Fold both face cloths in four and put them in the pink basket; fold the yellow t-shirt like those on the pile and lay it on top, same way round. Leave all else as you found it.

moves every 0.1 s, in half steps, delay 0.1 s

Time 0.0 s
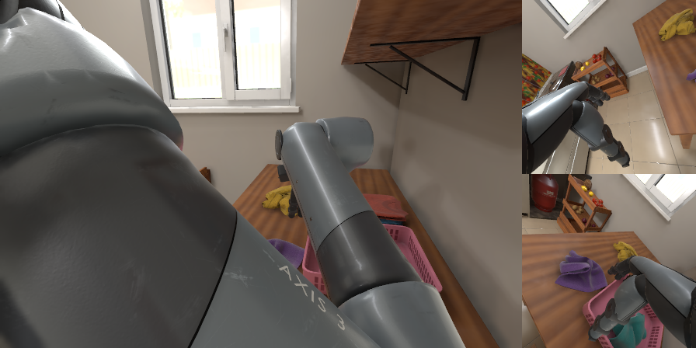C519 R520571365500600500483500599096t517487622i529606624m506607625r482607621e517546257 L411555367500600500516500401096t517513622i529394623m506393625r482393621e357565303

hold
B501500503
B504500511
B509500522
R498500504 B513500534
L495502506 B517501544
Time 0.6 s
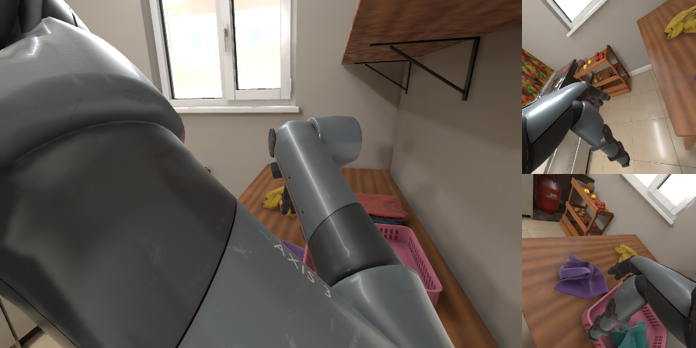C519 R513571374500600500478500598096t517487622i529606624m506607625r482607621e516546266 L404555370500600500522500402096t517513622i529394623m506393625r482393621e354565303

R496500504 B521501553
R496500502 L496500500 B524501560
B526502566
R498500502 B528502573
B531502576
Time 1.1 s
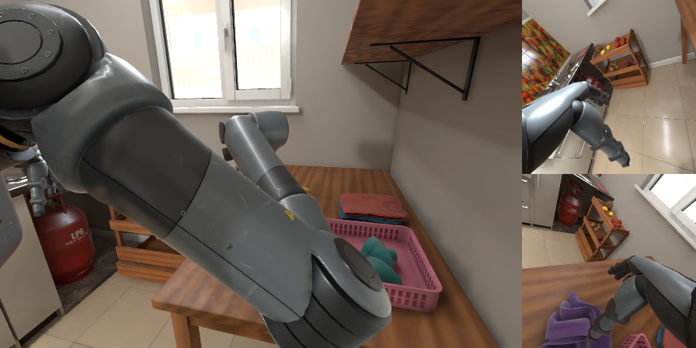C519 R479571407500600500456500590096t517487622i529606624m506607625r482607621e508547303 L374555377500600500544500410096t517513622i529394623m506393625r482393621e342565300

B532502577
B531502579
B531503579
B531503577
B529502571
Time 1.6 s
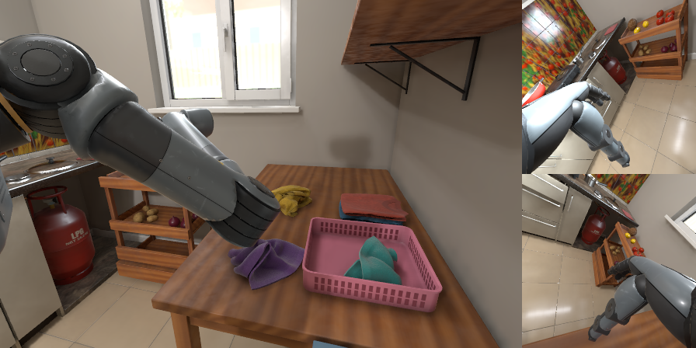C519 R426571436500600500431500572096t517487622i529606623m506607625r482607621e485547345 L335555377500600500569500428096t517513622i529394623m506393625r482393621e327565293

B527502565
B525502560
R502498498 B521502553
B518501543
R504498498 B514501534
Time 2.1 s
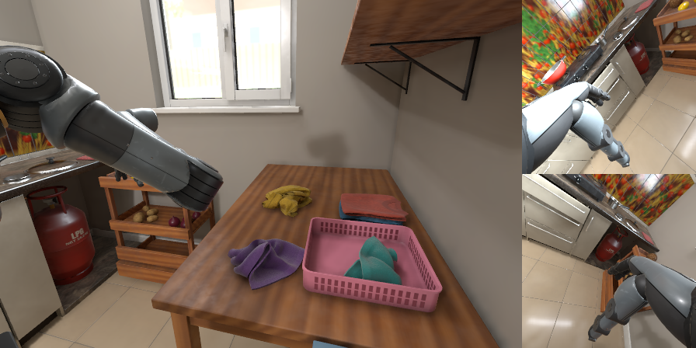C519 R383571447500600500417500556096t517487622i529606623m506607625r482607621e461546371 L307555369500600500583500444096t517513622i529394623m506393625r482393621e318565286

B510501525
B505501515
R506500499 L504498500 B503501504
B505501495
B511501487
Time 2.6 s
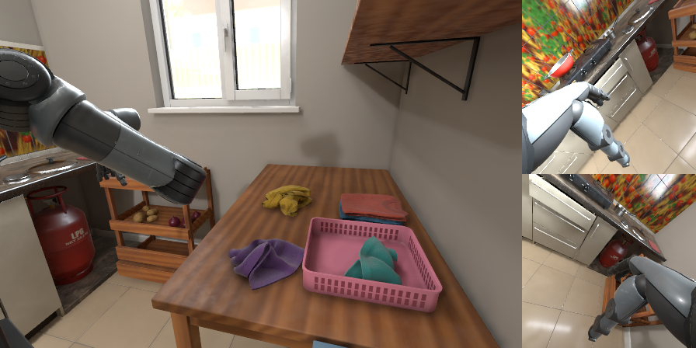C519 R375571448500600500415500552096t517487622i529606623m506607625r482607621e454546376 L302555367500600501585500448096t517513622i529394623m506393625r482393621e315565285

R496500502 B517500477
B524500467
R498502502 L498502504 B531499458
R502500502 B537499451
B542498444
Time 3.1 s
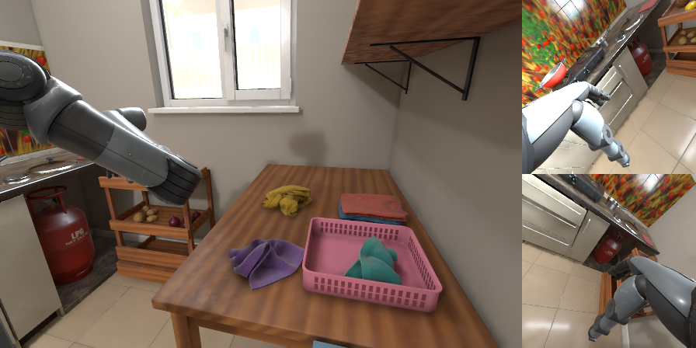C519 R380571457500600500421500561096t517487622i529606623m506607625r482607621e451546375 L299555385500600501579500439096t517513622i529394623m506393625r482393621e302565301

L500502504 B547497438
R500502500 B551497432
B556496428
B559495424
B563494419
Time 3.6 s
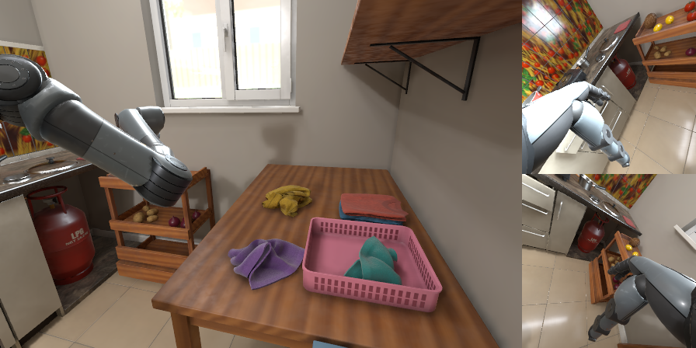C519 R397571471500600500438500579096t517487622i529606623m506607625r482607621e446546374 L300555421500600500561500421096t517513622i529394623m506393625r482393621e283565339

R502500502 B566494418
L502500502 B567494419
B568494419
B569494418
B569494418
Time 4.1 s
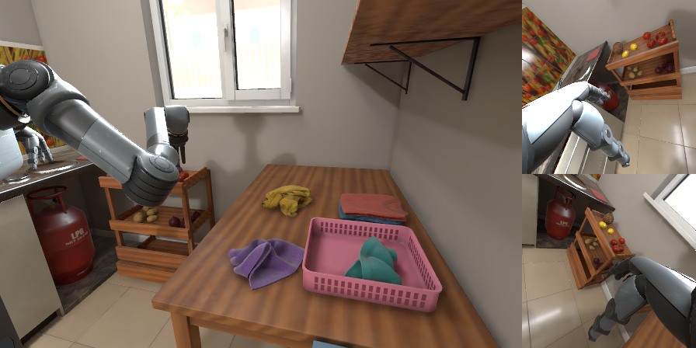C519 R422571483500600500466500594096t517487622i529606623m506607625r482607621e438546376 L314555466501600500534500406096t517513622i529394623m506393625r482393621e273565393

B567494420
B566494421
B565494424
B562495429
B559495433
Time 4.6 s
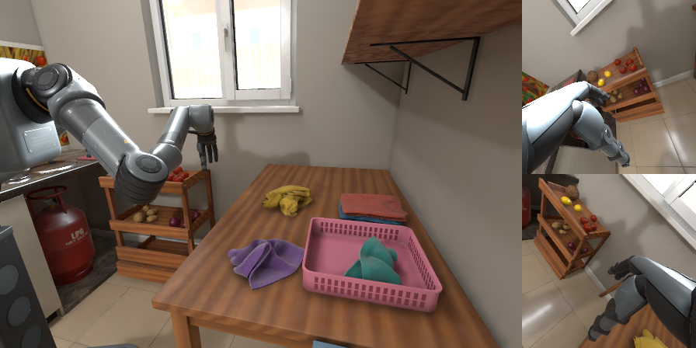C519 R449571487500600500496500600096t517487622i529606623m506607625r482607621e432546380 L341555503500600500504500400096t517513622i529394623m506393625r482393621e280565446

B555495436
B549496442
R500500496 B545496449
B540497454
R498500500 B535497462
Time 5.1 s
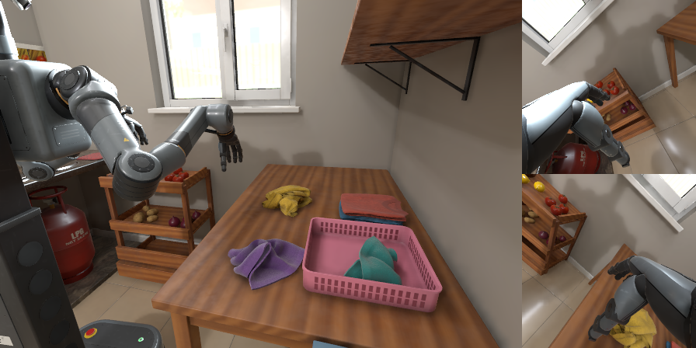C519 R469571484500600500519500598096t517487622i529606623m506607625r482607621e428546383 L368555524500600500481500402096t517513622i529394623m506393625r482393621e295565482

B529498471
R500498500 L496498498 B522498479
L496498498 B516499486
R498498500 B510499493
R496498500 B504499498
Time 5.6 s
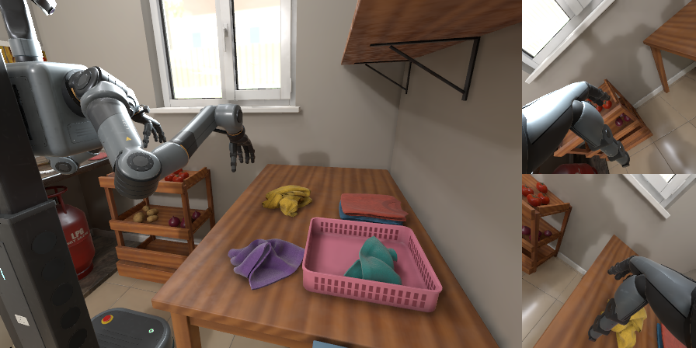C519 R477571483500600500527500596096t517487622i529606623m506607625r482607621e427546386 L379555532500600500473500404096t517513622i529394623m506393625r482393621e303565496

B501499496
B501499489
B503499479
R502500498 B505499473
B506499468
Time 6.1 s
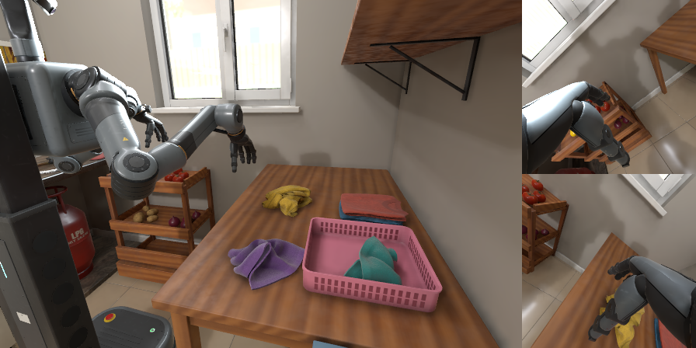C519 R479571477500600500532500595096t517487622i529606623m506607625r482607621e426546383 L384555530501600500468500405096t517513622i529394623m506393625r482393621e307565499

B507498464
R500500498 B509498459
B510498453
B511498450
B512498445
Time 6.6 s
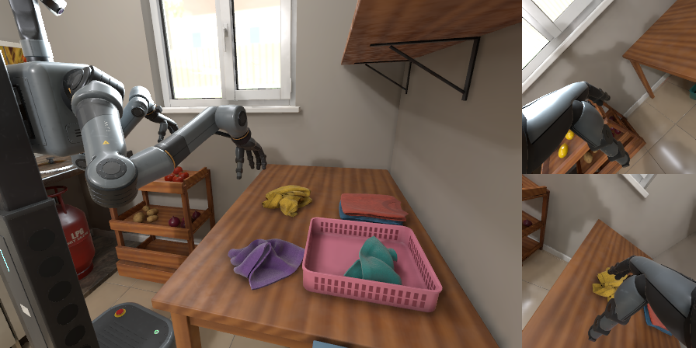C519 R487571456500600500548500588096t517487622i529606623m506607625r482607621e418546373 L402555525500600500452500412096t517513622i529394623m506393625r482393621e321565508

B513498439
L500500498 B513498435
B514498430
R500500498 B515498427
B516498424
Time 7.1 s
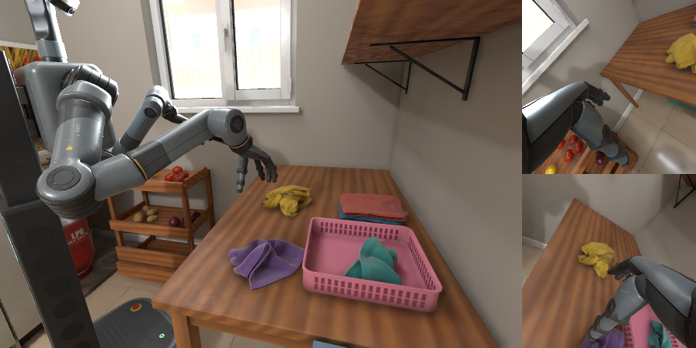C519 R491571423500600500569500573096t517487622i529606623m506607625r482607621e403546361 L427555512500600500431500428096t517513622i529394623m506393625r482393621e344565516

L502500500 B516497422
B516497421
B517497420
B517497420
B516497421
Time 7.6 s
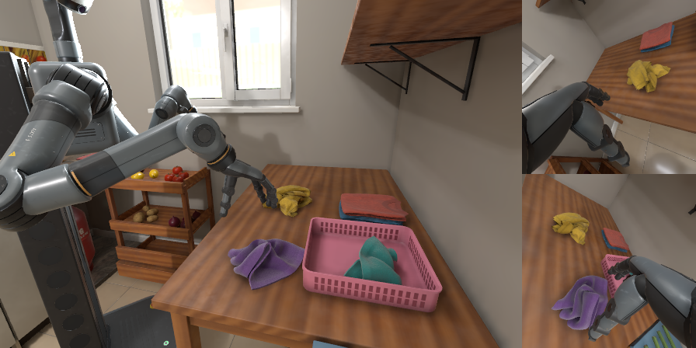C519 R485571383500600500588500547096t517487622i529606623m506607625r482607621e381546352 L452555487500600500412500453096t517513622i529394623m506393625r482393621e374565517

B516497421
B516497422
B516497424
B516497426
B515497429
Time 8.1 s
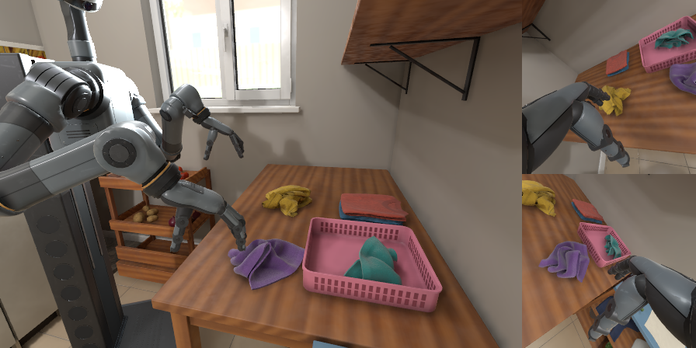C519 R466571347500600500598500517096t517487622i529606623m506607625r482607621e358546350 L468555456500600500401500483096t517513622i529394623m506393625r482393621e403565509

B514497433
B513497436
B512497440
B511497443
L500500502 B510497447
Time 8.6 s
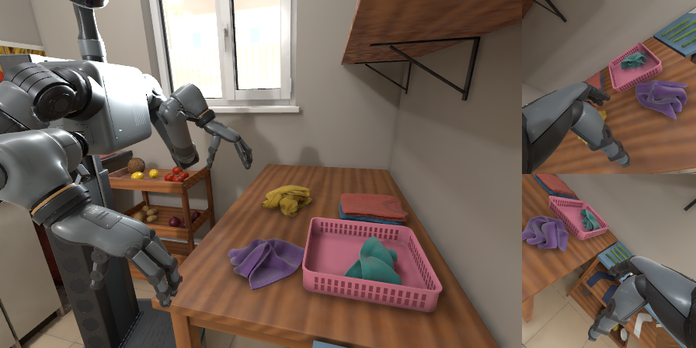C519 R444571323500600500600500492096t517487622i529606623m506607625r482607621e340546353 L473555428500600500400500508096t517513622i529394623m506393625r482393621e424565496

B509497451
B507497456
R500498502 B506497461
B506497467
R502500502 B505497472
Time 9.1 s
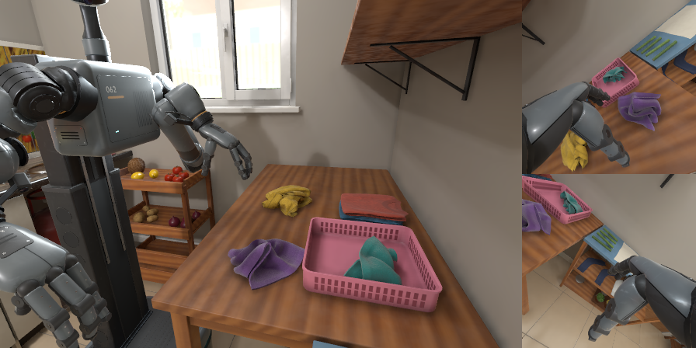C519 R427571312500600500597500476096t517487622i529606623m506607625r482607621e329546358 L472555411500600500403500525096t517513622i529394623m506393625r482393621e435565485

L502500502 B504497478
B502497484
B501497490
R500498502
hold
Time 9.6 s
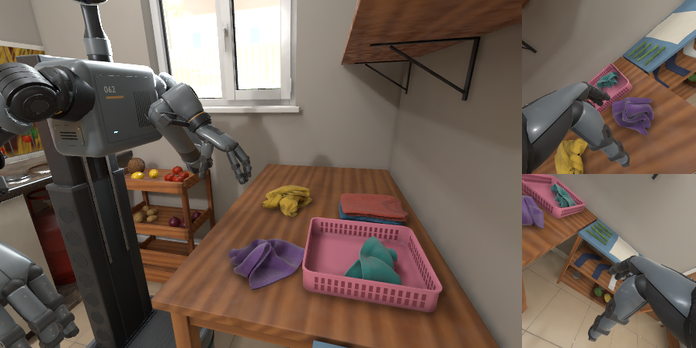C519 R422571309500600500596500471096t517487622i529606623m506607625r482607621e326546360 L472555406500600500404500529096t517513622i529394623m506393625r482393621e438565482

hold
R502500502 L500506500r500501500 B500500500
R505500507t500501500r500499500 L500512498500498500500t500494502i500503501m500502500r500504500
R507500511t500505501i500497501m500499500 L500518498500496500500t500498501i500502501r500502500
R509500513500498500500t500501501i500498501m500498500r500498500 L498522498t500494502i500504501m500502500r500505500
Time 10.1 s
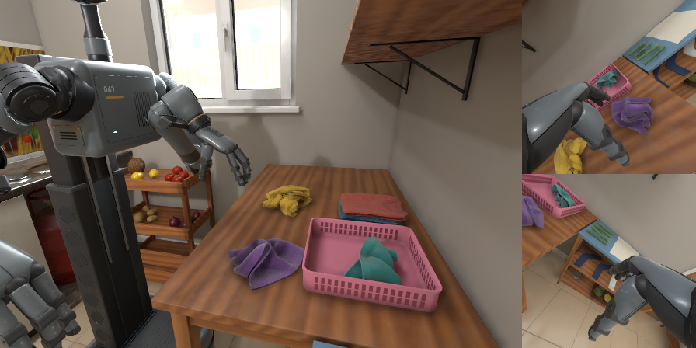C519 R423571310500600500596500471096t517489622i529605624m506607625r482606621e326547360 L472558405500600500404500528096t517509623i529396624m506394625r482396621e437565483

R512502517 L498528498500496500500t500482504i499511503m500508501
R518502522500496500500t500500501i500498501m500496500r500497500 L498534498500494500500t500495500i500504500m500505500r500504500
R519502526500496500500m500497500 L500538496500494500500i500500499m500504500r500505500
R521504528500494500500t500504501i500498500r500498500 L500542496500496500500t500505498i500497498m500504499r500505500
R523506531500494500500t500503501i500497500m500498500r500497500 L500546496500496500500i500497498m500504500r500505500
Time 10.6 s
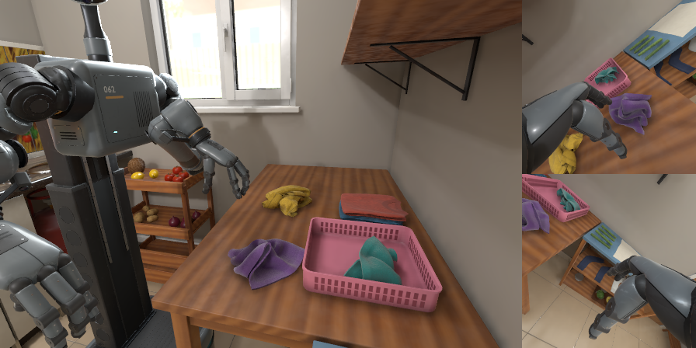C519 R427572317500600500597500475095t517490623i529602625m506603625r482603621e327547359 L472567404500600500403500523083t517503624i528406627m506401625r483403621e434567486

R525506533500494500500t500511502i499492501m500495500r500496500 L500546498500494500500t500498499i500499498m500505500r500505500
R526504535500492500500t500504500i500497500r500496500 L500548498500494500500t500493499i500503498m500505500r500505500
R526504537500490500500t500507501i500496500m500497500r500495500 L500548496500494500500t500495500m500505500r500505500
R526508539500490498500t500497499i500501499m500498500r500498500 L500550496500494500500t500495500i501491499m500505500r500505500
R528508539500490498500t500502500i500499500r500495500 L500548496500494500500t500495500m500505500r500505500e497504512
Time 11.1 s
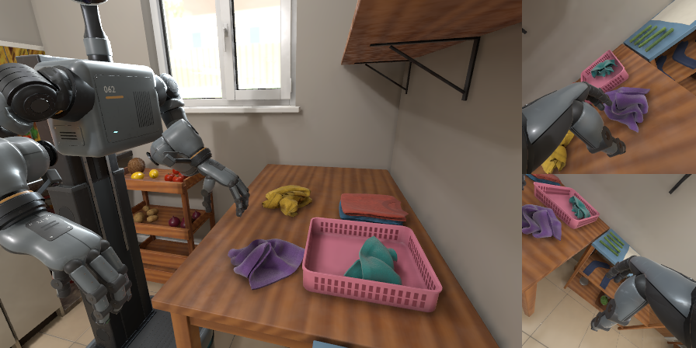C519 R434573326500600500598500482081t517499624i528595625m506598625r483597621e330548358 L472580403500600500402500518073t517498624i528406626m506409625r484410621e431569489

R530508539500490500500t500513501i500494501m500495500 L500550496500494500500m500505500r500505500
R532508542500490500500t500502499i500495500r500496500 L502552496500494500500t500494500m500507500r500505500
R530508541500490500500t500500499m500495500r500496500 L502554496500494500500m500505500r500505500
R530508541500490500500t500498499i500499499m500495500r500495500 L502550496t500494500m500505500r500505500
R528510539500490500500t500503500i500497500m500495500 L502546496498496500500t500496500m500505500r500505500
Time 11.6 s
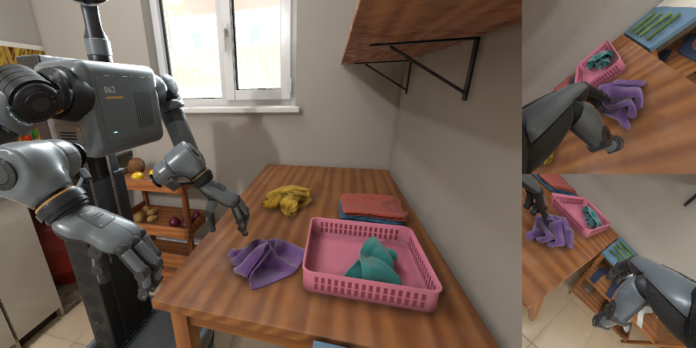C519 R443576337500600500600500492072t517502624i528590625m506592624r484590621e334550355 L473594402500600500401500513066t517490624i529398625m506417625r484418621e429570491

R526510535500490500500t500508500i500496500m500498500r500496500 L504542498498496500500t500497500m500505500r500505500
R521510528500490500500t501519499i499489500m500495500 L504534498500496500500t500497500m500505500r500505500
R515508524t500502500i500498500m500497500 L502526498m500504500
R509504513502496500500t500508500i500495500m500495500 L500514500500498500500t500497500
Rt499492500i500504500m500499500 Lt500497500
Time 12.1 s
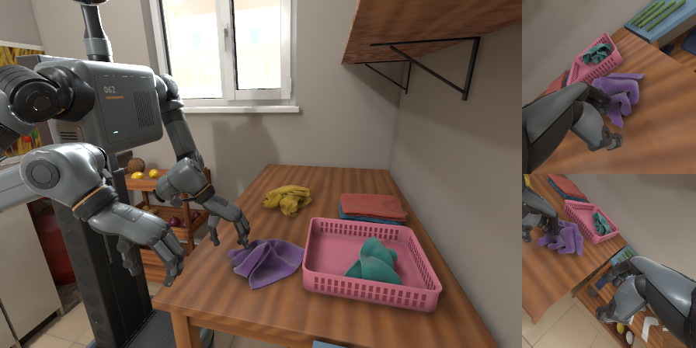C519 R448578344500600500600500499055t517513624i527583625m506586625r484587621e338551353 L473603402500600500400500510058t517486624i529398625m506424625r485424621e427571491

Rm500501500 L500498500
Lt500497500i500503501m500502500r499493500
Rm500501500 Lt501486498i499509502m500505499
Lt499499500i500504500m500499500r500501500
Lt499502500i499506499m500498500
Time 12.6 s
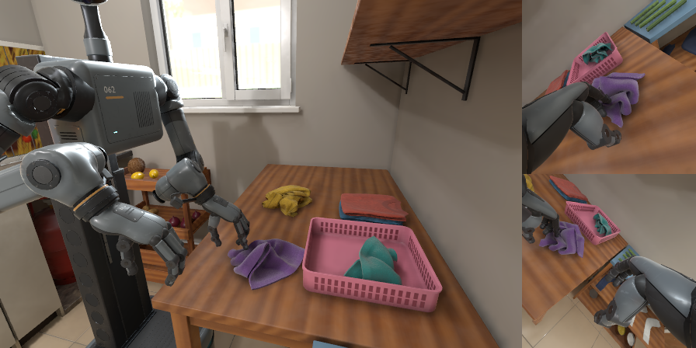C519 R448578344500600500600500499062t517508624i527586625m506586625r484587621e338551353 L473603402500600500400500510044t518476623i528405626m506427624r484419621e427571491

L500500500i500506498
Lt500503500i499508499
Li499510500
Li499512500
Lt500497500i500502500m500501500
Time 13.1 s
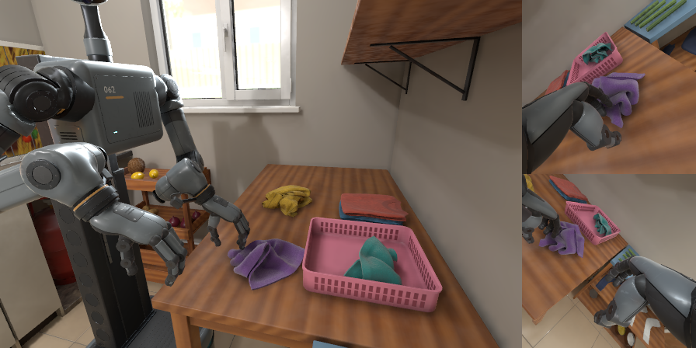C519 R448578344500600500600500499062t516508624i527586625m506586625r484587621e338551353 L473603402500600500400500510045t517482623i527417625m506424624r485424621e427571491

Lt501483497i500506500m500506499r500501500
Lt502471493i499511499m500510498r500502500
Lt500504501i500505500m500498501r500501500
Lt499512502i500502500m500497501r500502500
Lt499519503i500498500m500493501r500499500
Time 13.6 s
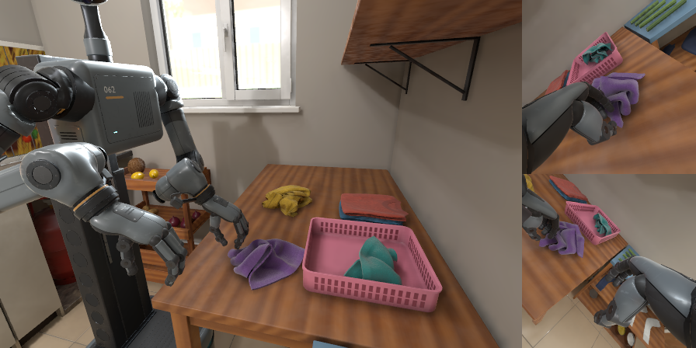C519 R448578344500600500600500499062t516508624i527586625m506586625r484587621e338551353 L473603402500600500400500510031t517474623i526425625m506427625r485425621e427571491

Li500499500
hold
L502504500
L502512500
L504520500
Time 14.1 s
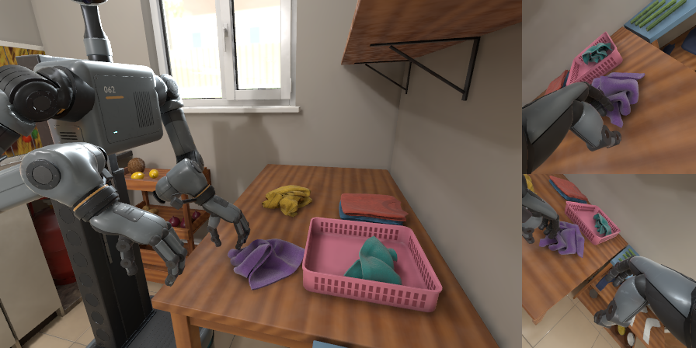C519 R448578344500600500600500499062t516508624i527586625m506586625r484587621e338551353 L474604402500600500400500510041t517482623i526424625m506424624r485424621e427571491

L508524501
L510524499t500499500i500501500m500501500r500501500
L510520499
L508514499
Le510496505
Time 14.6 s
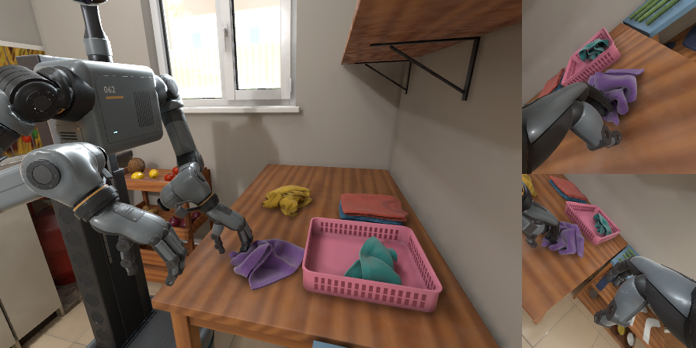C519 R448578344500600500600500499062t516508624i527586625m506586625r484587621e338551353 L476609401500600500400500510039t517481623i526425625m506425624r485425621e428571492

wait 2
L500502500500500500500
hold
Li500499500
L500504500
hold
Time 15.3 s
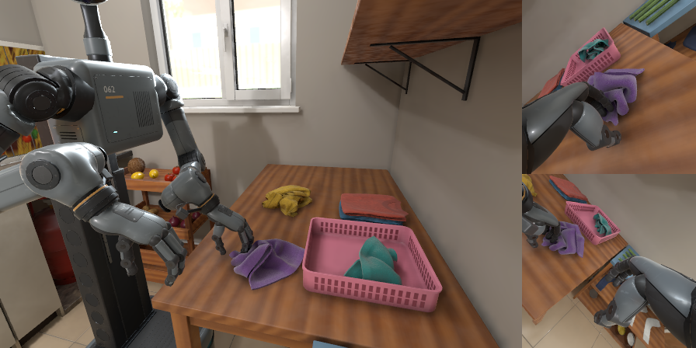C519 R448578344500600500600500499062t516508624i527586625m506586625r484587621e338551353 L476610401500600500400500510039t517481623i526426625m506425624r485425621e429570492

L500504500
hold
L500504502
hold
L500506500
hold
Li500499501
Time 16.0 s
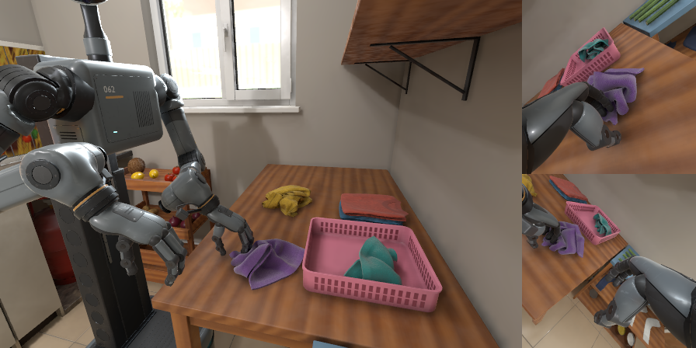C519 R448578345500600500600500499062t516508624i527586625m506586625r484587621e338551353 L476610401501600500400501510039t517481623i526426625m506425624r485425621e429570492

hold
hold
L500506502i500498500
Lm500500501
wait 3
Li500501500m500502499r500504500
Lt500493499i500504499m500503499r501507500
Lt500500501i500501500m500501499r500502500
Lt501492499i500505499m500503499r500503500
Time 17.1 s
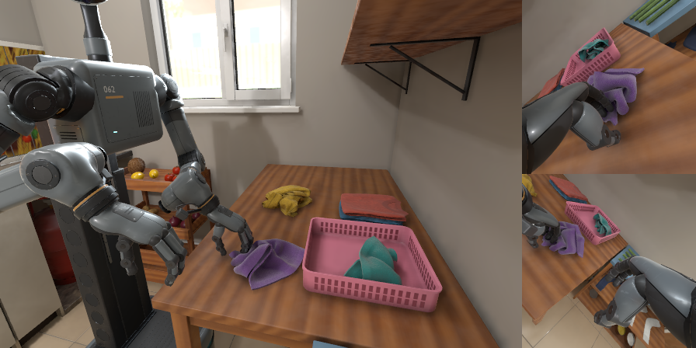C519 R448578344500600500600500499062t516508624i527586625m506586625r484587621e338551353 L476610401501600500400501510034t517478623i526427624m506427624r485430621e429570492

Lt500501500i500500501m500501500r500499500
Lt500499500m500500501r500502500
Lt500489498i500506499m500503500r500502500
L500506500t500500501i500503500m500502500r500500499
Lt500493499i500506499m500503499r500503500
Lt501487496i499511498m500505499r500504500
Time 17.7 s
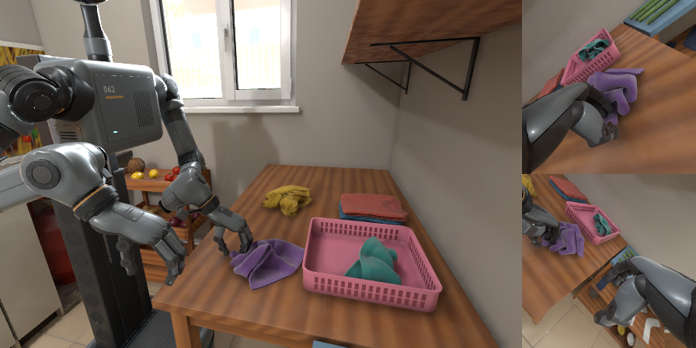C519 R448578344500600500600500499062t516508624i527586625m506586625r484587621e338551353 L476610401501600500400501509026t517472623i526430624m506430624r485431621e429570492

Lt502478493i499514497m500507498
Lt502483494r500503500
Lt502485495i499511497m500507499r500504500
L498506502t501490497i499509498r500504500
Lt501493498i499508498m500503500r500504500
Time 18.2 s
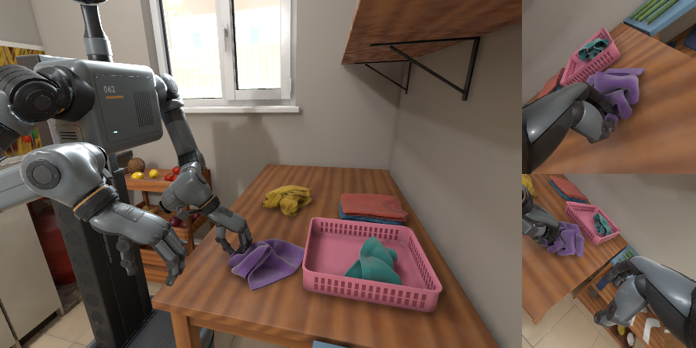C519 R448578344500600500600500499062t516508624i527586625m506586625r484587621e338551353 L476610401501600500400501509001t518456619i525439623m506439622r486437621e429570492

Lt500497499i499507498m500502500r500504500
Lt500499500i500506499r500504500
Lt500501501i500505499m500501500
Lt501495499i499508498m500503500
Lt502486495i499512496m500505499r500501500
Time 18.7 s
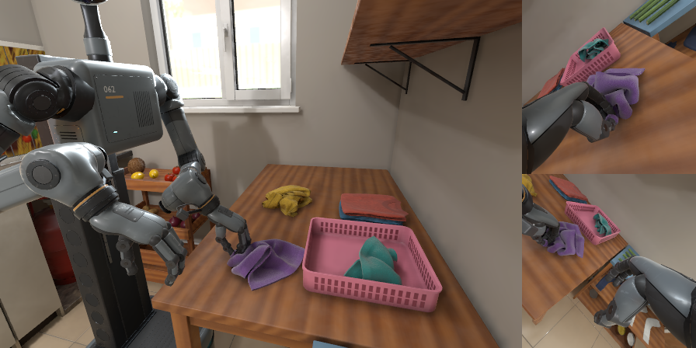C519 R448578344500600500600500499062t516508624i527586625m506586625r484587621e338551353 L476610401501600500400501509001t517458620i525440624m506440623r487443621e429570492

Lt503480490i499516494m500507497
L498506500t503478489i499517493m500507497r500501500
Li499518493m500507497r500502500
hold
Lt503479489m500507497
Li498519493m500508497r500501500
Lt504478489
hold
Lt504477488i498519492m500508497r500501500
Li498520492
Lt504476488r500501500
Lm500508497r500501500
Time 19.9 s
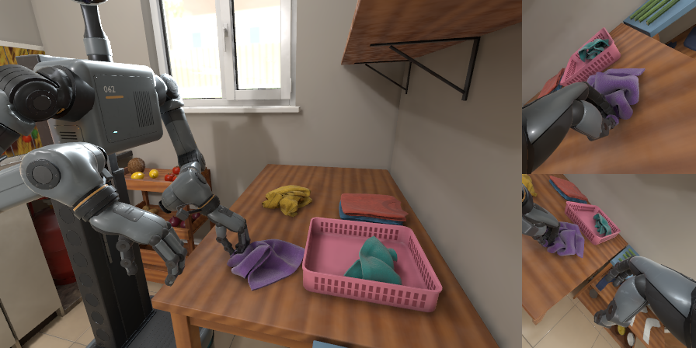C519 R448578345500600500600500499062t516508624i527586625m506586625r484587621e338551353 L476610401501600500400501509000t517456621i525441625m506443624r487447621e429570492

Lm500509497r500501500
L500498500500500500500m500509496r500501500
L498490502500502500500t504475487i498521492r500501500
L495484506502504502500m500509496r500501500
L495474510502506502500i498521491r500501500
L496468516500508500500m500509496r500501500
L495470526500512500500t504473486i498521491m500509496r500501500e508498535
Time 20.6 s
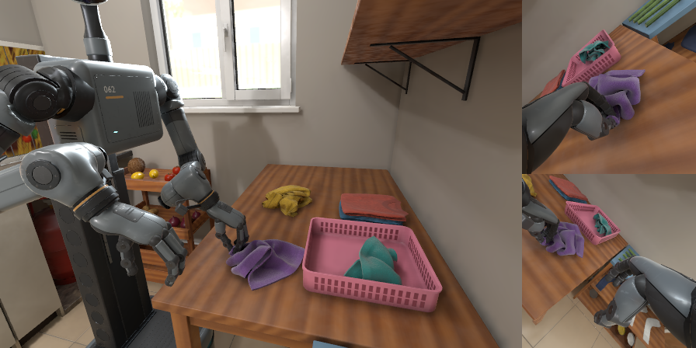C519 R448578344500600500600500499062t516508624i527586625m506586625r484587621e338551353 L475606403500600500401500513000t517457621i525442625m506444624r487448621e429570495

L496474538500516500500e517496550
L497478550500518500500e513496564
L498482558500518500500m500510496r500501500e502494571
L497484562500518500500e498490574
L499490562500518500500
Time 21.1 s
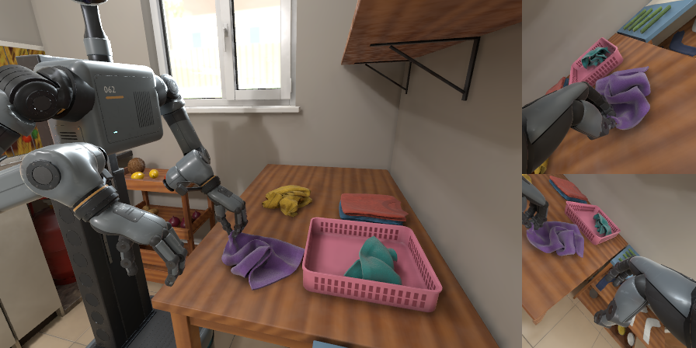C519 R448578344500600500600500499062t517508624i527586625m506586625r484587621e338551353 L475599415501600500404501528000t517456621i525441625m506445624r487449621e431569512

L501496561500518502500i498522490
L502500557500518502500
L502502555500518500500
L500504554502518500500
L502508557502518500500t504473486
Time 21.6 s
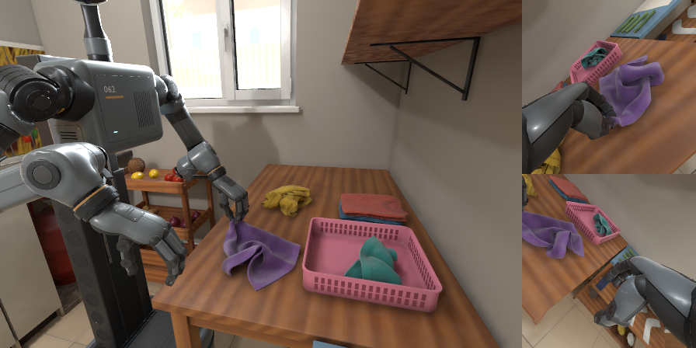C519 R448578344500600500600500499062t516508624i527586625m506586625r484587621e338551353 L475599431500600499410501544000t518456621i525441625m506445624r487450621e429563531

L502510553500518500500
L503510547500516500500
L504508539500512500500
L503510530500510500500e500472536
L502508520500506500500
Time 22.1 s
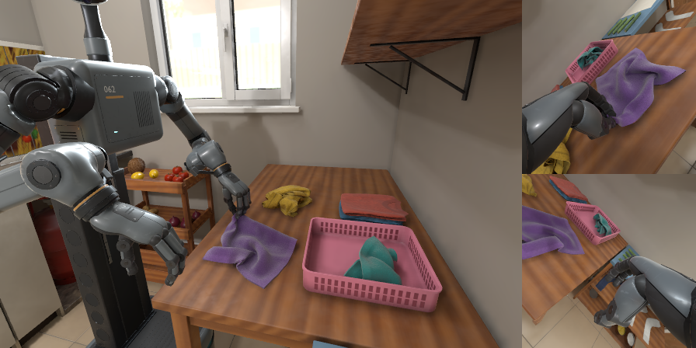C519 R448578345500600500600500499062t517508624i527586625m506586625r484587621e338551353 L476601444500600500418500557000t518456621i525441625m506445624r487450621e427555545

hold
hold
L500500500
hold
R500500504i500499500r500499500
R500502516 L500500500500502500500
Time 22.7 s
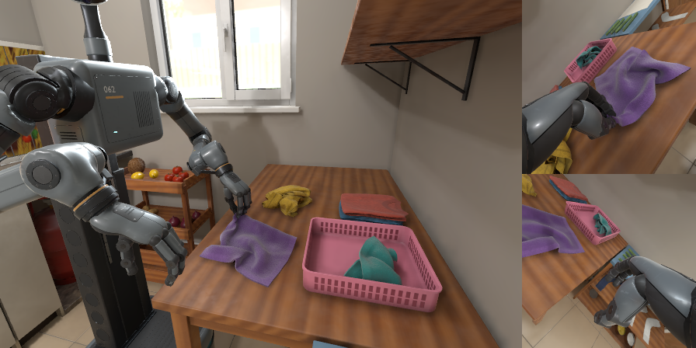C519 R448578344500600500600500499062t516508624i527586625m506586625r484587621e338551353 L476602446500600500419500558000t518456621i525441625m506445624r487450621e427554546

R499504526500498500500t500501500i500500499r500499500
R500506536500496500500t501506500i500498500m500498500r500499500
R501508544498494498500t500501500i500499500m500499500r500498500
R502512553498494498500t500507500i500495500m500497500
R502514553500494500500t500501500i500499500m500499500e509536543
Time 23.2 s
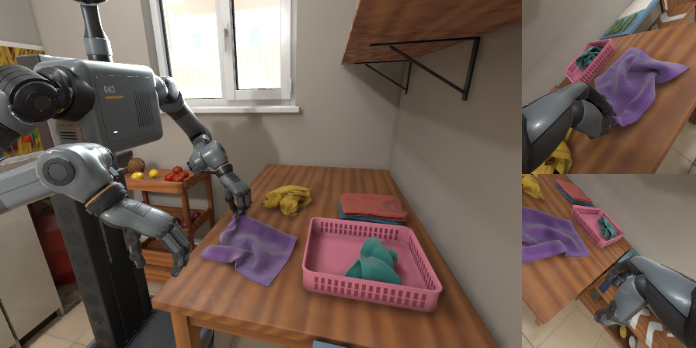C519 R448579354500600499600500502058t517511624i527584625m506585625r484585621e337552355 L476602446500600500419500559000t518456621i525441625m506445624r487450621e427553546

R501514544500494500500t500503500i500498500m500499500r500498500e531578604
R502512540500494500500t500498500m500498500e544584634
R502510540t500499500m500499500r500499500e540556615
R503514547500494502500t500501500i500499500r500498500e524528579
R504520555500492500500t500506500i500497500m500499500r500497500e505510545
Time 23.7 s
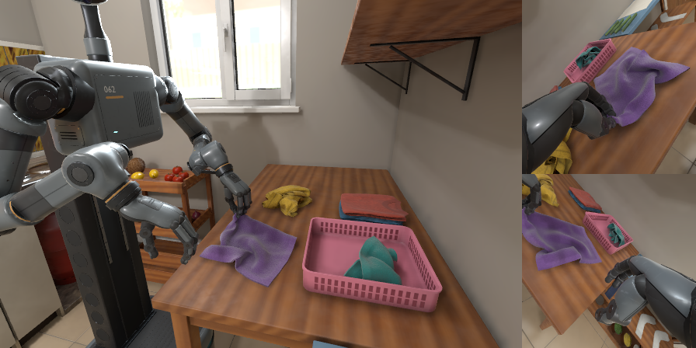C519 R449583366501600499600499507054t517512624i527582625m506583625r484583621e345568383 L476602446500600500419500559000t518456621i525441625m506445624r487450621e427553546

R506524559500492500500t500502500i500498500m500497500e493502523
R507524561500492500500t500506500i500496500r500497500e494500517
R509526561500492500500t500499500i500499500m500499500r500499500
R512526560500492500500t500501500i500499500m500499500r500497500
R511528562502492500500t500508499i500495500m500497500
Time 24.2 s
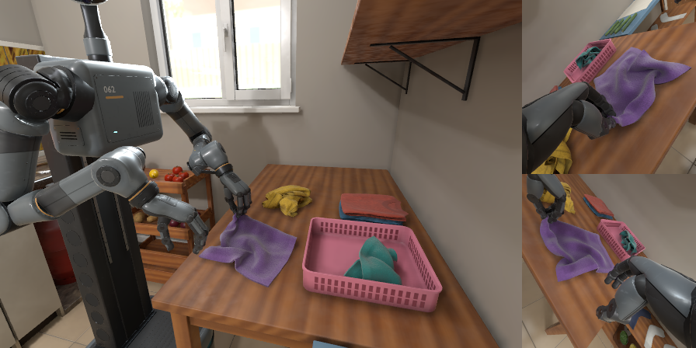C519 R451589382501600499599500515046t517517624i526578625m506580625r485579621e344568388 L476602446500600500419500559000t518456621i525441625m506445624r487450621e427554546

R513530564502490500500t500502500i500497500r500497500
R513532564500490500500t500503500m500498500r500498500
R514534560500490500500t500497500m500497500
R513536550500492500500t500499500i500499500m500497500r500499500
R510538537t500499500r500499500
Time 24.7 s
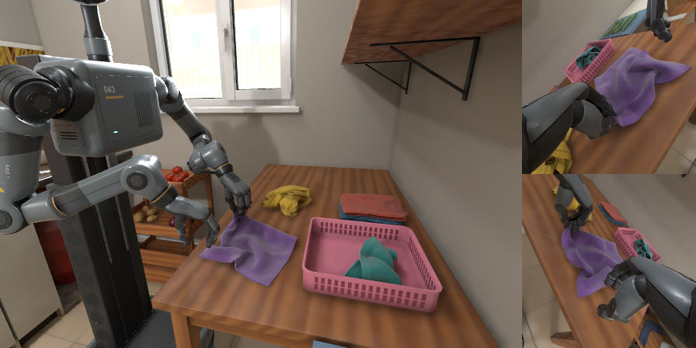C519 R454598399500600499597500524040t517519624i526575625m506577625r485576621e346569391 L476602446500600500419500559000t518456621i525441625m506445624r487450621e427554546

R509540525e500500496
R507540513
R506536505
R506530503
R504520502
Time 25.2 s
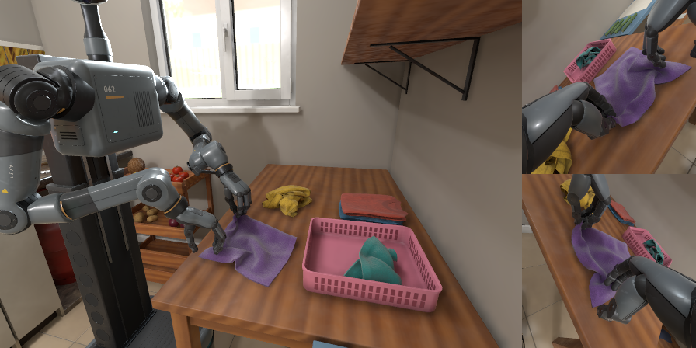C519 R457608404500600499597500524039t517519624i526574625m506575625r485575621e346569391 L476602446500600500419500559000t518456621i525441625m506445624r487450621e427553546

hold
hold
hold
hold
R500504500
R500506500
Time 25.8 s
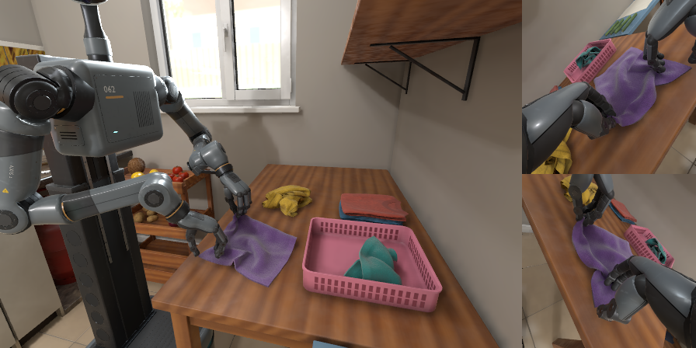C519 R457610404500600499597500524039t517519624i526574625m506575625r485575621e346569391 L476602446500600500419500559000t518456621i525441625m506445624r487450621e427553546

R500506500
R500506500
R500506500
Ri500501500
R498504498
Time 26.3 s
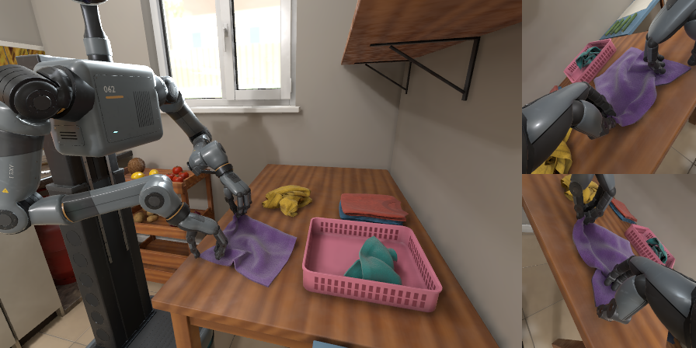C519 R457611404501600500597500524039t517519624i526574625m506575625r485575621e346569391 L476602446500600500419500559000t518456621i525441625m506445624r487450621e427553546

R498506498
Rt500501500i500499500m500499500r500499500
R500504500t500503500r501494500
Rt500501500i500500501r500497500
R500506500t500504500i500498500m500499500r500496500
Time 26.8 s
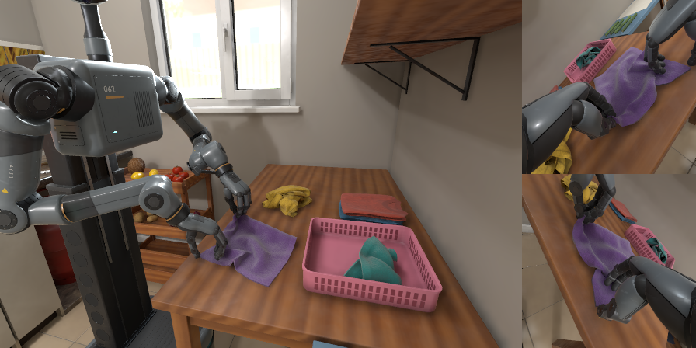C519 R457611404501600500597499524037t517521624i526574625m506574625r485571621e346569391 L476602446500600500419500559000t518456621i525441625m506445624r487450621e427553546

Rt501513498i499493499m500496499r500497500
Rt502526493i499486497m500492498
Rt503532488i498480495m500489497r500497500
Rt503525490i499484495m500490498r500496500
Rt501511496i499490497m500493499r501494500
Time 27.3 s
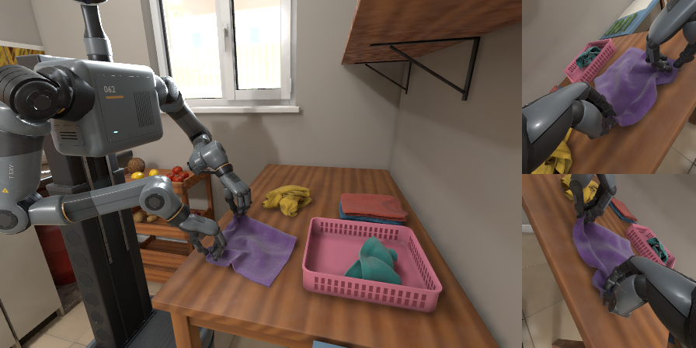C519 R457612404501600500597500524000t518547616i525561622m506563622r486567621e346569391 L476602446500600500419500559000t518456621i525441625m506445624r487450621e427553546

R498504500t501501501i499494499r501494500
Rt500496503i500495500m500499501r500495500
Rt500493503i500497500r500496500
Rt500493504i500499501m500501502r500496500
Rt500493503i500501501r500499500
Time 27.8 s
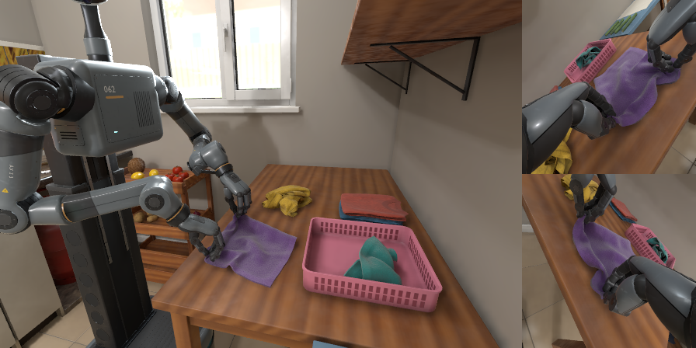C519 R457612404501600500597499524000t518542620i525558623m506560623r486559621e346569391 L476602446500600500419500559000t518456621i525441625m506445624r487450621e427553546

R498506498t500491503i500504501m500503502r500503500
Rt499489502i501506501m500504501r499506500
Rt499490502i501507501m500505501
R500504500t499491502i501507502
Rt499496502i500505502m500502502r500499500
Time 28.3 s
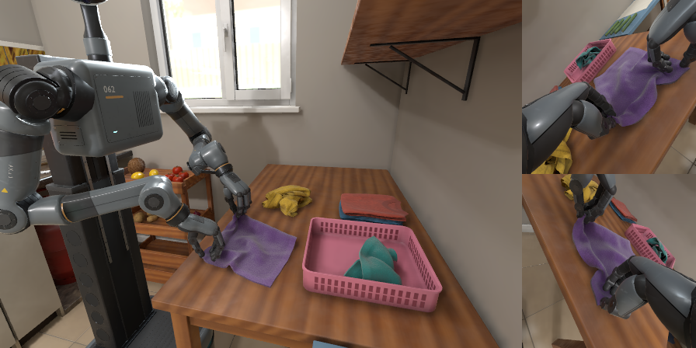C519 R457612404501600499597499524015t517531623i525562624m506563624r486564621e346569391 L476602446500600500419500559000t518456621i525441625m506445624r487450621e427553546

R500506500t500502500i500502501m500501501r500495500
Rt501511497i500497499m500498499
Rt501515495i499494498m500496498r500495500
R500506500t501512496m500497499
Rt502515494i499491497m500495499
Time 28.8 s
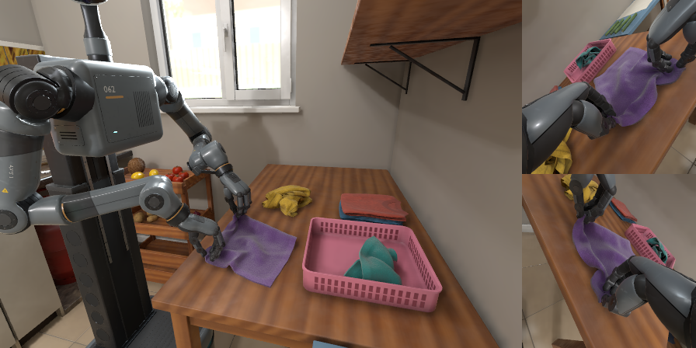C519 R457612404501600500597499524001t517542620i525559623m506561623r486558621e346569391 L476602446500600500419500559000t518456621i525441625m506445624r487450621e427553546

Rt503521490i499487495m500493498
Rt503520490
Ri499488495m500495498
R498504498t503514493i499487495m500496498r500498500
Rt504513494m500496499
R500506500t504512494
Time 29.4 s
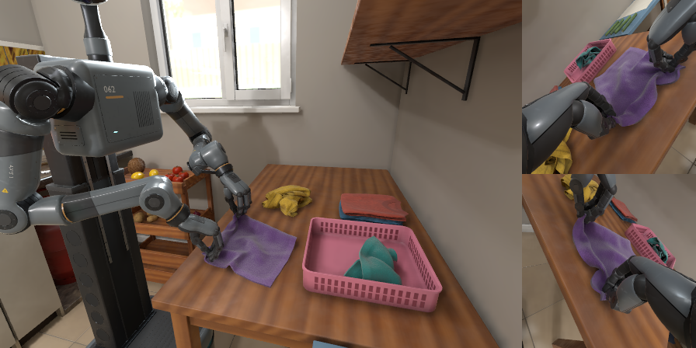C519 R457612404501600500597499524000t517552617i524557623m506555622r487556621e346569391 L476602446500600500419500559000t518456621i525441625m506445624r487450621e427553546

Ri499487495r500498500 L500500500
Rt504515492i499485494m500495498
hold
hold
R498504500m500495498
Ri499485494
Rt504516491
Rr500499500
hold
Rm500494498
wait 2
Ri499484493
hold
R500498500500500500500
R498494498t504517491
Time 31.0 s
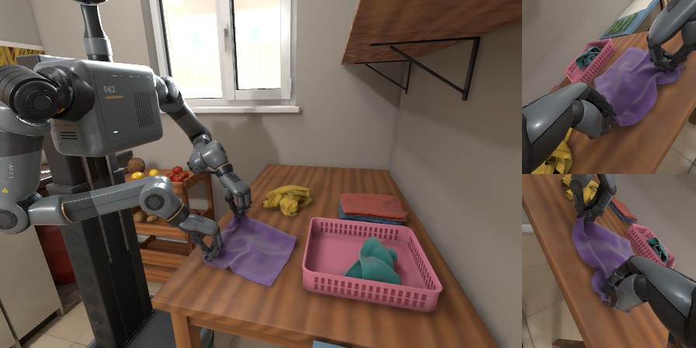C519 R457612404501600500597499524000t517552618i524556623m506554623r487554621e346569391 L476602446500600500419500559000t518456621i525441625m506445624r487450621e427553546

R498490498
R496480496
R495474493500498500500i499483493m500494497r500499500
R493474489
R493482489t500491506i500498501m500498502r500494500
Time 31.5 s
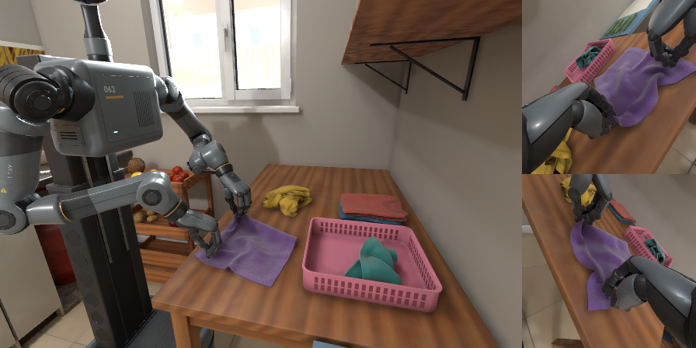C519 R456607403501600500597499525000t517552618i524557624m506554623r487553621e345569389 L476602446500600500419500559000t518456621i525441625m506445624r487450621e427553546

R497492494i500498501
Rt500491505i500496500m500497501r500499500
Rt500497501m500498499
Rt500500499i500494498m500498499r500503500
R500500502500504500500t500497500i500497498m500501499r500504500
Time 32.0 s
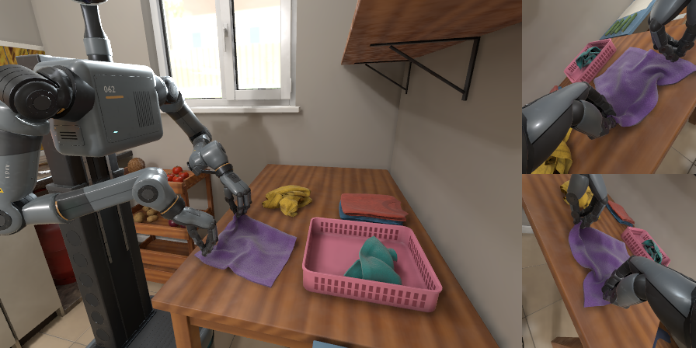C519 R455605402501600500597499525000t517547622i524557626m506552625r487550621e345569389 L476602446500600500419500559000t518456621i525441625m506445624r487450621e427553546

R500500504500508498500t500492501i500498499m500503499r500505500
R500500504500510498500t500484502i501506500m500509501r499511500
R502500504500510498500t500489501i500502500m500505500r500505500
R501502506502510498500t500490501i501507500m500508500r499508500e497498510
R501502506500510498500t500497501i500502500m500503500r500502500e496498500
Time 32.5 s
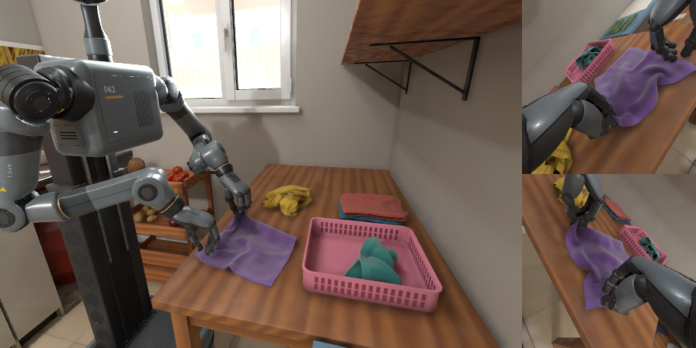C519 R456605403502600500598498517008t517535623i525560625m506559625r486559621e344568393 L476602446500600500419500559000t518456621i525441625m506445624r487450621e427553546

R502502504500510498500t500493500i501507500m500508500r499507500e496498496
R502502504500510498500t500497500i500503500m500503500r500503500e498500498
R500502504500508500500t500492500i501508500m500508500r499508500
R500502504500506500500t500498500i500502500m500502500r500502500
R500504502t500493500i501506500m500506500r499507500
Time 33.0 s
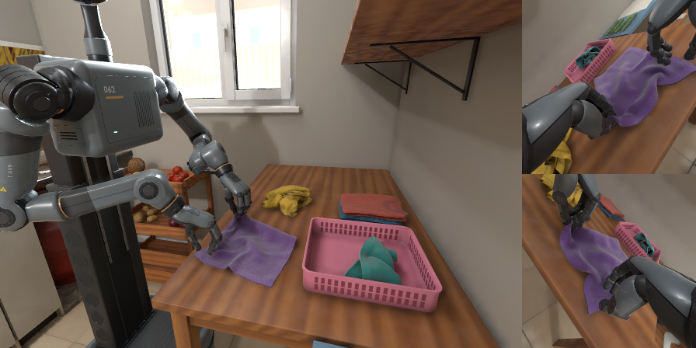C519 R456606404503600500600497509025t517527624i525568625m506568625r486568621e343568393 L476602446500600500419500559000t518456621i525441625m506445624r487450621e427554546

R500506500m500504500
R500512500i500504500
R500516500
R500516500
R500512500
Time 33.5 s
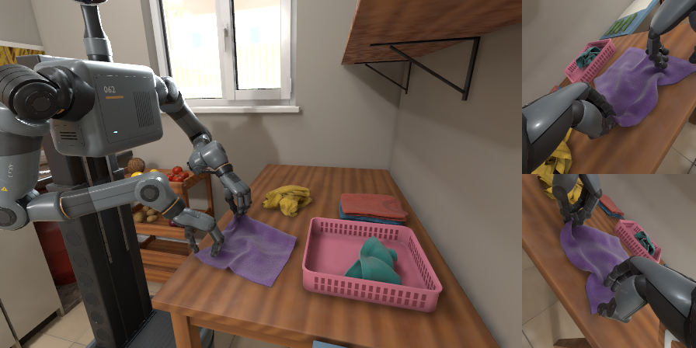C519 R456609404503600500600497508034t517521624i526572625m506572625r485573621e343568393 L476602446500600500419500559000t518456621i525441625m506445624r487450621e427553546

R500506500
hold
hold
hold
R500504500
R500506500
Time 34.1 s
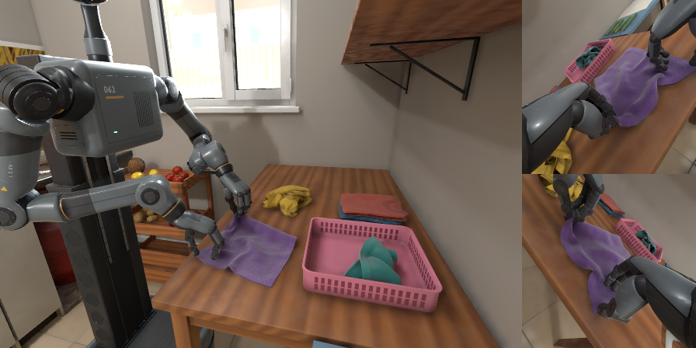C519 R456610404503600500600497508035t517521624i526572625m506572625r485573621e343568393 L476602446500600500419500559000t518456621i525441625m506445624r487450621e427553546

R500506500
R500506500
R500506500
R500506500
hold
hold
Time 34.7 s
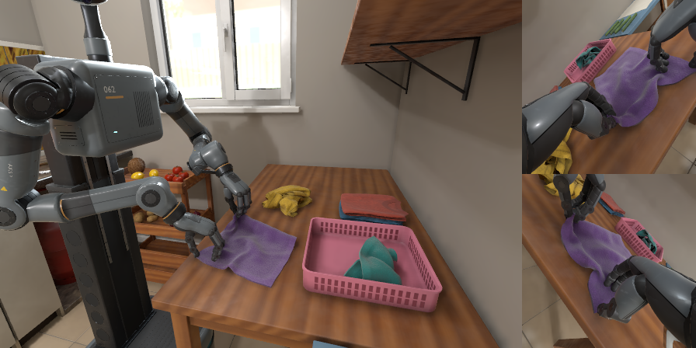C519 R456611404503600500600497508035t517521623i526572625m506573625r485573621e343568393 L476602446500600500419500559000t518456621i525441625m506445624r487450621e427553546

Rt500499500i500501500
Rm500501500
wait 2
Rt500501500i500499500m500499500r500498500
Rt500507499i500496499m500498499r501494500
R500506500t501516497i499491498m500495499
Rt502525493i499486497m500493498
Rt503523493i499487497m500493498r500497500
Rt502517494i499489497m500493498r500496500
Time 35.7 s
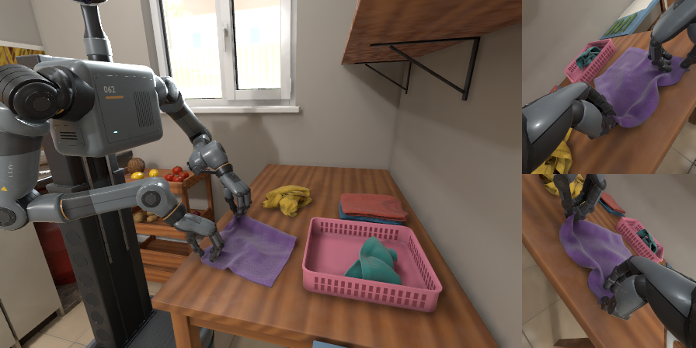C519 R456612404503600500600497508004t518543618i525560622m506566623r486567621e343568393 L476602446500600500419500559000t518456621i525441625m506445624r487450621e427554546

R498504500t501506499i500494499m500495500r500495500
Rt499497502i500499500m500497501r500495500
R500504500t499493503i500501501r500495500
Rt499491504i500502502m500500501r500496500
R500506500t499492503i500503502
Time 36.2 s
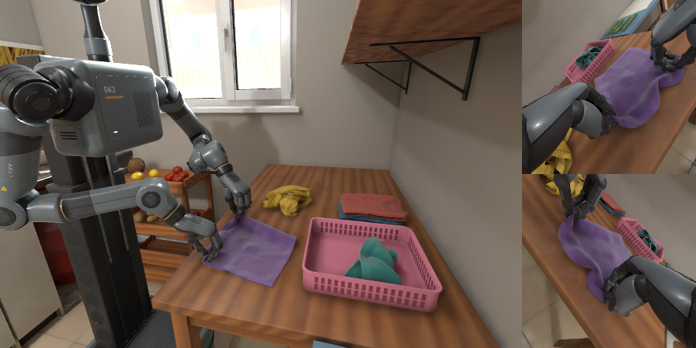C519 R456612404504600500600496508001t518542620i524557622m506561623r486560621e343568393 L476602446500600500419500559000t518456621i525441625m506445624r487450621e427553546

Rt499493503r500498500
Rm500501501r500498500
Rt500495502i500504501r500500499
R498506500t500493502i500506501m500503501r500504500
Rt499491502i501507501m500504501r499507500
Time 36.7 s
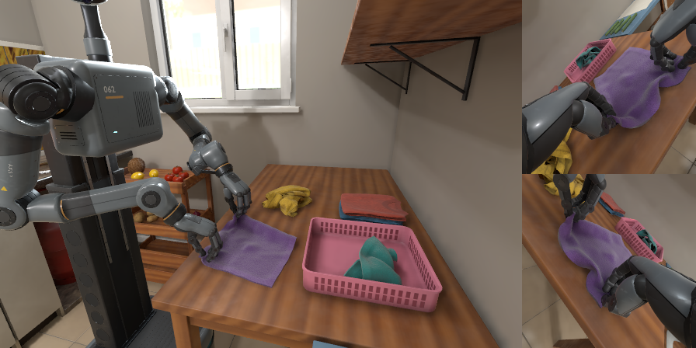C519 R456612404504600500600496508006t518538622i525559623m506561623r486559621e343568393 L476602446500600500419500559000t518456621i525441625m506445624r487450621e427553546

Rt499490502r499507500
Rt499490502i500505501m500503501
Rt499494502m500501501r500499500
R498506498t500499501i500502501r500495500
Rt501508498i500497499m500498499
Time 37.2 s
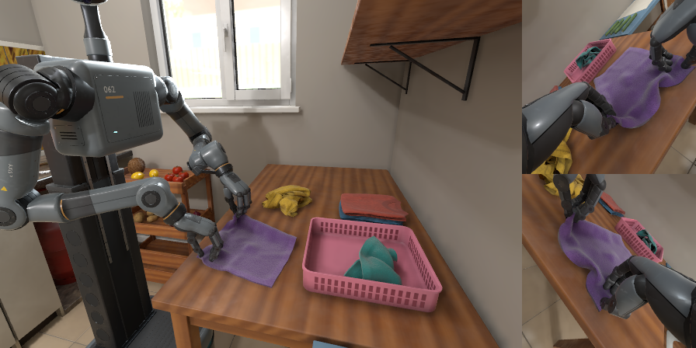C519 R456612404503600500600497508015t517533623i525565624m506564624r486563621e343568393 L476602446500600500419500559000t518456621i525441625m506445624r487450621e427553546

Rt502516495i499492498m500496499
Rt502520493i499489497m500494498
R500504500t503523489i499486495m500493497
R500504500t502516492i499489496m500493498r500498500
Rt502511495i499491497m500495499
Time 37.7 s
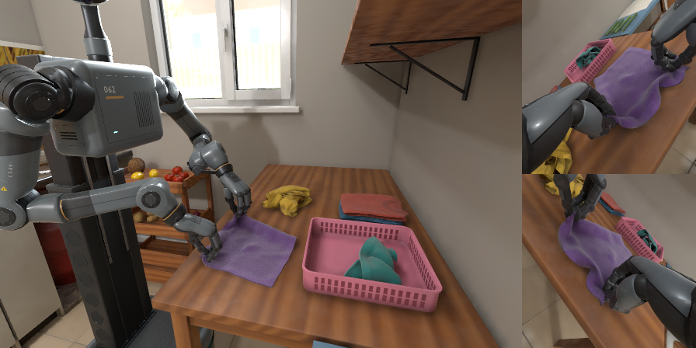C519 R456612404503600500600497508000t518550617i525558622m506559622r486560621e343568393 L476602446500600500419500559000t518456621i525441625m506445624r487450621e427554546

R500506500t502508496i499492497m500496499r500498500
Rt502506498i499493498m500497499r500498500
Rr500498500
Rt502511495i499490497m500495499
Rt503514493i499489496m500495499
Rt503518491i499487495m500494498r500499500
R498506500t504518490i499486494m500494497r500498500
Rt504518490m500493497
Rt504518490
hold
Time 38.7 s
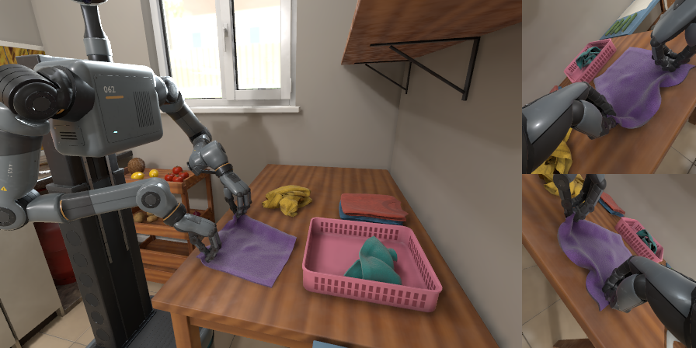C519 R456612404504600500600496508000t517550618i524556623m506557623r487555621e343568393 L476602446500600500419500559000t518456621i525441625m506445624r487450621e427553546

Ri499485494
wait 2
R500500500
R498498500t504519490r500499500
R498494498
R498490498m500492497
R498488498i499484493
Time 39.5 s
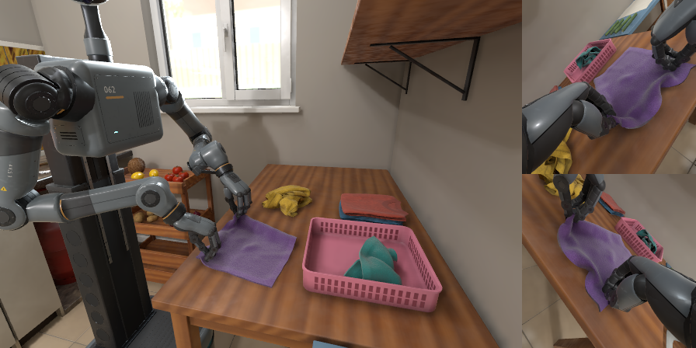C519 R456611404503600500600497508000t517551619i524557623m506557623r487554621e342568393 L476602446500600500419500559000t518456621i525441625m506445624r487450621e427554546

R500486500t504519489
R500488500r500499500
R500490498
hold
R500498500
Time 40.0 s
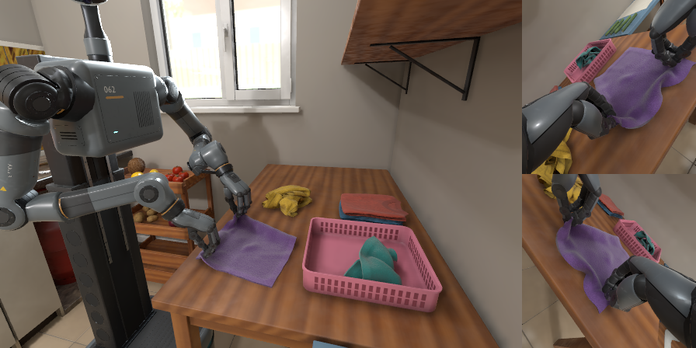C519 R456608403503600500600497508000t517550619i524557623m506556623r487553621e342568393 L476602446500600500419500559000t518456621i525441625m506445624r487450621e427553546

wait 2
R502492496 L500494500
R507482493500498500500 L502486498
R509474489 L504480496
R511470487500496500500 L504478496
R514466485500494500500 L508472497
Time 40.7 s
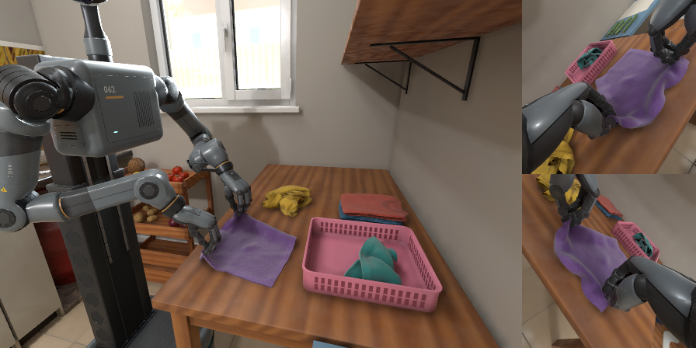C519 R457604402503600500599497509000t517550619i524557623m506556623r487553621e345569391 L476599445500600500419500559000t518456621i525441625m506445624r487450621e428553546

R518460484 L511468495r500501500
R522454482500496500500 L513464493500498500500
R526450481500494500500 L515460494
R528450481500494500500 L519458492
R530448481500496498500 L521458488
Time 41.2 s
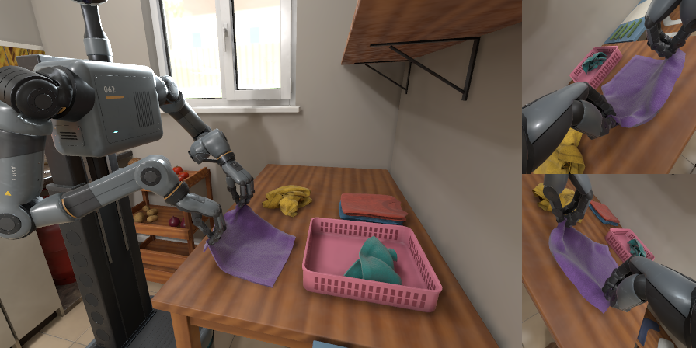C519 R463592397503600500599497515000t517550619i524557623m506556623r487553621e355572385 L480589444500600500418501558000t518456621i525441625m506445624r487450621e433552544

R532448481500496498500 L524456486
R534450480500496498500 L528456487498500498500
R538452480500496498500 L532456485498500496500
R538452480500496498500 L534456486498500496500
R538454480 L536458484496500496500
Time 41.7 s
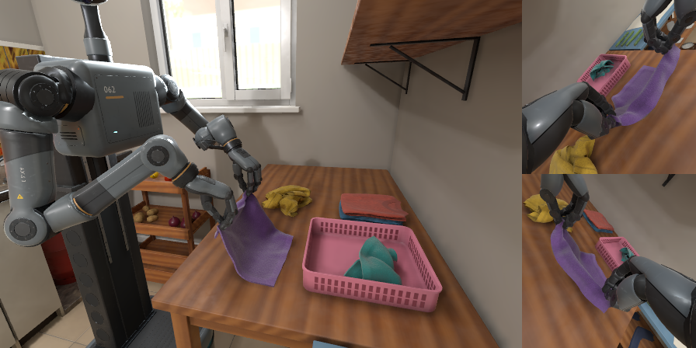C519 R473578392505600501598495519000t517550619i524557623m506556623r487553621e371573380 L487577440502600499419503558000t518456621i525441625m506445624r487450621e441552539

R540454480502498496500 L538458484496500496500e534488484
R540452482 L538456484496500496500
R540452482500498496500 L538454484496500496500
R540454482 L538456484496500496500
R540454482500500496500 L538456486496500496500
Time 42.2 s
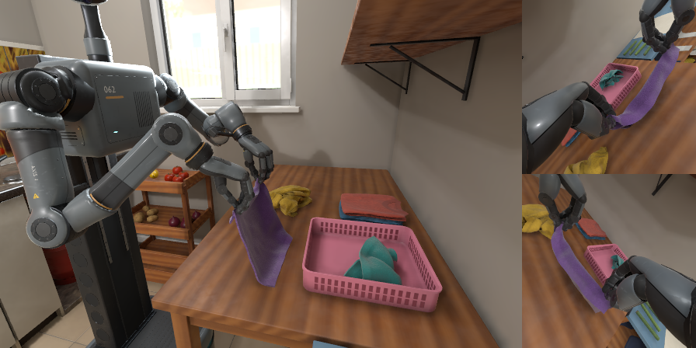C519 R484566387508600502597492521000t517550619i524557623m506556623r487553621e387571376 L498565435506600495419507558000t518456621i525441625m506445625r487450621e450549534

R540454482501500494500 L538458486496500496500
R540454482501500494500 L540456486497500494500
R540456482501500494500 L540458486m500510495
R540458482501500494500 L542458486496500496500
R536464486501500494500 L538462486496500496500
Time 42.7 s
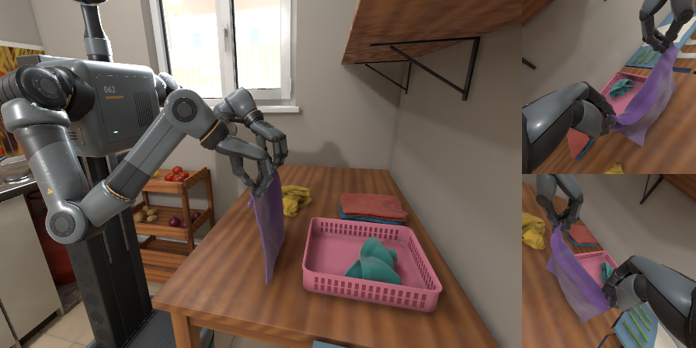C519 R495554382512599503597488521000t517550619i524557623m506556623r487553621e401566372 L508554431510599493419512558000t518456621i525441625m506445624r487450621e458545528

R532466487 L534466488496500496500
R527470489500500496500 L529470489496500496500
R525474491503500494500 L527476491498500496500
R521480492 L521480492498500496500
R515486494500500498500 L517484496
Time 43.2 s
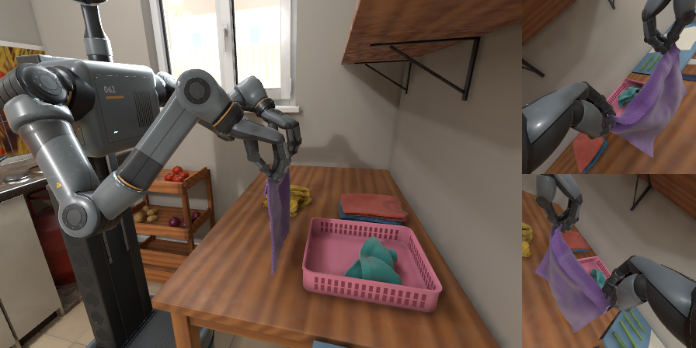C519 R503545379516599504596483521000t517551619i524557623m506556623r487553621e408561371 L517546428513599491420516557000t518456621i525441625m506445624r487450621e463542524

R508490497 L508490499
L502496500
hold
R498500500 L500500500
hold
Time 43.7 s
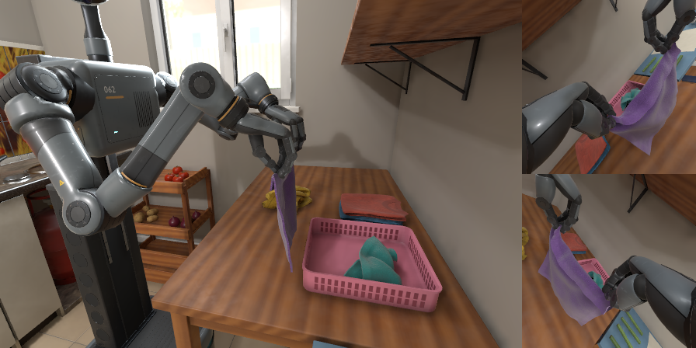C519 R505544378517599504596483521000t517551619i524557623m506556623r487553621e410561370 L519544428514598490420517557000t518456621i525441625m506445624r487450621e464541523

hold
hold
hold
hold
hold
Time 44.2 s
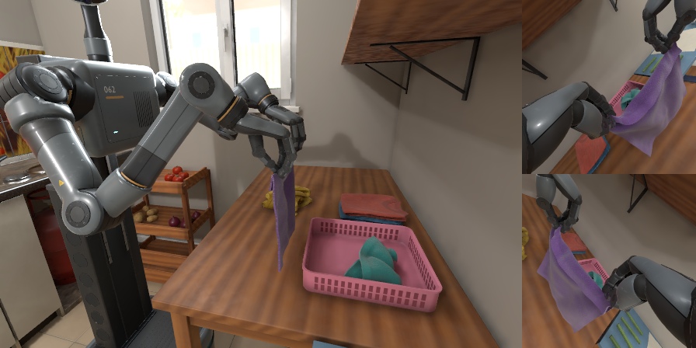C519 R505544378517599504596483521000t517551619i524557623m506556623r487553621e409561370 L519544428514598490420517557000t518456621i525441625m506445624r487450621e464541523

hold
hold
hold
hold
hold
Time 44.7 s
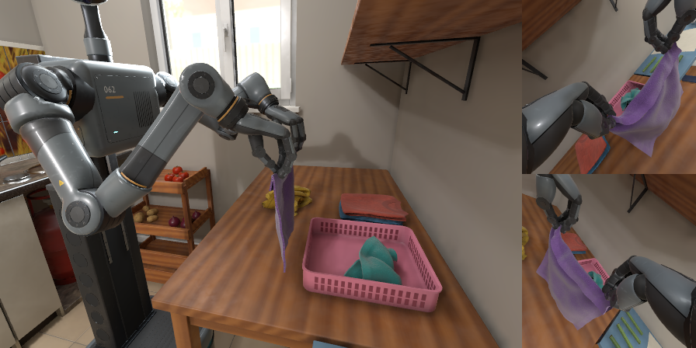C519 R505544378517599504596483521000t517551619i524557623m506556623r487553621e409561370 L519544428514598490420517557000t518456621i525441625m506445624r487450621e464541523

hold
hold
hold
hold
hold
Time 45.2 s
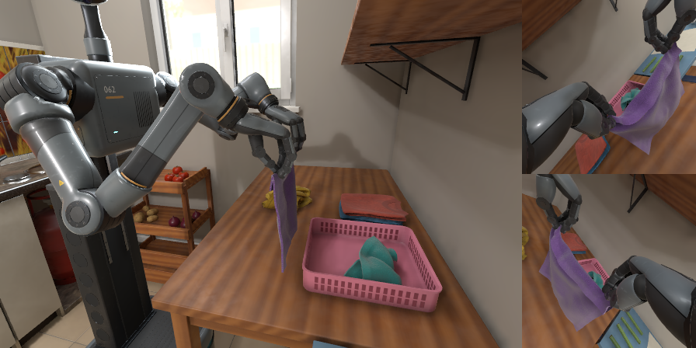C519 R505544378517599504596483521000t517551619i524557623m506556623r487553621e409561370 L519544428514598490420517557000t518456621i525441625m506445624r487450621e464541523

hold
hold
hold
hold
hold
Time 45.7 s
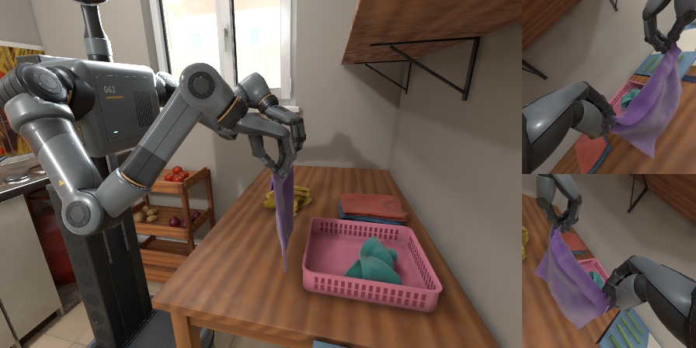C519 R505544378517599504596483521000t517551619i524557623m506556623r487553621e409561370 L519544428514598490420517557000t518456621i525441625m506445624r487450621e464541523

hold
hold
hold
hold
hold
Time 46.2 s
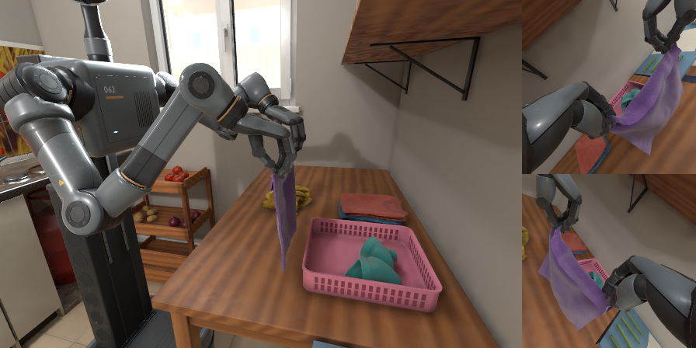C519 R505544378517599504596483521000t517551619i524557623m506556623r487553621e409561370 L519544428514598490420517557000t518456621i525441625m506445624r487450621e464541523

hold
hold
hold
hold
hold
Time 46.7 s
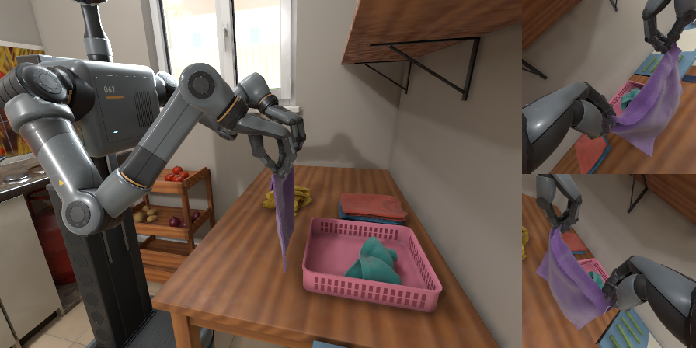C519 R505544378517599504596483521000t517551619i524557623m506556623r487553621e409561370 L519544428514598490420517557000t518456621i525441625m506445624r487450621e464541523

hold
hold
hold
hold
hold
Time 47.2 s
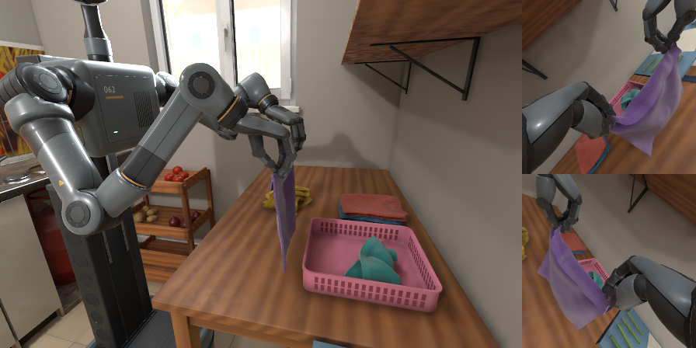C519 R505544378517599504596483521000t517551619i524557623m506556623r487553621e409561370 L519544428514598490420517557000t518456621i525441625m506445624r487450621e464541523

hold
hold
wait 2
R492500503 L492500503
R481500504 L481500504
R475502507e487510511 L475500507
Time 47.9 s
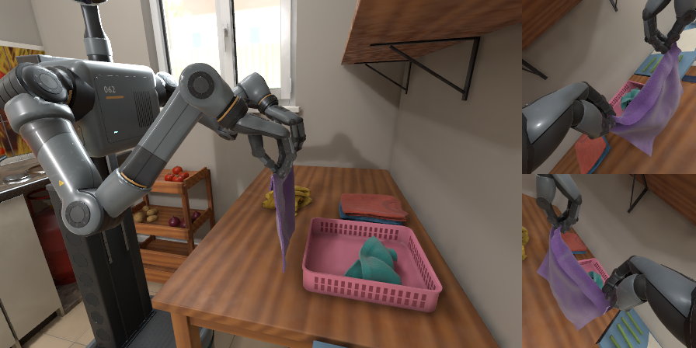C519 R504544378517599504596483521000t517551619i524557623m506556623r487553621e408562370 L518544428514598490420517557000t518456621i525441625m506445624r487450621e463542524

R471502509500500502500 L469498509502500502500
R467504510 L465498508
R463506510500500502500 L463502510502500502500
R457510511e467512492 L458502512
R454512513500500502500e463514490 L454500513502500502500
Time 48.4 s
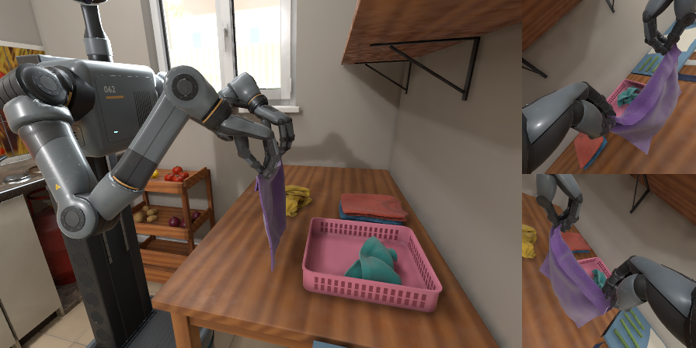C519 R495545381516599504596484521000t517550619i524557623m506556623r487553621e402565372 L509544431513599491420516557000t518456621i525441625m506445624r487450621e460543527

R450514515e460516500 L450502513e486502519
R448518516500500502500 L448504514
R448520516 L446504514500500502500
R448520514500498502500 L448506514
R454520513 L455508511
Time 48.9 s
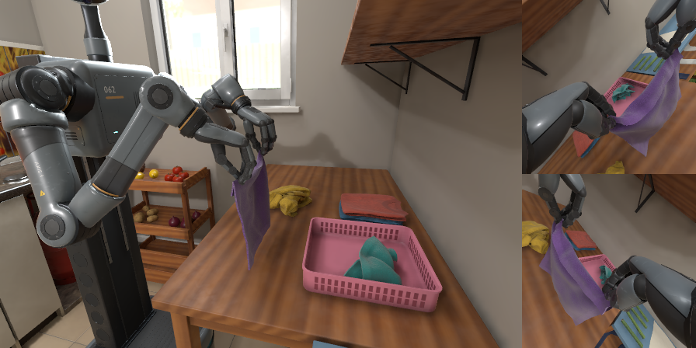C519 R481550385515599503597485521000t517550619i524557623m506556623r487553621e388570373 L495545434512599491419515557000t518456621i525441625m506445624r487450621e455545532

R463520510500500502500 L461512508502502500500e451564468
R467518508 L465514506e403622409
R465522510e463518564 L465520508e366630379
R463532510e475524654 L463528510e352598381
R475538509e481512653 L475536509e376558416
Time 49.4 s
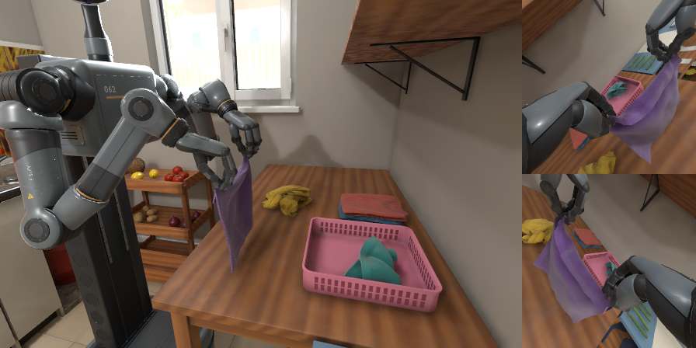C519 R471556387514599503597485521000t517550619i524557623m506556623r487553621e378574390 L485549437511599491420514558000t518456621i525441625m506445624r487450621e428570512

R498538504e480500558 L499538506e431522470
R525542495e482502478 L525544497502502500500
R544546485e490502441 L542546486502504500500
R548546483e498498429 L546546483500506500500
R544542487e500494428 L544542487
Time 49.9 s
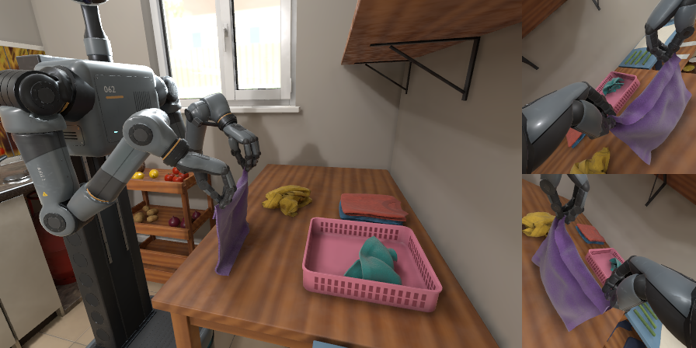C519 R475567387514599503597486521000t517550619i524557623m506556623r487553621e375574388 L488561436511599492421514560000t518456621i525441625m506445624r487450621e420572509

R541538490e501490432 L541540490500504500500
R541538490500500500500e509492453 L541540490
R542540486 L542542488500502502500
R544540487500498502500 L542540488500502502500
R543538489 L542538488502504500500
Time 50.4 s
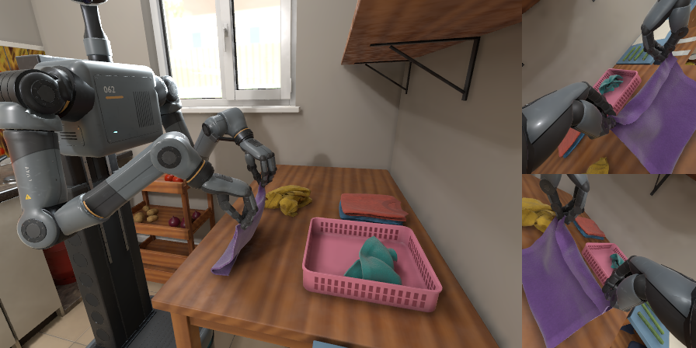C519 R486579383513599503597487521000t517550619i524557623m506556623r487553621e379572377 L500572433509599492423512562000t518456621i525441625m506445624r487450621e423572508

R542536488500498502500 L541540490502502500500
R542534488 L541538490502502502500
R540532488498498502500 L539534490502502502500
R535530490498498504500 L535530490502502502500
R531526491 L531526491
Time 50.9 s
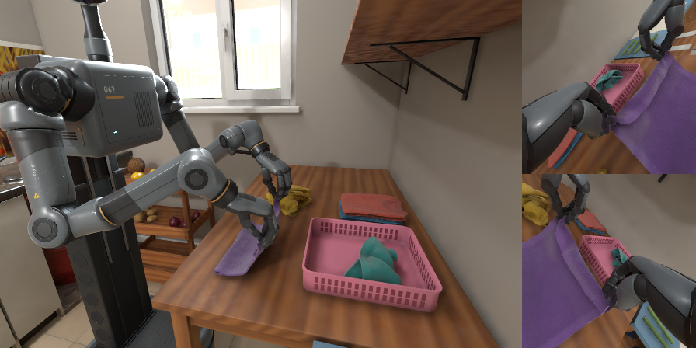C519 R497588380510600502597490524000t517550619i524557623m506556623r487553621e387571375 L511582430507600494424510564000t518456621i525441625m506445624r487450621e430570506

R529522493500500502500 L527522493502500502500
R525518495 L525520495
R521514494500498502500 L523516494
R517512496 L519514494500500500500
R512510497 L511510495
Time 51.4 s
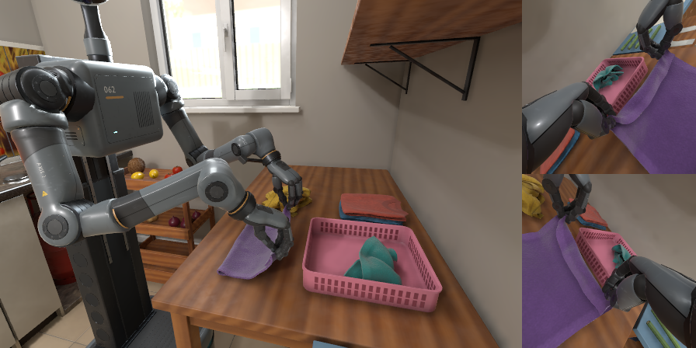C519 R504594379507600502597493525000t517550619i524557623m506556623r487553621e393569374 L518588428506600495424508565000t518456621i525441625m506445624r487450621e434569504

hold
L500500500
hold
hold
hold
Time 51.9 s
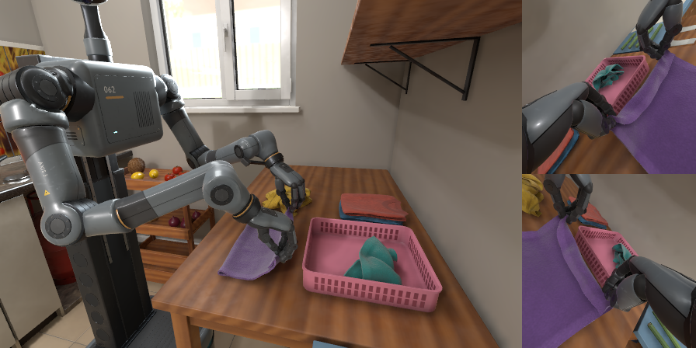C519 R505595378507600502597493525000t517550619i524557623m506556623r487553621e393569374 L519589428506600495424508565000t518456621i525441625m506445624r487450621e434569503

R506494497 L506496499
R515488494 L514490498
R523482492 L525484497502502502500
R527478491 L529480495
R529474491 L529478495
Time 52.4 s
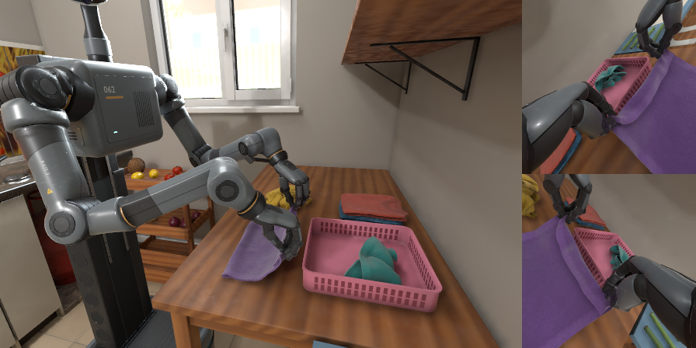C519 R510591377507600502597493525000t517550619i524557623m506556623r487553621e398567373 L524586427505600496425506565000t518456621i525441625m506445624r487450621e439566501

R527472493 L527476495
R523472492 L525472495
R521472492 L525470497
R519476494 L520474498
R514482498 L514482498
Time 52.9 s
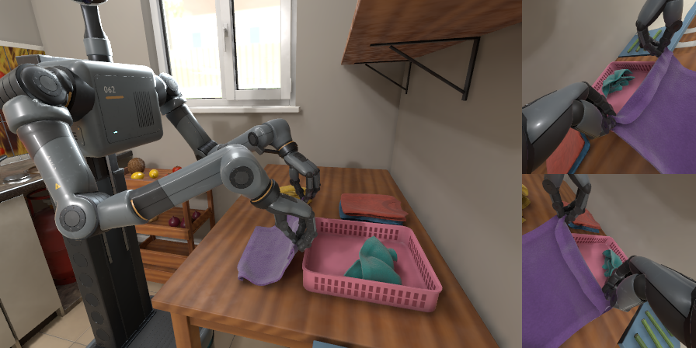C519 R516584375507600502597493525000t517550619i524557623m506556623r487553621e406563371 L530579426505600496425506565000t518456621i525441625m506445624r487450621e446563499

R506490499 L506488499
hold
hold
L500500500
hold
hold
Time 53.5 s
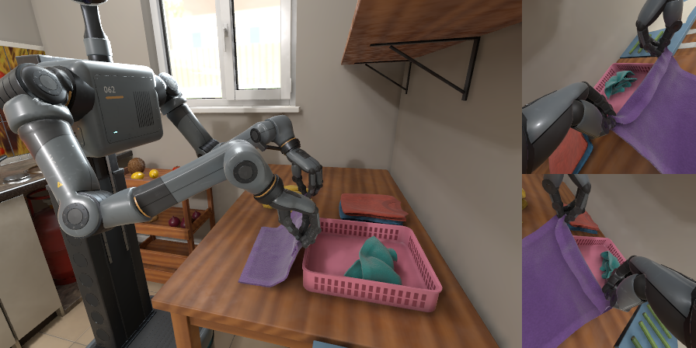C519 R517583375507600502597493525000t517550619i524557623m506556623r487553621e407563371 L531578425505600496425506565000t518456621i525441625m506445624r487450621e447562498

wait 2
R498508500500500502500 L498508502
R496516500 L496518502
R494524501498498502500 L492526501502502502500
R492526503498496504500 L488532503502504502500
R487528505500496504500 L483534504502506502500
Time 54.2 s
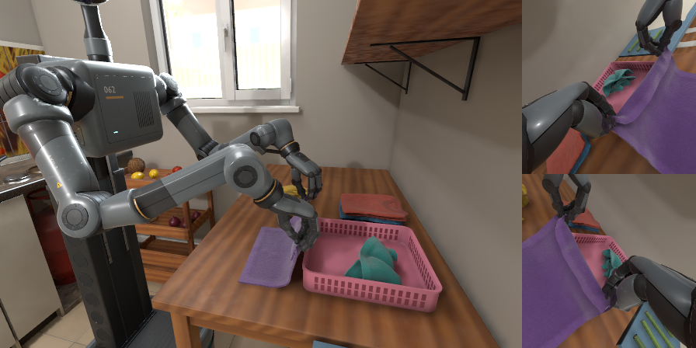C519 R516587375506600501596494526000t517550619i524557623m506556623r487553621e406563371 L530582426504600496425505566000t518456621i525441625m506445624r487450621e445563499

R483528506500496504500 L477534506502506502500
R479524506500496504500 L471530509502506502500
R475516507498494504500 L467524508502506502500
R469512509498494504500 L463520510504506502500
R465510510500494504500 L458518512504506504500
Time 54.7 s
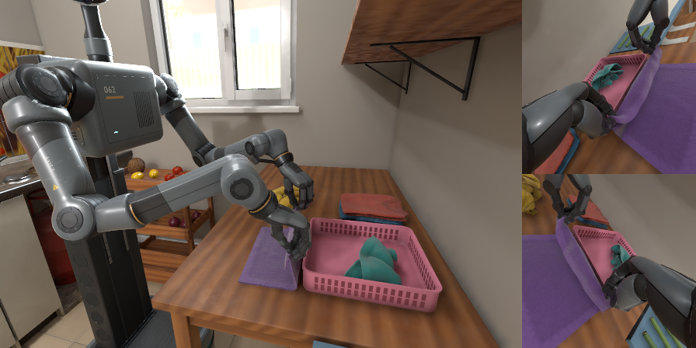C519 R511593377502600500595498530000t517550619i524557623m506556623r487553621e401565371 L523590427502600498429503570000t518456621i525441625m506445624r487450621e439566503

R465510510500494504500 L455518511502506502500
R462510512500494502500 L455518511502506502500
R462512512500494502500e467512508 L457518511502508502500
R465514510500494502500e469512509 L458518512500508500500
R465516510500494500500 L458520512500506500500
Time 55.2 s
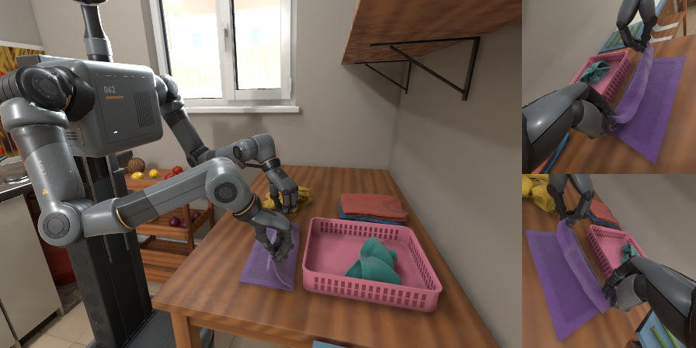C519 R501596380500600500593500536000t517550619i524557623m506556623r487553621e392568372 L511595431500600500433500575000t518456621i525441625m506445624r487450621e431569509

R463516508500492500500 L461520510500506500500
R465514506 L465516508
R471512507500496500500 L469514507500504502500
R477510506500496500500 L475512505500504502500
R483508504 L481510504
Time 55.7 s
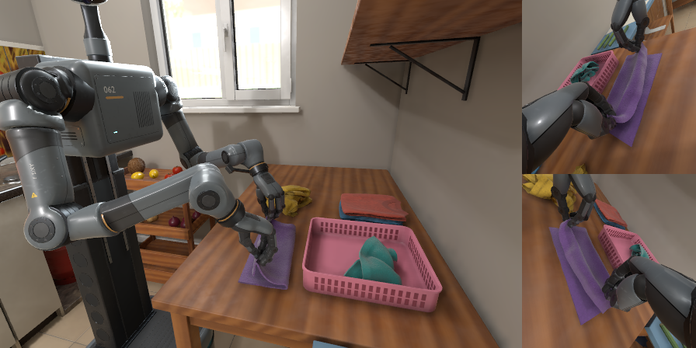C519 R492600382500600500591500540000t517551619i524557623m506556623r487553621e384570372 L501600433500600500437500577000t518456621i525441625m506445624r487450621e423571513

R492504503 L492504503500502500500
R498502502 L498502502
hold
R500500500
hold
hold
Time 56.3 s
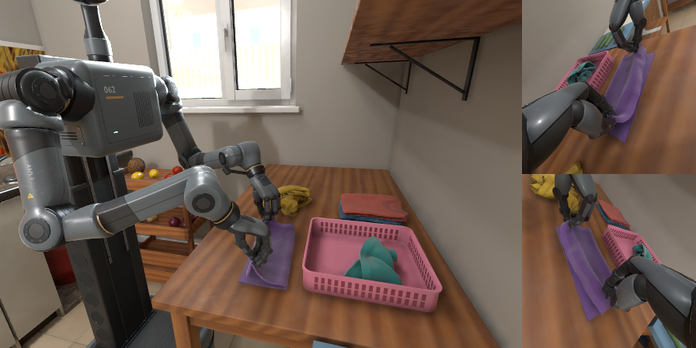C519 R490601382500600500591500541000t517551619i524557623m506556623r487553621e383571373 L500601434500600500438500578000t518456621i525441625m506445624r487450621e422571514

hold
R500506500500498500500 L502506500
R500512500 L502512500
R502518500502498498500 L504518498498502498500
R502522500502496496500 L504520498498504498500
R500522500 L504522500498504498500
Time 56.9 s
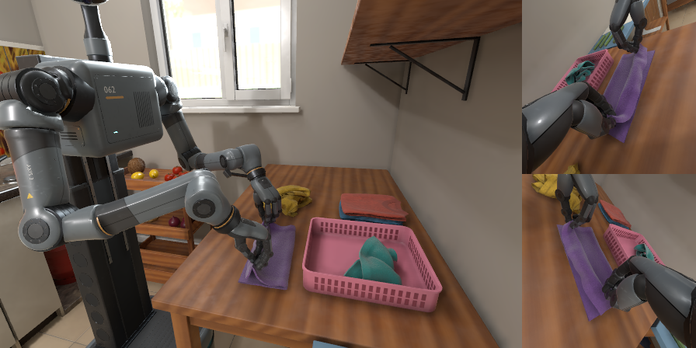C519 R490604382501600501590499543000t517551619i524557623m506556623r487553621e382571372 L500604434501600499439501579000t518456621i525441625m506445624r487450621e422571514

R500522500500496498500 L506520501
R502518500 L504518498498502498500
R500514498502498498500 L504514498
R500508500 L502508500498502500500
R500504500500500498500
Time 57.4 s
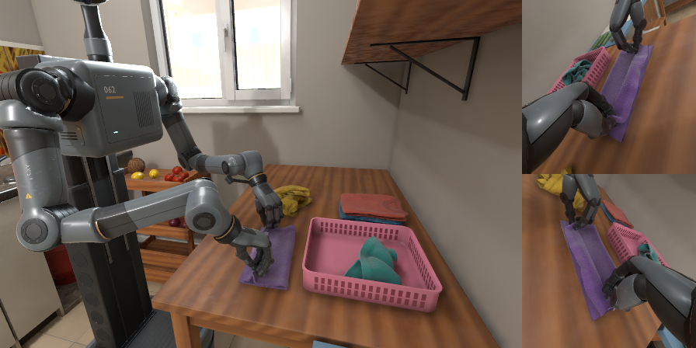C519 R490609382503600502589497545000t517551619i524557623m506556623r487553621e381571372 L502609433502600497440504580000t518456621i525441625m506445624r487450621e422571515

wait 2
Rt504517491i499485494m500493497 Lm500509495
Rt503510495i499489496m500495498 Lt502480491i499518493m500507497r500498500
Rt502507497i499491497m500496499 Lt500496499i499508497m500501499r499494500
Rt501502499i499493498m500498499r500502500 Lt499508502i500501499m500497500r499492500
R500498500t500493502i500498499m500501500r500504500 Lt499510502i500500499m500496500r499493500
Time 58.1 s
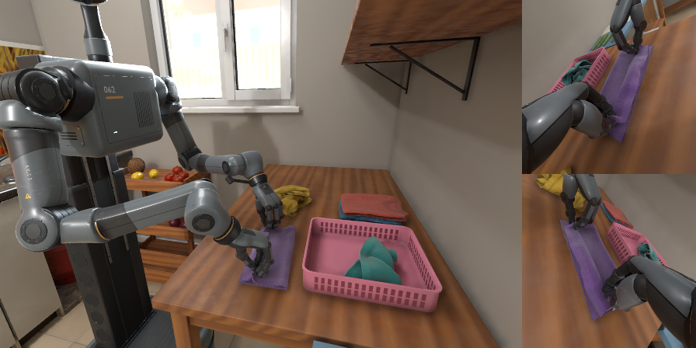C519 R491609382503600502589496545000t517550619i524557624m506555623r487553621e381571373 L502609433502600497441504580000t518456622i525441625m506445625r487447621e422571515

Rt500486504i500501500m500503501r499506500 Lt499510502i500501499m500496500
Rt500486504i500503501m500505502r500505500 Lt499509501i500499500m500497500r500497500
R498500500t500488503i500505501m500506501r499506500 Li500497500m500497500r500496500
Rt500494501i500503501m500503501r500503500 L498498500t500502500i500496500
R498498500t500493500i501506500m500506500r499506500 Lt500503500i501493500m500495500r499494500
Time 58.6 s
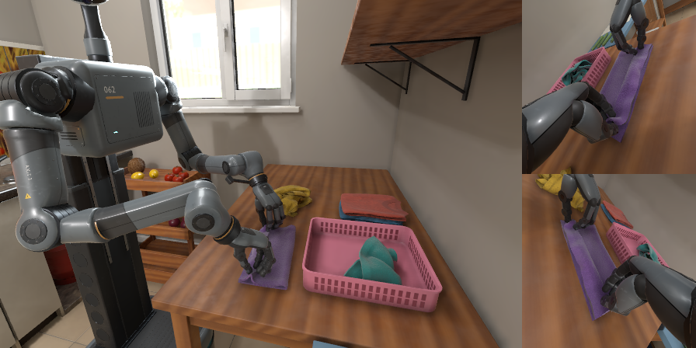C519 R490609382503600502589496545010t517534624i525560625m506561625r486561621e381571372 L502609433502600497441504580013t516469624i525440624m506440624r486439621e422571515

R498496500t500498500i500501500m500501500r500501500 L498498502t500501500i500495500m500497500r500497500
R498496500t500494500i501506500m500506500r499506500 L498496502t500506500i501493500m500493500r499493500
R498494500t500499500i500502500m500501500r500501500 L498494502t500502500i500499500m500498500r500498500
R498484500t500493500i501507500m500507500r499507500 L498484504500502500500t500507500i501495500m500493500r499493500
R496474498500502500500t500499500i500501500m500501500r500501500 L497472506500504500500t500502500i500499500m500498500r500498500
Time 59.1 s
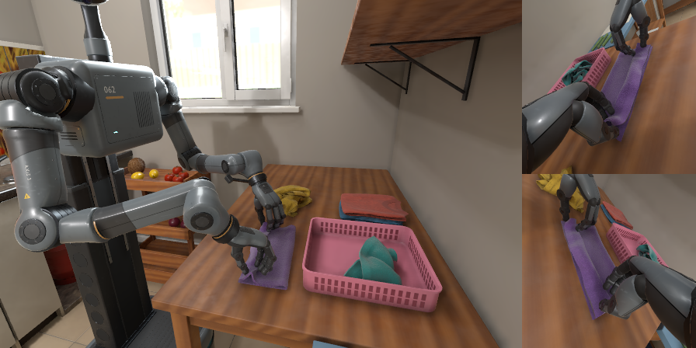C519 R490607382503600502589496545021t517528624i525566625m506566625r486566621e381571372 L501607434502600497441504580024t516473624i525433624m506433624r486433621e422571516

R496456496500504500500t500494500i501506500m500506500r499506500 L497458512500508500500t500507500i501493500m500493500r499493500
R495444493500506500500t500499500i500501500m500501500r500501500 L496446516502512500500t500502500i500498500m500498500r500499500
R499442492500508500500t500493500i501506500m500506500r499506500 L496446516502512500500t500507500i501494500m500494500r499494500
R501448488500510500500t500499500i500501500m500501500r500501500 L498456518500512500500t500502500i500499500m500499500r500499500
R504450484500510500500t500495500i500505500m500505500r500505500e514498502 L500460518500512502500t500506500i501494500m500494500r499494500
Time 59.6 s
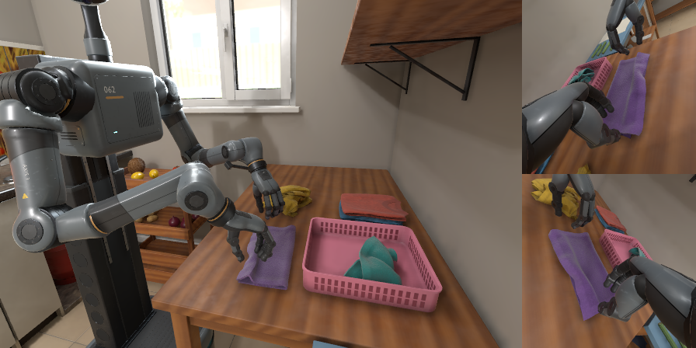C519 R489594380504600501592496540033t517522624i526572625m506572625r485572621e382570371 L500595437502600498448503585037t516480624i526426624m506426625r485426621e425569520

R508450481500510498500 L502462520500512502500t500502500i500498500m500498500r500499500
R513452477500512498500 L504464523500512500500t500504500i500496500m500495500r500496500e511492511
R515452473500514498500r500501500 L503466525500512500500t500502500i500499500m500499500r500498500
R517456472502516496500t500499500 L502470522500512500500t500503500i500497500m500497500r500497500
R517460472502516496500 L504474523500510500500
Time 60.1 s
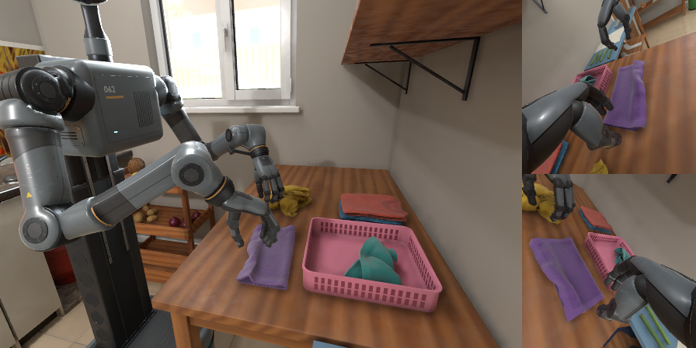C519 R492581374506600501596494529040t517519624i526575625m506576625r485576621e387569370 L500585443502600497458504591046t516485624i526422624m506422625r485422621e429566525

R517466476500514498500 L504480521500510502500m500499500
R516472480500510498500 L504484517500508502500
R512478481500510498500 L504488515500506500500
R510482483500508498500 L503490512500506500500
R505490490500504498500
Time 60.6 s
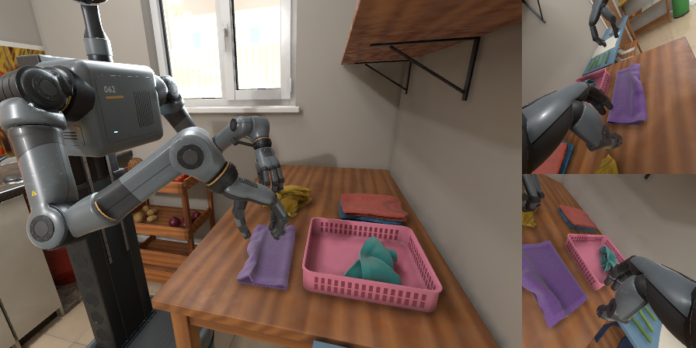C519 R496573368508600502598492517041t517518624i526575625m506576625r485576621e392567369 L501581448501600497466504594049t516486624i527420624m506420625r484420621e431564527

hold
hold
hold
L499502488500504500500
L501502476500508500500
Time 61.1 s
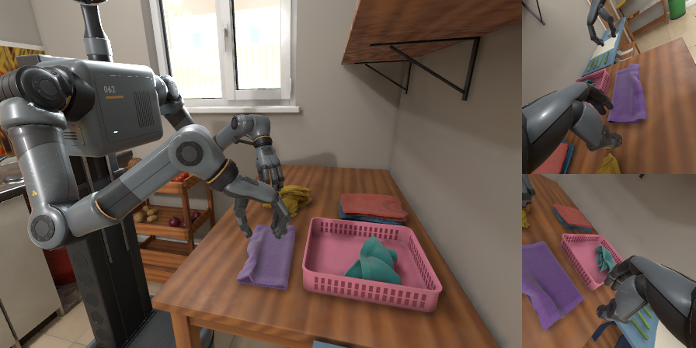C519 R497572367509600502598491516041t517518624i526575625m506576625r485576621e392567369 L501580448501600497468503595049t516486624i527420624m506420625r484420621e432564527

L502504466500512500500
L501506456500516500500
L500512446500520500500
L501516440500522500500
L501518440500522500500
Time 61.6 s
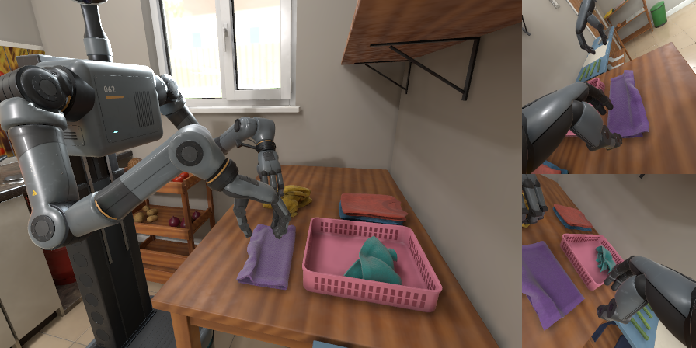C519 R497572367509600502598491517041t517518624i526575625m506576625r485576621e392567369 L502583435500600497483503599049t516486624i527420624m506420625r484420621e440563520

L502520442500522500500
L502524444498522500500
L500526444498522500500
L500526446500520500500
L502528446500518498500
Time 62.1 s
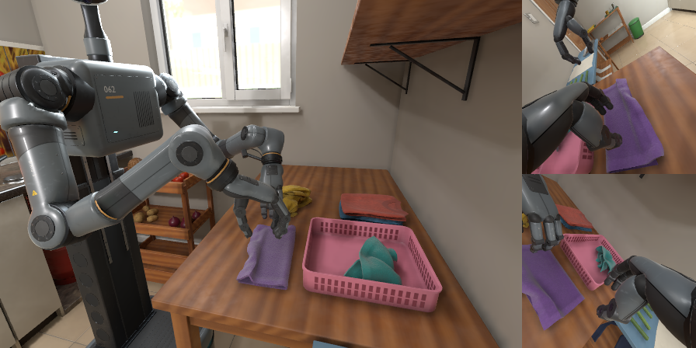C519 R497572367509600502598491517041t517518624i526575625m506576625r485576621e392567369 L502589419499600497504503600049t516486624i527420624m506420625r484420621e448560510

L502534446498520500500
L502538446498522500500
L501542454498518500500
L500546464498512500500
L500544480498506500500
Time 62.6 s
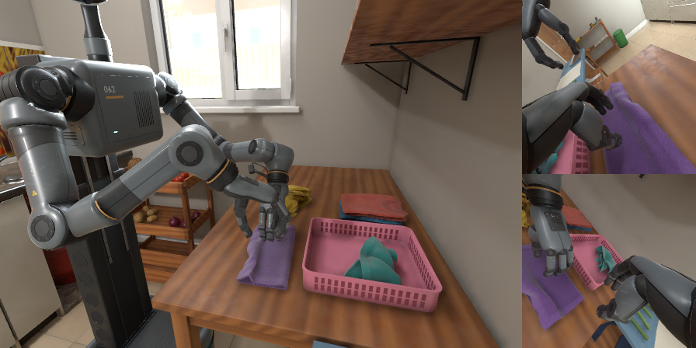C519 R497573367509600502598491517041t517518624i526575625m506576625r485576621e392567369 L502601406499600496521504598049t516486624i527420624m506420625r484420621e453558498

L499540494
L498534498
L500528500
L500516500
hold
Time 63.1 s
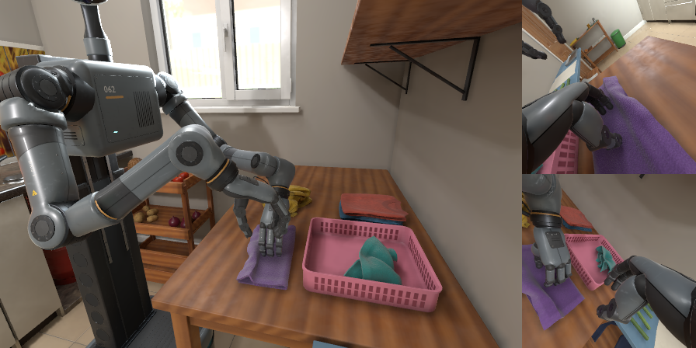C519 R497573367509600502598491517041t517518624i526575625m506576625r485576621e392567369 L502609405499600496522504598049t516486624i527420624m506420625r484420621e452558496

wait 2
L500500502
L500504500
L500506500
L500506500t501500500
L500506500
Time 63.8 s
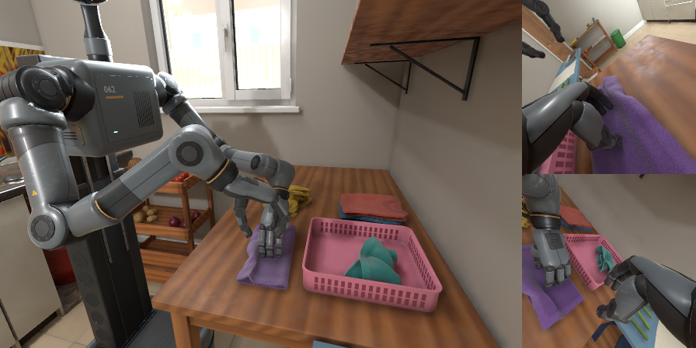C519 R497572367509600502598491517041t517518624i526575625m506576625r485576621e392567369 L502610405499600496522504598049t516486624i527420624m506420625r484420621e452559496

hold
L500506500
hold
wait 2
Li500500501
Lm500499500
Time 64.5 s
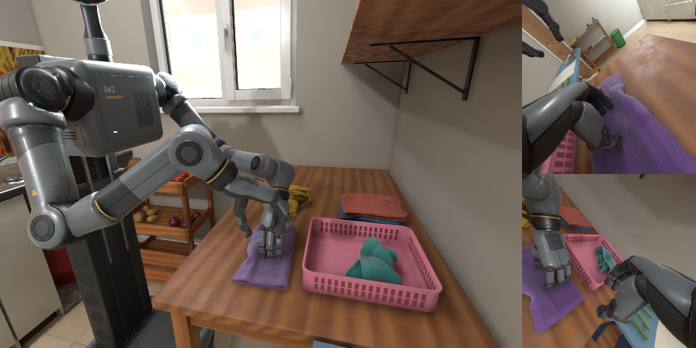C519 R497572367509600502598491517041t517518624i526575625m506576625r485576621e392567369 L502610405499600496522504598049t517486624i526421625m506420624r484420621e452558496

hold
Lt501500499
hold
L500506500
Lt501500500i500500499
Lt501498500i500502499m500502500r500502500
Lt501493500i500505499r501506500
L498506500t501485499i499509499m500504499
Lt502477497i499513498m500506499
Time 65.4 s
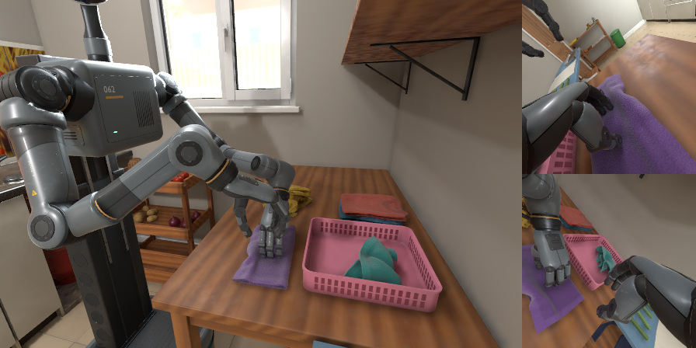C519 R497572367509600502598491517041t517518624i526575625m506576625r485576621e392567369 L502610405499600496522504598042t517482623i526425624m506422624r485425621e452559496

Lt502477496i499513498m500507499r500504500
L500506502t501483496i499511498m500507499r500505500
Lt500495499i500506500m500505500r501507500
Lt499502501i500502500r501507500
L500506502t499505502i500501501m500502501
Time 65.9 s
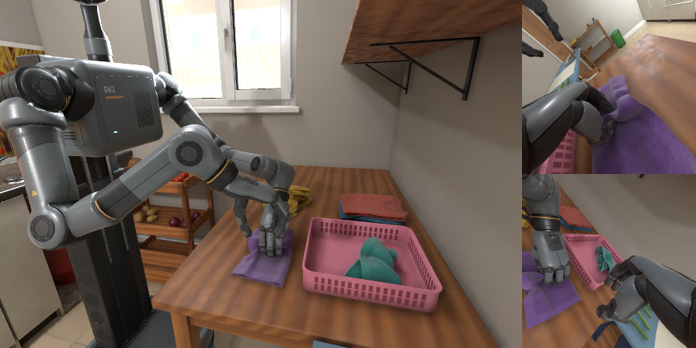C519 R497572367509600502598491517041t517518624i526575625m506576625r485576621e392567369 L502610405499600496522504598014t518463620i525436623m506431623r486433621e452559496

Lt499506502i500500501r500504500
Lt499506502r500503500
Lr500503500
L502508502t500504502
Lt500506502i500497501m500499501r500499500
Lt500509502i501494501m500497501r499494500
Lt499511502i501492501m500496501r499491500
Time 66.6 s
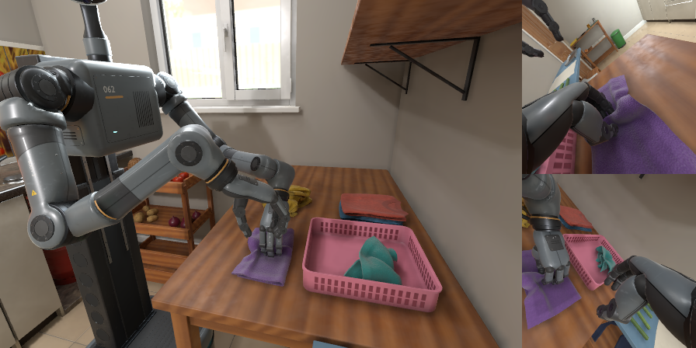C519 R497572367509600502598491517041t517518624i526575625m506576625r485576621e392567369 L502610405499600496522505598019t517469623i525435624m506432624r486435621e452559496

L500508502t499511501i501492500m500495500r499492500
Lt499511501i501493500
L500508504t500510500i501494500m500497500
Lt500509501m500498501
Lt500503501i500501501m500501501r500502500
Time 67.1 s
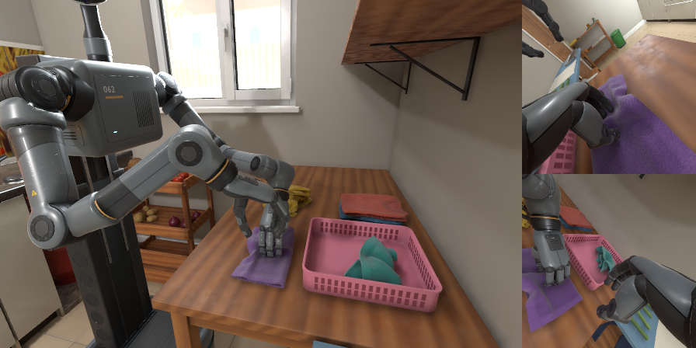C519 R497572367509600502598491517041t517518624i526575625m506576625r485576621e392567369 L502610405499600496522504598035t517478623i526426624m506427624r485427621e452559496

Lt500496500i500502500m500501500r500504500
Lt501483497i499509499m500504499
L500508502t503471491i499515496m500508497r500503500
Lt504469489i499517495m500509497r500502500
Li499513496m500508498r500504500
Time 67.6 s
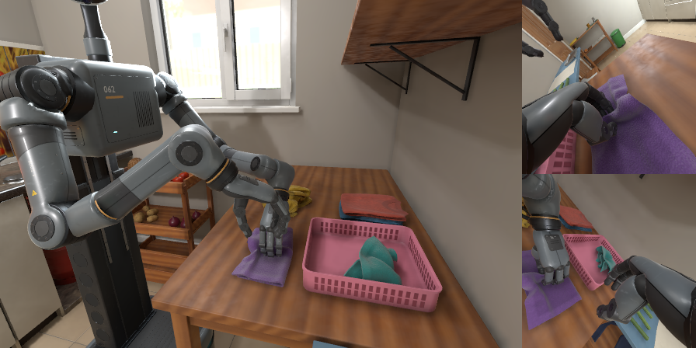C519 R497572367509600502598491517041t517518624i526575625m506576625r485576621e392567369 L502610405499600496522504598008t518459619i525436623m506433623r486432621e452559496

Lt501489496i499509498
Lt501493498i499507499m500504500r500503500
L500506502t500497500i500505499m500503500r500503500
L500508502t500500501i500503500m500502501r500503500
Lt500502501i500502500r500503500
Lt500504502i500501501m500501501
Lt500504502i500501500r500502500
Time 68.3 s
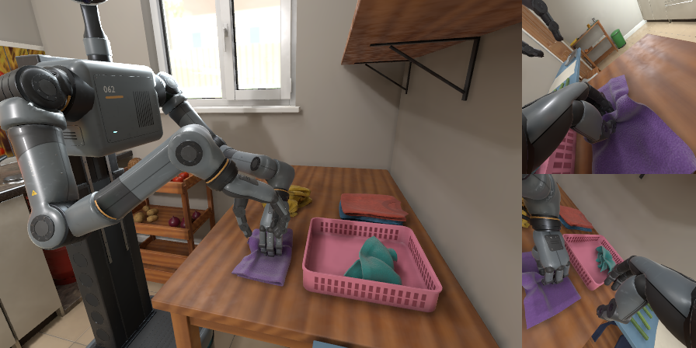C519 R497572367509600502598491517041t517518624i526575625m506576625r485576621e392567369 L502610405499600495522505598011t517463622i525436624m506435624r486438621e452559496

Lt500505502r500501500
Lt499506502i500501500m500502500r500499500
Lt500502501m500501500r500502500
L500508504t501494498i500504499m500502499
Lt501487496i499508498m500504499
Lt502484494i499510497m500505498
L500506502t503476489i499515494m500508497
Lt504474488i499516494m500509497r500502499
Li499516494
L500508502t504475488
Lt504474487i499517494m500509497
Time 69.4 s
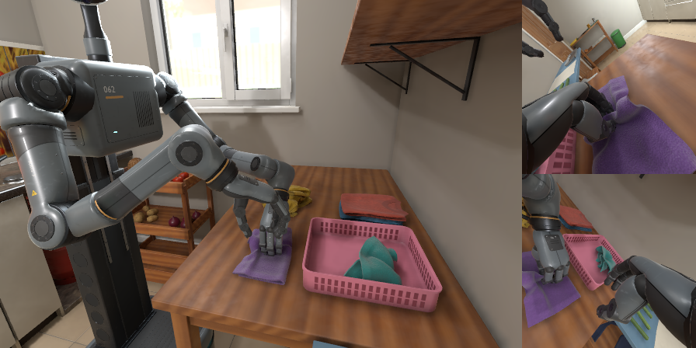C519 R497572367509600502598491517041t517518624i526575625m506576625r485576621e392567369 L502610405499600495522505598005t517460621i525439624m506438624r486442621e452559496

Lr500502500
hold
L500506502t504473487i499518494m500510497
hold
L500508502i499518493m500510496
Lt504472486i498519493m500511496r500502500
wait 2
L502496500
L502490502502500500500r500502500
L500480502
L500470500t505471486
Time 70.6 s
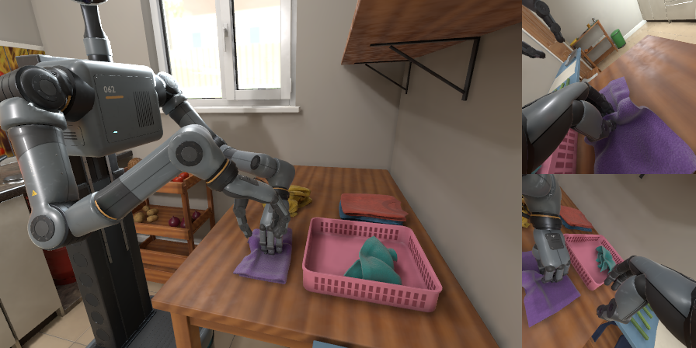C519 R497573367509600502598491517041t517518624i526575625m506576625r485576621e392567369 L502609405499600496522504598005t517460622i525439625m506439624r487444621e452559497

L500460500502500500500
L500454500i498519492
L500452500m500511495
L500452500i498520492
L500454500
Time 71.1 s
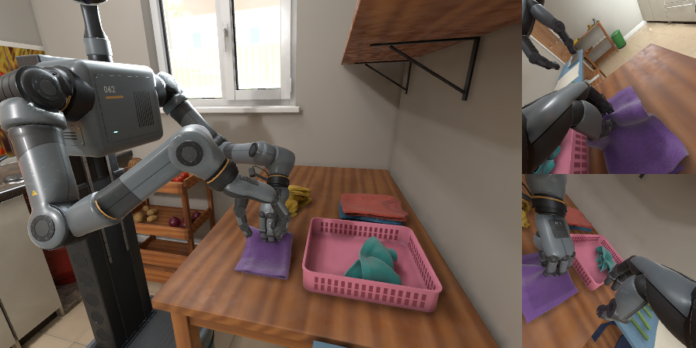C519 R497572367509600502598491517041t517518624i526575625m506576625r485576621e392567369 L502597405499600497521503598005t517460622i525439625m506439625r487444621e454557498

L500452500
L500452500500496500500
L500452500502494500500t505471485
L500454500502492500500
L500454500500490500500
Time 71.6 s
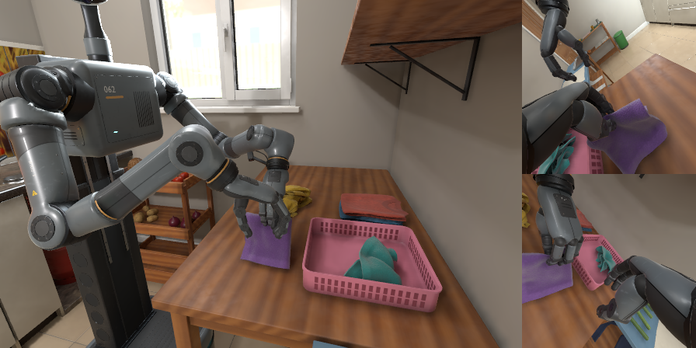C519 R497572367509600502598491517041t517518624i526575625m506576625r485576621e392567369 L502584405499600498518503598005t517460622i525439625m506439625r487444621e457555498

L500458502500490500500
L500464502500492500500
L500472500500494500500
L500478500500494500500r500501500
hold
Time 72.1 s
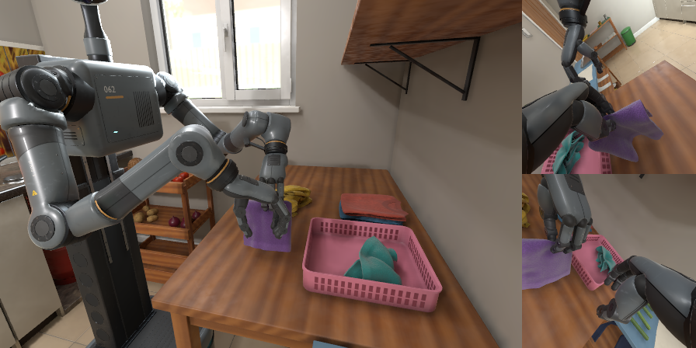C519 R497572367509600502598491517041t517518624i526575625m506576625r485576621e392567369 L502575405499600497511503599005t516460622i525439625m506439625r487444621e458554499

L500496500
hold
hold
hold
hold
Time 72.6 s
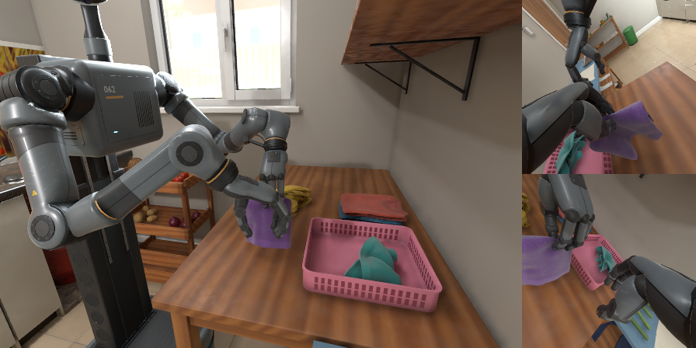C519 R497573367509600502598491517041t517518624i526575625m506576625r485576621e392567369 L502574405499600497509503600005t516460622i525439625m506439625r487445622e458554499

L500500500
hold
hold
hold
hold
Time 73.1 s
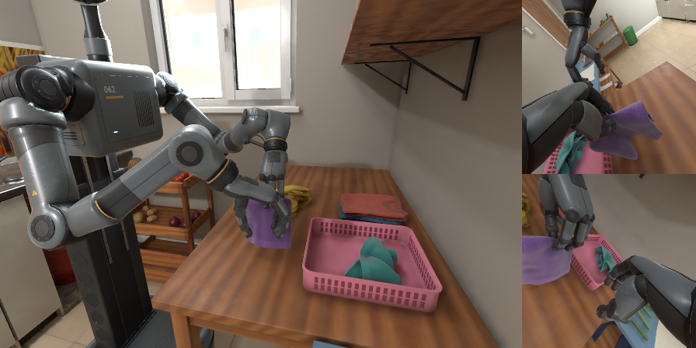C519 R497573367509600502598491517041t517518624i526575625m506576625r485576621e392567369 L502574405499600497510503600005t516460622i525439625m506439625r487445622e458554499

hold
hold
hold
hold
hold
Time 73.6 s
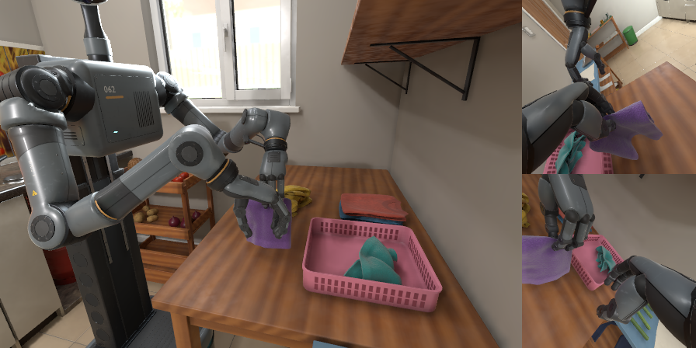C519 R497573367509600502598491517041t517518624i526575625m506576625r485576621e392567369 L502574405499600497510503600005t516460622i525439625m506439625r487445622e458554499

hold
hold
hold
hold
hold
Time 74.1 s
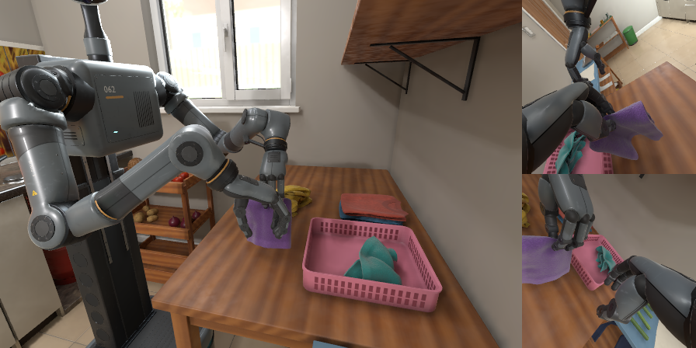C519 R497573367509600502598491517041t517518624i526575625m506576625r485576621e392567369 L502574405499600497510503600005t516460622i525439625m506439625r487445622e458554499

hold
hold
L499498508500496500500
L500494518498490500500
L501492528498486500500
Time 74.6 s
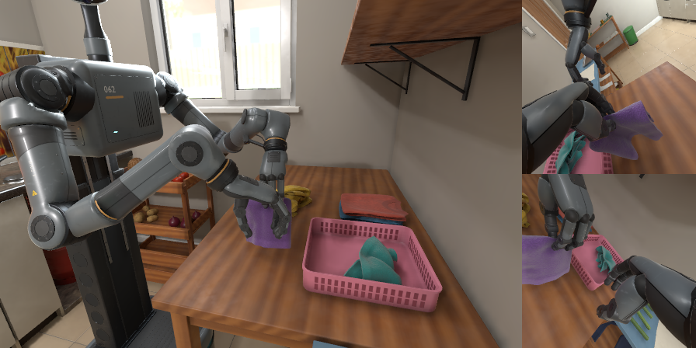C519 R497573367509600502598491517041t517518624i526575625m506576625r485576621e392567369 L502573406500600497507503600005t516460622i525440625m506439625r487445622e457555500

L500490536498482500500
L499488542498478500500
L501488544498476500500
L501488546498474500500
L501488546498472500500
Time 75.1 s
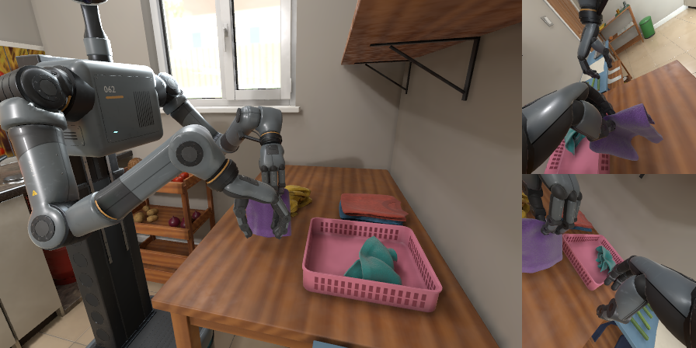C519 R497573367509600502598491517041t517518624i526575625m506576625r485576621e392567369 L503570417501600495488505599004t515460622i525440625m506438625r487445622e450559510

L499490546498472500500
L499490544500472500500t507471485
L502492540500472500500m500512495e470514519
L500494538498474500500e468514515
L500496538498474500500
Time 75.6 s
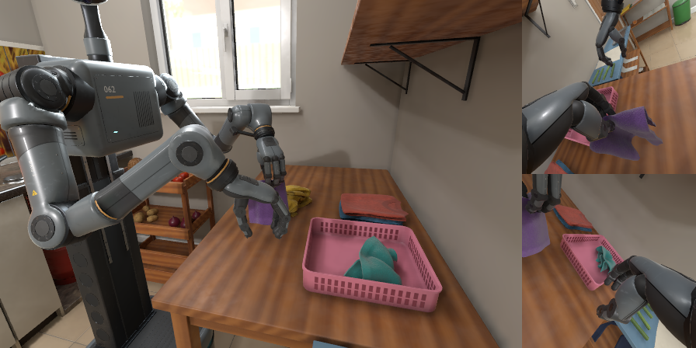C519 R497572367509600502598491517041t517518624i526575625m506576625r485576621e392567369 L503568429502600493462507592004t514460622i525440624m506438625r487445622e442563516

L500496536500472498500
L498496536500470498500
L498496534500472500500
L499496530500474500500
L499496528500474500500r500501499
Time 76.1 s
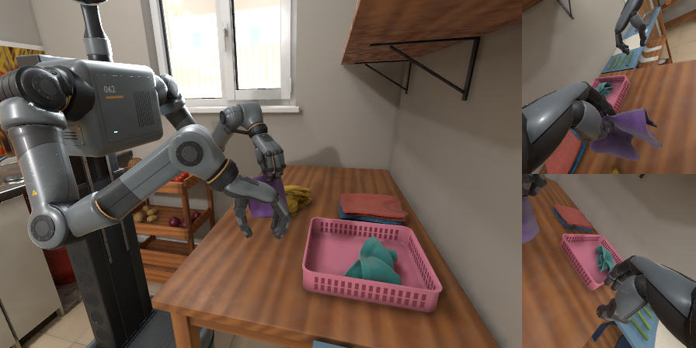C519 R497572367509600502598491517041t517518624i526575625m506576625r485576621e392567369 L503567439505600493439509579004t512460622i525441624m506438625r487445622e434565520

L499498524500476500500
L500500518500480498500
L498500514500486498500
L499498510500490500500t509471486
hold
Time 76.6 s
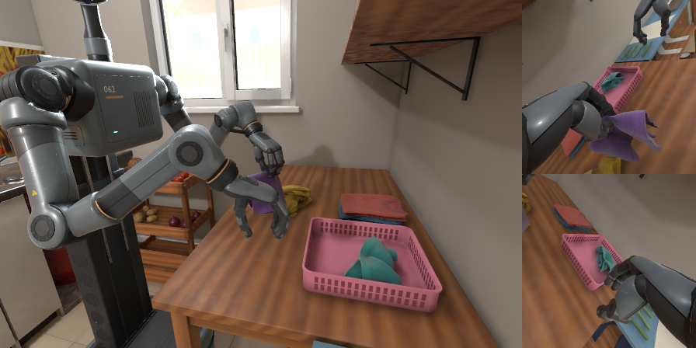C519 R497573367509600502598491517041t517518624i526575625m506576625r485576621e392567369 L503566444507600493426510566003t512460622i525441624m506438625r487445621e430567521

L502500502502498500500
hold
Lm500513495
hold
B502500500
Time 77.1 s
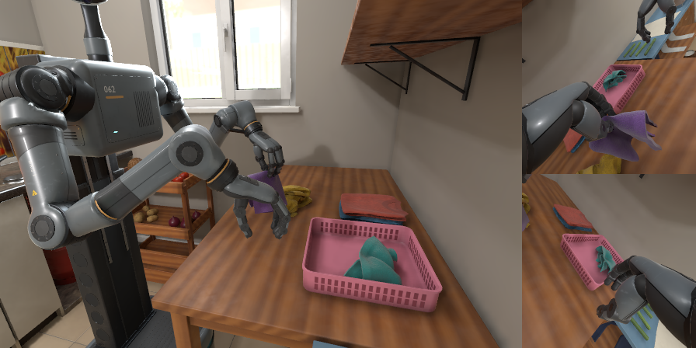C519 R497573367509600502598491517041t517518624i526575625m506576625r485576621e392567369 L503566445507600494425509565004t511460622i525442624m506438625r487445621e430567521

Lt509470485 B512500500
B528500500
B541500500
B545500500
B540500500
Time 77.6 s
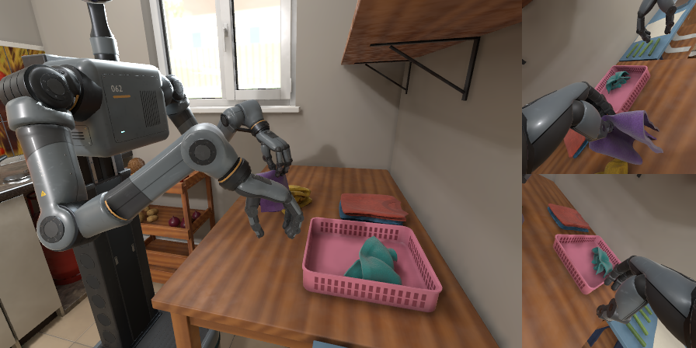C519 R509572363509600502598491516041t517518624i526575625m506576625r485576621e406567364 L515566441507600494425509565003t511460622i525442624m506438625r487445621e445567516

L496498502 B526500500
hold
hold
hold
hold
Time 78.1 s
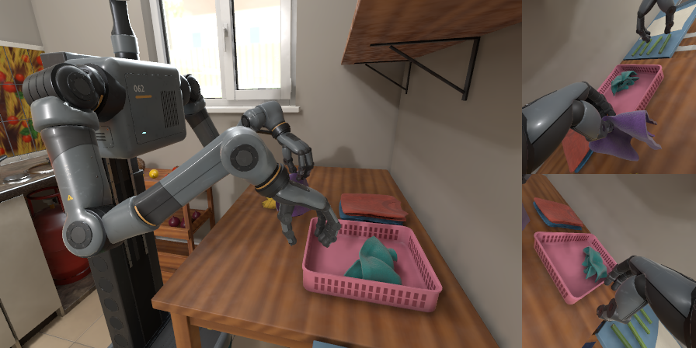C519 R518572361509600502598491517041t517518624i526575625m506576625r485576621e413567362 L524566438507600494425509565003t511460622i525442624m506438625r487445621e451567514

hold
R506504499
hold
hold
hold
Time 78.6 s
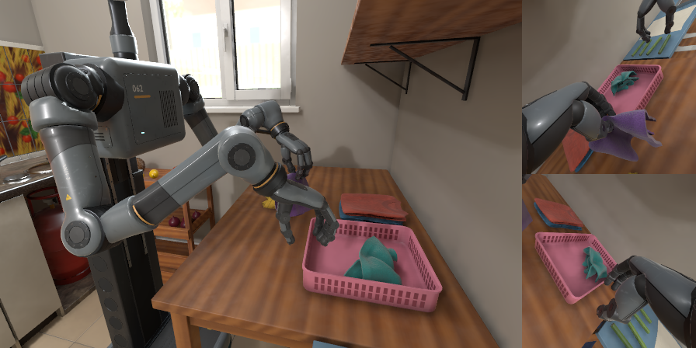C519 R518573361509600502598491517041t517518624i526575625m506576625r485576621e413567362 L524567438507600494425509565003t511460622i525442624m506438625r487445621e451567514

hold
hold
hold
R508502505500502500500
R517506510500506500500
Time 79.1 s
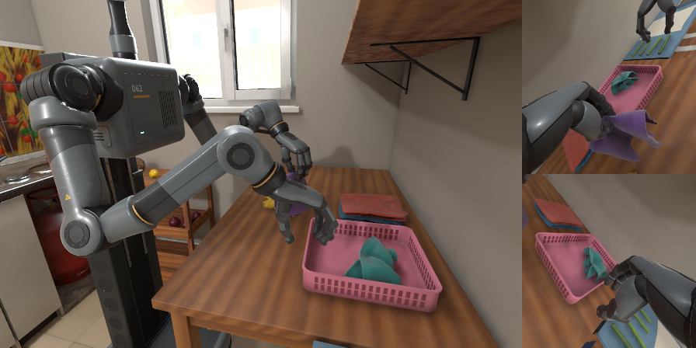C519 R518573361509600502598491516041t517518624i526575625m506576625r485576621e413567362 L524567438507600494425509565003t511460622i525442624m506438625r487445621e451567514

R527512515500508500500
R532516518500510500500
R538522520500512502500
R540524520498512502500
R540528520498510500500
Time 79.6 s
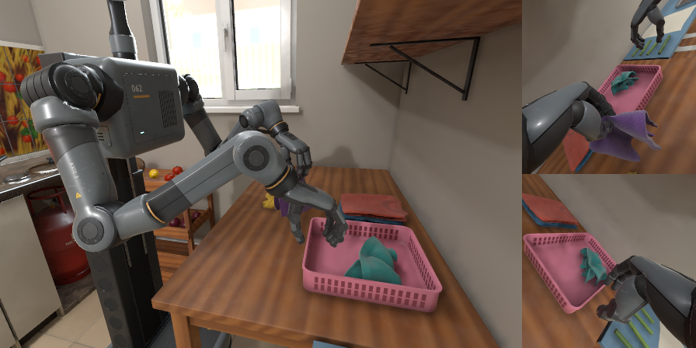C519 R527577365507600501599493508041t517518624i526575625m506576625r485576621e419567366 L524567438507600494425509565003t511460622i525442624m506438625r487445621e451567514

R540530518500508500500i500499500m500499500r500499500e522494504
R536532518500506500500e520492498
R535532514500506500500t500501500e519490494
R533534514500506500500e518490498
R531536513e519490496
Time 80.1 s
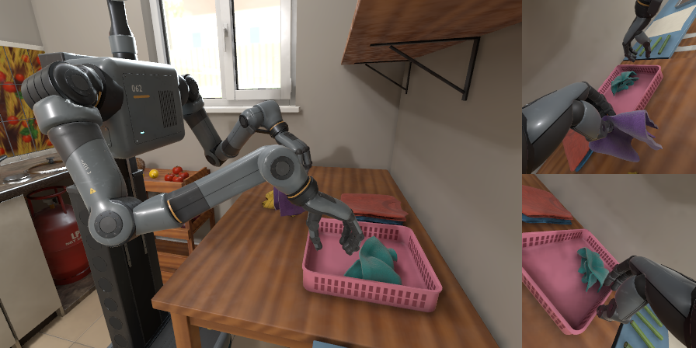C519 R537586370506600500600494501040t517519624i526575625m506575625r485575621e425564366 L524567438507600494425509565003t511460622i525442624m506438625r487445621e451567514

R529540513500502500500e518492500
R527542509i500499500m500499500r500499500e520492504
R525540509500500500500e516490498
R519536506500500500500e515488488
R514530504e511492491
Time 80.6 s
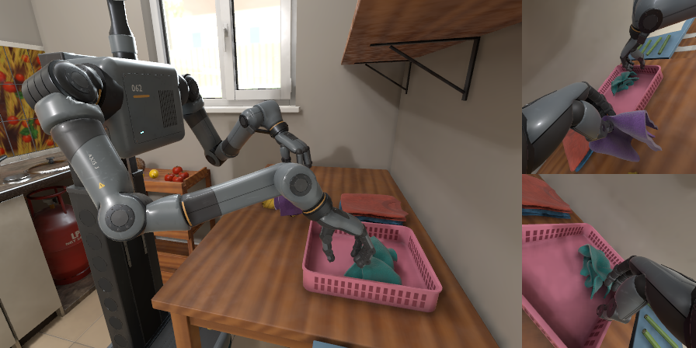C519 R544597373505600500600495499038t517519624i526574625m506574625r485574621e430561365 L524567438507600494425509565003t511460622i525442624m506438625r487445621e451567514

R510520503500502500500e508496499
R504512502
R500504500500500500500
R500500500
hold
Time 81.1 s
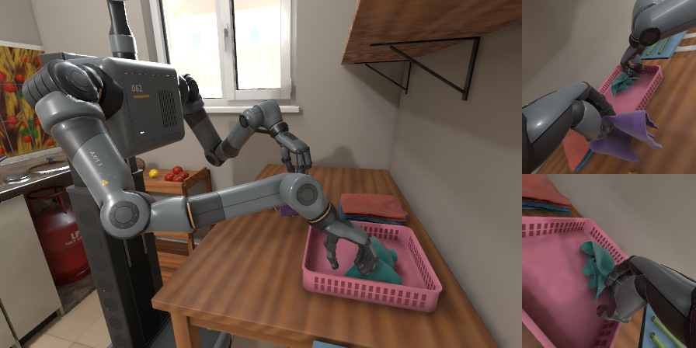C519 R546601374505600500600495499038t517519624i526574625m506574625r485574621e431561365 L524567438507600494425509565003t511460622i525442624m506438625r487445621e451567514

hold
hold
hold
hold
hold
hold
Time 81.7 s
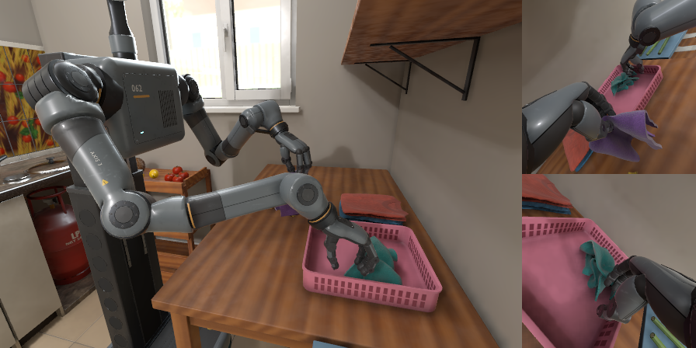C519 R546601374505600500600495499038t517519624i526574625m506574625r485574621e431561365 L524567438507600494425509565003t511460622i525442624m506438625r487445621e451567514

hold
R500500500500494500500t500501500
R500500500500490500500
R500500500500484500500
R500500502500480500500i500499500r500499500
R500502502500476500500
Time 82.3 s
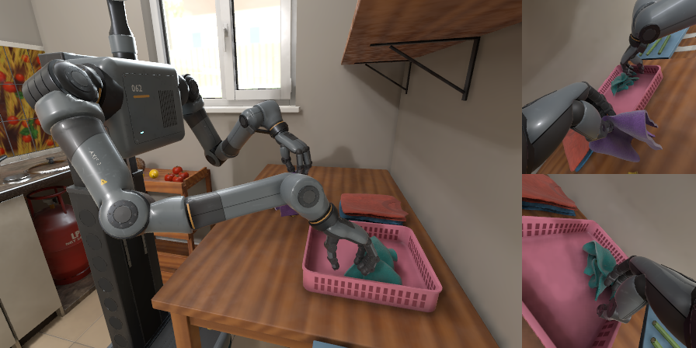C519 R546601374505600500600495508038t517520624i526574625m506574625r485574621e432560363 L524567438507600494425509565003t511460622i525442624m506438625r487445621e451567514

R500502502502474500500
R500504502502472500500
R500504502500472500500t500501500m500499500
R500506502500472500500
R500506502500472500500
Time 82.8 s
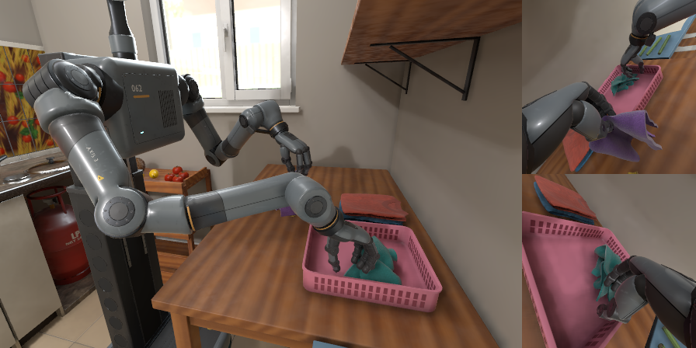C519 R546602375505600502594495533037t517520624i526573625m506573625r485573621e434556358 L524567438507600494425509565003t511460622i525442624m506438625r487445621e451567514

R502506500500472500500
R500508502502472500500
R502512502502472500500
R504516500500472500500
R506518501500474500500
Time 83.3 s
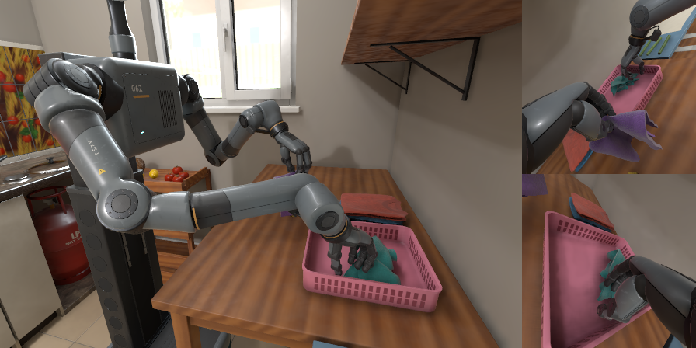C519 R547605375504600503582495557036t517521624i526573625m506573625r485573621e439551356 L524567438507600494425509565003t511460622i525442624m506438625r487445621e451567514

R508520501500478500500
R508518499500484500500
R506514499500488500500
hold
R500504500500498500500
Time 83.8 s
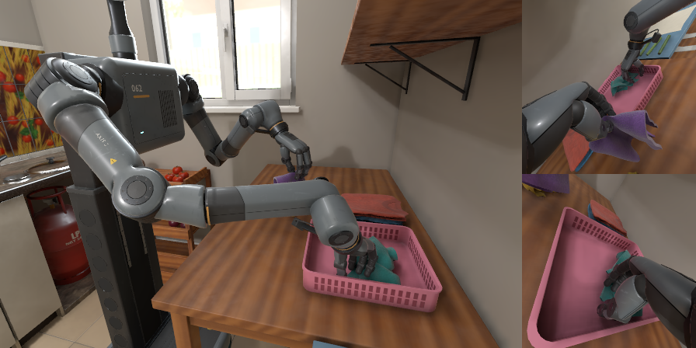C519 R549609375504600504572494570036t517521624i526573625m506572625r485573621e444547358 L524567438507600494425509565003t511460622i525442624m506438625r487445621e451567514

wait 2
Rm500501500
hold
R500502500504500496500
R498504500507500493500
R498506498509500491500r500500501
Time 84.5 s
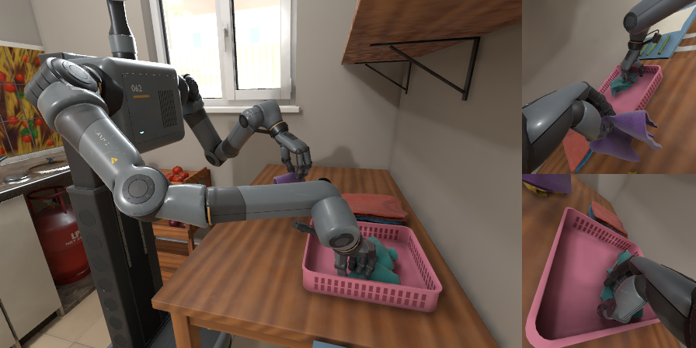C519 R549609375506600506571491570036t517521624i526573625m506573624r485573621e443549358 L524567438507600494425509565003t511460622i525442624m506438625r487445621e451567514

R500506498509500493500
R500504500504500496500
hold
R500502500500500500500
hold
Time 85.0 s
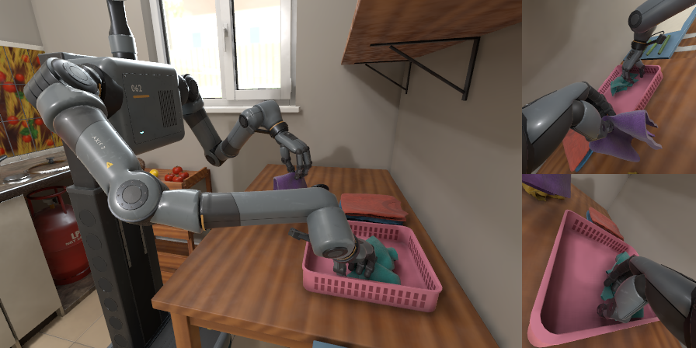C519 R549610375511599511571485569036t517521624i526573625m506573624r485573622e442550358 L524567438507600494425509565003t511460622i525442624m506438625r487445621e451567514

Rr500500499
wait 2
R500504500
hold
R500504500
hold
R500504502t500501500i500499500r500497500
Rt500506499i500496499m500499500r501494500
R500506500t500502500i500498500r500500501
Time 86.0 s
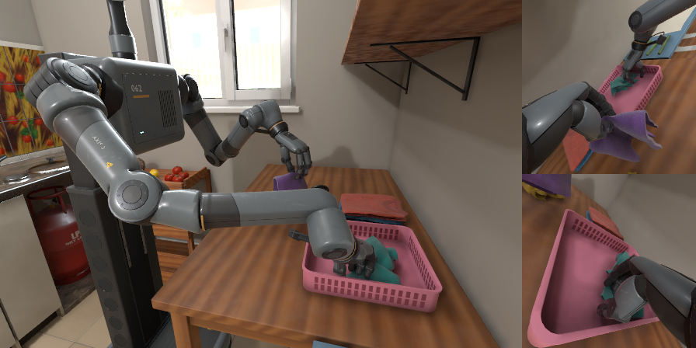C519 R549610375511599511571484569034t517522624i526572625m506572624r485570621e442550358 L524567438507600494425509565003t511460622i525442624m506438625r487445621e451567514

Rt500504499i500498499r500497500
Rt501511498i500494499m500497500r500497500
Rt500502500i500497500r500498500
Rt500502500i500499500m500499500r500498500
Rt501511497i500494499m500496499r500497500
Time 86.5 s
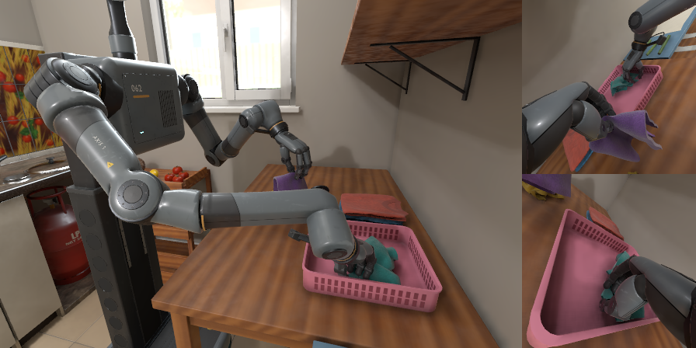C519 R549611375511599511571484569024t517528623i525567624m506570624r486568621e442550358 L524567438507600494425509565003t511460622i525442624m506438625r487445621e451567514

Rt500500501i500498501m500497501r500498500
Ri500499501m500497501
R500504500i500503501m500500501r500499500
R500506500i500501500m500497500
Rt500501500i500497500m500496500r500497500
Rt500505499i500496500m500499500r500495500
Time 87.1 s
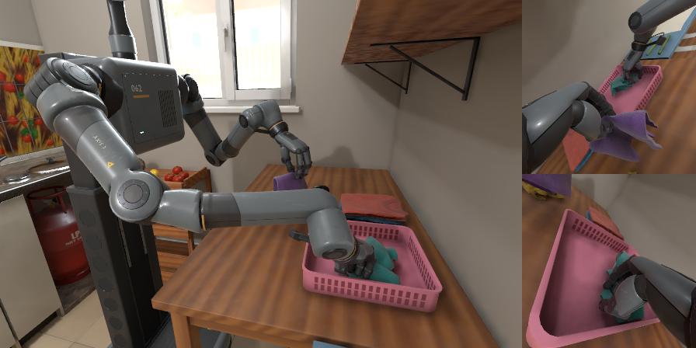C519 R549611375511599511570484569021t517529624i525566625m506567624r486565621e442549358 L524566438507600494425509565003t511460622i525442624m506438625r487445621e451567514

R498506498t500502500i500499500m500499500r500499500
Rt500503499i500498499m500499500r500497500
Rt501510497i500494498m500496499r500496500
Rt500502500i500497500m500497500r500497500
Rm500496501
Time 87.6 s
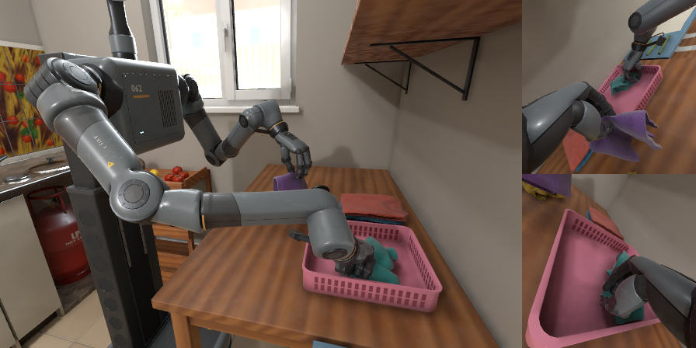C519 R549611375512599511570484569008t518537622i525559624m506564624r486561621e442550358 L524567438507600494425509565003t511460622i525442624m506438625r487445621e451567514

Rm500496501
Rt501507498i500496499m500498499r500496499
R498508496t502519493i499489496m500494497
Rt503528488i499484494m500492496r500496500
R498506498t503524488i499486494m500492497
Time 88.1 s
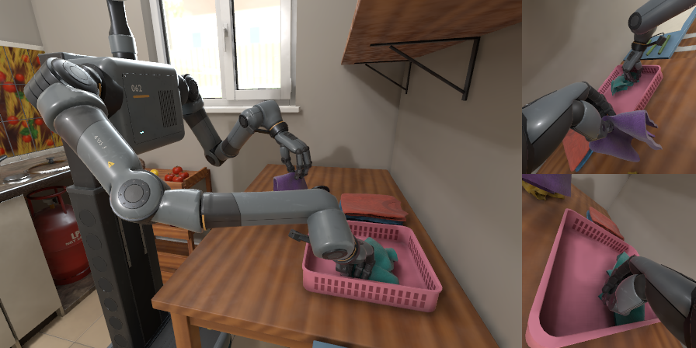C519 R549611375512599511570484569000t517546620i524555623m506559622r487557621e442549358 L524567438507600494425509565003t511460622i525442624m506438625r487445621e451567514

Ri499486494
R498506498t504518490i499485493m500496499r500498500
Rt504518490i499484493m500495499
Rt500489505i500503502m500504503
R500500500500500500500t501493505i500499502m500500503r501494500
Ri500498501m500499502
Rt500500502i499495500m500498502r501494499
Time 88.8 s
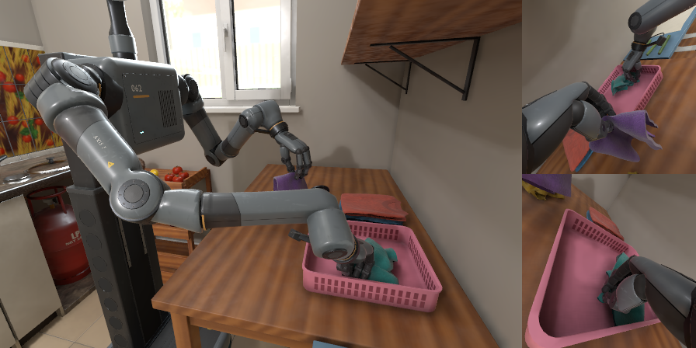C519 R549610375512599511570484569000t517542623i524555625m506555624r487552622e442550358 L524567438507600494425509565003t511460622i525442624m506438625r487445621e451567514

Rt500503501i499493500m500496501r500495499
Rt500505500
Ri499494498m500495500
Rm500494500
Rt502518494i499490496m500496498
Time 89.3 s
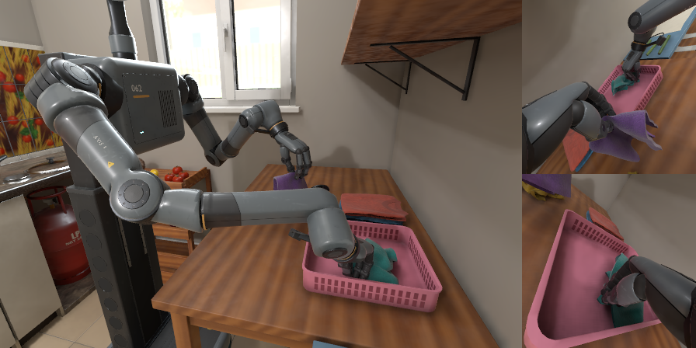C519 R549610376512599511570484569000t516541625i524550625m506551625r487547621e442550358 L524566438507600494425509565003t511460622i525442624m506438625r487445621e451567514

Rt505532487i499483493m500493496
Rt507541480i498478489m500491494
hold
hold
R498500498500502502500t507535483i498479490
R498494498498504504500t505525489i499485493m500493496r500501500
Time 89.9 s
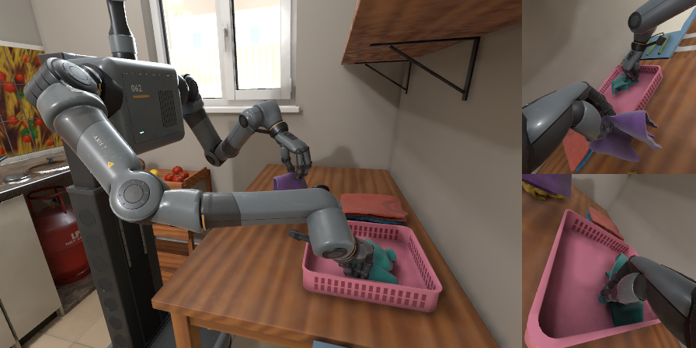C519 R549610376512599511570484569000t514545624i524550625m506551625r487547621e442550358 L524566438507600494425509565003t511460622i525442624m506438625r487445621e451567514

R498488498497508506500t503503498i500501500m500502499r499507500
R496482498497512506500t502498500i500502501m500499500r500504500
R496478498498514504500t502493499i501506500m500505500r499508500
R494478499498516504500t501498500i500500499m500501500r500501500
R494480499498518504500t501494499i501508500m500506500r499506500
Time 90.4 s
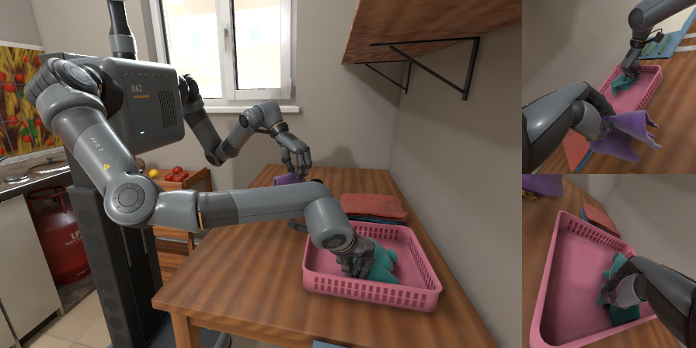C519 R548606375508599507577489562000t516540624i524554625m506553624r487554621e439551356 L524567438507600494425509565003t511460622i525442624m506438625r487445621e451567514

R494482499496520502500t501498500i500502500m500502500r500502500
R492482499498522502500t500493500i501507500m500507500r499507500
R490484497498524502500t500497500i500501499m500502500r500502500
R490486497498524502500t500492500i501506500m500507500r499507500
R490488499500522502500t500498500i500502500m500502500r500502500
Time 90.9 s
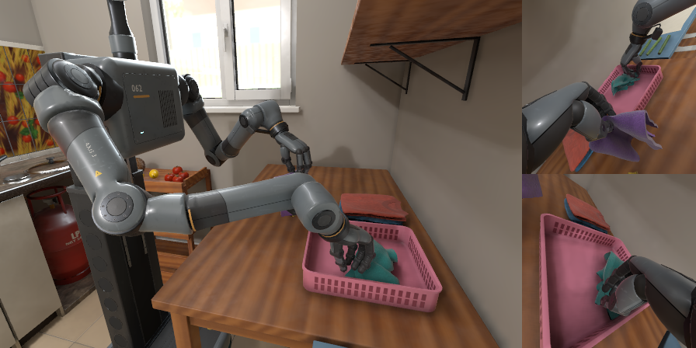C519 R546601374507600503589492545008t517535624i525559624m506559624r486560621e433555356 L524567438507600494425509565003t511460622i525442624m506438625r487445621e451567514

R492490499500518502500t500493500i501507500m500507500r499507500
R494494499500514502500t500490500i501510500m500510500r499510500
R496498500500508500500t500487500i501512500m500512500r499511500
Rt500491500r499508500
hold
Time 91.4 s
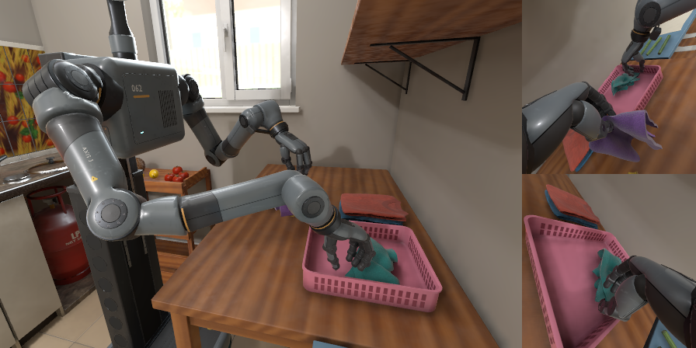C519 R544599374507600503594493533034t517522624i526572625m506572624r485572621e431558357 L524567438507600494425509565003t511460622i525442624m506438625r487445621e451567514

Rr500502500
hold
L500498500
R500498500e502510496 Le508510497
Re503518494 Le515520496
Re503526494 Le519526492
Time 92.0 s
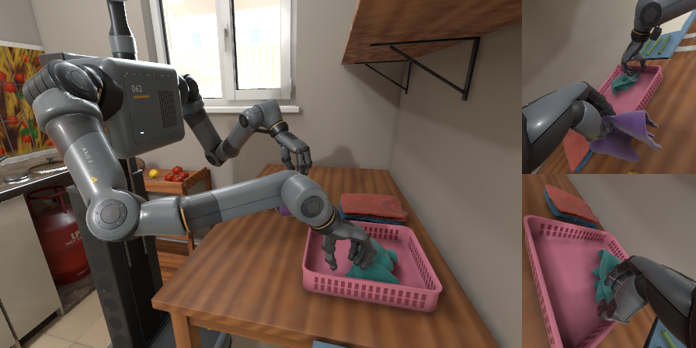C519 R544600374507600503594493533039t517519624i526574625m506575624r485575621e431560356 L524567438507600494425509565003t511460622i525442624m506438625r487445621e453569514

Re505528494 Le521528490
Re505530492 Le523530490
Re505530492 Le525530489
Re507530495 Le523530488
R498500500e507528495 Le523526490
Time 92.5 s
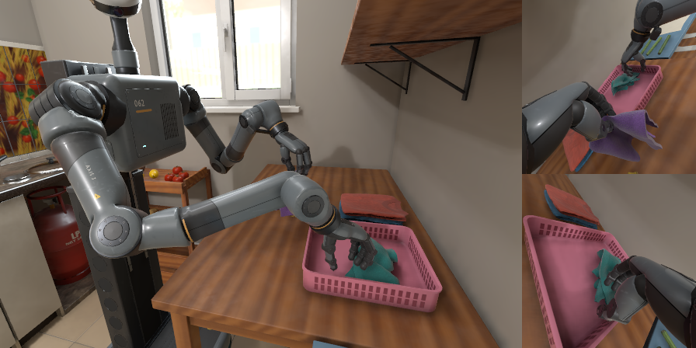C519 R544599374507600503594493533039t517519624i526574625m506575624r485575621e432568355 L524566438507600494425509565003t511460622i525442624m506438625r487445621e458577511

Re505522494 Le519522492
R500500500e504518496 L500500500e515518494
Re504510498 Le509512495
hold
hold
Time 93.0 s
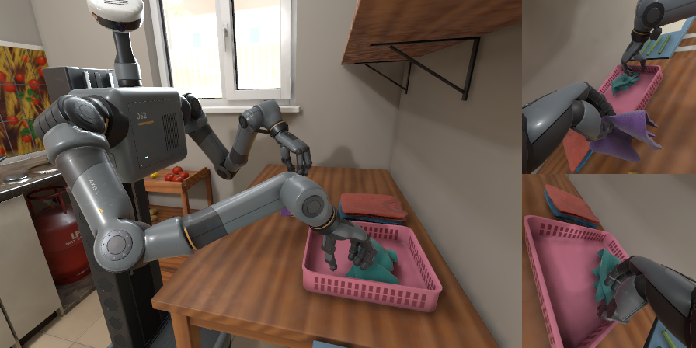C519 R544599374507600503594493533039t517519624i526574625m506575624r485575621e433572354 L524566438507600494425509565003t511460622i525442624m506438625r487445621e462581510

hold
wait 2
R506496505500502500500t500499500i500501500m500501500
R513488511500506498500t500498500i500502500m500502500r500502500
R520482516500508496500
R526478519501510494500t500498500i500502500m500502500r500502500
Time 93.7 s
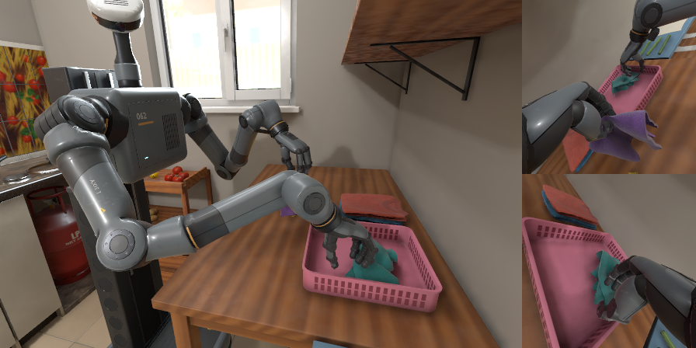C519 R546598375507600503595492531041t517518624i526576625m506576624r485576621e435571355 L524566438507600494425509565003t511460622i525442624m506438625r487445621e462581510

R532476524501512494500
R535478526501512494500t500498500r500501500
R539482528501512494500i500501500
R541486529500512496500
R545494533500512498500
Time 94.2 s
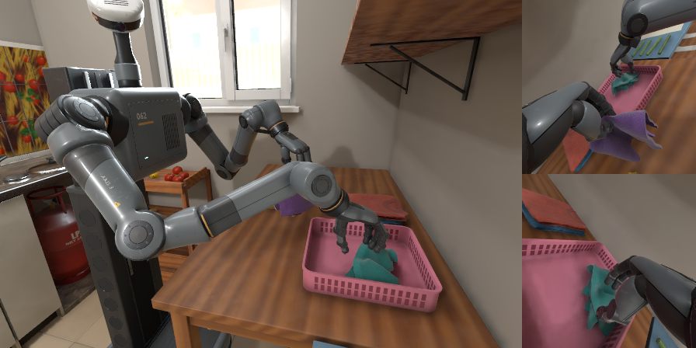C519 R556592382513599502597487520045t516516624i526577625m506577624r485577621e442569362 L524566438507600494425509565003t511460622i525442624m506438625r487445621e462581510

R548500535500512498500
R552502540500510498500e544468523
R552504540500510500500e545456511
R545504531500510500500e539456510
R536506524500508498500e529464511
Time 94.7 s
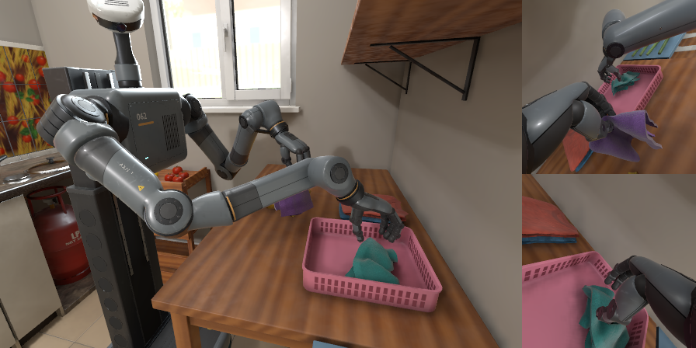C519 R570593392513599501599487510046t516515624i526578625m506578624r485578621e454559368 L524567438507600494425509565003t511460622i525442624m506438625r487445621e462581510

R523516515e517476506
R511526507e508492505
R504534500
R502542500
R500538500
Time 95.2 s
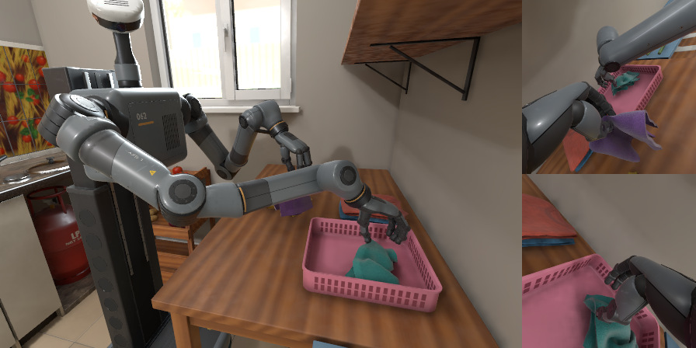C519 R574599395513599501599487508046t516515624i526578625m506578624r485578621e457557370 L524567438507600494425509565003t511460622i525442624m506438625r487445621e462581510

R500530502
R500516500
hold
L500500500
hold
hold
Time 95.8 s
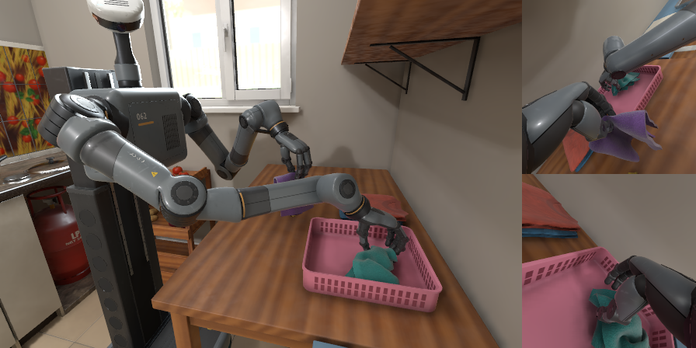C519 R574605395514599501599486508046t516515624i526578625m506578624r485578621e456557371 L524567438507600494425509565003t511460622i525442624m506438625r487445621e462581510

hold
hold
hold
hold
hold
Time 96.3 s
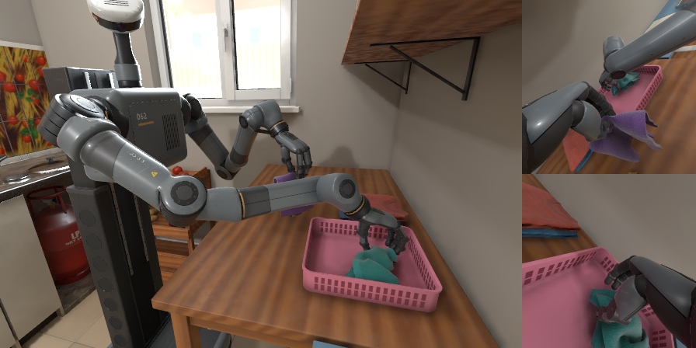C519 R574605395514599501599486508046t516515624i526578625m506578624r485578621e456557371 L524567438507600494425509565003t511460622i525442624m506438625r487445621e462581510

hold
hold
hold
hold
hold
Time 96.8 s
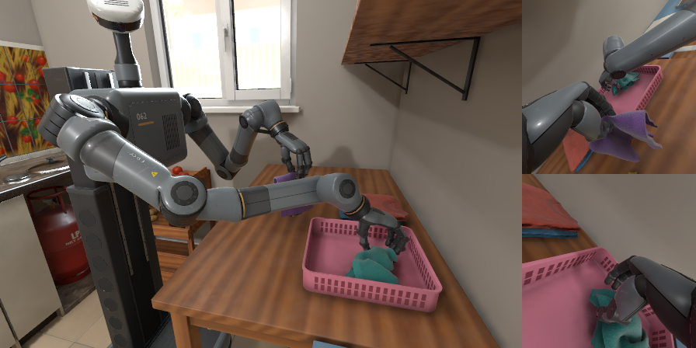C519 R574605395514599501599486508046t516515624i526578625m506578624r485578621e456557371 L524567438507600494425509565003t511460622i525442624m506438625r487445621e462581510

hold
hold
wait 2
Rt500501500
R498506502500500502500
R498512504500500504500r500498500
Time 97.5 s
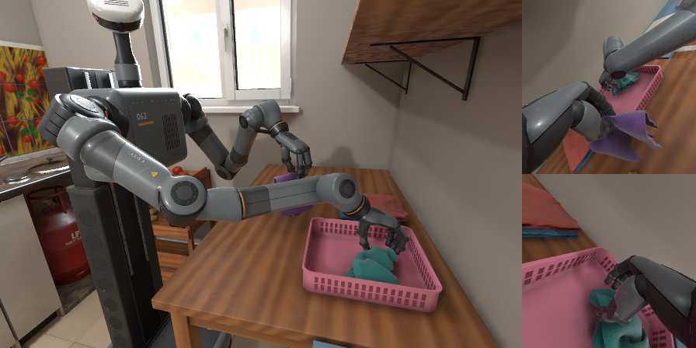C519 R574605395513599501599487508045t516516624i526578625m506578624r485578621e456557372 L524567438507600494425509565003t511460622i525442624m506438625r487445621e462581510

R498514504500500504500i500499500m500499500r500499500
R498512502500500504500
R498508502
hold
hold
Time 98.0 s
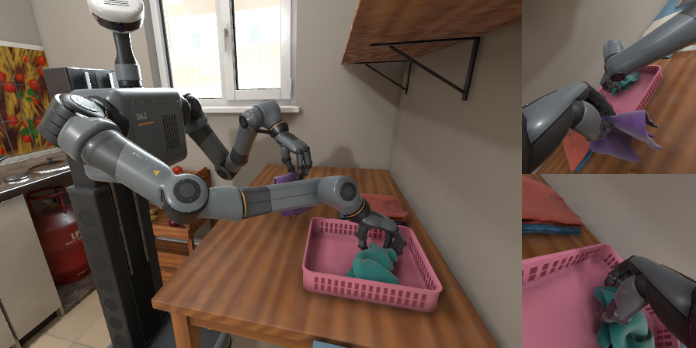C519 R573608396510599500599490508044t516516624i526577625m506577624r485577621e457557373 L524567438507600494425509565003t511460622i525442624m506438625r487445621e462581510

hold
Rt500505500i500495500m500495500r500495500
hold
Rt500505500i500495500m500495500
Rt501505500m500499500r500496500
Rt502518496i499490498m500495499r500495500
Rt503528491i499484495m500491497r501494500
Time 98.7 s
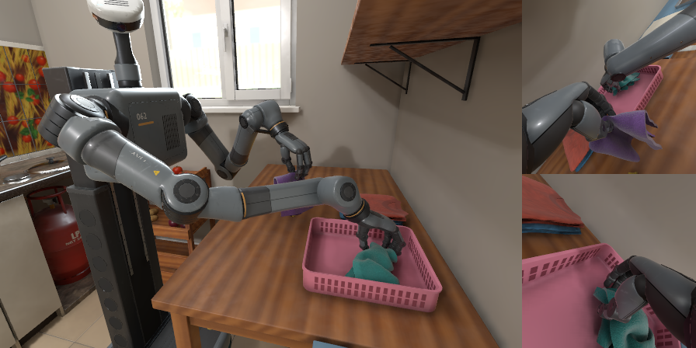C519 R573608396510599501599490508032t517523624i526571625m506572624r485570621e457557373 L524567438507600494425509565003t511460622i525442624m506438625r487445621e462581510

Rt503530489i499482495m500489497r500495500
Rt502521491i499487496m500491497r500495500
Rt502515494i499489497m500493499r500495500
Rt502516493i499487496m500493499r500495500
Ri499486496m500493499r500496500
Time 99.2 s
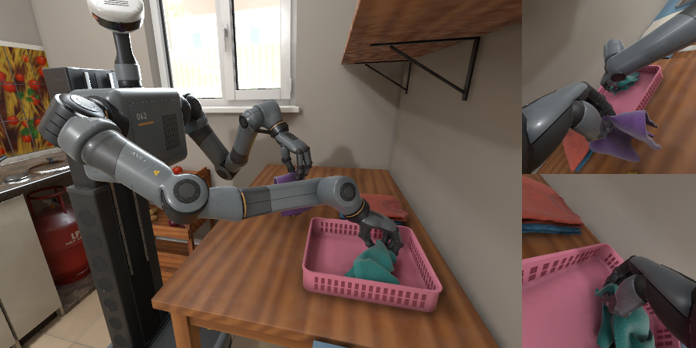C519 R573608396510599501599490508001t518543619i525561623m506561622r486563621e457557373 L524567438507600494425509565003t511460622i525442624m506438625r487445621e462581510

Rt502518492i499484495m500492498r500496500
Rt502519491i499483494r500496500
Rt503520491i499483494m500492498r500496500
Rt503521490i499482493m500491497
Rr500497500
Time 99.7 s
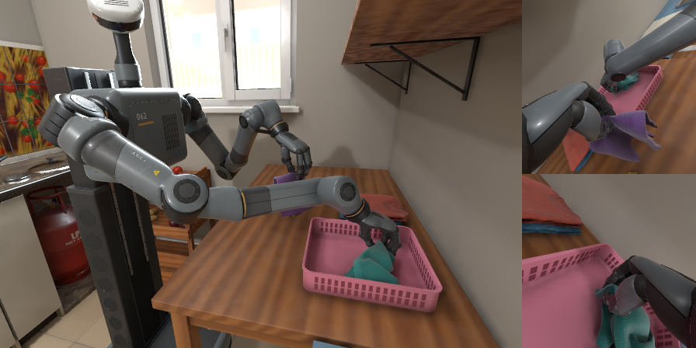C519 R573608396511599500599489508000t518543620i525560624m506559624r487557621e457557373 L524567438507600494425509565003t511460622i525442624m506438625r487445621e462581510

Rt503522489i498481492m500491496
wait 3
Rr500499500
Rm500490496
hold
hold
Rt503523489i498480492r500499499
hold
hold
Rr500498500
R500496500m500490496
R498486498
R498476496t503524488
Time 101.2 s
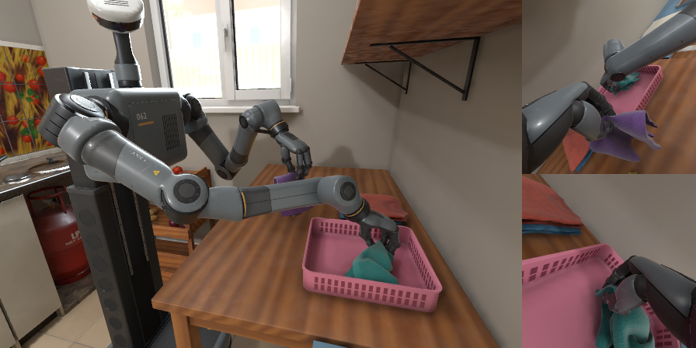C519 R573606395510599500599490508000t518543620i525560625m506559624r487553621e457557372 L524567438507600494425509565003t511460622i525442624m506438625r487445621e462581510

R496468496i498479491
R494460495500500498500m500489495
R493452493
R491446493500500498500
R489440491500500496500
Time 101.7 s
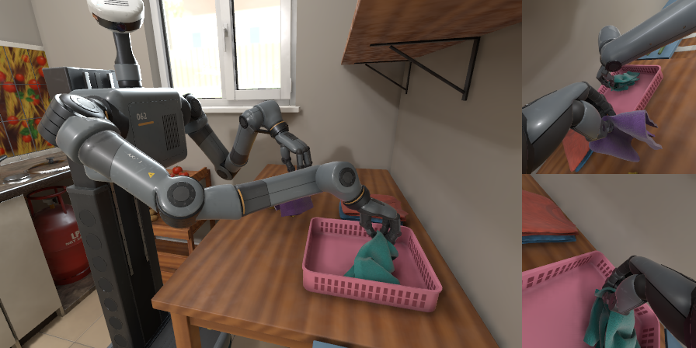C519 R572595394512599501599488508000t518543621i525560625m506558624r487553621e456557368 L524567438507600494425509565003t511460622i525442624m506438625r487445621e462581510

R487436489500500496500
R483436488500498496500
R479436488500498496500e492494467
R478436483500500496500
R474434483501498494500
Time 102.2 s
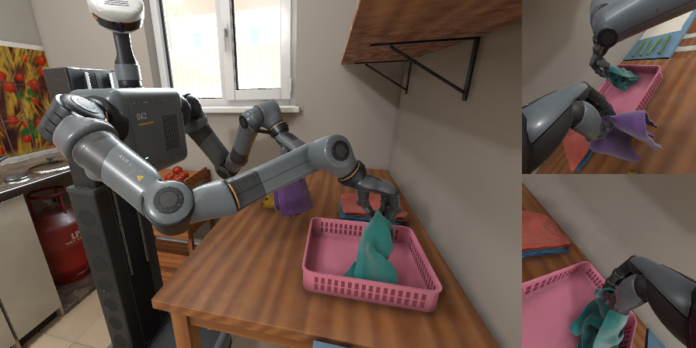C519 R567577390516599501598484508000t518543620i525560625m506558624r487553621e453556360 L524567438507600494425509565003t511460622i525442624m506438625r487445621e462581510

R470438483501498494500
R468438482501498494500
R466440482501498492500
R462440480501498492500
R460444480501498492500
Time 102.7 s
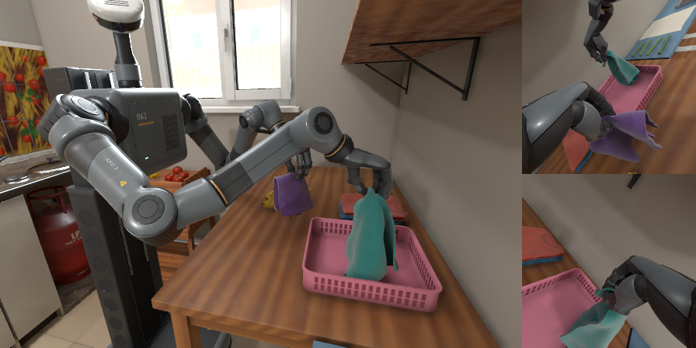C519 R558561385524597502597476510000t518543620i525560625m506559624r487553621e448557352 L524567438507600494425509565003t511460622i525442624m506438625r487445621e462581510

R460446482501496492500
R460450483501496492500
R458452483501498492500
R454452483501498492500
R449456484501498492500
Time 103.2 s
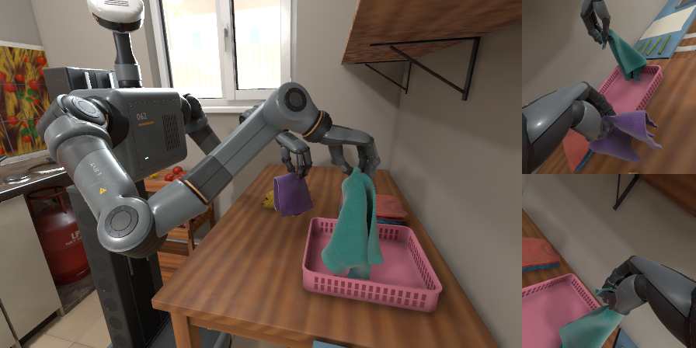C519 R547547380532595504594468512000t518543620i525560625m506559625r487553621e441558345 L524567438507600494425509565003t511460622i525442624m506438625r487445621e462581510

R447458486501496492500
R447460486501496492500r500499500
R451466489501496494500
R455472489501498494500
R461476490501498494500
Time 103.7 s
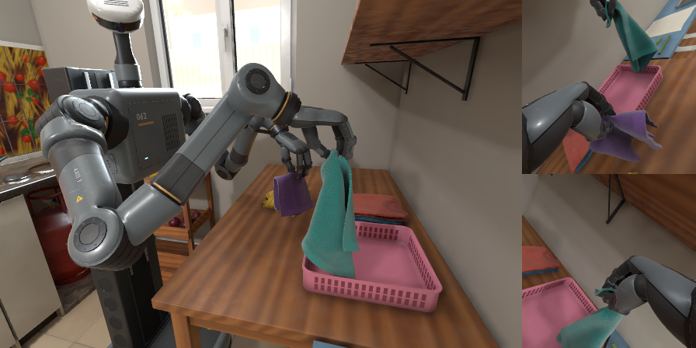C519 R534536377539592505591461514000t518544620i525560625m506559625r487552621e433560340 L524567438507600494425509565003t511460622i525442624m506438625r487445621e462581510

R467482492500498496500
R472484495500498496500
R480488496
R490494499
hold
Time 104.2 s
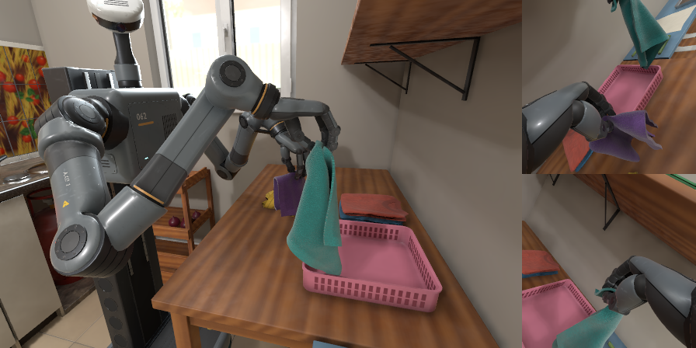C519 R527533375542591506590458515000t518544620i525560625m506559625r487552621e429561338 L524567438507600494425509565003t511460622i525442624m506438625r487445621e462581510

hold
hold
hold
hold
hold
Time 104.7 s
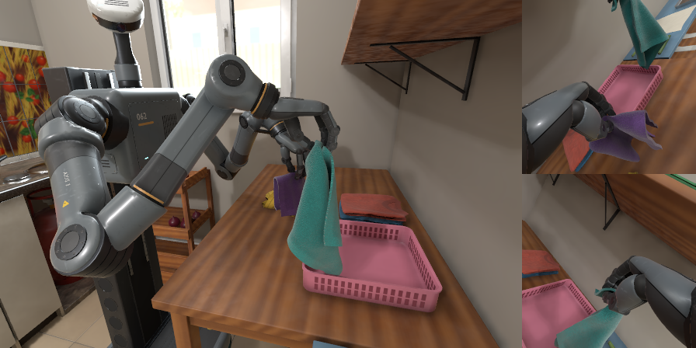C519 R527533375541591506590458515000t518544620i525560625m506559625r487552621e429561338 L524567438507600494425509565003t511460622i525442624m506438625r487445621e462581510

hold
hold
hold
R500500500500500498500
hold
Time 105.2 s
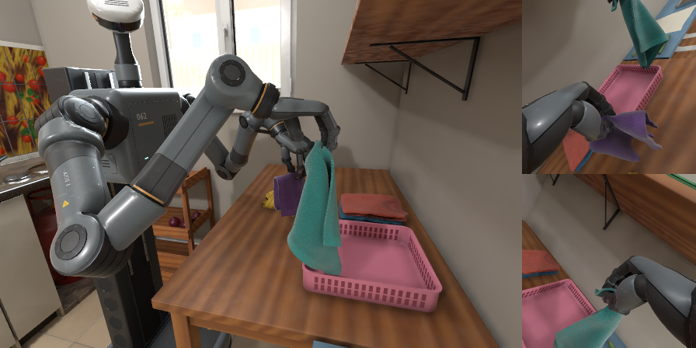C519 R527533375542591506589458515000t518544620i525560625m506559625r487552621e429562338 L524567438507600494425509565003t511460622i525442624m506438625r487445621e462581510

hold
hold
hold
hold
hold
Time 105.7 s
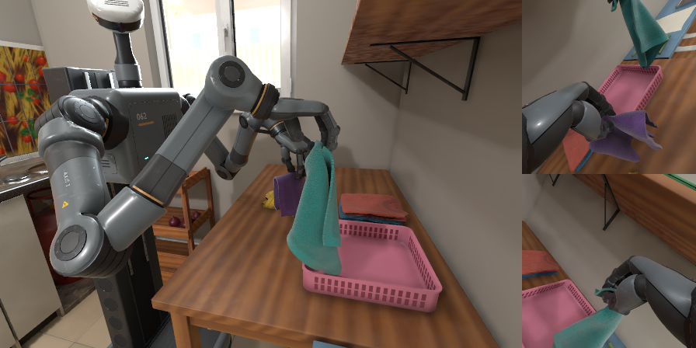C519 R528533375542591506589458515000t518544620i525560625m506559625r487552621e428562338 L524567438507600494425509565003t511460622i525442624m506438625r487445621e462581510

hold
hold
hold
hold
hold
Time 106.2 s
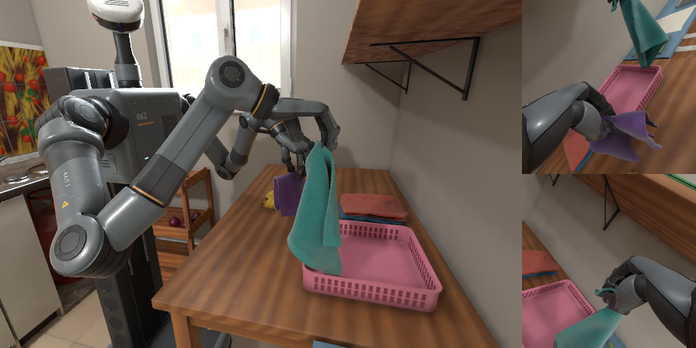C519 R528533375542591506589458515000t518544620i525560625m506559625r487552621e428562338 L524567438507600494425509565003t511460622i525442624m506438625r487445621e462581510

hold
hold
R492500495500498500500 L497502494500496500500
R487500493 L494502485500492500500
R483498490 L490502479500492500500
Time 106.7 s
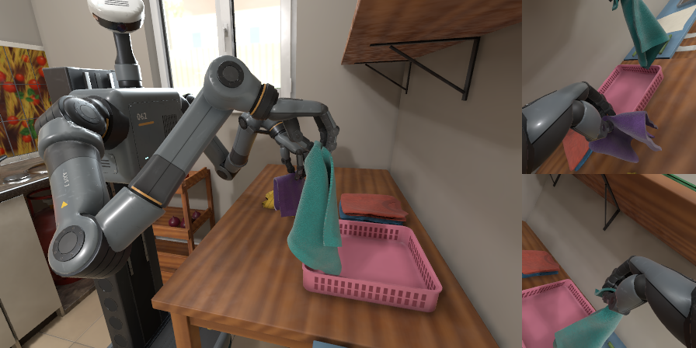C519 R526533374542591507589458515000t518544620i525560625m506559625r487552621e427562337 L524567437507600494423509563003t511460622i525442624m506438625r487445621e462581509

R481498490 L489504475500490500500
R479500490 L491506473500488500500
R475500489500498500500 L491508471500486500500
R473500487 L490510467500486498500
R471500485500498500500 L488512464498486498500
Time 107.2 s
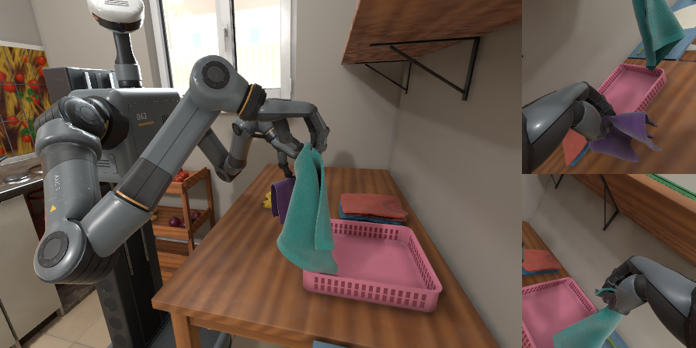C519 R520533371542590507589457516000t518544620i525560625m506559625r487552621e422564336 L521569429508600495416509554003t511460622i524442624m506438625r487445621e463582504

R468500484500496500500 L488514464498484498500
R466500484 L490516465500484500500
R465502486500496502500 L492518467500484500500
R463502486 L496520465498484498500
R461504486500496500500 L508524463498484498500
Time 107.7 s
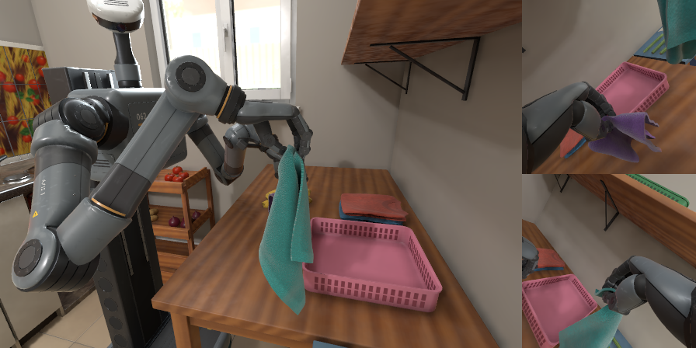C519 R511533367541591509589458519000t518544620i525560625m506559625r487552621e414566334 L519574419510599496409511541003t510459621i524442624m506438625r487445621e462583498

R459506487500494500500 L518526462498486498500r500502500
R463510488500494500500 L528528465498488496500
R467510490500494500500 L536528468498490496500
R476506495e493526525 L539526476498492496500
R482504496e526546557 L538524484498494498500
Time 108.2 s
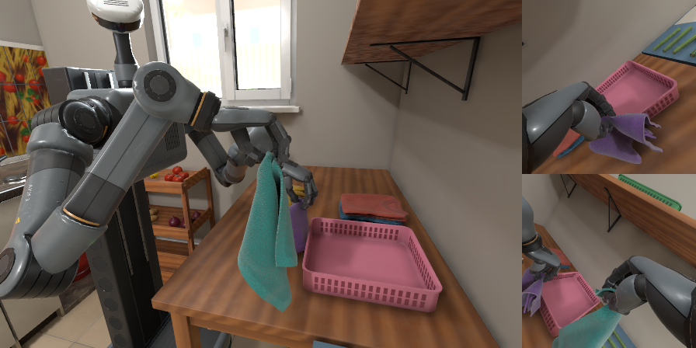C519 R501535364542590511587457523000t518544620i525560625m506558625r487552621e406571337 L527581410513599496406514530003t510459621i524443624m506437625r487445622e464582491

R489500495498502500500e569564608 L538522488498496498500
R490502499498500500500e600562654 L539518490
R491506505500498502500e598538656 L542518488500498498500
R491506505e575512625 L543520489500496498500
R490504501e554498590 L544518487498498496500
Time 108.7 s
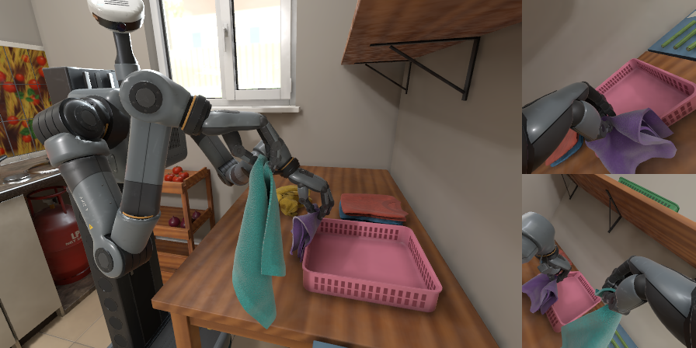C519 R499536364542590511587457523000t518544620i525560625m506558625r487552621e426583372 L538587407515599496405515527003t509459621i524443624m506437626r487445622e468579488

R492502501500500502500e539492565 L544518487498498496500
R496500502e525492543 L544520487
R498500502e514494524 L543522489
Re507498511 L543522489498500498500e525482497
L542524488e526480499
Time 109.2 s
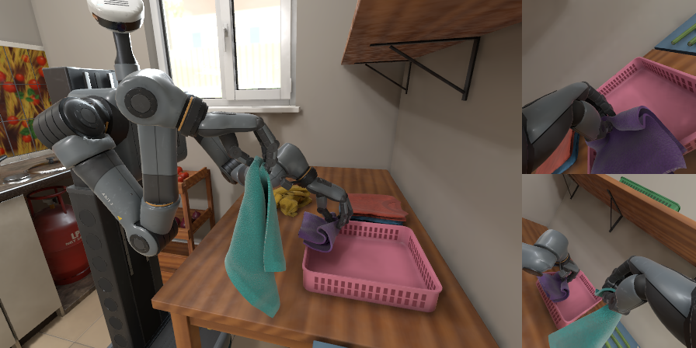C519 R497537364541590511587457523000t518544620i525560625m506558625r487552621e432581382 L550592403516599496405517526003t509459621i524443624m506437626r487445622e473576486

L541526490e526480499
L541526490500500498500e523480494
L541524490
L543520489498500498500
L542516488
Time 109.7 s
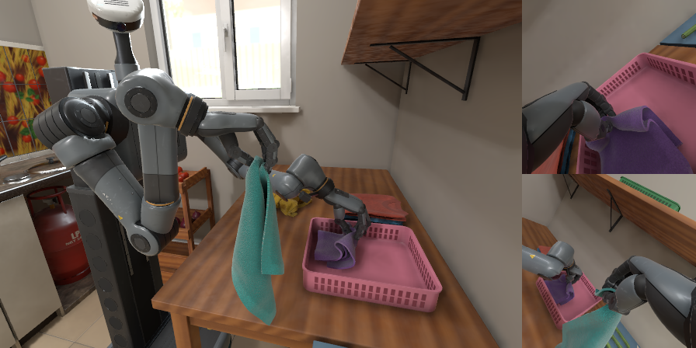C519 R497537364541590511588457523000t518544620i525560625m506558625r487552621e432581382 L562599400518598495405518526003t509459621i524443624m506437626r487445622e479570483

L540512488498500498500e520478484
L537512490e527472491
L537508492e523472488
L533508492500500498500t511471486
L529506491
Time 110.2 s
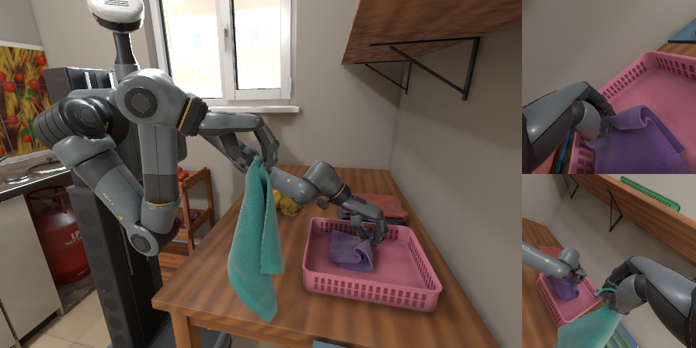C519 R497537364541590511588457523000t518544620i525560625m506558625r487552621e432581382 L572602397519598495405519526003t509459621i524443624m506437626r487445622e484564478

L525504493498500498500
L523502494
L521502496
L517502496
L510500497
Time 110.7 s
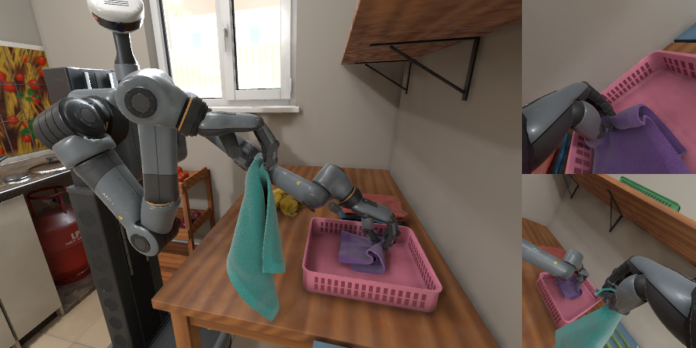C519 R497537364541590511588457523000t518544620i525560625m506558625r487552621e432581382 L578603395520598494406520526003t509459621i524443624m506437626r487445622e486560473

hold
hold
hold
hold
hold
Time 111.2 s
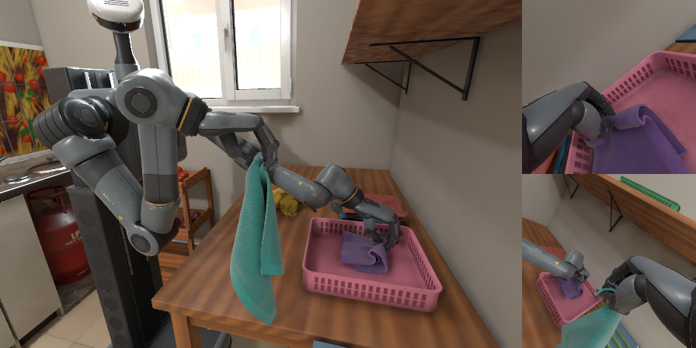C519 R497537364541590511588457523000t518544620i525560625m506558625r487552621e432581382 L578603395520598494406520526003t509459621i524443624m506437626r487445622e486560473

hold
hold
hold
hold
hold
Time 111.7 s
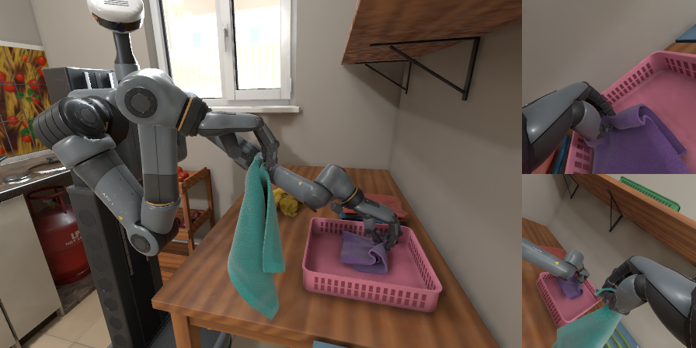C519 R497537364541590511588457523000t518544620i525560625m506558625r487552621e432581382 L578603395520598494406520526003t509459621i524443624m506437626r487445622e486560473

hold
hold
hold
hold
hold
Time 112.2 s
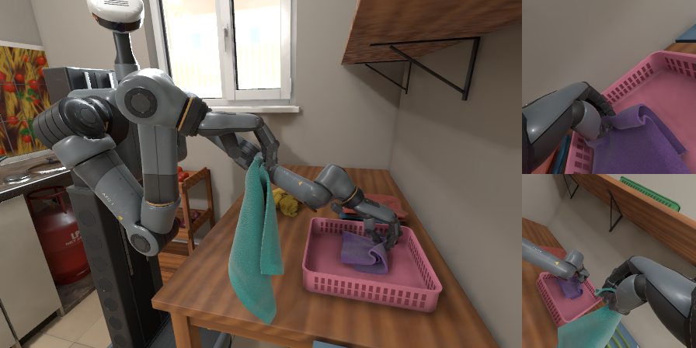C519 R497537364541590511588457523000t518544620i525560625m506558625r487552621e432581382 L578603395520598494406520526003t509459621i524443624m506437626r487445622e486560473

hold
hold
hold
hold
hold
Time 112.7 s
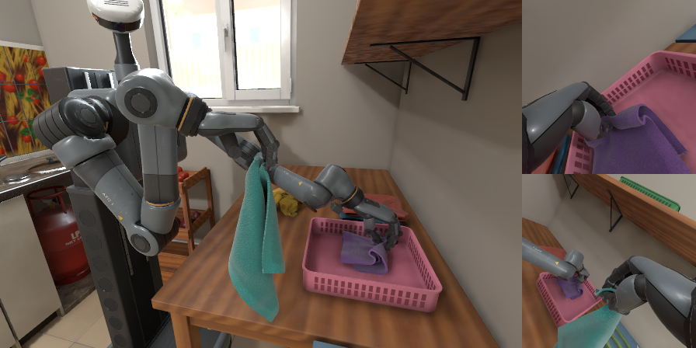C519 R497537364541590511588457523000t518544620i525560625m506558625r487552621e432581382 L578603395520598494406520526003t509459621i524443624m506437626r487445622e486560473

hold
hold
hold
hold
hold
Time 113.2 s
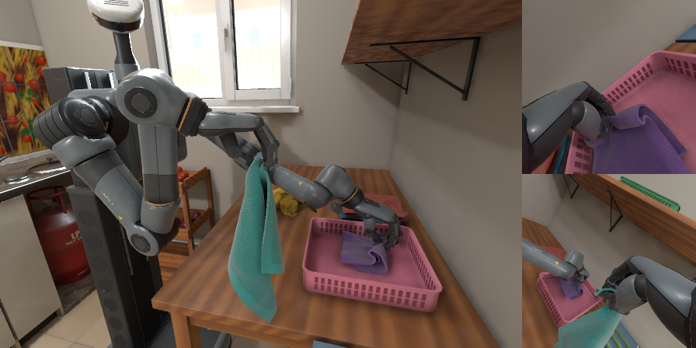C519 R497537364541590511588457523000t518544620i525560625m506558625r487552621e432581382 L578603395520598494406520526003t509459621i524443624m506437626r487445622e486560473

hold
hold
hold
hold
hold
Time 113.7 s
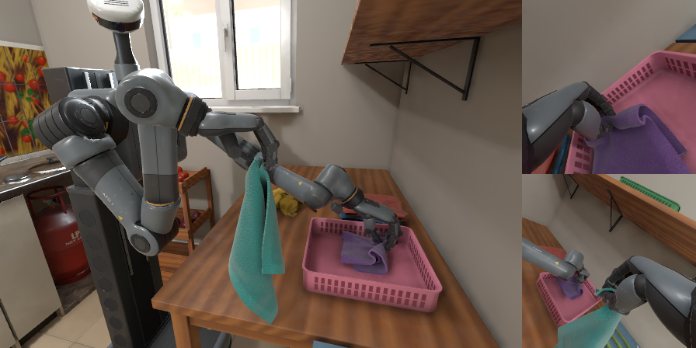C519 R497537364541590511588457523000t518544620i525560625m506558625r487552621e432581382 L578603395520598494406520526003t509459621i524443624m506437626r487445622e486560473

hold
hold
hold
hold
hold
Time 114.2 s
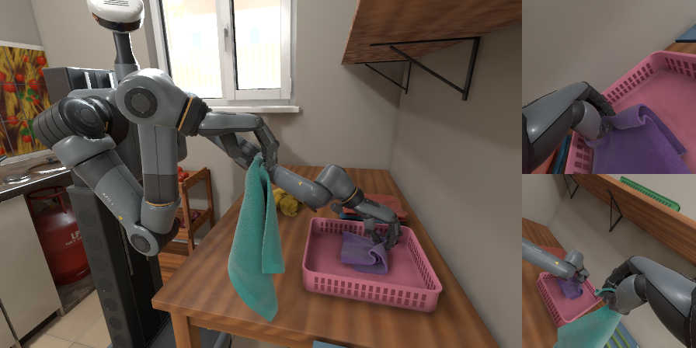C519 R497537364541590511588457523000t518544620i525560625m506558625r487552621e432581382 L578603395520598494406520526003t509459621i524443624m506437626r487445622e486560473

hold
hold
hold
hold
hold
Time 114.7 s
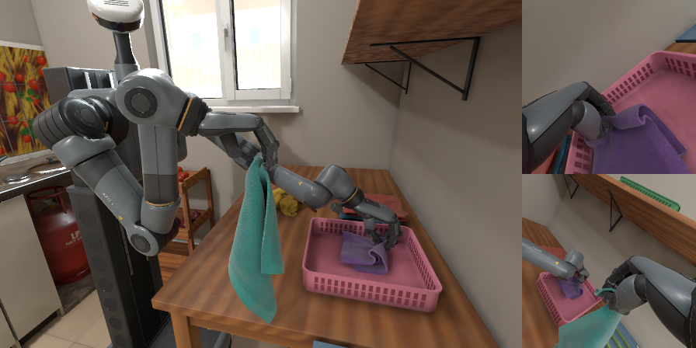C519 R497537364541590511588457523000t518544620i525560625m506558625r487552621e432581382 L578603395520598494406520526003t509459621i524443624m506437626r487445622e486560473

hold
hold
hold
hold
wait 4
L508504497502500504500
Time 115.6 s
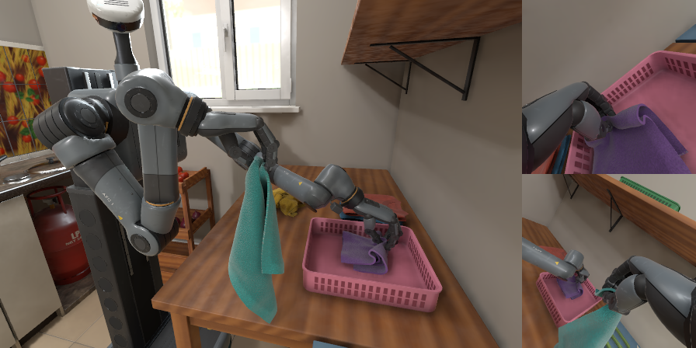C519 R497537364541590511588457523000t518544620i525560625m506558625r487552621e432581382 L578603395520598494406520526003t509459621i524443624m506437626r487445622e486560473

L515508496503500510500
L517510494505500513500
L515510496503500510500i499517493
L509504495501500506500
L506500499
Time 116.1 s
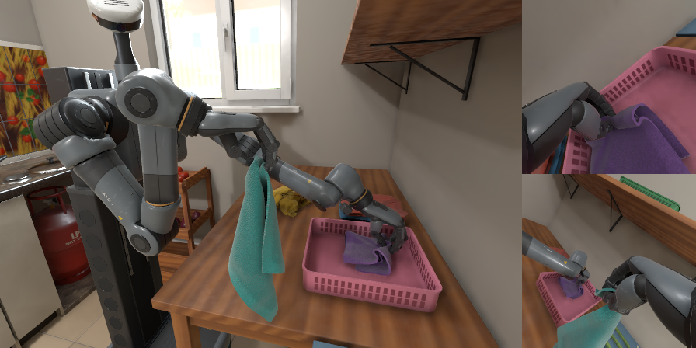C519 R497537364541590511588457523000t518544620i525560625m506558625r487552621e432581382 L582606394511599497404512527003t509459621i524443624m506437626r487445622e487553464

Lt510478491i499512495m500511495r500500499
L502500500t508494499i500503499m500506498r500497499
L502498498t507509502i501494501m500499499r499492499
L504498498t508507502i500497501m500502499r500495500
L504498500t507513501i501492500m500496499r499492500
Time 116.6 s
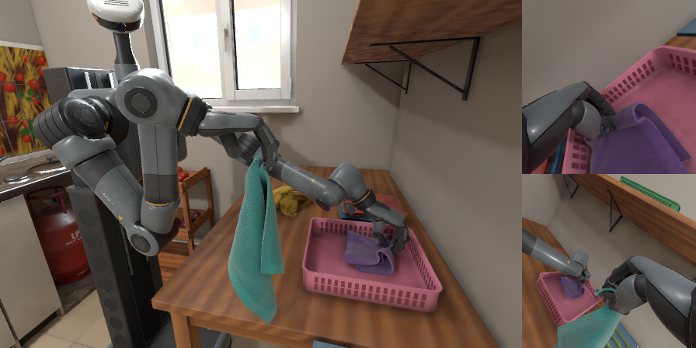C519 R497537364541590511588457523000t518544620i525560625m506558625r487552621e432581382 L583605394511599497404511527009t514464623i525439625m506437625r486440621e487551463

L502492500t504507501i500497500m500500499r500498500
L502470500498500496500t503511500i501493500m500494500r499494500
L502448500499500492500t499502500i500498500m500498500r500498500
L500442502499500492500t498503500i500495500m500494501r499494500
L496444504499500494500t498500500i500498500m500497500r500497500
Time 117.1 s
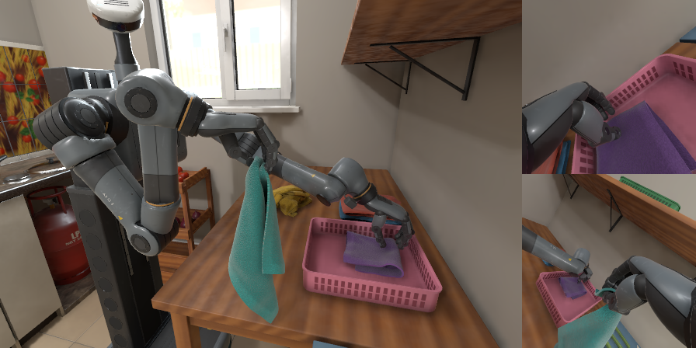C519 R497537364541590511588457523000t518544620i525560625m506558625r487552621e432581382 L583598394515599496405515527026t519476624i525433625m506433625r486433621e489552467

L487450509498504496500t499502500i500497500m500496500r500496500
L478452516498506496500t499501500m500499500r500499500
L471454523498508496500t500502500i500498500m500498500r500498500e504520557
L467456529498512498500
L462462530500514498500t500502500i500498500m500498500r500498500
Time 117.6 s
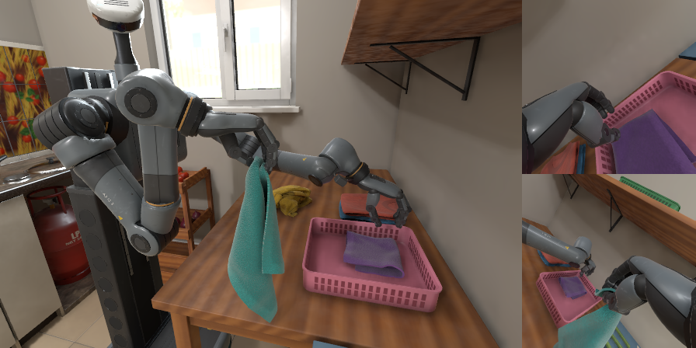C519 R497537364541590511588457523000t518544620i525560625m506558625r487552621e432581382 L578584398519598494407520531032t517477624i526429625m506429625r485429621e490557480

L462466530500512498500
L464470530500512498500t500502500m500498500r500498500
L466474531500514500500i500499500
L466476531498516500500t500502500i500499500
L466476533498516498500i500498500m500499500r500499500
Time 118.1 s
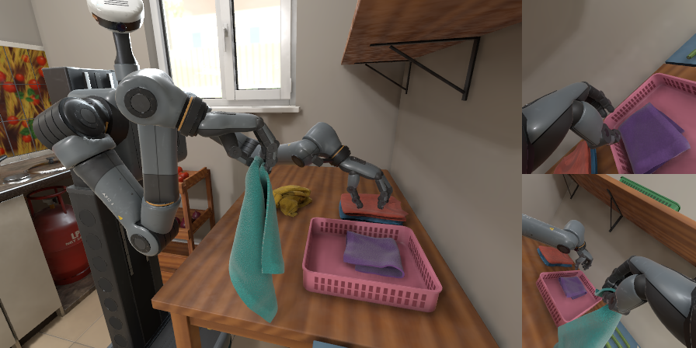C519 R497537364541590511588457523000t518544620i525560625m506558625r487552621e432581382 L569575406520597491412522543036t517479624i526427625m506427625r485426621e487562494

L464478536500518498500m500499500r500499500
L464480536500520500500t500501500m500499500r500499500
L466482536500520500500t500501500m500499500r500499500
L468486535500518500500i500499500m500499500r500499500
L470488531500516500500t500501500
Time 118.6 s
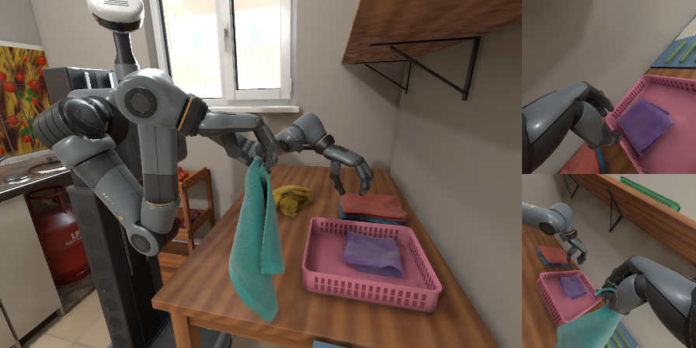C519 R497537364541590511588457523000t518544620i525560625m506558625r487552621e432581382 L559570416520597487422524557039t517481624i526425625m506425625r485425621e484564507

L475490529500516500500t500501500m500499500r500499500
L477494526500514502500
L479496524500512502500
L484496520500510500500
L488498515500508500500
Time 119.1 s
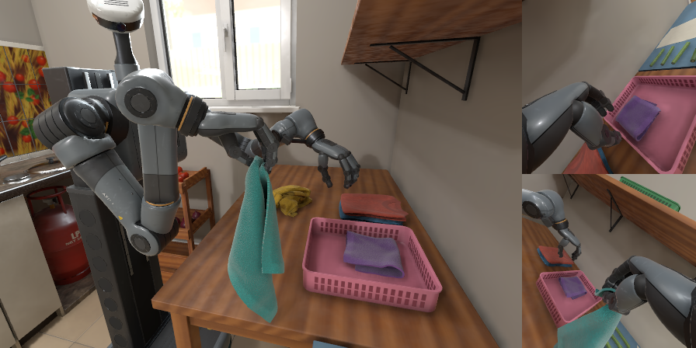C519 R497537364541590511588457523000t518544620i525560625m506558625r487552621e432581382 L553568423518597484430524567041t517482624i526425625m506424625r485424621e480564516

L493498507500506500500
hold
L500500500
hold
B499500500
B490500500
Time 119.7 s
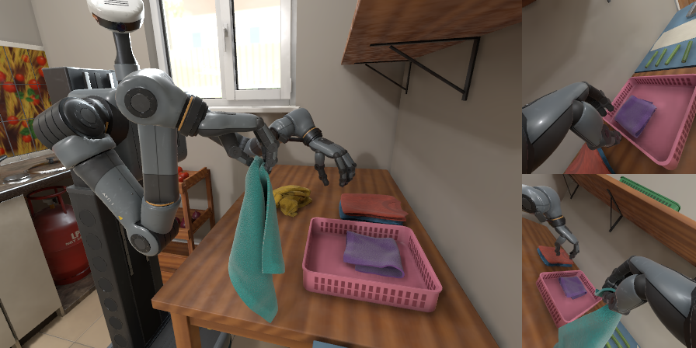C519 R497537364541590511588457523000t518544620i525560625m506558625r487552621e432581382 L551568424518597483432525569041t517482624i526425625m506424625r485424621e480564518

B475500500
B462500500
L485490504 B457500500
B461500500
B473500500
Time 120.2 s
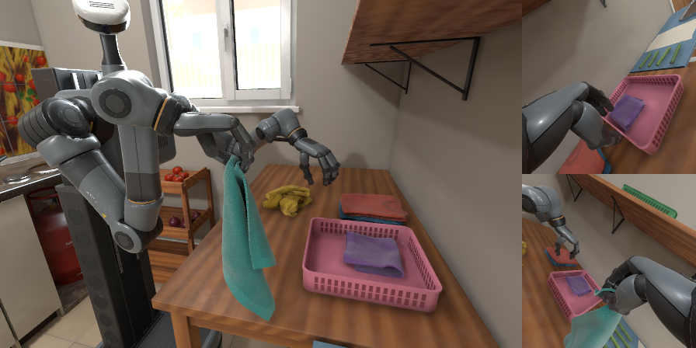C519 R480536369542590511587457523000t518544620i525560625m506558625r487552621e415581388 L535567429518597483432525569041t517482624i526425625m506424625r485424621e462564523

L510508497500500502500
hold
hold
hold
hold
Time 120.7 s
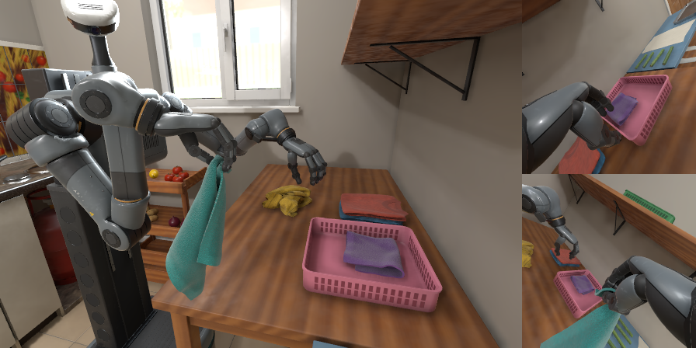C519 R478537370541591511588458523000t518544620i525560625m506558625r487552621e412581388 L532568430517597483432524569041t517482624i526425625m506424625r485424621e460564524

hold
hold
hold
hold
hold
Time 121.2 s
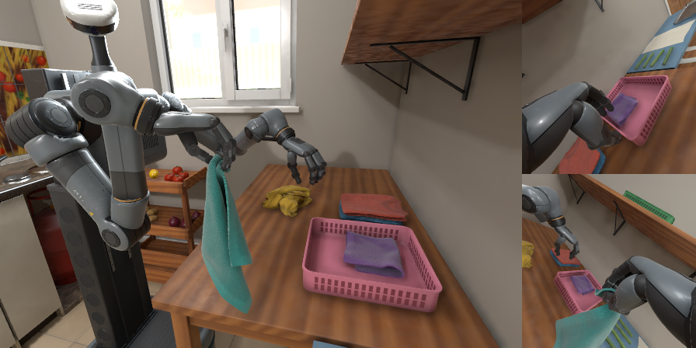C519 R477537370541590511588457523000t518544620i525560625m506558625r487552621e412581388 L532568430518597483432524569041t517482624i526425625m506424625r485424621e460564524

hold
R500500500
R500502500e498492518 L500502500e496494502
R500502500e493484531 L500502500e492488501
Re488480533 Le490482501
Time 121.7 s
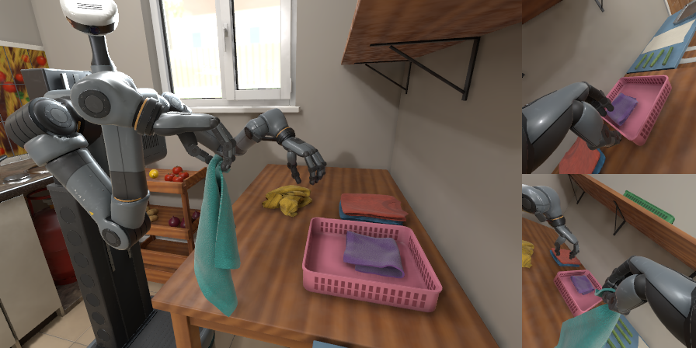C519 R477537370541590511587457523000t518544620i525560625m506558625r487552621e412580392 L531568430518597483432524569041t517482624i526425625m506424625r485424621e459563524

Re487482525 L498500500e492484501
R500498500e490486515 L498498500e494488501
L500500500
hold
hold
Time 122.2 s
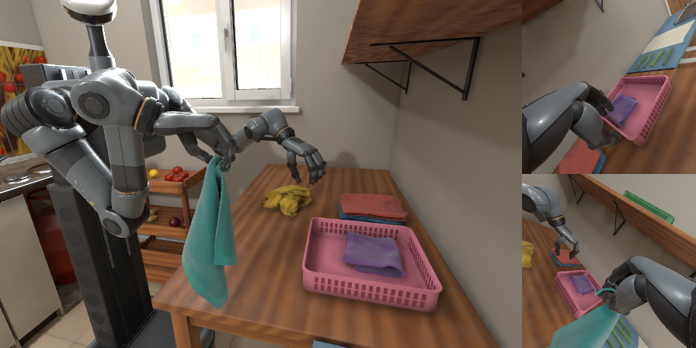C519 R477537370541590511588457523000t518544620i525560625m506558625r487552621e410577396 L531568431518597483432525569041t517482624i526425625m506424625r485424621e457560524

hold
hold
hold
R500498502 L494498501498498504500t500501500
R502498504 L488498503493498507500i500499500m500499500r500499500
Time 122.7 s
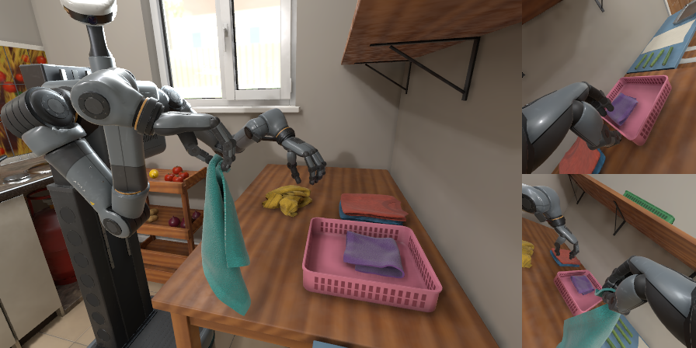C519 R477537370541590511588457523000t518544620i525560625m506558625r487552621e410577396 L531568431517597483432524569041t517482624i526425625m506424625r485424621e457560524

R501498508500502502500 L481498504491498509500
R503496510 L477498504489496511500t500501500
R503496508500504502500e497500494 L473498505486494515500
R503496510500504504500e495502487 L469498505484494518500t500501500i500499500m500499500r500499500
R503496512498504504500e496502485 L468498502482492518500t500501500
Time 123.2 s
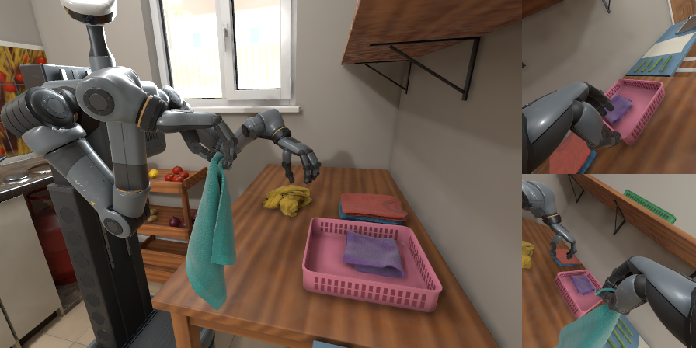C519 R478536372540591510589459521000t518544620i525560625m506558625r487552621e409577394 L525567431507596473427524564043t517483624i526424625m506423625r485423621e453563527

R505496513498504502500e494504483 L466498502480492518500t500502500i500499500r500499500
R507496513500504502500e494504483 L466498502478492518500t500501500
R505496513500504502500e494502481 L466498500478492518500t500501500i500499500m500499500r500499500
R505498513500504502500e494502481 L466498498478492518500
R505500511500504502500e494502483 L468498498478492518500t500501500i500498500r500499500
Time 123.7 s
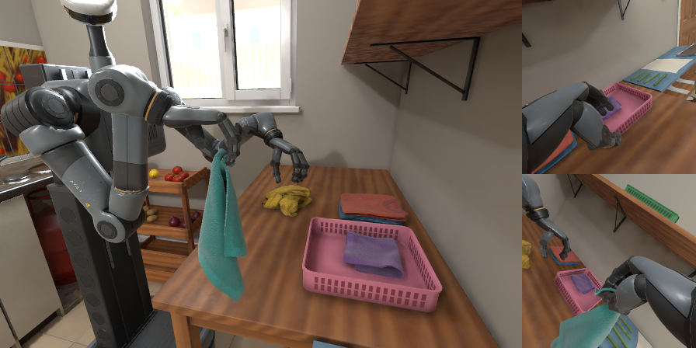C519 R479535376538592507591462518000t518544620i525560625m506558625r487552621e408578390 L515567431494589455418522553045t517484624i526423625m506422625r485422621e443570528

R505500511500504502500e494502483 L468500497478492516500r500499500
R505498511e494500481 L470500495476492515500t500502500m500499500r500499500
R505498511500502502500e494500479 L469500493476492515500r500499500
R505500513500504502500e494500481 L467500490476492514500i500499500m500498500r500499500
R505500511500504502500e496500481 L469500487477492512500r500499500
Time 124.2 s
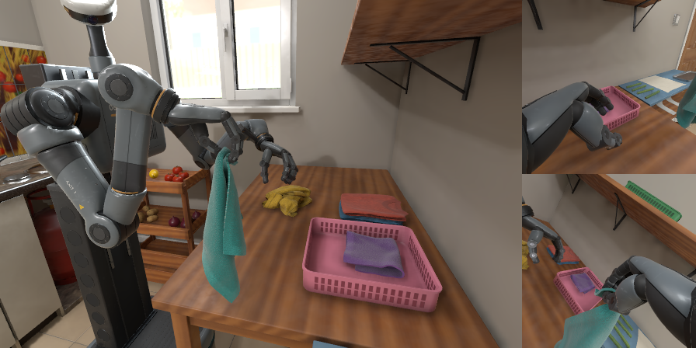C519 R481535379536593506592464515000t518544620i525560625m506558625r487552621e406578385 L506566429486575436411520542048t516486624i526421625m506421625r485421621e431576527

R505498511500504502500e498498480 L469500487477492512500t500501500r500499500
R505498511500504502500e498498480 L471500487477492512500r500499500
R505500509e496498481 L473502485477492512500i500499500r500499500
R505500509500502500500e496498481 L475500485479494508500
R503500506500502500500e496498479 L479500486483496506500
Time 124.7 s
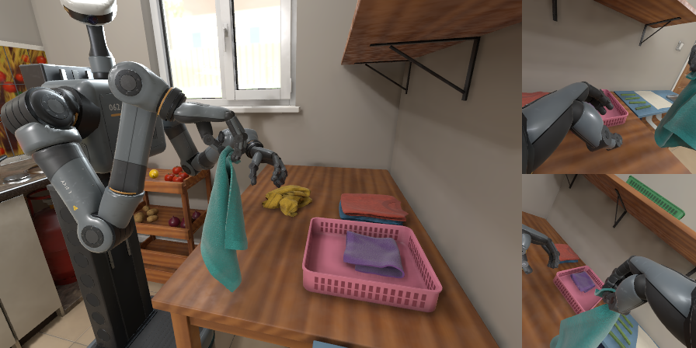C519 R482535382535594504593465512000t518544620i525560625m506559625r487552621e405577379 L499566425485558420407518531050t516487624i527420625m506420625r484420621e417581523

R502500504500502500500e496498479 L485502488487496505500
R502498504500502500500e496496481 L489502493490496503500
Re497496488 L494500497494498501500
hold
L500500500
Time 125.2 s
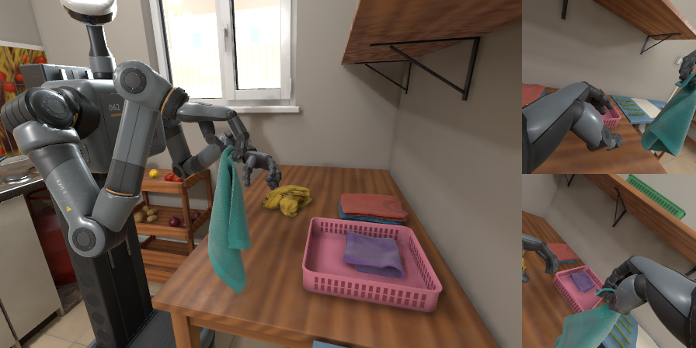C519 R483535383534594503593465511000t518544620i525560625m506559625r487552621e404577375 L495565423485549414405518527051t516487624i527420625m506420625r484419621e412582521

hold
hold
R500500500
hold
hold
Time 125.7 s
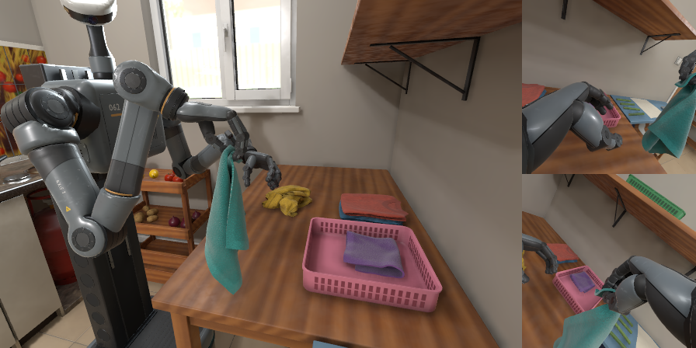C519 R483535383534594504593465511000t518544620i525560625m506559625r487552621e404577375 L495565423485549414405518527051t516487624i527420625m506420625r484419621e412582521

hold
hold
hold
hold
hold
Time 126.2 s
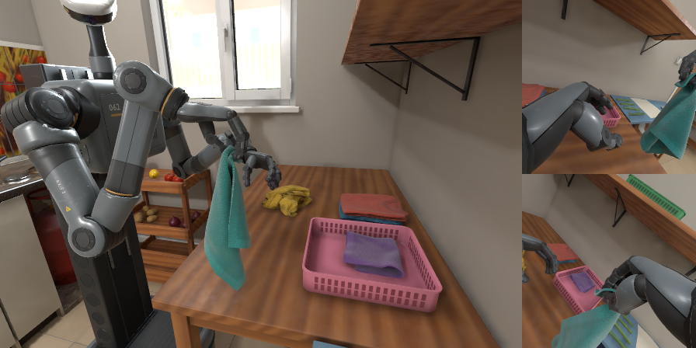C519 R483535383534594504593465511000t518544620i525560625m506559625r487552621e404577375 L496565423485549414405518527051t516487624i527420625m506420625r484419621e412582521

hold
hold
hold
hold
hold
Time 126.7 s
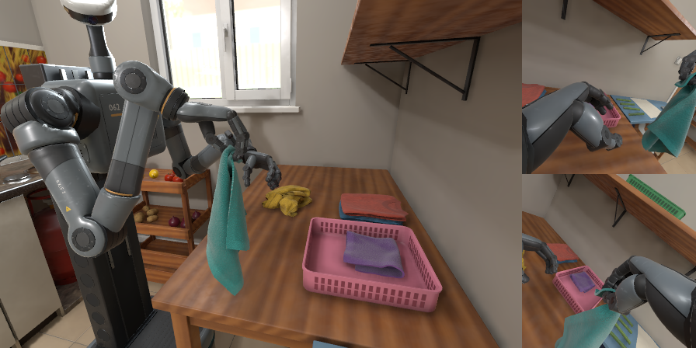C519 R483535383534594504593465511000t518544620i525560625m506559625r487552621e404577375 L496565423485549414405518527051t516487624i527420625m506420625r484419621e412582521

hold
hold
hold
hold
hold
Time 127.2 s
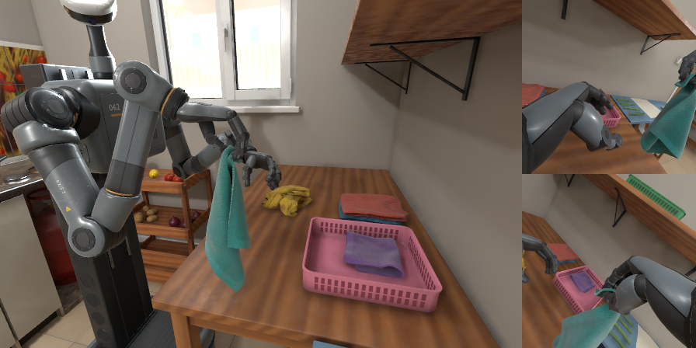C519 R483535383534594504593465511000t518544620i525560625m506559625r487552621e404577375 L496565423485549414405518527051t516487624i527420625m506420625r484419621e412582521

hold
hold
hold
hold
hold
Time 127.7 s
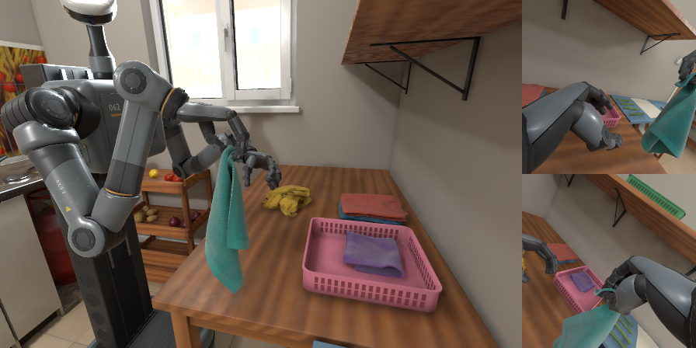C519 R483535383534594504593465511000t518544620i525560625m506559625r487552621e404577375 L496565423485549414405518527051t516487624i527420625m506420625r484419621e412582521

hold
hold
hold
hold
hold
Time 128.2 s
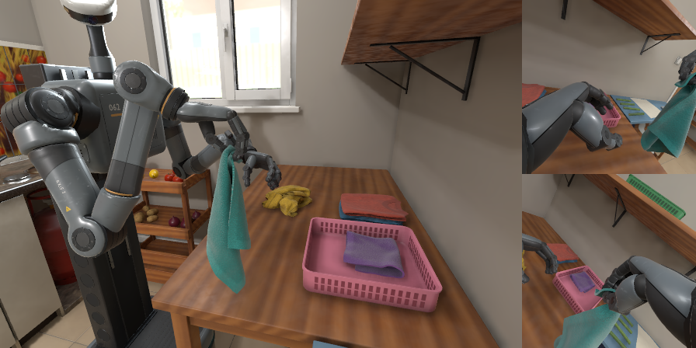C519 R483535383534594504593465511000t518544620i525560625m506559625r487552621e404577375 L496565423485549414405518527051t516487624i527420625m506420625r484419621e412582521

hold
hold
hold
hold
hold
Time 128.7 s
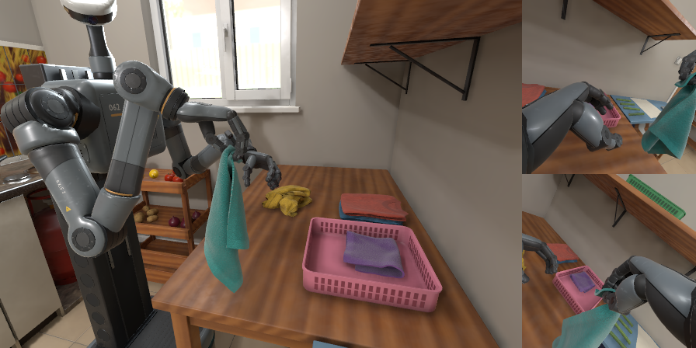C519 R483535383534594504593465511000t518544620i525560625m506559625r487552621e404577375 L496565423485549414405518527051t516487624i527420625m506420625r484419621e412582521

hold
hold
hold
hold
hold
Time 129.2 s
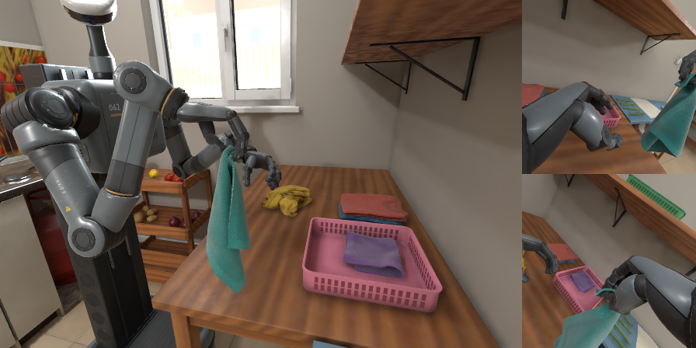C519 R483535383534594504593465511000t518544620i525560625m506559625r487552621e404577375 L496565423485549414405518527051t516487624i527420625m506420625r484419621e412582521

hold
hold
hold
hold
hold
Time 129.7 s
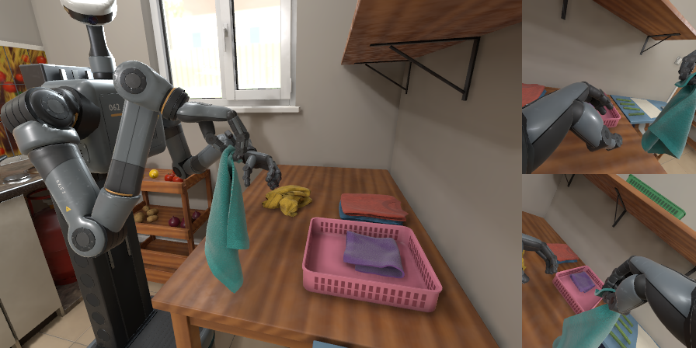C519 R483535383534594504593465511000t518544620i525560625m506559625r487552621e404577375 L496565423485549414405518527051t516487624i527420625m506420625r484419621e412582521

hold
hold
hold
L499500490498504502500
L498502480497508506500t500499500i500501500m500501500r500501500
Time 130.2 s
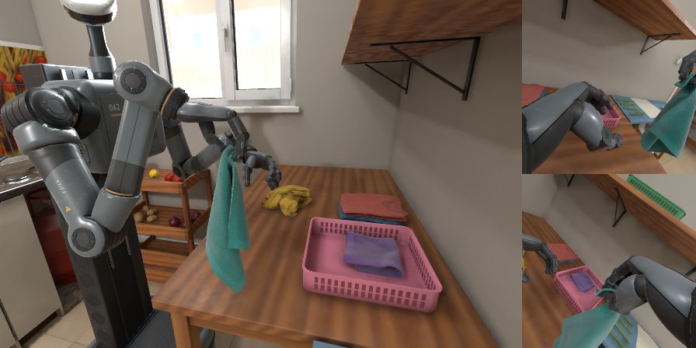C519 R483535383534594504593465511000t518544620i525560625m506559625r487552621e404577375 L495565422484549414405517528051t516487624i527420625m506420625r484419621e413582521

L497504472495512508500
L496506465495516508500t500498500i500503500m500502500r500502500
L494508459495518510500t501495499m500502499r500502500
L493506457495518511500t500498500m500503500r500502500
L491508457495518511500t500496500i500503500m500502500r500502500
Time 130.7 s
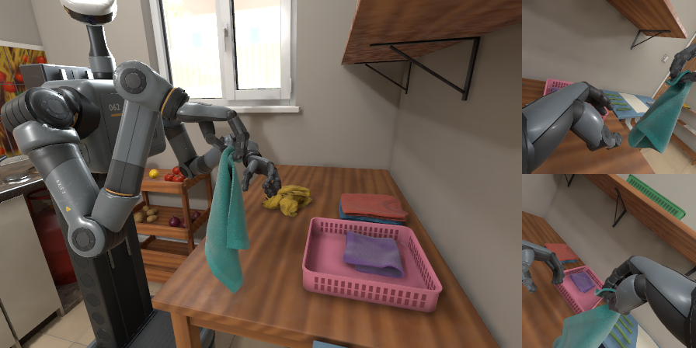C519 R483535383534594504593465511000t518544620i525560625m506559625r487552621e404577375 L493567412467543416409511541044t517483623i526422625m506422624r485422621e422581518

L491508457497518510500t501490499i499507499m500504500r500503500
L491508457497518510500t500499500i500502500m500501500
L490508459497518512500t500494499i500505499m500503499r500503500
L488510458499516512500t499503501i500499500m500501500
L488508462499514510500m500501500
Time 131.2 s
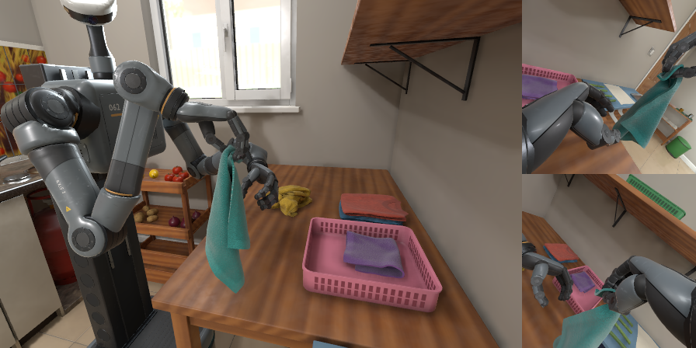C519 R483535383534594504593465511000t518544620i525560625m506559625r487552621e404577375 L490569400449536422417503556034t517477623i526428624m506426624r485425621e432580513

L489506471499512506500
L492504479502508504500t500501500
L497502490502504502500
hold
L500500500
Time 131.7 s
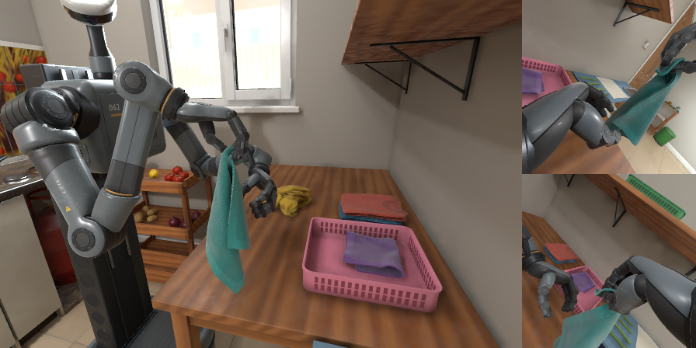C519 R483535383534594504593465511000t518544620i525560625m506559625r487552621e404577375 L488570396443534426421500561038t516480624i526426625m506426624r485426621e435579510

hold
L498502500i500501500m500501500r500501500
L496504496500502500500
L493506489t500498500i500502500m500502500r500502500
L490508483500504500500t501495499m500501500r500501500
L488508479498506500500t500497500m500502500r500502500
L488506477498508500500t501495499i500502500
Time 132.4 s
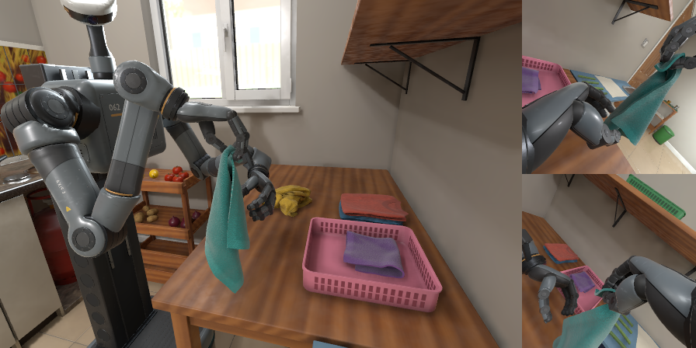C519 R483535383534594504593465511000t518544620i525560625m506559625r487552621e404577375 L486572393441534427422500563033t517477623i526428625m506428624r485427621e436579508

L488502477500508500500t501490498i500506499m500503499r500502500
R500500500 L488500481500506500500t500499500i500501500m500501500r500502500
L492498485500504500500t500493499i500504499m500503499
L495500491t499505502i500499501m500501501
Lt500504501
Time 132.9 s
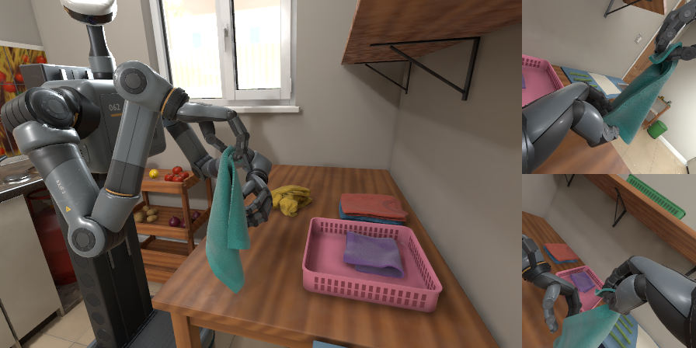C519 R483535383534594504593465511000t518544620i525560625m506559625r487552621e404577375 L483572388437534430426500567023t517471623i525432624m506431624r485430621e438579505

Lm500499501
hold
Lt500501500
Lt500496500i500505500m500504500r500503500
Lt500494500i499506500m500506500r500505500
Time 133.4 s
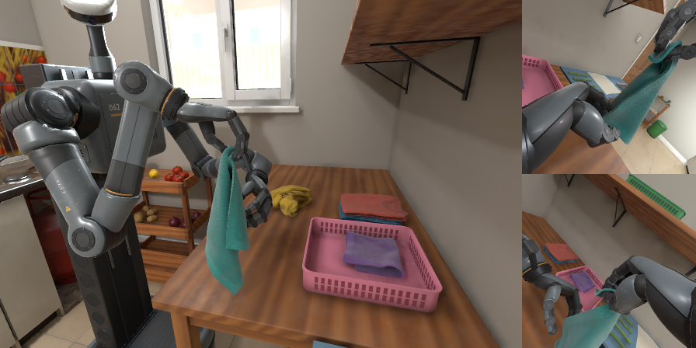C519 R483535383534594504593465511000t518544620i525560625m506559625r487552621e404577375 L483572388437534430426500567029t517476624i526431625m506430625r485430621e438579505

hold
Lt500496499i500503499m500502499r501507500
Lt501488497i499508498m500504499r501508500
Lt500497499i500503499m500502499r500504500
Lt500493498i500505499m500503499r500504500
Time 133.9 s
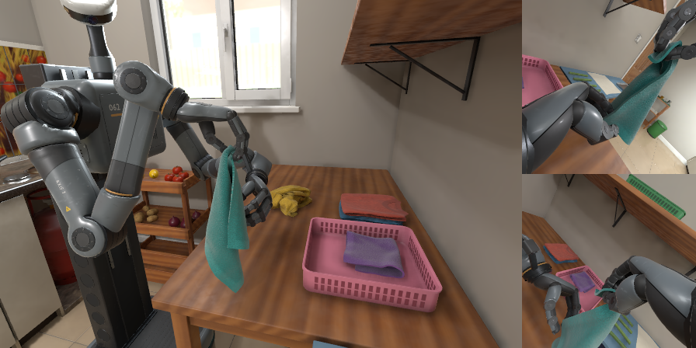C519 R483535383534594504593465511000t518544620i525560625m506559625r487552621e404577375 L483572388437534430426500567010t518465622i525440624m506437624r486440621e438579505

Lt499502502i500501501m500503501r500504500
Li500502501m500503501r500505500
Lt500501502i500502501m500503501r500505500
Lt500496500i500504500m500505500r500505500
Lt500495500i500505500m500505500r500505500
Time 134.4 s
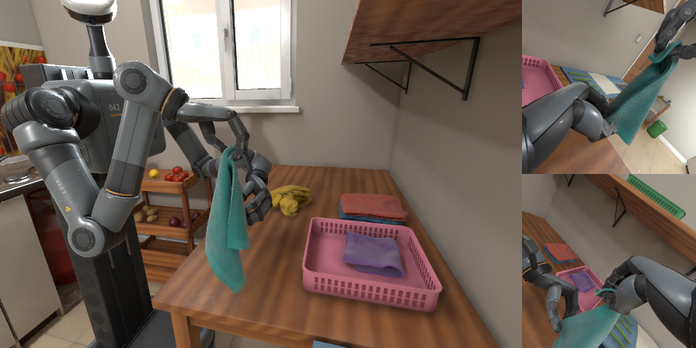C519 R483535383534594504593465511000t518544620i525560625m506559625r487552621e404577375 L483572388437534430426500567006t517465624i524443625m506441625r487446621e438579505

Lt500495500i500505500m500506500r501506500
Lt500495500i499506500m500506500
Lt500493500i499507499m500506500
Lt500493499m500504499
Lt502480493i499513496m500506497
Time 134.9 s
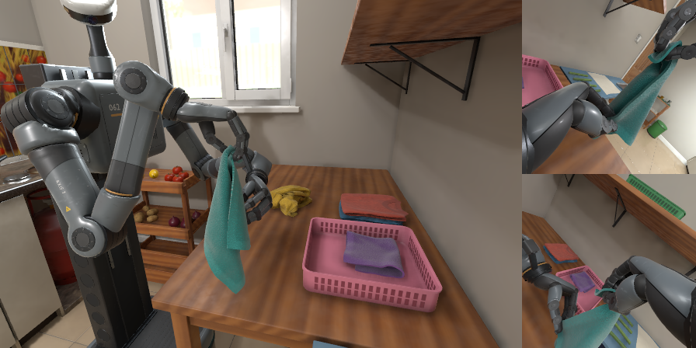C519 R483535383534594504593465511000t518544620i525560625m506559625r487552621e404577375 L483572388437534430426500567000t516463625i524447626m506448626r487453621e438579505

Lt504466485i498520491m500511494
Lt506459479i498524488m500513493
hold
hold
hold
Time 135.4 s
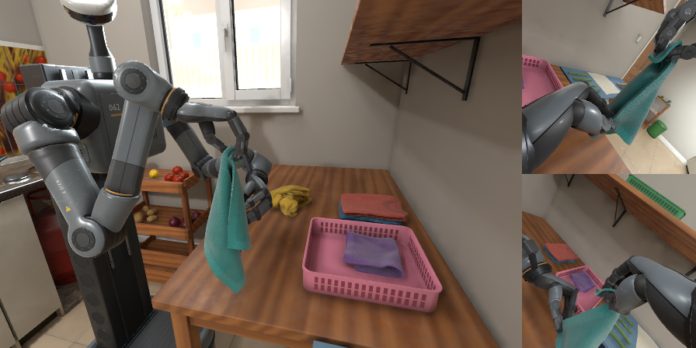C519 R483535383534594504593465511000t518544620i525560625m506559625r487552621e404577375 L483572388437534430426500567000t516460624i524448625m506449625r487453621e438579505

hold
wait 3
R500502500500500502500e499498492 L501498510502500498500
R500504500e494496483 L504496519507500495500
R500506502500500502500e492496479 L507496527509500489500
R500508502500500502500e490498481 L509492531509500487500
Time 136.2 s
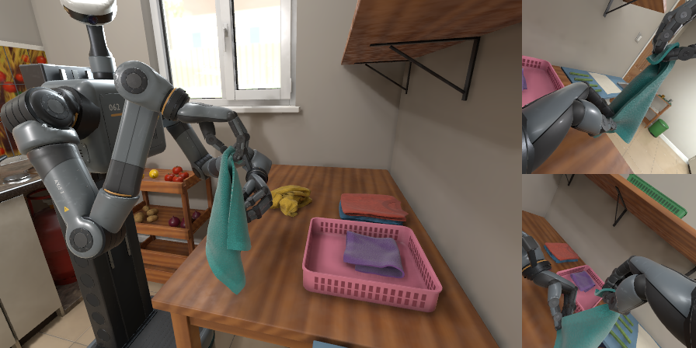C519 R483536383533594503594466511000t518544620i525560625m506559625r487552621e403577373 L484572390438538431426500567000t516460624i524448625m506449625r487453621e439578508

R502510502500498504500i498478491e493498487 L510490539512500485500
R502512504500498504500 L511486543514500481500
R502512504500498504500 L513484546516498482500
R502514504500500504500 L513482546516498480500
R502516504500500504500t503524488 L511480543516498480500
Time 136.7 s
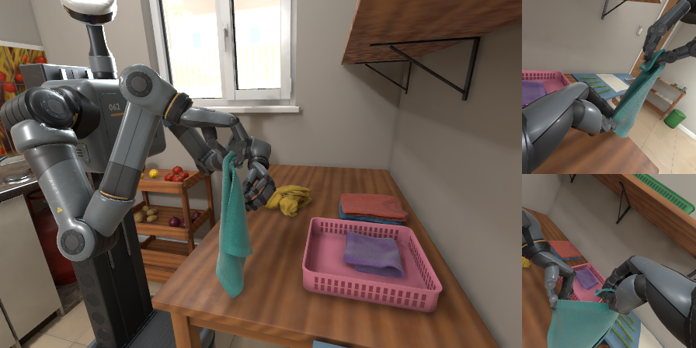C519 R483539383530595504595470512000t518543621i525560625m506558625r487552621e402577371 L487569402446556437425504566000t516460624i524448625m506449625r487453621e441575516

R502516504499498506500 L511478543518498480500
R502516504 L512474542518496480500
R503516506500498504500 L514470542518496480500
R503516506500498504500t503525487 L512468540519496478500
R503516506500500504500 L512466536519496478500
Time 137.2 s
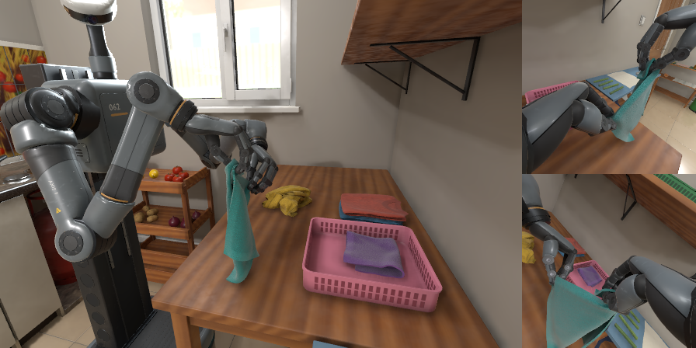C519 R484544385526597504596474513000t518543621i525560625m506558625r487552621e400577371 L491563414461575446424508565000t516460624i524448625m506449625r487453621e446570524

R503516506500500504500 L511468529518496480500
R505516507500498504500 L509470525518494480500
R505514507500498504500 L508472521518494480500
R505512509500498504500 L506474517518494482500
R505510509498498504500 L505480513516494486500
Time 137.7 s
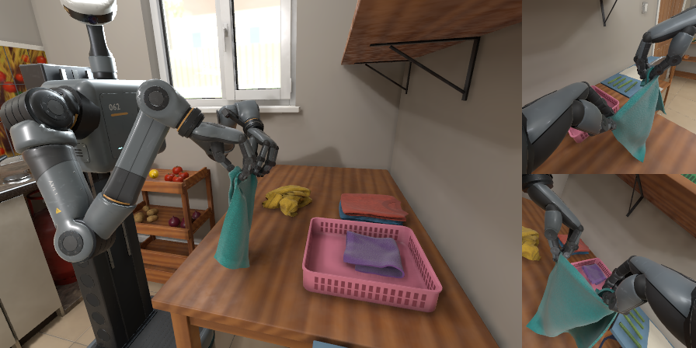C519 R485548387522597504596477514000t518543621i525560625m506558625r487552621e399578372 L494555421480589459423512562000t516459624i524447626m506449625r487453621e452564526

R503510506 L505482509513496487500
R504508504500498502500 L503486506509496489500
R502506502 L502490504507498491500
R502502502 L502494502
L502496502502500498500
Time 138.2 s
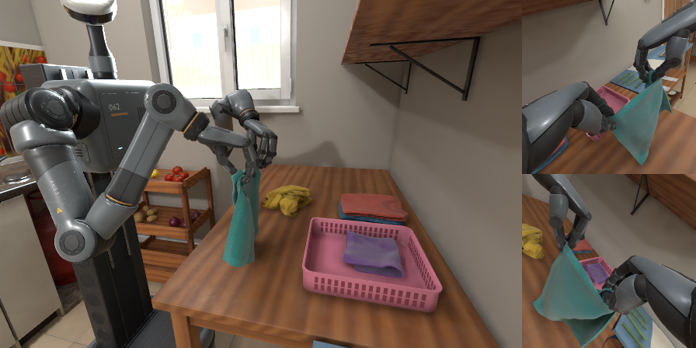C519 R486550389520598503597479516000t518543621i525560625m506558625r487552621e399578372 L496552423491594467422514561000t516459624i524447626m506450625r487453621e456560526

L500500502
hold
hold
hold
hold
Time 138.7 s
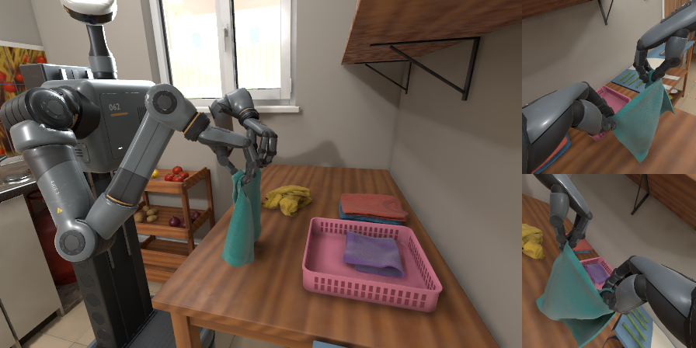C519 R486550389520598503597479516000t518543621i525560625m506558625r487552621e400578372 L496551424492594468422514561000t516459624i524447626m506450625r487453621e456560526

hold
hold
hold
hold
hold
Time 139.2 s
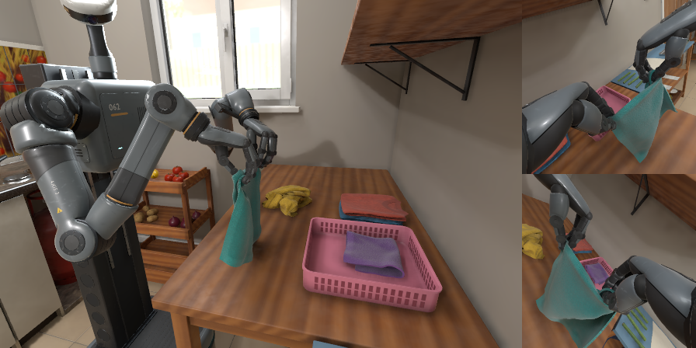C519 R486550389521598503597479516000t518543621i525560625m506558625r487552621e400578372 L496552424492594468422514561000t516459624i524447626m506450625r487453621e456560526

hold
hold
hold
hold
hold
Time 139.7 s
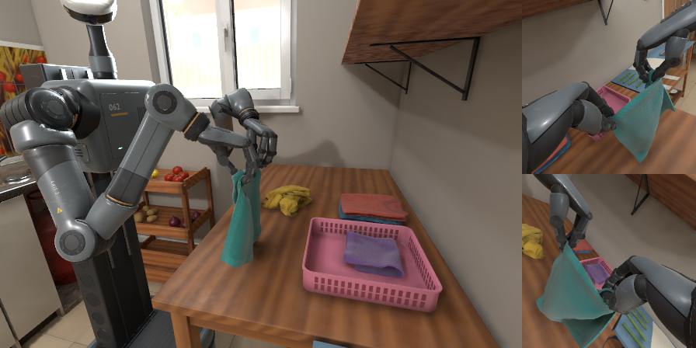C519 R486550389520598503597479516000t518543621i525560625m506558625r487552621e400578372 L496552424492594468422514561000t516459624i524447626m506450625r487453621e456560526

R498498498 L500498500
R498490498e502490500 L500490500e498496496
R500474500e502474500 L500474500e498480496
R500458500e504460500 L500458502e500462498
R498448500e508454499 L500448502e504454498
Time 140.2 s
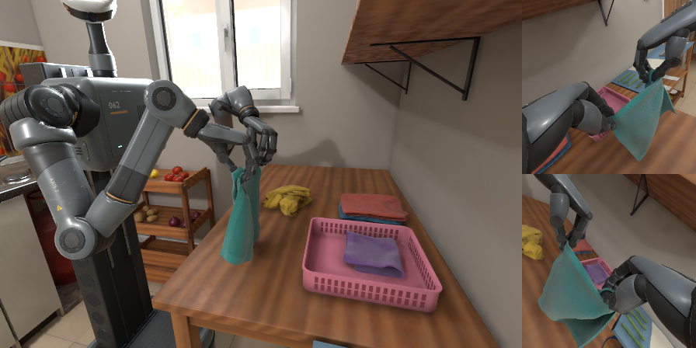C519 R486546389520598503597479516000t518543621i525560625m506558625r487552621e400573372 L496548423491594468422514561000t516459624i524447626m506450625r487453621e456556525

R498450500e508456499 L500448502e504456498
R500456500e504458500 L500456500e502458500
R500460498e502458500 L500460500e500460500
R500464498e498460500 L500464502e498462502
R498474500e488464501 L500474502e492466503
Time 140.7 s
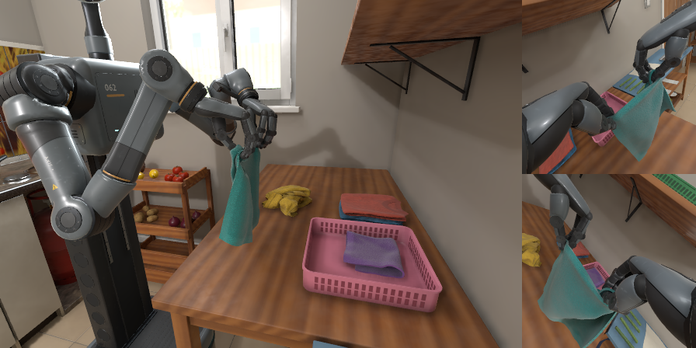C519 R486534389520598503597479516000t518543621i525560625m506558625r487552621e401562372 L496535423491594468422514561000t516459624i524447626m506450625r487453621e457545525

Le494482503
L500498500
hold
R502498498
hold
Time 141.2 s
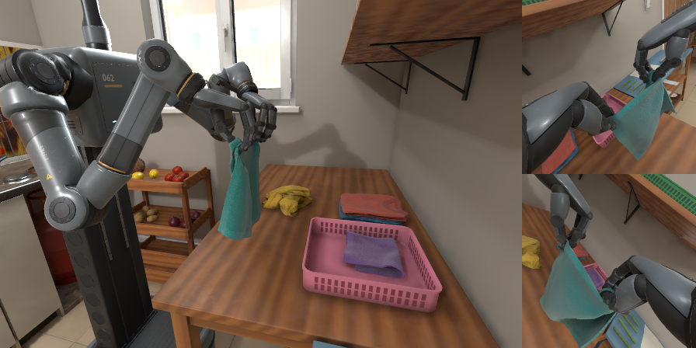C519 R486532389520598503597479516000t518543621i525560625m506558625r487552621e400559372 L496533423492594468422514561000t516459624i524447626m506450625r487453621e456542526

hold
hold
Rt502519491i498481493m500490496
R500500500t501515494i499484494m500492497
Rt501513495i499485495
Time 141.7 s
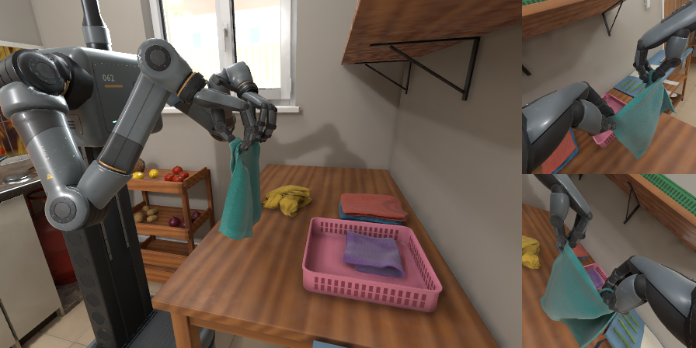C519 R486532389520598503597479516000t518543621i525560625m506558625r487552621e400559372 L496533423492594468422514561000t516459624i524447626m506450625r487453621e456542526

R500502502t500505499i499491497m500496498r500503500
Rt499493502i500499499m500502499r499508500
Rt499489502i500502499m500503499
R500500502t498487502i500503499m500504499r499508500 L498500498
R502500502t499487501i501506500m500506500r499507500 L498500498502498500500
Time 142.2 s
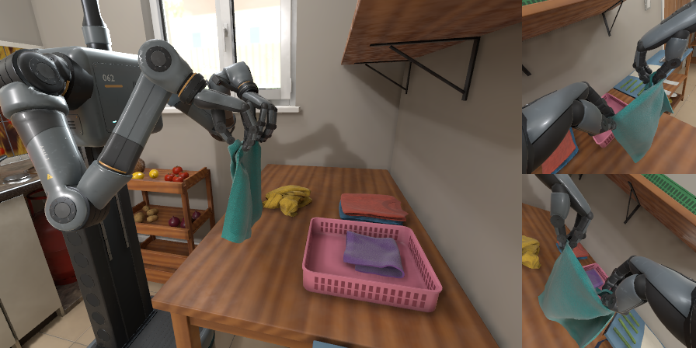C519 R486532389520598503597479516008t517535623i525560624m506561624r486559621e400559372 L496533424492594468422514561000t516459624i524447626m506450625r487453621e456542526

Rt500494500m500504500 L498498496502498498500
Rt500495500i500505500m500505500r499506500 L498498496
R500500500i500504500m500504500r500505500 L498500496502500496500
R500498498502500500500t500496500i500505500m500505500r500505500 L498500496504498496500
R500494484510500503500t500496500i500505500m500504500r500504500e502496496 L497498494507494493500
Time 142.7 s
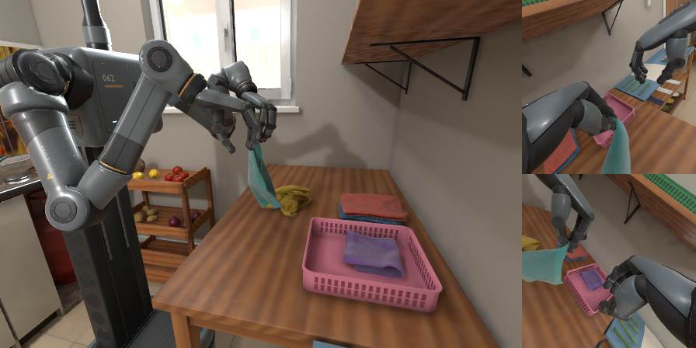C519 R486532389520598503597479516026t517525623i525568624m506568624r486568621e400559372 L496533423494595470421514560000t516459624i524447626m506450625r487453621e457542524

R498484466524500505500t500496500m500504500r500504500e502492484 L495498491512488485500
R495484455532502503500t500497500i500503500m500503500r500503500e498496486 L493500489514486483500
R491492453534502504500e493500491 L495498489513488487500
R490506459532502505500t500498500i500502500m500502500r500502500e486504498 L497498494513490491500t506463481
R492520465530502505500r500501500e476508499 L498500496511492491500
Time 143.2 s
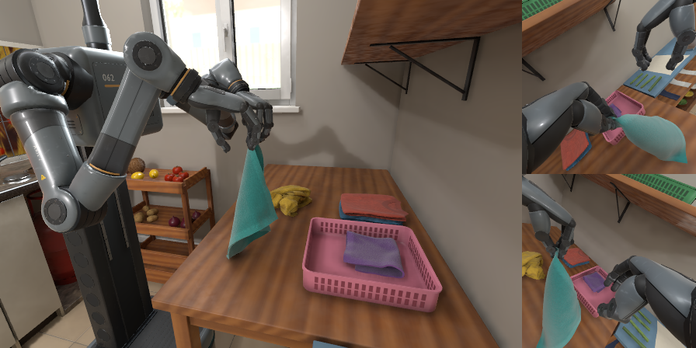C519 R485529380517595527597480510035t517521623i526573624m506573624r485573621e399559370 L495533421507598480417517553000t516459624i524447626m506450625r487453621e462539520

R493532469530504505500r500501500e470510503 L498500496511494493500
R493540469529504507500t500499500e468510502 L498498496511494495500
R493546473529504507500t500499500i500501500r500501500e467510506 L496498496509496495500
R494552477529504507500e465510506 L498500496506496497500
R498550484528502505500t500499500m500501500r500501500e469510509
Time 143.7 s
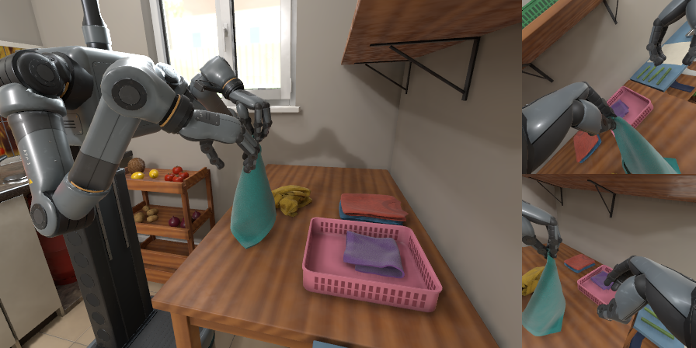C519 R483539373513584552599484502038t516520623i526574624m506574624r485574621e390562371 L495533420514598490415517550000t516459624i524447626m506450625r487453621e465536516

R499546490528502505500e473508509 L500500500502498498500
R498546496530504505500e469506505
R498546498530504503500e464504498
R498546500528502503500e468504502
R498544502526502503500e475504507
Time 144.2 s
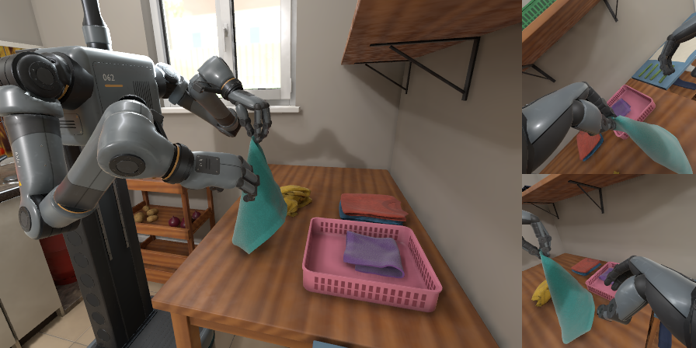C519 R482552372511568573599489496039t516519623i526575625m506575624r485575621e381563372 L495533420515598491415517549000t516459624i524447626m506450625r487453621e466536515

R499542506526502503500t500499500i500501500m500501500r500501500e479506510
R499538508522502502500e481504508
R499532508520502502500e480502502
R499528508518502502500e482500500
R499526508514502502500e488502503
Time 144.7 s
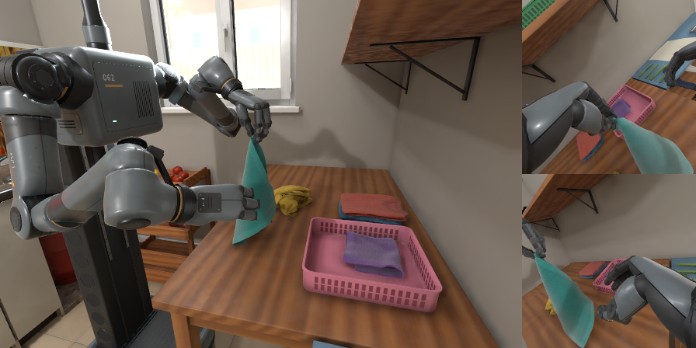C519 R482562374511550586599493492041t516518623i526576625m506576624r485576621e376564374 L495533420515598491415517549000t516459624i524447626m506450625r487453621e466536515

R499522508510502499500
R499514506508502499500
hold
hold
hold
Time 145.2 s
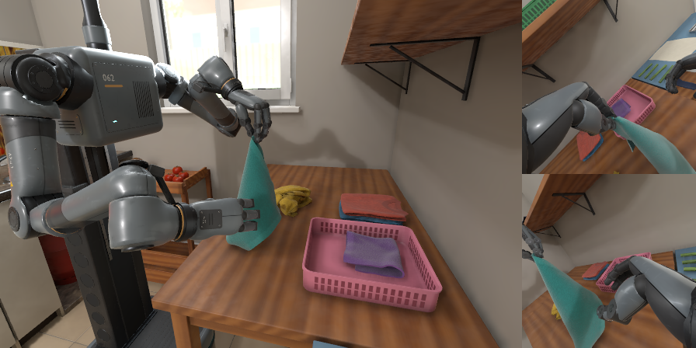C519 R482565376512543589599493490041t516518623i526576625m506576624r485576621e375565375 L495533420515598491415517549000t516459624i524447626m506450625r487453621e466536515

hold
hold
hold
hold
hold
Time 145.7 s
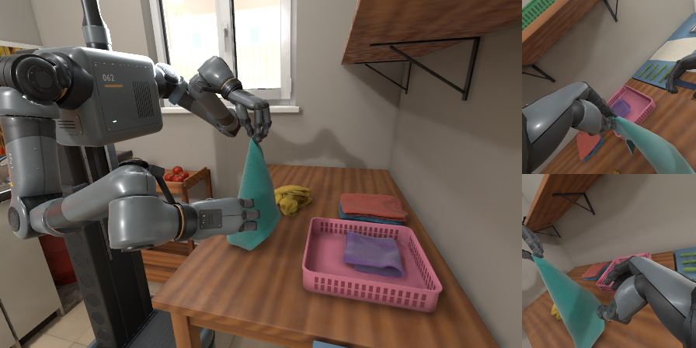C519 R482565376512544589599493490041t516518623i526576625m506576624r485576621e375565375 L495533420515598491415517549000t516459624i524447626m506450625r487453621e466536515

R500500500
hold
hold
hold
hold
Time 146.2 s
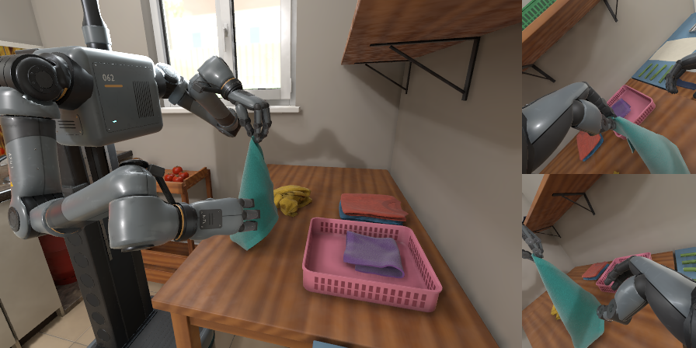C519 R482565376512544589599493490041t516518623i526576625m506576624r485576621e375565375 L495533420515598491415517549000t516459624i524447626m506450625r487453621e466536515

hold
hold
hold
hold
hold
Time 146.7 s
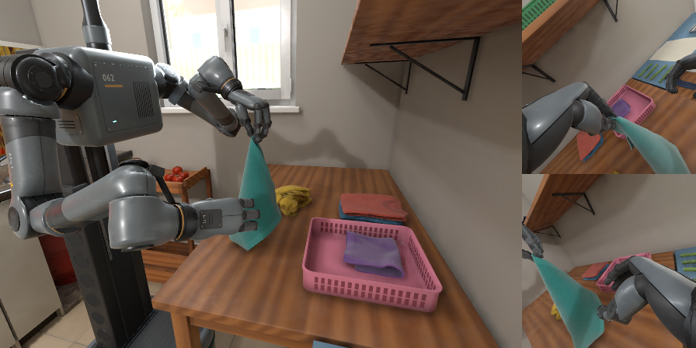C519 R482565376512544589599493490041t516518623i526576625m506576624r485576621e375565375 L495533420515598491415517549000t516459624i524447626m506450625r487453621e466536515

hold
hold
hold
hold
hold
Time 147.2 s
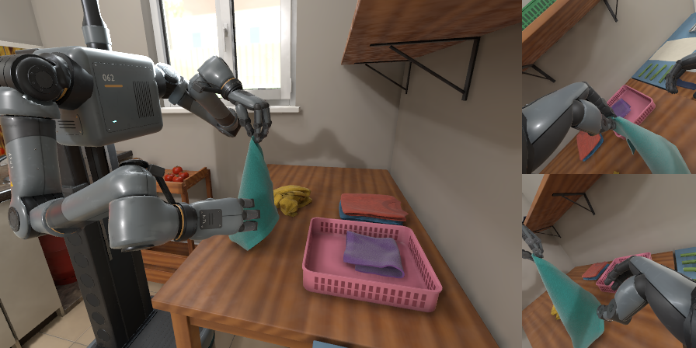C519 R482565376512544589599493490041t516518623i526576625m506576624r485576621e375565375 L495533420515598491415517549000t516459624i524447626m506450625r487453621e466536515

hold
hold
hold
hold
hold
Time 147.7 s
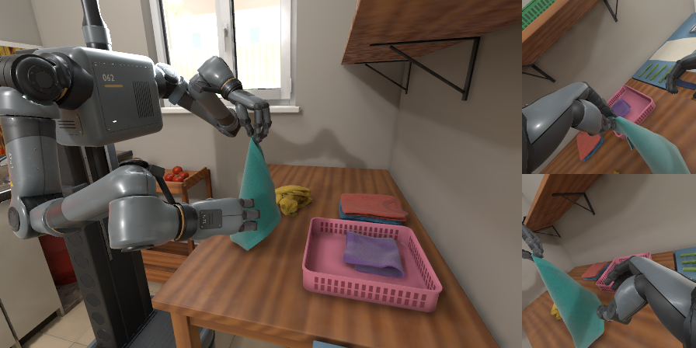C519 R482565376512544589599493490041t516518623i526576625m506576624r485576621e375565375 L495533420515598491415517549000t516459624i524447626m506450625r487453621e466536515

hold
hold
hold
R500502500500498500500 L498500500500506500500
R502502500 L498498500500510500500
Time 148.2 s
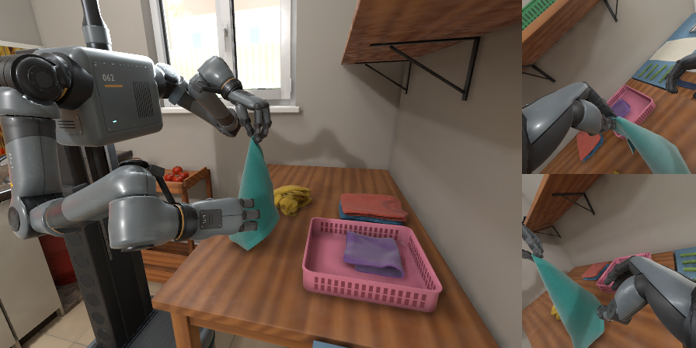C519 R482565376512544589599493490041t516518623i526576625m506576624r485576621e375565375 L495533420515598491415517550000t516459624i524447626m506450625r487453621e466536515

R502502500500498502500 L500498502500514502500
R502504500502498502500 L500498502500516502500
R502504500502496500500 L500500502502518500500
R502504500 L498500502502520500500
R502506498502496500500 L498498502500524502500
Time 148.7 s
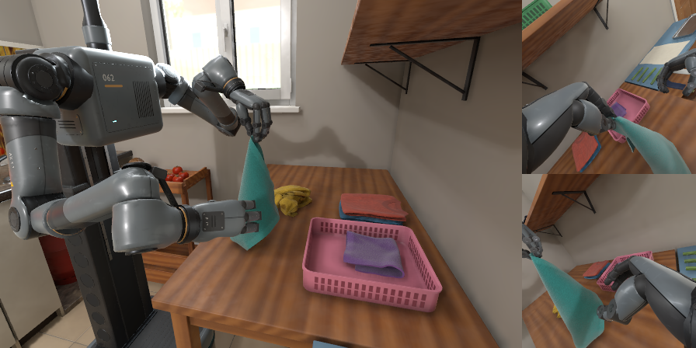C519 R483566376509543590600494493041t516518623i526576625m506576624r485576621e377564374 L495533420513599490423516562000t516459624i524447626m506450625r487453621e465536519

R502506500502496500500m500499500 L498498502500526502500
R504506500502496500500 L500498502502528500500
R504508500502496500500 L498498502502530500500
R504508500502494502500 L498498502502532502500
R504508500502494502500t501501500r500499500 L500498504502534502500
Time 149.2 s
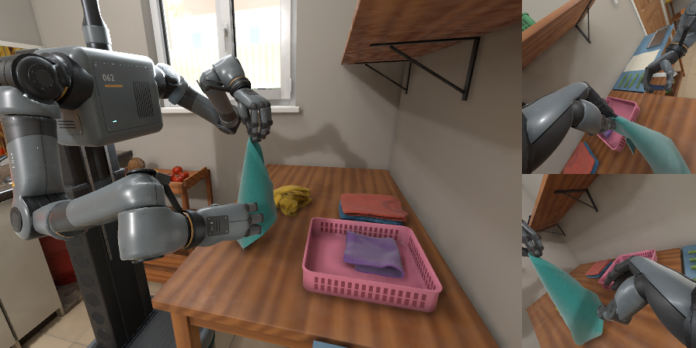C519 R484568376505541591600494496041t516518623i526576625m506575624r485576621e379564373 L494532420509599488442515580000t515459624i524447626m506450625r487453621e464534524

R504508500502494500500i500499500 L500498502500536502500
R504508502502496500500 L500498502500536502500
R504508502502496502500 L498498502502536500500
R504508502502494502500 L498498502502536500500
R504506500 L498498502502536500500
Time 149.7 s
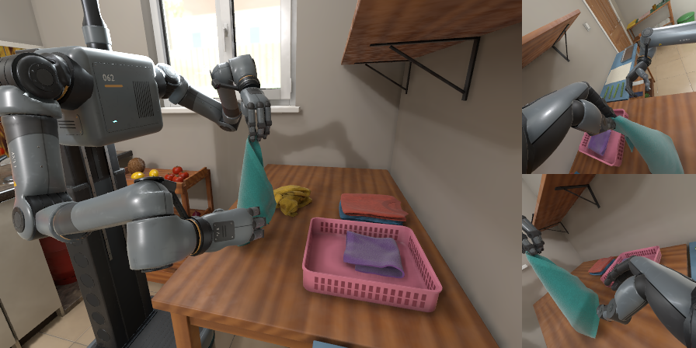C519 R484571376500539592600496502040t517519623i526575625m506575624r485575621e382563371 L493532421504599488472513595000t515458624i524447626m506449625r487453621e465531526

R504506502500496500500 L500498502502534500500
R504506504502494500500 L498498502502536500500
R504508502502494500500 L498498502502536500500
R504506502502496502500 L500498502502536500500
R504506502502496502500 L498500502502536500500
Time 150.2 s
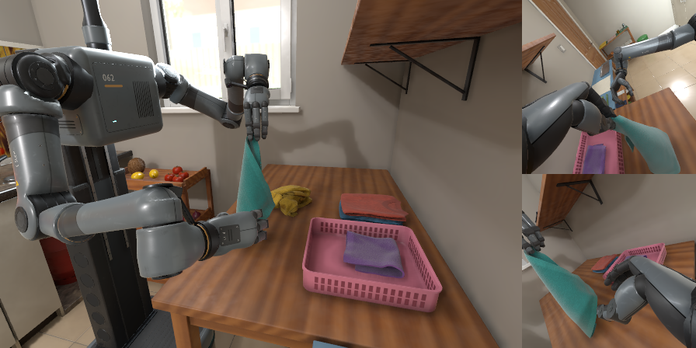C519 R485573377495538592600496506040t517519623i526575625m506575624r485575621e385562370 L493531421500599489506511599000t515458624i524448625m506449625r487453621e468528524

R504506504500496500500 L498500502502536500500
R504506504500496500500 L498500502502536500500
R503506506502496502500 L498500502502536500500
R503506506502494502500 L498500502502536500500
R505506507 L500498500500534500500
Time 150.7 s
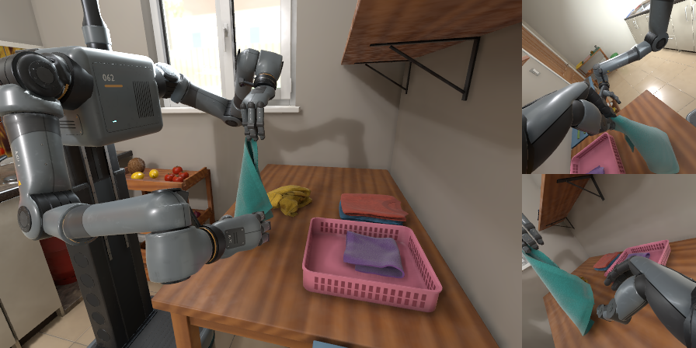C519 R486574378491537593599498511040t517519623i526575625m506575624r485575621e387562369 L492531422496600491539510592000t514458624i524448625m506449625r487453621e472525518

R505506507500496500500 L500500502500534500500
R503506508500496500500 L498500502502536500500
R503504508502496502500 L498500502502536500500
R505504509502496502500 L498500502502536498500
R505506509500496502500 L498500502500536498500
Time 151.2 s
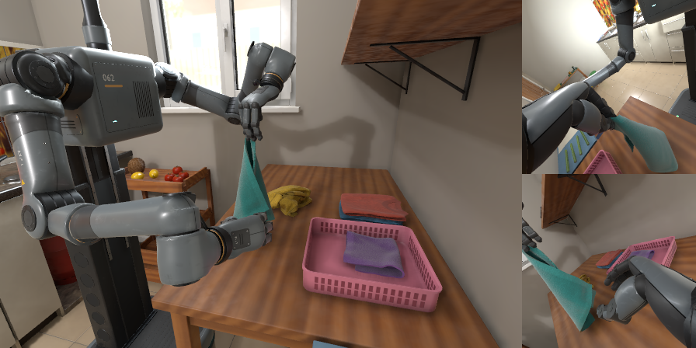C519 R487576380487536592599499515040t517519623i526575625m506575624r485575621e390561369 L492531423494600493567509574000t514458624i524448625m506449625r487453621e475522511

R505506511500496500500 L498498502500536500500e515476477
R505504513500496500500 L498498502502536500500e518462484
R505504513502496502500 L498500502502534498500e518460486
R503504510502496502500 L498500502500532500500e515462488
R503504508 L498500500500528500500e513462489
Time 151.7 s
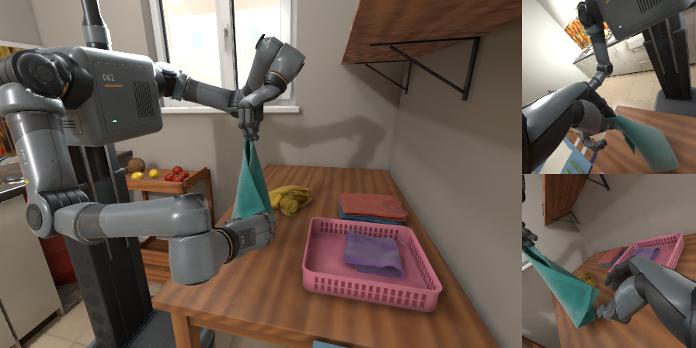C519 R489577383483535592598500519040t517519623i526575625m506575624r485575621e392561369 L491532423493600496588508547000t514458624i524448625m506449625r487453621e479514507

R503502508500498500500 L498498500500526500500e511464489
R503502508500498500500 L498498502500524500500e511464489
R503502508500498500500 L498500502500522498500e509468491
R503502508500498500500 L500500502500520498500e507472491
R501502506500498502500 L500498502500516500500
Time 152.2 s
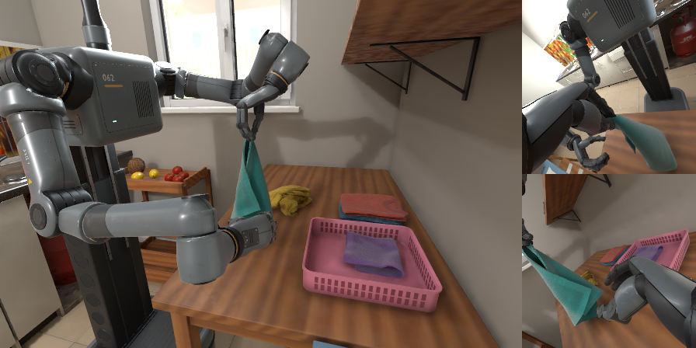C519 R489578385481535592598500521040t517519623i526575625m506575624r485575621e393560370 L490531423493600498596507526000t514458624i524448625m506449626r487453621e482505504

R502502504 L500498502500514500500e503486492
R502500504500498500500 L498500500500512500500e503484494
hold
L500500500500502500500
hold
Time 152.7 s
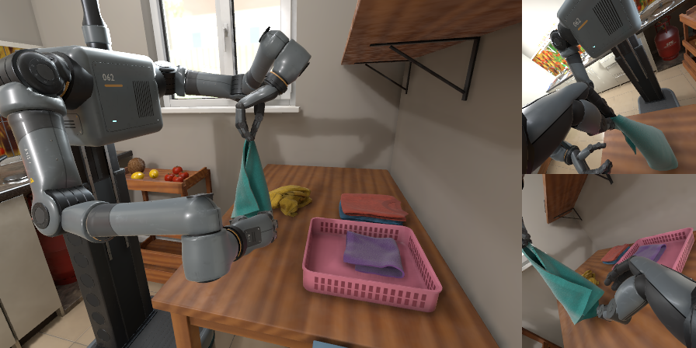C519 R490578387479534592598500522040t517519623i526575625m506575624r485575621e394560370 L490531423493600499598507516000t513458624i524448625m506449626r487453621e483502503

hold
hold
hold
hold
hold
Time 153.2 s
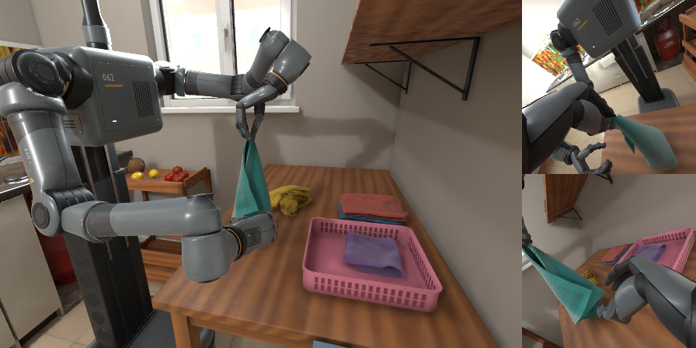C519 R490578387479534592598500522040t517519623i526575625m506575624r485575621e394560370 L490531423493600499598507516000t513458624i524448625m506449626r487453621e483502503

hold
hold
hold
R506500505500496500500
R513502511498492500500t500505500i500498500m500499500r500498500
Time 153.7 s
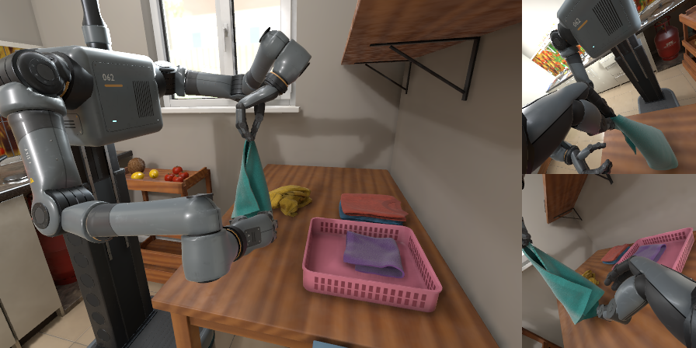C519 R490578387479534592597500522040t517519623i526575625m506575624r485575621e395560369 L490531423493600499598507516000t513458624i524448625m506449626r487453621e483502503

R518504518498488500500t500501500m500498500
R522504522498484500500t500505500i500497500r500498500
R523504527498482498500t499500500i500499500
R521504530496480498500t500504500i500498500r500499500
R517504532496480498500t500509498i500495499m500497499r500499500
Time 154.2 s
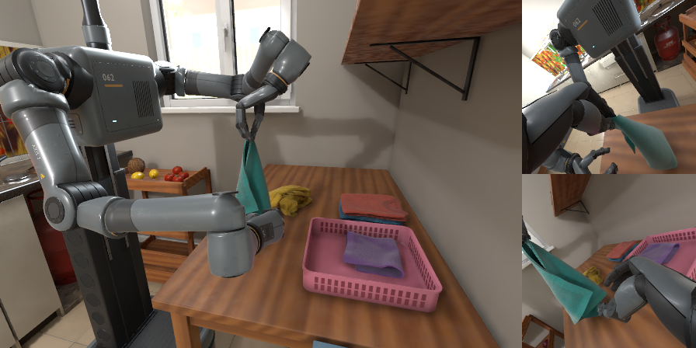C519 R495580392467536587593500536034t517522623i526572624m506573624r485573621e406555369 L491531423493600499598507516000t513458624i524448625m506449626r487453621e483502503

R512504534496482498500t500501500i500499500m500500501r500499500
R508504537496482500500t500497500m500499500r500499500
R502504538496482498500t500495501m500499501r500499500
R496504538496484498500e516492502
R492504537496486498500r500499500e508496501
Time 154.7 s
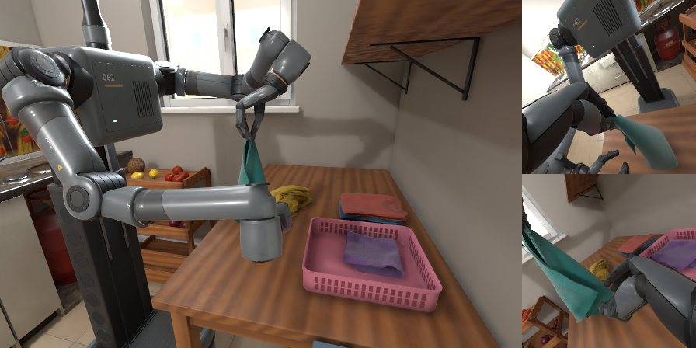C519 R496581402452539579585500552031t517523623i526571624m506571625r485571621e414551370 L491531423493600499598507516000t513458624i524448625m506449626r487453621e483502503

R490502533498490498500e500500498
R486504533500492500500m500499499r500499500e492504495
R483504528t500504499i500498500m500498499e486508496
R483502524500498500500t500501500i500499500m500499500
R486502519500498500500t500504500i500499500m500499500
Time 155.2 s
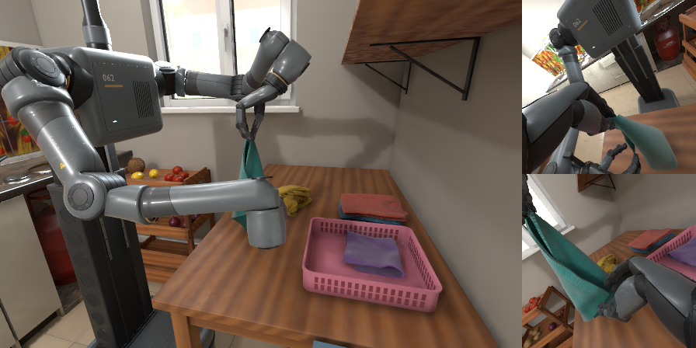C519 R493582410447541574581500558029t517524623i526570624m506570624r485570621e412552370 L491531423493600498598507516000t513458624i524448625m506449626r487453621e483502503

R489502513t500499500m500501500
R493500507t500499500
hold
hold
hold
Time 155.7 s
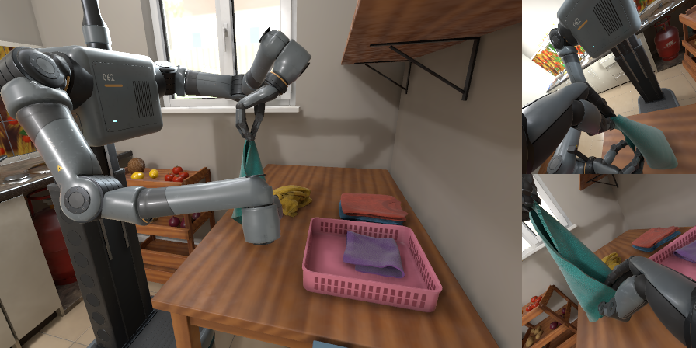C519 R491582413446541574581500559029t517524623i526570624m506570624r485570621e410554370 L490531423493600499598507516000t513458624i524448625m506449626r487453621e483502503

hold
hold
hold
hold
hold
hold
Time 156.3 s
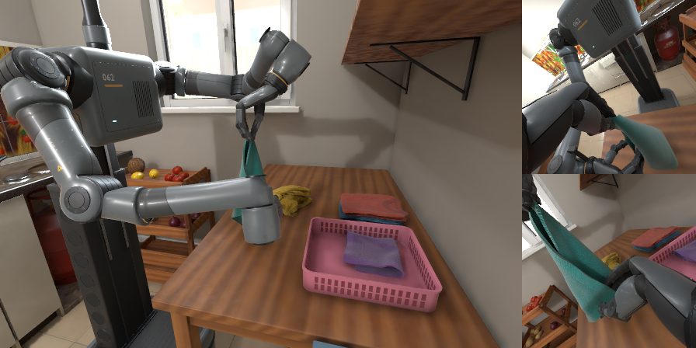C519 R491582413446541574581500559030t517524623i526570624m506570624r485570621e410554370 L490531423493600499598507516000t513458624i524448625m506449626r487453621e483502503

hold
hold
hold
hold
hold
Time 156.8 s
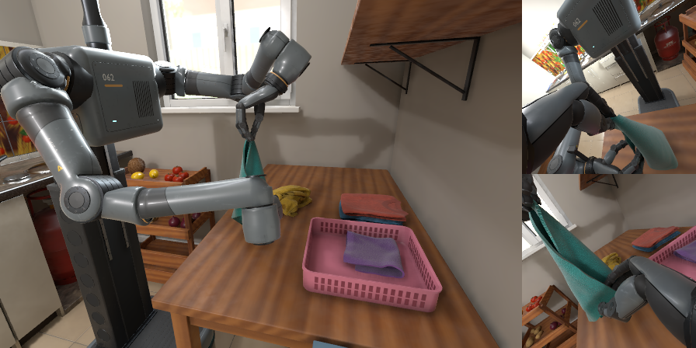C519 R491582413446541574581500559029t517524623i526569624m506570624r485570621e410554370 L490531423493600499598507516000t513458624i524448625m506449626r487453621e483502503

hold
Rt500502500i500498500m500497500r500497500
Rt500504500i500496500m500496500r500495500
Rm500496500
Rt500504500i500496500m500496500r500495500
Rt500503500i500497500m500496500
Rt500499500i500501500m500501500r500498500
Rt501508498i500495499m500498499
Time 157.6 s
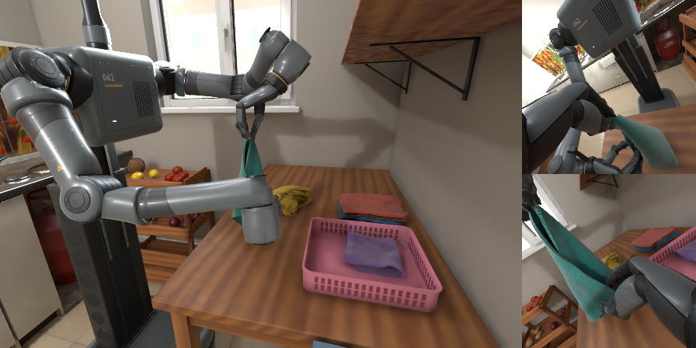C519 R491582413446541574581500559019t517529623i525564624m506564624r486563621e410554370 L490531423493600499598507516000t513458624i524448625m506449626r487453621e483502503

Rt500501500i500499500m500499500
Rt500506499i500496499m500498500
Rt501515496i499492498m500495499
Rt500499501i500499501m500498501r500497500
Rt500499502i500499502m500496501r500495500
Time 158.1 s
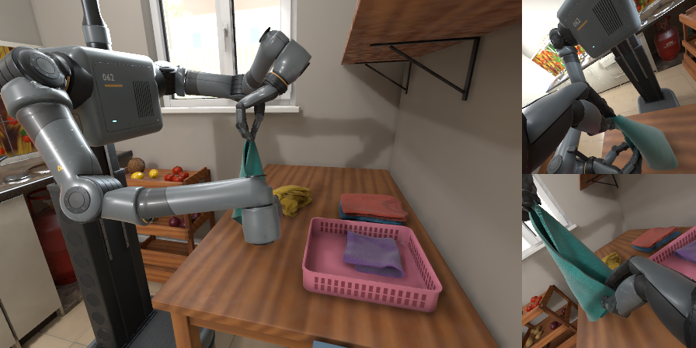C519 R491582413446541574581500559003t518540621i525558623m506561624r486563621e410554370 L490531423493600499598507516000t513458624i524448625m506449626r487453621e483502503

Rt499497502i500499501m500497501
Rt499502501i500495500m500495500r500495500
Rt500504500i499494500m500494500r500495500
Rt500504500i499495500m500494500r500495500
Rt500505500i499494500m500494500r500495500
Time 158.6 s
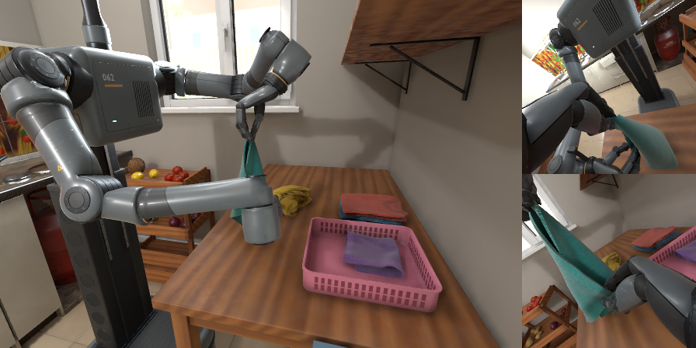C519 R491582413446541574581500559001t517537624i524555625m506554625r487555621e410554370 L490531423493600499598507516000t513458624i524448625m506449626r487453621e483502503

Rt500506500i499493499m500494500r500495500
Rt500507499m500494499r500495500
Rt501514495i499490496m500494497r500496500
Rt504529489i499483493m500490495
Rt506540480i498477489m500487492
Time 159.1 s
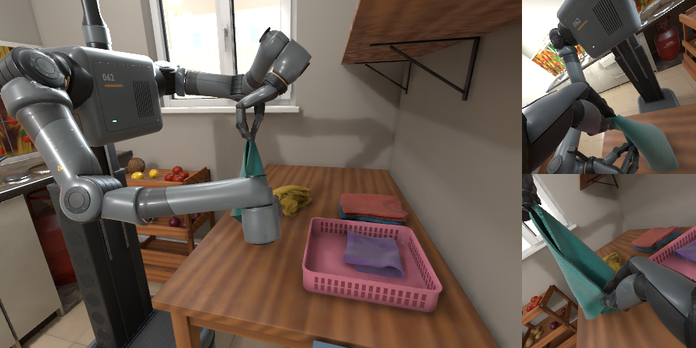C519 R491582413446541574581500559000t516536625i524550625m506551626r487548621e410554370 L490531423493600499598507516000t513458624i524448625m506449626r487453621e483502503

Ri498478489
hold
Rt507539480m500487493
hold
hold
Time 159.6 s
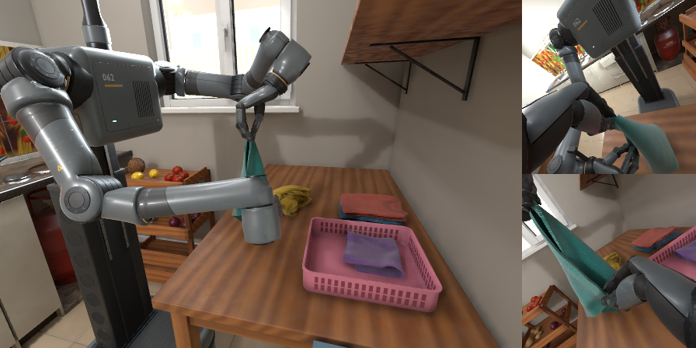C519 R491582413446541574581500559000t515538624i524550625m506551626r487548621e410554370 L490531423493600498598507516000t513458624i524448625m506449626r487453621e483502503

hold
hold
R498500498498500500500 L500500500500496500500
R497500494498502498500 L500502502500492500500
R497498492498504498500 L500502504500488500500
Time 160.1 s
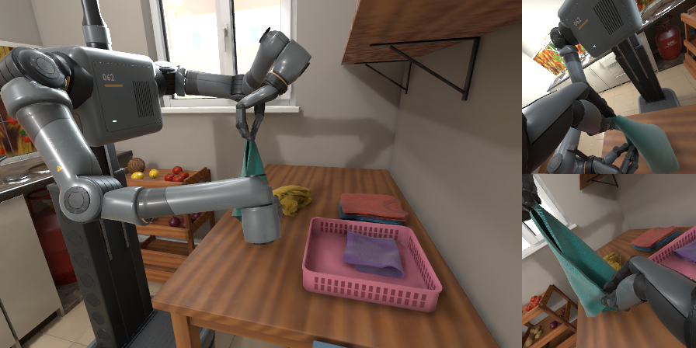C519 R491582412447541574581500559000t515538624i524550625m506551626r487548621e410554370 L491532423493600498598507519000t513458624i524448625m506449626r487453621e482502503

R497498492496504498500 L500502504500484500500
R497498490496504496500 L500504502500482500500
R495496489496506496500 L502506504500480500500
R495496487496506496500 L502506504500478500500
R493494487494506495500 L502506504500476500500
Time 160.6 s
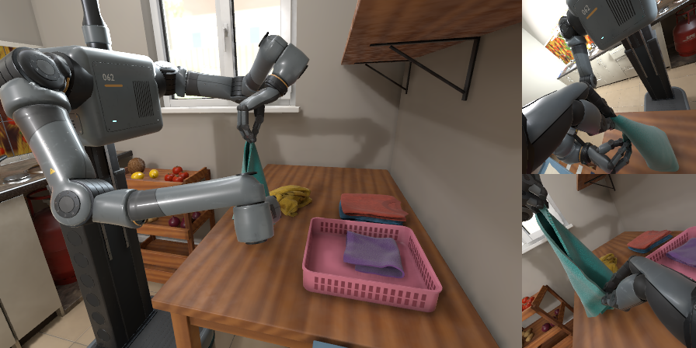C519 R490582409452546575584499555000t515538624i524550625m506551626r487548621e405555369 L491533424493600497593507536000t514458624i524448625m506449626r487453621e481504509

R494494485492508495500 L502506504500472500500e494496534
R494494483492508495500 L501506506500470500500
R492492483493508493500 L501508506500468500500
R494490483493508493500 L501510506500466500500
R494490481491510493500 L501510506500464500500
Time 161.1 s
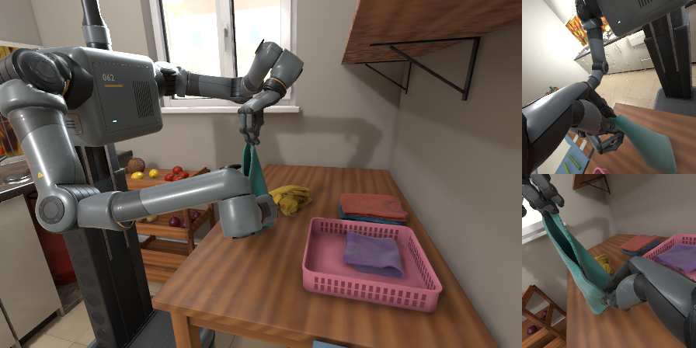C519 R488580405460553575588498548000t515539624i524550625m506551626r487548621e399557366 L491535426494600496579507561000t514458624i524448625m506449626r487453621e479504519

R492490481491510493500 L503508506500464500500
R492490483491510493500 L501508506500464500500
R492490483489508493500 L501510506500466500500
R492488481489508493500 L502510504500466500500
R494486481489510493500 L504510504500464500500
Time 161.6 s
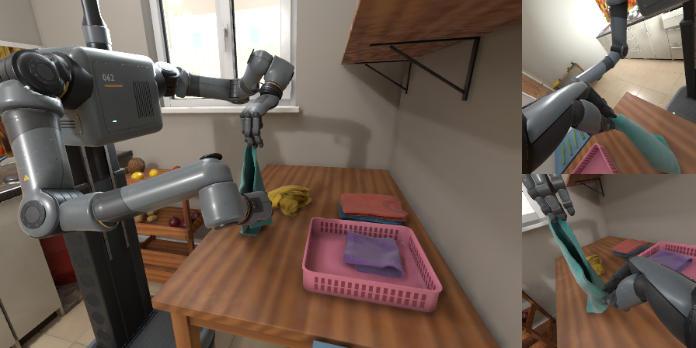C519 R487578399471563572591496540000t515539624i524550625m506551626r487548621e392559364 L492538427496600495554507584000t514458624i524448625m506449626r487453621e475505529

R494484483489510493500 L503512506500464500500
R492484481487510493500 L503512506498466502500
R492482481487510493500 L501510506498466502500
R494480481487508493500 L504510504500464502500e482490532
R494478483485508492500 L504512504500464502500e485486527
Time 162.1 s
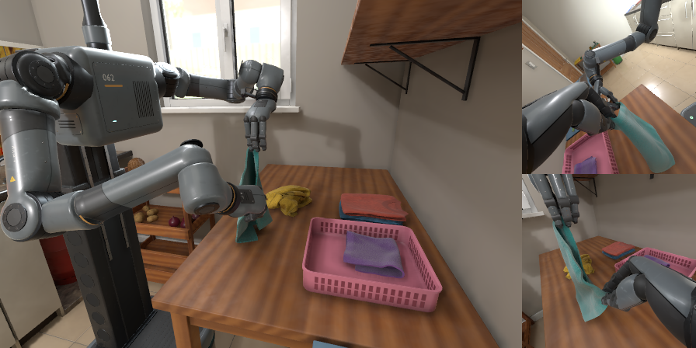C519 R486573394482573566594494532000t515539624i524550625m506551626r487548621e385559362 L493541428496600493524508597000t514457624i524448625m506449626r487453621e471504537

R494478483485510494500 L505512507498466502500
R494478485485510494500 L503510506498466504500
R496476485485510492500 L503510506498466504500
R495478487485510492500 L504510504498464502500
R495478489485510494500 L502510504498464502500
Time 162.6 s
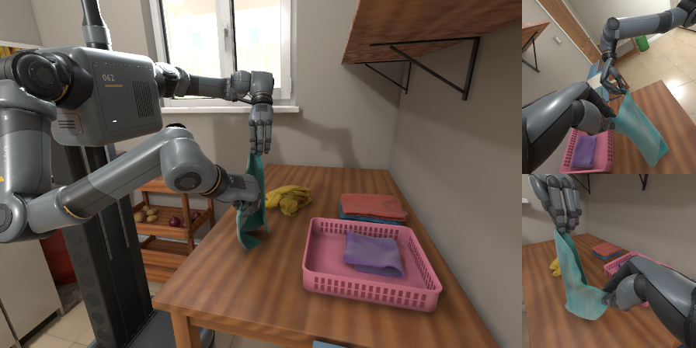C519 R485567389493583555597492524000t515539624i524550625m506551626r487548621e380559360 L495544430497599490490510599000t514457624i524448625m506449626r487453621e466502543

R495478491483510494500 L502510504498466502500
R497478492483510494500 L502510504498466502500
R497478494483510494500 L502510504498464502500
R497476494483510494500 L502508502498464502500
R497476494483510494500 L502508502498464502500i498523489
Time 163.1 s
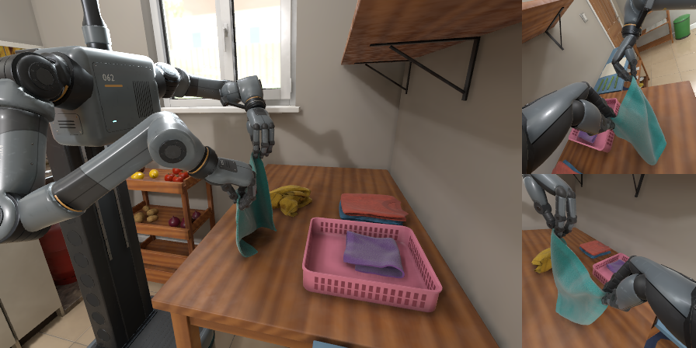C519 R484561387503591541598489516000t515539624i524551625m506552626r487548621e378558359 L495547431498599487459511590000t513457624i524449625m506449626r487453621e463505547

R497476494482510496500 L502508502498466500500
R496478496482508496500 L502506502498468500500
R498478496482508496500 L502506502498468500500
R498480498484508496500 L502506502498470500500
R498480498486508496500 L500506502498474500500
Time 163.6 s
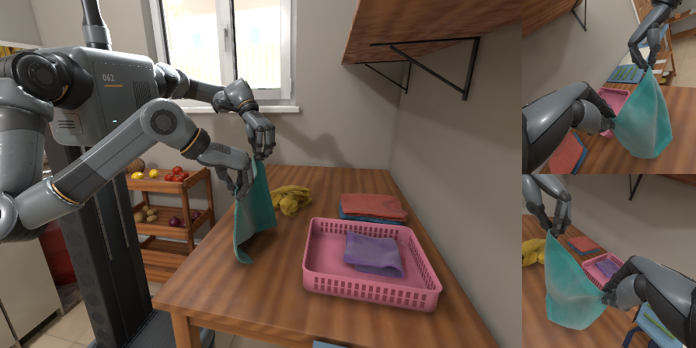C519 R483555385509596525599488510000t515539624i524551625m506552626r487548621e379557357 L496549431502599485433513574000t513458624i524449625m506449626r487453621e461512546

R498482500488508497500 L500506502498476500500
R500482500488506497500 L502506502498478500500
R500486500488506499500 L502504502498482500500
R500488500490504499500 L500502500498484500500e503506494
R500490500492504499500 L500502500500486500500
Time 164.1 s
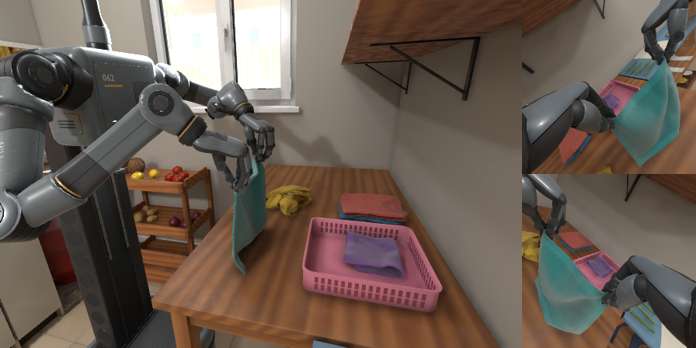C519 R483551384513598514599486506000t515539624i524551625m506552626r487548621e381556355 L496550432505599484421514559000t513458624i524449625m506449626r487453621e461517544

R498492500494504499500 L500502500500488500500
R498494500
hold
hold
hold
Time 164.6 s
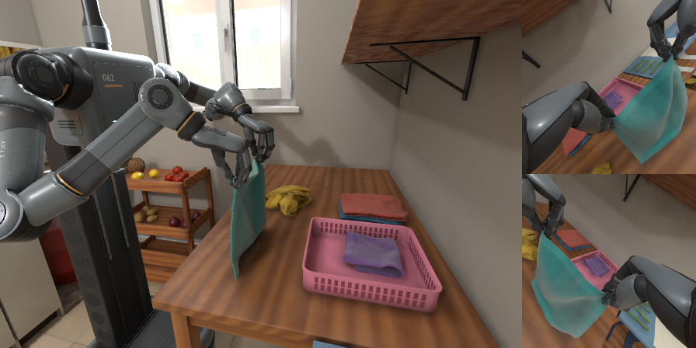C519 R483550384513598511599486504000t515539624i524551625m506552626r487548621e381556355 L497550432506599484418514555000t513458624i524449625m506449626r487453621e461518544

hold
R500500500
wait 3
R492494499498502500500 L493494505500498500500
R484490500496504500500 L487488509502496500500
R478488500496504500500 L481486512502496498500
R474488499496504500500 L476486514502496498500e494502503
R474490499 L475490511502496498500e477552493
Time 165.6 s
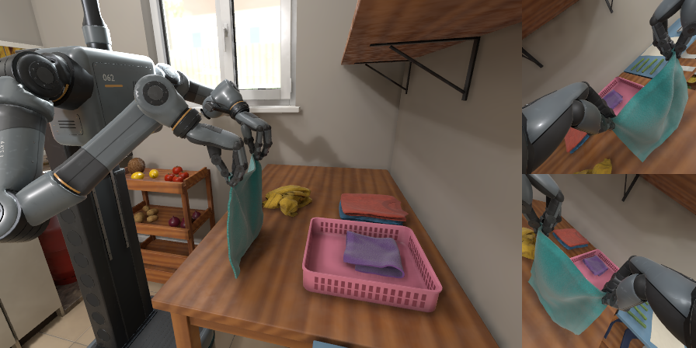C519 R480548384514599509599486502000t515539624i524551625m506552626r487548621e379555354 L494548434507599485417514553000t513458624i524449625m506449626r487453621e460517545

R476494501498502502500e488510515 L475492505502500498500e452622465
R478494502e495526544 L481494508502498498500e415672428
R480496502498500498500e503550605 L483498512e392670404
R478502502e513560670 L480504516e383638395
R475506503500500502500e520540687 L478504516e383602393
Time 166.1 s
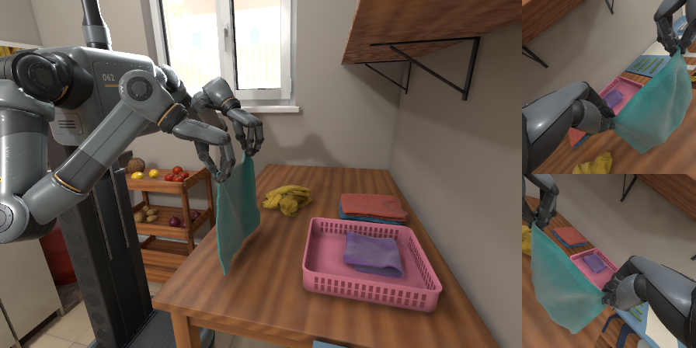C519 R474547384515599507599485501000t515539624i524551625m506552626r487548621e378565376 L488546436508599486416514552000t513458624i524449625m506449626r487453621e438555527

R477506504e520512663 L478504514e385574389
R486508502e516498612 L487508511502498500500e406546405
R502516496500500504500e506498535 L504516502e452520446
R523520490e503502470 L523520492504498502500
R546522485500502504500e513500435 L546524487504498504500
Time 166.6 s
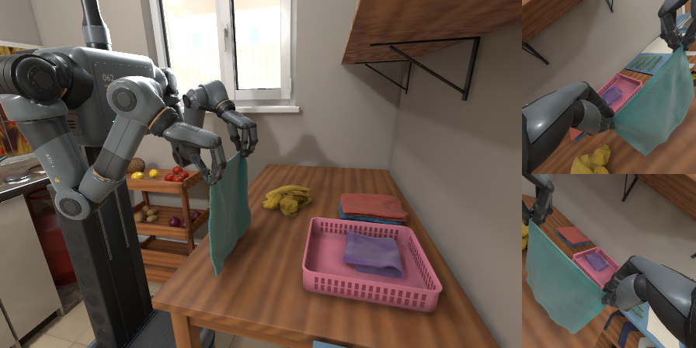C519 R471549384513599507599487501000t515539624i524551625m506552626r487548621e382566397 L485549439507599487415513552000t513458624i524449625m506449626r487453621e419565508

R558524484499502506500e524496428 L558524484504500504500
R556526484499500506500e525494436 L556526484e540490500
R550526485500500504500e520492444 L550526487502500502500e539490510
R544526487500500504500e516490447 L545528491502500504500e537488510
R544528487500500504500e515488451 L543530489502500504500e530490503
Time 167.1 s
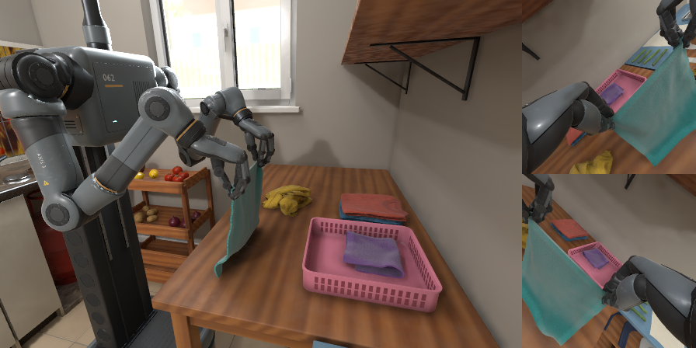C519 R484556380508599506600492501000t515539624i524551625m506552626r487548621e388564380 L499556435503599490415508552000t513458624i524449625m506449626r487453621e429563507

R546532485500500504500e517488460 L543534489504498502500
R544534485500502504500e519490476 L543534489504498502500
R544534487 L543532489502500504500
R543532489500500502500 L543532491
R543530489500500502500 L543532491502500502500
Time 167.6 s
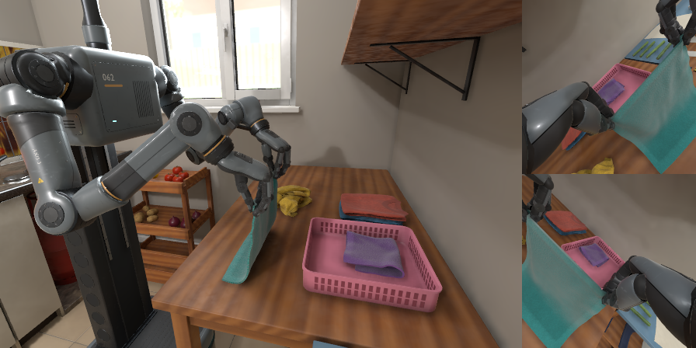C519 R496565377504600506600496501000t515539624i524551625m506552626r487548621e394561374 L511565432499600492415503552000t513458624i524449625m506448626r487453621e435561505

R544530487500500502500 L545532489
R546530487502500502500 L545532489
R546530487500500502500 L545532489502498502500
R542528486500500502500 L543528491
R540526488 L541526490500500500500
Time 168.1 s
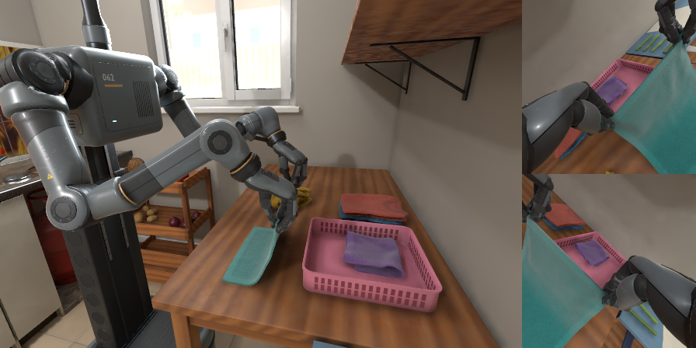C519 R508574373501600507600499501000t515539624i524551625m506552626r487548621e402558373 L523574428497600494415501552000t513457624i524449625m506448626r487453621e442558501

R535524490 L535524492500500500500
R531522491500500500500 L533520494
R527518491 L529518495500500500500
R523514492 L523516496
R519512494 L519512496
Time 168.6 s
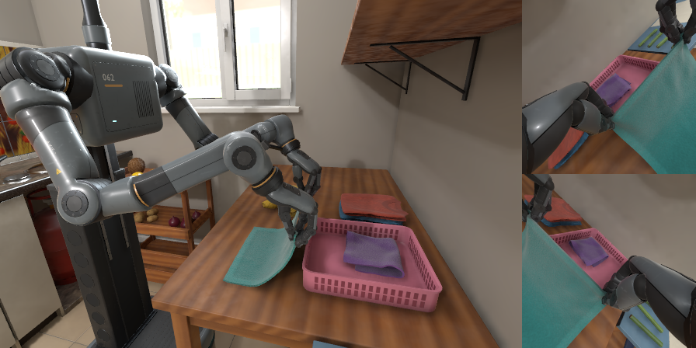C519 R517580371500600507600500501000t515539624i524551625m506552626r487548621e408555372 L531580426496600494415500552000t513457624i524449625m506448626r487453621e447555498

R513508495 L514508498
R506504497
hold
L500500502
hold
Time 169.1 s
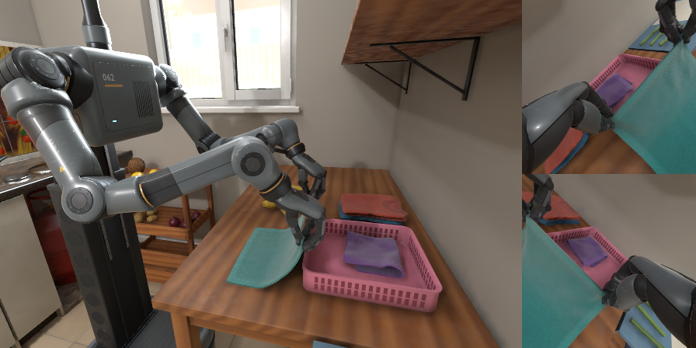C519 R520581370500600507600500501000t515539624i524551625m506552626r487548621e410555372 L534581425496600494415500552000t513457624i524449625m506448626r487453621e448555497

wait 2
R494506501 L494506501
R488512503 L490510503500500498500
R481516504498500496500 L483516504498500496500
R475518505499500494500e464516494 L479518506498500496500
R471520509501500494500e458518493 L473520507496500496500
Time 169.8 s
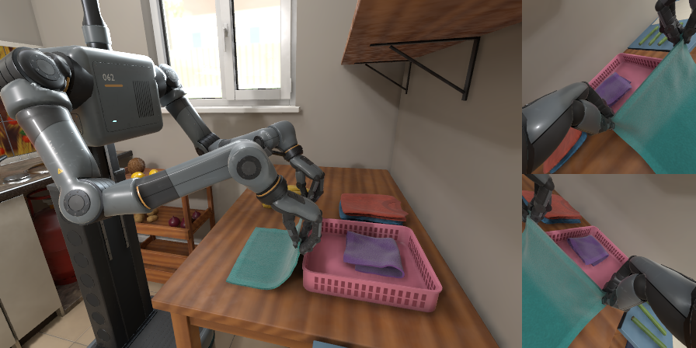C519 R517584371502600506600498501000t515539624i524551625m506552626r487548621e404557372 L531584426498600493415502552000t513458624i524449625m506448626r487453621e444557499

R467524510501500494500 L469522507497500494500
R463524510501500494500 L465524510497500494500
R460522512501500494500 L462522512497500494500
R458518514499500492500 L458518512497500494500
R454516513499500492500 L457516511497500494500
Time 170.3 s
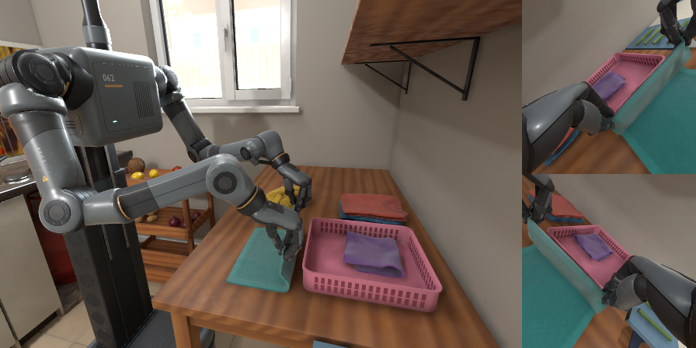C519 R507590374508599507600492500000t515539624i524551625m506552626r487548621e391562374 L523590428504599490415509552000t513458624i524449625m506449626r487453621e432562505

R455516511501500494500 L454514513495500493500
R455516511501500494500 L452514513495500493500
R455516511501500492500 L454516513497500494500
R454518513501498492500 L454516513497500494500
R454520513499498492500 L454518513497500494500
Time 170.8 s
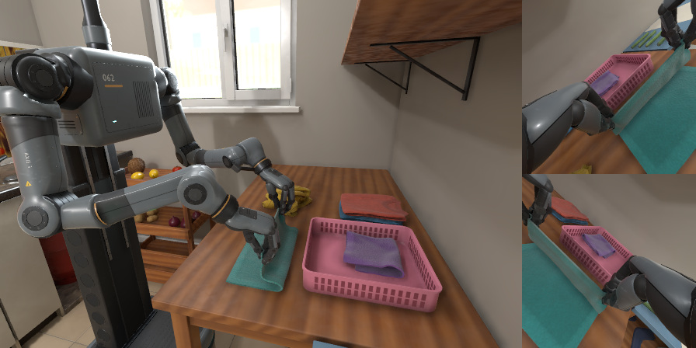C519 R495594377516598507599484500000t515539624i524551625m506552626r487548621e375565378 L511594432510599486416516552000t513458624i524449625m506449626r487453621e418565511

R455522511499500492500 L454522513497500494500
R455524511499500492500 L454524513497500492500
R457524511497500490500 L457524511497500490500
R463526510497500490500 L463526510495500491500
R473528507499500492500 L471528507495500493500
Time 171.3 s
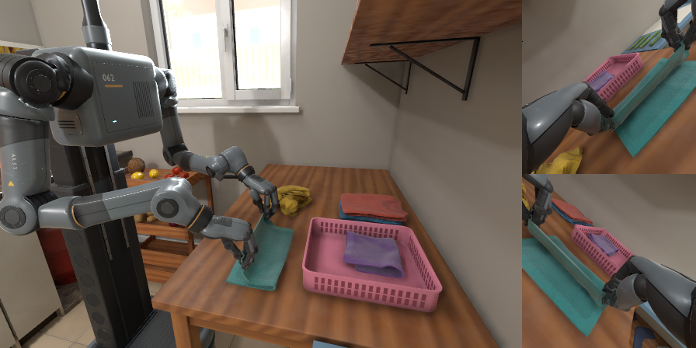C519 R483600380524597505597475501000t515539624i524551625m506552626r487548621e359565383 L499600435518597483418524551000t513458624i524449625m506449626r487453621e402565515

R481530506501500494500 L481528506497500494500
R488528503501500494500 L490528503499500494500
R494524501501500494500 L494524501498498496500
R496520502 L496520502498498498500
R498512500 L498510502498500498500
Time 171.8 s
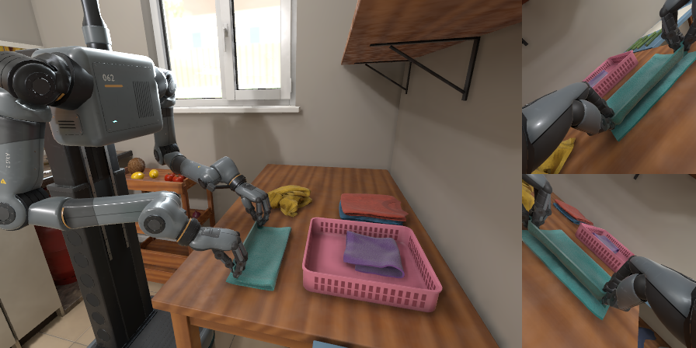C519 R480607381530595505595470501000t515539624i524551625m506552626r487548621e354564386 L495607436523595481419530550000t513458624i524449625m506449626r487453621e395565514

R500504500 L500504502
hold
hold
R506500499500500498500 L504498498
R508498499 L508498497498500500500
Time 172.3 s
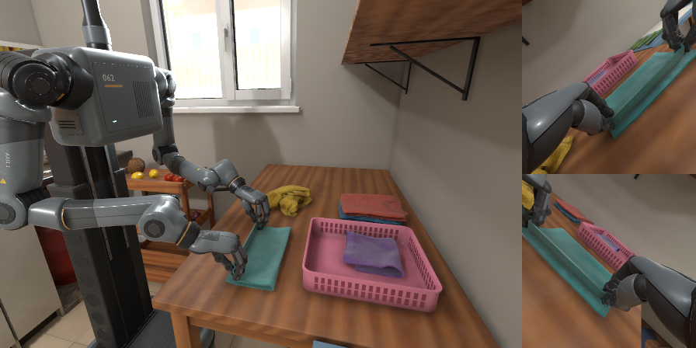C519 R480608381530595505595470501000t515539624i524550625m506552626r487548621e355564385 L495608436524595480419531550000t513458624i524449625m506449626r487453621e396565515

R506498499 L506498497
Rt507537481i498478489 L502498498t508465482
Rt505528487i499485493m500491495r500502500 Lt507474488i499516493m500508495r500497500
Rt503510495i500498498m500500497r499507500 L500498500t505492496i500503497m500500497r499492500
Rt502497499i501509501m500506499r499506499 L500498500t504505500i501494500m500494499r499494499
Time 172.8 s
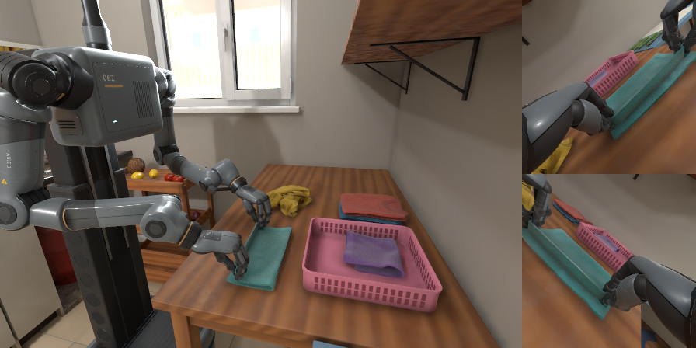C519 R481608381531595505595469501000t515539624i524551625m506552626r487549621e355564385 L496608435524595479419531550000t513458624i524449625m506448625r487451621e396565515

Rt502495500i501511501m500507499r499508500 Lt504508500i501491500m500493499r499492500
Rt502495500i501507499m500506499r499506500 Lt504509501i501493500m500495500r499494500
Ri500502499m500503500 Lt502506500
Rt500499500i500499499m500501500 Lt500501500i500500499m500499500
Rt500497500i500502500m500503500r500504500 Lt499502500i500498500m500498500r500496500
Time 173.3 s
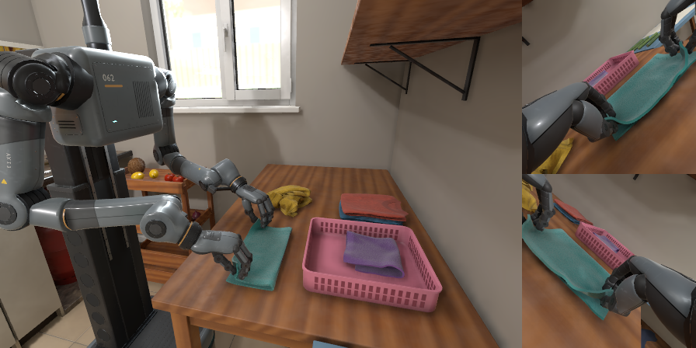C519 R481608381531595505595469501009t517534623i525560624m506560624r486559621e355564385 L496608436524595479419531550010t518466624i525440625m506441625r486441621e396565515

R500498500t500496500i500503500m500503500r500504500 Lt499503500i500497500m500497500r500496500
Lm500497500
Rr500502500 L500498500r500498500
Rt500497500i500503500m500503500r500503500 Lt500502500i500498500m500498500r500497500
R500498500t500495500i500505500m500505500r500505500 Lt500505500i500495500m500495500r500495500
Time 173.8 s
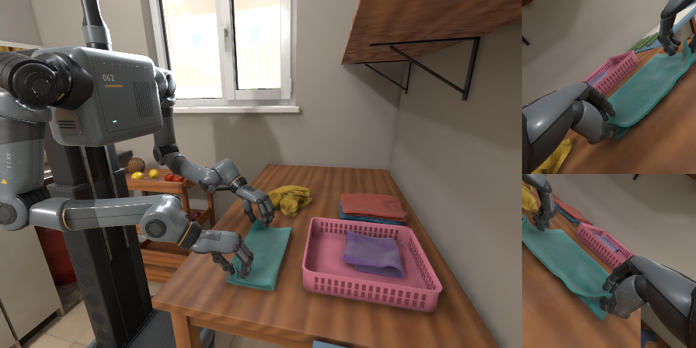C519 R481608381531595505595469501016t517531623i525563625m506563624r486563621e355564385 L496607435524595479419531549015t517469623i525437625m506437624r486437621e396565515

R502496500t500497500i500503500m500503500r500503500 L500496500500502502500t500503500i500498500m500497500r500498500
R502488498t500493500i501506500m500507500r499507500 L502488500502504502500t500507500i501493500m500493500r499494500
R502476496500500504500t500497500i500503500m500503500r500503500 L504476500504508502500t500502500i500498500m500498500r500498500
R503460492499498508500t500493500i501507500m500507500r499507500 L508462503506514505500t500507500i501493500m500493500r499493500
R503448488497494512500t500498500i500502500m500502500r500502500 L510450503509522507500t500502500i500498500m500498500r500498500
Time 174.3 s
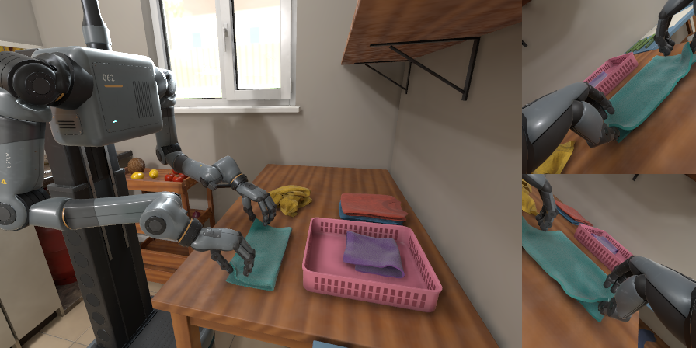C519 R481604381529596505596471501029t517524623i526570625m506570624r485570621e357564383 L496604436521596480421529554028t516475624i526431625m506431625r485431621e402564520

R502450486497494512500t500495500i500505500m500505500r500505500 L508454499509524509500t500507500i501494500m500494500r499493500
R498456482497496508500t500498500i500502500m500502500r500502500 L506464497507524507500t500502500i500498500m500499500r500498500
R494460479497496506500t500497500i500503500m500503500r500503500 L506468497508526505500t500505500i500495500m500495500r500495500
R492460477497494506500 L506470497508526505500t500502500i500498500m500498500r500499500
R493462473497494508500 L507472495506526505500t500504500i500497500m500496500r500497500
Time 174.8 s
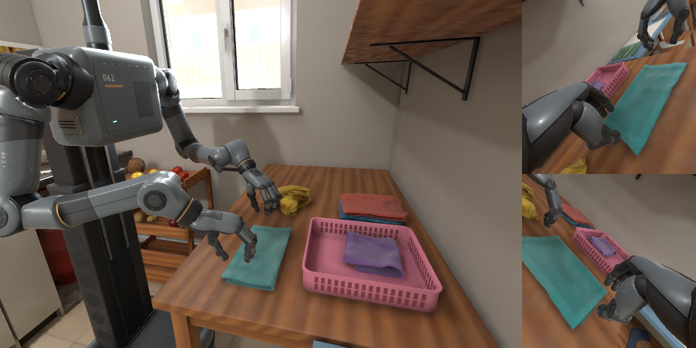C519 R480592376521598503597479507039t517519623i526575625m506575624r485575621e360563374 L498593435512598484434520573040t516481624i526425625m506425625r485424621e421559530

R492464467499494506500 L507474493506528505500t500502500m500498500
R488468464499494506500 L507476493506528503500t500502500i500498500m500498500r500497500
R486468462497494506500 L507480491506530503500t500502500i500498500
R486472462498496504500 L505486490506528503500m500499500
R486476466500496502500 L505488492504526500500
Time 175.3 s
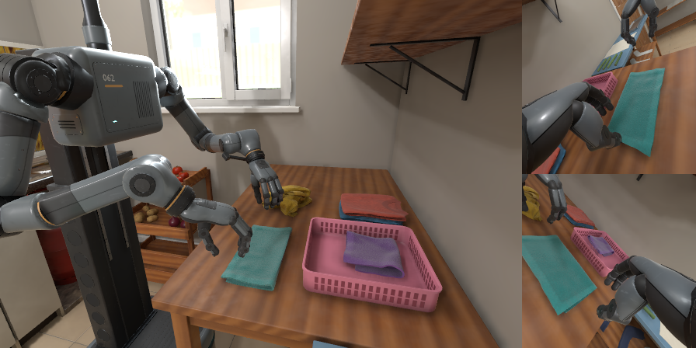C519 R477582367516599502598484513041t517518623i526575625m506576624r485576621e360559364 L500587433505599488456513589046t516485624i526422625m506422625r485421621e437551534

R487482468500496502500 L505492492502522500500
R487486470498496502500 L503496492502520500500
R488488477 L503498492502516500500
R490490483500498500500 L503498494502512500500
R495494489e498500500
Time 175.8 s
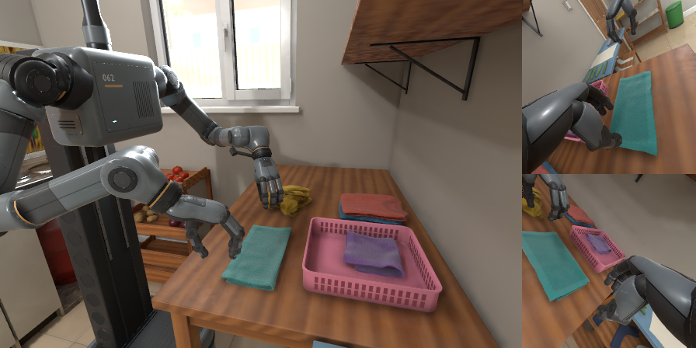C519 R474578359514599502598485516041t517518623i526575625m506576624r485576621e358556359 L500585431503599490473511596047t516485624i526421625m506421625r485421621e444547533

Re502502504 L500500500500502500500
hold
hold
L499504490500508502500
L498508480502516502500i500499500m500499500r500499500
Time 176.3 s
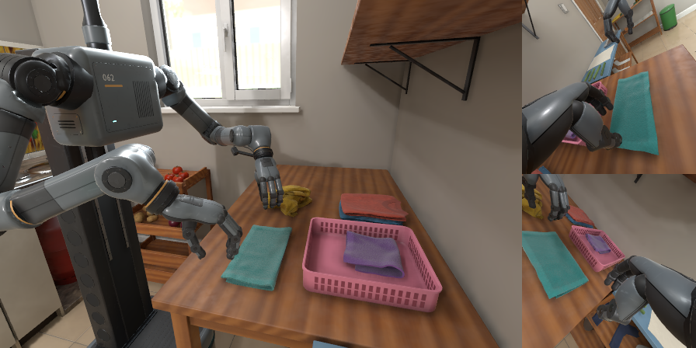C519 R473578358514599502598485516041t517518623i526575625m506576624r485576621e358557360 L500585431503599490476511596047t516485624i526421625m506421625r485421621e445547533

L497514470504522500500
L498520462504526500500t501501500
L497524457504528500500
L495528455504530500500
L493532455502528500500
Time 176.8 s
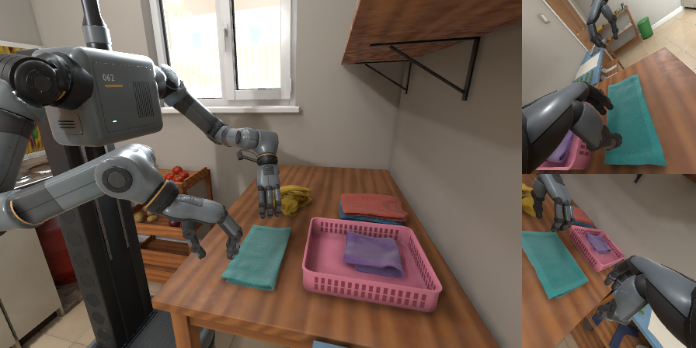C519 R473578358514599502598485516041t517518623i526575625m506576624r485576621e358557360 L499591421500600493499507600049t517486624i527421625m506420625r484420621e454545522

L495534455502526500500
L495536455502526500500
L493538455502526498500
L492542463502518498500
L495544475502512500500
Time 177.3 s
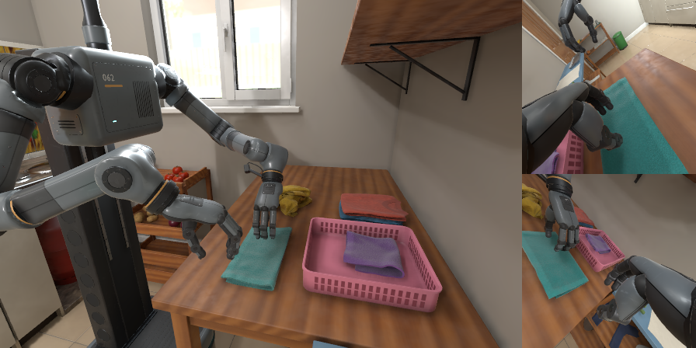C519 R473578358514599502598485516041t517518623i526575625m506576624r485576621e358557360 L498601409499600496524504597049t517486624i527421625m506420625r484420621e460545508

L497538488
L498530496
L498516500
L500504502
hold
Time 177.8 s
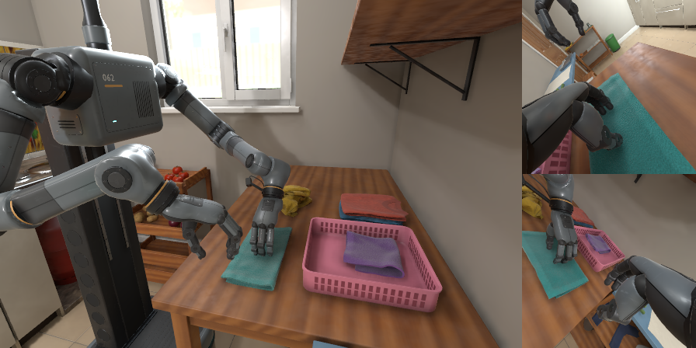C519 R473578358514599502598485516041t517518623i526575625m506576624r485576621e358557360 L497609407498600496527504596049t517486624i527421625m506420625r484420621e459546504

hold
L500502500
R500500500 L500504500
L500506500
L500506500
L500506500
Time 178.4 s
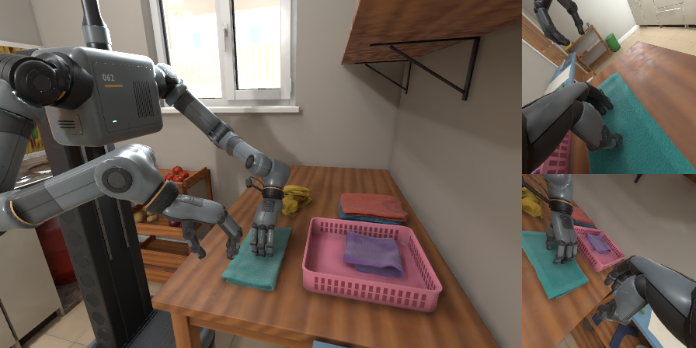C519 R473578358515599502598485516041t517518623i526575625m506576624r485576621e358557360 L497610407498600496527504596049t517486624i527421625m506420625r484420621e459546504

L500508500
Lt499500500
hold
Lm500499500
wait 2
L500506500
Lt500496500i500502500m500501500r500505500
Lt501488499i499507500m500503500r501506500
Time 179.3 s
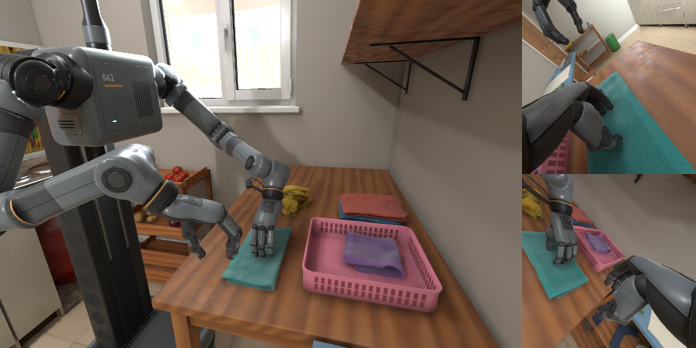C519 R473578358515599502598485516041t517518623i526575625m506576624r485576621e358557360 L497610407498600497527504596049t517486623i527421625m506420624r484420621e459546503

Lt501479497i499511499m500506499
Lt501479496i499511498m500507499r500503500
Lt501480496i499512498m500508499r500505500
Lt501493499i499507499r501506500
L500504502t500501501i500503500m500504500r501506500
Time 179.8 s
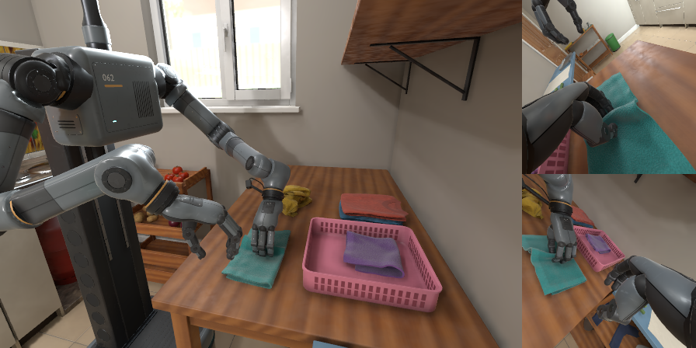C519 R473578358515599502598485516041t517518623i526575625m506576624r485576621e358557360 L497610406498600496527504596016t518463620i525434623m506429623r485428621e459546503

L500506502t500505502m500503501r501506500
Lt499506502i500500501
Lt499506502r500504500
Li500499500r500501500
Lt499507501i500496500m500499500r500497500
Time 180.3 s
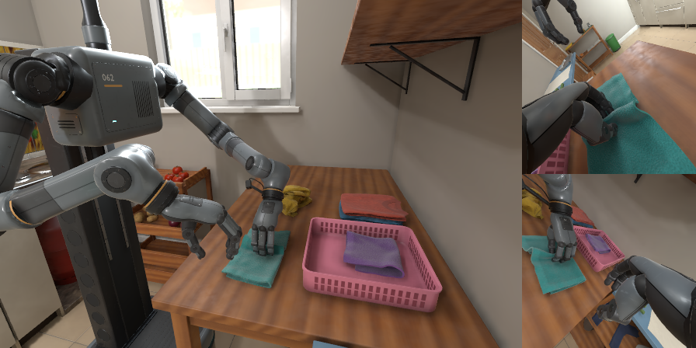C519 R473578358515599502598485516041t517518623i526575625m506576624r485576621e358557360 L497610406498600496527504596018t517467622i525435624m506432624r486436621e459546503

Lt499510502i501494501m500497501r499493500
Lt500511501i501493501m500496500r499492500
L500508502t500511502m500496501
L500508502500500500500t500510501i500495500m500496500
Lt500509501
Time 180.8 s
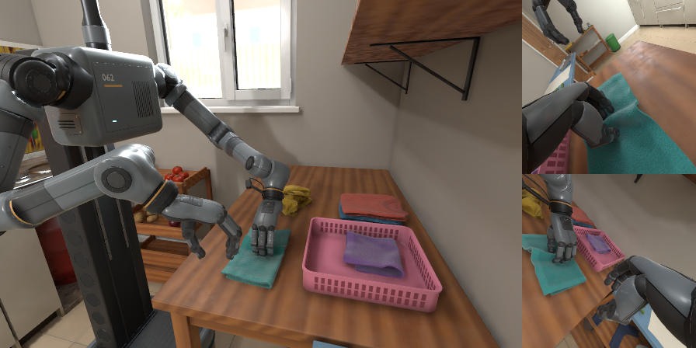C519 R473578358515599502598485516041t517518623i526575625m506576624r485576621e358557360 L497610406499600496527504596031t517476623i526428624m506428624r485427621e459546503

Lt500509501i500497501
Lt500501500i500499500r500504500
L500506502t501490499i500505500m500503500r500505500
Lt502479495i499511498m500506499
L500508502t503469490i499517496m500509498
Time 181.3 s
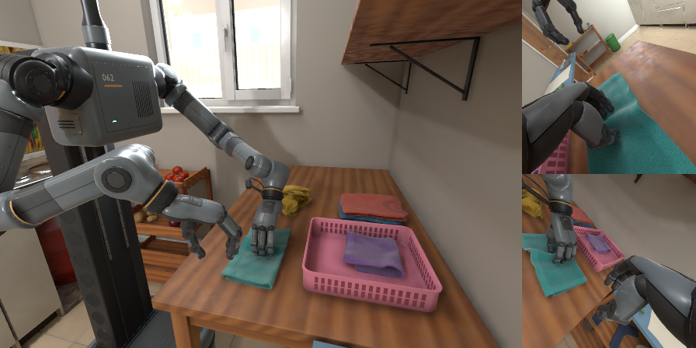C519 R473578358515599502598485516041t517518623i526575625m506576624r485576621e358557360 L497610406499600496527504596024t517470622i526431624m506429624r485431621e459546504

Lt503471489i499517495m500510497r500502500
Lt502484494i499512497r500503500
Lt501491497i499509498m500506499r500504500
Lt500496499i499506499m500504500r500504500
Li499507498m500504500r500504500
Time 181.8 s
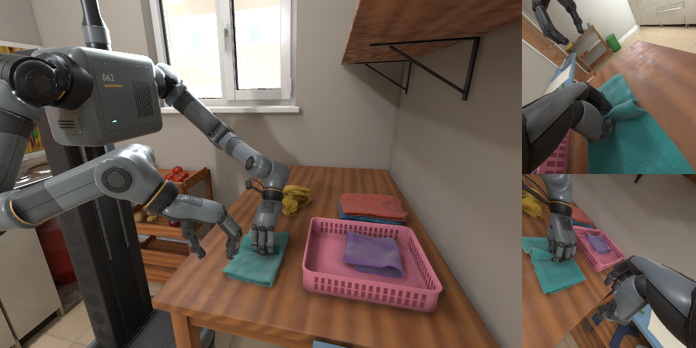C519 R473578358515599502598485516041t517518623i526575625m506576624r485576621e358557360 L497610406498600496527505596007t518458620i525435624m506434623r486436621e459546504

L500508502t500497500i500506499
Lt501490496i499510497m500506498
Lt501485494i499513496m500507498
Lt502480491i499516495m500509498r500501500
L500506502t502479490i499516494m500509497
Lt502479490i499517494m500510497r500502500
L502508502t502478490i499518494
Lr500502500
Lt503478489m500510496r500502500
Lt503477488i498519493m500511496r500503500
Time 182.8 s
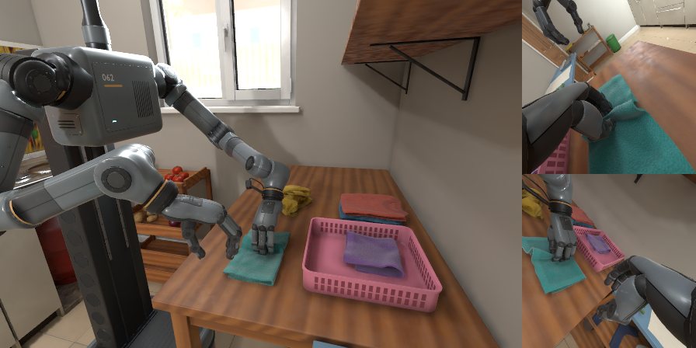C519 R473578358515599502598485516041t517518623i526575625m506576624r485576621e358557360 L497610406498600495527505596004t518457620i525437624m506436624r486440621e459546504

L500506502
hold
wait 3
L500496500
L502492500m500511496
L502486500502500500500i498520493
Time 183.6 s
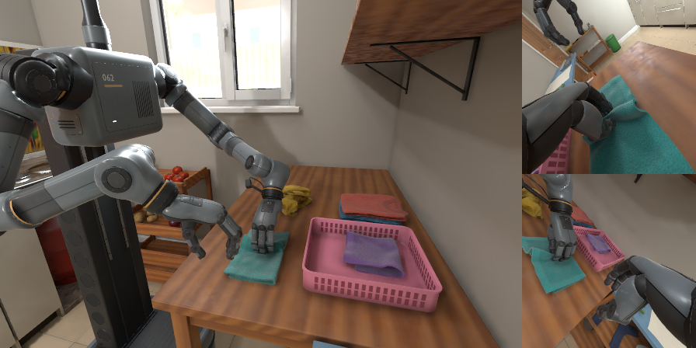C519 R473578358515599502598485516041t517518623i526575625m506576624r485576621e358557360 L497609406498600496527504596004t518457620i525437624m506438624r486442621e459546504

L500478500t503476488
L500470500r500502499
L500466500
L500462500i498520492m500511496
L500458500502500500500r500501500
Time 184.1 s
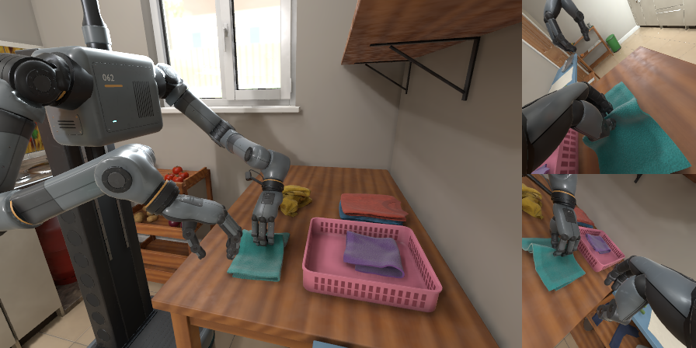C519 R473578358515599502598485516041t517518623i526575625m506576624r485576621e358557360 L497601406498600497527504596003t518458621i525437625m506438624r487443621e460544506

L500454500
L500450498500498500500t503475487r500501500
L498442498500494500500
L498438498500488500500
L498438498498482500500
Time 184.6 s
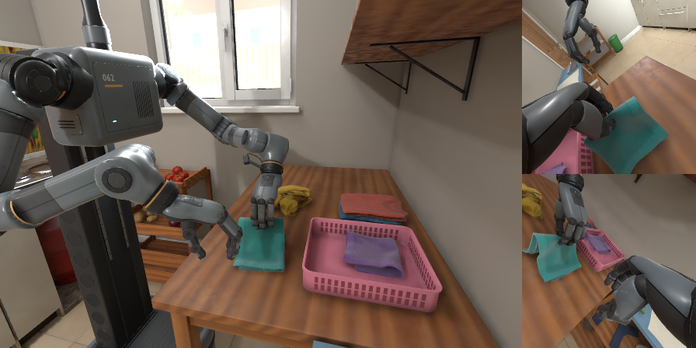C519 R473578358514599502598485516041t517518623i526575625m506576624r485576621e358557360 L497587406499600497522503597003t518458621i525437625m506439625r487443621e463542509

L496440496498478500500
L496452496498476500500
L496462496498474500500
L496478496498474500500
L496492496498474500500
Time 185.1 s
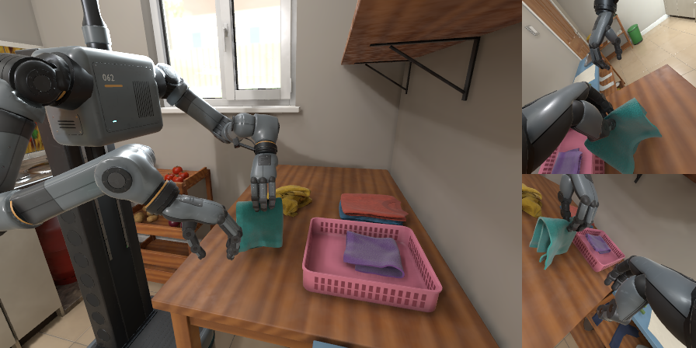C519 R473578358514599502598485516041t517518623i526575625m506576624r485576621e358557360 L496575405500600495499505600003t518458621i525437625m506438625r487443621e461542512

L495498493498474500500i498520492r500501500
L495498493498472500500
L497498494498470500500
L497498494498470500500
L495498493498470498500
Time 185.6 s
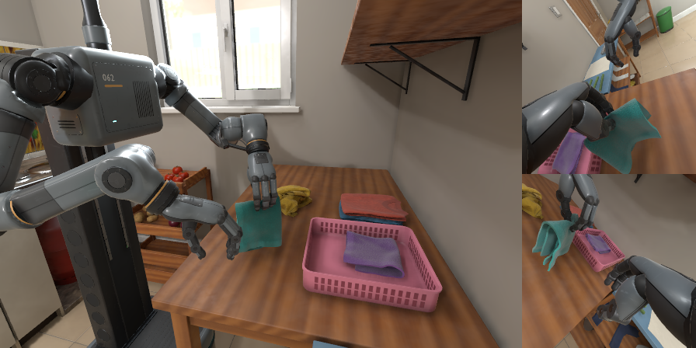C519 R473578358514599502598485516041t517518623i526575625m506576624r485576621e358557360 L495574403501600494472507596003t517458621i525438625m506438625r487443621e456547511

L495498493500468498500
L495498493500466500500
L495498491498464500500m500511495
L495500491498462498500
L495500491498462498500
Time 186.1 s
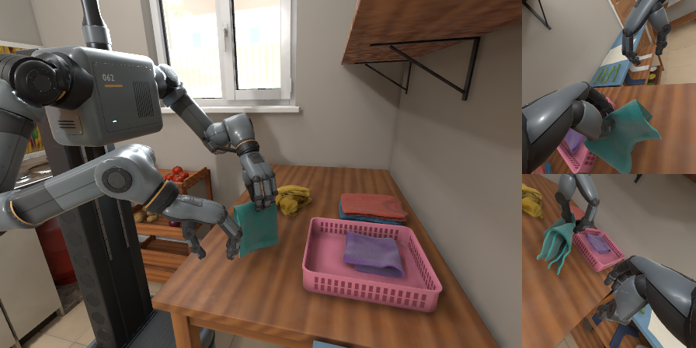C519 R473578358514599502598485516041t517518623i526575625m506576624r485576621e358557360 L494574401504600493443508581003t516458621i525438625m506438625r487443621e450553507

L495500491500464498500
L495500493500466498500
L495500493500468498500
L497500494500472498500t505474487
L497500494500474498500
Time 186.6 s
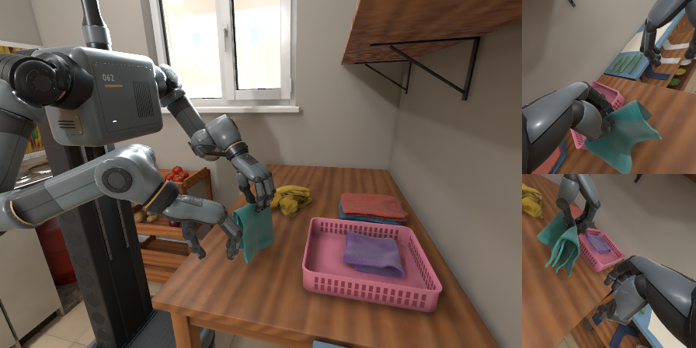C519 R473578358514599502598485516041t517518623i526575625m506576624r485576621e358557360 L493574399507600495420509560003t515458621i525438625m506438625r487443622e445557499

L497500494500478498500
L497498494498482500500i498520492e502498486
L498498498498484500500m500512495e511494493
L500500500500490498500r500502499
hold
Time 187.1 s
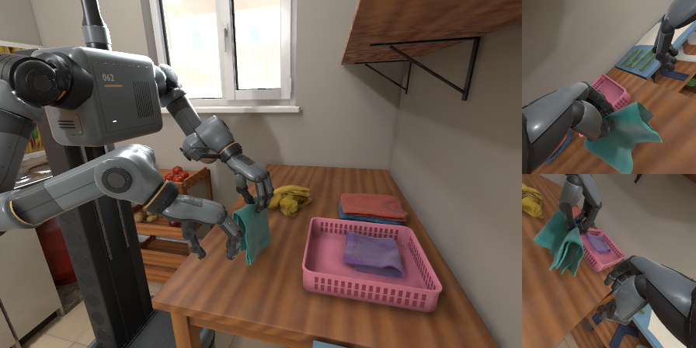C519 R473578358514599502598485516041t517518623i526575625m506576624r485576621e358557360 L493574398509599495412510546003t515458621i525439625m506438625r487443622e445557496

hold
hold
hold
B506500500
B520500500
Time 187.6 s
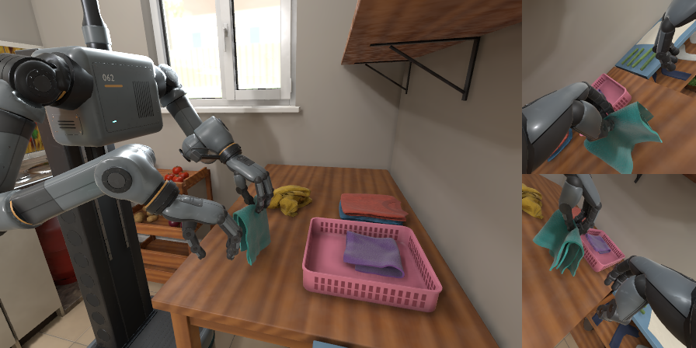C519 R474577358515599502598485516041t517518623i526575625m506576624r485576621e359557359 L493573398510599495412511546003t515458621i525439625m506438625r487443621e446557496

B535500500
L510506497 B542500500
B540500500
B529500500
hold
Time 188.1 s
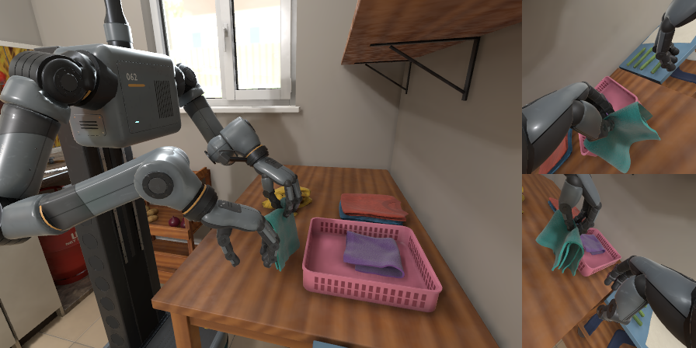C519 R494579352514599503598486516041t517518623i526575625m506576624r485576621e377557354 L513575392509600496412510546003t515458621i525439625m506438625r487443621e464557490

hold
B500500500
hold
L510506497
L515510496500496500500
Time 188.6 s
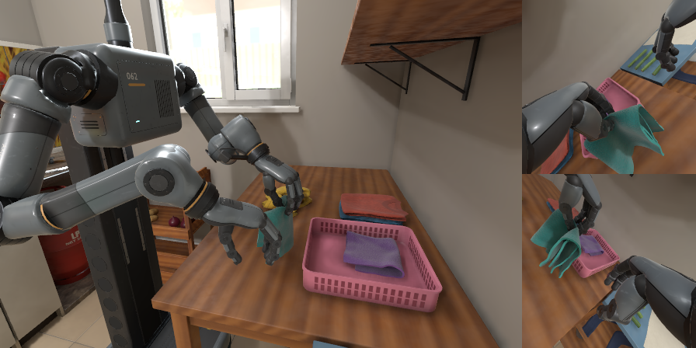C519 R493578352514599502598485516041t517518623i526575625m506576624r485576621e378557354 L512574392510599496412510546003t515458621i525439625m506438625r487443621e464557490

L509508495498492498500
L507510495498488496500e511494493
L513516491498484496500e523486494
L523524490498484498500e519488490
L530526487498486498500e517488488
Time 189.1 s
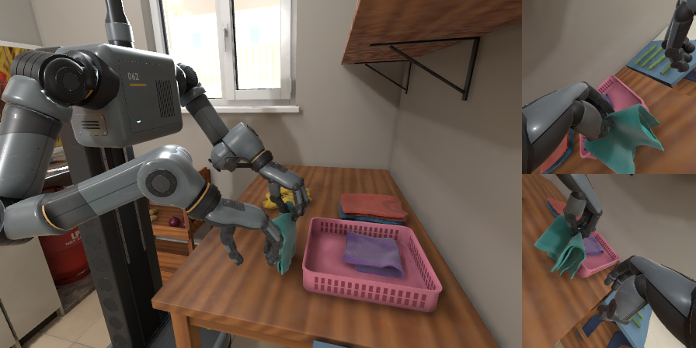C519 R493578352515599502598485516041t517518623i526575625m506576624r485576621e378557354 L516578390513599496407513535003t514458621i525439625m506438625r487443621e467555488

L532524487498488496500e523482488
L534520488498490496500e522482486
L536520488
L540518488500496500500
L543516489500496498500
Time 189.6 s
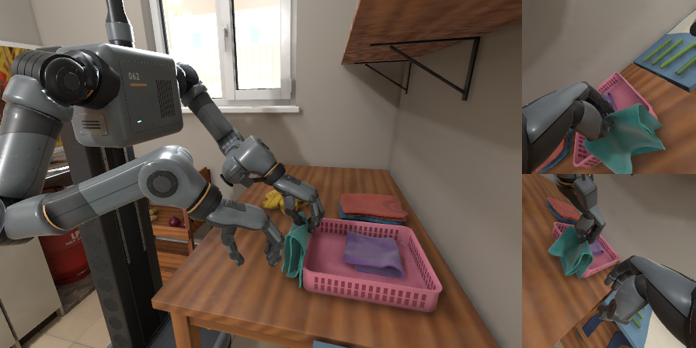C519 R493578352515599502598485516041t517518623i526575625m506576624r485576621e378557354 L526584386515599496405515528003t514457621i525439625m506438625r487443621e472551483

L542518488498498498500
L542516488
L542516488
L542516488500498498500
L540518488
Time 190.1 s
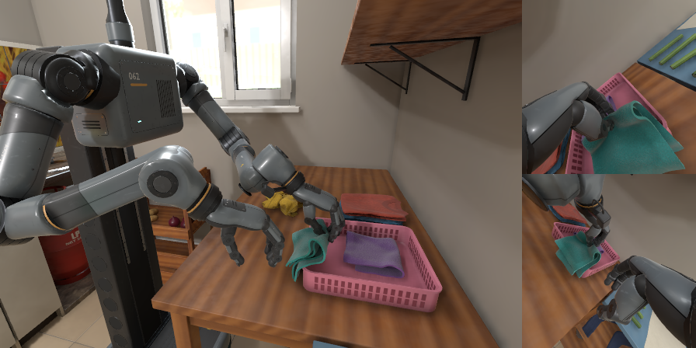C519 R493578352515599502598485516041t517518623i526575625m506576624r485576621e378557354 L538589383516599496405516527003t514457621i525439625m506438625r487443621e475548477

L540520488
L539524490498500500500
L539524490
L537524490
L535520490
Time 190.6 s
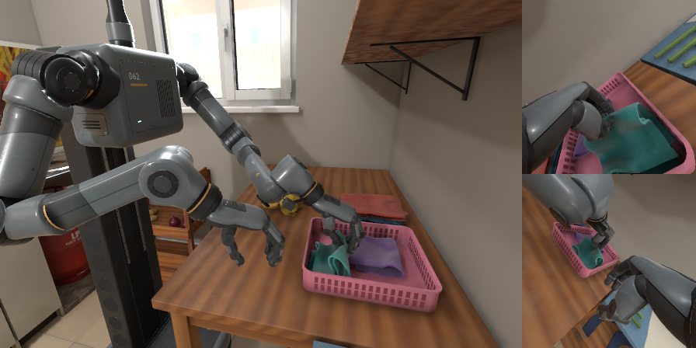C519 R493578352514599502598485516041t517518623i526575625m506576624r485576621e378557354 L549595380516599496405516526003t514457621i525439625m506438625r487443621e476543470

L533518492
L529514493500500500500
L525510495500500502500
L521508494
L515506496
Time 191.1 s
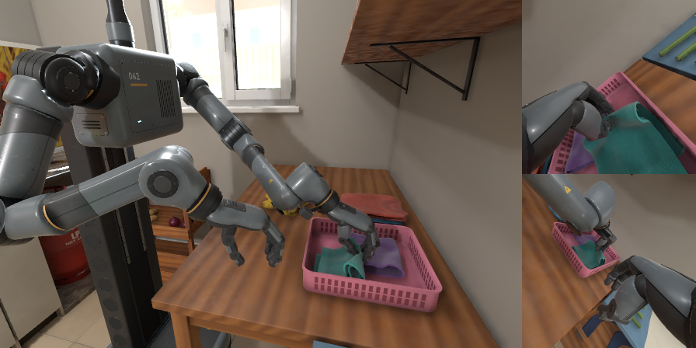C519 R493578352514599502598485516041t517518623i526575625m506576624r485576621e378557354 L556599378515599496405515526003t514457621i525439625m506438625r487443621e477538462

L508502497500500500500
hold
hold
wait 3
R500498500 L500498500
Re504510496 Le509508509
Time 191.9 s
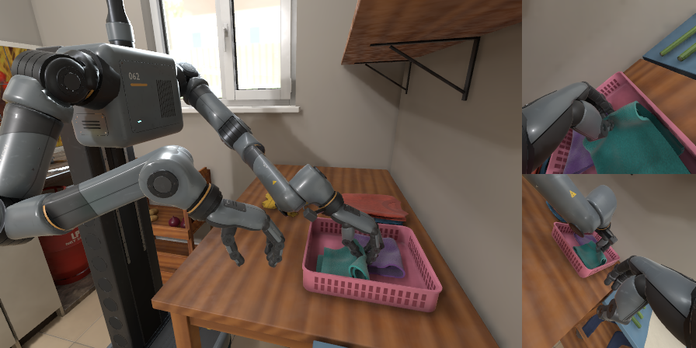C519 R493578352514599502598485516041t517518623i526575625m506576624r485576621e378557354 L557599377514599496405515527003t514457621i525439625m506438625r487443621e477537460

Re507522493 Le513520513
Re509528491 L502498502e511530513
Re509530489 Le509532511
Re511530489 L500500500e509532511
Re511530489 Le509530509
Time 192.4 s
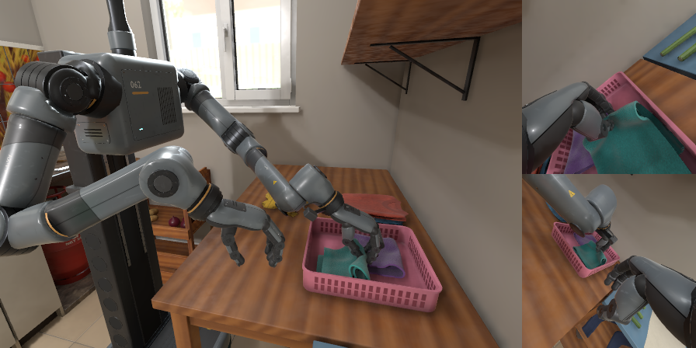C519 R493578352514599502598485516041t517518623i526575625m506576624r485576621e380564351 L557599378514599496405515527003t514457621i525439625m506438625r487443621e480545464

Re509526491 Le508526505
R500500502e507518493 Le504518502
Re504510496
R500500500
hold
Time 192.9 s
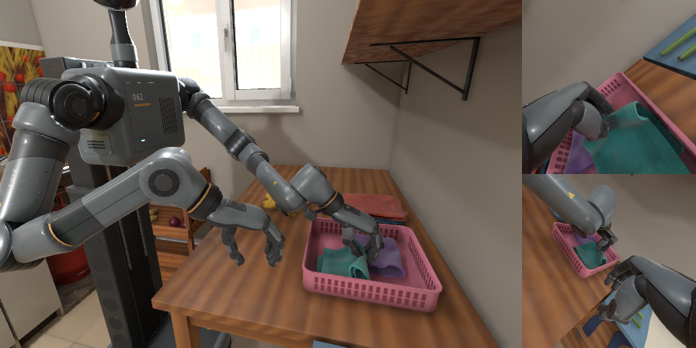C519 R493578352514599502598485516041t517518623i526575625m506576624r485576621e381568350 L557599377514599496405515527003t514457621i525439625m506438625r487443621e481549465

hold
L500502500
hold
L502502500
L508504501
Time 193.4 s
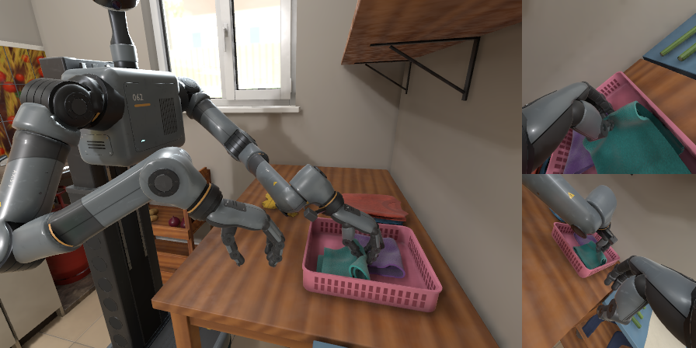C519 R493578352514599502598485516041t517518623i526575625m506576624r485576621e381568350 L557599378514599496405515527003t514457621i525439625m506438625r487443621e481549465

L512506499
L516510500
L518512498
L518512498500500498500
L518512498
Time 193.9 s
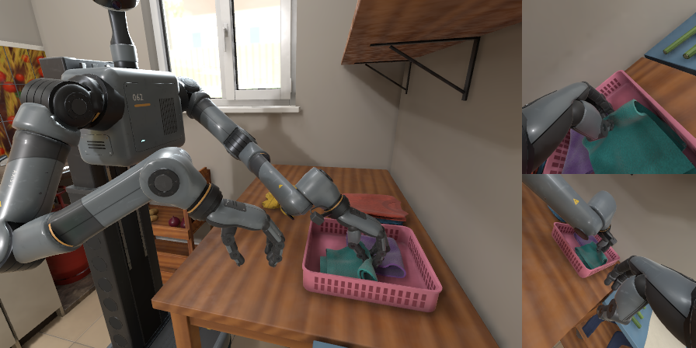C519 R493578352514599502598485516041t517518623i526575625m506576624r485576621e381568350 L562602377515599496405515527003t514457621i525439625m506438625r487443621e481546461

L519512496
L517510496e500478478
L512510497e502482484
L508506501e501490490
hold
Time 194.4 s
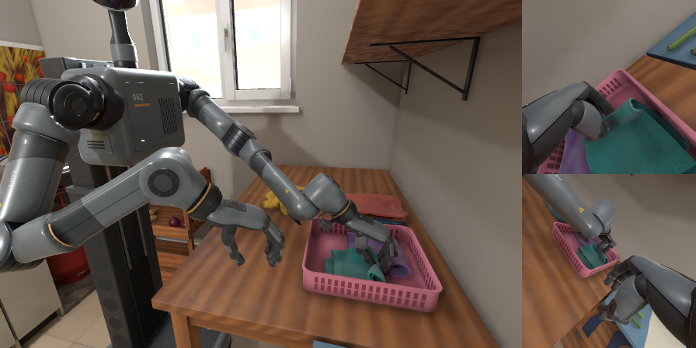C519 R493578352514599502598485516041t517518623i526575625m506576624r485576621e381568350 L566605376515599496405516527003t514457621i525439625m506438625r487443621e480542455

hold
hold
L500492500
L498482502
L496472502500500502500
L494468503
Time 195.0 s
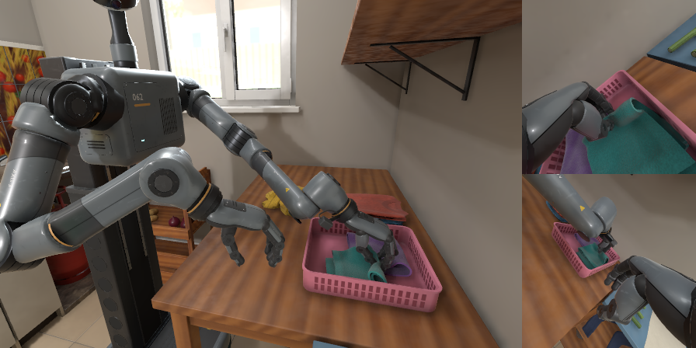C519 R493578352514599502598485516041t517518623i526575625m506576624r485576621e381568350 L565602377515599496405515527003t514457621i525439625m506438625r487443621e482542458

L492460503
L488454503502498502500
L485450504
L483446506
L479440506
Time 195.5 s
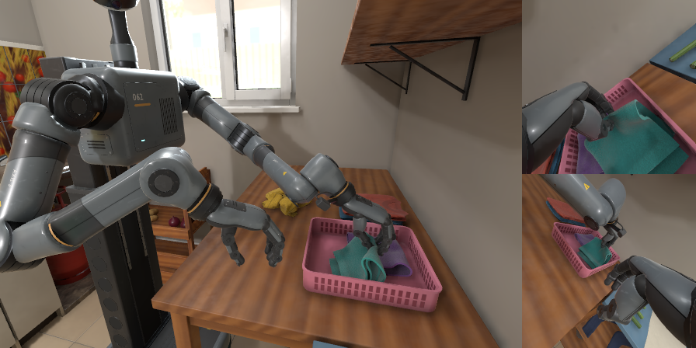C519 R493578352514599502598485516041t517518623i526575625m506576624r485576621e381568350 L562590378513599497404514526003t514458621i525439625m506438625r487443621e485543465

L477434506
L473434507e513496526
L471438507500500500500e514494524
L469448509e514492524
L467460508e510496521
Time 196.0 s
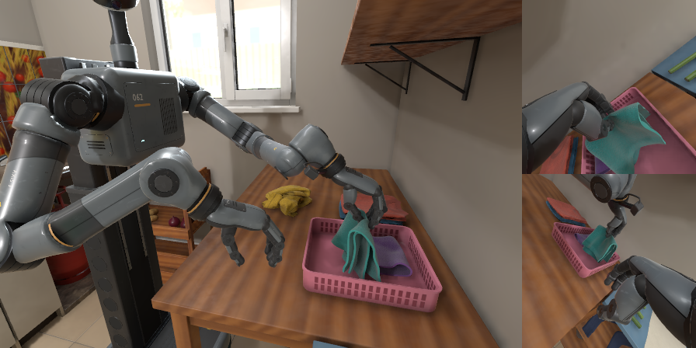C519 R493578352514599502598485516041t517518623i526575625m506576624r485576621e381568350 L555573379514599496405514526003t514458621i525439625m506438625r487443621e489542472

L463478510e502506518
L461492510
L457498511
L454498513
L450500515
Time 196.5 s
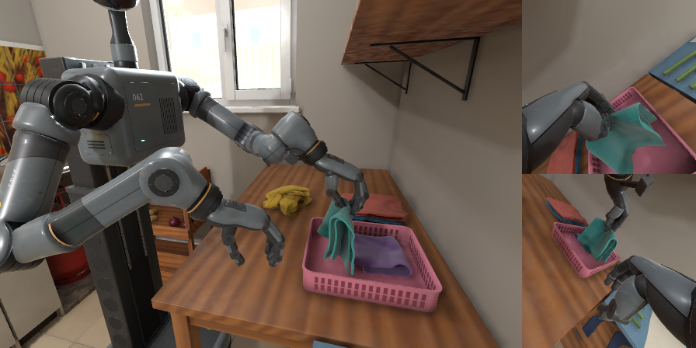C519 R493578352514599502598485516041t517518623i526575625m506576624r485576621e381568350 L544569383514599496405514526003t514458621i525439625m506438625r487443621e488546477

L446500514
L444500516
L442500516e490518521
L442500516
L446498516
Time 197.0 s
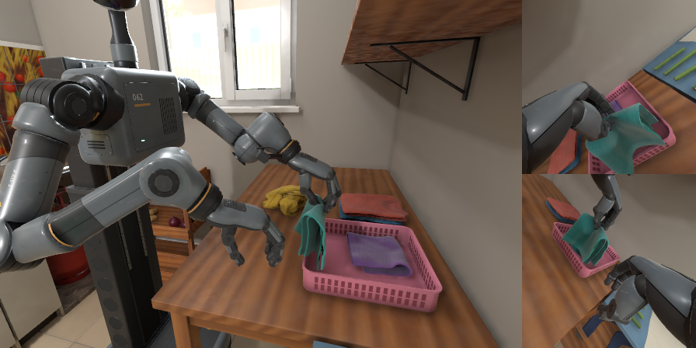C519 R493578352514599502598485516041t517518623i526575625m506576624r485576621e381568350 L529569387514599496405514526003t514458621i525439625m506438625r487443621e484552482

L452500513
L458500512
L467500508
L473500507
L485500504
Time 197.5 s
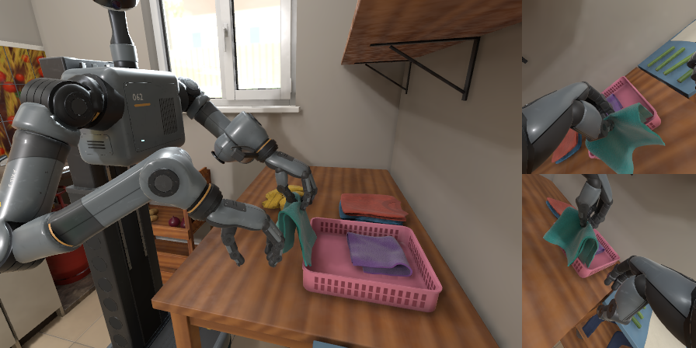C519 R493578352514599502598485516041t517518623i526575625m506576624r485576621e381568350 L518569390514599497405514526003t514458621i525439625m506438625r487443621e481556485

hold
L500500500
hold
hold
hold
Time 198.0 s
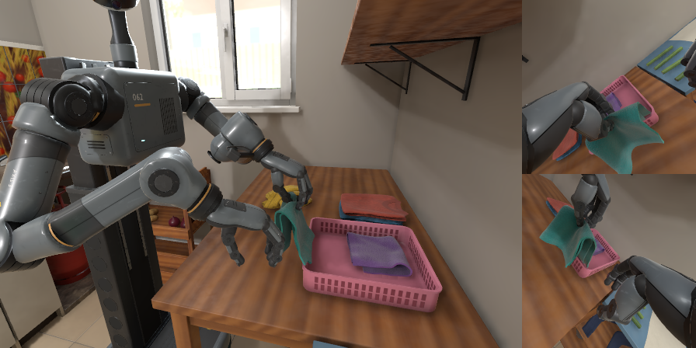C519 R493578352514599502598485516041t517518623i526575625m506576624r485576621e381568350 L517569391514599497404514526003t514458621i525439625m506438625r487443621e481556485

hold
hold
hold
hold
hold
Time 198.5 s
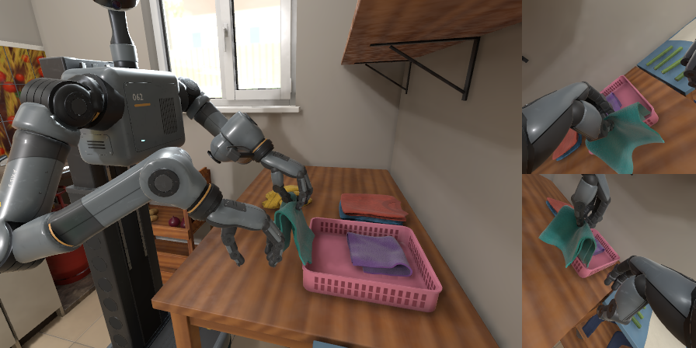C519 R493578352514599502598485516041t517518623i526575625m506576624r485576621e381568350 L517569391514599497404514526003t514458621i525439625m506438625r487443621e481556485

hold
hold
hold
hold
hold
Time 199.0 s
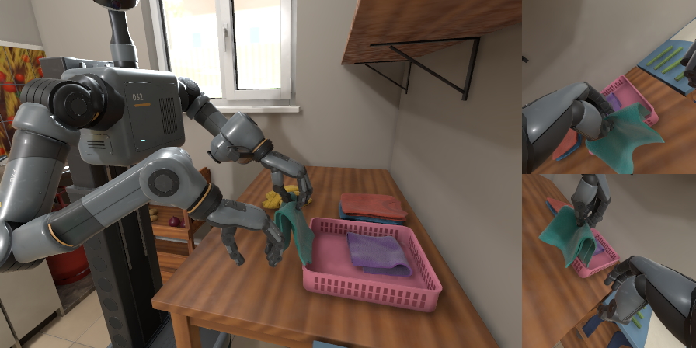C519 R493578352514599502598485516041t517518623i526575625m506576624r485576621e381568350 L517569391514599497404514526003t514458621i525439625m506438625r487443621e481556485

hold
hold
hold
hold
hold
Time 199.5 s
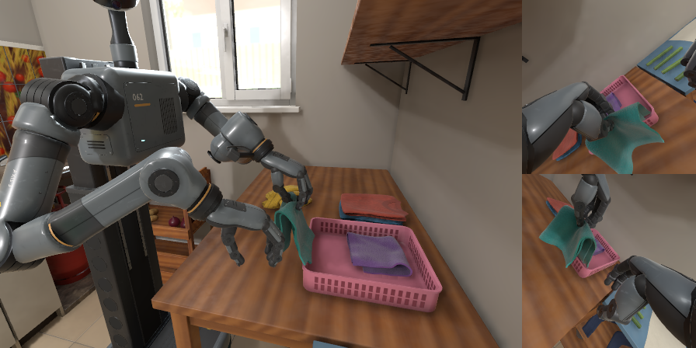C519 R493578352514599502598485516041t517518623i526575625m506576624r485576621e381568350 L517569391514599497404514526003t514458621i525439625m506438625r487443621e481556485

hold
hold
L496492502
L492484503
L490480503
L488480503
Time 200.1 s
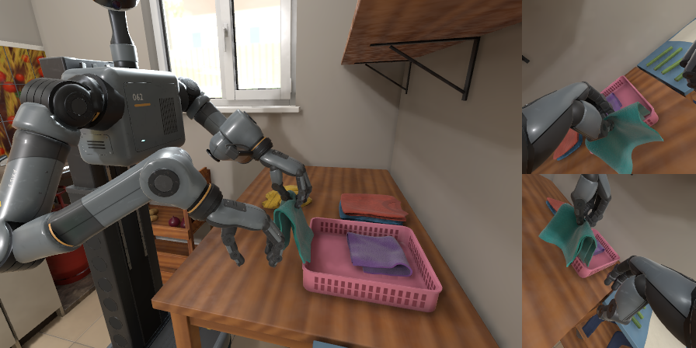C519 R493578352514599502598485516041t517518623i526575625m506576624r485576621e381568350 L515567391514599497405514526003t514458621i525439625m506438625r487443621e481556484

L485484504e504496500
L481490506500500502500e504498504
L473500509
L467510510
L473518507
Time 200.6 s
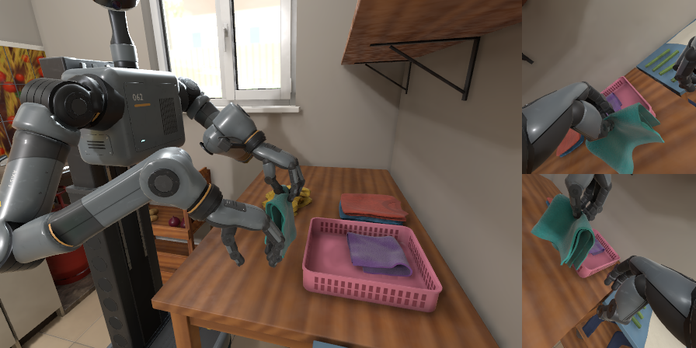C519 R493578352514599502598485516041t517518623i526575625m506576624r485576621e381568350 L510565393513599496404513526003t514458621i525439625m506438625r487443621e481557485

L486526502
L498538500
L504548498502500502500
L508548499
L512544497500500502500
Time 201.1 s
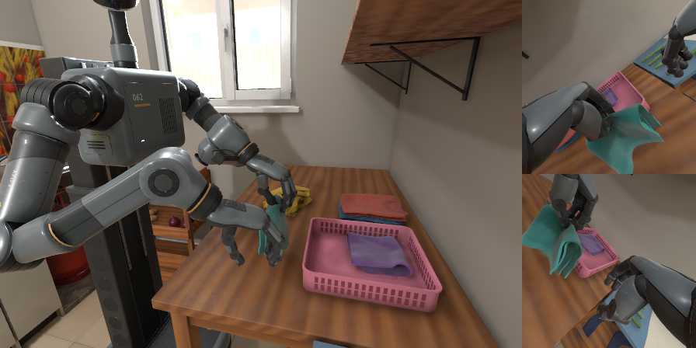C519 R493578352514599502598485516041t517518623i526575625m506576624r485576621e381568350 L508574393512599497404512526003t514458621i525439625m506438625r487443621e478560488

L519538496500500502500
L525534495500500502500
L533532492500500502500
L539528490500500502500e511490495
L542526488
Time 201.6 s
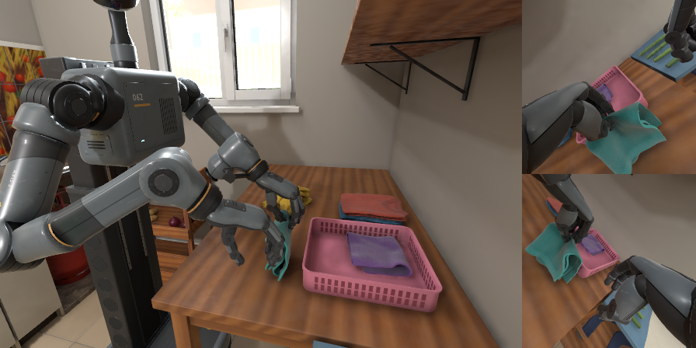C519 R493578352514599502598485516041t517518623i526575625m506576624r485576621e381568350 L515584391510599498404510527003t514458621i525439625m506438625r487443621e478559488

L542524488500500500500
L542522488
L542520488
L540516488
L542514488
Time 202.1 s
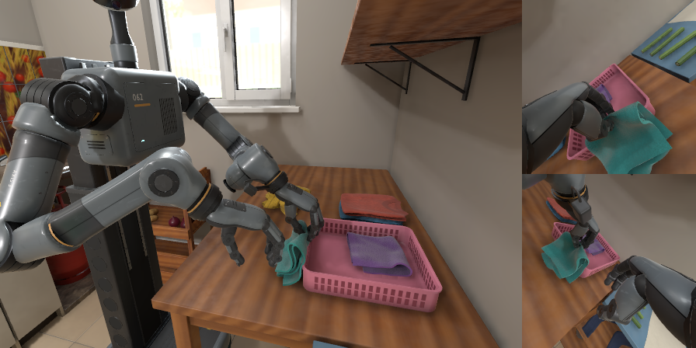C519 R493578352514599502598485516041t517518623i526575625m506576624r485576621e381568350 L526591388510600498404510527003t514458621i525439625m506438625r487443621e480557484

L541518490
L539522490
L535528492
L531534491
L531536491e506490487
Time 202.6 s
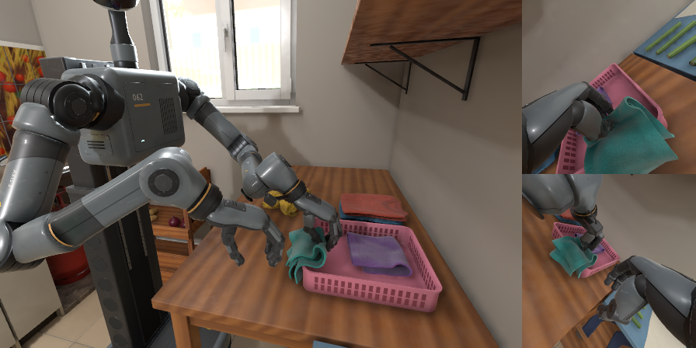C519 R493578352514599502598485516041t517518623i526575625m506576624r485576621e381568350 L536597385509600498404510527003t514457621i525439625m506438625r487443621e481555480

L531532491
L533524492
L537514490
L539506490
L540504488
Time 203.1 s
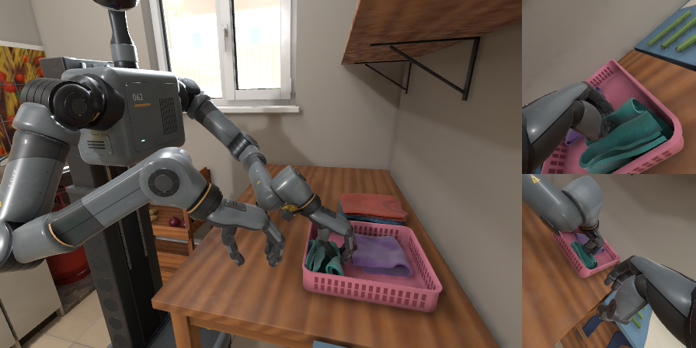C519 R493578352514599502598485516041t517518623i526575625m506576624r485576621e381568350 L546604382510600498404510527003t514458621i525439625m506438625r487443621e482552474

L539502490
L535500490
L531500493
L527500493
L525500495498500498500
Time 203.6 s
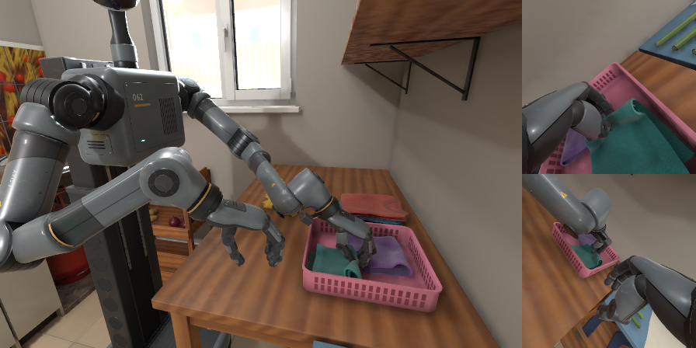C519 R493578352514599502598485516041t517518623i526575625m506576624r485576621e381568350 L555604380509600498404510527003t514458621i525439625m506438625r487443621e483547466

L521498494
L517500496500500498500
L515498496
L508500499500500498500
hold
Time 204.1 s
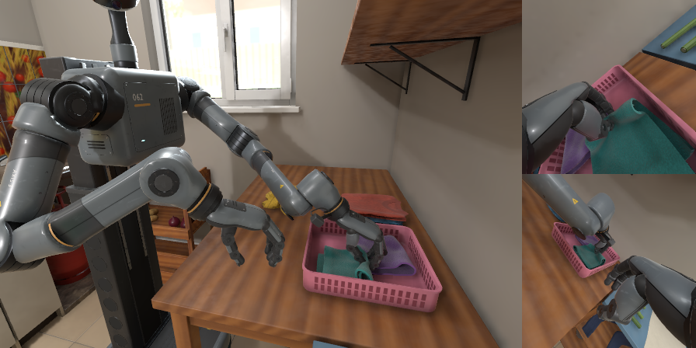C519 R493578352514599502598485516041t517518623i526575625m506576624r485576621e381568350 L560604378511599497404511527003t514458621i525439625m506438625r487443621e483545462

L500500500
hold
L500500500
L506508497500500502500
L513514493502500504500
L513512493
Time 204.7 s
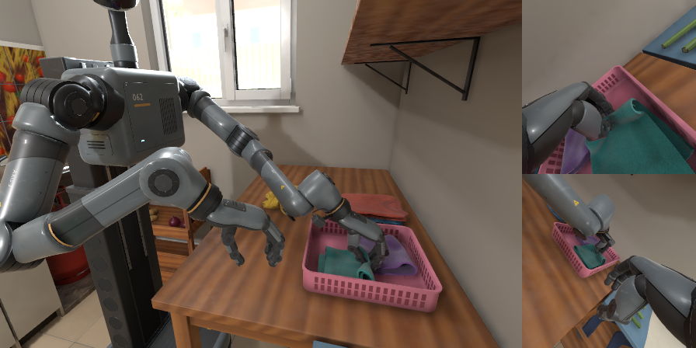C519 R493578352514599502598485516041t517518623i526575625m506576624r485576621e381568350 L562605378510599497404510527003t514458621i525439625m506438625r487443621e482543458

L508506497500498502500t507475488
Lt506478489i499517493m500511495
L502500500500500500500t506479491i499517494m500511496e504494500
Lt505485494i499513495m500509496r500501500
Lt503500500i500505498m500504498r500497500
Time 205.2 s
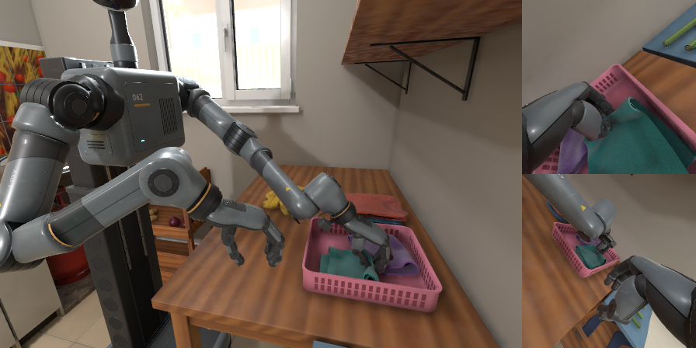C519 R493578352514599502598485516041t517518623i526575625m506576624r485576621e381568350 L563606377509600498404509527003t514458621i525439625m506438625r487443621e482541456

L502498500t503511502i500498499m500499499r499493500
L502496500t502510502i500500499m500501499r500495500
L502494500t502515502i501494500m500495499r499491500
L502486500t501510502i500497501m500497500r500496500
L502462500498500496500t501513501i501493501m500494500r499494500
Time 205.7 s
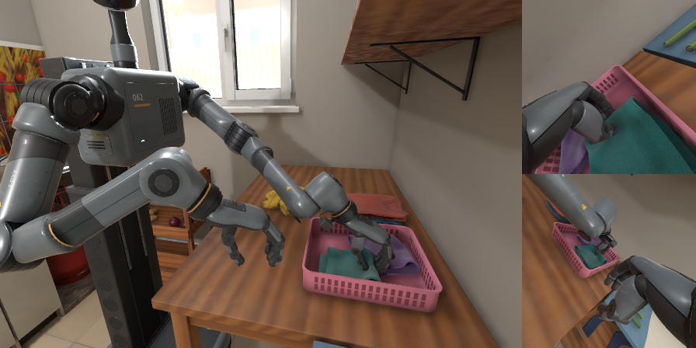C519 R493578352514599502598485516041t517518623i526575625m506576624r485576621e381568350 L564605377509600498404509527019t517471623i525435624m506436624r486435621e482540456

L502440504497500492500t500504500i500498500m500498500r500498500
L499436510497502492500t499502499i500496499m500495500r500495500
L496444516499504494500t499498499i500499499m500498500r500498500
L489452527498508496500t500501500i500496500m500496500r500496500e523504563
L482452538498514498500t500502500m500497500r500497500
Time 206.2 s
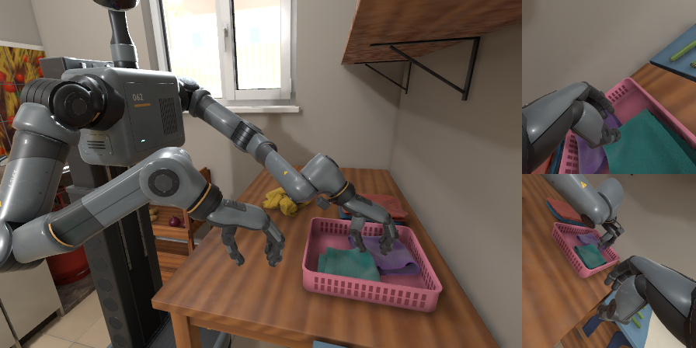C519 R493578352514599502598485516041t517518623i526575625m506576624r485576621e381568350 L563591379515599495405515528031t517477623i526430624m506430624r485430621e489542470

L476458550500516498500t500503500i500497500m500497500r500497500
L474460555500516498500i500498500m500497500r500498500
L469466559500514500500t500502500i500498500r500498500
L470470557500510500500t500502500i500498500m500498500r500498500
L472474555500506500500
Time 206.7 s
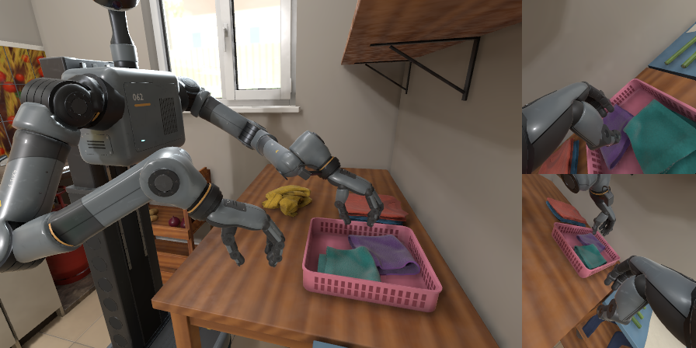C519 R493578352514599502598485516041t517518623i526575625m506576624r485576621e381568350 L556580394516598493410518541038t517480623i526426624m506426624r485426621e491545493

L474476551t500502500i500498500m500498500r500498500
L476480552m500499500
L476480552502500502500i500498500m500499500
L474480551t500501500m500499500e492492553
L474480551t500501500r500499500e492490555
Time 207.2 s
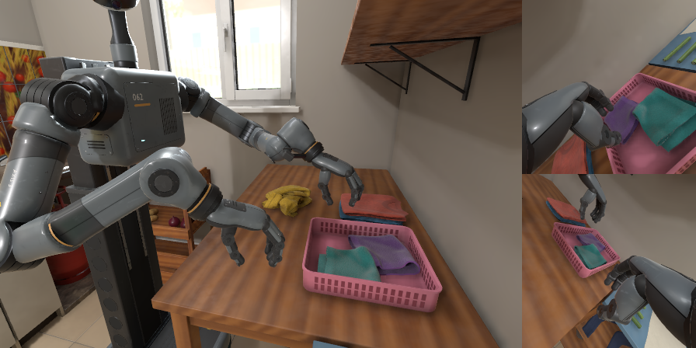C519 R493578352514599502598485516041t517518623i526575625m506576624r485576621e381568350 L550573408516598493411518542042t517482623i526424624m506424624r485424621e488545509

L474482553500500502500m500499500
L474482553502500504500t500501500i500499500m500499500r500499500
L474482555t500501500
L472484555502500502500m500499500r500499500
L472486555502500504500t500501500
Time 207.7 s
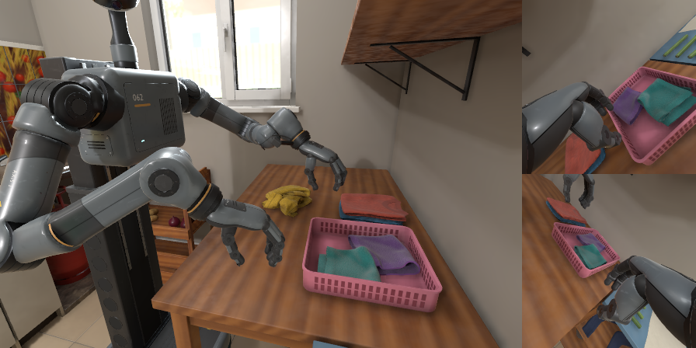C519 R493578352514599502598485516041t517518623i526575625m506576624r485576621e381568350 L542568423515599493411516542044t517483623i526423624m506423625r485423621e484543523

L474488551
L477492548502500504500
L479494544t500501500i500499500r500499500
L482494540502500502500
L482496538502500502500
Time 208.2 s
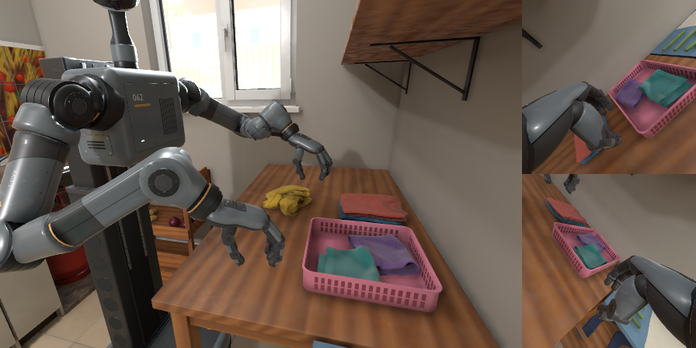C519 R493578352514599502598485516041t517518623i526575625m506576624r485576621e381568350 L536566436512599494411514543046t516484623i526422624m506422625r485422621e477540536

L484498534502500504500
L485498529
L487498525502500502500
L490500519
L495502511e495488511
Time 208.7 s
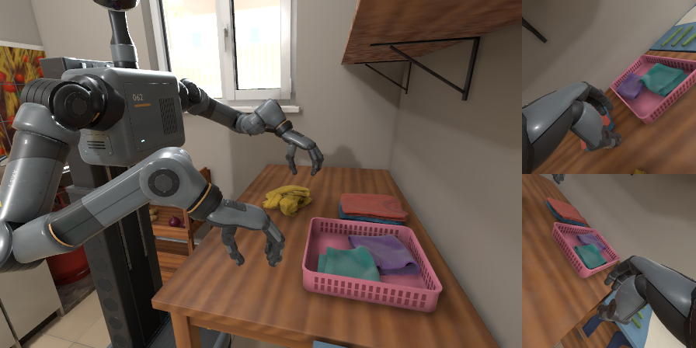C519 R493578352514599502598485516041t517518623i526575625m506576624r485576621e381568350 L532565445510599495410511543046t516485623i526422624m506422625r485421621e472537542

hold
hold
hold
hold
B499500495
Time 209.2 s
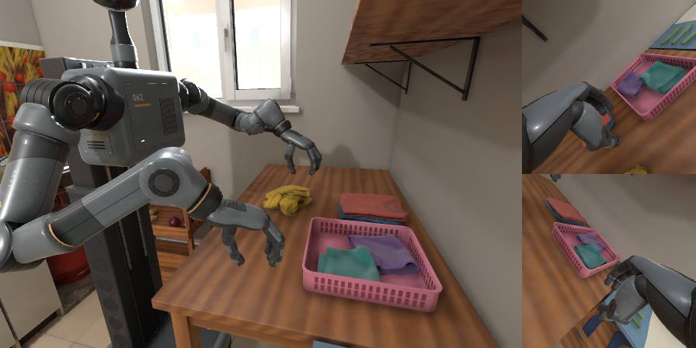C519 R493578352514599502598485516041t517518623i526575625m506576624r485576621e381568350 L531565446510599495410511543046t516485623i526422624m506422625r485421621e472536543

B499500487
B498500477
R498500498 L498498498 B496500467
B495500459
L498498498 B495500451
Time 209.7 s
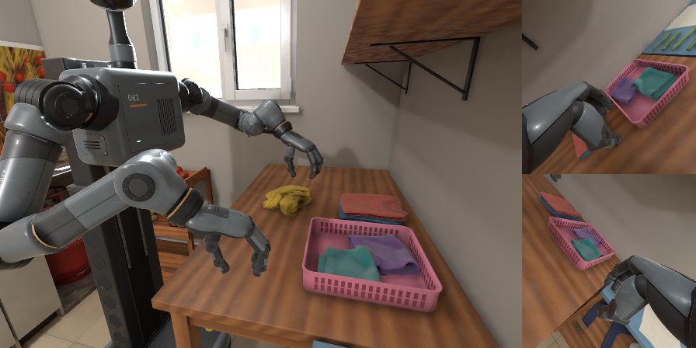C519 R483578344514599501599485507041t517518623i526575625m506576624r485576621e371568352 L529565433509599494415511551046t516485623i526422624m506422625r485421621e479536536

R498500500 B494500445
L500500498 B493500438
R498500500 B492500432
B492501427
B491501424
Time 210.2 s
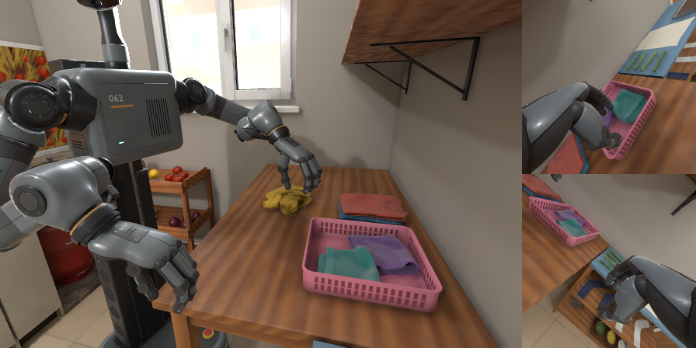C519 R452578327514599498598485484041t517518623i526575625m506576624r485576621e346568361 L519565403508599492429511569046t516485623i526422624m506422625r485421621e495536514

B491501420
L500500500500502500500 B491501418
R498498500 B491501417
B491501418
R500500500 B491501419
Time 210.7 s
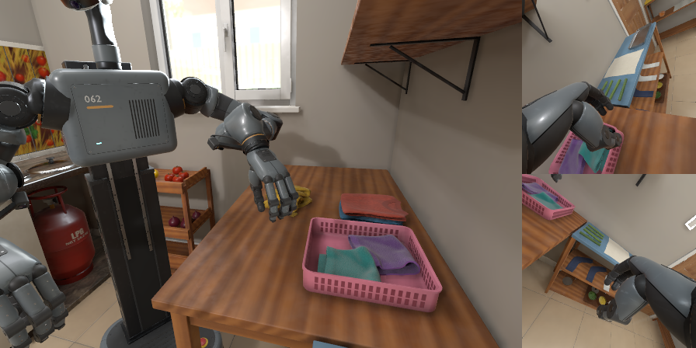C519 R409578317513599493588485455041t517518623i526575625m506576624r485576621e318568382 L496565369505599490454511588046t516485623i526422624m506422625r485421621e506536482

B491501421
B491501426
B492501430
B493501435
B494501441
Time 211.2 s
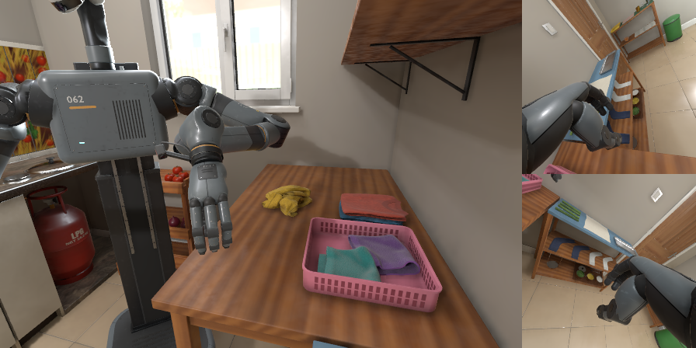C519 R368578319511599490572485432041t517518623i526575625m506576624r485576621e299568407 L466565345502599489480511597046t516485623i526422624m506422625r485421621e508536452

B494501449
R502500500 B495500457
L502500502 B496500465
L502500502500498500500 B497500473
R502500498 L502500500 B498500481
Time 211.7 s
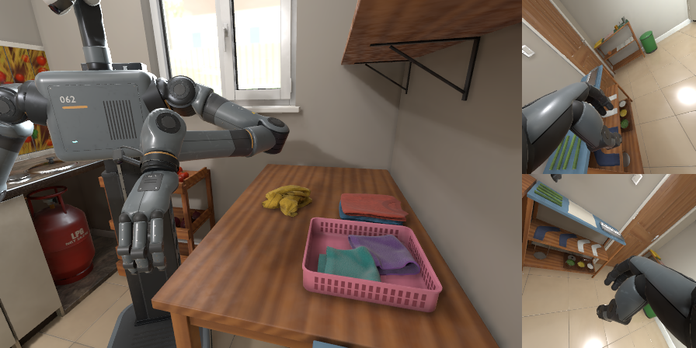C519 R347578326509599488561485422041t517518623i526575625m506576624r485576621e292568423 L447565337501599489495511599046t516485623i526422624m506422625r485421621e505536435

L502500500 B499500491
R502500500 B495500498
B483500500
B467500501
R499494510 B455500501
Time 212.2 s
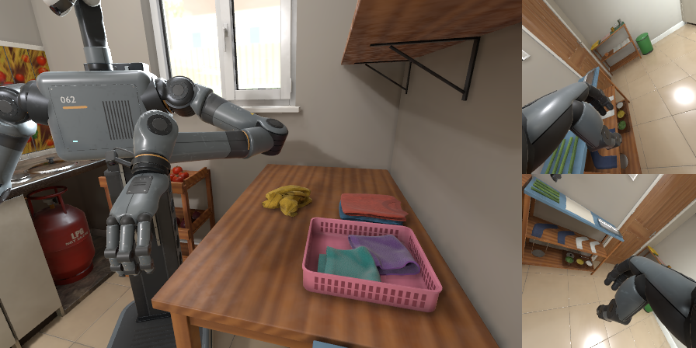C519 R344579332509599489559486421041t517518623i526575625m506576624r485576621e290568432 L444566341500600490496510599046t516485623i526422624m506422625r485421621e503536440

B449500501
R500496504 B449500501
B455500501
B467500501
B484500501
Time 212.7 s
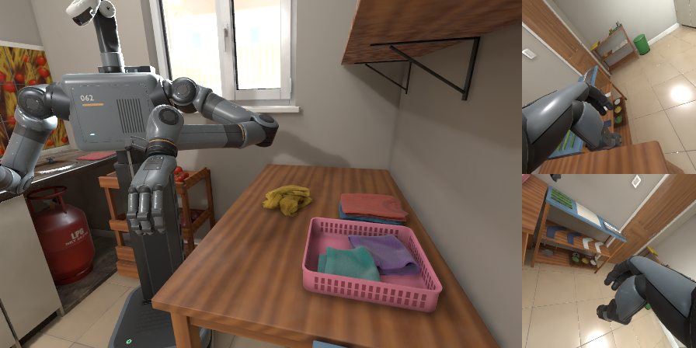C519 R339577358509599488559485421041t517518623i526575625m506576624r485576621e286568456 L440565368500599489496511599046t516485623i526422624m506422625r485421621e499536464

B497500503
B501500509
B500500518
B499500528
L501496508 B498500537
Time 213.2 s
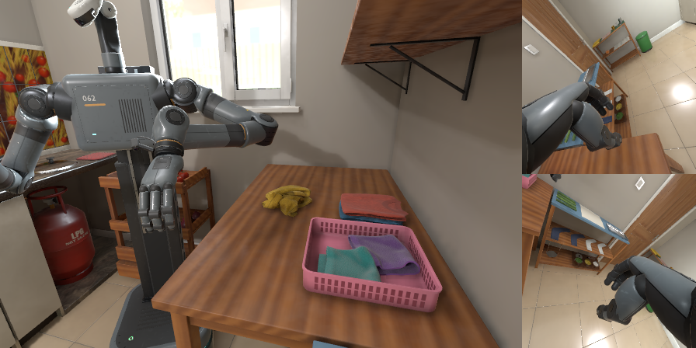C519 R346578357509599489563485424041t517518623i526575625m506576624r485576621e287568452 L446565371501599489491511599046t516485623i526422624m506422625r485421621e500536472

R502498502 L504498504 B497500546
B497500553
R502500498 B497500559
B497500564
B497500570
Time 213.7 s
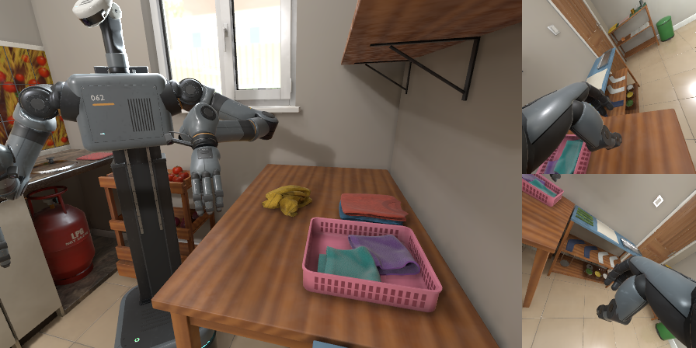C519 R373578355512599491577485438041t517518623i526575625m506576624r485576621e297568436 L468565390503599490471511595046t516485623i526422624m506422625r485421621e501535499

R502500502 B497500575
L502500502 B496500579
B496500582
B496500582
B496500582
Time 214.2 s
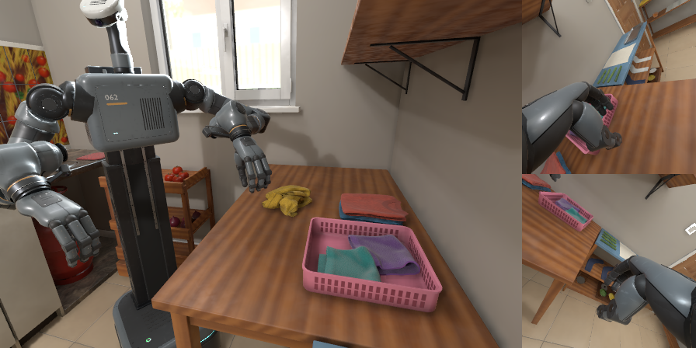C519 R413578362514599495592485464041t517518623i526575625m506576624r485576621e315568417 L493565423506599491445511583046t516485623i526422624m506422625r485421621e492535537

B496500581
B496500581
B496500577
B496500573
B497500569
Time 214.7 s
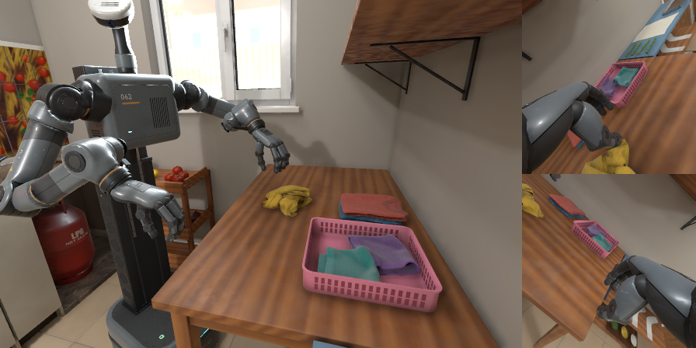C519 R448578380515599499599485492041t517518623i526575625m506576624r485576621e339568405 L507565462508599493423511563046t516485623i526422624m506422625r485421621e473535571

B497500563
L500500498 B497500557
R498500498 B497500549
L498500498 B498500541
B498500533
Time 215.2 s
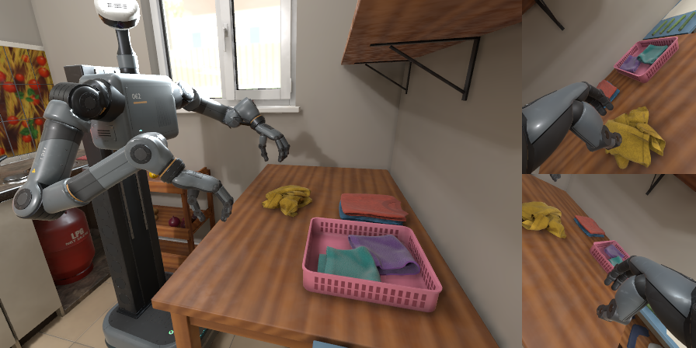C519 R468578399514599502598485512041t517518623i526575625m506576624r485576621e356568400 L510565491510599495412511546046t516485623i526422624m506422625r485421621e454535590

B499500524
L500498498 B499500515
R498500498 L500498496 B500500506
hold
hold
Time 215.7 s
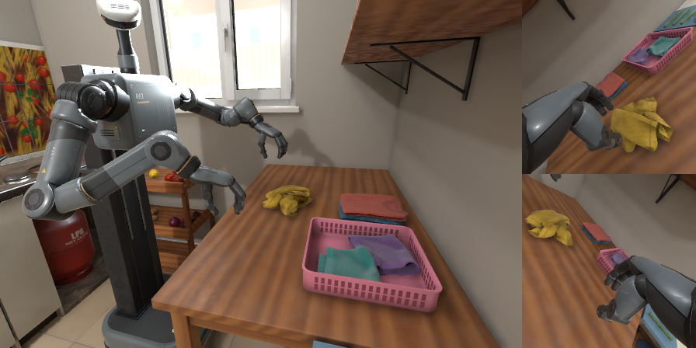C519 R473578404514599503597485518041t517518623i526575625m506576624r485576621e361568400 L509565498510599495410511541046t516485623i526422624m506422625r485421621e449536594

hold
hold
R507502509500498500500t500499500i500501500
R514504518500494500500m500501500r500501500
R521506526500492502500
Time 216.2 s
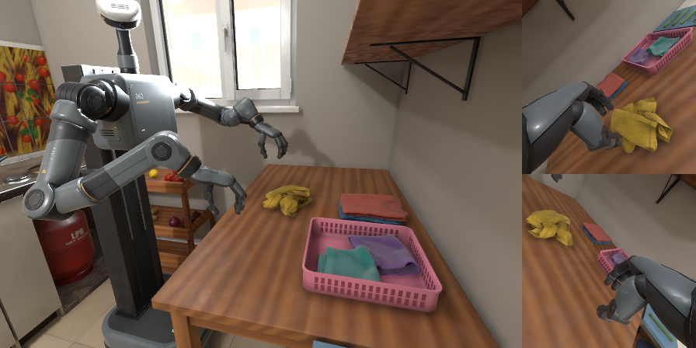C519 R474578405514599503597485520042t517518623i526576625m506576624r485576621e362568399 L509565497510599495410511541046t516485623i526422624m506422625r485421621e449536594

R527508533500492502500t500499500i500501500m500501500r500501500
R534510542500490502500
R539514547500488502500t500498500i500501500m500501500r500501500
R541514551500488502500
R543514551498488502500i500501500r500501500
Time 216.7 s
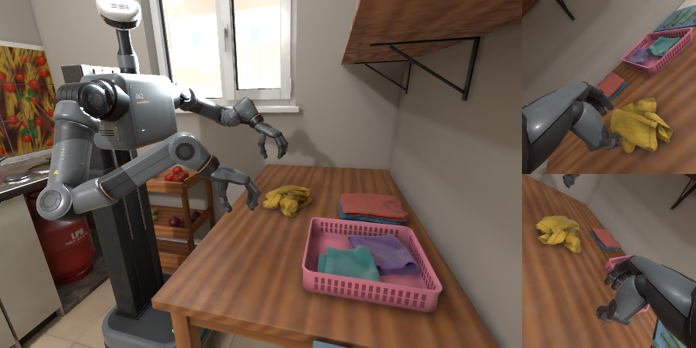C519 R483581417512599504595488529044t516516623i526577625m506577625r485577621e373569399 L509565497510599495410511541046t516485623i526422624m506422625r485421621e449536594

R543516549498488502500
R541516547500488502500
R541516549500488502500
R541518547500490502500m500501500r500501500
R541520547500492500500
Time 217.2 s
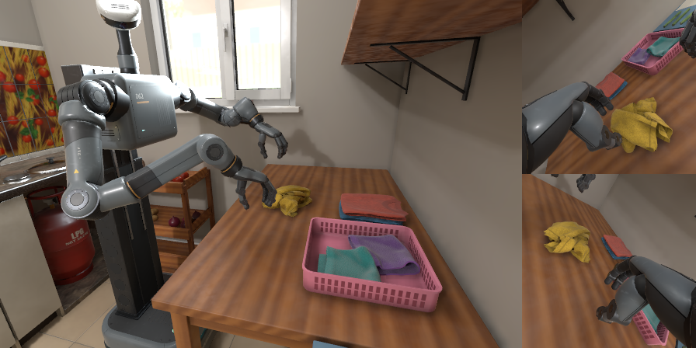C519 R495586430509600504591491540045t516516623i526578625m506578625r485578621e387569401 L509565497510599495410511541046t516485623i526422624m506422625r485421621e449536594

R541520547500492500500
R541520547500490502500
R541520545500490502500
R536518540498494502500
R531516534498496500500
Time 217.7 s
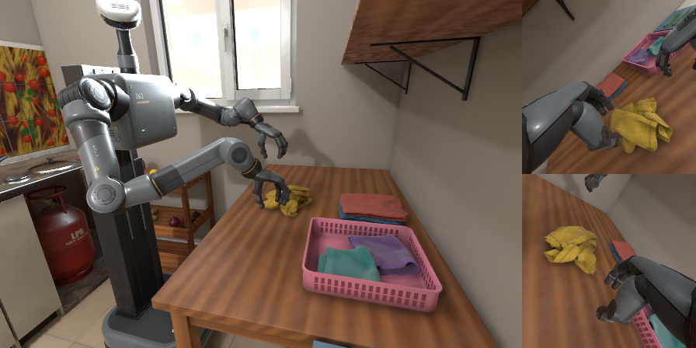C519 R506592442506600503588493547046t516516623i526578625m506578625r485579621e399568406 L510565497510599495410511541046t516485623i526422624m506422625r485421621e449536594

R523512527500496500500
R516508518500496500500
R509504509
R504502502
R500500500
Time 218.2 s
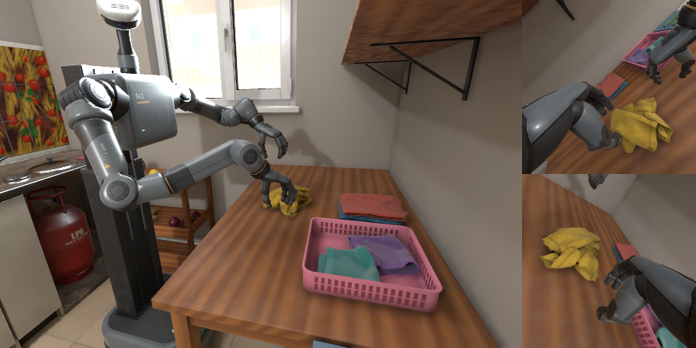C519 R510594447506600503587493549046t516516623i526578625m506578625r485579621e403567408 L510565497510599495410511541046t516485623i526422624m506422625r485421621e449536594

hold
R500500500t500498500i500502500m500501500r500501500
R505500507500504500500
R513500513500508500500t500497500i500503500m500502500r500502500
R520500522500514500500t500497500i500503500m500503500r500503500
R523502529500516500500
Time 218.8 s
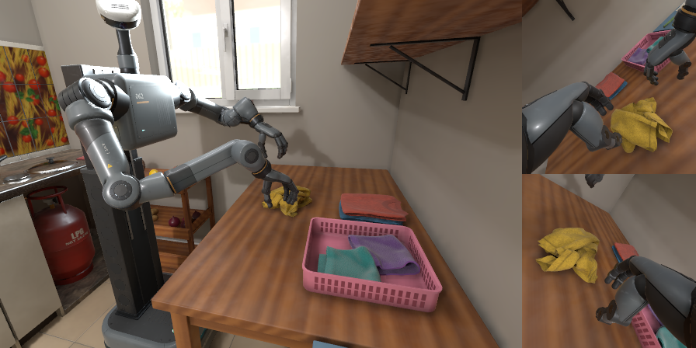C519 R512594449506600503590493544051t516513623i527581625m506580625r484580621e405567411 L509565497510599495410511541046t516485623i526422624m506422625r485421621e449536594

R525506531500518502500t500496500i500503500m500504500r500504500
R527508531500518502500t500498500i500502500m500502500r500502500
R527508531500518500500t501497500i500503500m500503500r500503500e523496527
R525512531500516500500e525490513
R523518531500516502500t500497500i500502500m500502500r500503500e528484505
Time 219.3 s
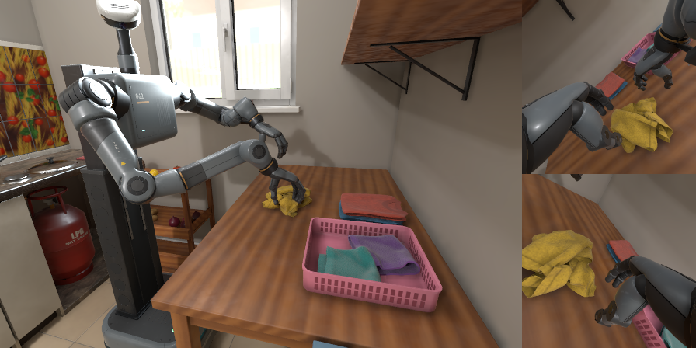C519 R519596458505600502596495529059t517509623i527584625m506584625r484585621e412566418 L509565497510599495410511541046t516485623i526422624m506422625r485421621e449536594

R521526528500516502500e528484505
R516532520500512502500i500501500m500501500r500501500e520486500
R511536511500506500500e513488493
R506536505500502500500e504496496
R500534500e498502502
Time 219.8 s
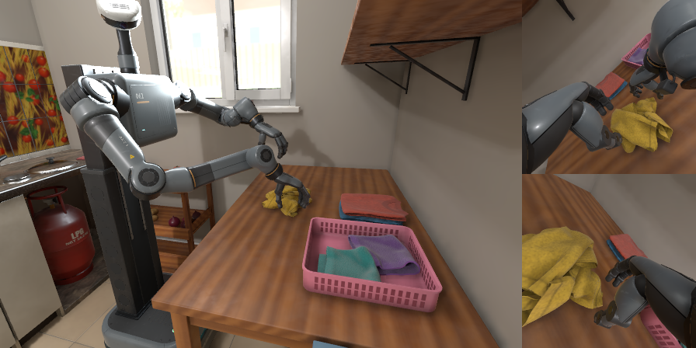C519 R523605463503600501598497520062t517507623i527585625m506586624r484586621e417563418 L510565497510599495410511541046t516485623i526422624m506422625r485421621e449536594

R500528500
R500522500
R498512502
hold
hold
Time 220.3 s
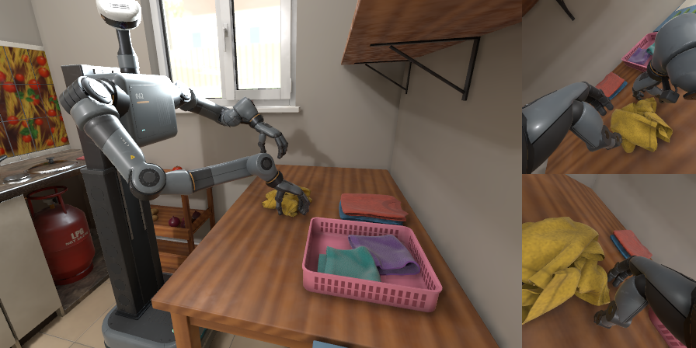C519 R523610463503600501598497520062t517507623i527585625m506586624r484586621e416563419 L509565497510599495410511541046t516485623i526422624m506422625r485421621e449536594

hold
R500502504
R499504510t500501500r500499500
R497504512498502500500
R497504512e502498496
Re505496492
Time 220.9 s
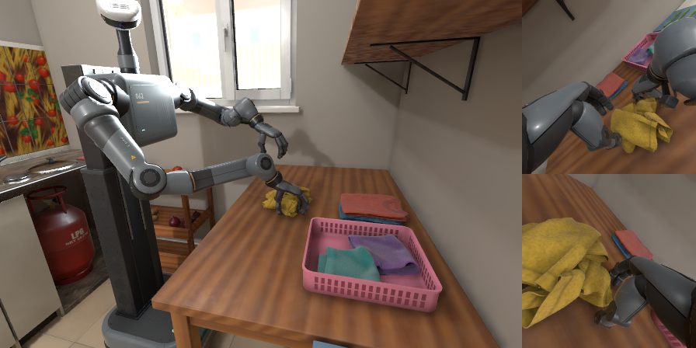C519 R522611465503600500598497519061t517508623i527586625m506586624r484585621e417563420 L509565497510599495410511541046t516485623i526422624m506422625r485421621e449536594

hold
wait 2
R500500500
R500502500
R500504500
R500504502t500503500i500498500m500499500r500495500
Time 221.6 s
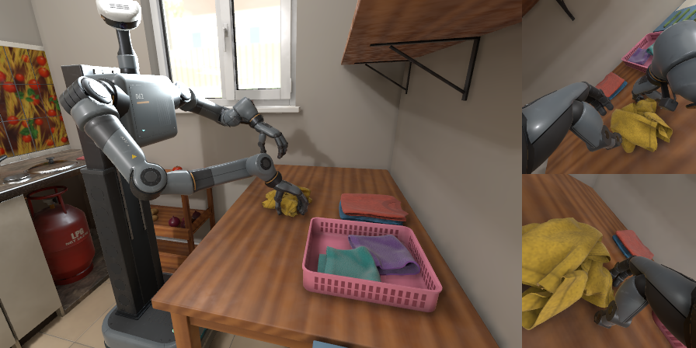C519 R523611465503600500598497519061t517508623i527586625m506586624r484585621e417563419 L509565497510599495410511541046t516485623i526422624m506422625r485421621e449536594

R500504500t501511500i500494500m500497500r501494500
R500504500t500503500i500498500m500499500r500497500
R500504500t500511500i500494500m500496500r500496500
R500504500t500499500i500498500m500498500r500499500
Rt500502500i500498500m500499500r500497500
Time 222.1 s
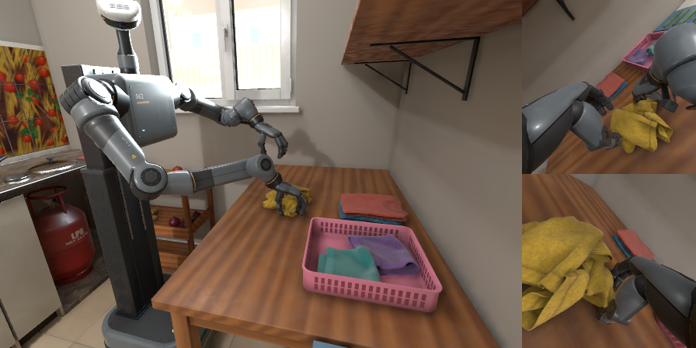C519 R523612465503600500598497519049t517516624i527580625m506583625r484580621e417563420 L509565497510599495410511541046t516485623i526422624m506422625r485421621e449536594

Rt501511498i500494499m500496499r500496500
Rt501521496i499488498m500493499
Rt503532492i499482497m500490498r500497500
Rt502526492i499484497m500490498r500496500
R498502500t501512497i499491499m500492499r501493500
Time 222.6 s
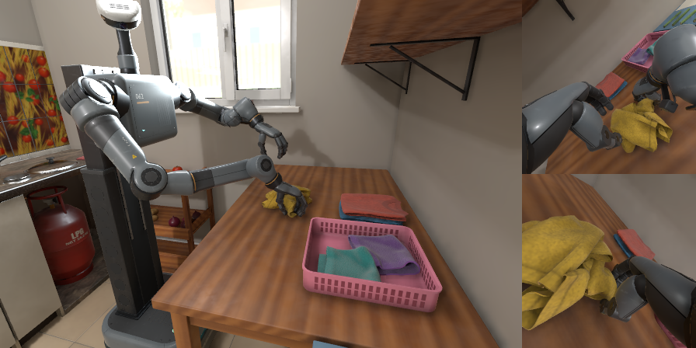C519 R523613465503600500598497519013t518540619i525565622m506574623r485575621e417563420 L510565497510599495410511541046t516485623i526422624m506422625r485421621e449536594

R498502500t499497503i500498501m500496501r501492500
R500502500t499492504i500500501r501493500
R500504500t499492504m500499501r501494500
Rt499494503i500501501m500498501r500495500
Rt500494502i500502501
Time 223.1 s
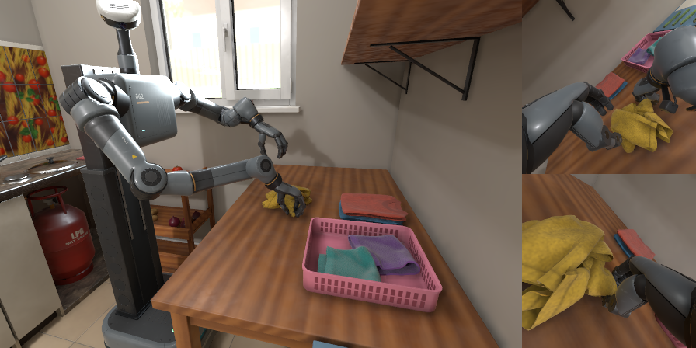C519 R523613465504600500598496519010t518539621i525562623m506568624r486565621e417563420 L509565497510599495410511541046t516485623i526422624m506422625r485421621e449536594

Rt500493502i500502501m500500501r500499500
Rt499489502i500505501m500502500r500504500
Rt499485502i501508501m500505500r499509500
R498506498t499485502i501508501m500505500r499509500
R498506498t499485502
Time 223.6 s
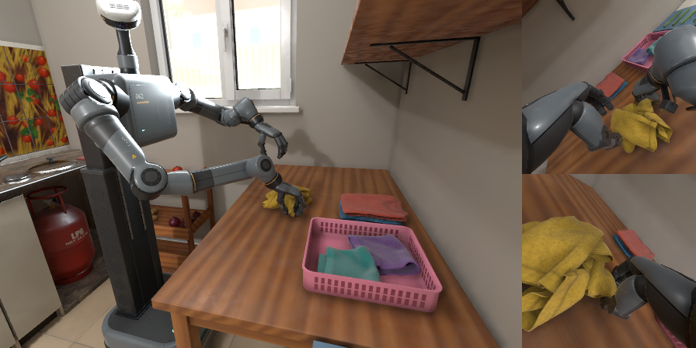C519 R523613466504600501598496519024t517530622i526570625m506571624r485570621e417563420 L509565497510599495410511541046t516485623i526422624m506422625r485421621e449536594

R498506498500500500500t499486502
Rt499486501r500501500
R496506498t500488501
Rt500489501
R498506498
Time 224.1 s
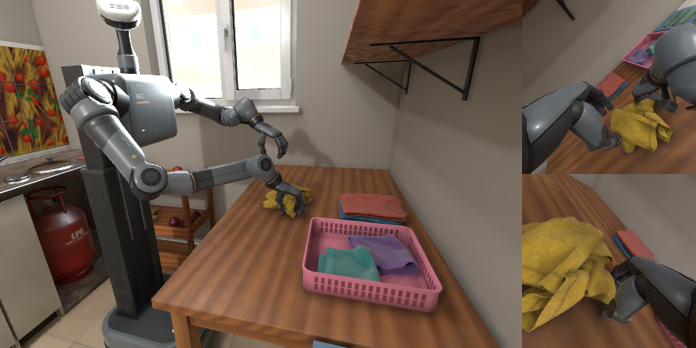C519 R523612466504600501598496519037t517519623i526572625m506573624r485573621e417563420 L509565497510599495410511541046t516485623i526422624m506422625r485421621e449536594

R498506498t500499500i500498499r500496500
Rt500510499i500494499m500498500r501493500
R498504498t501521496i499489498m500495499
Rt502532491i499484496m500492498
Rt502526492i499486496m500491498r500497500
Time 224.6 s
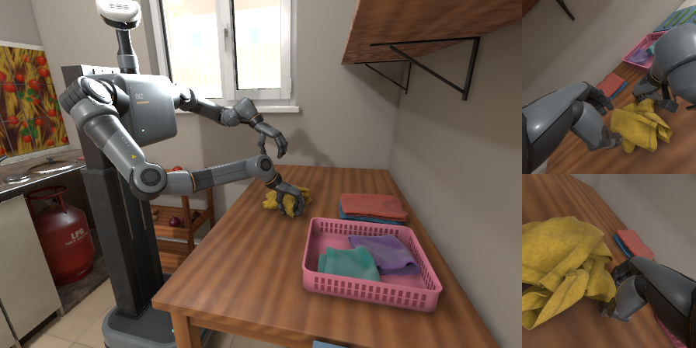C519 R523613465503600501598497519012t518536620i525561623m506568624r486566621e417563420 L509565497510599495410511541046t516485623i526422624m506422625r485421621e449536594

R500502500t501509498i499493499m500494499r500496500
Rt500497502i500498500m500498500r500495500
R498502502t500491503i500500501m500500501r500495500
R500504502t499492503r500495500
R500504500t500493502i500501501
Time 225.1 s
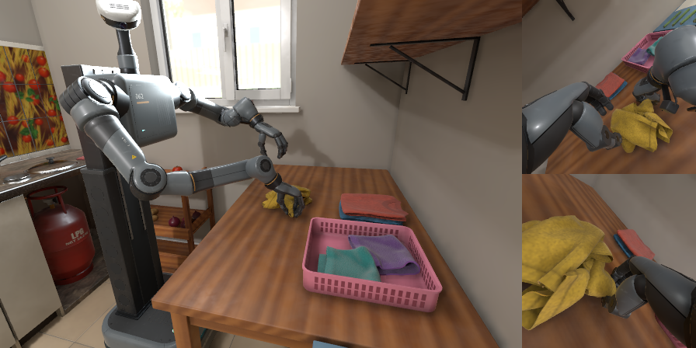C519 R523613466504600501598496519009t517536621i525560623m506564624r486560621e417563420 L509565497510599495410511541046t516485623i526422624m506422625r485421621e449536594

Rm500500501
Rt500494502
R498506498i500501501
Rt499493502i500504501m500502500r500504500
R498506498t499491502i501506500m500503500r499509500
Ri501507500m500504500r499509500
R498506498t499490502
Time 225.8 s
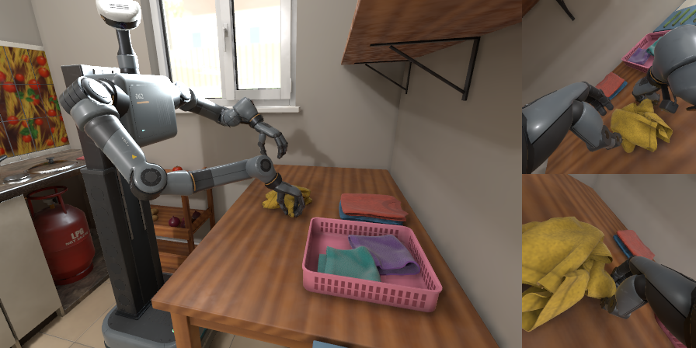C519 R523613466504600501598496519016t517533622i525566624m506566625r486565621e417563420 L509565497510599495410511541046t516485623i526422624m506422625r485421621e449536594

Rt499490502
R498506498t500498501i500499500m500499500r500495500
R498506498t500504499i500496499m500497499
Rt501510498i499493499m500496499
R498504498t501513496i499492498m500496498
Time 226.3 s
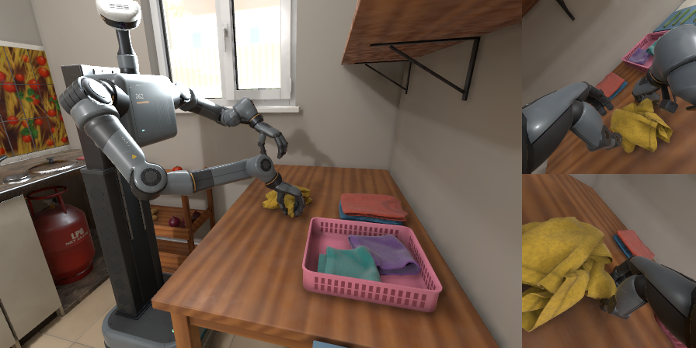C519 R523613466504600501598496519015t517534622i525564624m506565624r486562621e417563420 L509565497510599495410511541046t516485623i526422624m506422625r485421621e449536594

Rt502519493i499490497m500495498r500499500
Rt502520491i499488496m500493498r500498500
R500502500t502515494i499490497m500495499
Rt502512496i499491498
R500504500t502509497i499492498m500497500r500498500
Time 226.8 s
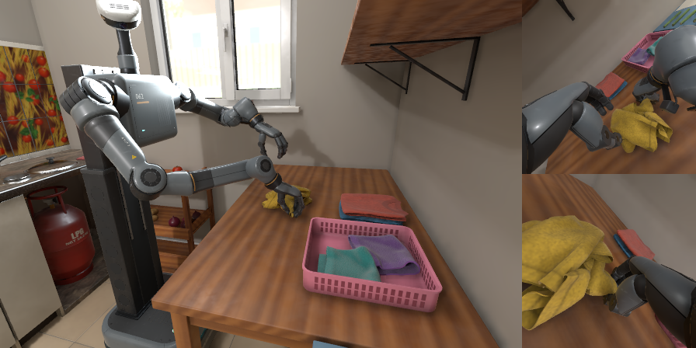C519 R522613465504600501598496519001t517543620i525561624m506561623r486560621e417563420 L509565497510599495410511541046t516485623i526422624m506422625r485421621e449536594

Rt501505499i500494498m500498500r500498500
Rt501502500i500496499r500497500
Rt501500501i500498500m500499500
Rt501504499i500495499m500498500
hold
R500504500t502514495i499490497m500495499r500499500
Rt503522490i499486494m500493497
Rt504525487i499483493m500492496r500499500
Rt504525487m500492496r500499500
Ri499482493r500499500
Rt504525487
Rm500491497r500499500
hold
Rt505526487
Rr500499500
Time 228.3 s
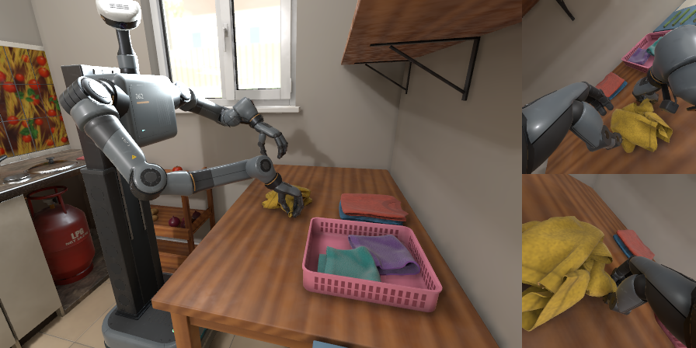C519 R523613465504600501598496519000t516543621i525559624m506559624r487554621e417563420 L509565497510599495410511541046t516485623i526422624m506422625r485421621e449536594

Ri498481493
hold
Rt505526486i498481492m500490495r500499500
R498496498t505527486 L503500508496500502500
R496480498500500500500i498481492m500490496 L505500525489500505500
R496460498500500496500 L507500543483500508500
R496444500501498494500 L508500555479498510500
R494436497500498496500 L509502561477498512500
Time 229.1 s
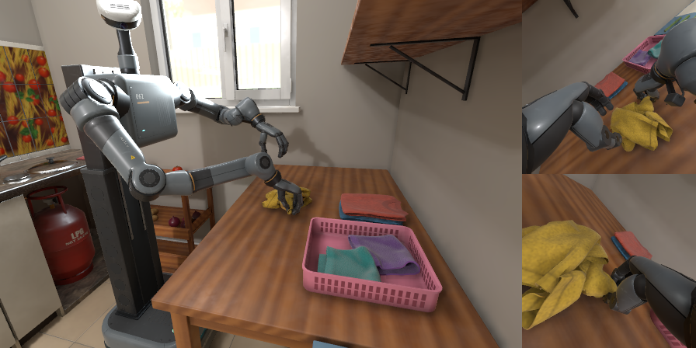C519 R522607465506600501598494519000t516543621i525559625m506559624r487554621e416563417 L511565504505599486409511540046t516485623i526422624m506422625r485421621e441531602

R496434496500500496500 L509502563475498511500
R498442496500500496500 L510500555477498510500
R496452498500500496500 L509500547481498508500
R498468498r500499500 L507500531487500507500
L502500514494500503500
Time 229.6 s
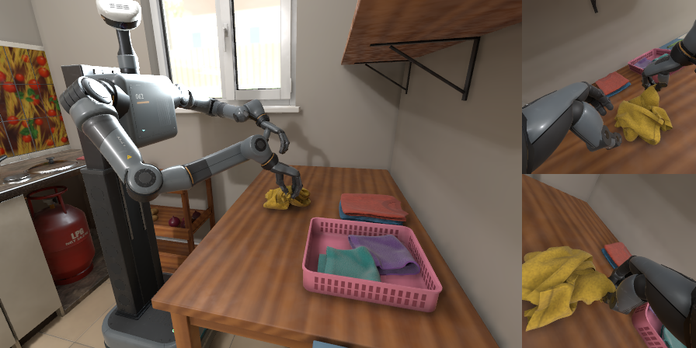C519 R521592464510600501598490520000t516543621i525559625m506559624r487554621e416562415 L513565518497594466408510537046t516485623i526422624m506422625r485421621e430523610

R500498500
hold
hold
hold
hold
hold
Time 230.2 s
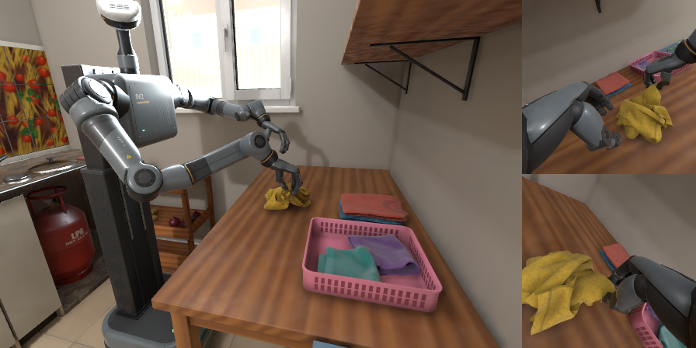C519 R521591464509600501598490520000t516543621i525559625m506559624r487553621e416562415 L513565519496593464407510537046t516485623i526422624m506422625r485421621e429522611

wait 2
R500494502 L500496500
R500484502e500484496 L500486500e500482500
R500472500e498468496 L500472500e500468500
R500460498e498458498 L498462500e500460500
R498452500e500458498 L498452500e500456500
R500448500e502458498 L498448500e500454500
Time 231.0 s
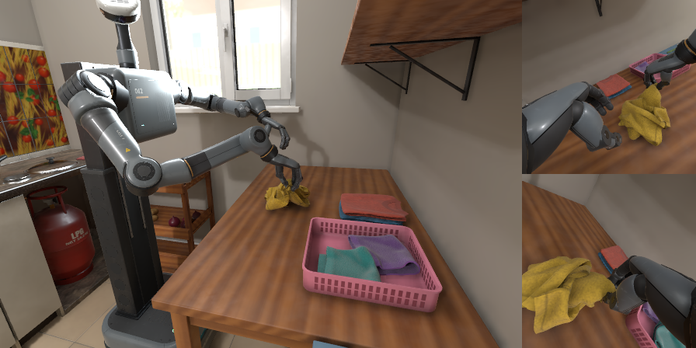C519 R521584464510600501598490520000t516543621i525559625m506559624r487553621e417554414 L513558519496593464407510537046t516485623i526422624m506422625r485421621e429514611

R500454500e500460500 L500454500e500456500
R500460500e498460500 L500462500e500460500
R500460500e498460500 L500462500e500460500
R500458500e500460498 L500458500e500458500
R500462500e498462500 L500460500e500460500
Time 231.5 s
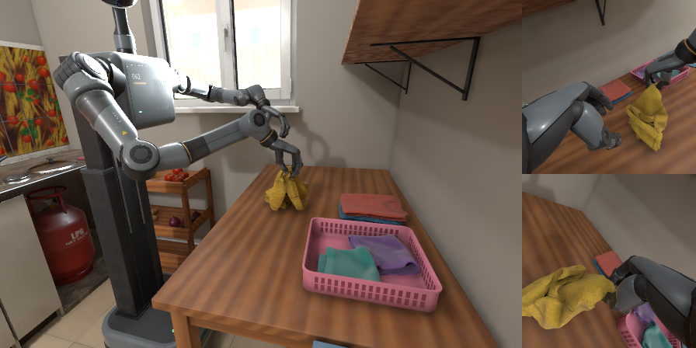C519 R521572464510600501598490520000t516543621i525559625m506559624r487553621e417543414 L513546519496593464407510537046t516485623i526422624m506422625r485421621e429502611

R498462500e498462500 L498462500e500462500
R498460500e498460500 L498462500e500462500
R500458500e500458498 L500458500e500460500
R500462500e500460500 L500460500e500460500
R500460500e498460500 L500460500e500460500
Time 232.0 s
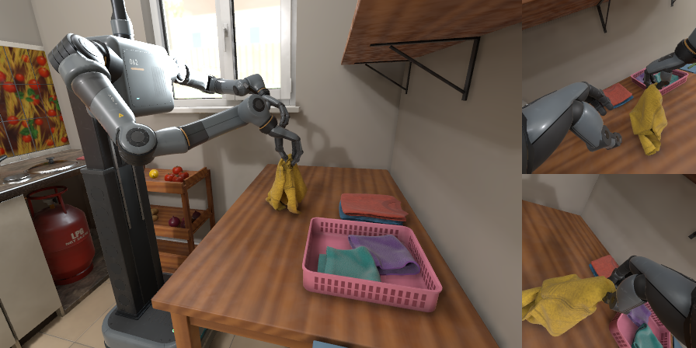C519 R521561464510600501598490520000t516543621i525559625m506559624r487553621e417532414 L513535519496593464407510537046t516485623i526422624m506422625r485421621e429491611

R500458500e498460500 L500460500e500460500
R500460500e498460500 L500462500e500460500
R500470500e496462500 L498470500e500466498
R500482500e496472500 L498482500e498478498
L500494500e500494498
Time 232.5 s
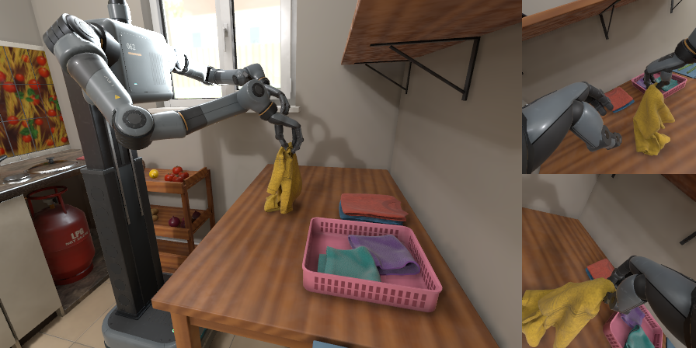C519 R521551464510600501598490520000t516543621i525559625m506559624r487553621e416522414 L513526519496593465407510537046t516485623i526422624m506422625r485421621e429482611

hold
R500500500
hold
hold
hold
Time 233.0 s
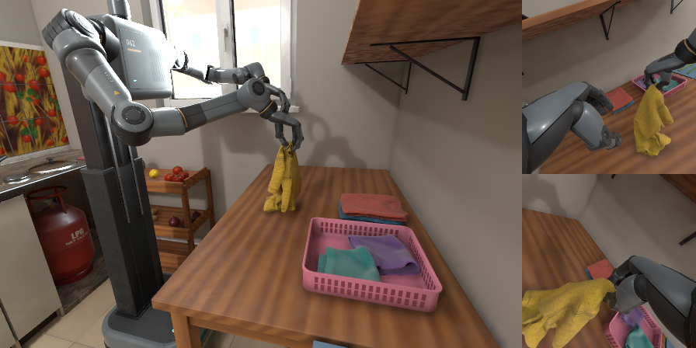C519 R521551464509600501598490520000t516543621i525559625m506559624r487553621e416522414 L513525519496593464407510537046t516485623i526422624m506422625r485421621e429482611

hold
R498488498502500496500 L502504502496500502500
R494476497503500494500 L503510506492500503500
R490464495501500492500 L505516511487500505500
R490458495501500492500 L505520513485500504500
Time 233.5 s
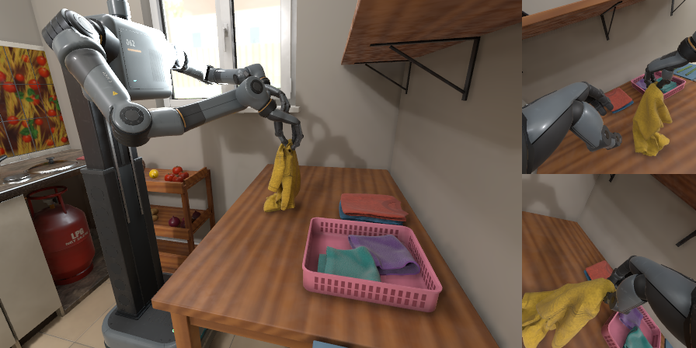C519 R521548464512599502597487519000t516543621i525559625m506559624r487553621e415522413 L514527519495592461407510536046t516485623i526422624m506422625r485421621e428483611

R489450495503500490500 L506524515483500506500
R489442493503500488500m500489495 L508526517481500506500
R487436491502500486500 L508530517479500508500
R485432490502500486500 L508532517477500508500
R485428490504502486500 L508532515477500508500
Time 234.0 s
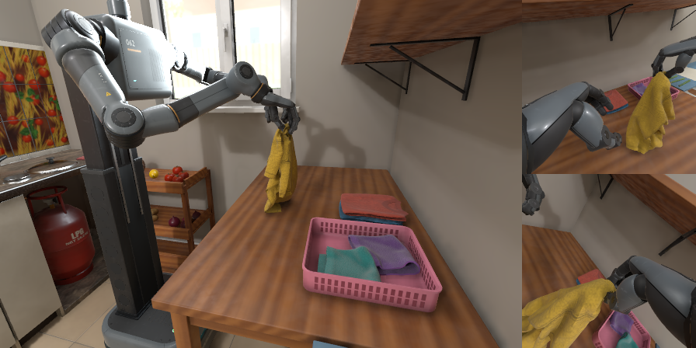C519 R518532462524597504595476519000t516543621i525559625m506559624r487553621e412523409 L516534523489583445407510535046t516485623i526422624m506422625r485421621e426485611

R487428493504502486500 L509530513479498508500
R487428493501500488500 L507530511479498508500
R487428491501500488500 L505530509479500508500
R487428493503500488500i498480491 L506528505481500508500
R487428493504500486500 L506526503481500506500
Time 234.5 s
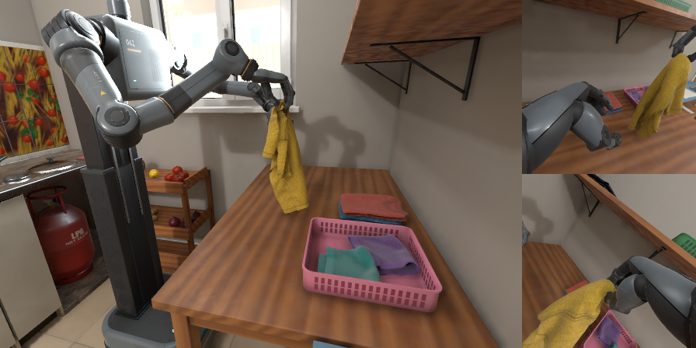C519 R515513459535593506592464517000t516543621i525559625m506559624r487553621e412521407 L517542525484569429406511532046t516485623i526422624m506422625r485421621e424497607

R485428492501502488500 L504526500481500506500
R485430490501502488500e511486487 L502526498481498506500
R487428491503500488500 L504524500483498504500
R487426491503500488500 L504524500483498504500
R487428493501500488500 L504522498485500506500
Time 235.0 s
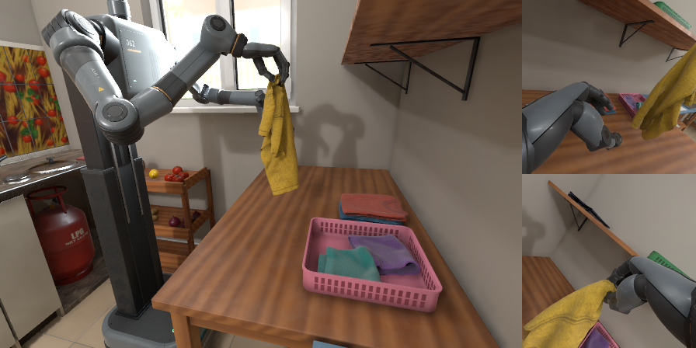C519 R512493457546588508587453516000t516543621i525559625m506559624r487553621e415518404 L519548525481554418405511529046t516485623i526422624m506422625r485421621e422509601

R487430493501502490500 L504524496485500506500
R489436493503502492500 L503520494485498504500
R491440493503500492500 L503518494488498503500
R490448495501500492500 L501514494490500503500
R490454495501500492500 L499512494492500503500
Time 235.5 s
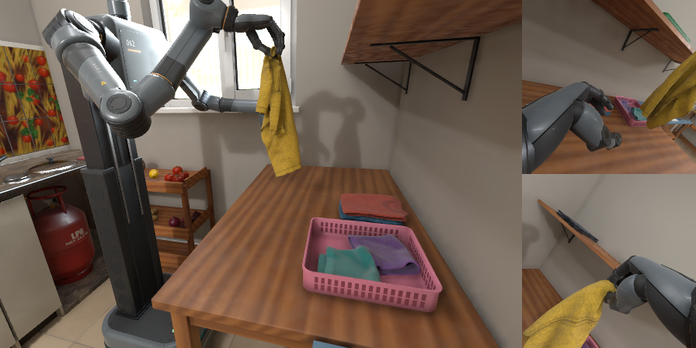C519 R509475455554584509583445514000t516543621i525559625m506559624r487553621e420513404 L519554524479542412404511527046t516485623i526422624m506422625r485421621e422516594

R492464495501500494500 L500510496494500501500
R494470497 L500508496496500502500
R496484500500500498500
hold
hold
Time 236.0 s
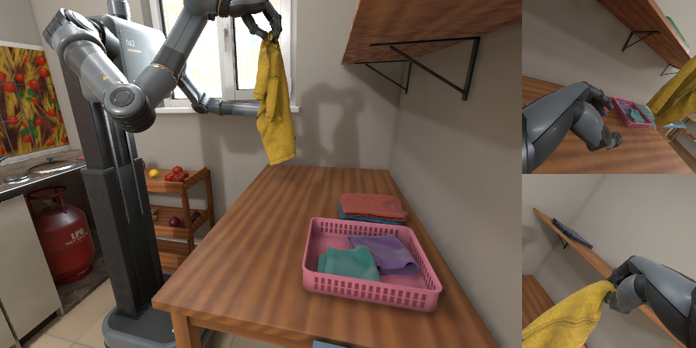C519 R507468454557582509581442514000t516543621i525559625m506559624r487553621e422511403 L519556522479537410404510527046t516485623i526422624m506422625r485421621e423518592

hold
hold
hold
hold
hold
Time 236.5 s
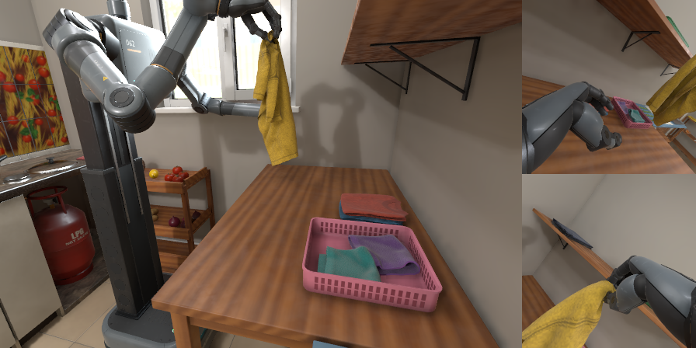C519 R507468454557582509580442514000t516543621i525559625m506559624r487553621e422511403 L519556522479538410404510527046t516485623i526422624m506422625r485421621e423518592

hold
hold
hold
hold
hold
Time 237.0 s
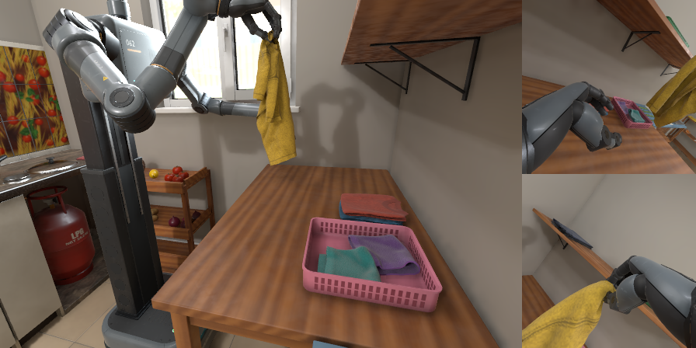C519 R507468454557582509581442514000t516543621i525559625m506559624r487553621e422511403 L519556522479538410404510527046t516485623i526422624m506422625r485421621e423518593

hold
hold
hold
hold
hold
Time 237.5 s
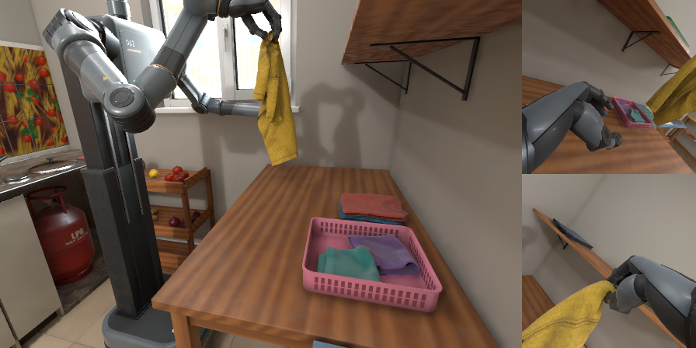C519 R507468454557582509581442514000t516543621i525559625m506559624r487553621e422511403 L519556522479538410404510527046t516485623i526422624m506422625r485421621e423518593

R500504500500506500500
R502510500500510502500
R502518502500514502500
R502522502500516502500
R500526502500520502500
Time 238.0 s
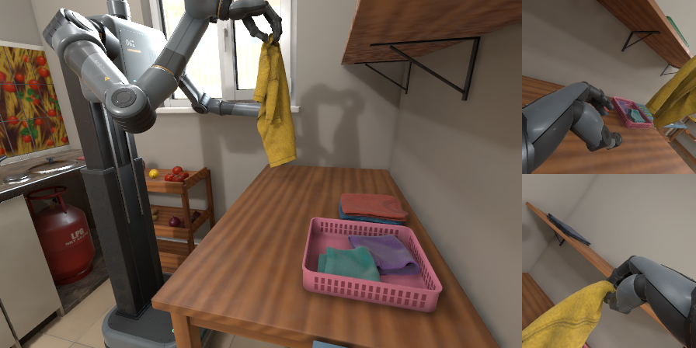C519 R508471454557582505582443507000t516543621i525559625m506559624r487553621e422512405 L519556522479538410404510527046t516485623i526422624m506422625r485421621e423518593

R502530500500524502500
R502534500500526504500
R504534502502528504500
R504534502502528502500
R502536502500528502500
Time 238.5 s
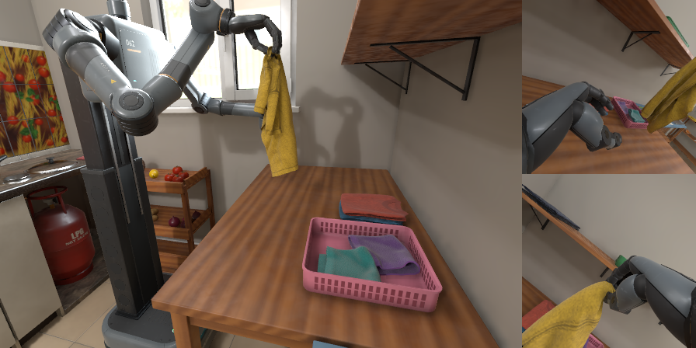C519 R508479454554584492583446487000t516544621i525559625m506559624r487553621e423515410 L519555522479538410404510527046t516485623i526422624m506422625r485421621e423518593

R502536502500528504500
R504534502502528504500
R504534502502528504500
R504536502502528504500
R504536500502528502500e510498521
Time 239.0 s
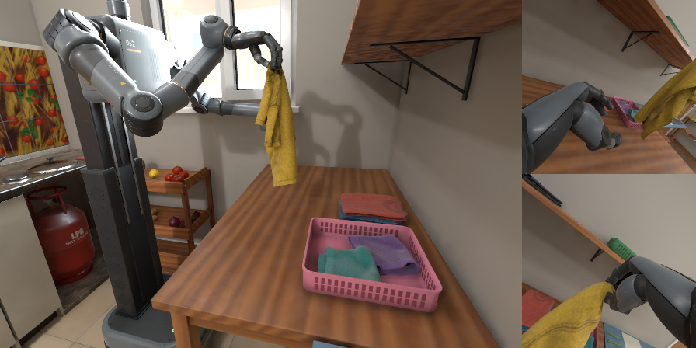C519 R509489454547586479578449465000t516544621i525559625m506559624r487553621e425516416 L519556522479538410404510527046t516485623i526422624m506422625r485421621e423518593

R504536500502530502500
R502534500502528502500
R502536502502528504500
R504534500502528504500
R504530500502524502500
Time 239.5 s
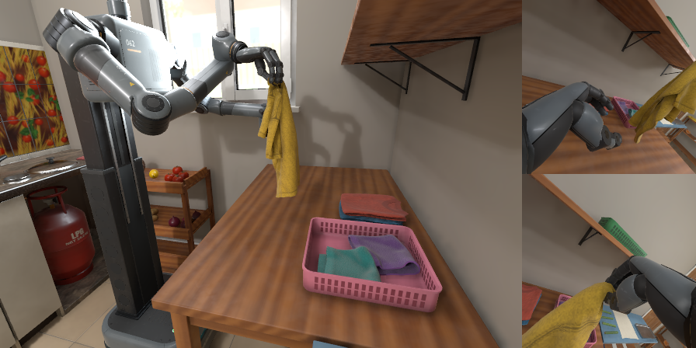C519 R510499454537587469567451444000t515544621i525559625m506559624r487553621e427516424 L519556522479538410404510527046t516485623i526422624m506422625r485421621e423518592

R504528500502522502500
R502524500502518502500
R502518500502514500500
R500512500502512500500
R500506500
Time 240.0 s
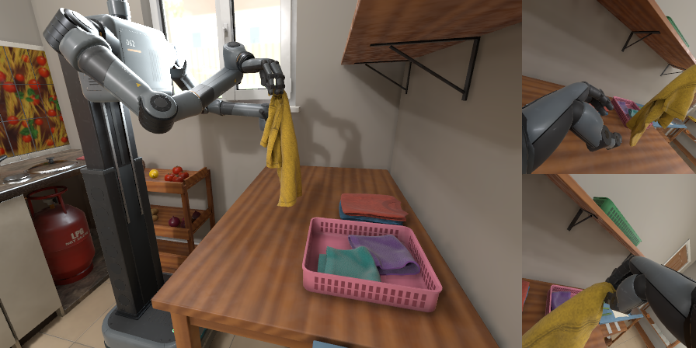C519 R510506454530588464557453433000t515544621i525559625m506559624r487553621e428516429 L519556522479538410404510527046t516485623i526422624m506422625r485421621e423518592

hold
hold
hold
hold
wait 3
R498492498498502500500 L497506494500498500500
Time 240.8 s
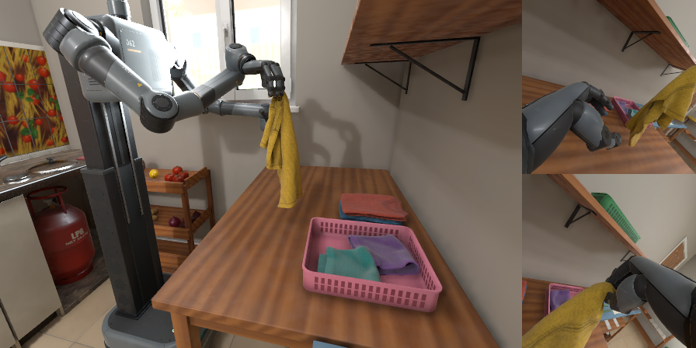C519 R511507454529589464556454431000t515544621i525559625m506559624r487553621e428516429 L519556522479538410404510527046t516485623i526422624m506422625r485421621e423518592

R498486498498502498500 L493512489500496500500
R496478496498502498500 L488518483500494500500
R497474494496504498500 L486522478500494500500e488506497
R497468494496506498500e504496515 L485528472500492502500e487508494
R498466496496506496500e501500524 L483530468500490502500e485510492
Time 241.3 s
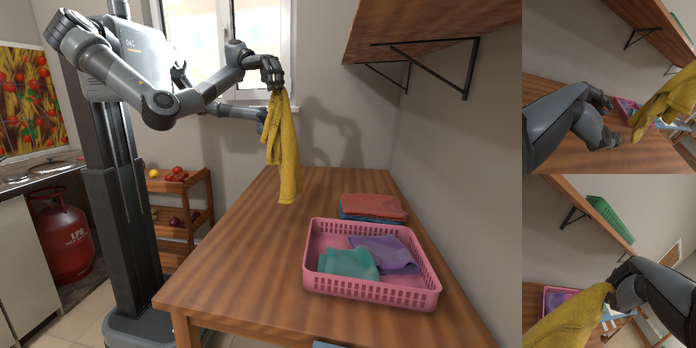C519 R510500453530587461553451431000t515544621i525559625m506559625r487553621e430514431 L517561517483538409403510522046t516485623i526422624m506422625r485421621e420520591

R498468498496506496500e501500526 L482530466500490502500
R498470498496506498500e504498523 L482528466500490502500
R498470498496506498500e506496523 L484526466500488502500
R498472498496506498500e506494523 L486526464500488504500
R500474500496506498500e504494523 L486526462500488504500
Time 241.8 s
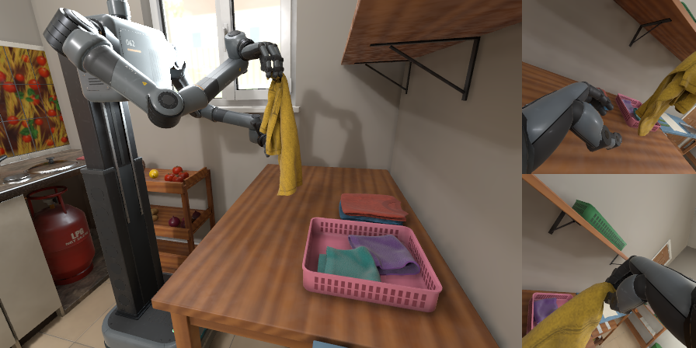C519 R510492452530585456548447430000t515544621i525559625m506559625r487553621e431513437 L513569508492537407401507512046t516485623i526422624m506422625r485421621e416523589

R500476502496506498500e504494521 L486524462502488504500
R500476502496506498500e506492521 L486524460502488504500
R498478500496506498500e504494519 L486522460500488504500
R500480500496506498500e504494517 L486518462499488506500
R500484500496506498500e504494515 L490514467500490504500
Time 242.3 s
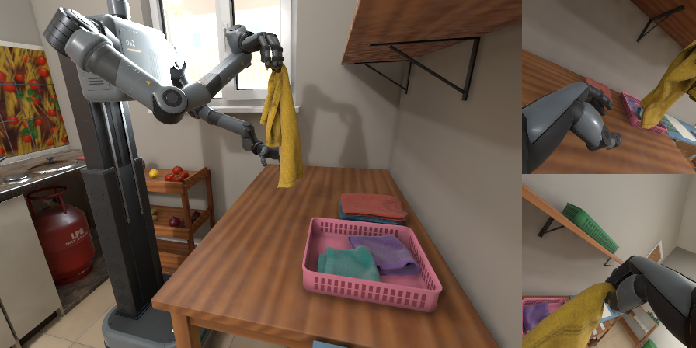C519 R510486452529583452543444429000t515544621i525559624m506559625r487553621e432511443 L509575497500537407400502500046t516485623i526422624m506422625r485421621e418522589

R500488500498504498500e503494510 L491512473500492504500
R500492500498504500500e501496506 L494508481500494504500e568454520
L498506496502496502500e545468513
Rm500489495 L498504500502498500500
L498500500
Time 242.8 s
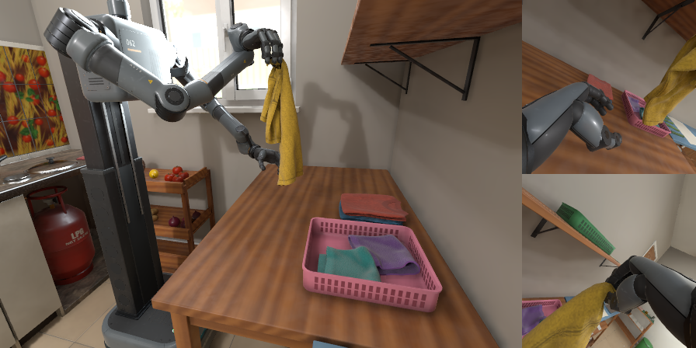C519 R510484452528582450540442429000t515544621i525559624m506559625r487553621e433511445 L508577493504537407400500495046t516485623i526422624m506422625r485421621e429515593

R498498502
hold
hold
hold
hold
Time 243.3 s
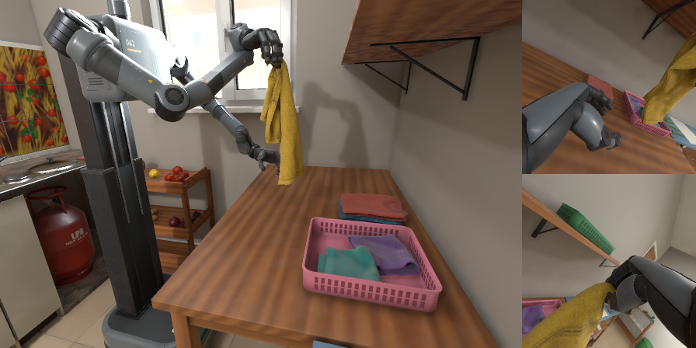C519 R510484452528582450540442429000t515544621i525559624m506559625r487553621e433510445 L508577493504537407400500495046t516485623i526422624m506422625r485421621e430514593

hold
hold
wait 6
L499496494498500500500
L499494490494500499500t500499500r500501500
L500494484492502499500i500501500
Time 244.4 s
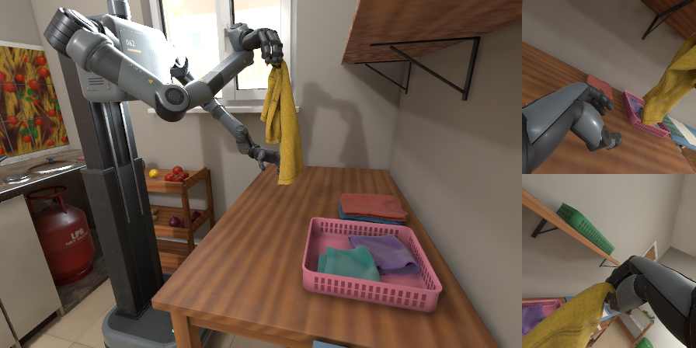C519 R510484452528582450540442429000t515544621i525559624m506559625r487553621e433510445 L508576492504535407400501496046t516485623i526422624m506422625r485421621e428516592

L498492482492502499500m500501500
L499488476492500499500t501496500i500502500e450548460
L501490474490500499500t500499500r500501500e436558441
L501492474490500501500t500496500i500502500m500501500e448550442
L499490474490500499500t500501500i500499500m500500501r500502500e471532457
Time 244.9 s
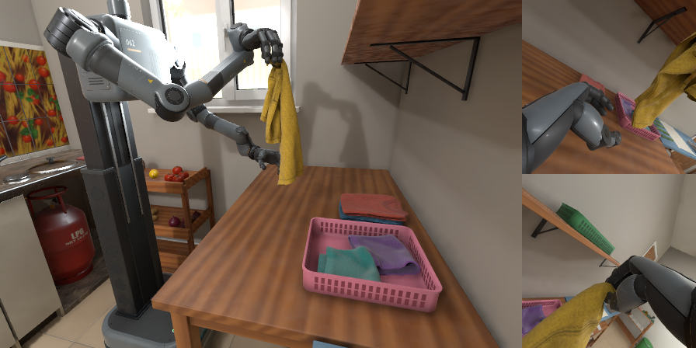C519 R510484452528582450540442429000t515544621i525559624m506559625r487553621e433510445 L508573485503527404400500497042t517482623i526424624m506423625r485423621e414529580

L501492472492500499500i500501500m500501500e488520466
L501494472492502499500t500501500i500499500e494516467
L501494470492502499500i500501500
L499494470492500501500i500499500
L499494470494500501500t500496500i500502500m500501500
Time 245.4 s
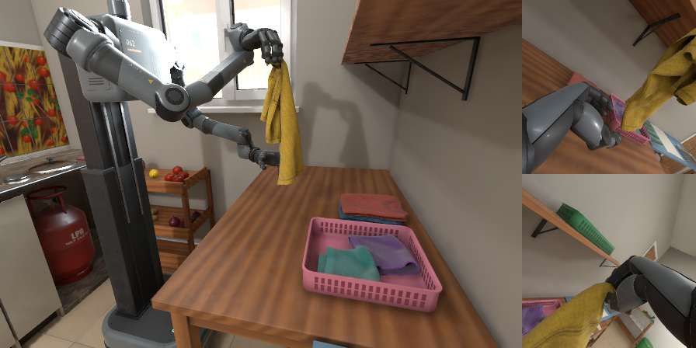C519 R510484452528582450540442429000t515544621i525559624m506559625r487553621e433510445 L508571478502520402400500498042t517483623i526424624m506424625r485424621e412534571

L499496470494502499500t500499500r500501500
L501496470t500496500m500501500
L503496470496502500500t500501500
L503498474496500500500
L500500478496500500500
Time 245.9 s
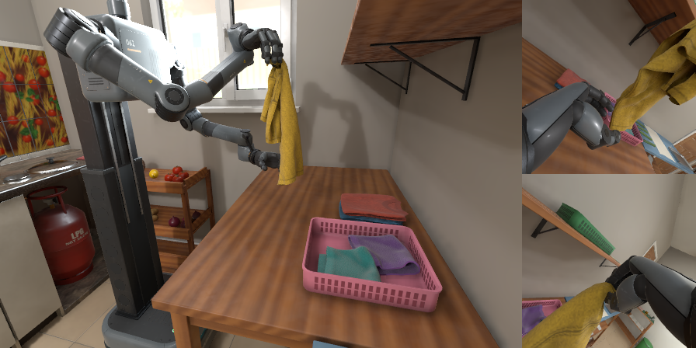C519 R510484452528582450540442429000t515544621i525559624m506559625r487553621e433510445 L508570470501515401400500499039t517481624i526425624m506425625r485425621e413536564

L500498482
L499498488
hold
L500500498
hold
hold
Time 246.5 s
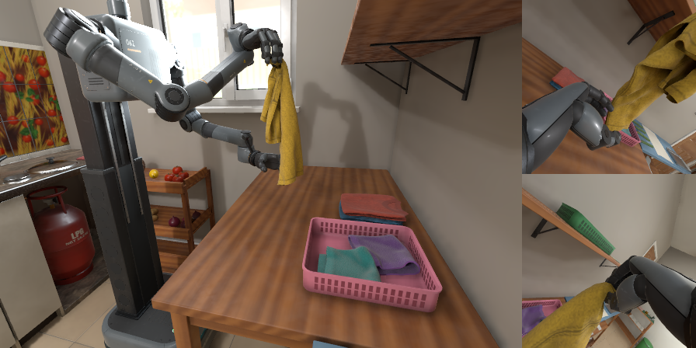C519 R510484452528582450540442429000t515544621i525559624m506559625r487553621e433510445 L509570467501514401400501499040t517481624i526425624m506425625r485425621e413537562

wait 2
L504506496500502502500
L509514493500504502500i500499500
L513520487500504500500
R500500498 L516524486500506500500t500501500r500499500
L516524486500506500500
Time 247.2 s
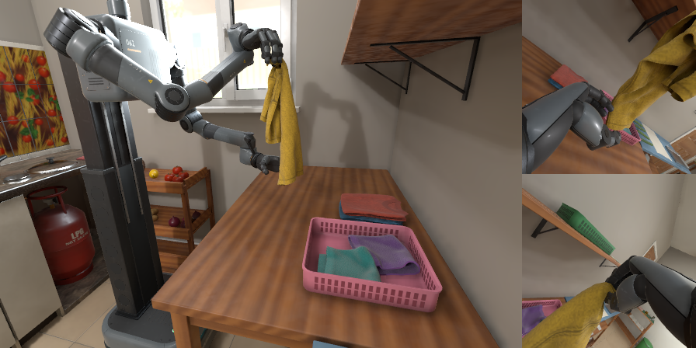C519 R510484452528582450540442429000t515544621i525559624m506559625r487553621e433510445 L511573464498514401400500502040t517481624i526425624m506425625r485425621e416538556

L516524486500506500500
L513522487
L511516491500504500500
L505508494
hold
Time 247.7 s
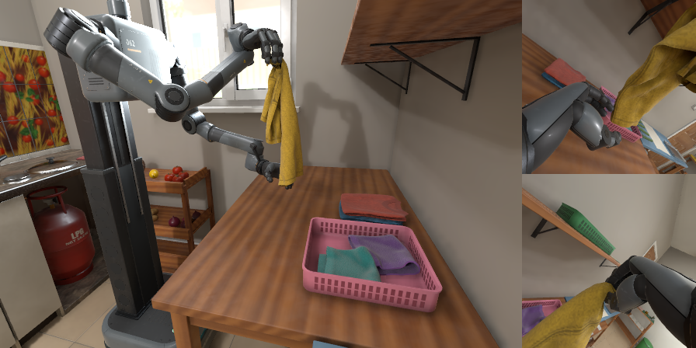C519 R510484452528582450540442429000t515544621i525559624m506559625r487553621e433510445 L514579461493513401400500507041t517482624i526425624m506425625r485424621e421537549

hold
hold
hold
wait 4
L501498494
L499498488e510498505
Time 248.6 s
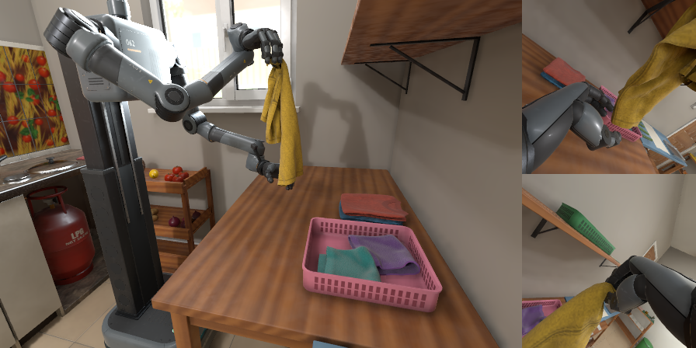C519 R510484452528582450540442429000t515544621i525559624m506559625r487553621e433510445 L514579461493514401400500507041t517482624i526425624m506425625r485424621e421537549

L498498482e510498503
L498496480r500501500e507498495
L499496476t500499500i500501500
L499496476502498500500
L498496480
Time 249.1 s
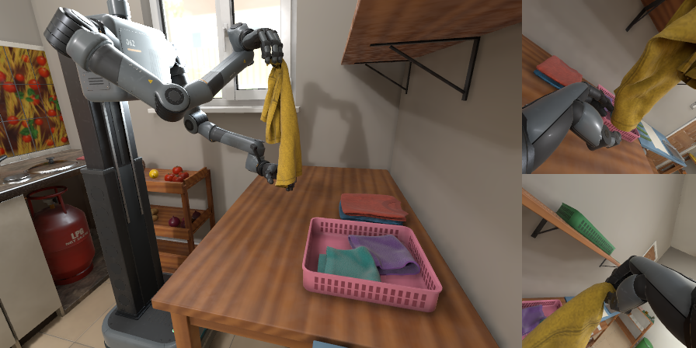C519 R510484452528582450540442429000t515544621i525559624m506559625r487553621e433510445 L514578455494514401400500506040t517482624i526425624m506425625r485425621e423537548

L500496484
L501498492
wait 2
L498500500
hold
L498500500
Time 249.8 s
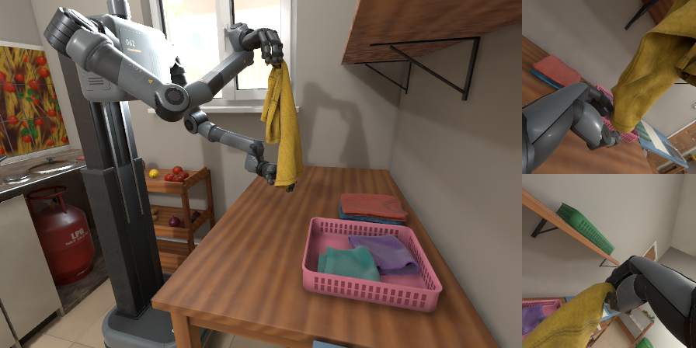C519 R510484452528582450540442429000t515544621i525559624m506559625r487553621e433510445 L513578453494514401400500506040t517481624i526425624m506425625r485425621e424537547

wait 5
Lt500495500i500504500m500505500r501506500
hold
Li500504500m500505500r501506500
Lt501500500i500499500m500501500r500504500
Lt501492498i500504499m500502499r500504500
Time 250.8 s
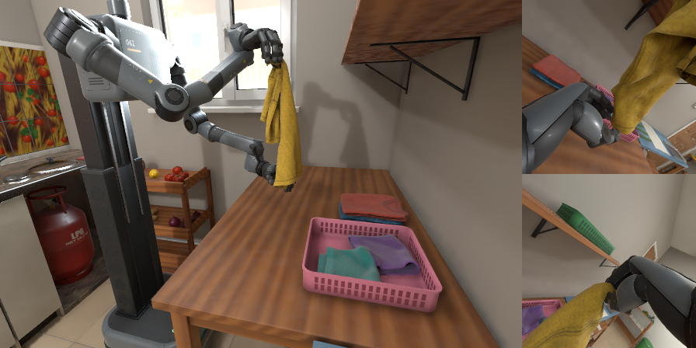C519 R510484452528582450540442429000t515544621i525559624m506559625r487553621e433510445 L513578453494514401400500506031t517477624i526429624m506430625r486432621e423537547

Lt500499500i500501500m500502500r500500499
Lt500494499i500503500m500502500r500502500
Lt501485496i499508498m500505499
Lt500500501i500499500m500501500r500499500
Lt500493498i500504499m500503499r500503500
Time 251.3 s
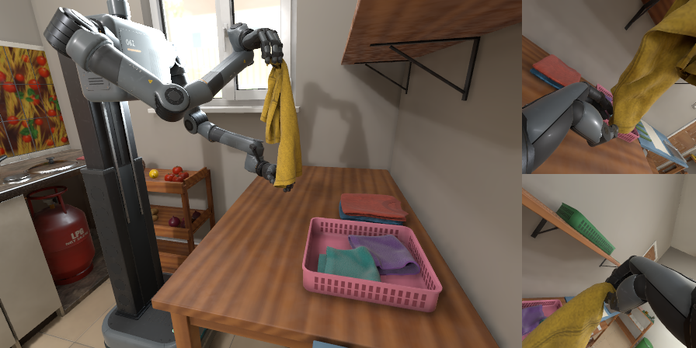C519 R510484452528582450540442429000t515544621i525559624m506559625r487553621e433510445 L513578453494514401400500506014t518465621i525435623m506434624r486434621e423537547

Lt499507503i500497502m500500501
Lt499500501i500501501m500504501r500505500
Li500501501
Li500505500m500504500
Lt500498500i500501500m500501500r500501500
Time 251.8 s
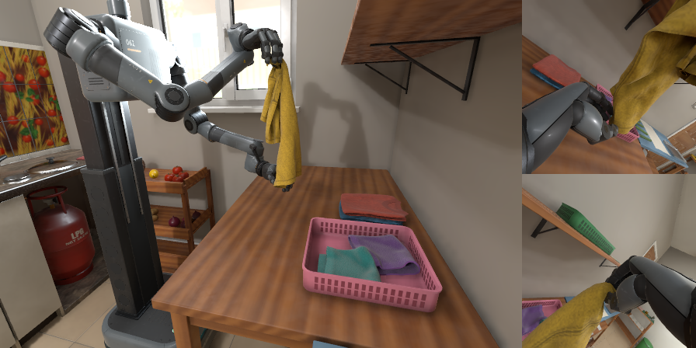C519 R510484452528582450540442429000t515544621i525559624m506559625r487553621e433510445 L513578453494514401400500506015t517468623i525436625m506438625r486439621e424537547

Lt502486496i499507498m500504498r500503500
Lt500499500i500502500m500502500
Lt500498501i500504500m500505500r500505500
Li500502501r500505500
Lt500498501i500504500m500505500r500505500
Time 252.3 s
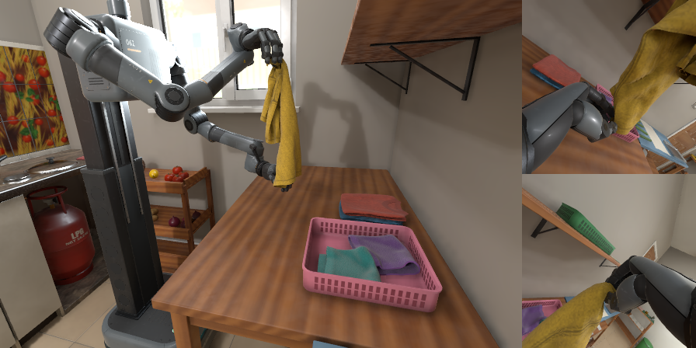C519 R510484452528582450540442429000t515544621i525559624m506559625r487553621e433510445 L513578453494514401400500506006t517464624i525441624m506443624r487444621e424537547

Lt500496500i500504500m500505500r500505500
Lt500495500i500505500m500505500r500505500
Lt500495500i500504500m500505500r500506500
Lt500495500i500505500m500505500
Lt500494500i499505500m500505500
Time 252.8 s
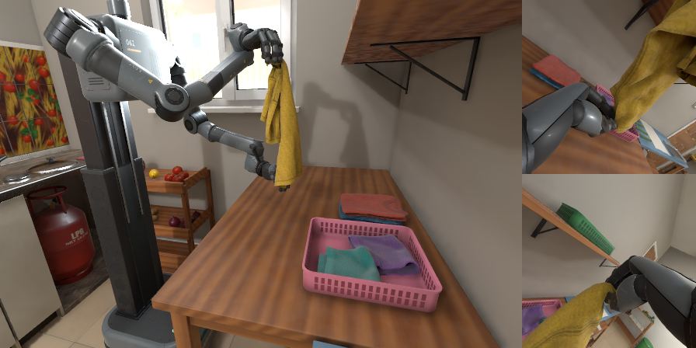C519 R510484452528582450540442429000t515544621i525559624m506559625r487553621e433510445 L513578453494514401400500506000t517459624i524445625m506449625r487451621e424537547

Li499506499
Lt501490497i499506498m500504498
Lt503476491i499514495m500508496
Lt505464483i498520491m500511494
Lt506462480i498522489m500512493
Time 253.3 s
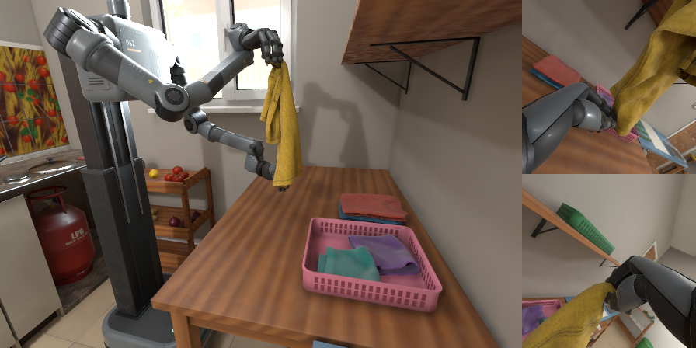C519 R510484452528582450540442429000t515544621i525559624m506559625r487553621e433510445 L513578453494514401400500506000t516456624i524449625m506451626r487452621e424537547

hold
Lt507464481
hold
hold
hold
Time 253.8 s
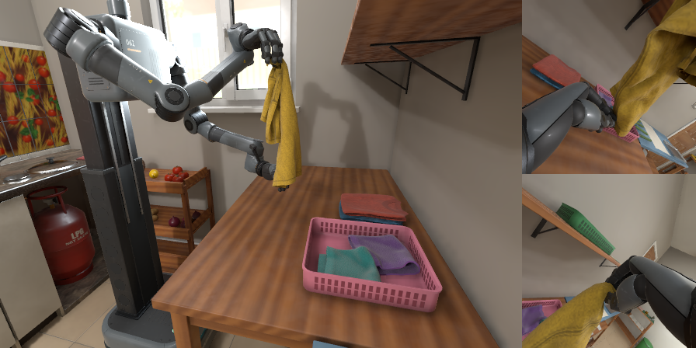C519 R510484452528582450540442429000t515544621i525559624m506559625r487553621e433510445 L513578453494514401400500506000t515454624i524449625m506450626r487452621e424537547

hold
hold
hold
hold
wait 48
L501498506
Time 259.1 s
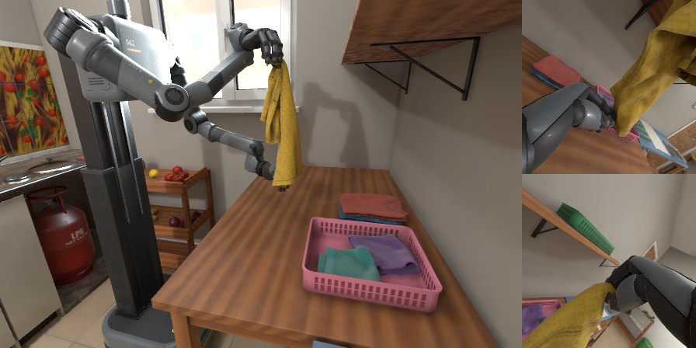C519 R510484452528582450540442429000t515544621i525559624m506559625r487553621e433510445 L513578453494514401400500506000t515454624i524449625m506450626r487452621e424537547

L503498510
L504498517
L506498521
L506498523
L506498523
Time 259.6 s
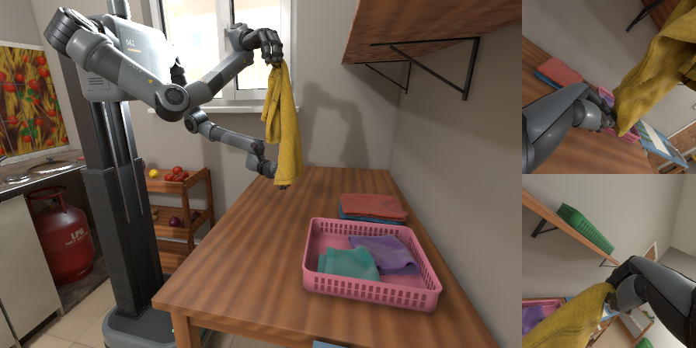C519 R510484452528582450540442429000t515544621i525559624m506559625r487553621e433510445 L515577457494514401400500506000t515454624i524449625m506450626r487452621e423537550

L506500521
L504500521
L504500519
L504498515
hold
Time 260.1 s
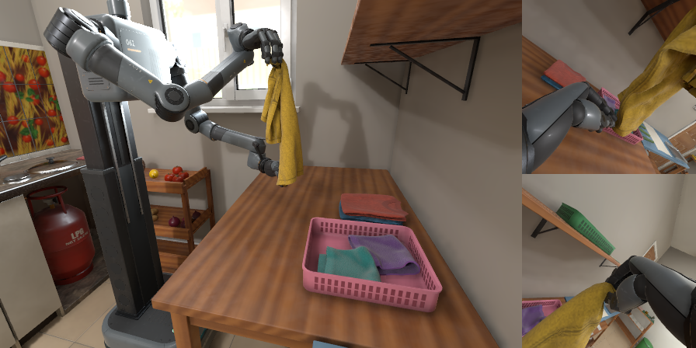C519 R510484452528582450540442429000t515544621i525559624m506559625r487553621e433510445 L516577462494514401400500506000t515454624i524449625m506450626r487452621e423537552

hold
Lt502502500i500500499m500499499r500496500
Lt502503500
hold
Lt500501500i500501500
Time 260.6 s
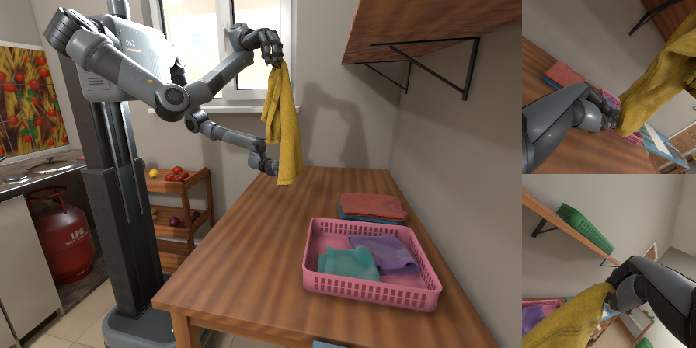C519 R510484452528582450540442429000t515544621i525559624m506559625r487553621e433510445 L516577463494514401400500506000t516458624i524447625m506449625r487449621e423537552

Lt501492496i499506498m500502498
Lt501494498i500504499m500501499
Lt500498499i500502499m500500499
Lt501498499i500502499
Lm500501500
Lt501497499i500503499
L500500502500502498500
R498500498502496498500 L501496510502504496500
R498500496502492500500e498506484 L504492519506504497500
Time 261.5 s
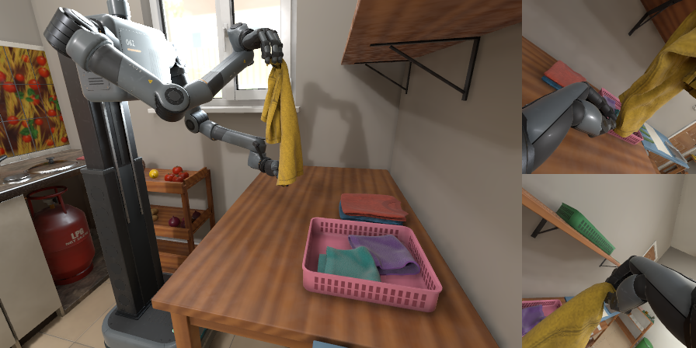C519 R510484452528582450541442429000t515544621i525559624m506559625r487553621e432511444 L516577463493514401400501507000t516458623i524448625m506449625r487448621e424536553

R497500494502490500500e499506476 L505488525509506495500
R497500492502488500500 L507484531511508493500
R497504490502486502500e493510471 L506480535513508491500t500497499
R495506489502484502500e492510465 L508480541515510488500
R495506489502480500500 L509476545518512486500i500502500
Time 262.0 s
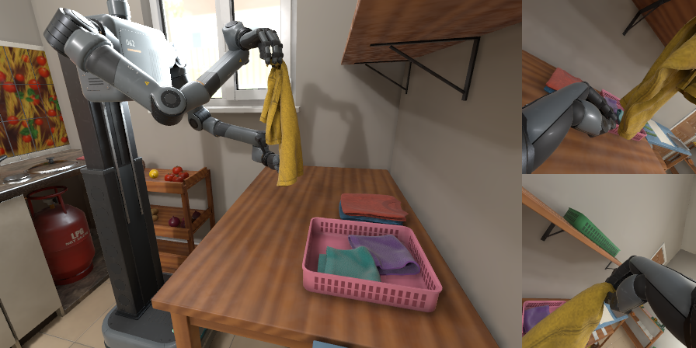C519 R509485450533583455549444433000t515544621i525559624m506559625r487553621e431513437 L518573471489525404401506513000t516458623i524448625m506449625r487448621e426533563

R496508485502478500500 L511470547518514486500
R494508483502478502500e482518462 L511466547518514486500e522470553
R494510483504478502500e480516460 L511462547520514484500i500502499e522468553
R494512481504478502500 L511462545520516482500t500498499
R492512479502478502500 L509460543520518482500
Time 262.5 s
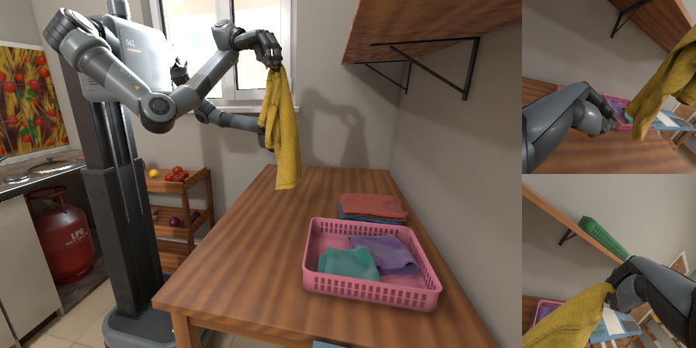C519 R508488447540585465563447443000t515544621i525559625m506559625r487553621e425519428 L521565484482544412405517528000t516458623i524448625m506449625r487448621e431526577

R492514479502478502500 L510458541518516482500t500497499
R492516479502478504500e470516459 L510454541516516480500
R490518477502478504500e467514454 L510452539516518480500
R491520475502478502500e462516462 L508450537516518480500
R491522475502478502500 L508450535514516479500
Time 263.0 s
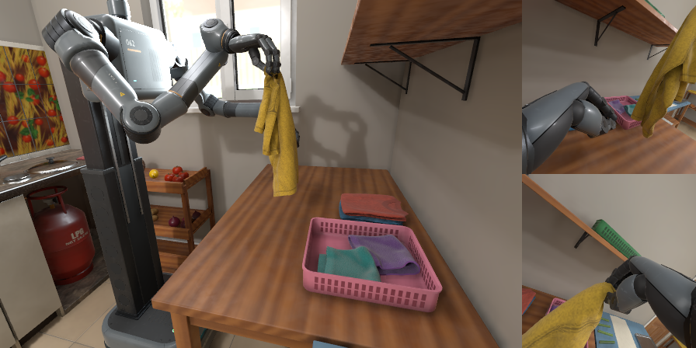C519 R506492441544586475575449457000t515544621i525559625m506559625r487553621e416523418 L523554496479562424415527546000t516458623i524448625m506449625r487448621e435518586

R490524477502478504500 L506450533514516479500
R490524477502478504500 L507448531513516477500
R490526477502478502500 L505446529513516477500
R490528479502476502500 L505446527513516477500
R490530479502476504500 L504446523513516477500
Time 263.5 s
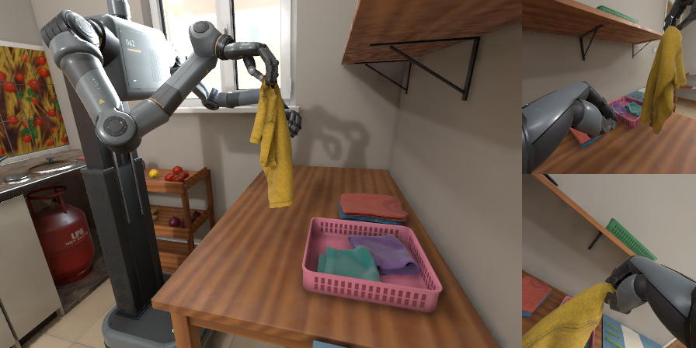C519 R504499435546588486584452473000t515544621i525559625m506559625r487553621e403528410 L525540505483575436430537562000t516458623i524448625m506449625r487448621e437511591

R492530479504474504500 L500446520511514475500
R494532481506474503500 L500444518509514475500
R494534481508474503500 L500446516509512475500e504476517
R492536483510474503500 L500446516509512477500e502476516
R494534485508474503500 L498452514506510479500e501482512
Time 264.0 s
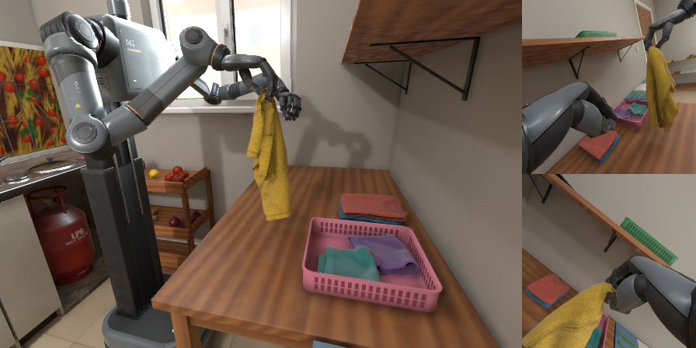C519 R502508430544590501589456492000t515544621i525559625m506559625r487553621e391529403 L526526511495584445449545573000t516458623i524448625m506449625r487448621e438505596

R496532485508476503500 L499458510504508480500e499488510
R495528487508480503500 L499462508504508482500e499490508
R497524490508484503500 L499468506502506484500e499492506
R499520492506486503500 L500472504501504488500
R499516494504488502500 L498478504501504490500
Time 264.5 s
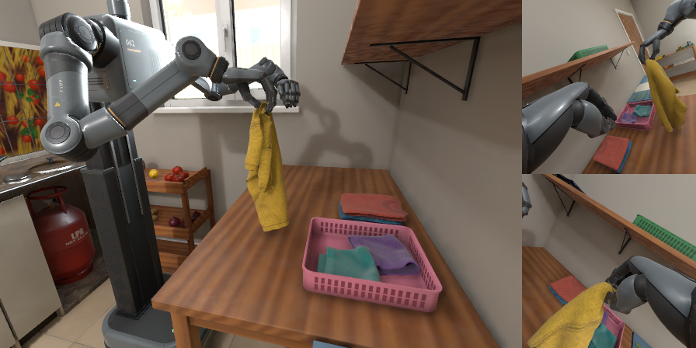C519 R501516428540590516591458507000t515544621i525559625m506559625r487553621e384527398 L526515514506585448462550578000t516458623i524448625m506449625r487448621e438502598

hold
L500496500
R498500500 L500500500
hold
hold
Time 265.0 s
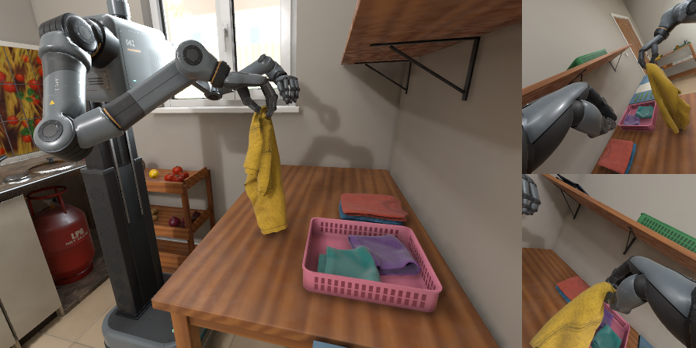C519 R500518427539590519591459510000t515544621i525559625m506559625r487553621e383527397 L526513514508585449465551579000t516458623i524448625m506449625r487448621e438502598

hold
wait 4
R502496504 L498504502500496502500
R503492506500502500500 L494510501501492506500
R503490508500504500500 L492516503501488510500t500499499i500500499m500499500r500499500
R503488510502506498500 L489522505501486512500t500502500i500498500m500497500r500497500
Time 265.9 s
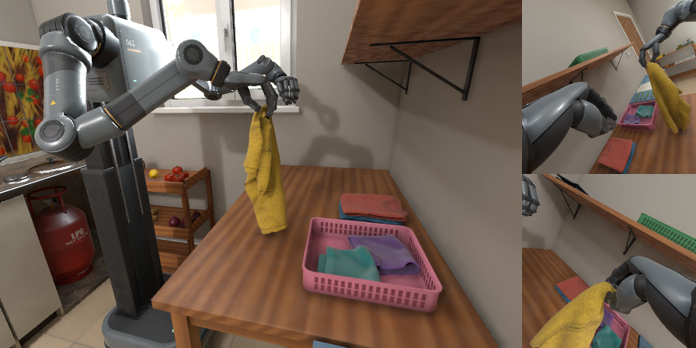C519 R501517428539590518591459509000t515544621i525559625m506559625r487553621e384527398 L525515514507586449460549577000t516458623i524448625m506449625r487448621e436501600

R505486513502506498500 L487524507499484512500t500508500i501492500m500492500r499493500
R506484515500506498500 L487528507498480514500t500505500i500496500m500496500r500496500
R506484517500508498500 L485530506496478516500t500508500i501493500m500493500r499493500
R508484519500508498500 L485532506496476518500t500504500i500497500m500497500r500497500
R508480519500508498500 L483536506494476519500t501506500i501494500m500494500r499494500
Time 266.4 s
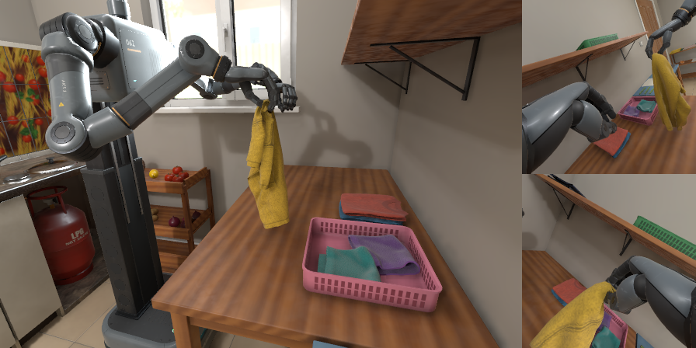C519 R503513432542589517590457503000t515544621i525559625m506559625r487553621e389528402 L522522516504586449440543568008t516466623i525441625m506442624r486441621e429501603

R510480519502510498500 L483538506492474521500t501503500i500497500r500497500
R510482521502510496500 L481538506492474521500t501504500i500496500m500495500r500495500
R510484521500510496500 L481536506490474519500
R510486521500508498500 L481536506488476519500t500505501i500496500m500495500r500495500
R510486519500508498500 L481536508486476519500t500503501m500497500
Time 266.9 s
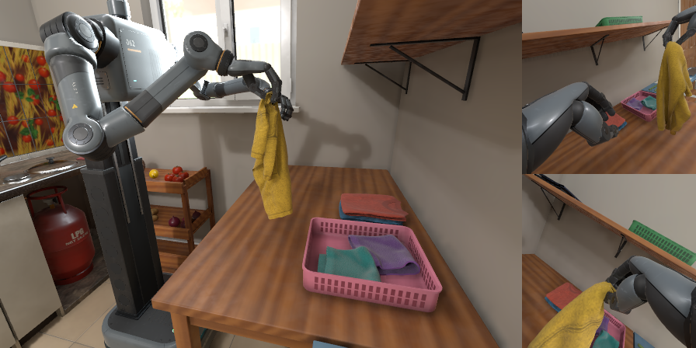C519 R506508437545588513589455494000t515544621i525559625m506559625r487553621e395529406 L517532518501582443419534547019t517471623i525435625m506435624r486435621e420503605

R510486519502510496500 L483534508486476519500t500505500i500495500m500495500r500495500
R510488519502510496500 L481534506484476518500t500502500i500498500m500498500r500498500
R510488521500510498500 L481534504482476516500t500505500i500495500m500495500r500496500
R510488519500510498500 L481534504482476514500t500502500i500498500m500498500r500498500
R510490519500508496500 L480534500480476514500t500505500i500495500m500495500r500495500
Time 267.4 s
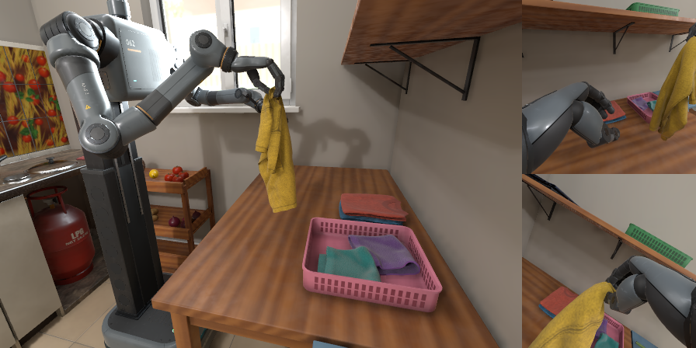C519 R509505442548587510587453486000t515544621i525559625m506559625r487553621e400530412 L512541519502572431406525523031t517477624i526429625m506429624r485429621e408512601

R512490519500508496500 L478534496480476514500t500502500i500498500m500498500r500498500
R512490519500508496500 L479532492479478512500t500506500i500495500m500495500r500495500
R512492519500508496500 L477532487477478512500t500502500i500498500m500498500r500498500
R512492519500510498500 L476532483477478512500t500506500i500495500m500495500r500495500
R510492521500510498500e519494512 L476532481477476510500t500502500i500498500m500498500r500498500
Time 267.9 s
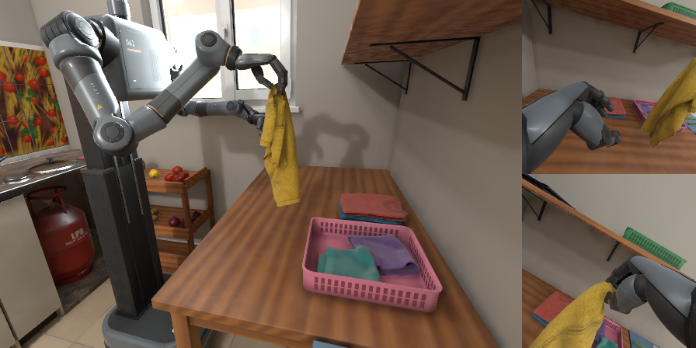C519 R512502448552585506584451479000t515544621i525559625m506559625r487553621e405529417 L507550517510558419401514497041t517482624i526424625m506424625r485424621e393524589

R510494519500508496500e518492504 L476530481477478508500t500506500i500495500m500495500r500495500
R510494517500508496500e518492500 L474528479477480506500t500502500i500498500m500498500r500498500
R510496515502508496500e516494504 L478526479479482506500t500505500i500495500m500495500r500495500
R511494513500506496500 L482522482481484504500t500502500i500498500m500498500r500498500
R509496513500504498500 L484520484484486502500t500504500i500496500m500496500r500496500
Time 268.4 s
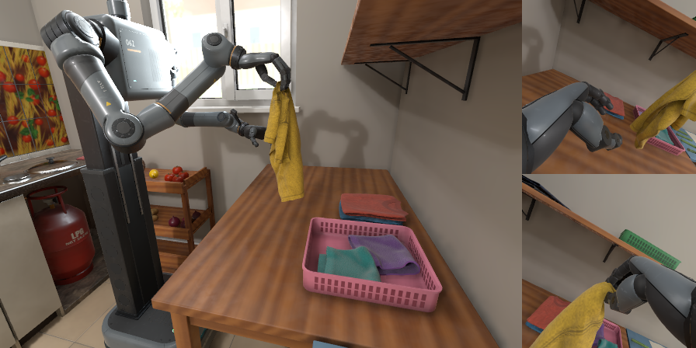C519 R515501452554584503581448472000t515544621i525559625m506559625r487553621e410528418 L501557511523541412403505476052t516488624i527419625m506419625r484419621e379530572

R507498513500504498500e512492497 L486516484486488502500t500502500i500498500m500498500r500498500
R505498509500504498500e511490495 L487514489488490503500t500503500i500497500m500497500r500497500
R506498505 L489510491492492501500
L495506493496496500500
L498502498
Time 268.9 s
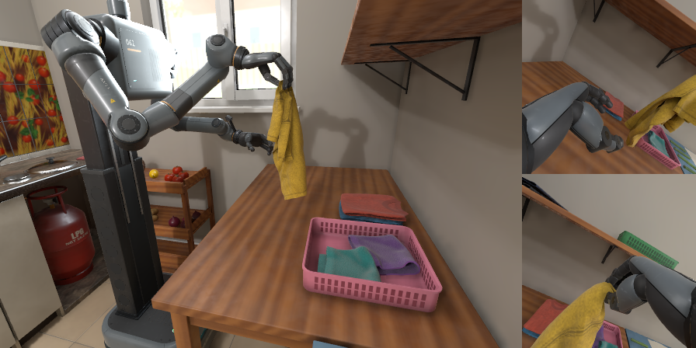C519 R517500455555583501579447469000t515544621i525559625m506559625r487553621e412526419 L498560508532531410406500467059t516491624i527415625m506415625r484415621e374530565

hold
R500500502500502500500
R498500500
hold
hold
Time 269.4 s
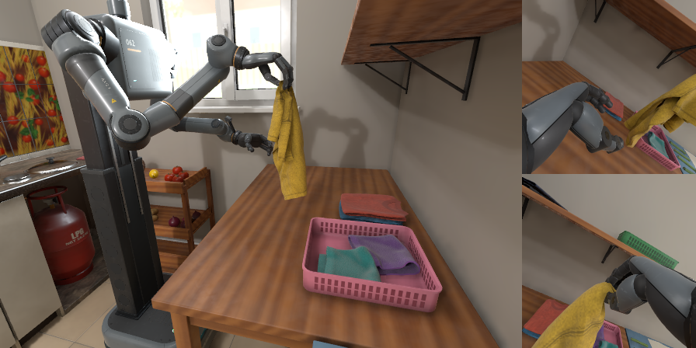C519 R517500455555583500579447469000t515544621i525559625m506559625r487553621e412526419 L498561508532531410406500467060t516491624i527415625m506415625r484415621e374530565

hold
hold
hold
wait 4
R500496500 L501504494
R500492500500500498500 L504510486t500501500i500499500m500499500r500499500
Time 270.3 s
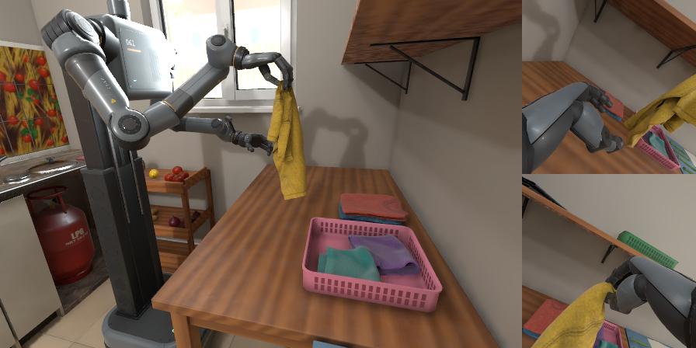C519 R517500455555583500579447469000t515544621i525559625m506559625r487553621e412526419 L498561508532531410406500467060t516491624i527415625m506415625r484415621e374531565

R500486500498500496500 L506516481498498500500
R500484500 L509520475t500502500i500499500m500499500r500499500
R500482500498500496500 L509522471498498500500i500499500r500499500
R500482500498500496500 L509524471498496500500i500499500m500499500r500499500
R498482500498500496500 L509524471
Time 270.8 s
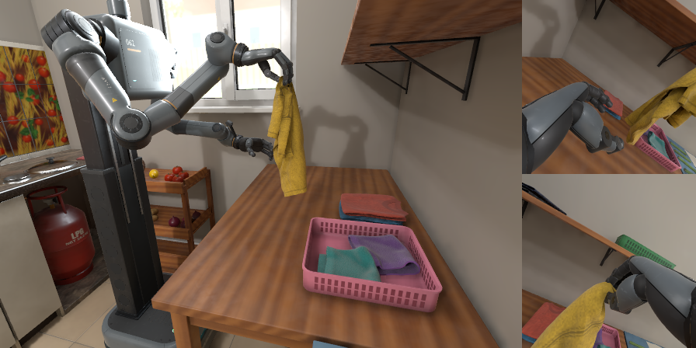C519 R517496455558581499577445470000t515544621i525559625m506559625r487553621e413525419 L500566501533530410406500465062t516493624i527414625m506414624r484414621e377533558

R498482500498500496500 L509526471500498500500t501501500i500499500m500499500r500499500
R500482500498500496500 L511526471498498500500m500499500
R500482500 L511524471498496500500t500501500i500499500m500499500r500499500
R500484500498500496500 L509522473t500501500i500499500m500499500r500499500
R498484500 L507520475500498500500i500499500m500499500r500499500
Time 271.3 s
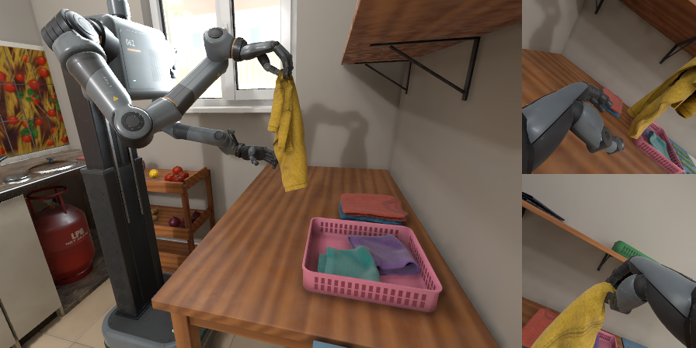C519 R517492455561580498576442470000t515544621i525559625m506559625r487553621e415524419 L503572493536528411407500463065t517494624i527413625m506413624r484413621e381536551

R498486500500500496500 L506518479
R500490502 L506512485498498500500
R500496502 L503508494
R500498500498500500500 L500502498
hold
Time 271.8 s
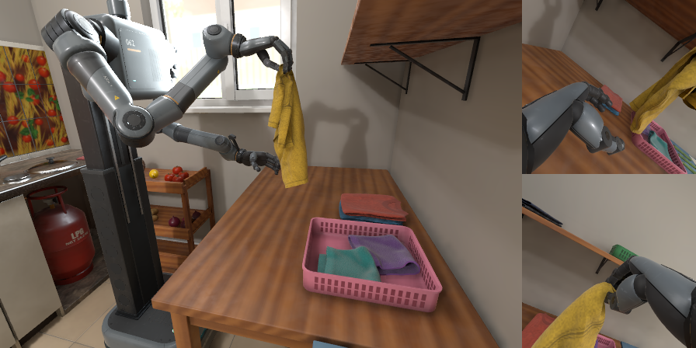C519 R517489455562578498574440470000t515544621i525559625m506559625r487553621e415524419 L504576489537527411408499462066t517494624i527412625m506412624r484412621e383537548

hold
hold
hold
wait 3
L504502496
L509504491502502500500t500501500i500499500m500499500r500499500
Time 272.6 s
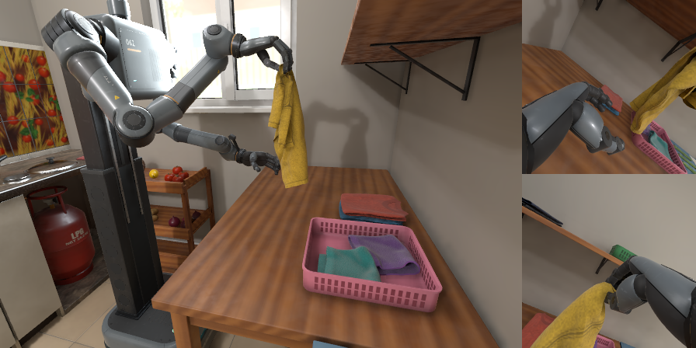C519 R517489455562578498574440471000t515544621i525559625m506559625r487553621e415524419 L505576489537527411408499462066t517494624i527412625m506412624r484412621e383537548

L514504485502504500500
L516506482502504500500
L519508476502504500500t500501500
L521508472502504500500
L521506470504504500500
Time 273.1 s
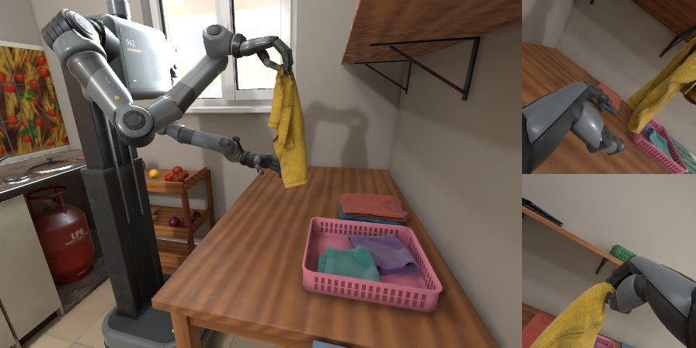C519 R517489455562578498574440471000t515544621i525559625m506559625r487553621e415524419 L509578483533529410406500465067t517495624i527412625m506411624r484411621e390538546

L521506470504504500500r500499500
L519506470502504500500
L517506470502504500500
L516504468502504500500e528502487
L516504468502504500500e528502487
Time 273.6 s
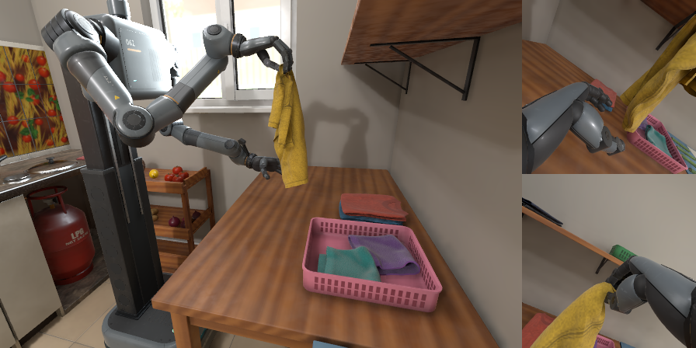C519 R517489455562578498574440471000t515544621i525559625m506559625r487553621e415524419 L514580474529531410405500469067t517495624i527412625m506411624r484411621e397539541

L516504468504504500500e526502485
L516502468e524500481
L514502465502502500500
L512502465502502500500
L509500469502502500500
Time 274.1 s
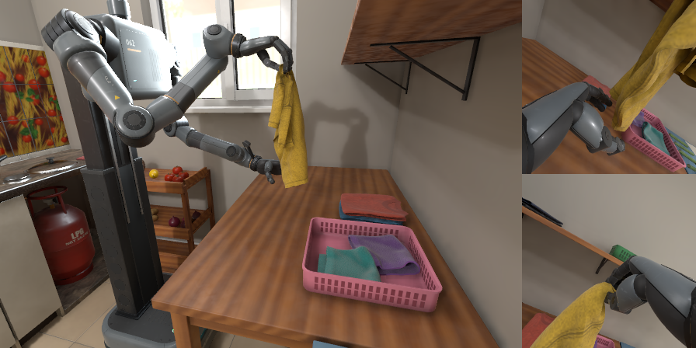C519 R517489455562578498574440471000t515544621i525559625m506559625r487553621e415524419 L518581465527534410404501472067t517495624i527412625m506411624r484411621e404539535

L507500473
L506502481502502502500
L506500487
L503500492
hold
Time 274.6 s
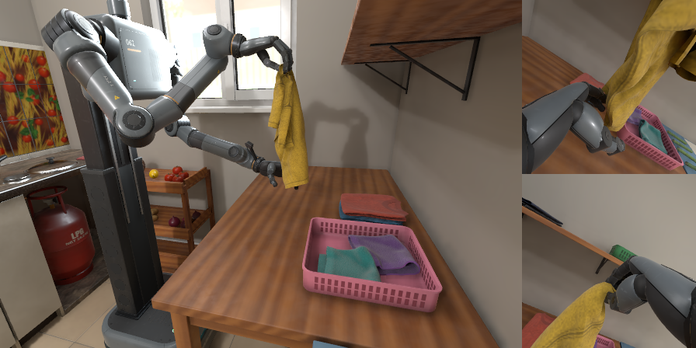C519 R517489455562578498574440471000t515544621i525559625m506559625r487553621e415524419 L520581460525535410404500473067t517495624i527412625m506411624r484411621e406538531

hold
hold
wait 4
Lm500501500
L501500494t500499500i500501500r500505500
L501498488t500492500i500505500m500502500r501507500
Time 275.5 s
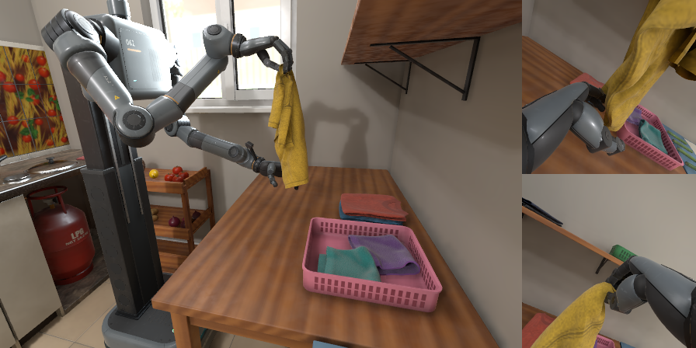C519 R517489455562578498574440471000t515544621i525559625m506559625r487553621e415524419 L520581460525535410404500473067t517495624i527412625m506411624r484411621e406538531

L502498486t500499500i500502500m500502500r500501500
L501498488t500496500i500505500m500505500r500503500
L501500494t500494500i500504500m500502500r500504500
L500500498t501479498i499511499m500505499e509502511
L500500500498500500500t500500499i500501500m500501500r500501500
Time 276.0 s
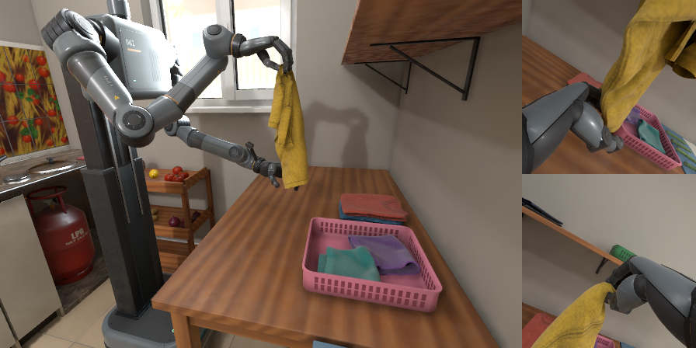C519 R517489455562578498574440471000t515544621i525559625m506559625r487553621e415524419 L520581457525535410404500473055t517488624i527418625m506416624r484418621e408538530

Lt500505500m500502500
Lt500506501i500499501m500504501r500502500
L498500496i500502500
Lt500497500m500502500
L500498496t500499500m500501500r500505500
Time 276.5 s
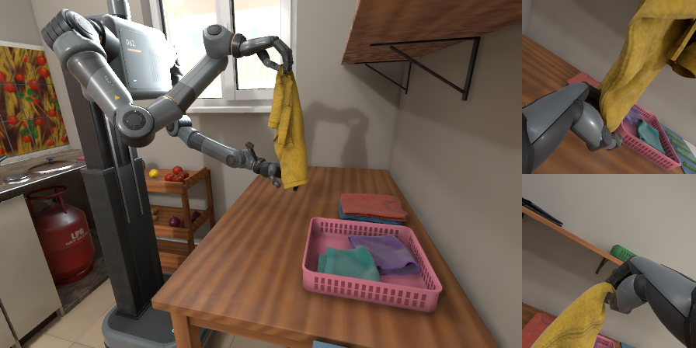C519 R517489455562578498574440471000t515544621i525559625m506559625r487553621e415524419 L520581456525534409404500473049t517486624i526421625m506421625r484420621e408538530

Lt500491499i500505500m500503500r501506500
Lt500499500i500502500m500502500r500502500
Lt500493499i500504499m500503499r500504500
Lt500501500i500501500m500502500r500499500
Lt500499500i500502500m500503500r500503500
Lt500498500m500501500r500504500
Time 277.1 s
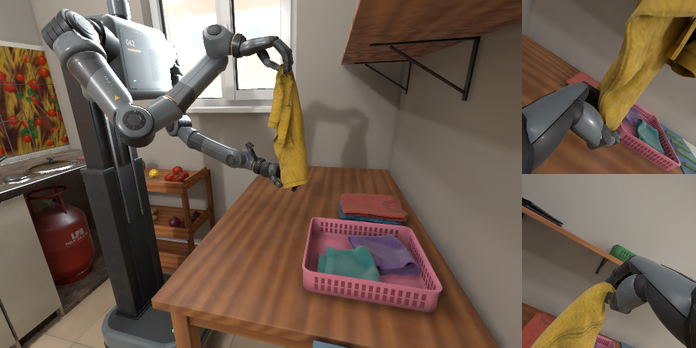C519 R517489455562578498574440471000t515544621i525559625m506559625r487553621e415524419 L520580456525534409404500473039t517480623i526425625m506425624r485426621e408538530

Lt501487498i499507499m500503499
Lt500499500i500501500m500501500r500501500
Lt500490498i500506499m500504499r500503500
Lt500495499m500504500r500504500
Lt500492499i500505500
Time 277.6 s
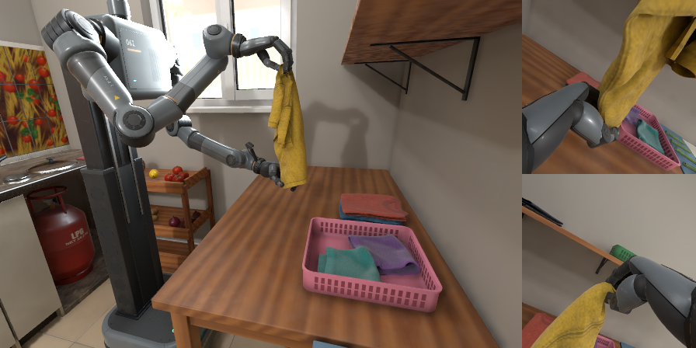C519 R517489455562578498574440471000t515544621i525559625m506559625r487553621e415524419 L520580456525534409404500473023t517470622i525432624m506429624r485431621e408538530

Lt501485496i499509498m500506499r500503500
Lt502477492i499514496m500509498r500503500
Lt503477490i499515495m500510497r500504500
Lt502484493i499511497m500508498r500505500
Lt502485493i499512496m500506499r500504500
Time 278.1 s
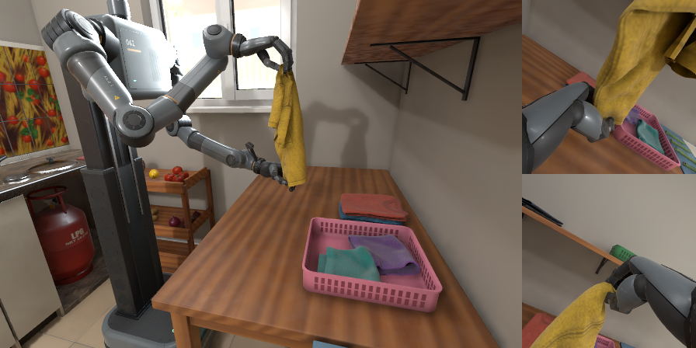C519 R517489455562578498574440471000t515544621i525559625m506559625r487553621e415524419 L520580456525534409404500473000t518454618i525440622m506440621r486437621e408538530

Lt503485493i499514495m500505499r500504500
Lt503484492i499515495m500506499r500504500
Lt503484492i499516495
Lt503483492m500506499r500503500
Lt503482491i499517494m500506498
Lt504481491i499517493m500507498r500503500
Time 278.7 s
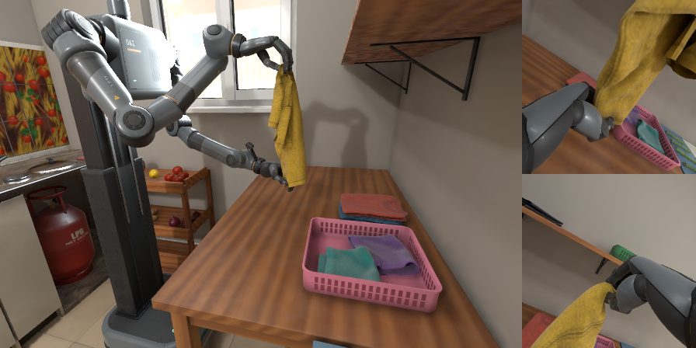C519 R517489455562578498574440471000t515544621i525559625m506559625r487553621e415524419 L520580456525534409404500473000t517454619i525441624m506443623r487444621e408538530

Lt504480491i499518493
Lt504480490
Lt504480490i498519493m500508497r500502499
Lt504479489i498520492
hold
Lt504478489m500509497r500501500
hold
Li498520491m500509496r500501500
Li498521491r500501500
Lt504477488
hold
Lr500501500
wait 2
R496500496 L501496510502502498500
R495504491 L504490521506504499500
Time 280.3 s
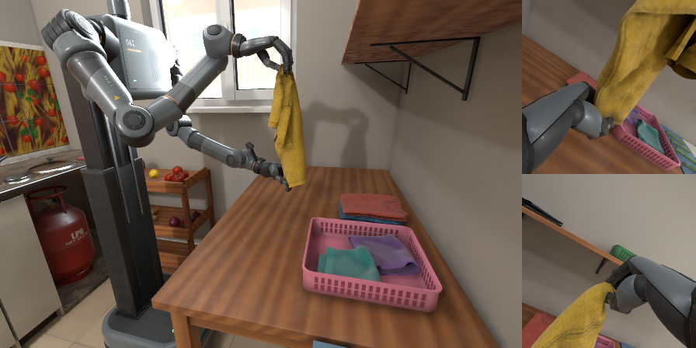C519 R517489455562578498574440471000t515544621i525559625m506559625r487553621e415524419 L520580456525534409404500473000t517454620i525441625m506443624r487449621e408538531

R495506489502498500500 L505486529508504499500
R495506487502498502500 L506482533508506499500
R494508485 L506480537510506499500
R494512483500498502500 L508476541512506499500e515502564
R492514481502498502500 L507472543512508497500e520498573
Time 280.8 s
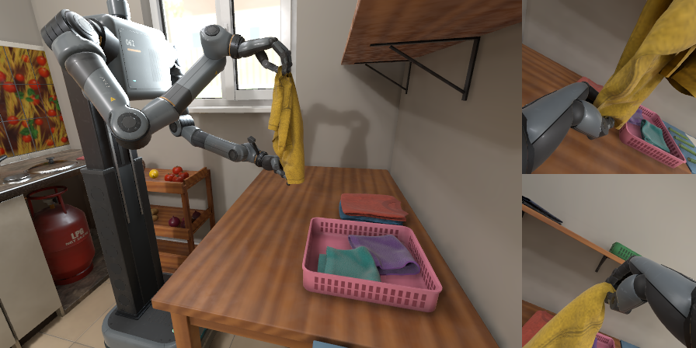C519 R516491451561579499575441471000t515544621i525559625m506559625r487553621e412526416 L522576465521541412403503478000t517454620i525441625m506443624r487449621e410539544

R492516479502498502500 L511466547515510496500e522494575
R490522477502498504500 L510460551517510496500
R491522475502498504500 L508456551519510496500
R489524475502496504500 L509452549521510494500
R489526475502496504500 L509450545521510492500
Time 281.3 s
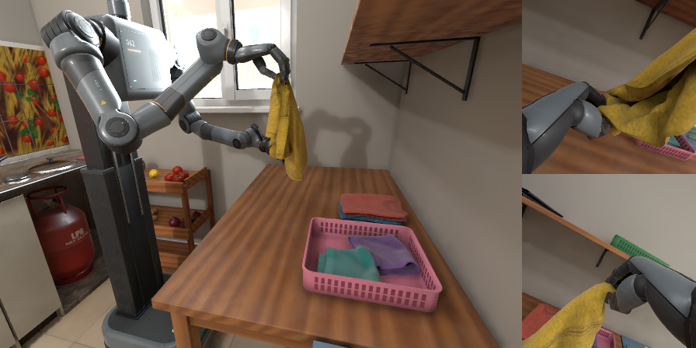C519 R513497445559581501578444472000t515544621i525559625m506559625r487553621e405528413 L524566479516555418401510487000t517454620i525441625m506443624r487449621e416536564

R490530477501498506500 L508450541521510490500
R490530477503498506500 L506446539521510490500
R489534475504496504500 L506444537521510490500
R489536473504494504500 L506438537521510488500
R489538473506494505500 L504434535522508486500
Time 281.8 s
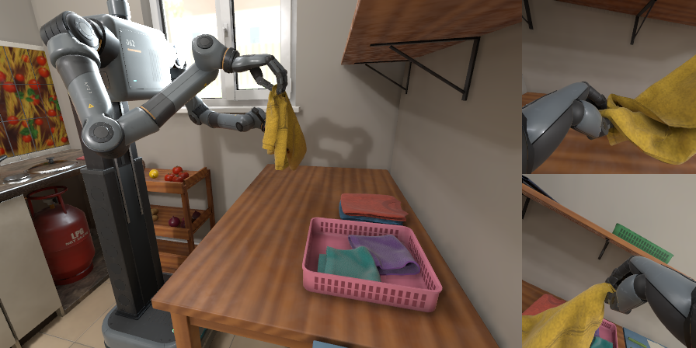C519 R510506438555583505581448474000t515544621i525559625m506559625r487553621e397530409 L526552490515569429402520499000t516454620i525441625m506444624r487449621e424527581

R489540473507494507500e464502480 L504432533524508485500
R488544477507494507500e464500482 L505432531524508485500
R490544477507496507500e465502486 L503432528522506484500
R492546481507496507500 L502432522520506484500m500509496
R492546485507496507500 L500432516518504484500
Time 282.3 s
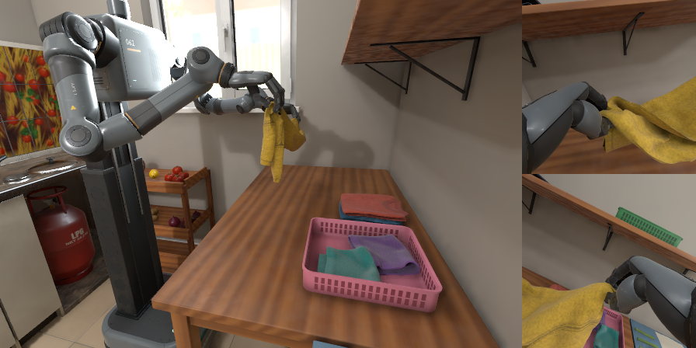C519 R507517432549586514586455475000t515544621i525559625m506559625r487553621e387531405 L527534499522580444406533511000t516454620i525441625m506444624r487449621e429516592

R493546491509496507500 L499432510516504484500
R496546496509496507500 L496432504516504484500
R498546500509496507500 L494434495516502484500
R500544504509496507500 L493434491514500483500
R501546508511498509500 L491436487512500485500e526480503
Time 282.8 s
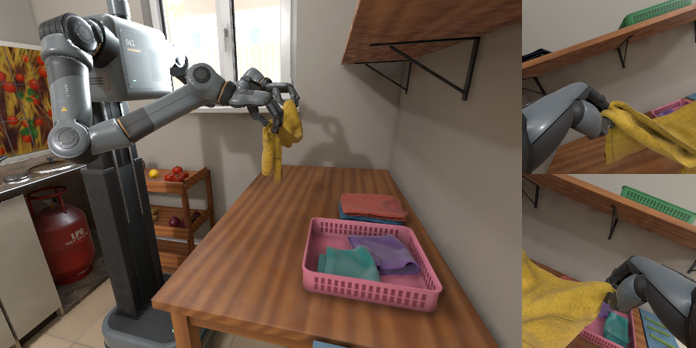C519 R506530431543587523589463475000t515544621i525559625m506559625r487553621e383531405 L527516501533583456413545520000t516454620i525442625m506444624r487449621e434509595

R501548510511498509500 L492436481512500485500
R503544512511496507500 L490440479509500487500
R504542515511496507500 L490444477509500487500
R504538515509498507500 L490450477507500489500
R504532517509498507500 L491454475505500490500
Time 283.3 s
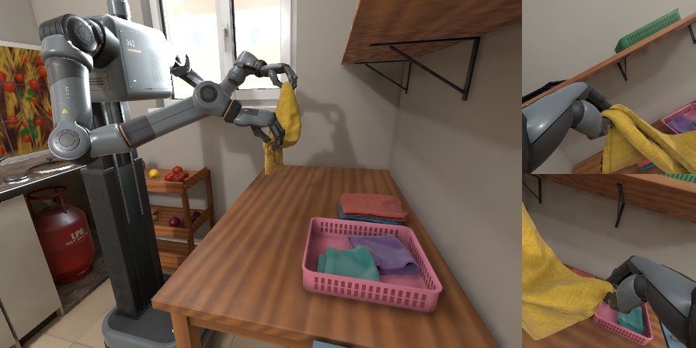C519 R506542435535587533593472474000t515544621i525559625m506559625r487553621e382533407 L525500496544582464419554524000t516454620i525442625m506444624r487449621e442506593

R504528515510498505500 L490460477505500492500
R503526512508500505500 L492466479505498492500
R503522512506500505500 L494472481503498492500
R503516510504498502500 L494478485503500494500
R501510506 L495486491
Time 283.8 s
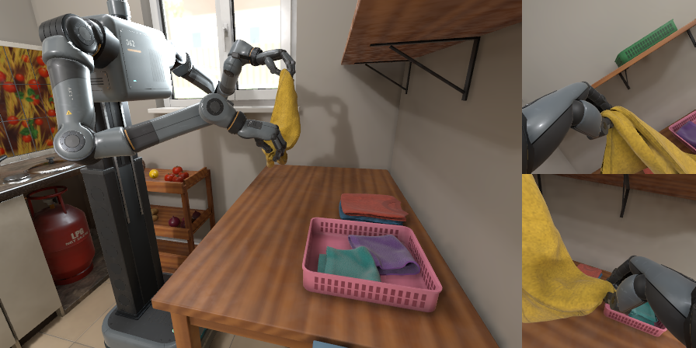C519 R507549439531586540594479474000t515544621i525559624m506559625r487553621e383533409 L523490490551580468423559526000t516454620i525442625m506444624r487449621e448505588

R500502502502500500500
R498500500
hold
hold
hold
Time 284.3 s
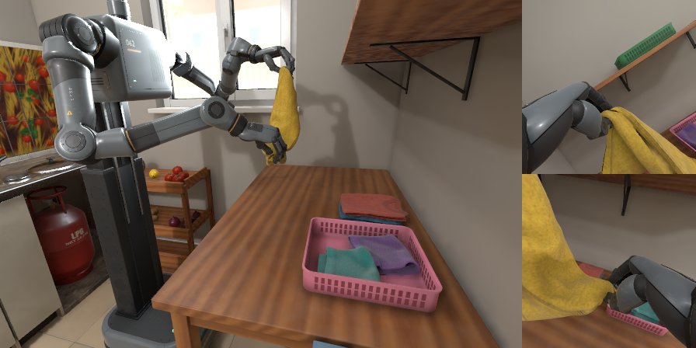C519 R507550439531586541594479474000t515544621i525559624m506559625r487553621e383533409 L522489490551580468424559526000t516454620i525442625m506444624r487449621e449505588

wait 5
R501502506t505524488i499482493m500490496
R503506510t505520491i499484494m500491497
R504510515502500502500t504514494i499488495m500493497r500502500
R504512517504500502500t503501500i500496499m500498499r500505500
R504514517506500501500t502491502i500502500m500502500r499508500
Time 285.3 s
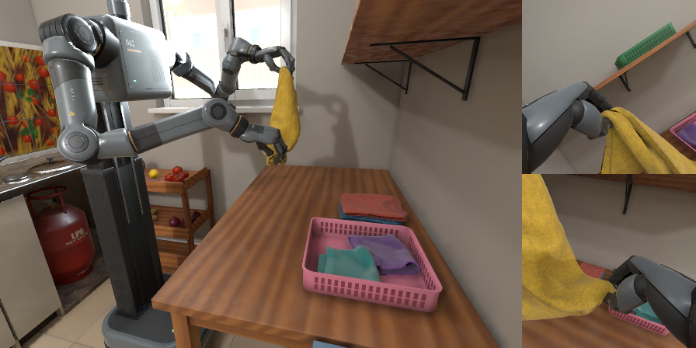C519 R508552442530586542594480473000t515543622i525559625m506559625r487555621e384534411 L522489490551580468424559526000t516454620i525442625m506444624r487449621e449505588

R504516517506502501500t502490502i500501500r499506500
R502518514508502501500t501486502i501506500m500507500r499508500
R503518512512502501500t500494501i500502500m500502500r500502500
R501516506512502501500t500493500i501506500m500506500r499506500
R500516502512504499500t500499500i500502500m500501500r500502500
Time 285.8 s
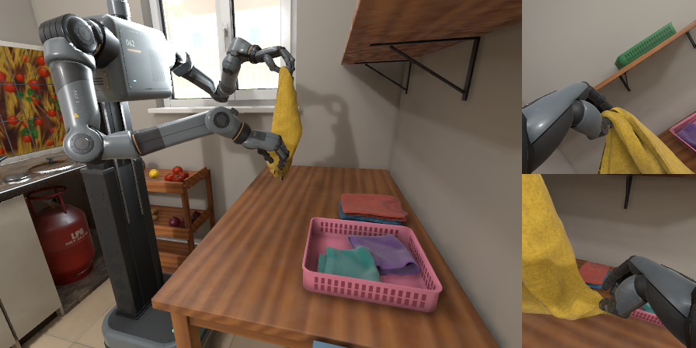C519 R509557446529582549594484470018t517529624i525563625m506563625r486563621e384535414 L522489490551580468424559526000t516454620i525442625m506444624r487449621e449505588

R494516497516506500500t500494500i501507500m500507500r499507500
R487516491518506498500t500499500i500502500m500502500r500502500
R476516483520508498500t500494500i501506500m500506500r499506500e464500496
R466514478523510496500t500499500i500501500m500501500r500501500
R460514478525512495500t500493500i501506500m500506500r499506500
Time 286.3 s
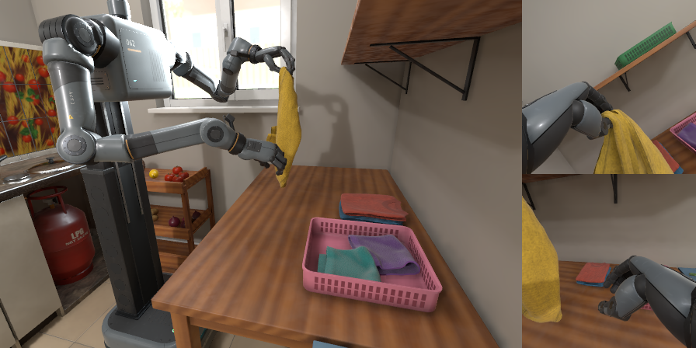C519 R505561443535572560591488461030t517524624i526570625m506570625r485570621e376536415 L523489490551580468424559526000t516454620i525442625m506444624r487449621e449504588

R460514482525514495500t500498500i500501500m500501500r500501500
R461514488525516495500t500493500i501506500m500506500r499506500
R464512498525516495500t500499500i500501500m500501500r500501500
R465510506523516494500t500494500i501506500m500506500r499506500
R468508513521516494500t500499500i500501500m500501500r500501500
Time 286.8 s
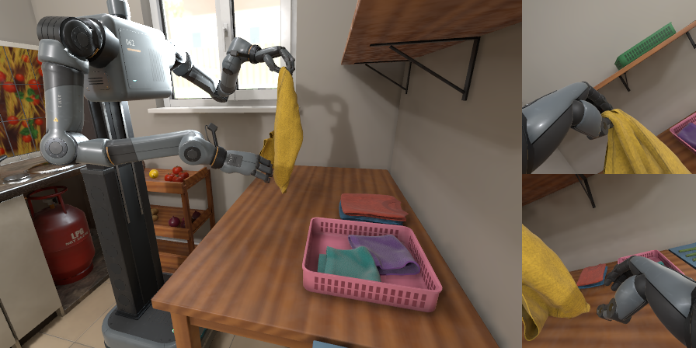C519 R495563441548555569584494446040t517519624i526575625m506575625r485575621e362537423 L522489490551580468424559526000t516454620i525442625m506444624r487449621e449504588

R470508519519516494500t500494500i501506500m500506500r499506500e460502550
R471506523517516494500t500499500i500501500m500501500r500501500e463500548
R475504523515514494500t500493500i501506500m500506500r499506500
R480504520513514495500 L500498500
R484504518511512495500
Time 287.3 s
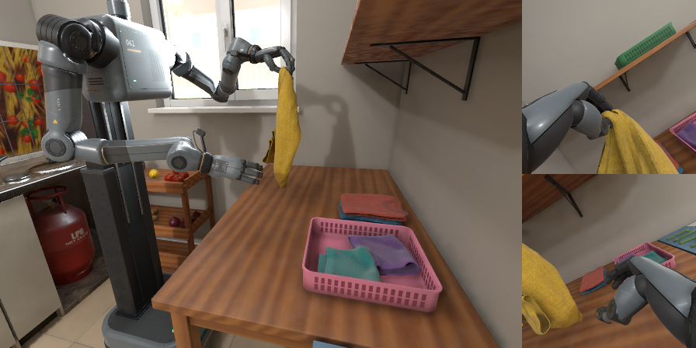C519 R488564446560541568575499434053t517512624i527582625m506582625r484582621e352537438 L522489490551580468424559526000t516454620i525442625m506444624r487449621e449505588

R488502515506508497500i500502500
R493502509504504498500r500501500
hold
R500500500
hold
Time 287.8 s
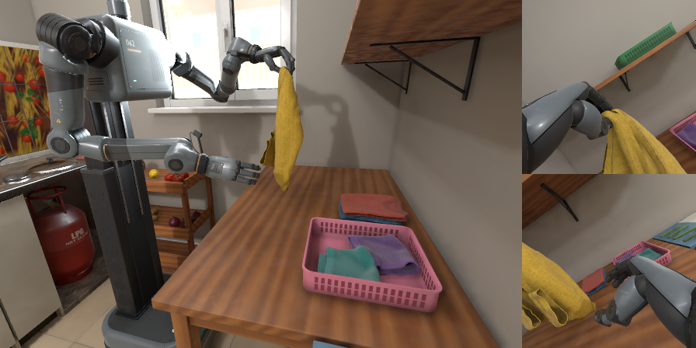C519 R487564448564538567572500431057t517510624i527583625m506583625r484584621e351536443 L522489490551580468424559526000t516454620i525442625m506444624r487449621e449505588

hold
hold
hold
hold
hold
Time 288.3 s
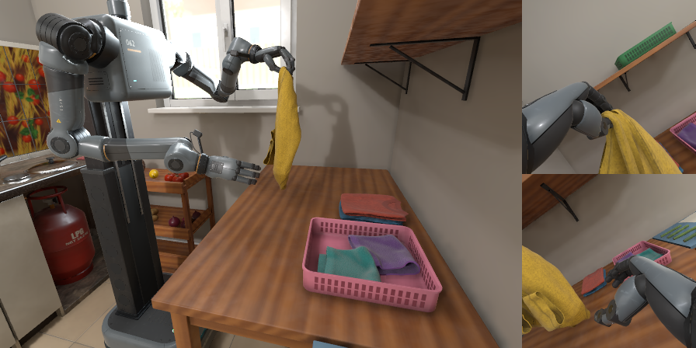C519 R487564448564538567572500431057t517510624i527583625m506583625r484584621e351536443 L522489490551580468424559526000t516454620i525442625m506444624r487449621e449505588

hold
hold
hold
hold
hold
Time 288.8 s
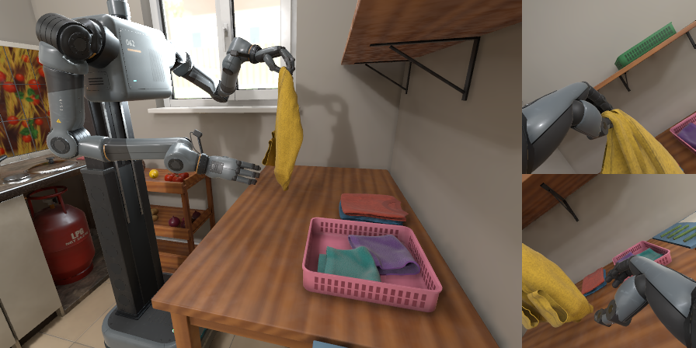C519 R487564448564538567572500431057t517510624i527583625m506583625r484584621e351536443 L522489490551580468424559526000t516454620i525442625m506444624r487449621e449505588

hold
hold
hold
hold
hold
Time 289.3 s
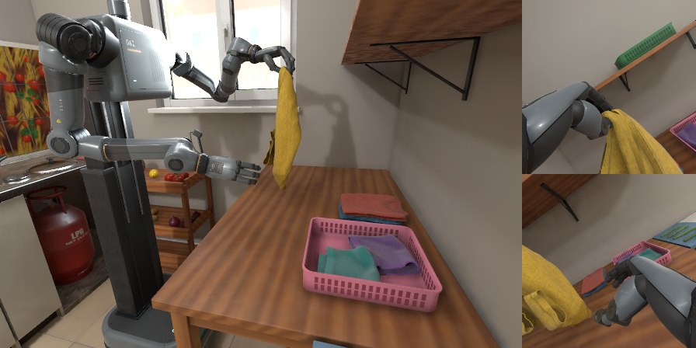C519 R487564448564538567572500431057t517510624i527583625m506583625r484584621e351536443 L522489490551580468424559526000t516454620i525442625m506444624r487449621e449505588

hold
hold
hold
hold
hold
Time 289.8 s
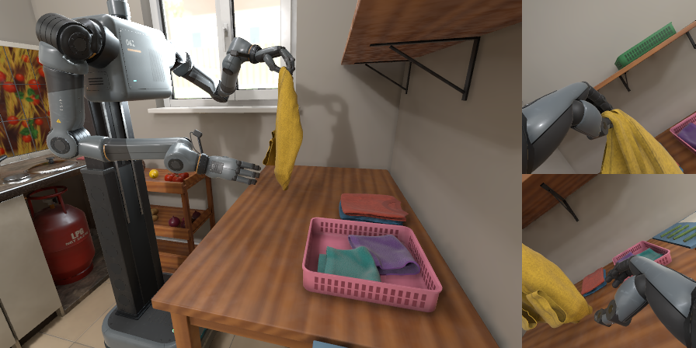C519 R487564448564538567572500431057t517510624i527583625m506583625r484584621e351536443 L522489490551580468424559526000t516454620i525442625m506444624r487449621e449505588

hold
hold
hold
hold
hold
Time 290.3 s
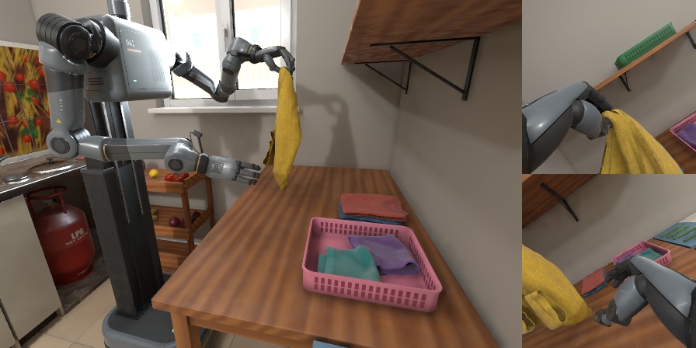C519 R487564448564538567572500431057t517510624i527583625m506583625r484584621e351536443 L522489490551580468424559526000t516454620i525442625m506444624r487449621e449505588

hold
hold
hold
hold
hold
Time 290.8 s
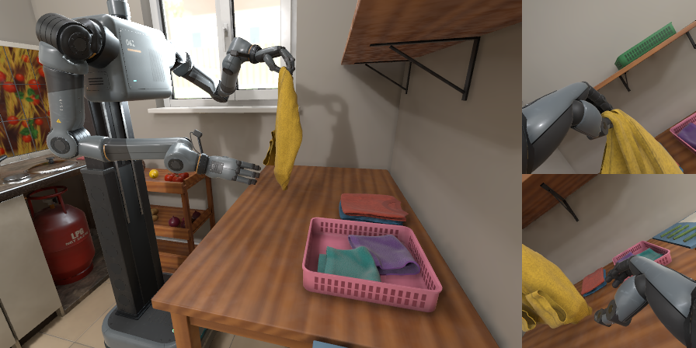C519 R487564448564538567572500431057t517510624i527583625m506583625r484584621e351536443 L522489490551580468424559526000t516454620i525442625m506444624r487449621e449505588

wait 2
L500498498500504500500
L498498498500508500500
L498498498500510502500
L498498496500512502500
L498498496500516500500e496480518
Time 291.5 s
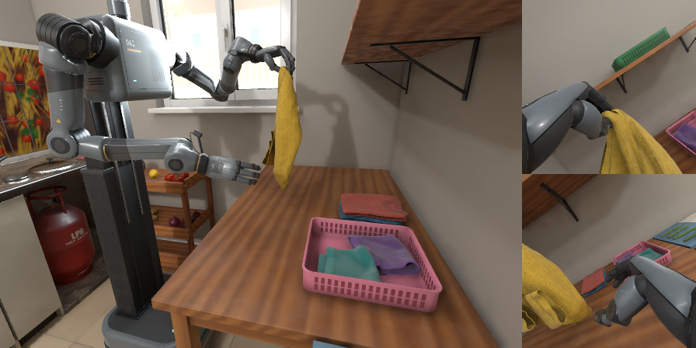C519 R487564448564538567572500431057t517510624i527583625m506583625r484584621e351536443 L522489489548580465425559532000t516454620i525442625m506444624r487449621e448503590

L499496494500520500500
L499494494500520502500
L497494494500522502500
L497496494500522500500
L497496494500520500500
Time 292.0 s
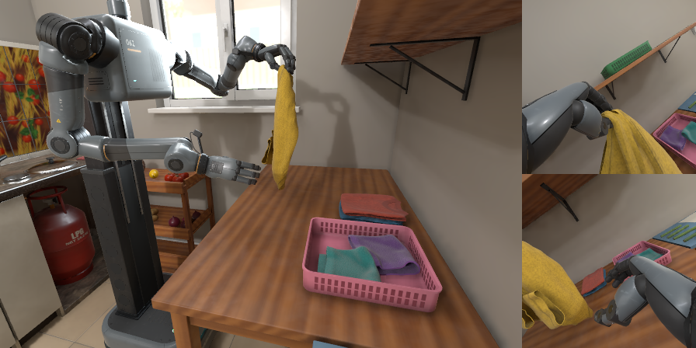C519 R487564448564538567572500431057t517510624i527583625m506583625r484584621e351536443 L521488487540581456433558546000t516454620i525442625m506444624r487449621e448496595

L499496494502522502500
L499496494502522502500
L499496492500522502500
L497496492500522502500
L499494494500520500500
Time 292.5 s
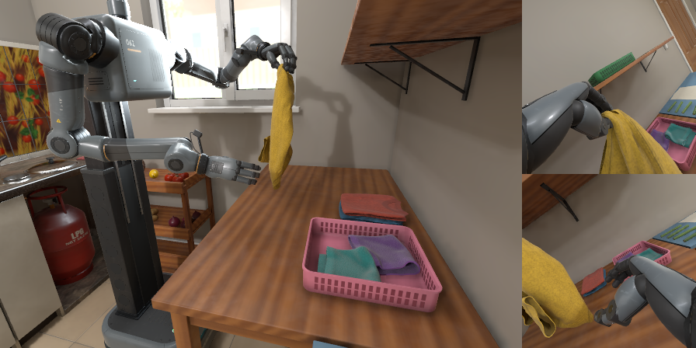C519 R487564448564538567572500431057t517510624i527583625m506583625r484584621e351536443 L520487484529581450443557559000t516454620i524442625m506443624r487449621e449486599

L499496494500520500500
L499496494502522500500
L499496494502520502500
L499496494500516502500
L498496496500514502500
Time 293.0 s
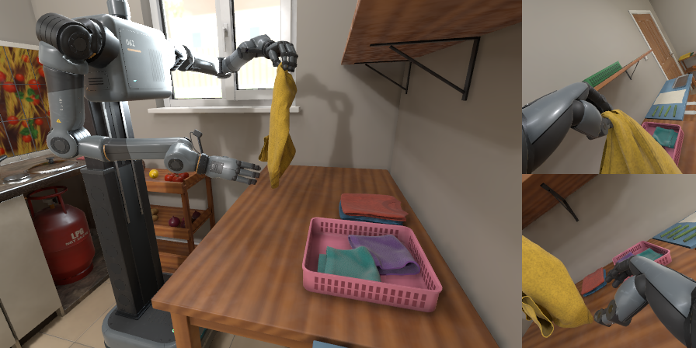C519 R487564448564538567572500431057t517510624i527583625m506583625r484584621e351536443 L520486483519582446454556569000t516454620i524442625m506443624r487449621e451475600

L498496496500512500500
L498498496500510500500
hold
hold
Lm500510495
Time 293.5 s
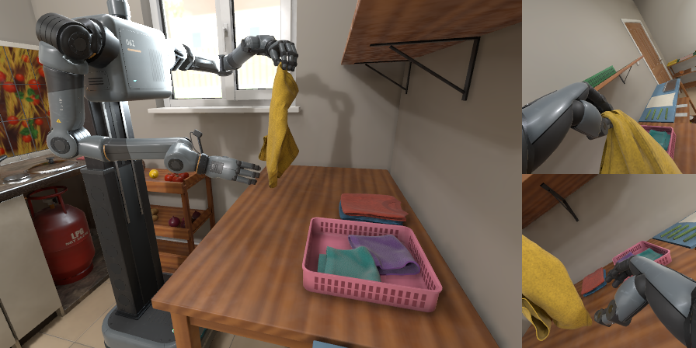C519 R487564448564538567572500431057t517510624i527583625m506583625r484584621e351536443 L520485482515582445459556572000t516454620i524442625m506443624r487449621e452473599

hold
hold
hold
hold
hold
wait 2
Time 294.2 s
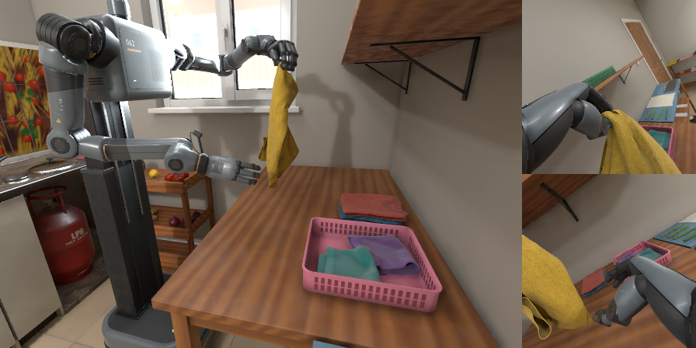C519 R487564448564538567572500431057t517510624i527583625m506583625r484584621e351536443 L520485482515582445459556572000t516454620i524442625m506443624r487449621e452474599

hold
L500500500500496500500
R502498502498498500500t500501500 L500500498500494500500
R502496504498498502500 L500500496500492500500
R501494506t500500499r500499500 L501500494500488500500e502504496
R503494506500498502500t500501500i500499500 L501500492500486500500
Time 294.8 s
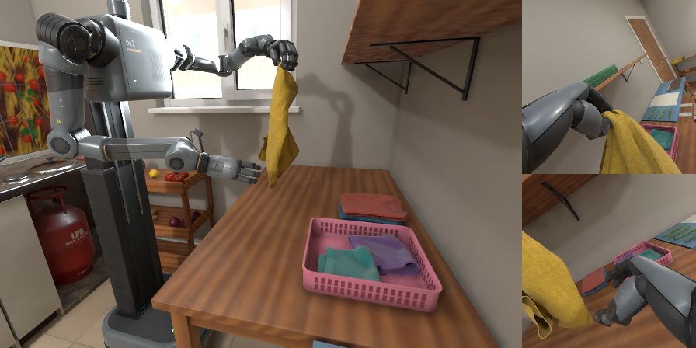C519 R487564449563539567573500432056t517510624i527583625m506583625r484583621e351536444 L520485481519582446454556569000t516454620i524442625m506443624r487449621e452474599

R503494506498496502500i500499500 L501498490500484498500
R503494506 L503500490500484500500
R503492506498498500500m500499500 L503500490500484500500
R503492508498498502500 L503500492500482498500e506532487
R503494508498498502500r500499500 L501498492498482498500
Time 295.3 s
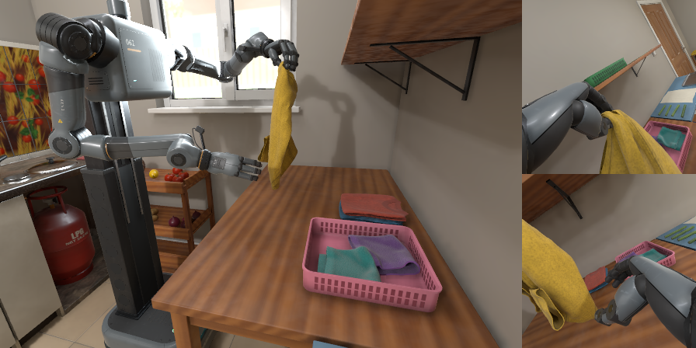C519 R488562451561541568575500434055t517511624i527583625m506582625r484583621e352537444 L521486479527582450444556561000t516454620i524442625m506443624r487449621e454483596

R501494506498498502500t500504500i500497500m500499500 L501498492498484500500
R501492506498496502500t500499500i500499500 L503498492500484500500
R503492506t500504500i500498500m500498500 L503500492500482498500
R503494506500498502500t500500499i500501500m500499500e503500488 L503500490500482498500
R503494506498498502500i500501500e504500484 L503500492500484500500
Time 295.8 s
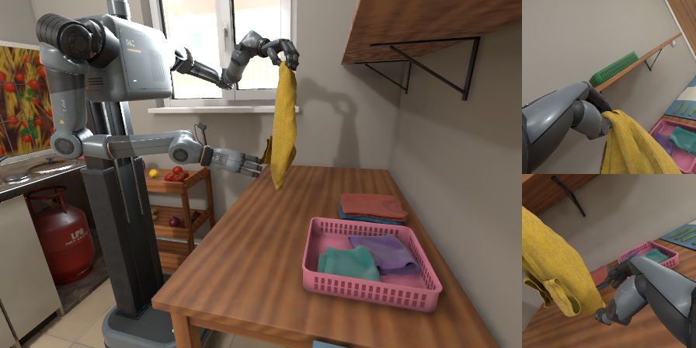C519 R489560453558543569576500435051t517514624i527581625m506581625r484582621e353537443 L522485477536581454436557551000t516454620i524442625m506444624r487449621e456491590

R501496506t500499500i500501500e504502486 L501498492500488500500
R502496504e501502488 L501500494500490500500
R502498502500498500500i500499500 L500500496500492498500
R500498502
hold
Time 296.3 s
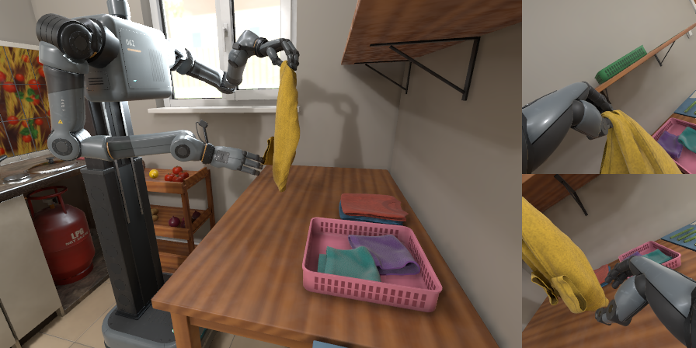C519 R489559454557544569577500437052t517512624i527581625m506581625r484582621e354537439 L523485476540581457432558545000t516454620i524442625m506444624r487449621e457495587

hold
hold
hold
hold
hold
hold
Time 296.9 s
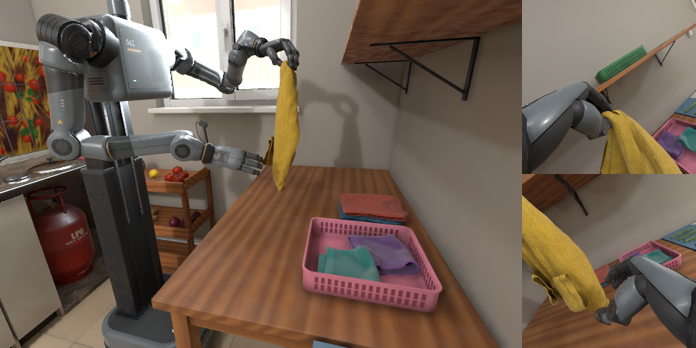C519 R489559454557544569577500437052t517513624i527581625m506581625r484582621e353537440 L523485476540581457432558546000t516454620i524442625m506444624r487449621e457495587

R500500500
hold
hold
hold
hold
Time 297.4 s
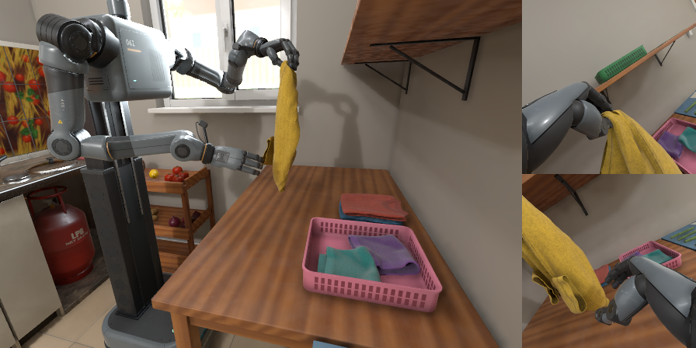C519 R489559454557544569577500437052t517513624i527581625m506581625r484582621e354537440 L523485476540581457432558546000t516454620i524442625m506444624r487449621e457495587

hold
hold
hold
hold
hold
hold
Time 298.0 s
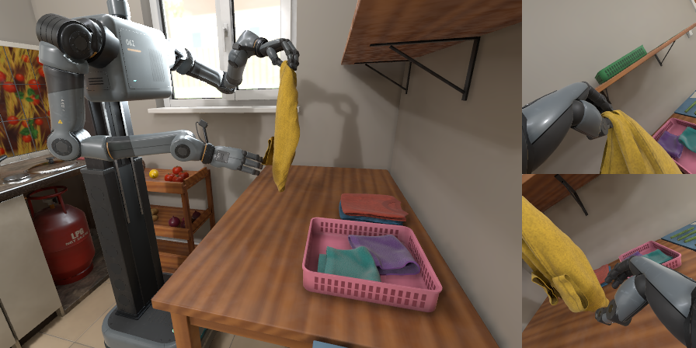C519 R489559454557544569577500437052t517513624i527581625m506581625r484582621e354537440 L523485476540581457432558546000t516454620i524442625m506444624r487449621e457495587

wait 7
R506500505500498500500
R511502509498496502500e512504481
R514504516498494502500e520504468
R518504518498492502500e523504470
R522504522498490500500e528504481
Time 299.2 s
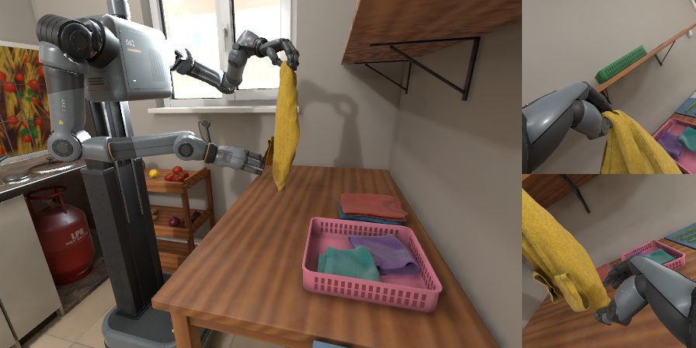C519 R491560457554545571580500439052t517513624i527581625m506581625r484582621e357538434 L523485476540581457432558546000t516454620i524442625m506444624r487449621e457495587

R523506527498490500500
R523508527498492502500
R523506527498494502500r500499500e531504491
R521506528498494502500
R519506528498496502500
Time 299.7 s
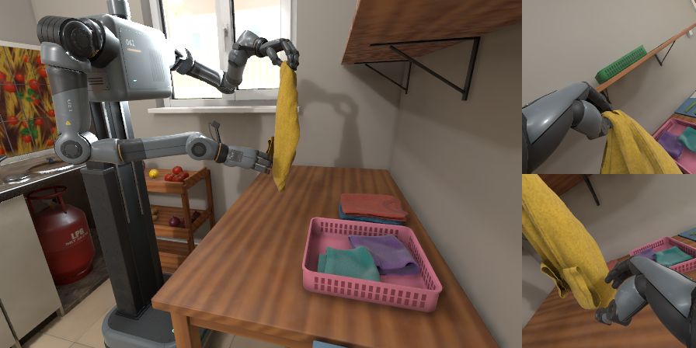C519 R498562464548547574584500446052t517513624i527581625m506581625r484582621e366539432 L523485476540581457432558545000t516454620i524442625m506444624r487449621e457495587

R519506528498496502500
R517506530498496502500t500501500m500499500r500498500
R515506528498498502500i500499500r500499500e523500507
R515506526498498502500e522500498
R512506519e516500502
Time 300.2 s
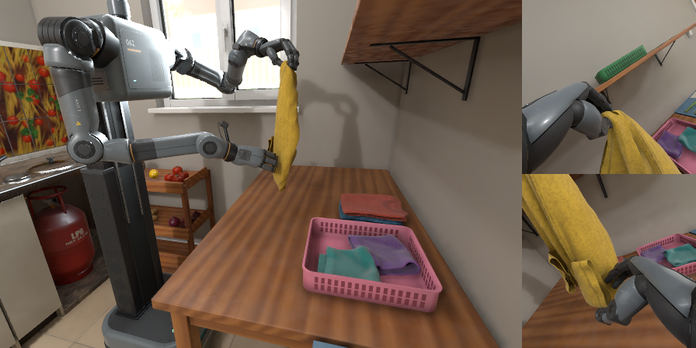C519 R502564472545549575586500449051t517513624i527580625m506580625r484580621e372539434 L523485476540581457432558545000t516454620i524442625m506444624r487449621e457495587

R508504515498500500500e509500509
Re503500506
hold
hold
hold
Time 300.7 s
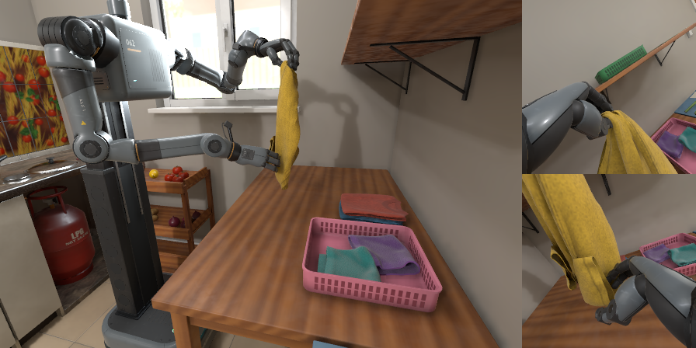C519 R504565475544550574586500449050t517513624i527580625m506580625r484580621e374539435 L523485476540581457432558546000t516454620i524442625m506444624r487449621e457495587

hold
hold
hold
R500500498
hold
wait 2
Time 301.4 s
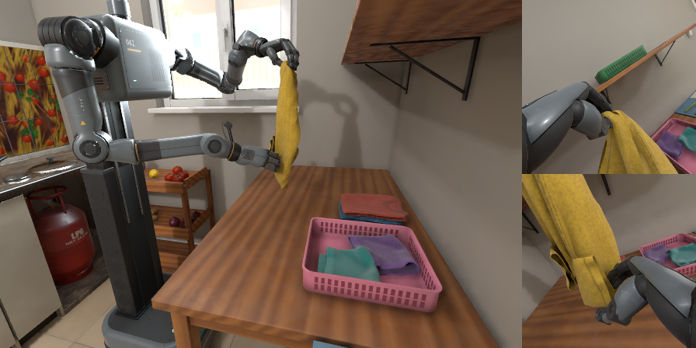C519 R504565474544550574586500449050t517513624i527580625m506580625r484580621e374539435 L523485476540581457432558546000t516454620i524442625m506444624r487449621e457495587

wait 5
R499500506t500503500i500497500m500497500r500497500
R498502514t500505500m500498500r501494500
R498504516502500500500t501516498i499491499m500495499r501494500
R499504512t500503500i500496500m500495500
R499502508t500503500i500495500m500495500r500496500
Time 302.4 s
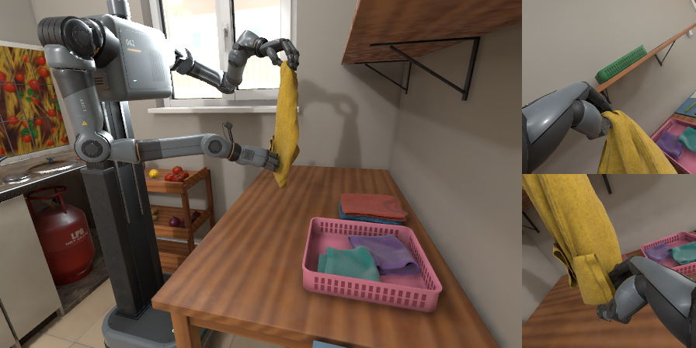C519 R504565477544550575586500449034t517524623i526573624m506575624r485574621e374540438 L523485476540581457432558546000t516454620i524442625m506444624r487449621e457495587

R500500504t500497500i500500501m500498500r500496500
Rt500509498i500495499m500498499r500495500
Rt501520495i499489497m500495498r500496500
Rt503530490i499483495m500492497
Rt503527490i499484495m500491497r500497500
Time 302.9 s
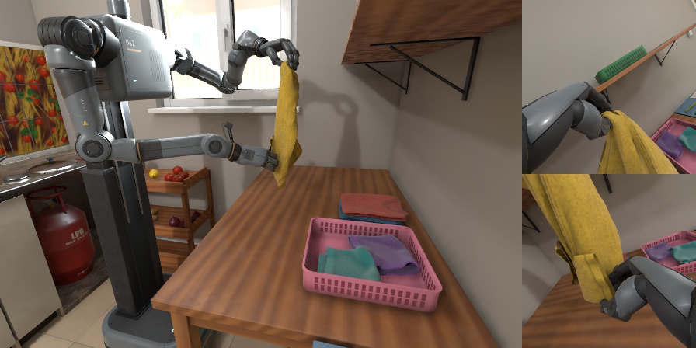C519 R504565478544550575586500449010t518539619i525562622m506568623r486568621e374540438 L523485476540581457432558546000t516454620i524442625m506444624r487449621e457495587

Rt502518493i499489497m500492499r500496500
Ri499490497m500494499r500495500
Rt502512495i499488497m500495500r500495500
Rt502513494i499485495m500495499r500495500
Rt502514494
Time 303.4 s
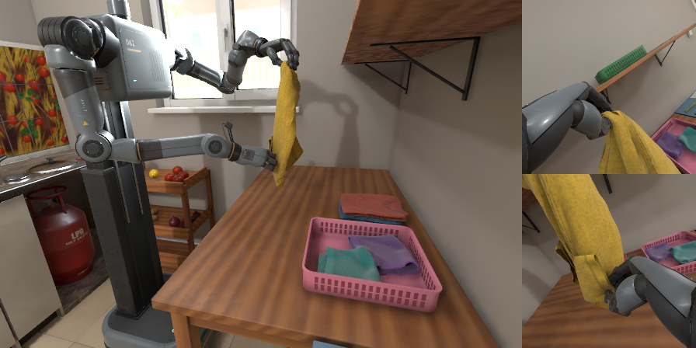C519 R504565478544550575586500449000t518547617i525561623m506560622r486562621e374540438 L523485476540581457432558546000t516454620i524442625m506444624r487449621e457495587

Rt503515493i499484494m500495499r500496500
Rt503515493i499483494
Rt503515493m500495499
Rt503516492i498482493m500494498r500498500
Rt503517492i498481493
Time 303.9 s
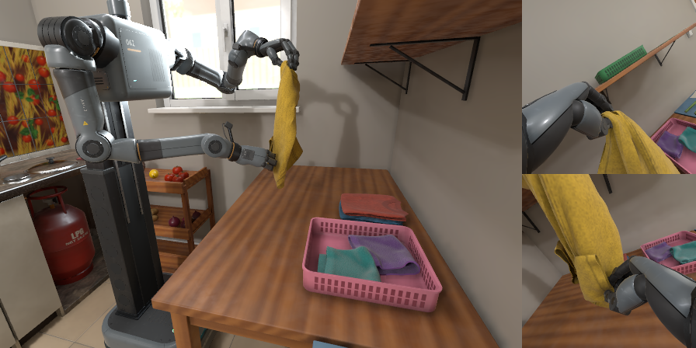C519 R504565478544550575586500449000t517548618i525561624m506558623r487557621e374540438 L523485476540581457432558546000t516454620i524442625m506444624r487449621e457495587

Rm500494498r500498500
hold
Rt504518491i498480492m500493497r500498500
hold
hold
Rt504519490m500493497
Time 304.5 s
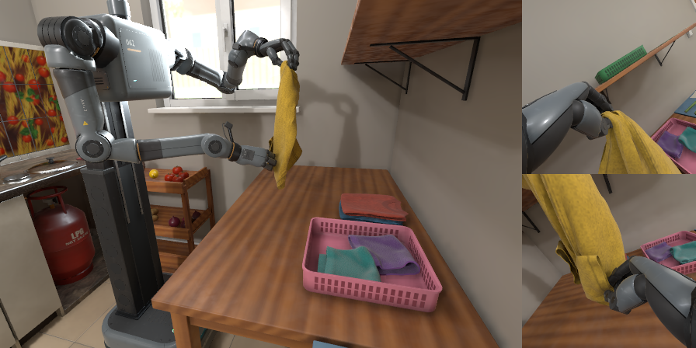C519 R504565478544550575586500449000t517548619i525560625m506558623r487555621e374540438 L523485476540581457432558546000t516454620i524442625m506444624r487449621e457495587

Ri498479492
hold
Rm500492497r500499500
Rt504520490i498479491
Rm500492497
Rr500499500
Ri498478491
Rt504521489
Rm500491496
R500500500500498500500r500499500
R497498492498496500500 L499500506500500502500
R496494481498496500500 L500502514
R495490473496494498500 L502504518498500502500
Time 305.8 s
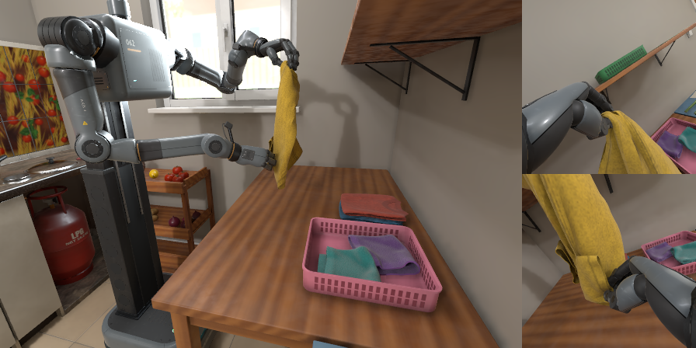C519 R503565476543550575587500450000t517548619i525560625m506557624r487552621e374539434 L523485477539581457432557545000t516454620i524442625m506444624r487449621e456494588

R496488467496492498500 L502506522
R494484463494490497500 L501510526498498502500
R492484461494488497500 L501512528
R495480457494486497500 L503514530498500504500
R495478455492486497500 L502516532498500504500
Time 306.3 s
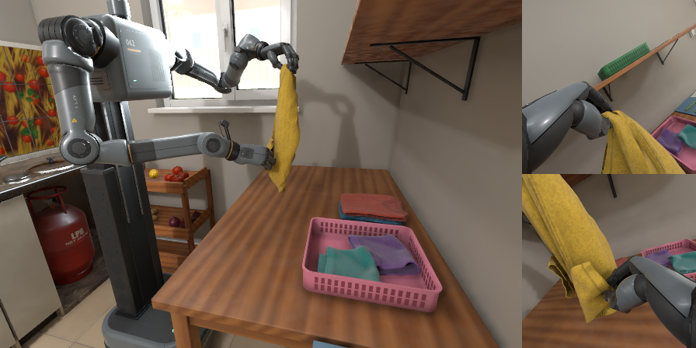C519 R502562467537553576591496458000t517548619i525560625m506557624r487552621e375536415 L523488484539581456430557544000t516454620i524442625m506444624r487449621e451494594

R493474453490484497500 L504520535498500504500
R493470453490482497500 L504524539495500506500
R497464457490480495500 L504526539495500506500
R498460460489478493500 L504532539495500506500
R500456464487476493500 L504538539495500508500
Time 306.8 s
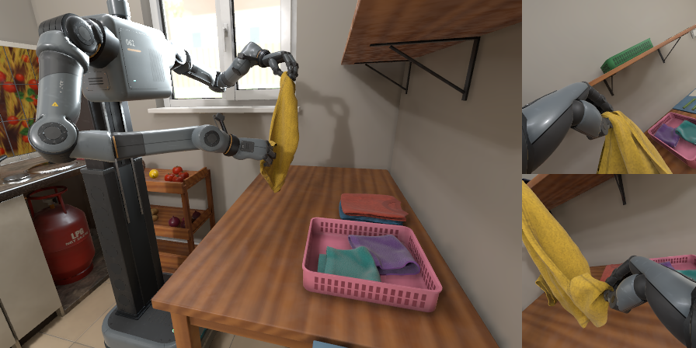C519 R500554455527558576596489475000t517548619i525560625m506557624r487552621e380522390 L524494493535581453428555542000t516454620i524442625m506444624r487449621e442493601

R501452470487476494500 L504542539495500510500
R505444472487476493500 L506548541495500511500
R505438474485474490500 L508556541494500515500
R504438478487476491500 L506558537496500516500
R506440483487478493500 L505556531496500516500
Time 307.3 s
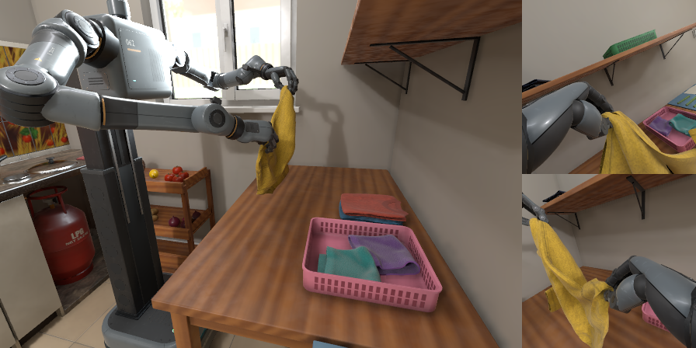C519 R500540447515567573598479499000t517548619i525560625m506557624r487552621e392492371 L526508504526582449422549539000t516453620i524442625m506444624r487449621e434490606

R506444483487480493500e543376477 L505552527496500516500
R506448487489484493500e525410489 L504548523496500514500
R503452492491484493500e510462497 L502546520497500512500
R503454494491482493500e500498500 L502544518497500512500
R504446496489478491500e500502500 L500550514494502515500
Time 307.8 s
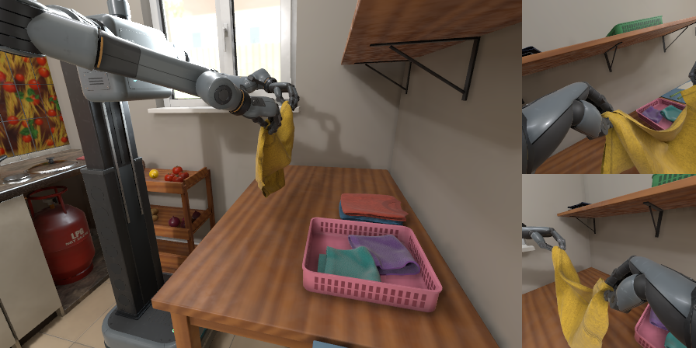C519 R502527443509574567595473518000t517548619i525560625m506557624r487552621e397474368 L527522511515583446417540538000t516453620i524442625m506444624r487449621e434486608

R504442496485474488500 L499556510492502517500
R508442499483472488500 L498558502492500517500
R508450503485476490500 L495552493492500517500
R504470502491486493500 L495530491
R500490500498494498500
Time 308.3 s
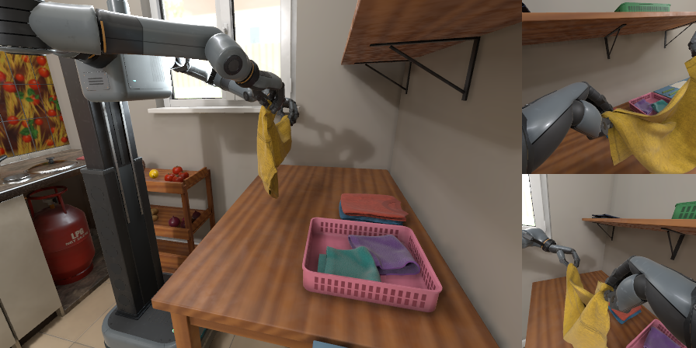C519 R503513442503581558585468541000t517548619i525560625m506557624r487552621e400473368 L526536511502580440412530537000t516453620i524442625m506444624r487449621e437485606

L498500500
L498500500500500500500
hold
hold
R504480504493488493500 L494522483495500508500
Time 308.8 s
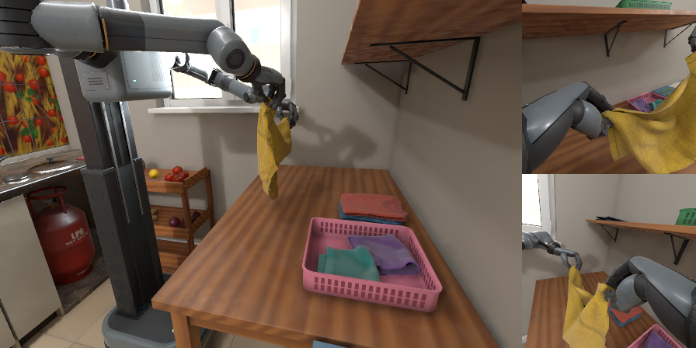C519 R503512442502581558584467542000t517548619i525560625m506557624r487552621e400474369 L525536510502580440412530537000t516453620i524442625m506444624r487449621e437486606

R505458507485478486500 L486542466490502515500
R507450507484474484500 L483550456488502519500
R507454509484472484500 L485548454488500517500
R507456509486472482500 L485548454488500517500e515536475
R505460509488474483500 L484544460490500515500e519524476
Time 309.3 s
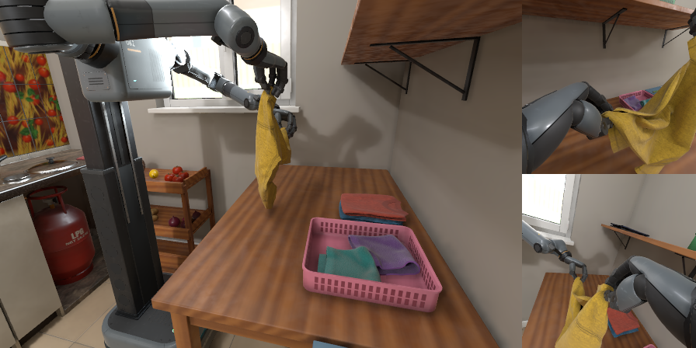C519 R505502443502588548569464563000t517548619i525560625m506557624r487552621e407473371 L521547500490573433409520535000t516453620i524442625m506444624r487449621e441495601

R503466508488476483500 L487538468490500515500e522508480
R503470510488476483500 L494536481491500513500e526496485
R501476510490478485500 L502536496491500511500e516508486
R501478508490478485500 L502532502491502511500e498532484
R501478508490478485500 L500530504489504513500t504485493i499516494m500507497r500499500e488544483
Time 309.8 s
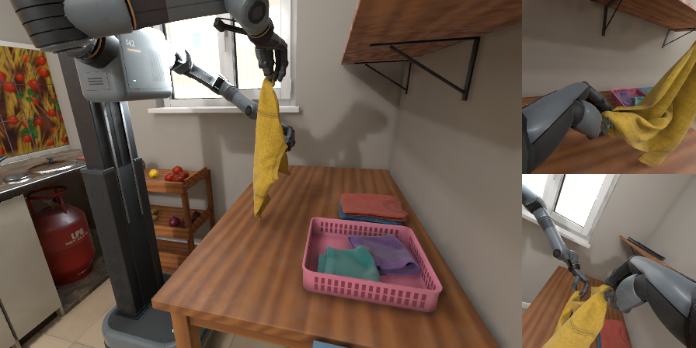C519 R506494445507592539547463580000t517548619i525560625m506557624r487552621e413471374 L519558494481565426407512534000t515453620i524442625m506444624r487449621e445498596

R499478510489478487500 L499526506489504513500t502500500i500506498m500501499r499494500e486544480
R499480508489478487500 L501524508491504511500t501512504i500498500m500496500r499492500e488540479
R499480508490478485500 L503524512491506509500t501513504m500497500e488538477
R501482506492480485500 L506524515491506509500t502518503i501492500m500492500r499491500
R501484506491482487500 L506522517491504509500t501507501i500497500m500498500r500497500
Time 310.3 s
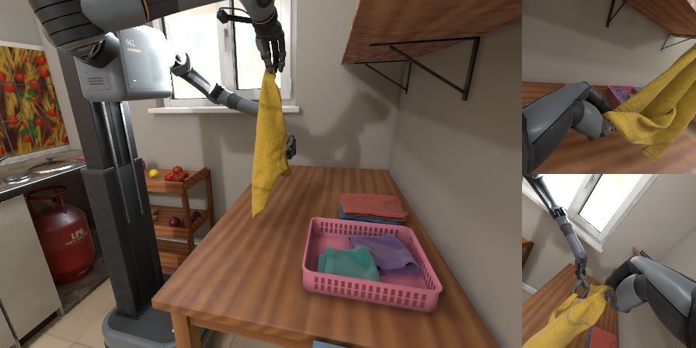C519 R506489447513594531523466591000t517548619i525560625m506557624r487552621e418470377 L519564496471554421408506538007t516464623i525441625m506440624r486441621e441510590

R499488506491484489500 L506518519493504509500t500507500i501494500m500494500r499493500
R499490506491484489500 L504518521493506509500t500501500i500499500m500499500r500498500
R499492506491484489500 L506514521493506507500t500506500i501493500m500493500r499493500
R499494506491486491500 L508512521493504505500t500501500i500498500m500498500r500498500
R499494506493488491500 L508508521496504504500t500506500i501493500m500493500r499494500
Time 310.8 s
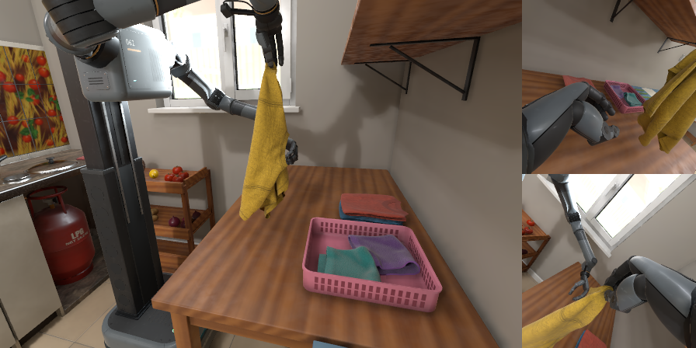C519 R507486449519595526505472596000t517548619i525560625m506557624r487552621e421468379 L521569501463546419409502542024t517474624i525433625m506433624r486433621e442514585

R500496504495490491500 L506508521496504504500t500502500i500499500m500499500r500499500
R500496504495490493500 L506506521496504504500t500507500i501494500m500493500r499493500
R500498504495490493500 L504504521498504504500t500502500i500499500m500499500r500498500
R500498502495492493500 L506502519498504504500t500506500i501494500m500494500r499494500
R500498502496494496500 L504502515t500506500i501494500m500494500r500495500
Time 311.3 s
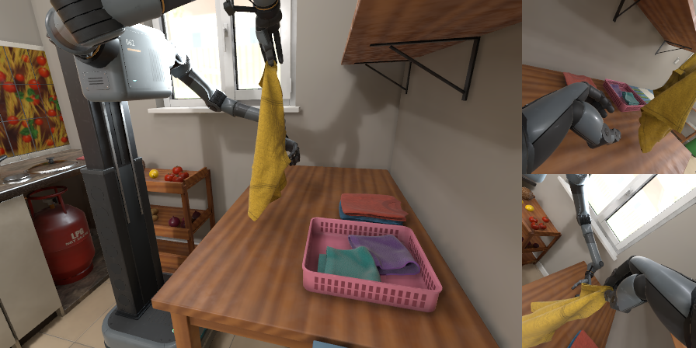C519 R507485450523595523494478597000t516548619i525560625m506557624r487552621e423468381 L522570507459542419411500545035t517479624i526428625m506427625r485427621e444515582

L501502506498502502500
Lr500497500
hold
L500498500
hold
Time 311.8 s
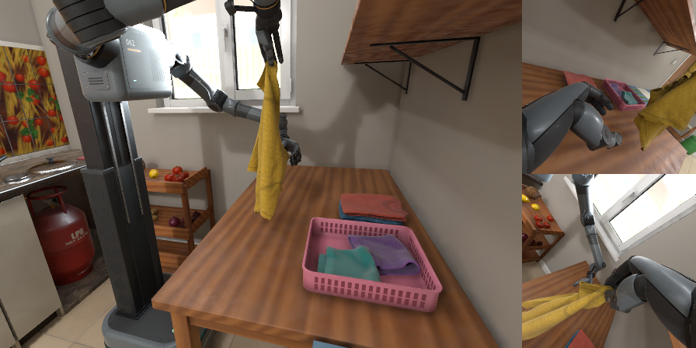C519 R507485450524595522492479597000t516548619i525560625m506557624r487552621e423468381 L523571508457540419411500546047t517485624i526422625m506421625r485422621e445515581

hold
hold
hold
hold
hold
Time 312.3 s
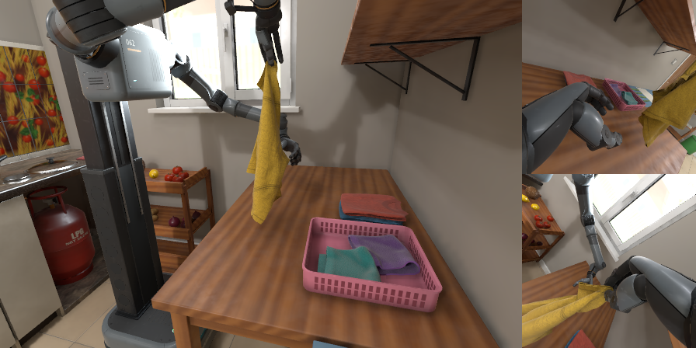C519 R507485450524595523492479597000t516548619i525560625m506557624r487552621e423468381 L523570508457540419411500546047t517485624i526422625m506421625r485421621e445515581

hold
hold
hold
hold
hold
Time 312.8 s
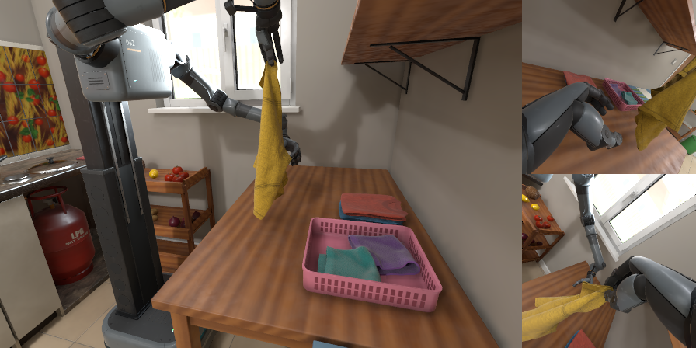C519 R507485450524595523492479597000t516548619i525560625m506557624r487552621e423468381 L523570508457540419411500546047t517485624i526422625m506421625r485421621e445515581

hold
hold
hold
hold
hold
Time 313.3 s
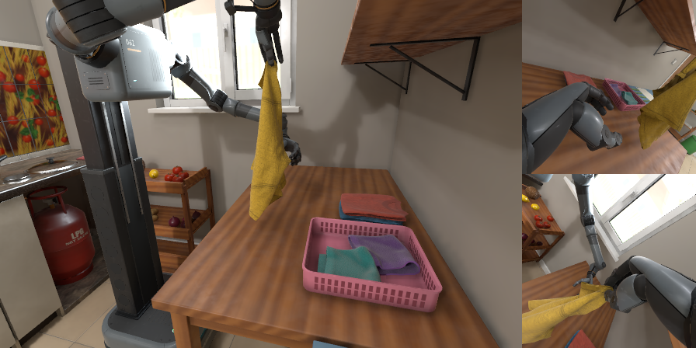C519 R507485450524595523492479597000t516548619i525560625m506557624r487552621e423468381 L523570508457540419411500546047t517485624i526422625m506421625r485421621e445515581

hold
hold
hold
hold
hold
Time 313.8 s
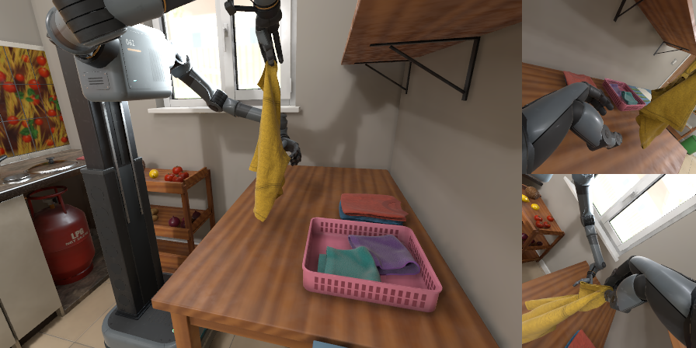C519 R507485450524595523492479597000t516549619i525560625m506557624r487552621e423468381 L523570508457540419411500546047t517485624i526422625m506421625r485421621e445515581

hold
hold
hold
hold
hold
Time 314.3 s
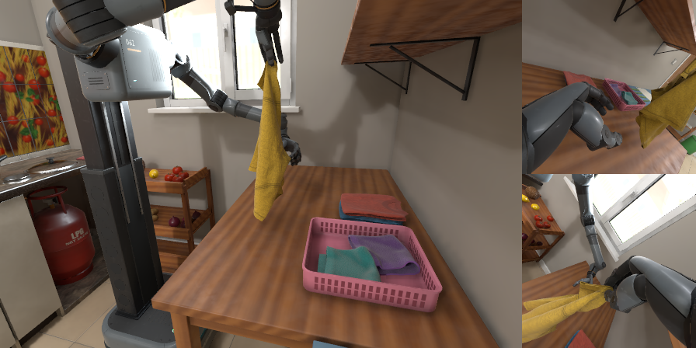C519 R507485450524595523492479597000t517549619i525560625m506557624r487552621e423468381 L523570508457540419411500546047t517485624i526422625m506421625r485421621e445515581

hold
hold
hold
hold
hold
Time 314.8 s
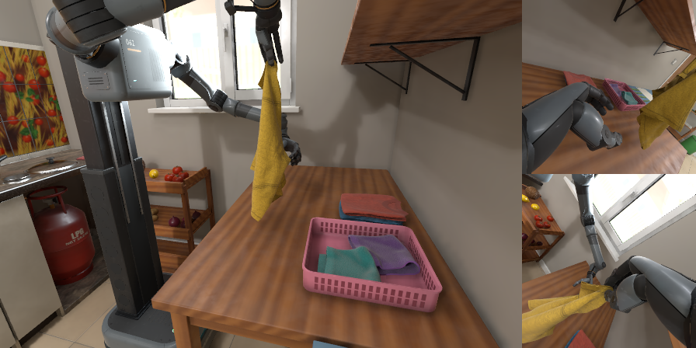C519 R507485450524595523492479597000t517549619i525560625m506557624r487552621e423468381 L523570508457540419411500546047t517485624i526422625m506421625r485421621e445515581

hold
hold
hold
hold
hold
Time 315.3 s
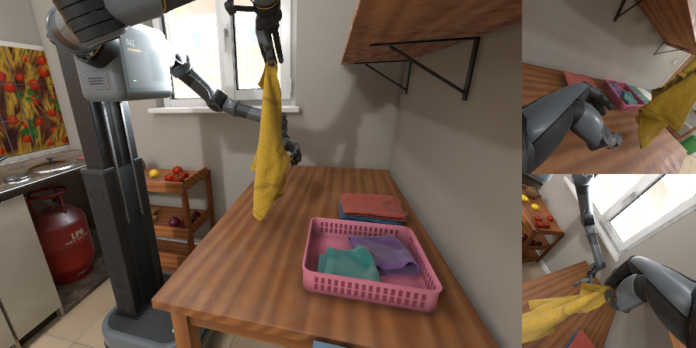C519 R507485450524595523492479597000t517549619i525560625m506557624r487552621e423468381 L523570508457540419411500546047t517485624i526422625m506421625r485421621e445515581

hold
hold
hold
hold
hold
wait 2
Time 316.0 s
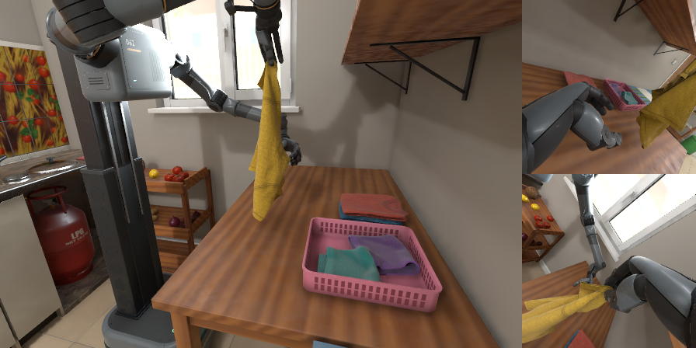C519 R507485450524595523492479597000t517549619i525560625m506557624r487552621e423468381 L523570508457540419411500546047t517485624i526422625m506421625r485421621e445515581

hold
hold
Ri498477490
hold
hold
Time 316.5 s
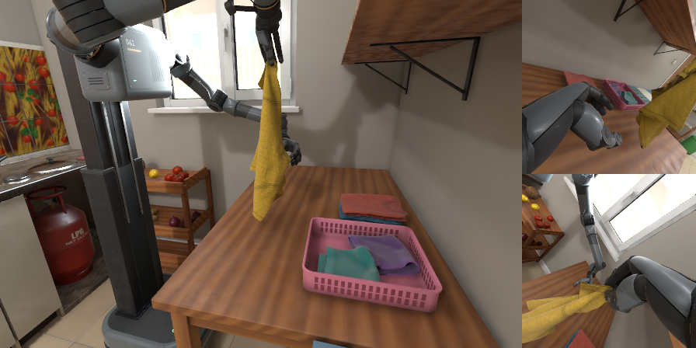C519 R507485450524595523492479597000t517549619i525560625m506557624r487552621e423468381 L523570508457540419411500546047t517485624i526422625m506421625r485421621e445515581

hold
hold
R500498500500504502500 L498500502500498500500
R500498500502508504500e494494495 L498502502t500501500i500499500
R500498500504512504500 L498502502500496500500
R500496500505514507500 L498502500500496500500m500499500r500499500
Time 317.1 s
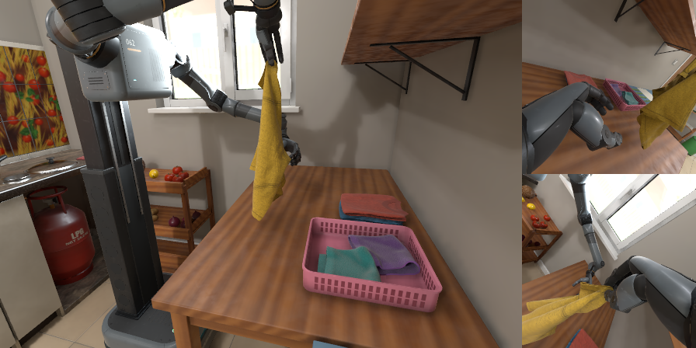C519 R507485450523595522498477597000t517549619i525560625m506557624r487552621e422467380 L523571508459540418411500545047t517485624i526421625m506421625r485421621e444515581

R500496500507516509500 L496502500500494500500
R502494500509518509500 L496500500500494500500t500501500i500499500m500499500r500498500
R502494500509520507500 L494502499500494500500
R502494498509522507500 L494502499498494500500t500502500i500498500m500499500
R502496498511524509500 L492504499498492500500i500499500
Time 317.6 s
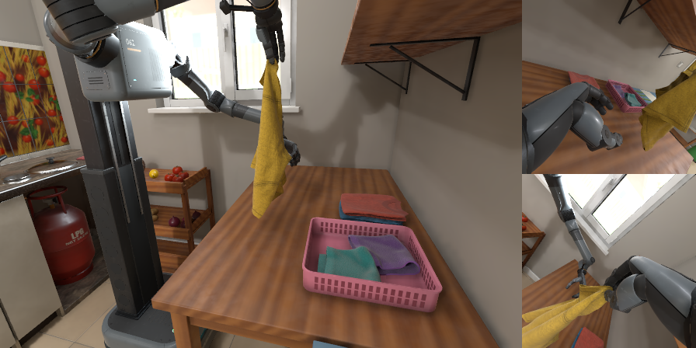C519 R508484450519595526517471594000t517549619i525560625m506557624r487552621e420467378 L522571508463540416408500540050t517486624i527420625m506420625r484420621e441516583

R502494500513526509500e479496486 L492504497500492500500t500502500i500499500m500498500r500499500
R502494500513528507500 L492504497500492500500i500499500
R502494500513528506500 L492504499498492500500r500498500
R502494500513528506500 L492504499498492500500t500501500i500499500m500499500
R502494498513528506500 L492504497500492500500t500501500i500498500m500499500
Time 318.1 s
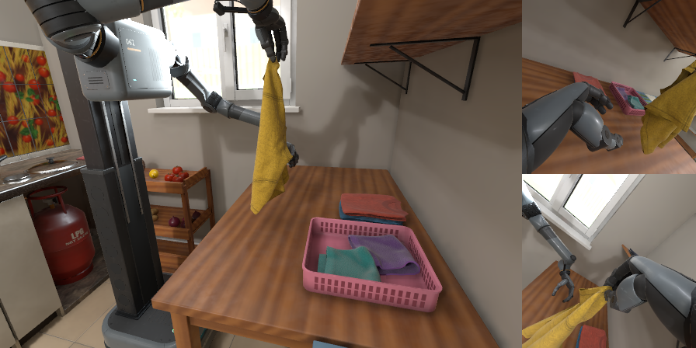C519 R508482450520592532543462582000t517549619i525560625m506557624r487552621e414467374 L520573508470539413406500533053t517488624i527419625m506418625r484418621e436517586

R502496498514530504500 L492506497500492500500
R502496500512530501500e470482483 L490504495498492500500t500502500m500499500r500499500
R502494500512530501500 L490504495498492500500m500499500
R502494500510530499500 L490504497500492500500i500499500m500498500r500498500
R502494500510530499500 L492506497500492500500m500499500e489498511
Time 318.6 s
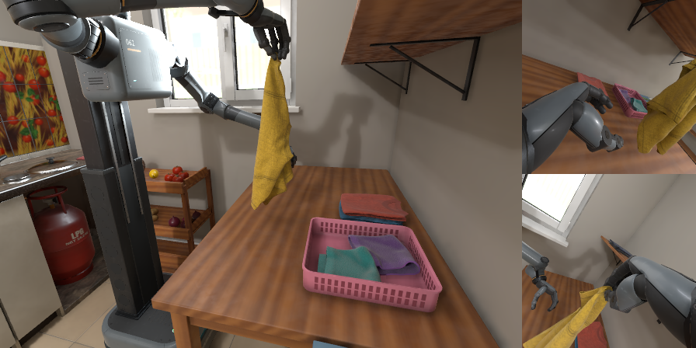C519 R509481450528589536564455562000t517549619i525560625m506556624r487552621e406463370 L518574507477538411403500525056t517490624i527417625m506417625r484417621e432518588

R500494500510530497500 L492506495498492500500t500501500i500499500m500499500e489500507
R502496500508530497500 L492504495498492500500
R502496502508530497500 L490504495500492500500t500501500i500499500m500499500r500499500
R502496502508532497500 L490506495500492500500
R502496502506532497500 L490506495498492500500t500501500i500499500m500499500
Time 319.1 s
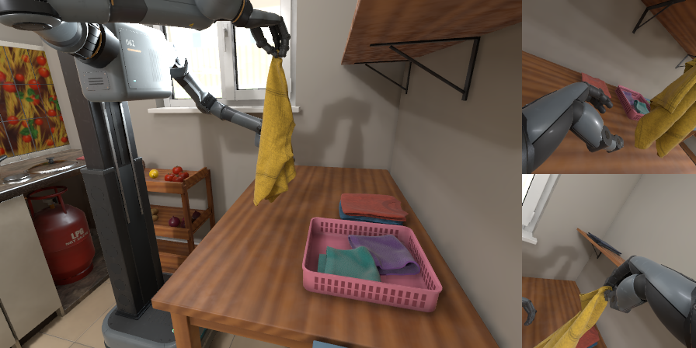C519 R510480450540586533577449538000t517548619i525560625m506556624r487552621e403466369 L516575505484538409402500518058t516491624i527416625m506416625r484415621e429518589

R502496502506532497500 L491506493498492500500i500499500m500499500
R504494500507532495500 L491504491498492500500t500502500i500499500m500499500r500499500
R504494500507532495500 L489506491498492502500i500499500m500499500
R504496502505530494500 L489508493500492502500i500499500m500499500r500499500
R504494502505530494500t504521489 L491506491500492500500
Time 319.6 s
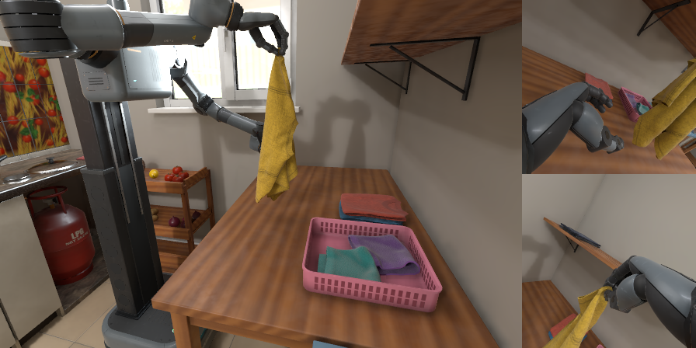C519 R511478450551582524583445511000t517548619i525560625m506556623r487552621e407477372 L514577503490536407401500510061t516492624i527415625m506414624r484414621e425520589

R502494502505530494500e524520517 L491506491498494500500i500499500m500499500r500499500
R502496502502530496500 L491506491498494500500
R502496502500528496500m500492496r500499500 L493504491498494500500t500501500i500499500m500499500
R504498502500524498500 L493504493500494500500
R504498502500522498500 L493504493500494500500
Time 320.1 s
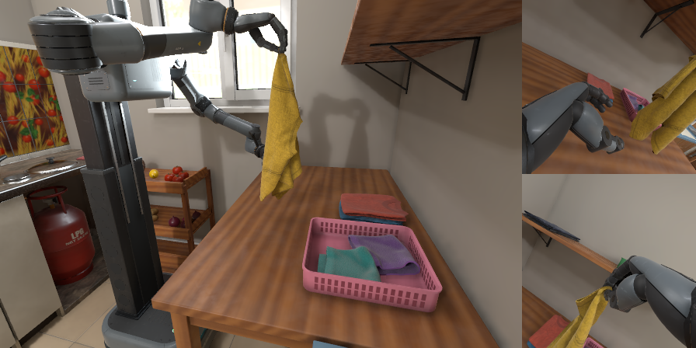C519 R512477451559580512581442488000t517549619i525560625m506556623r487552621e414482377 L512579501496535407400500504063t516493624i527414625m506413624r484413621e422521589

R502498502500520498500 L493504493
R502498502500516498500 L493504493498496500500r500499500
R502498502500514498500 L494502495
R500498502500512500500 L496502496500498500500
hold
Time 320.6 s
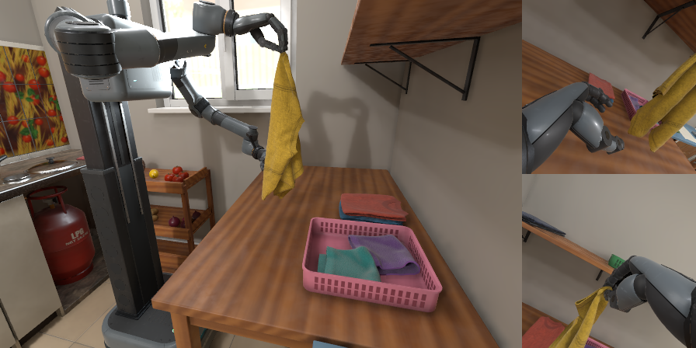C519 R513477451561579503577441476000t517549619i525560625m506556623r487551621e420483381 L510580499499535406400500501063t516493624i527413625m506413624r484413621e420522588

L500500500
hold
hold
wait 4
R500500500500504498500 L498500498500498500500
R500500500500508498500 L496500496500496500500
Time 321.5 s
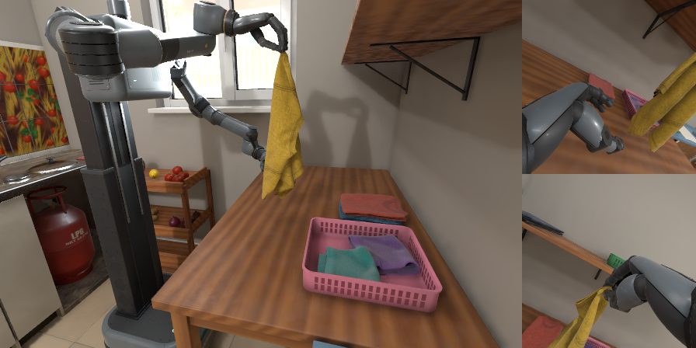C519 R513477451562579502577441475000t517549619i525560625m506556623r487551621e420483382 L510580499500535406400500500063t516493624i527413625m506413624r484413621e420522588

R502498502500510500500 L493500491500492500500
R502498504500512500500 L493502491500490500500
R503500506500514498500 L493502489500490498500
R504500504500516498500e522496519 L492502485500488498500
R504498504502518498500 L490502485498488500500
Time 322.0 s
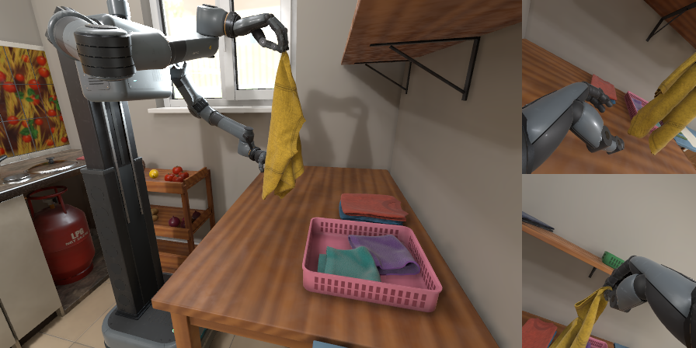C519 R514476451562578494572440466000t517549619i525560625m506556623r487551621e425483386 L509580496508535407400501491063t516493624i527413625m506413624r484413621e418523588

R504498504502518500500 L492502485498488500500
R504498504500516500500 L492502485500488500500
R504498504500516498500 L490502485500486500500
R504498504500518498500 L489502487500486500500
R504498504500518498500 L490502485500488500500
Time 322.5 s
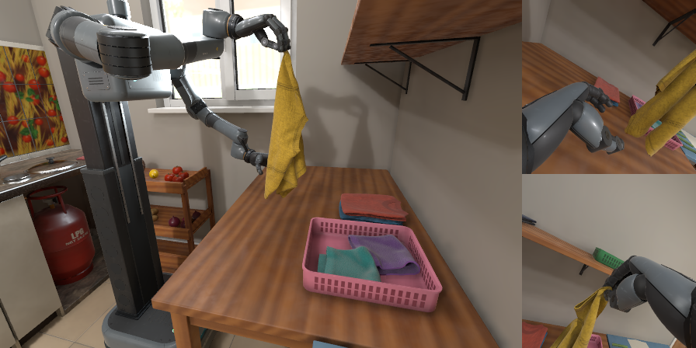C519 R515476452561578485565440455000t517549619i525560625m506556623r487551621e432483393 L507581492520534408402500479063t516493624i527413625m506413624r484413621e416525587

R503498506500518498500 L492502485500488500500
R503498506500518498500 L492504485500486500500
R504498504500518498500 L490504485500486500500
R502498504500516498500 L490502485500488500500
R502496504500514500500e517490524 L492500485500490500500
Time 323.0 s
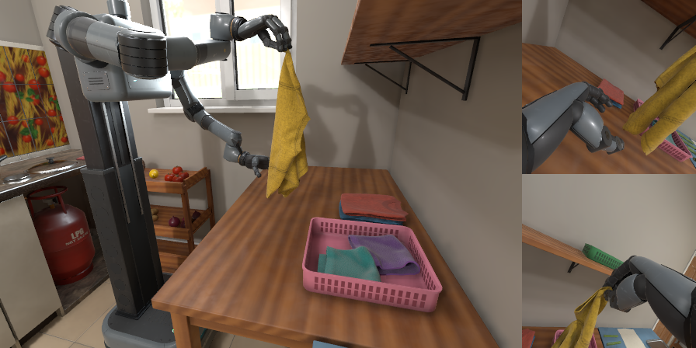C519 R516476453560576475556438444000t517549619i525560625m506556623r487551621e437483401 L504582489531534411405500468063t516493624i527413625m506413624r484413621e413528583

R502498504500514500500 L495500489500490500500
R502500502500510498500 L495502491500492500500
R502500502500506498500 L497502494500496500500
R502498500500504500500
R500498500
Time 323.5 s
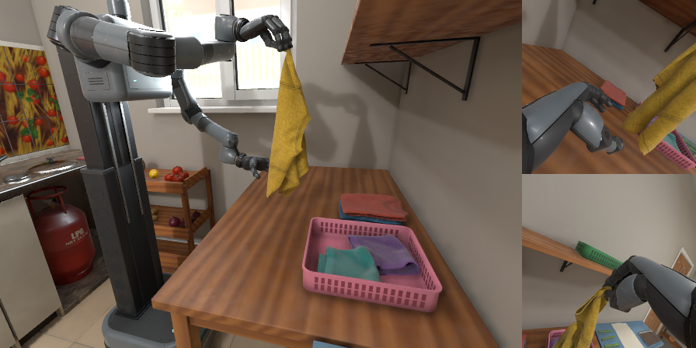C519 R517475454558576470551438440000t517549619i525560625m506556623r487551621e440481404 L504582486536534413407500462063t516493624i527413625m506413624r484413621e411529581

hold
hold
hold
L498500500
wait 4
L499500494t501501500
L496502485t501499500i500501500m500501500r500501500
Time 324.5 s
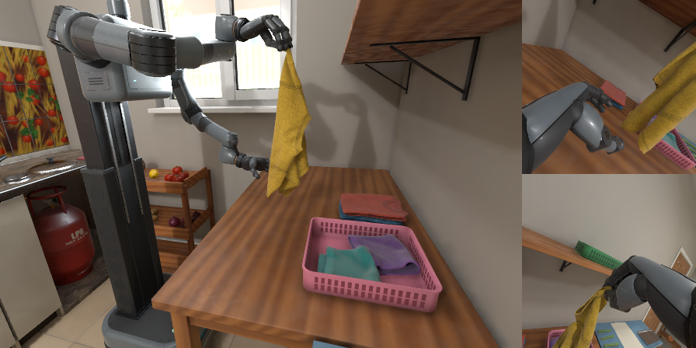C519 R517475454558576470551438440000t517549619i525560625m506556623r487551621e440481404 L503582486535534413407500462064t516493624i527413625m506413624r484413621e411530580

L494504477t500497500i500503500e490512479
L495504473t500500499i500501500r500502500e491514475
L493504469t500498500i500503500m500501500e499512476
L494504465t500492500i500505500m500504500e505510476
L492506463t500499500i500501500m500501500e505512476
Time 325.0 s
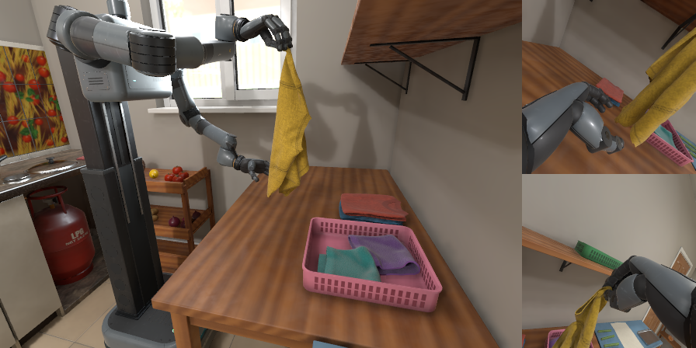C519 R517475454558576470551438440000t517549619i525560625m506556623r487551621e440481404 L502583478535534413407500462058t517490624i527417625m506415625r484414621e410533574

L494506465r500501500e505512476
L496502465t500503500m500499500e505510476
L496502465498502500500t500501500m500501500r500501500e507508477
L498504466m500501500r500501500
L504502466t500499500i500501500m500501500
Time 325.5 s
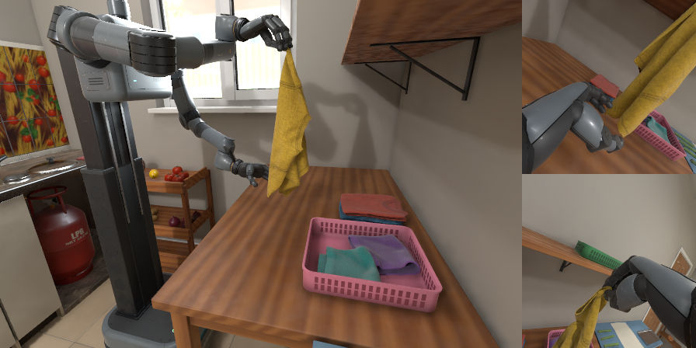C519 R517475454558576470551438440000t517549619i525560625m506556623r487551621e440481404 L501584469535533412407500463058t517490624i527417625m506416625r484415621e412535568

L510502467i500501500
L512502467502502500500i500501500
L513502469i500499500r500501500
L515502473500502500500i500499500
L512500479
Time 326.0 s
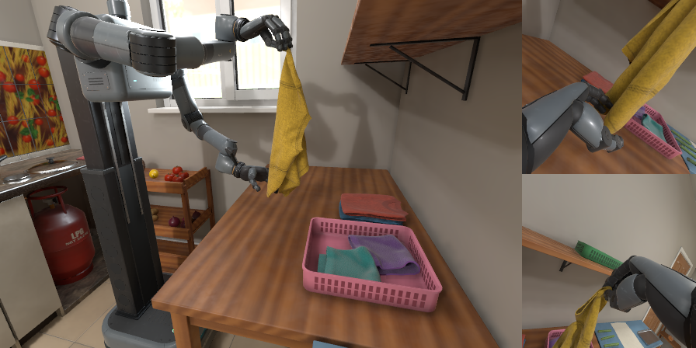C519 R517475454558576470551438440000t517549619i525560625m506556623r487551621e440481404 L504585460534534412407500464057t517490624i527417625m506416625r484416621e417537561

L508500485
L505500492
Li500501500
hold
hold
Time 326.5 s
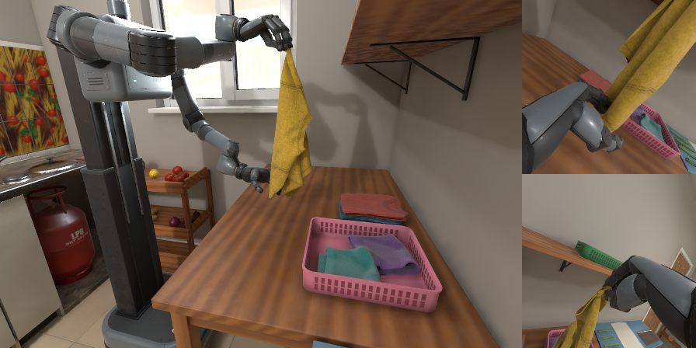C519 R517475454558576470551438440000t517549619i525560625m506556623r487551621e440481404 L505585458533534412406500465057t517490624i527417625m506416625r484417621e418537559

hold
hold
hold
hold
hold
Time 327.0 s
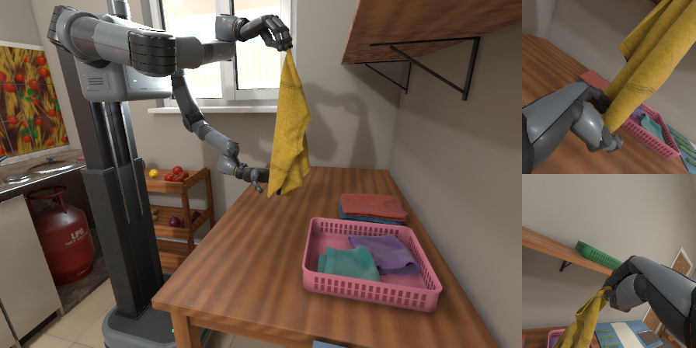C519 R517475454558576470551438440000t517549619i525560625m506556623r487551621e440481404 L505585458533534412407500465056t517490624i527417625m506416625r484417621e418537559

hold
hold
hold
hold
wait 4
L498500496t500499500i500502500m500502500r500502500
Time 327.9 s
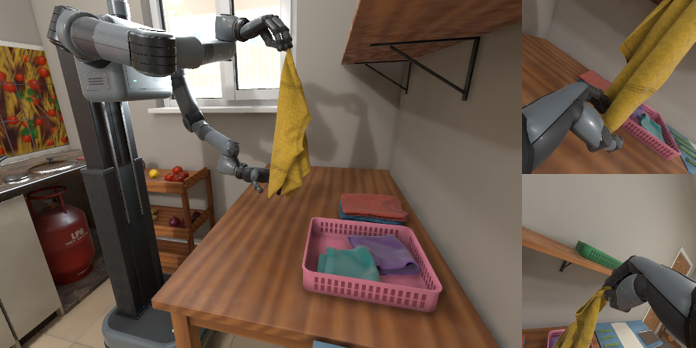C519 R517475454558576470551438440000t517549619i525560625m506556623r487551621e440481404 L505585458533534412407500465056t517490624i527417625m506416625r484417621e418537559

L499502492500502500500t500497500m500501500r501506500
L501502490t501485499i499508500m500504500
L501502492502502500500t500496500i500504500m500504500
L501502494t500496500i500505500m500505500r500505500
L500502496t499499500i500503500m500505500
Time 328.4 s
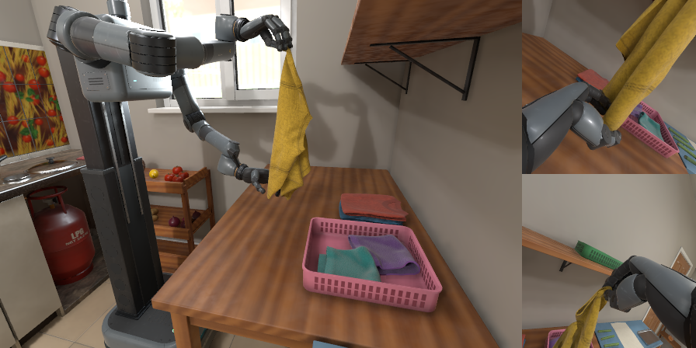C519 R517475454558576470551438440000t517549619i525560625m506556623r487551621e440481404 L505586456532535412406500466043t517482624i526423625m506421625r485423621e419537558

Lm500505500
Lt500493499i500504500m500502500r500504500
Lt500499500i500502500m500502500r500502500
Lt500499500r500504500
Lt501490498i500506499m500505499r500504500
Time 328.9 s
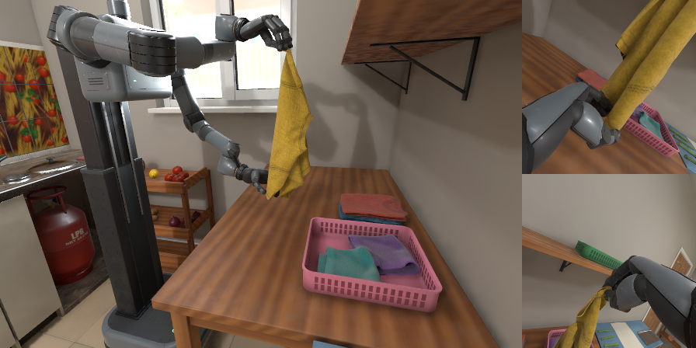C519 R517475454558576470551438440000t517549619i525560625m506556623r487551621e440481404 L505586455532535412406500466035t517478623i526428625m506426625r485428621e420537558

Lt500499500i500502500m500502500r500501500
Lt500496500i500503500r500503500
Lt501489498i499507499m500504500r500504500
Lt502479494i499512497m500507498
Lt503473490i499516495m500510497r500504500
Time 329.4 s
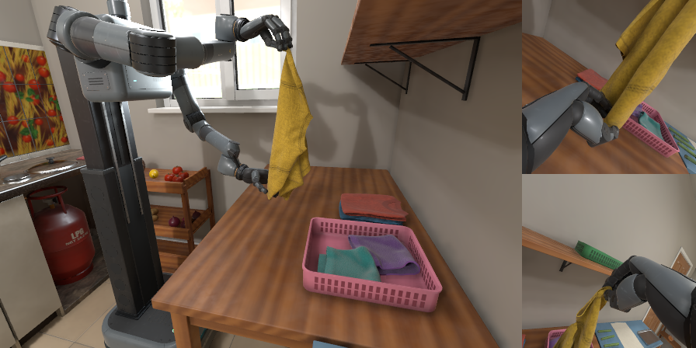C519 R517475454558576470551438440000t517549619i525560625m506556623r487551621e440481404 L505586456532535412406500466013t518464621i525437623m506432624r486434621e420537558

Lt502479492i499513496m500509498r500504500
Li499510497r500504500
Lt502486494i499512496m500505499r500504500
Lt503484493i499515495m500505499r500504500
Li499516495m500506499r500504500
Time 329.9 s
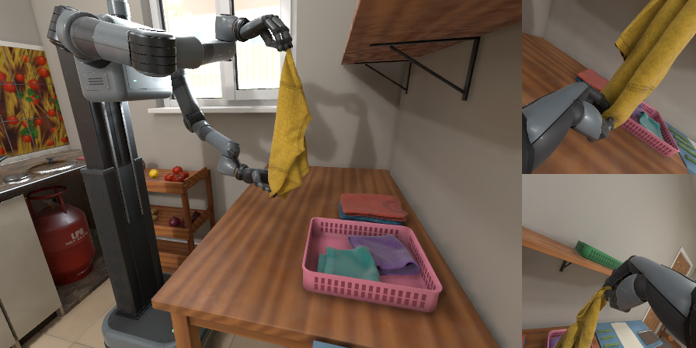C519 R517475454558576470551438440000t517549619i525560625m506556623r487551621e440481404 L505586456532535412406500466000t517455619i525440623m506440622r486440621e420537558

Lt503483491i499517494
Lt503481491i499518493m500507498r500503500
Li498518493r500503500
Lt504480490
Lt504480490i498519493m500507497r500502500
Lm500508497
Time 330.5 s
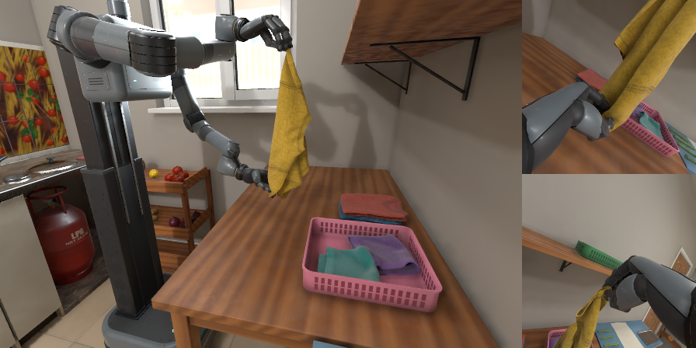C519 R517475454558576470551438440000t517549619i525560625m506556623r487551621e440481404 L505586456532535412406500466000t517455619i525440624m506442623r487445621e420537558

Lt504479489i498519492
Li498520492m500508497r500501500
Lt504478489
Lr500501500
Lm500508497r500501500
Lt504477488i498520491m500509496r500501500
Li498521491r500501500
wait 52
Le513494506
Le534488516
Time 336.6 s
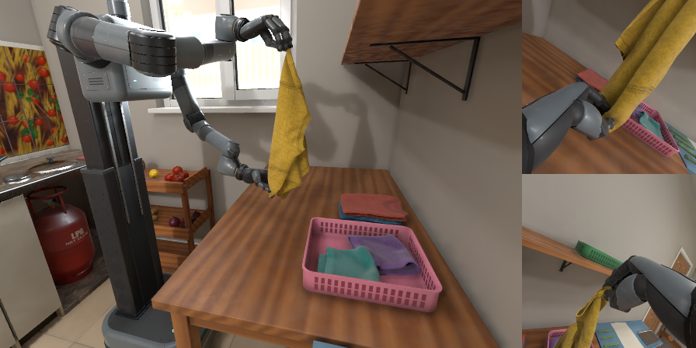C519 R517475454558576470551438440000t517549619i525560625m506556623r487551621e440481404 L505586456532535412406500466000t516455620i525442625m506442624r487447621e421536558

Le550482520
L500500500e556478518
Le559474514
R498500498 L501500506500502500500e549476515
R496500496 L502496516500506500500e530480523
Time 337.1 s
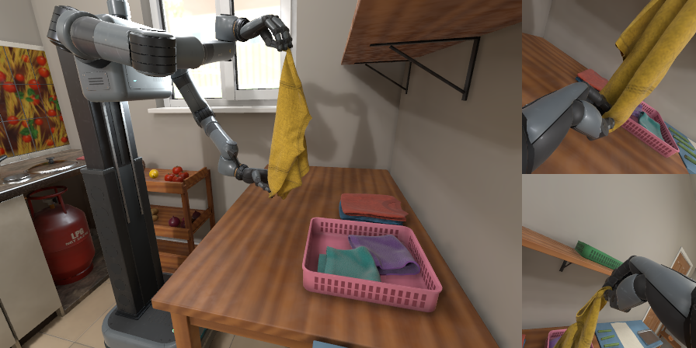C519 R517475454558576470551438440000t517549619i525560625m506556623r487551621e440481404 L505586456532535412406500466000t516455620i525442625m506442624r487447621e434531563

R497500492 L503494525500512500500
R497500490502498500500 L502490532500516500500
R495502487 L506488539500518500500
R496504485500498498500 L507486543500518500500
R496504485502496498500 L511484549502520500500
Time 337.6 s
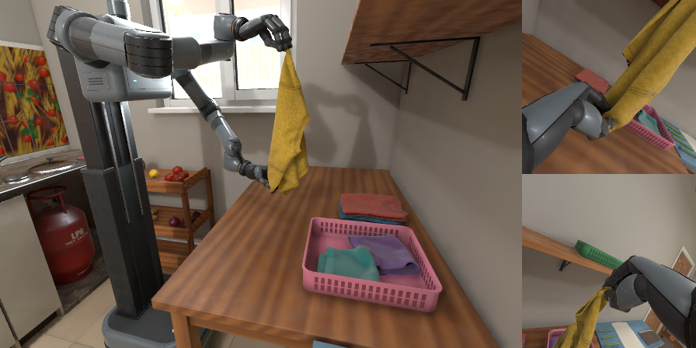C519 R516476451558576472552439440000t517549619i525560625m506556623r487551621e438483401 L506583464521535409402500478000t516455620i525442625m506442624r487447621e438525574

R494506483 L510482553502524498500
R492508481502498500500 L512478558502524498500
R494510479504496498500e481504474 L513474564504524498500
R494510479504496498500 L515470566504524498500
R494510479504496500500 L517468562504520496500
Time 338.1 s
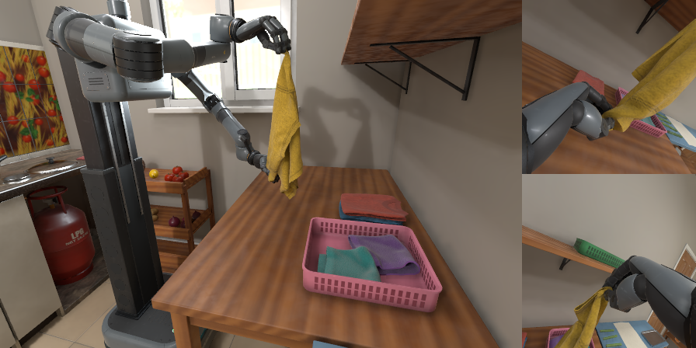C519 R515478446560577476553440440000t517549619i525560625m506556623r487551621e433484395 L509578480501537407400502499000t516455620i525442625m506442624r487447621e437516587

R494512481504496500500 L516468560504516496500
R494514481504496498500 L517466562506512497500
R494514483504496498500 L518464560507510495500
R494516483504496500500 L520458557509508493500
R494520485504496500500 L520458557511506493500
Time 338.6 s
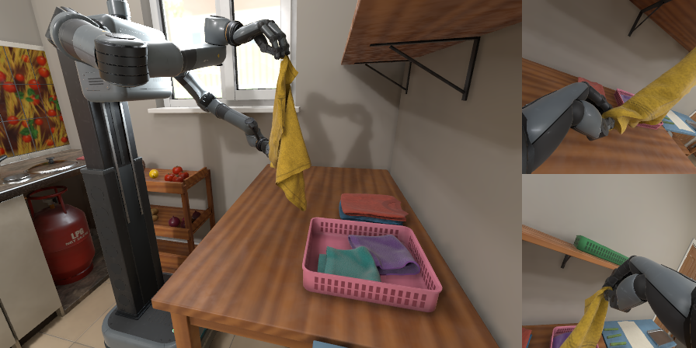C519 R513482442561577481555442440000t517549619i525560625m506556624r487551621e427487389 L513569497491543410401505513000t516455620i525442625m506442624r487447621e428514594

R494520485506496499500 L522454555513506491500e508454535
R494524485506496501500 L522452555513506489500e506452533
R494524485506496501500 L522448553515506488500
R493526487506496501500 L525446551518504486500
R493528487506496501500 L523444547518502486500
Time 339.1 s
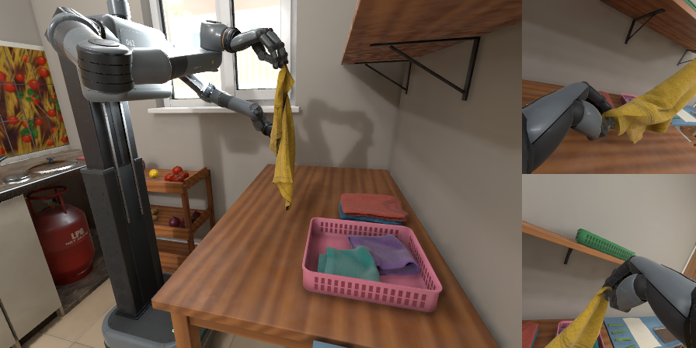C519 R511488438561578488558445439000t517549619i525560625m506556624r487551621e420491385 L520556512491556417403513519000t516455620i525442625m506443624r487447621e430500604

R493528487506496501500e472508481 L521444545518500486500
R493528487508496501500e472506481 L522444541518500486500
R493528489508496501500e475506485 L518448534515500488500
R493522491506498501500 L514456524513498489500
R495518493504498500500 L512466519511496491500
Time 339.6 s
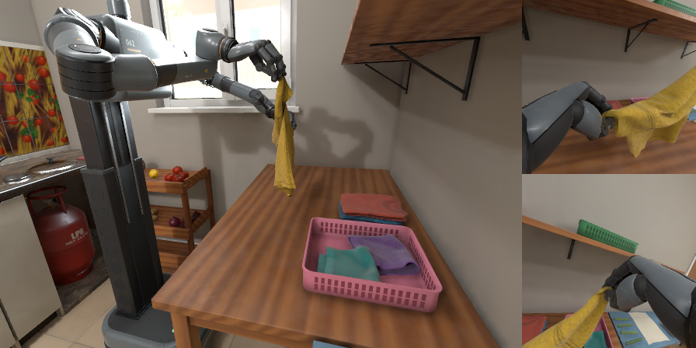C519 R510496435561579495561450438000t517549619i525560625m506556624r487551621e413493381 L526542524500569428405522521000t516455620i525442625m506443624r487447621e433480610

R497518494504498500500 L512466517509496493500e499466508
R497524494508498501500 L512456515513496491500e467522510
R493530491510498501500 L514446522517492488500
R491532491510498501500 L515442524520488484500
R493530493510498501500 L516440522520488484500
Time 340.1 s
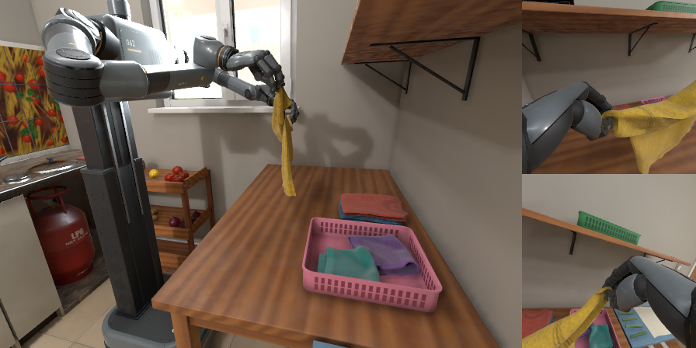C519 R508503433560580502562454436000t517549619i525560625m506556624r487551621e408496379 L530530529510578438406528520000t516455620i525442625m506443624r487447621e427482612

R495530493508498503500 L514448516517488488500
R497528494508498503500 L515454510515488490500
R497524494508498501500 L513458507513490489500
R496522496506498501500 L511462507513490491500
R496518498506498501500 L508470505511492493500
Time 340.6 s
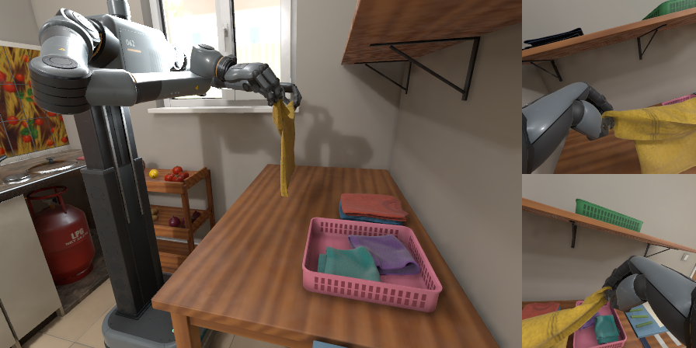C519 R507510432559580509564460434000t517549619i525560625m506556624r487551621e402499378 L534517534525584452408535514000t516455620i525442625m506443624r487447621e424488611

R496514496e490498495 L506476503509494495500
R498508496502500500500 L504484502504496496500
hold
hold
hold
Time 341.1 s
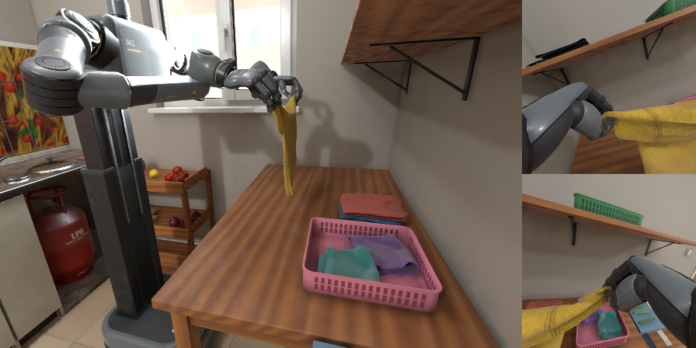C519 R507513431559580511565462434000t517549619i525560625m506556624r487551621e401498377 L535513535530586458408538512000t516455620i525442625m506442624r487447621e425488610

hold
hold
hold
hold
hold
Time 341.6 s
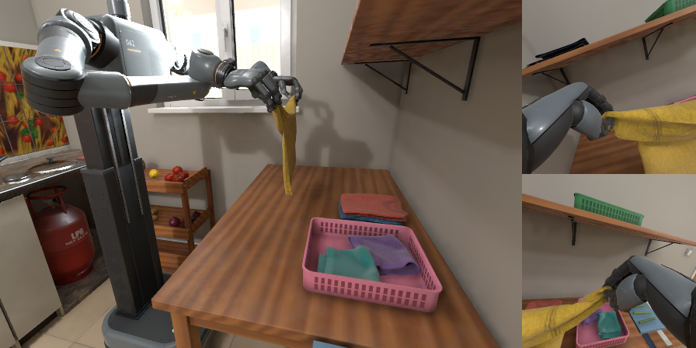C519 R507513431558580511565462434000t517549619i525560625m506556624r487551621e401498377 L535513535530586458408538512000t516455620i525442625m506442624r487447621e425488610

hold
hold
hold
hold
hold
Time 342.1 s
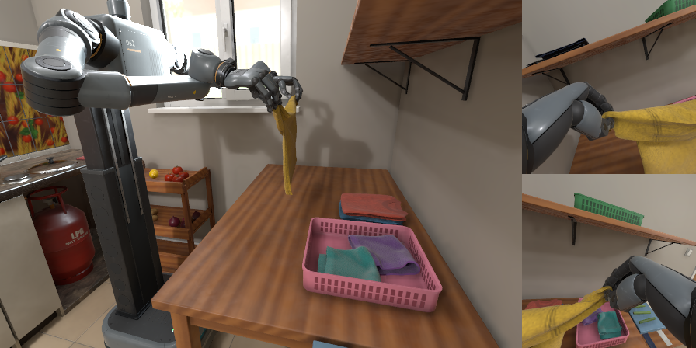C519 R507513431558580511565462434000t517549619i525560625m506556624r487551621e401498377 L535513535530586458408538512000t516455620i525442625m506442624r487447621e425488610

hold
R508500499 L508502497
R515500496 L517506494
R521500494 L525510495502500500500
R525500495 L527512495
R527500493 L529514493500500498500
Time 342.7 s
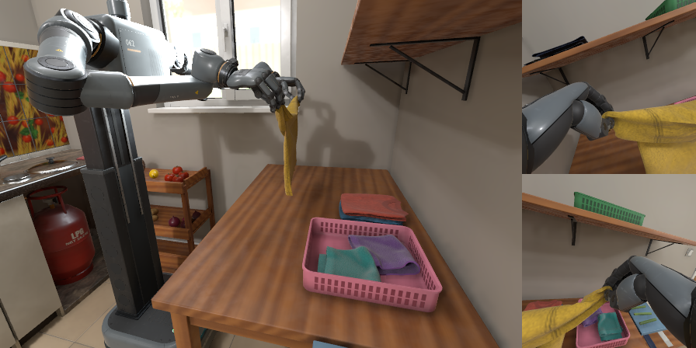C519 R510513431558580511565462434000t517549619i525560625m506556624r487551621e403498378 L539515534530586458408538512000t516455620i525442625m506442624r487447621e429490608

R529500491500500498500 L531516493
R531500491 L533518492
R533500490498500498500e517492506 L535522490500500498500
R535500490 L539526490
R537502490 L541528492500500498500
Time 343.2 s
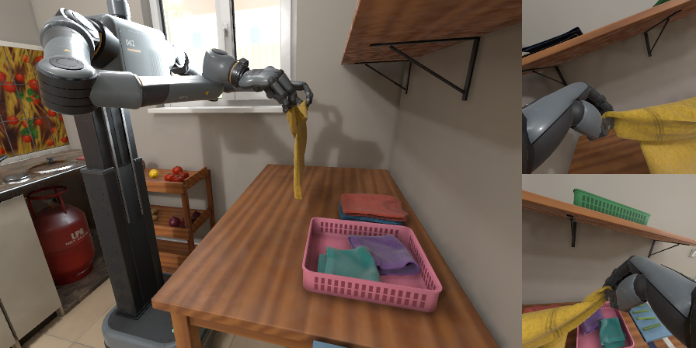C519 R519513428559580511564461434000t517549619i525560625m506556624r487551621e408498380 L548520531531586458409539513000t516455620i525442625m506442624r487447621e436495603

R539504490498500498500 L541532490500498496500
R542506488 L542534488
R546516487498500496500 L546542487498500496500
R550530485498500496500e522504517 L550546487
R548548487496500498500e520508518 L547552489500500496500
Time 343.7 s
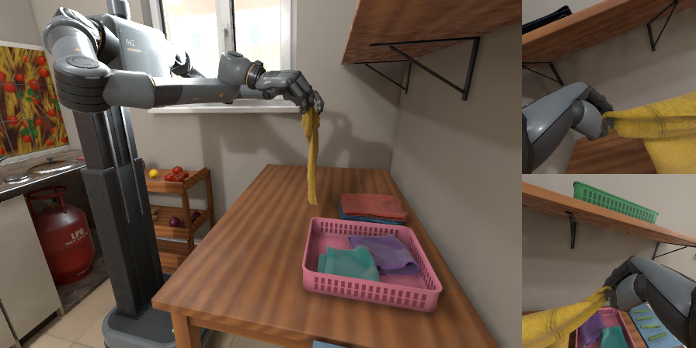C519 R531516425561579510564459435000t517549619i525560625m506556624r487551621e413498384 L561530528533585458410541512000t516455620i525442625m506442624r487447621e444503593

R540556488496500498500e514516522 L539554490501500494500
R517560496e502522516 L517556496500498496500
R492556501e489522507 L494554503
R469554507502500500500e478522500 L471552509500496502500
R455554511504500500500 L458552512500494504500
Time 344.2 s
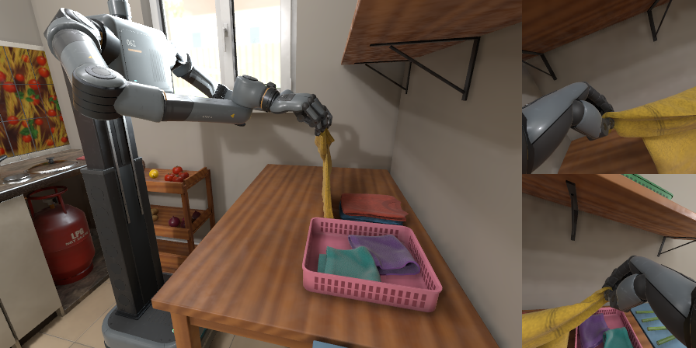C519 R536532424562578508563457436000t517549619i525560625m506556624r487551621e413504387 L566545526535584458410543512000t516455620i525442625m506442624r487447621e444511586

R448552512504500502500 L455552511500496504500
R448550512504500504500 L457548511500496504500
R452548513504500504500 L458544512502498504500
R452548515506500505500e469514493 L457544511501498506500
R450544515506498505500 L457540511501498506500
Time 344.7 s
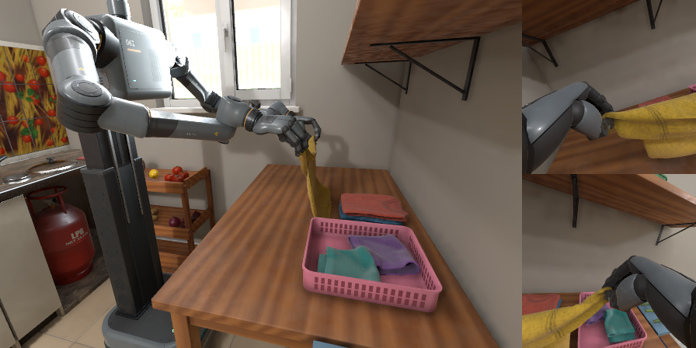C519 R522546427559580511565461434000t517549619i525560625m506556624r487551621e404509386 L554559530533586460408539509000t516455620i525442625m506442624r487447621e433518587

R448540512505498507500 L454540513503498506500
R446540514507498507500 L454538513503498508500
R448538512507498507500 L458534512501498508500
R469524509 L475520507
R490508503
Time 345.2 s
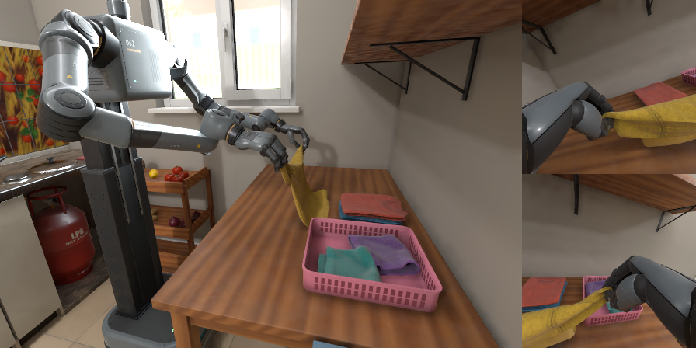C519 R508556431555582517568469433000t517549619i525560625m506556624r487551621e395513385 L542569533528588462406533507000t516455620i525442625m506442624r487447621e424521589

Re504494496 L500500500
R502500498
L500500500
hold
R492504503502500502500 L494504501502500500500
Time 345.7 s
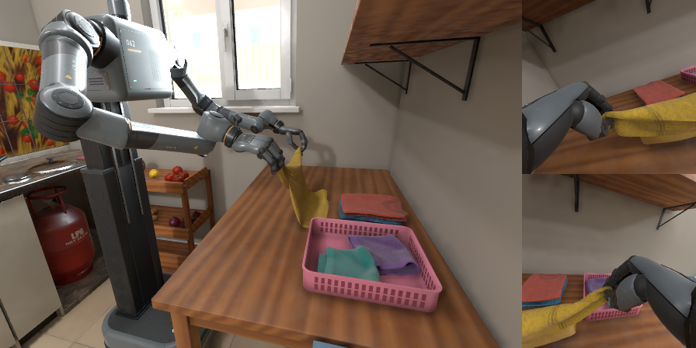C519 R508557431554582517568469433000t517549619i525560625m506556624r487551621e396512384 L542569533528588462406533507000t516455620i525442625m506442624r487447621e424521589

R471520507504500504500 L475516507502498504500
R453534511505498507500 L458528512501498506500
R444538514505496507500 L452532513503498506500
R442538516506496505500e466504494 L452530513503498506500e467500508
R444538516506498505500e468502495 L452528513501498508500e467498510
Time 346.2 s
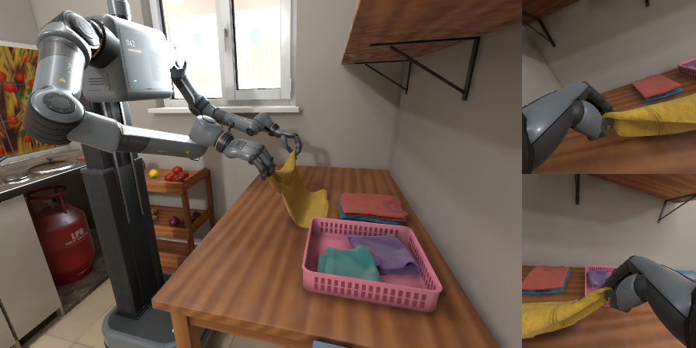C519 R498564434550584521570475433000t517549619i525560625m506556624r487551621e388514383 L534575536525590464404529507000t516455620i525442625m506442624r487447621e417522590

R446540514505498507500 L452530513501496508500e465500508
R446540514505496509500 L452530513501496508500e463502504
R446538512505494507500 L452526513503496508500e464502502
R444538514503494506500 L452524513503496508500e463500504
R444538514503494508500 L452524513501496506500
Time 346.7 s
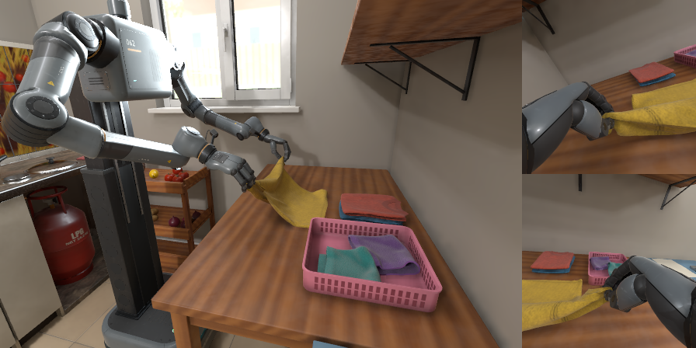C519 R483575438544585527574482435000t517549619i525560625m506556624r487551621e379514382 L520583540519592467402521504000t516455620i525442625m506442624r487447621e406522592

R446538514503494508500 L450524515501498506500
R446536516503494506500 L450522513501498508500
R444534516503494506500 L452522515503498508500
R444532514501494506500e476496497 L450520513503498506500
R446530512501496506500e480496498 L450518513501500506500
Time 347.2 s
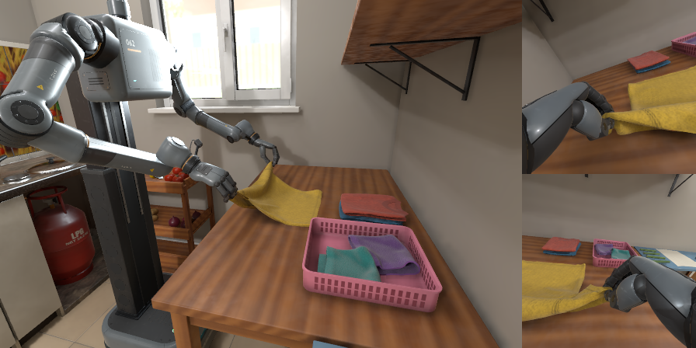C519 R467584443537587531578489439000t517549619i525560625m506556624r487551621e371514382 L507590544514594469401515501000t516455620i524442625m506442624r487447621e396521592

R450528513501496506500e480498500 L454516513501500506500
R454524513501496506500e480498500 L456516513502500504500
R455522511502496504500e480498500 L458514514502500504500
R458520512502496504500 L460512512502500504500
R461518510502496504500 L463510510502500504500
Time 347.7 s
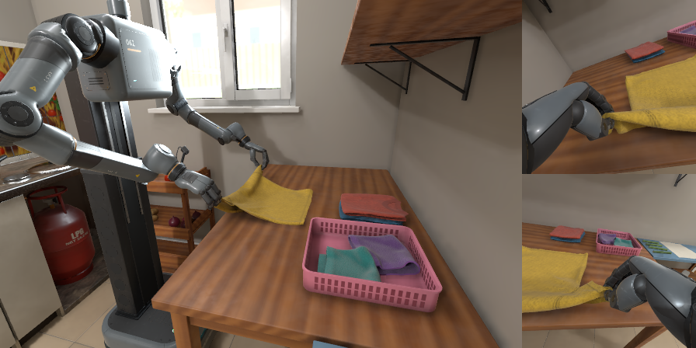C519 R454591446532589534581493442000t517549619i525560625m506556624r487551621e366514382 L494594547509595471401510501000t516455620i524442625m506442624r487447621e387518594

R465516508500496504500 L465510508
R469514507500496504500 L469508507502500502500
R471512507 L473508507502500502500
R475510507500498502500 L475506507502500502500
R477510506500498502500 L477506508502500502500
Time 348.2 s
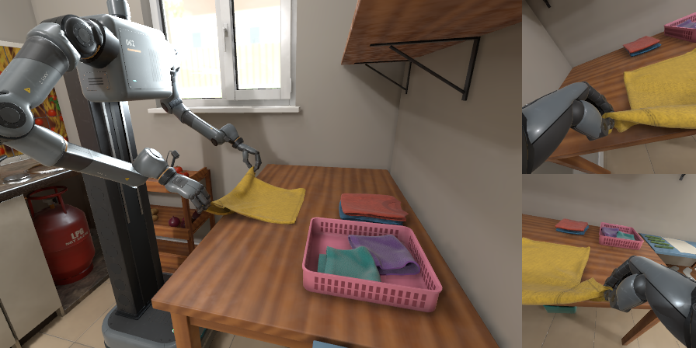C519 R445595449528589535583496444000t517549619i525560625m506556624r487551621e362514383 L486596550507596472400508501000t516455620i524442625m506442624r487447621e381516594

R483508504 L483504506
R492504503 L492502503
hold
R500500500
hold
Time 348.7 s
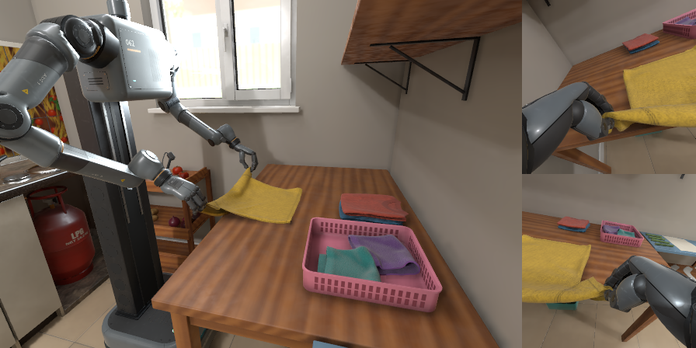C519 R442596450527590535583496445000t517549619i525560625m506556624r487551621e361514383 L483597551507596473400507501000t516455620i524442625m506442624r487447621e379515594

hold
hold
R508506497500498502500e514500498 L506506497
R521514494498498502500e522504498 L515512494t504479490i498519492m500508497
R531520491496496504500t503513494i498481493m500494497r500501500 L523520492502498502500t503486494i499515494m500506498
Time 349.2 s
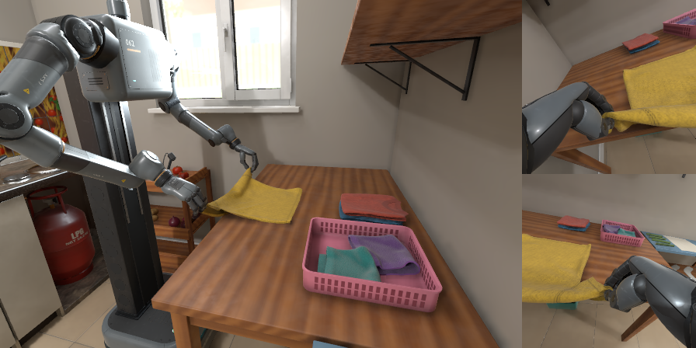C519 R444598449526590534584496446000t517549619i525560625m506556624r487551621e363514383 L484598550507596473400507501000t516455620i525442625m506442624r487447621e381517593

R537522490496496504500t501498501i499491497m500499499r500505500 L529524491t503488495i499513495m500505498
R542522488496494504500t500487504i500498499m500502501r499508500 L531526489504500500500t502493497i499510496m500504498r500499500
R542522488496494504500t500485505m500503501 L531522491t501503501i500503498m500500499r500495500
R533516492496494504500t500482504i500501499m500505500r499506500 L525514493t501511503i500498499m500497500r499492500
R523508494496496504500t500491501i500502500m500503500r500502500 L517508496502500500500t501512503i500498500
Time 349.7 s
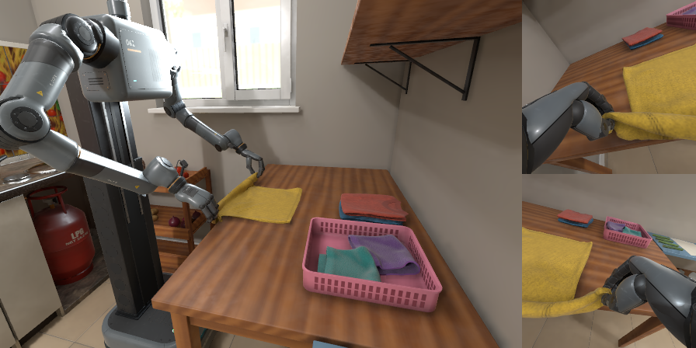C519 R454604446521592532587497450008t517535624i525559624m506559625r486559621e370517384 L492604548506597475400506501001t516459622i525442624m506442624r487443621e388522589

R513502495494496503500t500494500i500505500m500505500r500505500 L510502497t501514503i501493501m500494501r499493500
R509498495494496501500t500500499i500502500m500501500r500502500 L508500501504500500500t500507501i500496501m500497501r500496500
R509496495496496502500t500496500i501506500m500505500r499506500 L508498501t500506500i501494500m500494500r499494500
R509496493498496502500t500499500i500502500m500502500r500502500e515490492 L508496503502502498500t500500499i500499500m500498500r500498500
R507494493498496502500t500493500i501507500m500507500r499507500 L508496505t500505500i501494500m500494500r499494500
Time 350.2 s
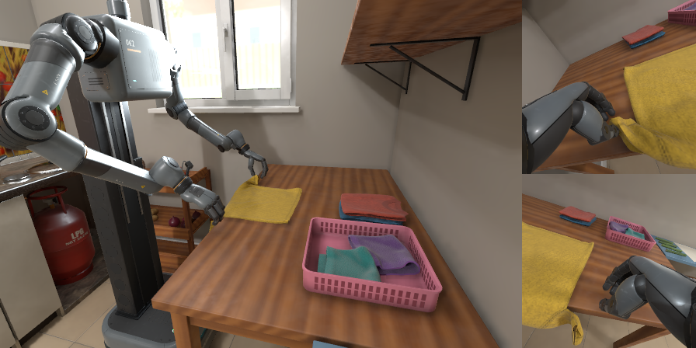C519 R457604445518594529589497454020t517528624i525565625m506565625r486565621e374516384 L494604548506597477400506502021t517472624i525435625m506435624r486435621e391523589

R505494490496496502500t500498500i500502500m500502500r500502500 L508494505502502500500t500502500i500498500m500498500r500498500
R503490492t500493500i501507500m500507500r499507500 L506492505502502500500t500507500i501493500m500493500r499493500
R501488492498498502500t500499500i500502500m500502500r500502500 L503488506502504500500t500502500i500499500m500498500r500498500
R501486492t500493500i501507500m500507500r499507500 L503488508t500507500i501494500m500494500r499494500
R501488494498498500500t500498500i500501500m500501500r500501500 L503488506500502500500t500502500i500499500m500499500r500499500
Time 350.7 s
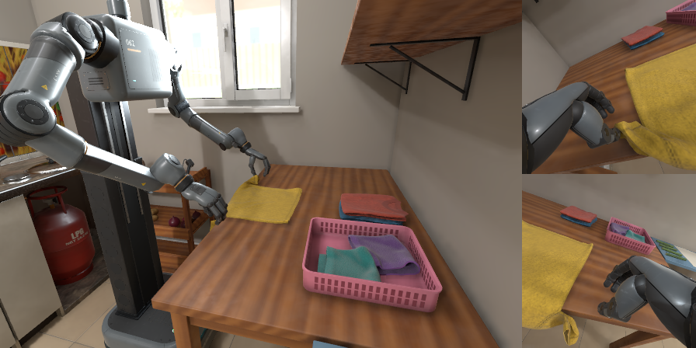C519 R457601442516595527590497456032t517523624i526571625m506571625r485572621e375513381 L496602549505598479400506504032t517477624i526429625m506429625r485429621e393521592

R499488494t500493500i501506500m500506500r499506500 L503490506500502500500t500507500i501493500m500493500r499494500
R498490496t500494500i500505500m500505500r500505500 L502492504500502500500r499494500
Rt500495500 L500496502500502500500t500505500m500495500
Li500498500r500498500
hold
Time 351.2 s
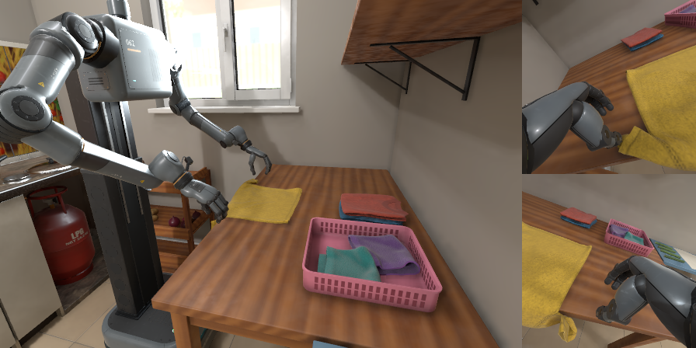C519 R457599442516595527590497457046t517515624i526578625m506578625r485578621e375512380 L496600550505598479400506506046t517484624i526422625m506422625r485421621e393519594

hold
hold
R510490501498496502500 L507490495502502500500
R524480503494494503500 L515480488504504498500
R538472504492492503500 L524472481506508499500e529492513
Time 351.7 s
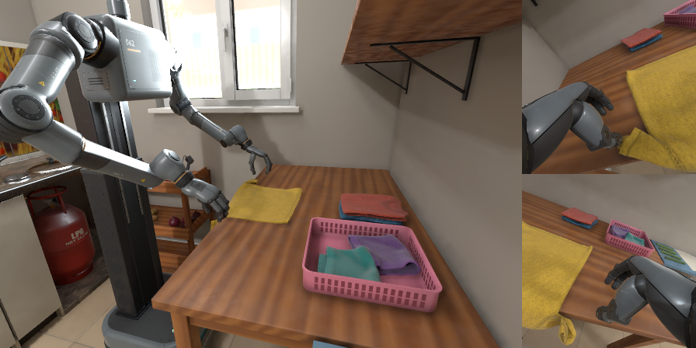C519 R459597442515596525591497459046t517515624i526578625m506578625r485578621e377511380 L498598549505598480401507507046t517485624i526422625m506422625r485422621e395519594

R546468507490490503500 L531468475508510499500e539490514
R555464510487490505500 L538468470508512499500e545492509
R561464511485488504500 L542466464508512499500e552496506
R563470513488486503500 L542472462510512499500e554498502
R563478511488486503500 L542478464508514497500
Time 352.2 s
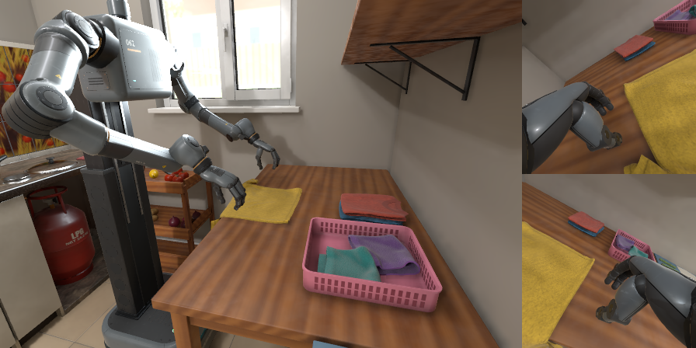C519 R474589444509598515595496470046t517515624i526578625m506578625r485578621e391509380 L508590541505599488402507519046t517485624i526422625m506422625r485422621e408518596

R565486511488488503500e563490517 L542484464506514497500
R563492513490488503500t500501500e560492521 L542492462506512499500t500499500m500501500
R563498513492488501500e556496524 L542500462506512499500
R563506513492490501500i500499500m500499500r500499500 L542506462506514499500i500501500r500501500
R563514513492490501500 L540514462506514499500
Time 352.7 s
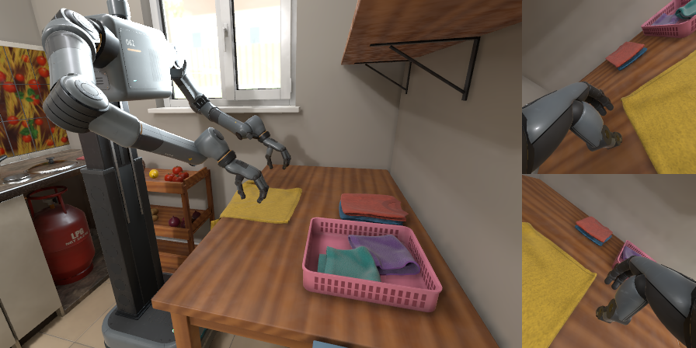C519 R492588447506600506598495481046t517516624i526578625m506578625r485578621e407508386 L519588531505600493405507532045t517484624i526422625m506422625r485422621e422519592

R561522515492490501500 L541520460504512498500
R561530515494488499500 L541528460504512498500
R559536514494490499500 L540534462504512498500
R553538514496492500500 L534536464502510500500
R543536513498494500500e533508546 L529532471502508500500
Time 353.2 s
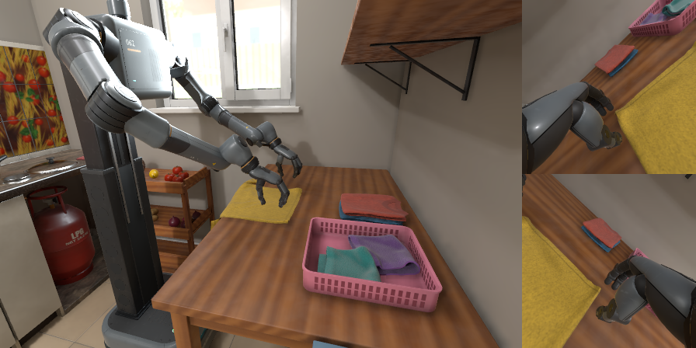C519 R508596451505600501599496491045t517516624i526577625m506577625r485578621e418511399 L530597520505600497410506542045t517484624i526423625m506423625r485422621e435522581

R533530510498494500500 L522528478502508500500
R525522507498496500500 L516522484
R512514503 L507512491500502500500
L502502496
hold
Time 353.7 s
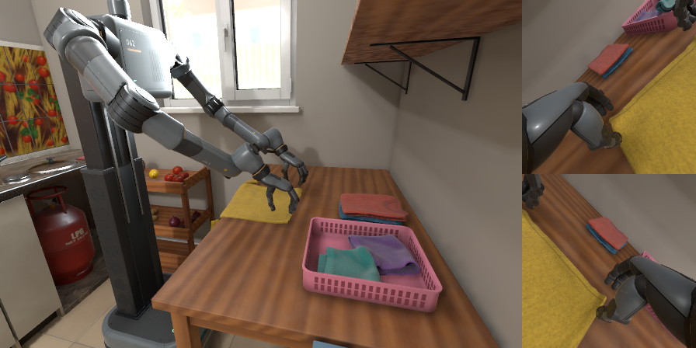C519 R513602452504600500600496494045t517516624i526577625m506577625r485578621e423512406 L534601516504600498411505546045t517484624i526423625m506423625r485422621e440522575

hold
R498506500 L498506500
R496514502 L500514500
R494520501 L500522500
R492522501 L498524500
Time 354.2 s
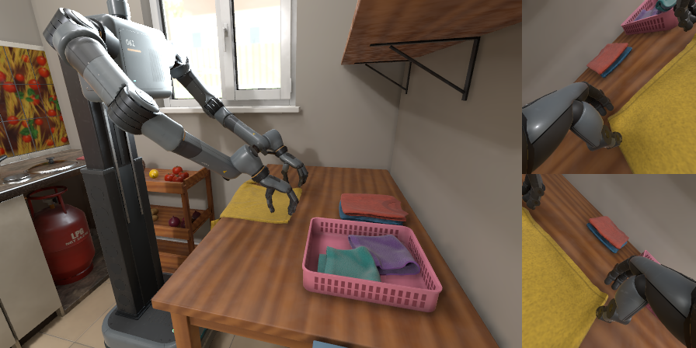C519 R513604452504600500600496494045t517516624i526577625m506577625r485578621e422513407 L534604516504600498411505546045t517484624i526423625m506423625r485422621e440523573

R492524501 L498524500
R492524503 L498524502502502500500
R494520501 L498522500
R496516502 L500516500500500500500
hold
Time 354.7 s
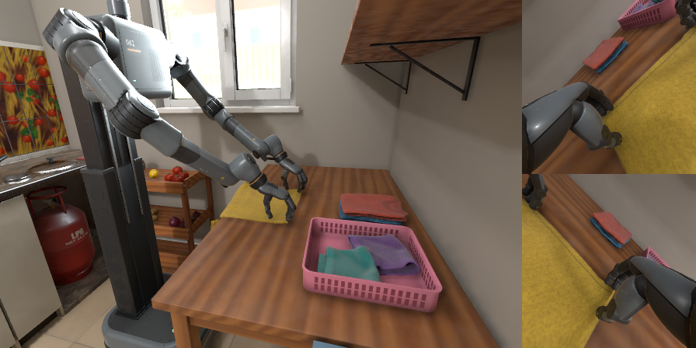C519 R511610453504600500600496494045t517516624i526577625m506577625r485578621e420517410 L534610516504600498412505547045t517484624i526423625m506423625r485422621e441524570

hold
hold
R498500500 L500500500
R500502500 L500502500
R500504500 L500504500
R500504500 L500506500
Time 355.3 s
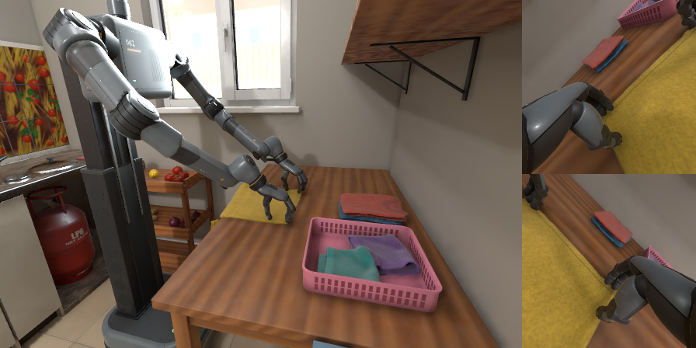C519 R511611453505600500600495494045t517516624i526577625m506577625r485578621e420517411 L534611516504600498412505546045t517484624i526423625m506423625r485422621e441525570

R500506500 L500506500
R500506500 L500506500t500499500
R500506500
R502506500
R502506500 L500508502
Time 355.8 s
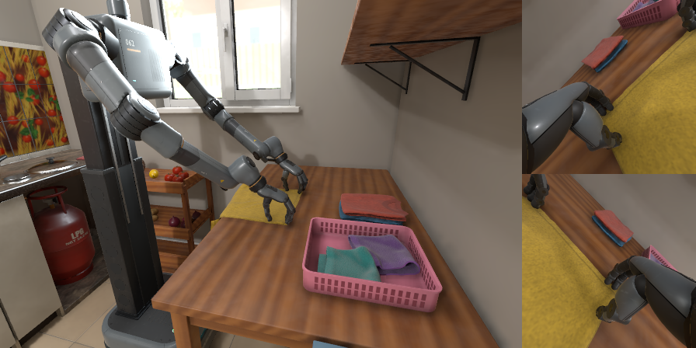C519 R511612453505600500600495494045t517516624i526577625m506577625r485578621e420518412 L534611516504600498412504547045t517484624i526423625m506423625r485422621e441525569

R500506500t500501500
Ri500499500m500498500r500498500 Lt500498500i500502500m500501500r500501500
Rt501503500m500499500r501494500 L500506502t500497500r501506500
Rt501514498i499492499m500496499 Lt501486498i499508499m500504499
Rt502525494i499487497m500493498r500495499 L500508502t502475495i499513497m500507498r500505500
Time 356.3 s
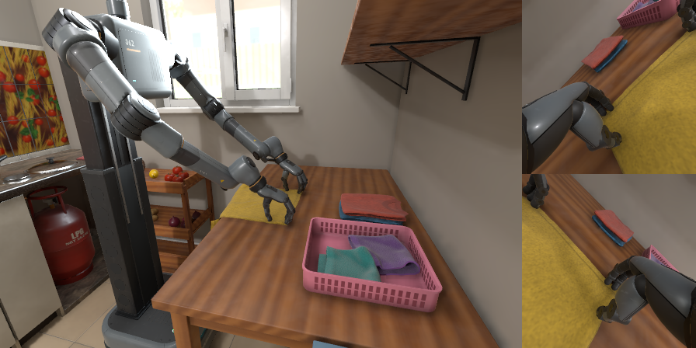C519 R510612453504600500600496494040t516519623i526575624m506576625r485573621e420518412 L534611516504600498412504547040t516481623i526426625m506424624r485427621e441525569

Rt503528493i499485497m500491498r500497500 Lt503473493i499515497m500509498r500504500
R502504500t502522493i499487497m500491498r500496500 Lt502478494i499513497m500509499r500505500
Rt501507499i500494500m500494500r501494500 Lt501493498i499506499r501506500
R500502500t499496502i500499501r501493500 L500504502t499503503i500501501r501506500
Rt499492503i500501501r501494500 Lt499507503i500500501m500502501r501506500
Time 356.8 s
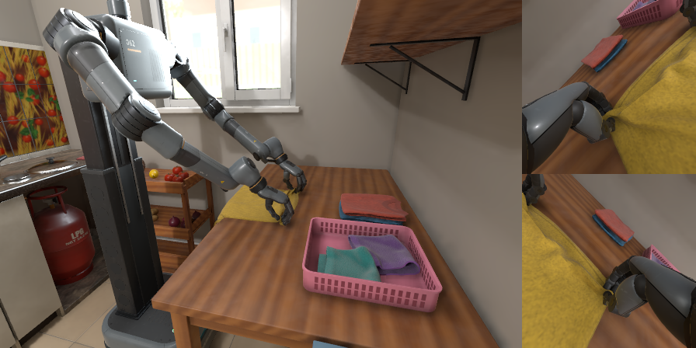C519 R511613453505600500600495494003t519543618i525560622m506565623r486566621e420518413 L534612516504600498412505547004t519457619i525440622m506435623r486435621e441525569

R500504500t499492503i500501501m500499501r500495500 L498506502t499508503i500499501
Rt499493503i500502501 Lt499507502r500504500
Rt499493503i500503502m500500501 Lt499506502i500498501
R500506500i500503501r500499500 L500508502m500500501
Rt500494502i500503501r500501500 Lt500506502i500497501m500499501r500499500
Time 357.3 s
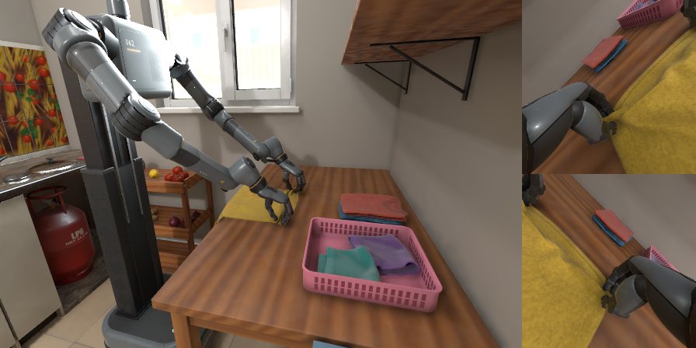C519 R511613453505600500600495494011t517536621i525562624m506564624r486561621e420518413 L534611516505600498412505547010t517464621i525439623m506436624r486440621e441525569

Rt500491502i500504501m500503501r500505500 Lt500508502i500495501m500497501r500495500
Rt499489502i501506501m500505501r499508500 Lt500511502i501492501m500495501r499491500
R498506498t499488502i501506500r499508500 Lt499511502m500495501r499492500
Rt499488502i501505500m500504500 L498508502t499512502i501494501m500495501
Rt499489502i500503500m500503500 Lt499512502i500496501m500496500
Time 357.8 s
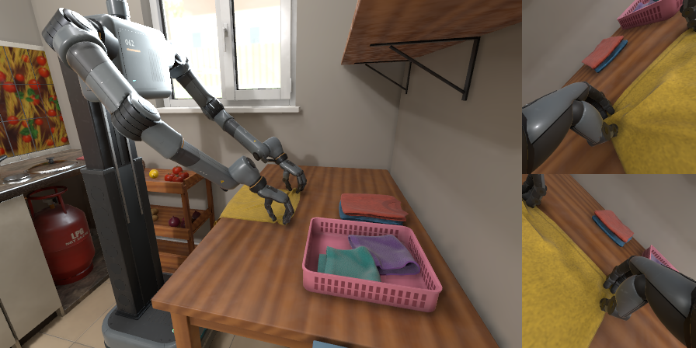C519 R511612453505600500600495494022t517530622i526569624m506569625r485569621e420518412 L534611516505600498412505547022t517470623i526431624m506431625r485431621e441525569

Rt499489502i500501500 Lt499511501r500499500
Rt500493501m500499500r500498500 Lt500506501i500499500m500501500r500501500
R498508498t500499501i500499500m500499500r500495500 L498508504t500498500i500503499m500501500r500505500
Rt501508498i500496499m500497499 Lt501489498i499507498m500504499
R498506500t501516496i499491498m500496499 Lt502480495i499512497m500506498
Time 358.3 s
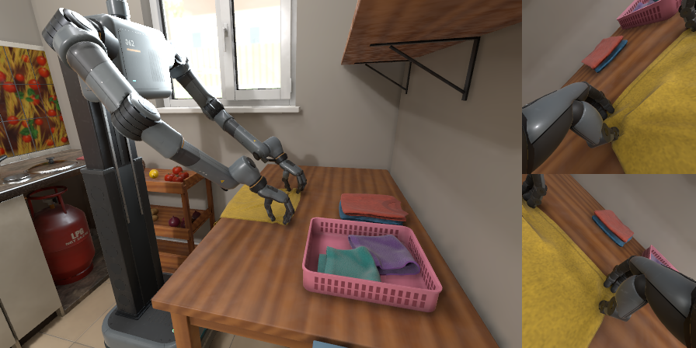C519 R511612453504600500600496494024t517528623i526569624m506569624r486566621e420518412 L533611516504600498412505547024t517472623i525432624m506431624r486434621e441525569

Rt502522493i499488497m500494498 Lt503475492i499514497m500507498
Rt503526490i499486496m500492498r500499500 Lt503477491i499513496m500507498r500501500
R502502498t502518493i499489497m500493498r500497500 L502504500t502486494m500506499r500503500
R500504500t501509497i499492498r500496500 Lt501490496i499507498m500504499r500504500
Rt501503500i499494499m500498501r500496500 L500506502t500495499i500505499m500502500
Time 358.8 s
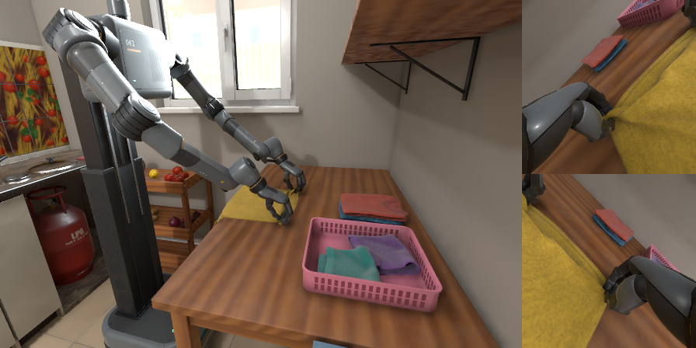C519 R511613453505600500600495494000t517548618i525561623m506560622r486563621e420518413 L534612516505600498412505546001t518456619i525440623m506437623r486438621e441525569

Rt501498502i500496499m500500501r500496500 L500506500t500500501i500503500r500503500
R502506500t500495503i500497500r500497500 Lt500503502i500501501m500501501
Rt500494503i500499500m500501501r500497500 Lt500504502i500500501m500500501r500502500
Rt500494502 Lt500504502m500500501
Rt500494502i500501501r500499500 Lt499504501
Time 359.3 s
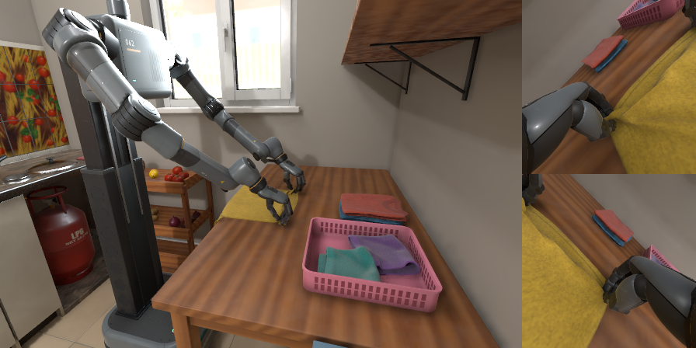C519 R511613453505600500600495494000t518544621i525559623m506560623r486558621e420518413 L534611516505600498412505547004t518460622i525441624m506438624r486441621e441525569

Rt499490503i500503501m500502501r500502500 Lt499506502i500498501r500499500
R500508500t499493502r500500499 Lt499504502m500499501r500501500
Rt499499501i500501500m500501501r500499500 Lt500497500i500501500m500501500
R498508498t500503499i500498499m500499500 Lt501490497i500506498m500503499r500502500
R498506498t500505499i500496499m500498500 L500508502t501488496i499507498m500504499r500502500
Rt501513495i499492498m500496499 Lt502482492i499511496m500506498
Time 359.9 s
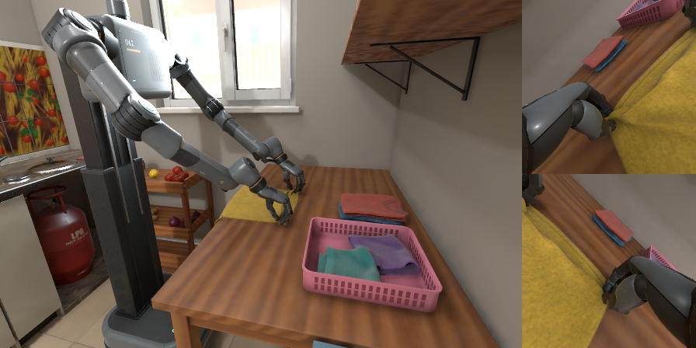C519 R511613453505600500600495494000t518544621i525559623m506560624r487557621e420518413 L534611516505600498412505547002t517459622i525442624m506439624r487443621e441525569

Rt503521489i499487495m500493497 Lt503480491i499513496m500507498
R500506500t503522488i499486494m500493497r500499500 Lt504474486i499516493m500508496r500501500
Rm500494497 Lt504473486i499517493m500508497r500501500
R500506500m500495498 Lm500509497
Ri499486494r500499500 Lt504473486r500501500
Rm500494498r500499500 Lt504472486i499518493
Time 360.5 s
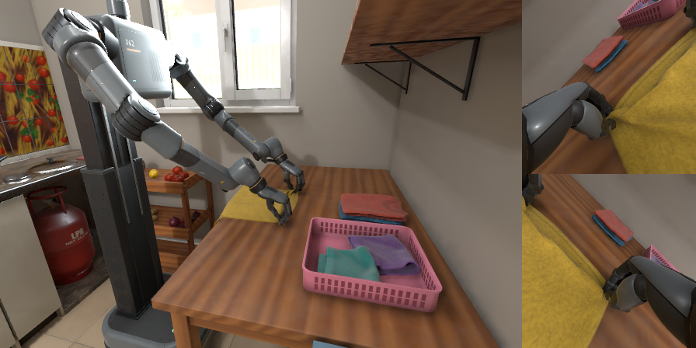C519 R511613453505600500600495494000t516550618i524556623m506556623r487555621e420518413 L534611516505600498412505547000t517458622i525442624m506441624r487445621e441525569

Ri499485494 Lr500501500
Rt505518490r500499500 Lt504472485m500509496r500501500
Lt504471485i498519492r500501500
Rt505519490r500499500 Lr500501500
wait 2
Rm500493497r500499500
Rt505519489i499484493 L500506502
R500498500 L500498502
R498486500500498500500 L498488502500500502500m500510496
R500474498502498500500 L498476502498502502500
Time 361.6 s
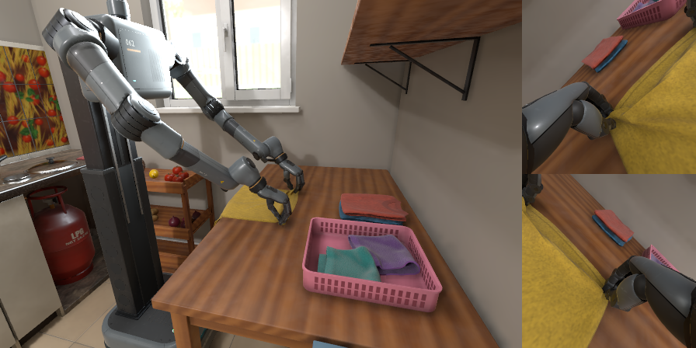C519 R511612453505600500600495494000t516551619i524556623m506556623r487554621e420518411 L533610517504600498412504546000t517458622i525441624m506441624r487446621e440525570

R498466500 L498468500
R496458500502498498500 L496462500496502500500
R496454500504496498500 L494456499496502502500
R496450500504498498500e498474462 L492452501496502502500
R494446501504498498500e498472462 L492450503496504502500
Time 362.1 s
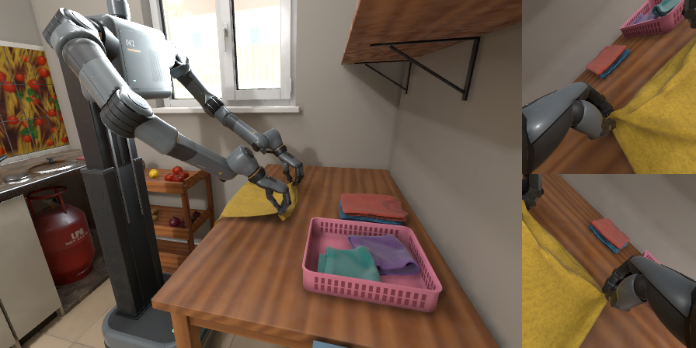C519 R510600453506600503600494496000t516551619i524556623m506555623r487554621e419513402 L532600517503600494412506548000t517458622i525441624m506441624r487446621e440521578

R492440501504496498500e494472459 L490444503494504501500
R490436501504494496500e492472459 L488438503494504501500
R486436502504494496500e490470459 L483436504494504499500
R484434502506496497500e488470460 L479434506494504499500
R481434504506496497500e486472464 L475436505492504499500
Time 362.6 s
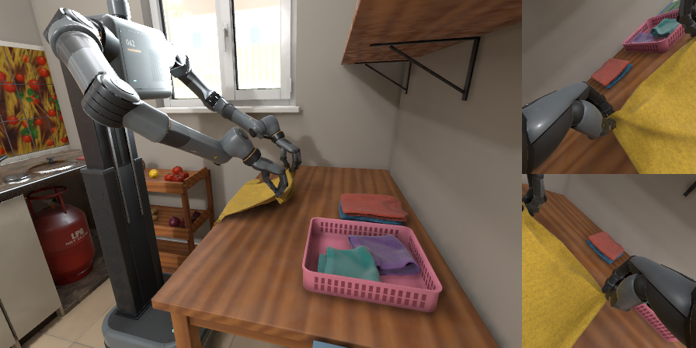C519 R507583453509599508600491500000t516551619i524556623m506555623r487553621e416505391 L528583518503599489414508551000t517458622i525441624m506441624r487446621e438513589

R479436506505496494500e484474466 L475436507492506499500
R475438507505494494500 L473438507492506499500
R473438505507494495500 L471436509492506499500
R471438505507494495500 L469438509492506499500
R469440507505494494500 L469440509492506497500
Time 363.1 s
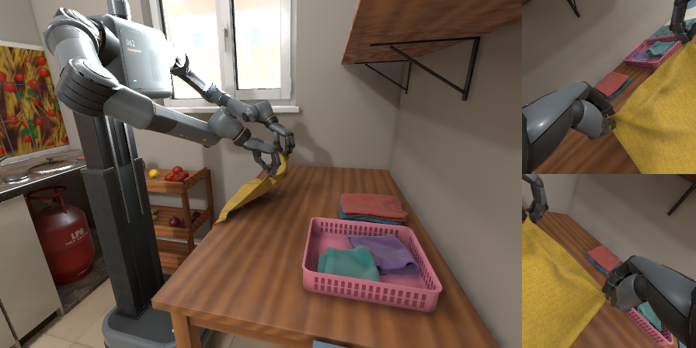C519 R500566455514598514599485504000t516551619i524556623m506555623r487553621e411498382 L521565520504598482417514554000t517458622i525441624m506441624r487446621e433503601

R471440507505494494500e479472472 L467440508492506497500r500501500
R471442507507494495500e481470474 L467442508490506499500
R469444509507492495500e477472475 L469444511490506499500
R469446509507492495500e476474477 L467444510492508499500
R467446506509492495500e474472477 L465444510492508501500
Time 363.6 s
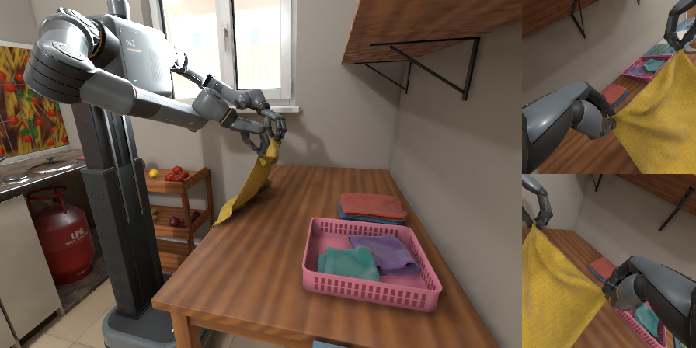C519 R492550457518596520597480509000t516551619i524556623m506555623r487553621e404491375 L512549522505596473421520558000t517458622i525441624m506441624r487447621e427487610

R465446508509492495500 L463446510490508501500
R463446508507492495500 L460446512490508499500
R463450508507492495500 L462450512492510499500
R471462507506492497500 L471462507494508501500
R481478506 L480478502494504501500
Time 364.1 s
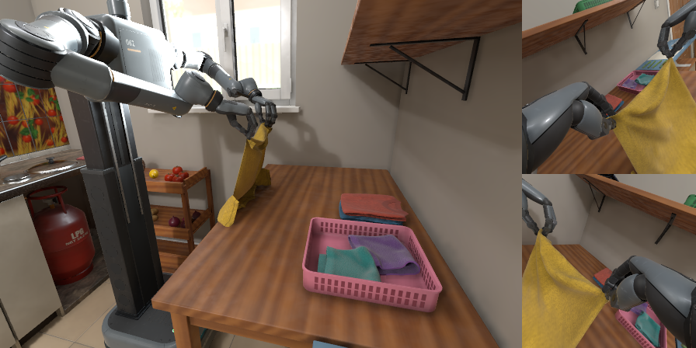C519 R483536460521594528595474515000t516551619i524556623m506555623r487553621e397485370 L502536525503594466426525562000t518458622i525441624m506441624r487447621e423463614

R488486503502496498500 L487484505496504502500
R488486503502496498500 L487486505498504500500
R488484503502498498500t501489505i500502501m500502502r500497500 L487484505498502500500
R490488503t501491505i500499501m500499502 L489490505498502500500
Ri500498501m500498502r500498500
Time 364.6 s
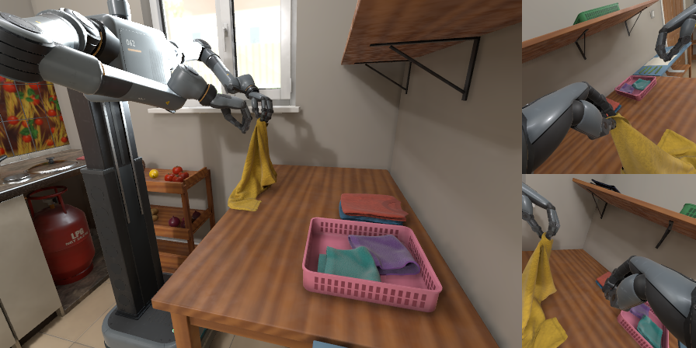C519 R480532460522593530595472516000t517547621i525558625m506555624r487552621e394483368 L499532526502593463427527563000t517458622i525441625m506441624r487447621e423451612

Rt500496502i500495500m500496500
Ri499494500m500497500
Rt501508497i500494498m500497498
Rt501508498i500496498m500498499
Rt500504499i500499499
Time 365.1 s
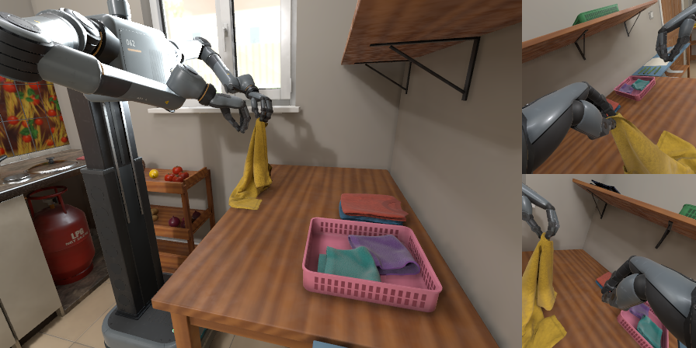C519 R480532460522593530595473516000t517544623i524554625m506552624r487551621e394483368 L499532526502593463427527563000t517458622i525441625m506441624r487447621e423451612

Ri500498499
hold
hold
hold
hold
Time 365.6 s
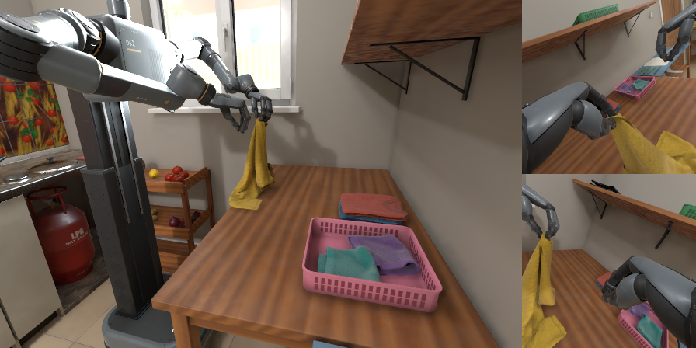C519 R480532460522593530595473516000t517544623i524555625m506552625r487551621e394483368 L499532526502593463427527563000t517458622i525441625m506441624r487447621e423451612

hold
hold
hold
hold
hold
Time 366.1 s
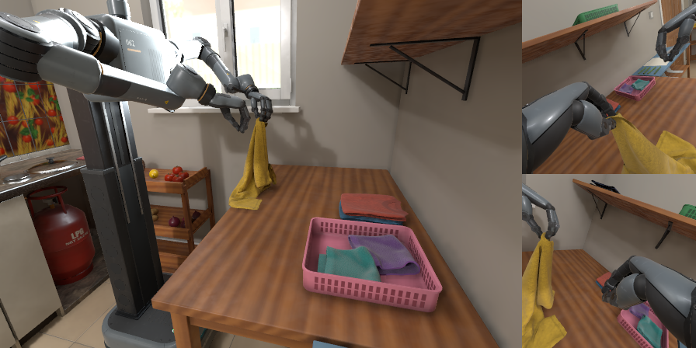C519 R480532460522593530595473516000t517544623i524555625m506552625r487551621e394483368 L499532526502593463427527563000t517458622i525441625m506441624r487447621e423451612

hold
hold
hold
hold
hold
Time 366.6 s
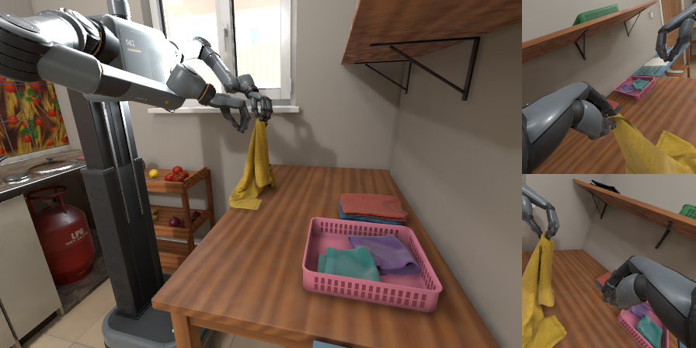C519 R480532460522593530595472516000t517544623i524555625m506552625r487551621e394483368 L499532526502593463427527563000t517458622i525441625m506441624r487447621e423451612

hold
hold
hold
hold
hold
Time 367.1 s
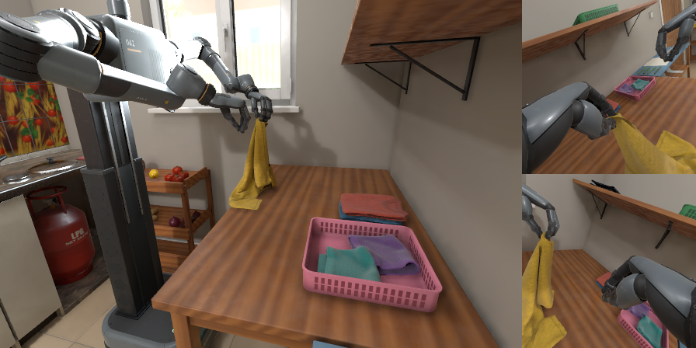C519 R480532460522593530595473516000t517544623i524555625m506552625r487551621e394483368 L499532526502593463427527563000t517458622i525441625m506441624r487447621e423451612

hold
hold
hold
hold
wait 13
R505502494504500502500m500499499r500501500 L506490503500502498500
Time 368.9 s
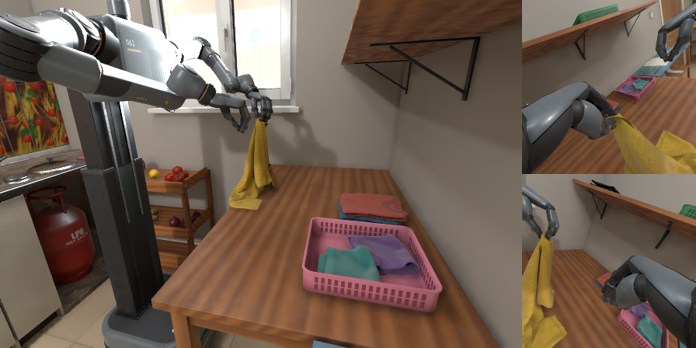C519 R480532460522593530595473516000t517544623i524555625m506552625r487551621e394483368 L499532526502593463427527563000t517458622i525441625m506441624r487447621e423451612

R509506489508500503500t500501500 L506482497500506496500
R512508483510500503500t500493500i500503500m500505500r499507500 L506476487498508498500
R514510479511500505500t500491500i500504500m500507500r499507500 L506472485498510496500e511490493
R517514478513498507500t500495500i500501500m500503500r500504500 L507468487498512496500e500508498
R521518476517498510500t500493500i500505500m500506500r499506500 L504462484498516496500
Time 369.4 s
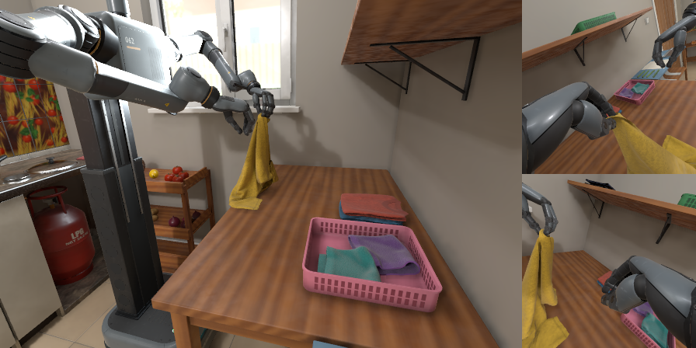C519 R483535456517590539596476514004t517537623i524558625m506557624r486558621e392481368 L502526524505592462432531567000t518458622i525441625m506441624r487447621e426446610

R527516473521500508500t500496500i500503500m500504500r500504500 L504450484499522494500
R530522467523500511500t500492500i501508500m500508500r499507500 L510448483499522492500
R532524465525500511500t500497500i500503500m500503500r500502500 L517444478499522492500
R534522467525500511500t500493500i501507500m500507500r499506500 L519448476499522492500
R533522473525500511500t500497500i500503500m500503500r500503500 L519452478499524492500
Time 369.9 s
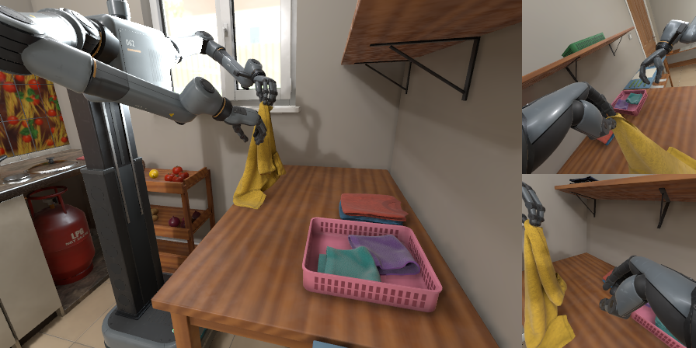C519 R491540449508581558598483510018t517530623i525564625m506564624r486564621e394479368 L505512519503592461450535579000t518458622i525441625m506441624r487447621e429444608

R534520480523502509500t500493500i501507500m500507500r499507500 L517458478499524492500e529474475
R534520484521502508500t500497500i500502500m500502500r500503500 L516460480501524492500e529464471
R532518487519502508500t500493500i501506500m500506500r499506500 L514462479503524492500
R532516487519502508500t500497500i500503500m500502500r500503500 L513468477503524492500
R531518489519502506500t500494500i501506500m500506500r499506500 L513468475501524492500
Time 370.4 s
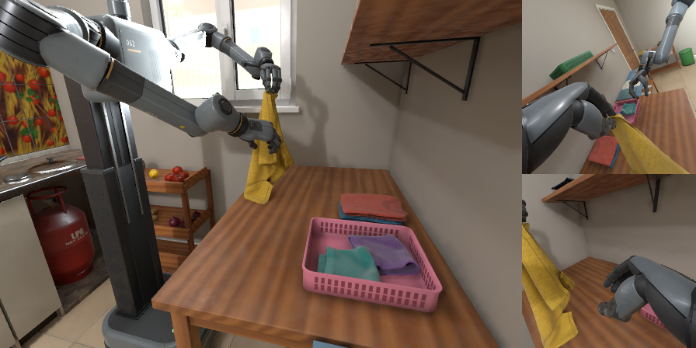C519 R500545445503568573599489506033t517522623i526572625m506572624r485572621e404476370 L509501512501592462472537588000t518458622i525441625m506442624r487447621e437436600

R533516490519502506500t500497500i500502500m500503500r500503500 L513468475501524492500
R531516493519502506500t500494500i500505500m500505500r500505500 L513472477501524492500
R531516495517504506500t500497500i500502500r500502500 L513472477501526490500
R531518495517504506500t500495500i500505500m500505500r500505500 L511474477501526490500
R530514497517502506500t500497500i500503500m500503500r500503500 L511476475499526490500
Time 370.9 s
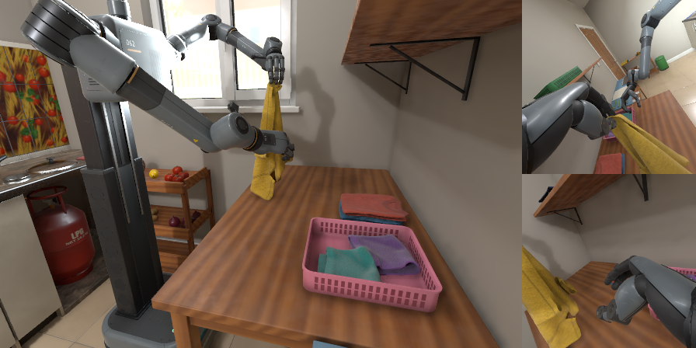C519 R508549443501553584600494502045t517516623i526577625m506578624r485577621e414477376 L512493506500593462497537593000t518458622i525441625m506442624r487447621e444430590

R530514499515502506500t500496500i500504500m500504500r500504500 L511480475499526490500
R530514503515504506500i500503500 L509482477499526490500
R528512505514504504500t500497500i500503500m500503500r500503500 L508486481499524492500
R521510506510502503500t500497500i500503500r500503500 L506488483499520492500
R517508506508502503500 L504490484499518492500
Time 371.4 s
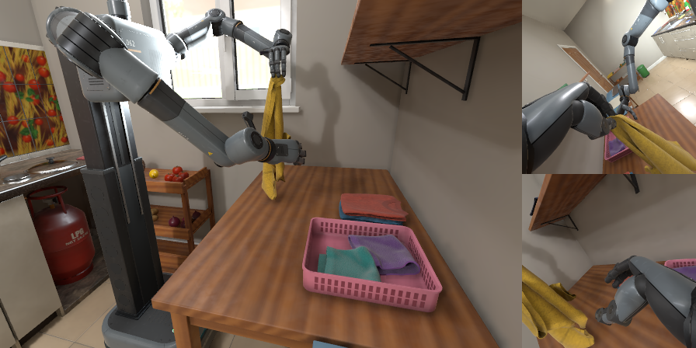C519 R516552444501542591600499500054t516512623i527582625m506582624r484582621e422482382 L515489500500592462521537590000t518458622i525441625m506442624r487447621e451429581

R515504508508502503500m500501500 L502492486497516494500
R513504506 L503496488496514496500
R510504505504500500500 L503498492498510496500
R506502503
hold
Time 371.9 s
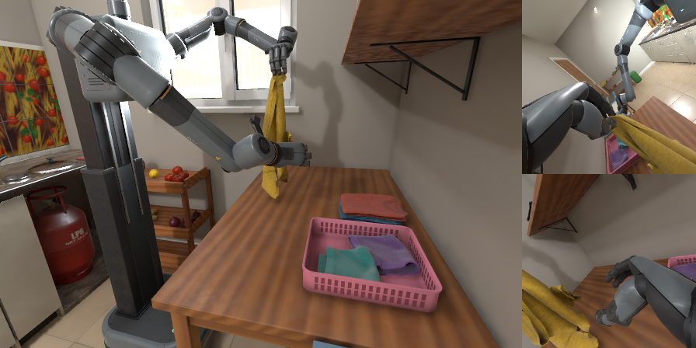C519 R519553446500537593600500500056t516510623i527583625m506583624r484584621e425485386 L515488497500592460533538587000t518458622i525441625m506442624r487447621e454429577

hold
hold
hold
hold
hold
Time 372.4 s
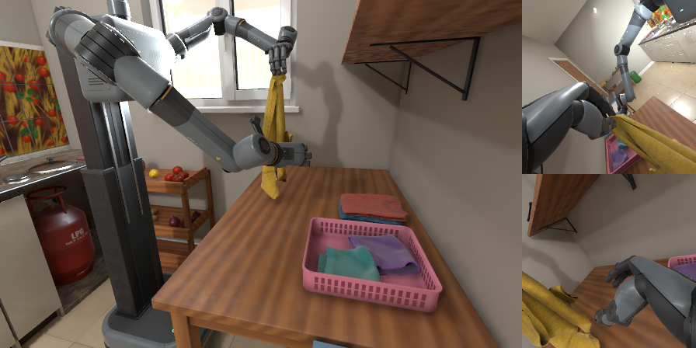C519 R519553446501537593600500499056t516510623i527583625m506583624r484584621e425485386 L515488497500592460533538587000t518458622i525441625m506442624r487447621e454429577

hold
hold
hold
hold
hold
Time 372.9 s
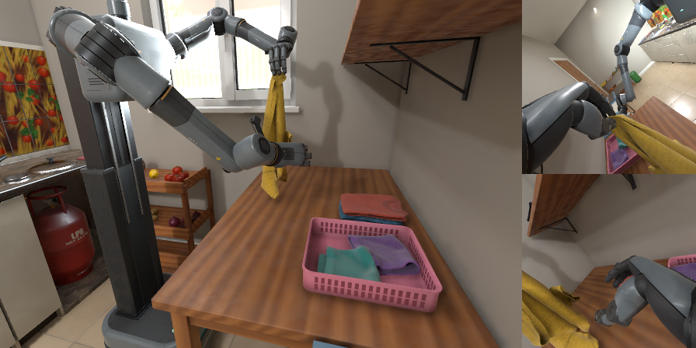C519 R519553446501537593600500499056t516510623i527583625m506583624r484584621e425485386 L515488497500592460533538587000t518458622i525441625m506442624r487447621e454429577

hold
hold
hold
hold
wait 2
R492500503500502500500
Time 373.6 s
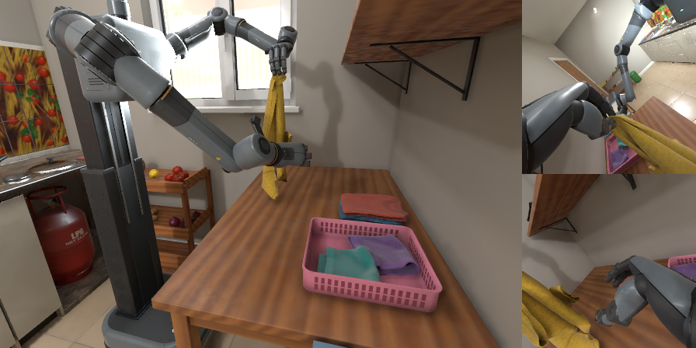C519 R519553446501537593600500499056t516510623i527583625m506583624r484584621e425485386 L515488497500592460533538587000t518458622i525441625m506442624r487447621e454429577

R485498508
R479498512
R474496515
R472496517500502500500
R469496523
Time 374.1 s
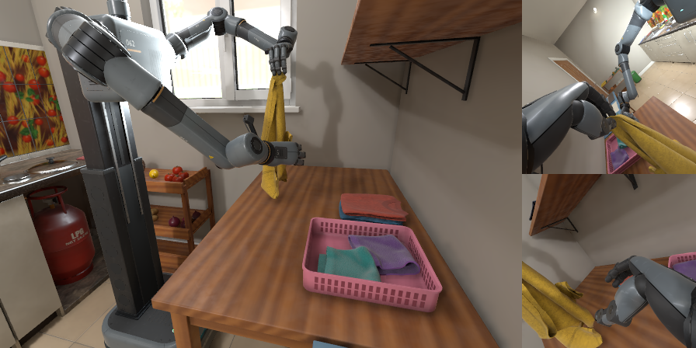C519 R514553449502537593600500498056t516510623i527583625m506583624r484584621e420485382 L515488497500592460533538587000t518458622i525441625m506442624r487447621e454429577

R467498527502502500500
R464500530502502500500
R466498533502502500500
R470498531
R474500533500502500500
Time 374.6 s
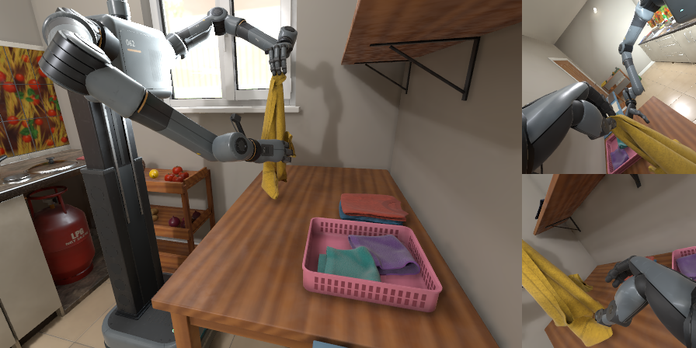C519 R505552457504536593600500496056t516510623i527583625m506583624r484584621e411490378 L515488497500592460533538587000t518458622i525441625m506442624r487447621e454429577

R476502536502502500500
R478504540502502500500
R479504542502502500500
R483504544
R487504547
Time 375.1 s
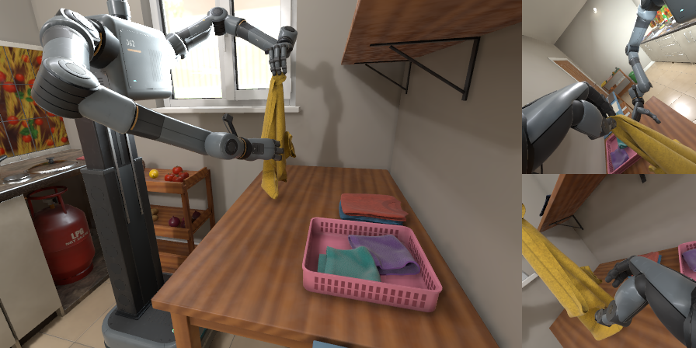C519 R499553468506535594600500494056t516510623i527583625m506583624r484584621e403502380 L515488497500592460533538587000t518458622i525441625m506442624r487447621e454429577

R491506545 L500500500
R493506544502502500500
R495506544
R497506542
R500506540
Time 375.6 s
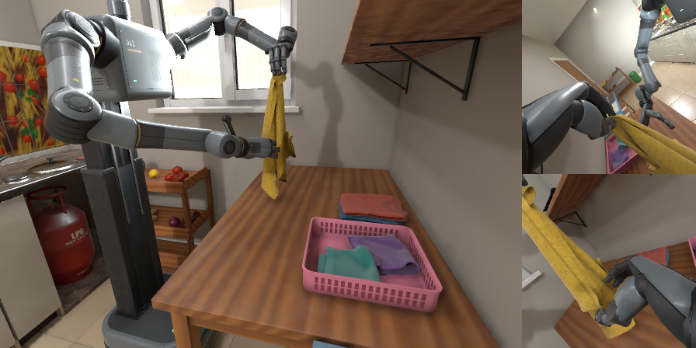C519 R498554480506534594600500493056t516510623i527583625m506583624r484584621e398516389 L515488497500592460533538587000t518458622i525441625m506442624r487447621e454429577

R502506538i500499500r500499500
R502506534
R503506528
R504504523
R502502516
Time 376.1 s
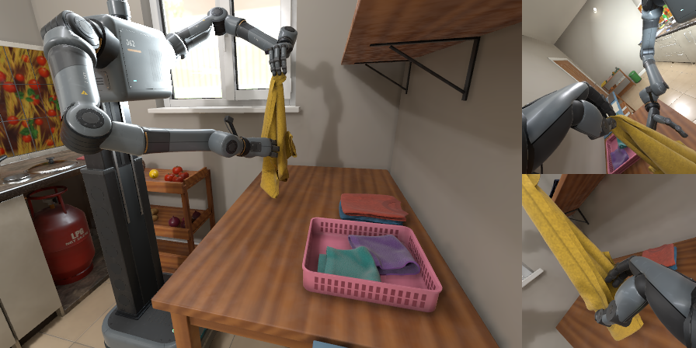C519 R499556489506534594600500493056t516510623i527582625m506583624r484583621e398523397 L515488497500592460533538587000t518458622i525441625m506442624r487447621e454429577

R501500510
hold
hold
hold
hold
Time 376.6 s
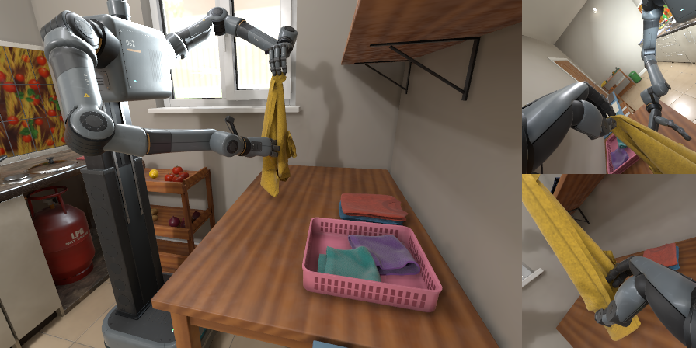C519 R499556490507534594600500493056t516510623i527582625m506583624r484583621e398523398 L515488497500592460533538587000t518458622i525441625m506442624r487447621e454429577

hold
hold
hold
hold
hold
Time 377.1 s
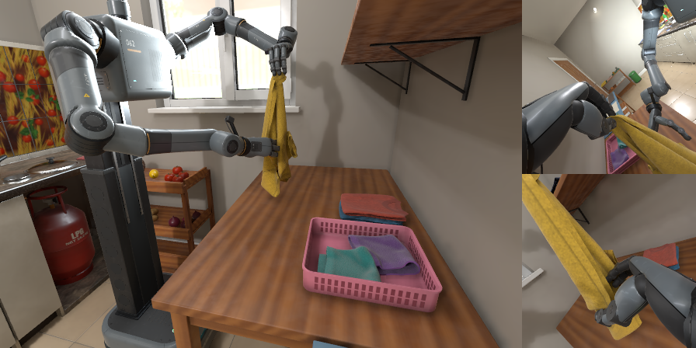C519 R499556490506534594600500493056t516510623i527582625m506583624r484583621e398523398 L515488497500592460533538587000t518458622i525441625m506442624r487447621e454429577

hold
hold
hold
hold
hold
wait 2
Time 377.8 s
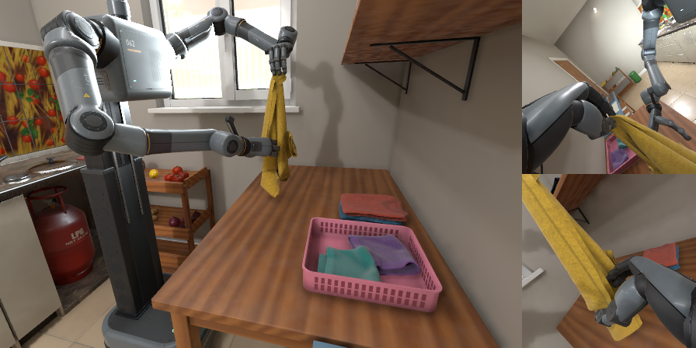C519 R499556490506534594600500493056t516510623i527582625m506583624r484583621e398523398 L515488497500592460533538587000t518458622i525441625m506442624r487447621e454429577

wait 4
R498502504t500501500m500499500r500496500
R495504510t501508500i500496500m500498500r500494500
R495504511t500503500i500498500r500498500
R495502510t500505500i500495500m500493500r500495500
R495502508t500504500i500495500m500495500r500495500
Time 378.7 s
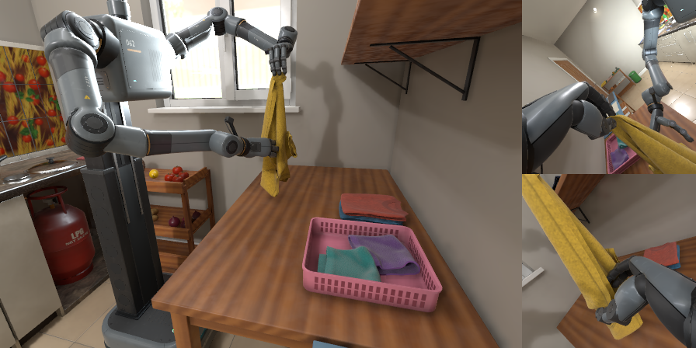C519 R498556492506534594600500493050t517515624i527580625m506581624r485579621e397525400 L515488497500592460533538587000t518458622i525441625m506442624r487447621e454429577

R497502508t500507500i499493500m500494500
R497502506t500505500m500495500r500495500
Rt500505500i499493500m500493500r500495500
R498500502m500495500r500495500
Rt500506500i499493500m500494500r500494500
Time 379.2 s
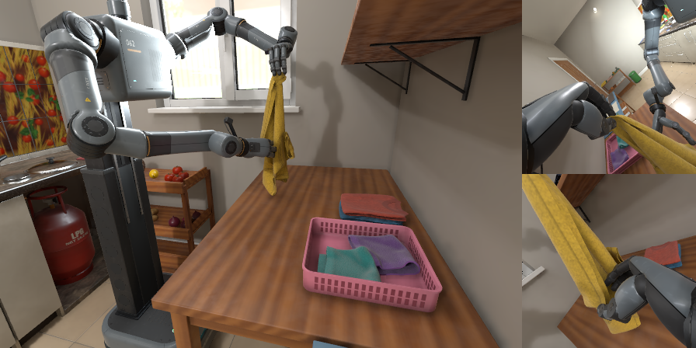C519 R498557493507534594600500493033t517522624i526571625m506571624r485571621e396526401 L515488497500592460533538587000t518458622i525441625m506442624r487447621e454429577

R500500502t500509500m500495500r500494500
R500500502t500504500i499495500m500495500r500494500
Rt500504500i500496500m500495500
Rt500504499i500497499m500499500r500496500
Rt502518495i499490497m500496499r500496500
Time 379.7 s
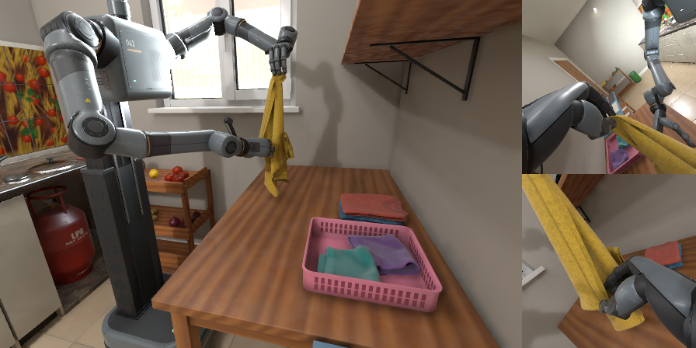C519 R497557494507534594600500493018t517529624i525563625m506564624r486563621e396526402 L515488497500592460533538587000t518458622i525441625m506442624r487447621e454429577

Rt503529489i499484494m500492497r500496500
Rt504529487i499483494m500491497
R498500502i499486494m500493497r500497500
Rt503520490i499485494m500494498
Ri499484494m500493498r500497500
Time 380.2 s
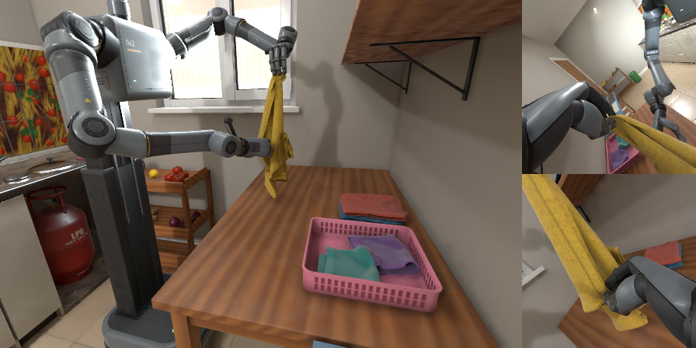C519 R497557494507534594600500493000t517544619i524558623m506559623r486558621e396527402 L515488497500592460533538587000t518458622i525441625m506442624r487447621e454429577

R500500500t504520490
Rt504521490i499483493m500492497r500498500
Ri499482493m500492497r500498500
Rt504522489
Rm500491496r500498500
Rt504523488i498481491
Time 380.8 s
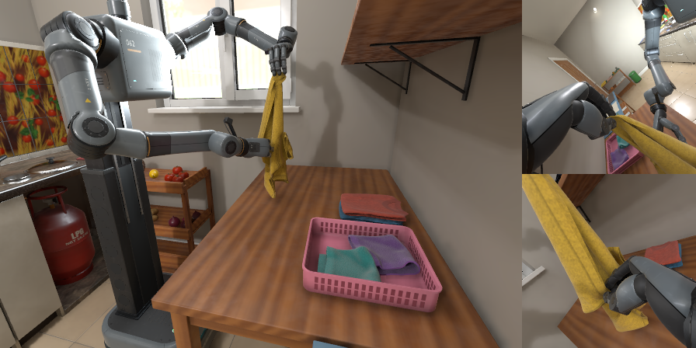C519 R497557494507534594600500493000t517545620i524557624m506558624r487553621e396527402 L515488497500592460533538587000t518458622i525441625m506442624r487447621e454429577

hold
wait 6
R497494492496498498500 L500500504502496502500
R494488483492498497500 L501500510502492502500
R492480477490498497500 L500500514502490504500
R491476475490498497500 L498500518501486506500
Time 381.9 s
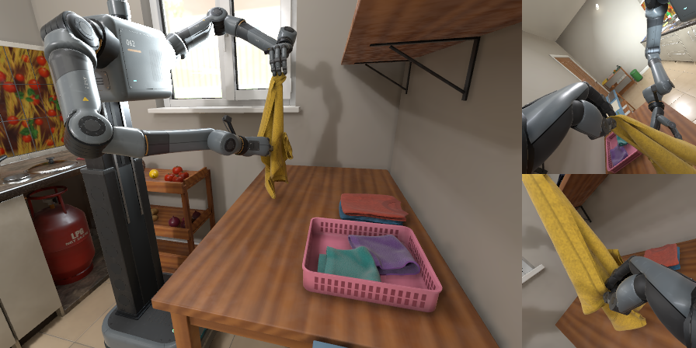C519 R496555491506538592600498494000t517545620i524557624m506558624r487553621e395525399 L515488499500592461527537589000t518458622i525441625m506442624r487447621e453429579

R487474470489496495500 L496504522501484506500
R486468466487494494500 L495508526501480506500
R484462462483494494500 L493508527501478508500
R482460462481496494500 L489510529503478510500
R480460464483496492500 L487512529503478510500
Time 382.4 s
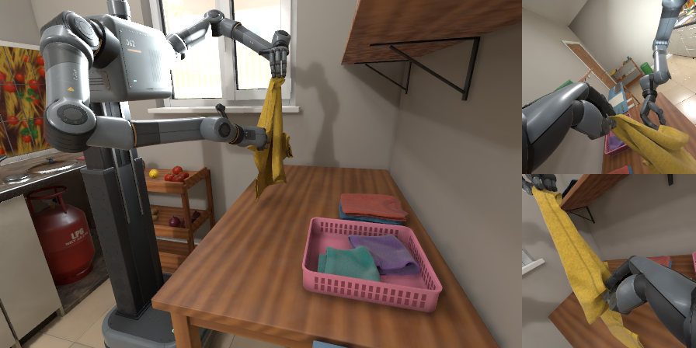C519 R492546481505551586600493498000t517545620i524557624m506558624r487553621e392518388 L514490506500593463507537592000t518458622i525441625m506442624r487447621e447429587

R479460468483494492500 L487516529501476510500
R479458470481494492500 L485518529499476510500
R481458472481496492500 L483516528499478510500
R481460476481496490500 L481516526499478510500
R478460478481494490500i498481492 L479520526499478512500
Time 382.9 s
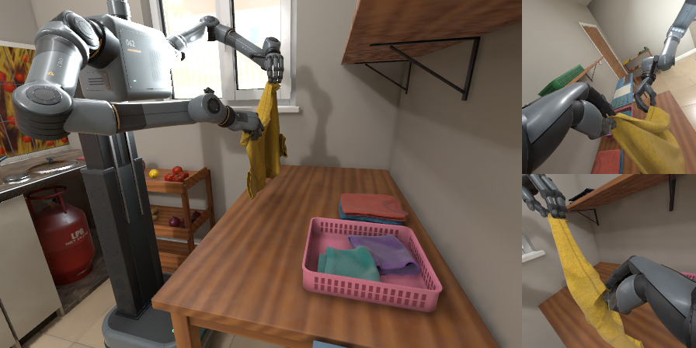C519 R487536472507565576599485504000t517545620i524557624m506558623r487553621e389509379 L510495514499592462483538591000t518458622i525441625m506442624r487447621e438433598

R476456479481496490500 L475524525499478512500
R474456481481496490500r500499500 L471526527499478512500
R472458483481496490500m500491496 L467528527499478512500
R471458485481496488500e485458476 L465532526497478512500e451564545
R467458488481496488500 L463536526497478512500e447562539
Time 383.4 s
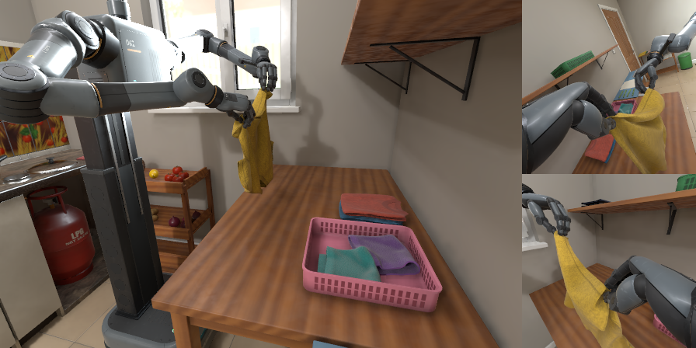C519 R480525467512577563596476512000t517545620i524556625m506558623r487552621e384499372 L502503521497591459460536584000t517458622i525441625m506442624r487447621e427447610

R467458490483496488500 L463534526497480510500e444550530
R477470493487498493500 L472526519497486508500e458534519
R486482496492498495500 L481516512499492506500
R492488499494498495500e499480494 L487512505500494504500
R495488511494498495500e526430481 L491512505500494504500
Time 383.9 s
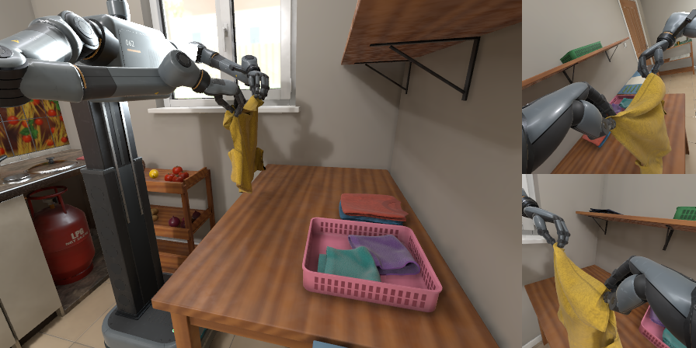C519 R474517465516582554594470517000t517545620i524556625m506558623r487552621e381492369 L495509525497590457447535578000t517458622i525441625m506441624r487447621e417456615

R495488511494498495500e545374473 L489512507498494504500
R491486491496500496500e531348477 L487512509498494504500e479520508
R486484482496500498500e511368491 L483514510498494504500e475526507
R483482490494500497500t504523488e508398501 L479514510498492504500e471522507
R484480496494500495500e513408509 L479516510498492504500e469516505
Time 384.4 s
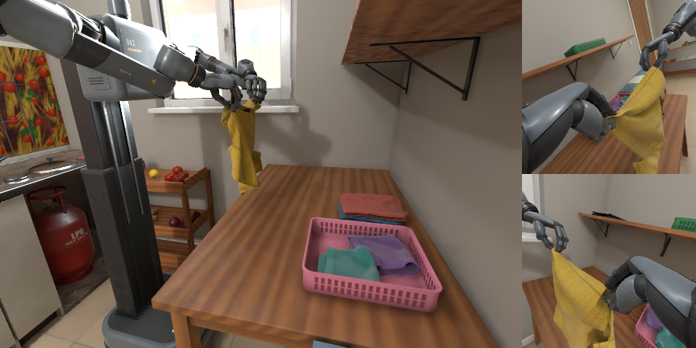C519 R471514464519585550593468519000t517545620i524556625m506558623r487552621e388460365 L491513527496589455441535573000t517458622i525441625m506441624r487447621e411461617

R486480500494498495500e513410513 L481516510500492504500e471516505
R488484499494498495500e510420517 L483516510500492504500
R494490499496500498500e505452511
R498496498e500482504 L496504502
hold
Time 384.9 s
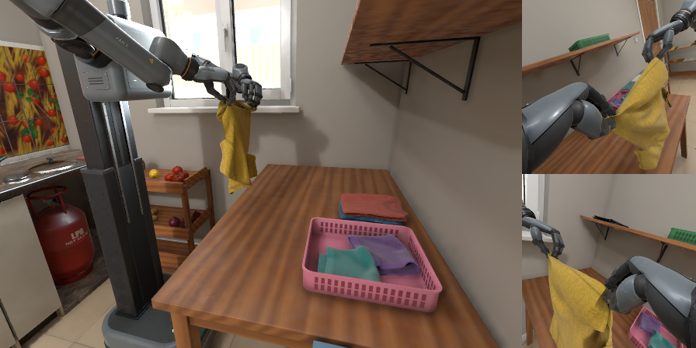C519 R469511464522586546592465520000t516545620i524557625m506558623r487552621e390444368 L487516529496589454437534570000t517458622i525441625m506441624r487447621e405463617

hold
hold
hold
hold
hold
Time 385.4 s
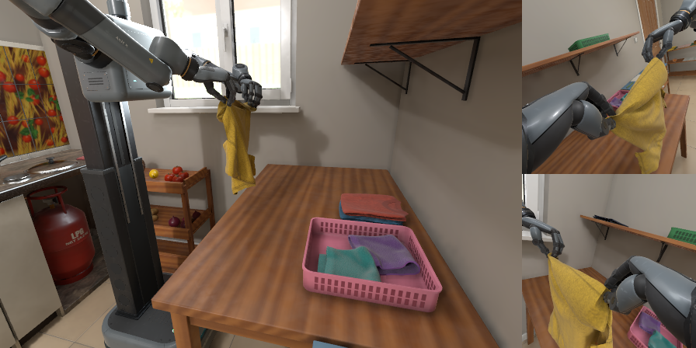C519 R469511464522586546592466520000t516545620i524557625m506558623r487552621e390444368 L487516529496589454437534570000t517458622i525441625m506441624r487447621e405463617

hold
hold
hold
hold
hold
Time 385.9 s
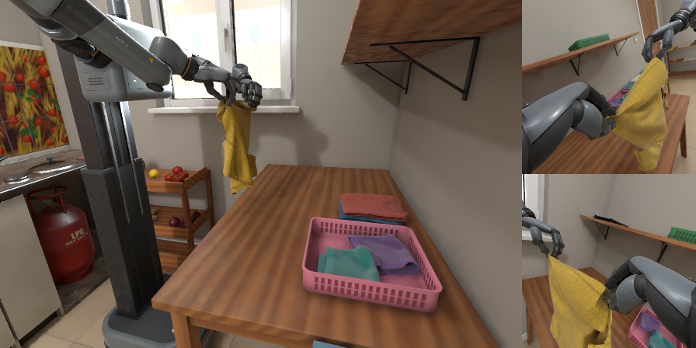C519 R469511464522586546592466520000t516545620i524557625m506558623r487552621e390444368 L487516529496589454437534570000t517458622i525441625m506441624r487447621e405463617

hold
hold
hold
hold
hold
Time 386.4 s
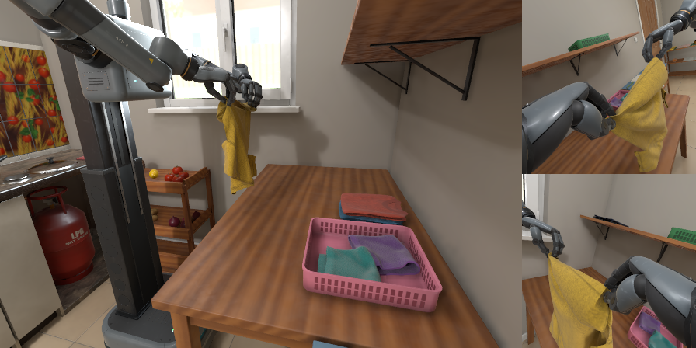C519 R469511464522586546592466520000t516545620i524557625m506558623r487552621e390444368 L487516529496589454437534570000t517458622i525441625m506441624r487447621e405463617

hold
hold
hold
hold
hold
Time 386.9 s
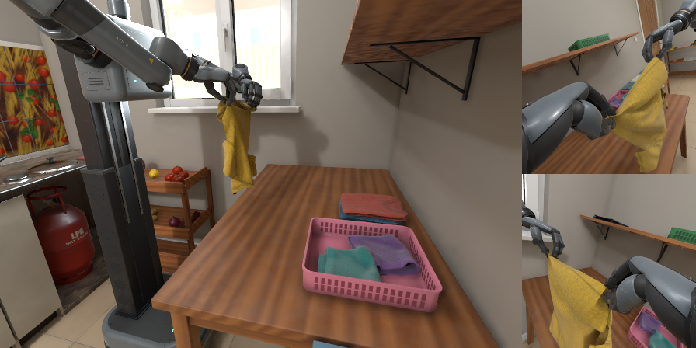C519 R469511464522586546592466520000t516545620i524557625m506558623r487552621e390444368 L487516529496589454437534570000t517458622i525441625m506441624r487447621e405463617

hold
hold
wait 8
R500500500 L502500500
R504500498 L504500498 B498500500
R508500497 L508500497 B495500500
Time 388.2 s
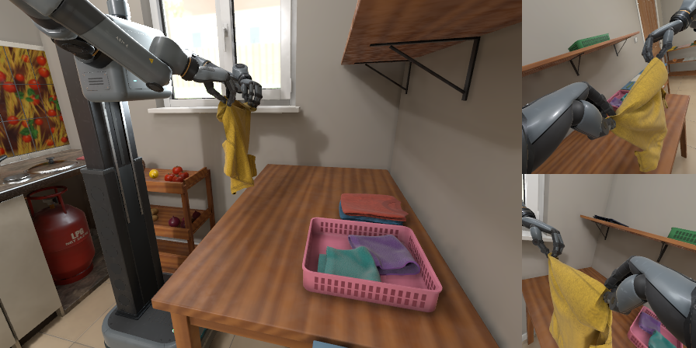C519 R469511464522586546592466520000t516545620i524557625m506558623r487552621e390444368 L488516529496589454437534570000t517458622i525441625m506441624r487447621e406463617

R512500497 L512498497 B493500500
R515498496 L515498496 B491500500
R517498494 L519500494 B490500500
R523498492 L523500494 B488500500
R525498493 L525500493 B487500500
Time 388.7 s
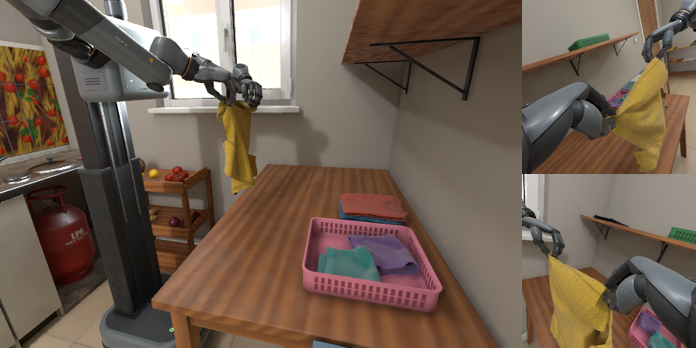C519 R469511464522586546592466520000t516545620i524557625m506558623r487552621e387444370 L488516529496589454437534570000t517458622i525441625m506441624r487447621e407462618

R527500491 L527500493 B485500500
R527500493 L527498493 B485500500
R527498493 L527498493 B484500500
R529498491 L529500491 B484500500
R529498491 L529500491 B485500500
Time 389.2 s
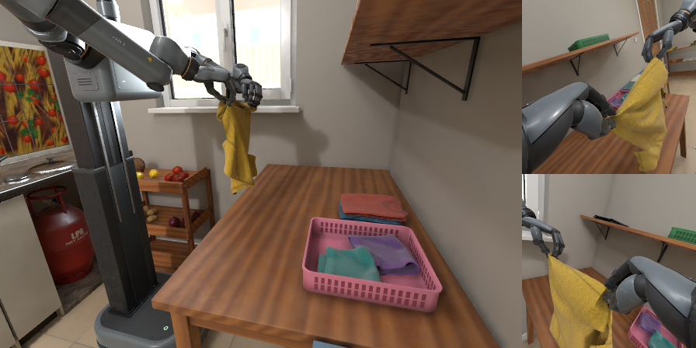C519 R469511464522586546592466520000t516545620i524557625m506558623r487552621e383445373 L487516529496589454437534570000t517458622i525441625m506441624r487447621e407459618

R527500491 L529500493 B486500500
R525500491 L527500493e523504494 B487500500
R523500494 L523500494e519508496 B488500500
R521500494 L519500496e517504496 B489500500
R517498496 L515500496e515504496 B491500500
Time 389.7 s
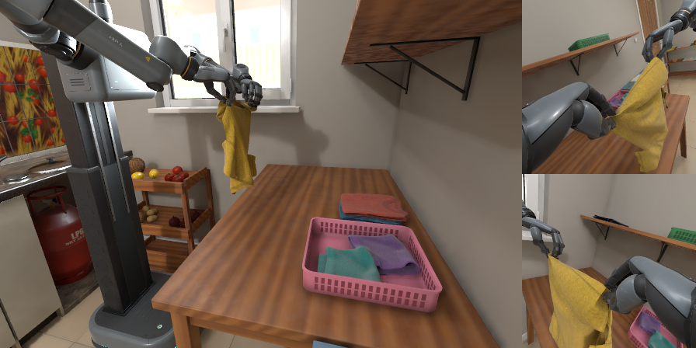C519 R469511464522586546592466521000t516545620i524557625m506558623r487552621e380446376 L487516529496589454437534570000t517458622i525441625m506441624r487447621e407459618

R510498497 L513500495e510506497 B494500500
R508500497 L510500497500498500500e506504499 B496500500
Le502500500
hold
hold
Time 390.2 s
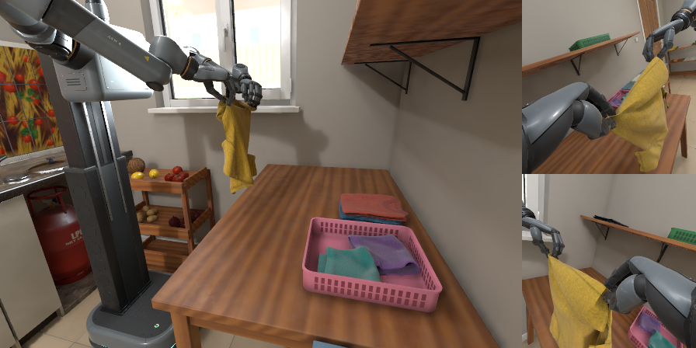C519 R469511464522586546592466520000t516545620i524557625m506558623r487552621e379446376 L487516529496589454436534569000t517458622i525441625m506441624r487447621e407460619

hold
hold
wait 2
Le502492498
Le504476496
R500500500 Le507466493
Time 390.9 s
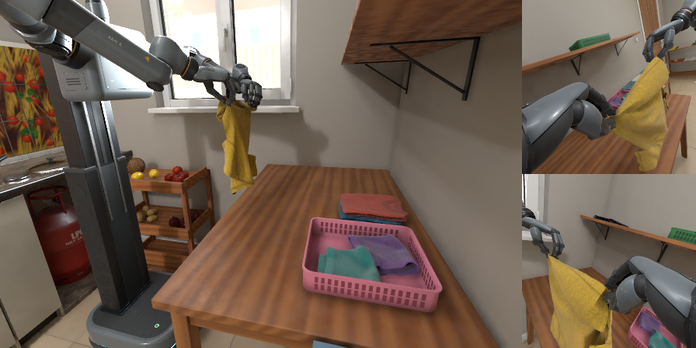C519 R469511464522586546592466520000t516545620i524557625m506558623r487552621e379446376 L487516529496588454436534569000t517458622i525441625m506441624r487447621e407457618

Le505464492
Le505468492
Le507478493
Le505480494
hold
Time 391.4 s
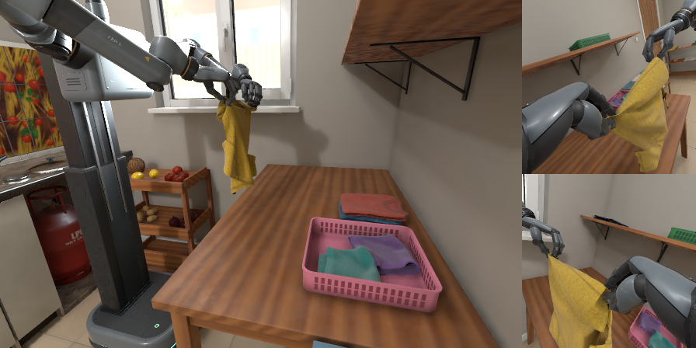C519 R469511464522586546592466520000t516545620i524557625m506558623r487552621e379446376 L487516529496589454436534570000t517458622i525441625m506441624r487447621e409450616

L500498502e502488496
Le502488496
L500498500
Le502490496
hold
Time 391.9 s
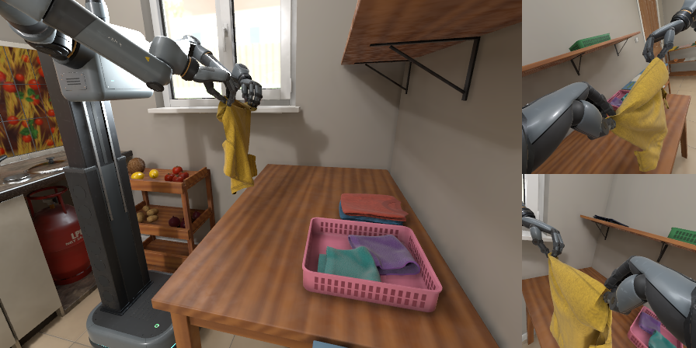C519 R469511464522586546592466520000t516545620i524557625m506558623r487552621e379446376 L487516529496589454437533570000t517458622i525441625m506441624r487447621e409447615

hold
hold
hold
Le500490496
hold
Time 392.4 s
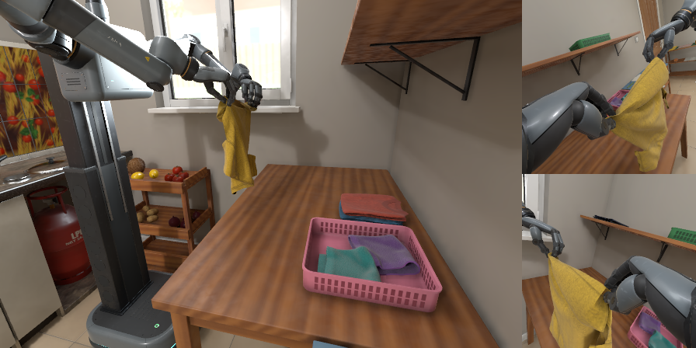C519 R469511464522586546592466520000t516545620i524557625m506558623r487552621e379446376 L487516529496589454437533570000t517458622i525441625m506441624r487447621e410446615

hold
hold
hold
hold
Le501492494
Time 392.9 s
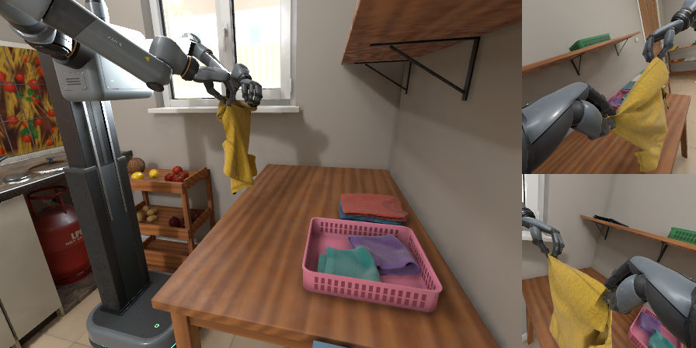C519 R469511464522586546592466520000t516545620i524557625m506558623r487552621e379446376 L487516529496589454437533570000t517458622i525441625m506441624r487447621e410446615

hold
L500496498498498500500
R500500500498502500500 L498500500500496500500
R498498500496504500500 L498500502502496498500
R498498502496508502500 L498498502504494496500
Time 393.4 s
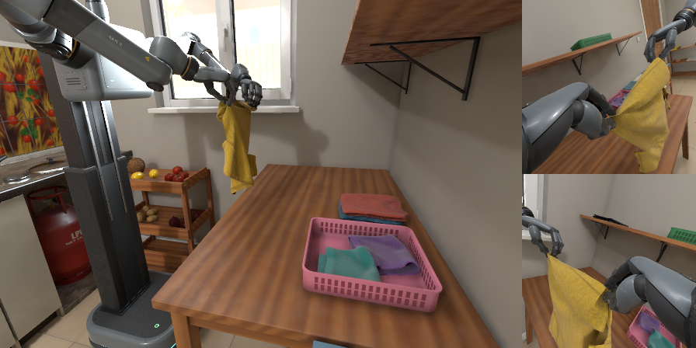C519 R469511464523587545592466520000t516545620i524557625m506558623r487552621e379445377 L487516529497589454435534569000t517458622i525441625m506441624r487447621e409445615

R498498502494510501500 L498498502506492499500
R496498504492510501500 L496500500506490499500
R496498502490512501500 L496498500506488497500
R498498502488514501500 L496498500506486497500
R498496502488514501500 L496498500508486497500
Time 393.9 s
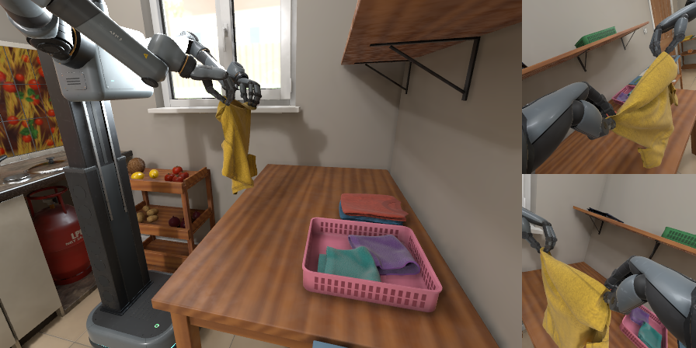C519 R468511464526590535594468512000t516545620i524557625m506558623r487552621e383437380 L487516529504591459429531563000t516458622i525441625m506441624r487447621e406443615

R496498504490514503500e517464524 L496500502508486497500
R496498504490514503500 L496500502508486497500i498520492
R498498502490512501500 L498498502508488499500
R498498502490510501500 L498498502506490499500
R498500500492510503500 L498498502506490499500t505471485e503492494
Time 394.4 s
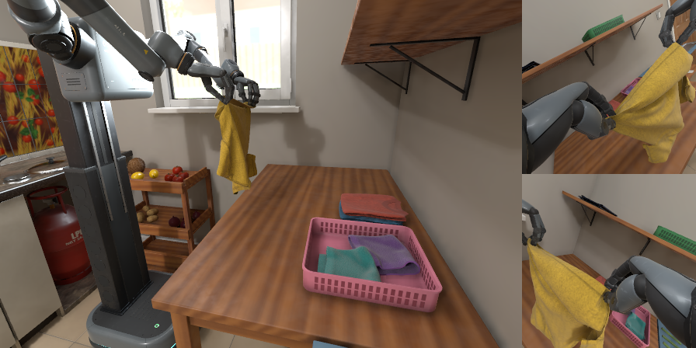C519 R468510464528593523595470504000t516545620i524557625m506558623r487552621e387430386 L486516530511594467423529557000t516458622i525442625m506441624r487447621e403442616

R498498502494510503500m500491497 L500498502506490499500i498520491
R498498502494508501500 L498504504506490499500e503482492
R498498502492508501500 L496498496504494498500
R498498502492510503500t505524488i498480491m500491496 L494498495506492499500e506474485
R498498502490512503500 L494496495508488499500
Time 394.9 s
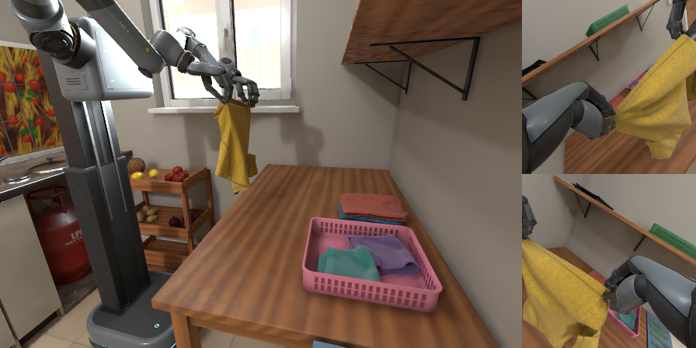C519 R467510464527595514596473497000t516545620i524556625m506557624r487552621e391425391 L486516530515595473419528551000t516458622i524442625m506441624r487447621e404437614

R498498502490512503500 L494500495508488499500
R498498502490512503500m500490496r500499500e519474532 L496500498508488499500
R498498502492512503500 L498500500506490499500
R498500502494510503500 L498500500506492499500
R498500502494506503500 L498498500506492499500
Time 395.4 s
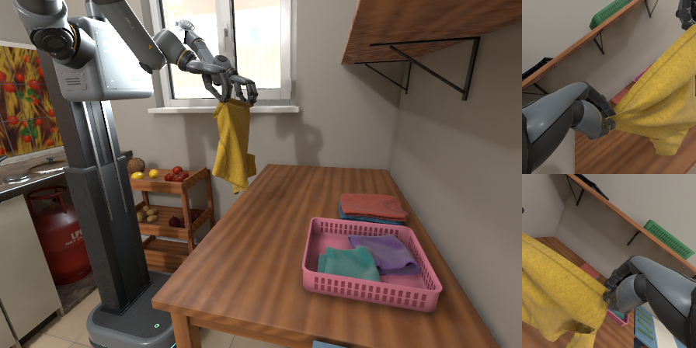C519 R467510464525597503596475489000t516545620i524557625m506557624r487551621e395420398 L485516530518596481414525544000t516458622i524442625m506441624r487447621e406431610

R498500502494504501500 L498500500504494500500
Rt505524487
R500498500500502500500
L500498500
hold
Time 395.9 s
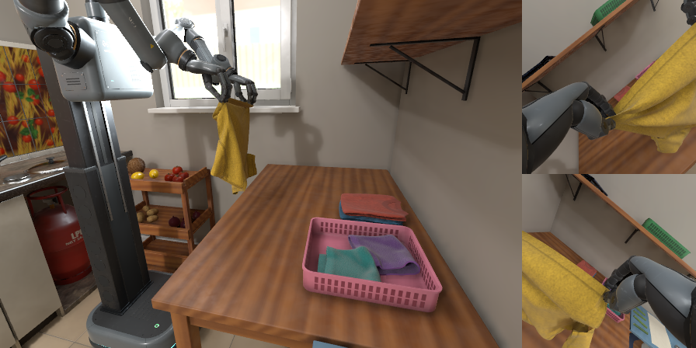C519 R467510464525597500596476487000t516545620i524557625m506557624r487551621e396418400 L485516530519597483413524542000t516458622i524442625m506441624r487447621e406430609

hold
hold
hold
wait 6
Le497512508
Le496520514
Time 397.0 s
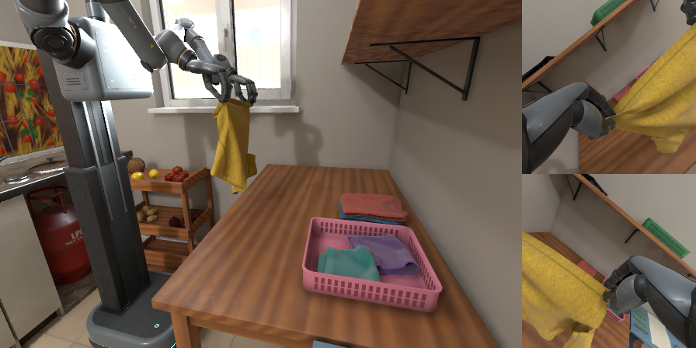C519 R467510464525597500596476487000t516545620i524557625m506557624r487551621e396418400 L485516530519597483413524542000t516458622i524442625m506441624r487447621e406431609

Le496522514
Le496520514
Le497518512
L500498500
Le497514508
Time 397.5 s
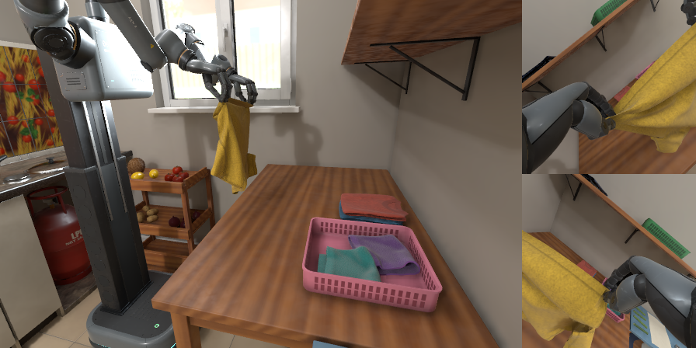C519 R467510464525597500596476487000t516545620i524557625m506557624r487551621e396418400 L485516530519597483413524542000t516458622i524442625m506441624r487447621e405435612

R500502500 L500498500
R502506500504498500500 L504494496500504498500
R506510501508498501500 L506492497500508498500
R510516501512498499500 L509486495500512498500
R512520501514496500500 L511482491500514496500
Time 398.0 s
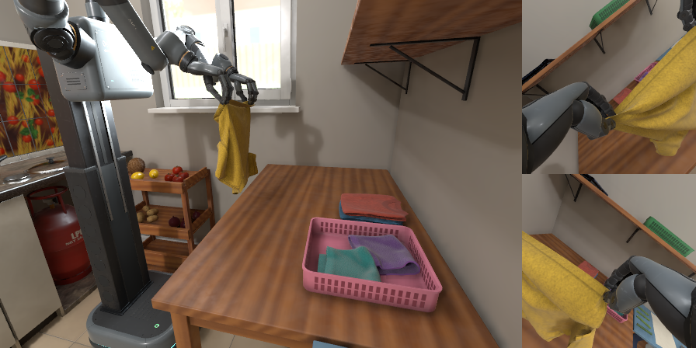C519 R468512465524597505596476487000t516545620i524557625m506557624r487551621e397421398 L486514530519597482415525547000t516458622i524442625m506441624r487447621e405437613

R514524502516496500500 L513480489498518496500
R516526504520496500500e504534480 L515476490498520496500
R517530506522494500500 L517474488498522496500
R517532508522494500500 L520474486498524496500e508508501
R517532508522496500500e503562470 L520474486498524496500
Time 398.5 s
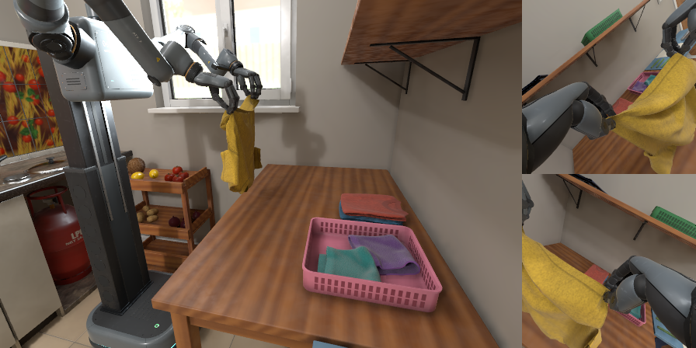C519 R472520467523594524597479488000t516545620i524557625m506557624r487551621e398432392 L491507526519596477427529562000t516458622i524442625m506441624r487447621e406437613

R517530506522496500500e499568470 L520474484499524494500
R519532506524496501500 L520478484501524494500
R519534508524496501500 L520476484500526496500
R519534512524496501500 L520474482498530496500
R521534514524494501500 L518478482500530496500e536588506
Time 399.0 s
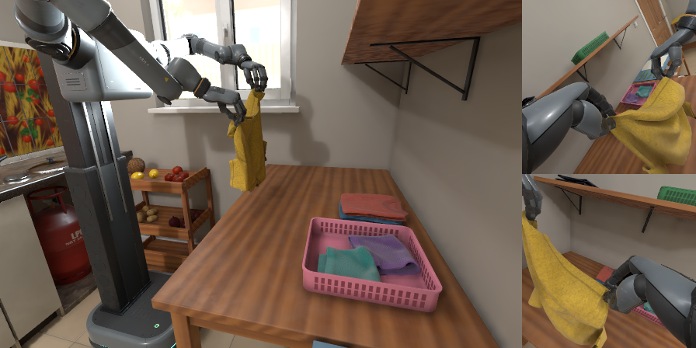C519 R477529470521587545598483487000t516545620i524557625m506557624r487551621e399449386 L496500521517595472446533577000t517458622i524442625m506441624r487447621e411450615

R521536514524494501500 L520480482500530496500e541586496
R519534512524496501500e491590487 L520482480500528496500
R517532514526498501500e485600490 L519482478498528496500
R517532514524498501500e480602496 L519482478498530496500
R516532516524500503500e481598504 L519482478498530496500
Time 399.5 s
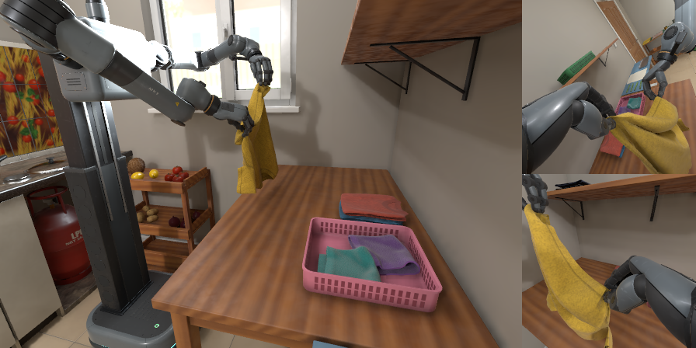C519 R482538475518575564598487487000t516545620i524556625m506557624r487551621e396473384 L501495516512594467470535589000t517458622i525442625m506441624r487447621e423469611

R516532518524500503500e479596510 L519484478500528496500
R518530518522502500500e478594518 L519486478501526494500
R516530520522504500500 L519484476499528494500
R514530522522504500500 L517486474498528496500
R516530522522504502500 L517486474498528496500
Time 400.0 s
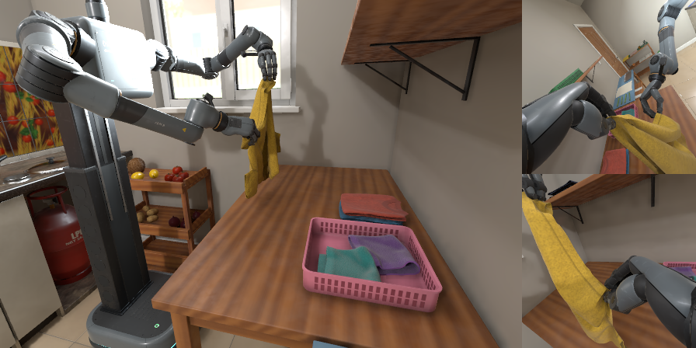C519 R487545481518560578598492483000t516545620i524556625m506557624r487551621e391497389 L506491509507593464497536593000t517458622i525442625m506441624r487447621e436477600

R516528522522506502500 L517488474499526494500
R514526524520506500500 L517490476499526494500
R512524523518506500500 L513490477498524496500
R510520521518506502500 L510492479498522496500
R508518519514506502500 L510494481498518496500
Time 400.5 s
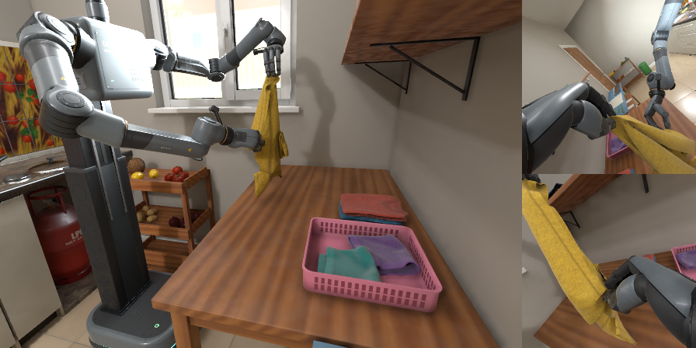C519 R491552487521545587597498477000t516545620i524556625m506557624r487551621e386516401 L509489502502592462521537590000t517458622i525442625m506441624r487447621e446479588

R506516515512506499500 L510494483498516496500
R507512513510506499500 L508496485498514496500
R505510511508504501500 L505496489500510498500
R503504506 L503498494500506498500
R500502504502502500500 L500500498
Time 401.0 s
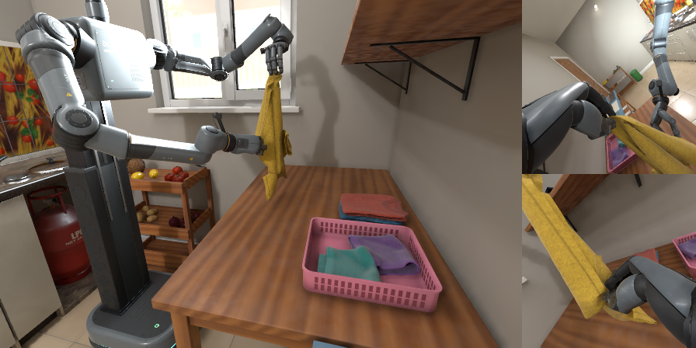C519 R493555491524538589596500474000t516545620i524556625m506557624r487551621e383523410 L511488498500592461532537587000t517458622i525442625m506441624r487447621e450478581

hold
hold
hold
hold
Rt504519491i499483493m500492496r500501500
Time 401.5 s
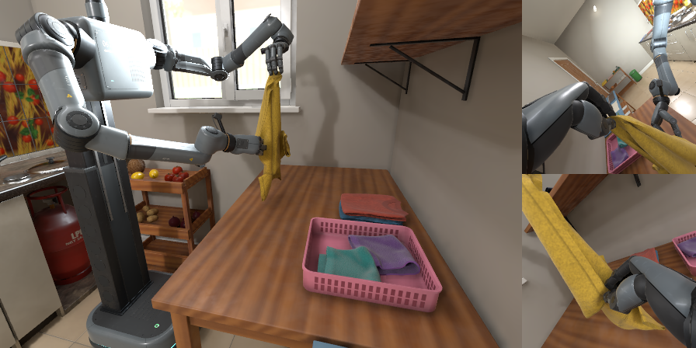C519 R493555491525537589596500473000t516545620i524556625m506557624r487551621e382524410 L511488498501592461532537587000t517458622i525442625m506441624r487447621e450478581

Rt502505498i499492497m500496498r500504500
Rt501489503i500505500m500505500r499508500
Rt501490503i500502500m500501500r499506500
R498500498t501484503i501508500m500507500r499508500
Rt500493501i500502500m500501500r500503500
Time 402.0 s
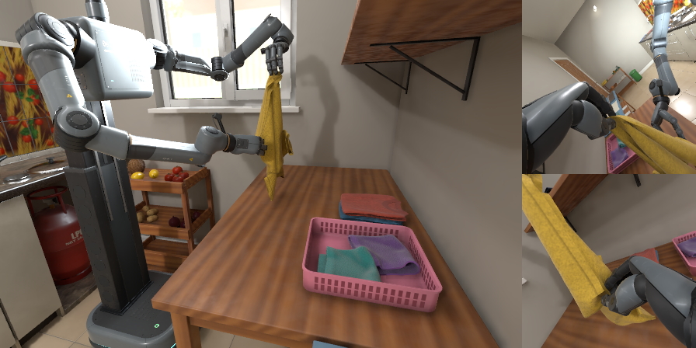C519 R493555491525537589596500473009t517535623i525560625m506560624r486559621e382524410 L511488498501592461532537587000t517458622i525442625m506441624r487447621e450478581

R498500498t500492500i501506500m500506500r499508500
R496498500t500499500i500501500m500501500r500503500
R496498500t500495500i501506500m500506500r499507500
R496500500t500499500i500502500m500501500r500502500
R496500498500502498500t500494500i501507500m500507500r499506500
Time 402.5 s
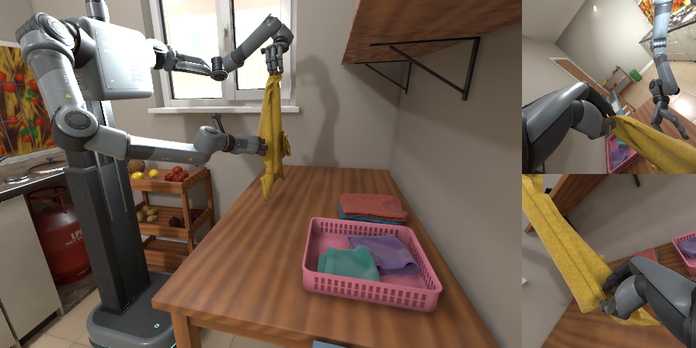C519 R492554490525537589596500473023t517527624i525566625m506566624r486567621e381524410 L511488498501592461532537587000t517458622i525442625m506441624r487447621e450478581

R496498496t500499500i500501500m500501500r500501500
R494498497500502500500t500494500i501506500m500506500r499506500
R495498493t500499500i500501500m500501500r500501500
R489500489500502500500t500494500i501506500m500506500r499506500
R484498482500504500500t500499500i500501500m500501500r500501500
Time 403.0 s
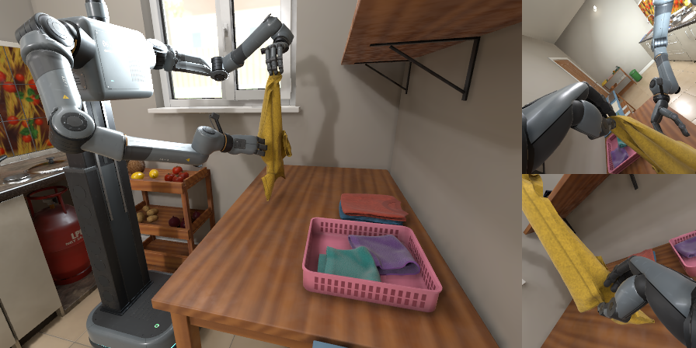C519 R491554489527537589596500471033t517523624i526572625m506571624r485572621e379524409 L511488499501592461532537587000t517458622i525442625m506441624r487447621e450478581

R481496476500506500500t500495500i500504500m500504500r500504500
R479494472500506500500
R481496472500506500500
R484496478500506500500
R489498487
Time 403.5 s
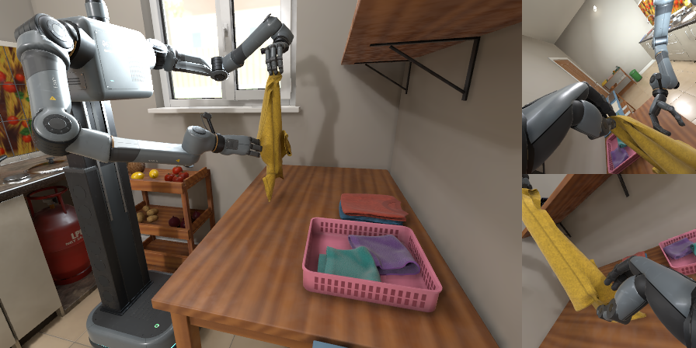C519 R486553482532538587594500465041t517518624i526575625m506575624r485576621e371525405 L511488498501592461532537587000t517458622i525442625m506441624r487447621e450478581

hold
hold
hold
hold
hold
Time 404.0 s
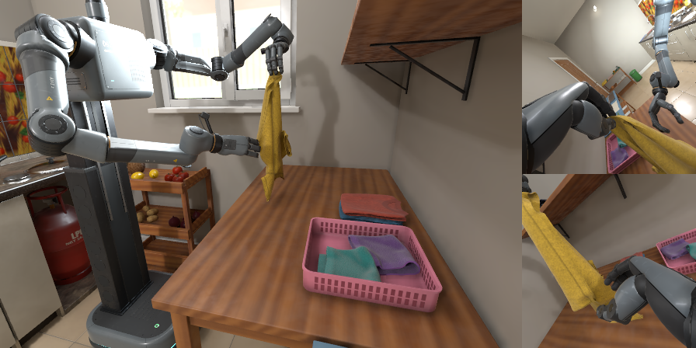C519 R485553481532537587594500465041t517518624i526576625m506575624r485576621e371525404 L511488498500592461532537587000t517458622i525442625m506441624r487447621e450478581

hold
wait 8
R498502496 L510500497
R497504494 L525500493
R497506490 L535500490
R497508488 L542502486
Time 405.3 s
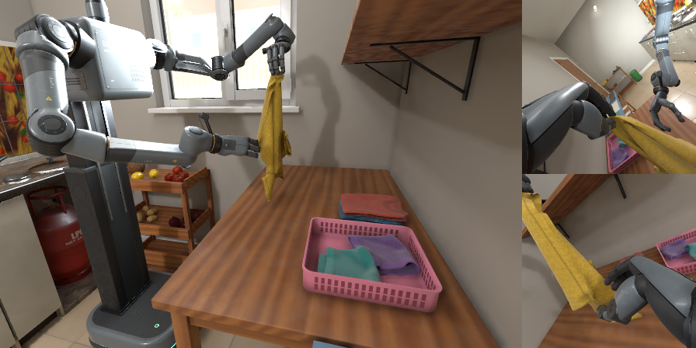C519 R485553480532537587594500465041t517518624i526576625m506575624r485576621e370525404 L515488498500592460532537587000t517458622i525442625m506441624r487447621e452477576

R495512487500498500500 L548506485
R493512487 L552510488500500500500
R494514485500498500500 L552512488
R494518485500498500500 L548514487500500500500
R494522483500498500500 L538518488
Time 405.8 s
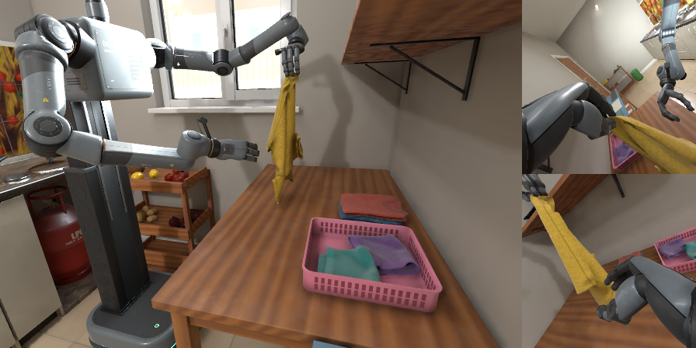C519 R484557477531537587594500467041t517518624i526576625m506575624r485576621e367526405 L528490494500592460532538587000t517458622i525442625m506441624r487447621e458470558

R494522485500496500500 L527522493
R496524485500496500500 L514530498
R497526488500496500500 L504538500502500498500
R495530487500496500500 L500552502
R497530488500496500500 L500560502504500498500
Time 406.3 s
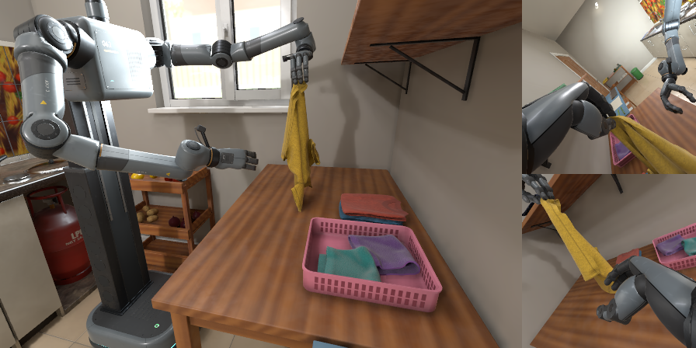C519 R482564473528537588595500470041t517518624i526576625m506575624r485576621e365527407 L533499492500592461533537587000t517458622i525442625m506441624r487447621e459468550

R497532488500496500500 L500560500504500498500
R499532492500494500500e502512518 L498554498504500498500
R498530496e504512521 L494540499
R500526498500496500500 L487528505502500498500e496528534
R500524502 L477524510502500498500
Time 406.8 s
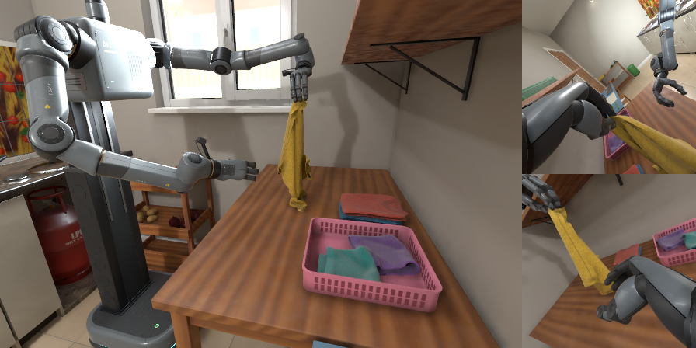C519 R482572470524537590597500474041t517518624i526576625m506575624r485576621e366530411 L532513492501593464533534588000t517458622i525442625m506441624r487447621e458475552

R502522502500496500500 L465524510
R502524500 L454520513502500500500
R504522500500498500500 L446516514
R502518500500498500500 L442514514
R504516500498498500500 L442510514500502498500
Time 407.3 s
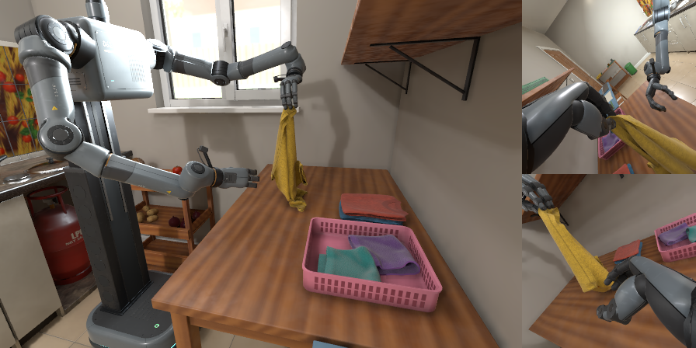C519 R482579471522537590597500477041t517518624i526576625m506575624r485576621e369531415 L521519496502594466533532589000t517458622i525442625m506441624r487447621e451487572

R504512502 L448504512e472512555
R504510502500498500500 L455502511502500500500
R502510502 L463502510
R502506502 L471500507
R500504500 L484500502
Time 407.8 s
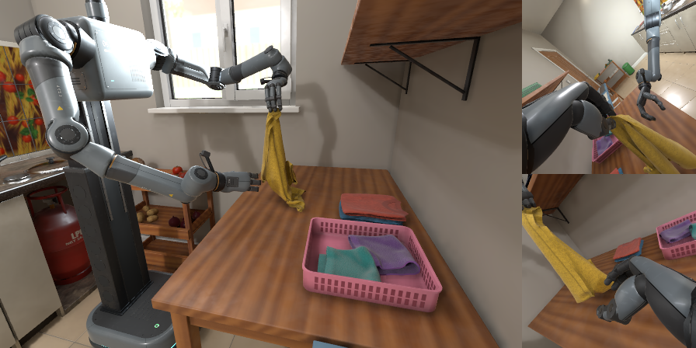C519 R483582471520537591598500478041t517518624i526576625m506575624r485576621e371531417 L509520499503594467533530589000t517458622i525442625m506441624r487447621e444490583

L494500501
hold
hold
hold
hold
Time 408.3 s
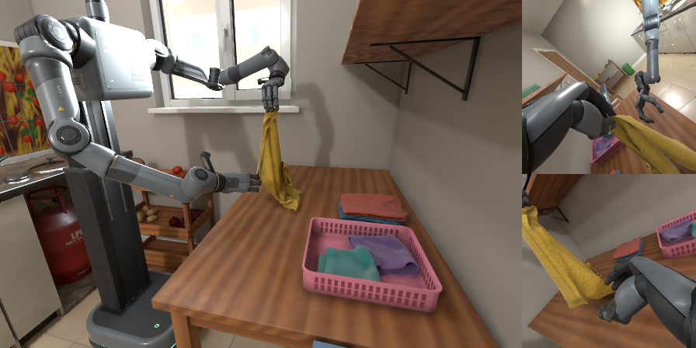C519 R483582471520537591598500478041t517518624i526576625m506575624r485576621e371531417 L508520499502594467533531589000t517458622i525442625m506441624r487447621e444490584

hold
hold
hold
hold
hold
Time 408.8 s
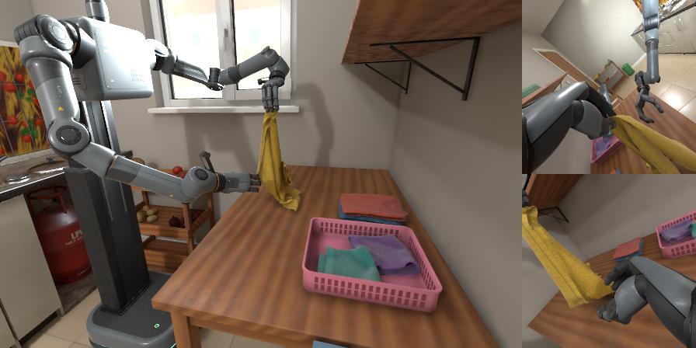C519 R483582471520537591598500478041t517518624i526576625m506575624r485576621e371531417 L508520499502594467533531589000t517458622i525442625m506441624r487447621e444490584

hold
hold
hold
hold
hold
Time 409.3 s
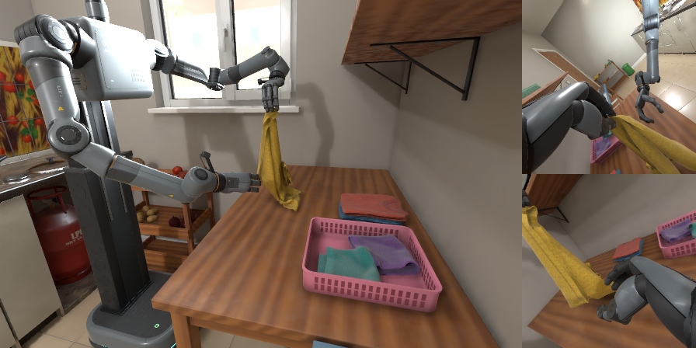C519 R483582471520537591598500478041t517518624i526576625m506575624r485576621e371531417 L508520499502594467533531589000t517458622i525442625m506441624r487447621e444490584

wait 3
R506500503500498500500
R509502507
R513504509500496500500
R517504510500496500500
R521504514500494500500
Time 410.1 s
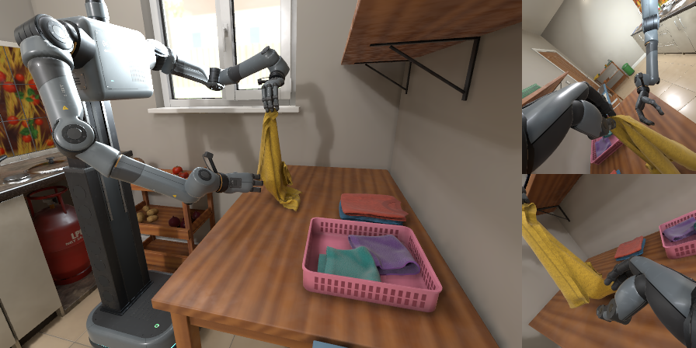C519 R486583473518537591598500481041t517518624i526576625m506575624r485576621e375531419 L508520499502594467533531589000t517458622i525442625m506441624r487447621e444490584

R520506516500494500500
R520508518500494500500
R522508521498494502500
R522506522498494502500
R520506522500494500500
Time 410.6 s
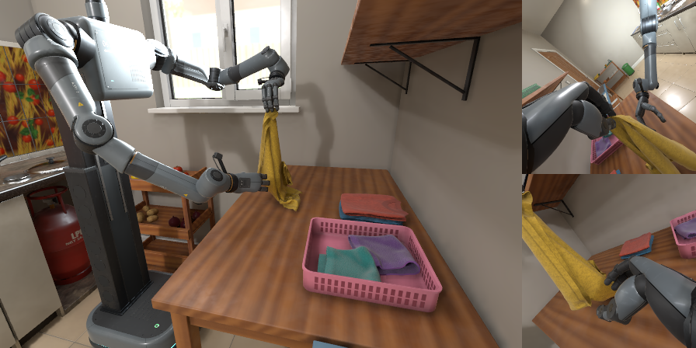C519 R492585478512538592599500487041t517518624i526576625m506575624r485576621e385528425 L508520499502594467533531589000t517458622i525442625m506441624r487447621e444490584

R515508526500494500500
R513508526500496500500
R511506527500496500500
R509506529
R507508529498498500500
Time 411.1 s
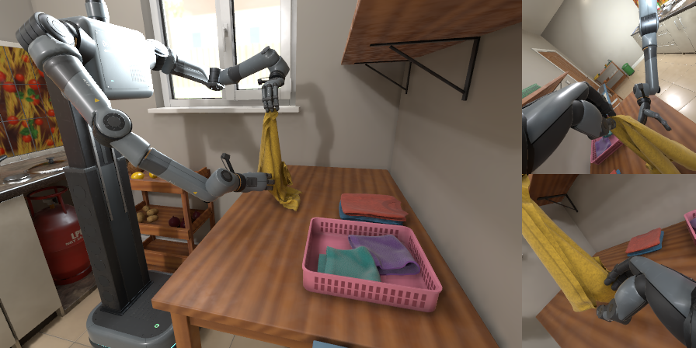C519 R495587486508537593600500491041t517518624i526576625m506575624r485576621e393526434 L508520499502594467533531589000t517458622i525442625m506441624r487447621e444490584

R507508529498498500500
R507506531500496500500
R507506531
R507504531500498500500
R503502528500496500500t500502500i500498500m500498500r500498500e520484534
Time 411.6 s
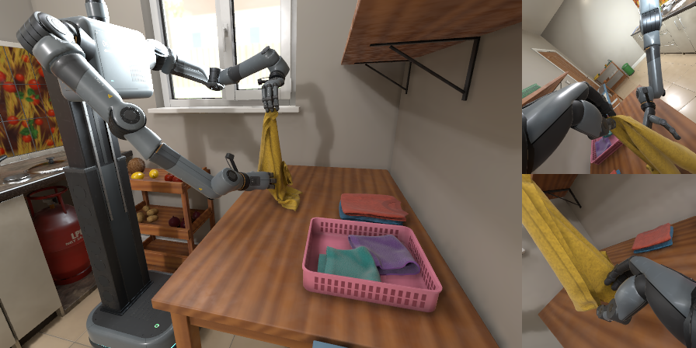C519 R497589494506537593600500494041t517518624i526576625m506575624r485576621e400522445 L508520499502594467533531589000t517458622i525442625m506441624r487447621e444490584

R499500526t500506500i500497500m500499500r501494500e510492519
R495502524498498500500t500503500m500498500r500497500
R492500521500498500500t500505500i500497500r500495500
R490500517500498500500t501511498i499494499m500496499r500496500
R492500515500498500500t500501500i500499500m500499500r500499500
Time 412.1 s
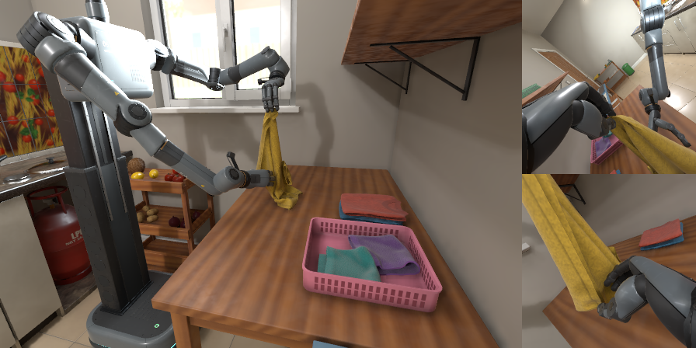C519 R495589500503538593600500497030t517525623i526571625m506573624r485569621e400522447 L508520499502594467533531589000t517458622i525442625m506441624r487447621e444490584

R495502511500498500500t500506499i500495499m500497500r500497500
R497500508t499495501i500501501m500499501r500502500
Ri500501500
hold
Rt500498500
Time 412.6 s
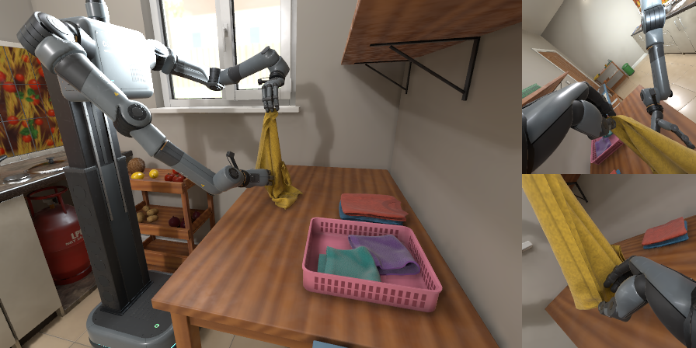C519 R495589502502538593600500497030t516524624i526570625m506571625r485570621e400522448 L508520499502594467533531589000t517458622i525442625m506441624r487447621e444490584

hold
hold
hold
hold
hold
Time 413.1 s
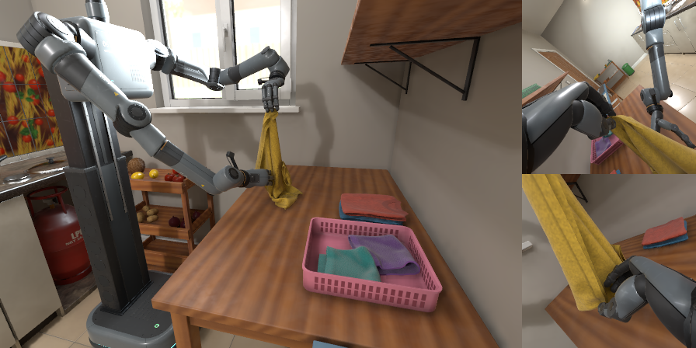C519 R495589502502538593600500497031t516523623i526570624m506571625r485570621e400522448 L508520499502594467533531589000t517458622i525442625m506441624r487447621e444490584

hold
hold
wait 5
Re496504485
hold
R498498500e499502476
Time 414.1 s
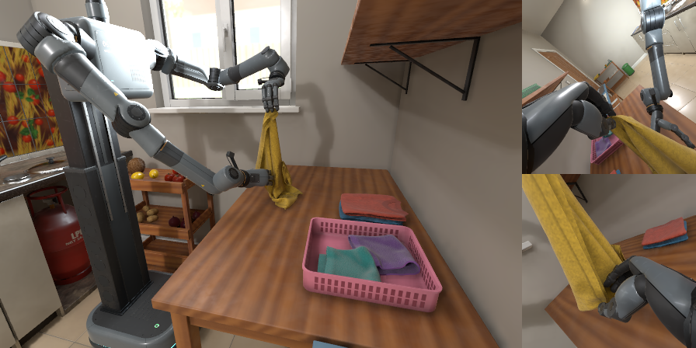C519 R495589502503538593600500497031t516523623i526570624m506571625r485570621e399522446 L508520499502594467533531589000t517458622i525442625m506441624r487447621e444490584

Re503498472
Re505494472
Re509492475
Re511490477
Re512488479
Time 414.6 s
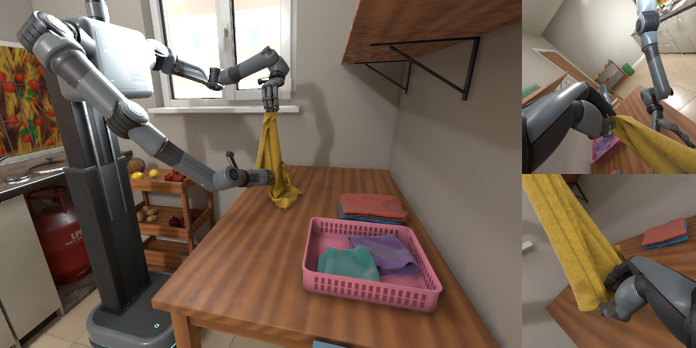C519 R494589502502537593600500497031t516523623i526570624m506571625r485570621e401521439 L508520499502594467533531589000t517458622i525442625m506441624r487447621e444490584

Re516486480
Re518484482
R502500500e520482486
Re521478490
Re523476492
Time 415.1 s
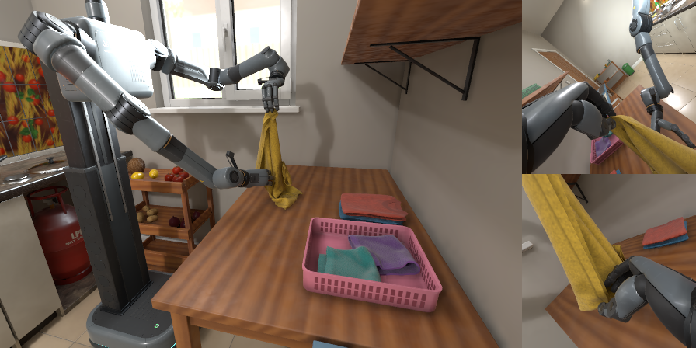C519 R495589502502537593600500497031t516523623i526570624m506571625r485570621e406516434 L508520499502594467533531589000t517458622i525442625m506441624r487447621e444490584

R500498500e523474496
R500498500500502500500e517480496
R498500502500506500500e505492490
R496502504500510500500e494504481
R496500504500512500500e485510476
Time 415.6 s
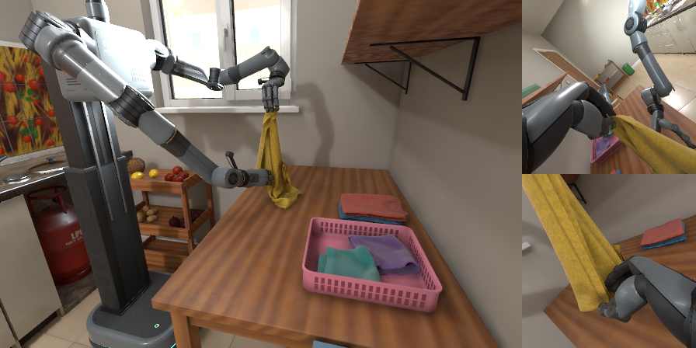C519 R494589502507537592600500493031t516523623i526570624m506571625r485570621e408513432 L508520499502594467533531589000t517458622i525442625m506441624r487447621e444490584

R496500504500516500500
R495498506500518500500
R493500505500518500500
R493500505500518500500
R495500506500520500500e460532500
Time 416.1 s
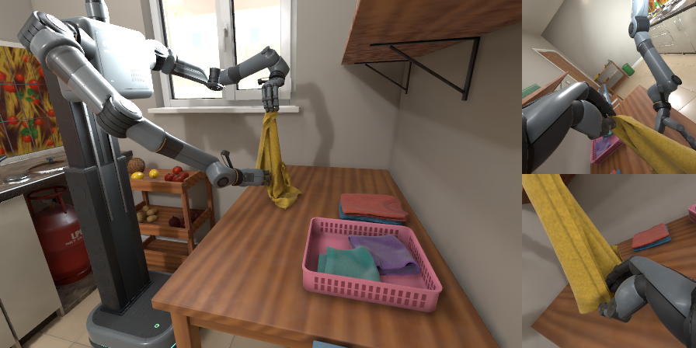C519 R494589503522537590597500476031t516523623i526570624m506571625r485570621e399520427 L508520499502594467533531589000t517458622i525442625m506441624r487447621e444490584

R495498506500520500500e482514498
R495498508498518498500
R495500506498518500500
R495502506500518500500
R497500506500518500500
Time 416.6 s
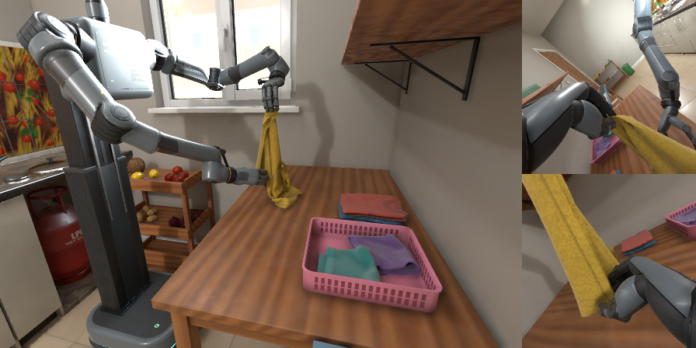C519 R493589505538537585591500459031t516523623i526570624m506571625r485570621e396522427 L508520499502594467533531589000t517458622i525442625m506441624r487447621e444490584

R495500506500514500500
R498500504498510500500
R498502502500508500500
hold
R500500500500500500500
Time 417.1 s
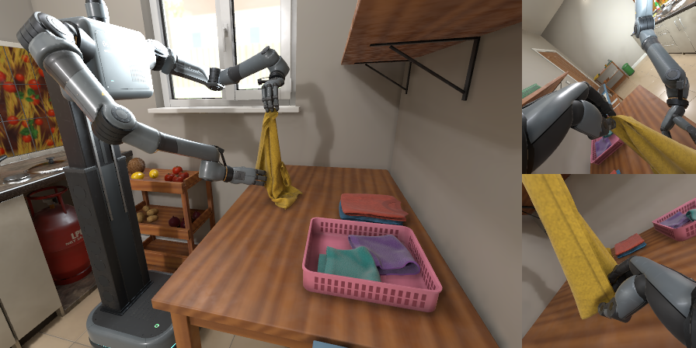C519 R493589505546537581587500450031t516523623i526570624m506571625r485570621e396523429 L508520499502594467533531589000t517458622i525442625m506441624r487447621e444490584

hold
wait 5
R498500504
R497502508t500502500i500498500m500497500r500498500
R497502510t501504499i500499500m500498499r500494500
R497502508t501512498i500495499m500496499
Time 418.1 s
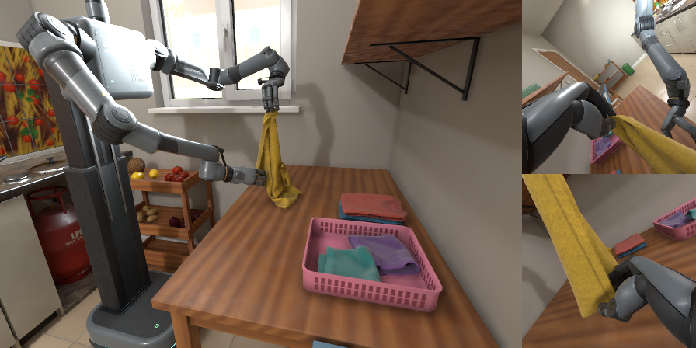C519 R493590507545538581587500451029t517524623i526570624m506569625r485570621e396523430 L508520499502594467533531589000t517458622i525442625m506441624r487447621e444490584

Rt500502500i500499500m500499500r500498500
Rt500506499i500496500m500497500r500498500
R500500500t501511497i499493499m500495499r500497500
Rt502523492i499486496m500492497
Rt503527488i499484494m500490496r500497500
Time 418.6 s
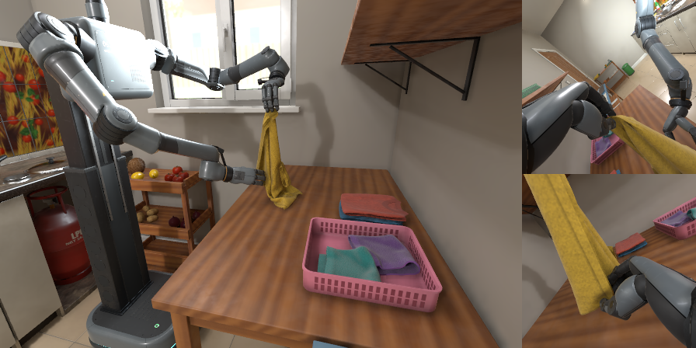C519 R493590507545538581587500451011t518536621i525563624m506564624r486564621e396523430 L508520499502594467533531589000t517458622i525442625m506441624r487447621e444490584

Ri499487495m500492497r500496500
Rt503517492m500494499
Rt503517492i499486495m500495499r500497500
Rt503518492i499485495m500494499r500497500
Rm500494498
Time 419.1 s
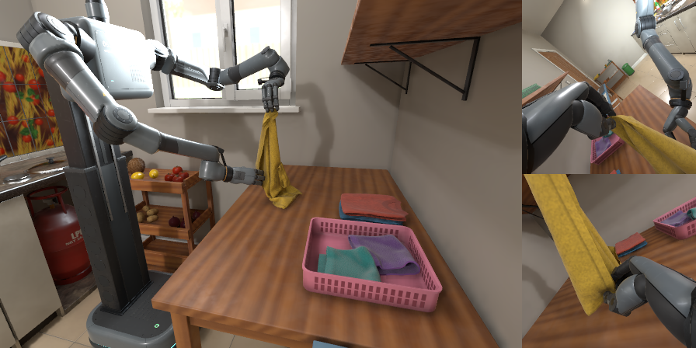C519 R493590507545538581587500451000t518545619i525560623m506557623r486558621e396523430 L508520499502594467533531589000t517458622i525442625m506441624r487447621e444490584

Rt503519491i499483494m500493498r500497500
Rt503520490m500492497
Ri499482493r500498500
Rt503521490m500492497r500498500
hold
Ri498481493m500492497
Rt504522488m500491496r500499499
Rr500498500
Rt504523488i498480492m500490496r500498500
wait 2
Rt504524487
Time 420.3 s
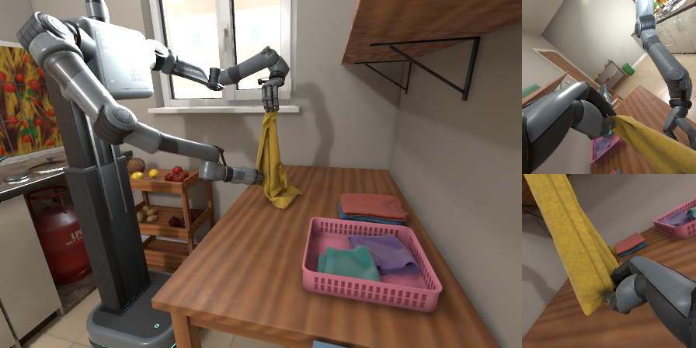C519 R493590507545538581587500451000t517544620i525559625m506556624r487551621e396523430 L508520499502594467533531589000t517458622i525442625m506441624r487447621e444490584

Ri498480491r500499500
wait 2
R500500500500494500500
R500498498500490500500
R500498496500488500500
R500498496500484500500 L498498502500498500500
R500498496498482500500 L496498504500496500500
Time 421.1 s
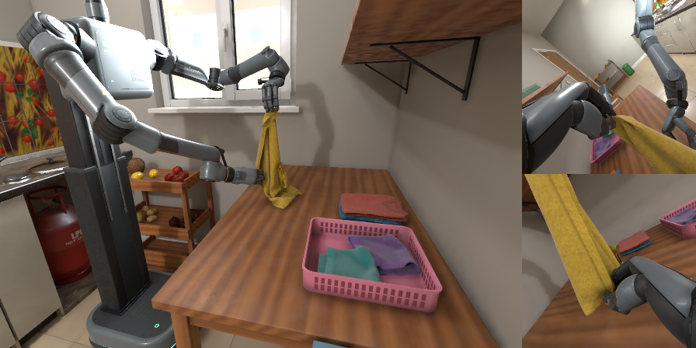C519 R492590507538538585591500459000t517544620i525559625m506556624r487551621e396523429 L508520500502594467533531589000t517458622i525442625m506441624r487447621e444490584

R499496494498480500500 L496498504500496500500
R497494494500478500500 L495498506500494500500
R497492490500478500500e495500487 L495498508502492500500
R495490487498476502500 L493498509502490502500
R495488487496474500500 L493498511502488502500
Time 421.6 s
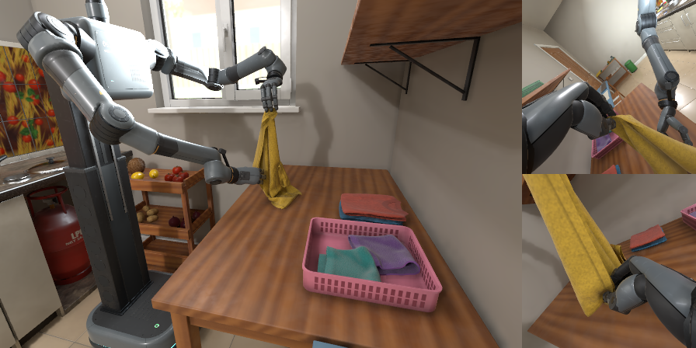C519 R491588505519539590598500479000t517544620i525559625m506556624r487551621e397521425 L506520501504595468526530592000t517458622i525442625m506441624r487447621e441490588

R494486485498474500500 L493498513502486500500
R492482483498472500500 L490498515500484500500
R490478477494472501500 L488498519500482502500
R487472470490470501500 L487496523502480502500e474482537
R480466466484470500500 L485492527502474502500
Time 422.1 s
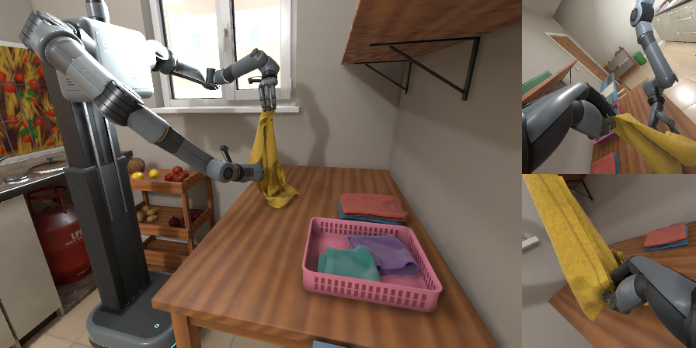C519 R488583500495544589600500506000t517544620i525559625m506555624r487551621e410505418 L504519506508595470511529595000t517458622i525442625m506441624r487447621e435488597

R476460461480474498500 L483490530502470504500
R476456461478482498500 L482490532502470504500
R476454465478488496500 L483492530502472504500
R475452469478494496500 L481494528502472504500
R475450471477498493500 L481494530504472504500
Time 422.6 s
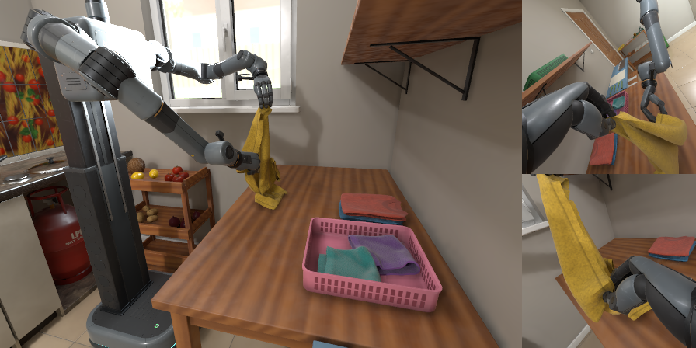C519 R481573489484562577598500521000t517545620i525559625m506555624r487551621e409490402 L500517515512596474483528595000t517458622i524442625m506441624r487447621e425480609

R475446473475498491500 L481492530504472502500
R475442471473498491500 L481492528504472502500
R479440474473500491500 L481494528502474504500
R482440480473502491500 L481496528502474504500
R485442486475500489500 L485496529502474504500e468428513
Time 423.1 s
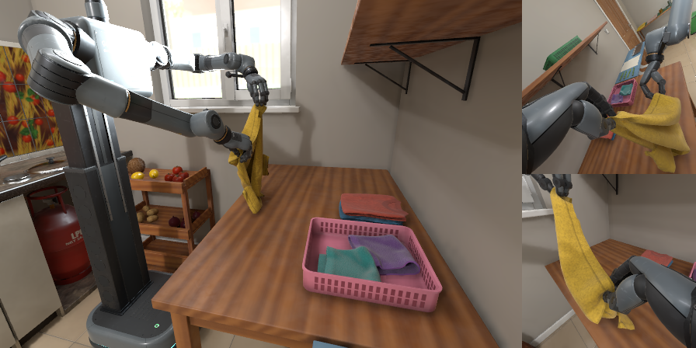C519 R475557481490580559598497521000t517545620i525559625m506555624r487551621e393494389 L495516523515597480458524588000t516458622i524442625m506441624r487447621e415465616

R487442491477500489500 L487494527502474504500
R487440494479502492500 L487496527501476506500
R488440499479504492500 L487496525501476506500
R490440501479506492500 L487494525500476504500
R490440503481510492500e510474497 L487494523500476504500
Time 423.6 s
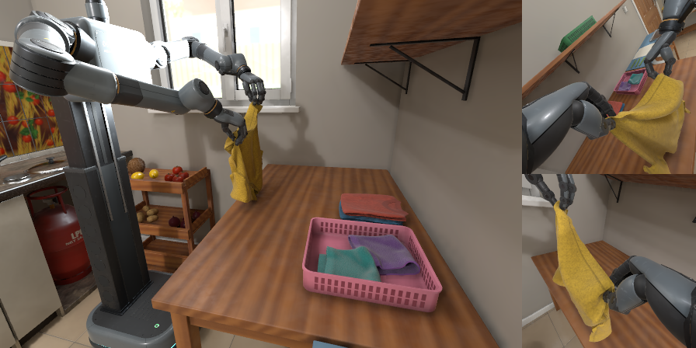C519 R473542479499592540598492519000t517545620i525559625m506555624r487551621e391488385 L492514531515598485438521575000t516458622i524442625m506441624r487447621e408443614

R490438501481512492500 L487496523499478506500
R490440501481514492500 L487496523497478506500
R492440503481516492500 L489496523498478504500
R491444505483516494500 L491496523500480504500
R493448505484516496500 L494498521500482504500
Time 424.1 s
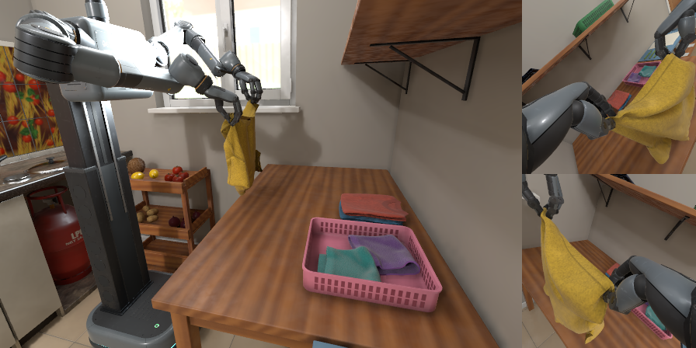C519 R471526479511597523599487507000t517545620i525559625m506555624r487551621e396483386 L489513537514598487423519561000t516458622i524442625m506441624r487447621e403431611

R496452504486516496500 L494498517500482504500
R496458504488514497500e529476515 L494498513498484502500
R496462502488514497500 L496498514498488502500
R496464502490512497500 L497498512498490502500
R498468502492512497500 L497498510500490502500
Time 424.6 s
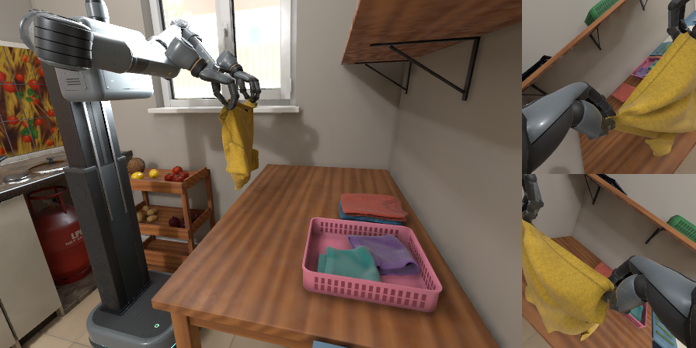C519 R470514479516598510599484495000t517545620i525559625m506555624r487551621e403477390 L488513541513598487415518550000t516458622i524442625m506441624r487447621e399430611

R498474502492510497500 L497498508500492502500
R498482502494506497500 L497498506500494502500
R500490500
hold
L500500500
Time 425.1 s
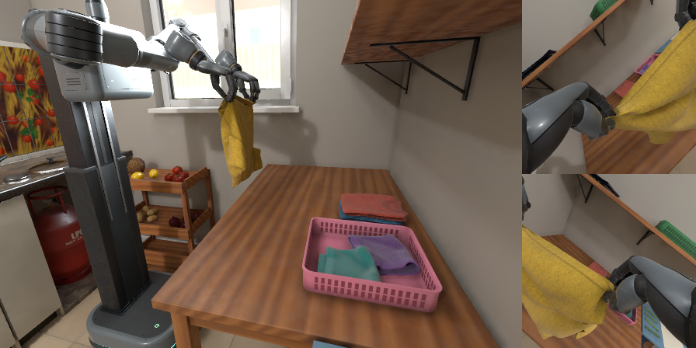C519 R470510479518598505598482491000t517545620i525559625m506555624r487551621e406475392 L487513542513598487413517546000t516458622i524442624m506441624r487447621e398429611

hold
hold
hold
hold
hold
hold
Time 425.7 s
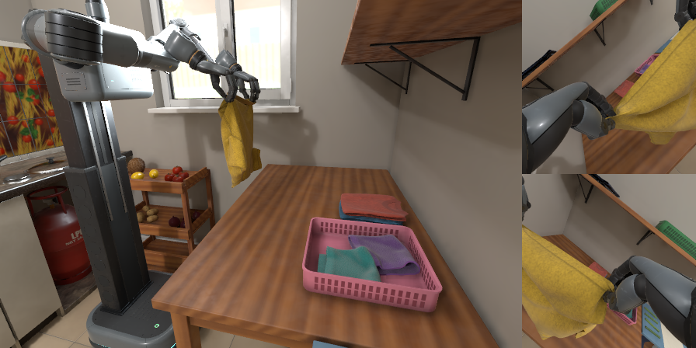C519 R470510479518598505598482491000t517545620i525559625m506555624r487551621e406476392 L487513542513598487413517546000t516458622i524442624m506441624r487447621e398429611

R498498500
hold
R500500500500502500500
R500500500
hold
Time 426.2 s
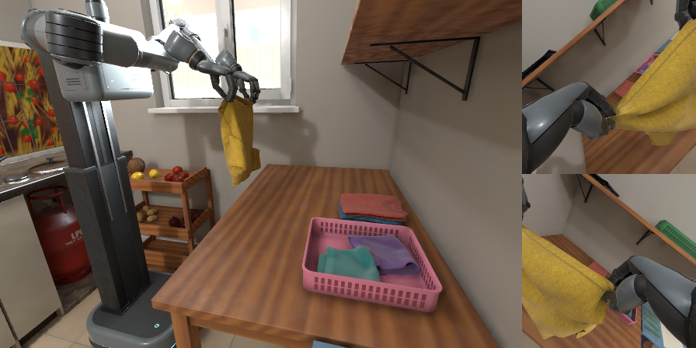C519 R469510479518598505598482490000t517544621i525559625m506555624r487551621e406476392 L487513542513598487413517546000t516458622i524442624m506441624r487447621e398429611

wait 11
Rt504522489i498482492
Rt502515494i499486495m500494498
Rt502509497i499489496m500495498
Rt501506498i499491497m500496498
Rt501504499i499492498m500497499
Rt501502500i499493498
Rt500501500i499494498m500498499
Rt500501500r500499500
Rt500501500i500495498m500498499
hold
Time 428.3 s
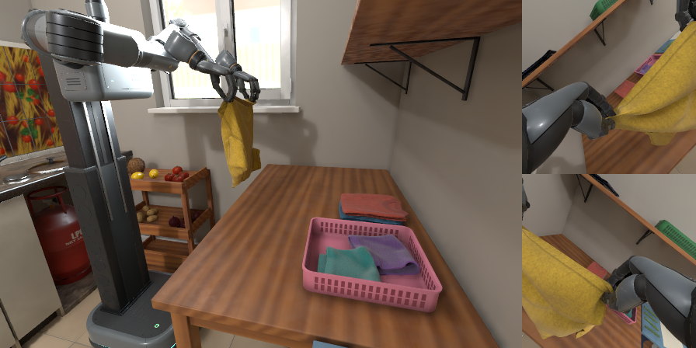C519 R469510479518598505598482490000t517542622i524558625m506555624r487551621e406476392 L487513542513598487413517546000t516458622i524442624m506441624r487447621e398429611

Rt500501500i500496499
Rt500501500m500499500
hold
hold
hold
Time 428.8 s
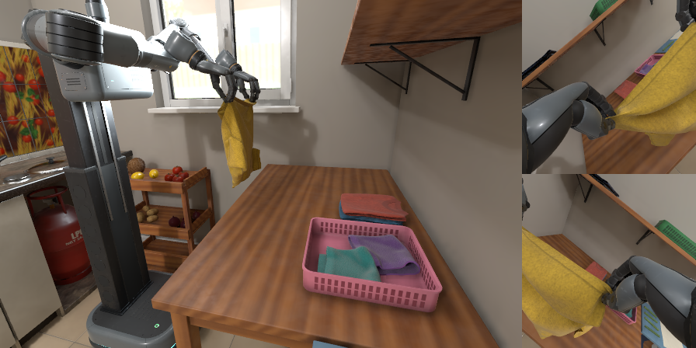C519 R469510479518598505598482490000t517540623i524557625m506554624r487550621e406476392 L487513542513598487413517546000t516458622i524442624m506441624r487447621e398429611

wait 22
Rt501501500
hold
Ri500498500r500499500
Rt500501500
hold
Rm500499500
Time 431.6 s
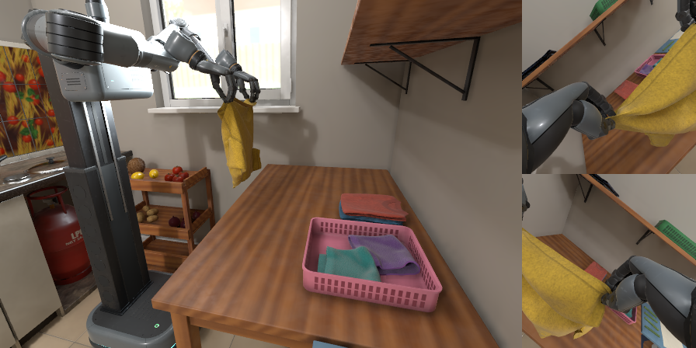C519 R469510479518598505598482490000t517539624i524556625m506553625r487548621e406476392 L487513542513598487413517546000t516458622i524442624m506441624r487447621e398429611

Ri500498499r500499500
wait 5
R500510498504496500500t501509497i500494498m500497499 L500500498500502500500
R500522498506492503500t502520492i499488495m500494497 L503500494500504500500
R500532496510490503500t504531485i498482492m500491495 L505500490500504498500
R502538496514488502500t505533483i498480491m500490495 L507500487502506498500
R504548498516486502500e468520478 L510502485502508498500
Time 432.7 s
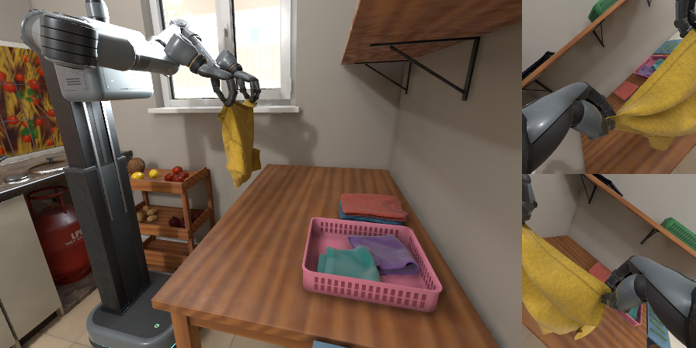C519 R470515479516598512599484495000t516541623i524555624m506553624r487548621e401479389 L488513541513598487414518548000t516458622i524442624m506441624r487447621e400431611

R504554498518486504500 L512502483500510498500
R502560498521484506500 L512500481500512498500
R504566498523484507500 L514502481502512498500
R504566500523484507500 L514502479502512496500
R504566500523486509500 L515502477500514496500
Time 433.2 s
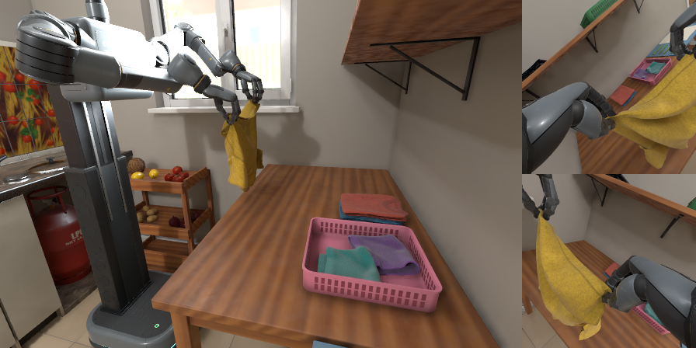C519 R470531480508594532599489507000t516541623i524555625m506553624r487548621e392487385 L491513536513598487420518557000t516458622i524442624m506441624r487447621e405437613

R504566502523490509500e482524500 L517500478500514498500
R505568507525490509500 L516502480500514498500
R507568511525490511500 L514502479500514496500
R506568515525492513500r500499500 L517502478500514496500
R508568521525494513500 L517500476500514496500e522552504
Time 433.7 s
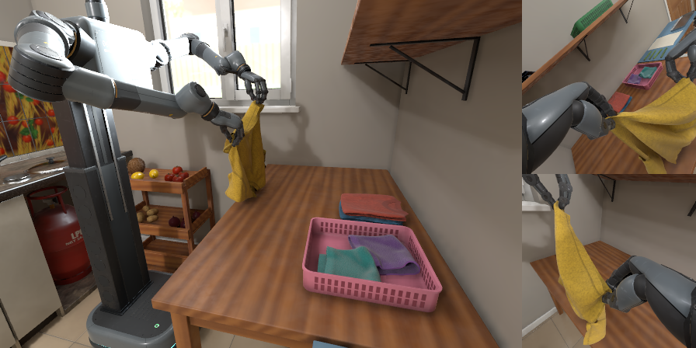C519 R471549482496585553599496515000t516542623i524555625m506553624r487548621e390494387 L496514530514598486429520567000t516458622i524442625m506441624r487447621e411449615

R509566525525496513500 L517502476498514496500
R511562527525496513500 L517502478498514496500
R511558529525498515500 L517502478500514496500
R511552531525502515500 L515502475500514496500
R510550533525504513500 L517502474500514496500
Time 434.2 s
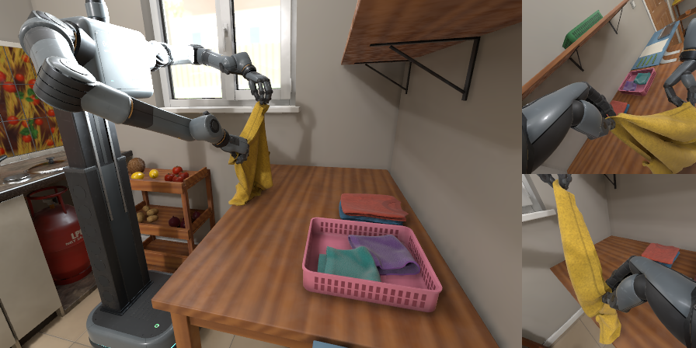C519 R473566490483569571598505519000t516542623i524555624m506553624r487548621e398498395 L500515523515597484439523576000t516458622i524442625m506441624r487447621e418461614

R510544535523506513500 L517500476500514496500
R510536535519508512500 L514500479500512496500
R510528533515508510500 L512502483500510498500
R509524531515508508500 L510500485500508498500
R505520527511508505500 L507500487500506498500
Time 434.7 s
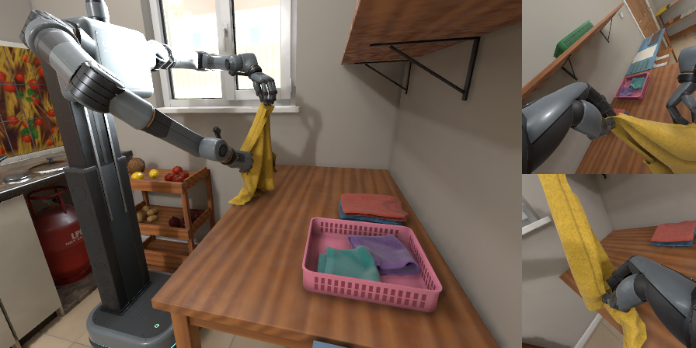C519 R476576500481552584598512514000t516542623i524555624m506553624r487548621e406500406 L504515517516597482449524583000t516458622i524442625m506441624r487447621e424468611

R504514521508506505500 L507500489500506498500
R501508510
R502500502502502500500
hold
hold
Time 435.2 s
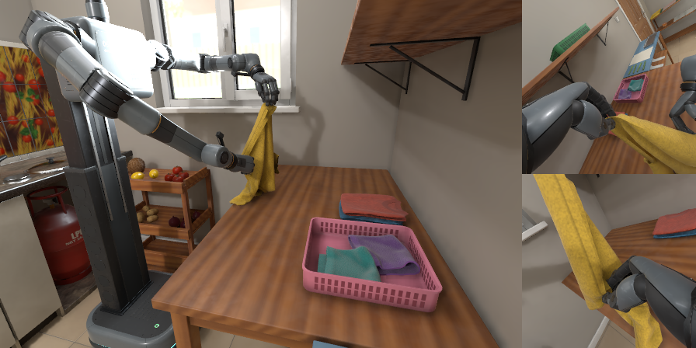C519 R477578504483546587598514511000t516542623i524555624m506553624r487548621e406503409 L506515516517597482452524585000t516458622i524442625m506441624r487447621e425469610

hold
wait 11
Rt504523489i499486494m500493496r500503500
Rt502507497i500496498m500500499r499508500
Rt501495500i500503500m500505500r499506499
Rt501493501i500504500m500506500r499508500
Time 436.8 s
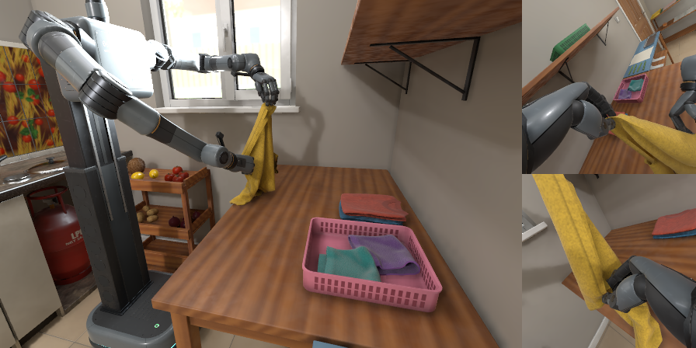C519 R477578504483547587598514511000t516540623i524556624m506554624r487553621e406503409 L505515516517597482452524585000t516458622i524442625m506441624r487447621e425469610

Rt501493501m500506500r499506500
Rt500495500i500503500
R498502502t500495500i500504500m500504500r500505500
R496502504t500497500i500503500m500502500
R491502505t500495500i500505500m500505500r499506500
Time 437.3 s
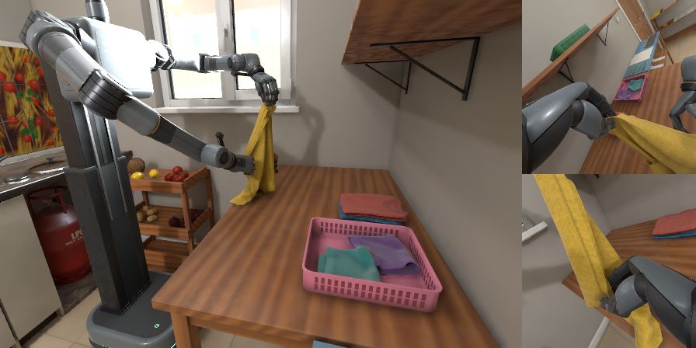C519 R477578504483546587598514511013t517532623i525562624m506562624r486561621e405504409 L505515516517597482452524585000t516458622i524442625m506441624r487447621e425469610

R491502505t500497500i500503500m500503500r500503500
R492502503t500495500i500505500m500505500r500505500
R494500503
hold
hold
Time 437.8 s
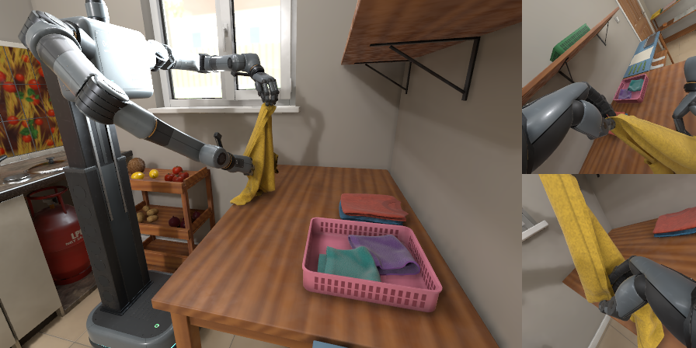C519 R475579505483547587598514511025t517526623i525567624m506567624r486567621e403507409 L505515516517597482452524585000t516458622i524442625m506441624r487447621e425469610

R500500500
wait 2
R502494502
R506488505
R508484505
R510482505
R510480505
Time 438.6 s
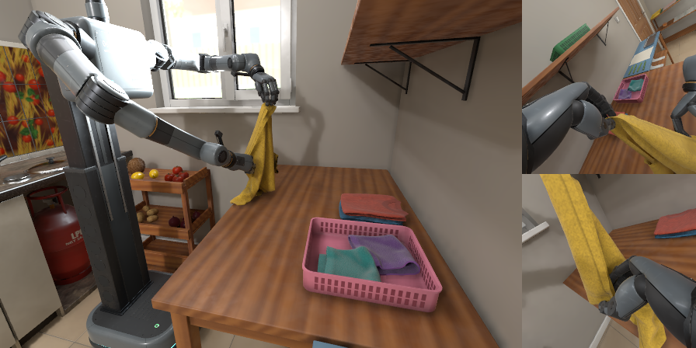C519 R476576506483546587598514511025t517526623i525567624m506567624r486567621e404506409 L505515516517597482452524585000t516458622i524442625m506441624r487447621e425469610

R510478505
R508482503
R506486503500498500500
R504492502
hold
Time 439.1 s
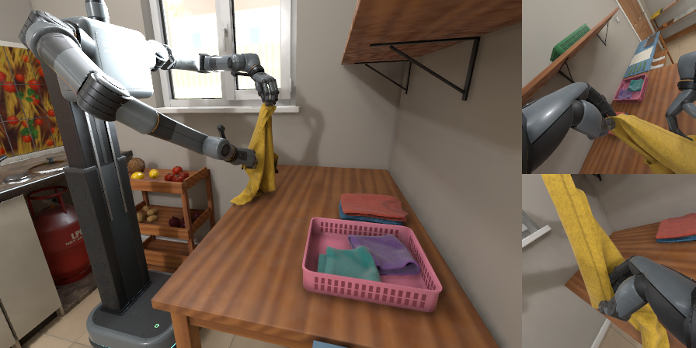C519 R479571507483547587598514512025t517526623i525567624m506567624r486567621e406503409 L505515515517597482452524585000t516458622i524442625m506441624r487447621e425469610

hold
hold
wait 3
R492498501500502502500
R484494500500506502500
R476490497500508504500 L498498498
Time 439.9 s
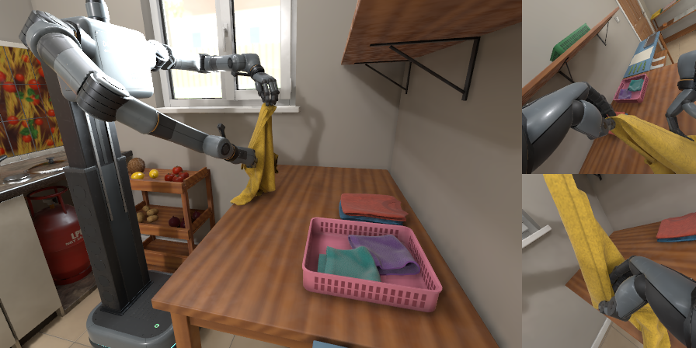C519 R477571508484547587598515510025t517526623i525567624m506567624r486567621e401508408 L506515516517597482452524585000t516458622i524442624m506441624r487447621e425469610

R474488495500508504500
R474488495502508504500
R474490495501510506500
R478490498499508506500
R484492498500506504500
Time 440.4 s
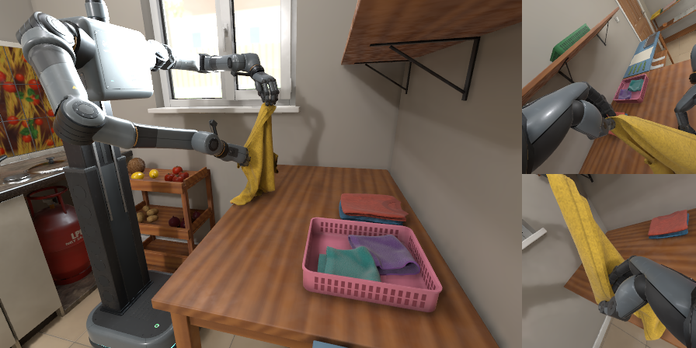C519 R471568506489546588598520502025t517526623i525567624m506567624r486567621e385520407 L505515515517597482452524585000t516458622i524442624m506441624r487447621e425469610

R492496499
hold
R500500500
hold
hold
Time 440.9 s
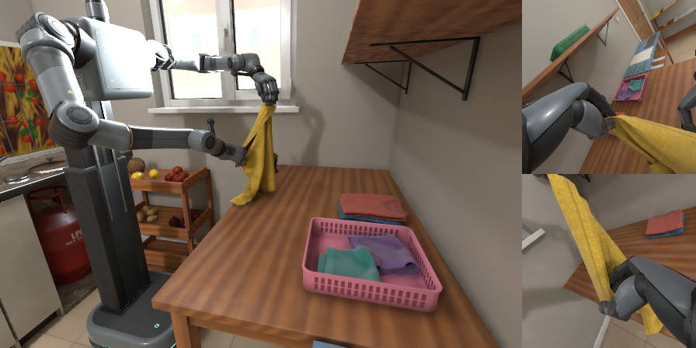C519 R470567506490546588598521501025t517526623i525567624m506567624r486567621e384521407 L506515515517597482452524585000t516458622i524442624m506441624r487447621e425469610

hold
hold
hold
hold
hold
hold
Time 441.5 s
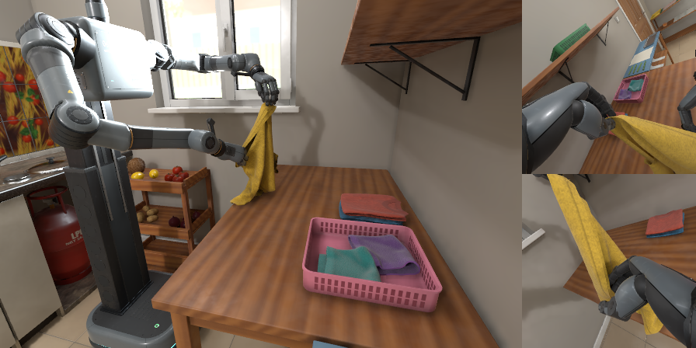C519 R470567506490546588598521501025t517526623i525567624m506567624r486567621e384521407 L505515515517597482452524585000t516458622i524442624m506441624r487447621e425469610

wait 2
R500500502t500503500i500498500m500498500r500498500
R502502502t500504499m500499500r500495500
R504504504t501515496i499493498m500497499
R506502505t500504500i500497500m500496500
R504502504t500500501i500497500r500495500
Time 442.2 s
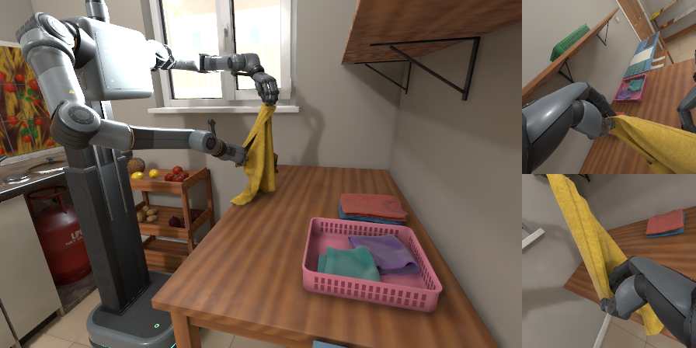C519 R471568507489546588598521501011t517536621i525562623m506564624r486563621e384521408 L505515515517597482452524585000t516458622i524442624m506441624r487447621e425469610

R504502502t500497502i500499501m500497501
Rt500501501i500497500m500496500
Ri500496500m500496500
Rt501507498i500496499m500498499r500497500
Rt502518494i499491497m500495498r500496500
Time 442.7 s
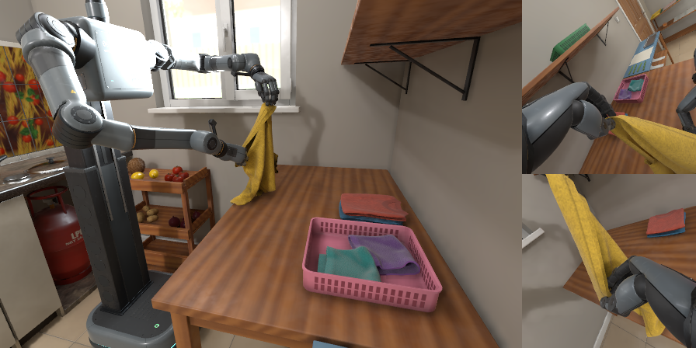C519 R471568507489546588598521501007t517535623i525559624m506559624r486558621e385521408 L505515515517597482452524585000t516458622i524442624m506441624r487447621e425469610

Rt503529487i499485494m500492496
Rt503527487i499485494m500491497
Rr500499500
Ri499484494r500498500
Rt504523487i499483493m500493497
Rt504524487m500492497r500498500
Ri499483492r500498500
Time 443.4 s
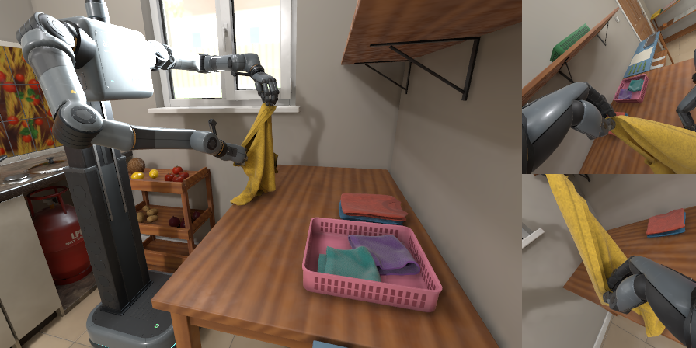C519 R471568507489546588598521501000t517545621i524556624m506555623r487552621e385521408 L505515515517597482452524585000t516458622i524442624m506441624r487447621e425469610

hold
hold
Ri499482492
hold
Rt505525487
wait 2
R499494494496498498500m500492496r500499500 L498500504500498500500
R498486486492496495500 L493498509500494502500
R496480479489494493500 L491498513500492502500
R494476477487492493500 L488498515500490502500
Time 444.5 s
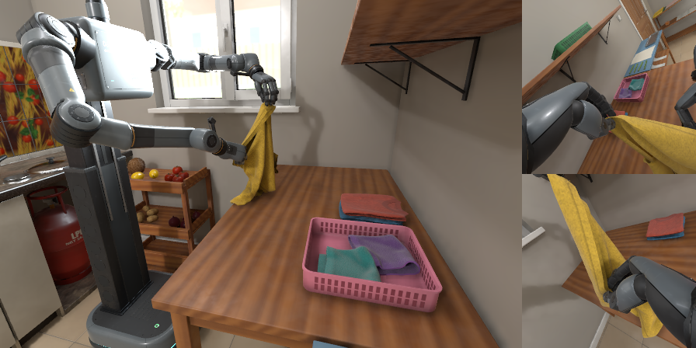C519 R471566505489551585598518502000t517545621i524556624m506555623r487551621e385519405 L504515517516597482449524583000t516458622i524442624m506441624r487447621e423467611

R493472473483492490500 L488498517500488502500
R493466471481492488500 L486496521500486504500
R494460467477492487500 L483496522500486504500
R494454467475494487500 L481496522500486504500
R493452469475496487500 L481498522500484504500
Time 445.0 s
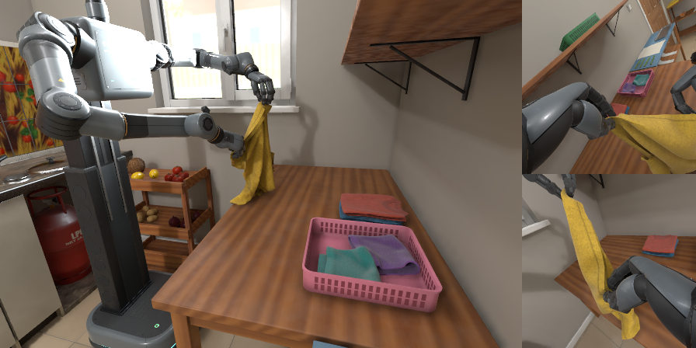C519 R469557496490567573599508507000t517545621i524556624m506555623r487551621e384512397 L500515523515597484438522575000t516458622i524442624m506441624r487447621e418461614

R495450471475498487500 L483498522500484502500
R495448471475500489500e505466472 L484498520500486504500
R495444471475500489500 L484496520500486504500
R497442474475502489500 L486496521500486504500
R496442477475504489500 L484498518500486504500
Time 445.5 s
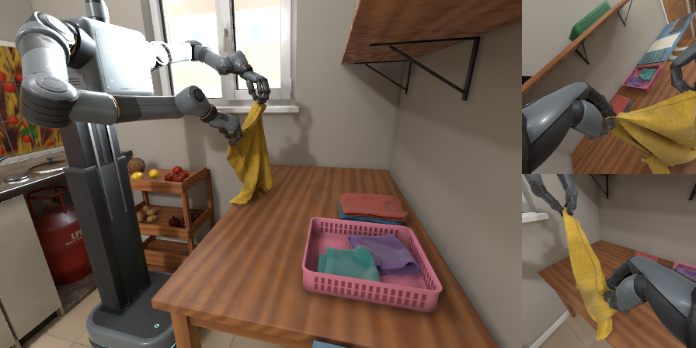C519 R468543487498583555600498506000t517546621i524556624m506554623r487551621e385504390 L496514529515598486427521566000t516458622i524442624m506441624r487447621e411451615

R498442482475504489500 L484498520502486504500
R498442486475504491500 L484498520502488502500
R499440490475506491500 L484498520500488502500
R501440492475508491500 L482498518498488504500
R503440492475510493500e540464506 L482498518498488504500
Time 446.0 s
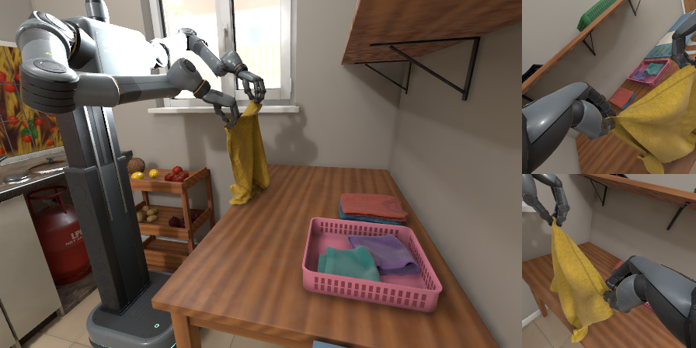C519 R468527483509594534599490502000t517546621i524557624m506554623r487551621e391497389 L492513534514598487419519556000t516458622i524442624m506441624r487447621e406437613

R503440494477512493500e543462511 L484498518500488504500
R500444498479512494500m500492497 L484498516500490502500
R500448498478512496500 L484498516498492502500
R502454498482510496500 L488498515498492502500
R502462500486508496500t504524487i498481492 L489500511498492502500
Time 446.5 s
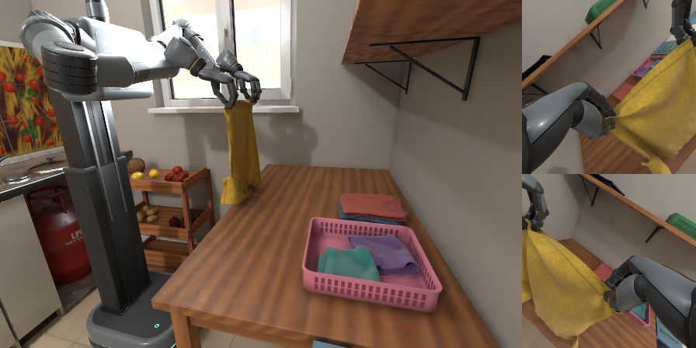C519 R469513481517598513599484494000t517546621i524557624m506554624r487551621e402488393 L488513539513598487414518548000t516458622i524443624m506441624r487447621e401430610

R502470500488508499500m500492496 L491500509500494502500
R500476500490508499500 L493498507
R500486500t504525487i498480491r500499500 L496500504500498500500
hold
Rm500491496
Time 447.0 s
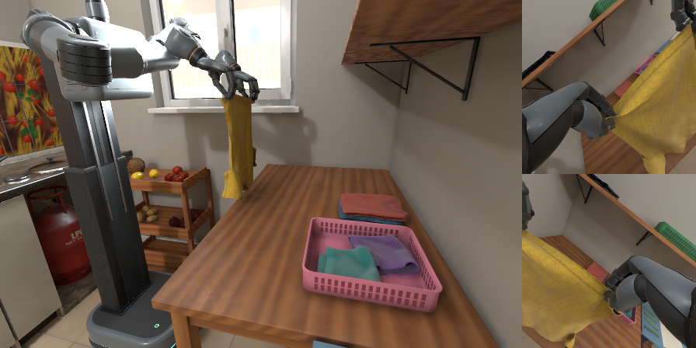C519 R470508481518598505598483490000t517546621i524557625m506554624r487550621e406486396 L486513540513598487413517545000t516458622i524443624m506441624r487447621e399428610

hold
hold
hold
hold
hold
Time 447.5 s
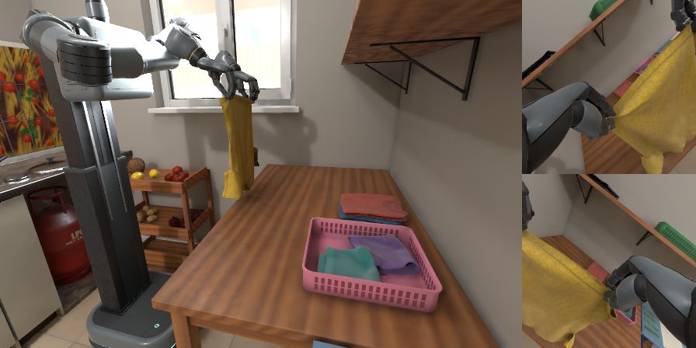C519 R470508480518598505598483490000t517546621i524557625m506554624r487550621e406486396 L486513540513598487413517545000t516458622i524443624m506441624r487447621e399428610

hold
hold
hold
hold
hold
hold
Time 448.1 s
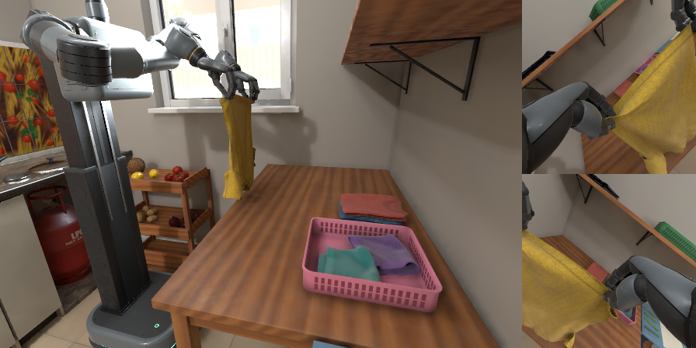C519 R470508480518598505598483490000t517546621i524557625m506554624r487550621e406486396 L486513540513598487413517545000t516458622i524443624m506441624r487447621e399428610

hold
hold
hold
Rt505525486
hold
hold
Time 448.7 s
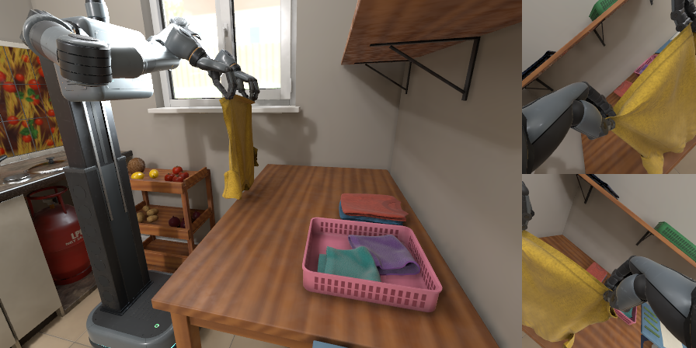C519 R470508480518598505598483490000t517546621i524557625m506554624r487550621e406486396 L486513540513598487413517545000t516458622i524443624m506441624r487447621e399428610

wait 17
Rm500490495
hold
Ri498479491
Rr500499500
hold
Rt505525486
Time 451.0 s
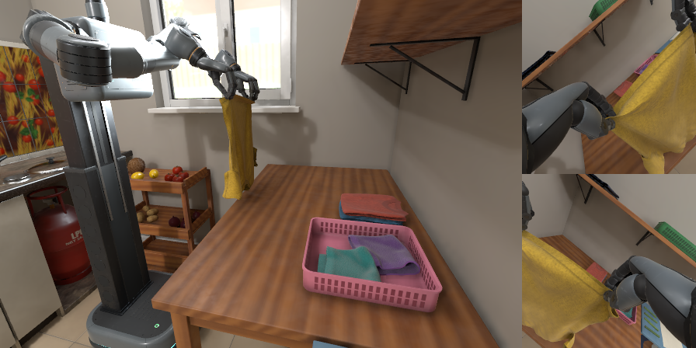C519 R470508480518598505598483490000t516547621i524556625m506555625r487549621e406486396 L486513540513598487413517545000t516458622i524443624m506441624r487447621e399428610

hold
hold
hold
Rm500489494
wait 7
Le498506504
hold
R490500503499500506500 L491500505499500506500e494492497
R479500506501502512500 L481500508501498512500e489474487
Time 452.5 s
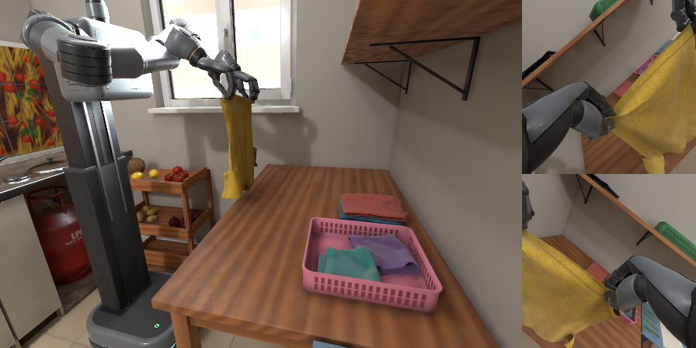C519 R469508481516599505598484490000t516547621i524556625m506555625r487549621e407486396 L486513540511599487412516545000t516458622i524443624m506441624r487447621e399428610

R473502507500502516500 L473502511500498518500e489456473
R469504507500504520500 L467504510500498520500e493438453
R469506507500504520500 L469508509500498520500e501428438
R475512505500502518500 L475512507500496518500e510434431
R488524503501502512500 L486522502501498512500e515478471
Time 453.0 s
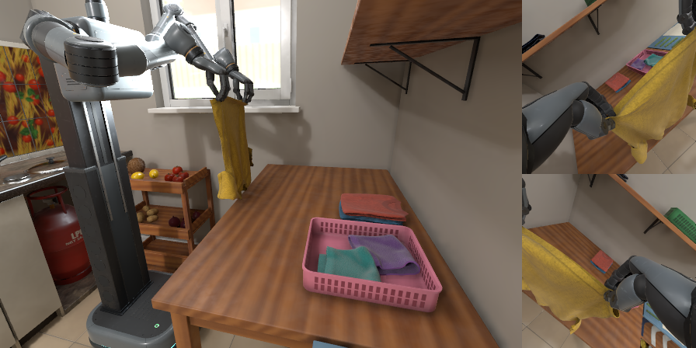C519 R461510483500600505599501487000t516547621i524556625m506555625r487549621e409486399 L478515543494599487410501543000t516458622i524443624m506441624r487447621e398413598

R500532498 L498532500501500506500e519532528
R510544497 L510546499e525572561
R521554496 L518554498e533592564
R527550493 L525550495498500500500
R532540485 L531540489498500498500
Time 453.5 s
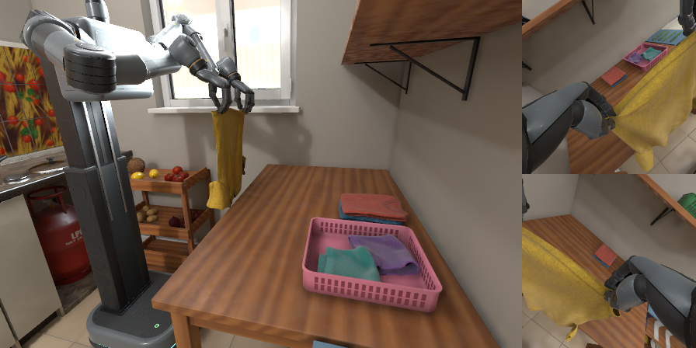C519 R464521482497600506599503487000t516547621i524556625m506555625r487549621e406490398 L480527542491599486410498543000t516458622i524443624m506441624r487447621e405431610

R536534482500500496500 L536530486498500496500
R542528482499500494500e498498496 L540524484499500494500
R546524483499500494500 L546524485499498494500
R550522483499500492500 L548524487497498494500
R550526483499500492500 L548524487497500494500
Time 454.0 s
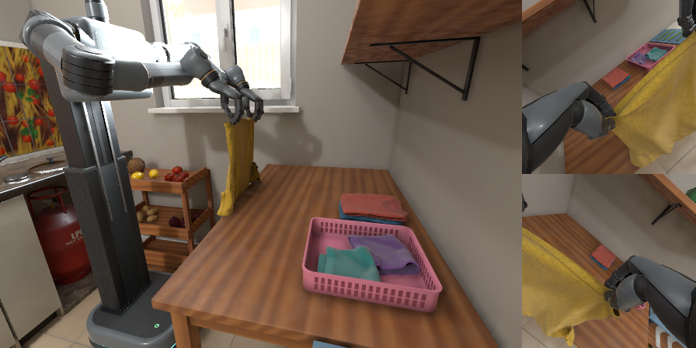C519 R476529477502600505599499487000t516547621i524556625m506555625r487549621e406491398 L492534538496599484410503543000t516458622i524443624m506441624r487447621e410460617

R548528483 L546524485499500494500
R546528483500500496500 L544526483499500494500
R544526483501500494500 L542526484
R544526483501500494500 L542526486498500496500
R544528485500500496500e505500507 L544526487498500496500
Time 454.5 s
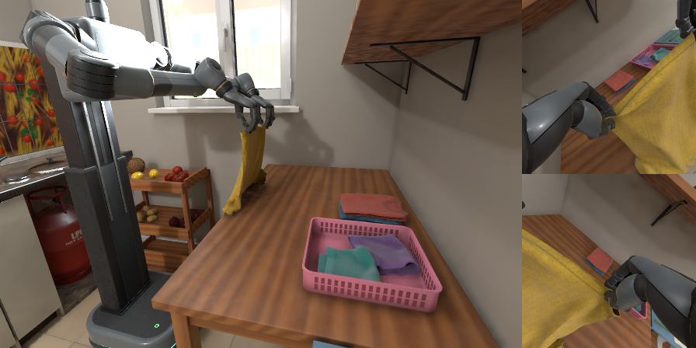C519 R489537473506600504599494487000t516547621i524556625m506555625r487549621e406493400 L504541534499599483410507543000t516458622i524443624m506441624r487447621e417478614

R542528484498500496500 L542526486
R542526484498500496500 L540526486498500496500
R540522486500500496500 L538524488
R534520488500500496500 L533522490
R527518489 L527516491
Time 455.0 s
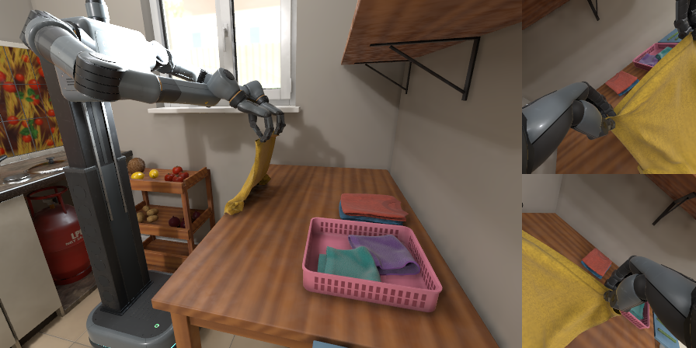C519 R500544469509599504599491487000t516547621i524556625m506555625r487549621e408494403 L515548530501598482410509543000t516458622i524443624m506441624r487447621e423488607

R525516491 L523514492500498498500
R521512492500500496500 L521512494
R517510494 L515510496
L508506497
hold
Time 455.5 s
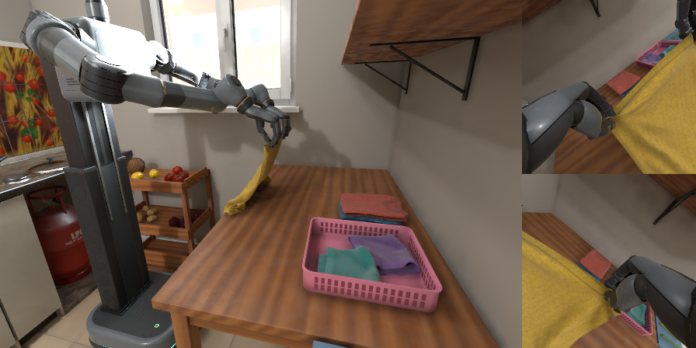C519 R505548467511599504599490487000t516547621i524556625m506555625r487549621e409495406 L520552529502598482410510543000t516458622i524443624m506441624r487447621e426492603

hold
hold
R500500500
hold
hold
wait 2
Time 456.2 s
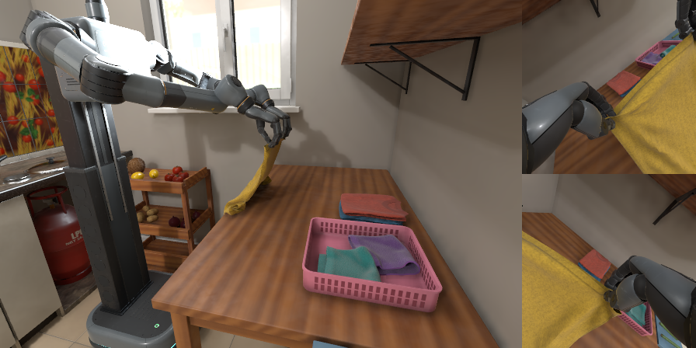C519 R505548467511599504599489487000t516547621i524556625m506555625r487549621e409495406 L520552529502598482410510542000t516458622i524443624m506441624r487447621e426492603

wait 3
R496500496500502500500 L498500496500502500500 B500500501
R495500493 B502500504
R493500493 L495498493 B503500508
R491500493500502500500 L495498491500502500500 B504500512
R487500491 L493500489 B505500515
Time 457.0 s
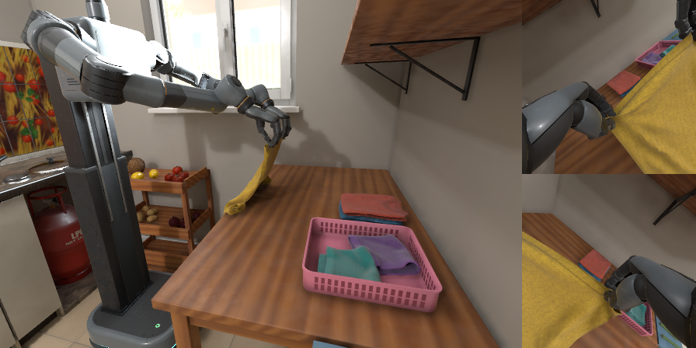C519 R506548468511599504599489488000t516547621i524556625m506555625r487549621e411495405 L519551530502598482410510542000t516458622i524443624m506441624r487447621e425492604

R484500484500504500500 L492500483498504500500 B506500517
R481500476500506500500e486496478 L491500475500506500500 B507500519
R479498472500506500500e485494474 L492500467500506500500 B508500520
R478500465500506500500e481496472 L492500463500506500500 B508500521
R474502461500508502500 L492500459500506500500 B508500522
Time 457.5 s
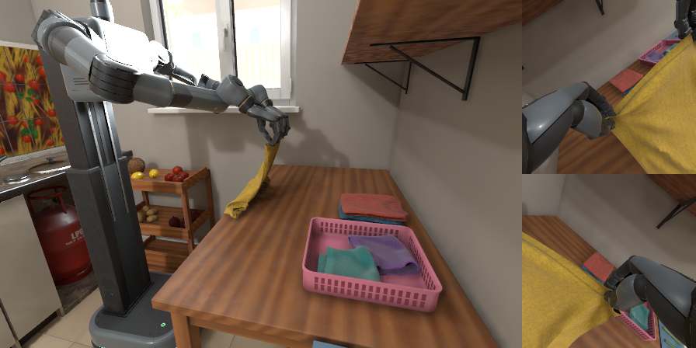C519 R506548472511599504599489490000t516547621i524556625m506555625r487549621e417495402 L519552534503598482409510540000t516458622i524443624m506441624r487447621e423494606

R474500461500508500500 L491500457500508500500 B509500523
R474498461500508500500 L491500457500508500500 B509500522
R474500459500508500500 L493498457500508500500 B508500522
R476500459500508500500 L495500457500508500500 B507500520
R476500459500508500500 L495500455500508500500e516504486 B507500519
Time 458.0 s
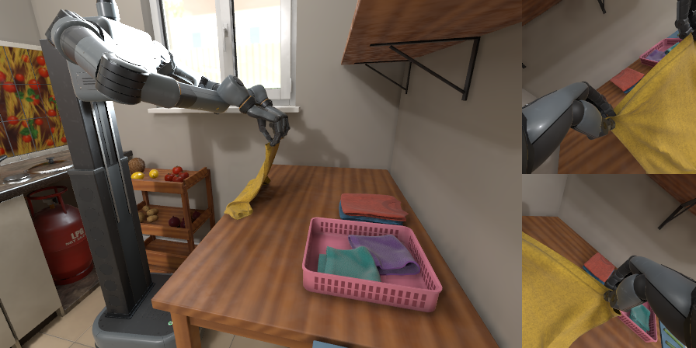C519 R506548473511599504599489491000t516547621i524556625m506555625r487549621e423495399 L519552535503598482409510539000t515458622i524443624m506441624r487447621e422497607

R478498461500508500500 L495498457500508500500 B507500517
R482500464500508502500 L498498462500508500500 B506500514
R485500468500506502500 L500500466500506500500 B504500511
R487500472500506500500 L499500470500506500500 B503500508
R490500477 L499500476 B502500505
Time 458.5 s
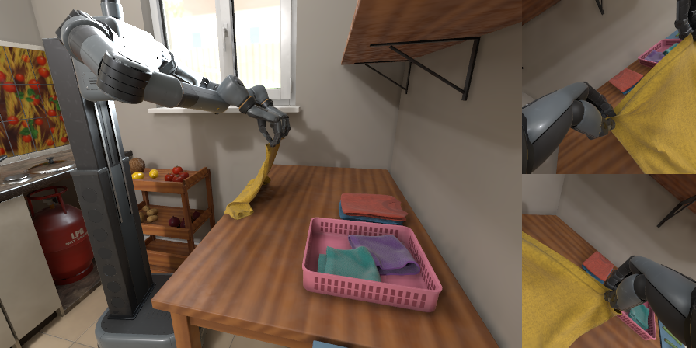C519 R506548471511599504599490489000t516547621i524556625m506555625r487549621e425494395 L519552532502598482409510541000t516458622i524443624m506441624r487447621e424499606

R492500481498504500500e493490487 L500498482500504500500
R494498483 L502498484
R493498489500502500500 L499500488500502500500 B502500500
R491500493 L495500491 B504500500
R490500497 L490500497 B505500500
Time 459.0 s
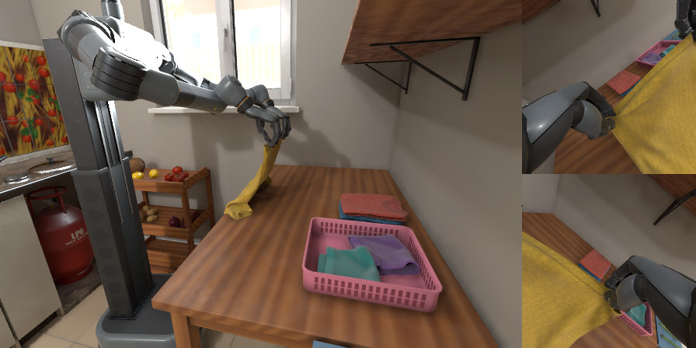C519 R505547467511599504599489487000t516547621i524556625m506555625r487549621e425493393 L519551529502598482410510543000t516458622i524443624m506441624r487447621e426499605

R490502501 L488500501 B506500500
R486500502 L486500502 B508500500
R480500500 L482500502 B509500500
R480500500 L480500502 B510500500
R478500502 L478500500 B511500500
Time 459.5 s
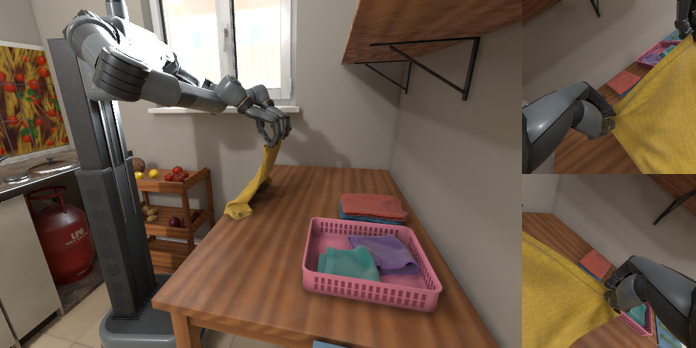C519 R505548467511599504599489487000t516547621i524556625m506555625r487549621e427493391 L519551529502598482410510542000t516458622i524443624m506441624r487447621e427500606

R476500501 L476500501 B512500500
R474500501 L474500501 B513500500
R472502501 L472500501 B514500500
R470500501 L470498501 B515500500
R472500501 L470500503 B515500500
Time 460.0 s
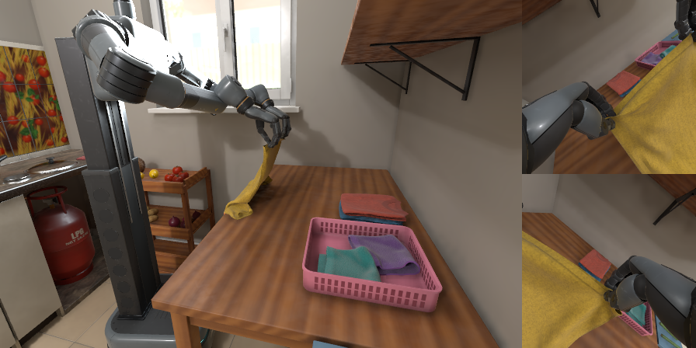C519 R505548467511599504599489487000t516547621i524556625m506555625r487549621e431494389 L519551529502598482410510542000t516458622i524443624m506441624r487447621e430500609

R470500501e491496491 L470500503 B516500500
R468500502 L468500502 B516500500
R468500502 L466500500 B516500500
R466502500 L468500500 B517500500
R466500502 L468500502 B517500500
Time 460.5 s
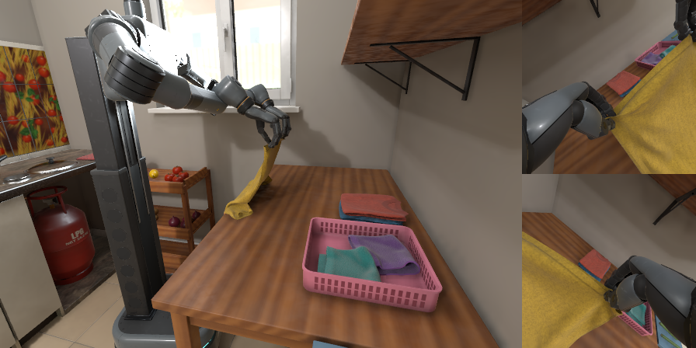C519 R505548467511599504599489487000t516547621i524556625m506555625r487549621e436494386 L519551529502598482410510542000t516458622i524443624m506441624r487447621e432499612

R468500502 L468500502 B516500500
R468500500 L466500500 B516500500
R468500500 L466500500 B516500500
R468500500 L468500502 B516500500
R470500503e492498495 L472500501 B515500500
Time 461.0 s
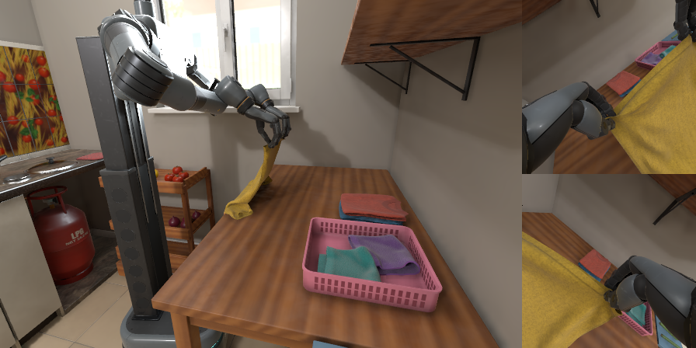C519 R505548467511599504599489487000t516547621i524556625m506555625r487549621e441495384 L519551529502598482410510542000t516458622i524443624m506441624r487447621e435498615

R472500503e492498495 L472500501 B515500500
R474500501e490500495 L474500503 B514500500
R474500501e490502497 L474498501 B513500500
R476500501e492502497 L476500499 B511500500
R478500500 L478500502 B510500500
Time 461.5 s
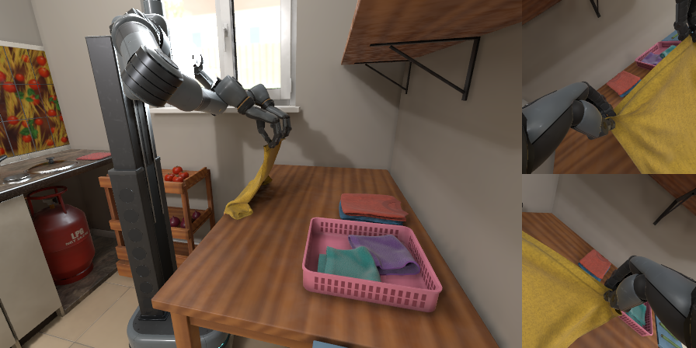C519 R505548467511599504599490487000t516547621i524556625m506555625r487549621e446495382 L520551529502598482410510542000t516458622i524443624m506441624r487447621e437497616

R480500500 L480500502 B509500500
R484500500 L484498500e491490507 B508500500
R486500500 L488500501 B507500500
R488500501 L490500501 B506500500
R492500501 L490500499 B504500500
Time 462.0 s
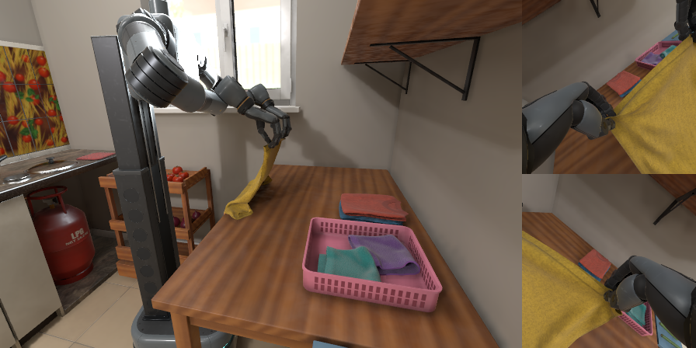C519 R505548467511599504599490487000t516547621i524556625m506555625r487549621e449496381 L520552529502598482410510542000t516458622i524443624m506441624r487447621e439496617

R494500501 B503500500
hold
L498500502
hold
hold
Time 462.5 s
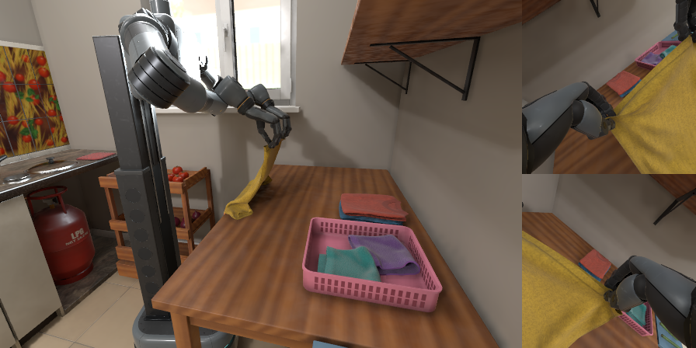C519 R505548467511599504599490487000t516547621i524556625m506555625r487549621e449496381 L520552529502598482410510542000t516458622i524443624m506441624r487447621e439496617

hold
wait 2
R506506497 L506504497
R513512495 L513510495
R521516492 L519516492
R525520491500502502500 L525522491502500500500
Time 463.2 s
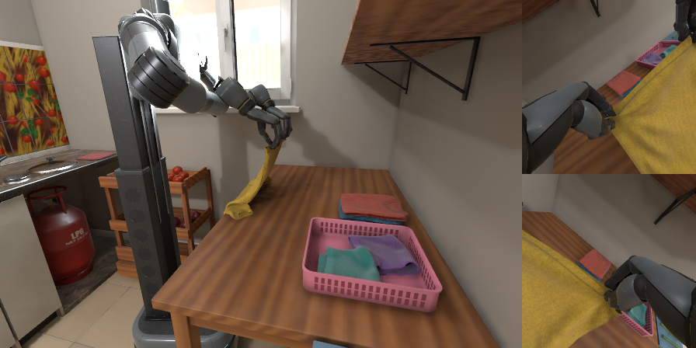C519 R507549467511599504599490487000t516547621i524556625m506555625r487549621e450496381 L521553528502598482410510542000t516458622i524443624m506441624r487447621e441498616

R531526489 L529526489502498502500
R536530488502502502500 L533528490502498502500
R538532488502502502500 L536532488502498500500
R540534486500502502500 L538534488504498500500
R540536486500502502500e513502507 L538534488
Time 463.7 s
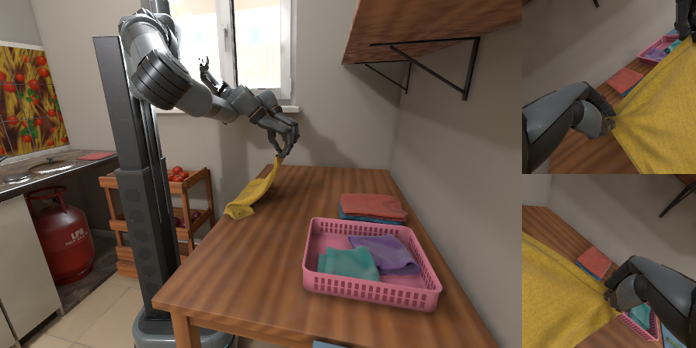C519 R516558464509600504599492485000t516547621i524556625m506555625r487549621e451498383 L530561525501599484409508541000t516458622i524443624m506441624r487447621e448506609

R540538486502502502500 L538534488502498502500
R540538486502502502500 L538536488504498502500
R538538488500502502500 L538536488504498500500
R536538488500502504500 L536536488504496500500
R538538488502502504500 L533536490504496502500
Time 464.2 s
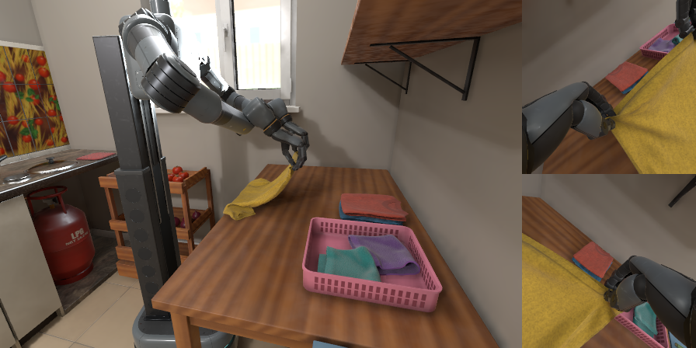C519 R527568460506600504599495484000t516547621i524556625m506556625r487549621e455500386 L540571522499599487408505540000t515458622i524443624m506441624r487447621e456512601

R538538488502502502500 L533538490504496502500
R536540488500502504500 L535538490504496502500
R536540488500502504500e520508520 L533538490504496502500
R535540490500502504500e520508520 L533538490504496502500
R533540490500502504500e518512522 L531536491504496502500
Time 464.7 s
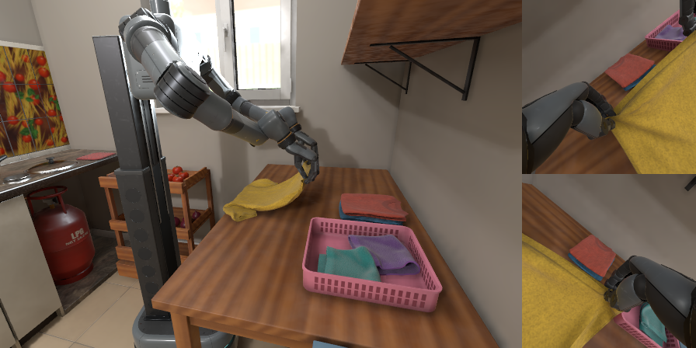C519 R537580457502600504598499482000t516547621i524556625m506556625r487549621e459503391 L550581519497599491407500537000t515458622i524443624m506441624r487447621e463516591

R531538489500502504500e516512522 L529534491504496502500
R525532491500502504500 L525530493504496500500
R521528494 L519526494504498500500
R517522496500502502500 L517520496504498502500
R512516497 L512516497
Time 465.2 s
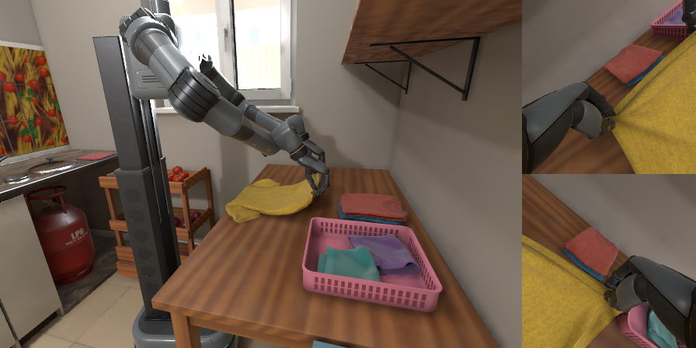C519 R544589455498600504598503481000t516547621i524556625m506556625r487549621e463506397 L557590516495600494406497534000t515458622i524443624m506441624r487447621e468518582

R506508497
hold
hold
hold
hold
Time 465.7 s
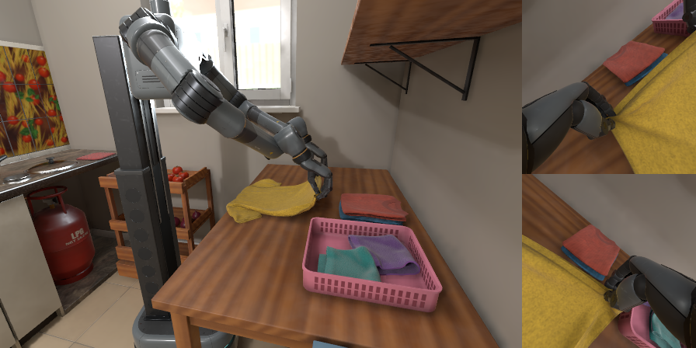C519 R545591455498600504598503480000t516547621i524556625m506556625r487549621e463506398 L558591516494600494406496534000t515458622i524443624m506441624r487447621e469518581

hold
hold
R504506498500500502500 L504506498502498500500
R510514497502500504500 L510514497502498502500
R517522496502502504500 L517522496504498504500
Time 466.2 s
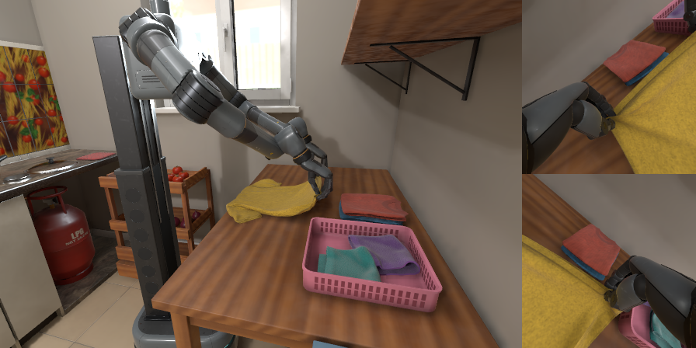C519 R546592455496600504598505480000t516547621i524556625m506556625r487549621e464507399 L559593516494600495406496533000t515458622i524443624m506441624r487447621e470518579

R521528492499504506500 L521528496504498504500
R519532492499502506500 L521530496504498502500
R517532492499502506500 L519532496506496503500
R515530494499504506500 L517532496506496505500
R515530496500504504500 L514532498506496505500
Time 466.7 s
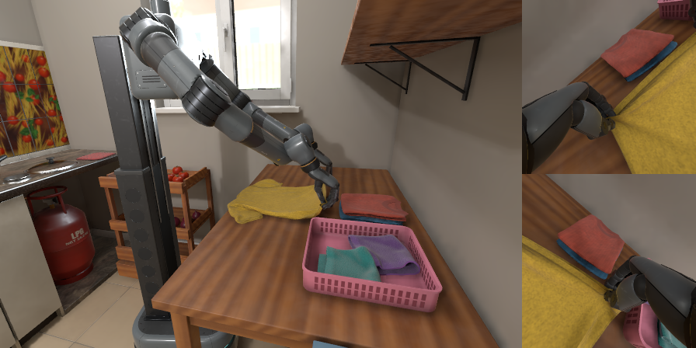C519 R551601453490599504597510477000t516547620i524556625m506556625r487549621e467509406 L564601515489599499405490530000t515458622i524443624m506441624r487447621e475518568

R515530496500504504500e515506528 L514532498506496503500
R513530495499504506500e515504528 L512532497506496503500
R509524495500504504500e511506525 L510528499506496503500
R506518499500504502500 L506520499
R502508498 L502510500502498500500
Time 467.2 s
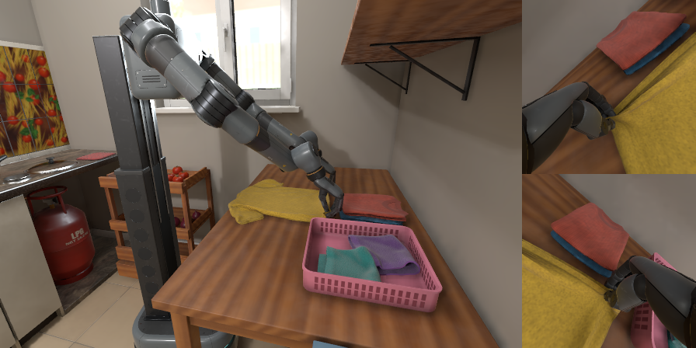C519 R554608452487599504596514474000t516547620i524556625m506556625r487549621e470511413 L567609514487599503405486527000t515458622i524443624m506441624r487447621e478517557

hold
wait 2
R500500498
Rt505524487 Li499518492
Rt504514494i499486494m500492496r500503500 Lt504481492i499513495m500508497r500498500
Rt502498500i500497498m500499498r499507500 L498500502t502499499i500502499m500501499r499494500
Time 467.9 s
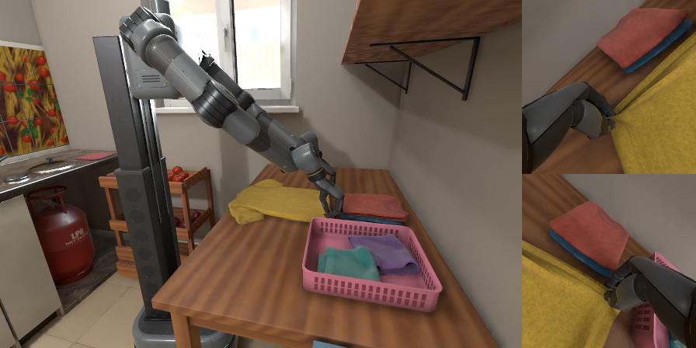C519 R554608452487599504595514474000t516547620i524556625m506556625r487549621e470511413 L567610514487599503404486526000t515458622i524443624m506441624r487447621e478517556

R498500500t501487503i500504500m500504499r499511500 L496500502502502500500t501509501i500496500m500498500r499492500
R498500500498500502500i500502500m500502499r499507500 Lt501509502m500499500
Rt501483502i501506499m500506499r499508500 L498498500t501514501i501491500m500494500r499493500
Rt500492501i500503500m500503500r500503500 Lt500507501i500496501m500497500r500496500
Rt500493500i501507500m500507500r499507500 Lt500507500i501494501m500493500r499493500
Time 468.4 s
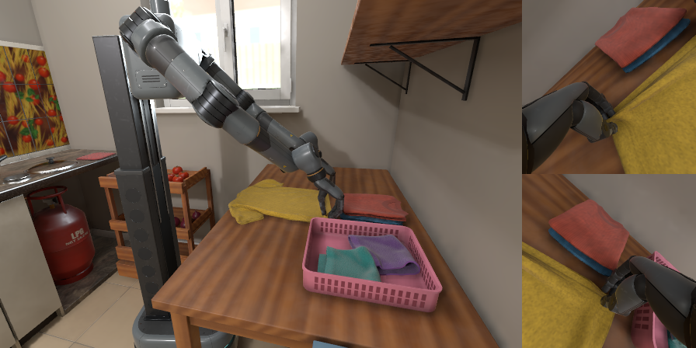C519 R554608451486599503595514474012t517532623i525561624m506561624r486561621e471511413 L566609515487599505405486527016t517470624i525437624m506437624r486437621e478518557

R500498500t500498500i500503500m500503500r500504500 L498498498t500502500i500498500m500497500r500497500
R500494500500502498500t500495500i501506500m500506500r499507500 L498494498500500498500t500505500i501494500m500494500r499494500
R502484498498502496500t500498500i500503500m500503500r500503500 L500484500498500496500t500502500i500498500m500498500r500498500
R506462499497500492500t500495500i501506500m500506500r500506500 L500462500497500492500t500506500i501494500m500494500r499494500
R508444499497498490500t500497500i500503500m500503500r500503500 L498446500497500490500t500502500i500498500m500498500r500498500e487500559
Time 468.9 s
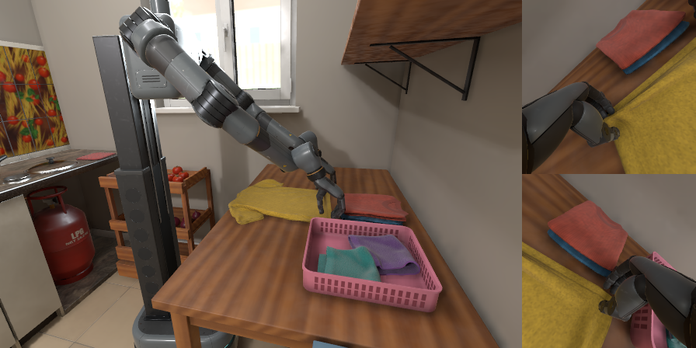C519 R554606451488599503595512473025t517526623i525567625m506567624r486568621e470510411 L566607514489599504404488527028t517475624i526431625m506431625r485431621e477518562

R500442498497498490500t500494500i500505500m500505500r500505500 L496444500497502490500t500505500i500495500m500495500r500495500
R490448497497498490500t500497500i500502500m500503500r500502500 L490448499497504492500t500502500i500498500m500498500r500498500
R481452494499494492500t500495500i500504500m500504500r500504500 L483452494497508492500t500504500i500496500m500496500r500496500
R475456491499492494500t500497500e483476456 L477458493497512494500i500498500m500498500r500498500
R469464491498492496500t500497500i500503500m500503500r500503500e482476458 L477462493498512496500i500498500m500498500r500498500
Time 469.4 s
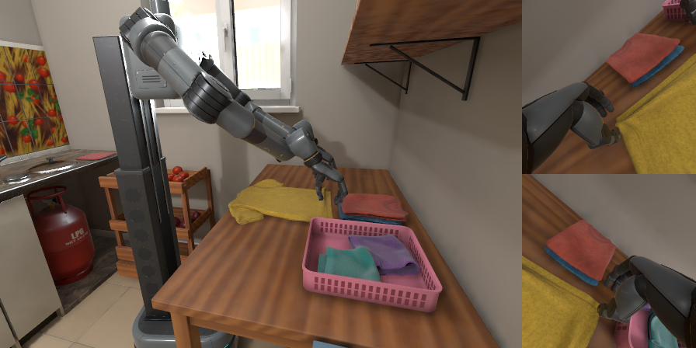C519 R553591450497600500597502476037t517520623i526573625m506574624r485574621e466505400 L564592514498600501405498531038t517480624i526425625m506425625r485425621e472518575

R473474493500494496500 L481472494498510498500
R484488496500496498500 L490486497498506498500t500501500
L498498500500502500500
hold
hold
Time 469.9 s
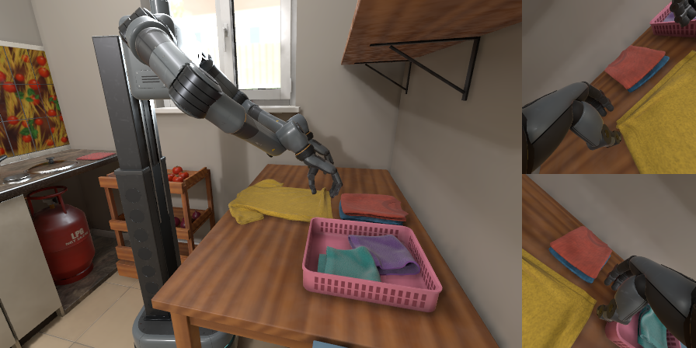C519 R548586449500600500598500480041t517518623i526575625m506576624r485576621e464503395 L561588513500600501407500537041t517482624i526424625m506424625r485424621e471517579

hold
L488498497
L475498491
R500502500 L465500488500498498500
Rt500499500i500501500 L461500486
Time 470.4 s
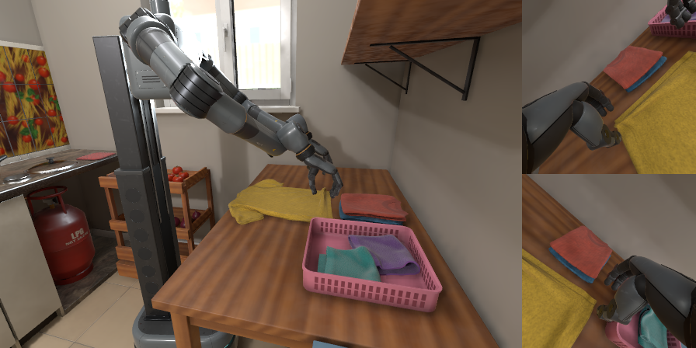C519 R548587449500600500598500480041t517518623i526575625m506576624r485576621e464503395 L557588512500600501407500537041t517482624i526424625m506424625r485424621e469519580

R498504498 L454502483498498500500
R498504498 L448500480498496500500
R498506498 L440500475498496498500e467516506
R498506500500502500500m500501500r500501500 L435500471500494498500e468516502
R496506500 L433502467500494500500
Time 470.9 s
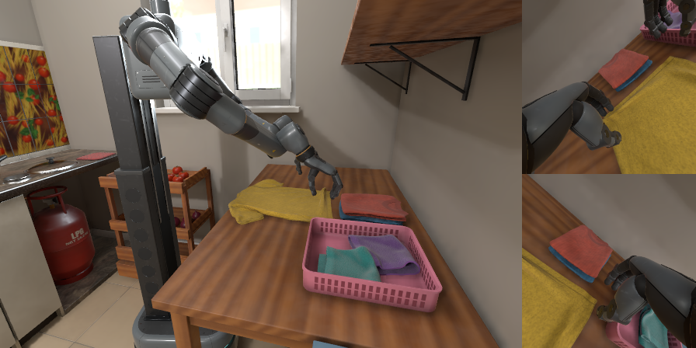C519 R548588448500600500598500480042t516517623i526576625m506576624r485576621e463504396 L543588506502600499406502533041t517482624i526424625m506424625r485424621e460523582

R498508500500500498500 L434502463498494500500
R498508500500500498500 L436502463498494498500
R498510500t500499500 L436504461500492498500
R498510498500502500500 L436504459500492500500
R498510498500502498500 L438502459500492500500
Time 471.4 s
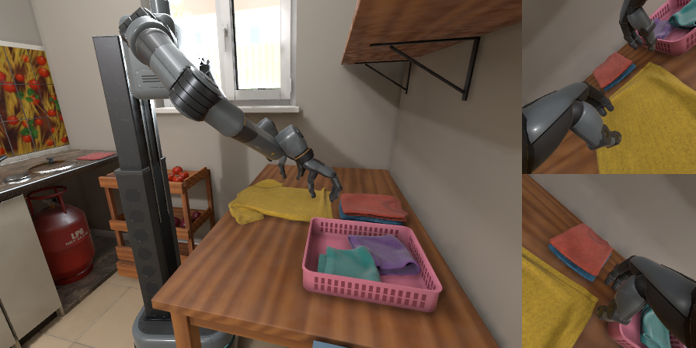C519 R548590448501600500598499479043t516517623i526576625m506577624r485577621e463505396 L526588496503600499404504527041t517482624i526424625m506424625r485424621e450530578

R498508498 L441504455500492500500e477518475
R496508500i500501500 L443504451500492500500
R496512500500502498500 L445506450500490500500
R498512498 L445508448500488500500
R498512498498502498500 L446510444500488500500
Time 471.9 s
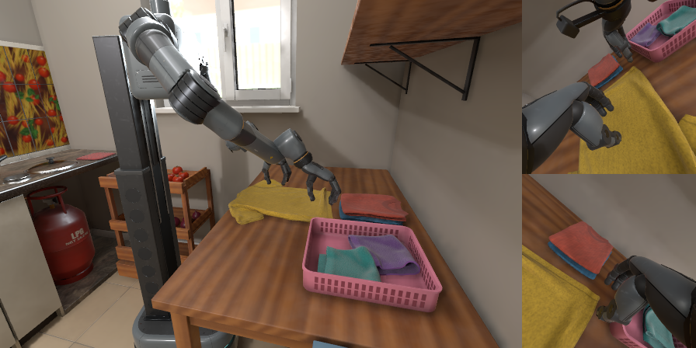C519 R547593448502600500597498477044t516517623i526577625m506577624r485577621e462507397 L510590483504600499402504518041t517482624i526424625m506424625r485424621e442535568

R496514498 L446512442500488498500
R496516500500502498500 L448514444500486500500e482512446
R498514498500502498500r500501500 L450514446500486500500e484508446
R496516498500502500500 L453516449500488500500e484506446
R496518498500502500500 L455520453500488500500
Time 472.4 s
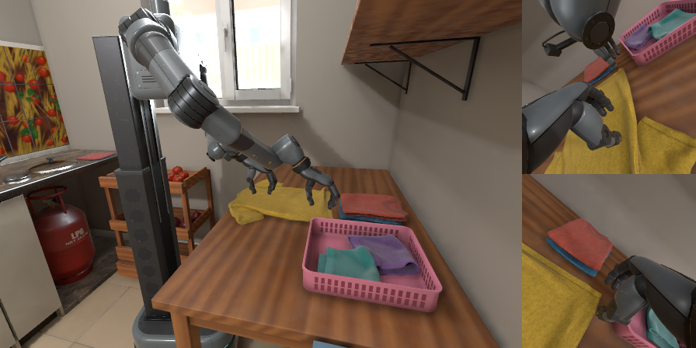C519 R546597447504600499597496476044t516517623i526577625m506577624r485577621e461509398 L495593468505600500400505506041t517482624i526424625m506424625r485424621e437538553

R496520498 L460524461500488500500
R498520500500502500500 L465528466500490500500
R498520500 L473530473500492500500
R498518498500502500500 L476532479500492502500e505496472
R498516500 L482528484500494500500e514496481
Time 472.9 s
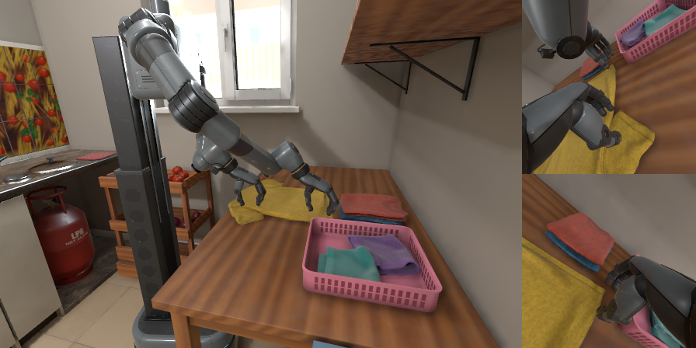C519 R545602447503600499597496474044t516517623i526577625m506577624r485578621e460512401 L486601459505600500400505496041t517482624i526424625m506424625r485424621e434538543

R500514500500502500500 L487522489500496500500e512496485
L493512493e505498492
Le502498498
hold
hold
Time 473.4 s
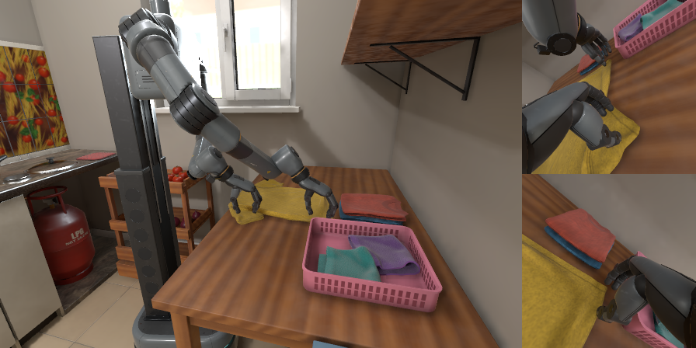C519 R545604447503600499596496473044t516517623i526577625m506577624r485578621e460513402 L483604456505600500400505493041t517482624i526424625m506424625r485424621e436537540

R498512502 L502512502
R498522502498500498500 L502524502500498500500e514498500
R498526502 L502528502e520498498
R500524502 L502524502e514498498
R500514502 L500514502e508498499
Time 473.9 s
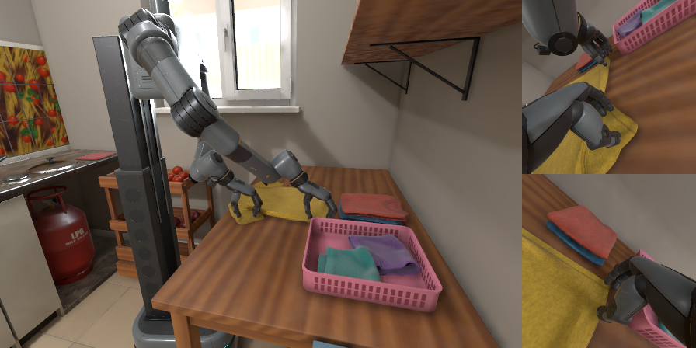C519 R545610447504600498596495473044t516517623i526577625m506577624r485578621e460516405 L484610457505600501400505492041t517482624i526424625m506424625r485424621e439537540

R500504502 L500504502
hold
L500500500
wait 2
R500502500 L500502500
R500504500 L500504500
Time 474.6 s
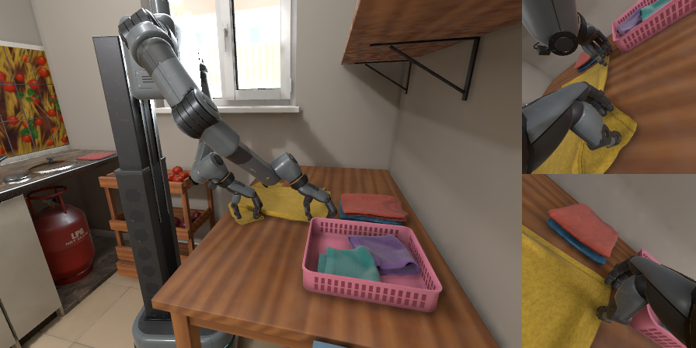C519 R545610447504600498596495473044t516517623i526577625m506577624r485578621e460516405 L484610457505600501400505492041t517482624i526424625m506424625r485424621e439537540

L500506500
R500502500 L500506500
R500504500
R500506500 Lt501501500
R500506500
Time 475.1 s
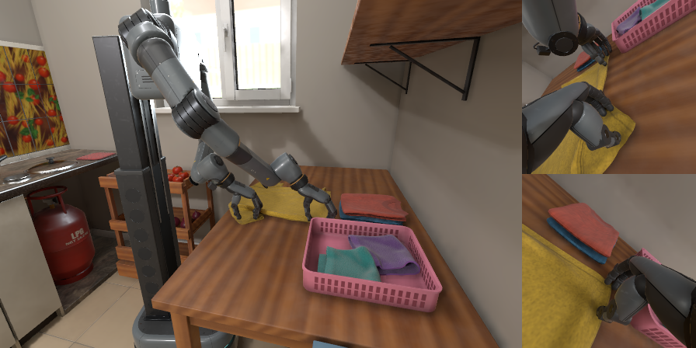C519 R545611447504600498596495473044t516517623i526577625m506577624r485578621e460517406 L484611457504600500400504492041t516482624i526424625m506424625r485424621e439537539

R500504500
R500502500
R500502500t500501500i500499500r500496500 Lt501499500i500501500r500503500
R502504500t501510499i500495500m500497500r501494500 Lt501492499i500505499m500502499r501506500
Rt502518497i499490499m500495499 Lt502484498i499509499m500505499
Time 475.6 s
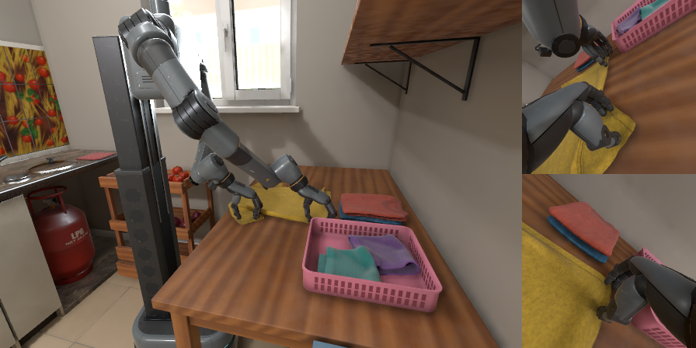C519 R545612447504600499596495473043t516517623i526577625m506577624r485576621e460517406 L484611457504600500400504492041t516482623i526425625m506424625r485425621e439537539

R500504498t502522496i499488498m500494499r500496500 Lt502481497i499510498m500506499
Rt501513497m500494499r500496500 Lt501487498r500503500
Rt500503500i500497500r500495500 L500504500t500496500i500504500m500504500r500505500
R500502500t499496502r501494500 L500504500t500503501i500500501r500505500
R500504500t499494502i500502501m500499501 Lt500505502r500505500
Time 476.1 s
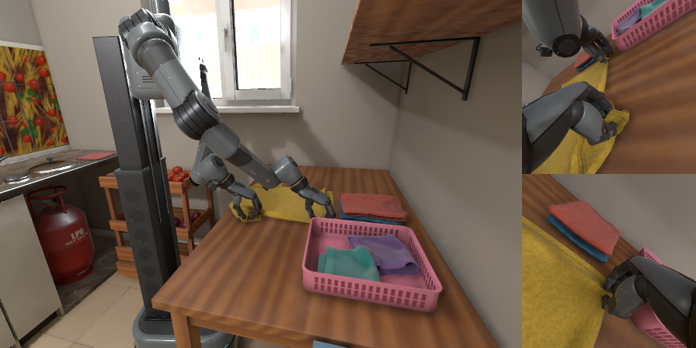C519 R545613447504600499596495473014t518536621i525565623m506569623r486568621e460517407 L484612457505600501400505492015t518465621i525435623m506431624r486433621e439537539

Rt499494502m500499501r500496500 Lt500505502m500502501r500504500
L500506500t499505502
R500506500m500499500r500498500 L500506500500500502500r500502500
Rt500495501 L500506502i500500501m500501500r500502500
Lm500501500
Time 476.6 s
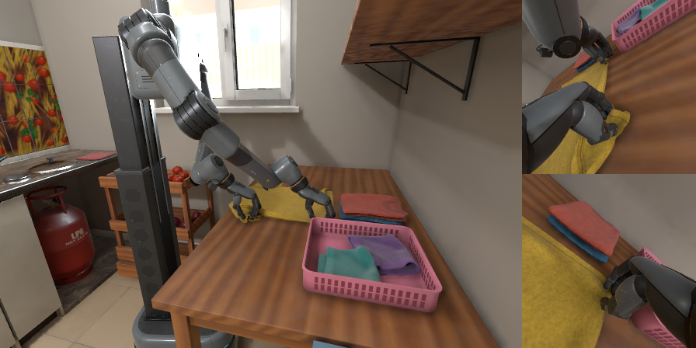C519 R545613447505600499596495473017t517533622i525566624m506568624r486563621e460517407 L484611457504600500400504492016t517467622i525435624m506433624r486438621e439537539

Rt500493502i500502501m500501501r500503500 Lt500506501i500498500m500499500r500498500
Rt500490502i500505501m500503501r499507500 Lt500509501i500495500m500496500r499492500
Rt500488502i501506500m500504500r499509500 L500506502t500511501i501493500m500495500r499490500
Rt500488502r499507500 Lt500511501m500495500
R498506500t499488502i500502500 Lt500510501i500495500
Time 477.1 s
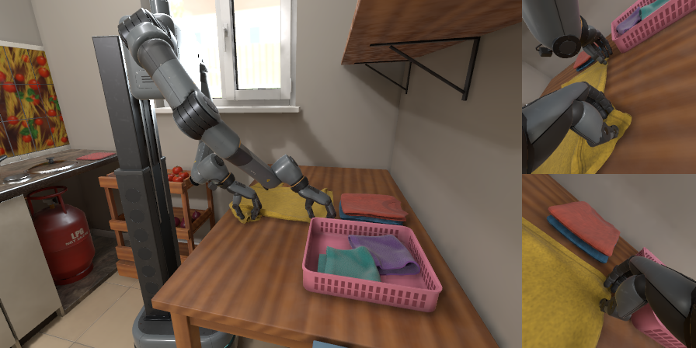C519 R546613447505600499596495473027t517528622i526572624m506571625r485571621e460517407 L484611457504600500400504492027t517473623i526430624m506429624r485430621e439537539

Rt499488501m500501500 Lt500510501m500499500
Rt499488501 L498504502t500509501i500499500
R496506498t500496501i500498500m500498500r500498500 Lt500503501i500503500m500503500r500502500
Rt500505500m500499500r501494500 L500506502t500493500m500502500r500504500
Rt501515497i500493498m500497499 Lt502480496i499509499m500504499
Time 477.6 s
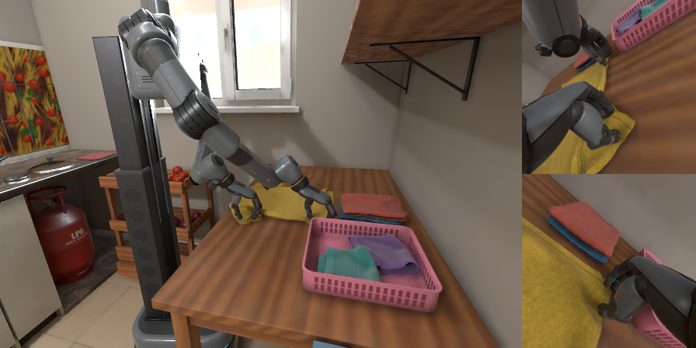C519 R545612447504600499596495473032t517523623i526571625m506571624r485570621e460517407 L484611457504600500400504492031t517477623i526429624m506430624r485430621e439537539

Rt502523494i499490497m500495498 Lt503468490i499515496m500507498r500503500
Rt503526492i499487497m500493498 Lt503471489i499516495m500509497r500503500
Ri499490497m500494498r500499500 Lt502484494i499510497m500508498r500504500
R500502500t501509497i500494499m500495499r500497500 Lt501495499i500505499m500504500r500505500
Rt500501501i500497500m500498501r500496500 L498504502t500501501i500503500m500502501
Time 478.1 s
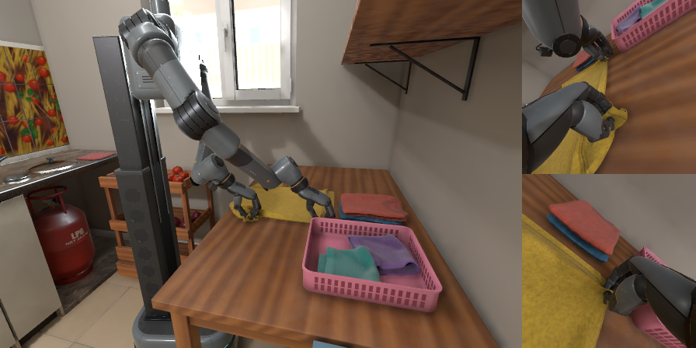C519 R545613447504600499596495473000t519546618i525561622m506563622r486566621e460517407 L484612457504600500400504492001t518455618i525438623m506437623r486436621e439537539

R500504500t499497502i500499501r500496500 Lt499504502i500502500r500504500
Rt499494503i500500501r500496500 Lt499506503i500501501r500503500
Rt499494503m500500501r500496500 Lt499507503i500499501m500500501
R500506500t499493503i500501501 L500506500r500502500
Ri500502501 Lt500504501
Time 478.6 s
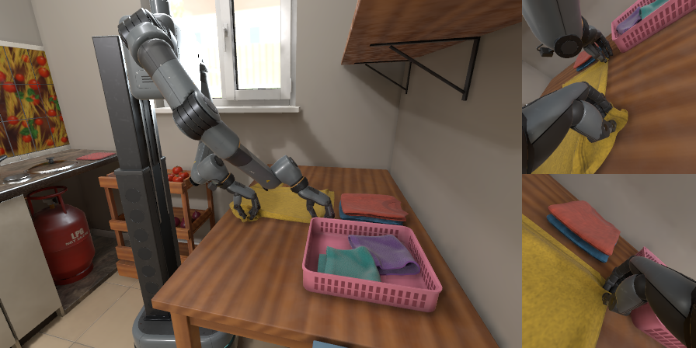C519 R545613447505600498596495473003t518542621i525560623m506562624r486559621e460517407 L484612457505600500400505492006t517461622i525439624m506438624r486440621e439537539

Rt500493502i500503501m500501501r500501500 Lt500505501r500499500
Rt500490502i500504501m500502501r500505500 Lt500508502i500497501m500499501r500496500
Rt499488502i500504501m500502501r499506500 Lt499509502m500498501r500495500
Rt499488502i500504501m500502500 L500506500t499509502i500496501
Rt499488502m500502500 L500506502t499509502r500498500
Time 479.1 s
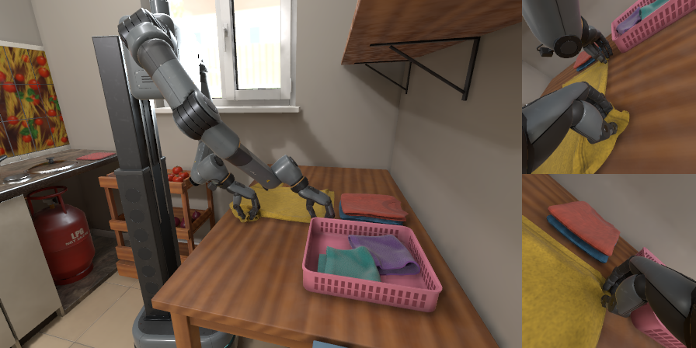C519 R546613447505600498596495473012t517536622i525564624m506564625r486564621e460517407 L484611457504600500400504492012t517466623i525437624m506437624r486436621e439537539

R496506500t500494502i500501500m500499500r500497500 L502506502t500504501i500498500r500502500
Rt500502500i500496499m500497499r501494500 L502506502t500497500i500502500m500501500r501506500
Rt501511498i499492498m500495499 Lt501491498i500506499m500503499
Rt502518494i499488496m500494498 L500506502t502485495i499509497m500505498
Rt503522491i499487496m500494498r500498500 Lt502481493i499511497m500506498r500502500
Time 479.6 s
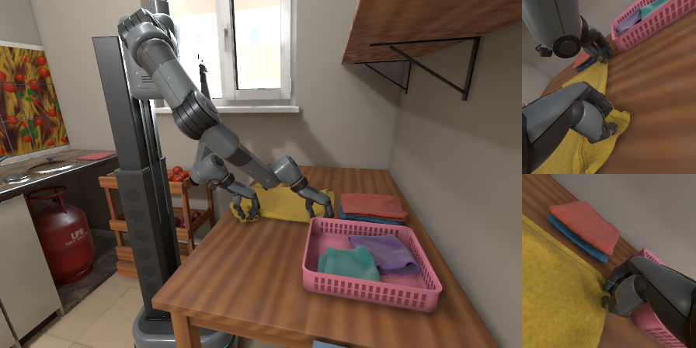C519 R545613447504600499596495473001t518542621i525558623m506560623r486559621e459517407 L484612457504600500400504492004t518460621i525441623m506439624r486441621e439537539

Rt503519492i499489496m500494498r500498500 Lt502481492i499511496m500506498
Rt502516493i499490497r500498500 Lm500506498
R500504500t502514494i499491497r500498500 L500504500t502484493r500501500
R502506498t501511496i499492497m500496499r500498500 Lt502486494i499509497r500502500
Rt501506498i500494499m500498500r500498500 L502506500t502489496i499508498m500504499
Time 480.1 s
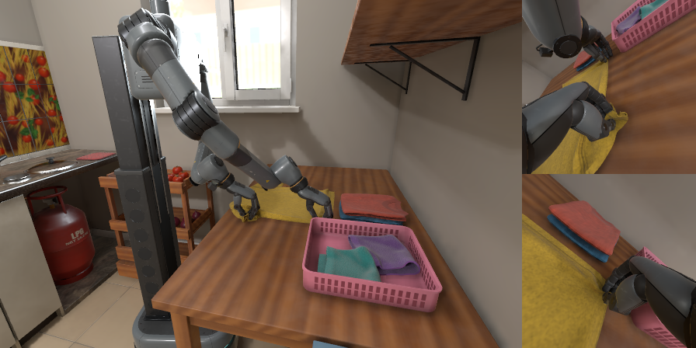C519 R545613447505600499596495473000t517543621i525558623m506558623r487556621e460518407 L484612457504600500400504492000t517458621i525442623m506440623r487443621e439537539

Rt501509497i499493498m500497500 Lt502485494i499510497m500506499
Rt502514495i499490497m500496499r500499500 Lt503479490i499513495m500507497
R500506500t503520491i499487495m500493498r500499500 Lt504475488i499516494m500509497r500501500
Rt504525487i499484493m500492496r500498500 Lt504475487i499516493m500509496
Rt504526487i499483493m500491496 Lr500501500
L500506502t504474487i499517493m500509496r500502500
Rt504525487i499482493r500499500
Rt504525486r500499500
Rt504526486i498481492m500492496 Lm500510496
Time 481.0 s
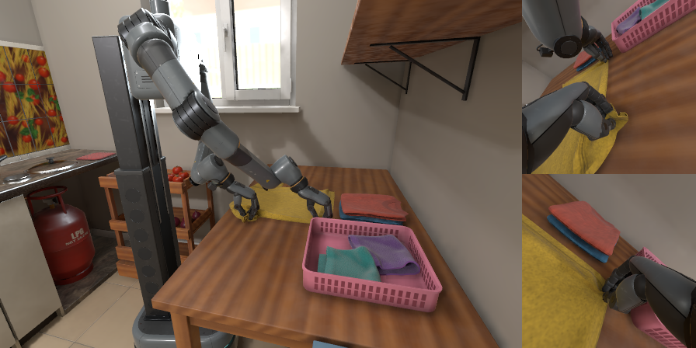C519 R545613447505600499596495473000t517544621i524557624m506555624r487552621e459518407 L484611457505600500400505492000t517457621i525442624m506442624r487446621e439537539

Rm500491496r500499500
Li499518492
Rr500499500
hold
L502504502500500500500
R500502500 L502498504498500500500
R500496502498500502500 L504490504496502502500
R502490504496500502500 L505482507494504501500
R504484504496500502500 L503476508494504499500
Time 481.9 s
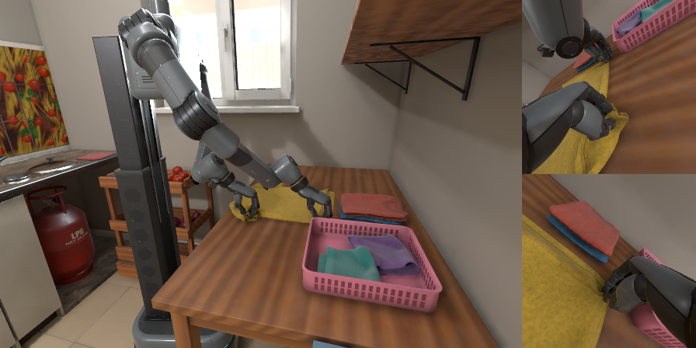C519 R545612447504600497596495473000t517544621i524557624m506555623r487552621e460517407 L485609458504600497400504494000t517457621i525442624m506442624r487446621e439537543

R503480506496500502500 L501476508494504499500
R504480504496500502500 L501476506494504499500
R504484504498500502500 L503480506494504499500
R502490504498500502500 L504486504
L502492502498502500500
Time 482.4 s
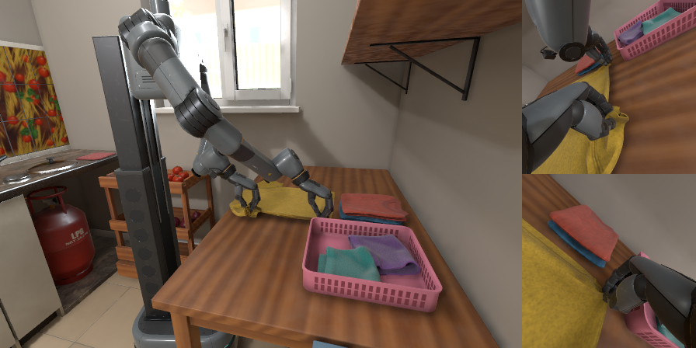C519 R546608448503600494596496473000t517544621i524557624m506555623r487552621e461516406 L485604459505600492400504497000t517457621i525442624m506442624r487446621e439538549

R500498500
hold
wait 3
L500502500
L500502498
hold
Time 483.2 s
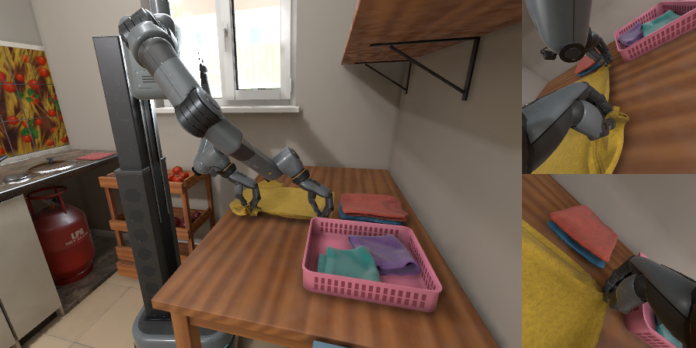C519 R546607448503600494596496473000t517544621i524557624m506555623r487552621e461516406 L485604459505600492400504497000t517457621i525442624m506442624r487446621e439538549

L500500500
hold
hold
R500496504498498500500 L502494504498502502500
R501490506496496502500 L503488508494502501500
R503486508496496502500 L502484514492504499500
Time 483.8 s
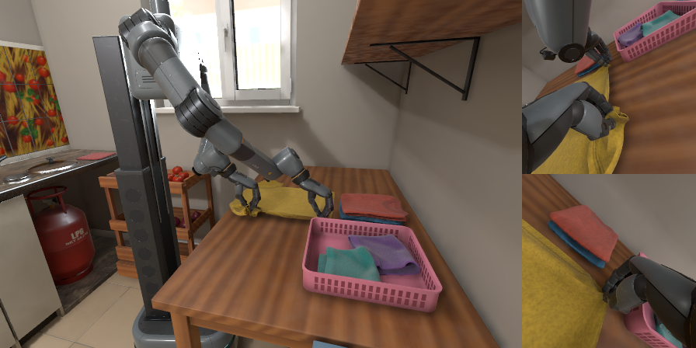C519 R546607449503600493597496474000t517544621i524557624m506555623r487552621e462515406 L486603460504599490400504498000t517457621i525442624m506442624r487446621e440538552

R503484510494496501500 L504480519490506499500
R503484512492496501500 L506478521486508500500
R504482517492494503500 L506478523486508500500e508492553
R504484519492494503500 L507478527484508500500
R506486521490494501500 L511480531482508502500
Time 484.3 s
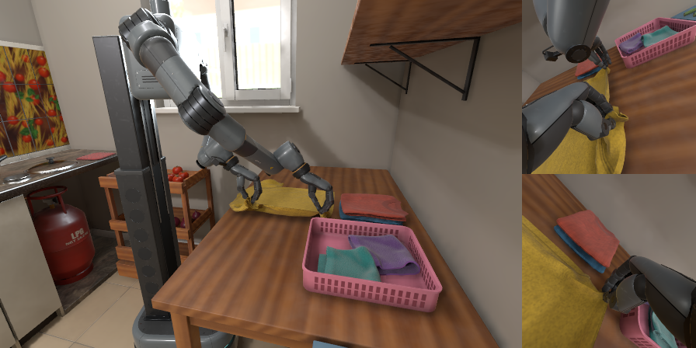C519 R547602452501599487598496479000t517544621i524557624m506555623r487552621e464514408 L487597465503598479400504504000t517457621i525442624m506442624r487446621e441536565

R506490523490492501500 L510488535480510502500
R506494523490492503500e520494518 L510494537480510502500
R508498523490492503500 L512496540480510502500
R508498523490494501500 L514496542478510502500
R505498525492494501500 L513498544477510504500
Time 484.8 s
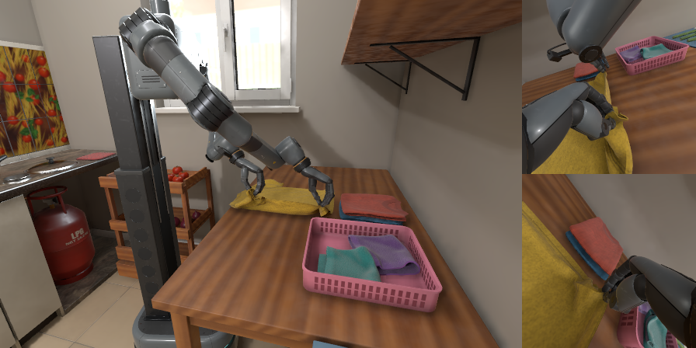C519 R549600458501597477599496486000t517544621i524557624m506555623r487552621e469513413 L490594474499592461401504513000t517457621i525442624m506442624r487446621e440531582

R505500525492492501500 L511500543477510504500e498470554
R505500525492492501500 L511500543479510504500
R508500523492492501500 L514500542481510504500
R508500521492492499500 L514502540481510504500
R506502521492492499500 L510506539481508504500
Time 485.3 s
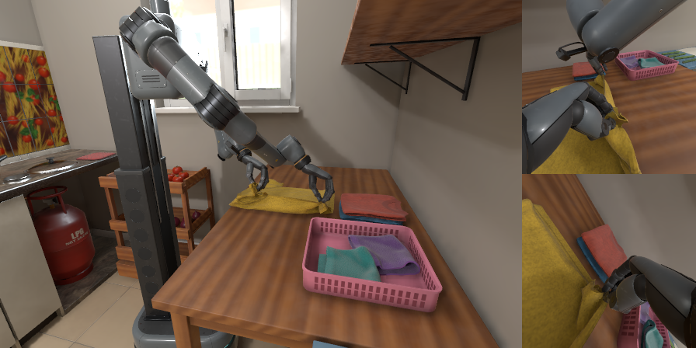C519 R551600464502595469600496494000t517544621i524557624m506555623r487552621e472514420 L493593485491582444402504521000t517457621i525442624m506442624r487446621e438524594

R504506521492492501500 L508510537483508504500
R504506521492492501500 L510514537483508504500
R506510519492492499500 L512516538483508504500
R506512519494492499500 L510520535485508504500
R504512519494494499500 L508520533488506503500
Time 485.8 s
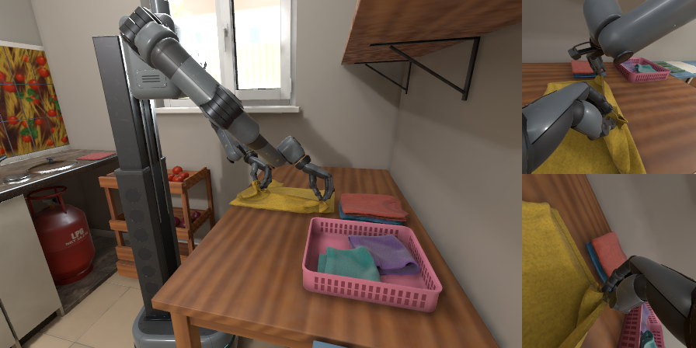C519 R552602469505593462600496502000t517544621i524557624m506555623r487552621e473515427 L496597495483572433404504528000t517457621i525442624m506442624r487446621e431524596

R504512515494494499500 L507520529490504503500
R503512512496494500500 L507520525492504503500
R503510510498494500500 L506518521492504503500
R503508508498496500500 L504514517494504501500
R501506506498498500500 L503510512496502502500
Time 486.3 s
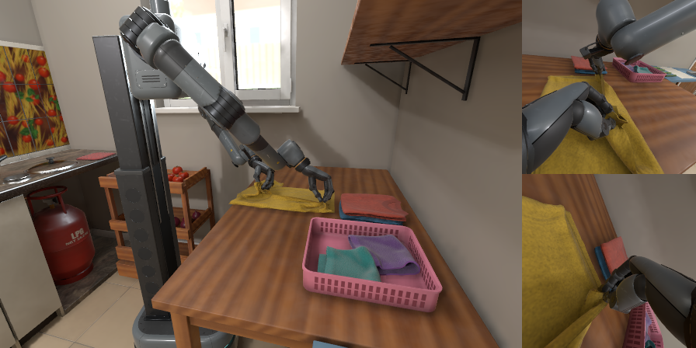C519 R553605473507591459600496507000t517544621i524557624m506555623r487552621e474516432 L498601502478565427405504532000t517457621i525442624m506442624r487446621e429526594

R500502504498498500500 L503506506
R500500500 Lt504474487
hold
Lt504474486
Li498519492r500501500
L498498500
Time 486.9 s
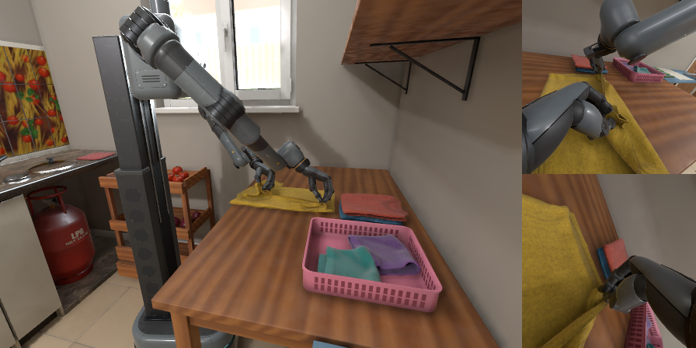C519 R553606473507591458600496508000t517544621i524557624m506555623r487552621e474516433 L498603503477564427406504533000t517457621i525442624m506442624r487446621e430526593

R500502502 L496492496
R502502504498498500500 L495488493
R501502506496498500500 L493482489
R503502508496496500500 L493478487
R503502510 L492478485
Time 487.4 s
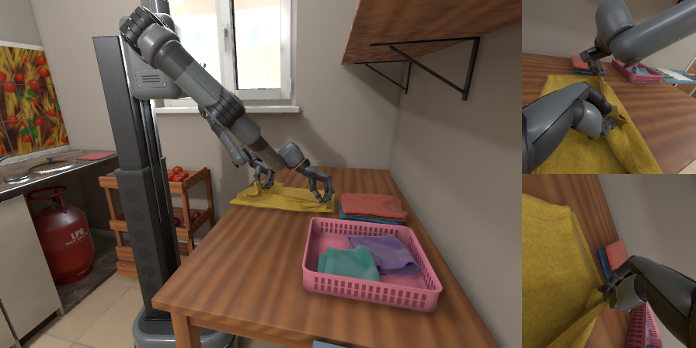C519 R554606474508590457599496510000t517544621i524557624m506555623r487552621e474516435 L497599501477564427406504533000t517457621i525442624m506442624r487447621e430525595

R503500508498498498500 L490480483
Rt503518491i499486494m500494497r500501500 L490482481
R500500502t501503499i500495498m500500499r500505500 L492486483498498500500
R502500502t500489502i500504500m500506501r499508500 L492490483
R502500504i500502500m500504501 L490492485498498500500
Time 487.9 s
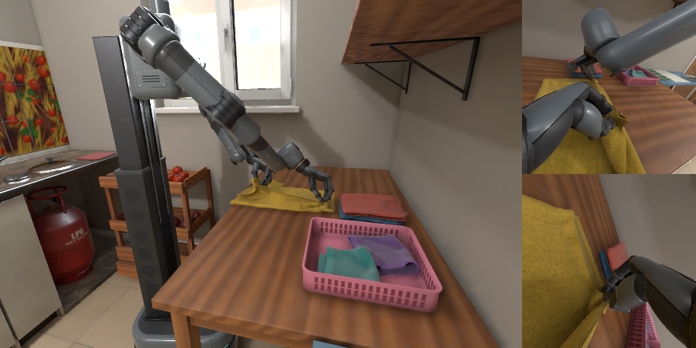C519 R554606476509589456599495511000t517544621i524557624m506556623r487554621e474516437 L495595497478564426405504532000t517457621i525442624m506442624r487447621e429524596

Rt500483502i501509500m500509501r499509500 L491494489496498502500
R500498502t500493501i500503500m500503500r500504500 L495496491
R498492500502502500500t500492500i501507500m500507500r499508500 L496504496494500501500m500510496
R498482498506502501500t500498500i500503500m500503500r500503500e509490475 L496514502492500503500
R498470498514504502500t500493500i501508500m500508500r499508500 L495524506490500503500t504473486
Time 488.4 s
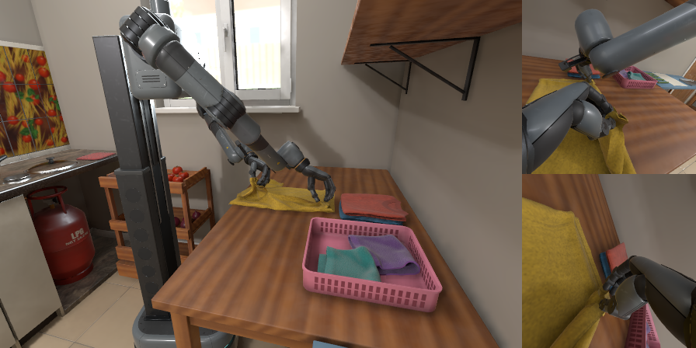C519 R554605476509590457599495510020t517528623i525565624m506565624r486565621e474515435 L493595494478560423405504531000t517457621i525442624m506442624r487447621e426526594

R496462498518506502500t500498500i500503500m500503500r500503500 L497526506490500503500
R495462493520508502500t500493500i501507500m500507500r499507500 L499524508492500503500m500510495e488514477
R493464491520510502500t500497500i500502500m500502500r500502500 L501520508492500503500
R491468491520510500500t500495500i500505500m500505500r500505500 L499516508494500503500
R491472489518508500500 L501510508494500501500
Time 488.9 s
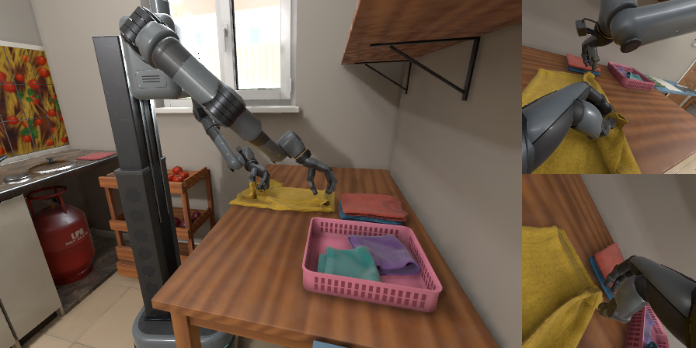C519 R553596476505596472600495503034t517522623i526572624m506572624r485572621e474513422 L493600496476552418405504531000t517457621i525441624m506442624r487447621e424530588

R493480489514506502500m500502500 L502506504
R493486491512506501500 L502506502498500500500
R496492498
L500500502
R500500502
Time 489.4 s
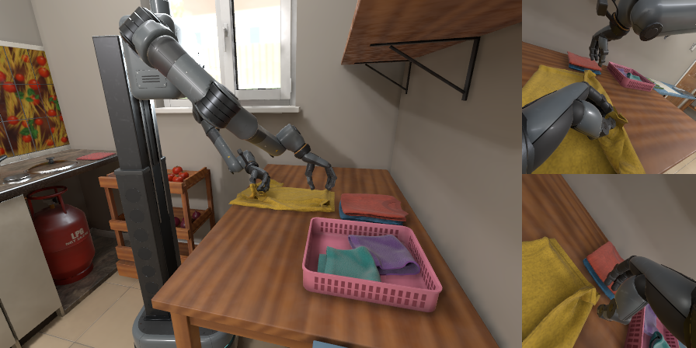C519 R551592474504598483600496497039t517519623i526575624m506575624r485575621e472512416 L493602497476550417405505530000t517457621i525441624m506442624r487447621e424530587

R500500500500500500500
hold
hold
R496500498502500500500 L504500504496500504500
R494500495 L509502511489502505500
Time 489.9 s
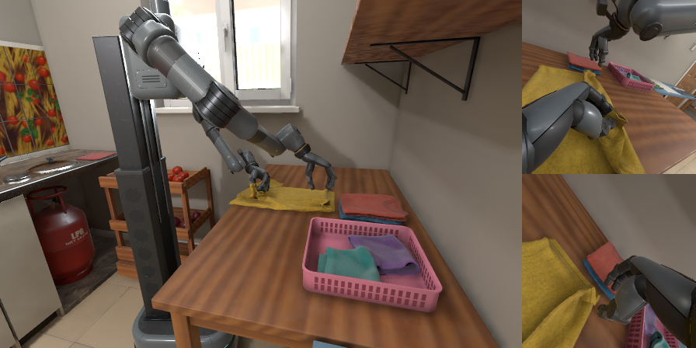C519 R551591474504598483600496497039t517519623i526575624m506575624r485575621e472512416 L493602497475549416405504530000t517457621i525441624m506442624r487447621e424530587

R492500495502502498500 L510502515487502505500
R493500493504502498500 L512502515487500505500
R493498493 L510500515488500503500
R493496493504500500500 L509500513490500503500
R491498493e498494486 L505500511
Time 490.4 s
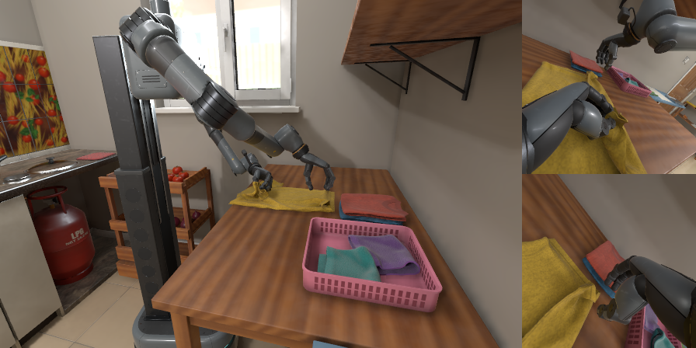C519 R549591472504599486600495496039t517519623i526575624m506575624r485575621e470512413 L496602501473538412405504531000t517457621i525441624m506442624r487447621e427531585

R491500493502502500500 L503500506498500502500
R493500493502502500500 Lt503481491i499515494m500508496r500499500
R490498495504502500500 L500500502t501497499i500506499m500502499r500495500
R490498495 Lt500510502i500498500m500497500r499492499
R491500493502500498500 Lr499494500
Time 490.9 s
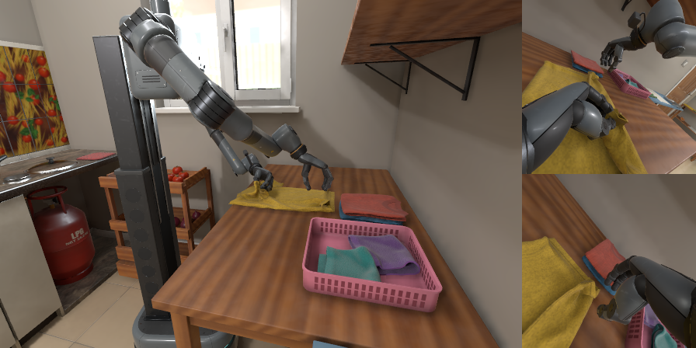C519 R547591471504599488600496494039t517519623i526575624m506575624r485575621e468512410 L496602502473537411405504531001t517459622i524442624m506442624r487443621e428531585

R491500493502500498500 L500500502t500516502i501492500m500491500r499491500
R491498493502500500500 Lt500506501i500497500m500497500r500497500
R489498491504502500500 L502498504t500507500i501494500m500494500r499493500
R483500490t500499500m500501500 L504496504t500501500i500498500m500499500r500497500
R475500487504500500500 L507492511506498497500t500507500i501493500m500493500r499492500
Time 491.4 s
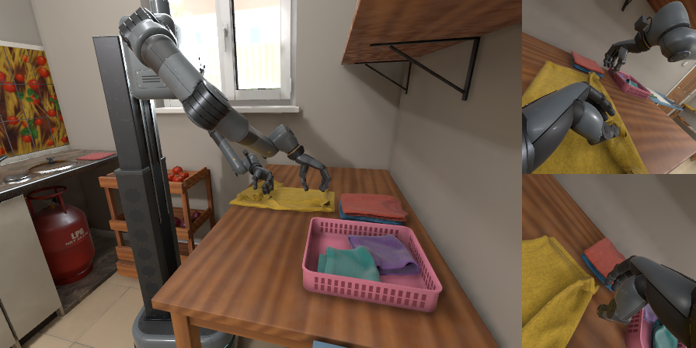C519 R543591469504600491600495494039t517519623i526575624m506575624r485575621e465512406 L497601503473537411405504531022t517472624i525435624m506434624r486434621e428531586

R471498485506498501500 L508488517513498495500i501494500m500494500
R481498490 L504490515
R492500497502500500500
hold
hold
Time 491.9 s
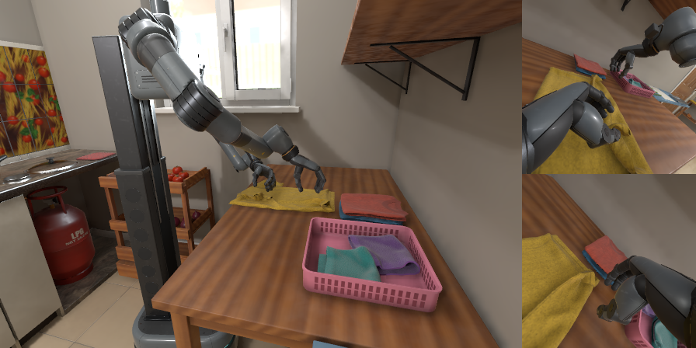C519 R539591467504600494600496494040t516519623i526575624m506576624r485575621e462511402 L498600506474543413405504530033t517478624i526429624m506428624r485428621e427529589

hold
hold
L500498500
R494500497 L501496506504500498500t500501500i500499500r500499500
R489500493502500498500 L505492511508500497500t500502500m500499500
R485500490 L506488515513500495500r500499500
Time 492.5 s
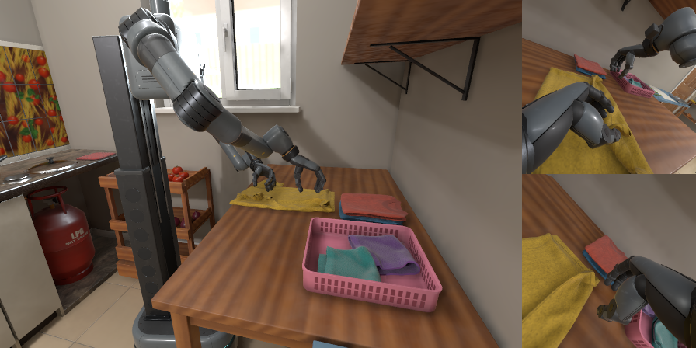C519 R539591466504600495600495494040t516519623i526575624m506576624r485575621e461511401 L498599507475545414405504530034t517478624i526428624m506428624r485428621e427528591

R481500492504500500500 L508486517515500496500t500502500i500498500m500498500r500498500
R477498493504500500500e488494483 L512484519515500496500
R473498491504500500500t500499500i500501500r500501500e486492480 L516482522517500494500t500502500i500498500m500498500r500498500
R468500495504500500500e482496482 L521482524521498492500
R466500500504500500500e480500484 L525484527523498492500t500502500i500498500m500498500r500498500
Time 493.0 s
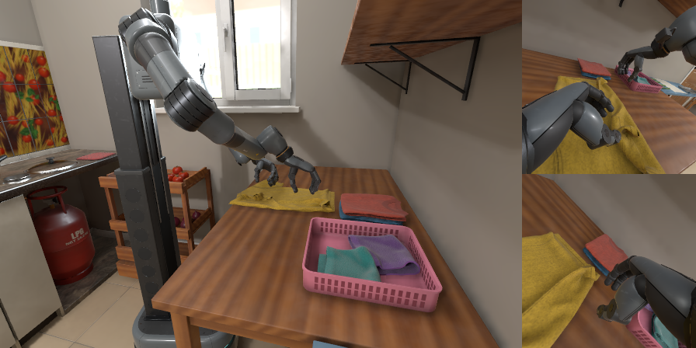C519 R533590464504600498600495494041t516518623i526575624m506576624r485575621e457510396 L502596512478558422405504530038t517481624i526426624m506426625r485425621e428522599

R459500508504500498500e479504488 L533484530525500493500r500499500
R452500513504500500500 L545486531527500491500t500502500m500498500r500498500
R448498518504500500500 L559486531529502491500m500499500r500499500
R443498522504500500500 L569486530529502491500i500499500m500499500r500499500
R441498524504500500500 L579488531529502491500t500501500m500499500r500499500
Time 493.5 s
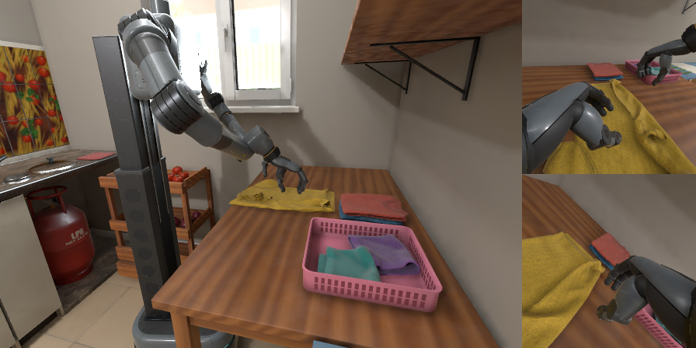C519 R520590468505600502600495493041t516518623i526576624m506576624r485576621e450512393 L514592521483577439405504531043t517483624i526424624m506424625r485423621e443511607

R441498524e478508496 L582490525529502489500t500501500i500498500
R445498524502500500500e484508498 L581490517527502489500m500499500r500499500
R451500525502500500500e486512502 L576494508525500493500t500501500r500499500
R459500528 L566496499523500492500
R468500531 L559496490521500492500t500501500m500499500r500499500
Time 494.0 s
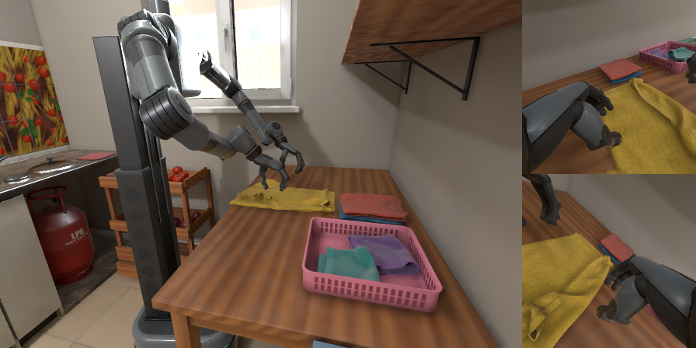C519 R505589474505600504600495493041t516518623i526576624m506576624r485576621e445515394 L536590526490591460406504533045t517484624i526422624m506422625r485422621e468497604

R477502542 L556500484521498492500
R484504553m500501500 L555502480519498494500
R491504567e517530550 L553504480519498494500
R495504580e523530561 L553504480519498494500
R501504587e524530571 L551506479517498494500
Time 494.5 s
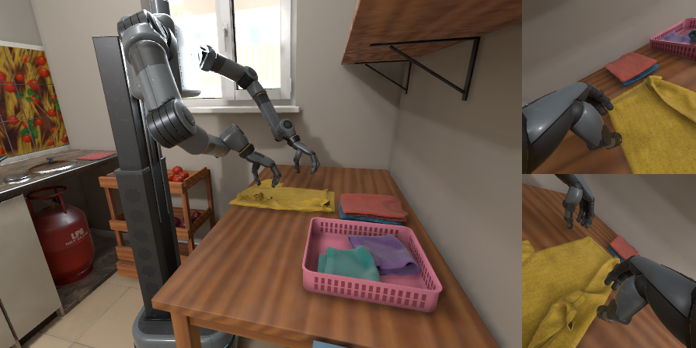C519 R500590489505600504600495493042t516518623i526576624m506576624r485576621e448523406 L551591521497597477406504533046t516484624i526422624m506422625r485422621e487486589

R503504583e524526571 L544506483515498496500
R502500555e538502542 L525504489508498497500
R500500518e551476510 L508500497
Re559462496 L498500498
R500498498502500500500e559458498
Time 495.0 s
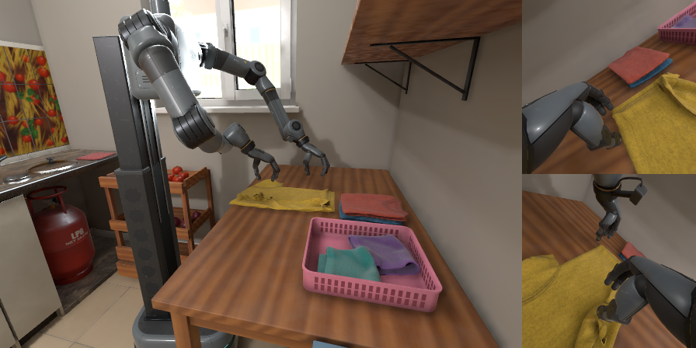C519 R501590503505600504600495493042t516518623i526576624m506576624r485576621e460522415 L559592519500599485405505532046t516484624i526422624m506421625r485422621e492484581

Re556456502
R501500510e551464516 L502502498502500500500t500501500i500499500r500499500
R505504545e535490546 L517506492506498499500
R508506575e518512572 L528508487510498497500
R509506583e507518579 L528508485510498497500
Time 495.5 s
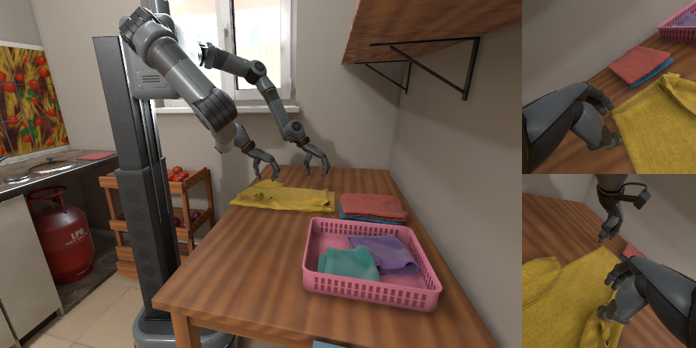C519 R501591509505600505600496493042t516518623i526576624m506576624r485576621e471516424 L561593517501599488405504531047t516485624i526421624m506421625r485421621e495484575

R512508576e502516575 L521510488508498497500
R510514570498500500500e498512572 L515516490508496497500
R509520565e496510572 L513518489508496497500
R512524560498500500500e492508570 L509520491506498497500
R510526551498500500500e489506565 L507522493504498498500e494526483
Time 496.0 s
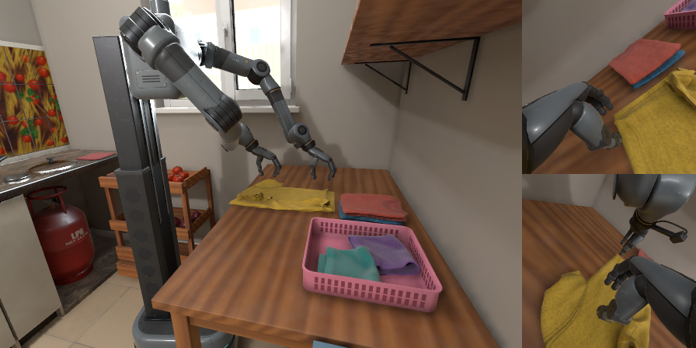C519 R505595529504600503600496493042t516518623i526576624m506576624r485576621e470520444 L566597514503600496404504529047t516485624i526421624m506421625r485421621e497486565

R509526547498500500500e487502561 L505524494504498498500e491530487
R507526543498500500500 L503520494e493526487
R508524537498500500500 L501518494e493524489
R507520531498500500500 L501516494502498500500e493522491
R507518525498500500500 L500516496
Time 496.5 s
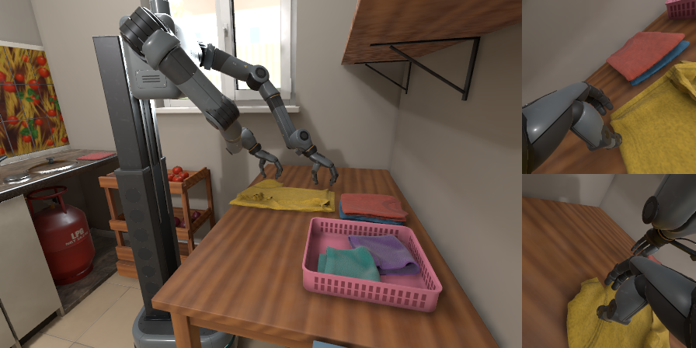C519 R507602541504600501600496493042t516518623i526576624m506576624r485576621e466520460 L567603513504600498404504528047t516485624i526421624m506421625r485421621e495492562

R506514519 L500512498
hold
R500502502
hold
hold
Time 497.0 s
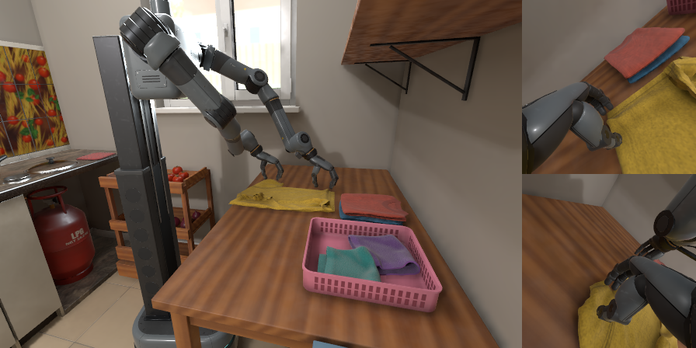C519 R508605544504600500600496493042t516518623i526576624m506576624r485576621e464520464 L567605513504600499404504527047t516485624i526421624m506421625r485421621e494494561

hold
R498506500498492500500 L502506500
R498512498498482500500 L502514502
R498514496500478500500 L502518500
R496516496500476500500 L504518500500500498500
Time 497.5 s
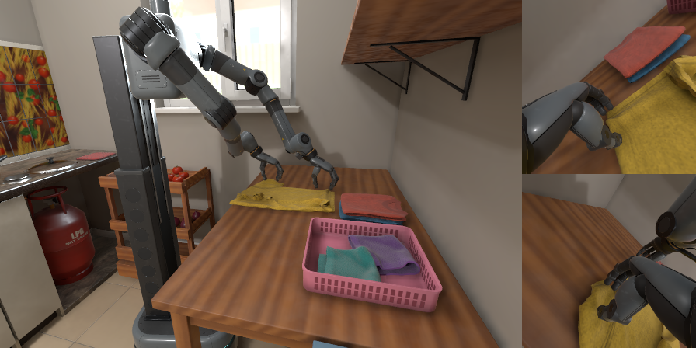C519 R508606544505600499600495502042t516518623i526576624m506576624r485576621e465520462 L568607513504600499404504527047t516485624i526421624m506421625r485421621e493497560

R496516498500476500500 L504518500
R498514498500480500500e496510481 L502516502
R498508498500488500500e491512487 L502508502
hold
R500500500
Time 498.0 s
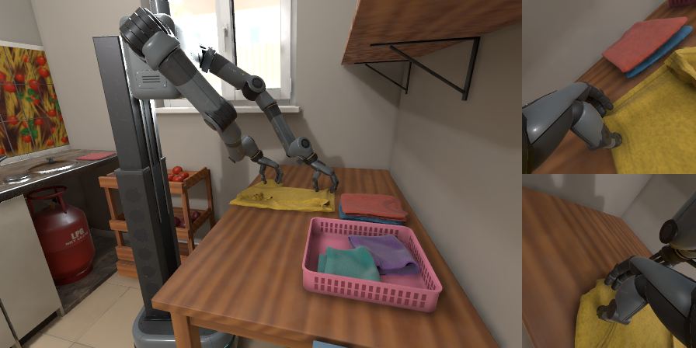C519 R507610543505600500598495519042t516518623i526576624m506576624r485576621e465521459 L569610513505600499404505527047t517485624i526421624m506421625r485421621e491502559

hold
hold
R500502500 L500502500
R500504500 L500504500t501500500
hold
R500502500
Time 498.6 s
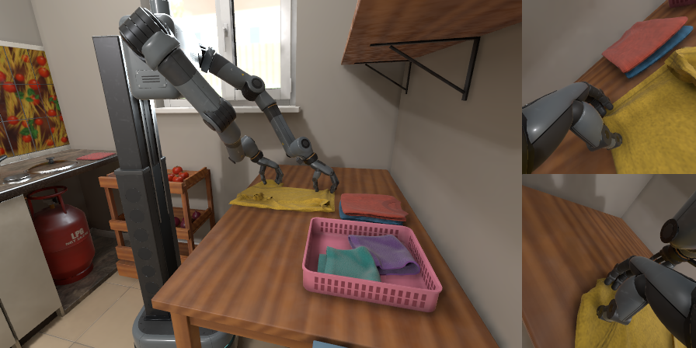C519 R507610543505600500598495518042t516518623i526576624m506576624r485576621e464521459 L569610513505600499404505527048t517485624i526421624m506421625r485421621e491502558

L500506500
R500504500
hold
R502504500
L498504500
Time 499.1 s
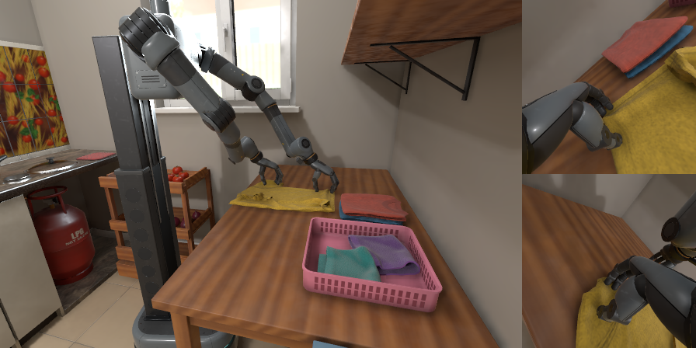C519 R507611543505600500598495518042t516518623i526576624m506576624r485576621e464522459 L569610513504600499404504527048t517486624i526421624m506421625r485421621e491502558

Rt500501500i500498500m500498500r500498500 Lt500497500i500502500m500502500r500502500
R500502500t501508499i500497500r500495500 Lt500492499i500504500r501506500
R500504500t501516497i499492499m500496499 Lt501483497i499509499m500505499
Rt502521495i499490498m500494498r500496500 Lt502477495i499512498m500507498r500505500
R502502500t501513498i499492499m500495499r500497500 L502504498t501485498i499508499m500506499r500505500
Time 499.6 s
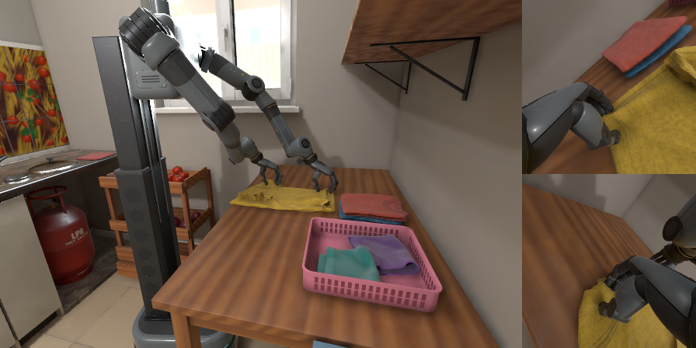C519 R507612543505600500598495518022t517532621i526568623m506572623r485571621e464522460 L568611513504600499404504527027t517472621i526430623m506426624r485427621e491502558

R500502500t500503500i500497500r500496500 Lt500496500m500504500r501506500
R500504500t499496502i500500501m500498501r500495500 L500502500t499504502i500500501m500502501r501506500
R500504500t499494502i500501501r500495500 L498504502t499505502m500502501r500505500
R500504500t499495502i500501501 Lt499505502r500504500
Rt500496502r500497500 Lm500502500r500503500
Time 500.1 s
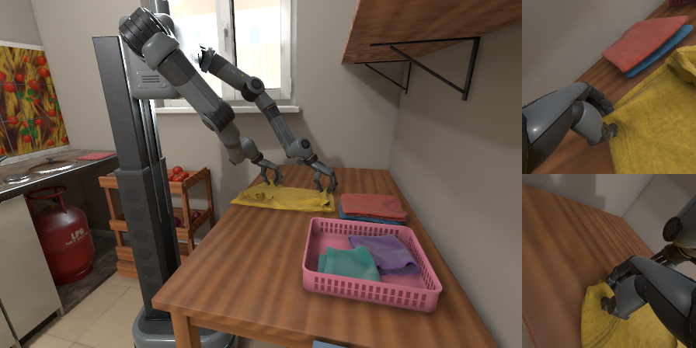C519 R507612543505600500598495518018t517533622i525566624m506569624r486565621e463522460 L569611513505600499404505527019t517468622i525433624m506431624r486435621e490503558

Rt500496501m500499500 L500506500t500504501r500503500
R500506498r500498500 L500508500
Lt500504501i500500501
Rt500494501i500502500r500502500 Lt500505501i500498500m500499500r500498500
Rt500491502i500504501m500503501r499506500 L498506502t500509502i500495501m500496501r499492500
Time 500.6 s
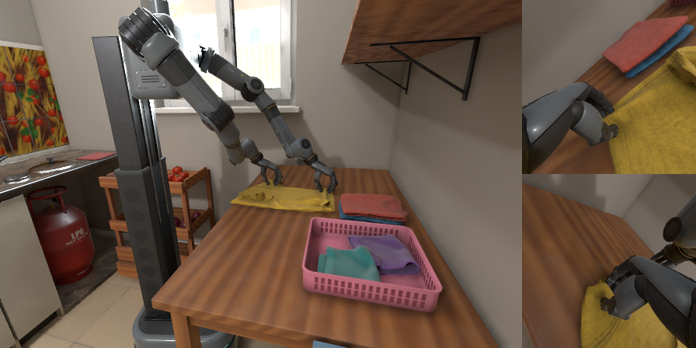C519 R507612543505600500598495518018t517532622i525566624m506568624r486563621e463522460 L569611513505600499404505527020t517469622i525433624m506432624r486437621e490503558

Rt500489502i500505501m500504501r499509500 Lt500511501i501493500m500494500r499490500
Rt500489502i500505501 Lt499512501i501494500m500495500r499491500
Rt499489502i500504500m500502500 L496508500t499511501i500496500m500497500
R500506498t499489502i500503500 Lt499510501
Rt499489501i500502499r500501500 L496506500t500510501
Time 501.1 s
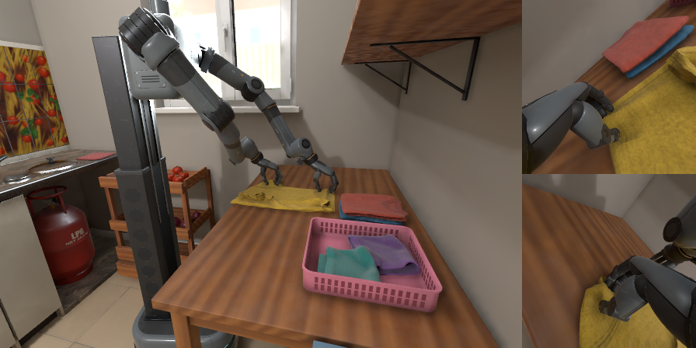C519 R507612543505600500598495519030t517526623i526572625m506572625r485572621e463522460 L569610513505600499404505527035t517477623i526426624m506426624r485426621e490503558

R500506496t500489501i500500499 Lt500509501
Ri500499500 Lt500508501
R500506498t500497501i500498501m500498500r500498500 Lt500501501i500502500m500502500r500502500
Rt500504500i500499500r500495500 Lt500495500i500503500r500505500
Rt501516497i500494499m500496499 Lt501482497i499509499m500505499
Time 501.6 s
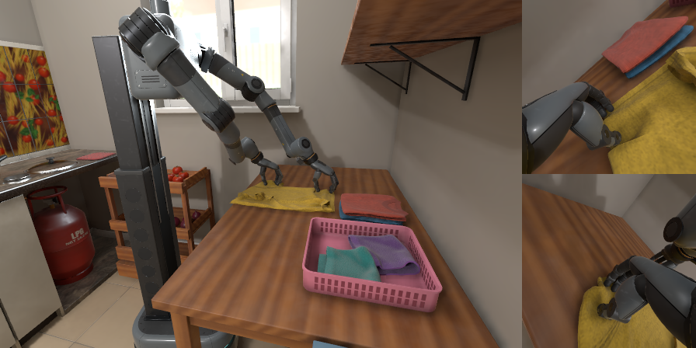C519 R507612543504600500598496519033t517521624i526571625m506571625r485570621e463522460 L569610513505600499404505527037t516481624i526427625m506427624r485428621e490502558

R500504498t502525493i499488497m500493498r500495500 Lt503471492i499515497m500508498r500504500
Rt502524493i499488497m500493498 L502504500t504469490i499516495m500509497r500504500
R502504498i499491497m500493498r500496500 L502502500t502482494i499511497m500508498r501506500
Rt500503500i500497500m500496500r500496500 L500502500t500498500i500503500m500504500r501506500
R498502500t500497502i500499501m500498501r500496500 L500502500t499504502i500501501m500501501r500505500
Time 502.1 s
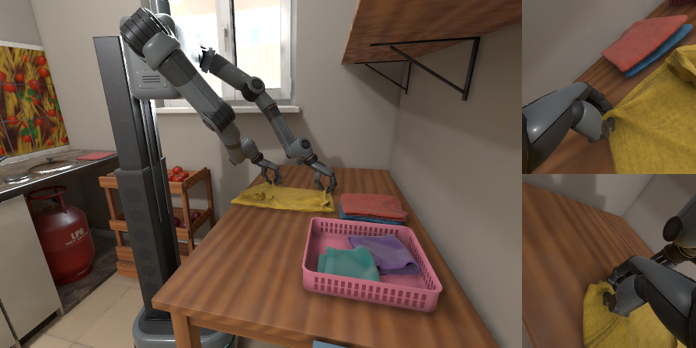C519 R507612543505600500598495518003t518543619i525562623m506563623r486564621e463522460 L569611513505600499404505527002t518456618i525440622m506437622r486436621e490503558

Rt500495503i500500501m500499501r500497500 L500504500t499506503i500500501m500501501r500504500
R500504500t500495502m500499500r500496500 Lt499506503i500499501m500501501r500503500
R502506500t500495502 Lt500506502r500503500
Ri500501500m500499500 L498506500t500505502i500498501
Rt500495502 Lm500500501r500502500
Rt500494502i500502501m500501501r500501500 Lt500506502i500497501m500499501r500499500
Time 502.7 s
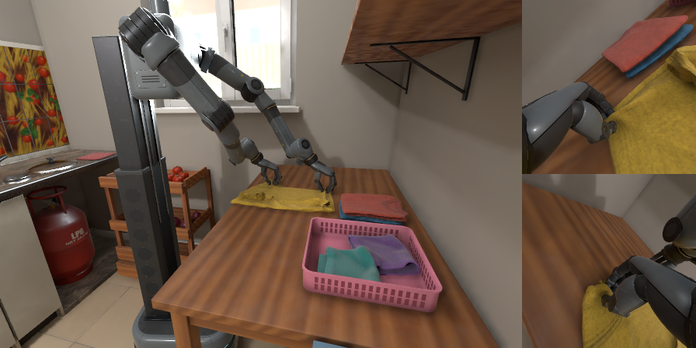C519 R507612543505600500598495518007t518538621i525562623m506562624r486559621e463522460 L569611513505600499404505527007t517463621i525440623m506438624r486441621e490504558

Rt499492502i500503501m500502501r500504500 Lt499508502i500495501m500497501r500495500
Rt499490502m500503501r499506500 Lt499510502i501494501m500495501r499492500
R500506498t499490502i500503501m500503501r499506500 Lt499510502i501494501r499493500
Rt500490502m500503500 L498506500t500511502i500495501m500496501
R502506498t500490502m500503500 Lt500510502i500496501m500497500
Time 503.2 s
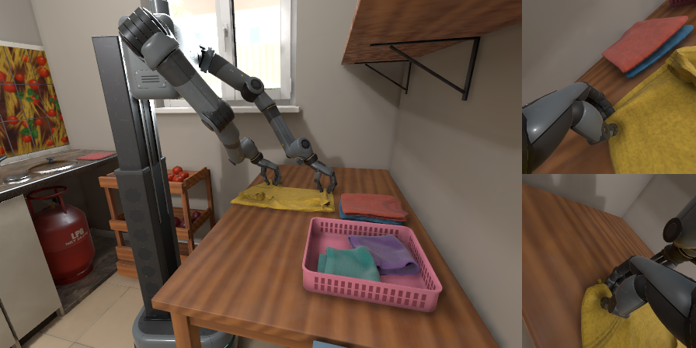C519 R507612543505600500598495519015t517533623i525565625m506565625r486566621e463522460 L569611513505600499404505527019t517469623i525434624m506434625r486433621e490503558

Rt500489502 Lt500510501m500497500
R500506498t500495501i500499500m500498500r500498500 Lt500504501i500502500m500501500r500502500
Rt500502500i500497499m500498500r501494500 Lt500496499i500504499r501506500
R500506498t501510498i499493498m500497499 Lt501487497i499508498m500505499
Rt501516495i499491497m500496498 L498506502t502479494i499511497m500506498
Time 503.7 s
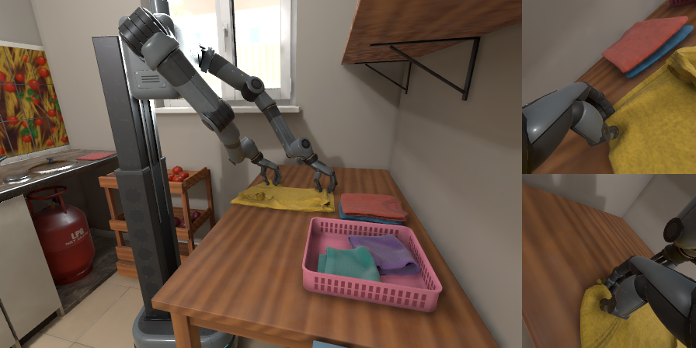C519 R507612543505600500598495519014t517533623i525563624m506565624r486562621e463522460 L569611513505600499404505527017t517468622i525436624m506434625r486437621e490503558

R502504496t502517494i499491497m500495498r500498500 Lt503476491i499513496m500507497
R502502498t502519492i499489496m500494498r500498500 Lt503479491i499512496m500507498r500501500
R500504498t502515494i499490497 L500504500t502485494r500502500
R500504500 Lt502488495i499508497
Rt502513495r500498500 Lt501491497i499507498m500504499r500503500
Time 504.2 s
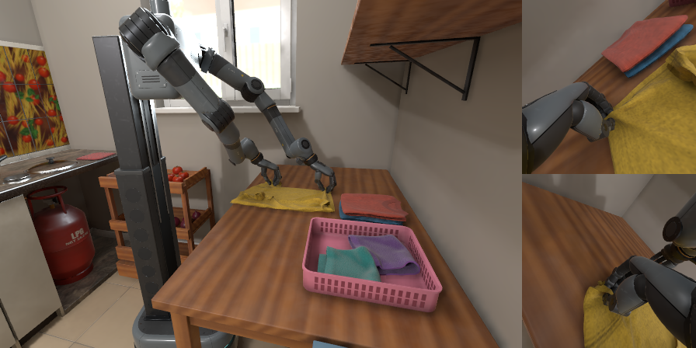C519 R507612543505600500598495518002t517542620i525559623m506561623r486559621e463522460 L569611513505600499404505527000t517456620i525441623m506439623r486440621e490503558

Rt502510496i499492497m500496499 Lt501496499i500505499m500503500
R500506500t501507498i499494499m500497500 L500506500t501500501i500503500m500501500r500502500
Rt501504499i500495499m500498500r500499500 Lt500502501i500501500r500502500
Rt501505499m500498500r500499500 Lt500500501i500502500m500501500
Rt502511496i499491497m500496499r500498500 Lt500498500
Rt502515494i499490496m500495498 Lt501495498i500504499m500502500
Rt504524489i499484494m500492497 Lt502485494i499510497m500505499r500501500
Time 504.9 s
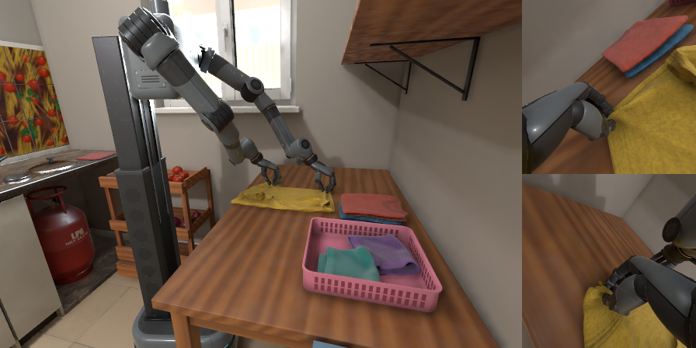C519 R507612543505600500598495518002t517541621i525559624m506560624r487556621e463522461 L569611513505600499404505527000t517458621i525442624m506441624r487444621e490504558

R502504498t504525487i499483493 Lt503478489i499514494m500508497
Rt504525487m500491497 L498506500t504475488i499515494m500508497
Rt504525487i499482493r500499500 L498506500t504475487i499516493m500509496r500501500
R500506500 Lt504474487
Rt504526487i498481493m500490496r500498500 Li499517493r500502500
Lr500501500
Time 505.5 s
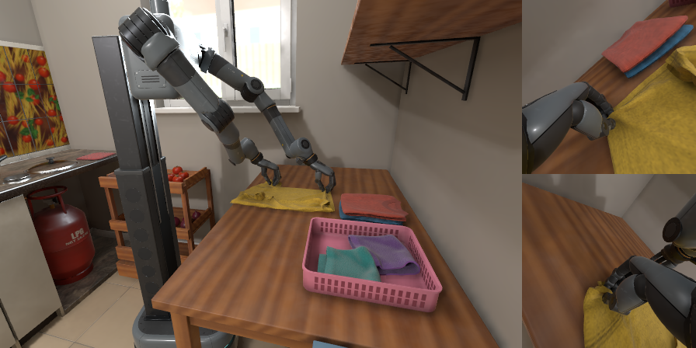C519 R507612543505600500598495518001t517542621i525559624m506560624r487555621e463522460 L569611513505600499404505527000t517457621i525442624m506441624r487446621e490504558

Lr500501500
Rt505527486i498481492m500490496 Lt504474486m500510496
R500506498r500499499
hold
Li499518492
hold
R500504498502500502500m500490496
R500498496 L498500498502500502500
R501490494504500502500 L498494496504500500500
R499480494508502503500r500499500 L499486494504502500500
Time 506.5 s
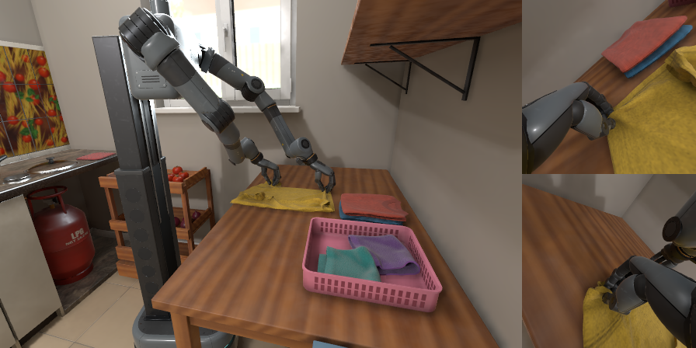C519 R507611543504600502598495518000t517542621i525558625m506559624r487554621e464522458 L568610513505600500404505527000t517457621i525442624m506442624r487446621e491502558

R497474490512502503500i498480492 L499478492506504499500
R494470485514502504500 L497476490508504499500e514472500
R494470479516502504500t505528486 L496478485508506499500
R493476475518502504500m500489495 L496482485510508497500
R491480473520502502500i498480491 L496486483510508497500
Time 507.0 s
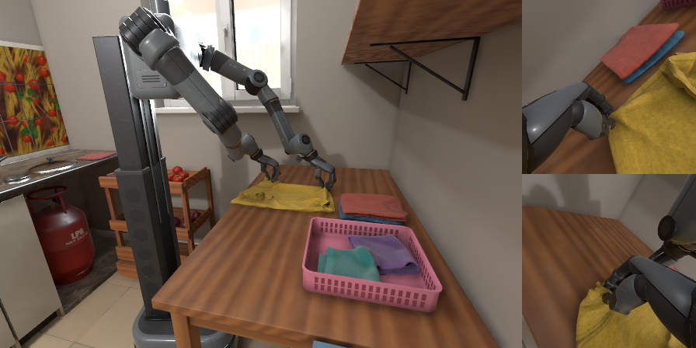C519 R506604538501599515599496516000t516542622i524558625m506559624r487553621e467522444 L568605510507600507405504532000t517457621i525442624m506442624r487446621e495494558

R488484466524502503500r500499500 L494488477510510497500e507490491
R486484460526502505500t505529485e496498427 L490490477513510495500e503494492
R486488458526502505500e490498428 L490492477513510495500e503496488
R484492458526502503500e477500431 L491494475511512495500
R484494458526502503500e471502434 L491496475511512495500
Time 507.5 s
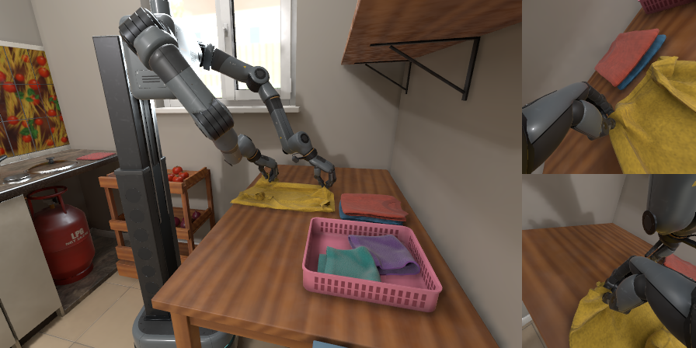C519 R502600529499593538599496513000t516542622i524558625m506559624r487552621e464522425 L566602504512598517409504542000t517457621i525442624m506442624r487446621e496492554

R485498456526502503500e467502438 L493496475511512493500e500504486
R486502458524502503500 L493500475511510493500e495510487
R486504458522502502500 L492504477511510495500e494512485
R486504460522502502500 L492506477511510495500e494514483
R486508460520502502500 L492508477511510493500e492518483
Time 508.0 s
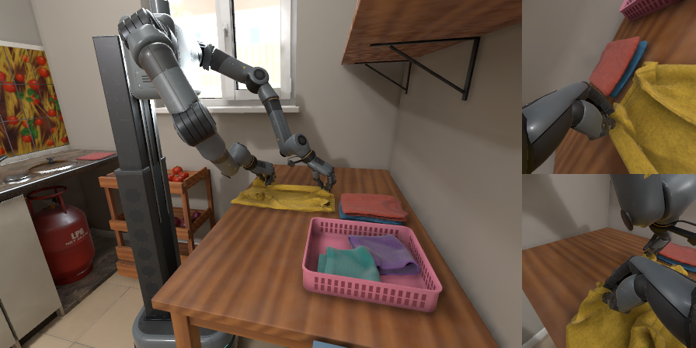C519 R498599518498582557599496509000t516542622i524558625m506559625r487552621e454523411 L564603498519595526414503551000t517457621i525442624m506442624r487446621e495494550

R488510462520502502500 L494510477509508493500e490520483
R490510467518500502500e426520480 L494510479509508495500e488520483
R489510471516500502500e418524491 L494510481507508495500e487520487
R490510477512500501500e421524501 L496508485505506494500e487520489
R492508483510500499500 L497508490504504496500e489518491
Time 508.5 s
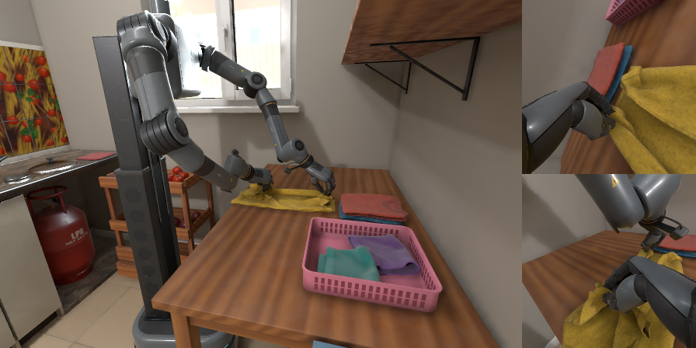C519 R496601510497572569600496508000t516542622i524558625m506559625r487552621e435528406 L562605493526592531418504557000t517457621i525442624m506442624r487446621e492500546

R494508485506500501500e434522515 L497506492e490516495
R495510487e463510508 L500502496502500498500e496508498
R498502498
Rm500488495
hold
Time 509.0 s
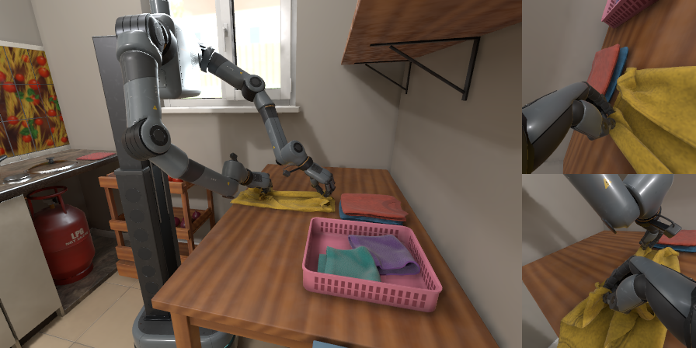C519 R495603508497571571600496508000t516543622i524558625m506560625r487552621e426531408 L562606492527591533418504558000t517457621i525442624m506442624r487446621e491502545

hold
hold
Ri498479491
hold
hold
Rr500499500 L500500500
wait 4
R500498496 L493502493500502498500
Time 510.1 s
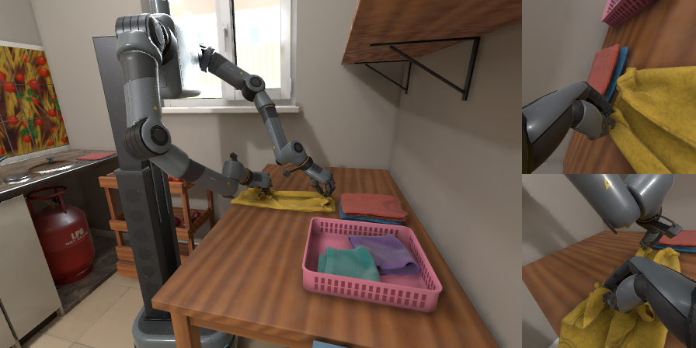C519 R495603508497571571600496508000t515543622i524558625m506560625r487551621e426531408 L562606492527591532418504558000t517457621i525442624m506442624r487446621e491502545

R503498492500500498500 L487502487502502496500e492510497
R503500492 L488500485504502496500e490514497
R501500492 L491500489t504474487i499518493e492512497
R501498494 L495502491t503482492i499514495m500507497r500499500
L499502494500500498500t501498499i500505499m500501500r500495500
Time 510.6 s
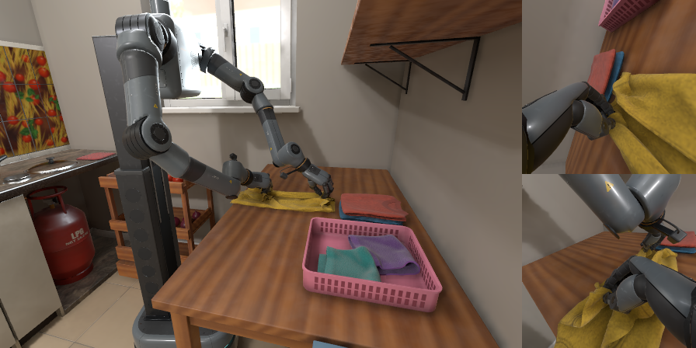C519 R495602506498571571600495508000t516543622i524558625m506559625r487551621e428530406 L559606489529589534419504559000t517457621i525442624m506442624r487446621e489504544

R500500498 L498500496t500511502i500497500m500496500r499492500
L498498498i500498500m500498500r500495500
L498498498t499516502i501491500m500492500r499492500
R500502500e506496499 L500500498i501492501m500493501r499493500
Re508496497 Lt500506500
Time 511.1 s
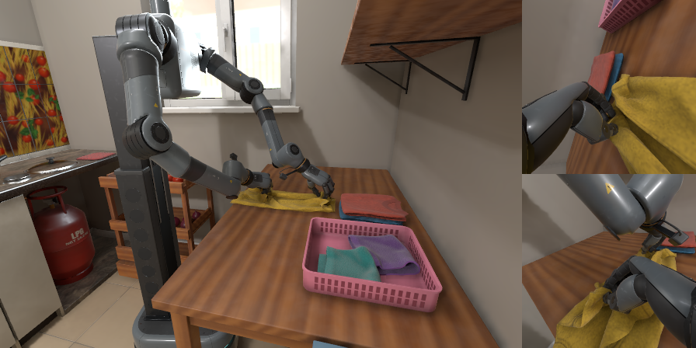C519 R495602506498571571600496508000t516543622i524558625m506559625r487551621e428529406 L559606488530589534419505559020t517472624i525435624m506435624r486436621e489505544

Li500498500
R500498500500500500500
L500498500t500501500i500498500m500498500r500498500
L500490500498500504500t500504500i500496500m500496499r500496500
L500482502493500505500t500503500i500497500m500497499r500497500
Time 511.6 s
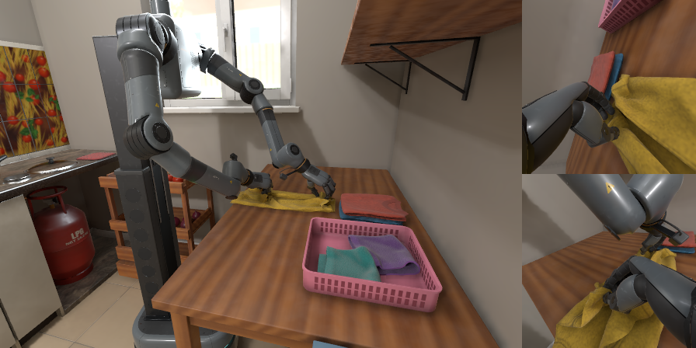C519 R495602505498571571600496508000t516543622i524558625m506559625r487551621e429529405 L559605488529590534419504559026t517474623i525432625m506432625r485431621e490504544

L500472504487500509500t500506500i501495500m500495500r500495500
L500464504483500512500t500503500i500498500m500498500r500498500
L503460510480502516500t500506500i501494500m500494500r499494500
L502464516478502516500t500502500i500498500m500498500r500498500
L504468519478500514500t500505500i500495500m500495500r500495500
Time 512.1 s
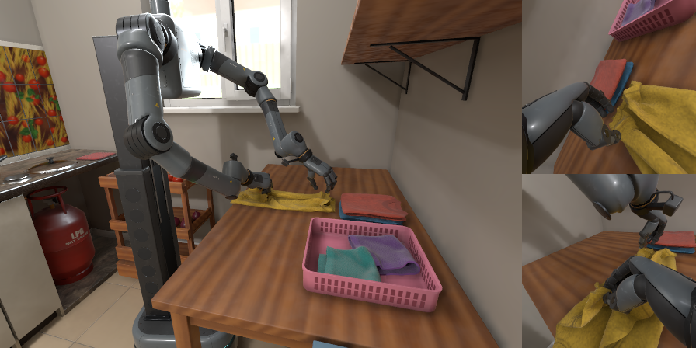C519 R495602506498571571600496508000t516543622i524558625m506559625r487551621e429529406 L559597489519596518419505559039t517481623i526425625m506425624r485425621e494496557

L504474521480500514500t500502500i500498500m500498500r500498500e508472539
L504478521485500512500t500503500i500497500m500497500r500497500e505474531
L504484517489500509500t500502500i500498500
L501492508493500505500
hold
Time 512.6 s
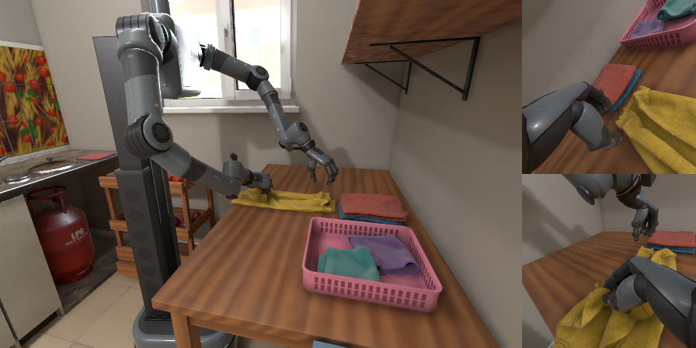C519 R495602506498571570600496508000t516543622i524558625m506559625r487551621e428529406 L560592494510599506419505558046t517484623i526422625m506422624r485422621e495491565

hold
hold
hold
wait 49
Rt504521490i499484493m500490496r500501500e506498497
Rt502505498i499493497m500496498r500505500
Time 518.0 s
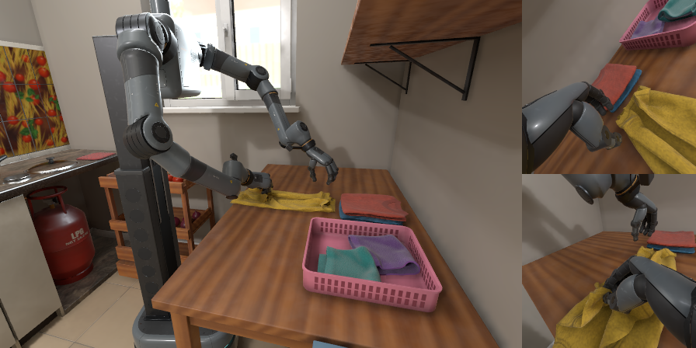C519 R495602505498571571600496508000t515542622i524558625m506559625r487551621e429529406 L560592493510599506419504558046t517485623i526422625m506422624r485422621e495491565

Rt501494501i500500499m500499499r499507500
Rt501492502i500501500m500500499r499507500
Rt501490502i500504500m500503500r499506500
R498500500498500500500t501492501
Ri500505500m500505500r500505500
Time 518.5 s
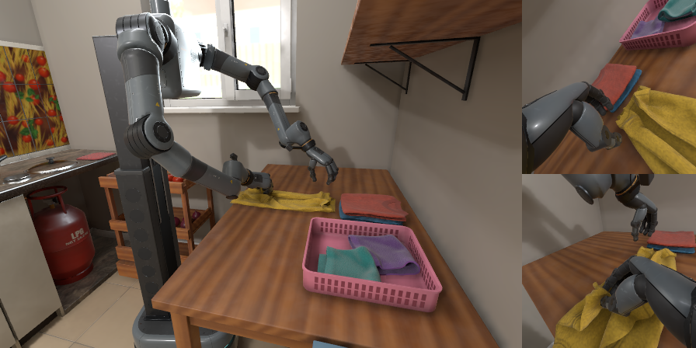C519 R495602505498571570600496508012t517532624i525561625m506561625r486560621e428529406 L560592493510599506419504558046t517485623i526422625m506422624r485422621e495491565

R500498500498500500500t500499500i500502500m500502500r500502500e487504505
R500498498496500500500t500496500i500505500m500505500r500506500 L500500502498500502500
R498498498496500500500t500498500i500502500m500502500r500503500
R500498496496500500500t500494500i501506500m500506500r499506500 L500500500
R500494496494500499500t500498500i500502500m500502500r500502500
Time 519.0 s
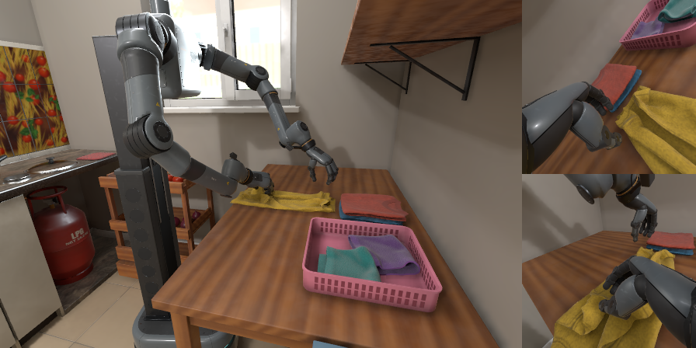C519 R495602505498573568600496508022t517527624i525566625m506566624r486566621e430528404 L560592494509599505419504558046t517485623i526422625m506422624r485422621e495491565

R501484488486502498500t500494500i501506500m500506500r499506500 L500500500498502502500
R500476480482504498500
R498486482486504500500m500504500 L502500502498500502500
hold
hold
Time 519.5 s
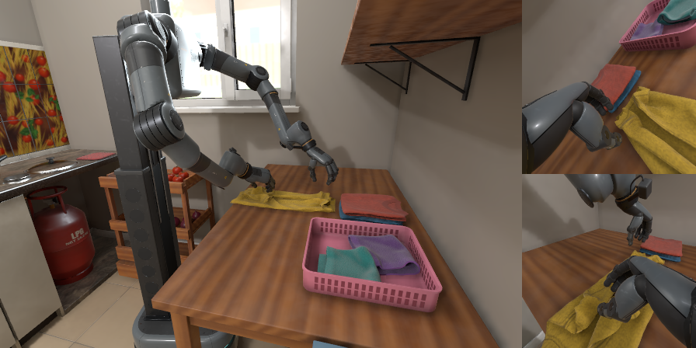C519 R495599501500580560600496506034t517522624i526572625m506572625r485572621e439522398 L560592494507600503419504559046t517485623i526422625m506422624r485422621e495491565

hold
hold
R507494491494500499500t500499500i500501500m500501500r500501500 L502500502498500500500
R512486479488502499500t500498500i500502500m500502500r500502500 L502500502498500502500
R518482468486502498500 L502500502496500504500
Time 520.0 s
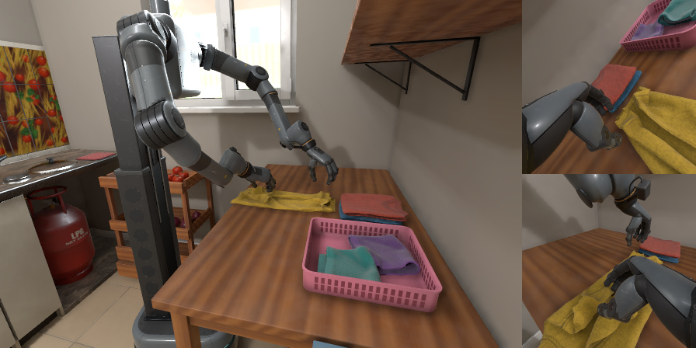C519 R497597499500582557600496506036t517521624i526573625m506573625r485573621e442520397 L560592494507600502419504558046t517485623i526422625m506422624r485422621e495491566

R522480460482502498500t500498500i500502500m500502500r500502500e535464476 L502500502494500503500
R529476453478504500500t500498500i500502500e541458476 L502500504494498503500
R534474449476504499500t500498500i500502500m500502500r500502500e539456478 L502500502493498505500
R540476448476504499500t500497500i500502500m500502500r500502500e536456482 L502502502493498505500
R546478449476504499500i500502500m500502500e536458486 L502502502493500505500
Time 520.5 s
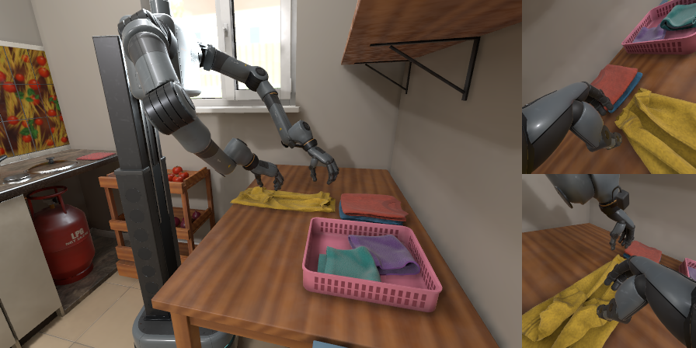C519 R505592486503592539600496504041t517518624i526576625m506576625r485576621e451509391 L561592494503600496418504557046t517485623i526422625m506422624r485422621e495492567

R549482455480502500500t500498500r500502500e535464492 L502504502493500505500
R551486461482502500500m500501500e532470498 L502502502493500505500
R558490468484502498500t500499500i500501500m500501500e532476503 L502502502494498503500
R561494477488502499500e531482509 L502502502494498503500
R566500481492500499500e531486513 L500504502494498503500
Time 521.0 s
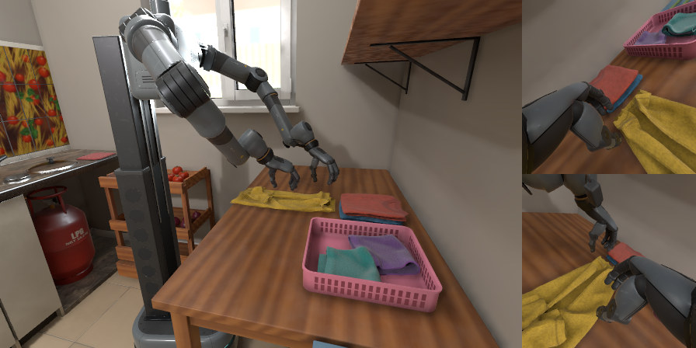C519 R520589475504597524600495502045t516516624i526577625m506578625r485578621e460501390 L561593495499600490418504556046t517485623i526422625m506422624r485422621e494493568

R572502482492500499500t500499500e532488518 L502504500494500503500
R574504482494500499500e532490522 L502506500493500505500
R577508480494498499500e532492524 L502506500493498505500
R574512482e531496528 L500506500496498504500
R570512484496500500500 L500508498496500502500
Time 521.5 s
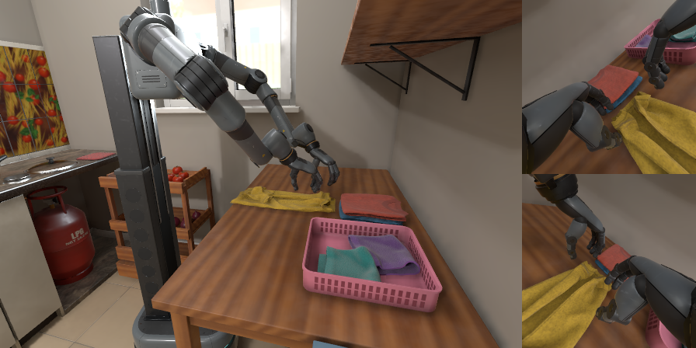C519 R540591470504598519600496504046t516515624i526578625m506578625r485578621e469499397 L561594495495599485417504555046t517485623i526422625m506422624r485422621e493495567

R560514488 L502510498498500502500
R547518493 L500512498
R538524498 L499518494
R530530503 L497524492498500500500
R519532508 L499524494
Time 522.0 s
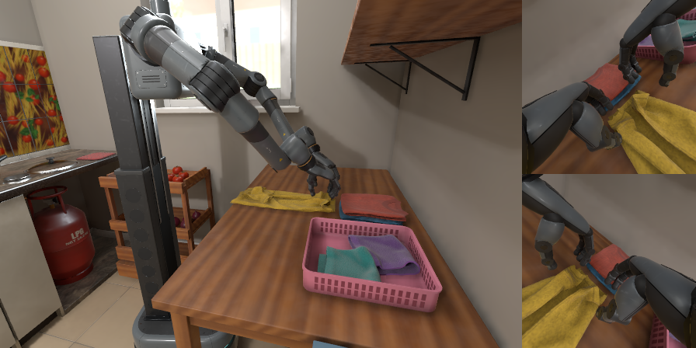C519 R553597468503598518600496504046t516515624i526578625m506578625r485578621e473502405 L561598493494598483417504555046t517485623i526422625m506422624r485422621e492499564

R513528507 L499520494
R508516505 L498512496
hold
hold
hold
R496510502498500500500 L500508500502498498500
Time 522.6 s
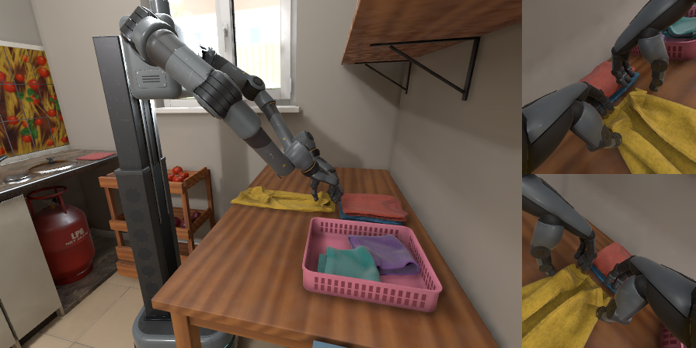C519 R555601469504598518600495504046t516515624i526578625m506578625r485578621e473505409 L561601492494598483417505555046t517485623i526422625m506422624r485422621e490502561

R494520501496502500500 L500518500504496498500
R494526503494502499500 L498524498504496498500
R494526503494504499500e502512520 L498526500504498496500
R492526503496504502500 L498524500504498496500
R494522501496502500500 L498520500504496498500
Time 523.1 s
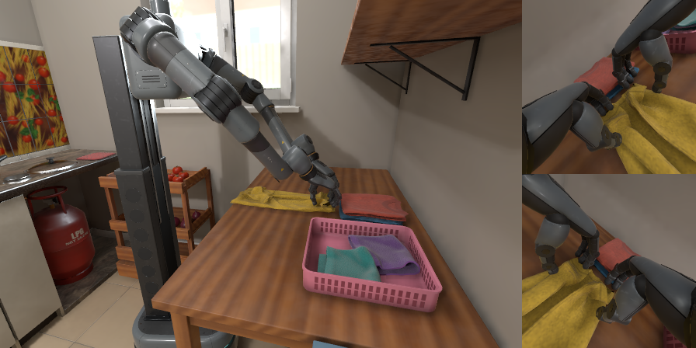C519 R553607470504599513600495502046t516515624i526578625m506578625r485578621e473509413 L561607492496599486415504553046t517485623i526422625m506422624r485422621e487507557

R496514504 L498512498
hold
hold
hold
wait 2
R500502500 L500502500
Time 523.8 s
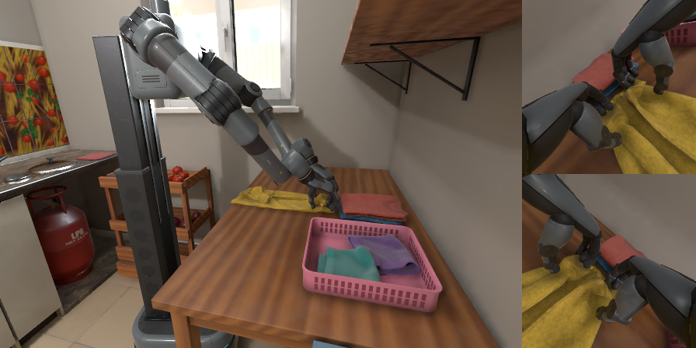C519 R553610470505599512600495502046t516515624i526578625m506578625r485578621e472510414 L561609492497599487415504552046t517485623i526422625m506422624r485422621e487508556

R500504500 L500504500
R500506502 Lt500501501
R500506500 L498504500
R500506500 L500504500
R500506500 Lm500499500
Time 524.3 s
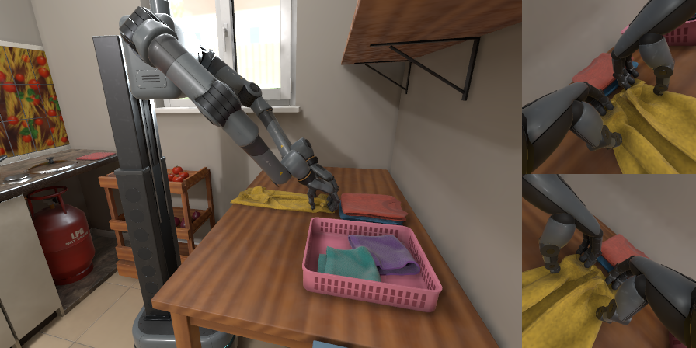C519 R553611470505599512600495502046t516515624i526578625m506578625r485578621e472511416 L561610492497599487415504552046t517484624i526422625m506422624r485422621e486509555

L500504500
R500502500 Lm500499501
R500504500
Rt500502500i500499500r500497500 Lt500498499i500502500m500503500r500502500
R500504502t501509499i500495500m500497500r501494500 L500506500t501492499i500504500m500502500r500505500
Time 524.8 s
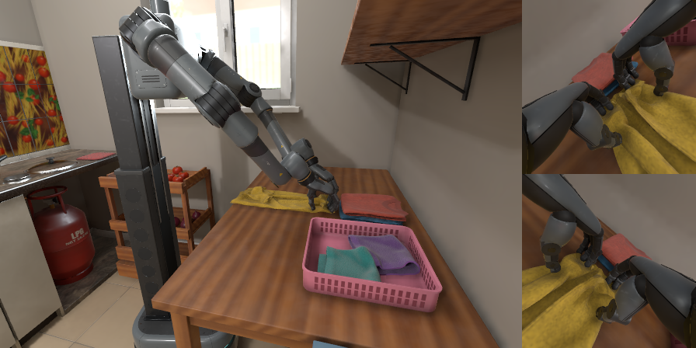C519 R553612471505599512600495502046t517515624i526578625m506578625r485578621e472512416 L561610492497599488415504552047t517485624i526422625m506421625r485422621e486509555

Rt501517497i499491499m500495499 Lt501483497i499509499m500505499
R500504500t501519496i499490498m500494498r500496500 Lt502477495i499512498m500506498r500505500
R502504500t501512498m500495499r500496500 L500504500t501484497m500506499r500504500
R502504500t500502500i500498500m500496500r500495500 Lt500495500i500504500m500504500r500505500
Rt500496502i500501501m500498501 L500502500t499503502m500503501r500505500
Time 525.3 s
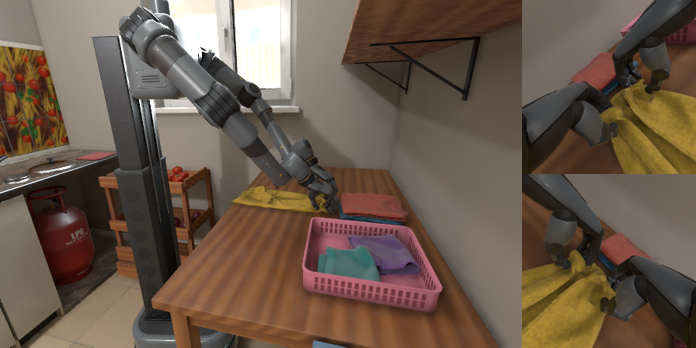C519 R553612471505599512600495502019t518534621i525567623m506572623r485570621e472512417 L561610492497599487415504552017t518464620i525434623m506428623r485429621e486509554

R500504500t499495502m500498501r500496500 L500504500t499505502i500499501r500505500
Rt499495502r500497500 Lt499505501m500502500r500505500
R500506500500502502500r500497500 Lt499504501m500502500
Rm500499500 Lt499504501
R498506500m500499500r500498500 L498506500r500501500
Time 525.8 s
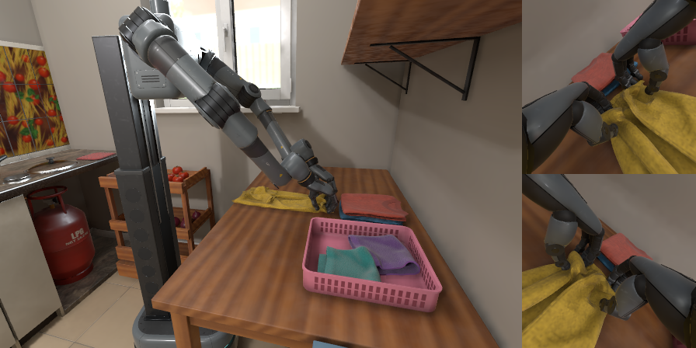C519 R553612471505599512600495501022t517530623i525568624m506569624r486565621e472512417 L561610492497599487415504552020t517468622i525433624m506430624r486436621e486509554

Rt500496500r500499500 Lt500504501i500499500
Rt500494501i500501501m500501501r500503500 Lt500506501i500498500m500499500r500497500
Rt500492501i500504501m500503501r499507500 Lt500509501i500495500m500498500r499493500
Rt499491501i500504500m500504500r499509500 Lt499510501i501494500m500497500r499491500
Rt499491501 L500506502t499510501i500496501m500497501
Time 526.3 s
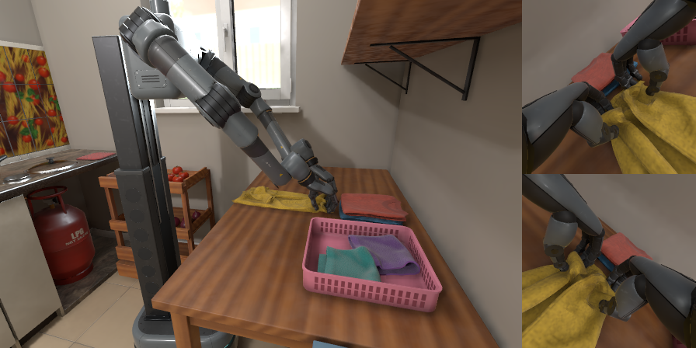C519 R553612471504599512600496501028t518527623i526571625m506571625r485570621e472512417 L561610492497599487415504552028t518473623i526429624m506429624r485430621e486509554

Rt499491501i500502500m500503500 Lt499509501m500497501
Rt499492501 Lt499509501m500497501
Rt499492501m500502501 Lt499508501
Rt499498501i500497500m500498500r500498500 Lt499502501i500502500m500499501r500503500
Rt500505500m500499500r500495500 Lt500493500i500505499m500502500r501507500
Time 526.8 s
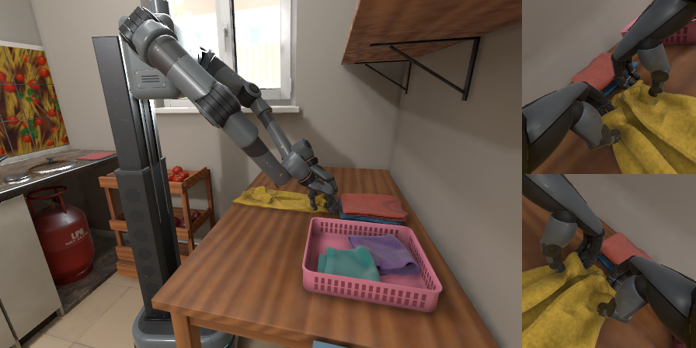C519 R553612471504599512600496501034t517522623i526573625m506573625r485573621e472512417 L561610492497599487415504552035t517478623i526427625m506427624r485427621e486509554

Rt501514498i499493499m500496499 Lt501485497i499509498m500505499
Rt501520495i499490498m500495499r500496500 L500506500t501480495i499511497m500506498
Rt502522493i499488497m500493498r500497500 Lt502478493i499512497m500507498r500503500
Rt501515495i499491498m500493499r500496500 L502504500t501486496m500506499r500503500
R500504500t500504499i500496499r500496500 Lt501493498r500503500
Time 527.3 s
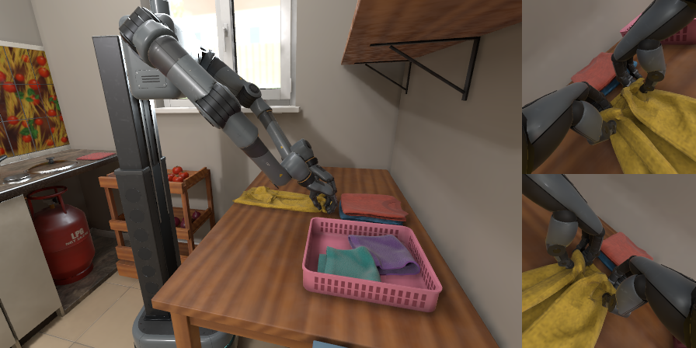C519 R553613471504599512600496501004t518543619i525561623m506566623r486566621e472512417 L561610492497599487415504552008t518461620i525438623m506433623r486435621e486509554

R498504500t500497502i500499501m500498501r500496500 L500504502t500498500i500504500r500503500
Rt499495503i500501501r500497500 Lt500501501i500502501m500502501r500503500
R500506500t499494503r500497500 Lt500503502i500501501m500501501
Rt499494502r500497500 L500506500t499504502r500503500
Ri500501501r500497500 Lm500501500
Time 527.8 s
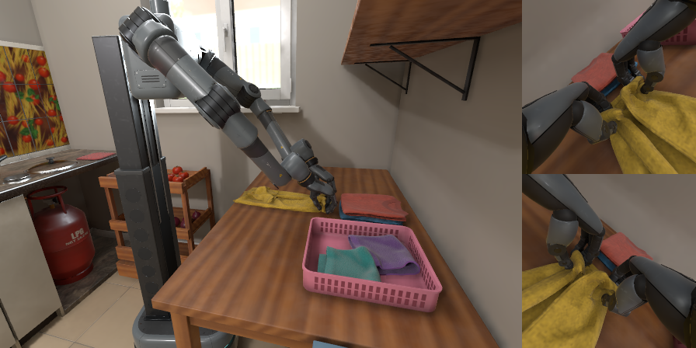C519 R553613471505599512600495501007t518539621i525561624m506564623r486561621e472513418 L561610492497599487415504552011t518464622i525438624m506435624r486439621e486510554

Rm500500501 Lt499503501
R498508500t499494502i500502501r500501500 Lt499504501i500499500r500499500
Rt499492502i500501500m500499501r500504500 Lt499505502m500502501r500497500
Rt499492502m500499501 Lt500501501i500501500m500499501r500501500
R498508500t499491502m500499501 Lt500496499i500504499m500501500
R498508500t499491502m500499501 Lt500491497i499506498m500502499
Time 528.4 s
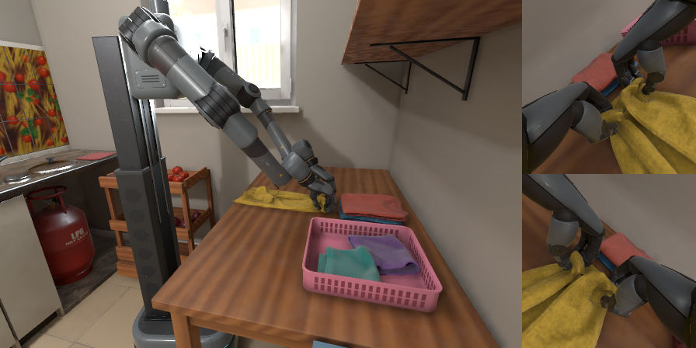C519 R553612471505599512600495501012t518535622i525563624m506563624r486563621e472513418 L561610492497599487415504552012t518465623i525438624m506435624r486440621e486510554

Rt499497502i500498501m500497501r500497500 L498506502500500500500t501488496i499508498m500504499
Rt500505499i500496499m500498499r500495500 Lt502480492i499512496m500506498
R496508500t501518494i499489497m500495498r500495500 Lt503476489i499516494m500508497r500501500
Rt503526489i499485494m500492496r500495500 Lt503477490
R500506498t503524489i499486494m500492497 L502508500t503475488i499517493m500508497
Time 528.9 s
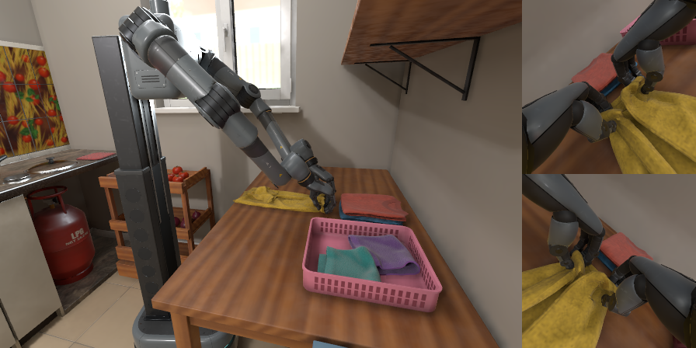C519 R553613471504599512600496501001t518541621i524557623m506560623r486558621e472513418 L561610492498599487415505552006t517461622i525440624m506437623r486442621e485510554

Rt503524488i499486494m500492497 Lt504474487i499518493
Rt503524488i499485494 L500506502t504473487m500508497r500501500
R502506498t503525487i499484493m500492497r500499500
hold
Rr500498500 Li498519493
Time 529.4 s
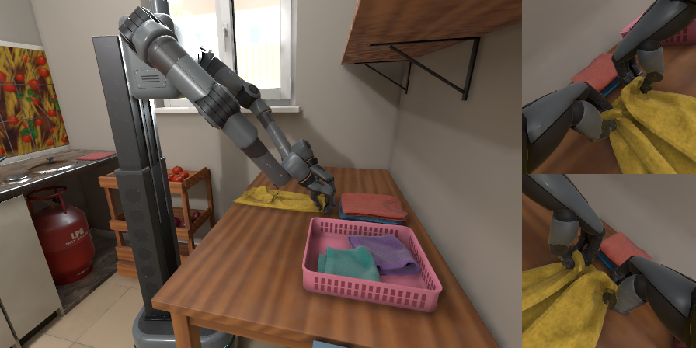C519 R553613471504599512600495501000t517543621i525558624m506558623r487555621e472513418 L561610492498599487415505552005t517460622i525440624m506437623r487443621e485510554

R500508498i499483493m500492497 Lr500501500
Lm500509497
R500506498 Lt504473486
hold
Li498520492
hold
Lt504472486
Lm500509497
Rt504525488 Lr500501500
hold
R500504498m500492497 L500504502
R500496498t504525487i499482492 L500496502
R502486500m500491497r500499500 L500486500
R502472500 L500474500502500500500
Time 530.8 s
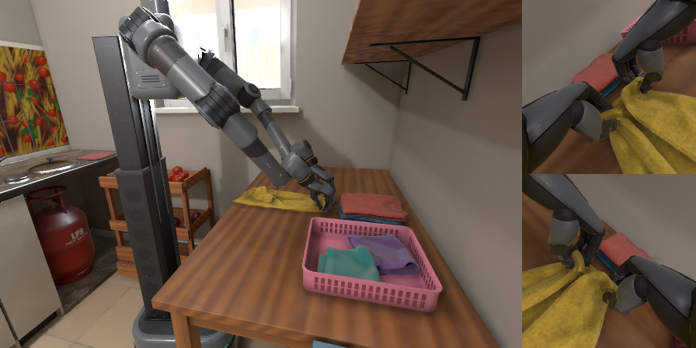C519 R553612471504599512600496501000t517543621i525558624m506558624r487554621e472512416 L561609492497599487415505552005t517461622i525440624m506438624r487444621e486509556

R500462500t504525487 L500466500m500509497
R500458500i498481492m500491496 L500460502
R500456500500498500500r500499500 L500458500500500502500t504471486
R500456500t504525487e513466475 L500458500500498502500i498520492r500501500
R502456500500496500500 L500458500498498502500
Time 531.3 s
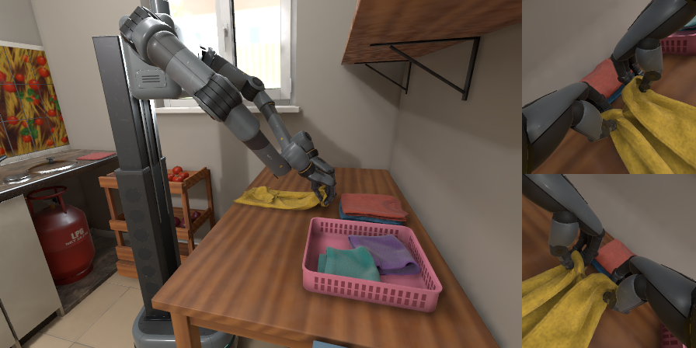C519 R553601471504599512600496501000t517544621i525558624m506556624r487553621e474505409 L561599492497599488415504552005t517461622i525440625m506439624r487444621e491499563

R500456500500496500500 L500458500498496502500m500509496
R500456500500496502500 L500458500498496502500i498521491m500510496
R502456500500496502500 L500458500498496502500t504470485
R506458499500494500500 L502460500498496502500
R508464499m500491496e511468489 L504462498r500501500
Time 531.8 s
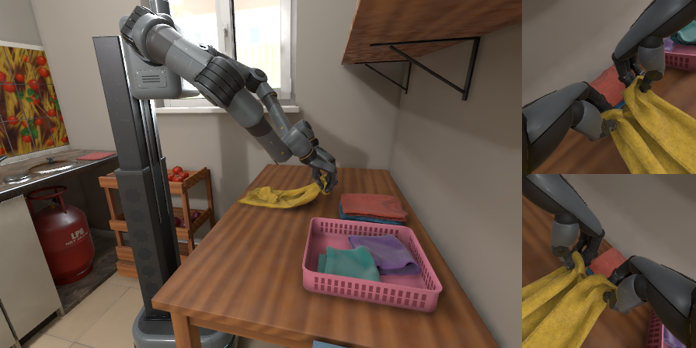C519 R553589471503599512600496505000t517544621i525558624m506557624r487553621e476496404 L561588492497599486413504548005t517461622i525440625m506439624r487445621e494491569

R510468499500496500500e511472493 L506468497500498500500
R508476497e507480495 L506476499500496500500
R504484498 L504484500
R502492498 L500492500
L500498500
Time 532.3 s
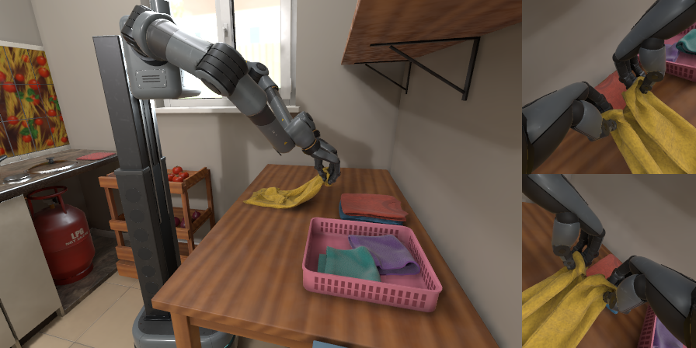C519 R555583470503599512600496508000t517544621i525558624m506556624r487553621e478491402 L562581492497599485411504546005t517461622i525440625m506439624r487446621e496486570

hold
hold
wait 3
B503500499
B513500495
B527500490
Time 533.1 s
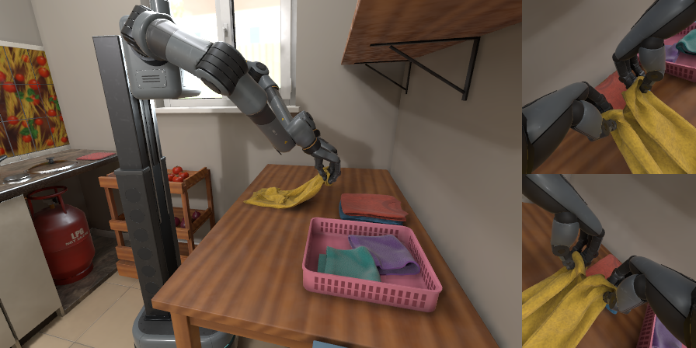C519 R556582470503599512600496508000t517544621i525558624m506556624r487553621e480491402 L563581491497599485411504546005t517461622i525440625m506439624r487446621e498486570

L508504499500500502500 B539499484
B547499481
L508506497 B549499481
B546499484
B537499486
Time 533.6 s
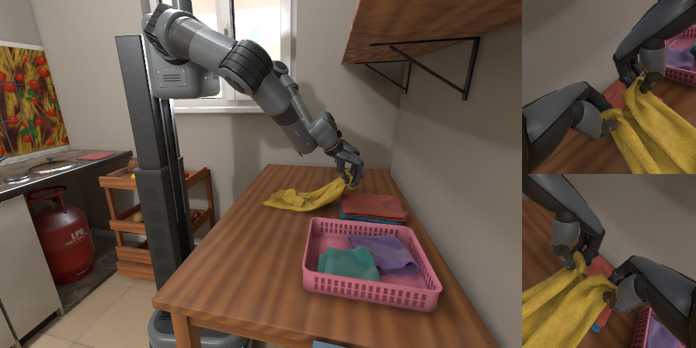C519 R578583459503599512600496502000t517544621i525558624m506556624r487552621e497491395 L586582479495599485414503552005t517461622i525440625m506439624r487446621e526486561

B525500491
hold
hold
hold
hold
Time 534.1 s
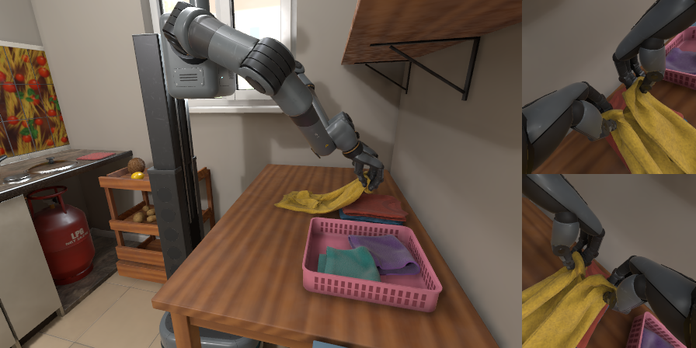C519 R585583454504599512600496499000t517544621i525558624m506556624r487552621e502491393 L593581475495599486416504554005t517461622i525440625m506439624r487446621e534486559

hold
R506504499
hold
hold
hold
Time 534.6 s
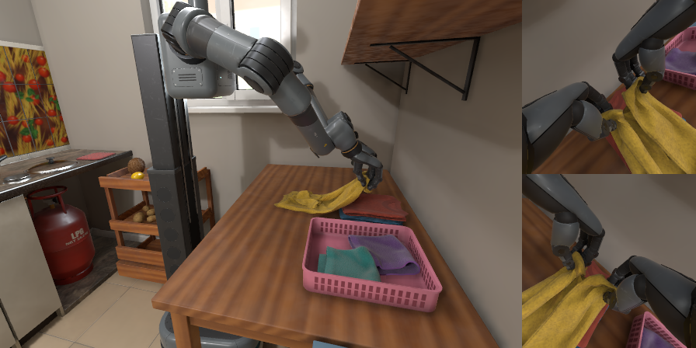C519 R585583454504599512600496499000t517544621i525558624m506556624r487552621e502491393 L593581475495599486416503553005t517461622i525440625m506439624r487446621e534486559

hold
hold
hold
hold
Re500502496 Le502500502
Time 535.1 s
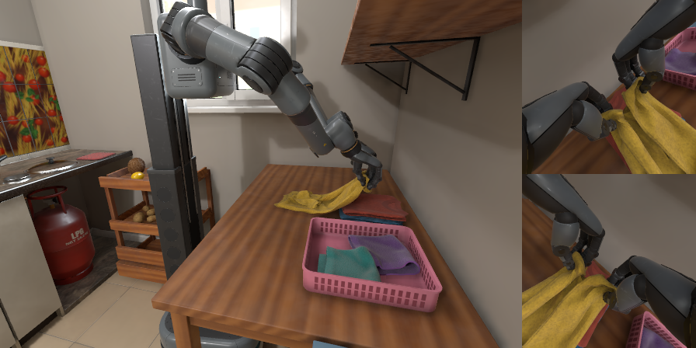C519 R585583454504599512600496499000t517544621i525558624m506556624r487553621e502491393 L593581475495599486416504553005t517461622i525440625m506439624r487446621e534486559

Re501504494 Le504500504
R498496500e501504492 Le503500506
Re501504492 L500496500e505500507
Re501508492 Le505502507
Re501510490 Le505504507
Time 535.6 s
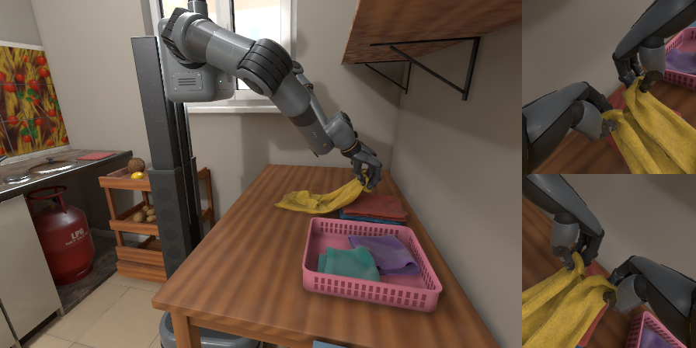C519 R585582454504599512600496499000t517544621i525558624m506556624r487552621e502493391 L593581475495599485416504554005t517461622i525440625m506439624r487446621e535487561

Re501510490 Le505504507
R500498502e501510490 L500498500e505502507
Re501512490 Le505502507
Re501512490 Le505504507
Re499512490 Le503504506
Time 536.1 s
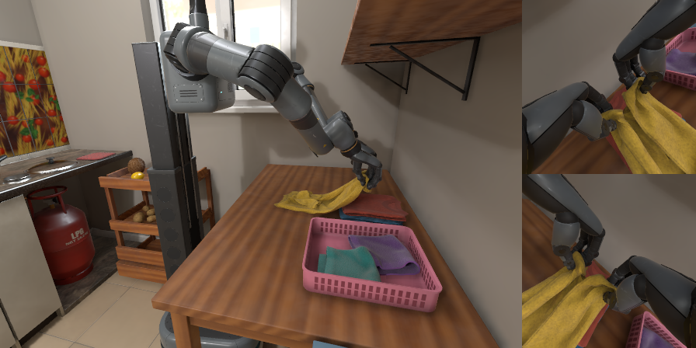C519 R585582454504599512600496499000t517544621i525558624m506556624r487552621e502496389 L593581475495599485416504553005t517461622i525440625m506439624r487446621e536488563

Re499512492 Le504504504
Re499512492 Le502502502
Re499512492 Le502502502
Re499512492 Le502504504
Re499514492 L500500500e500506504
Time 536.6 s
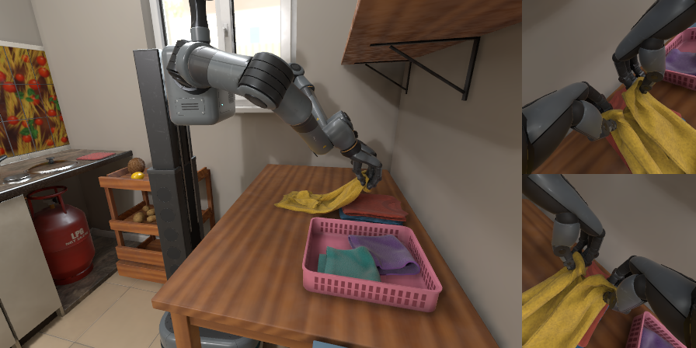C519 R585582454504599512600496499000t517544621i525558624m506556624r487552621e502500387 L593581475495599485416504553005t517461622i525440625m506439624r487446621e536490564

Re497514492 Le500504502
Re497514494 Le498502502
R498500502e497514494 Le498504500
Re497514494 L500500500e498506500
Re497514494 Le496504500
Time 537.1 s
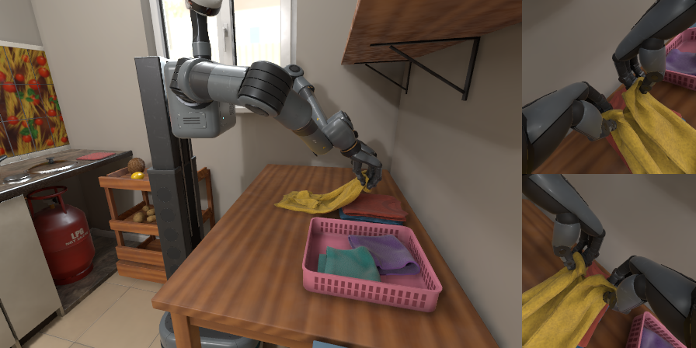C519 R585583454504599512600496499000t517544621i525558624m506556624r487552621e501504385 L593581475495599485416504554005t517461622i525440625m506439624r487446621e536491565

Re496514496 Le496504500
Re496510496 L500500500e498504498
Re498506498 Le498502500
Re498506500 Le498502500
hold
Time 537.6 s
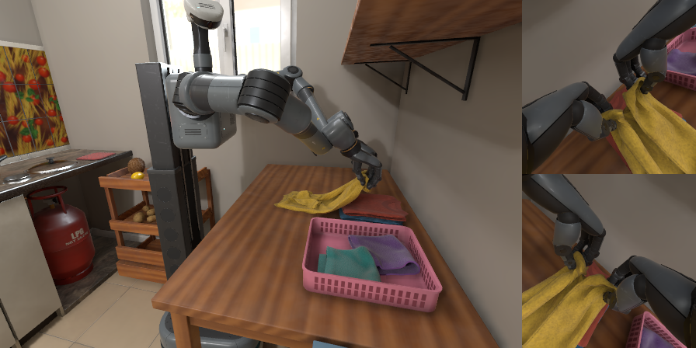C519 R585582454504599512600496499000t517544621i525558624m506556624r487552621e500507384 L593581475495599486416504554005t517461622i525440625m506439624r487446621e535492565

hold
hold
hold
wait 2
R506504499 L506504499
R513506495 L513506495
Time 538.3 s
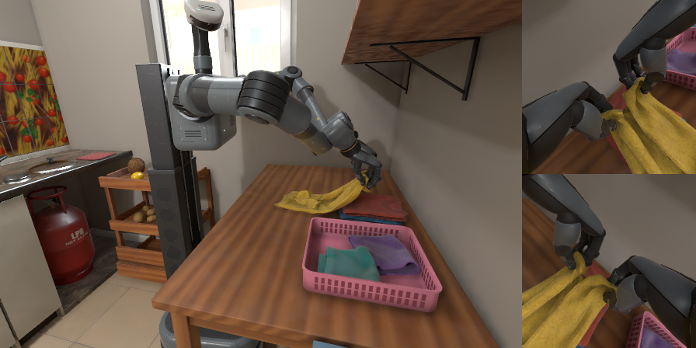C519 R585583454504599512600496499000t517544621i525558624m506556624r487552621e500507384 L593581475495599486416504554005t517461622i525440625m506439624r487446621e535492565

R519510494 L519510494500498500500
R523512492502500500500 L525512493
R525516491 L527516491500498498500
R527518489 L527516491
R529520491 L527518491
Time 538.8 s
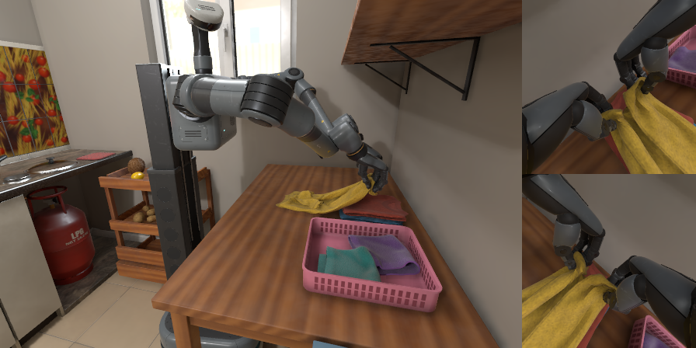C519 R591586452504599512600496499000t517544621i525558624m506556624r487553621e503510386 L599584473496599486415504552005t517461622i525440625m506439624r487446621e537496559

R529520491 L529520493
R529522491 L529522491502500498500
R527524489 L527522491
R521526492 L521524492502500498500
R515528494 L513528495e502520482
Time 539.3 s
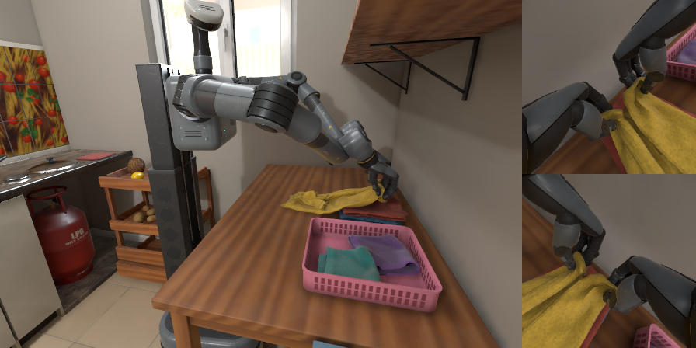C519 R599592450504599513600496499000t517544621i525558624m506556624r487553621e506514390 L607590471496599487415504552005t517461622i525440625m506439624r487446621e539500551

R506528499e507514509 L504528498e503520488
R502526500 L502528502
R500522502 L500522502
R498518502 L498518500
L498510500
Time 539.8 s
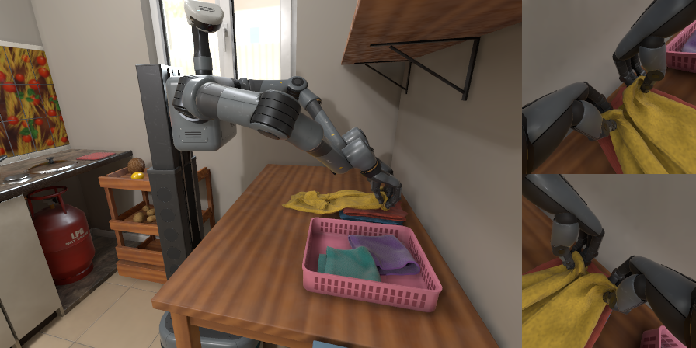C519 R600599450504599512600496499000t517544621i525558624m506556624r487552621e507518392 L608597470497599487415504552005t517461622i525440625m506439624r487446621e539506550

hold
hold
hold
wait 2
R504500498t504522489i499482493m500492497 L504500498t504473487i498520492m500509496
R508500499t502510496i499490497m500497499r500504500 L506500497t502486494i499511496m500505498r500497500
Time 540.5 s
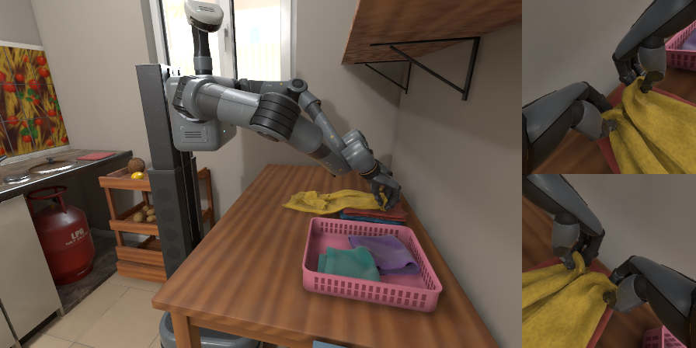C519 R600600449504599512600496499000t517544621i525558624m506556624r487552621e507518392 L608598470497599487415504552005t517461622i525440625m506439624r487446621e539506549

R510500499t500491502i500503500m500506501r499511500 L509500495t500504500i500499499m500498500r499492499
R510500499t500490502i500502500m500504500r499507500 L511500495t499507501i500499500m500499500
R510500499t500483502i501508500m500509500r499509500 L510500497t499513501i501492500m500494500r499491500
R510500499t500491501i500503500m500502500r500502500 L508500497t499509501i500496500m500497500r500496500
R508500499t500491500i501506500m500506500r499506500 L508500497t500513500i501492500m500493500r499493500
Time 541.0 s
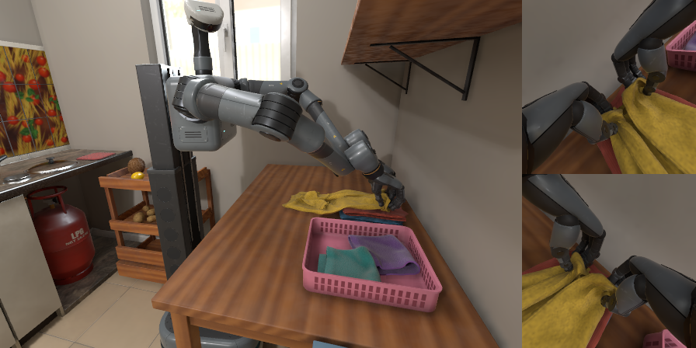C519 R603600449504599512600496499015t517531623i525563624m506563624r486563621e508518394 L610598469497599487415504552019t517471623i525436625m506435624r486436621e539506546

R506500499t500498500i500502500m500502500r500503500 L508500497t500503500i500498500m500498500r500497500
R506500499t500493500i501508500m500508500r499508500 L506500499t500505500i501494500m500494500r499492500
R506498499t500498500i500503500m500503500r500503500 L504498498t501500500i500498500m500497500r500497500
R504498500t500493500i501507500m500507500r499507500 L504498498t500506500i501493500m500492500r499492500
R502498500t500497500i500502500m500502500r500502500 Lt500501500i500498500m500498500r500498500
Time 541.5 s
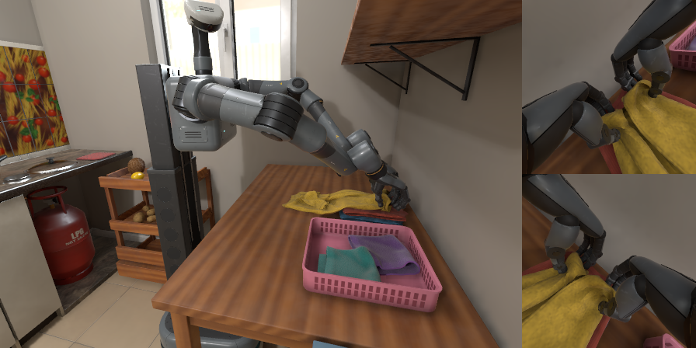C519 R605600449504599512600496499029t517524623i526569624m506569624r485570621e509518395 L612598469497599487415504552033t517478624i526429625m506429624r485429621e539505543

R502500500498502498500t500492500i501507500m500507500r499507500 L502500498t500506500i501493500m500494500r499493500
R502500498t500492500i501508500m500508500r499508500 L502498498t500506500i501494500m500495500r500494500
R500500500500500500500
Lt500503500r500498500
Rr500501500
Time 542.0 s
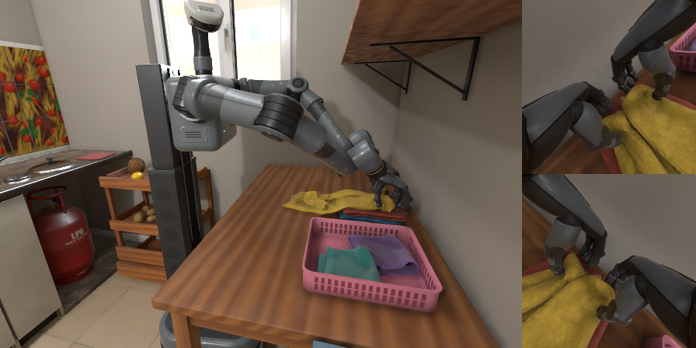C519 R605600449505599512600495499048t517515623i526579624m506579624r484580621e509518395 L613598468497599487415504552048t517486624i527421625m506421624r484420621e539505543

hold
R500496500 L500498500
R500492498i500499500m500499500 L500492502
R498474498 L500474504
R494454497t500501500i500500501m500501500r500498500e495464487 L499456506t500499500r500502500
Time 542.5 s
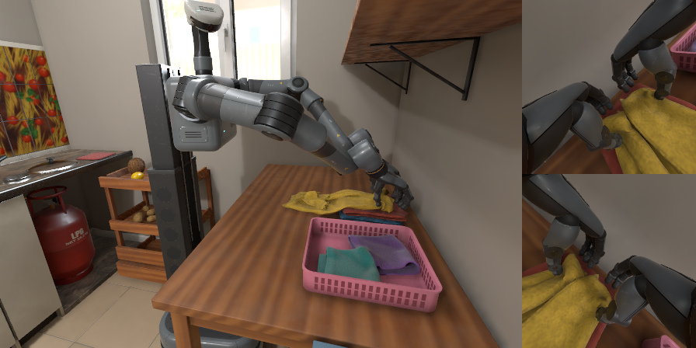C519 R605597448505599512600495499049t517514623i526579624m506579624r484580621e509517394 L613595469497599487415504552049t517486624i527420625m506421624r484420621e539503544

R494448497t500505500i500498500m500499500r501494500 L497450508i500501500m500501500r500501500
R494456497t500501500i500499500r500499500 L497456508e498474520
R496474498 L498476504
Li500501500
hold
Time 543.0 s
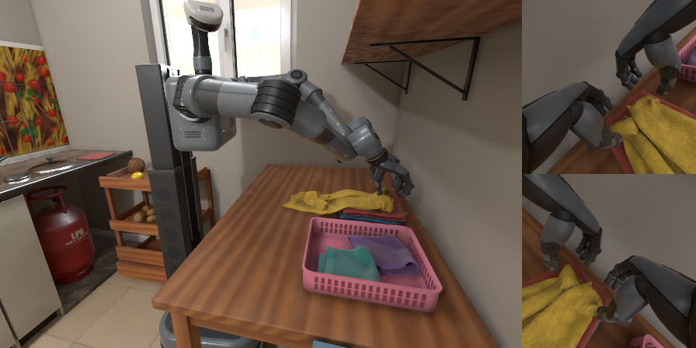C519 R604588448505599512600495499046t517515623i526578625m506579624r485578621e507510392 L612587470497599487415504552048t517485624i526421625m506421624r485421621e539497547

hold
R489498505 L489498505500500498500t500499500r500501500
R479494510500502500500t500501500i500499500m500498500r500499500 L479494510t500495500i500503500m500501500r500502500
R470492513500504500500t500504500i500498500m500499500 L470492515500502500500t500498500i500502500m500502500
R464492516498504500500t500502500m500498500r500498500 L464492516502502500500t500494500i500503500r500502500
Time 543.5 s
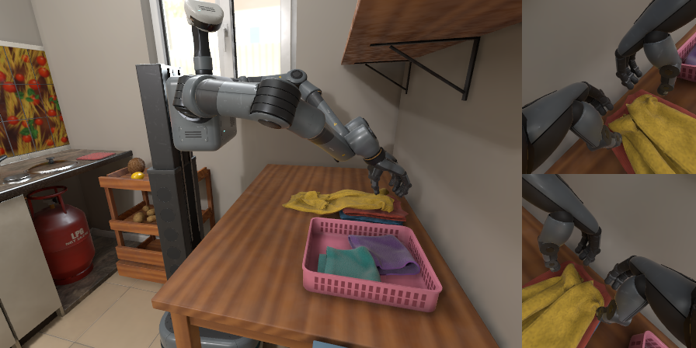C519 R600587449505599512600495497045t517516623i526577625m506577624r485578621e506510390 L609586472498599488415505553043t517483624i526423625m506422624r485423621e538496552

R456492517498504500500t500504500i500497500r500498500 L456494519502502498500t500499500i500501500
R449492521500504500500t501510499i500494499m500496499r500497500 L449494521t500496500i500503500m500501500r500502500
R443494526500506500500t500501500i500499500m500499500r500498500e487492487 L445494524500504500500t500491498i500506499m500503499
R436496529498506500500t500506500i500496500m500498500 L439494527500504500500t500499500i500501500m500500501
R434498529498506500500t500496501i500502501m500500501 L436498529500504498500t500503500m500501500r500501500
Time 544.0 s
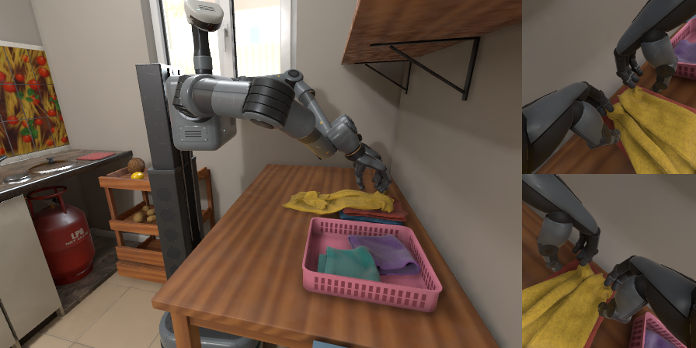C519 R586585455506599510600495492035t517522623i526573624m506575624r485575621e502509386 L595584478499599489416505555032t517475623i526428624m506425624r485425621e535496567

R434502529498506500500i500501500m500501500r500499500 L434504529t500505501m500501501r500501500e480504550
R436504529500504500500m500499500 L435504527500504500500m500502500e479500548
R434508529500504502500t500499500 L435506527500504500500m500499500r500501500e476504550
R434510529498506500500 L437508527500504500500m500501500e477508544
R434512531498506500500i500499500 L434512529500504500500e475508546
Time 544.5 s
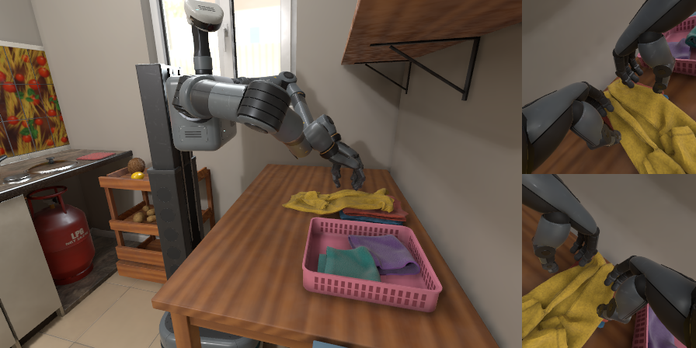C519 R568586463507599509599494487037t517520624i526574624m506574624r485574621e500513384 L577585486500599489418507557038t517480624i526426625m506425625r485426621e529498581

R434514531 L436512529500504498500
R434516531500504500500i500501500r500499500e505514507 L437514527t500499500
R436518529498504500500i500499500 L437518525500504500500i500501500
R437518527498504500500 L437518525500504500500
R437518525500504500500i500499500 L439518523
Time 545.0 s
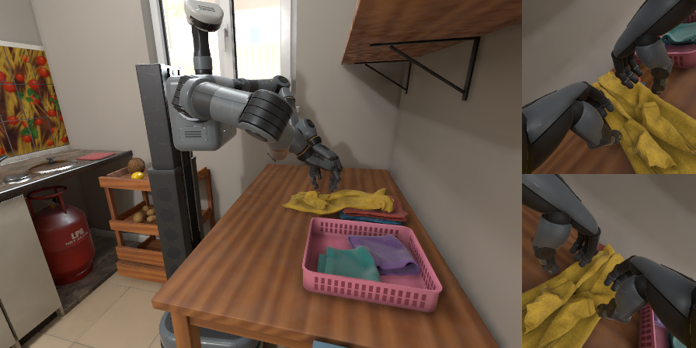C519 R550591471508599508598493483037t517520624i526573624m506573624r485573621e502518386 L560589494502599489420508560037t517480624i526427625m506426625r485426621e521502592

R439520523500504500500 L439520522498502500500
R441524524500504500500e510532521 L441524520e479520526
R441530524e510532523 L444528518500502498500e480520520
R447532520500502500500 L450530517500502498500e482524516
R454532517500502500500 L456532513
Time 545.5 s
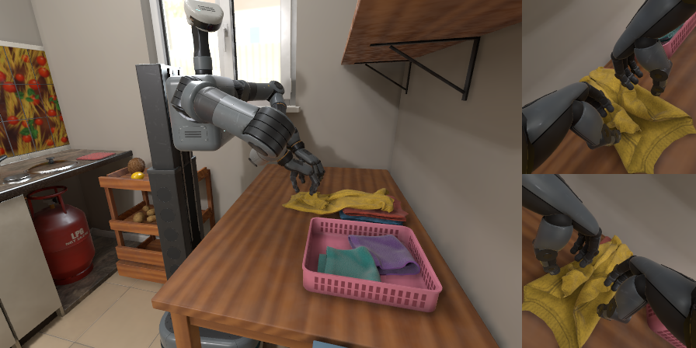C519 R534597478509599508598493480037t517520624i526573624m506573624r485573621e503528391 L545596499503599488421510561036t517480624i526427625m506426625r485426621e515508599

R462530514498502500500 L462530512500502500500
R467526510498502500500 L469526511
R473522509500502500500 L475522507
R479518508 L479516504498502500500
L488510503
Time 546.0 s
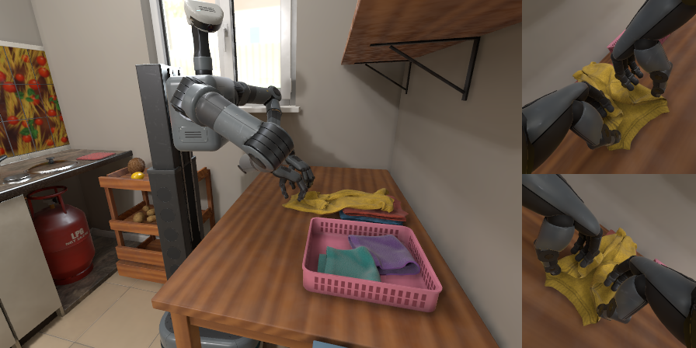C519 R526604481510599507597492478037t517520624i526573624m506573624r485573621e503535395 L537603501503599487422511562036t517480624i526427625m506426625r485426621e512514602

R496504500
hold
R500500500
R500500500 L502502500
R500510500e502500504 L502510500502500502500
R500522500e501504506 L502520500
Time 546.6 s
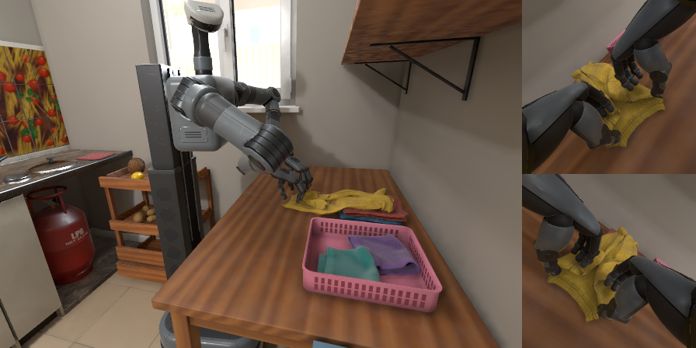C519 R525605481509599507597492478037t517520624i526573624m506573624r485573621e503536395 L537604502503599487422511562036t517480624i526427625m506426625r485426621e512515601

R500526502e501510508 L502526498500498502500
R498526502e499512506 L502526500500498502500
R498516500 L502514500
hold
hold
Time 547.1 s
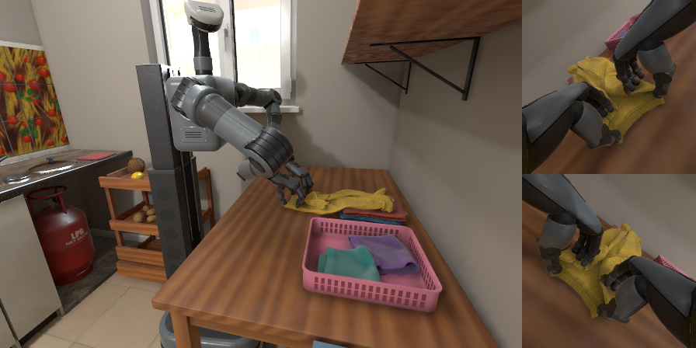C519 R525610481509599507597492478037t517520624i526573624m506573624r485573621e503538396 L537609502502599487422509562036t517480624i526427625m506426625r485426621e513518600

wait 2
L500502500
R500502500
R500506500 L498504500
R500506502 L500506500
R502504500 L500506500
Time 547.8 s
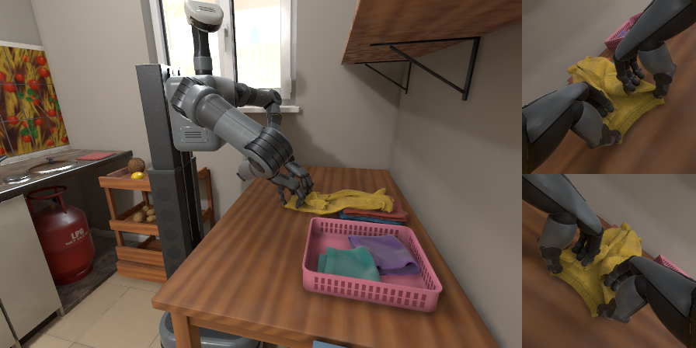C519 R525611481509599507597492478037t517520624i526573624m506573624r485573621e503538397 L537610502502599487422509562036t517480624i526427625m506426625r485426621e513518600

R502504500
L500502500
R498502500 L500502500
R500504500 L500504498
Rt500501500r500499500 Lt500499500i500501500m500501500r500501500
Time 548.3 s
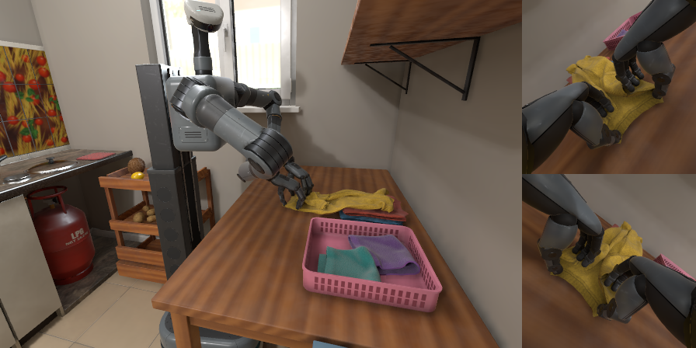C519 R525612481509599507597492478036t517521623i526573624m506573624r485573621e502539397 L537611501502599487422509562036t517480624i526427625m506426625r485426621e513519600

R500504500t500502500i500499500r500495500 Lt500494499i500503499m500502499r501506500
Rt501514497i499493499m500496499 L500504500t501484497i499508499m500505499
Rt502525493i499487497m500493498 Lt502475493i499513497m500507498r500505500
Rt502528491i499485496m500491498r500497500 Lm500507498r500503500
R500504500t501516495i499490498r500497500 L500502500t501492498i500506499m500505499r500504500
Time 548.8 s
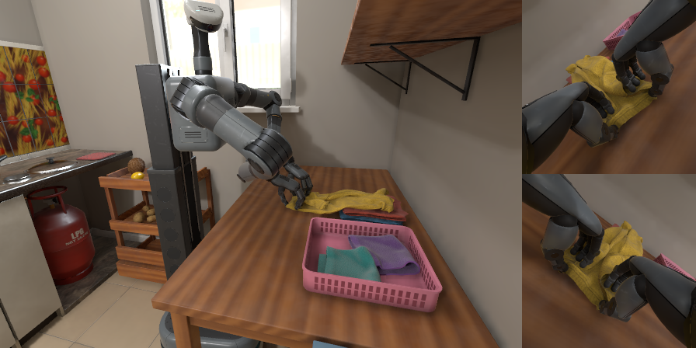C519 R525612481509599507597492478013t518537620i525564623m506569623r485569621e502539397 L537611501502599487422509562010t518461620i525437623m506432623r486432621e513519600

Rt500501501i500498500m500497500r500495500 L500504500t500504502i500500501m500503500r500505500
Rt499494504i500500501m500499501r500495500 Lt499508503i500498501m500501501
R500504500t499492504i500501501r500495500 Lt499508503i500498501m500501501r500504500
Rt499492503i500502501m500499501 L498504500t499507502i500498501
Rt499494502i500502501r500497500 Lt499505502i500498501
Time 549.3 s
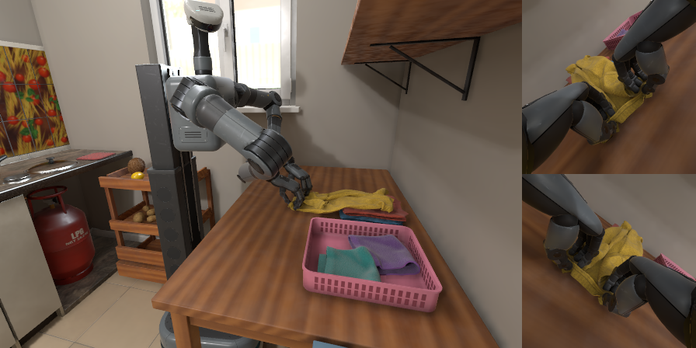C519 R526612481510599507597492478007t518539621i525560623m506565623r486562621e502539397 L537611501502599487422509562012t518465621i525438623m506435623r486437621e513520600

Rt500494502i500502501 Lm500500501r500502500
Ri500502501m500500501 Lt500503501
R498506500t500495501i500502501r500501500 L500506502t500503501i500498501r500501500
Rt499492502i500504501m500502501r500504500 Lt500505501i500497501m500498501r500497500
Rt499490502i500505501m500504501r499507500 Lt499507501i500496500m500497500r499494500
Rt499490502r499507500 Lm500497501r499493500
R500506500t499489501i500504500m500504501 L500504500t499508501i500497500m500497501r499494500
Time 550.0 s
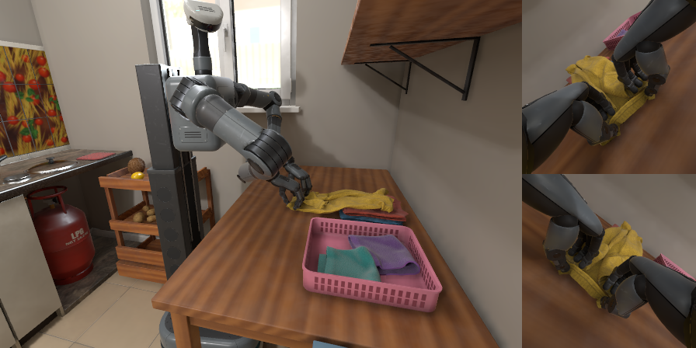C519 R525612481510599507597492478015t517534622i525566625m506565624r486565621e502539397 L537611501502599487422510562018t517469622i525434624m506434624r486435621e513520600

Rt499488502i500503500 Lt499508501i500497500m500497501r500496500
R500504500t499488502i500503500m500503501 Lt500508502i500498501
Rt499492502i500501500m500502501r500499500 L500506502t500504502i500500501m500499501r500501500
R498506500t500501500i500498499m500499500r500495500 Lt500500501r501506500
Rt501511497i499492498m500497499 Lt501488497i499507498m500504499r501507500
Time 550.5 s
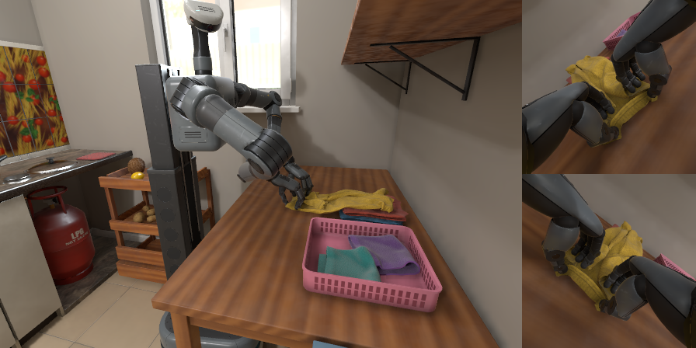C519 R526612481510599507597492478023t517529623i526569625m506568624r486568621e502539397 L537611501502599487422509562024t517472623i525432625m506432625r485431621e513519600

Rt502519494i499488497m500494498 L500506502t502478493i499513496m500508498r501506500
Rt502520493i499488497m500494498r500498500
Rt503522491i499487496m500492498r500498500 L500502500t502479491i499512496m500508497r500502500
Rt502516493r500498500 Lt502485494m500507498r500503500
Rt502514494m500495499r500497500 L498504502t502488495i499508497
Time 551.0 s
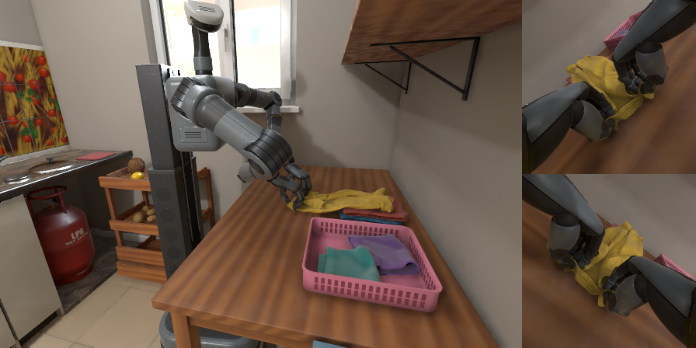C519 R526612481510599507597492478000t518545619i525560623m506561622r486562621e502539397 L537611501502599487422509562002t518457620i525440623m506438623r486438621e513520600

R500504500t501511495i499490497r500497500 L500506500t501491497i499507498m500505499r500503500
Rt501505498i499493498m500498500r500497500 Lt501495498i500505499m500504499
Rt500501500i500495499m500499501r500497500 Lt500499500i500503500m500502500r500502500
R500506500t500497502i500497500m500500501 Lt500502501i500501500
Rt500496502i500498500 Lt500503501r500502500
Rt500503499i500495499m500499500r500499500 Lt500496499i500504499m500503500
R498506500t500505498m500498500 Lt501491497i500506499m500504500
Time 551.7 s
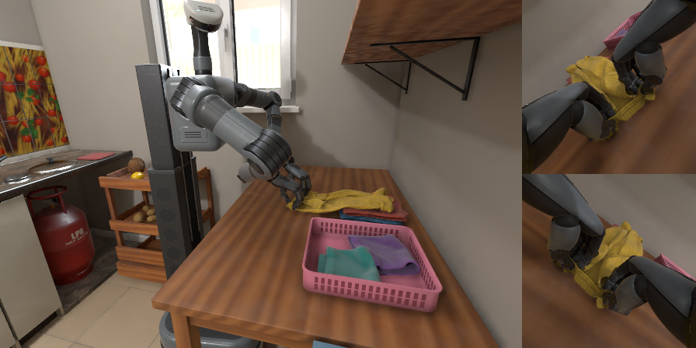C519 R526612481510599507597492478000t518543621i525559623m506559623r487557621e502539397 L537611501502599487422510562003t518460621i525441623m506440623r486442621e513520600

Rt502514494i499489496m500495499 Lt502481492i499511496m500506498
Rt503522489i499485494m500493498 Lt503475488i499515494m500509497r500501500
R498504500t503522489i499484494m500493498r500499500 Lr500502500
Rt503523488 Lt503475488i499515494m500509497
R500506500i499483493m500493497r500498500 Lt504475487i499516494r500502500
Rt504523488i499482493m500492497 Lm500510496r500502499
Lt504475487i499517493r500503499
Rr500499500
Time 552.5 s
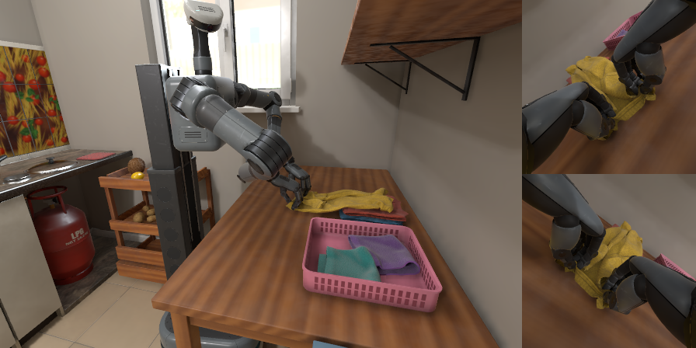C519 R526612481510599507597492478000t517545620i525559624m506557623r487554621e502539397 L537611501502599487422510562000t516456621i524442624m506442624r487446621e513520600

Lr500502500
Rr500499500 Lm500510496
Li499517493
Rm500492497
hold
Lt505475487
Ri498482492
hold
Lm500510496
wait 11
R498498500 L500500502502500502500
R500492500 L500492502
R502484498500502502500t504524488 L502486502502500502500
R502478498 L502480500502500502500i499518493m500510496r500501500
R504474498502500502500 L504474498502500504500
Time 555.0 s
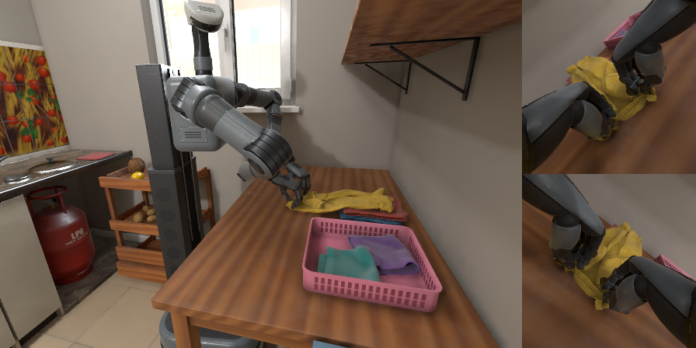C519 R526610481509599507597493478000t517545620i525559624m506557623r487554621e502538396 L537609501501599488422508562000t516456621i524443624m506443624r487447621e513517600

R506472499t504524487i498481492r500499500 L506470499t505474487r500501500
R506468499500500502500m500492496e507478495 L506470497502500502500t505474486r500501500
R506468497500500504500e507474493 L508468497504500502500t505473486m500510495r500501500
R510464497 L510464497504500502500i499518492m500511495r500501500
R513462495502498502500 L513464495502500504500
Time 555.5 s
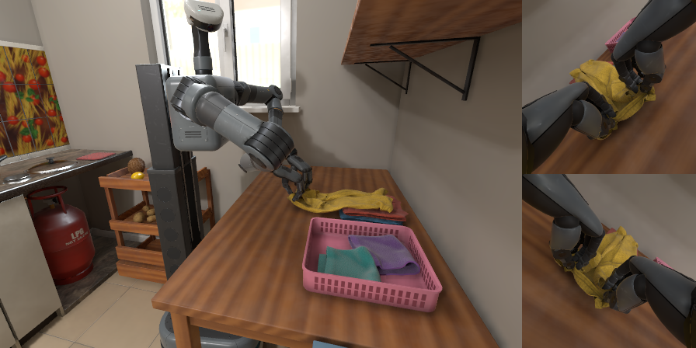C519 R527602480506600507597495478000t517545621i525559624m506557623r487553621e503533394 L539601501498600491422505562000t516456621i524443624m506443624r487448621e514510600

R517460492502498502500 L515460492
R521458490502498504500 L521458490502500502500e509462489
R525458489 L523458488502498502500e511460487
R530458485502498502500 L526458487502498504500
R530458485502496504500e493458475 L530460487502498504500
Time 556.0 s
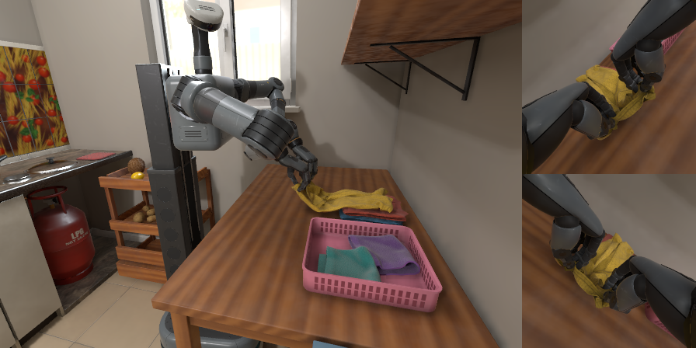C519 R533591478504600509598498479000t517545621i525559624m506557623r487553621e502524389 L544590498495600492421501562000t516456621i524443624m506443624r487448621e517500597

R530460485502496504500e492456477 L530460485502498504500
R532464483504496504500e488464481 L530462485502498504500
R536464482e488464481 L534464484502498504500
R538464482502498504500 L536466484502496504500
R540466480503496506500 L536466484502496504500
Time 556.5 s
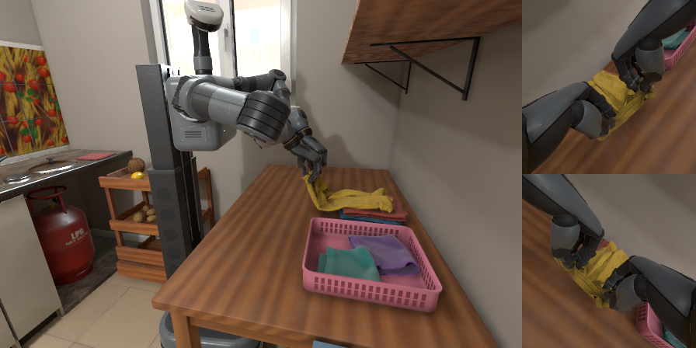C519 R542580473500599511598502482000t517545621i525559624m506557623r487553621e499514384 L552579494491599493420497560000t516456621i524443624m506443624r487448621e520491592

R542468481503496506500 L540468482501498506500
R540472480504496504500 L538472482501498506500
R543474479504496504500 L540476480503496506500
R540480480504496504500 L538482482
R525488489 L523490488502498502500
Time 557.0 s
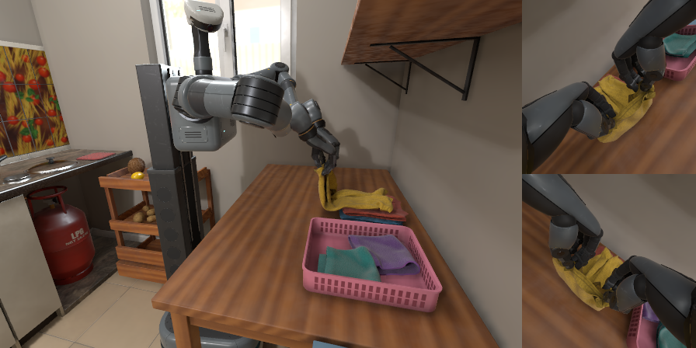C519 R553572468494599514599508486000t517545621i525559624m506557623r487553621e496507380 L563572489485599494418491557000t516456621i524443624m506443624r487448621e524484584

hold
R500500500 L500500502
hold
hold
hold
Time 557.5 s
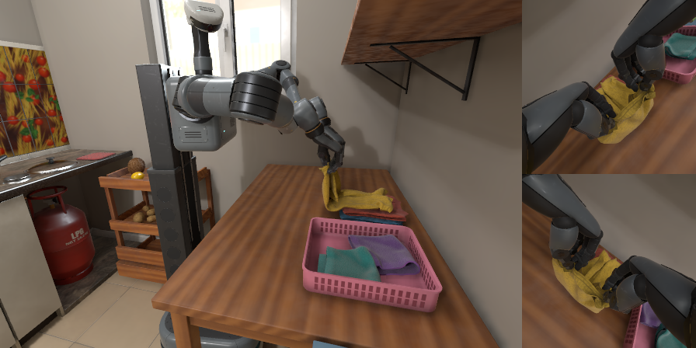C519 R556571467493599515599509487000t517545621i525559624m506557623r487553621e496507380 L565571489485599495418490557000t516456621i524443624m506443624r487448621e524484584

R500502498500500502500
hold
hold
hold
R519496492502498502500 L517496492500500504500e508488483
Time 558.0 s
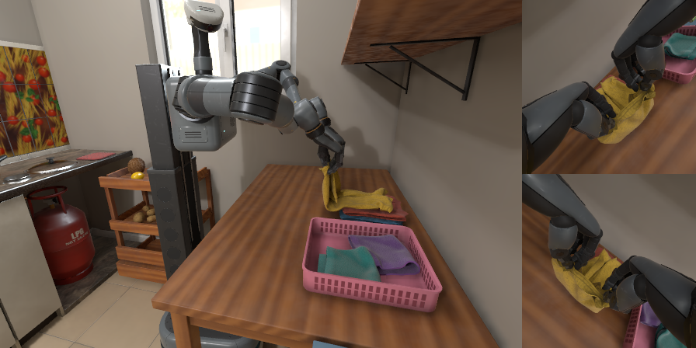C519 R556572467492599515599510487000t517545621i525559624m506557623r487553621e496507380 L565571489485599495418490557000t516456621i524443624m506443624r487448621e524484584

R538492482502496504500 L536492484501498506500e516482466
R549490475503496506500 L547490479501496506500e518484460
R549492475503496506500 L547492477501496506500
R549490477503496506500 L547490479501496506500
R547492479503496506500 L544492481503498506500
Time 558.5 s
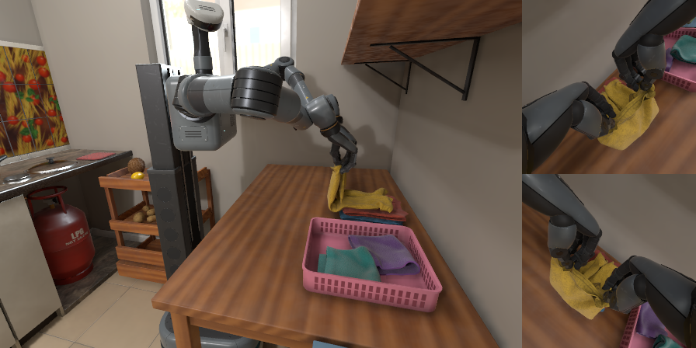C519 R568570461486598517598515491000t517545621i525559624m506557623r487553621e497504381 L576569483479598495418484554000t516456621i524443624m506443624r487448621e529481574

R549494479502496504500e509490507 L544494481502498504500
R549498479502496504500 L546498481502496504500
R549502479502498504500 L546504483502496504500
R547506479502498504500 L544508483502498504500
R546510481502498504500 L546512483502498504500
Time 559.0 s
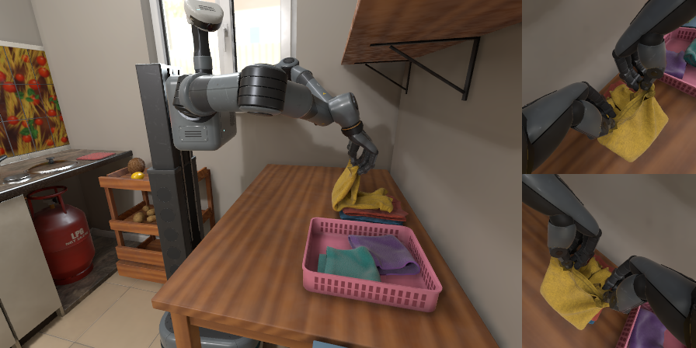C519 R581570455481596518598520494000t517545621i525559624m506557623r487553621e501504384 L588569478473596496417479552000t516456621i524443624m506443624r487448621e534484564

R546516481502498504500 L544516483502498504500
R546520481502498504500 L544520483502498502500
R546524481502498504500 L544524485502498502500
R542524482502498502500 L540524486500498502500e513530457
R538524486e516508520 L538524488500498502500
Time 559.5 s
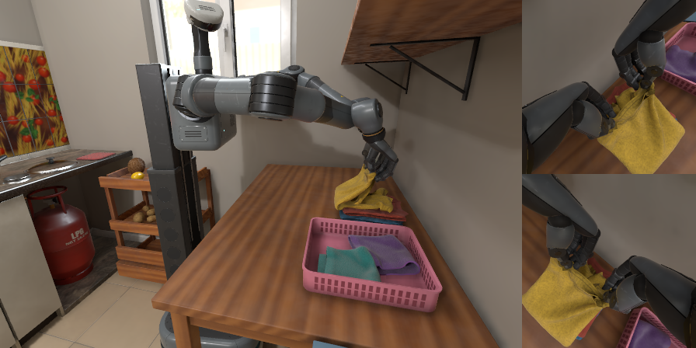C519 R593575450476595519597525497000t517545621i525559624m506557623r487553621e506508390 L600574473470595497417475551000t516456621i524443624m506443624r487448621e538493553

R534522488500498500500 L534524488
R532520487500498502500 L529524489500498500500
R527524491 L527522491500498500500
R525524493 L523524492
R521522492500500500500 L521524494502500500500
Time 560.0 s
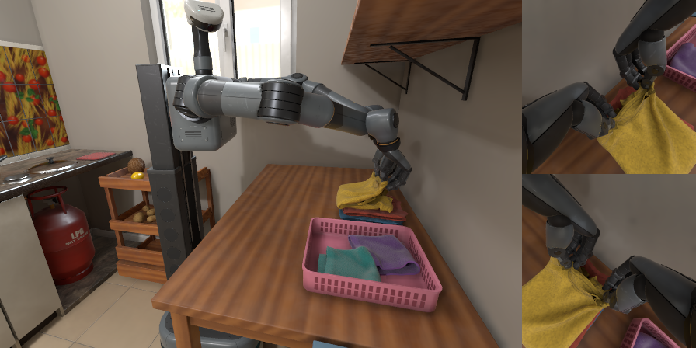C519 R601582448475595519597526498000t517545621i525559624m506557623r487553621e511511396 L608581470469595497417474549000t516456621i524443624m506443624r487448621e539502543

R519520492 L519522494
R515520494 L517520496500500500500
R513520495500500500500 L515518496
R510516497 L512516497
R510512497 L508512497500498500500
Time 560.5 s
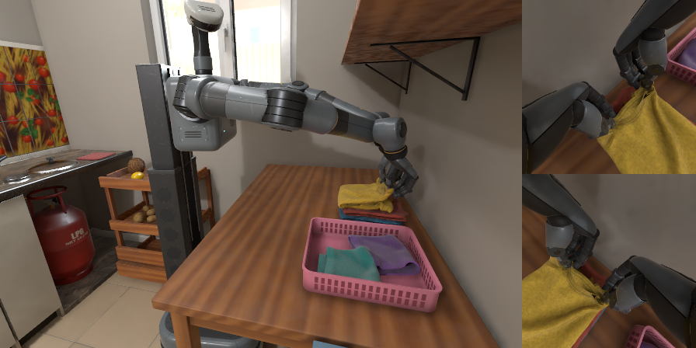C519 R605587446474595520596526498000t517545621i525559624m506557623r487553621e513515400 L612587469468595497417474549000t516456621i524443624m506443624r487448621e538510536

R506508499 L504506498
hold
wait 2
L500500500
R500498500
R500496500
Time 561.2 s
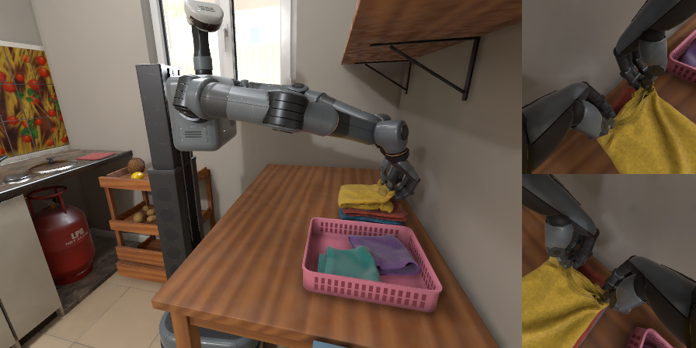C519 R606588446475595519596526498000t517545621i525559624m506557623r487553621e513515401 L613587469468595497417474549000t516456621i524443624m506443624r487448621e538511535

hold
hold
hold
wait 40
R504506500500498500500 L502504500
R510512499 L506510501
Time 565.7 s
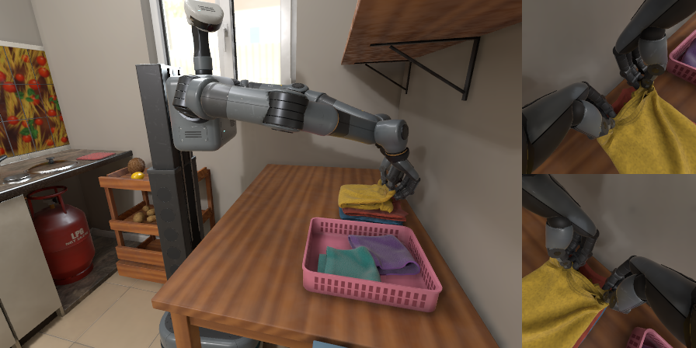C519 R607588446475595519597526499000t517545621i525559624m506557623r487553621e513516401 L613588469468595497417474549000t516456621i524443624m506443624r487448621e538511534

R514518498 L510516499500502500500
R514520498 L512516499
R512514497 L510512497
R512506497 L508506499500500498500
R508502499500500496500t503516493i499485495m500494498r500502500 L508502499498500496500t504481491i499514494m500507496r500498500
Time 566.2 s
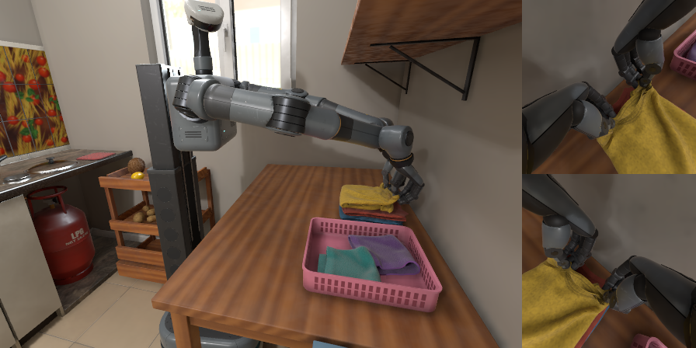C519 R610592445474595519596526499000t517545621i525559624m506557623r487553621e516518406 L615591468468595497417474549000t516456621i524443624m506443624r487448621e536516527

R506502499t501501500i500495499m500499500r500505500 L508500499496500496500t502497499i500505498m500502499r500495500
R508502497499500494500t500486503i500504500m500507501r499508500 L506500499496500496500t501512502i501494500m500494500r499492499
R510500497499500492500t500489503i500501500m500503501r500505500 L508500497499500494500t501510502i500498500m500498500r499494500
R511500495499500492500t500483502i501508500m500508501r499508500 L512500497497500492500t500516502i501492501m500492500r499491500
R513498495499500490500t500494500i500502500m500502500r500503500 L513498495497500492500t499506501i500497501m500498500r500496501
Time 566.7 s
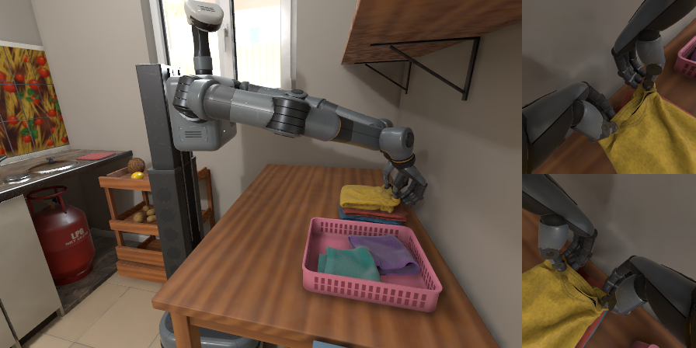C519 R613593445480596519598520499012t517533624i525561625m506561625r486561621e515519406 L618591468473596494416480550011t517467623i525439624m506439624r486440621e536517528

R515498496497500490500t500493500i501507500m500507500r499507500 L517498496495500489500t500508500i501493500m500493500r499492500
R517496496497498488500t500499500i500501500m500501500r500502500 L517498496495500487500t500501500i500498500m500499500r500498500
R519496496498500486500t500494500i501507500m500506500r499507500 L519496496496500485500t500506500i501494500m500493500r499493500
R521494494498500486500e498496498 L521494494496500485500
R519494496497500488500 L519494494495500487500
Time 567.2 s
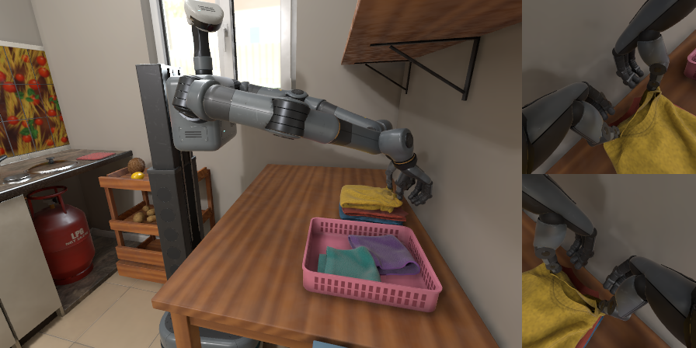C519 R618592443491598517600509499028t517525623i526569624m506569625r485569621e515519405 L624590466485598490414492551027t517475624i525431625m506431624r485431621e536517529

R515494496499500490500m500502500 L513496495497500492500i500498500
R506498499499500494500 L508496499496500496500
R502498498
hold
hold
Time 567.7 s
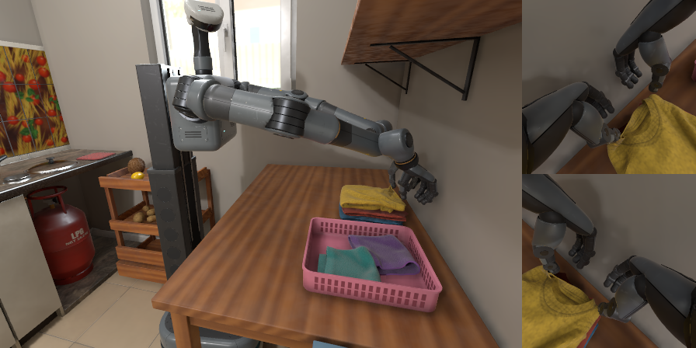C519 R620591442496599515600504499031t517523623i526571624m506570625r485571621e515519405 L626590466489599488414496551031t517477624i526429625m506429624r485429621e536517530

hold
hold
hold
hold
hold
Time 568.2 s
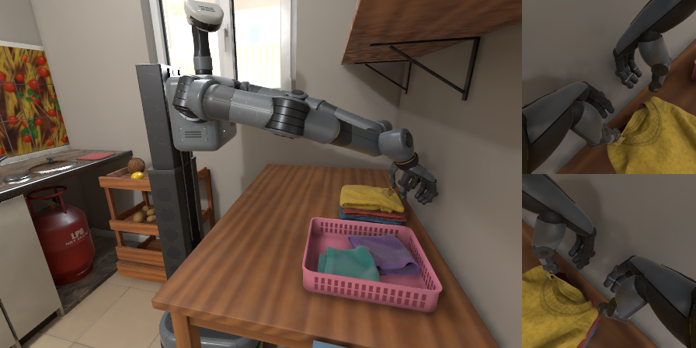C519 R620591443496599515600504499031t517523623i526571624m506570625r485571621e515519405 L626590466489599488414496551031t517477624i526429625m506429624r485429621e536517530

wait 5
R498486500500500498500t500499500m500501500r500501500 L500488500500500498500t500501500i500499500m500499500r500499500
R496474500500500496500t500498500i500502500m500502500r500502500 L498474502t500502500i500498500m500498500r500498500e508468521
R494464497501500494500 L496464504498500496500
R490460497501500494500t500497500i500503500m500503500r500503500 L493458505499500494500t500502500i500498500r500498500
R482460500501500494500t500497500m500503500 L487460509497500494500t500503500i500497500m500498500r500497500
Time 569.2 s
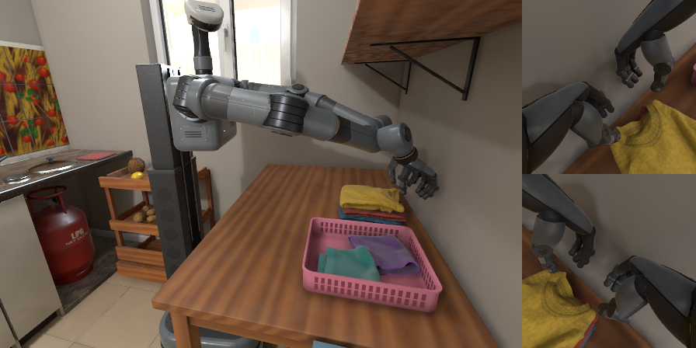C519 R619584442500599516600500499035t517521623i526573624m506573625r485573621e513516400 L625583466492599488414500551034t517478624i526427625m506427624r485427621e538509536

R470462501499502492500t500497500i500502500r500502500 L476462515495500491500i500498500r500498500
R449464502499502488500t500495500i500504500m500504500r500504500 L459464528495498489500t500505500i500496500m500495500r500496500
R431466507500502486500t500497500i500502500m500502500r500502500 L441466540495498489500t500502500i500499500m500498500r500499500
R419474507497502488500t500494500i501506500m500505500r499506500e446488440 L427476544493498489500t500506500i501494500m500494500r499494500
R417484507497500488500t500498500i500502500m500502500r500502500e449490448 L425488542493500491500t500502500i500498500m500499500r500498500
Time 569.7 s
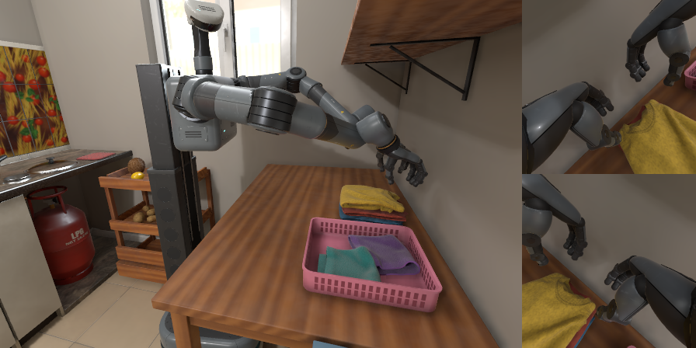C519 R605575443511598514599489497045t517516623i526577625m506577625r485577621e502513385 L614573474503599484414511549043t517483624i526423625m506423625r485423621e537493558

R423492508499500488500t500494500i501506500m500506500r499506500e449502454 L431496541493500491500t500507500i501493500m500494500r499493500e475514598
R427502506499500490500t500498500i500502500m500502500r500502500 L439500540495500491500t500502500i500499500m500499500r500499500e473522586
R429504504499500492500t500494500i501506500m500506500r499506500 L442500538495500491500t500507500i501494500m500493500r499494500e469524577
R429504504499500492500t500498500i500501500m500501500r500501500 L441500540495500491500t500502500i500499500m500498500r500499500e466526571
R427502504499500490500t500493500i501506500m500506500r499506500 L441500542497500490500t500507500i501493500m500493500r499493500
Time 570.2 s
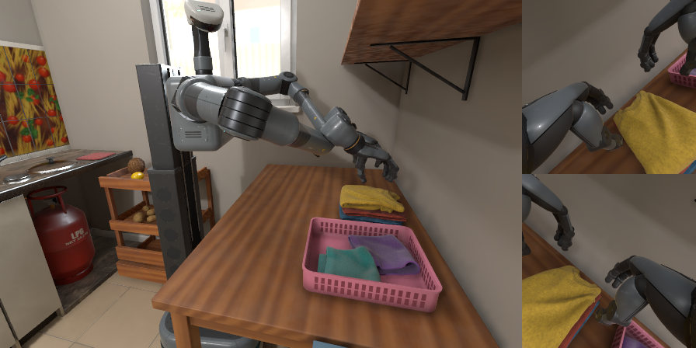C519 R585574445522597513598479497057t516510623i527584625m506584625r484584621e488514375 L597573486512597479415521548057t516490624i527417625m506416625r484416621e529499582

R427502506497500490500t500498500i500501500m500502500r500502500 L441502542497500490500t500502500i500498500m500498500r500498500
R427504504497500492500t500494500i501507500m500507500r499507500 L441504542495500491500t500507500i501493500m500493500r499493500
R425506504499500492500t500499500i500502500m500502500r500502500 L441506542497500494500t500503500i500497500m500497500r500497500
R425506504499500492500t500494500i501506500m500506500r499506500 L441506544497500492500t500506500i501494500m500494500r499494500
R425506504499500492500t501498500i500501500m500502500r500501500e456498483 L439506544497500492500i500497500m500497500r500497500
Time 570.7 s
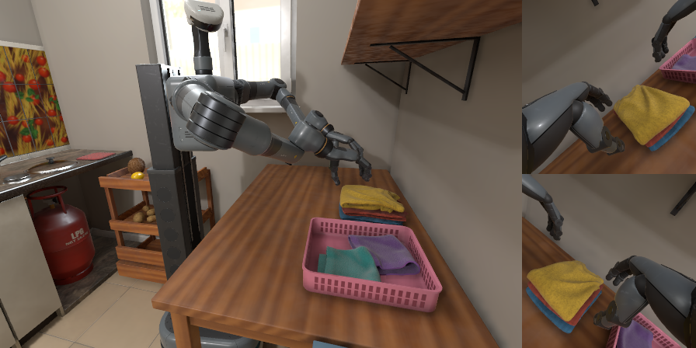C519 R565575446531594511595469497068t516505623i527589625m506589625r484590621e475516369 L581574497521595476417531547070t516496624i528410625m506410625r484410621e516505598

R431508505499500492500t501494500i500505500m500505500r500505500e463496488 L443508540497500494500t501505500i500496500m500495500r500495500
R437508505499500494500t500498500i500502500m500502500r500502500 L450510537496500496500i500497500
R445508504498500496500t500495500i500505500m500504500r500504500 L456510533498500496500t500503500i500497500m500497500r500497500
R454508501498500496500t500498500i500502500 L463510528498500496500t500502500i500497500m500498500r500498500
R462506502t500497500i500503500m500503500r500503500 L469506523m500498500
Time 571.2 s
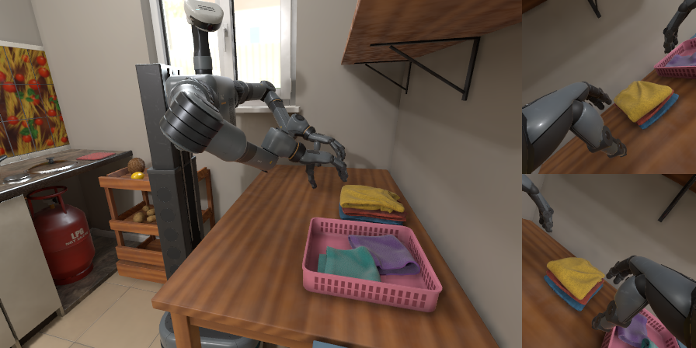C519 R549576447537592510593463497080t517498624i528595625m506595625r483595621e465516366 L568576507527593473419537546081t517502624i528404625m506405625r483404621e503506608

R472504501500500498500 L476506517t500501500
R484504500 L487504511500500498500
hold
hold
hold
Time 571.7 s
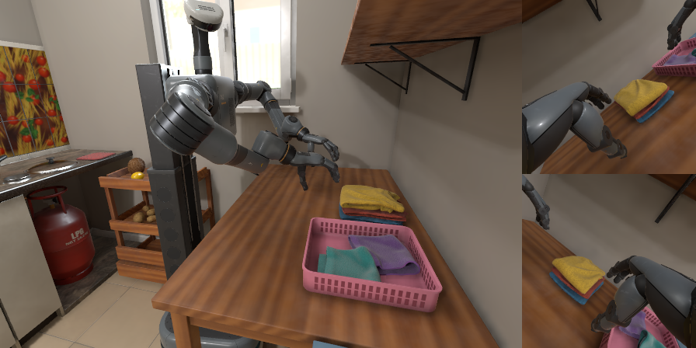C519 R545577447538592510593462497083t517497623i528596625m506596625r483596621e463517366 L565576510528592473420538546083t517503624i528403625m506403625r483404622e500506610

hold
Lt517491502i501493498m500496500r500499499
Lt546465495i502481493m500486499r499490498
Lt558437478i504463480m500466494r498477494
Lt538420459i504464476m500457485r497467488
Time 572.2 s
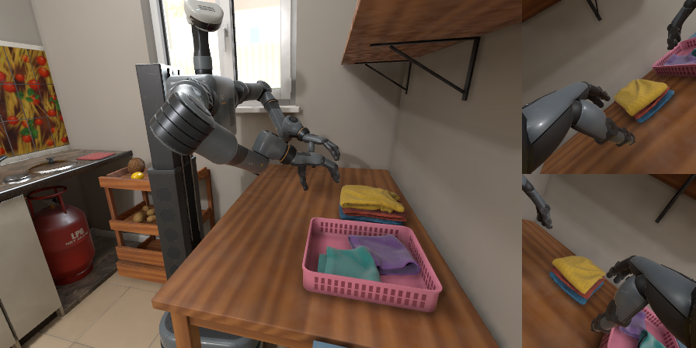C519 R545577447538592510593462497083t517497623i528596625m506596625r483596621e463516366 L565577510528592473420538546072t561474620i530384618m506387624r482393620e500506610

Lt499424455m500465482r497469484
Lt482452470m500482487r497476483
Lt482478487i501495494m500490491
Lt489493497m500494494r499492492
L502500498t494497498m500495495
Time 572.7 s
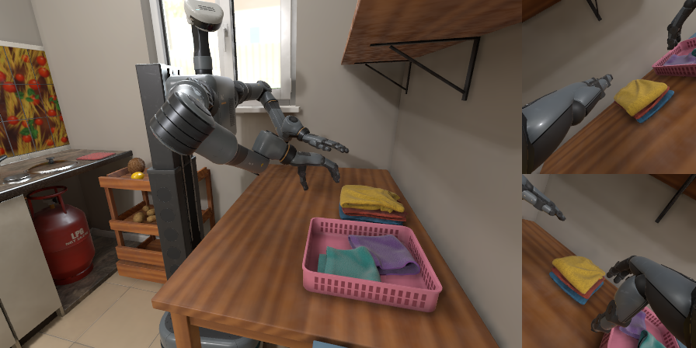C519 R545577447538592510593462497083t517497623i528596625m506596625r483596621e463516366 L565576510528592473420538546028t561399575i533358597m506350604r478358599e500506610

L505504490
L508506483498500498500t499499499e519508490
L513510473498500496500
L518514468500500496500
L520520460498498496500
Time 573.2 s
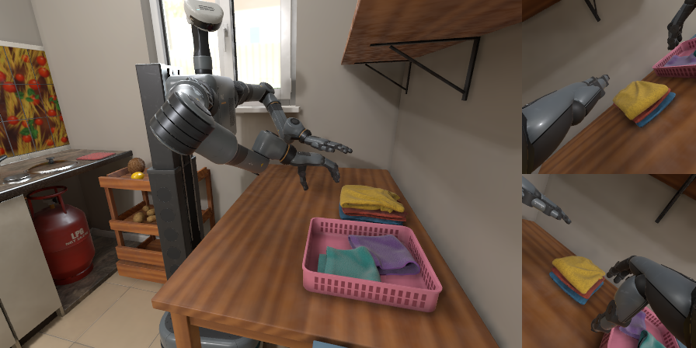C519 R545577447538592510593462497083t517497623i528596625m506596625r483596621e463516366 L568579504530591473420540546028t558397574i533358596m506347601r478356597e506510606

L525522454499498494500
L527524453499498492500
L527526453499498492500
L527528455499500494500e537536458
L527528455499500492500
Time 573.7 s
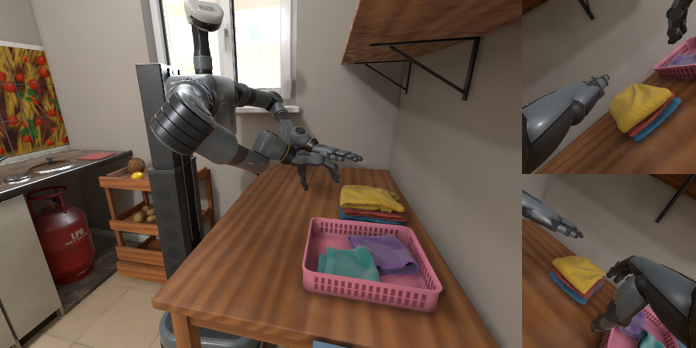C519 R545577447538592510593462497083t517497623i528596625m506596625r483596621e463517366 L575586491535589472422545544028t558397574i533358596m506347601r478356597e516521596

L529530457499498492500
L529532457499498494500
L529530459501498494500
L529530459501498494500
L530534461499498494500e517534454
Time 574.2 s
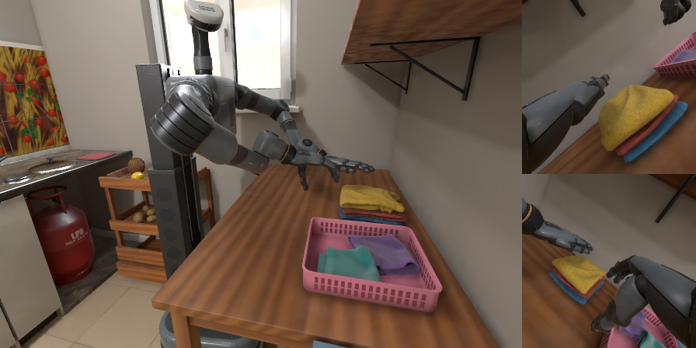C519 R545577447538592510593462497083t517497623i528596625m506596625r483596621e463517366 L583594479541587472424549543028t558397574i533358596m506347601r478356597e523532584

L530536463499500494500
L530536465501500494500
L528536467500498496500
L523532472498498496500
L521528478498498496500
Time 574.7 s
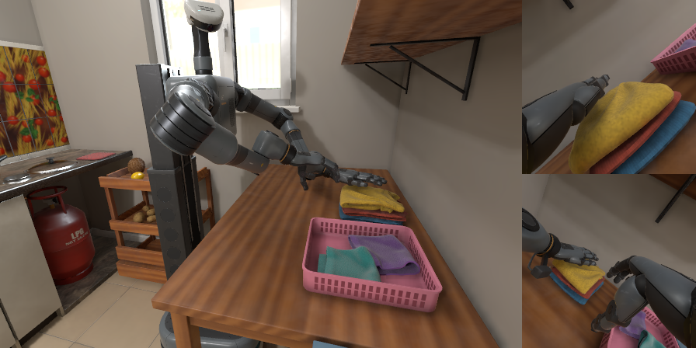C519 R545577447538592510593462497083t517497623i528596625m506596625r483596621e463517366 L591604470545585473426553542028t558397574i533358596m506347601r478356597e525541572

L516522482
L511516487500500498500
L507510495e504502486
hold
hold
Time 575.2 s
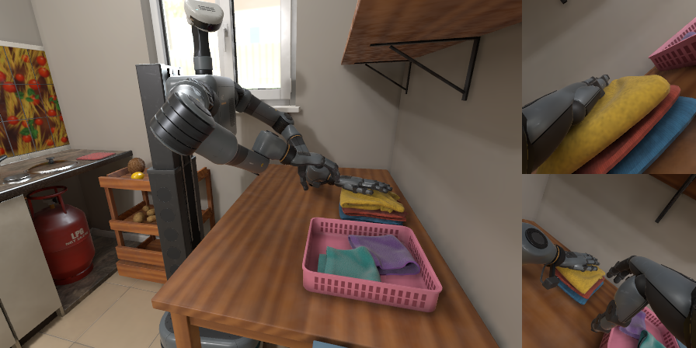C519 R545577447538592510593462497083t517497623i528596625m506596625r483596621e463517366 L594607467547584473427554541028t558397574i533358596m506347601r478356597e525543567

hold
hold
hold
L500498500
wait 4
L502504500
L502508500
L500508500
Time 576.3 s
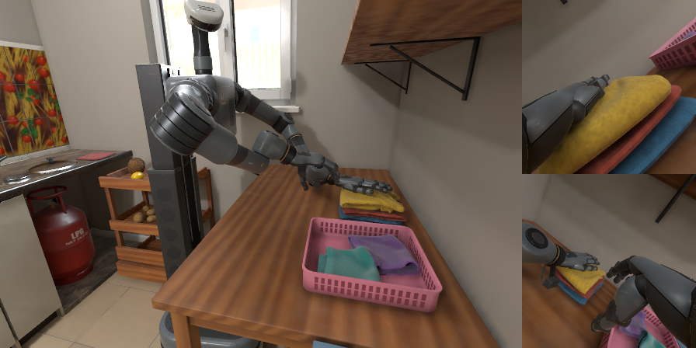C519 R545577447538592510593462497083t517497623i528596625m506596625r483596621e463517366 L595608467547584473427554541028t558397574i533358596m506347601r478356597e525544567

L498506500
L498506500
L500508500
L500508500
L500506498
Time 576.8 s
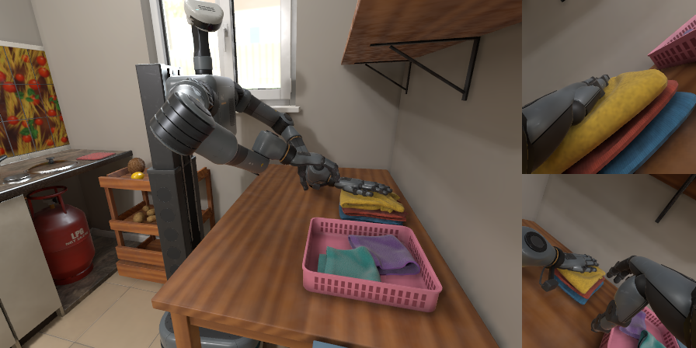C519 R545577447538592510593462497083t517497623i528596625m506596625r483596621e463517366 L595610467547584473427554541028t558397574i533358596m506347601r478356597e525545566

L500506498
L500506500
L502506502
L502506500
L500508500
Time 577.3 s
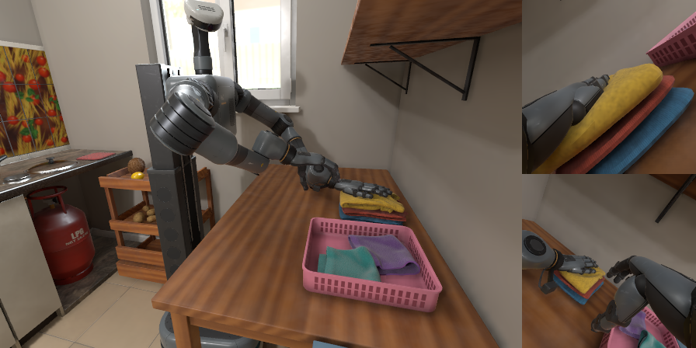C519 R545577447538592510593462497083t517497623i528596625m506596625r483596621e463517366 L595612467547584473427554541028t558397574i533358596m506347601r478356597e524546565

L500508500
L500506500
L500506500
L500508500
L500508500
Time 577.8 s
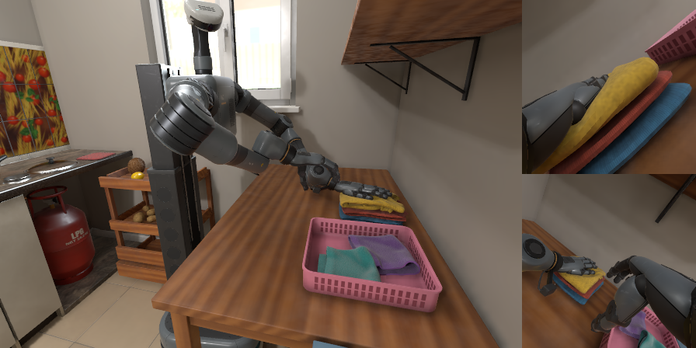C519 R545577447538592510593462497083t517497623i528596625m506596625r483596621e463517366 L595613467547584473427554541028t558397574i533357596m506347601r478355597e524547565

L500506500
L500504500
L500504500r500501501
L500506500
hold
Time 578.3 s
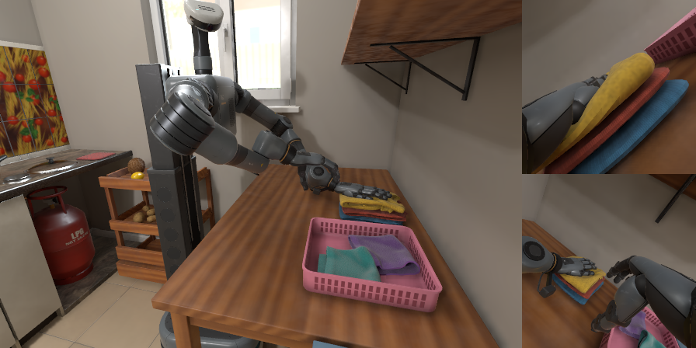C519 R545577447538592510593462497083t517497623i528596625m506596625r483596621e463517366 L595614467547584473427554541028t558397574i533357596m506347601r478356597e523548564

L500504500i500500501
L502506500
hold
hold
L500506500
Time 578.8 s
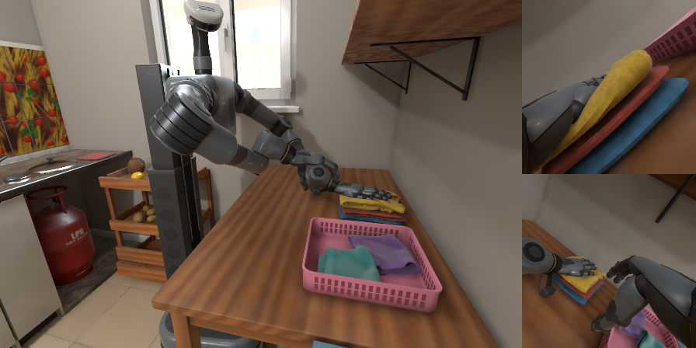C519 R544577447538592510593462497083t517497623i528596625m506596625r483596621e463517366 L595615467547584472427554541028t558397574i533357597m506347601r478356597e523548564

hold
hold
Li500501501
hold
Lt501500500
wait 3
Lt500501500r500501501
hold
Lt499500501
hold
Li500501500
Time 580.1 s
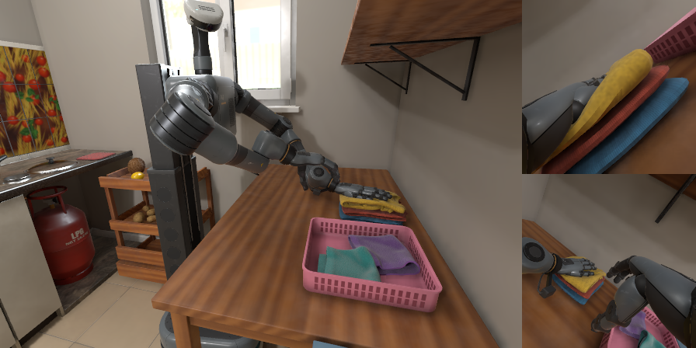C519 R545577447538592510593462497083t517497623i528596625m506596625r483596621e463517366 L595615467547584472427554541028t558397574i533357597m506347601r478356597e523548564

hold
Lt500500499i500500499
Lr500500501
hold
Li500500501
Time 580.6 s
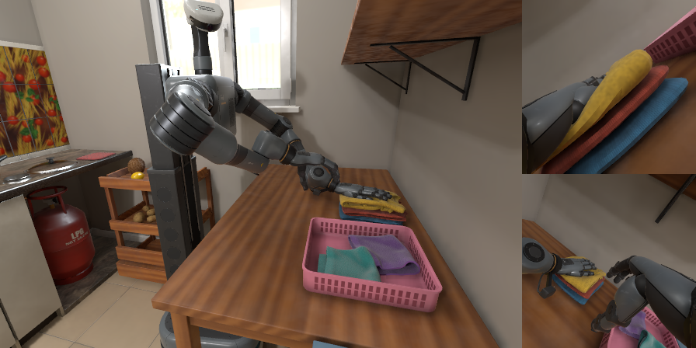C519 R545577447538592510593462497083t517497623i528596625m506596625r483596621e463517366 L595615467547584472427554541028t557397574i533357595m506347601r478355596e523548564

hold
hold
hold
L500506500502500500500i500501501r500501500
Lt500500501
L498508500502500502500t499500501i500501501
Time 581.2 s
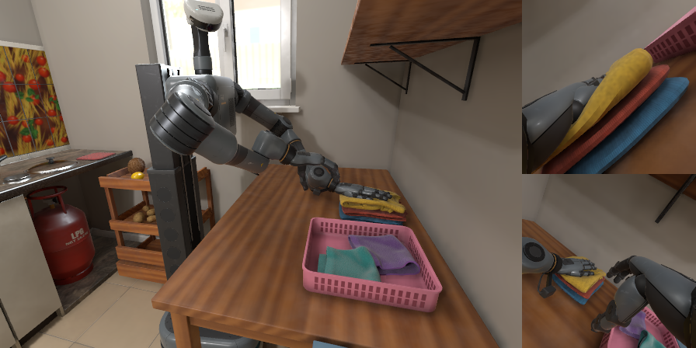C519 R545577447538592510593462497083t517497623i528596625m506596625r483596621e463517366 L595615467547584473427554541028t558397574i533357596m506347601r478357599e523548564

L496510500504500504500t498500501r500501499
R502500500 L498508502504500504500t497500500r500501499
Lr500500498
L498510500502500504500r500500497
L498510502504500504500t499500500
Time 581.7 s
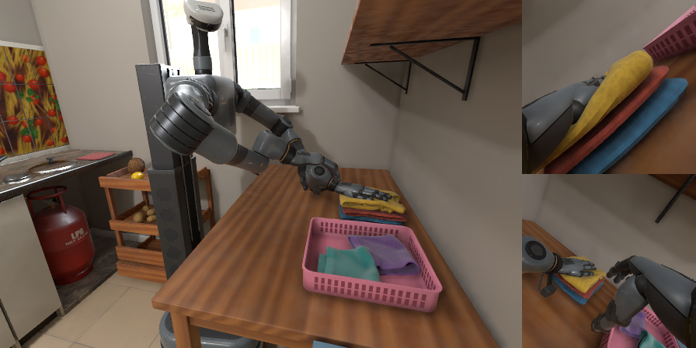C519 R545577447538592510593462497083t517497623i528596625m506596625r483596621e463517366 L594615467545586474425552542028t554396574i533357596m506347601r478356598e524547564

L498510502504500504500t499499500r500498493
L498510502504500504500
L498508502r500497495
L500508502504500502500r500496495
L498510502504500504500r500500502
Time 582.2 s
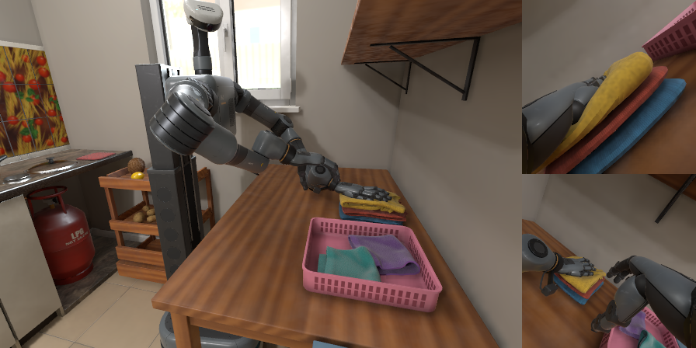C519 R545577447538592510593462497083t517497623i528596625m506596625r483596621e463517366 L594616467542587476424549543027t554396574i533357596m506347601r478353590e524547564

Lr500502505
L498510502504500504500r500503507
L500510502i500501502r500503506
L498510502504502504500r500503505
Li500502503r500504505
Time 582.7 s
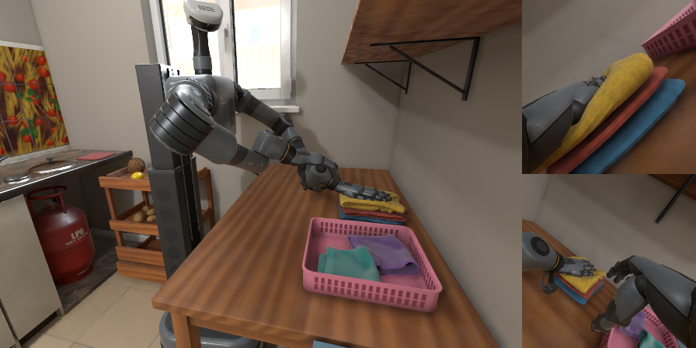C519 R544577447538592510593462497083t517497623i528596625m506596625r483596621e463517366 L593616467540589477423546544028t553395574i534356595m506347601r478354595e525546564

L498512502504500504500i500502502
Li500501501
L500510502t500500499r500503504
Lm500501501
Lr501504504
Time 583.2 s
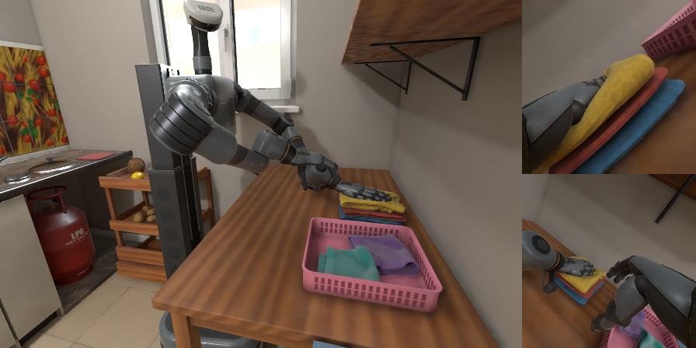C519 R544577447538592510593462497083t517497623i528596625m506596625r483596621e463517366 L593615468539589477422546544027t553395573i533357596m506347601r478355596e525545564

Lt499500500i500500499
Lt500500501i500500499
L498510500i500500498
Li500500498
Li500500498
Li500500497
Li500499496m500499500
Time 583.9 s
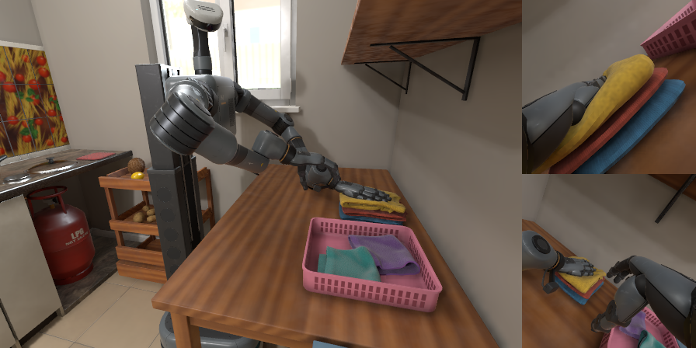C519 R545577447538592510593462497083t517497623i528596625m506596625r483596621e463517366 L593615468539589477422545544027t553395574i533357596m506348602r478356597e525545564

Li500499495
Li500501499
Li500503502m500501501
L502500500500500500500i500502503
L500494500i500502503
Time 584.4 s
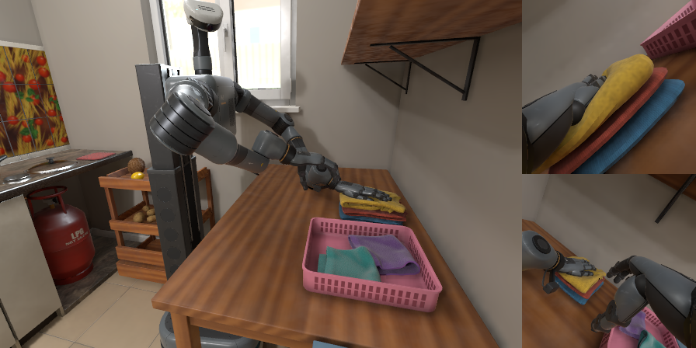C519 R545577447538592510593462497083t517497623i528596625m506596625r483596621e463517366 L593615468539589477422545544027t553395574i534356592m506347601r478356596e525545564

L500488502502500502500i500502504
L500474502i500502504
L500462500t501500500
L500452498t504501500i500502503
L500450500t504501500i500500501r500498498e515462512
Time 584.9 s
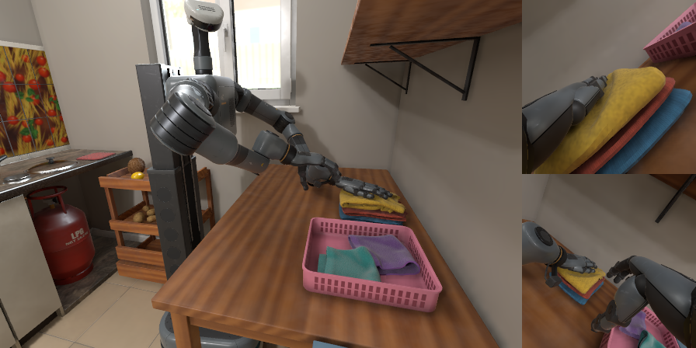C519 R545577447538592510593462497083t517497623i528596625m506596625r483596621e463517366 L593609468539590478422544544026t554395574i533359597m506347602r478358600e527540567

L500450504t503501500e514460516
L497454510502500502500i500498499
L485458523500502504500t501500500r500499499
L478458538500502504500
L470462551500502504500
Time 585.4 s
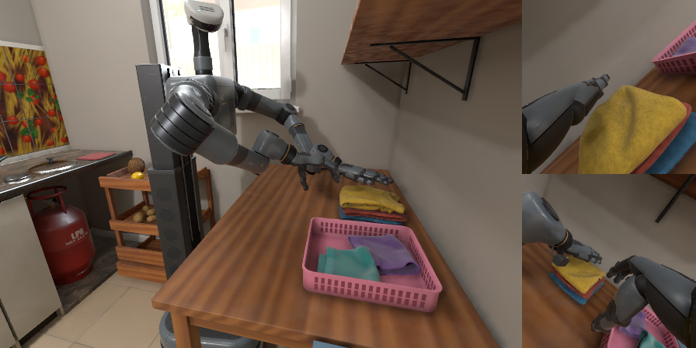C519 R545577447538592510593462497083t517497623i528596625m506596625r483596621e463517366 L591596471537590478422543545028t559397574i533357597m506347602r478356597e528531575

L465466559497502506500
L463470560499502506500e473460563
L463472560499502506500e472456557
L464474556499500506500t498499500
L466476555499500506500
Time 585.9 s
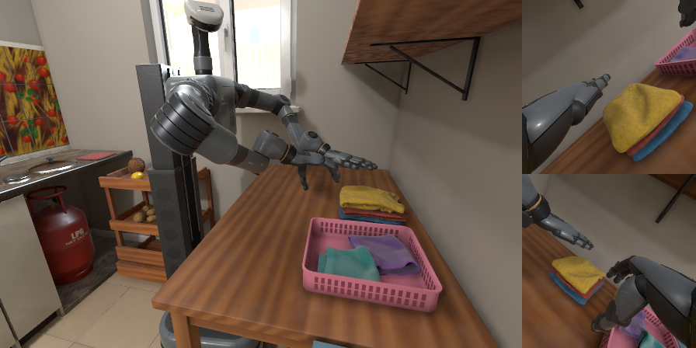C519 R545577447538592510593462497083t517497623i528596625m506596625r483596621e463516366 L582587487533592476420540545029t560397574i533357597m506347602r478356597e520520592

L466476553499502506500
L466478551499502506500t501500500
L466478551499502506500
L466480551
L466484549500500504500t499500500
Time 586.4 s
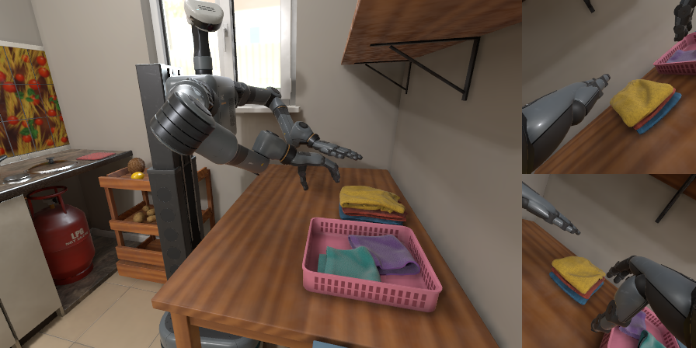C519 R545577447538592510593462497083t517497623i528596625m506596625r483596621e463517366 L572581502528593475419537546029t560398574i533357597m506347602r478356597e508511605

L469486545499500506500
L474488539499502506500
L476490534t497499500i500501501
L481492528502500504500i500500499
L485496523i500500499
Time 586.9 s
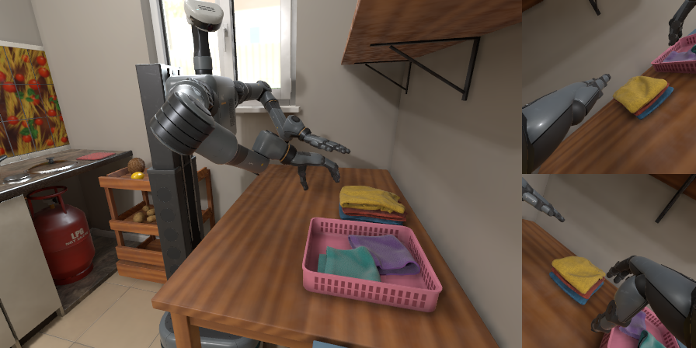C519 R545577447538592510593462497083t517497623i528596625m506596625r483596621e463517366 L564577513524594475418534547029t559397574i533358597m506347602r478356597e497504611

L493498511t500499500
L498500504t499500500
hold
Lt500500501
Lt499499500
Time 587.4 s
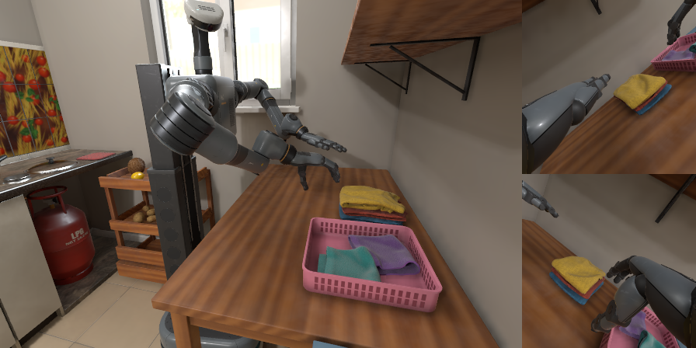C519 R545577447538592510593462497083t517497623i528596625m506596625r483596621e463517366 L563577515523594475418533547030t561398574i533357596m506347602r478356597e496503612

Lt497498500 B493500500
Lt498499500 B481500500
Lt501500500 B467500501
B455500504
B446499505
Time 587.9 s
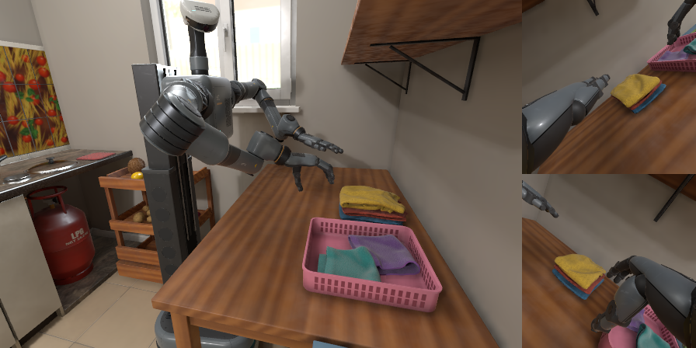C519 R535577447537592510593463496083t517497623i528596625m506596625r483596621e449517367 L554578515522594475418532548028t559397574i533357596m506347602r478356597e484503613

Lt499500500 B442499505
Lt498499500 B441499503
B444499501
B452499500
B462499500
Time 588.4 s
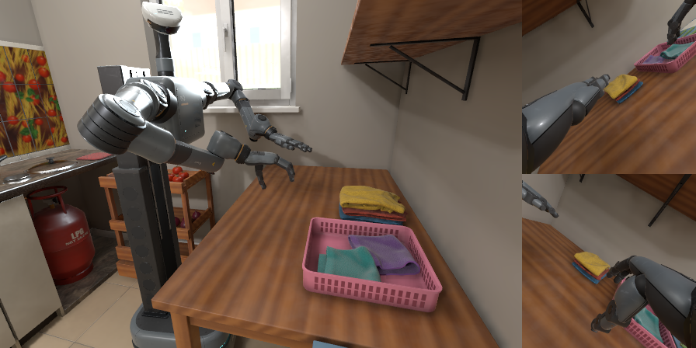C519 R504576453538592510593462497083t517497623i528596625m506596625r483596621e420517372 L522577521523594475418533547028t559397574i533357596m506347602r478356597e453503618

Lt501500500 B475499499
B489499499
hold
hold
Lt498499500
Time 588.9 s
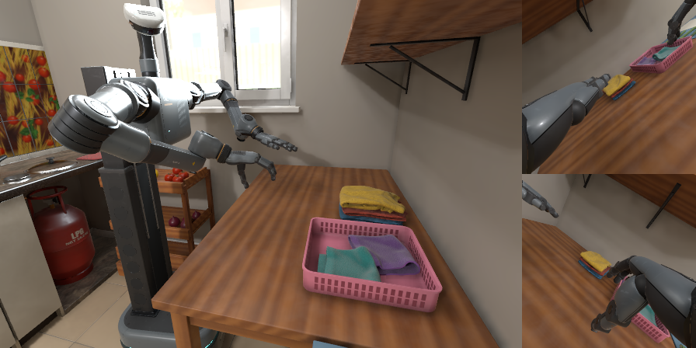C519 R495577454538592510593462497083t517497623i528596625m506596625r483596621e414517373 L514577522523594475418533546029t561398574i533357596m506347602r478356597e446503619

hold
hold
Lt500500501
hold
hold
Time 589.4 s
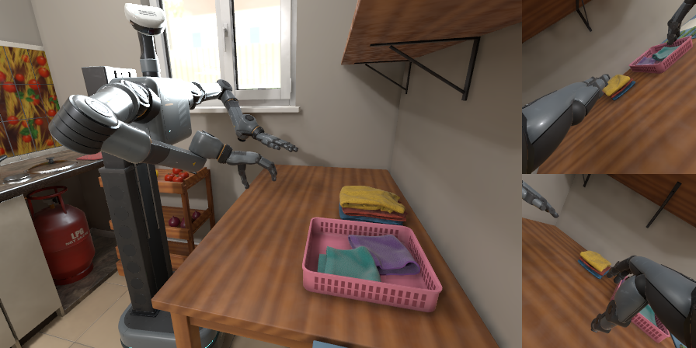C519 R495577454538592510593462497083t517497623i528596625m506596625r483596621e414517373 L513577522523594475418533547029t560397574i533357596m506347602r478356597e447503619

hold
Lt499499500 B500500500
hold
hold
Lt497499500
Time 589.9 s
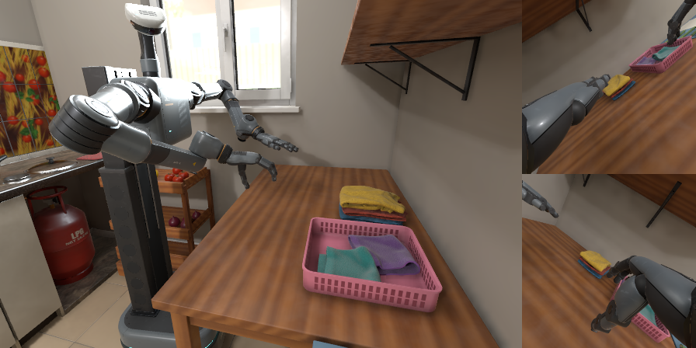C519 R495577454538592510593462497083t517497623i528596625m506596625r483596621e414517373 L514577522523594475418533547029t560398574i533357596m506347602r478356597e447503619

Lt495498500i500501501
Lt496498500
Lt499499500i500499500
Lt501500500i500499500
hold
hold
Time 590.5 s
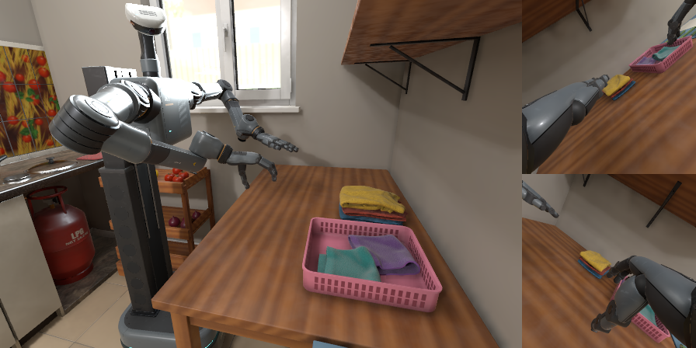C519 R495577454538592510593462497083t517497623i528596625m506596625r483596621e414517373 L514577522523594475418533547028t558397574i533357596m506347602r478356597e447503619

Lt498499500i500500499
Lt496499500
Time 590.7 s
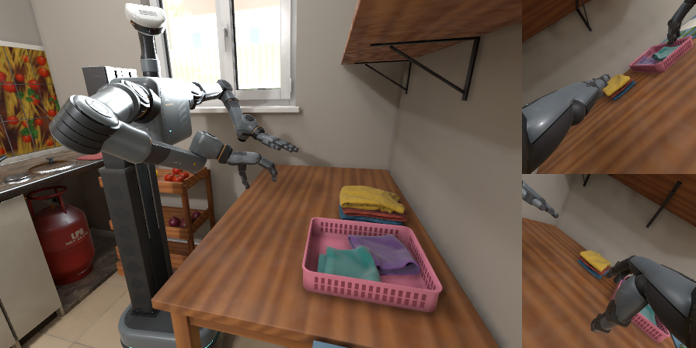C519 R495577454538592510593462497083t517497623i528596625m506596625r483596621e414517373 L514577522523594475418533547028t559397574i533357597m506347602r478356597e447503619

Lt497499500i500500499
Lt500501500i500500501
Lt502501500i500500501
hold
Li500500499
Li500499498
hold
Li500499498
done
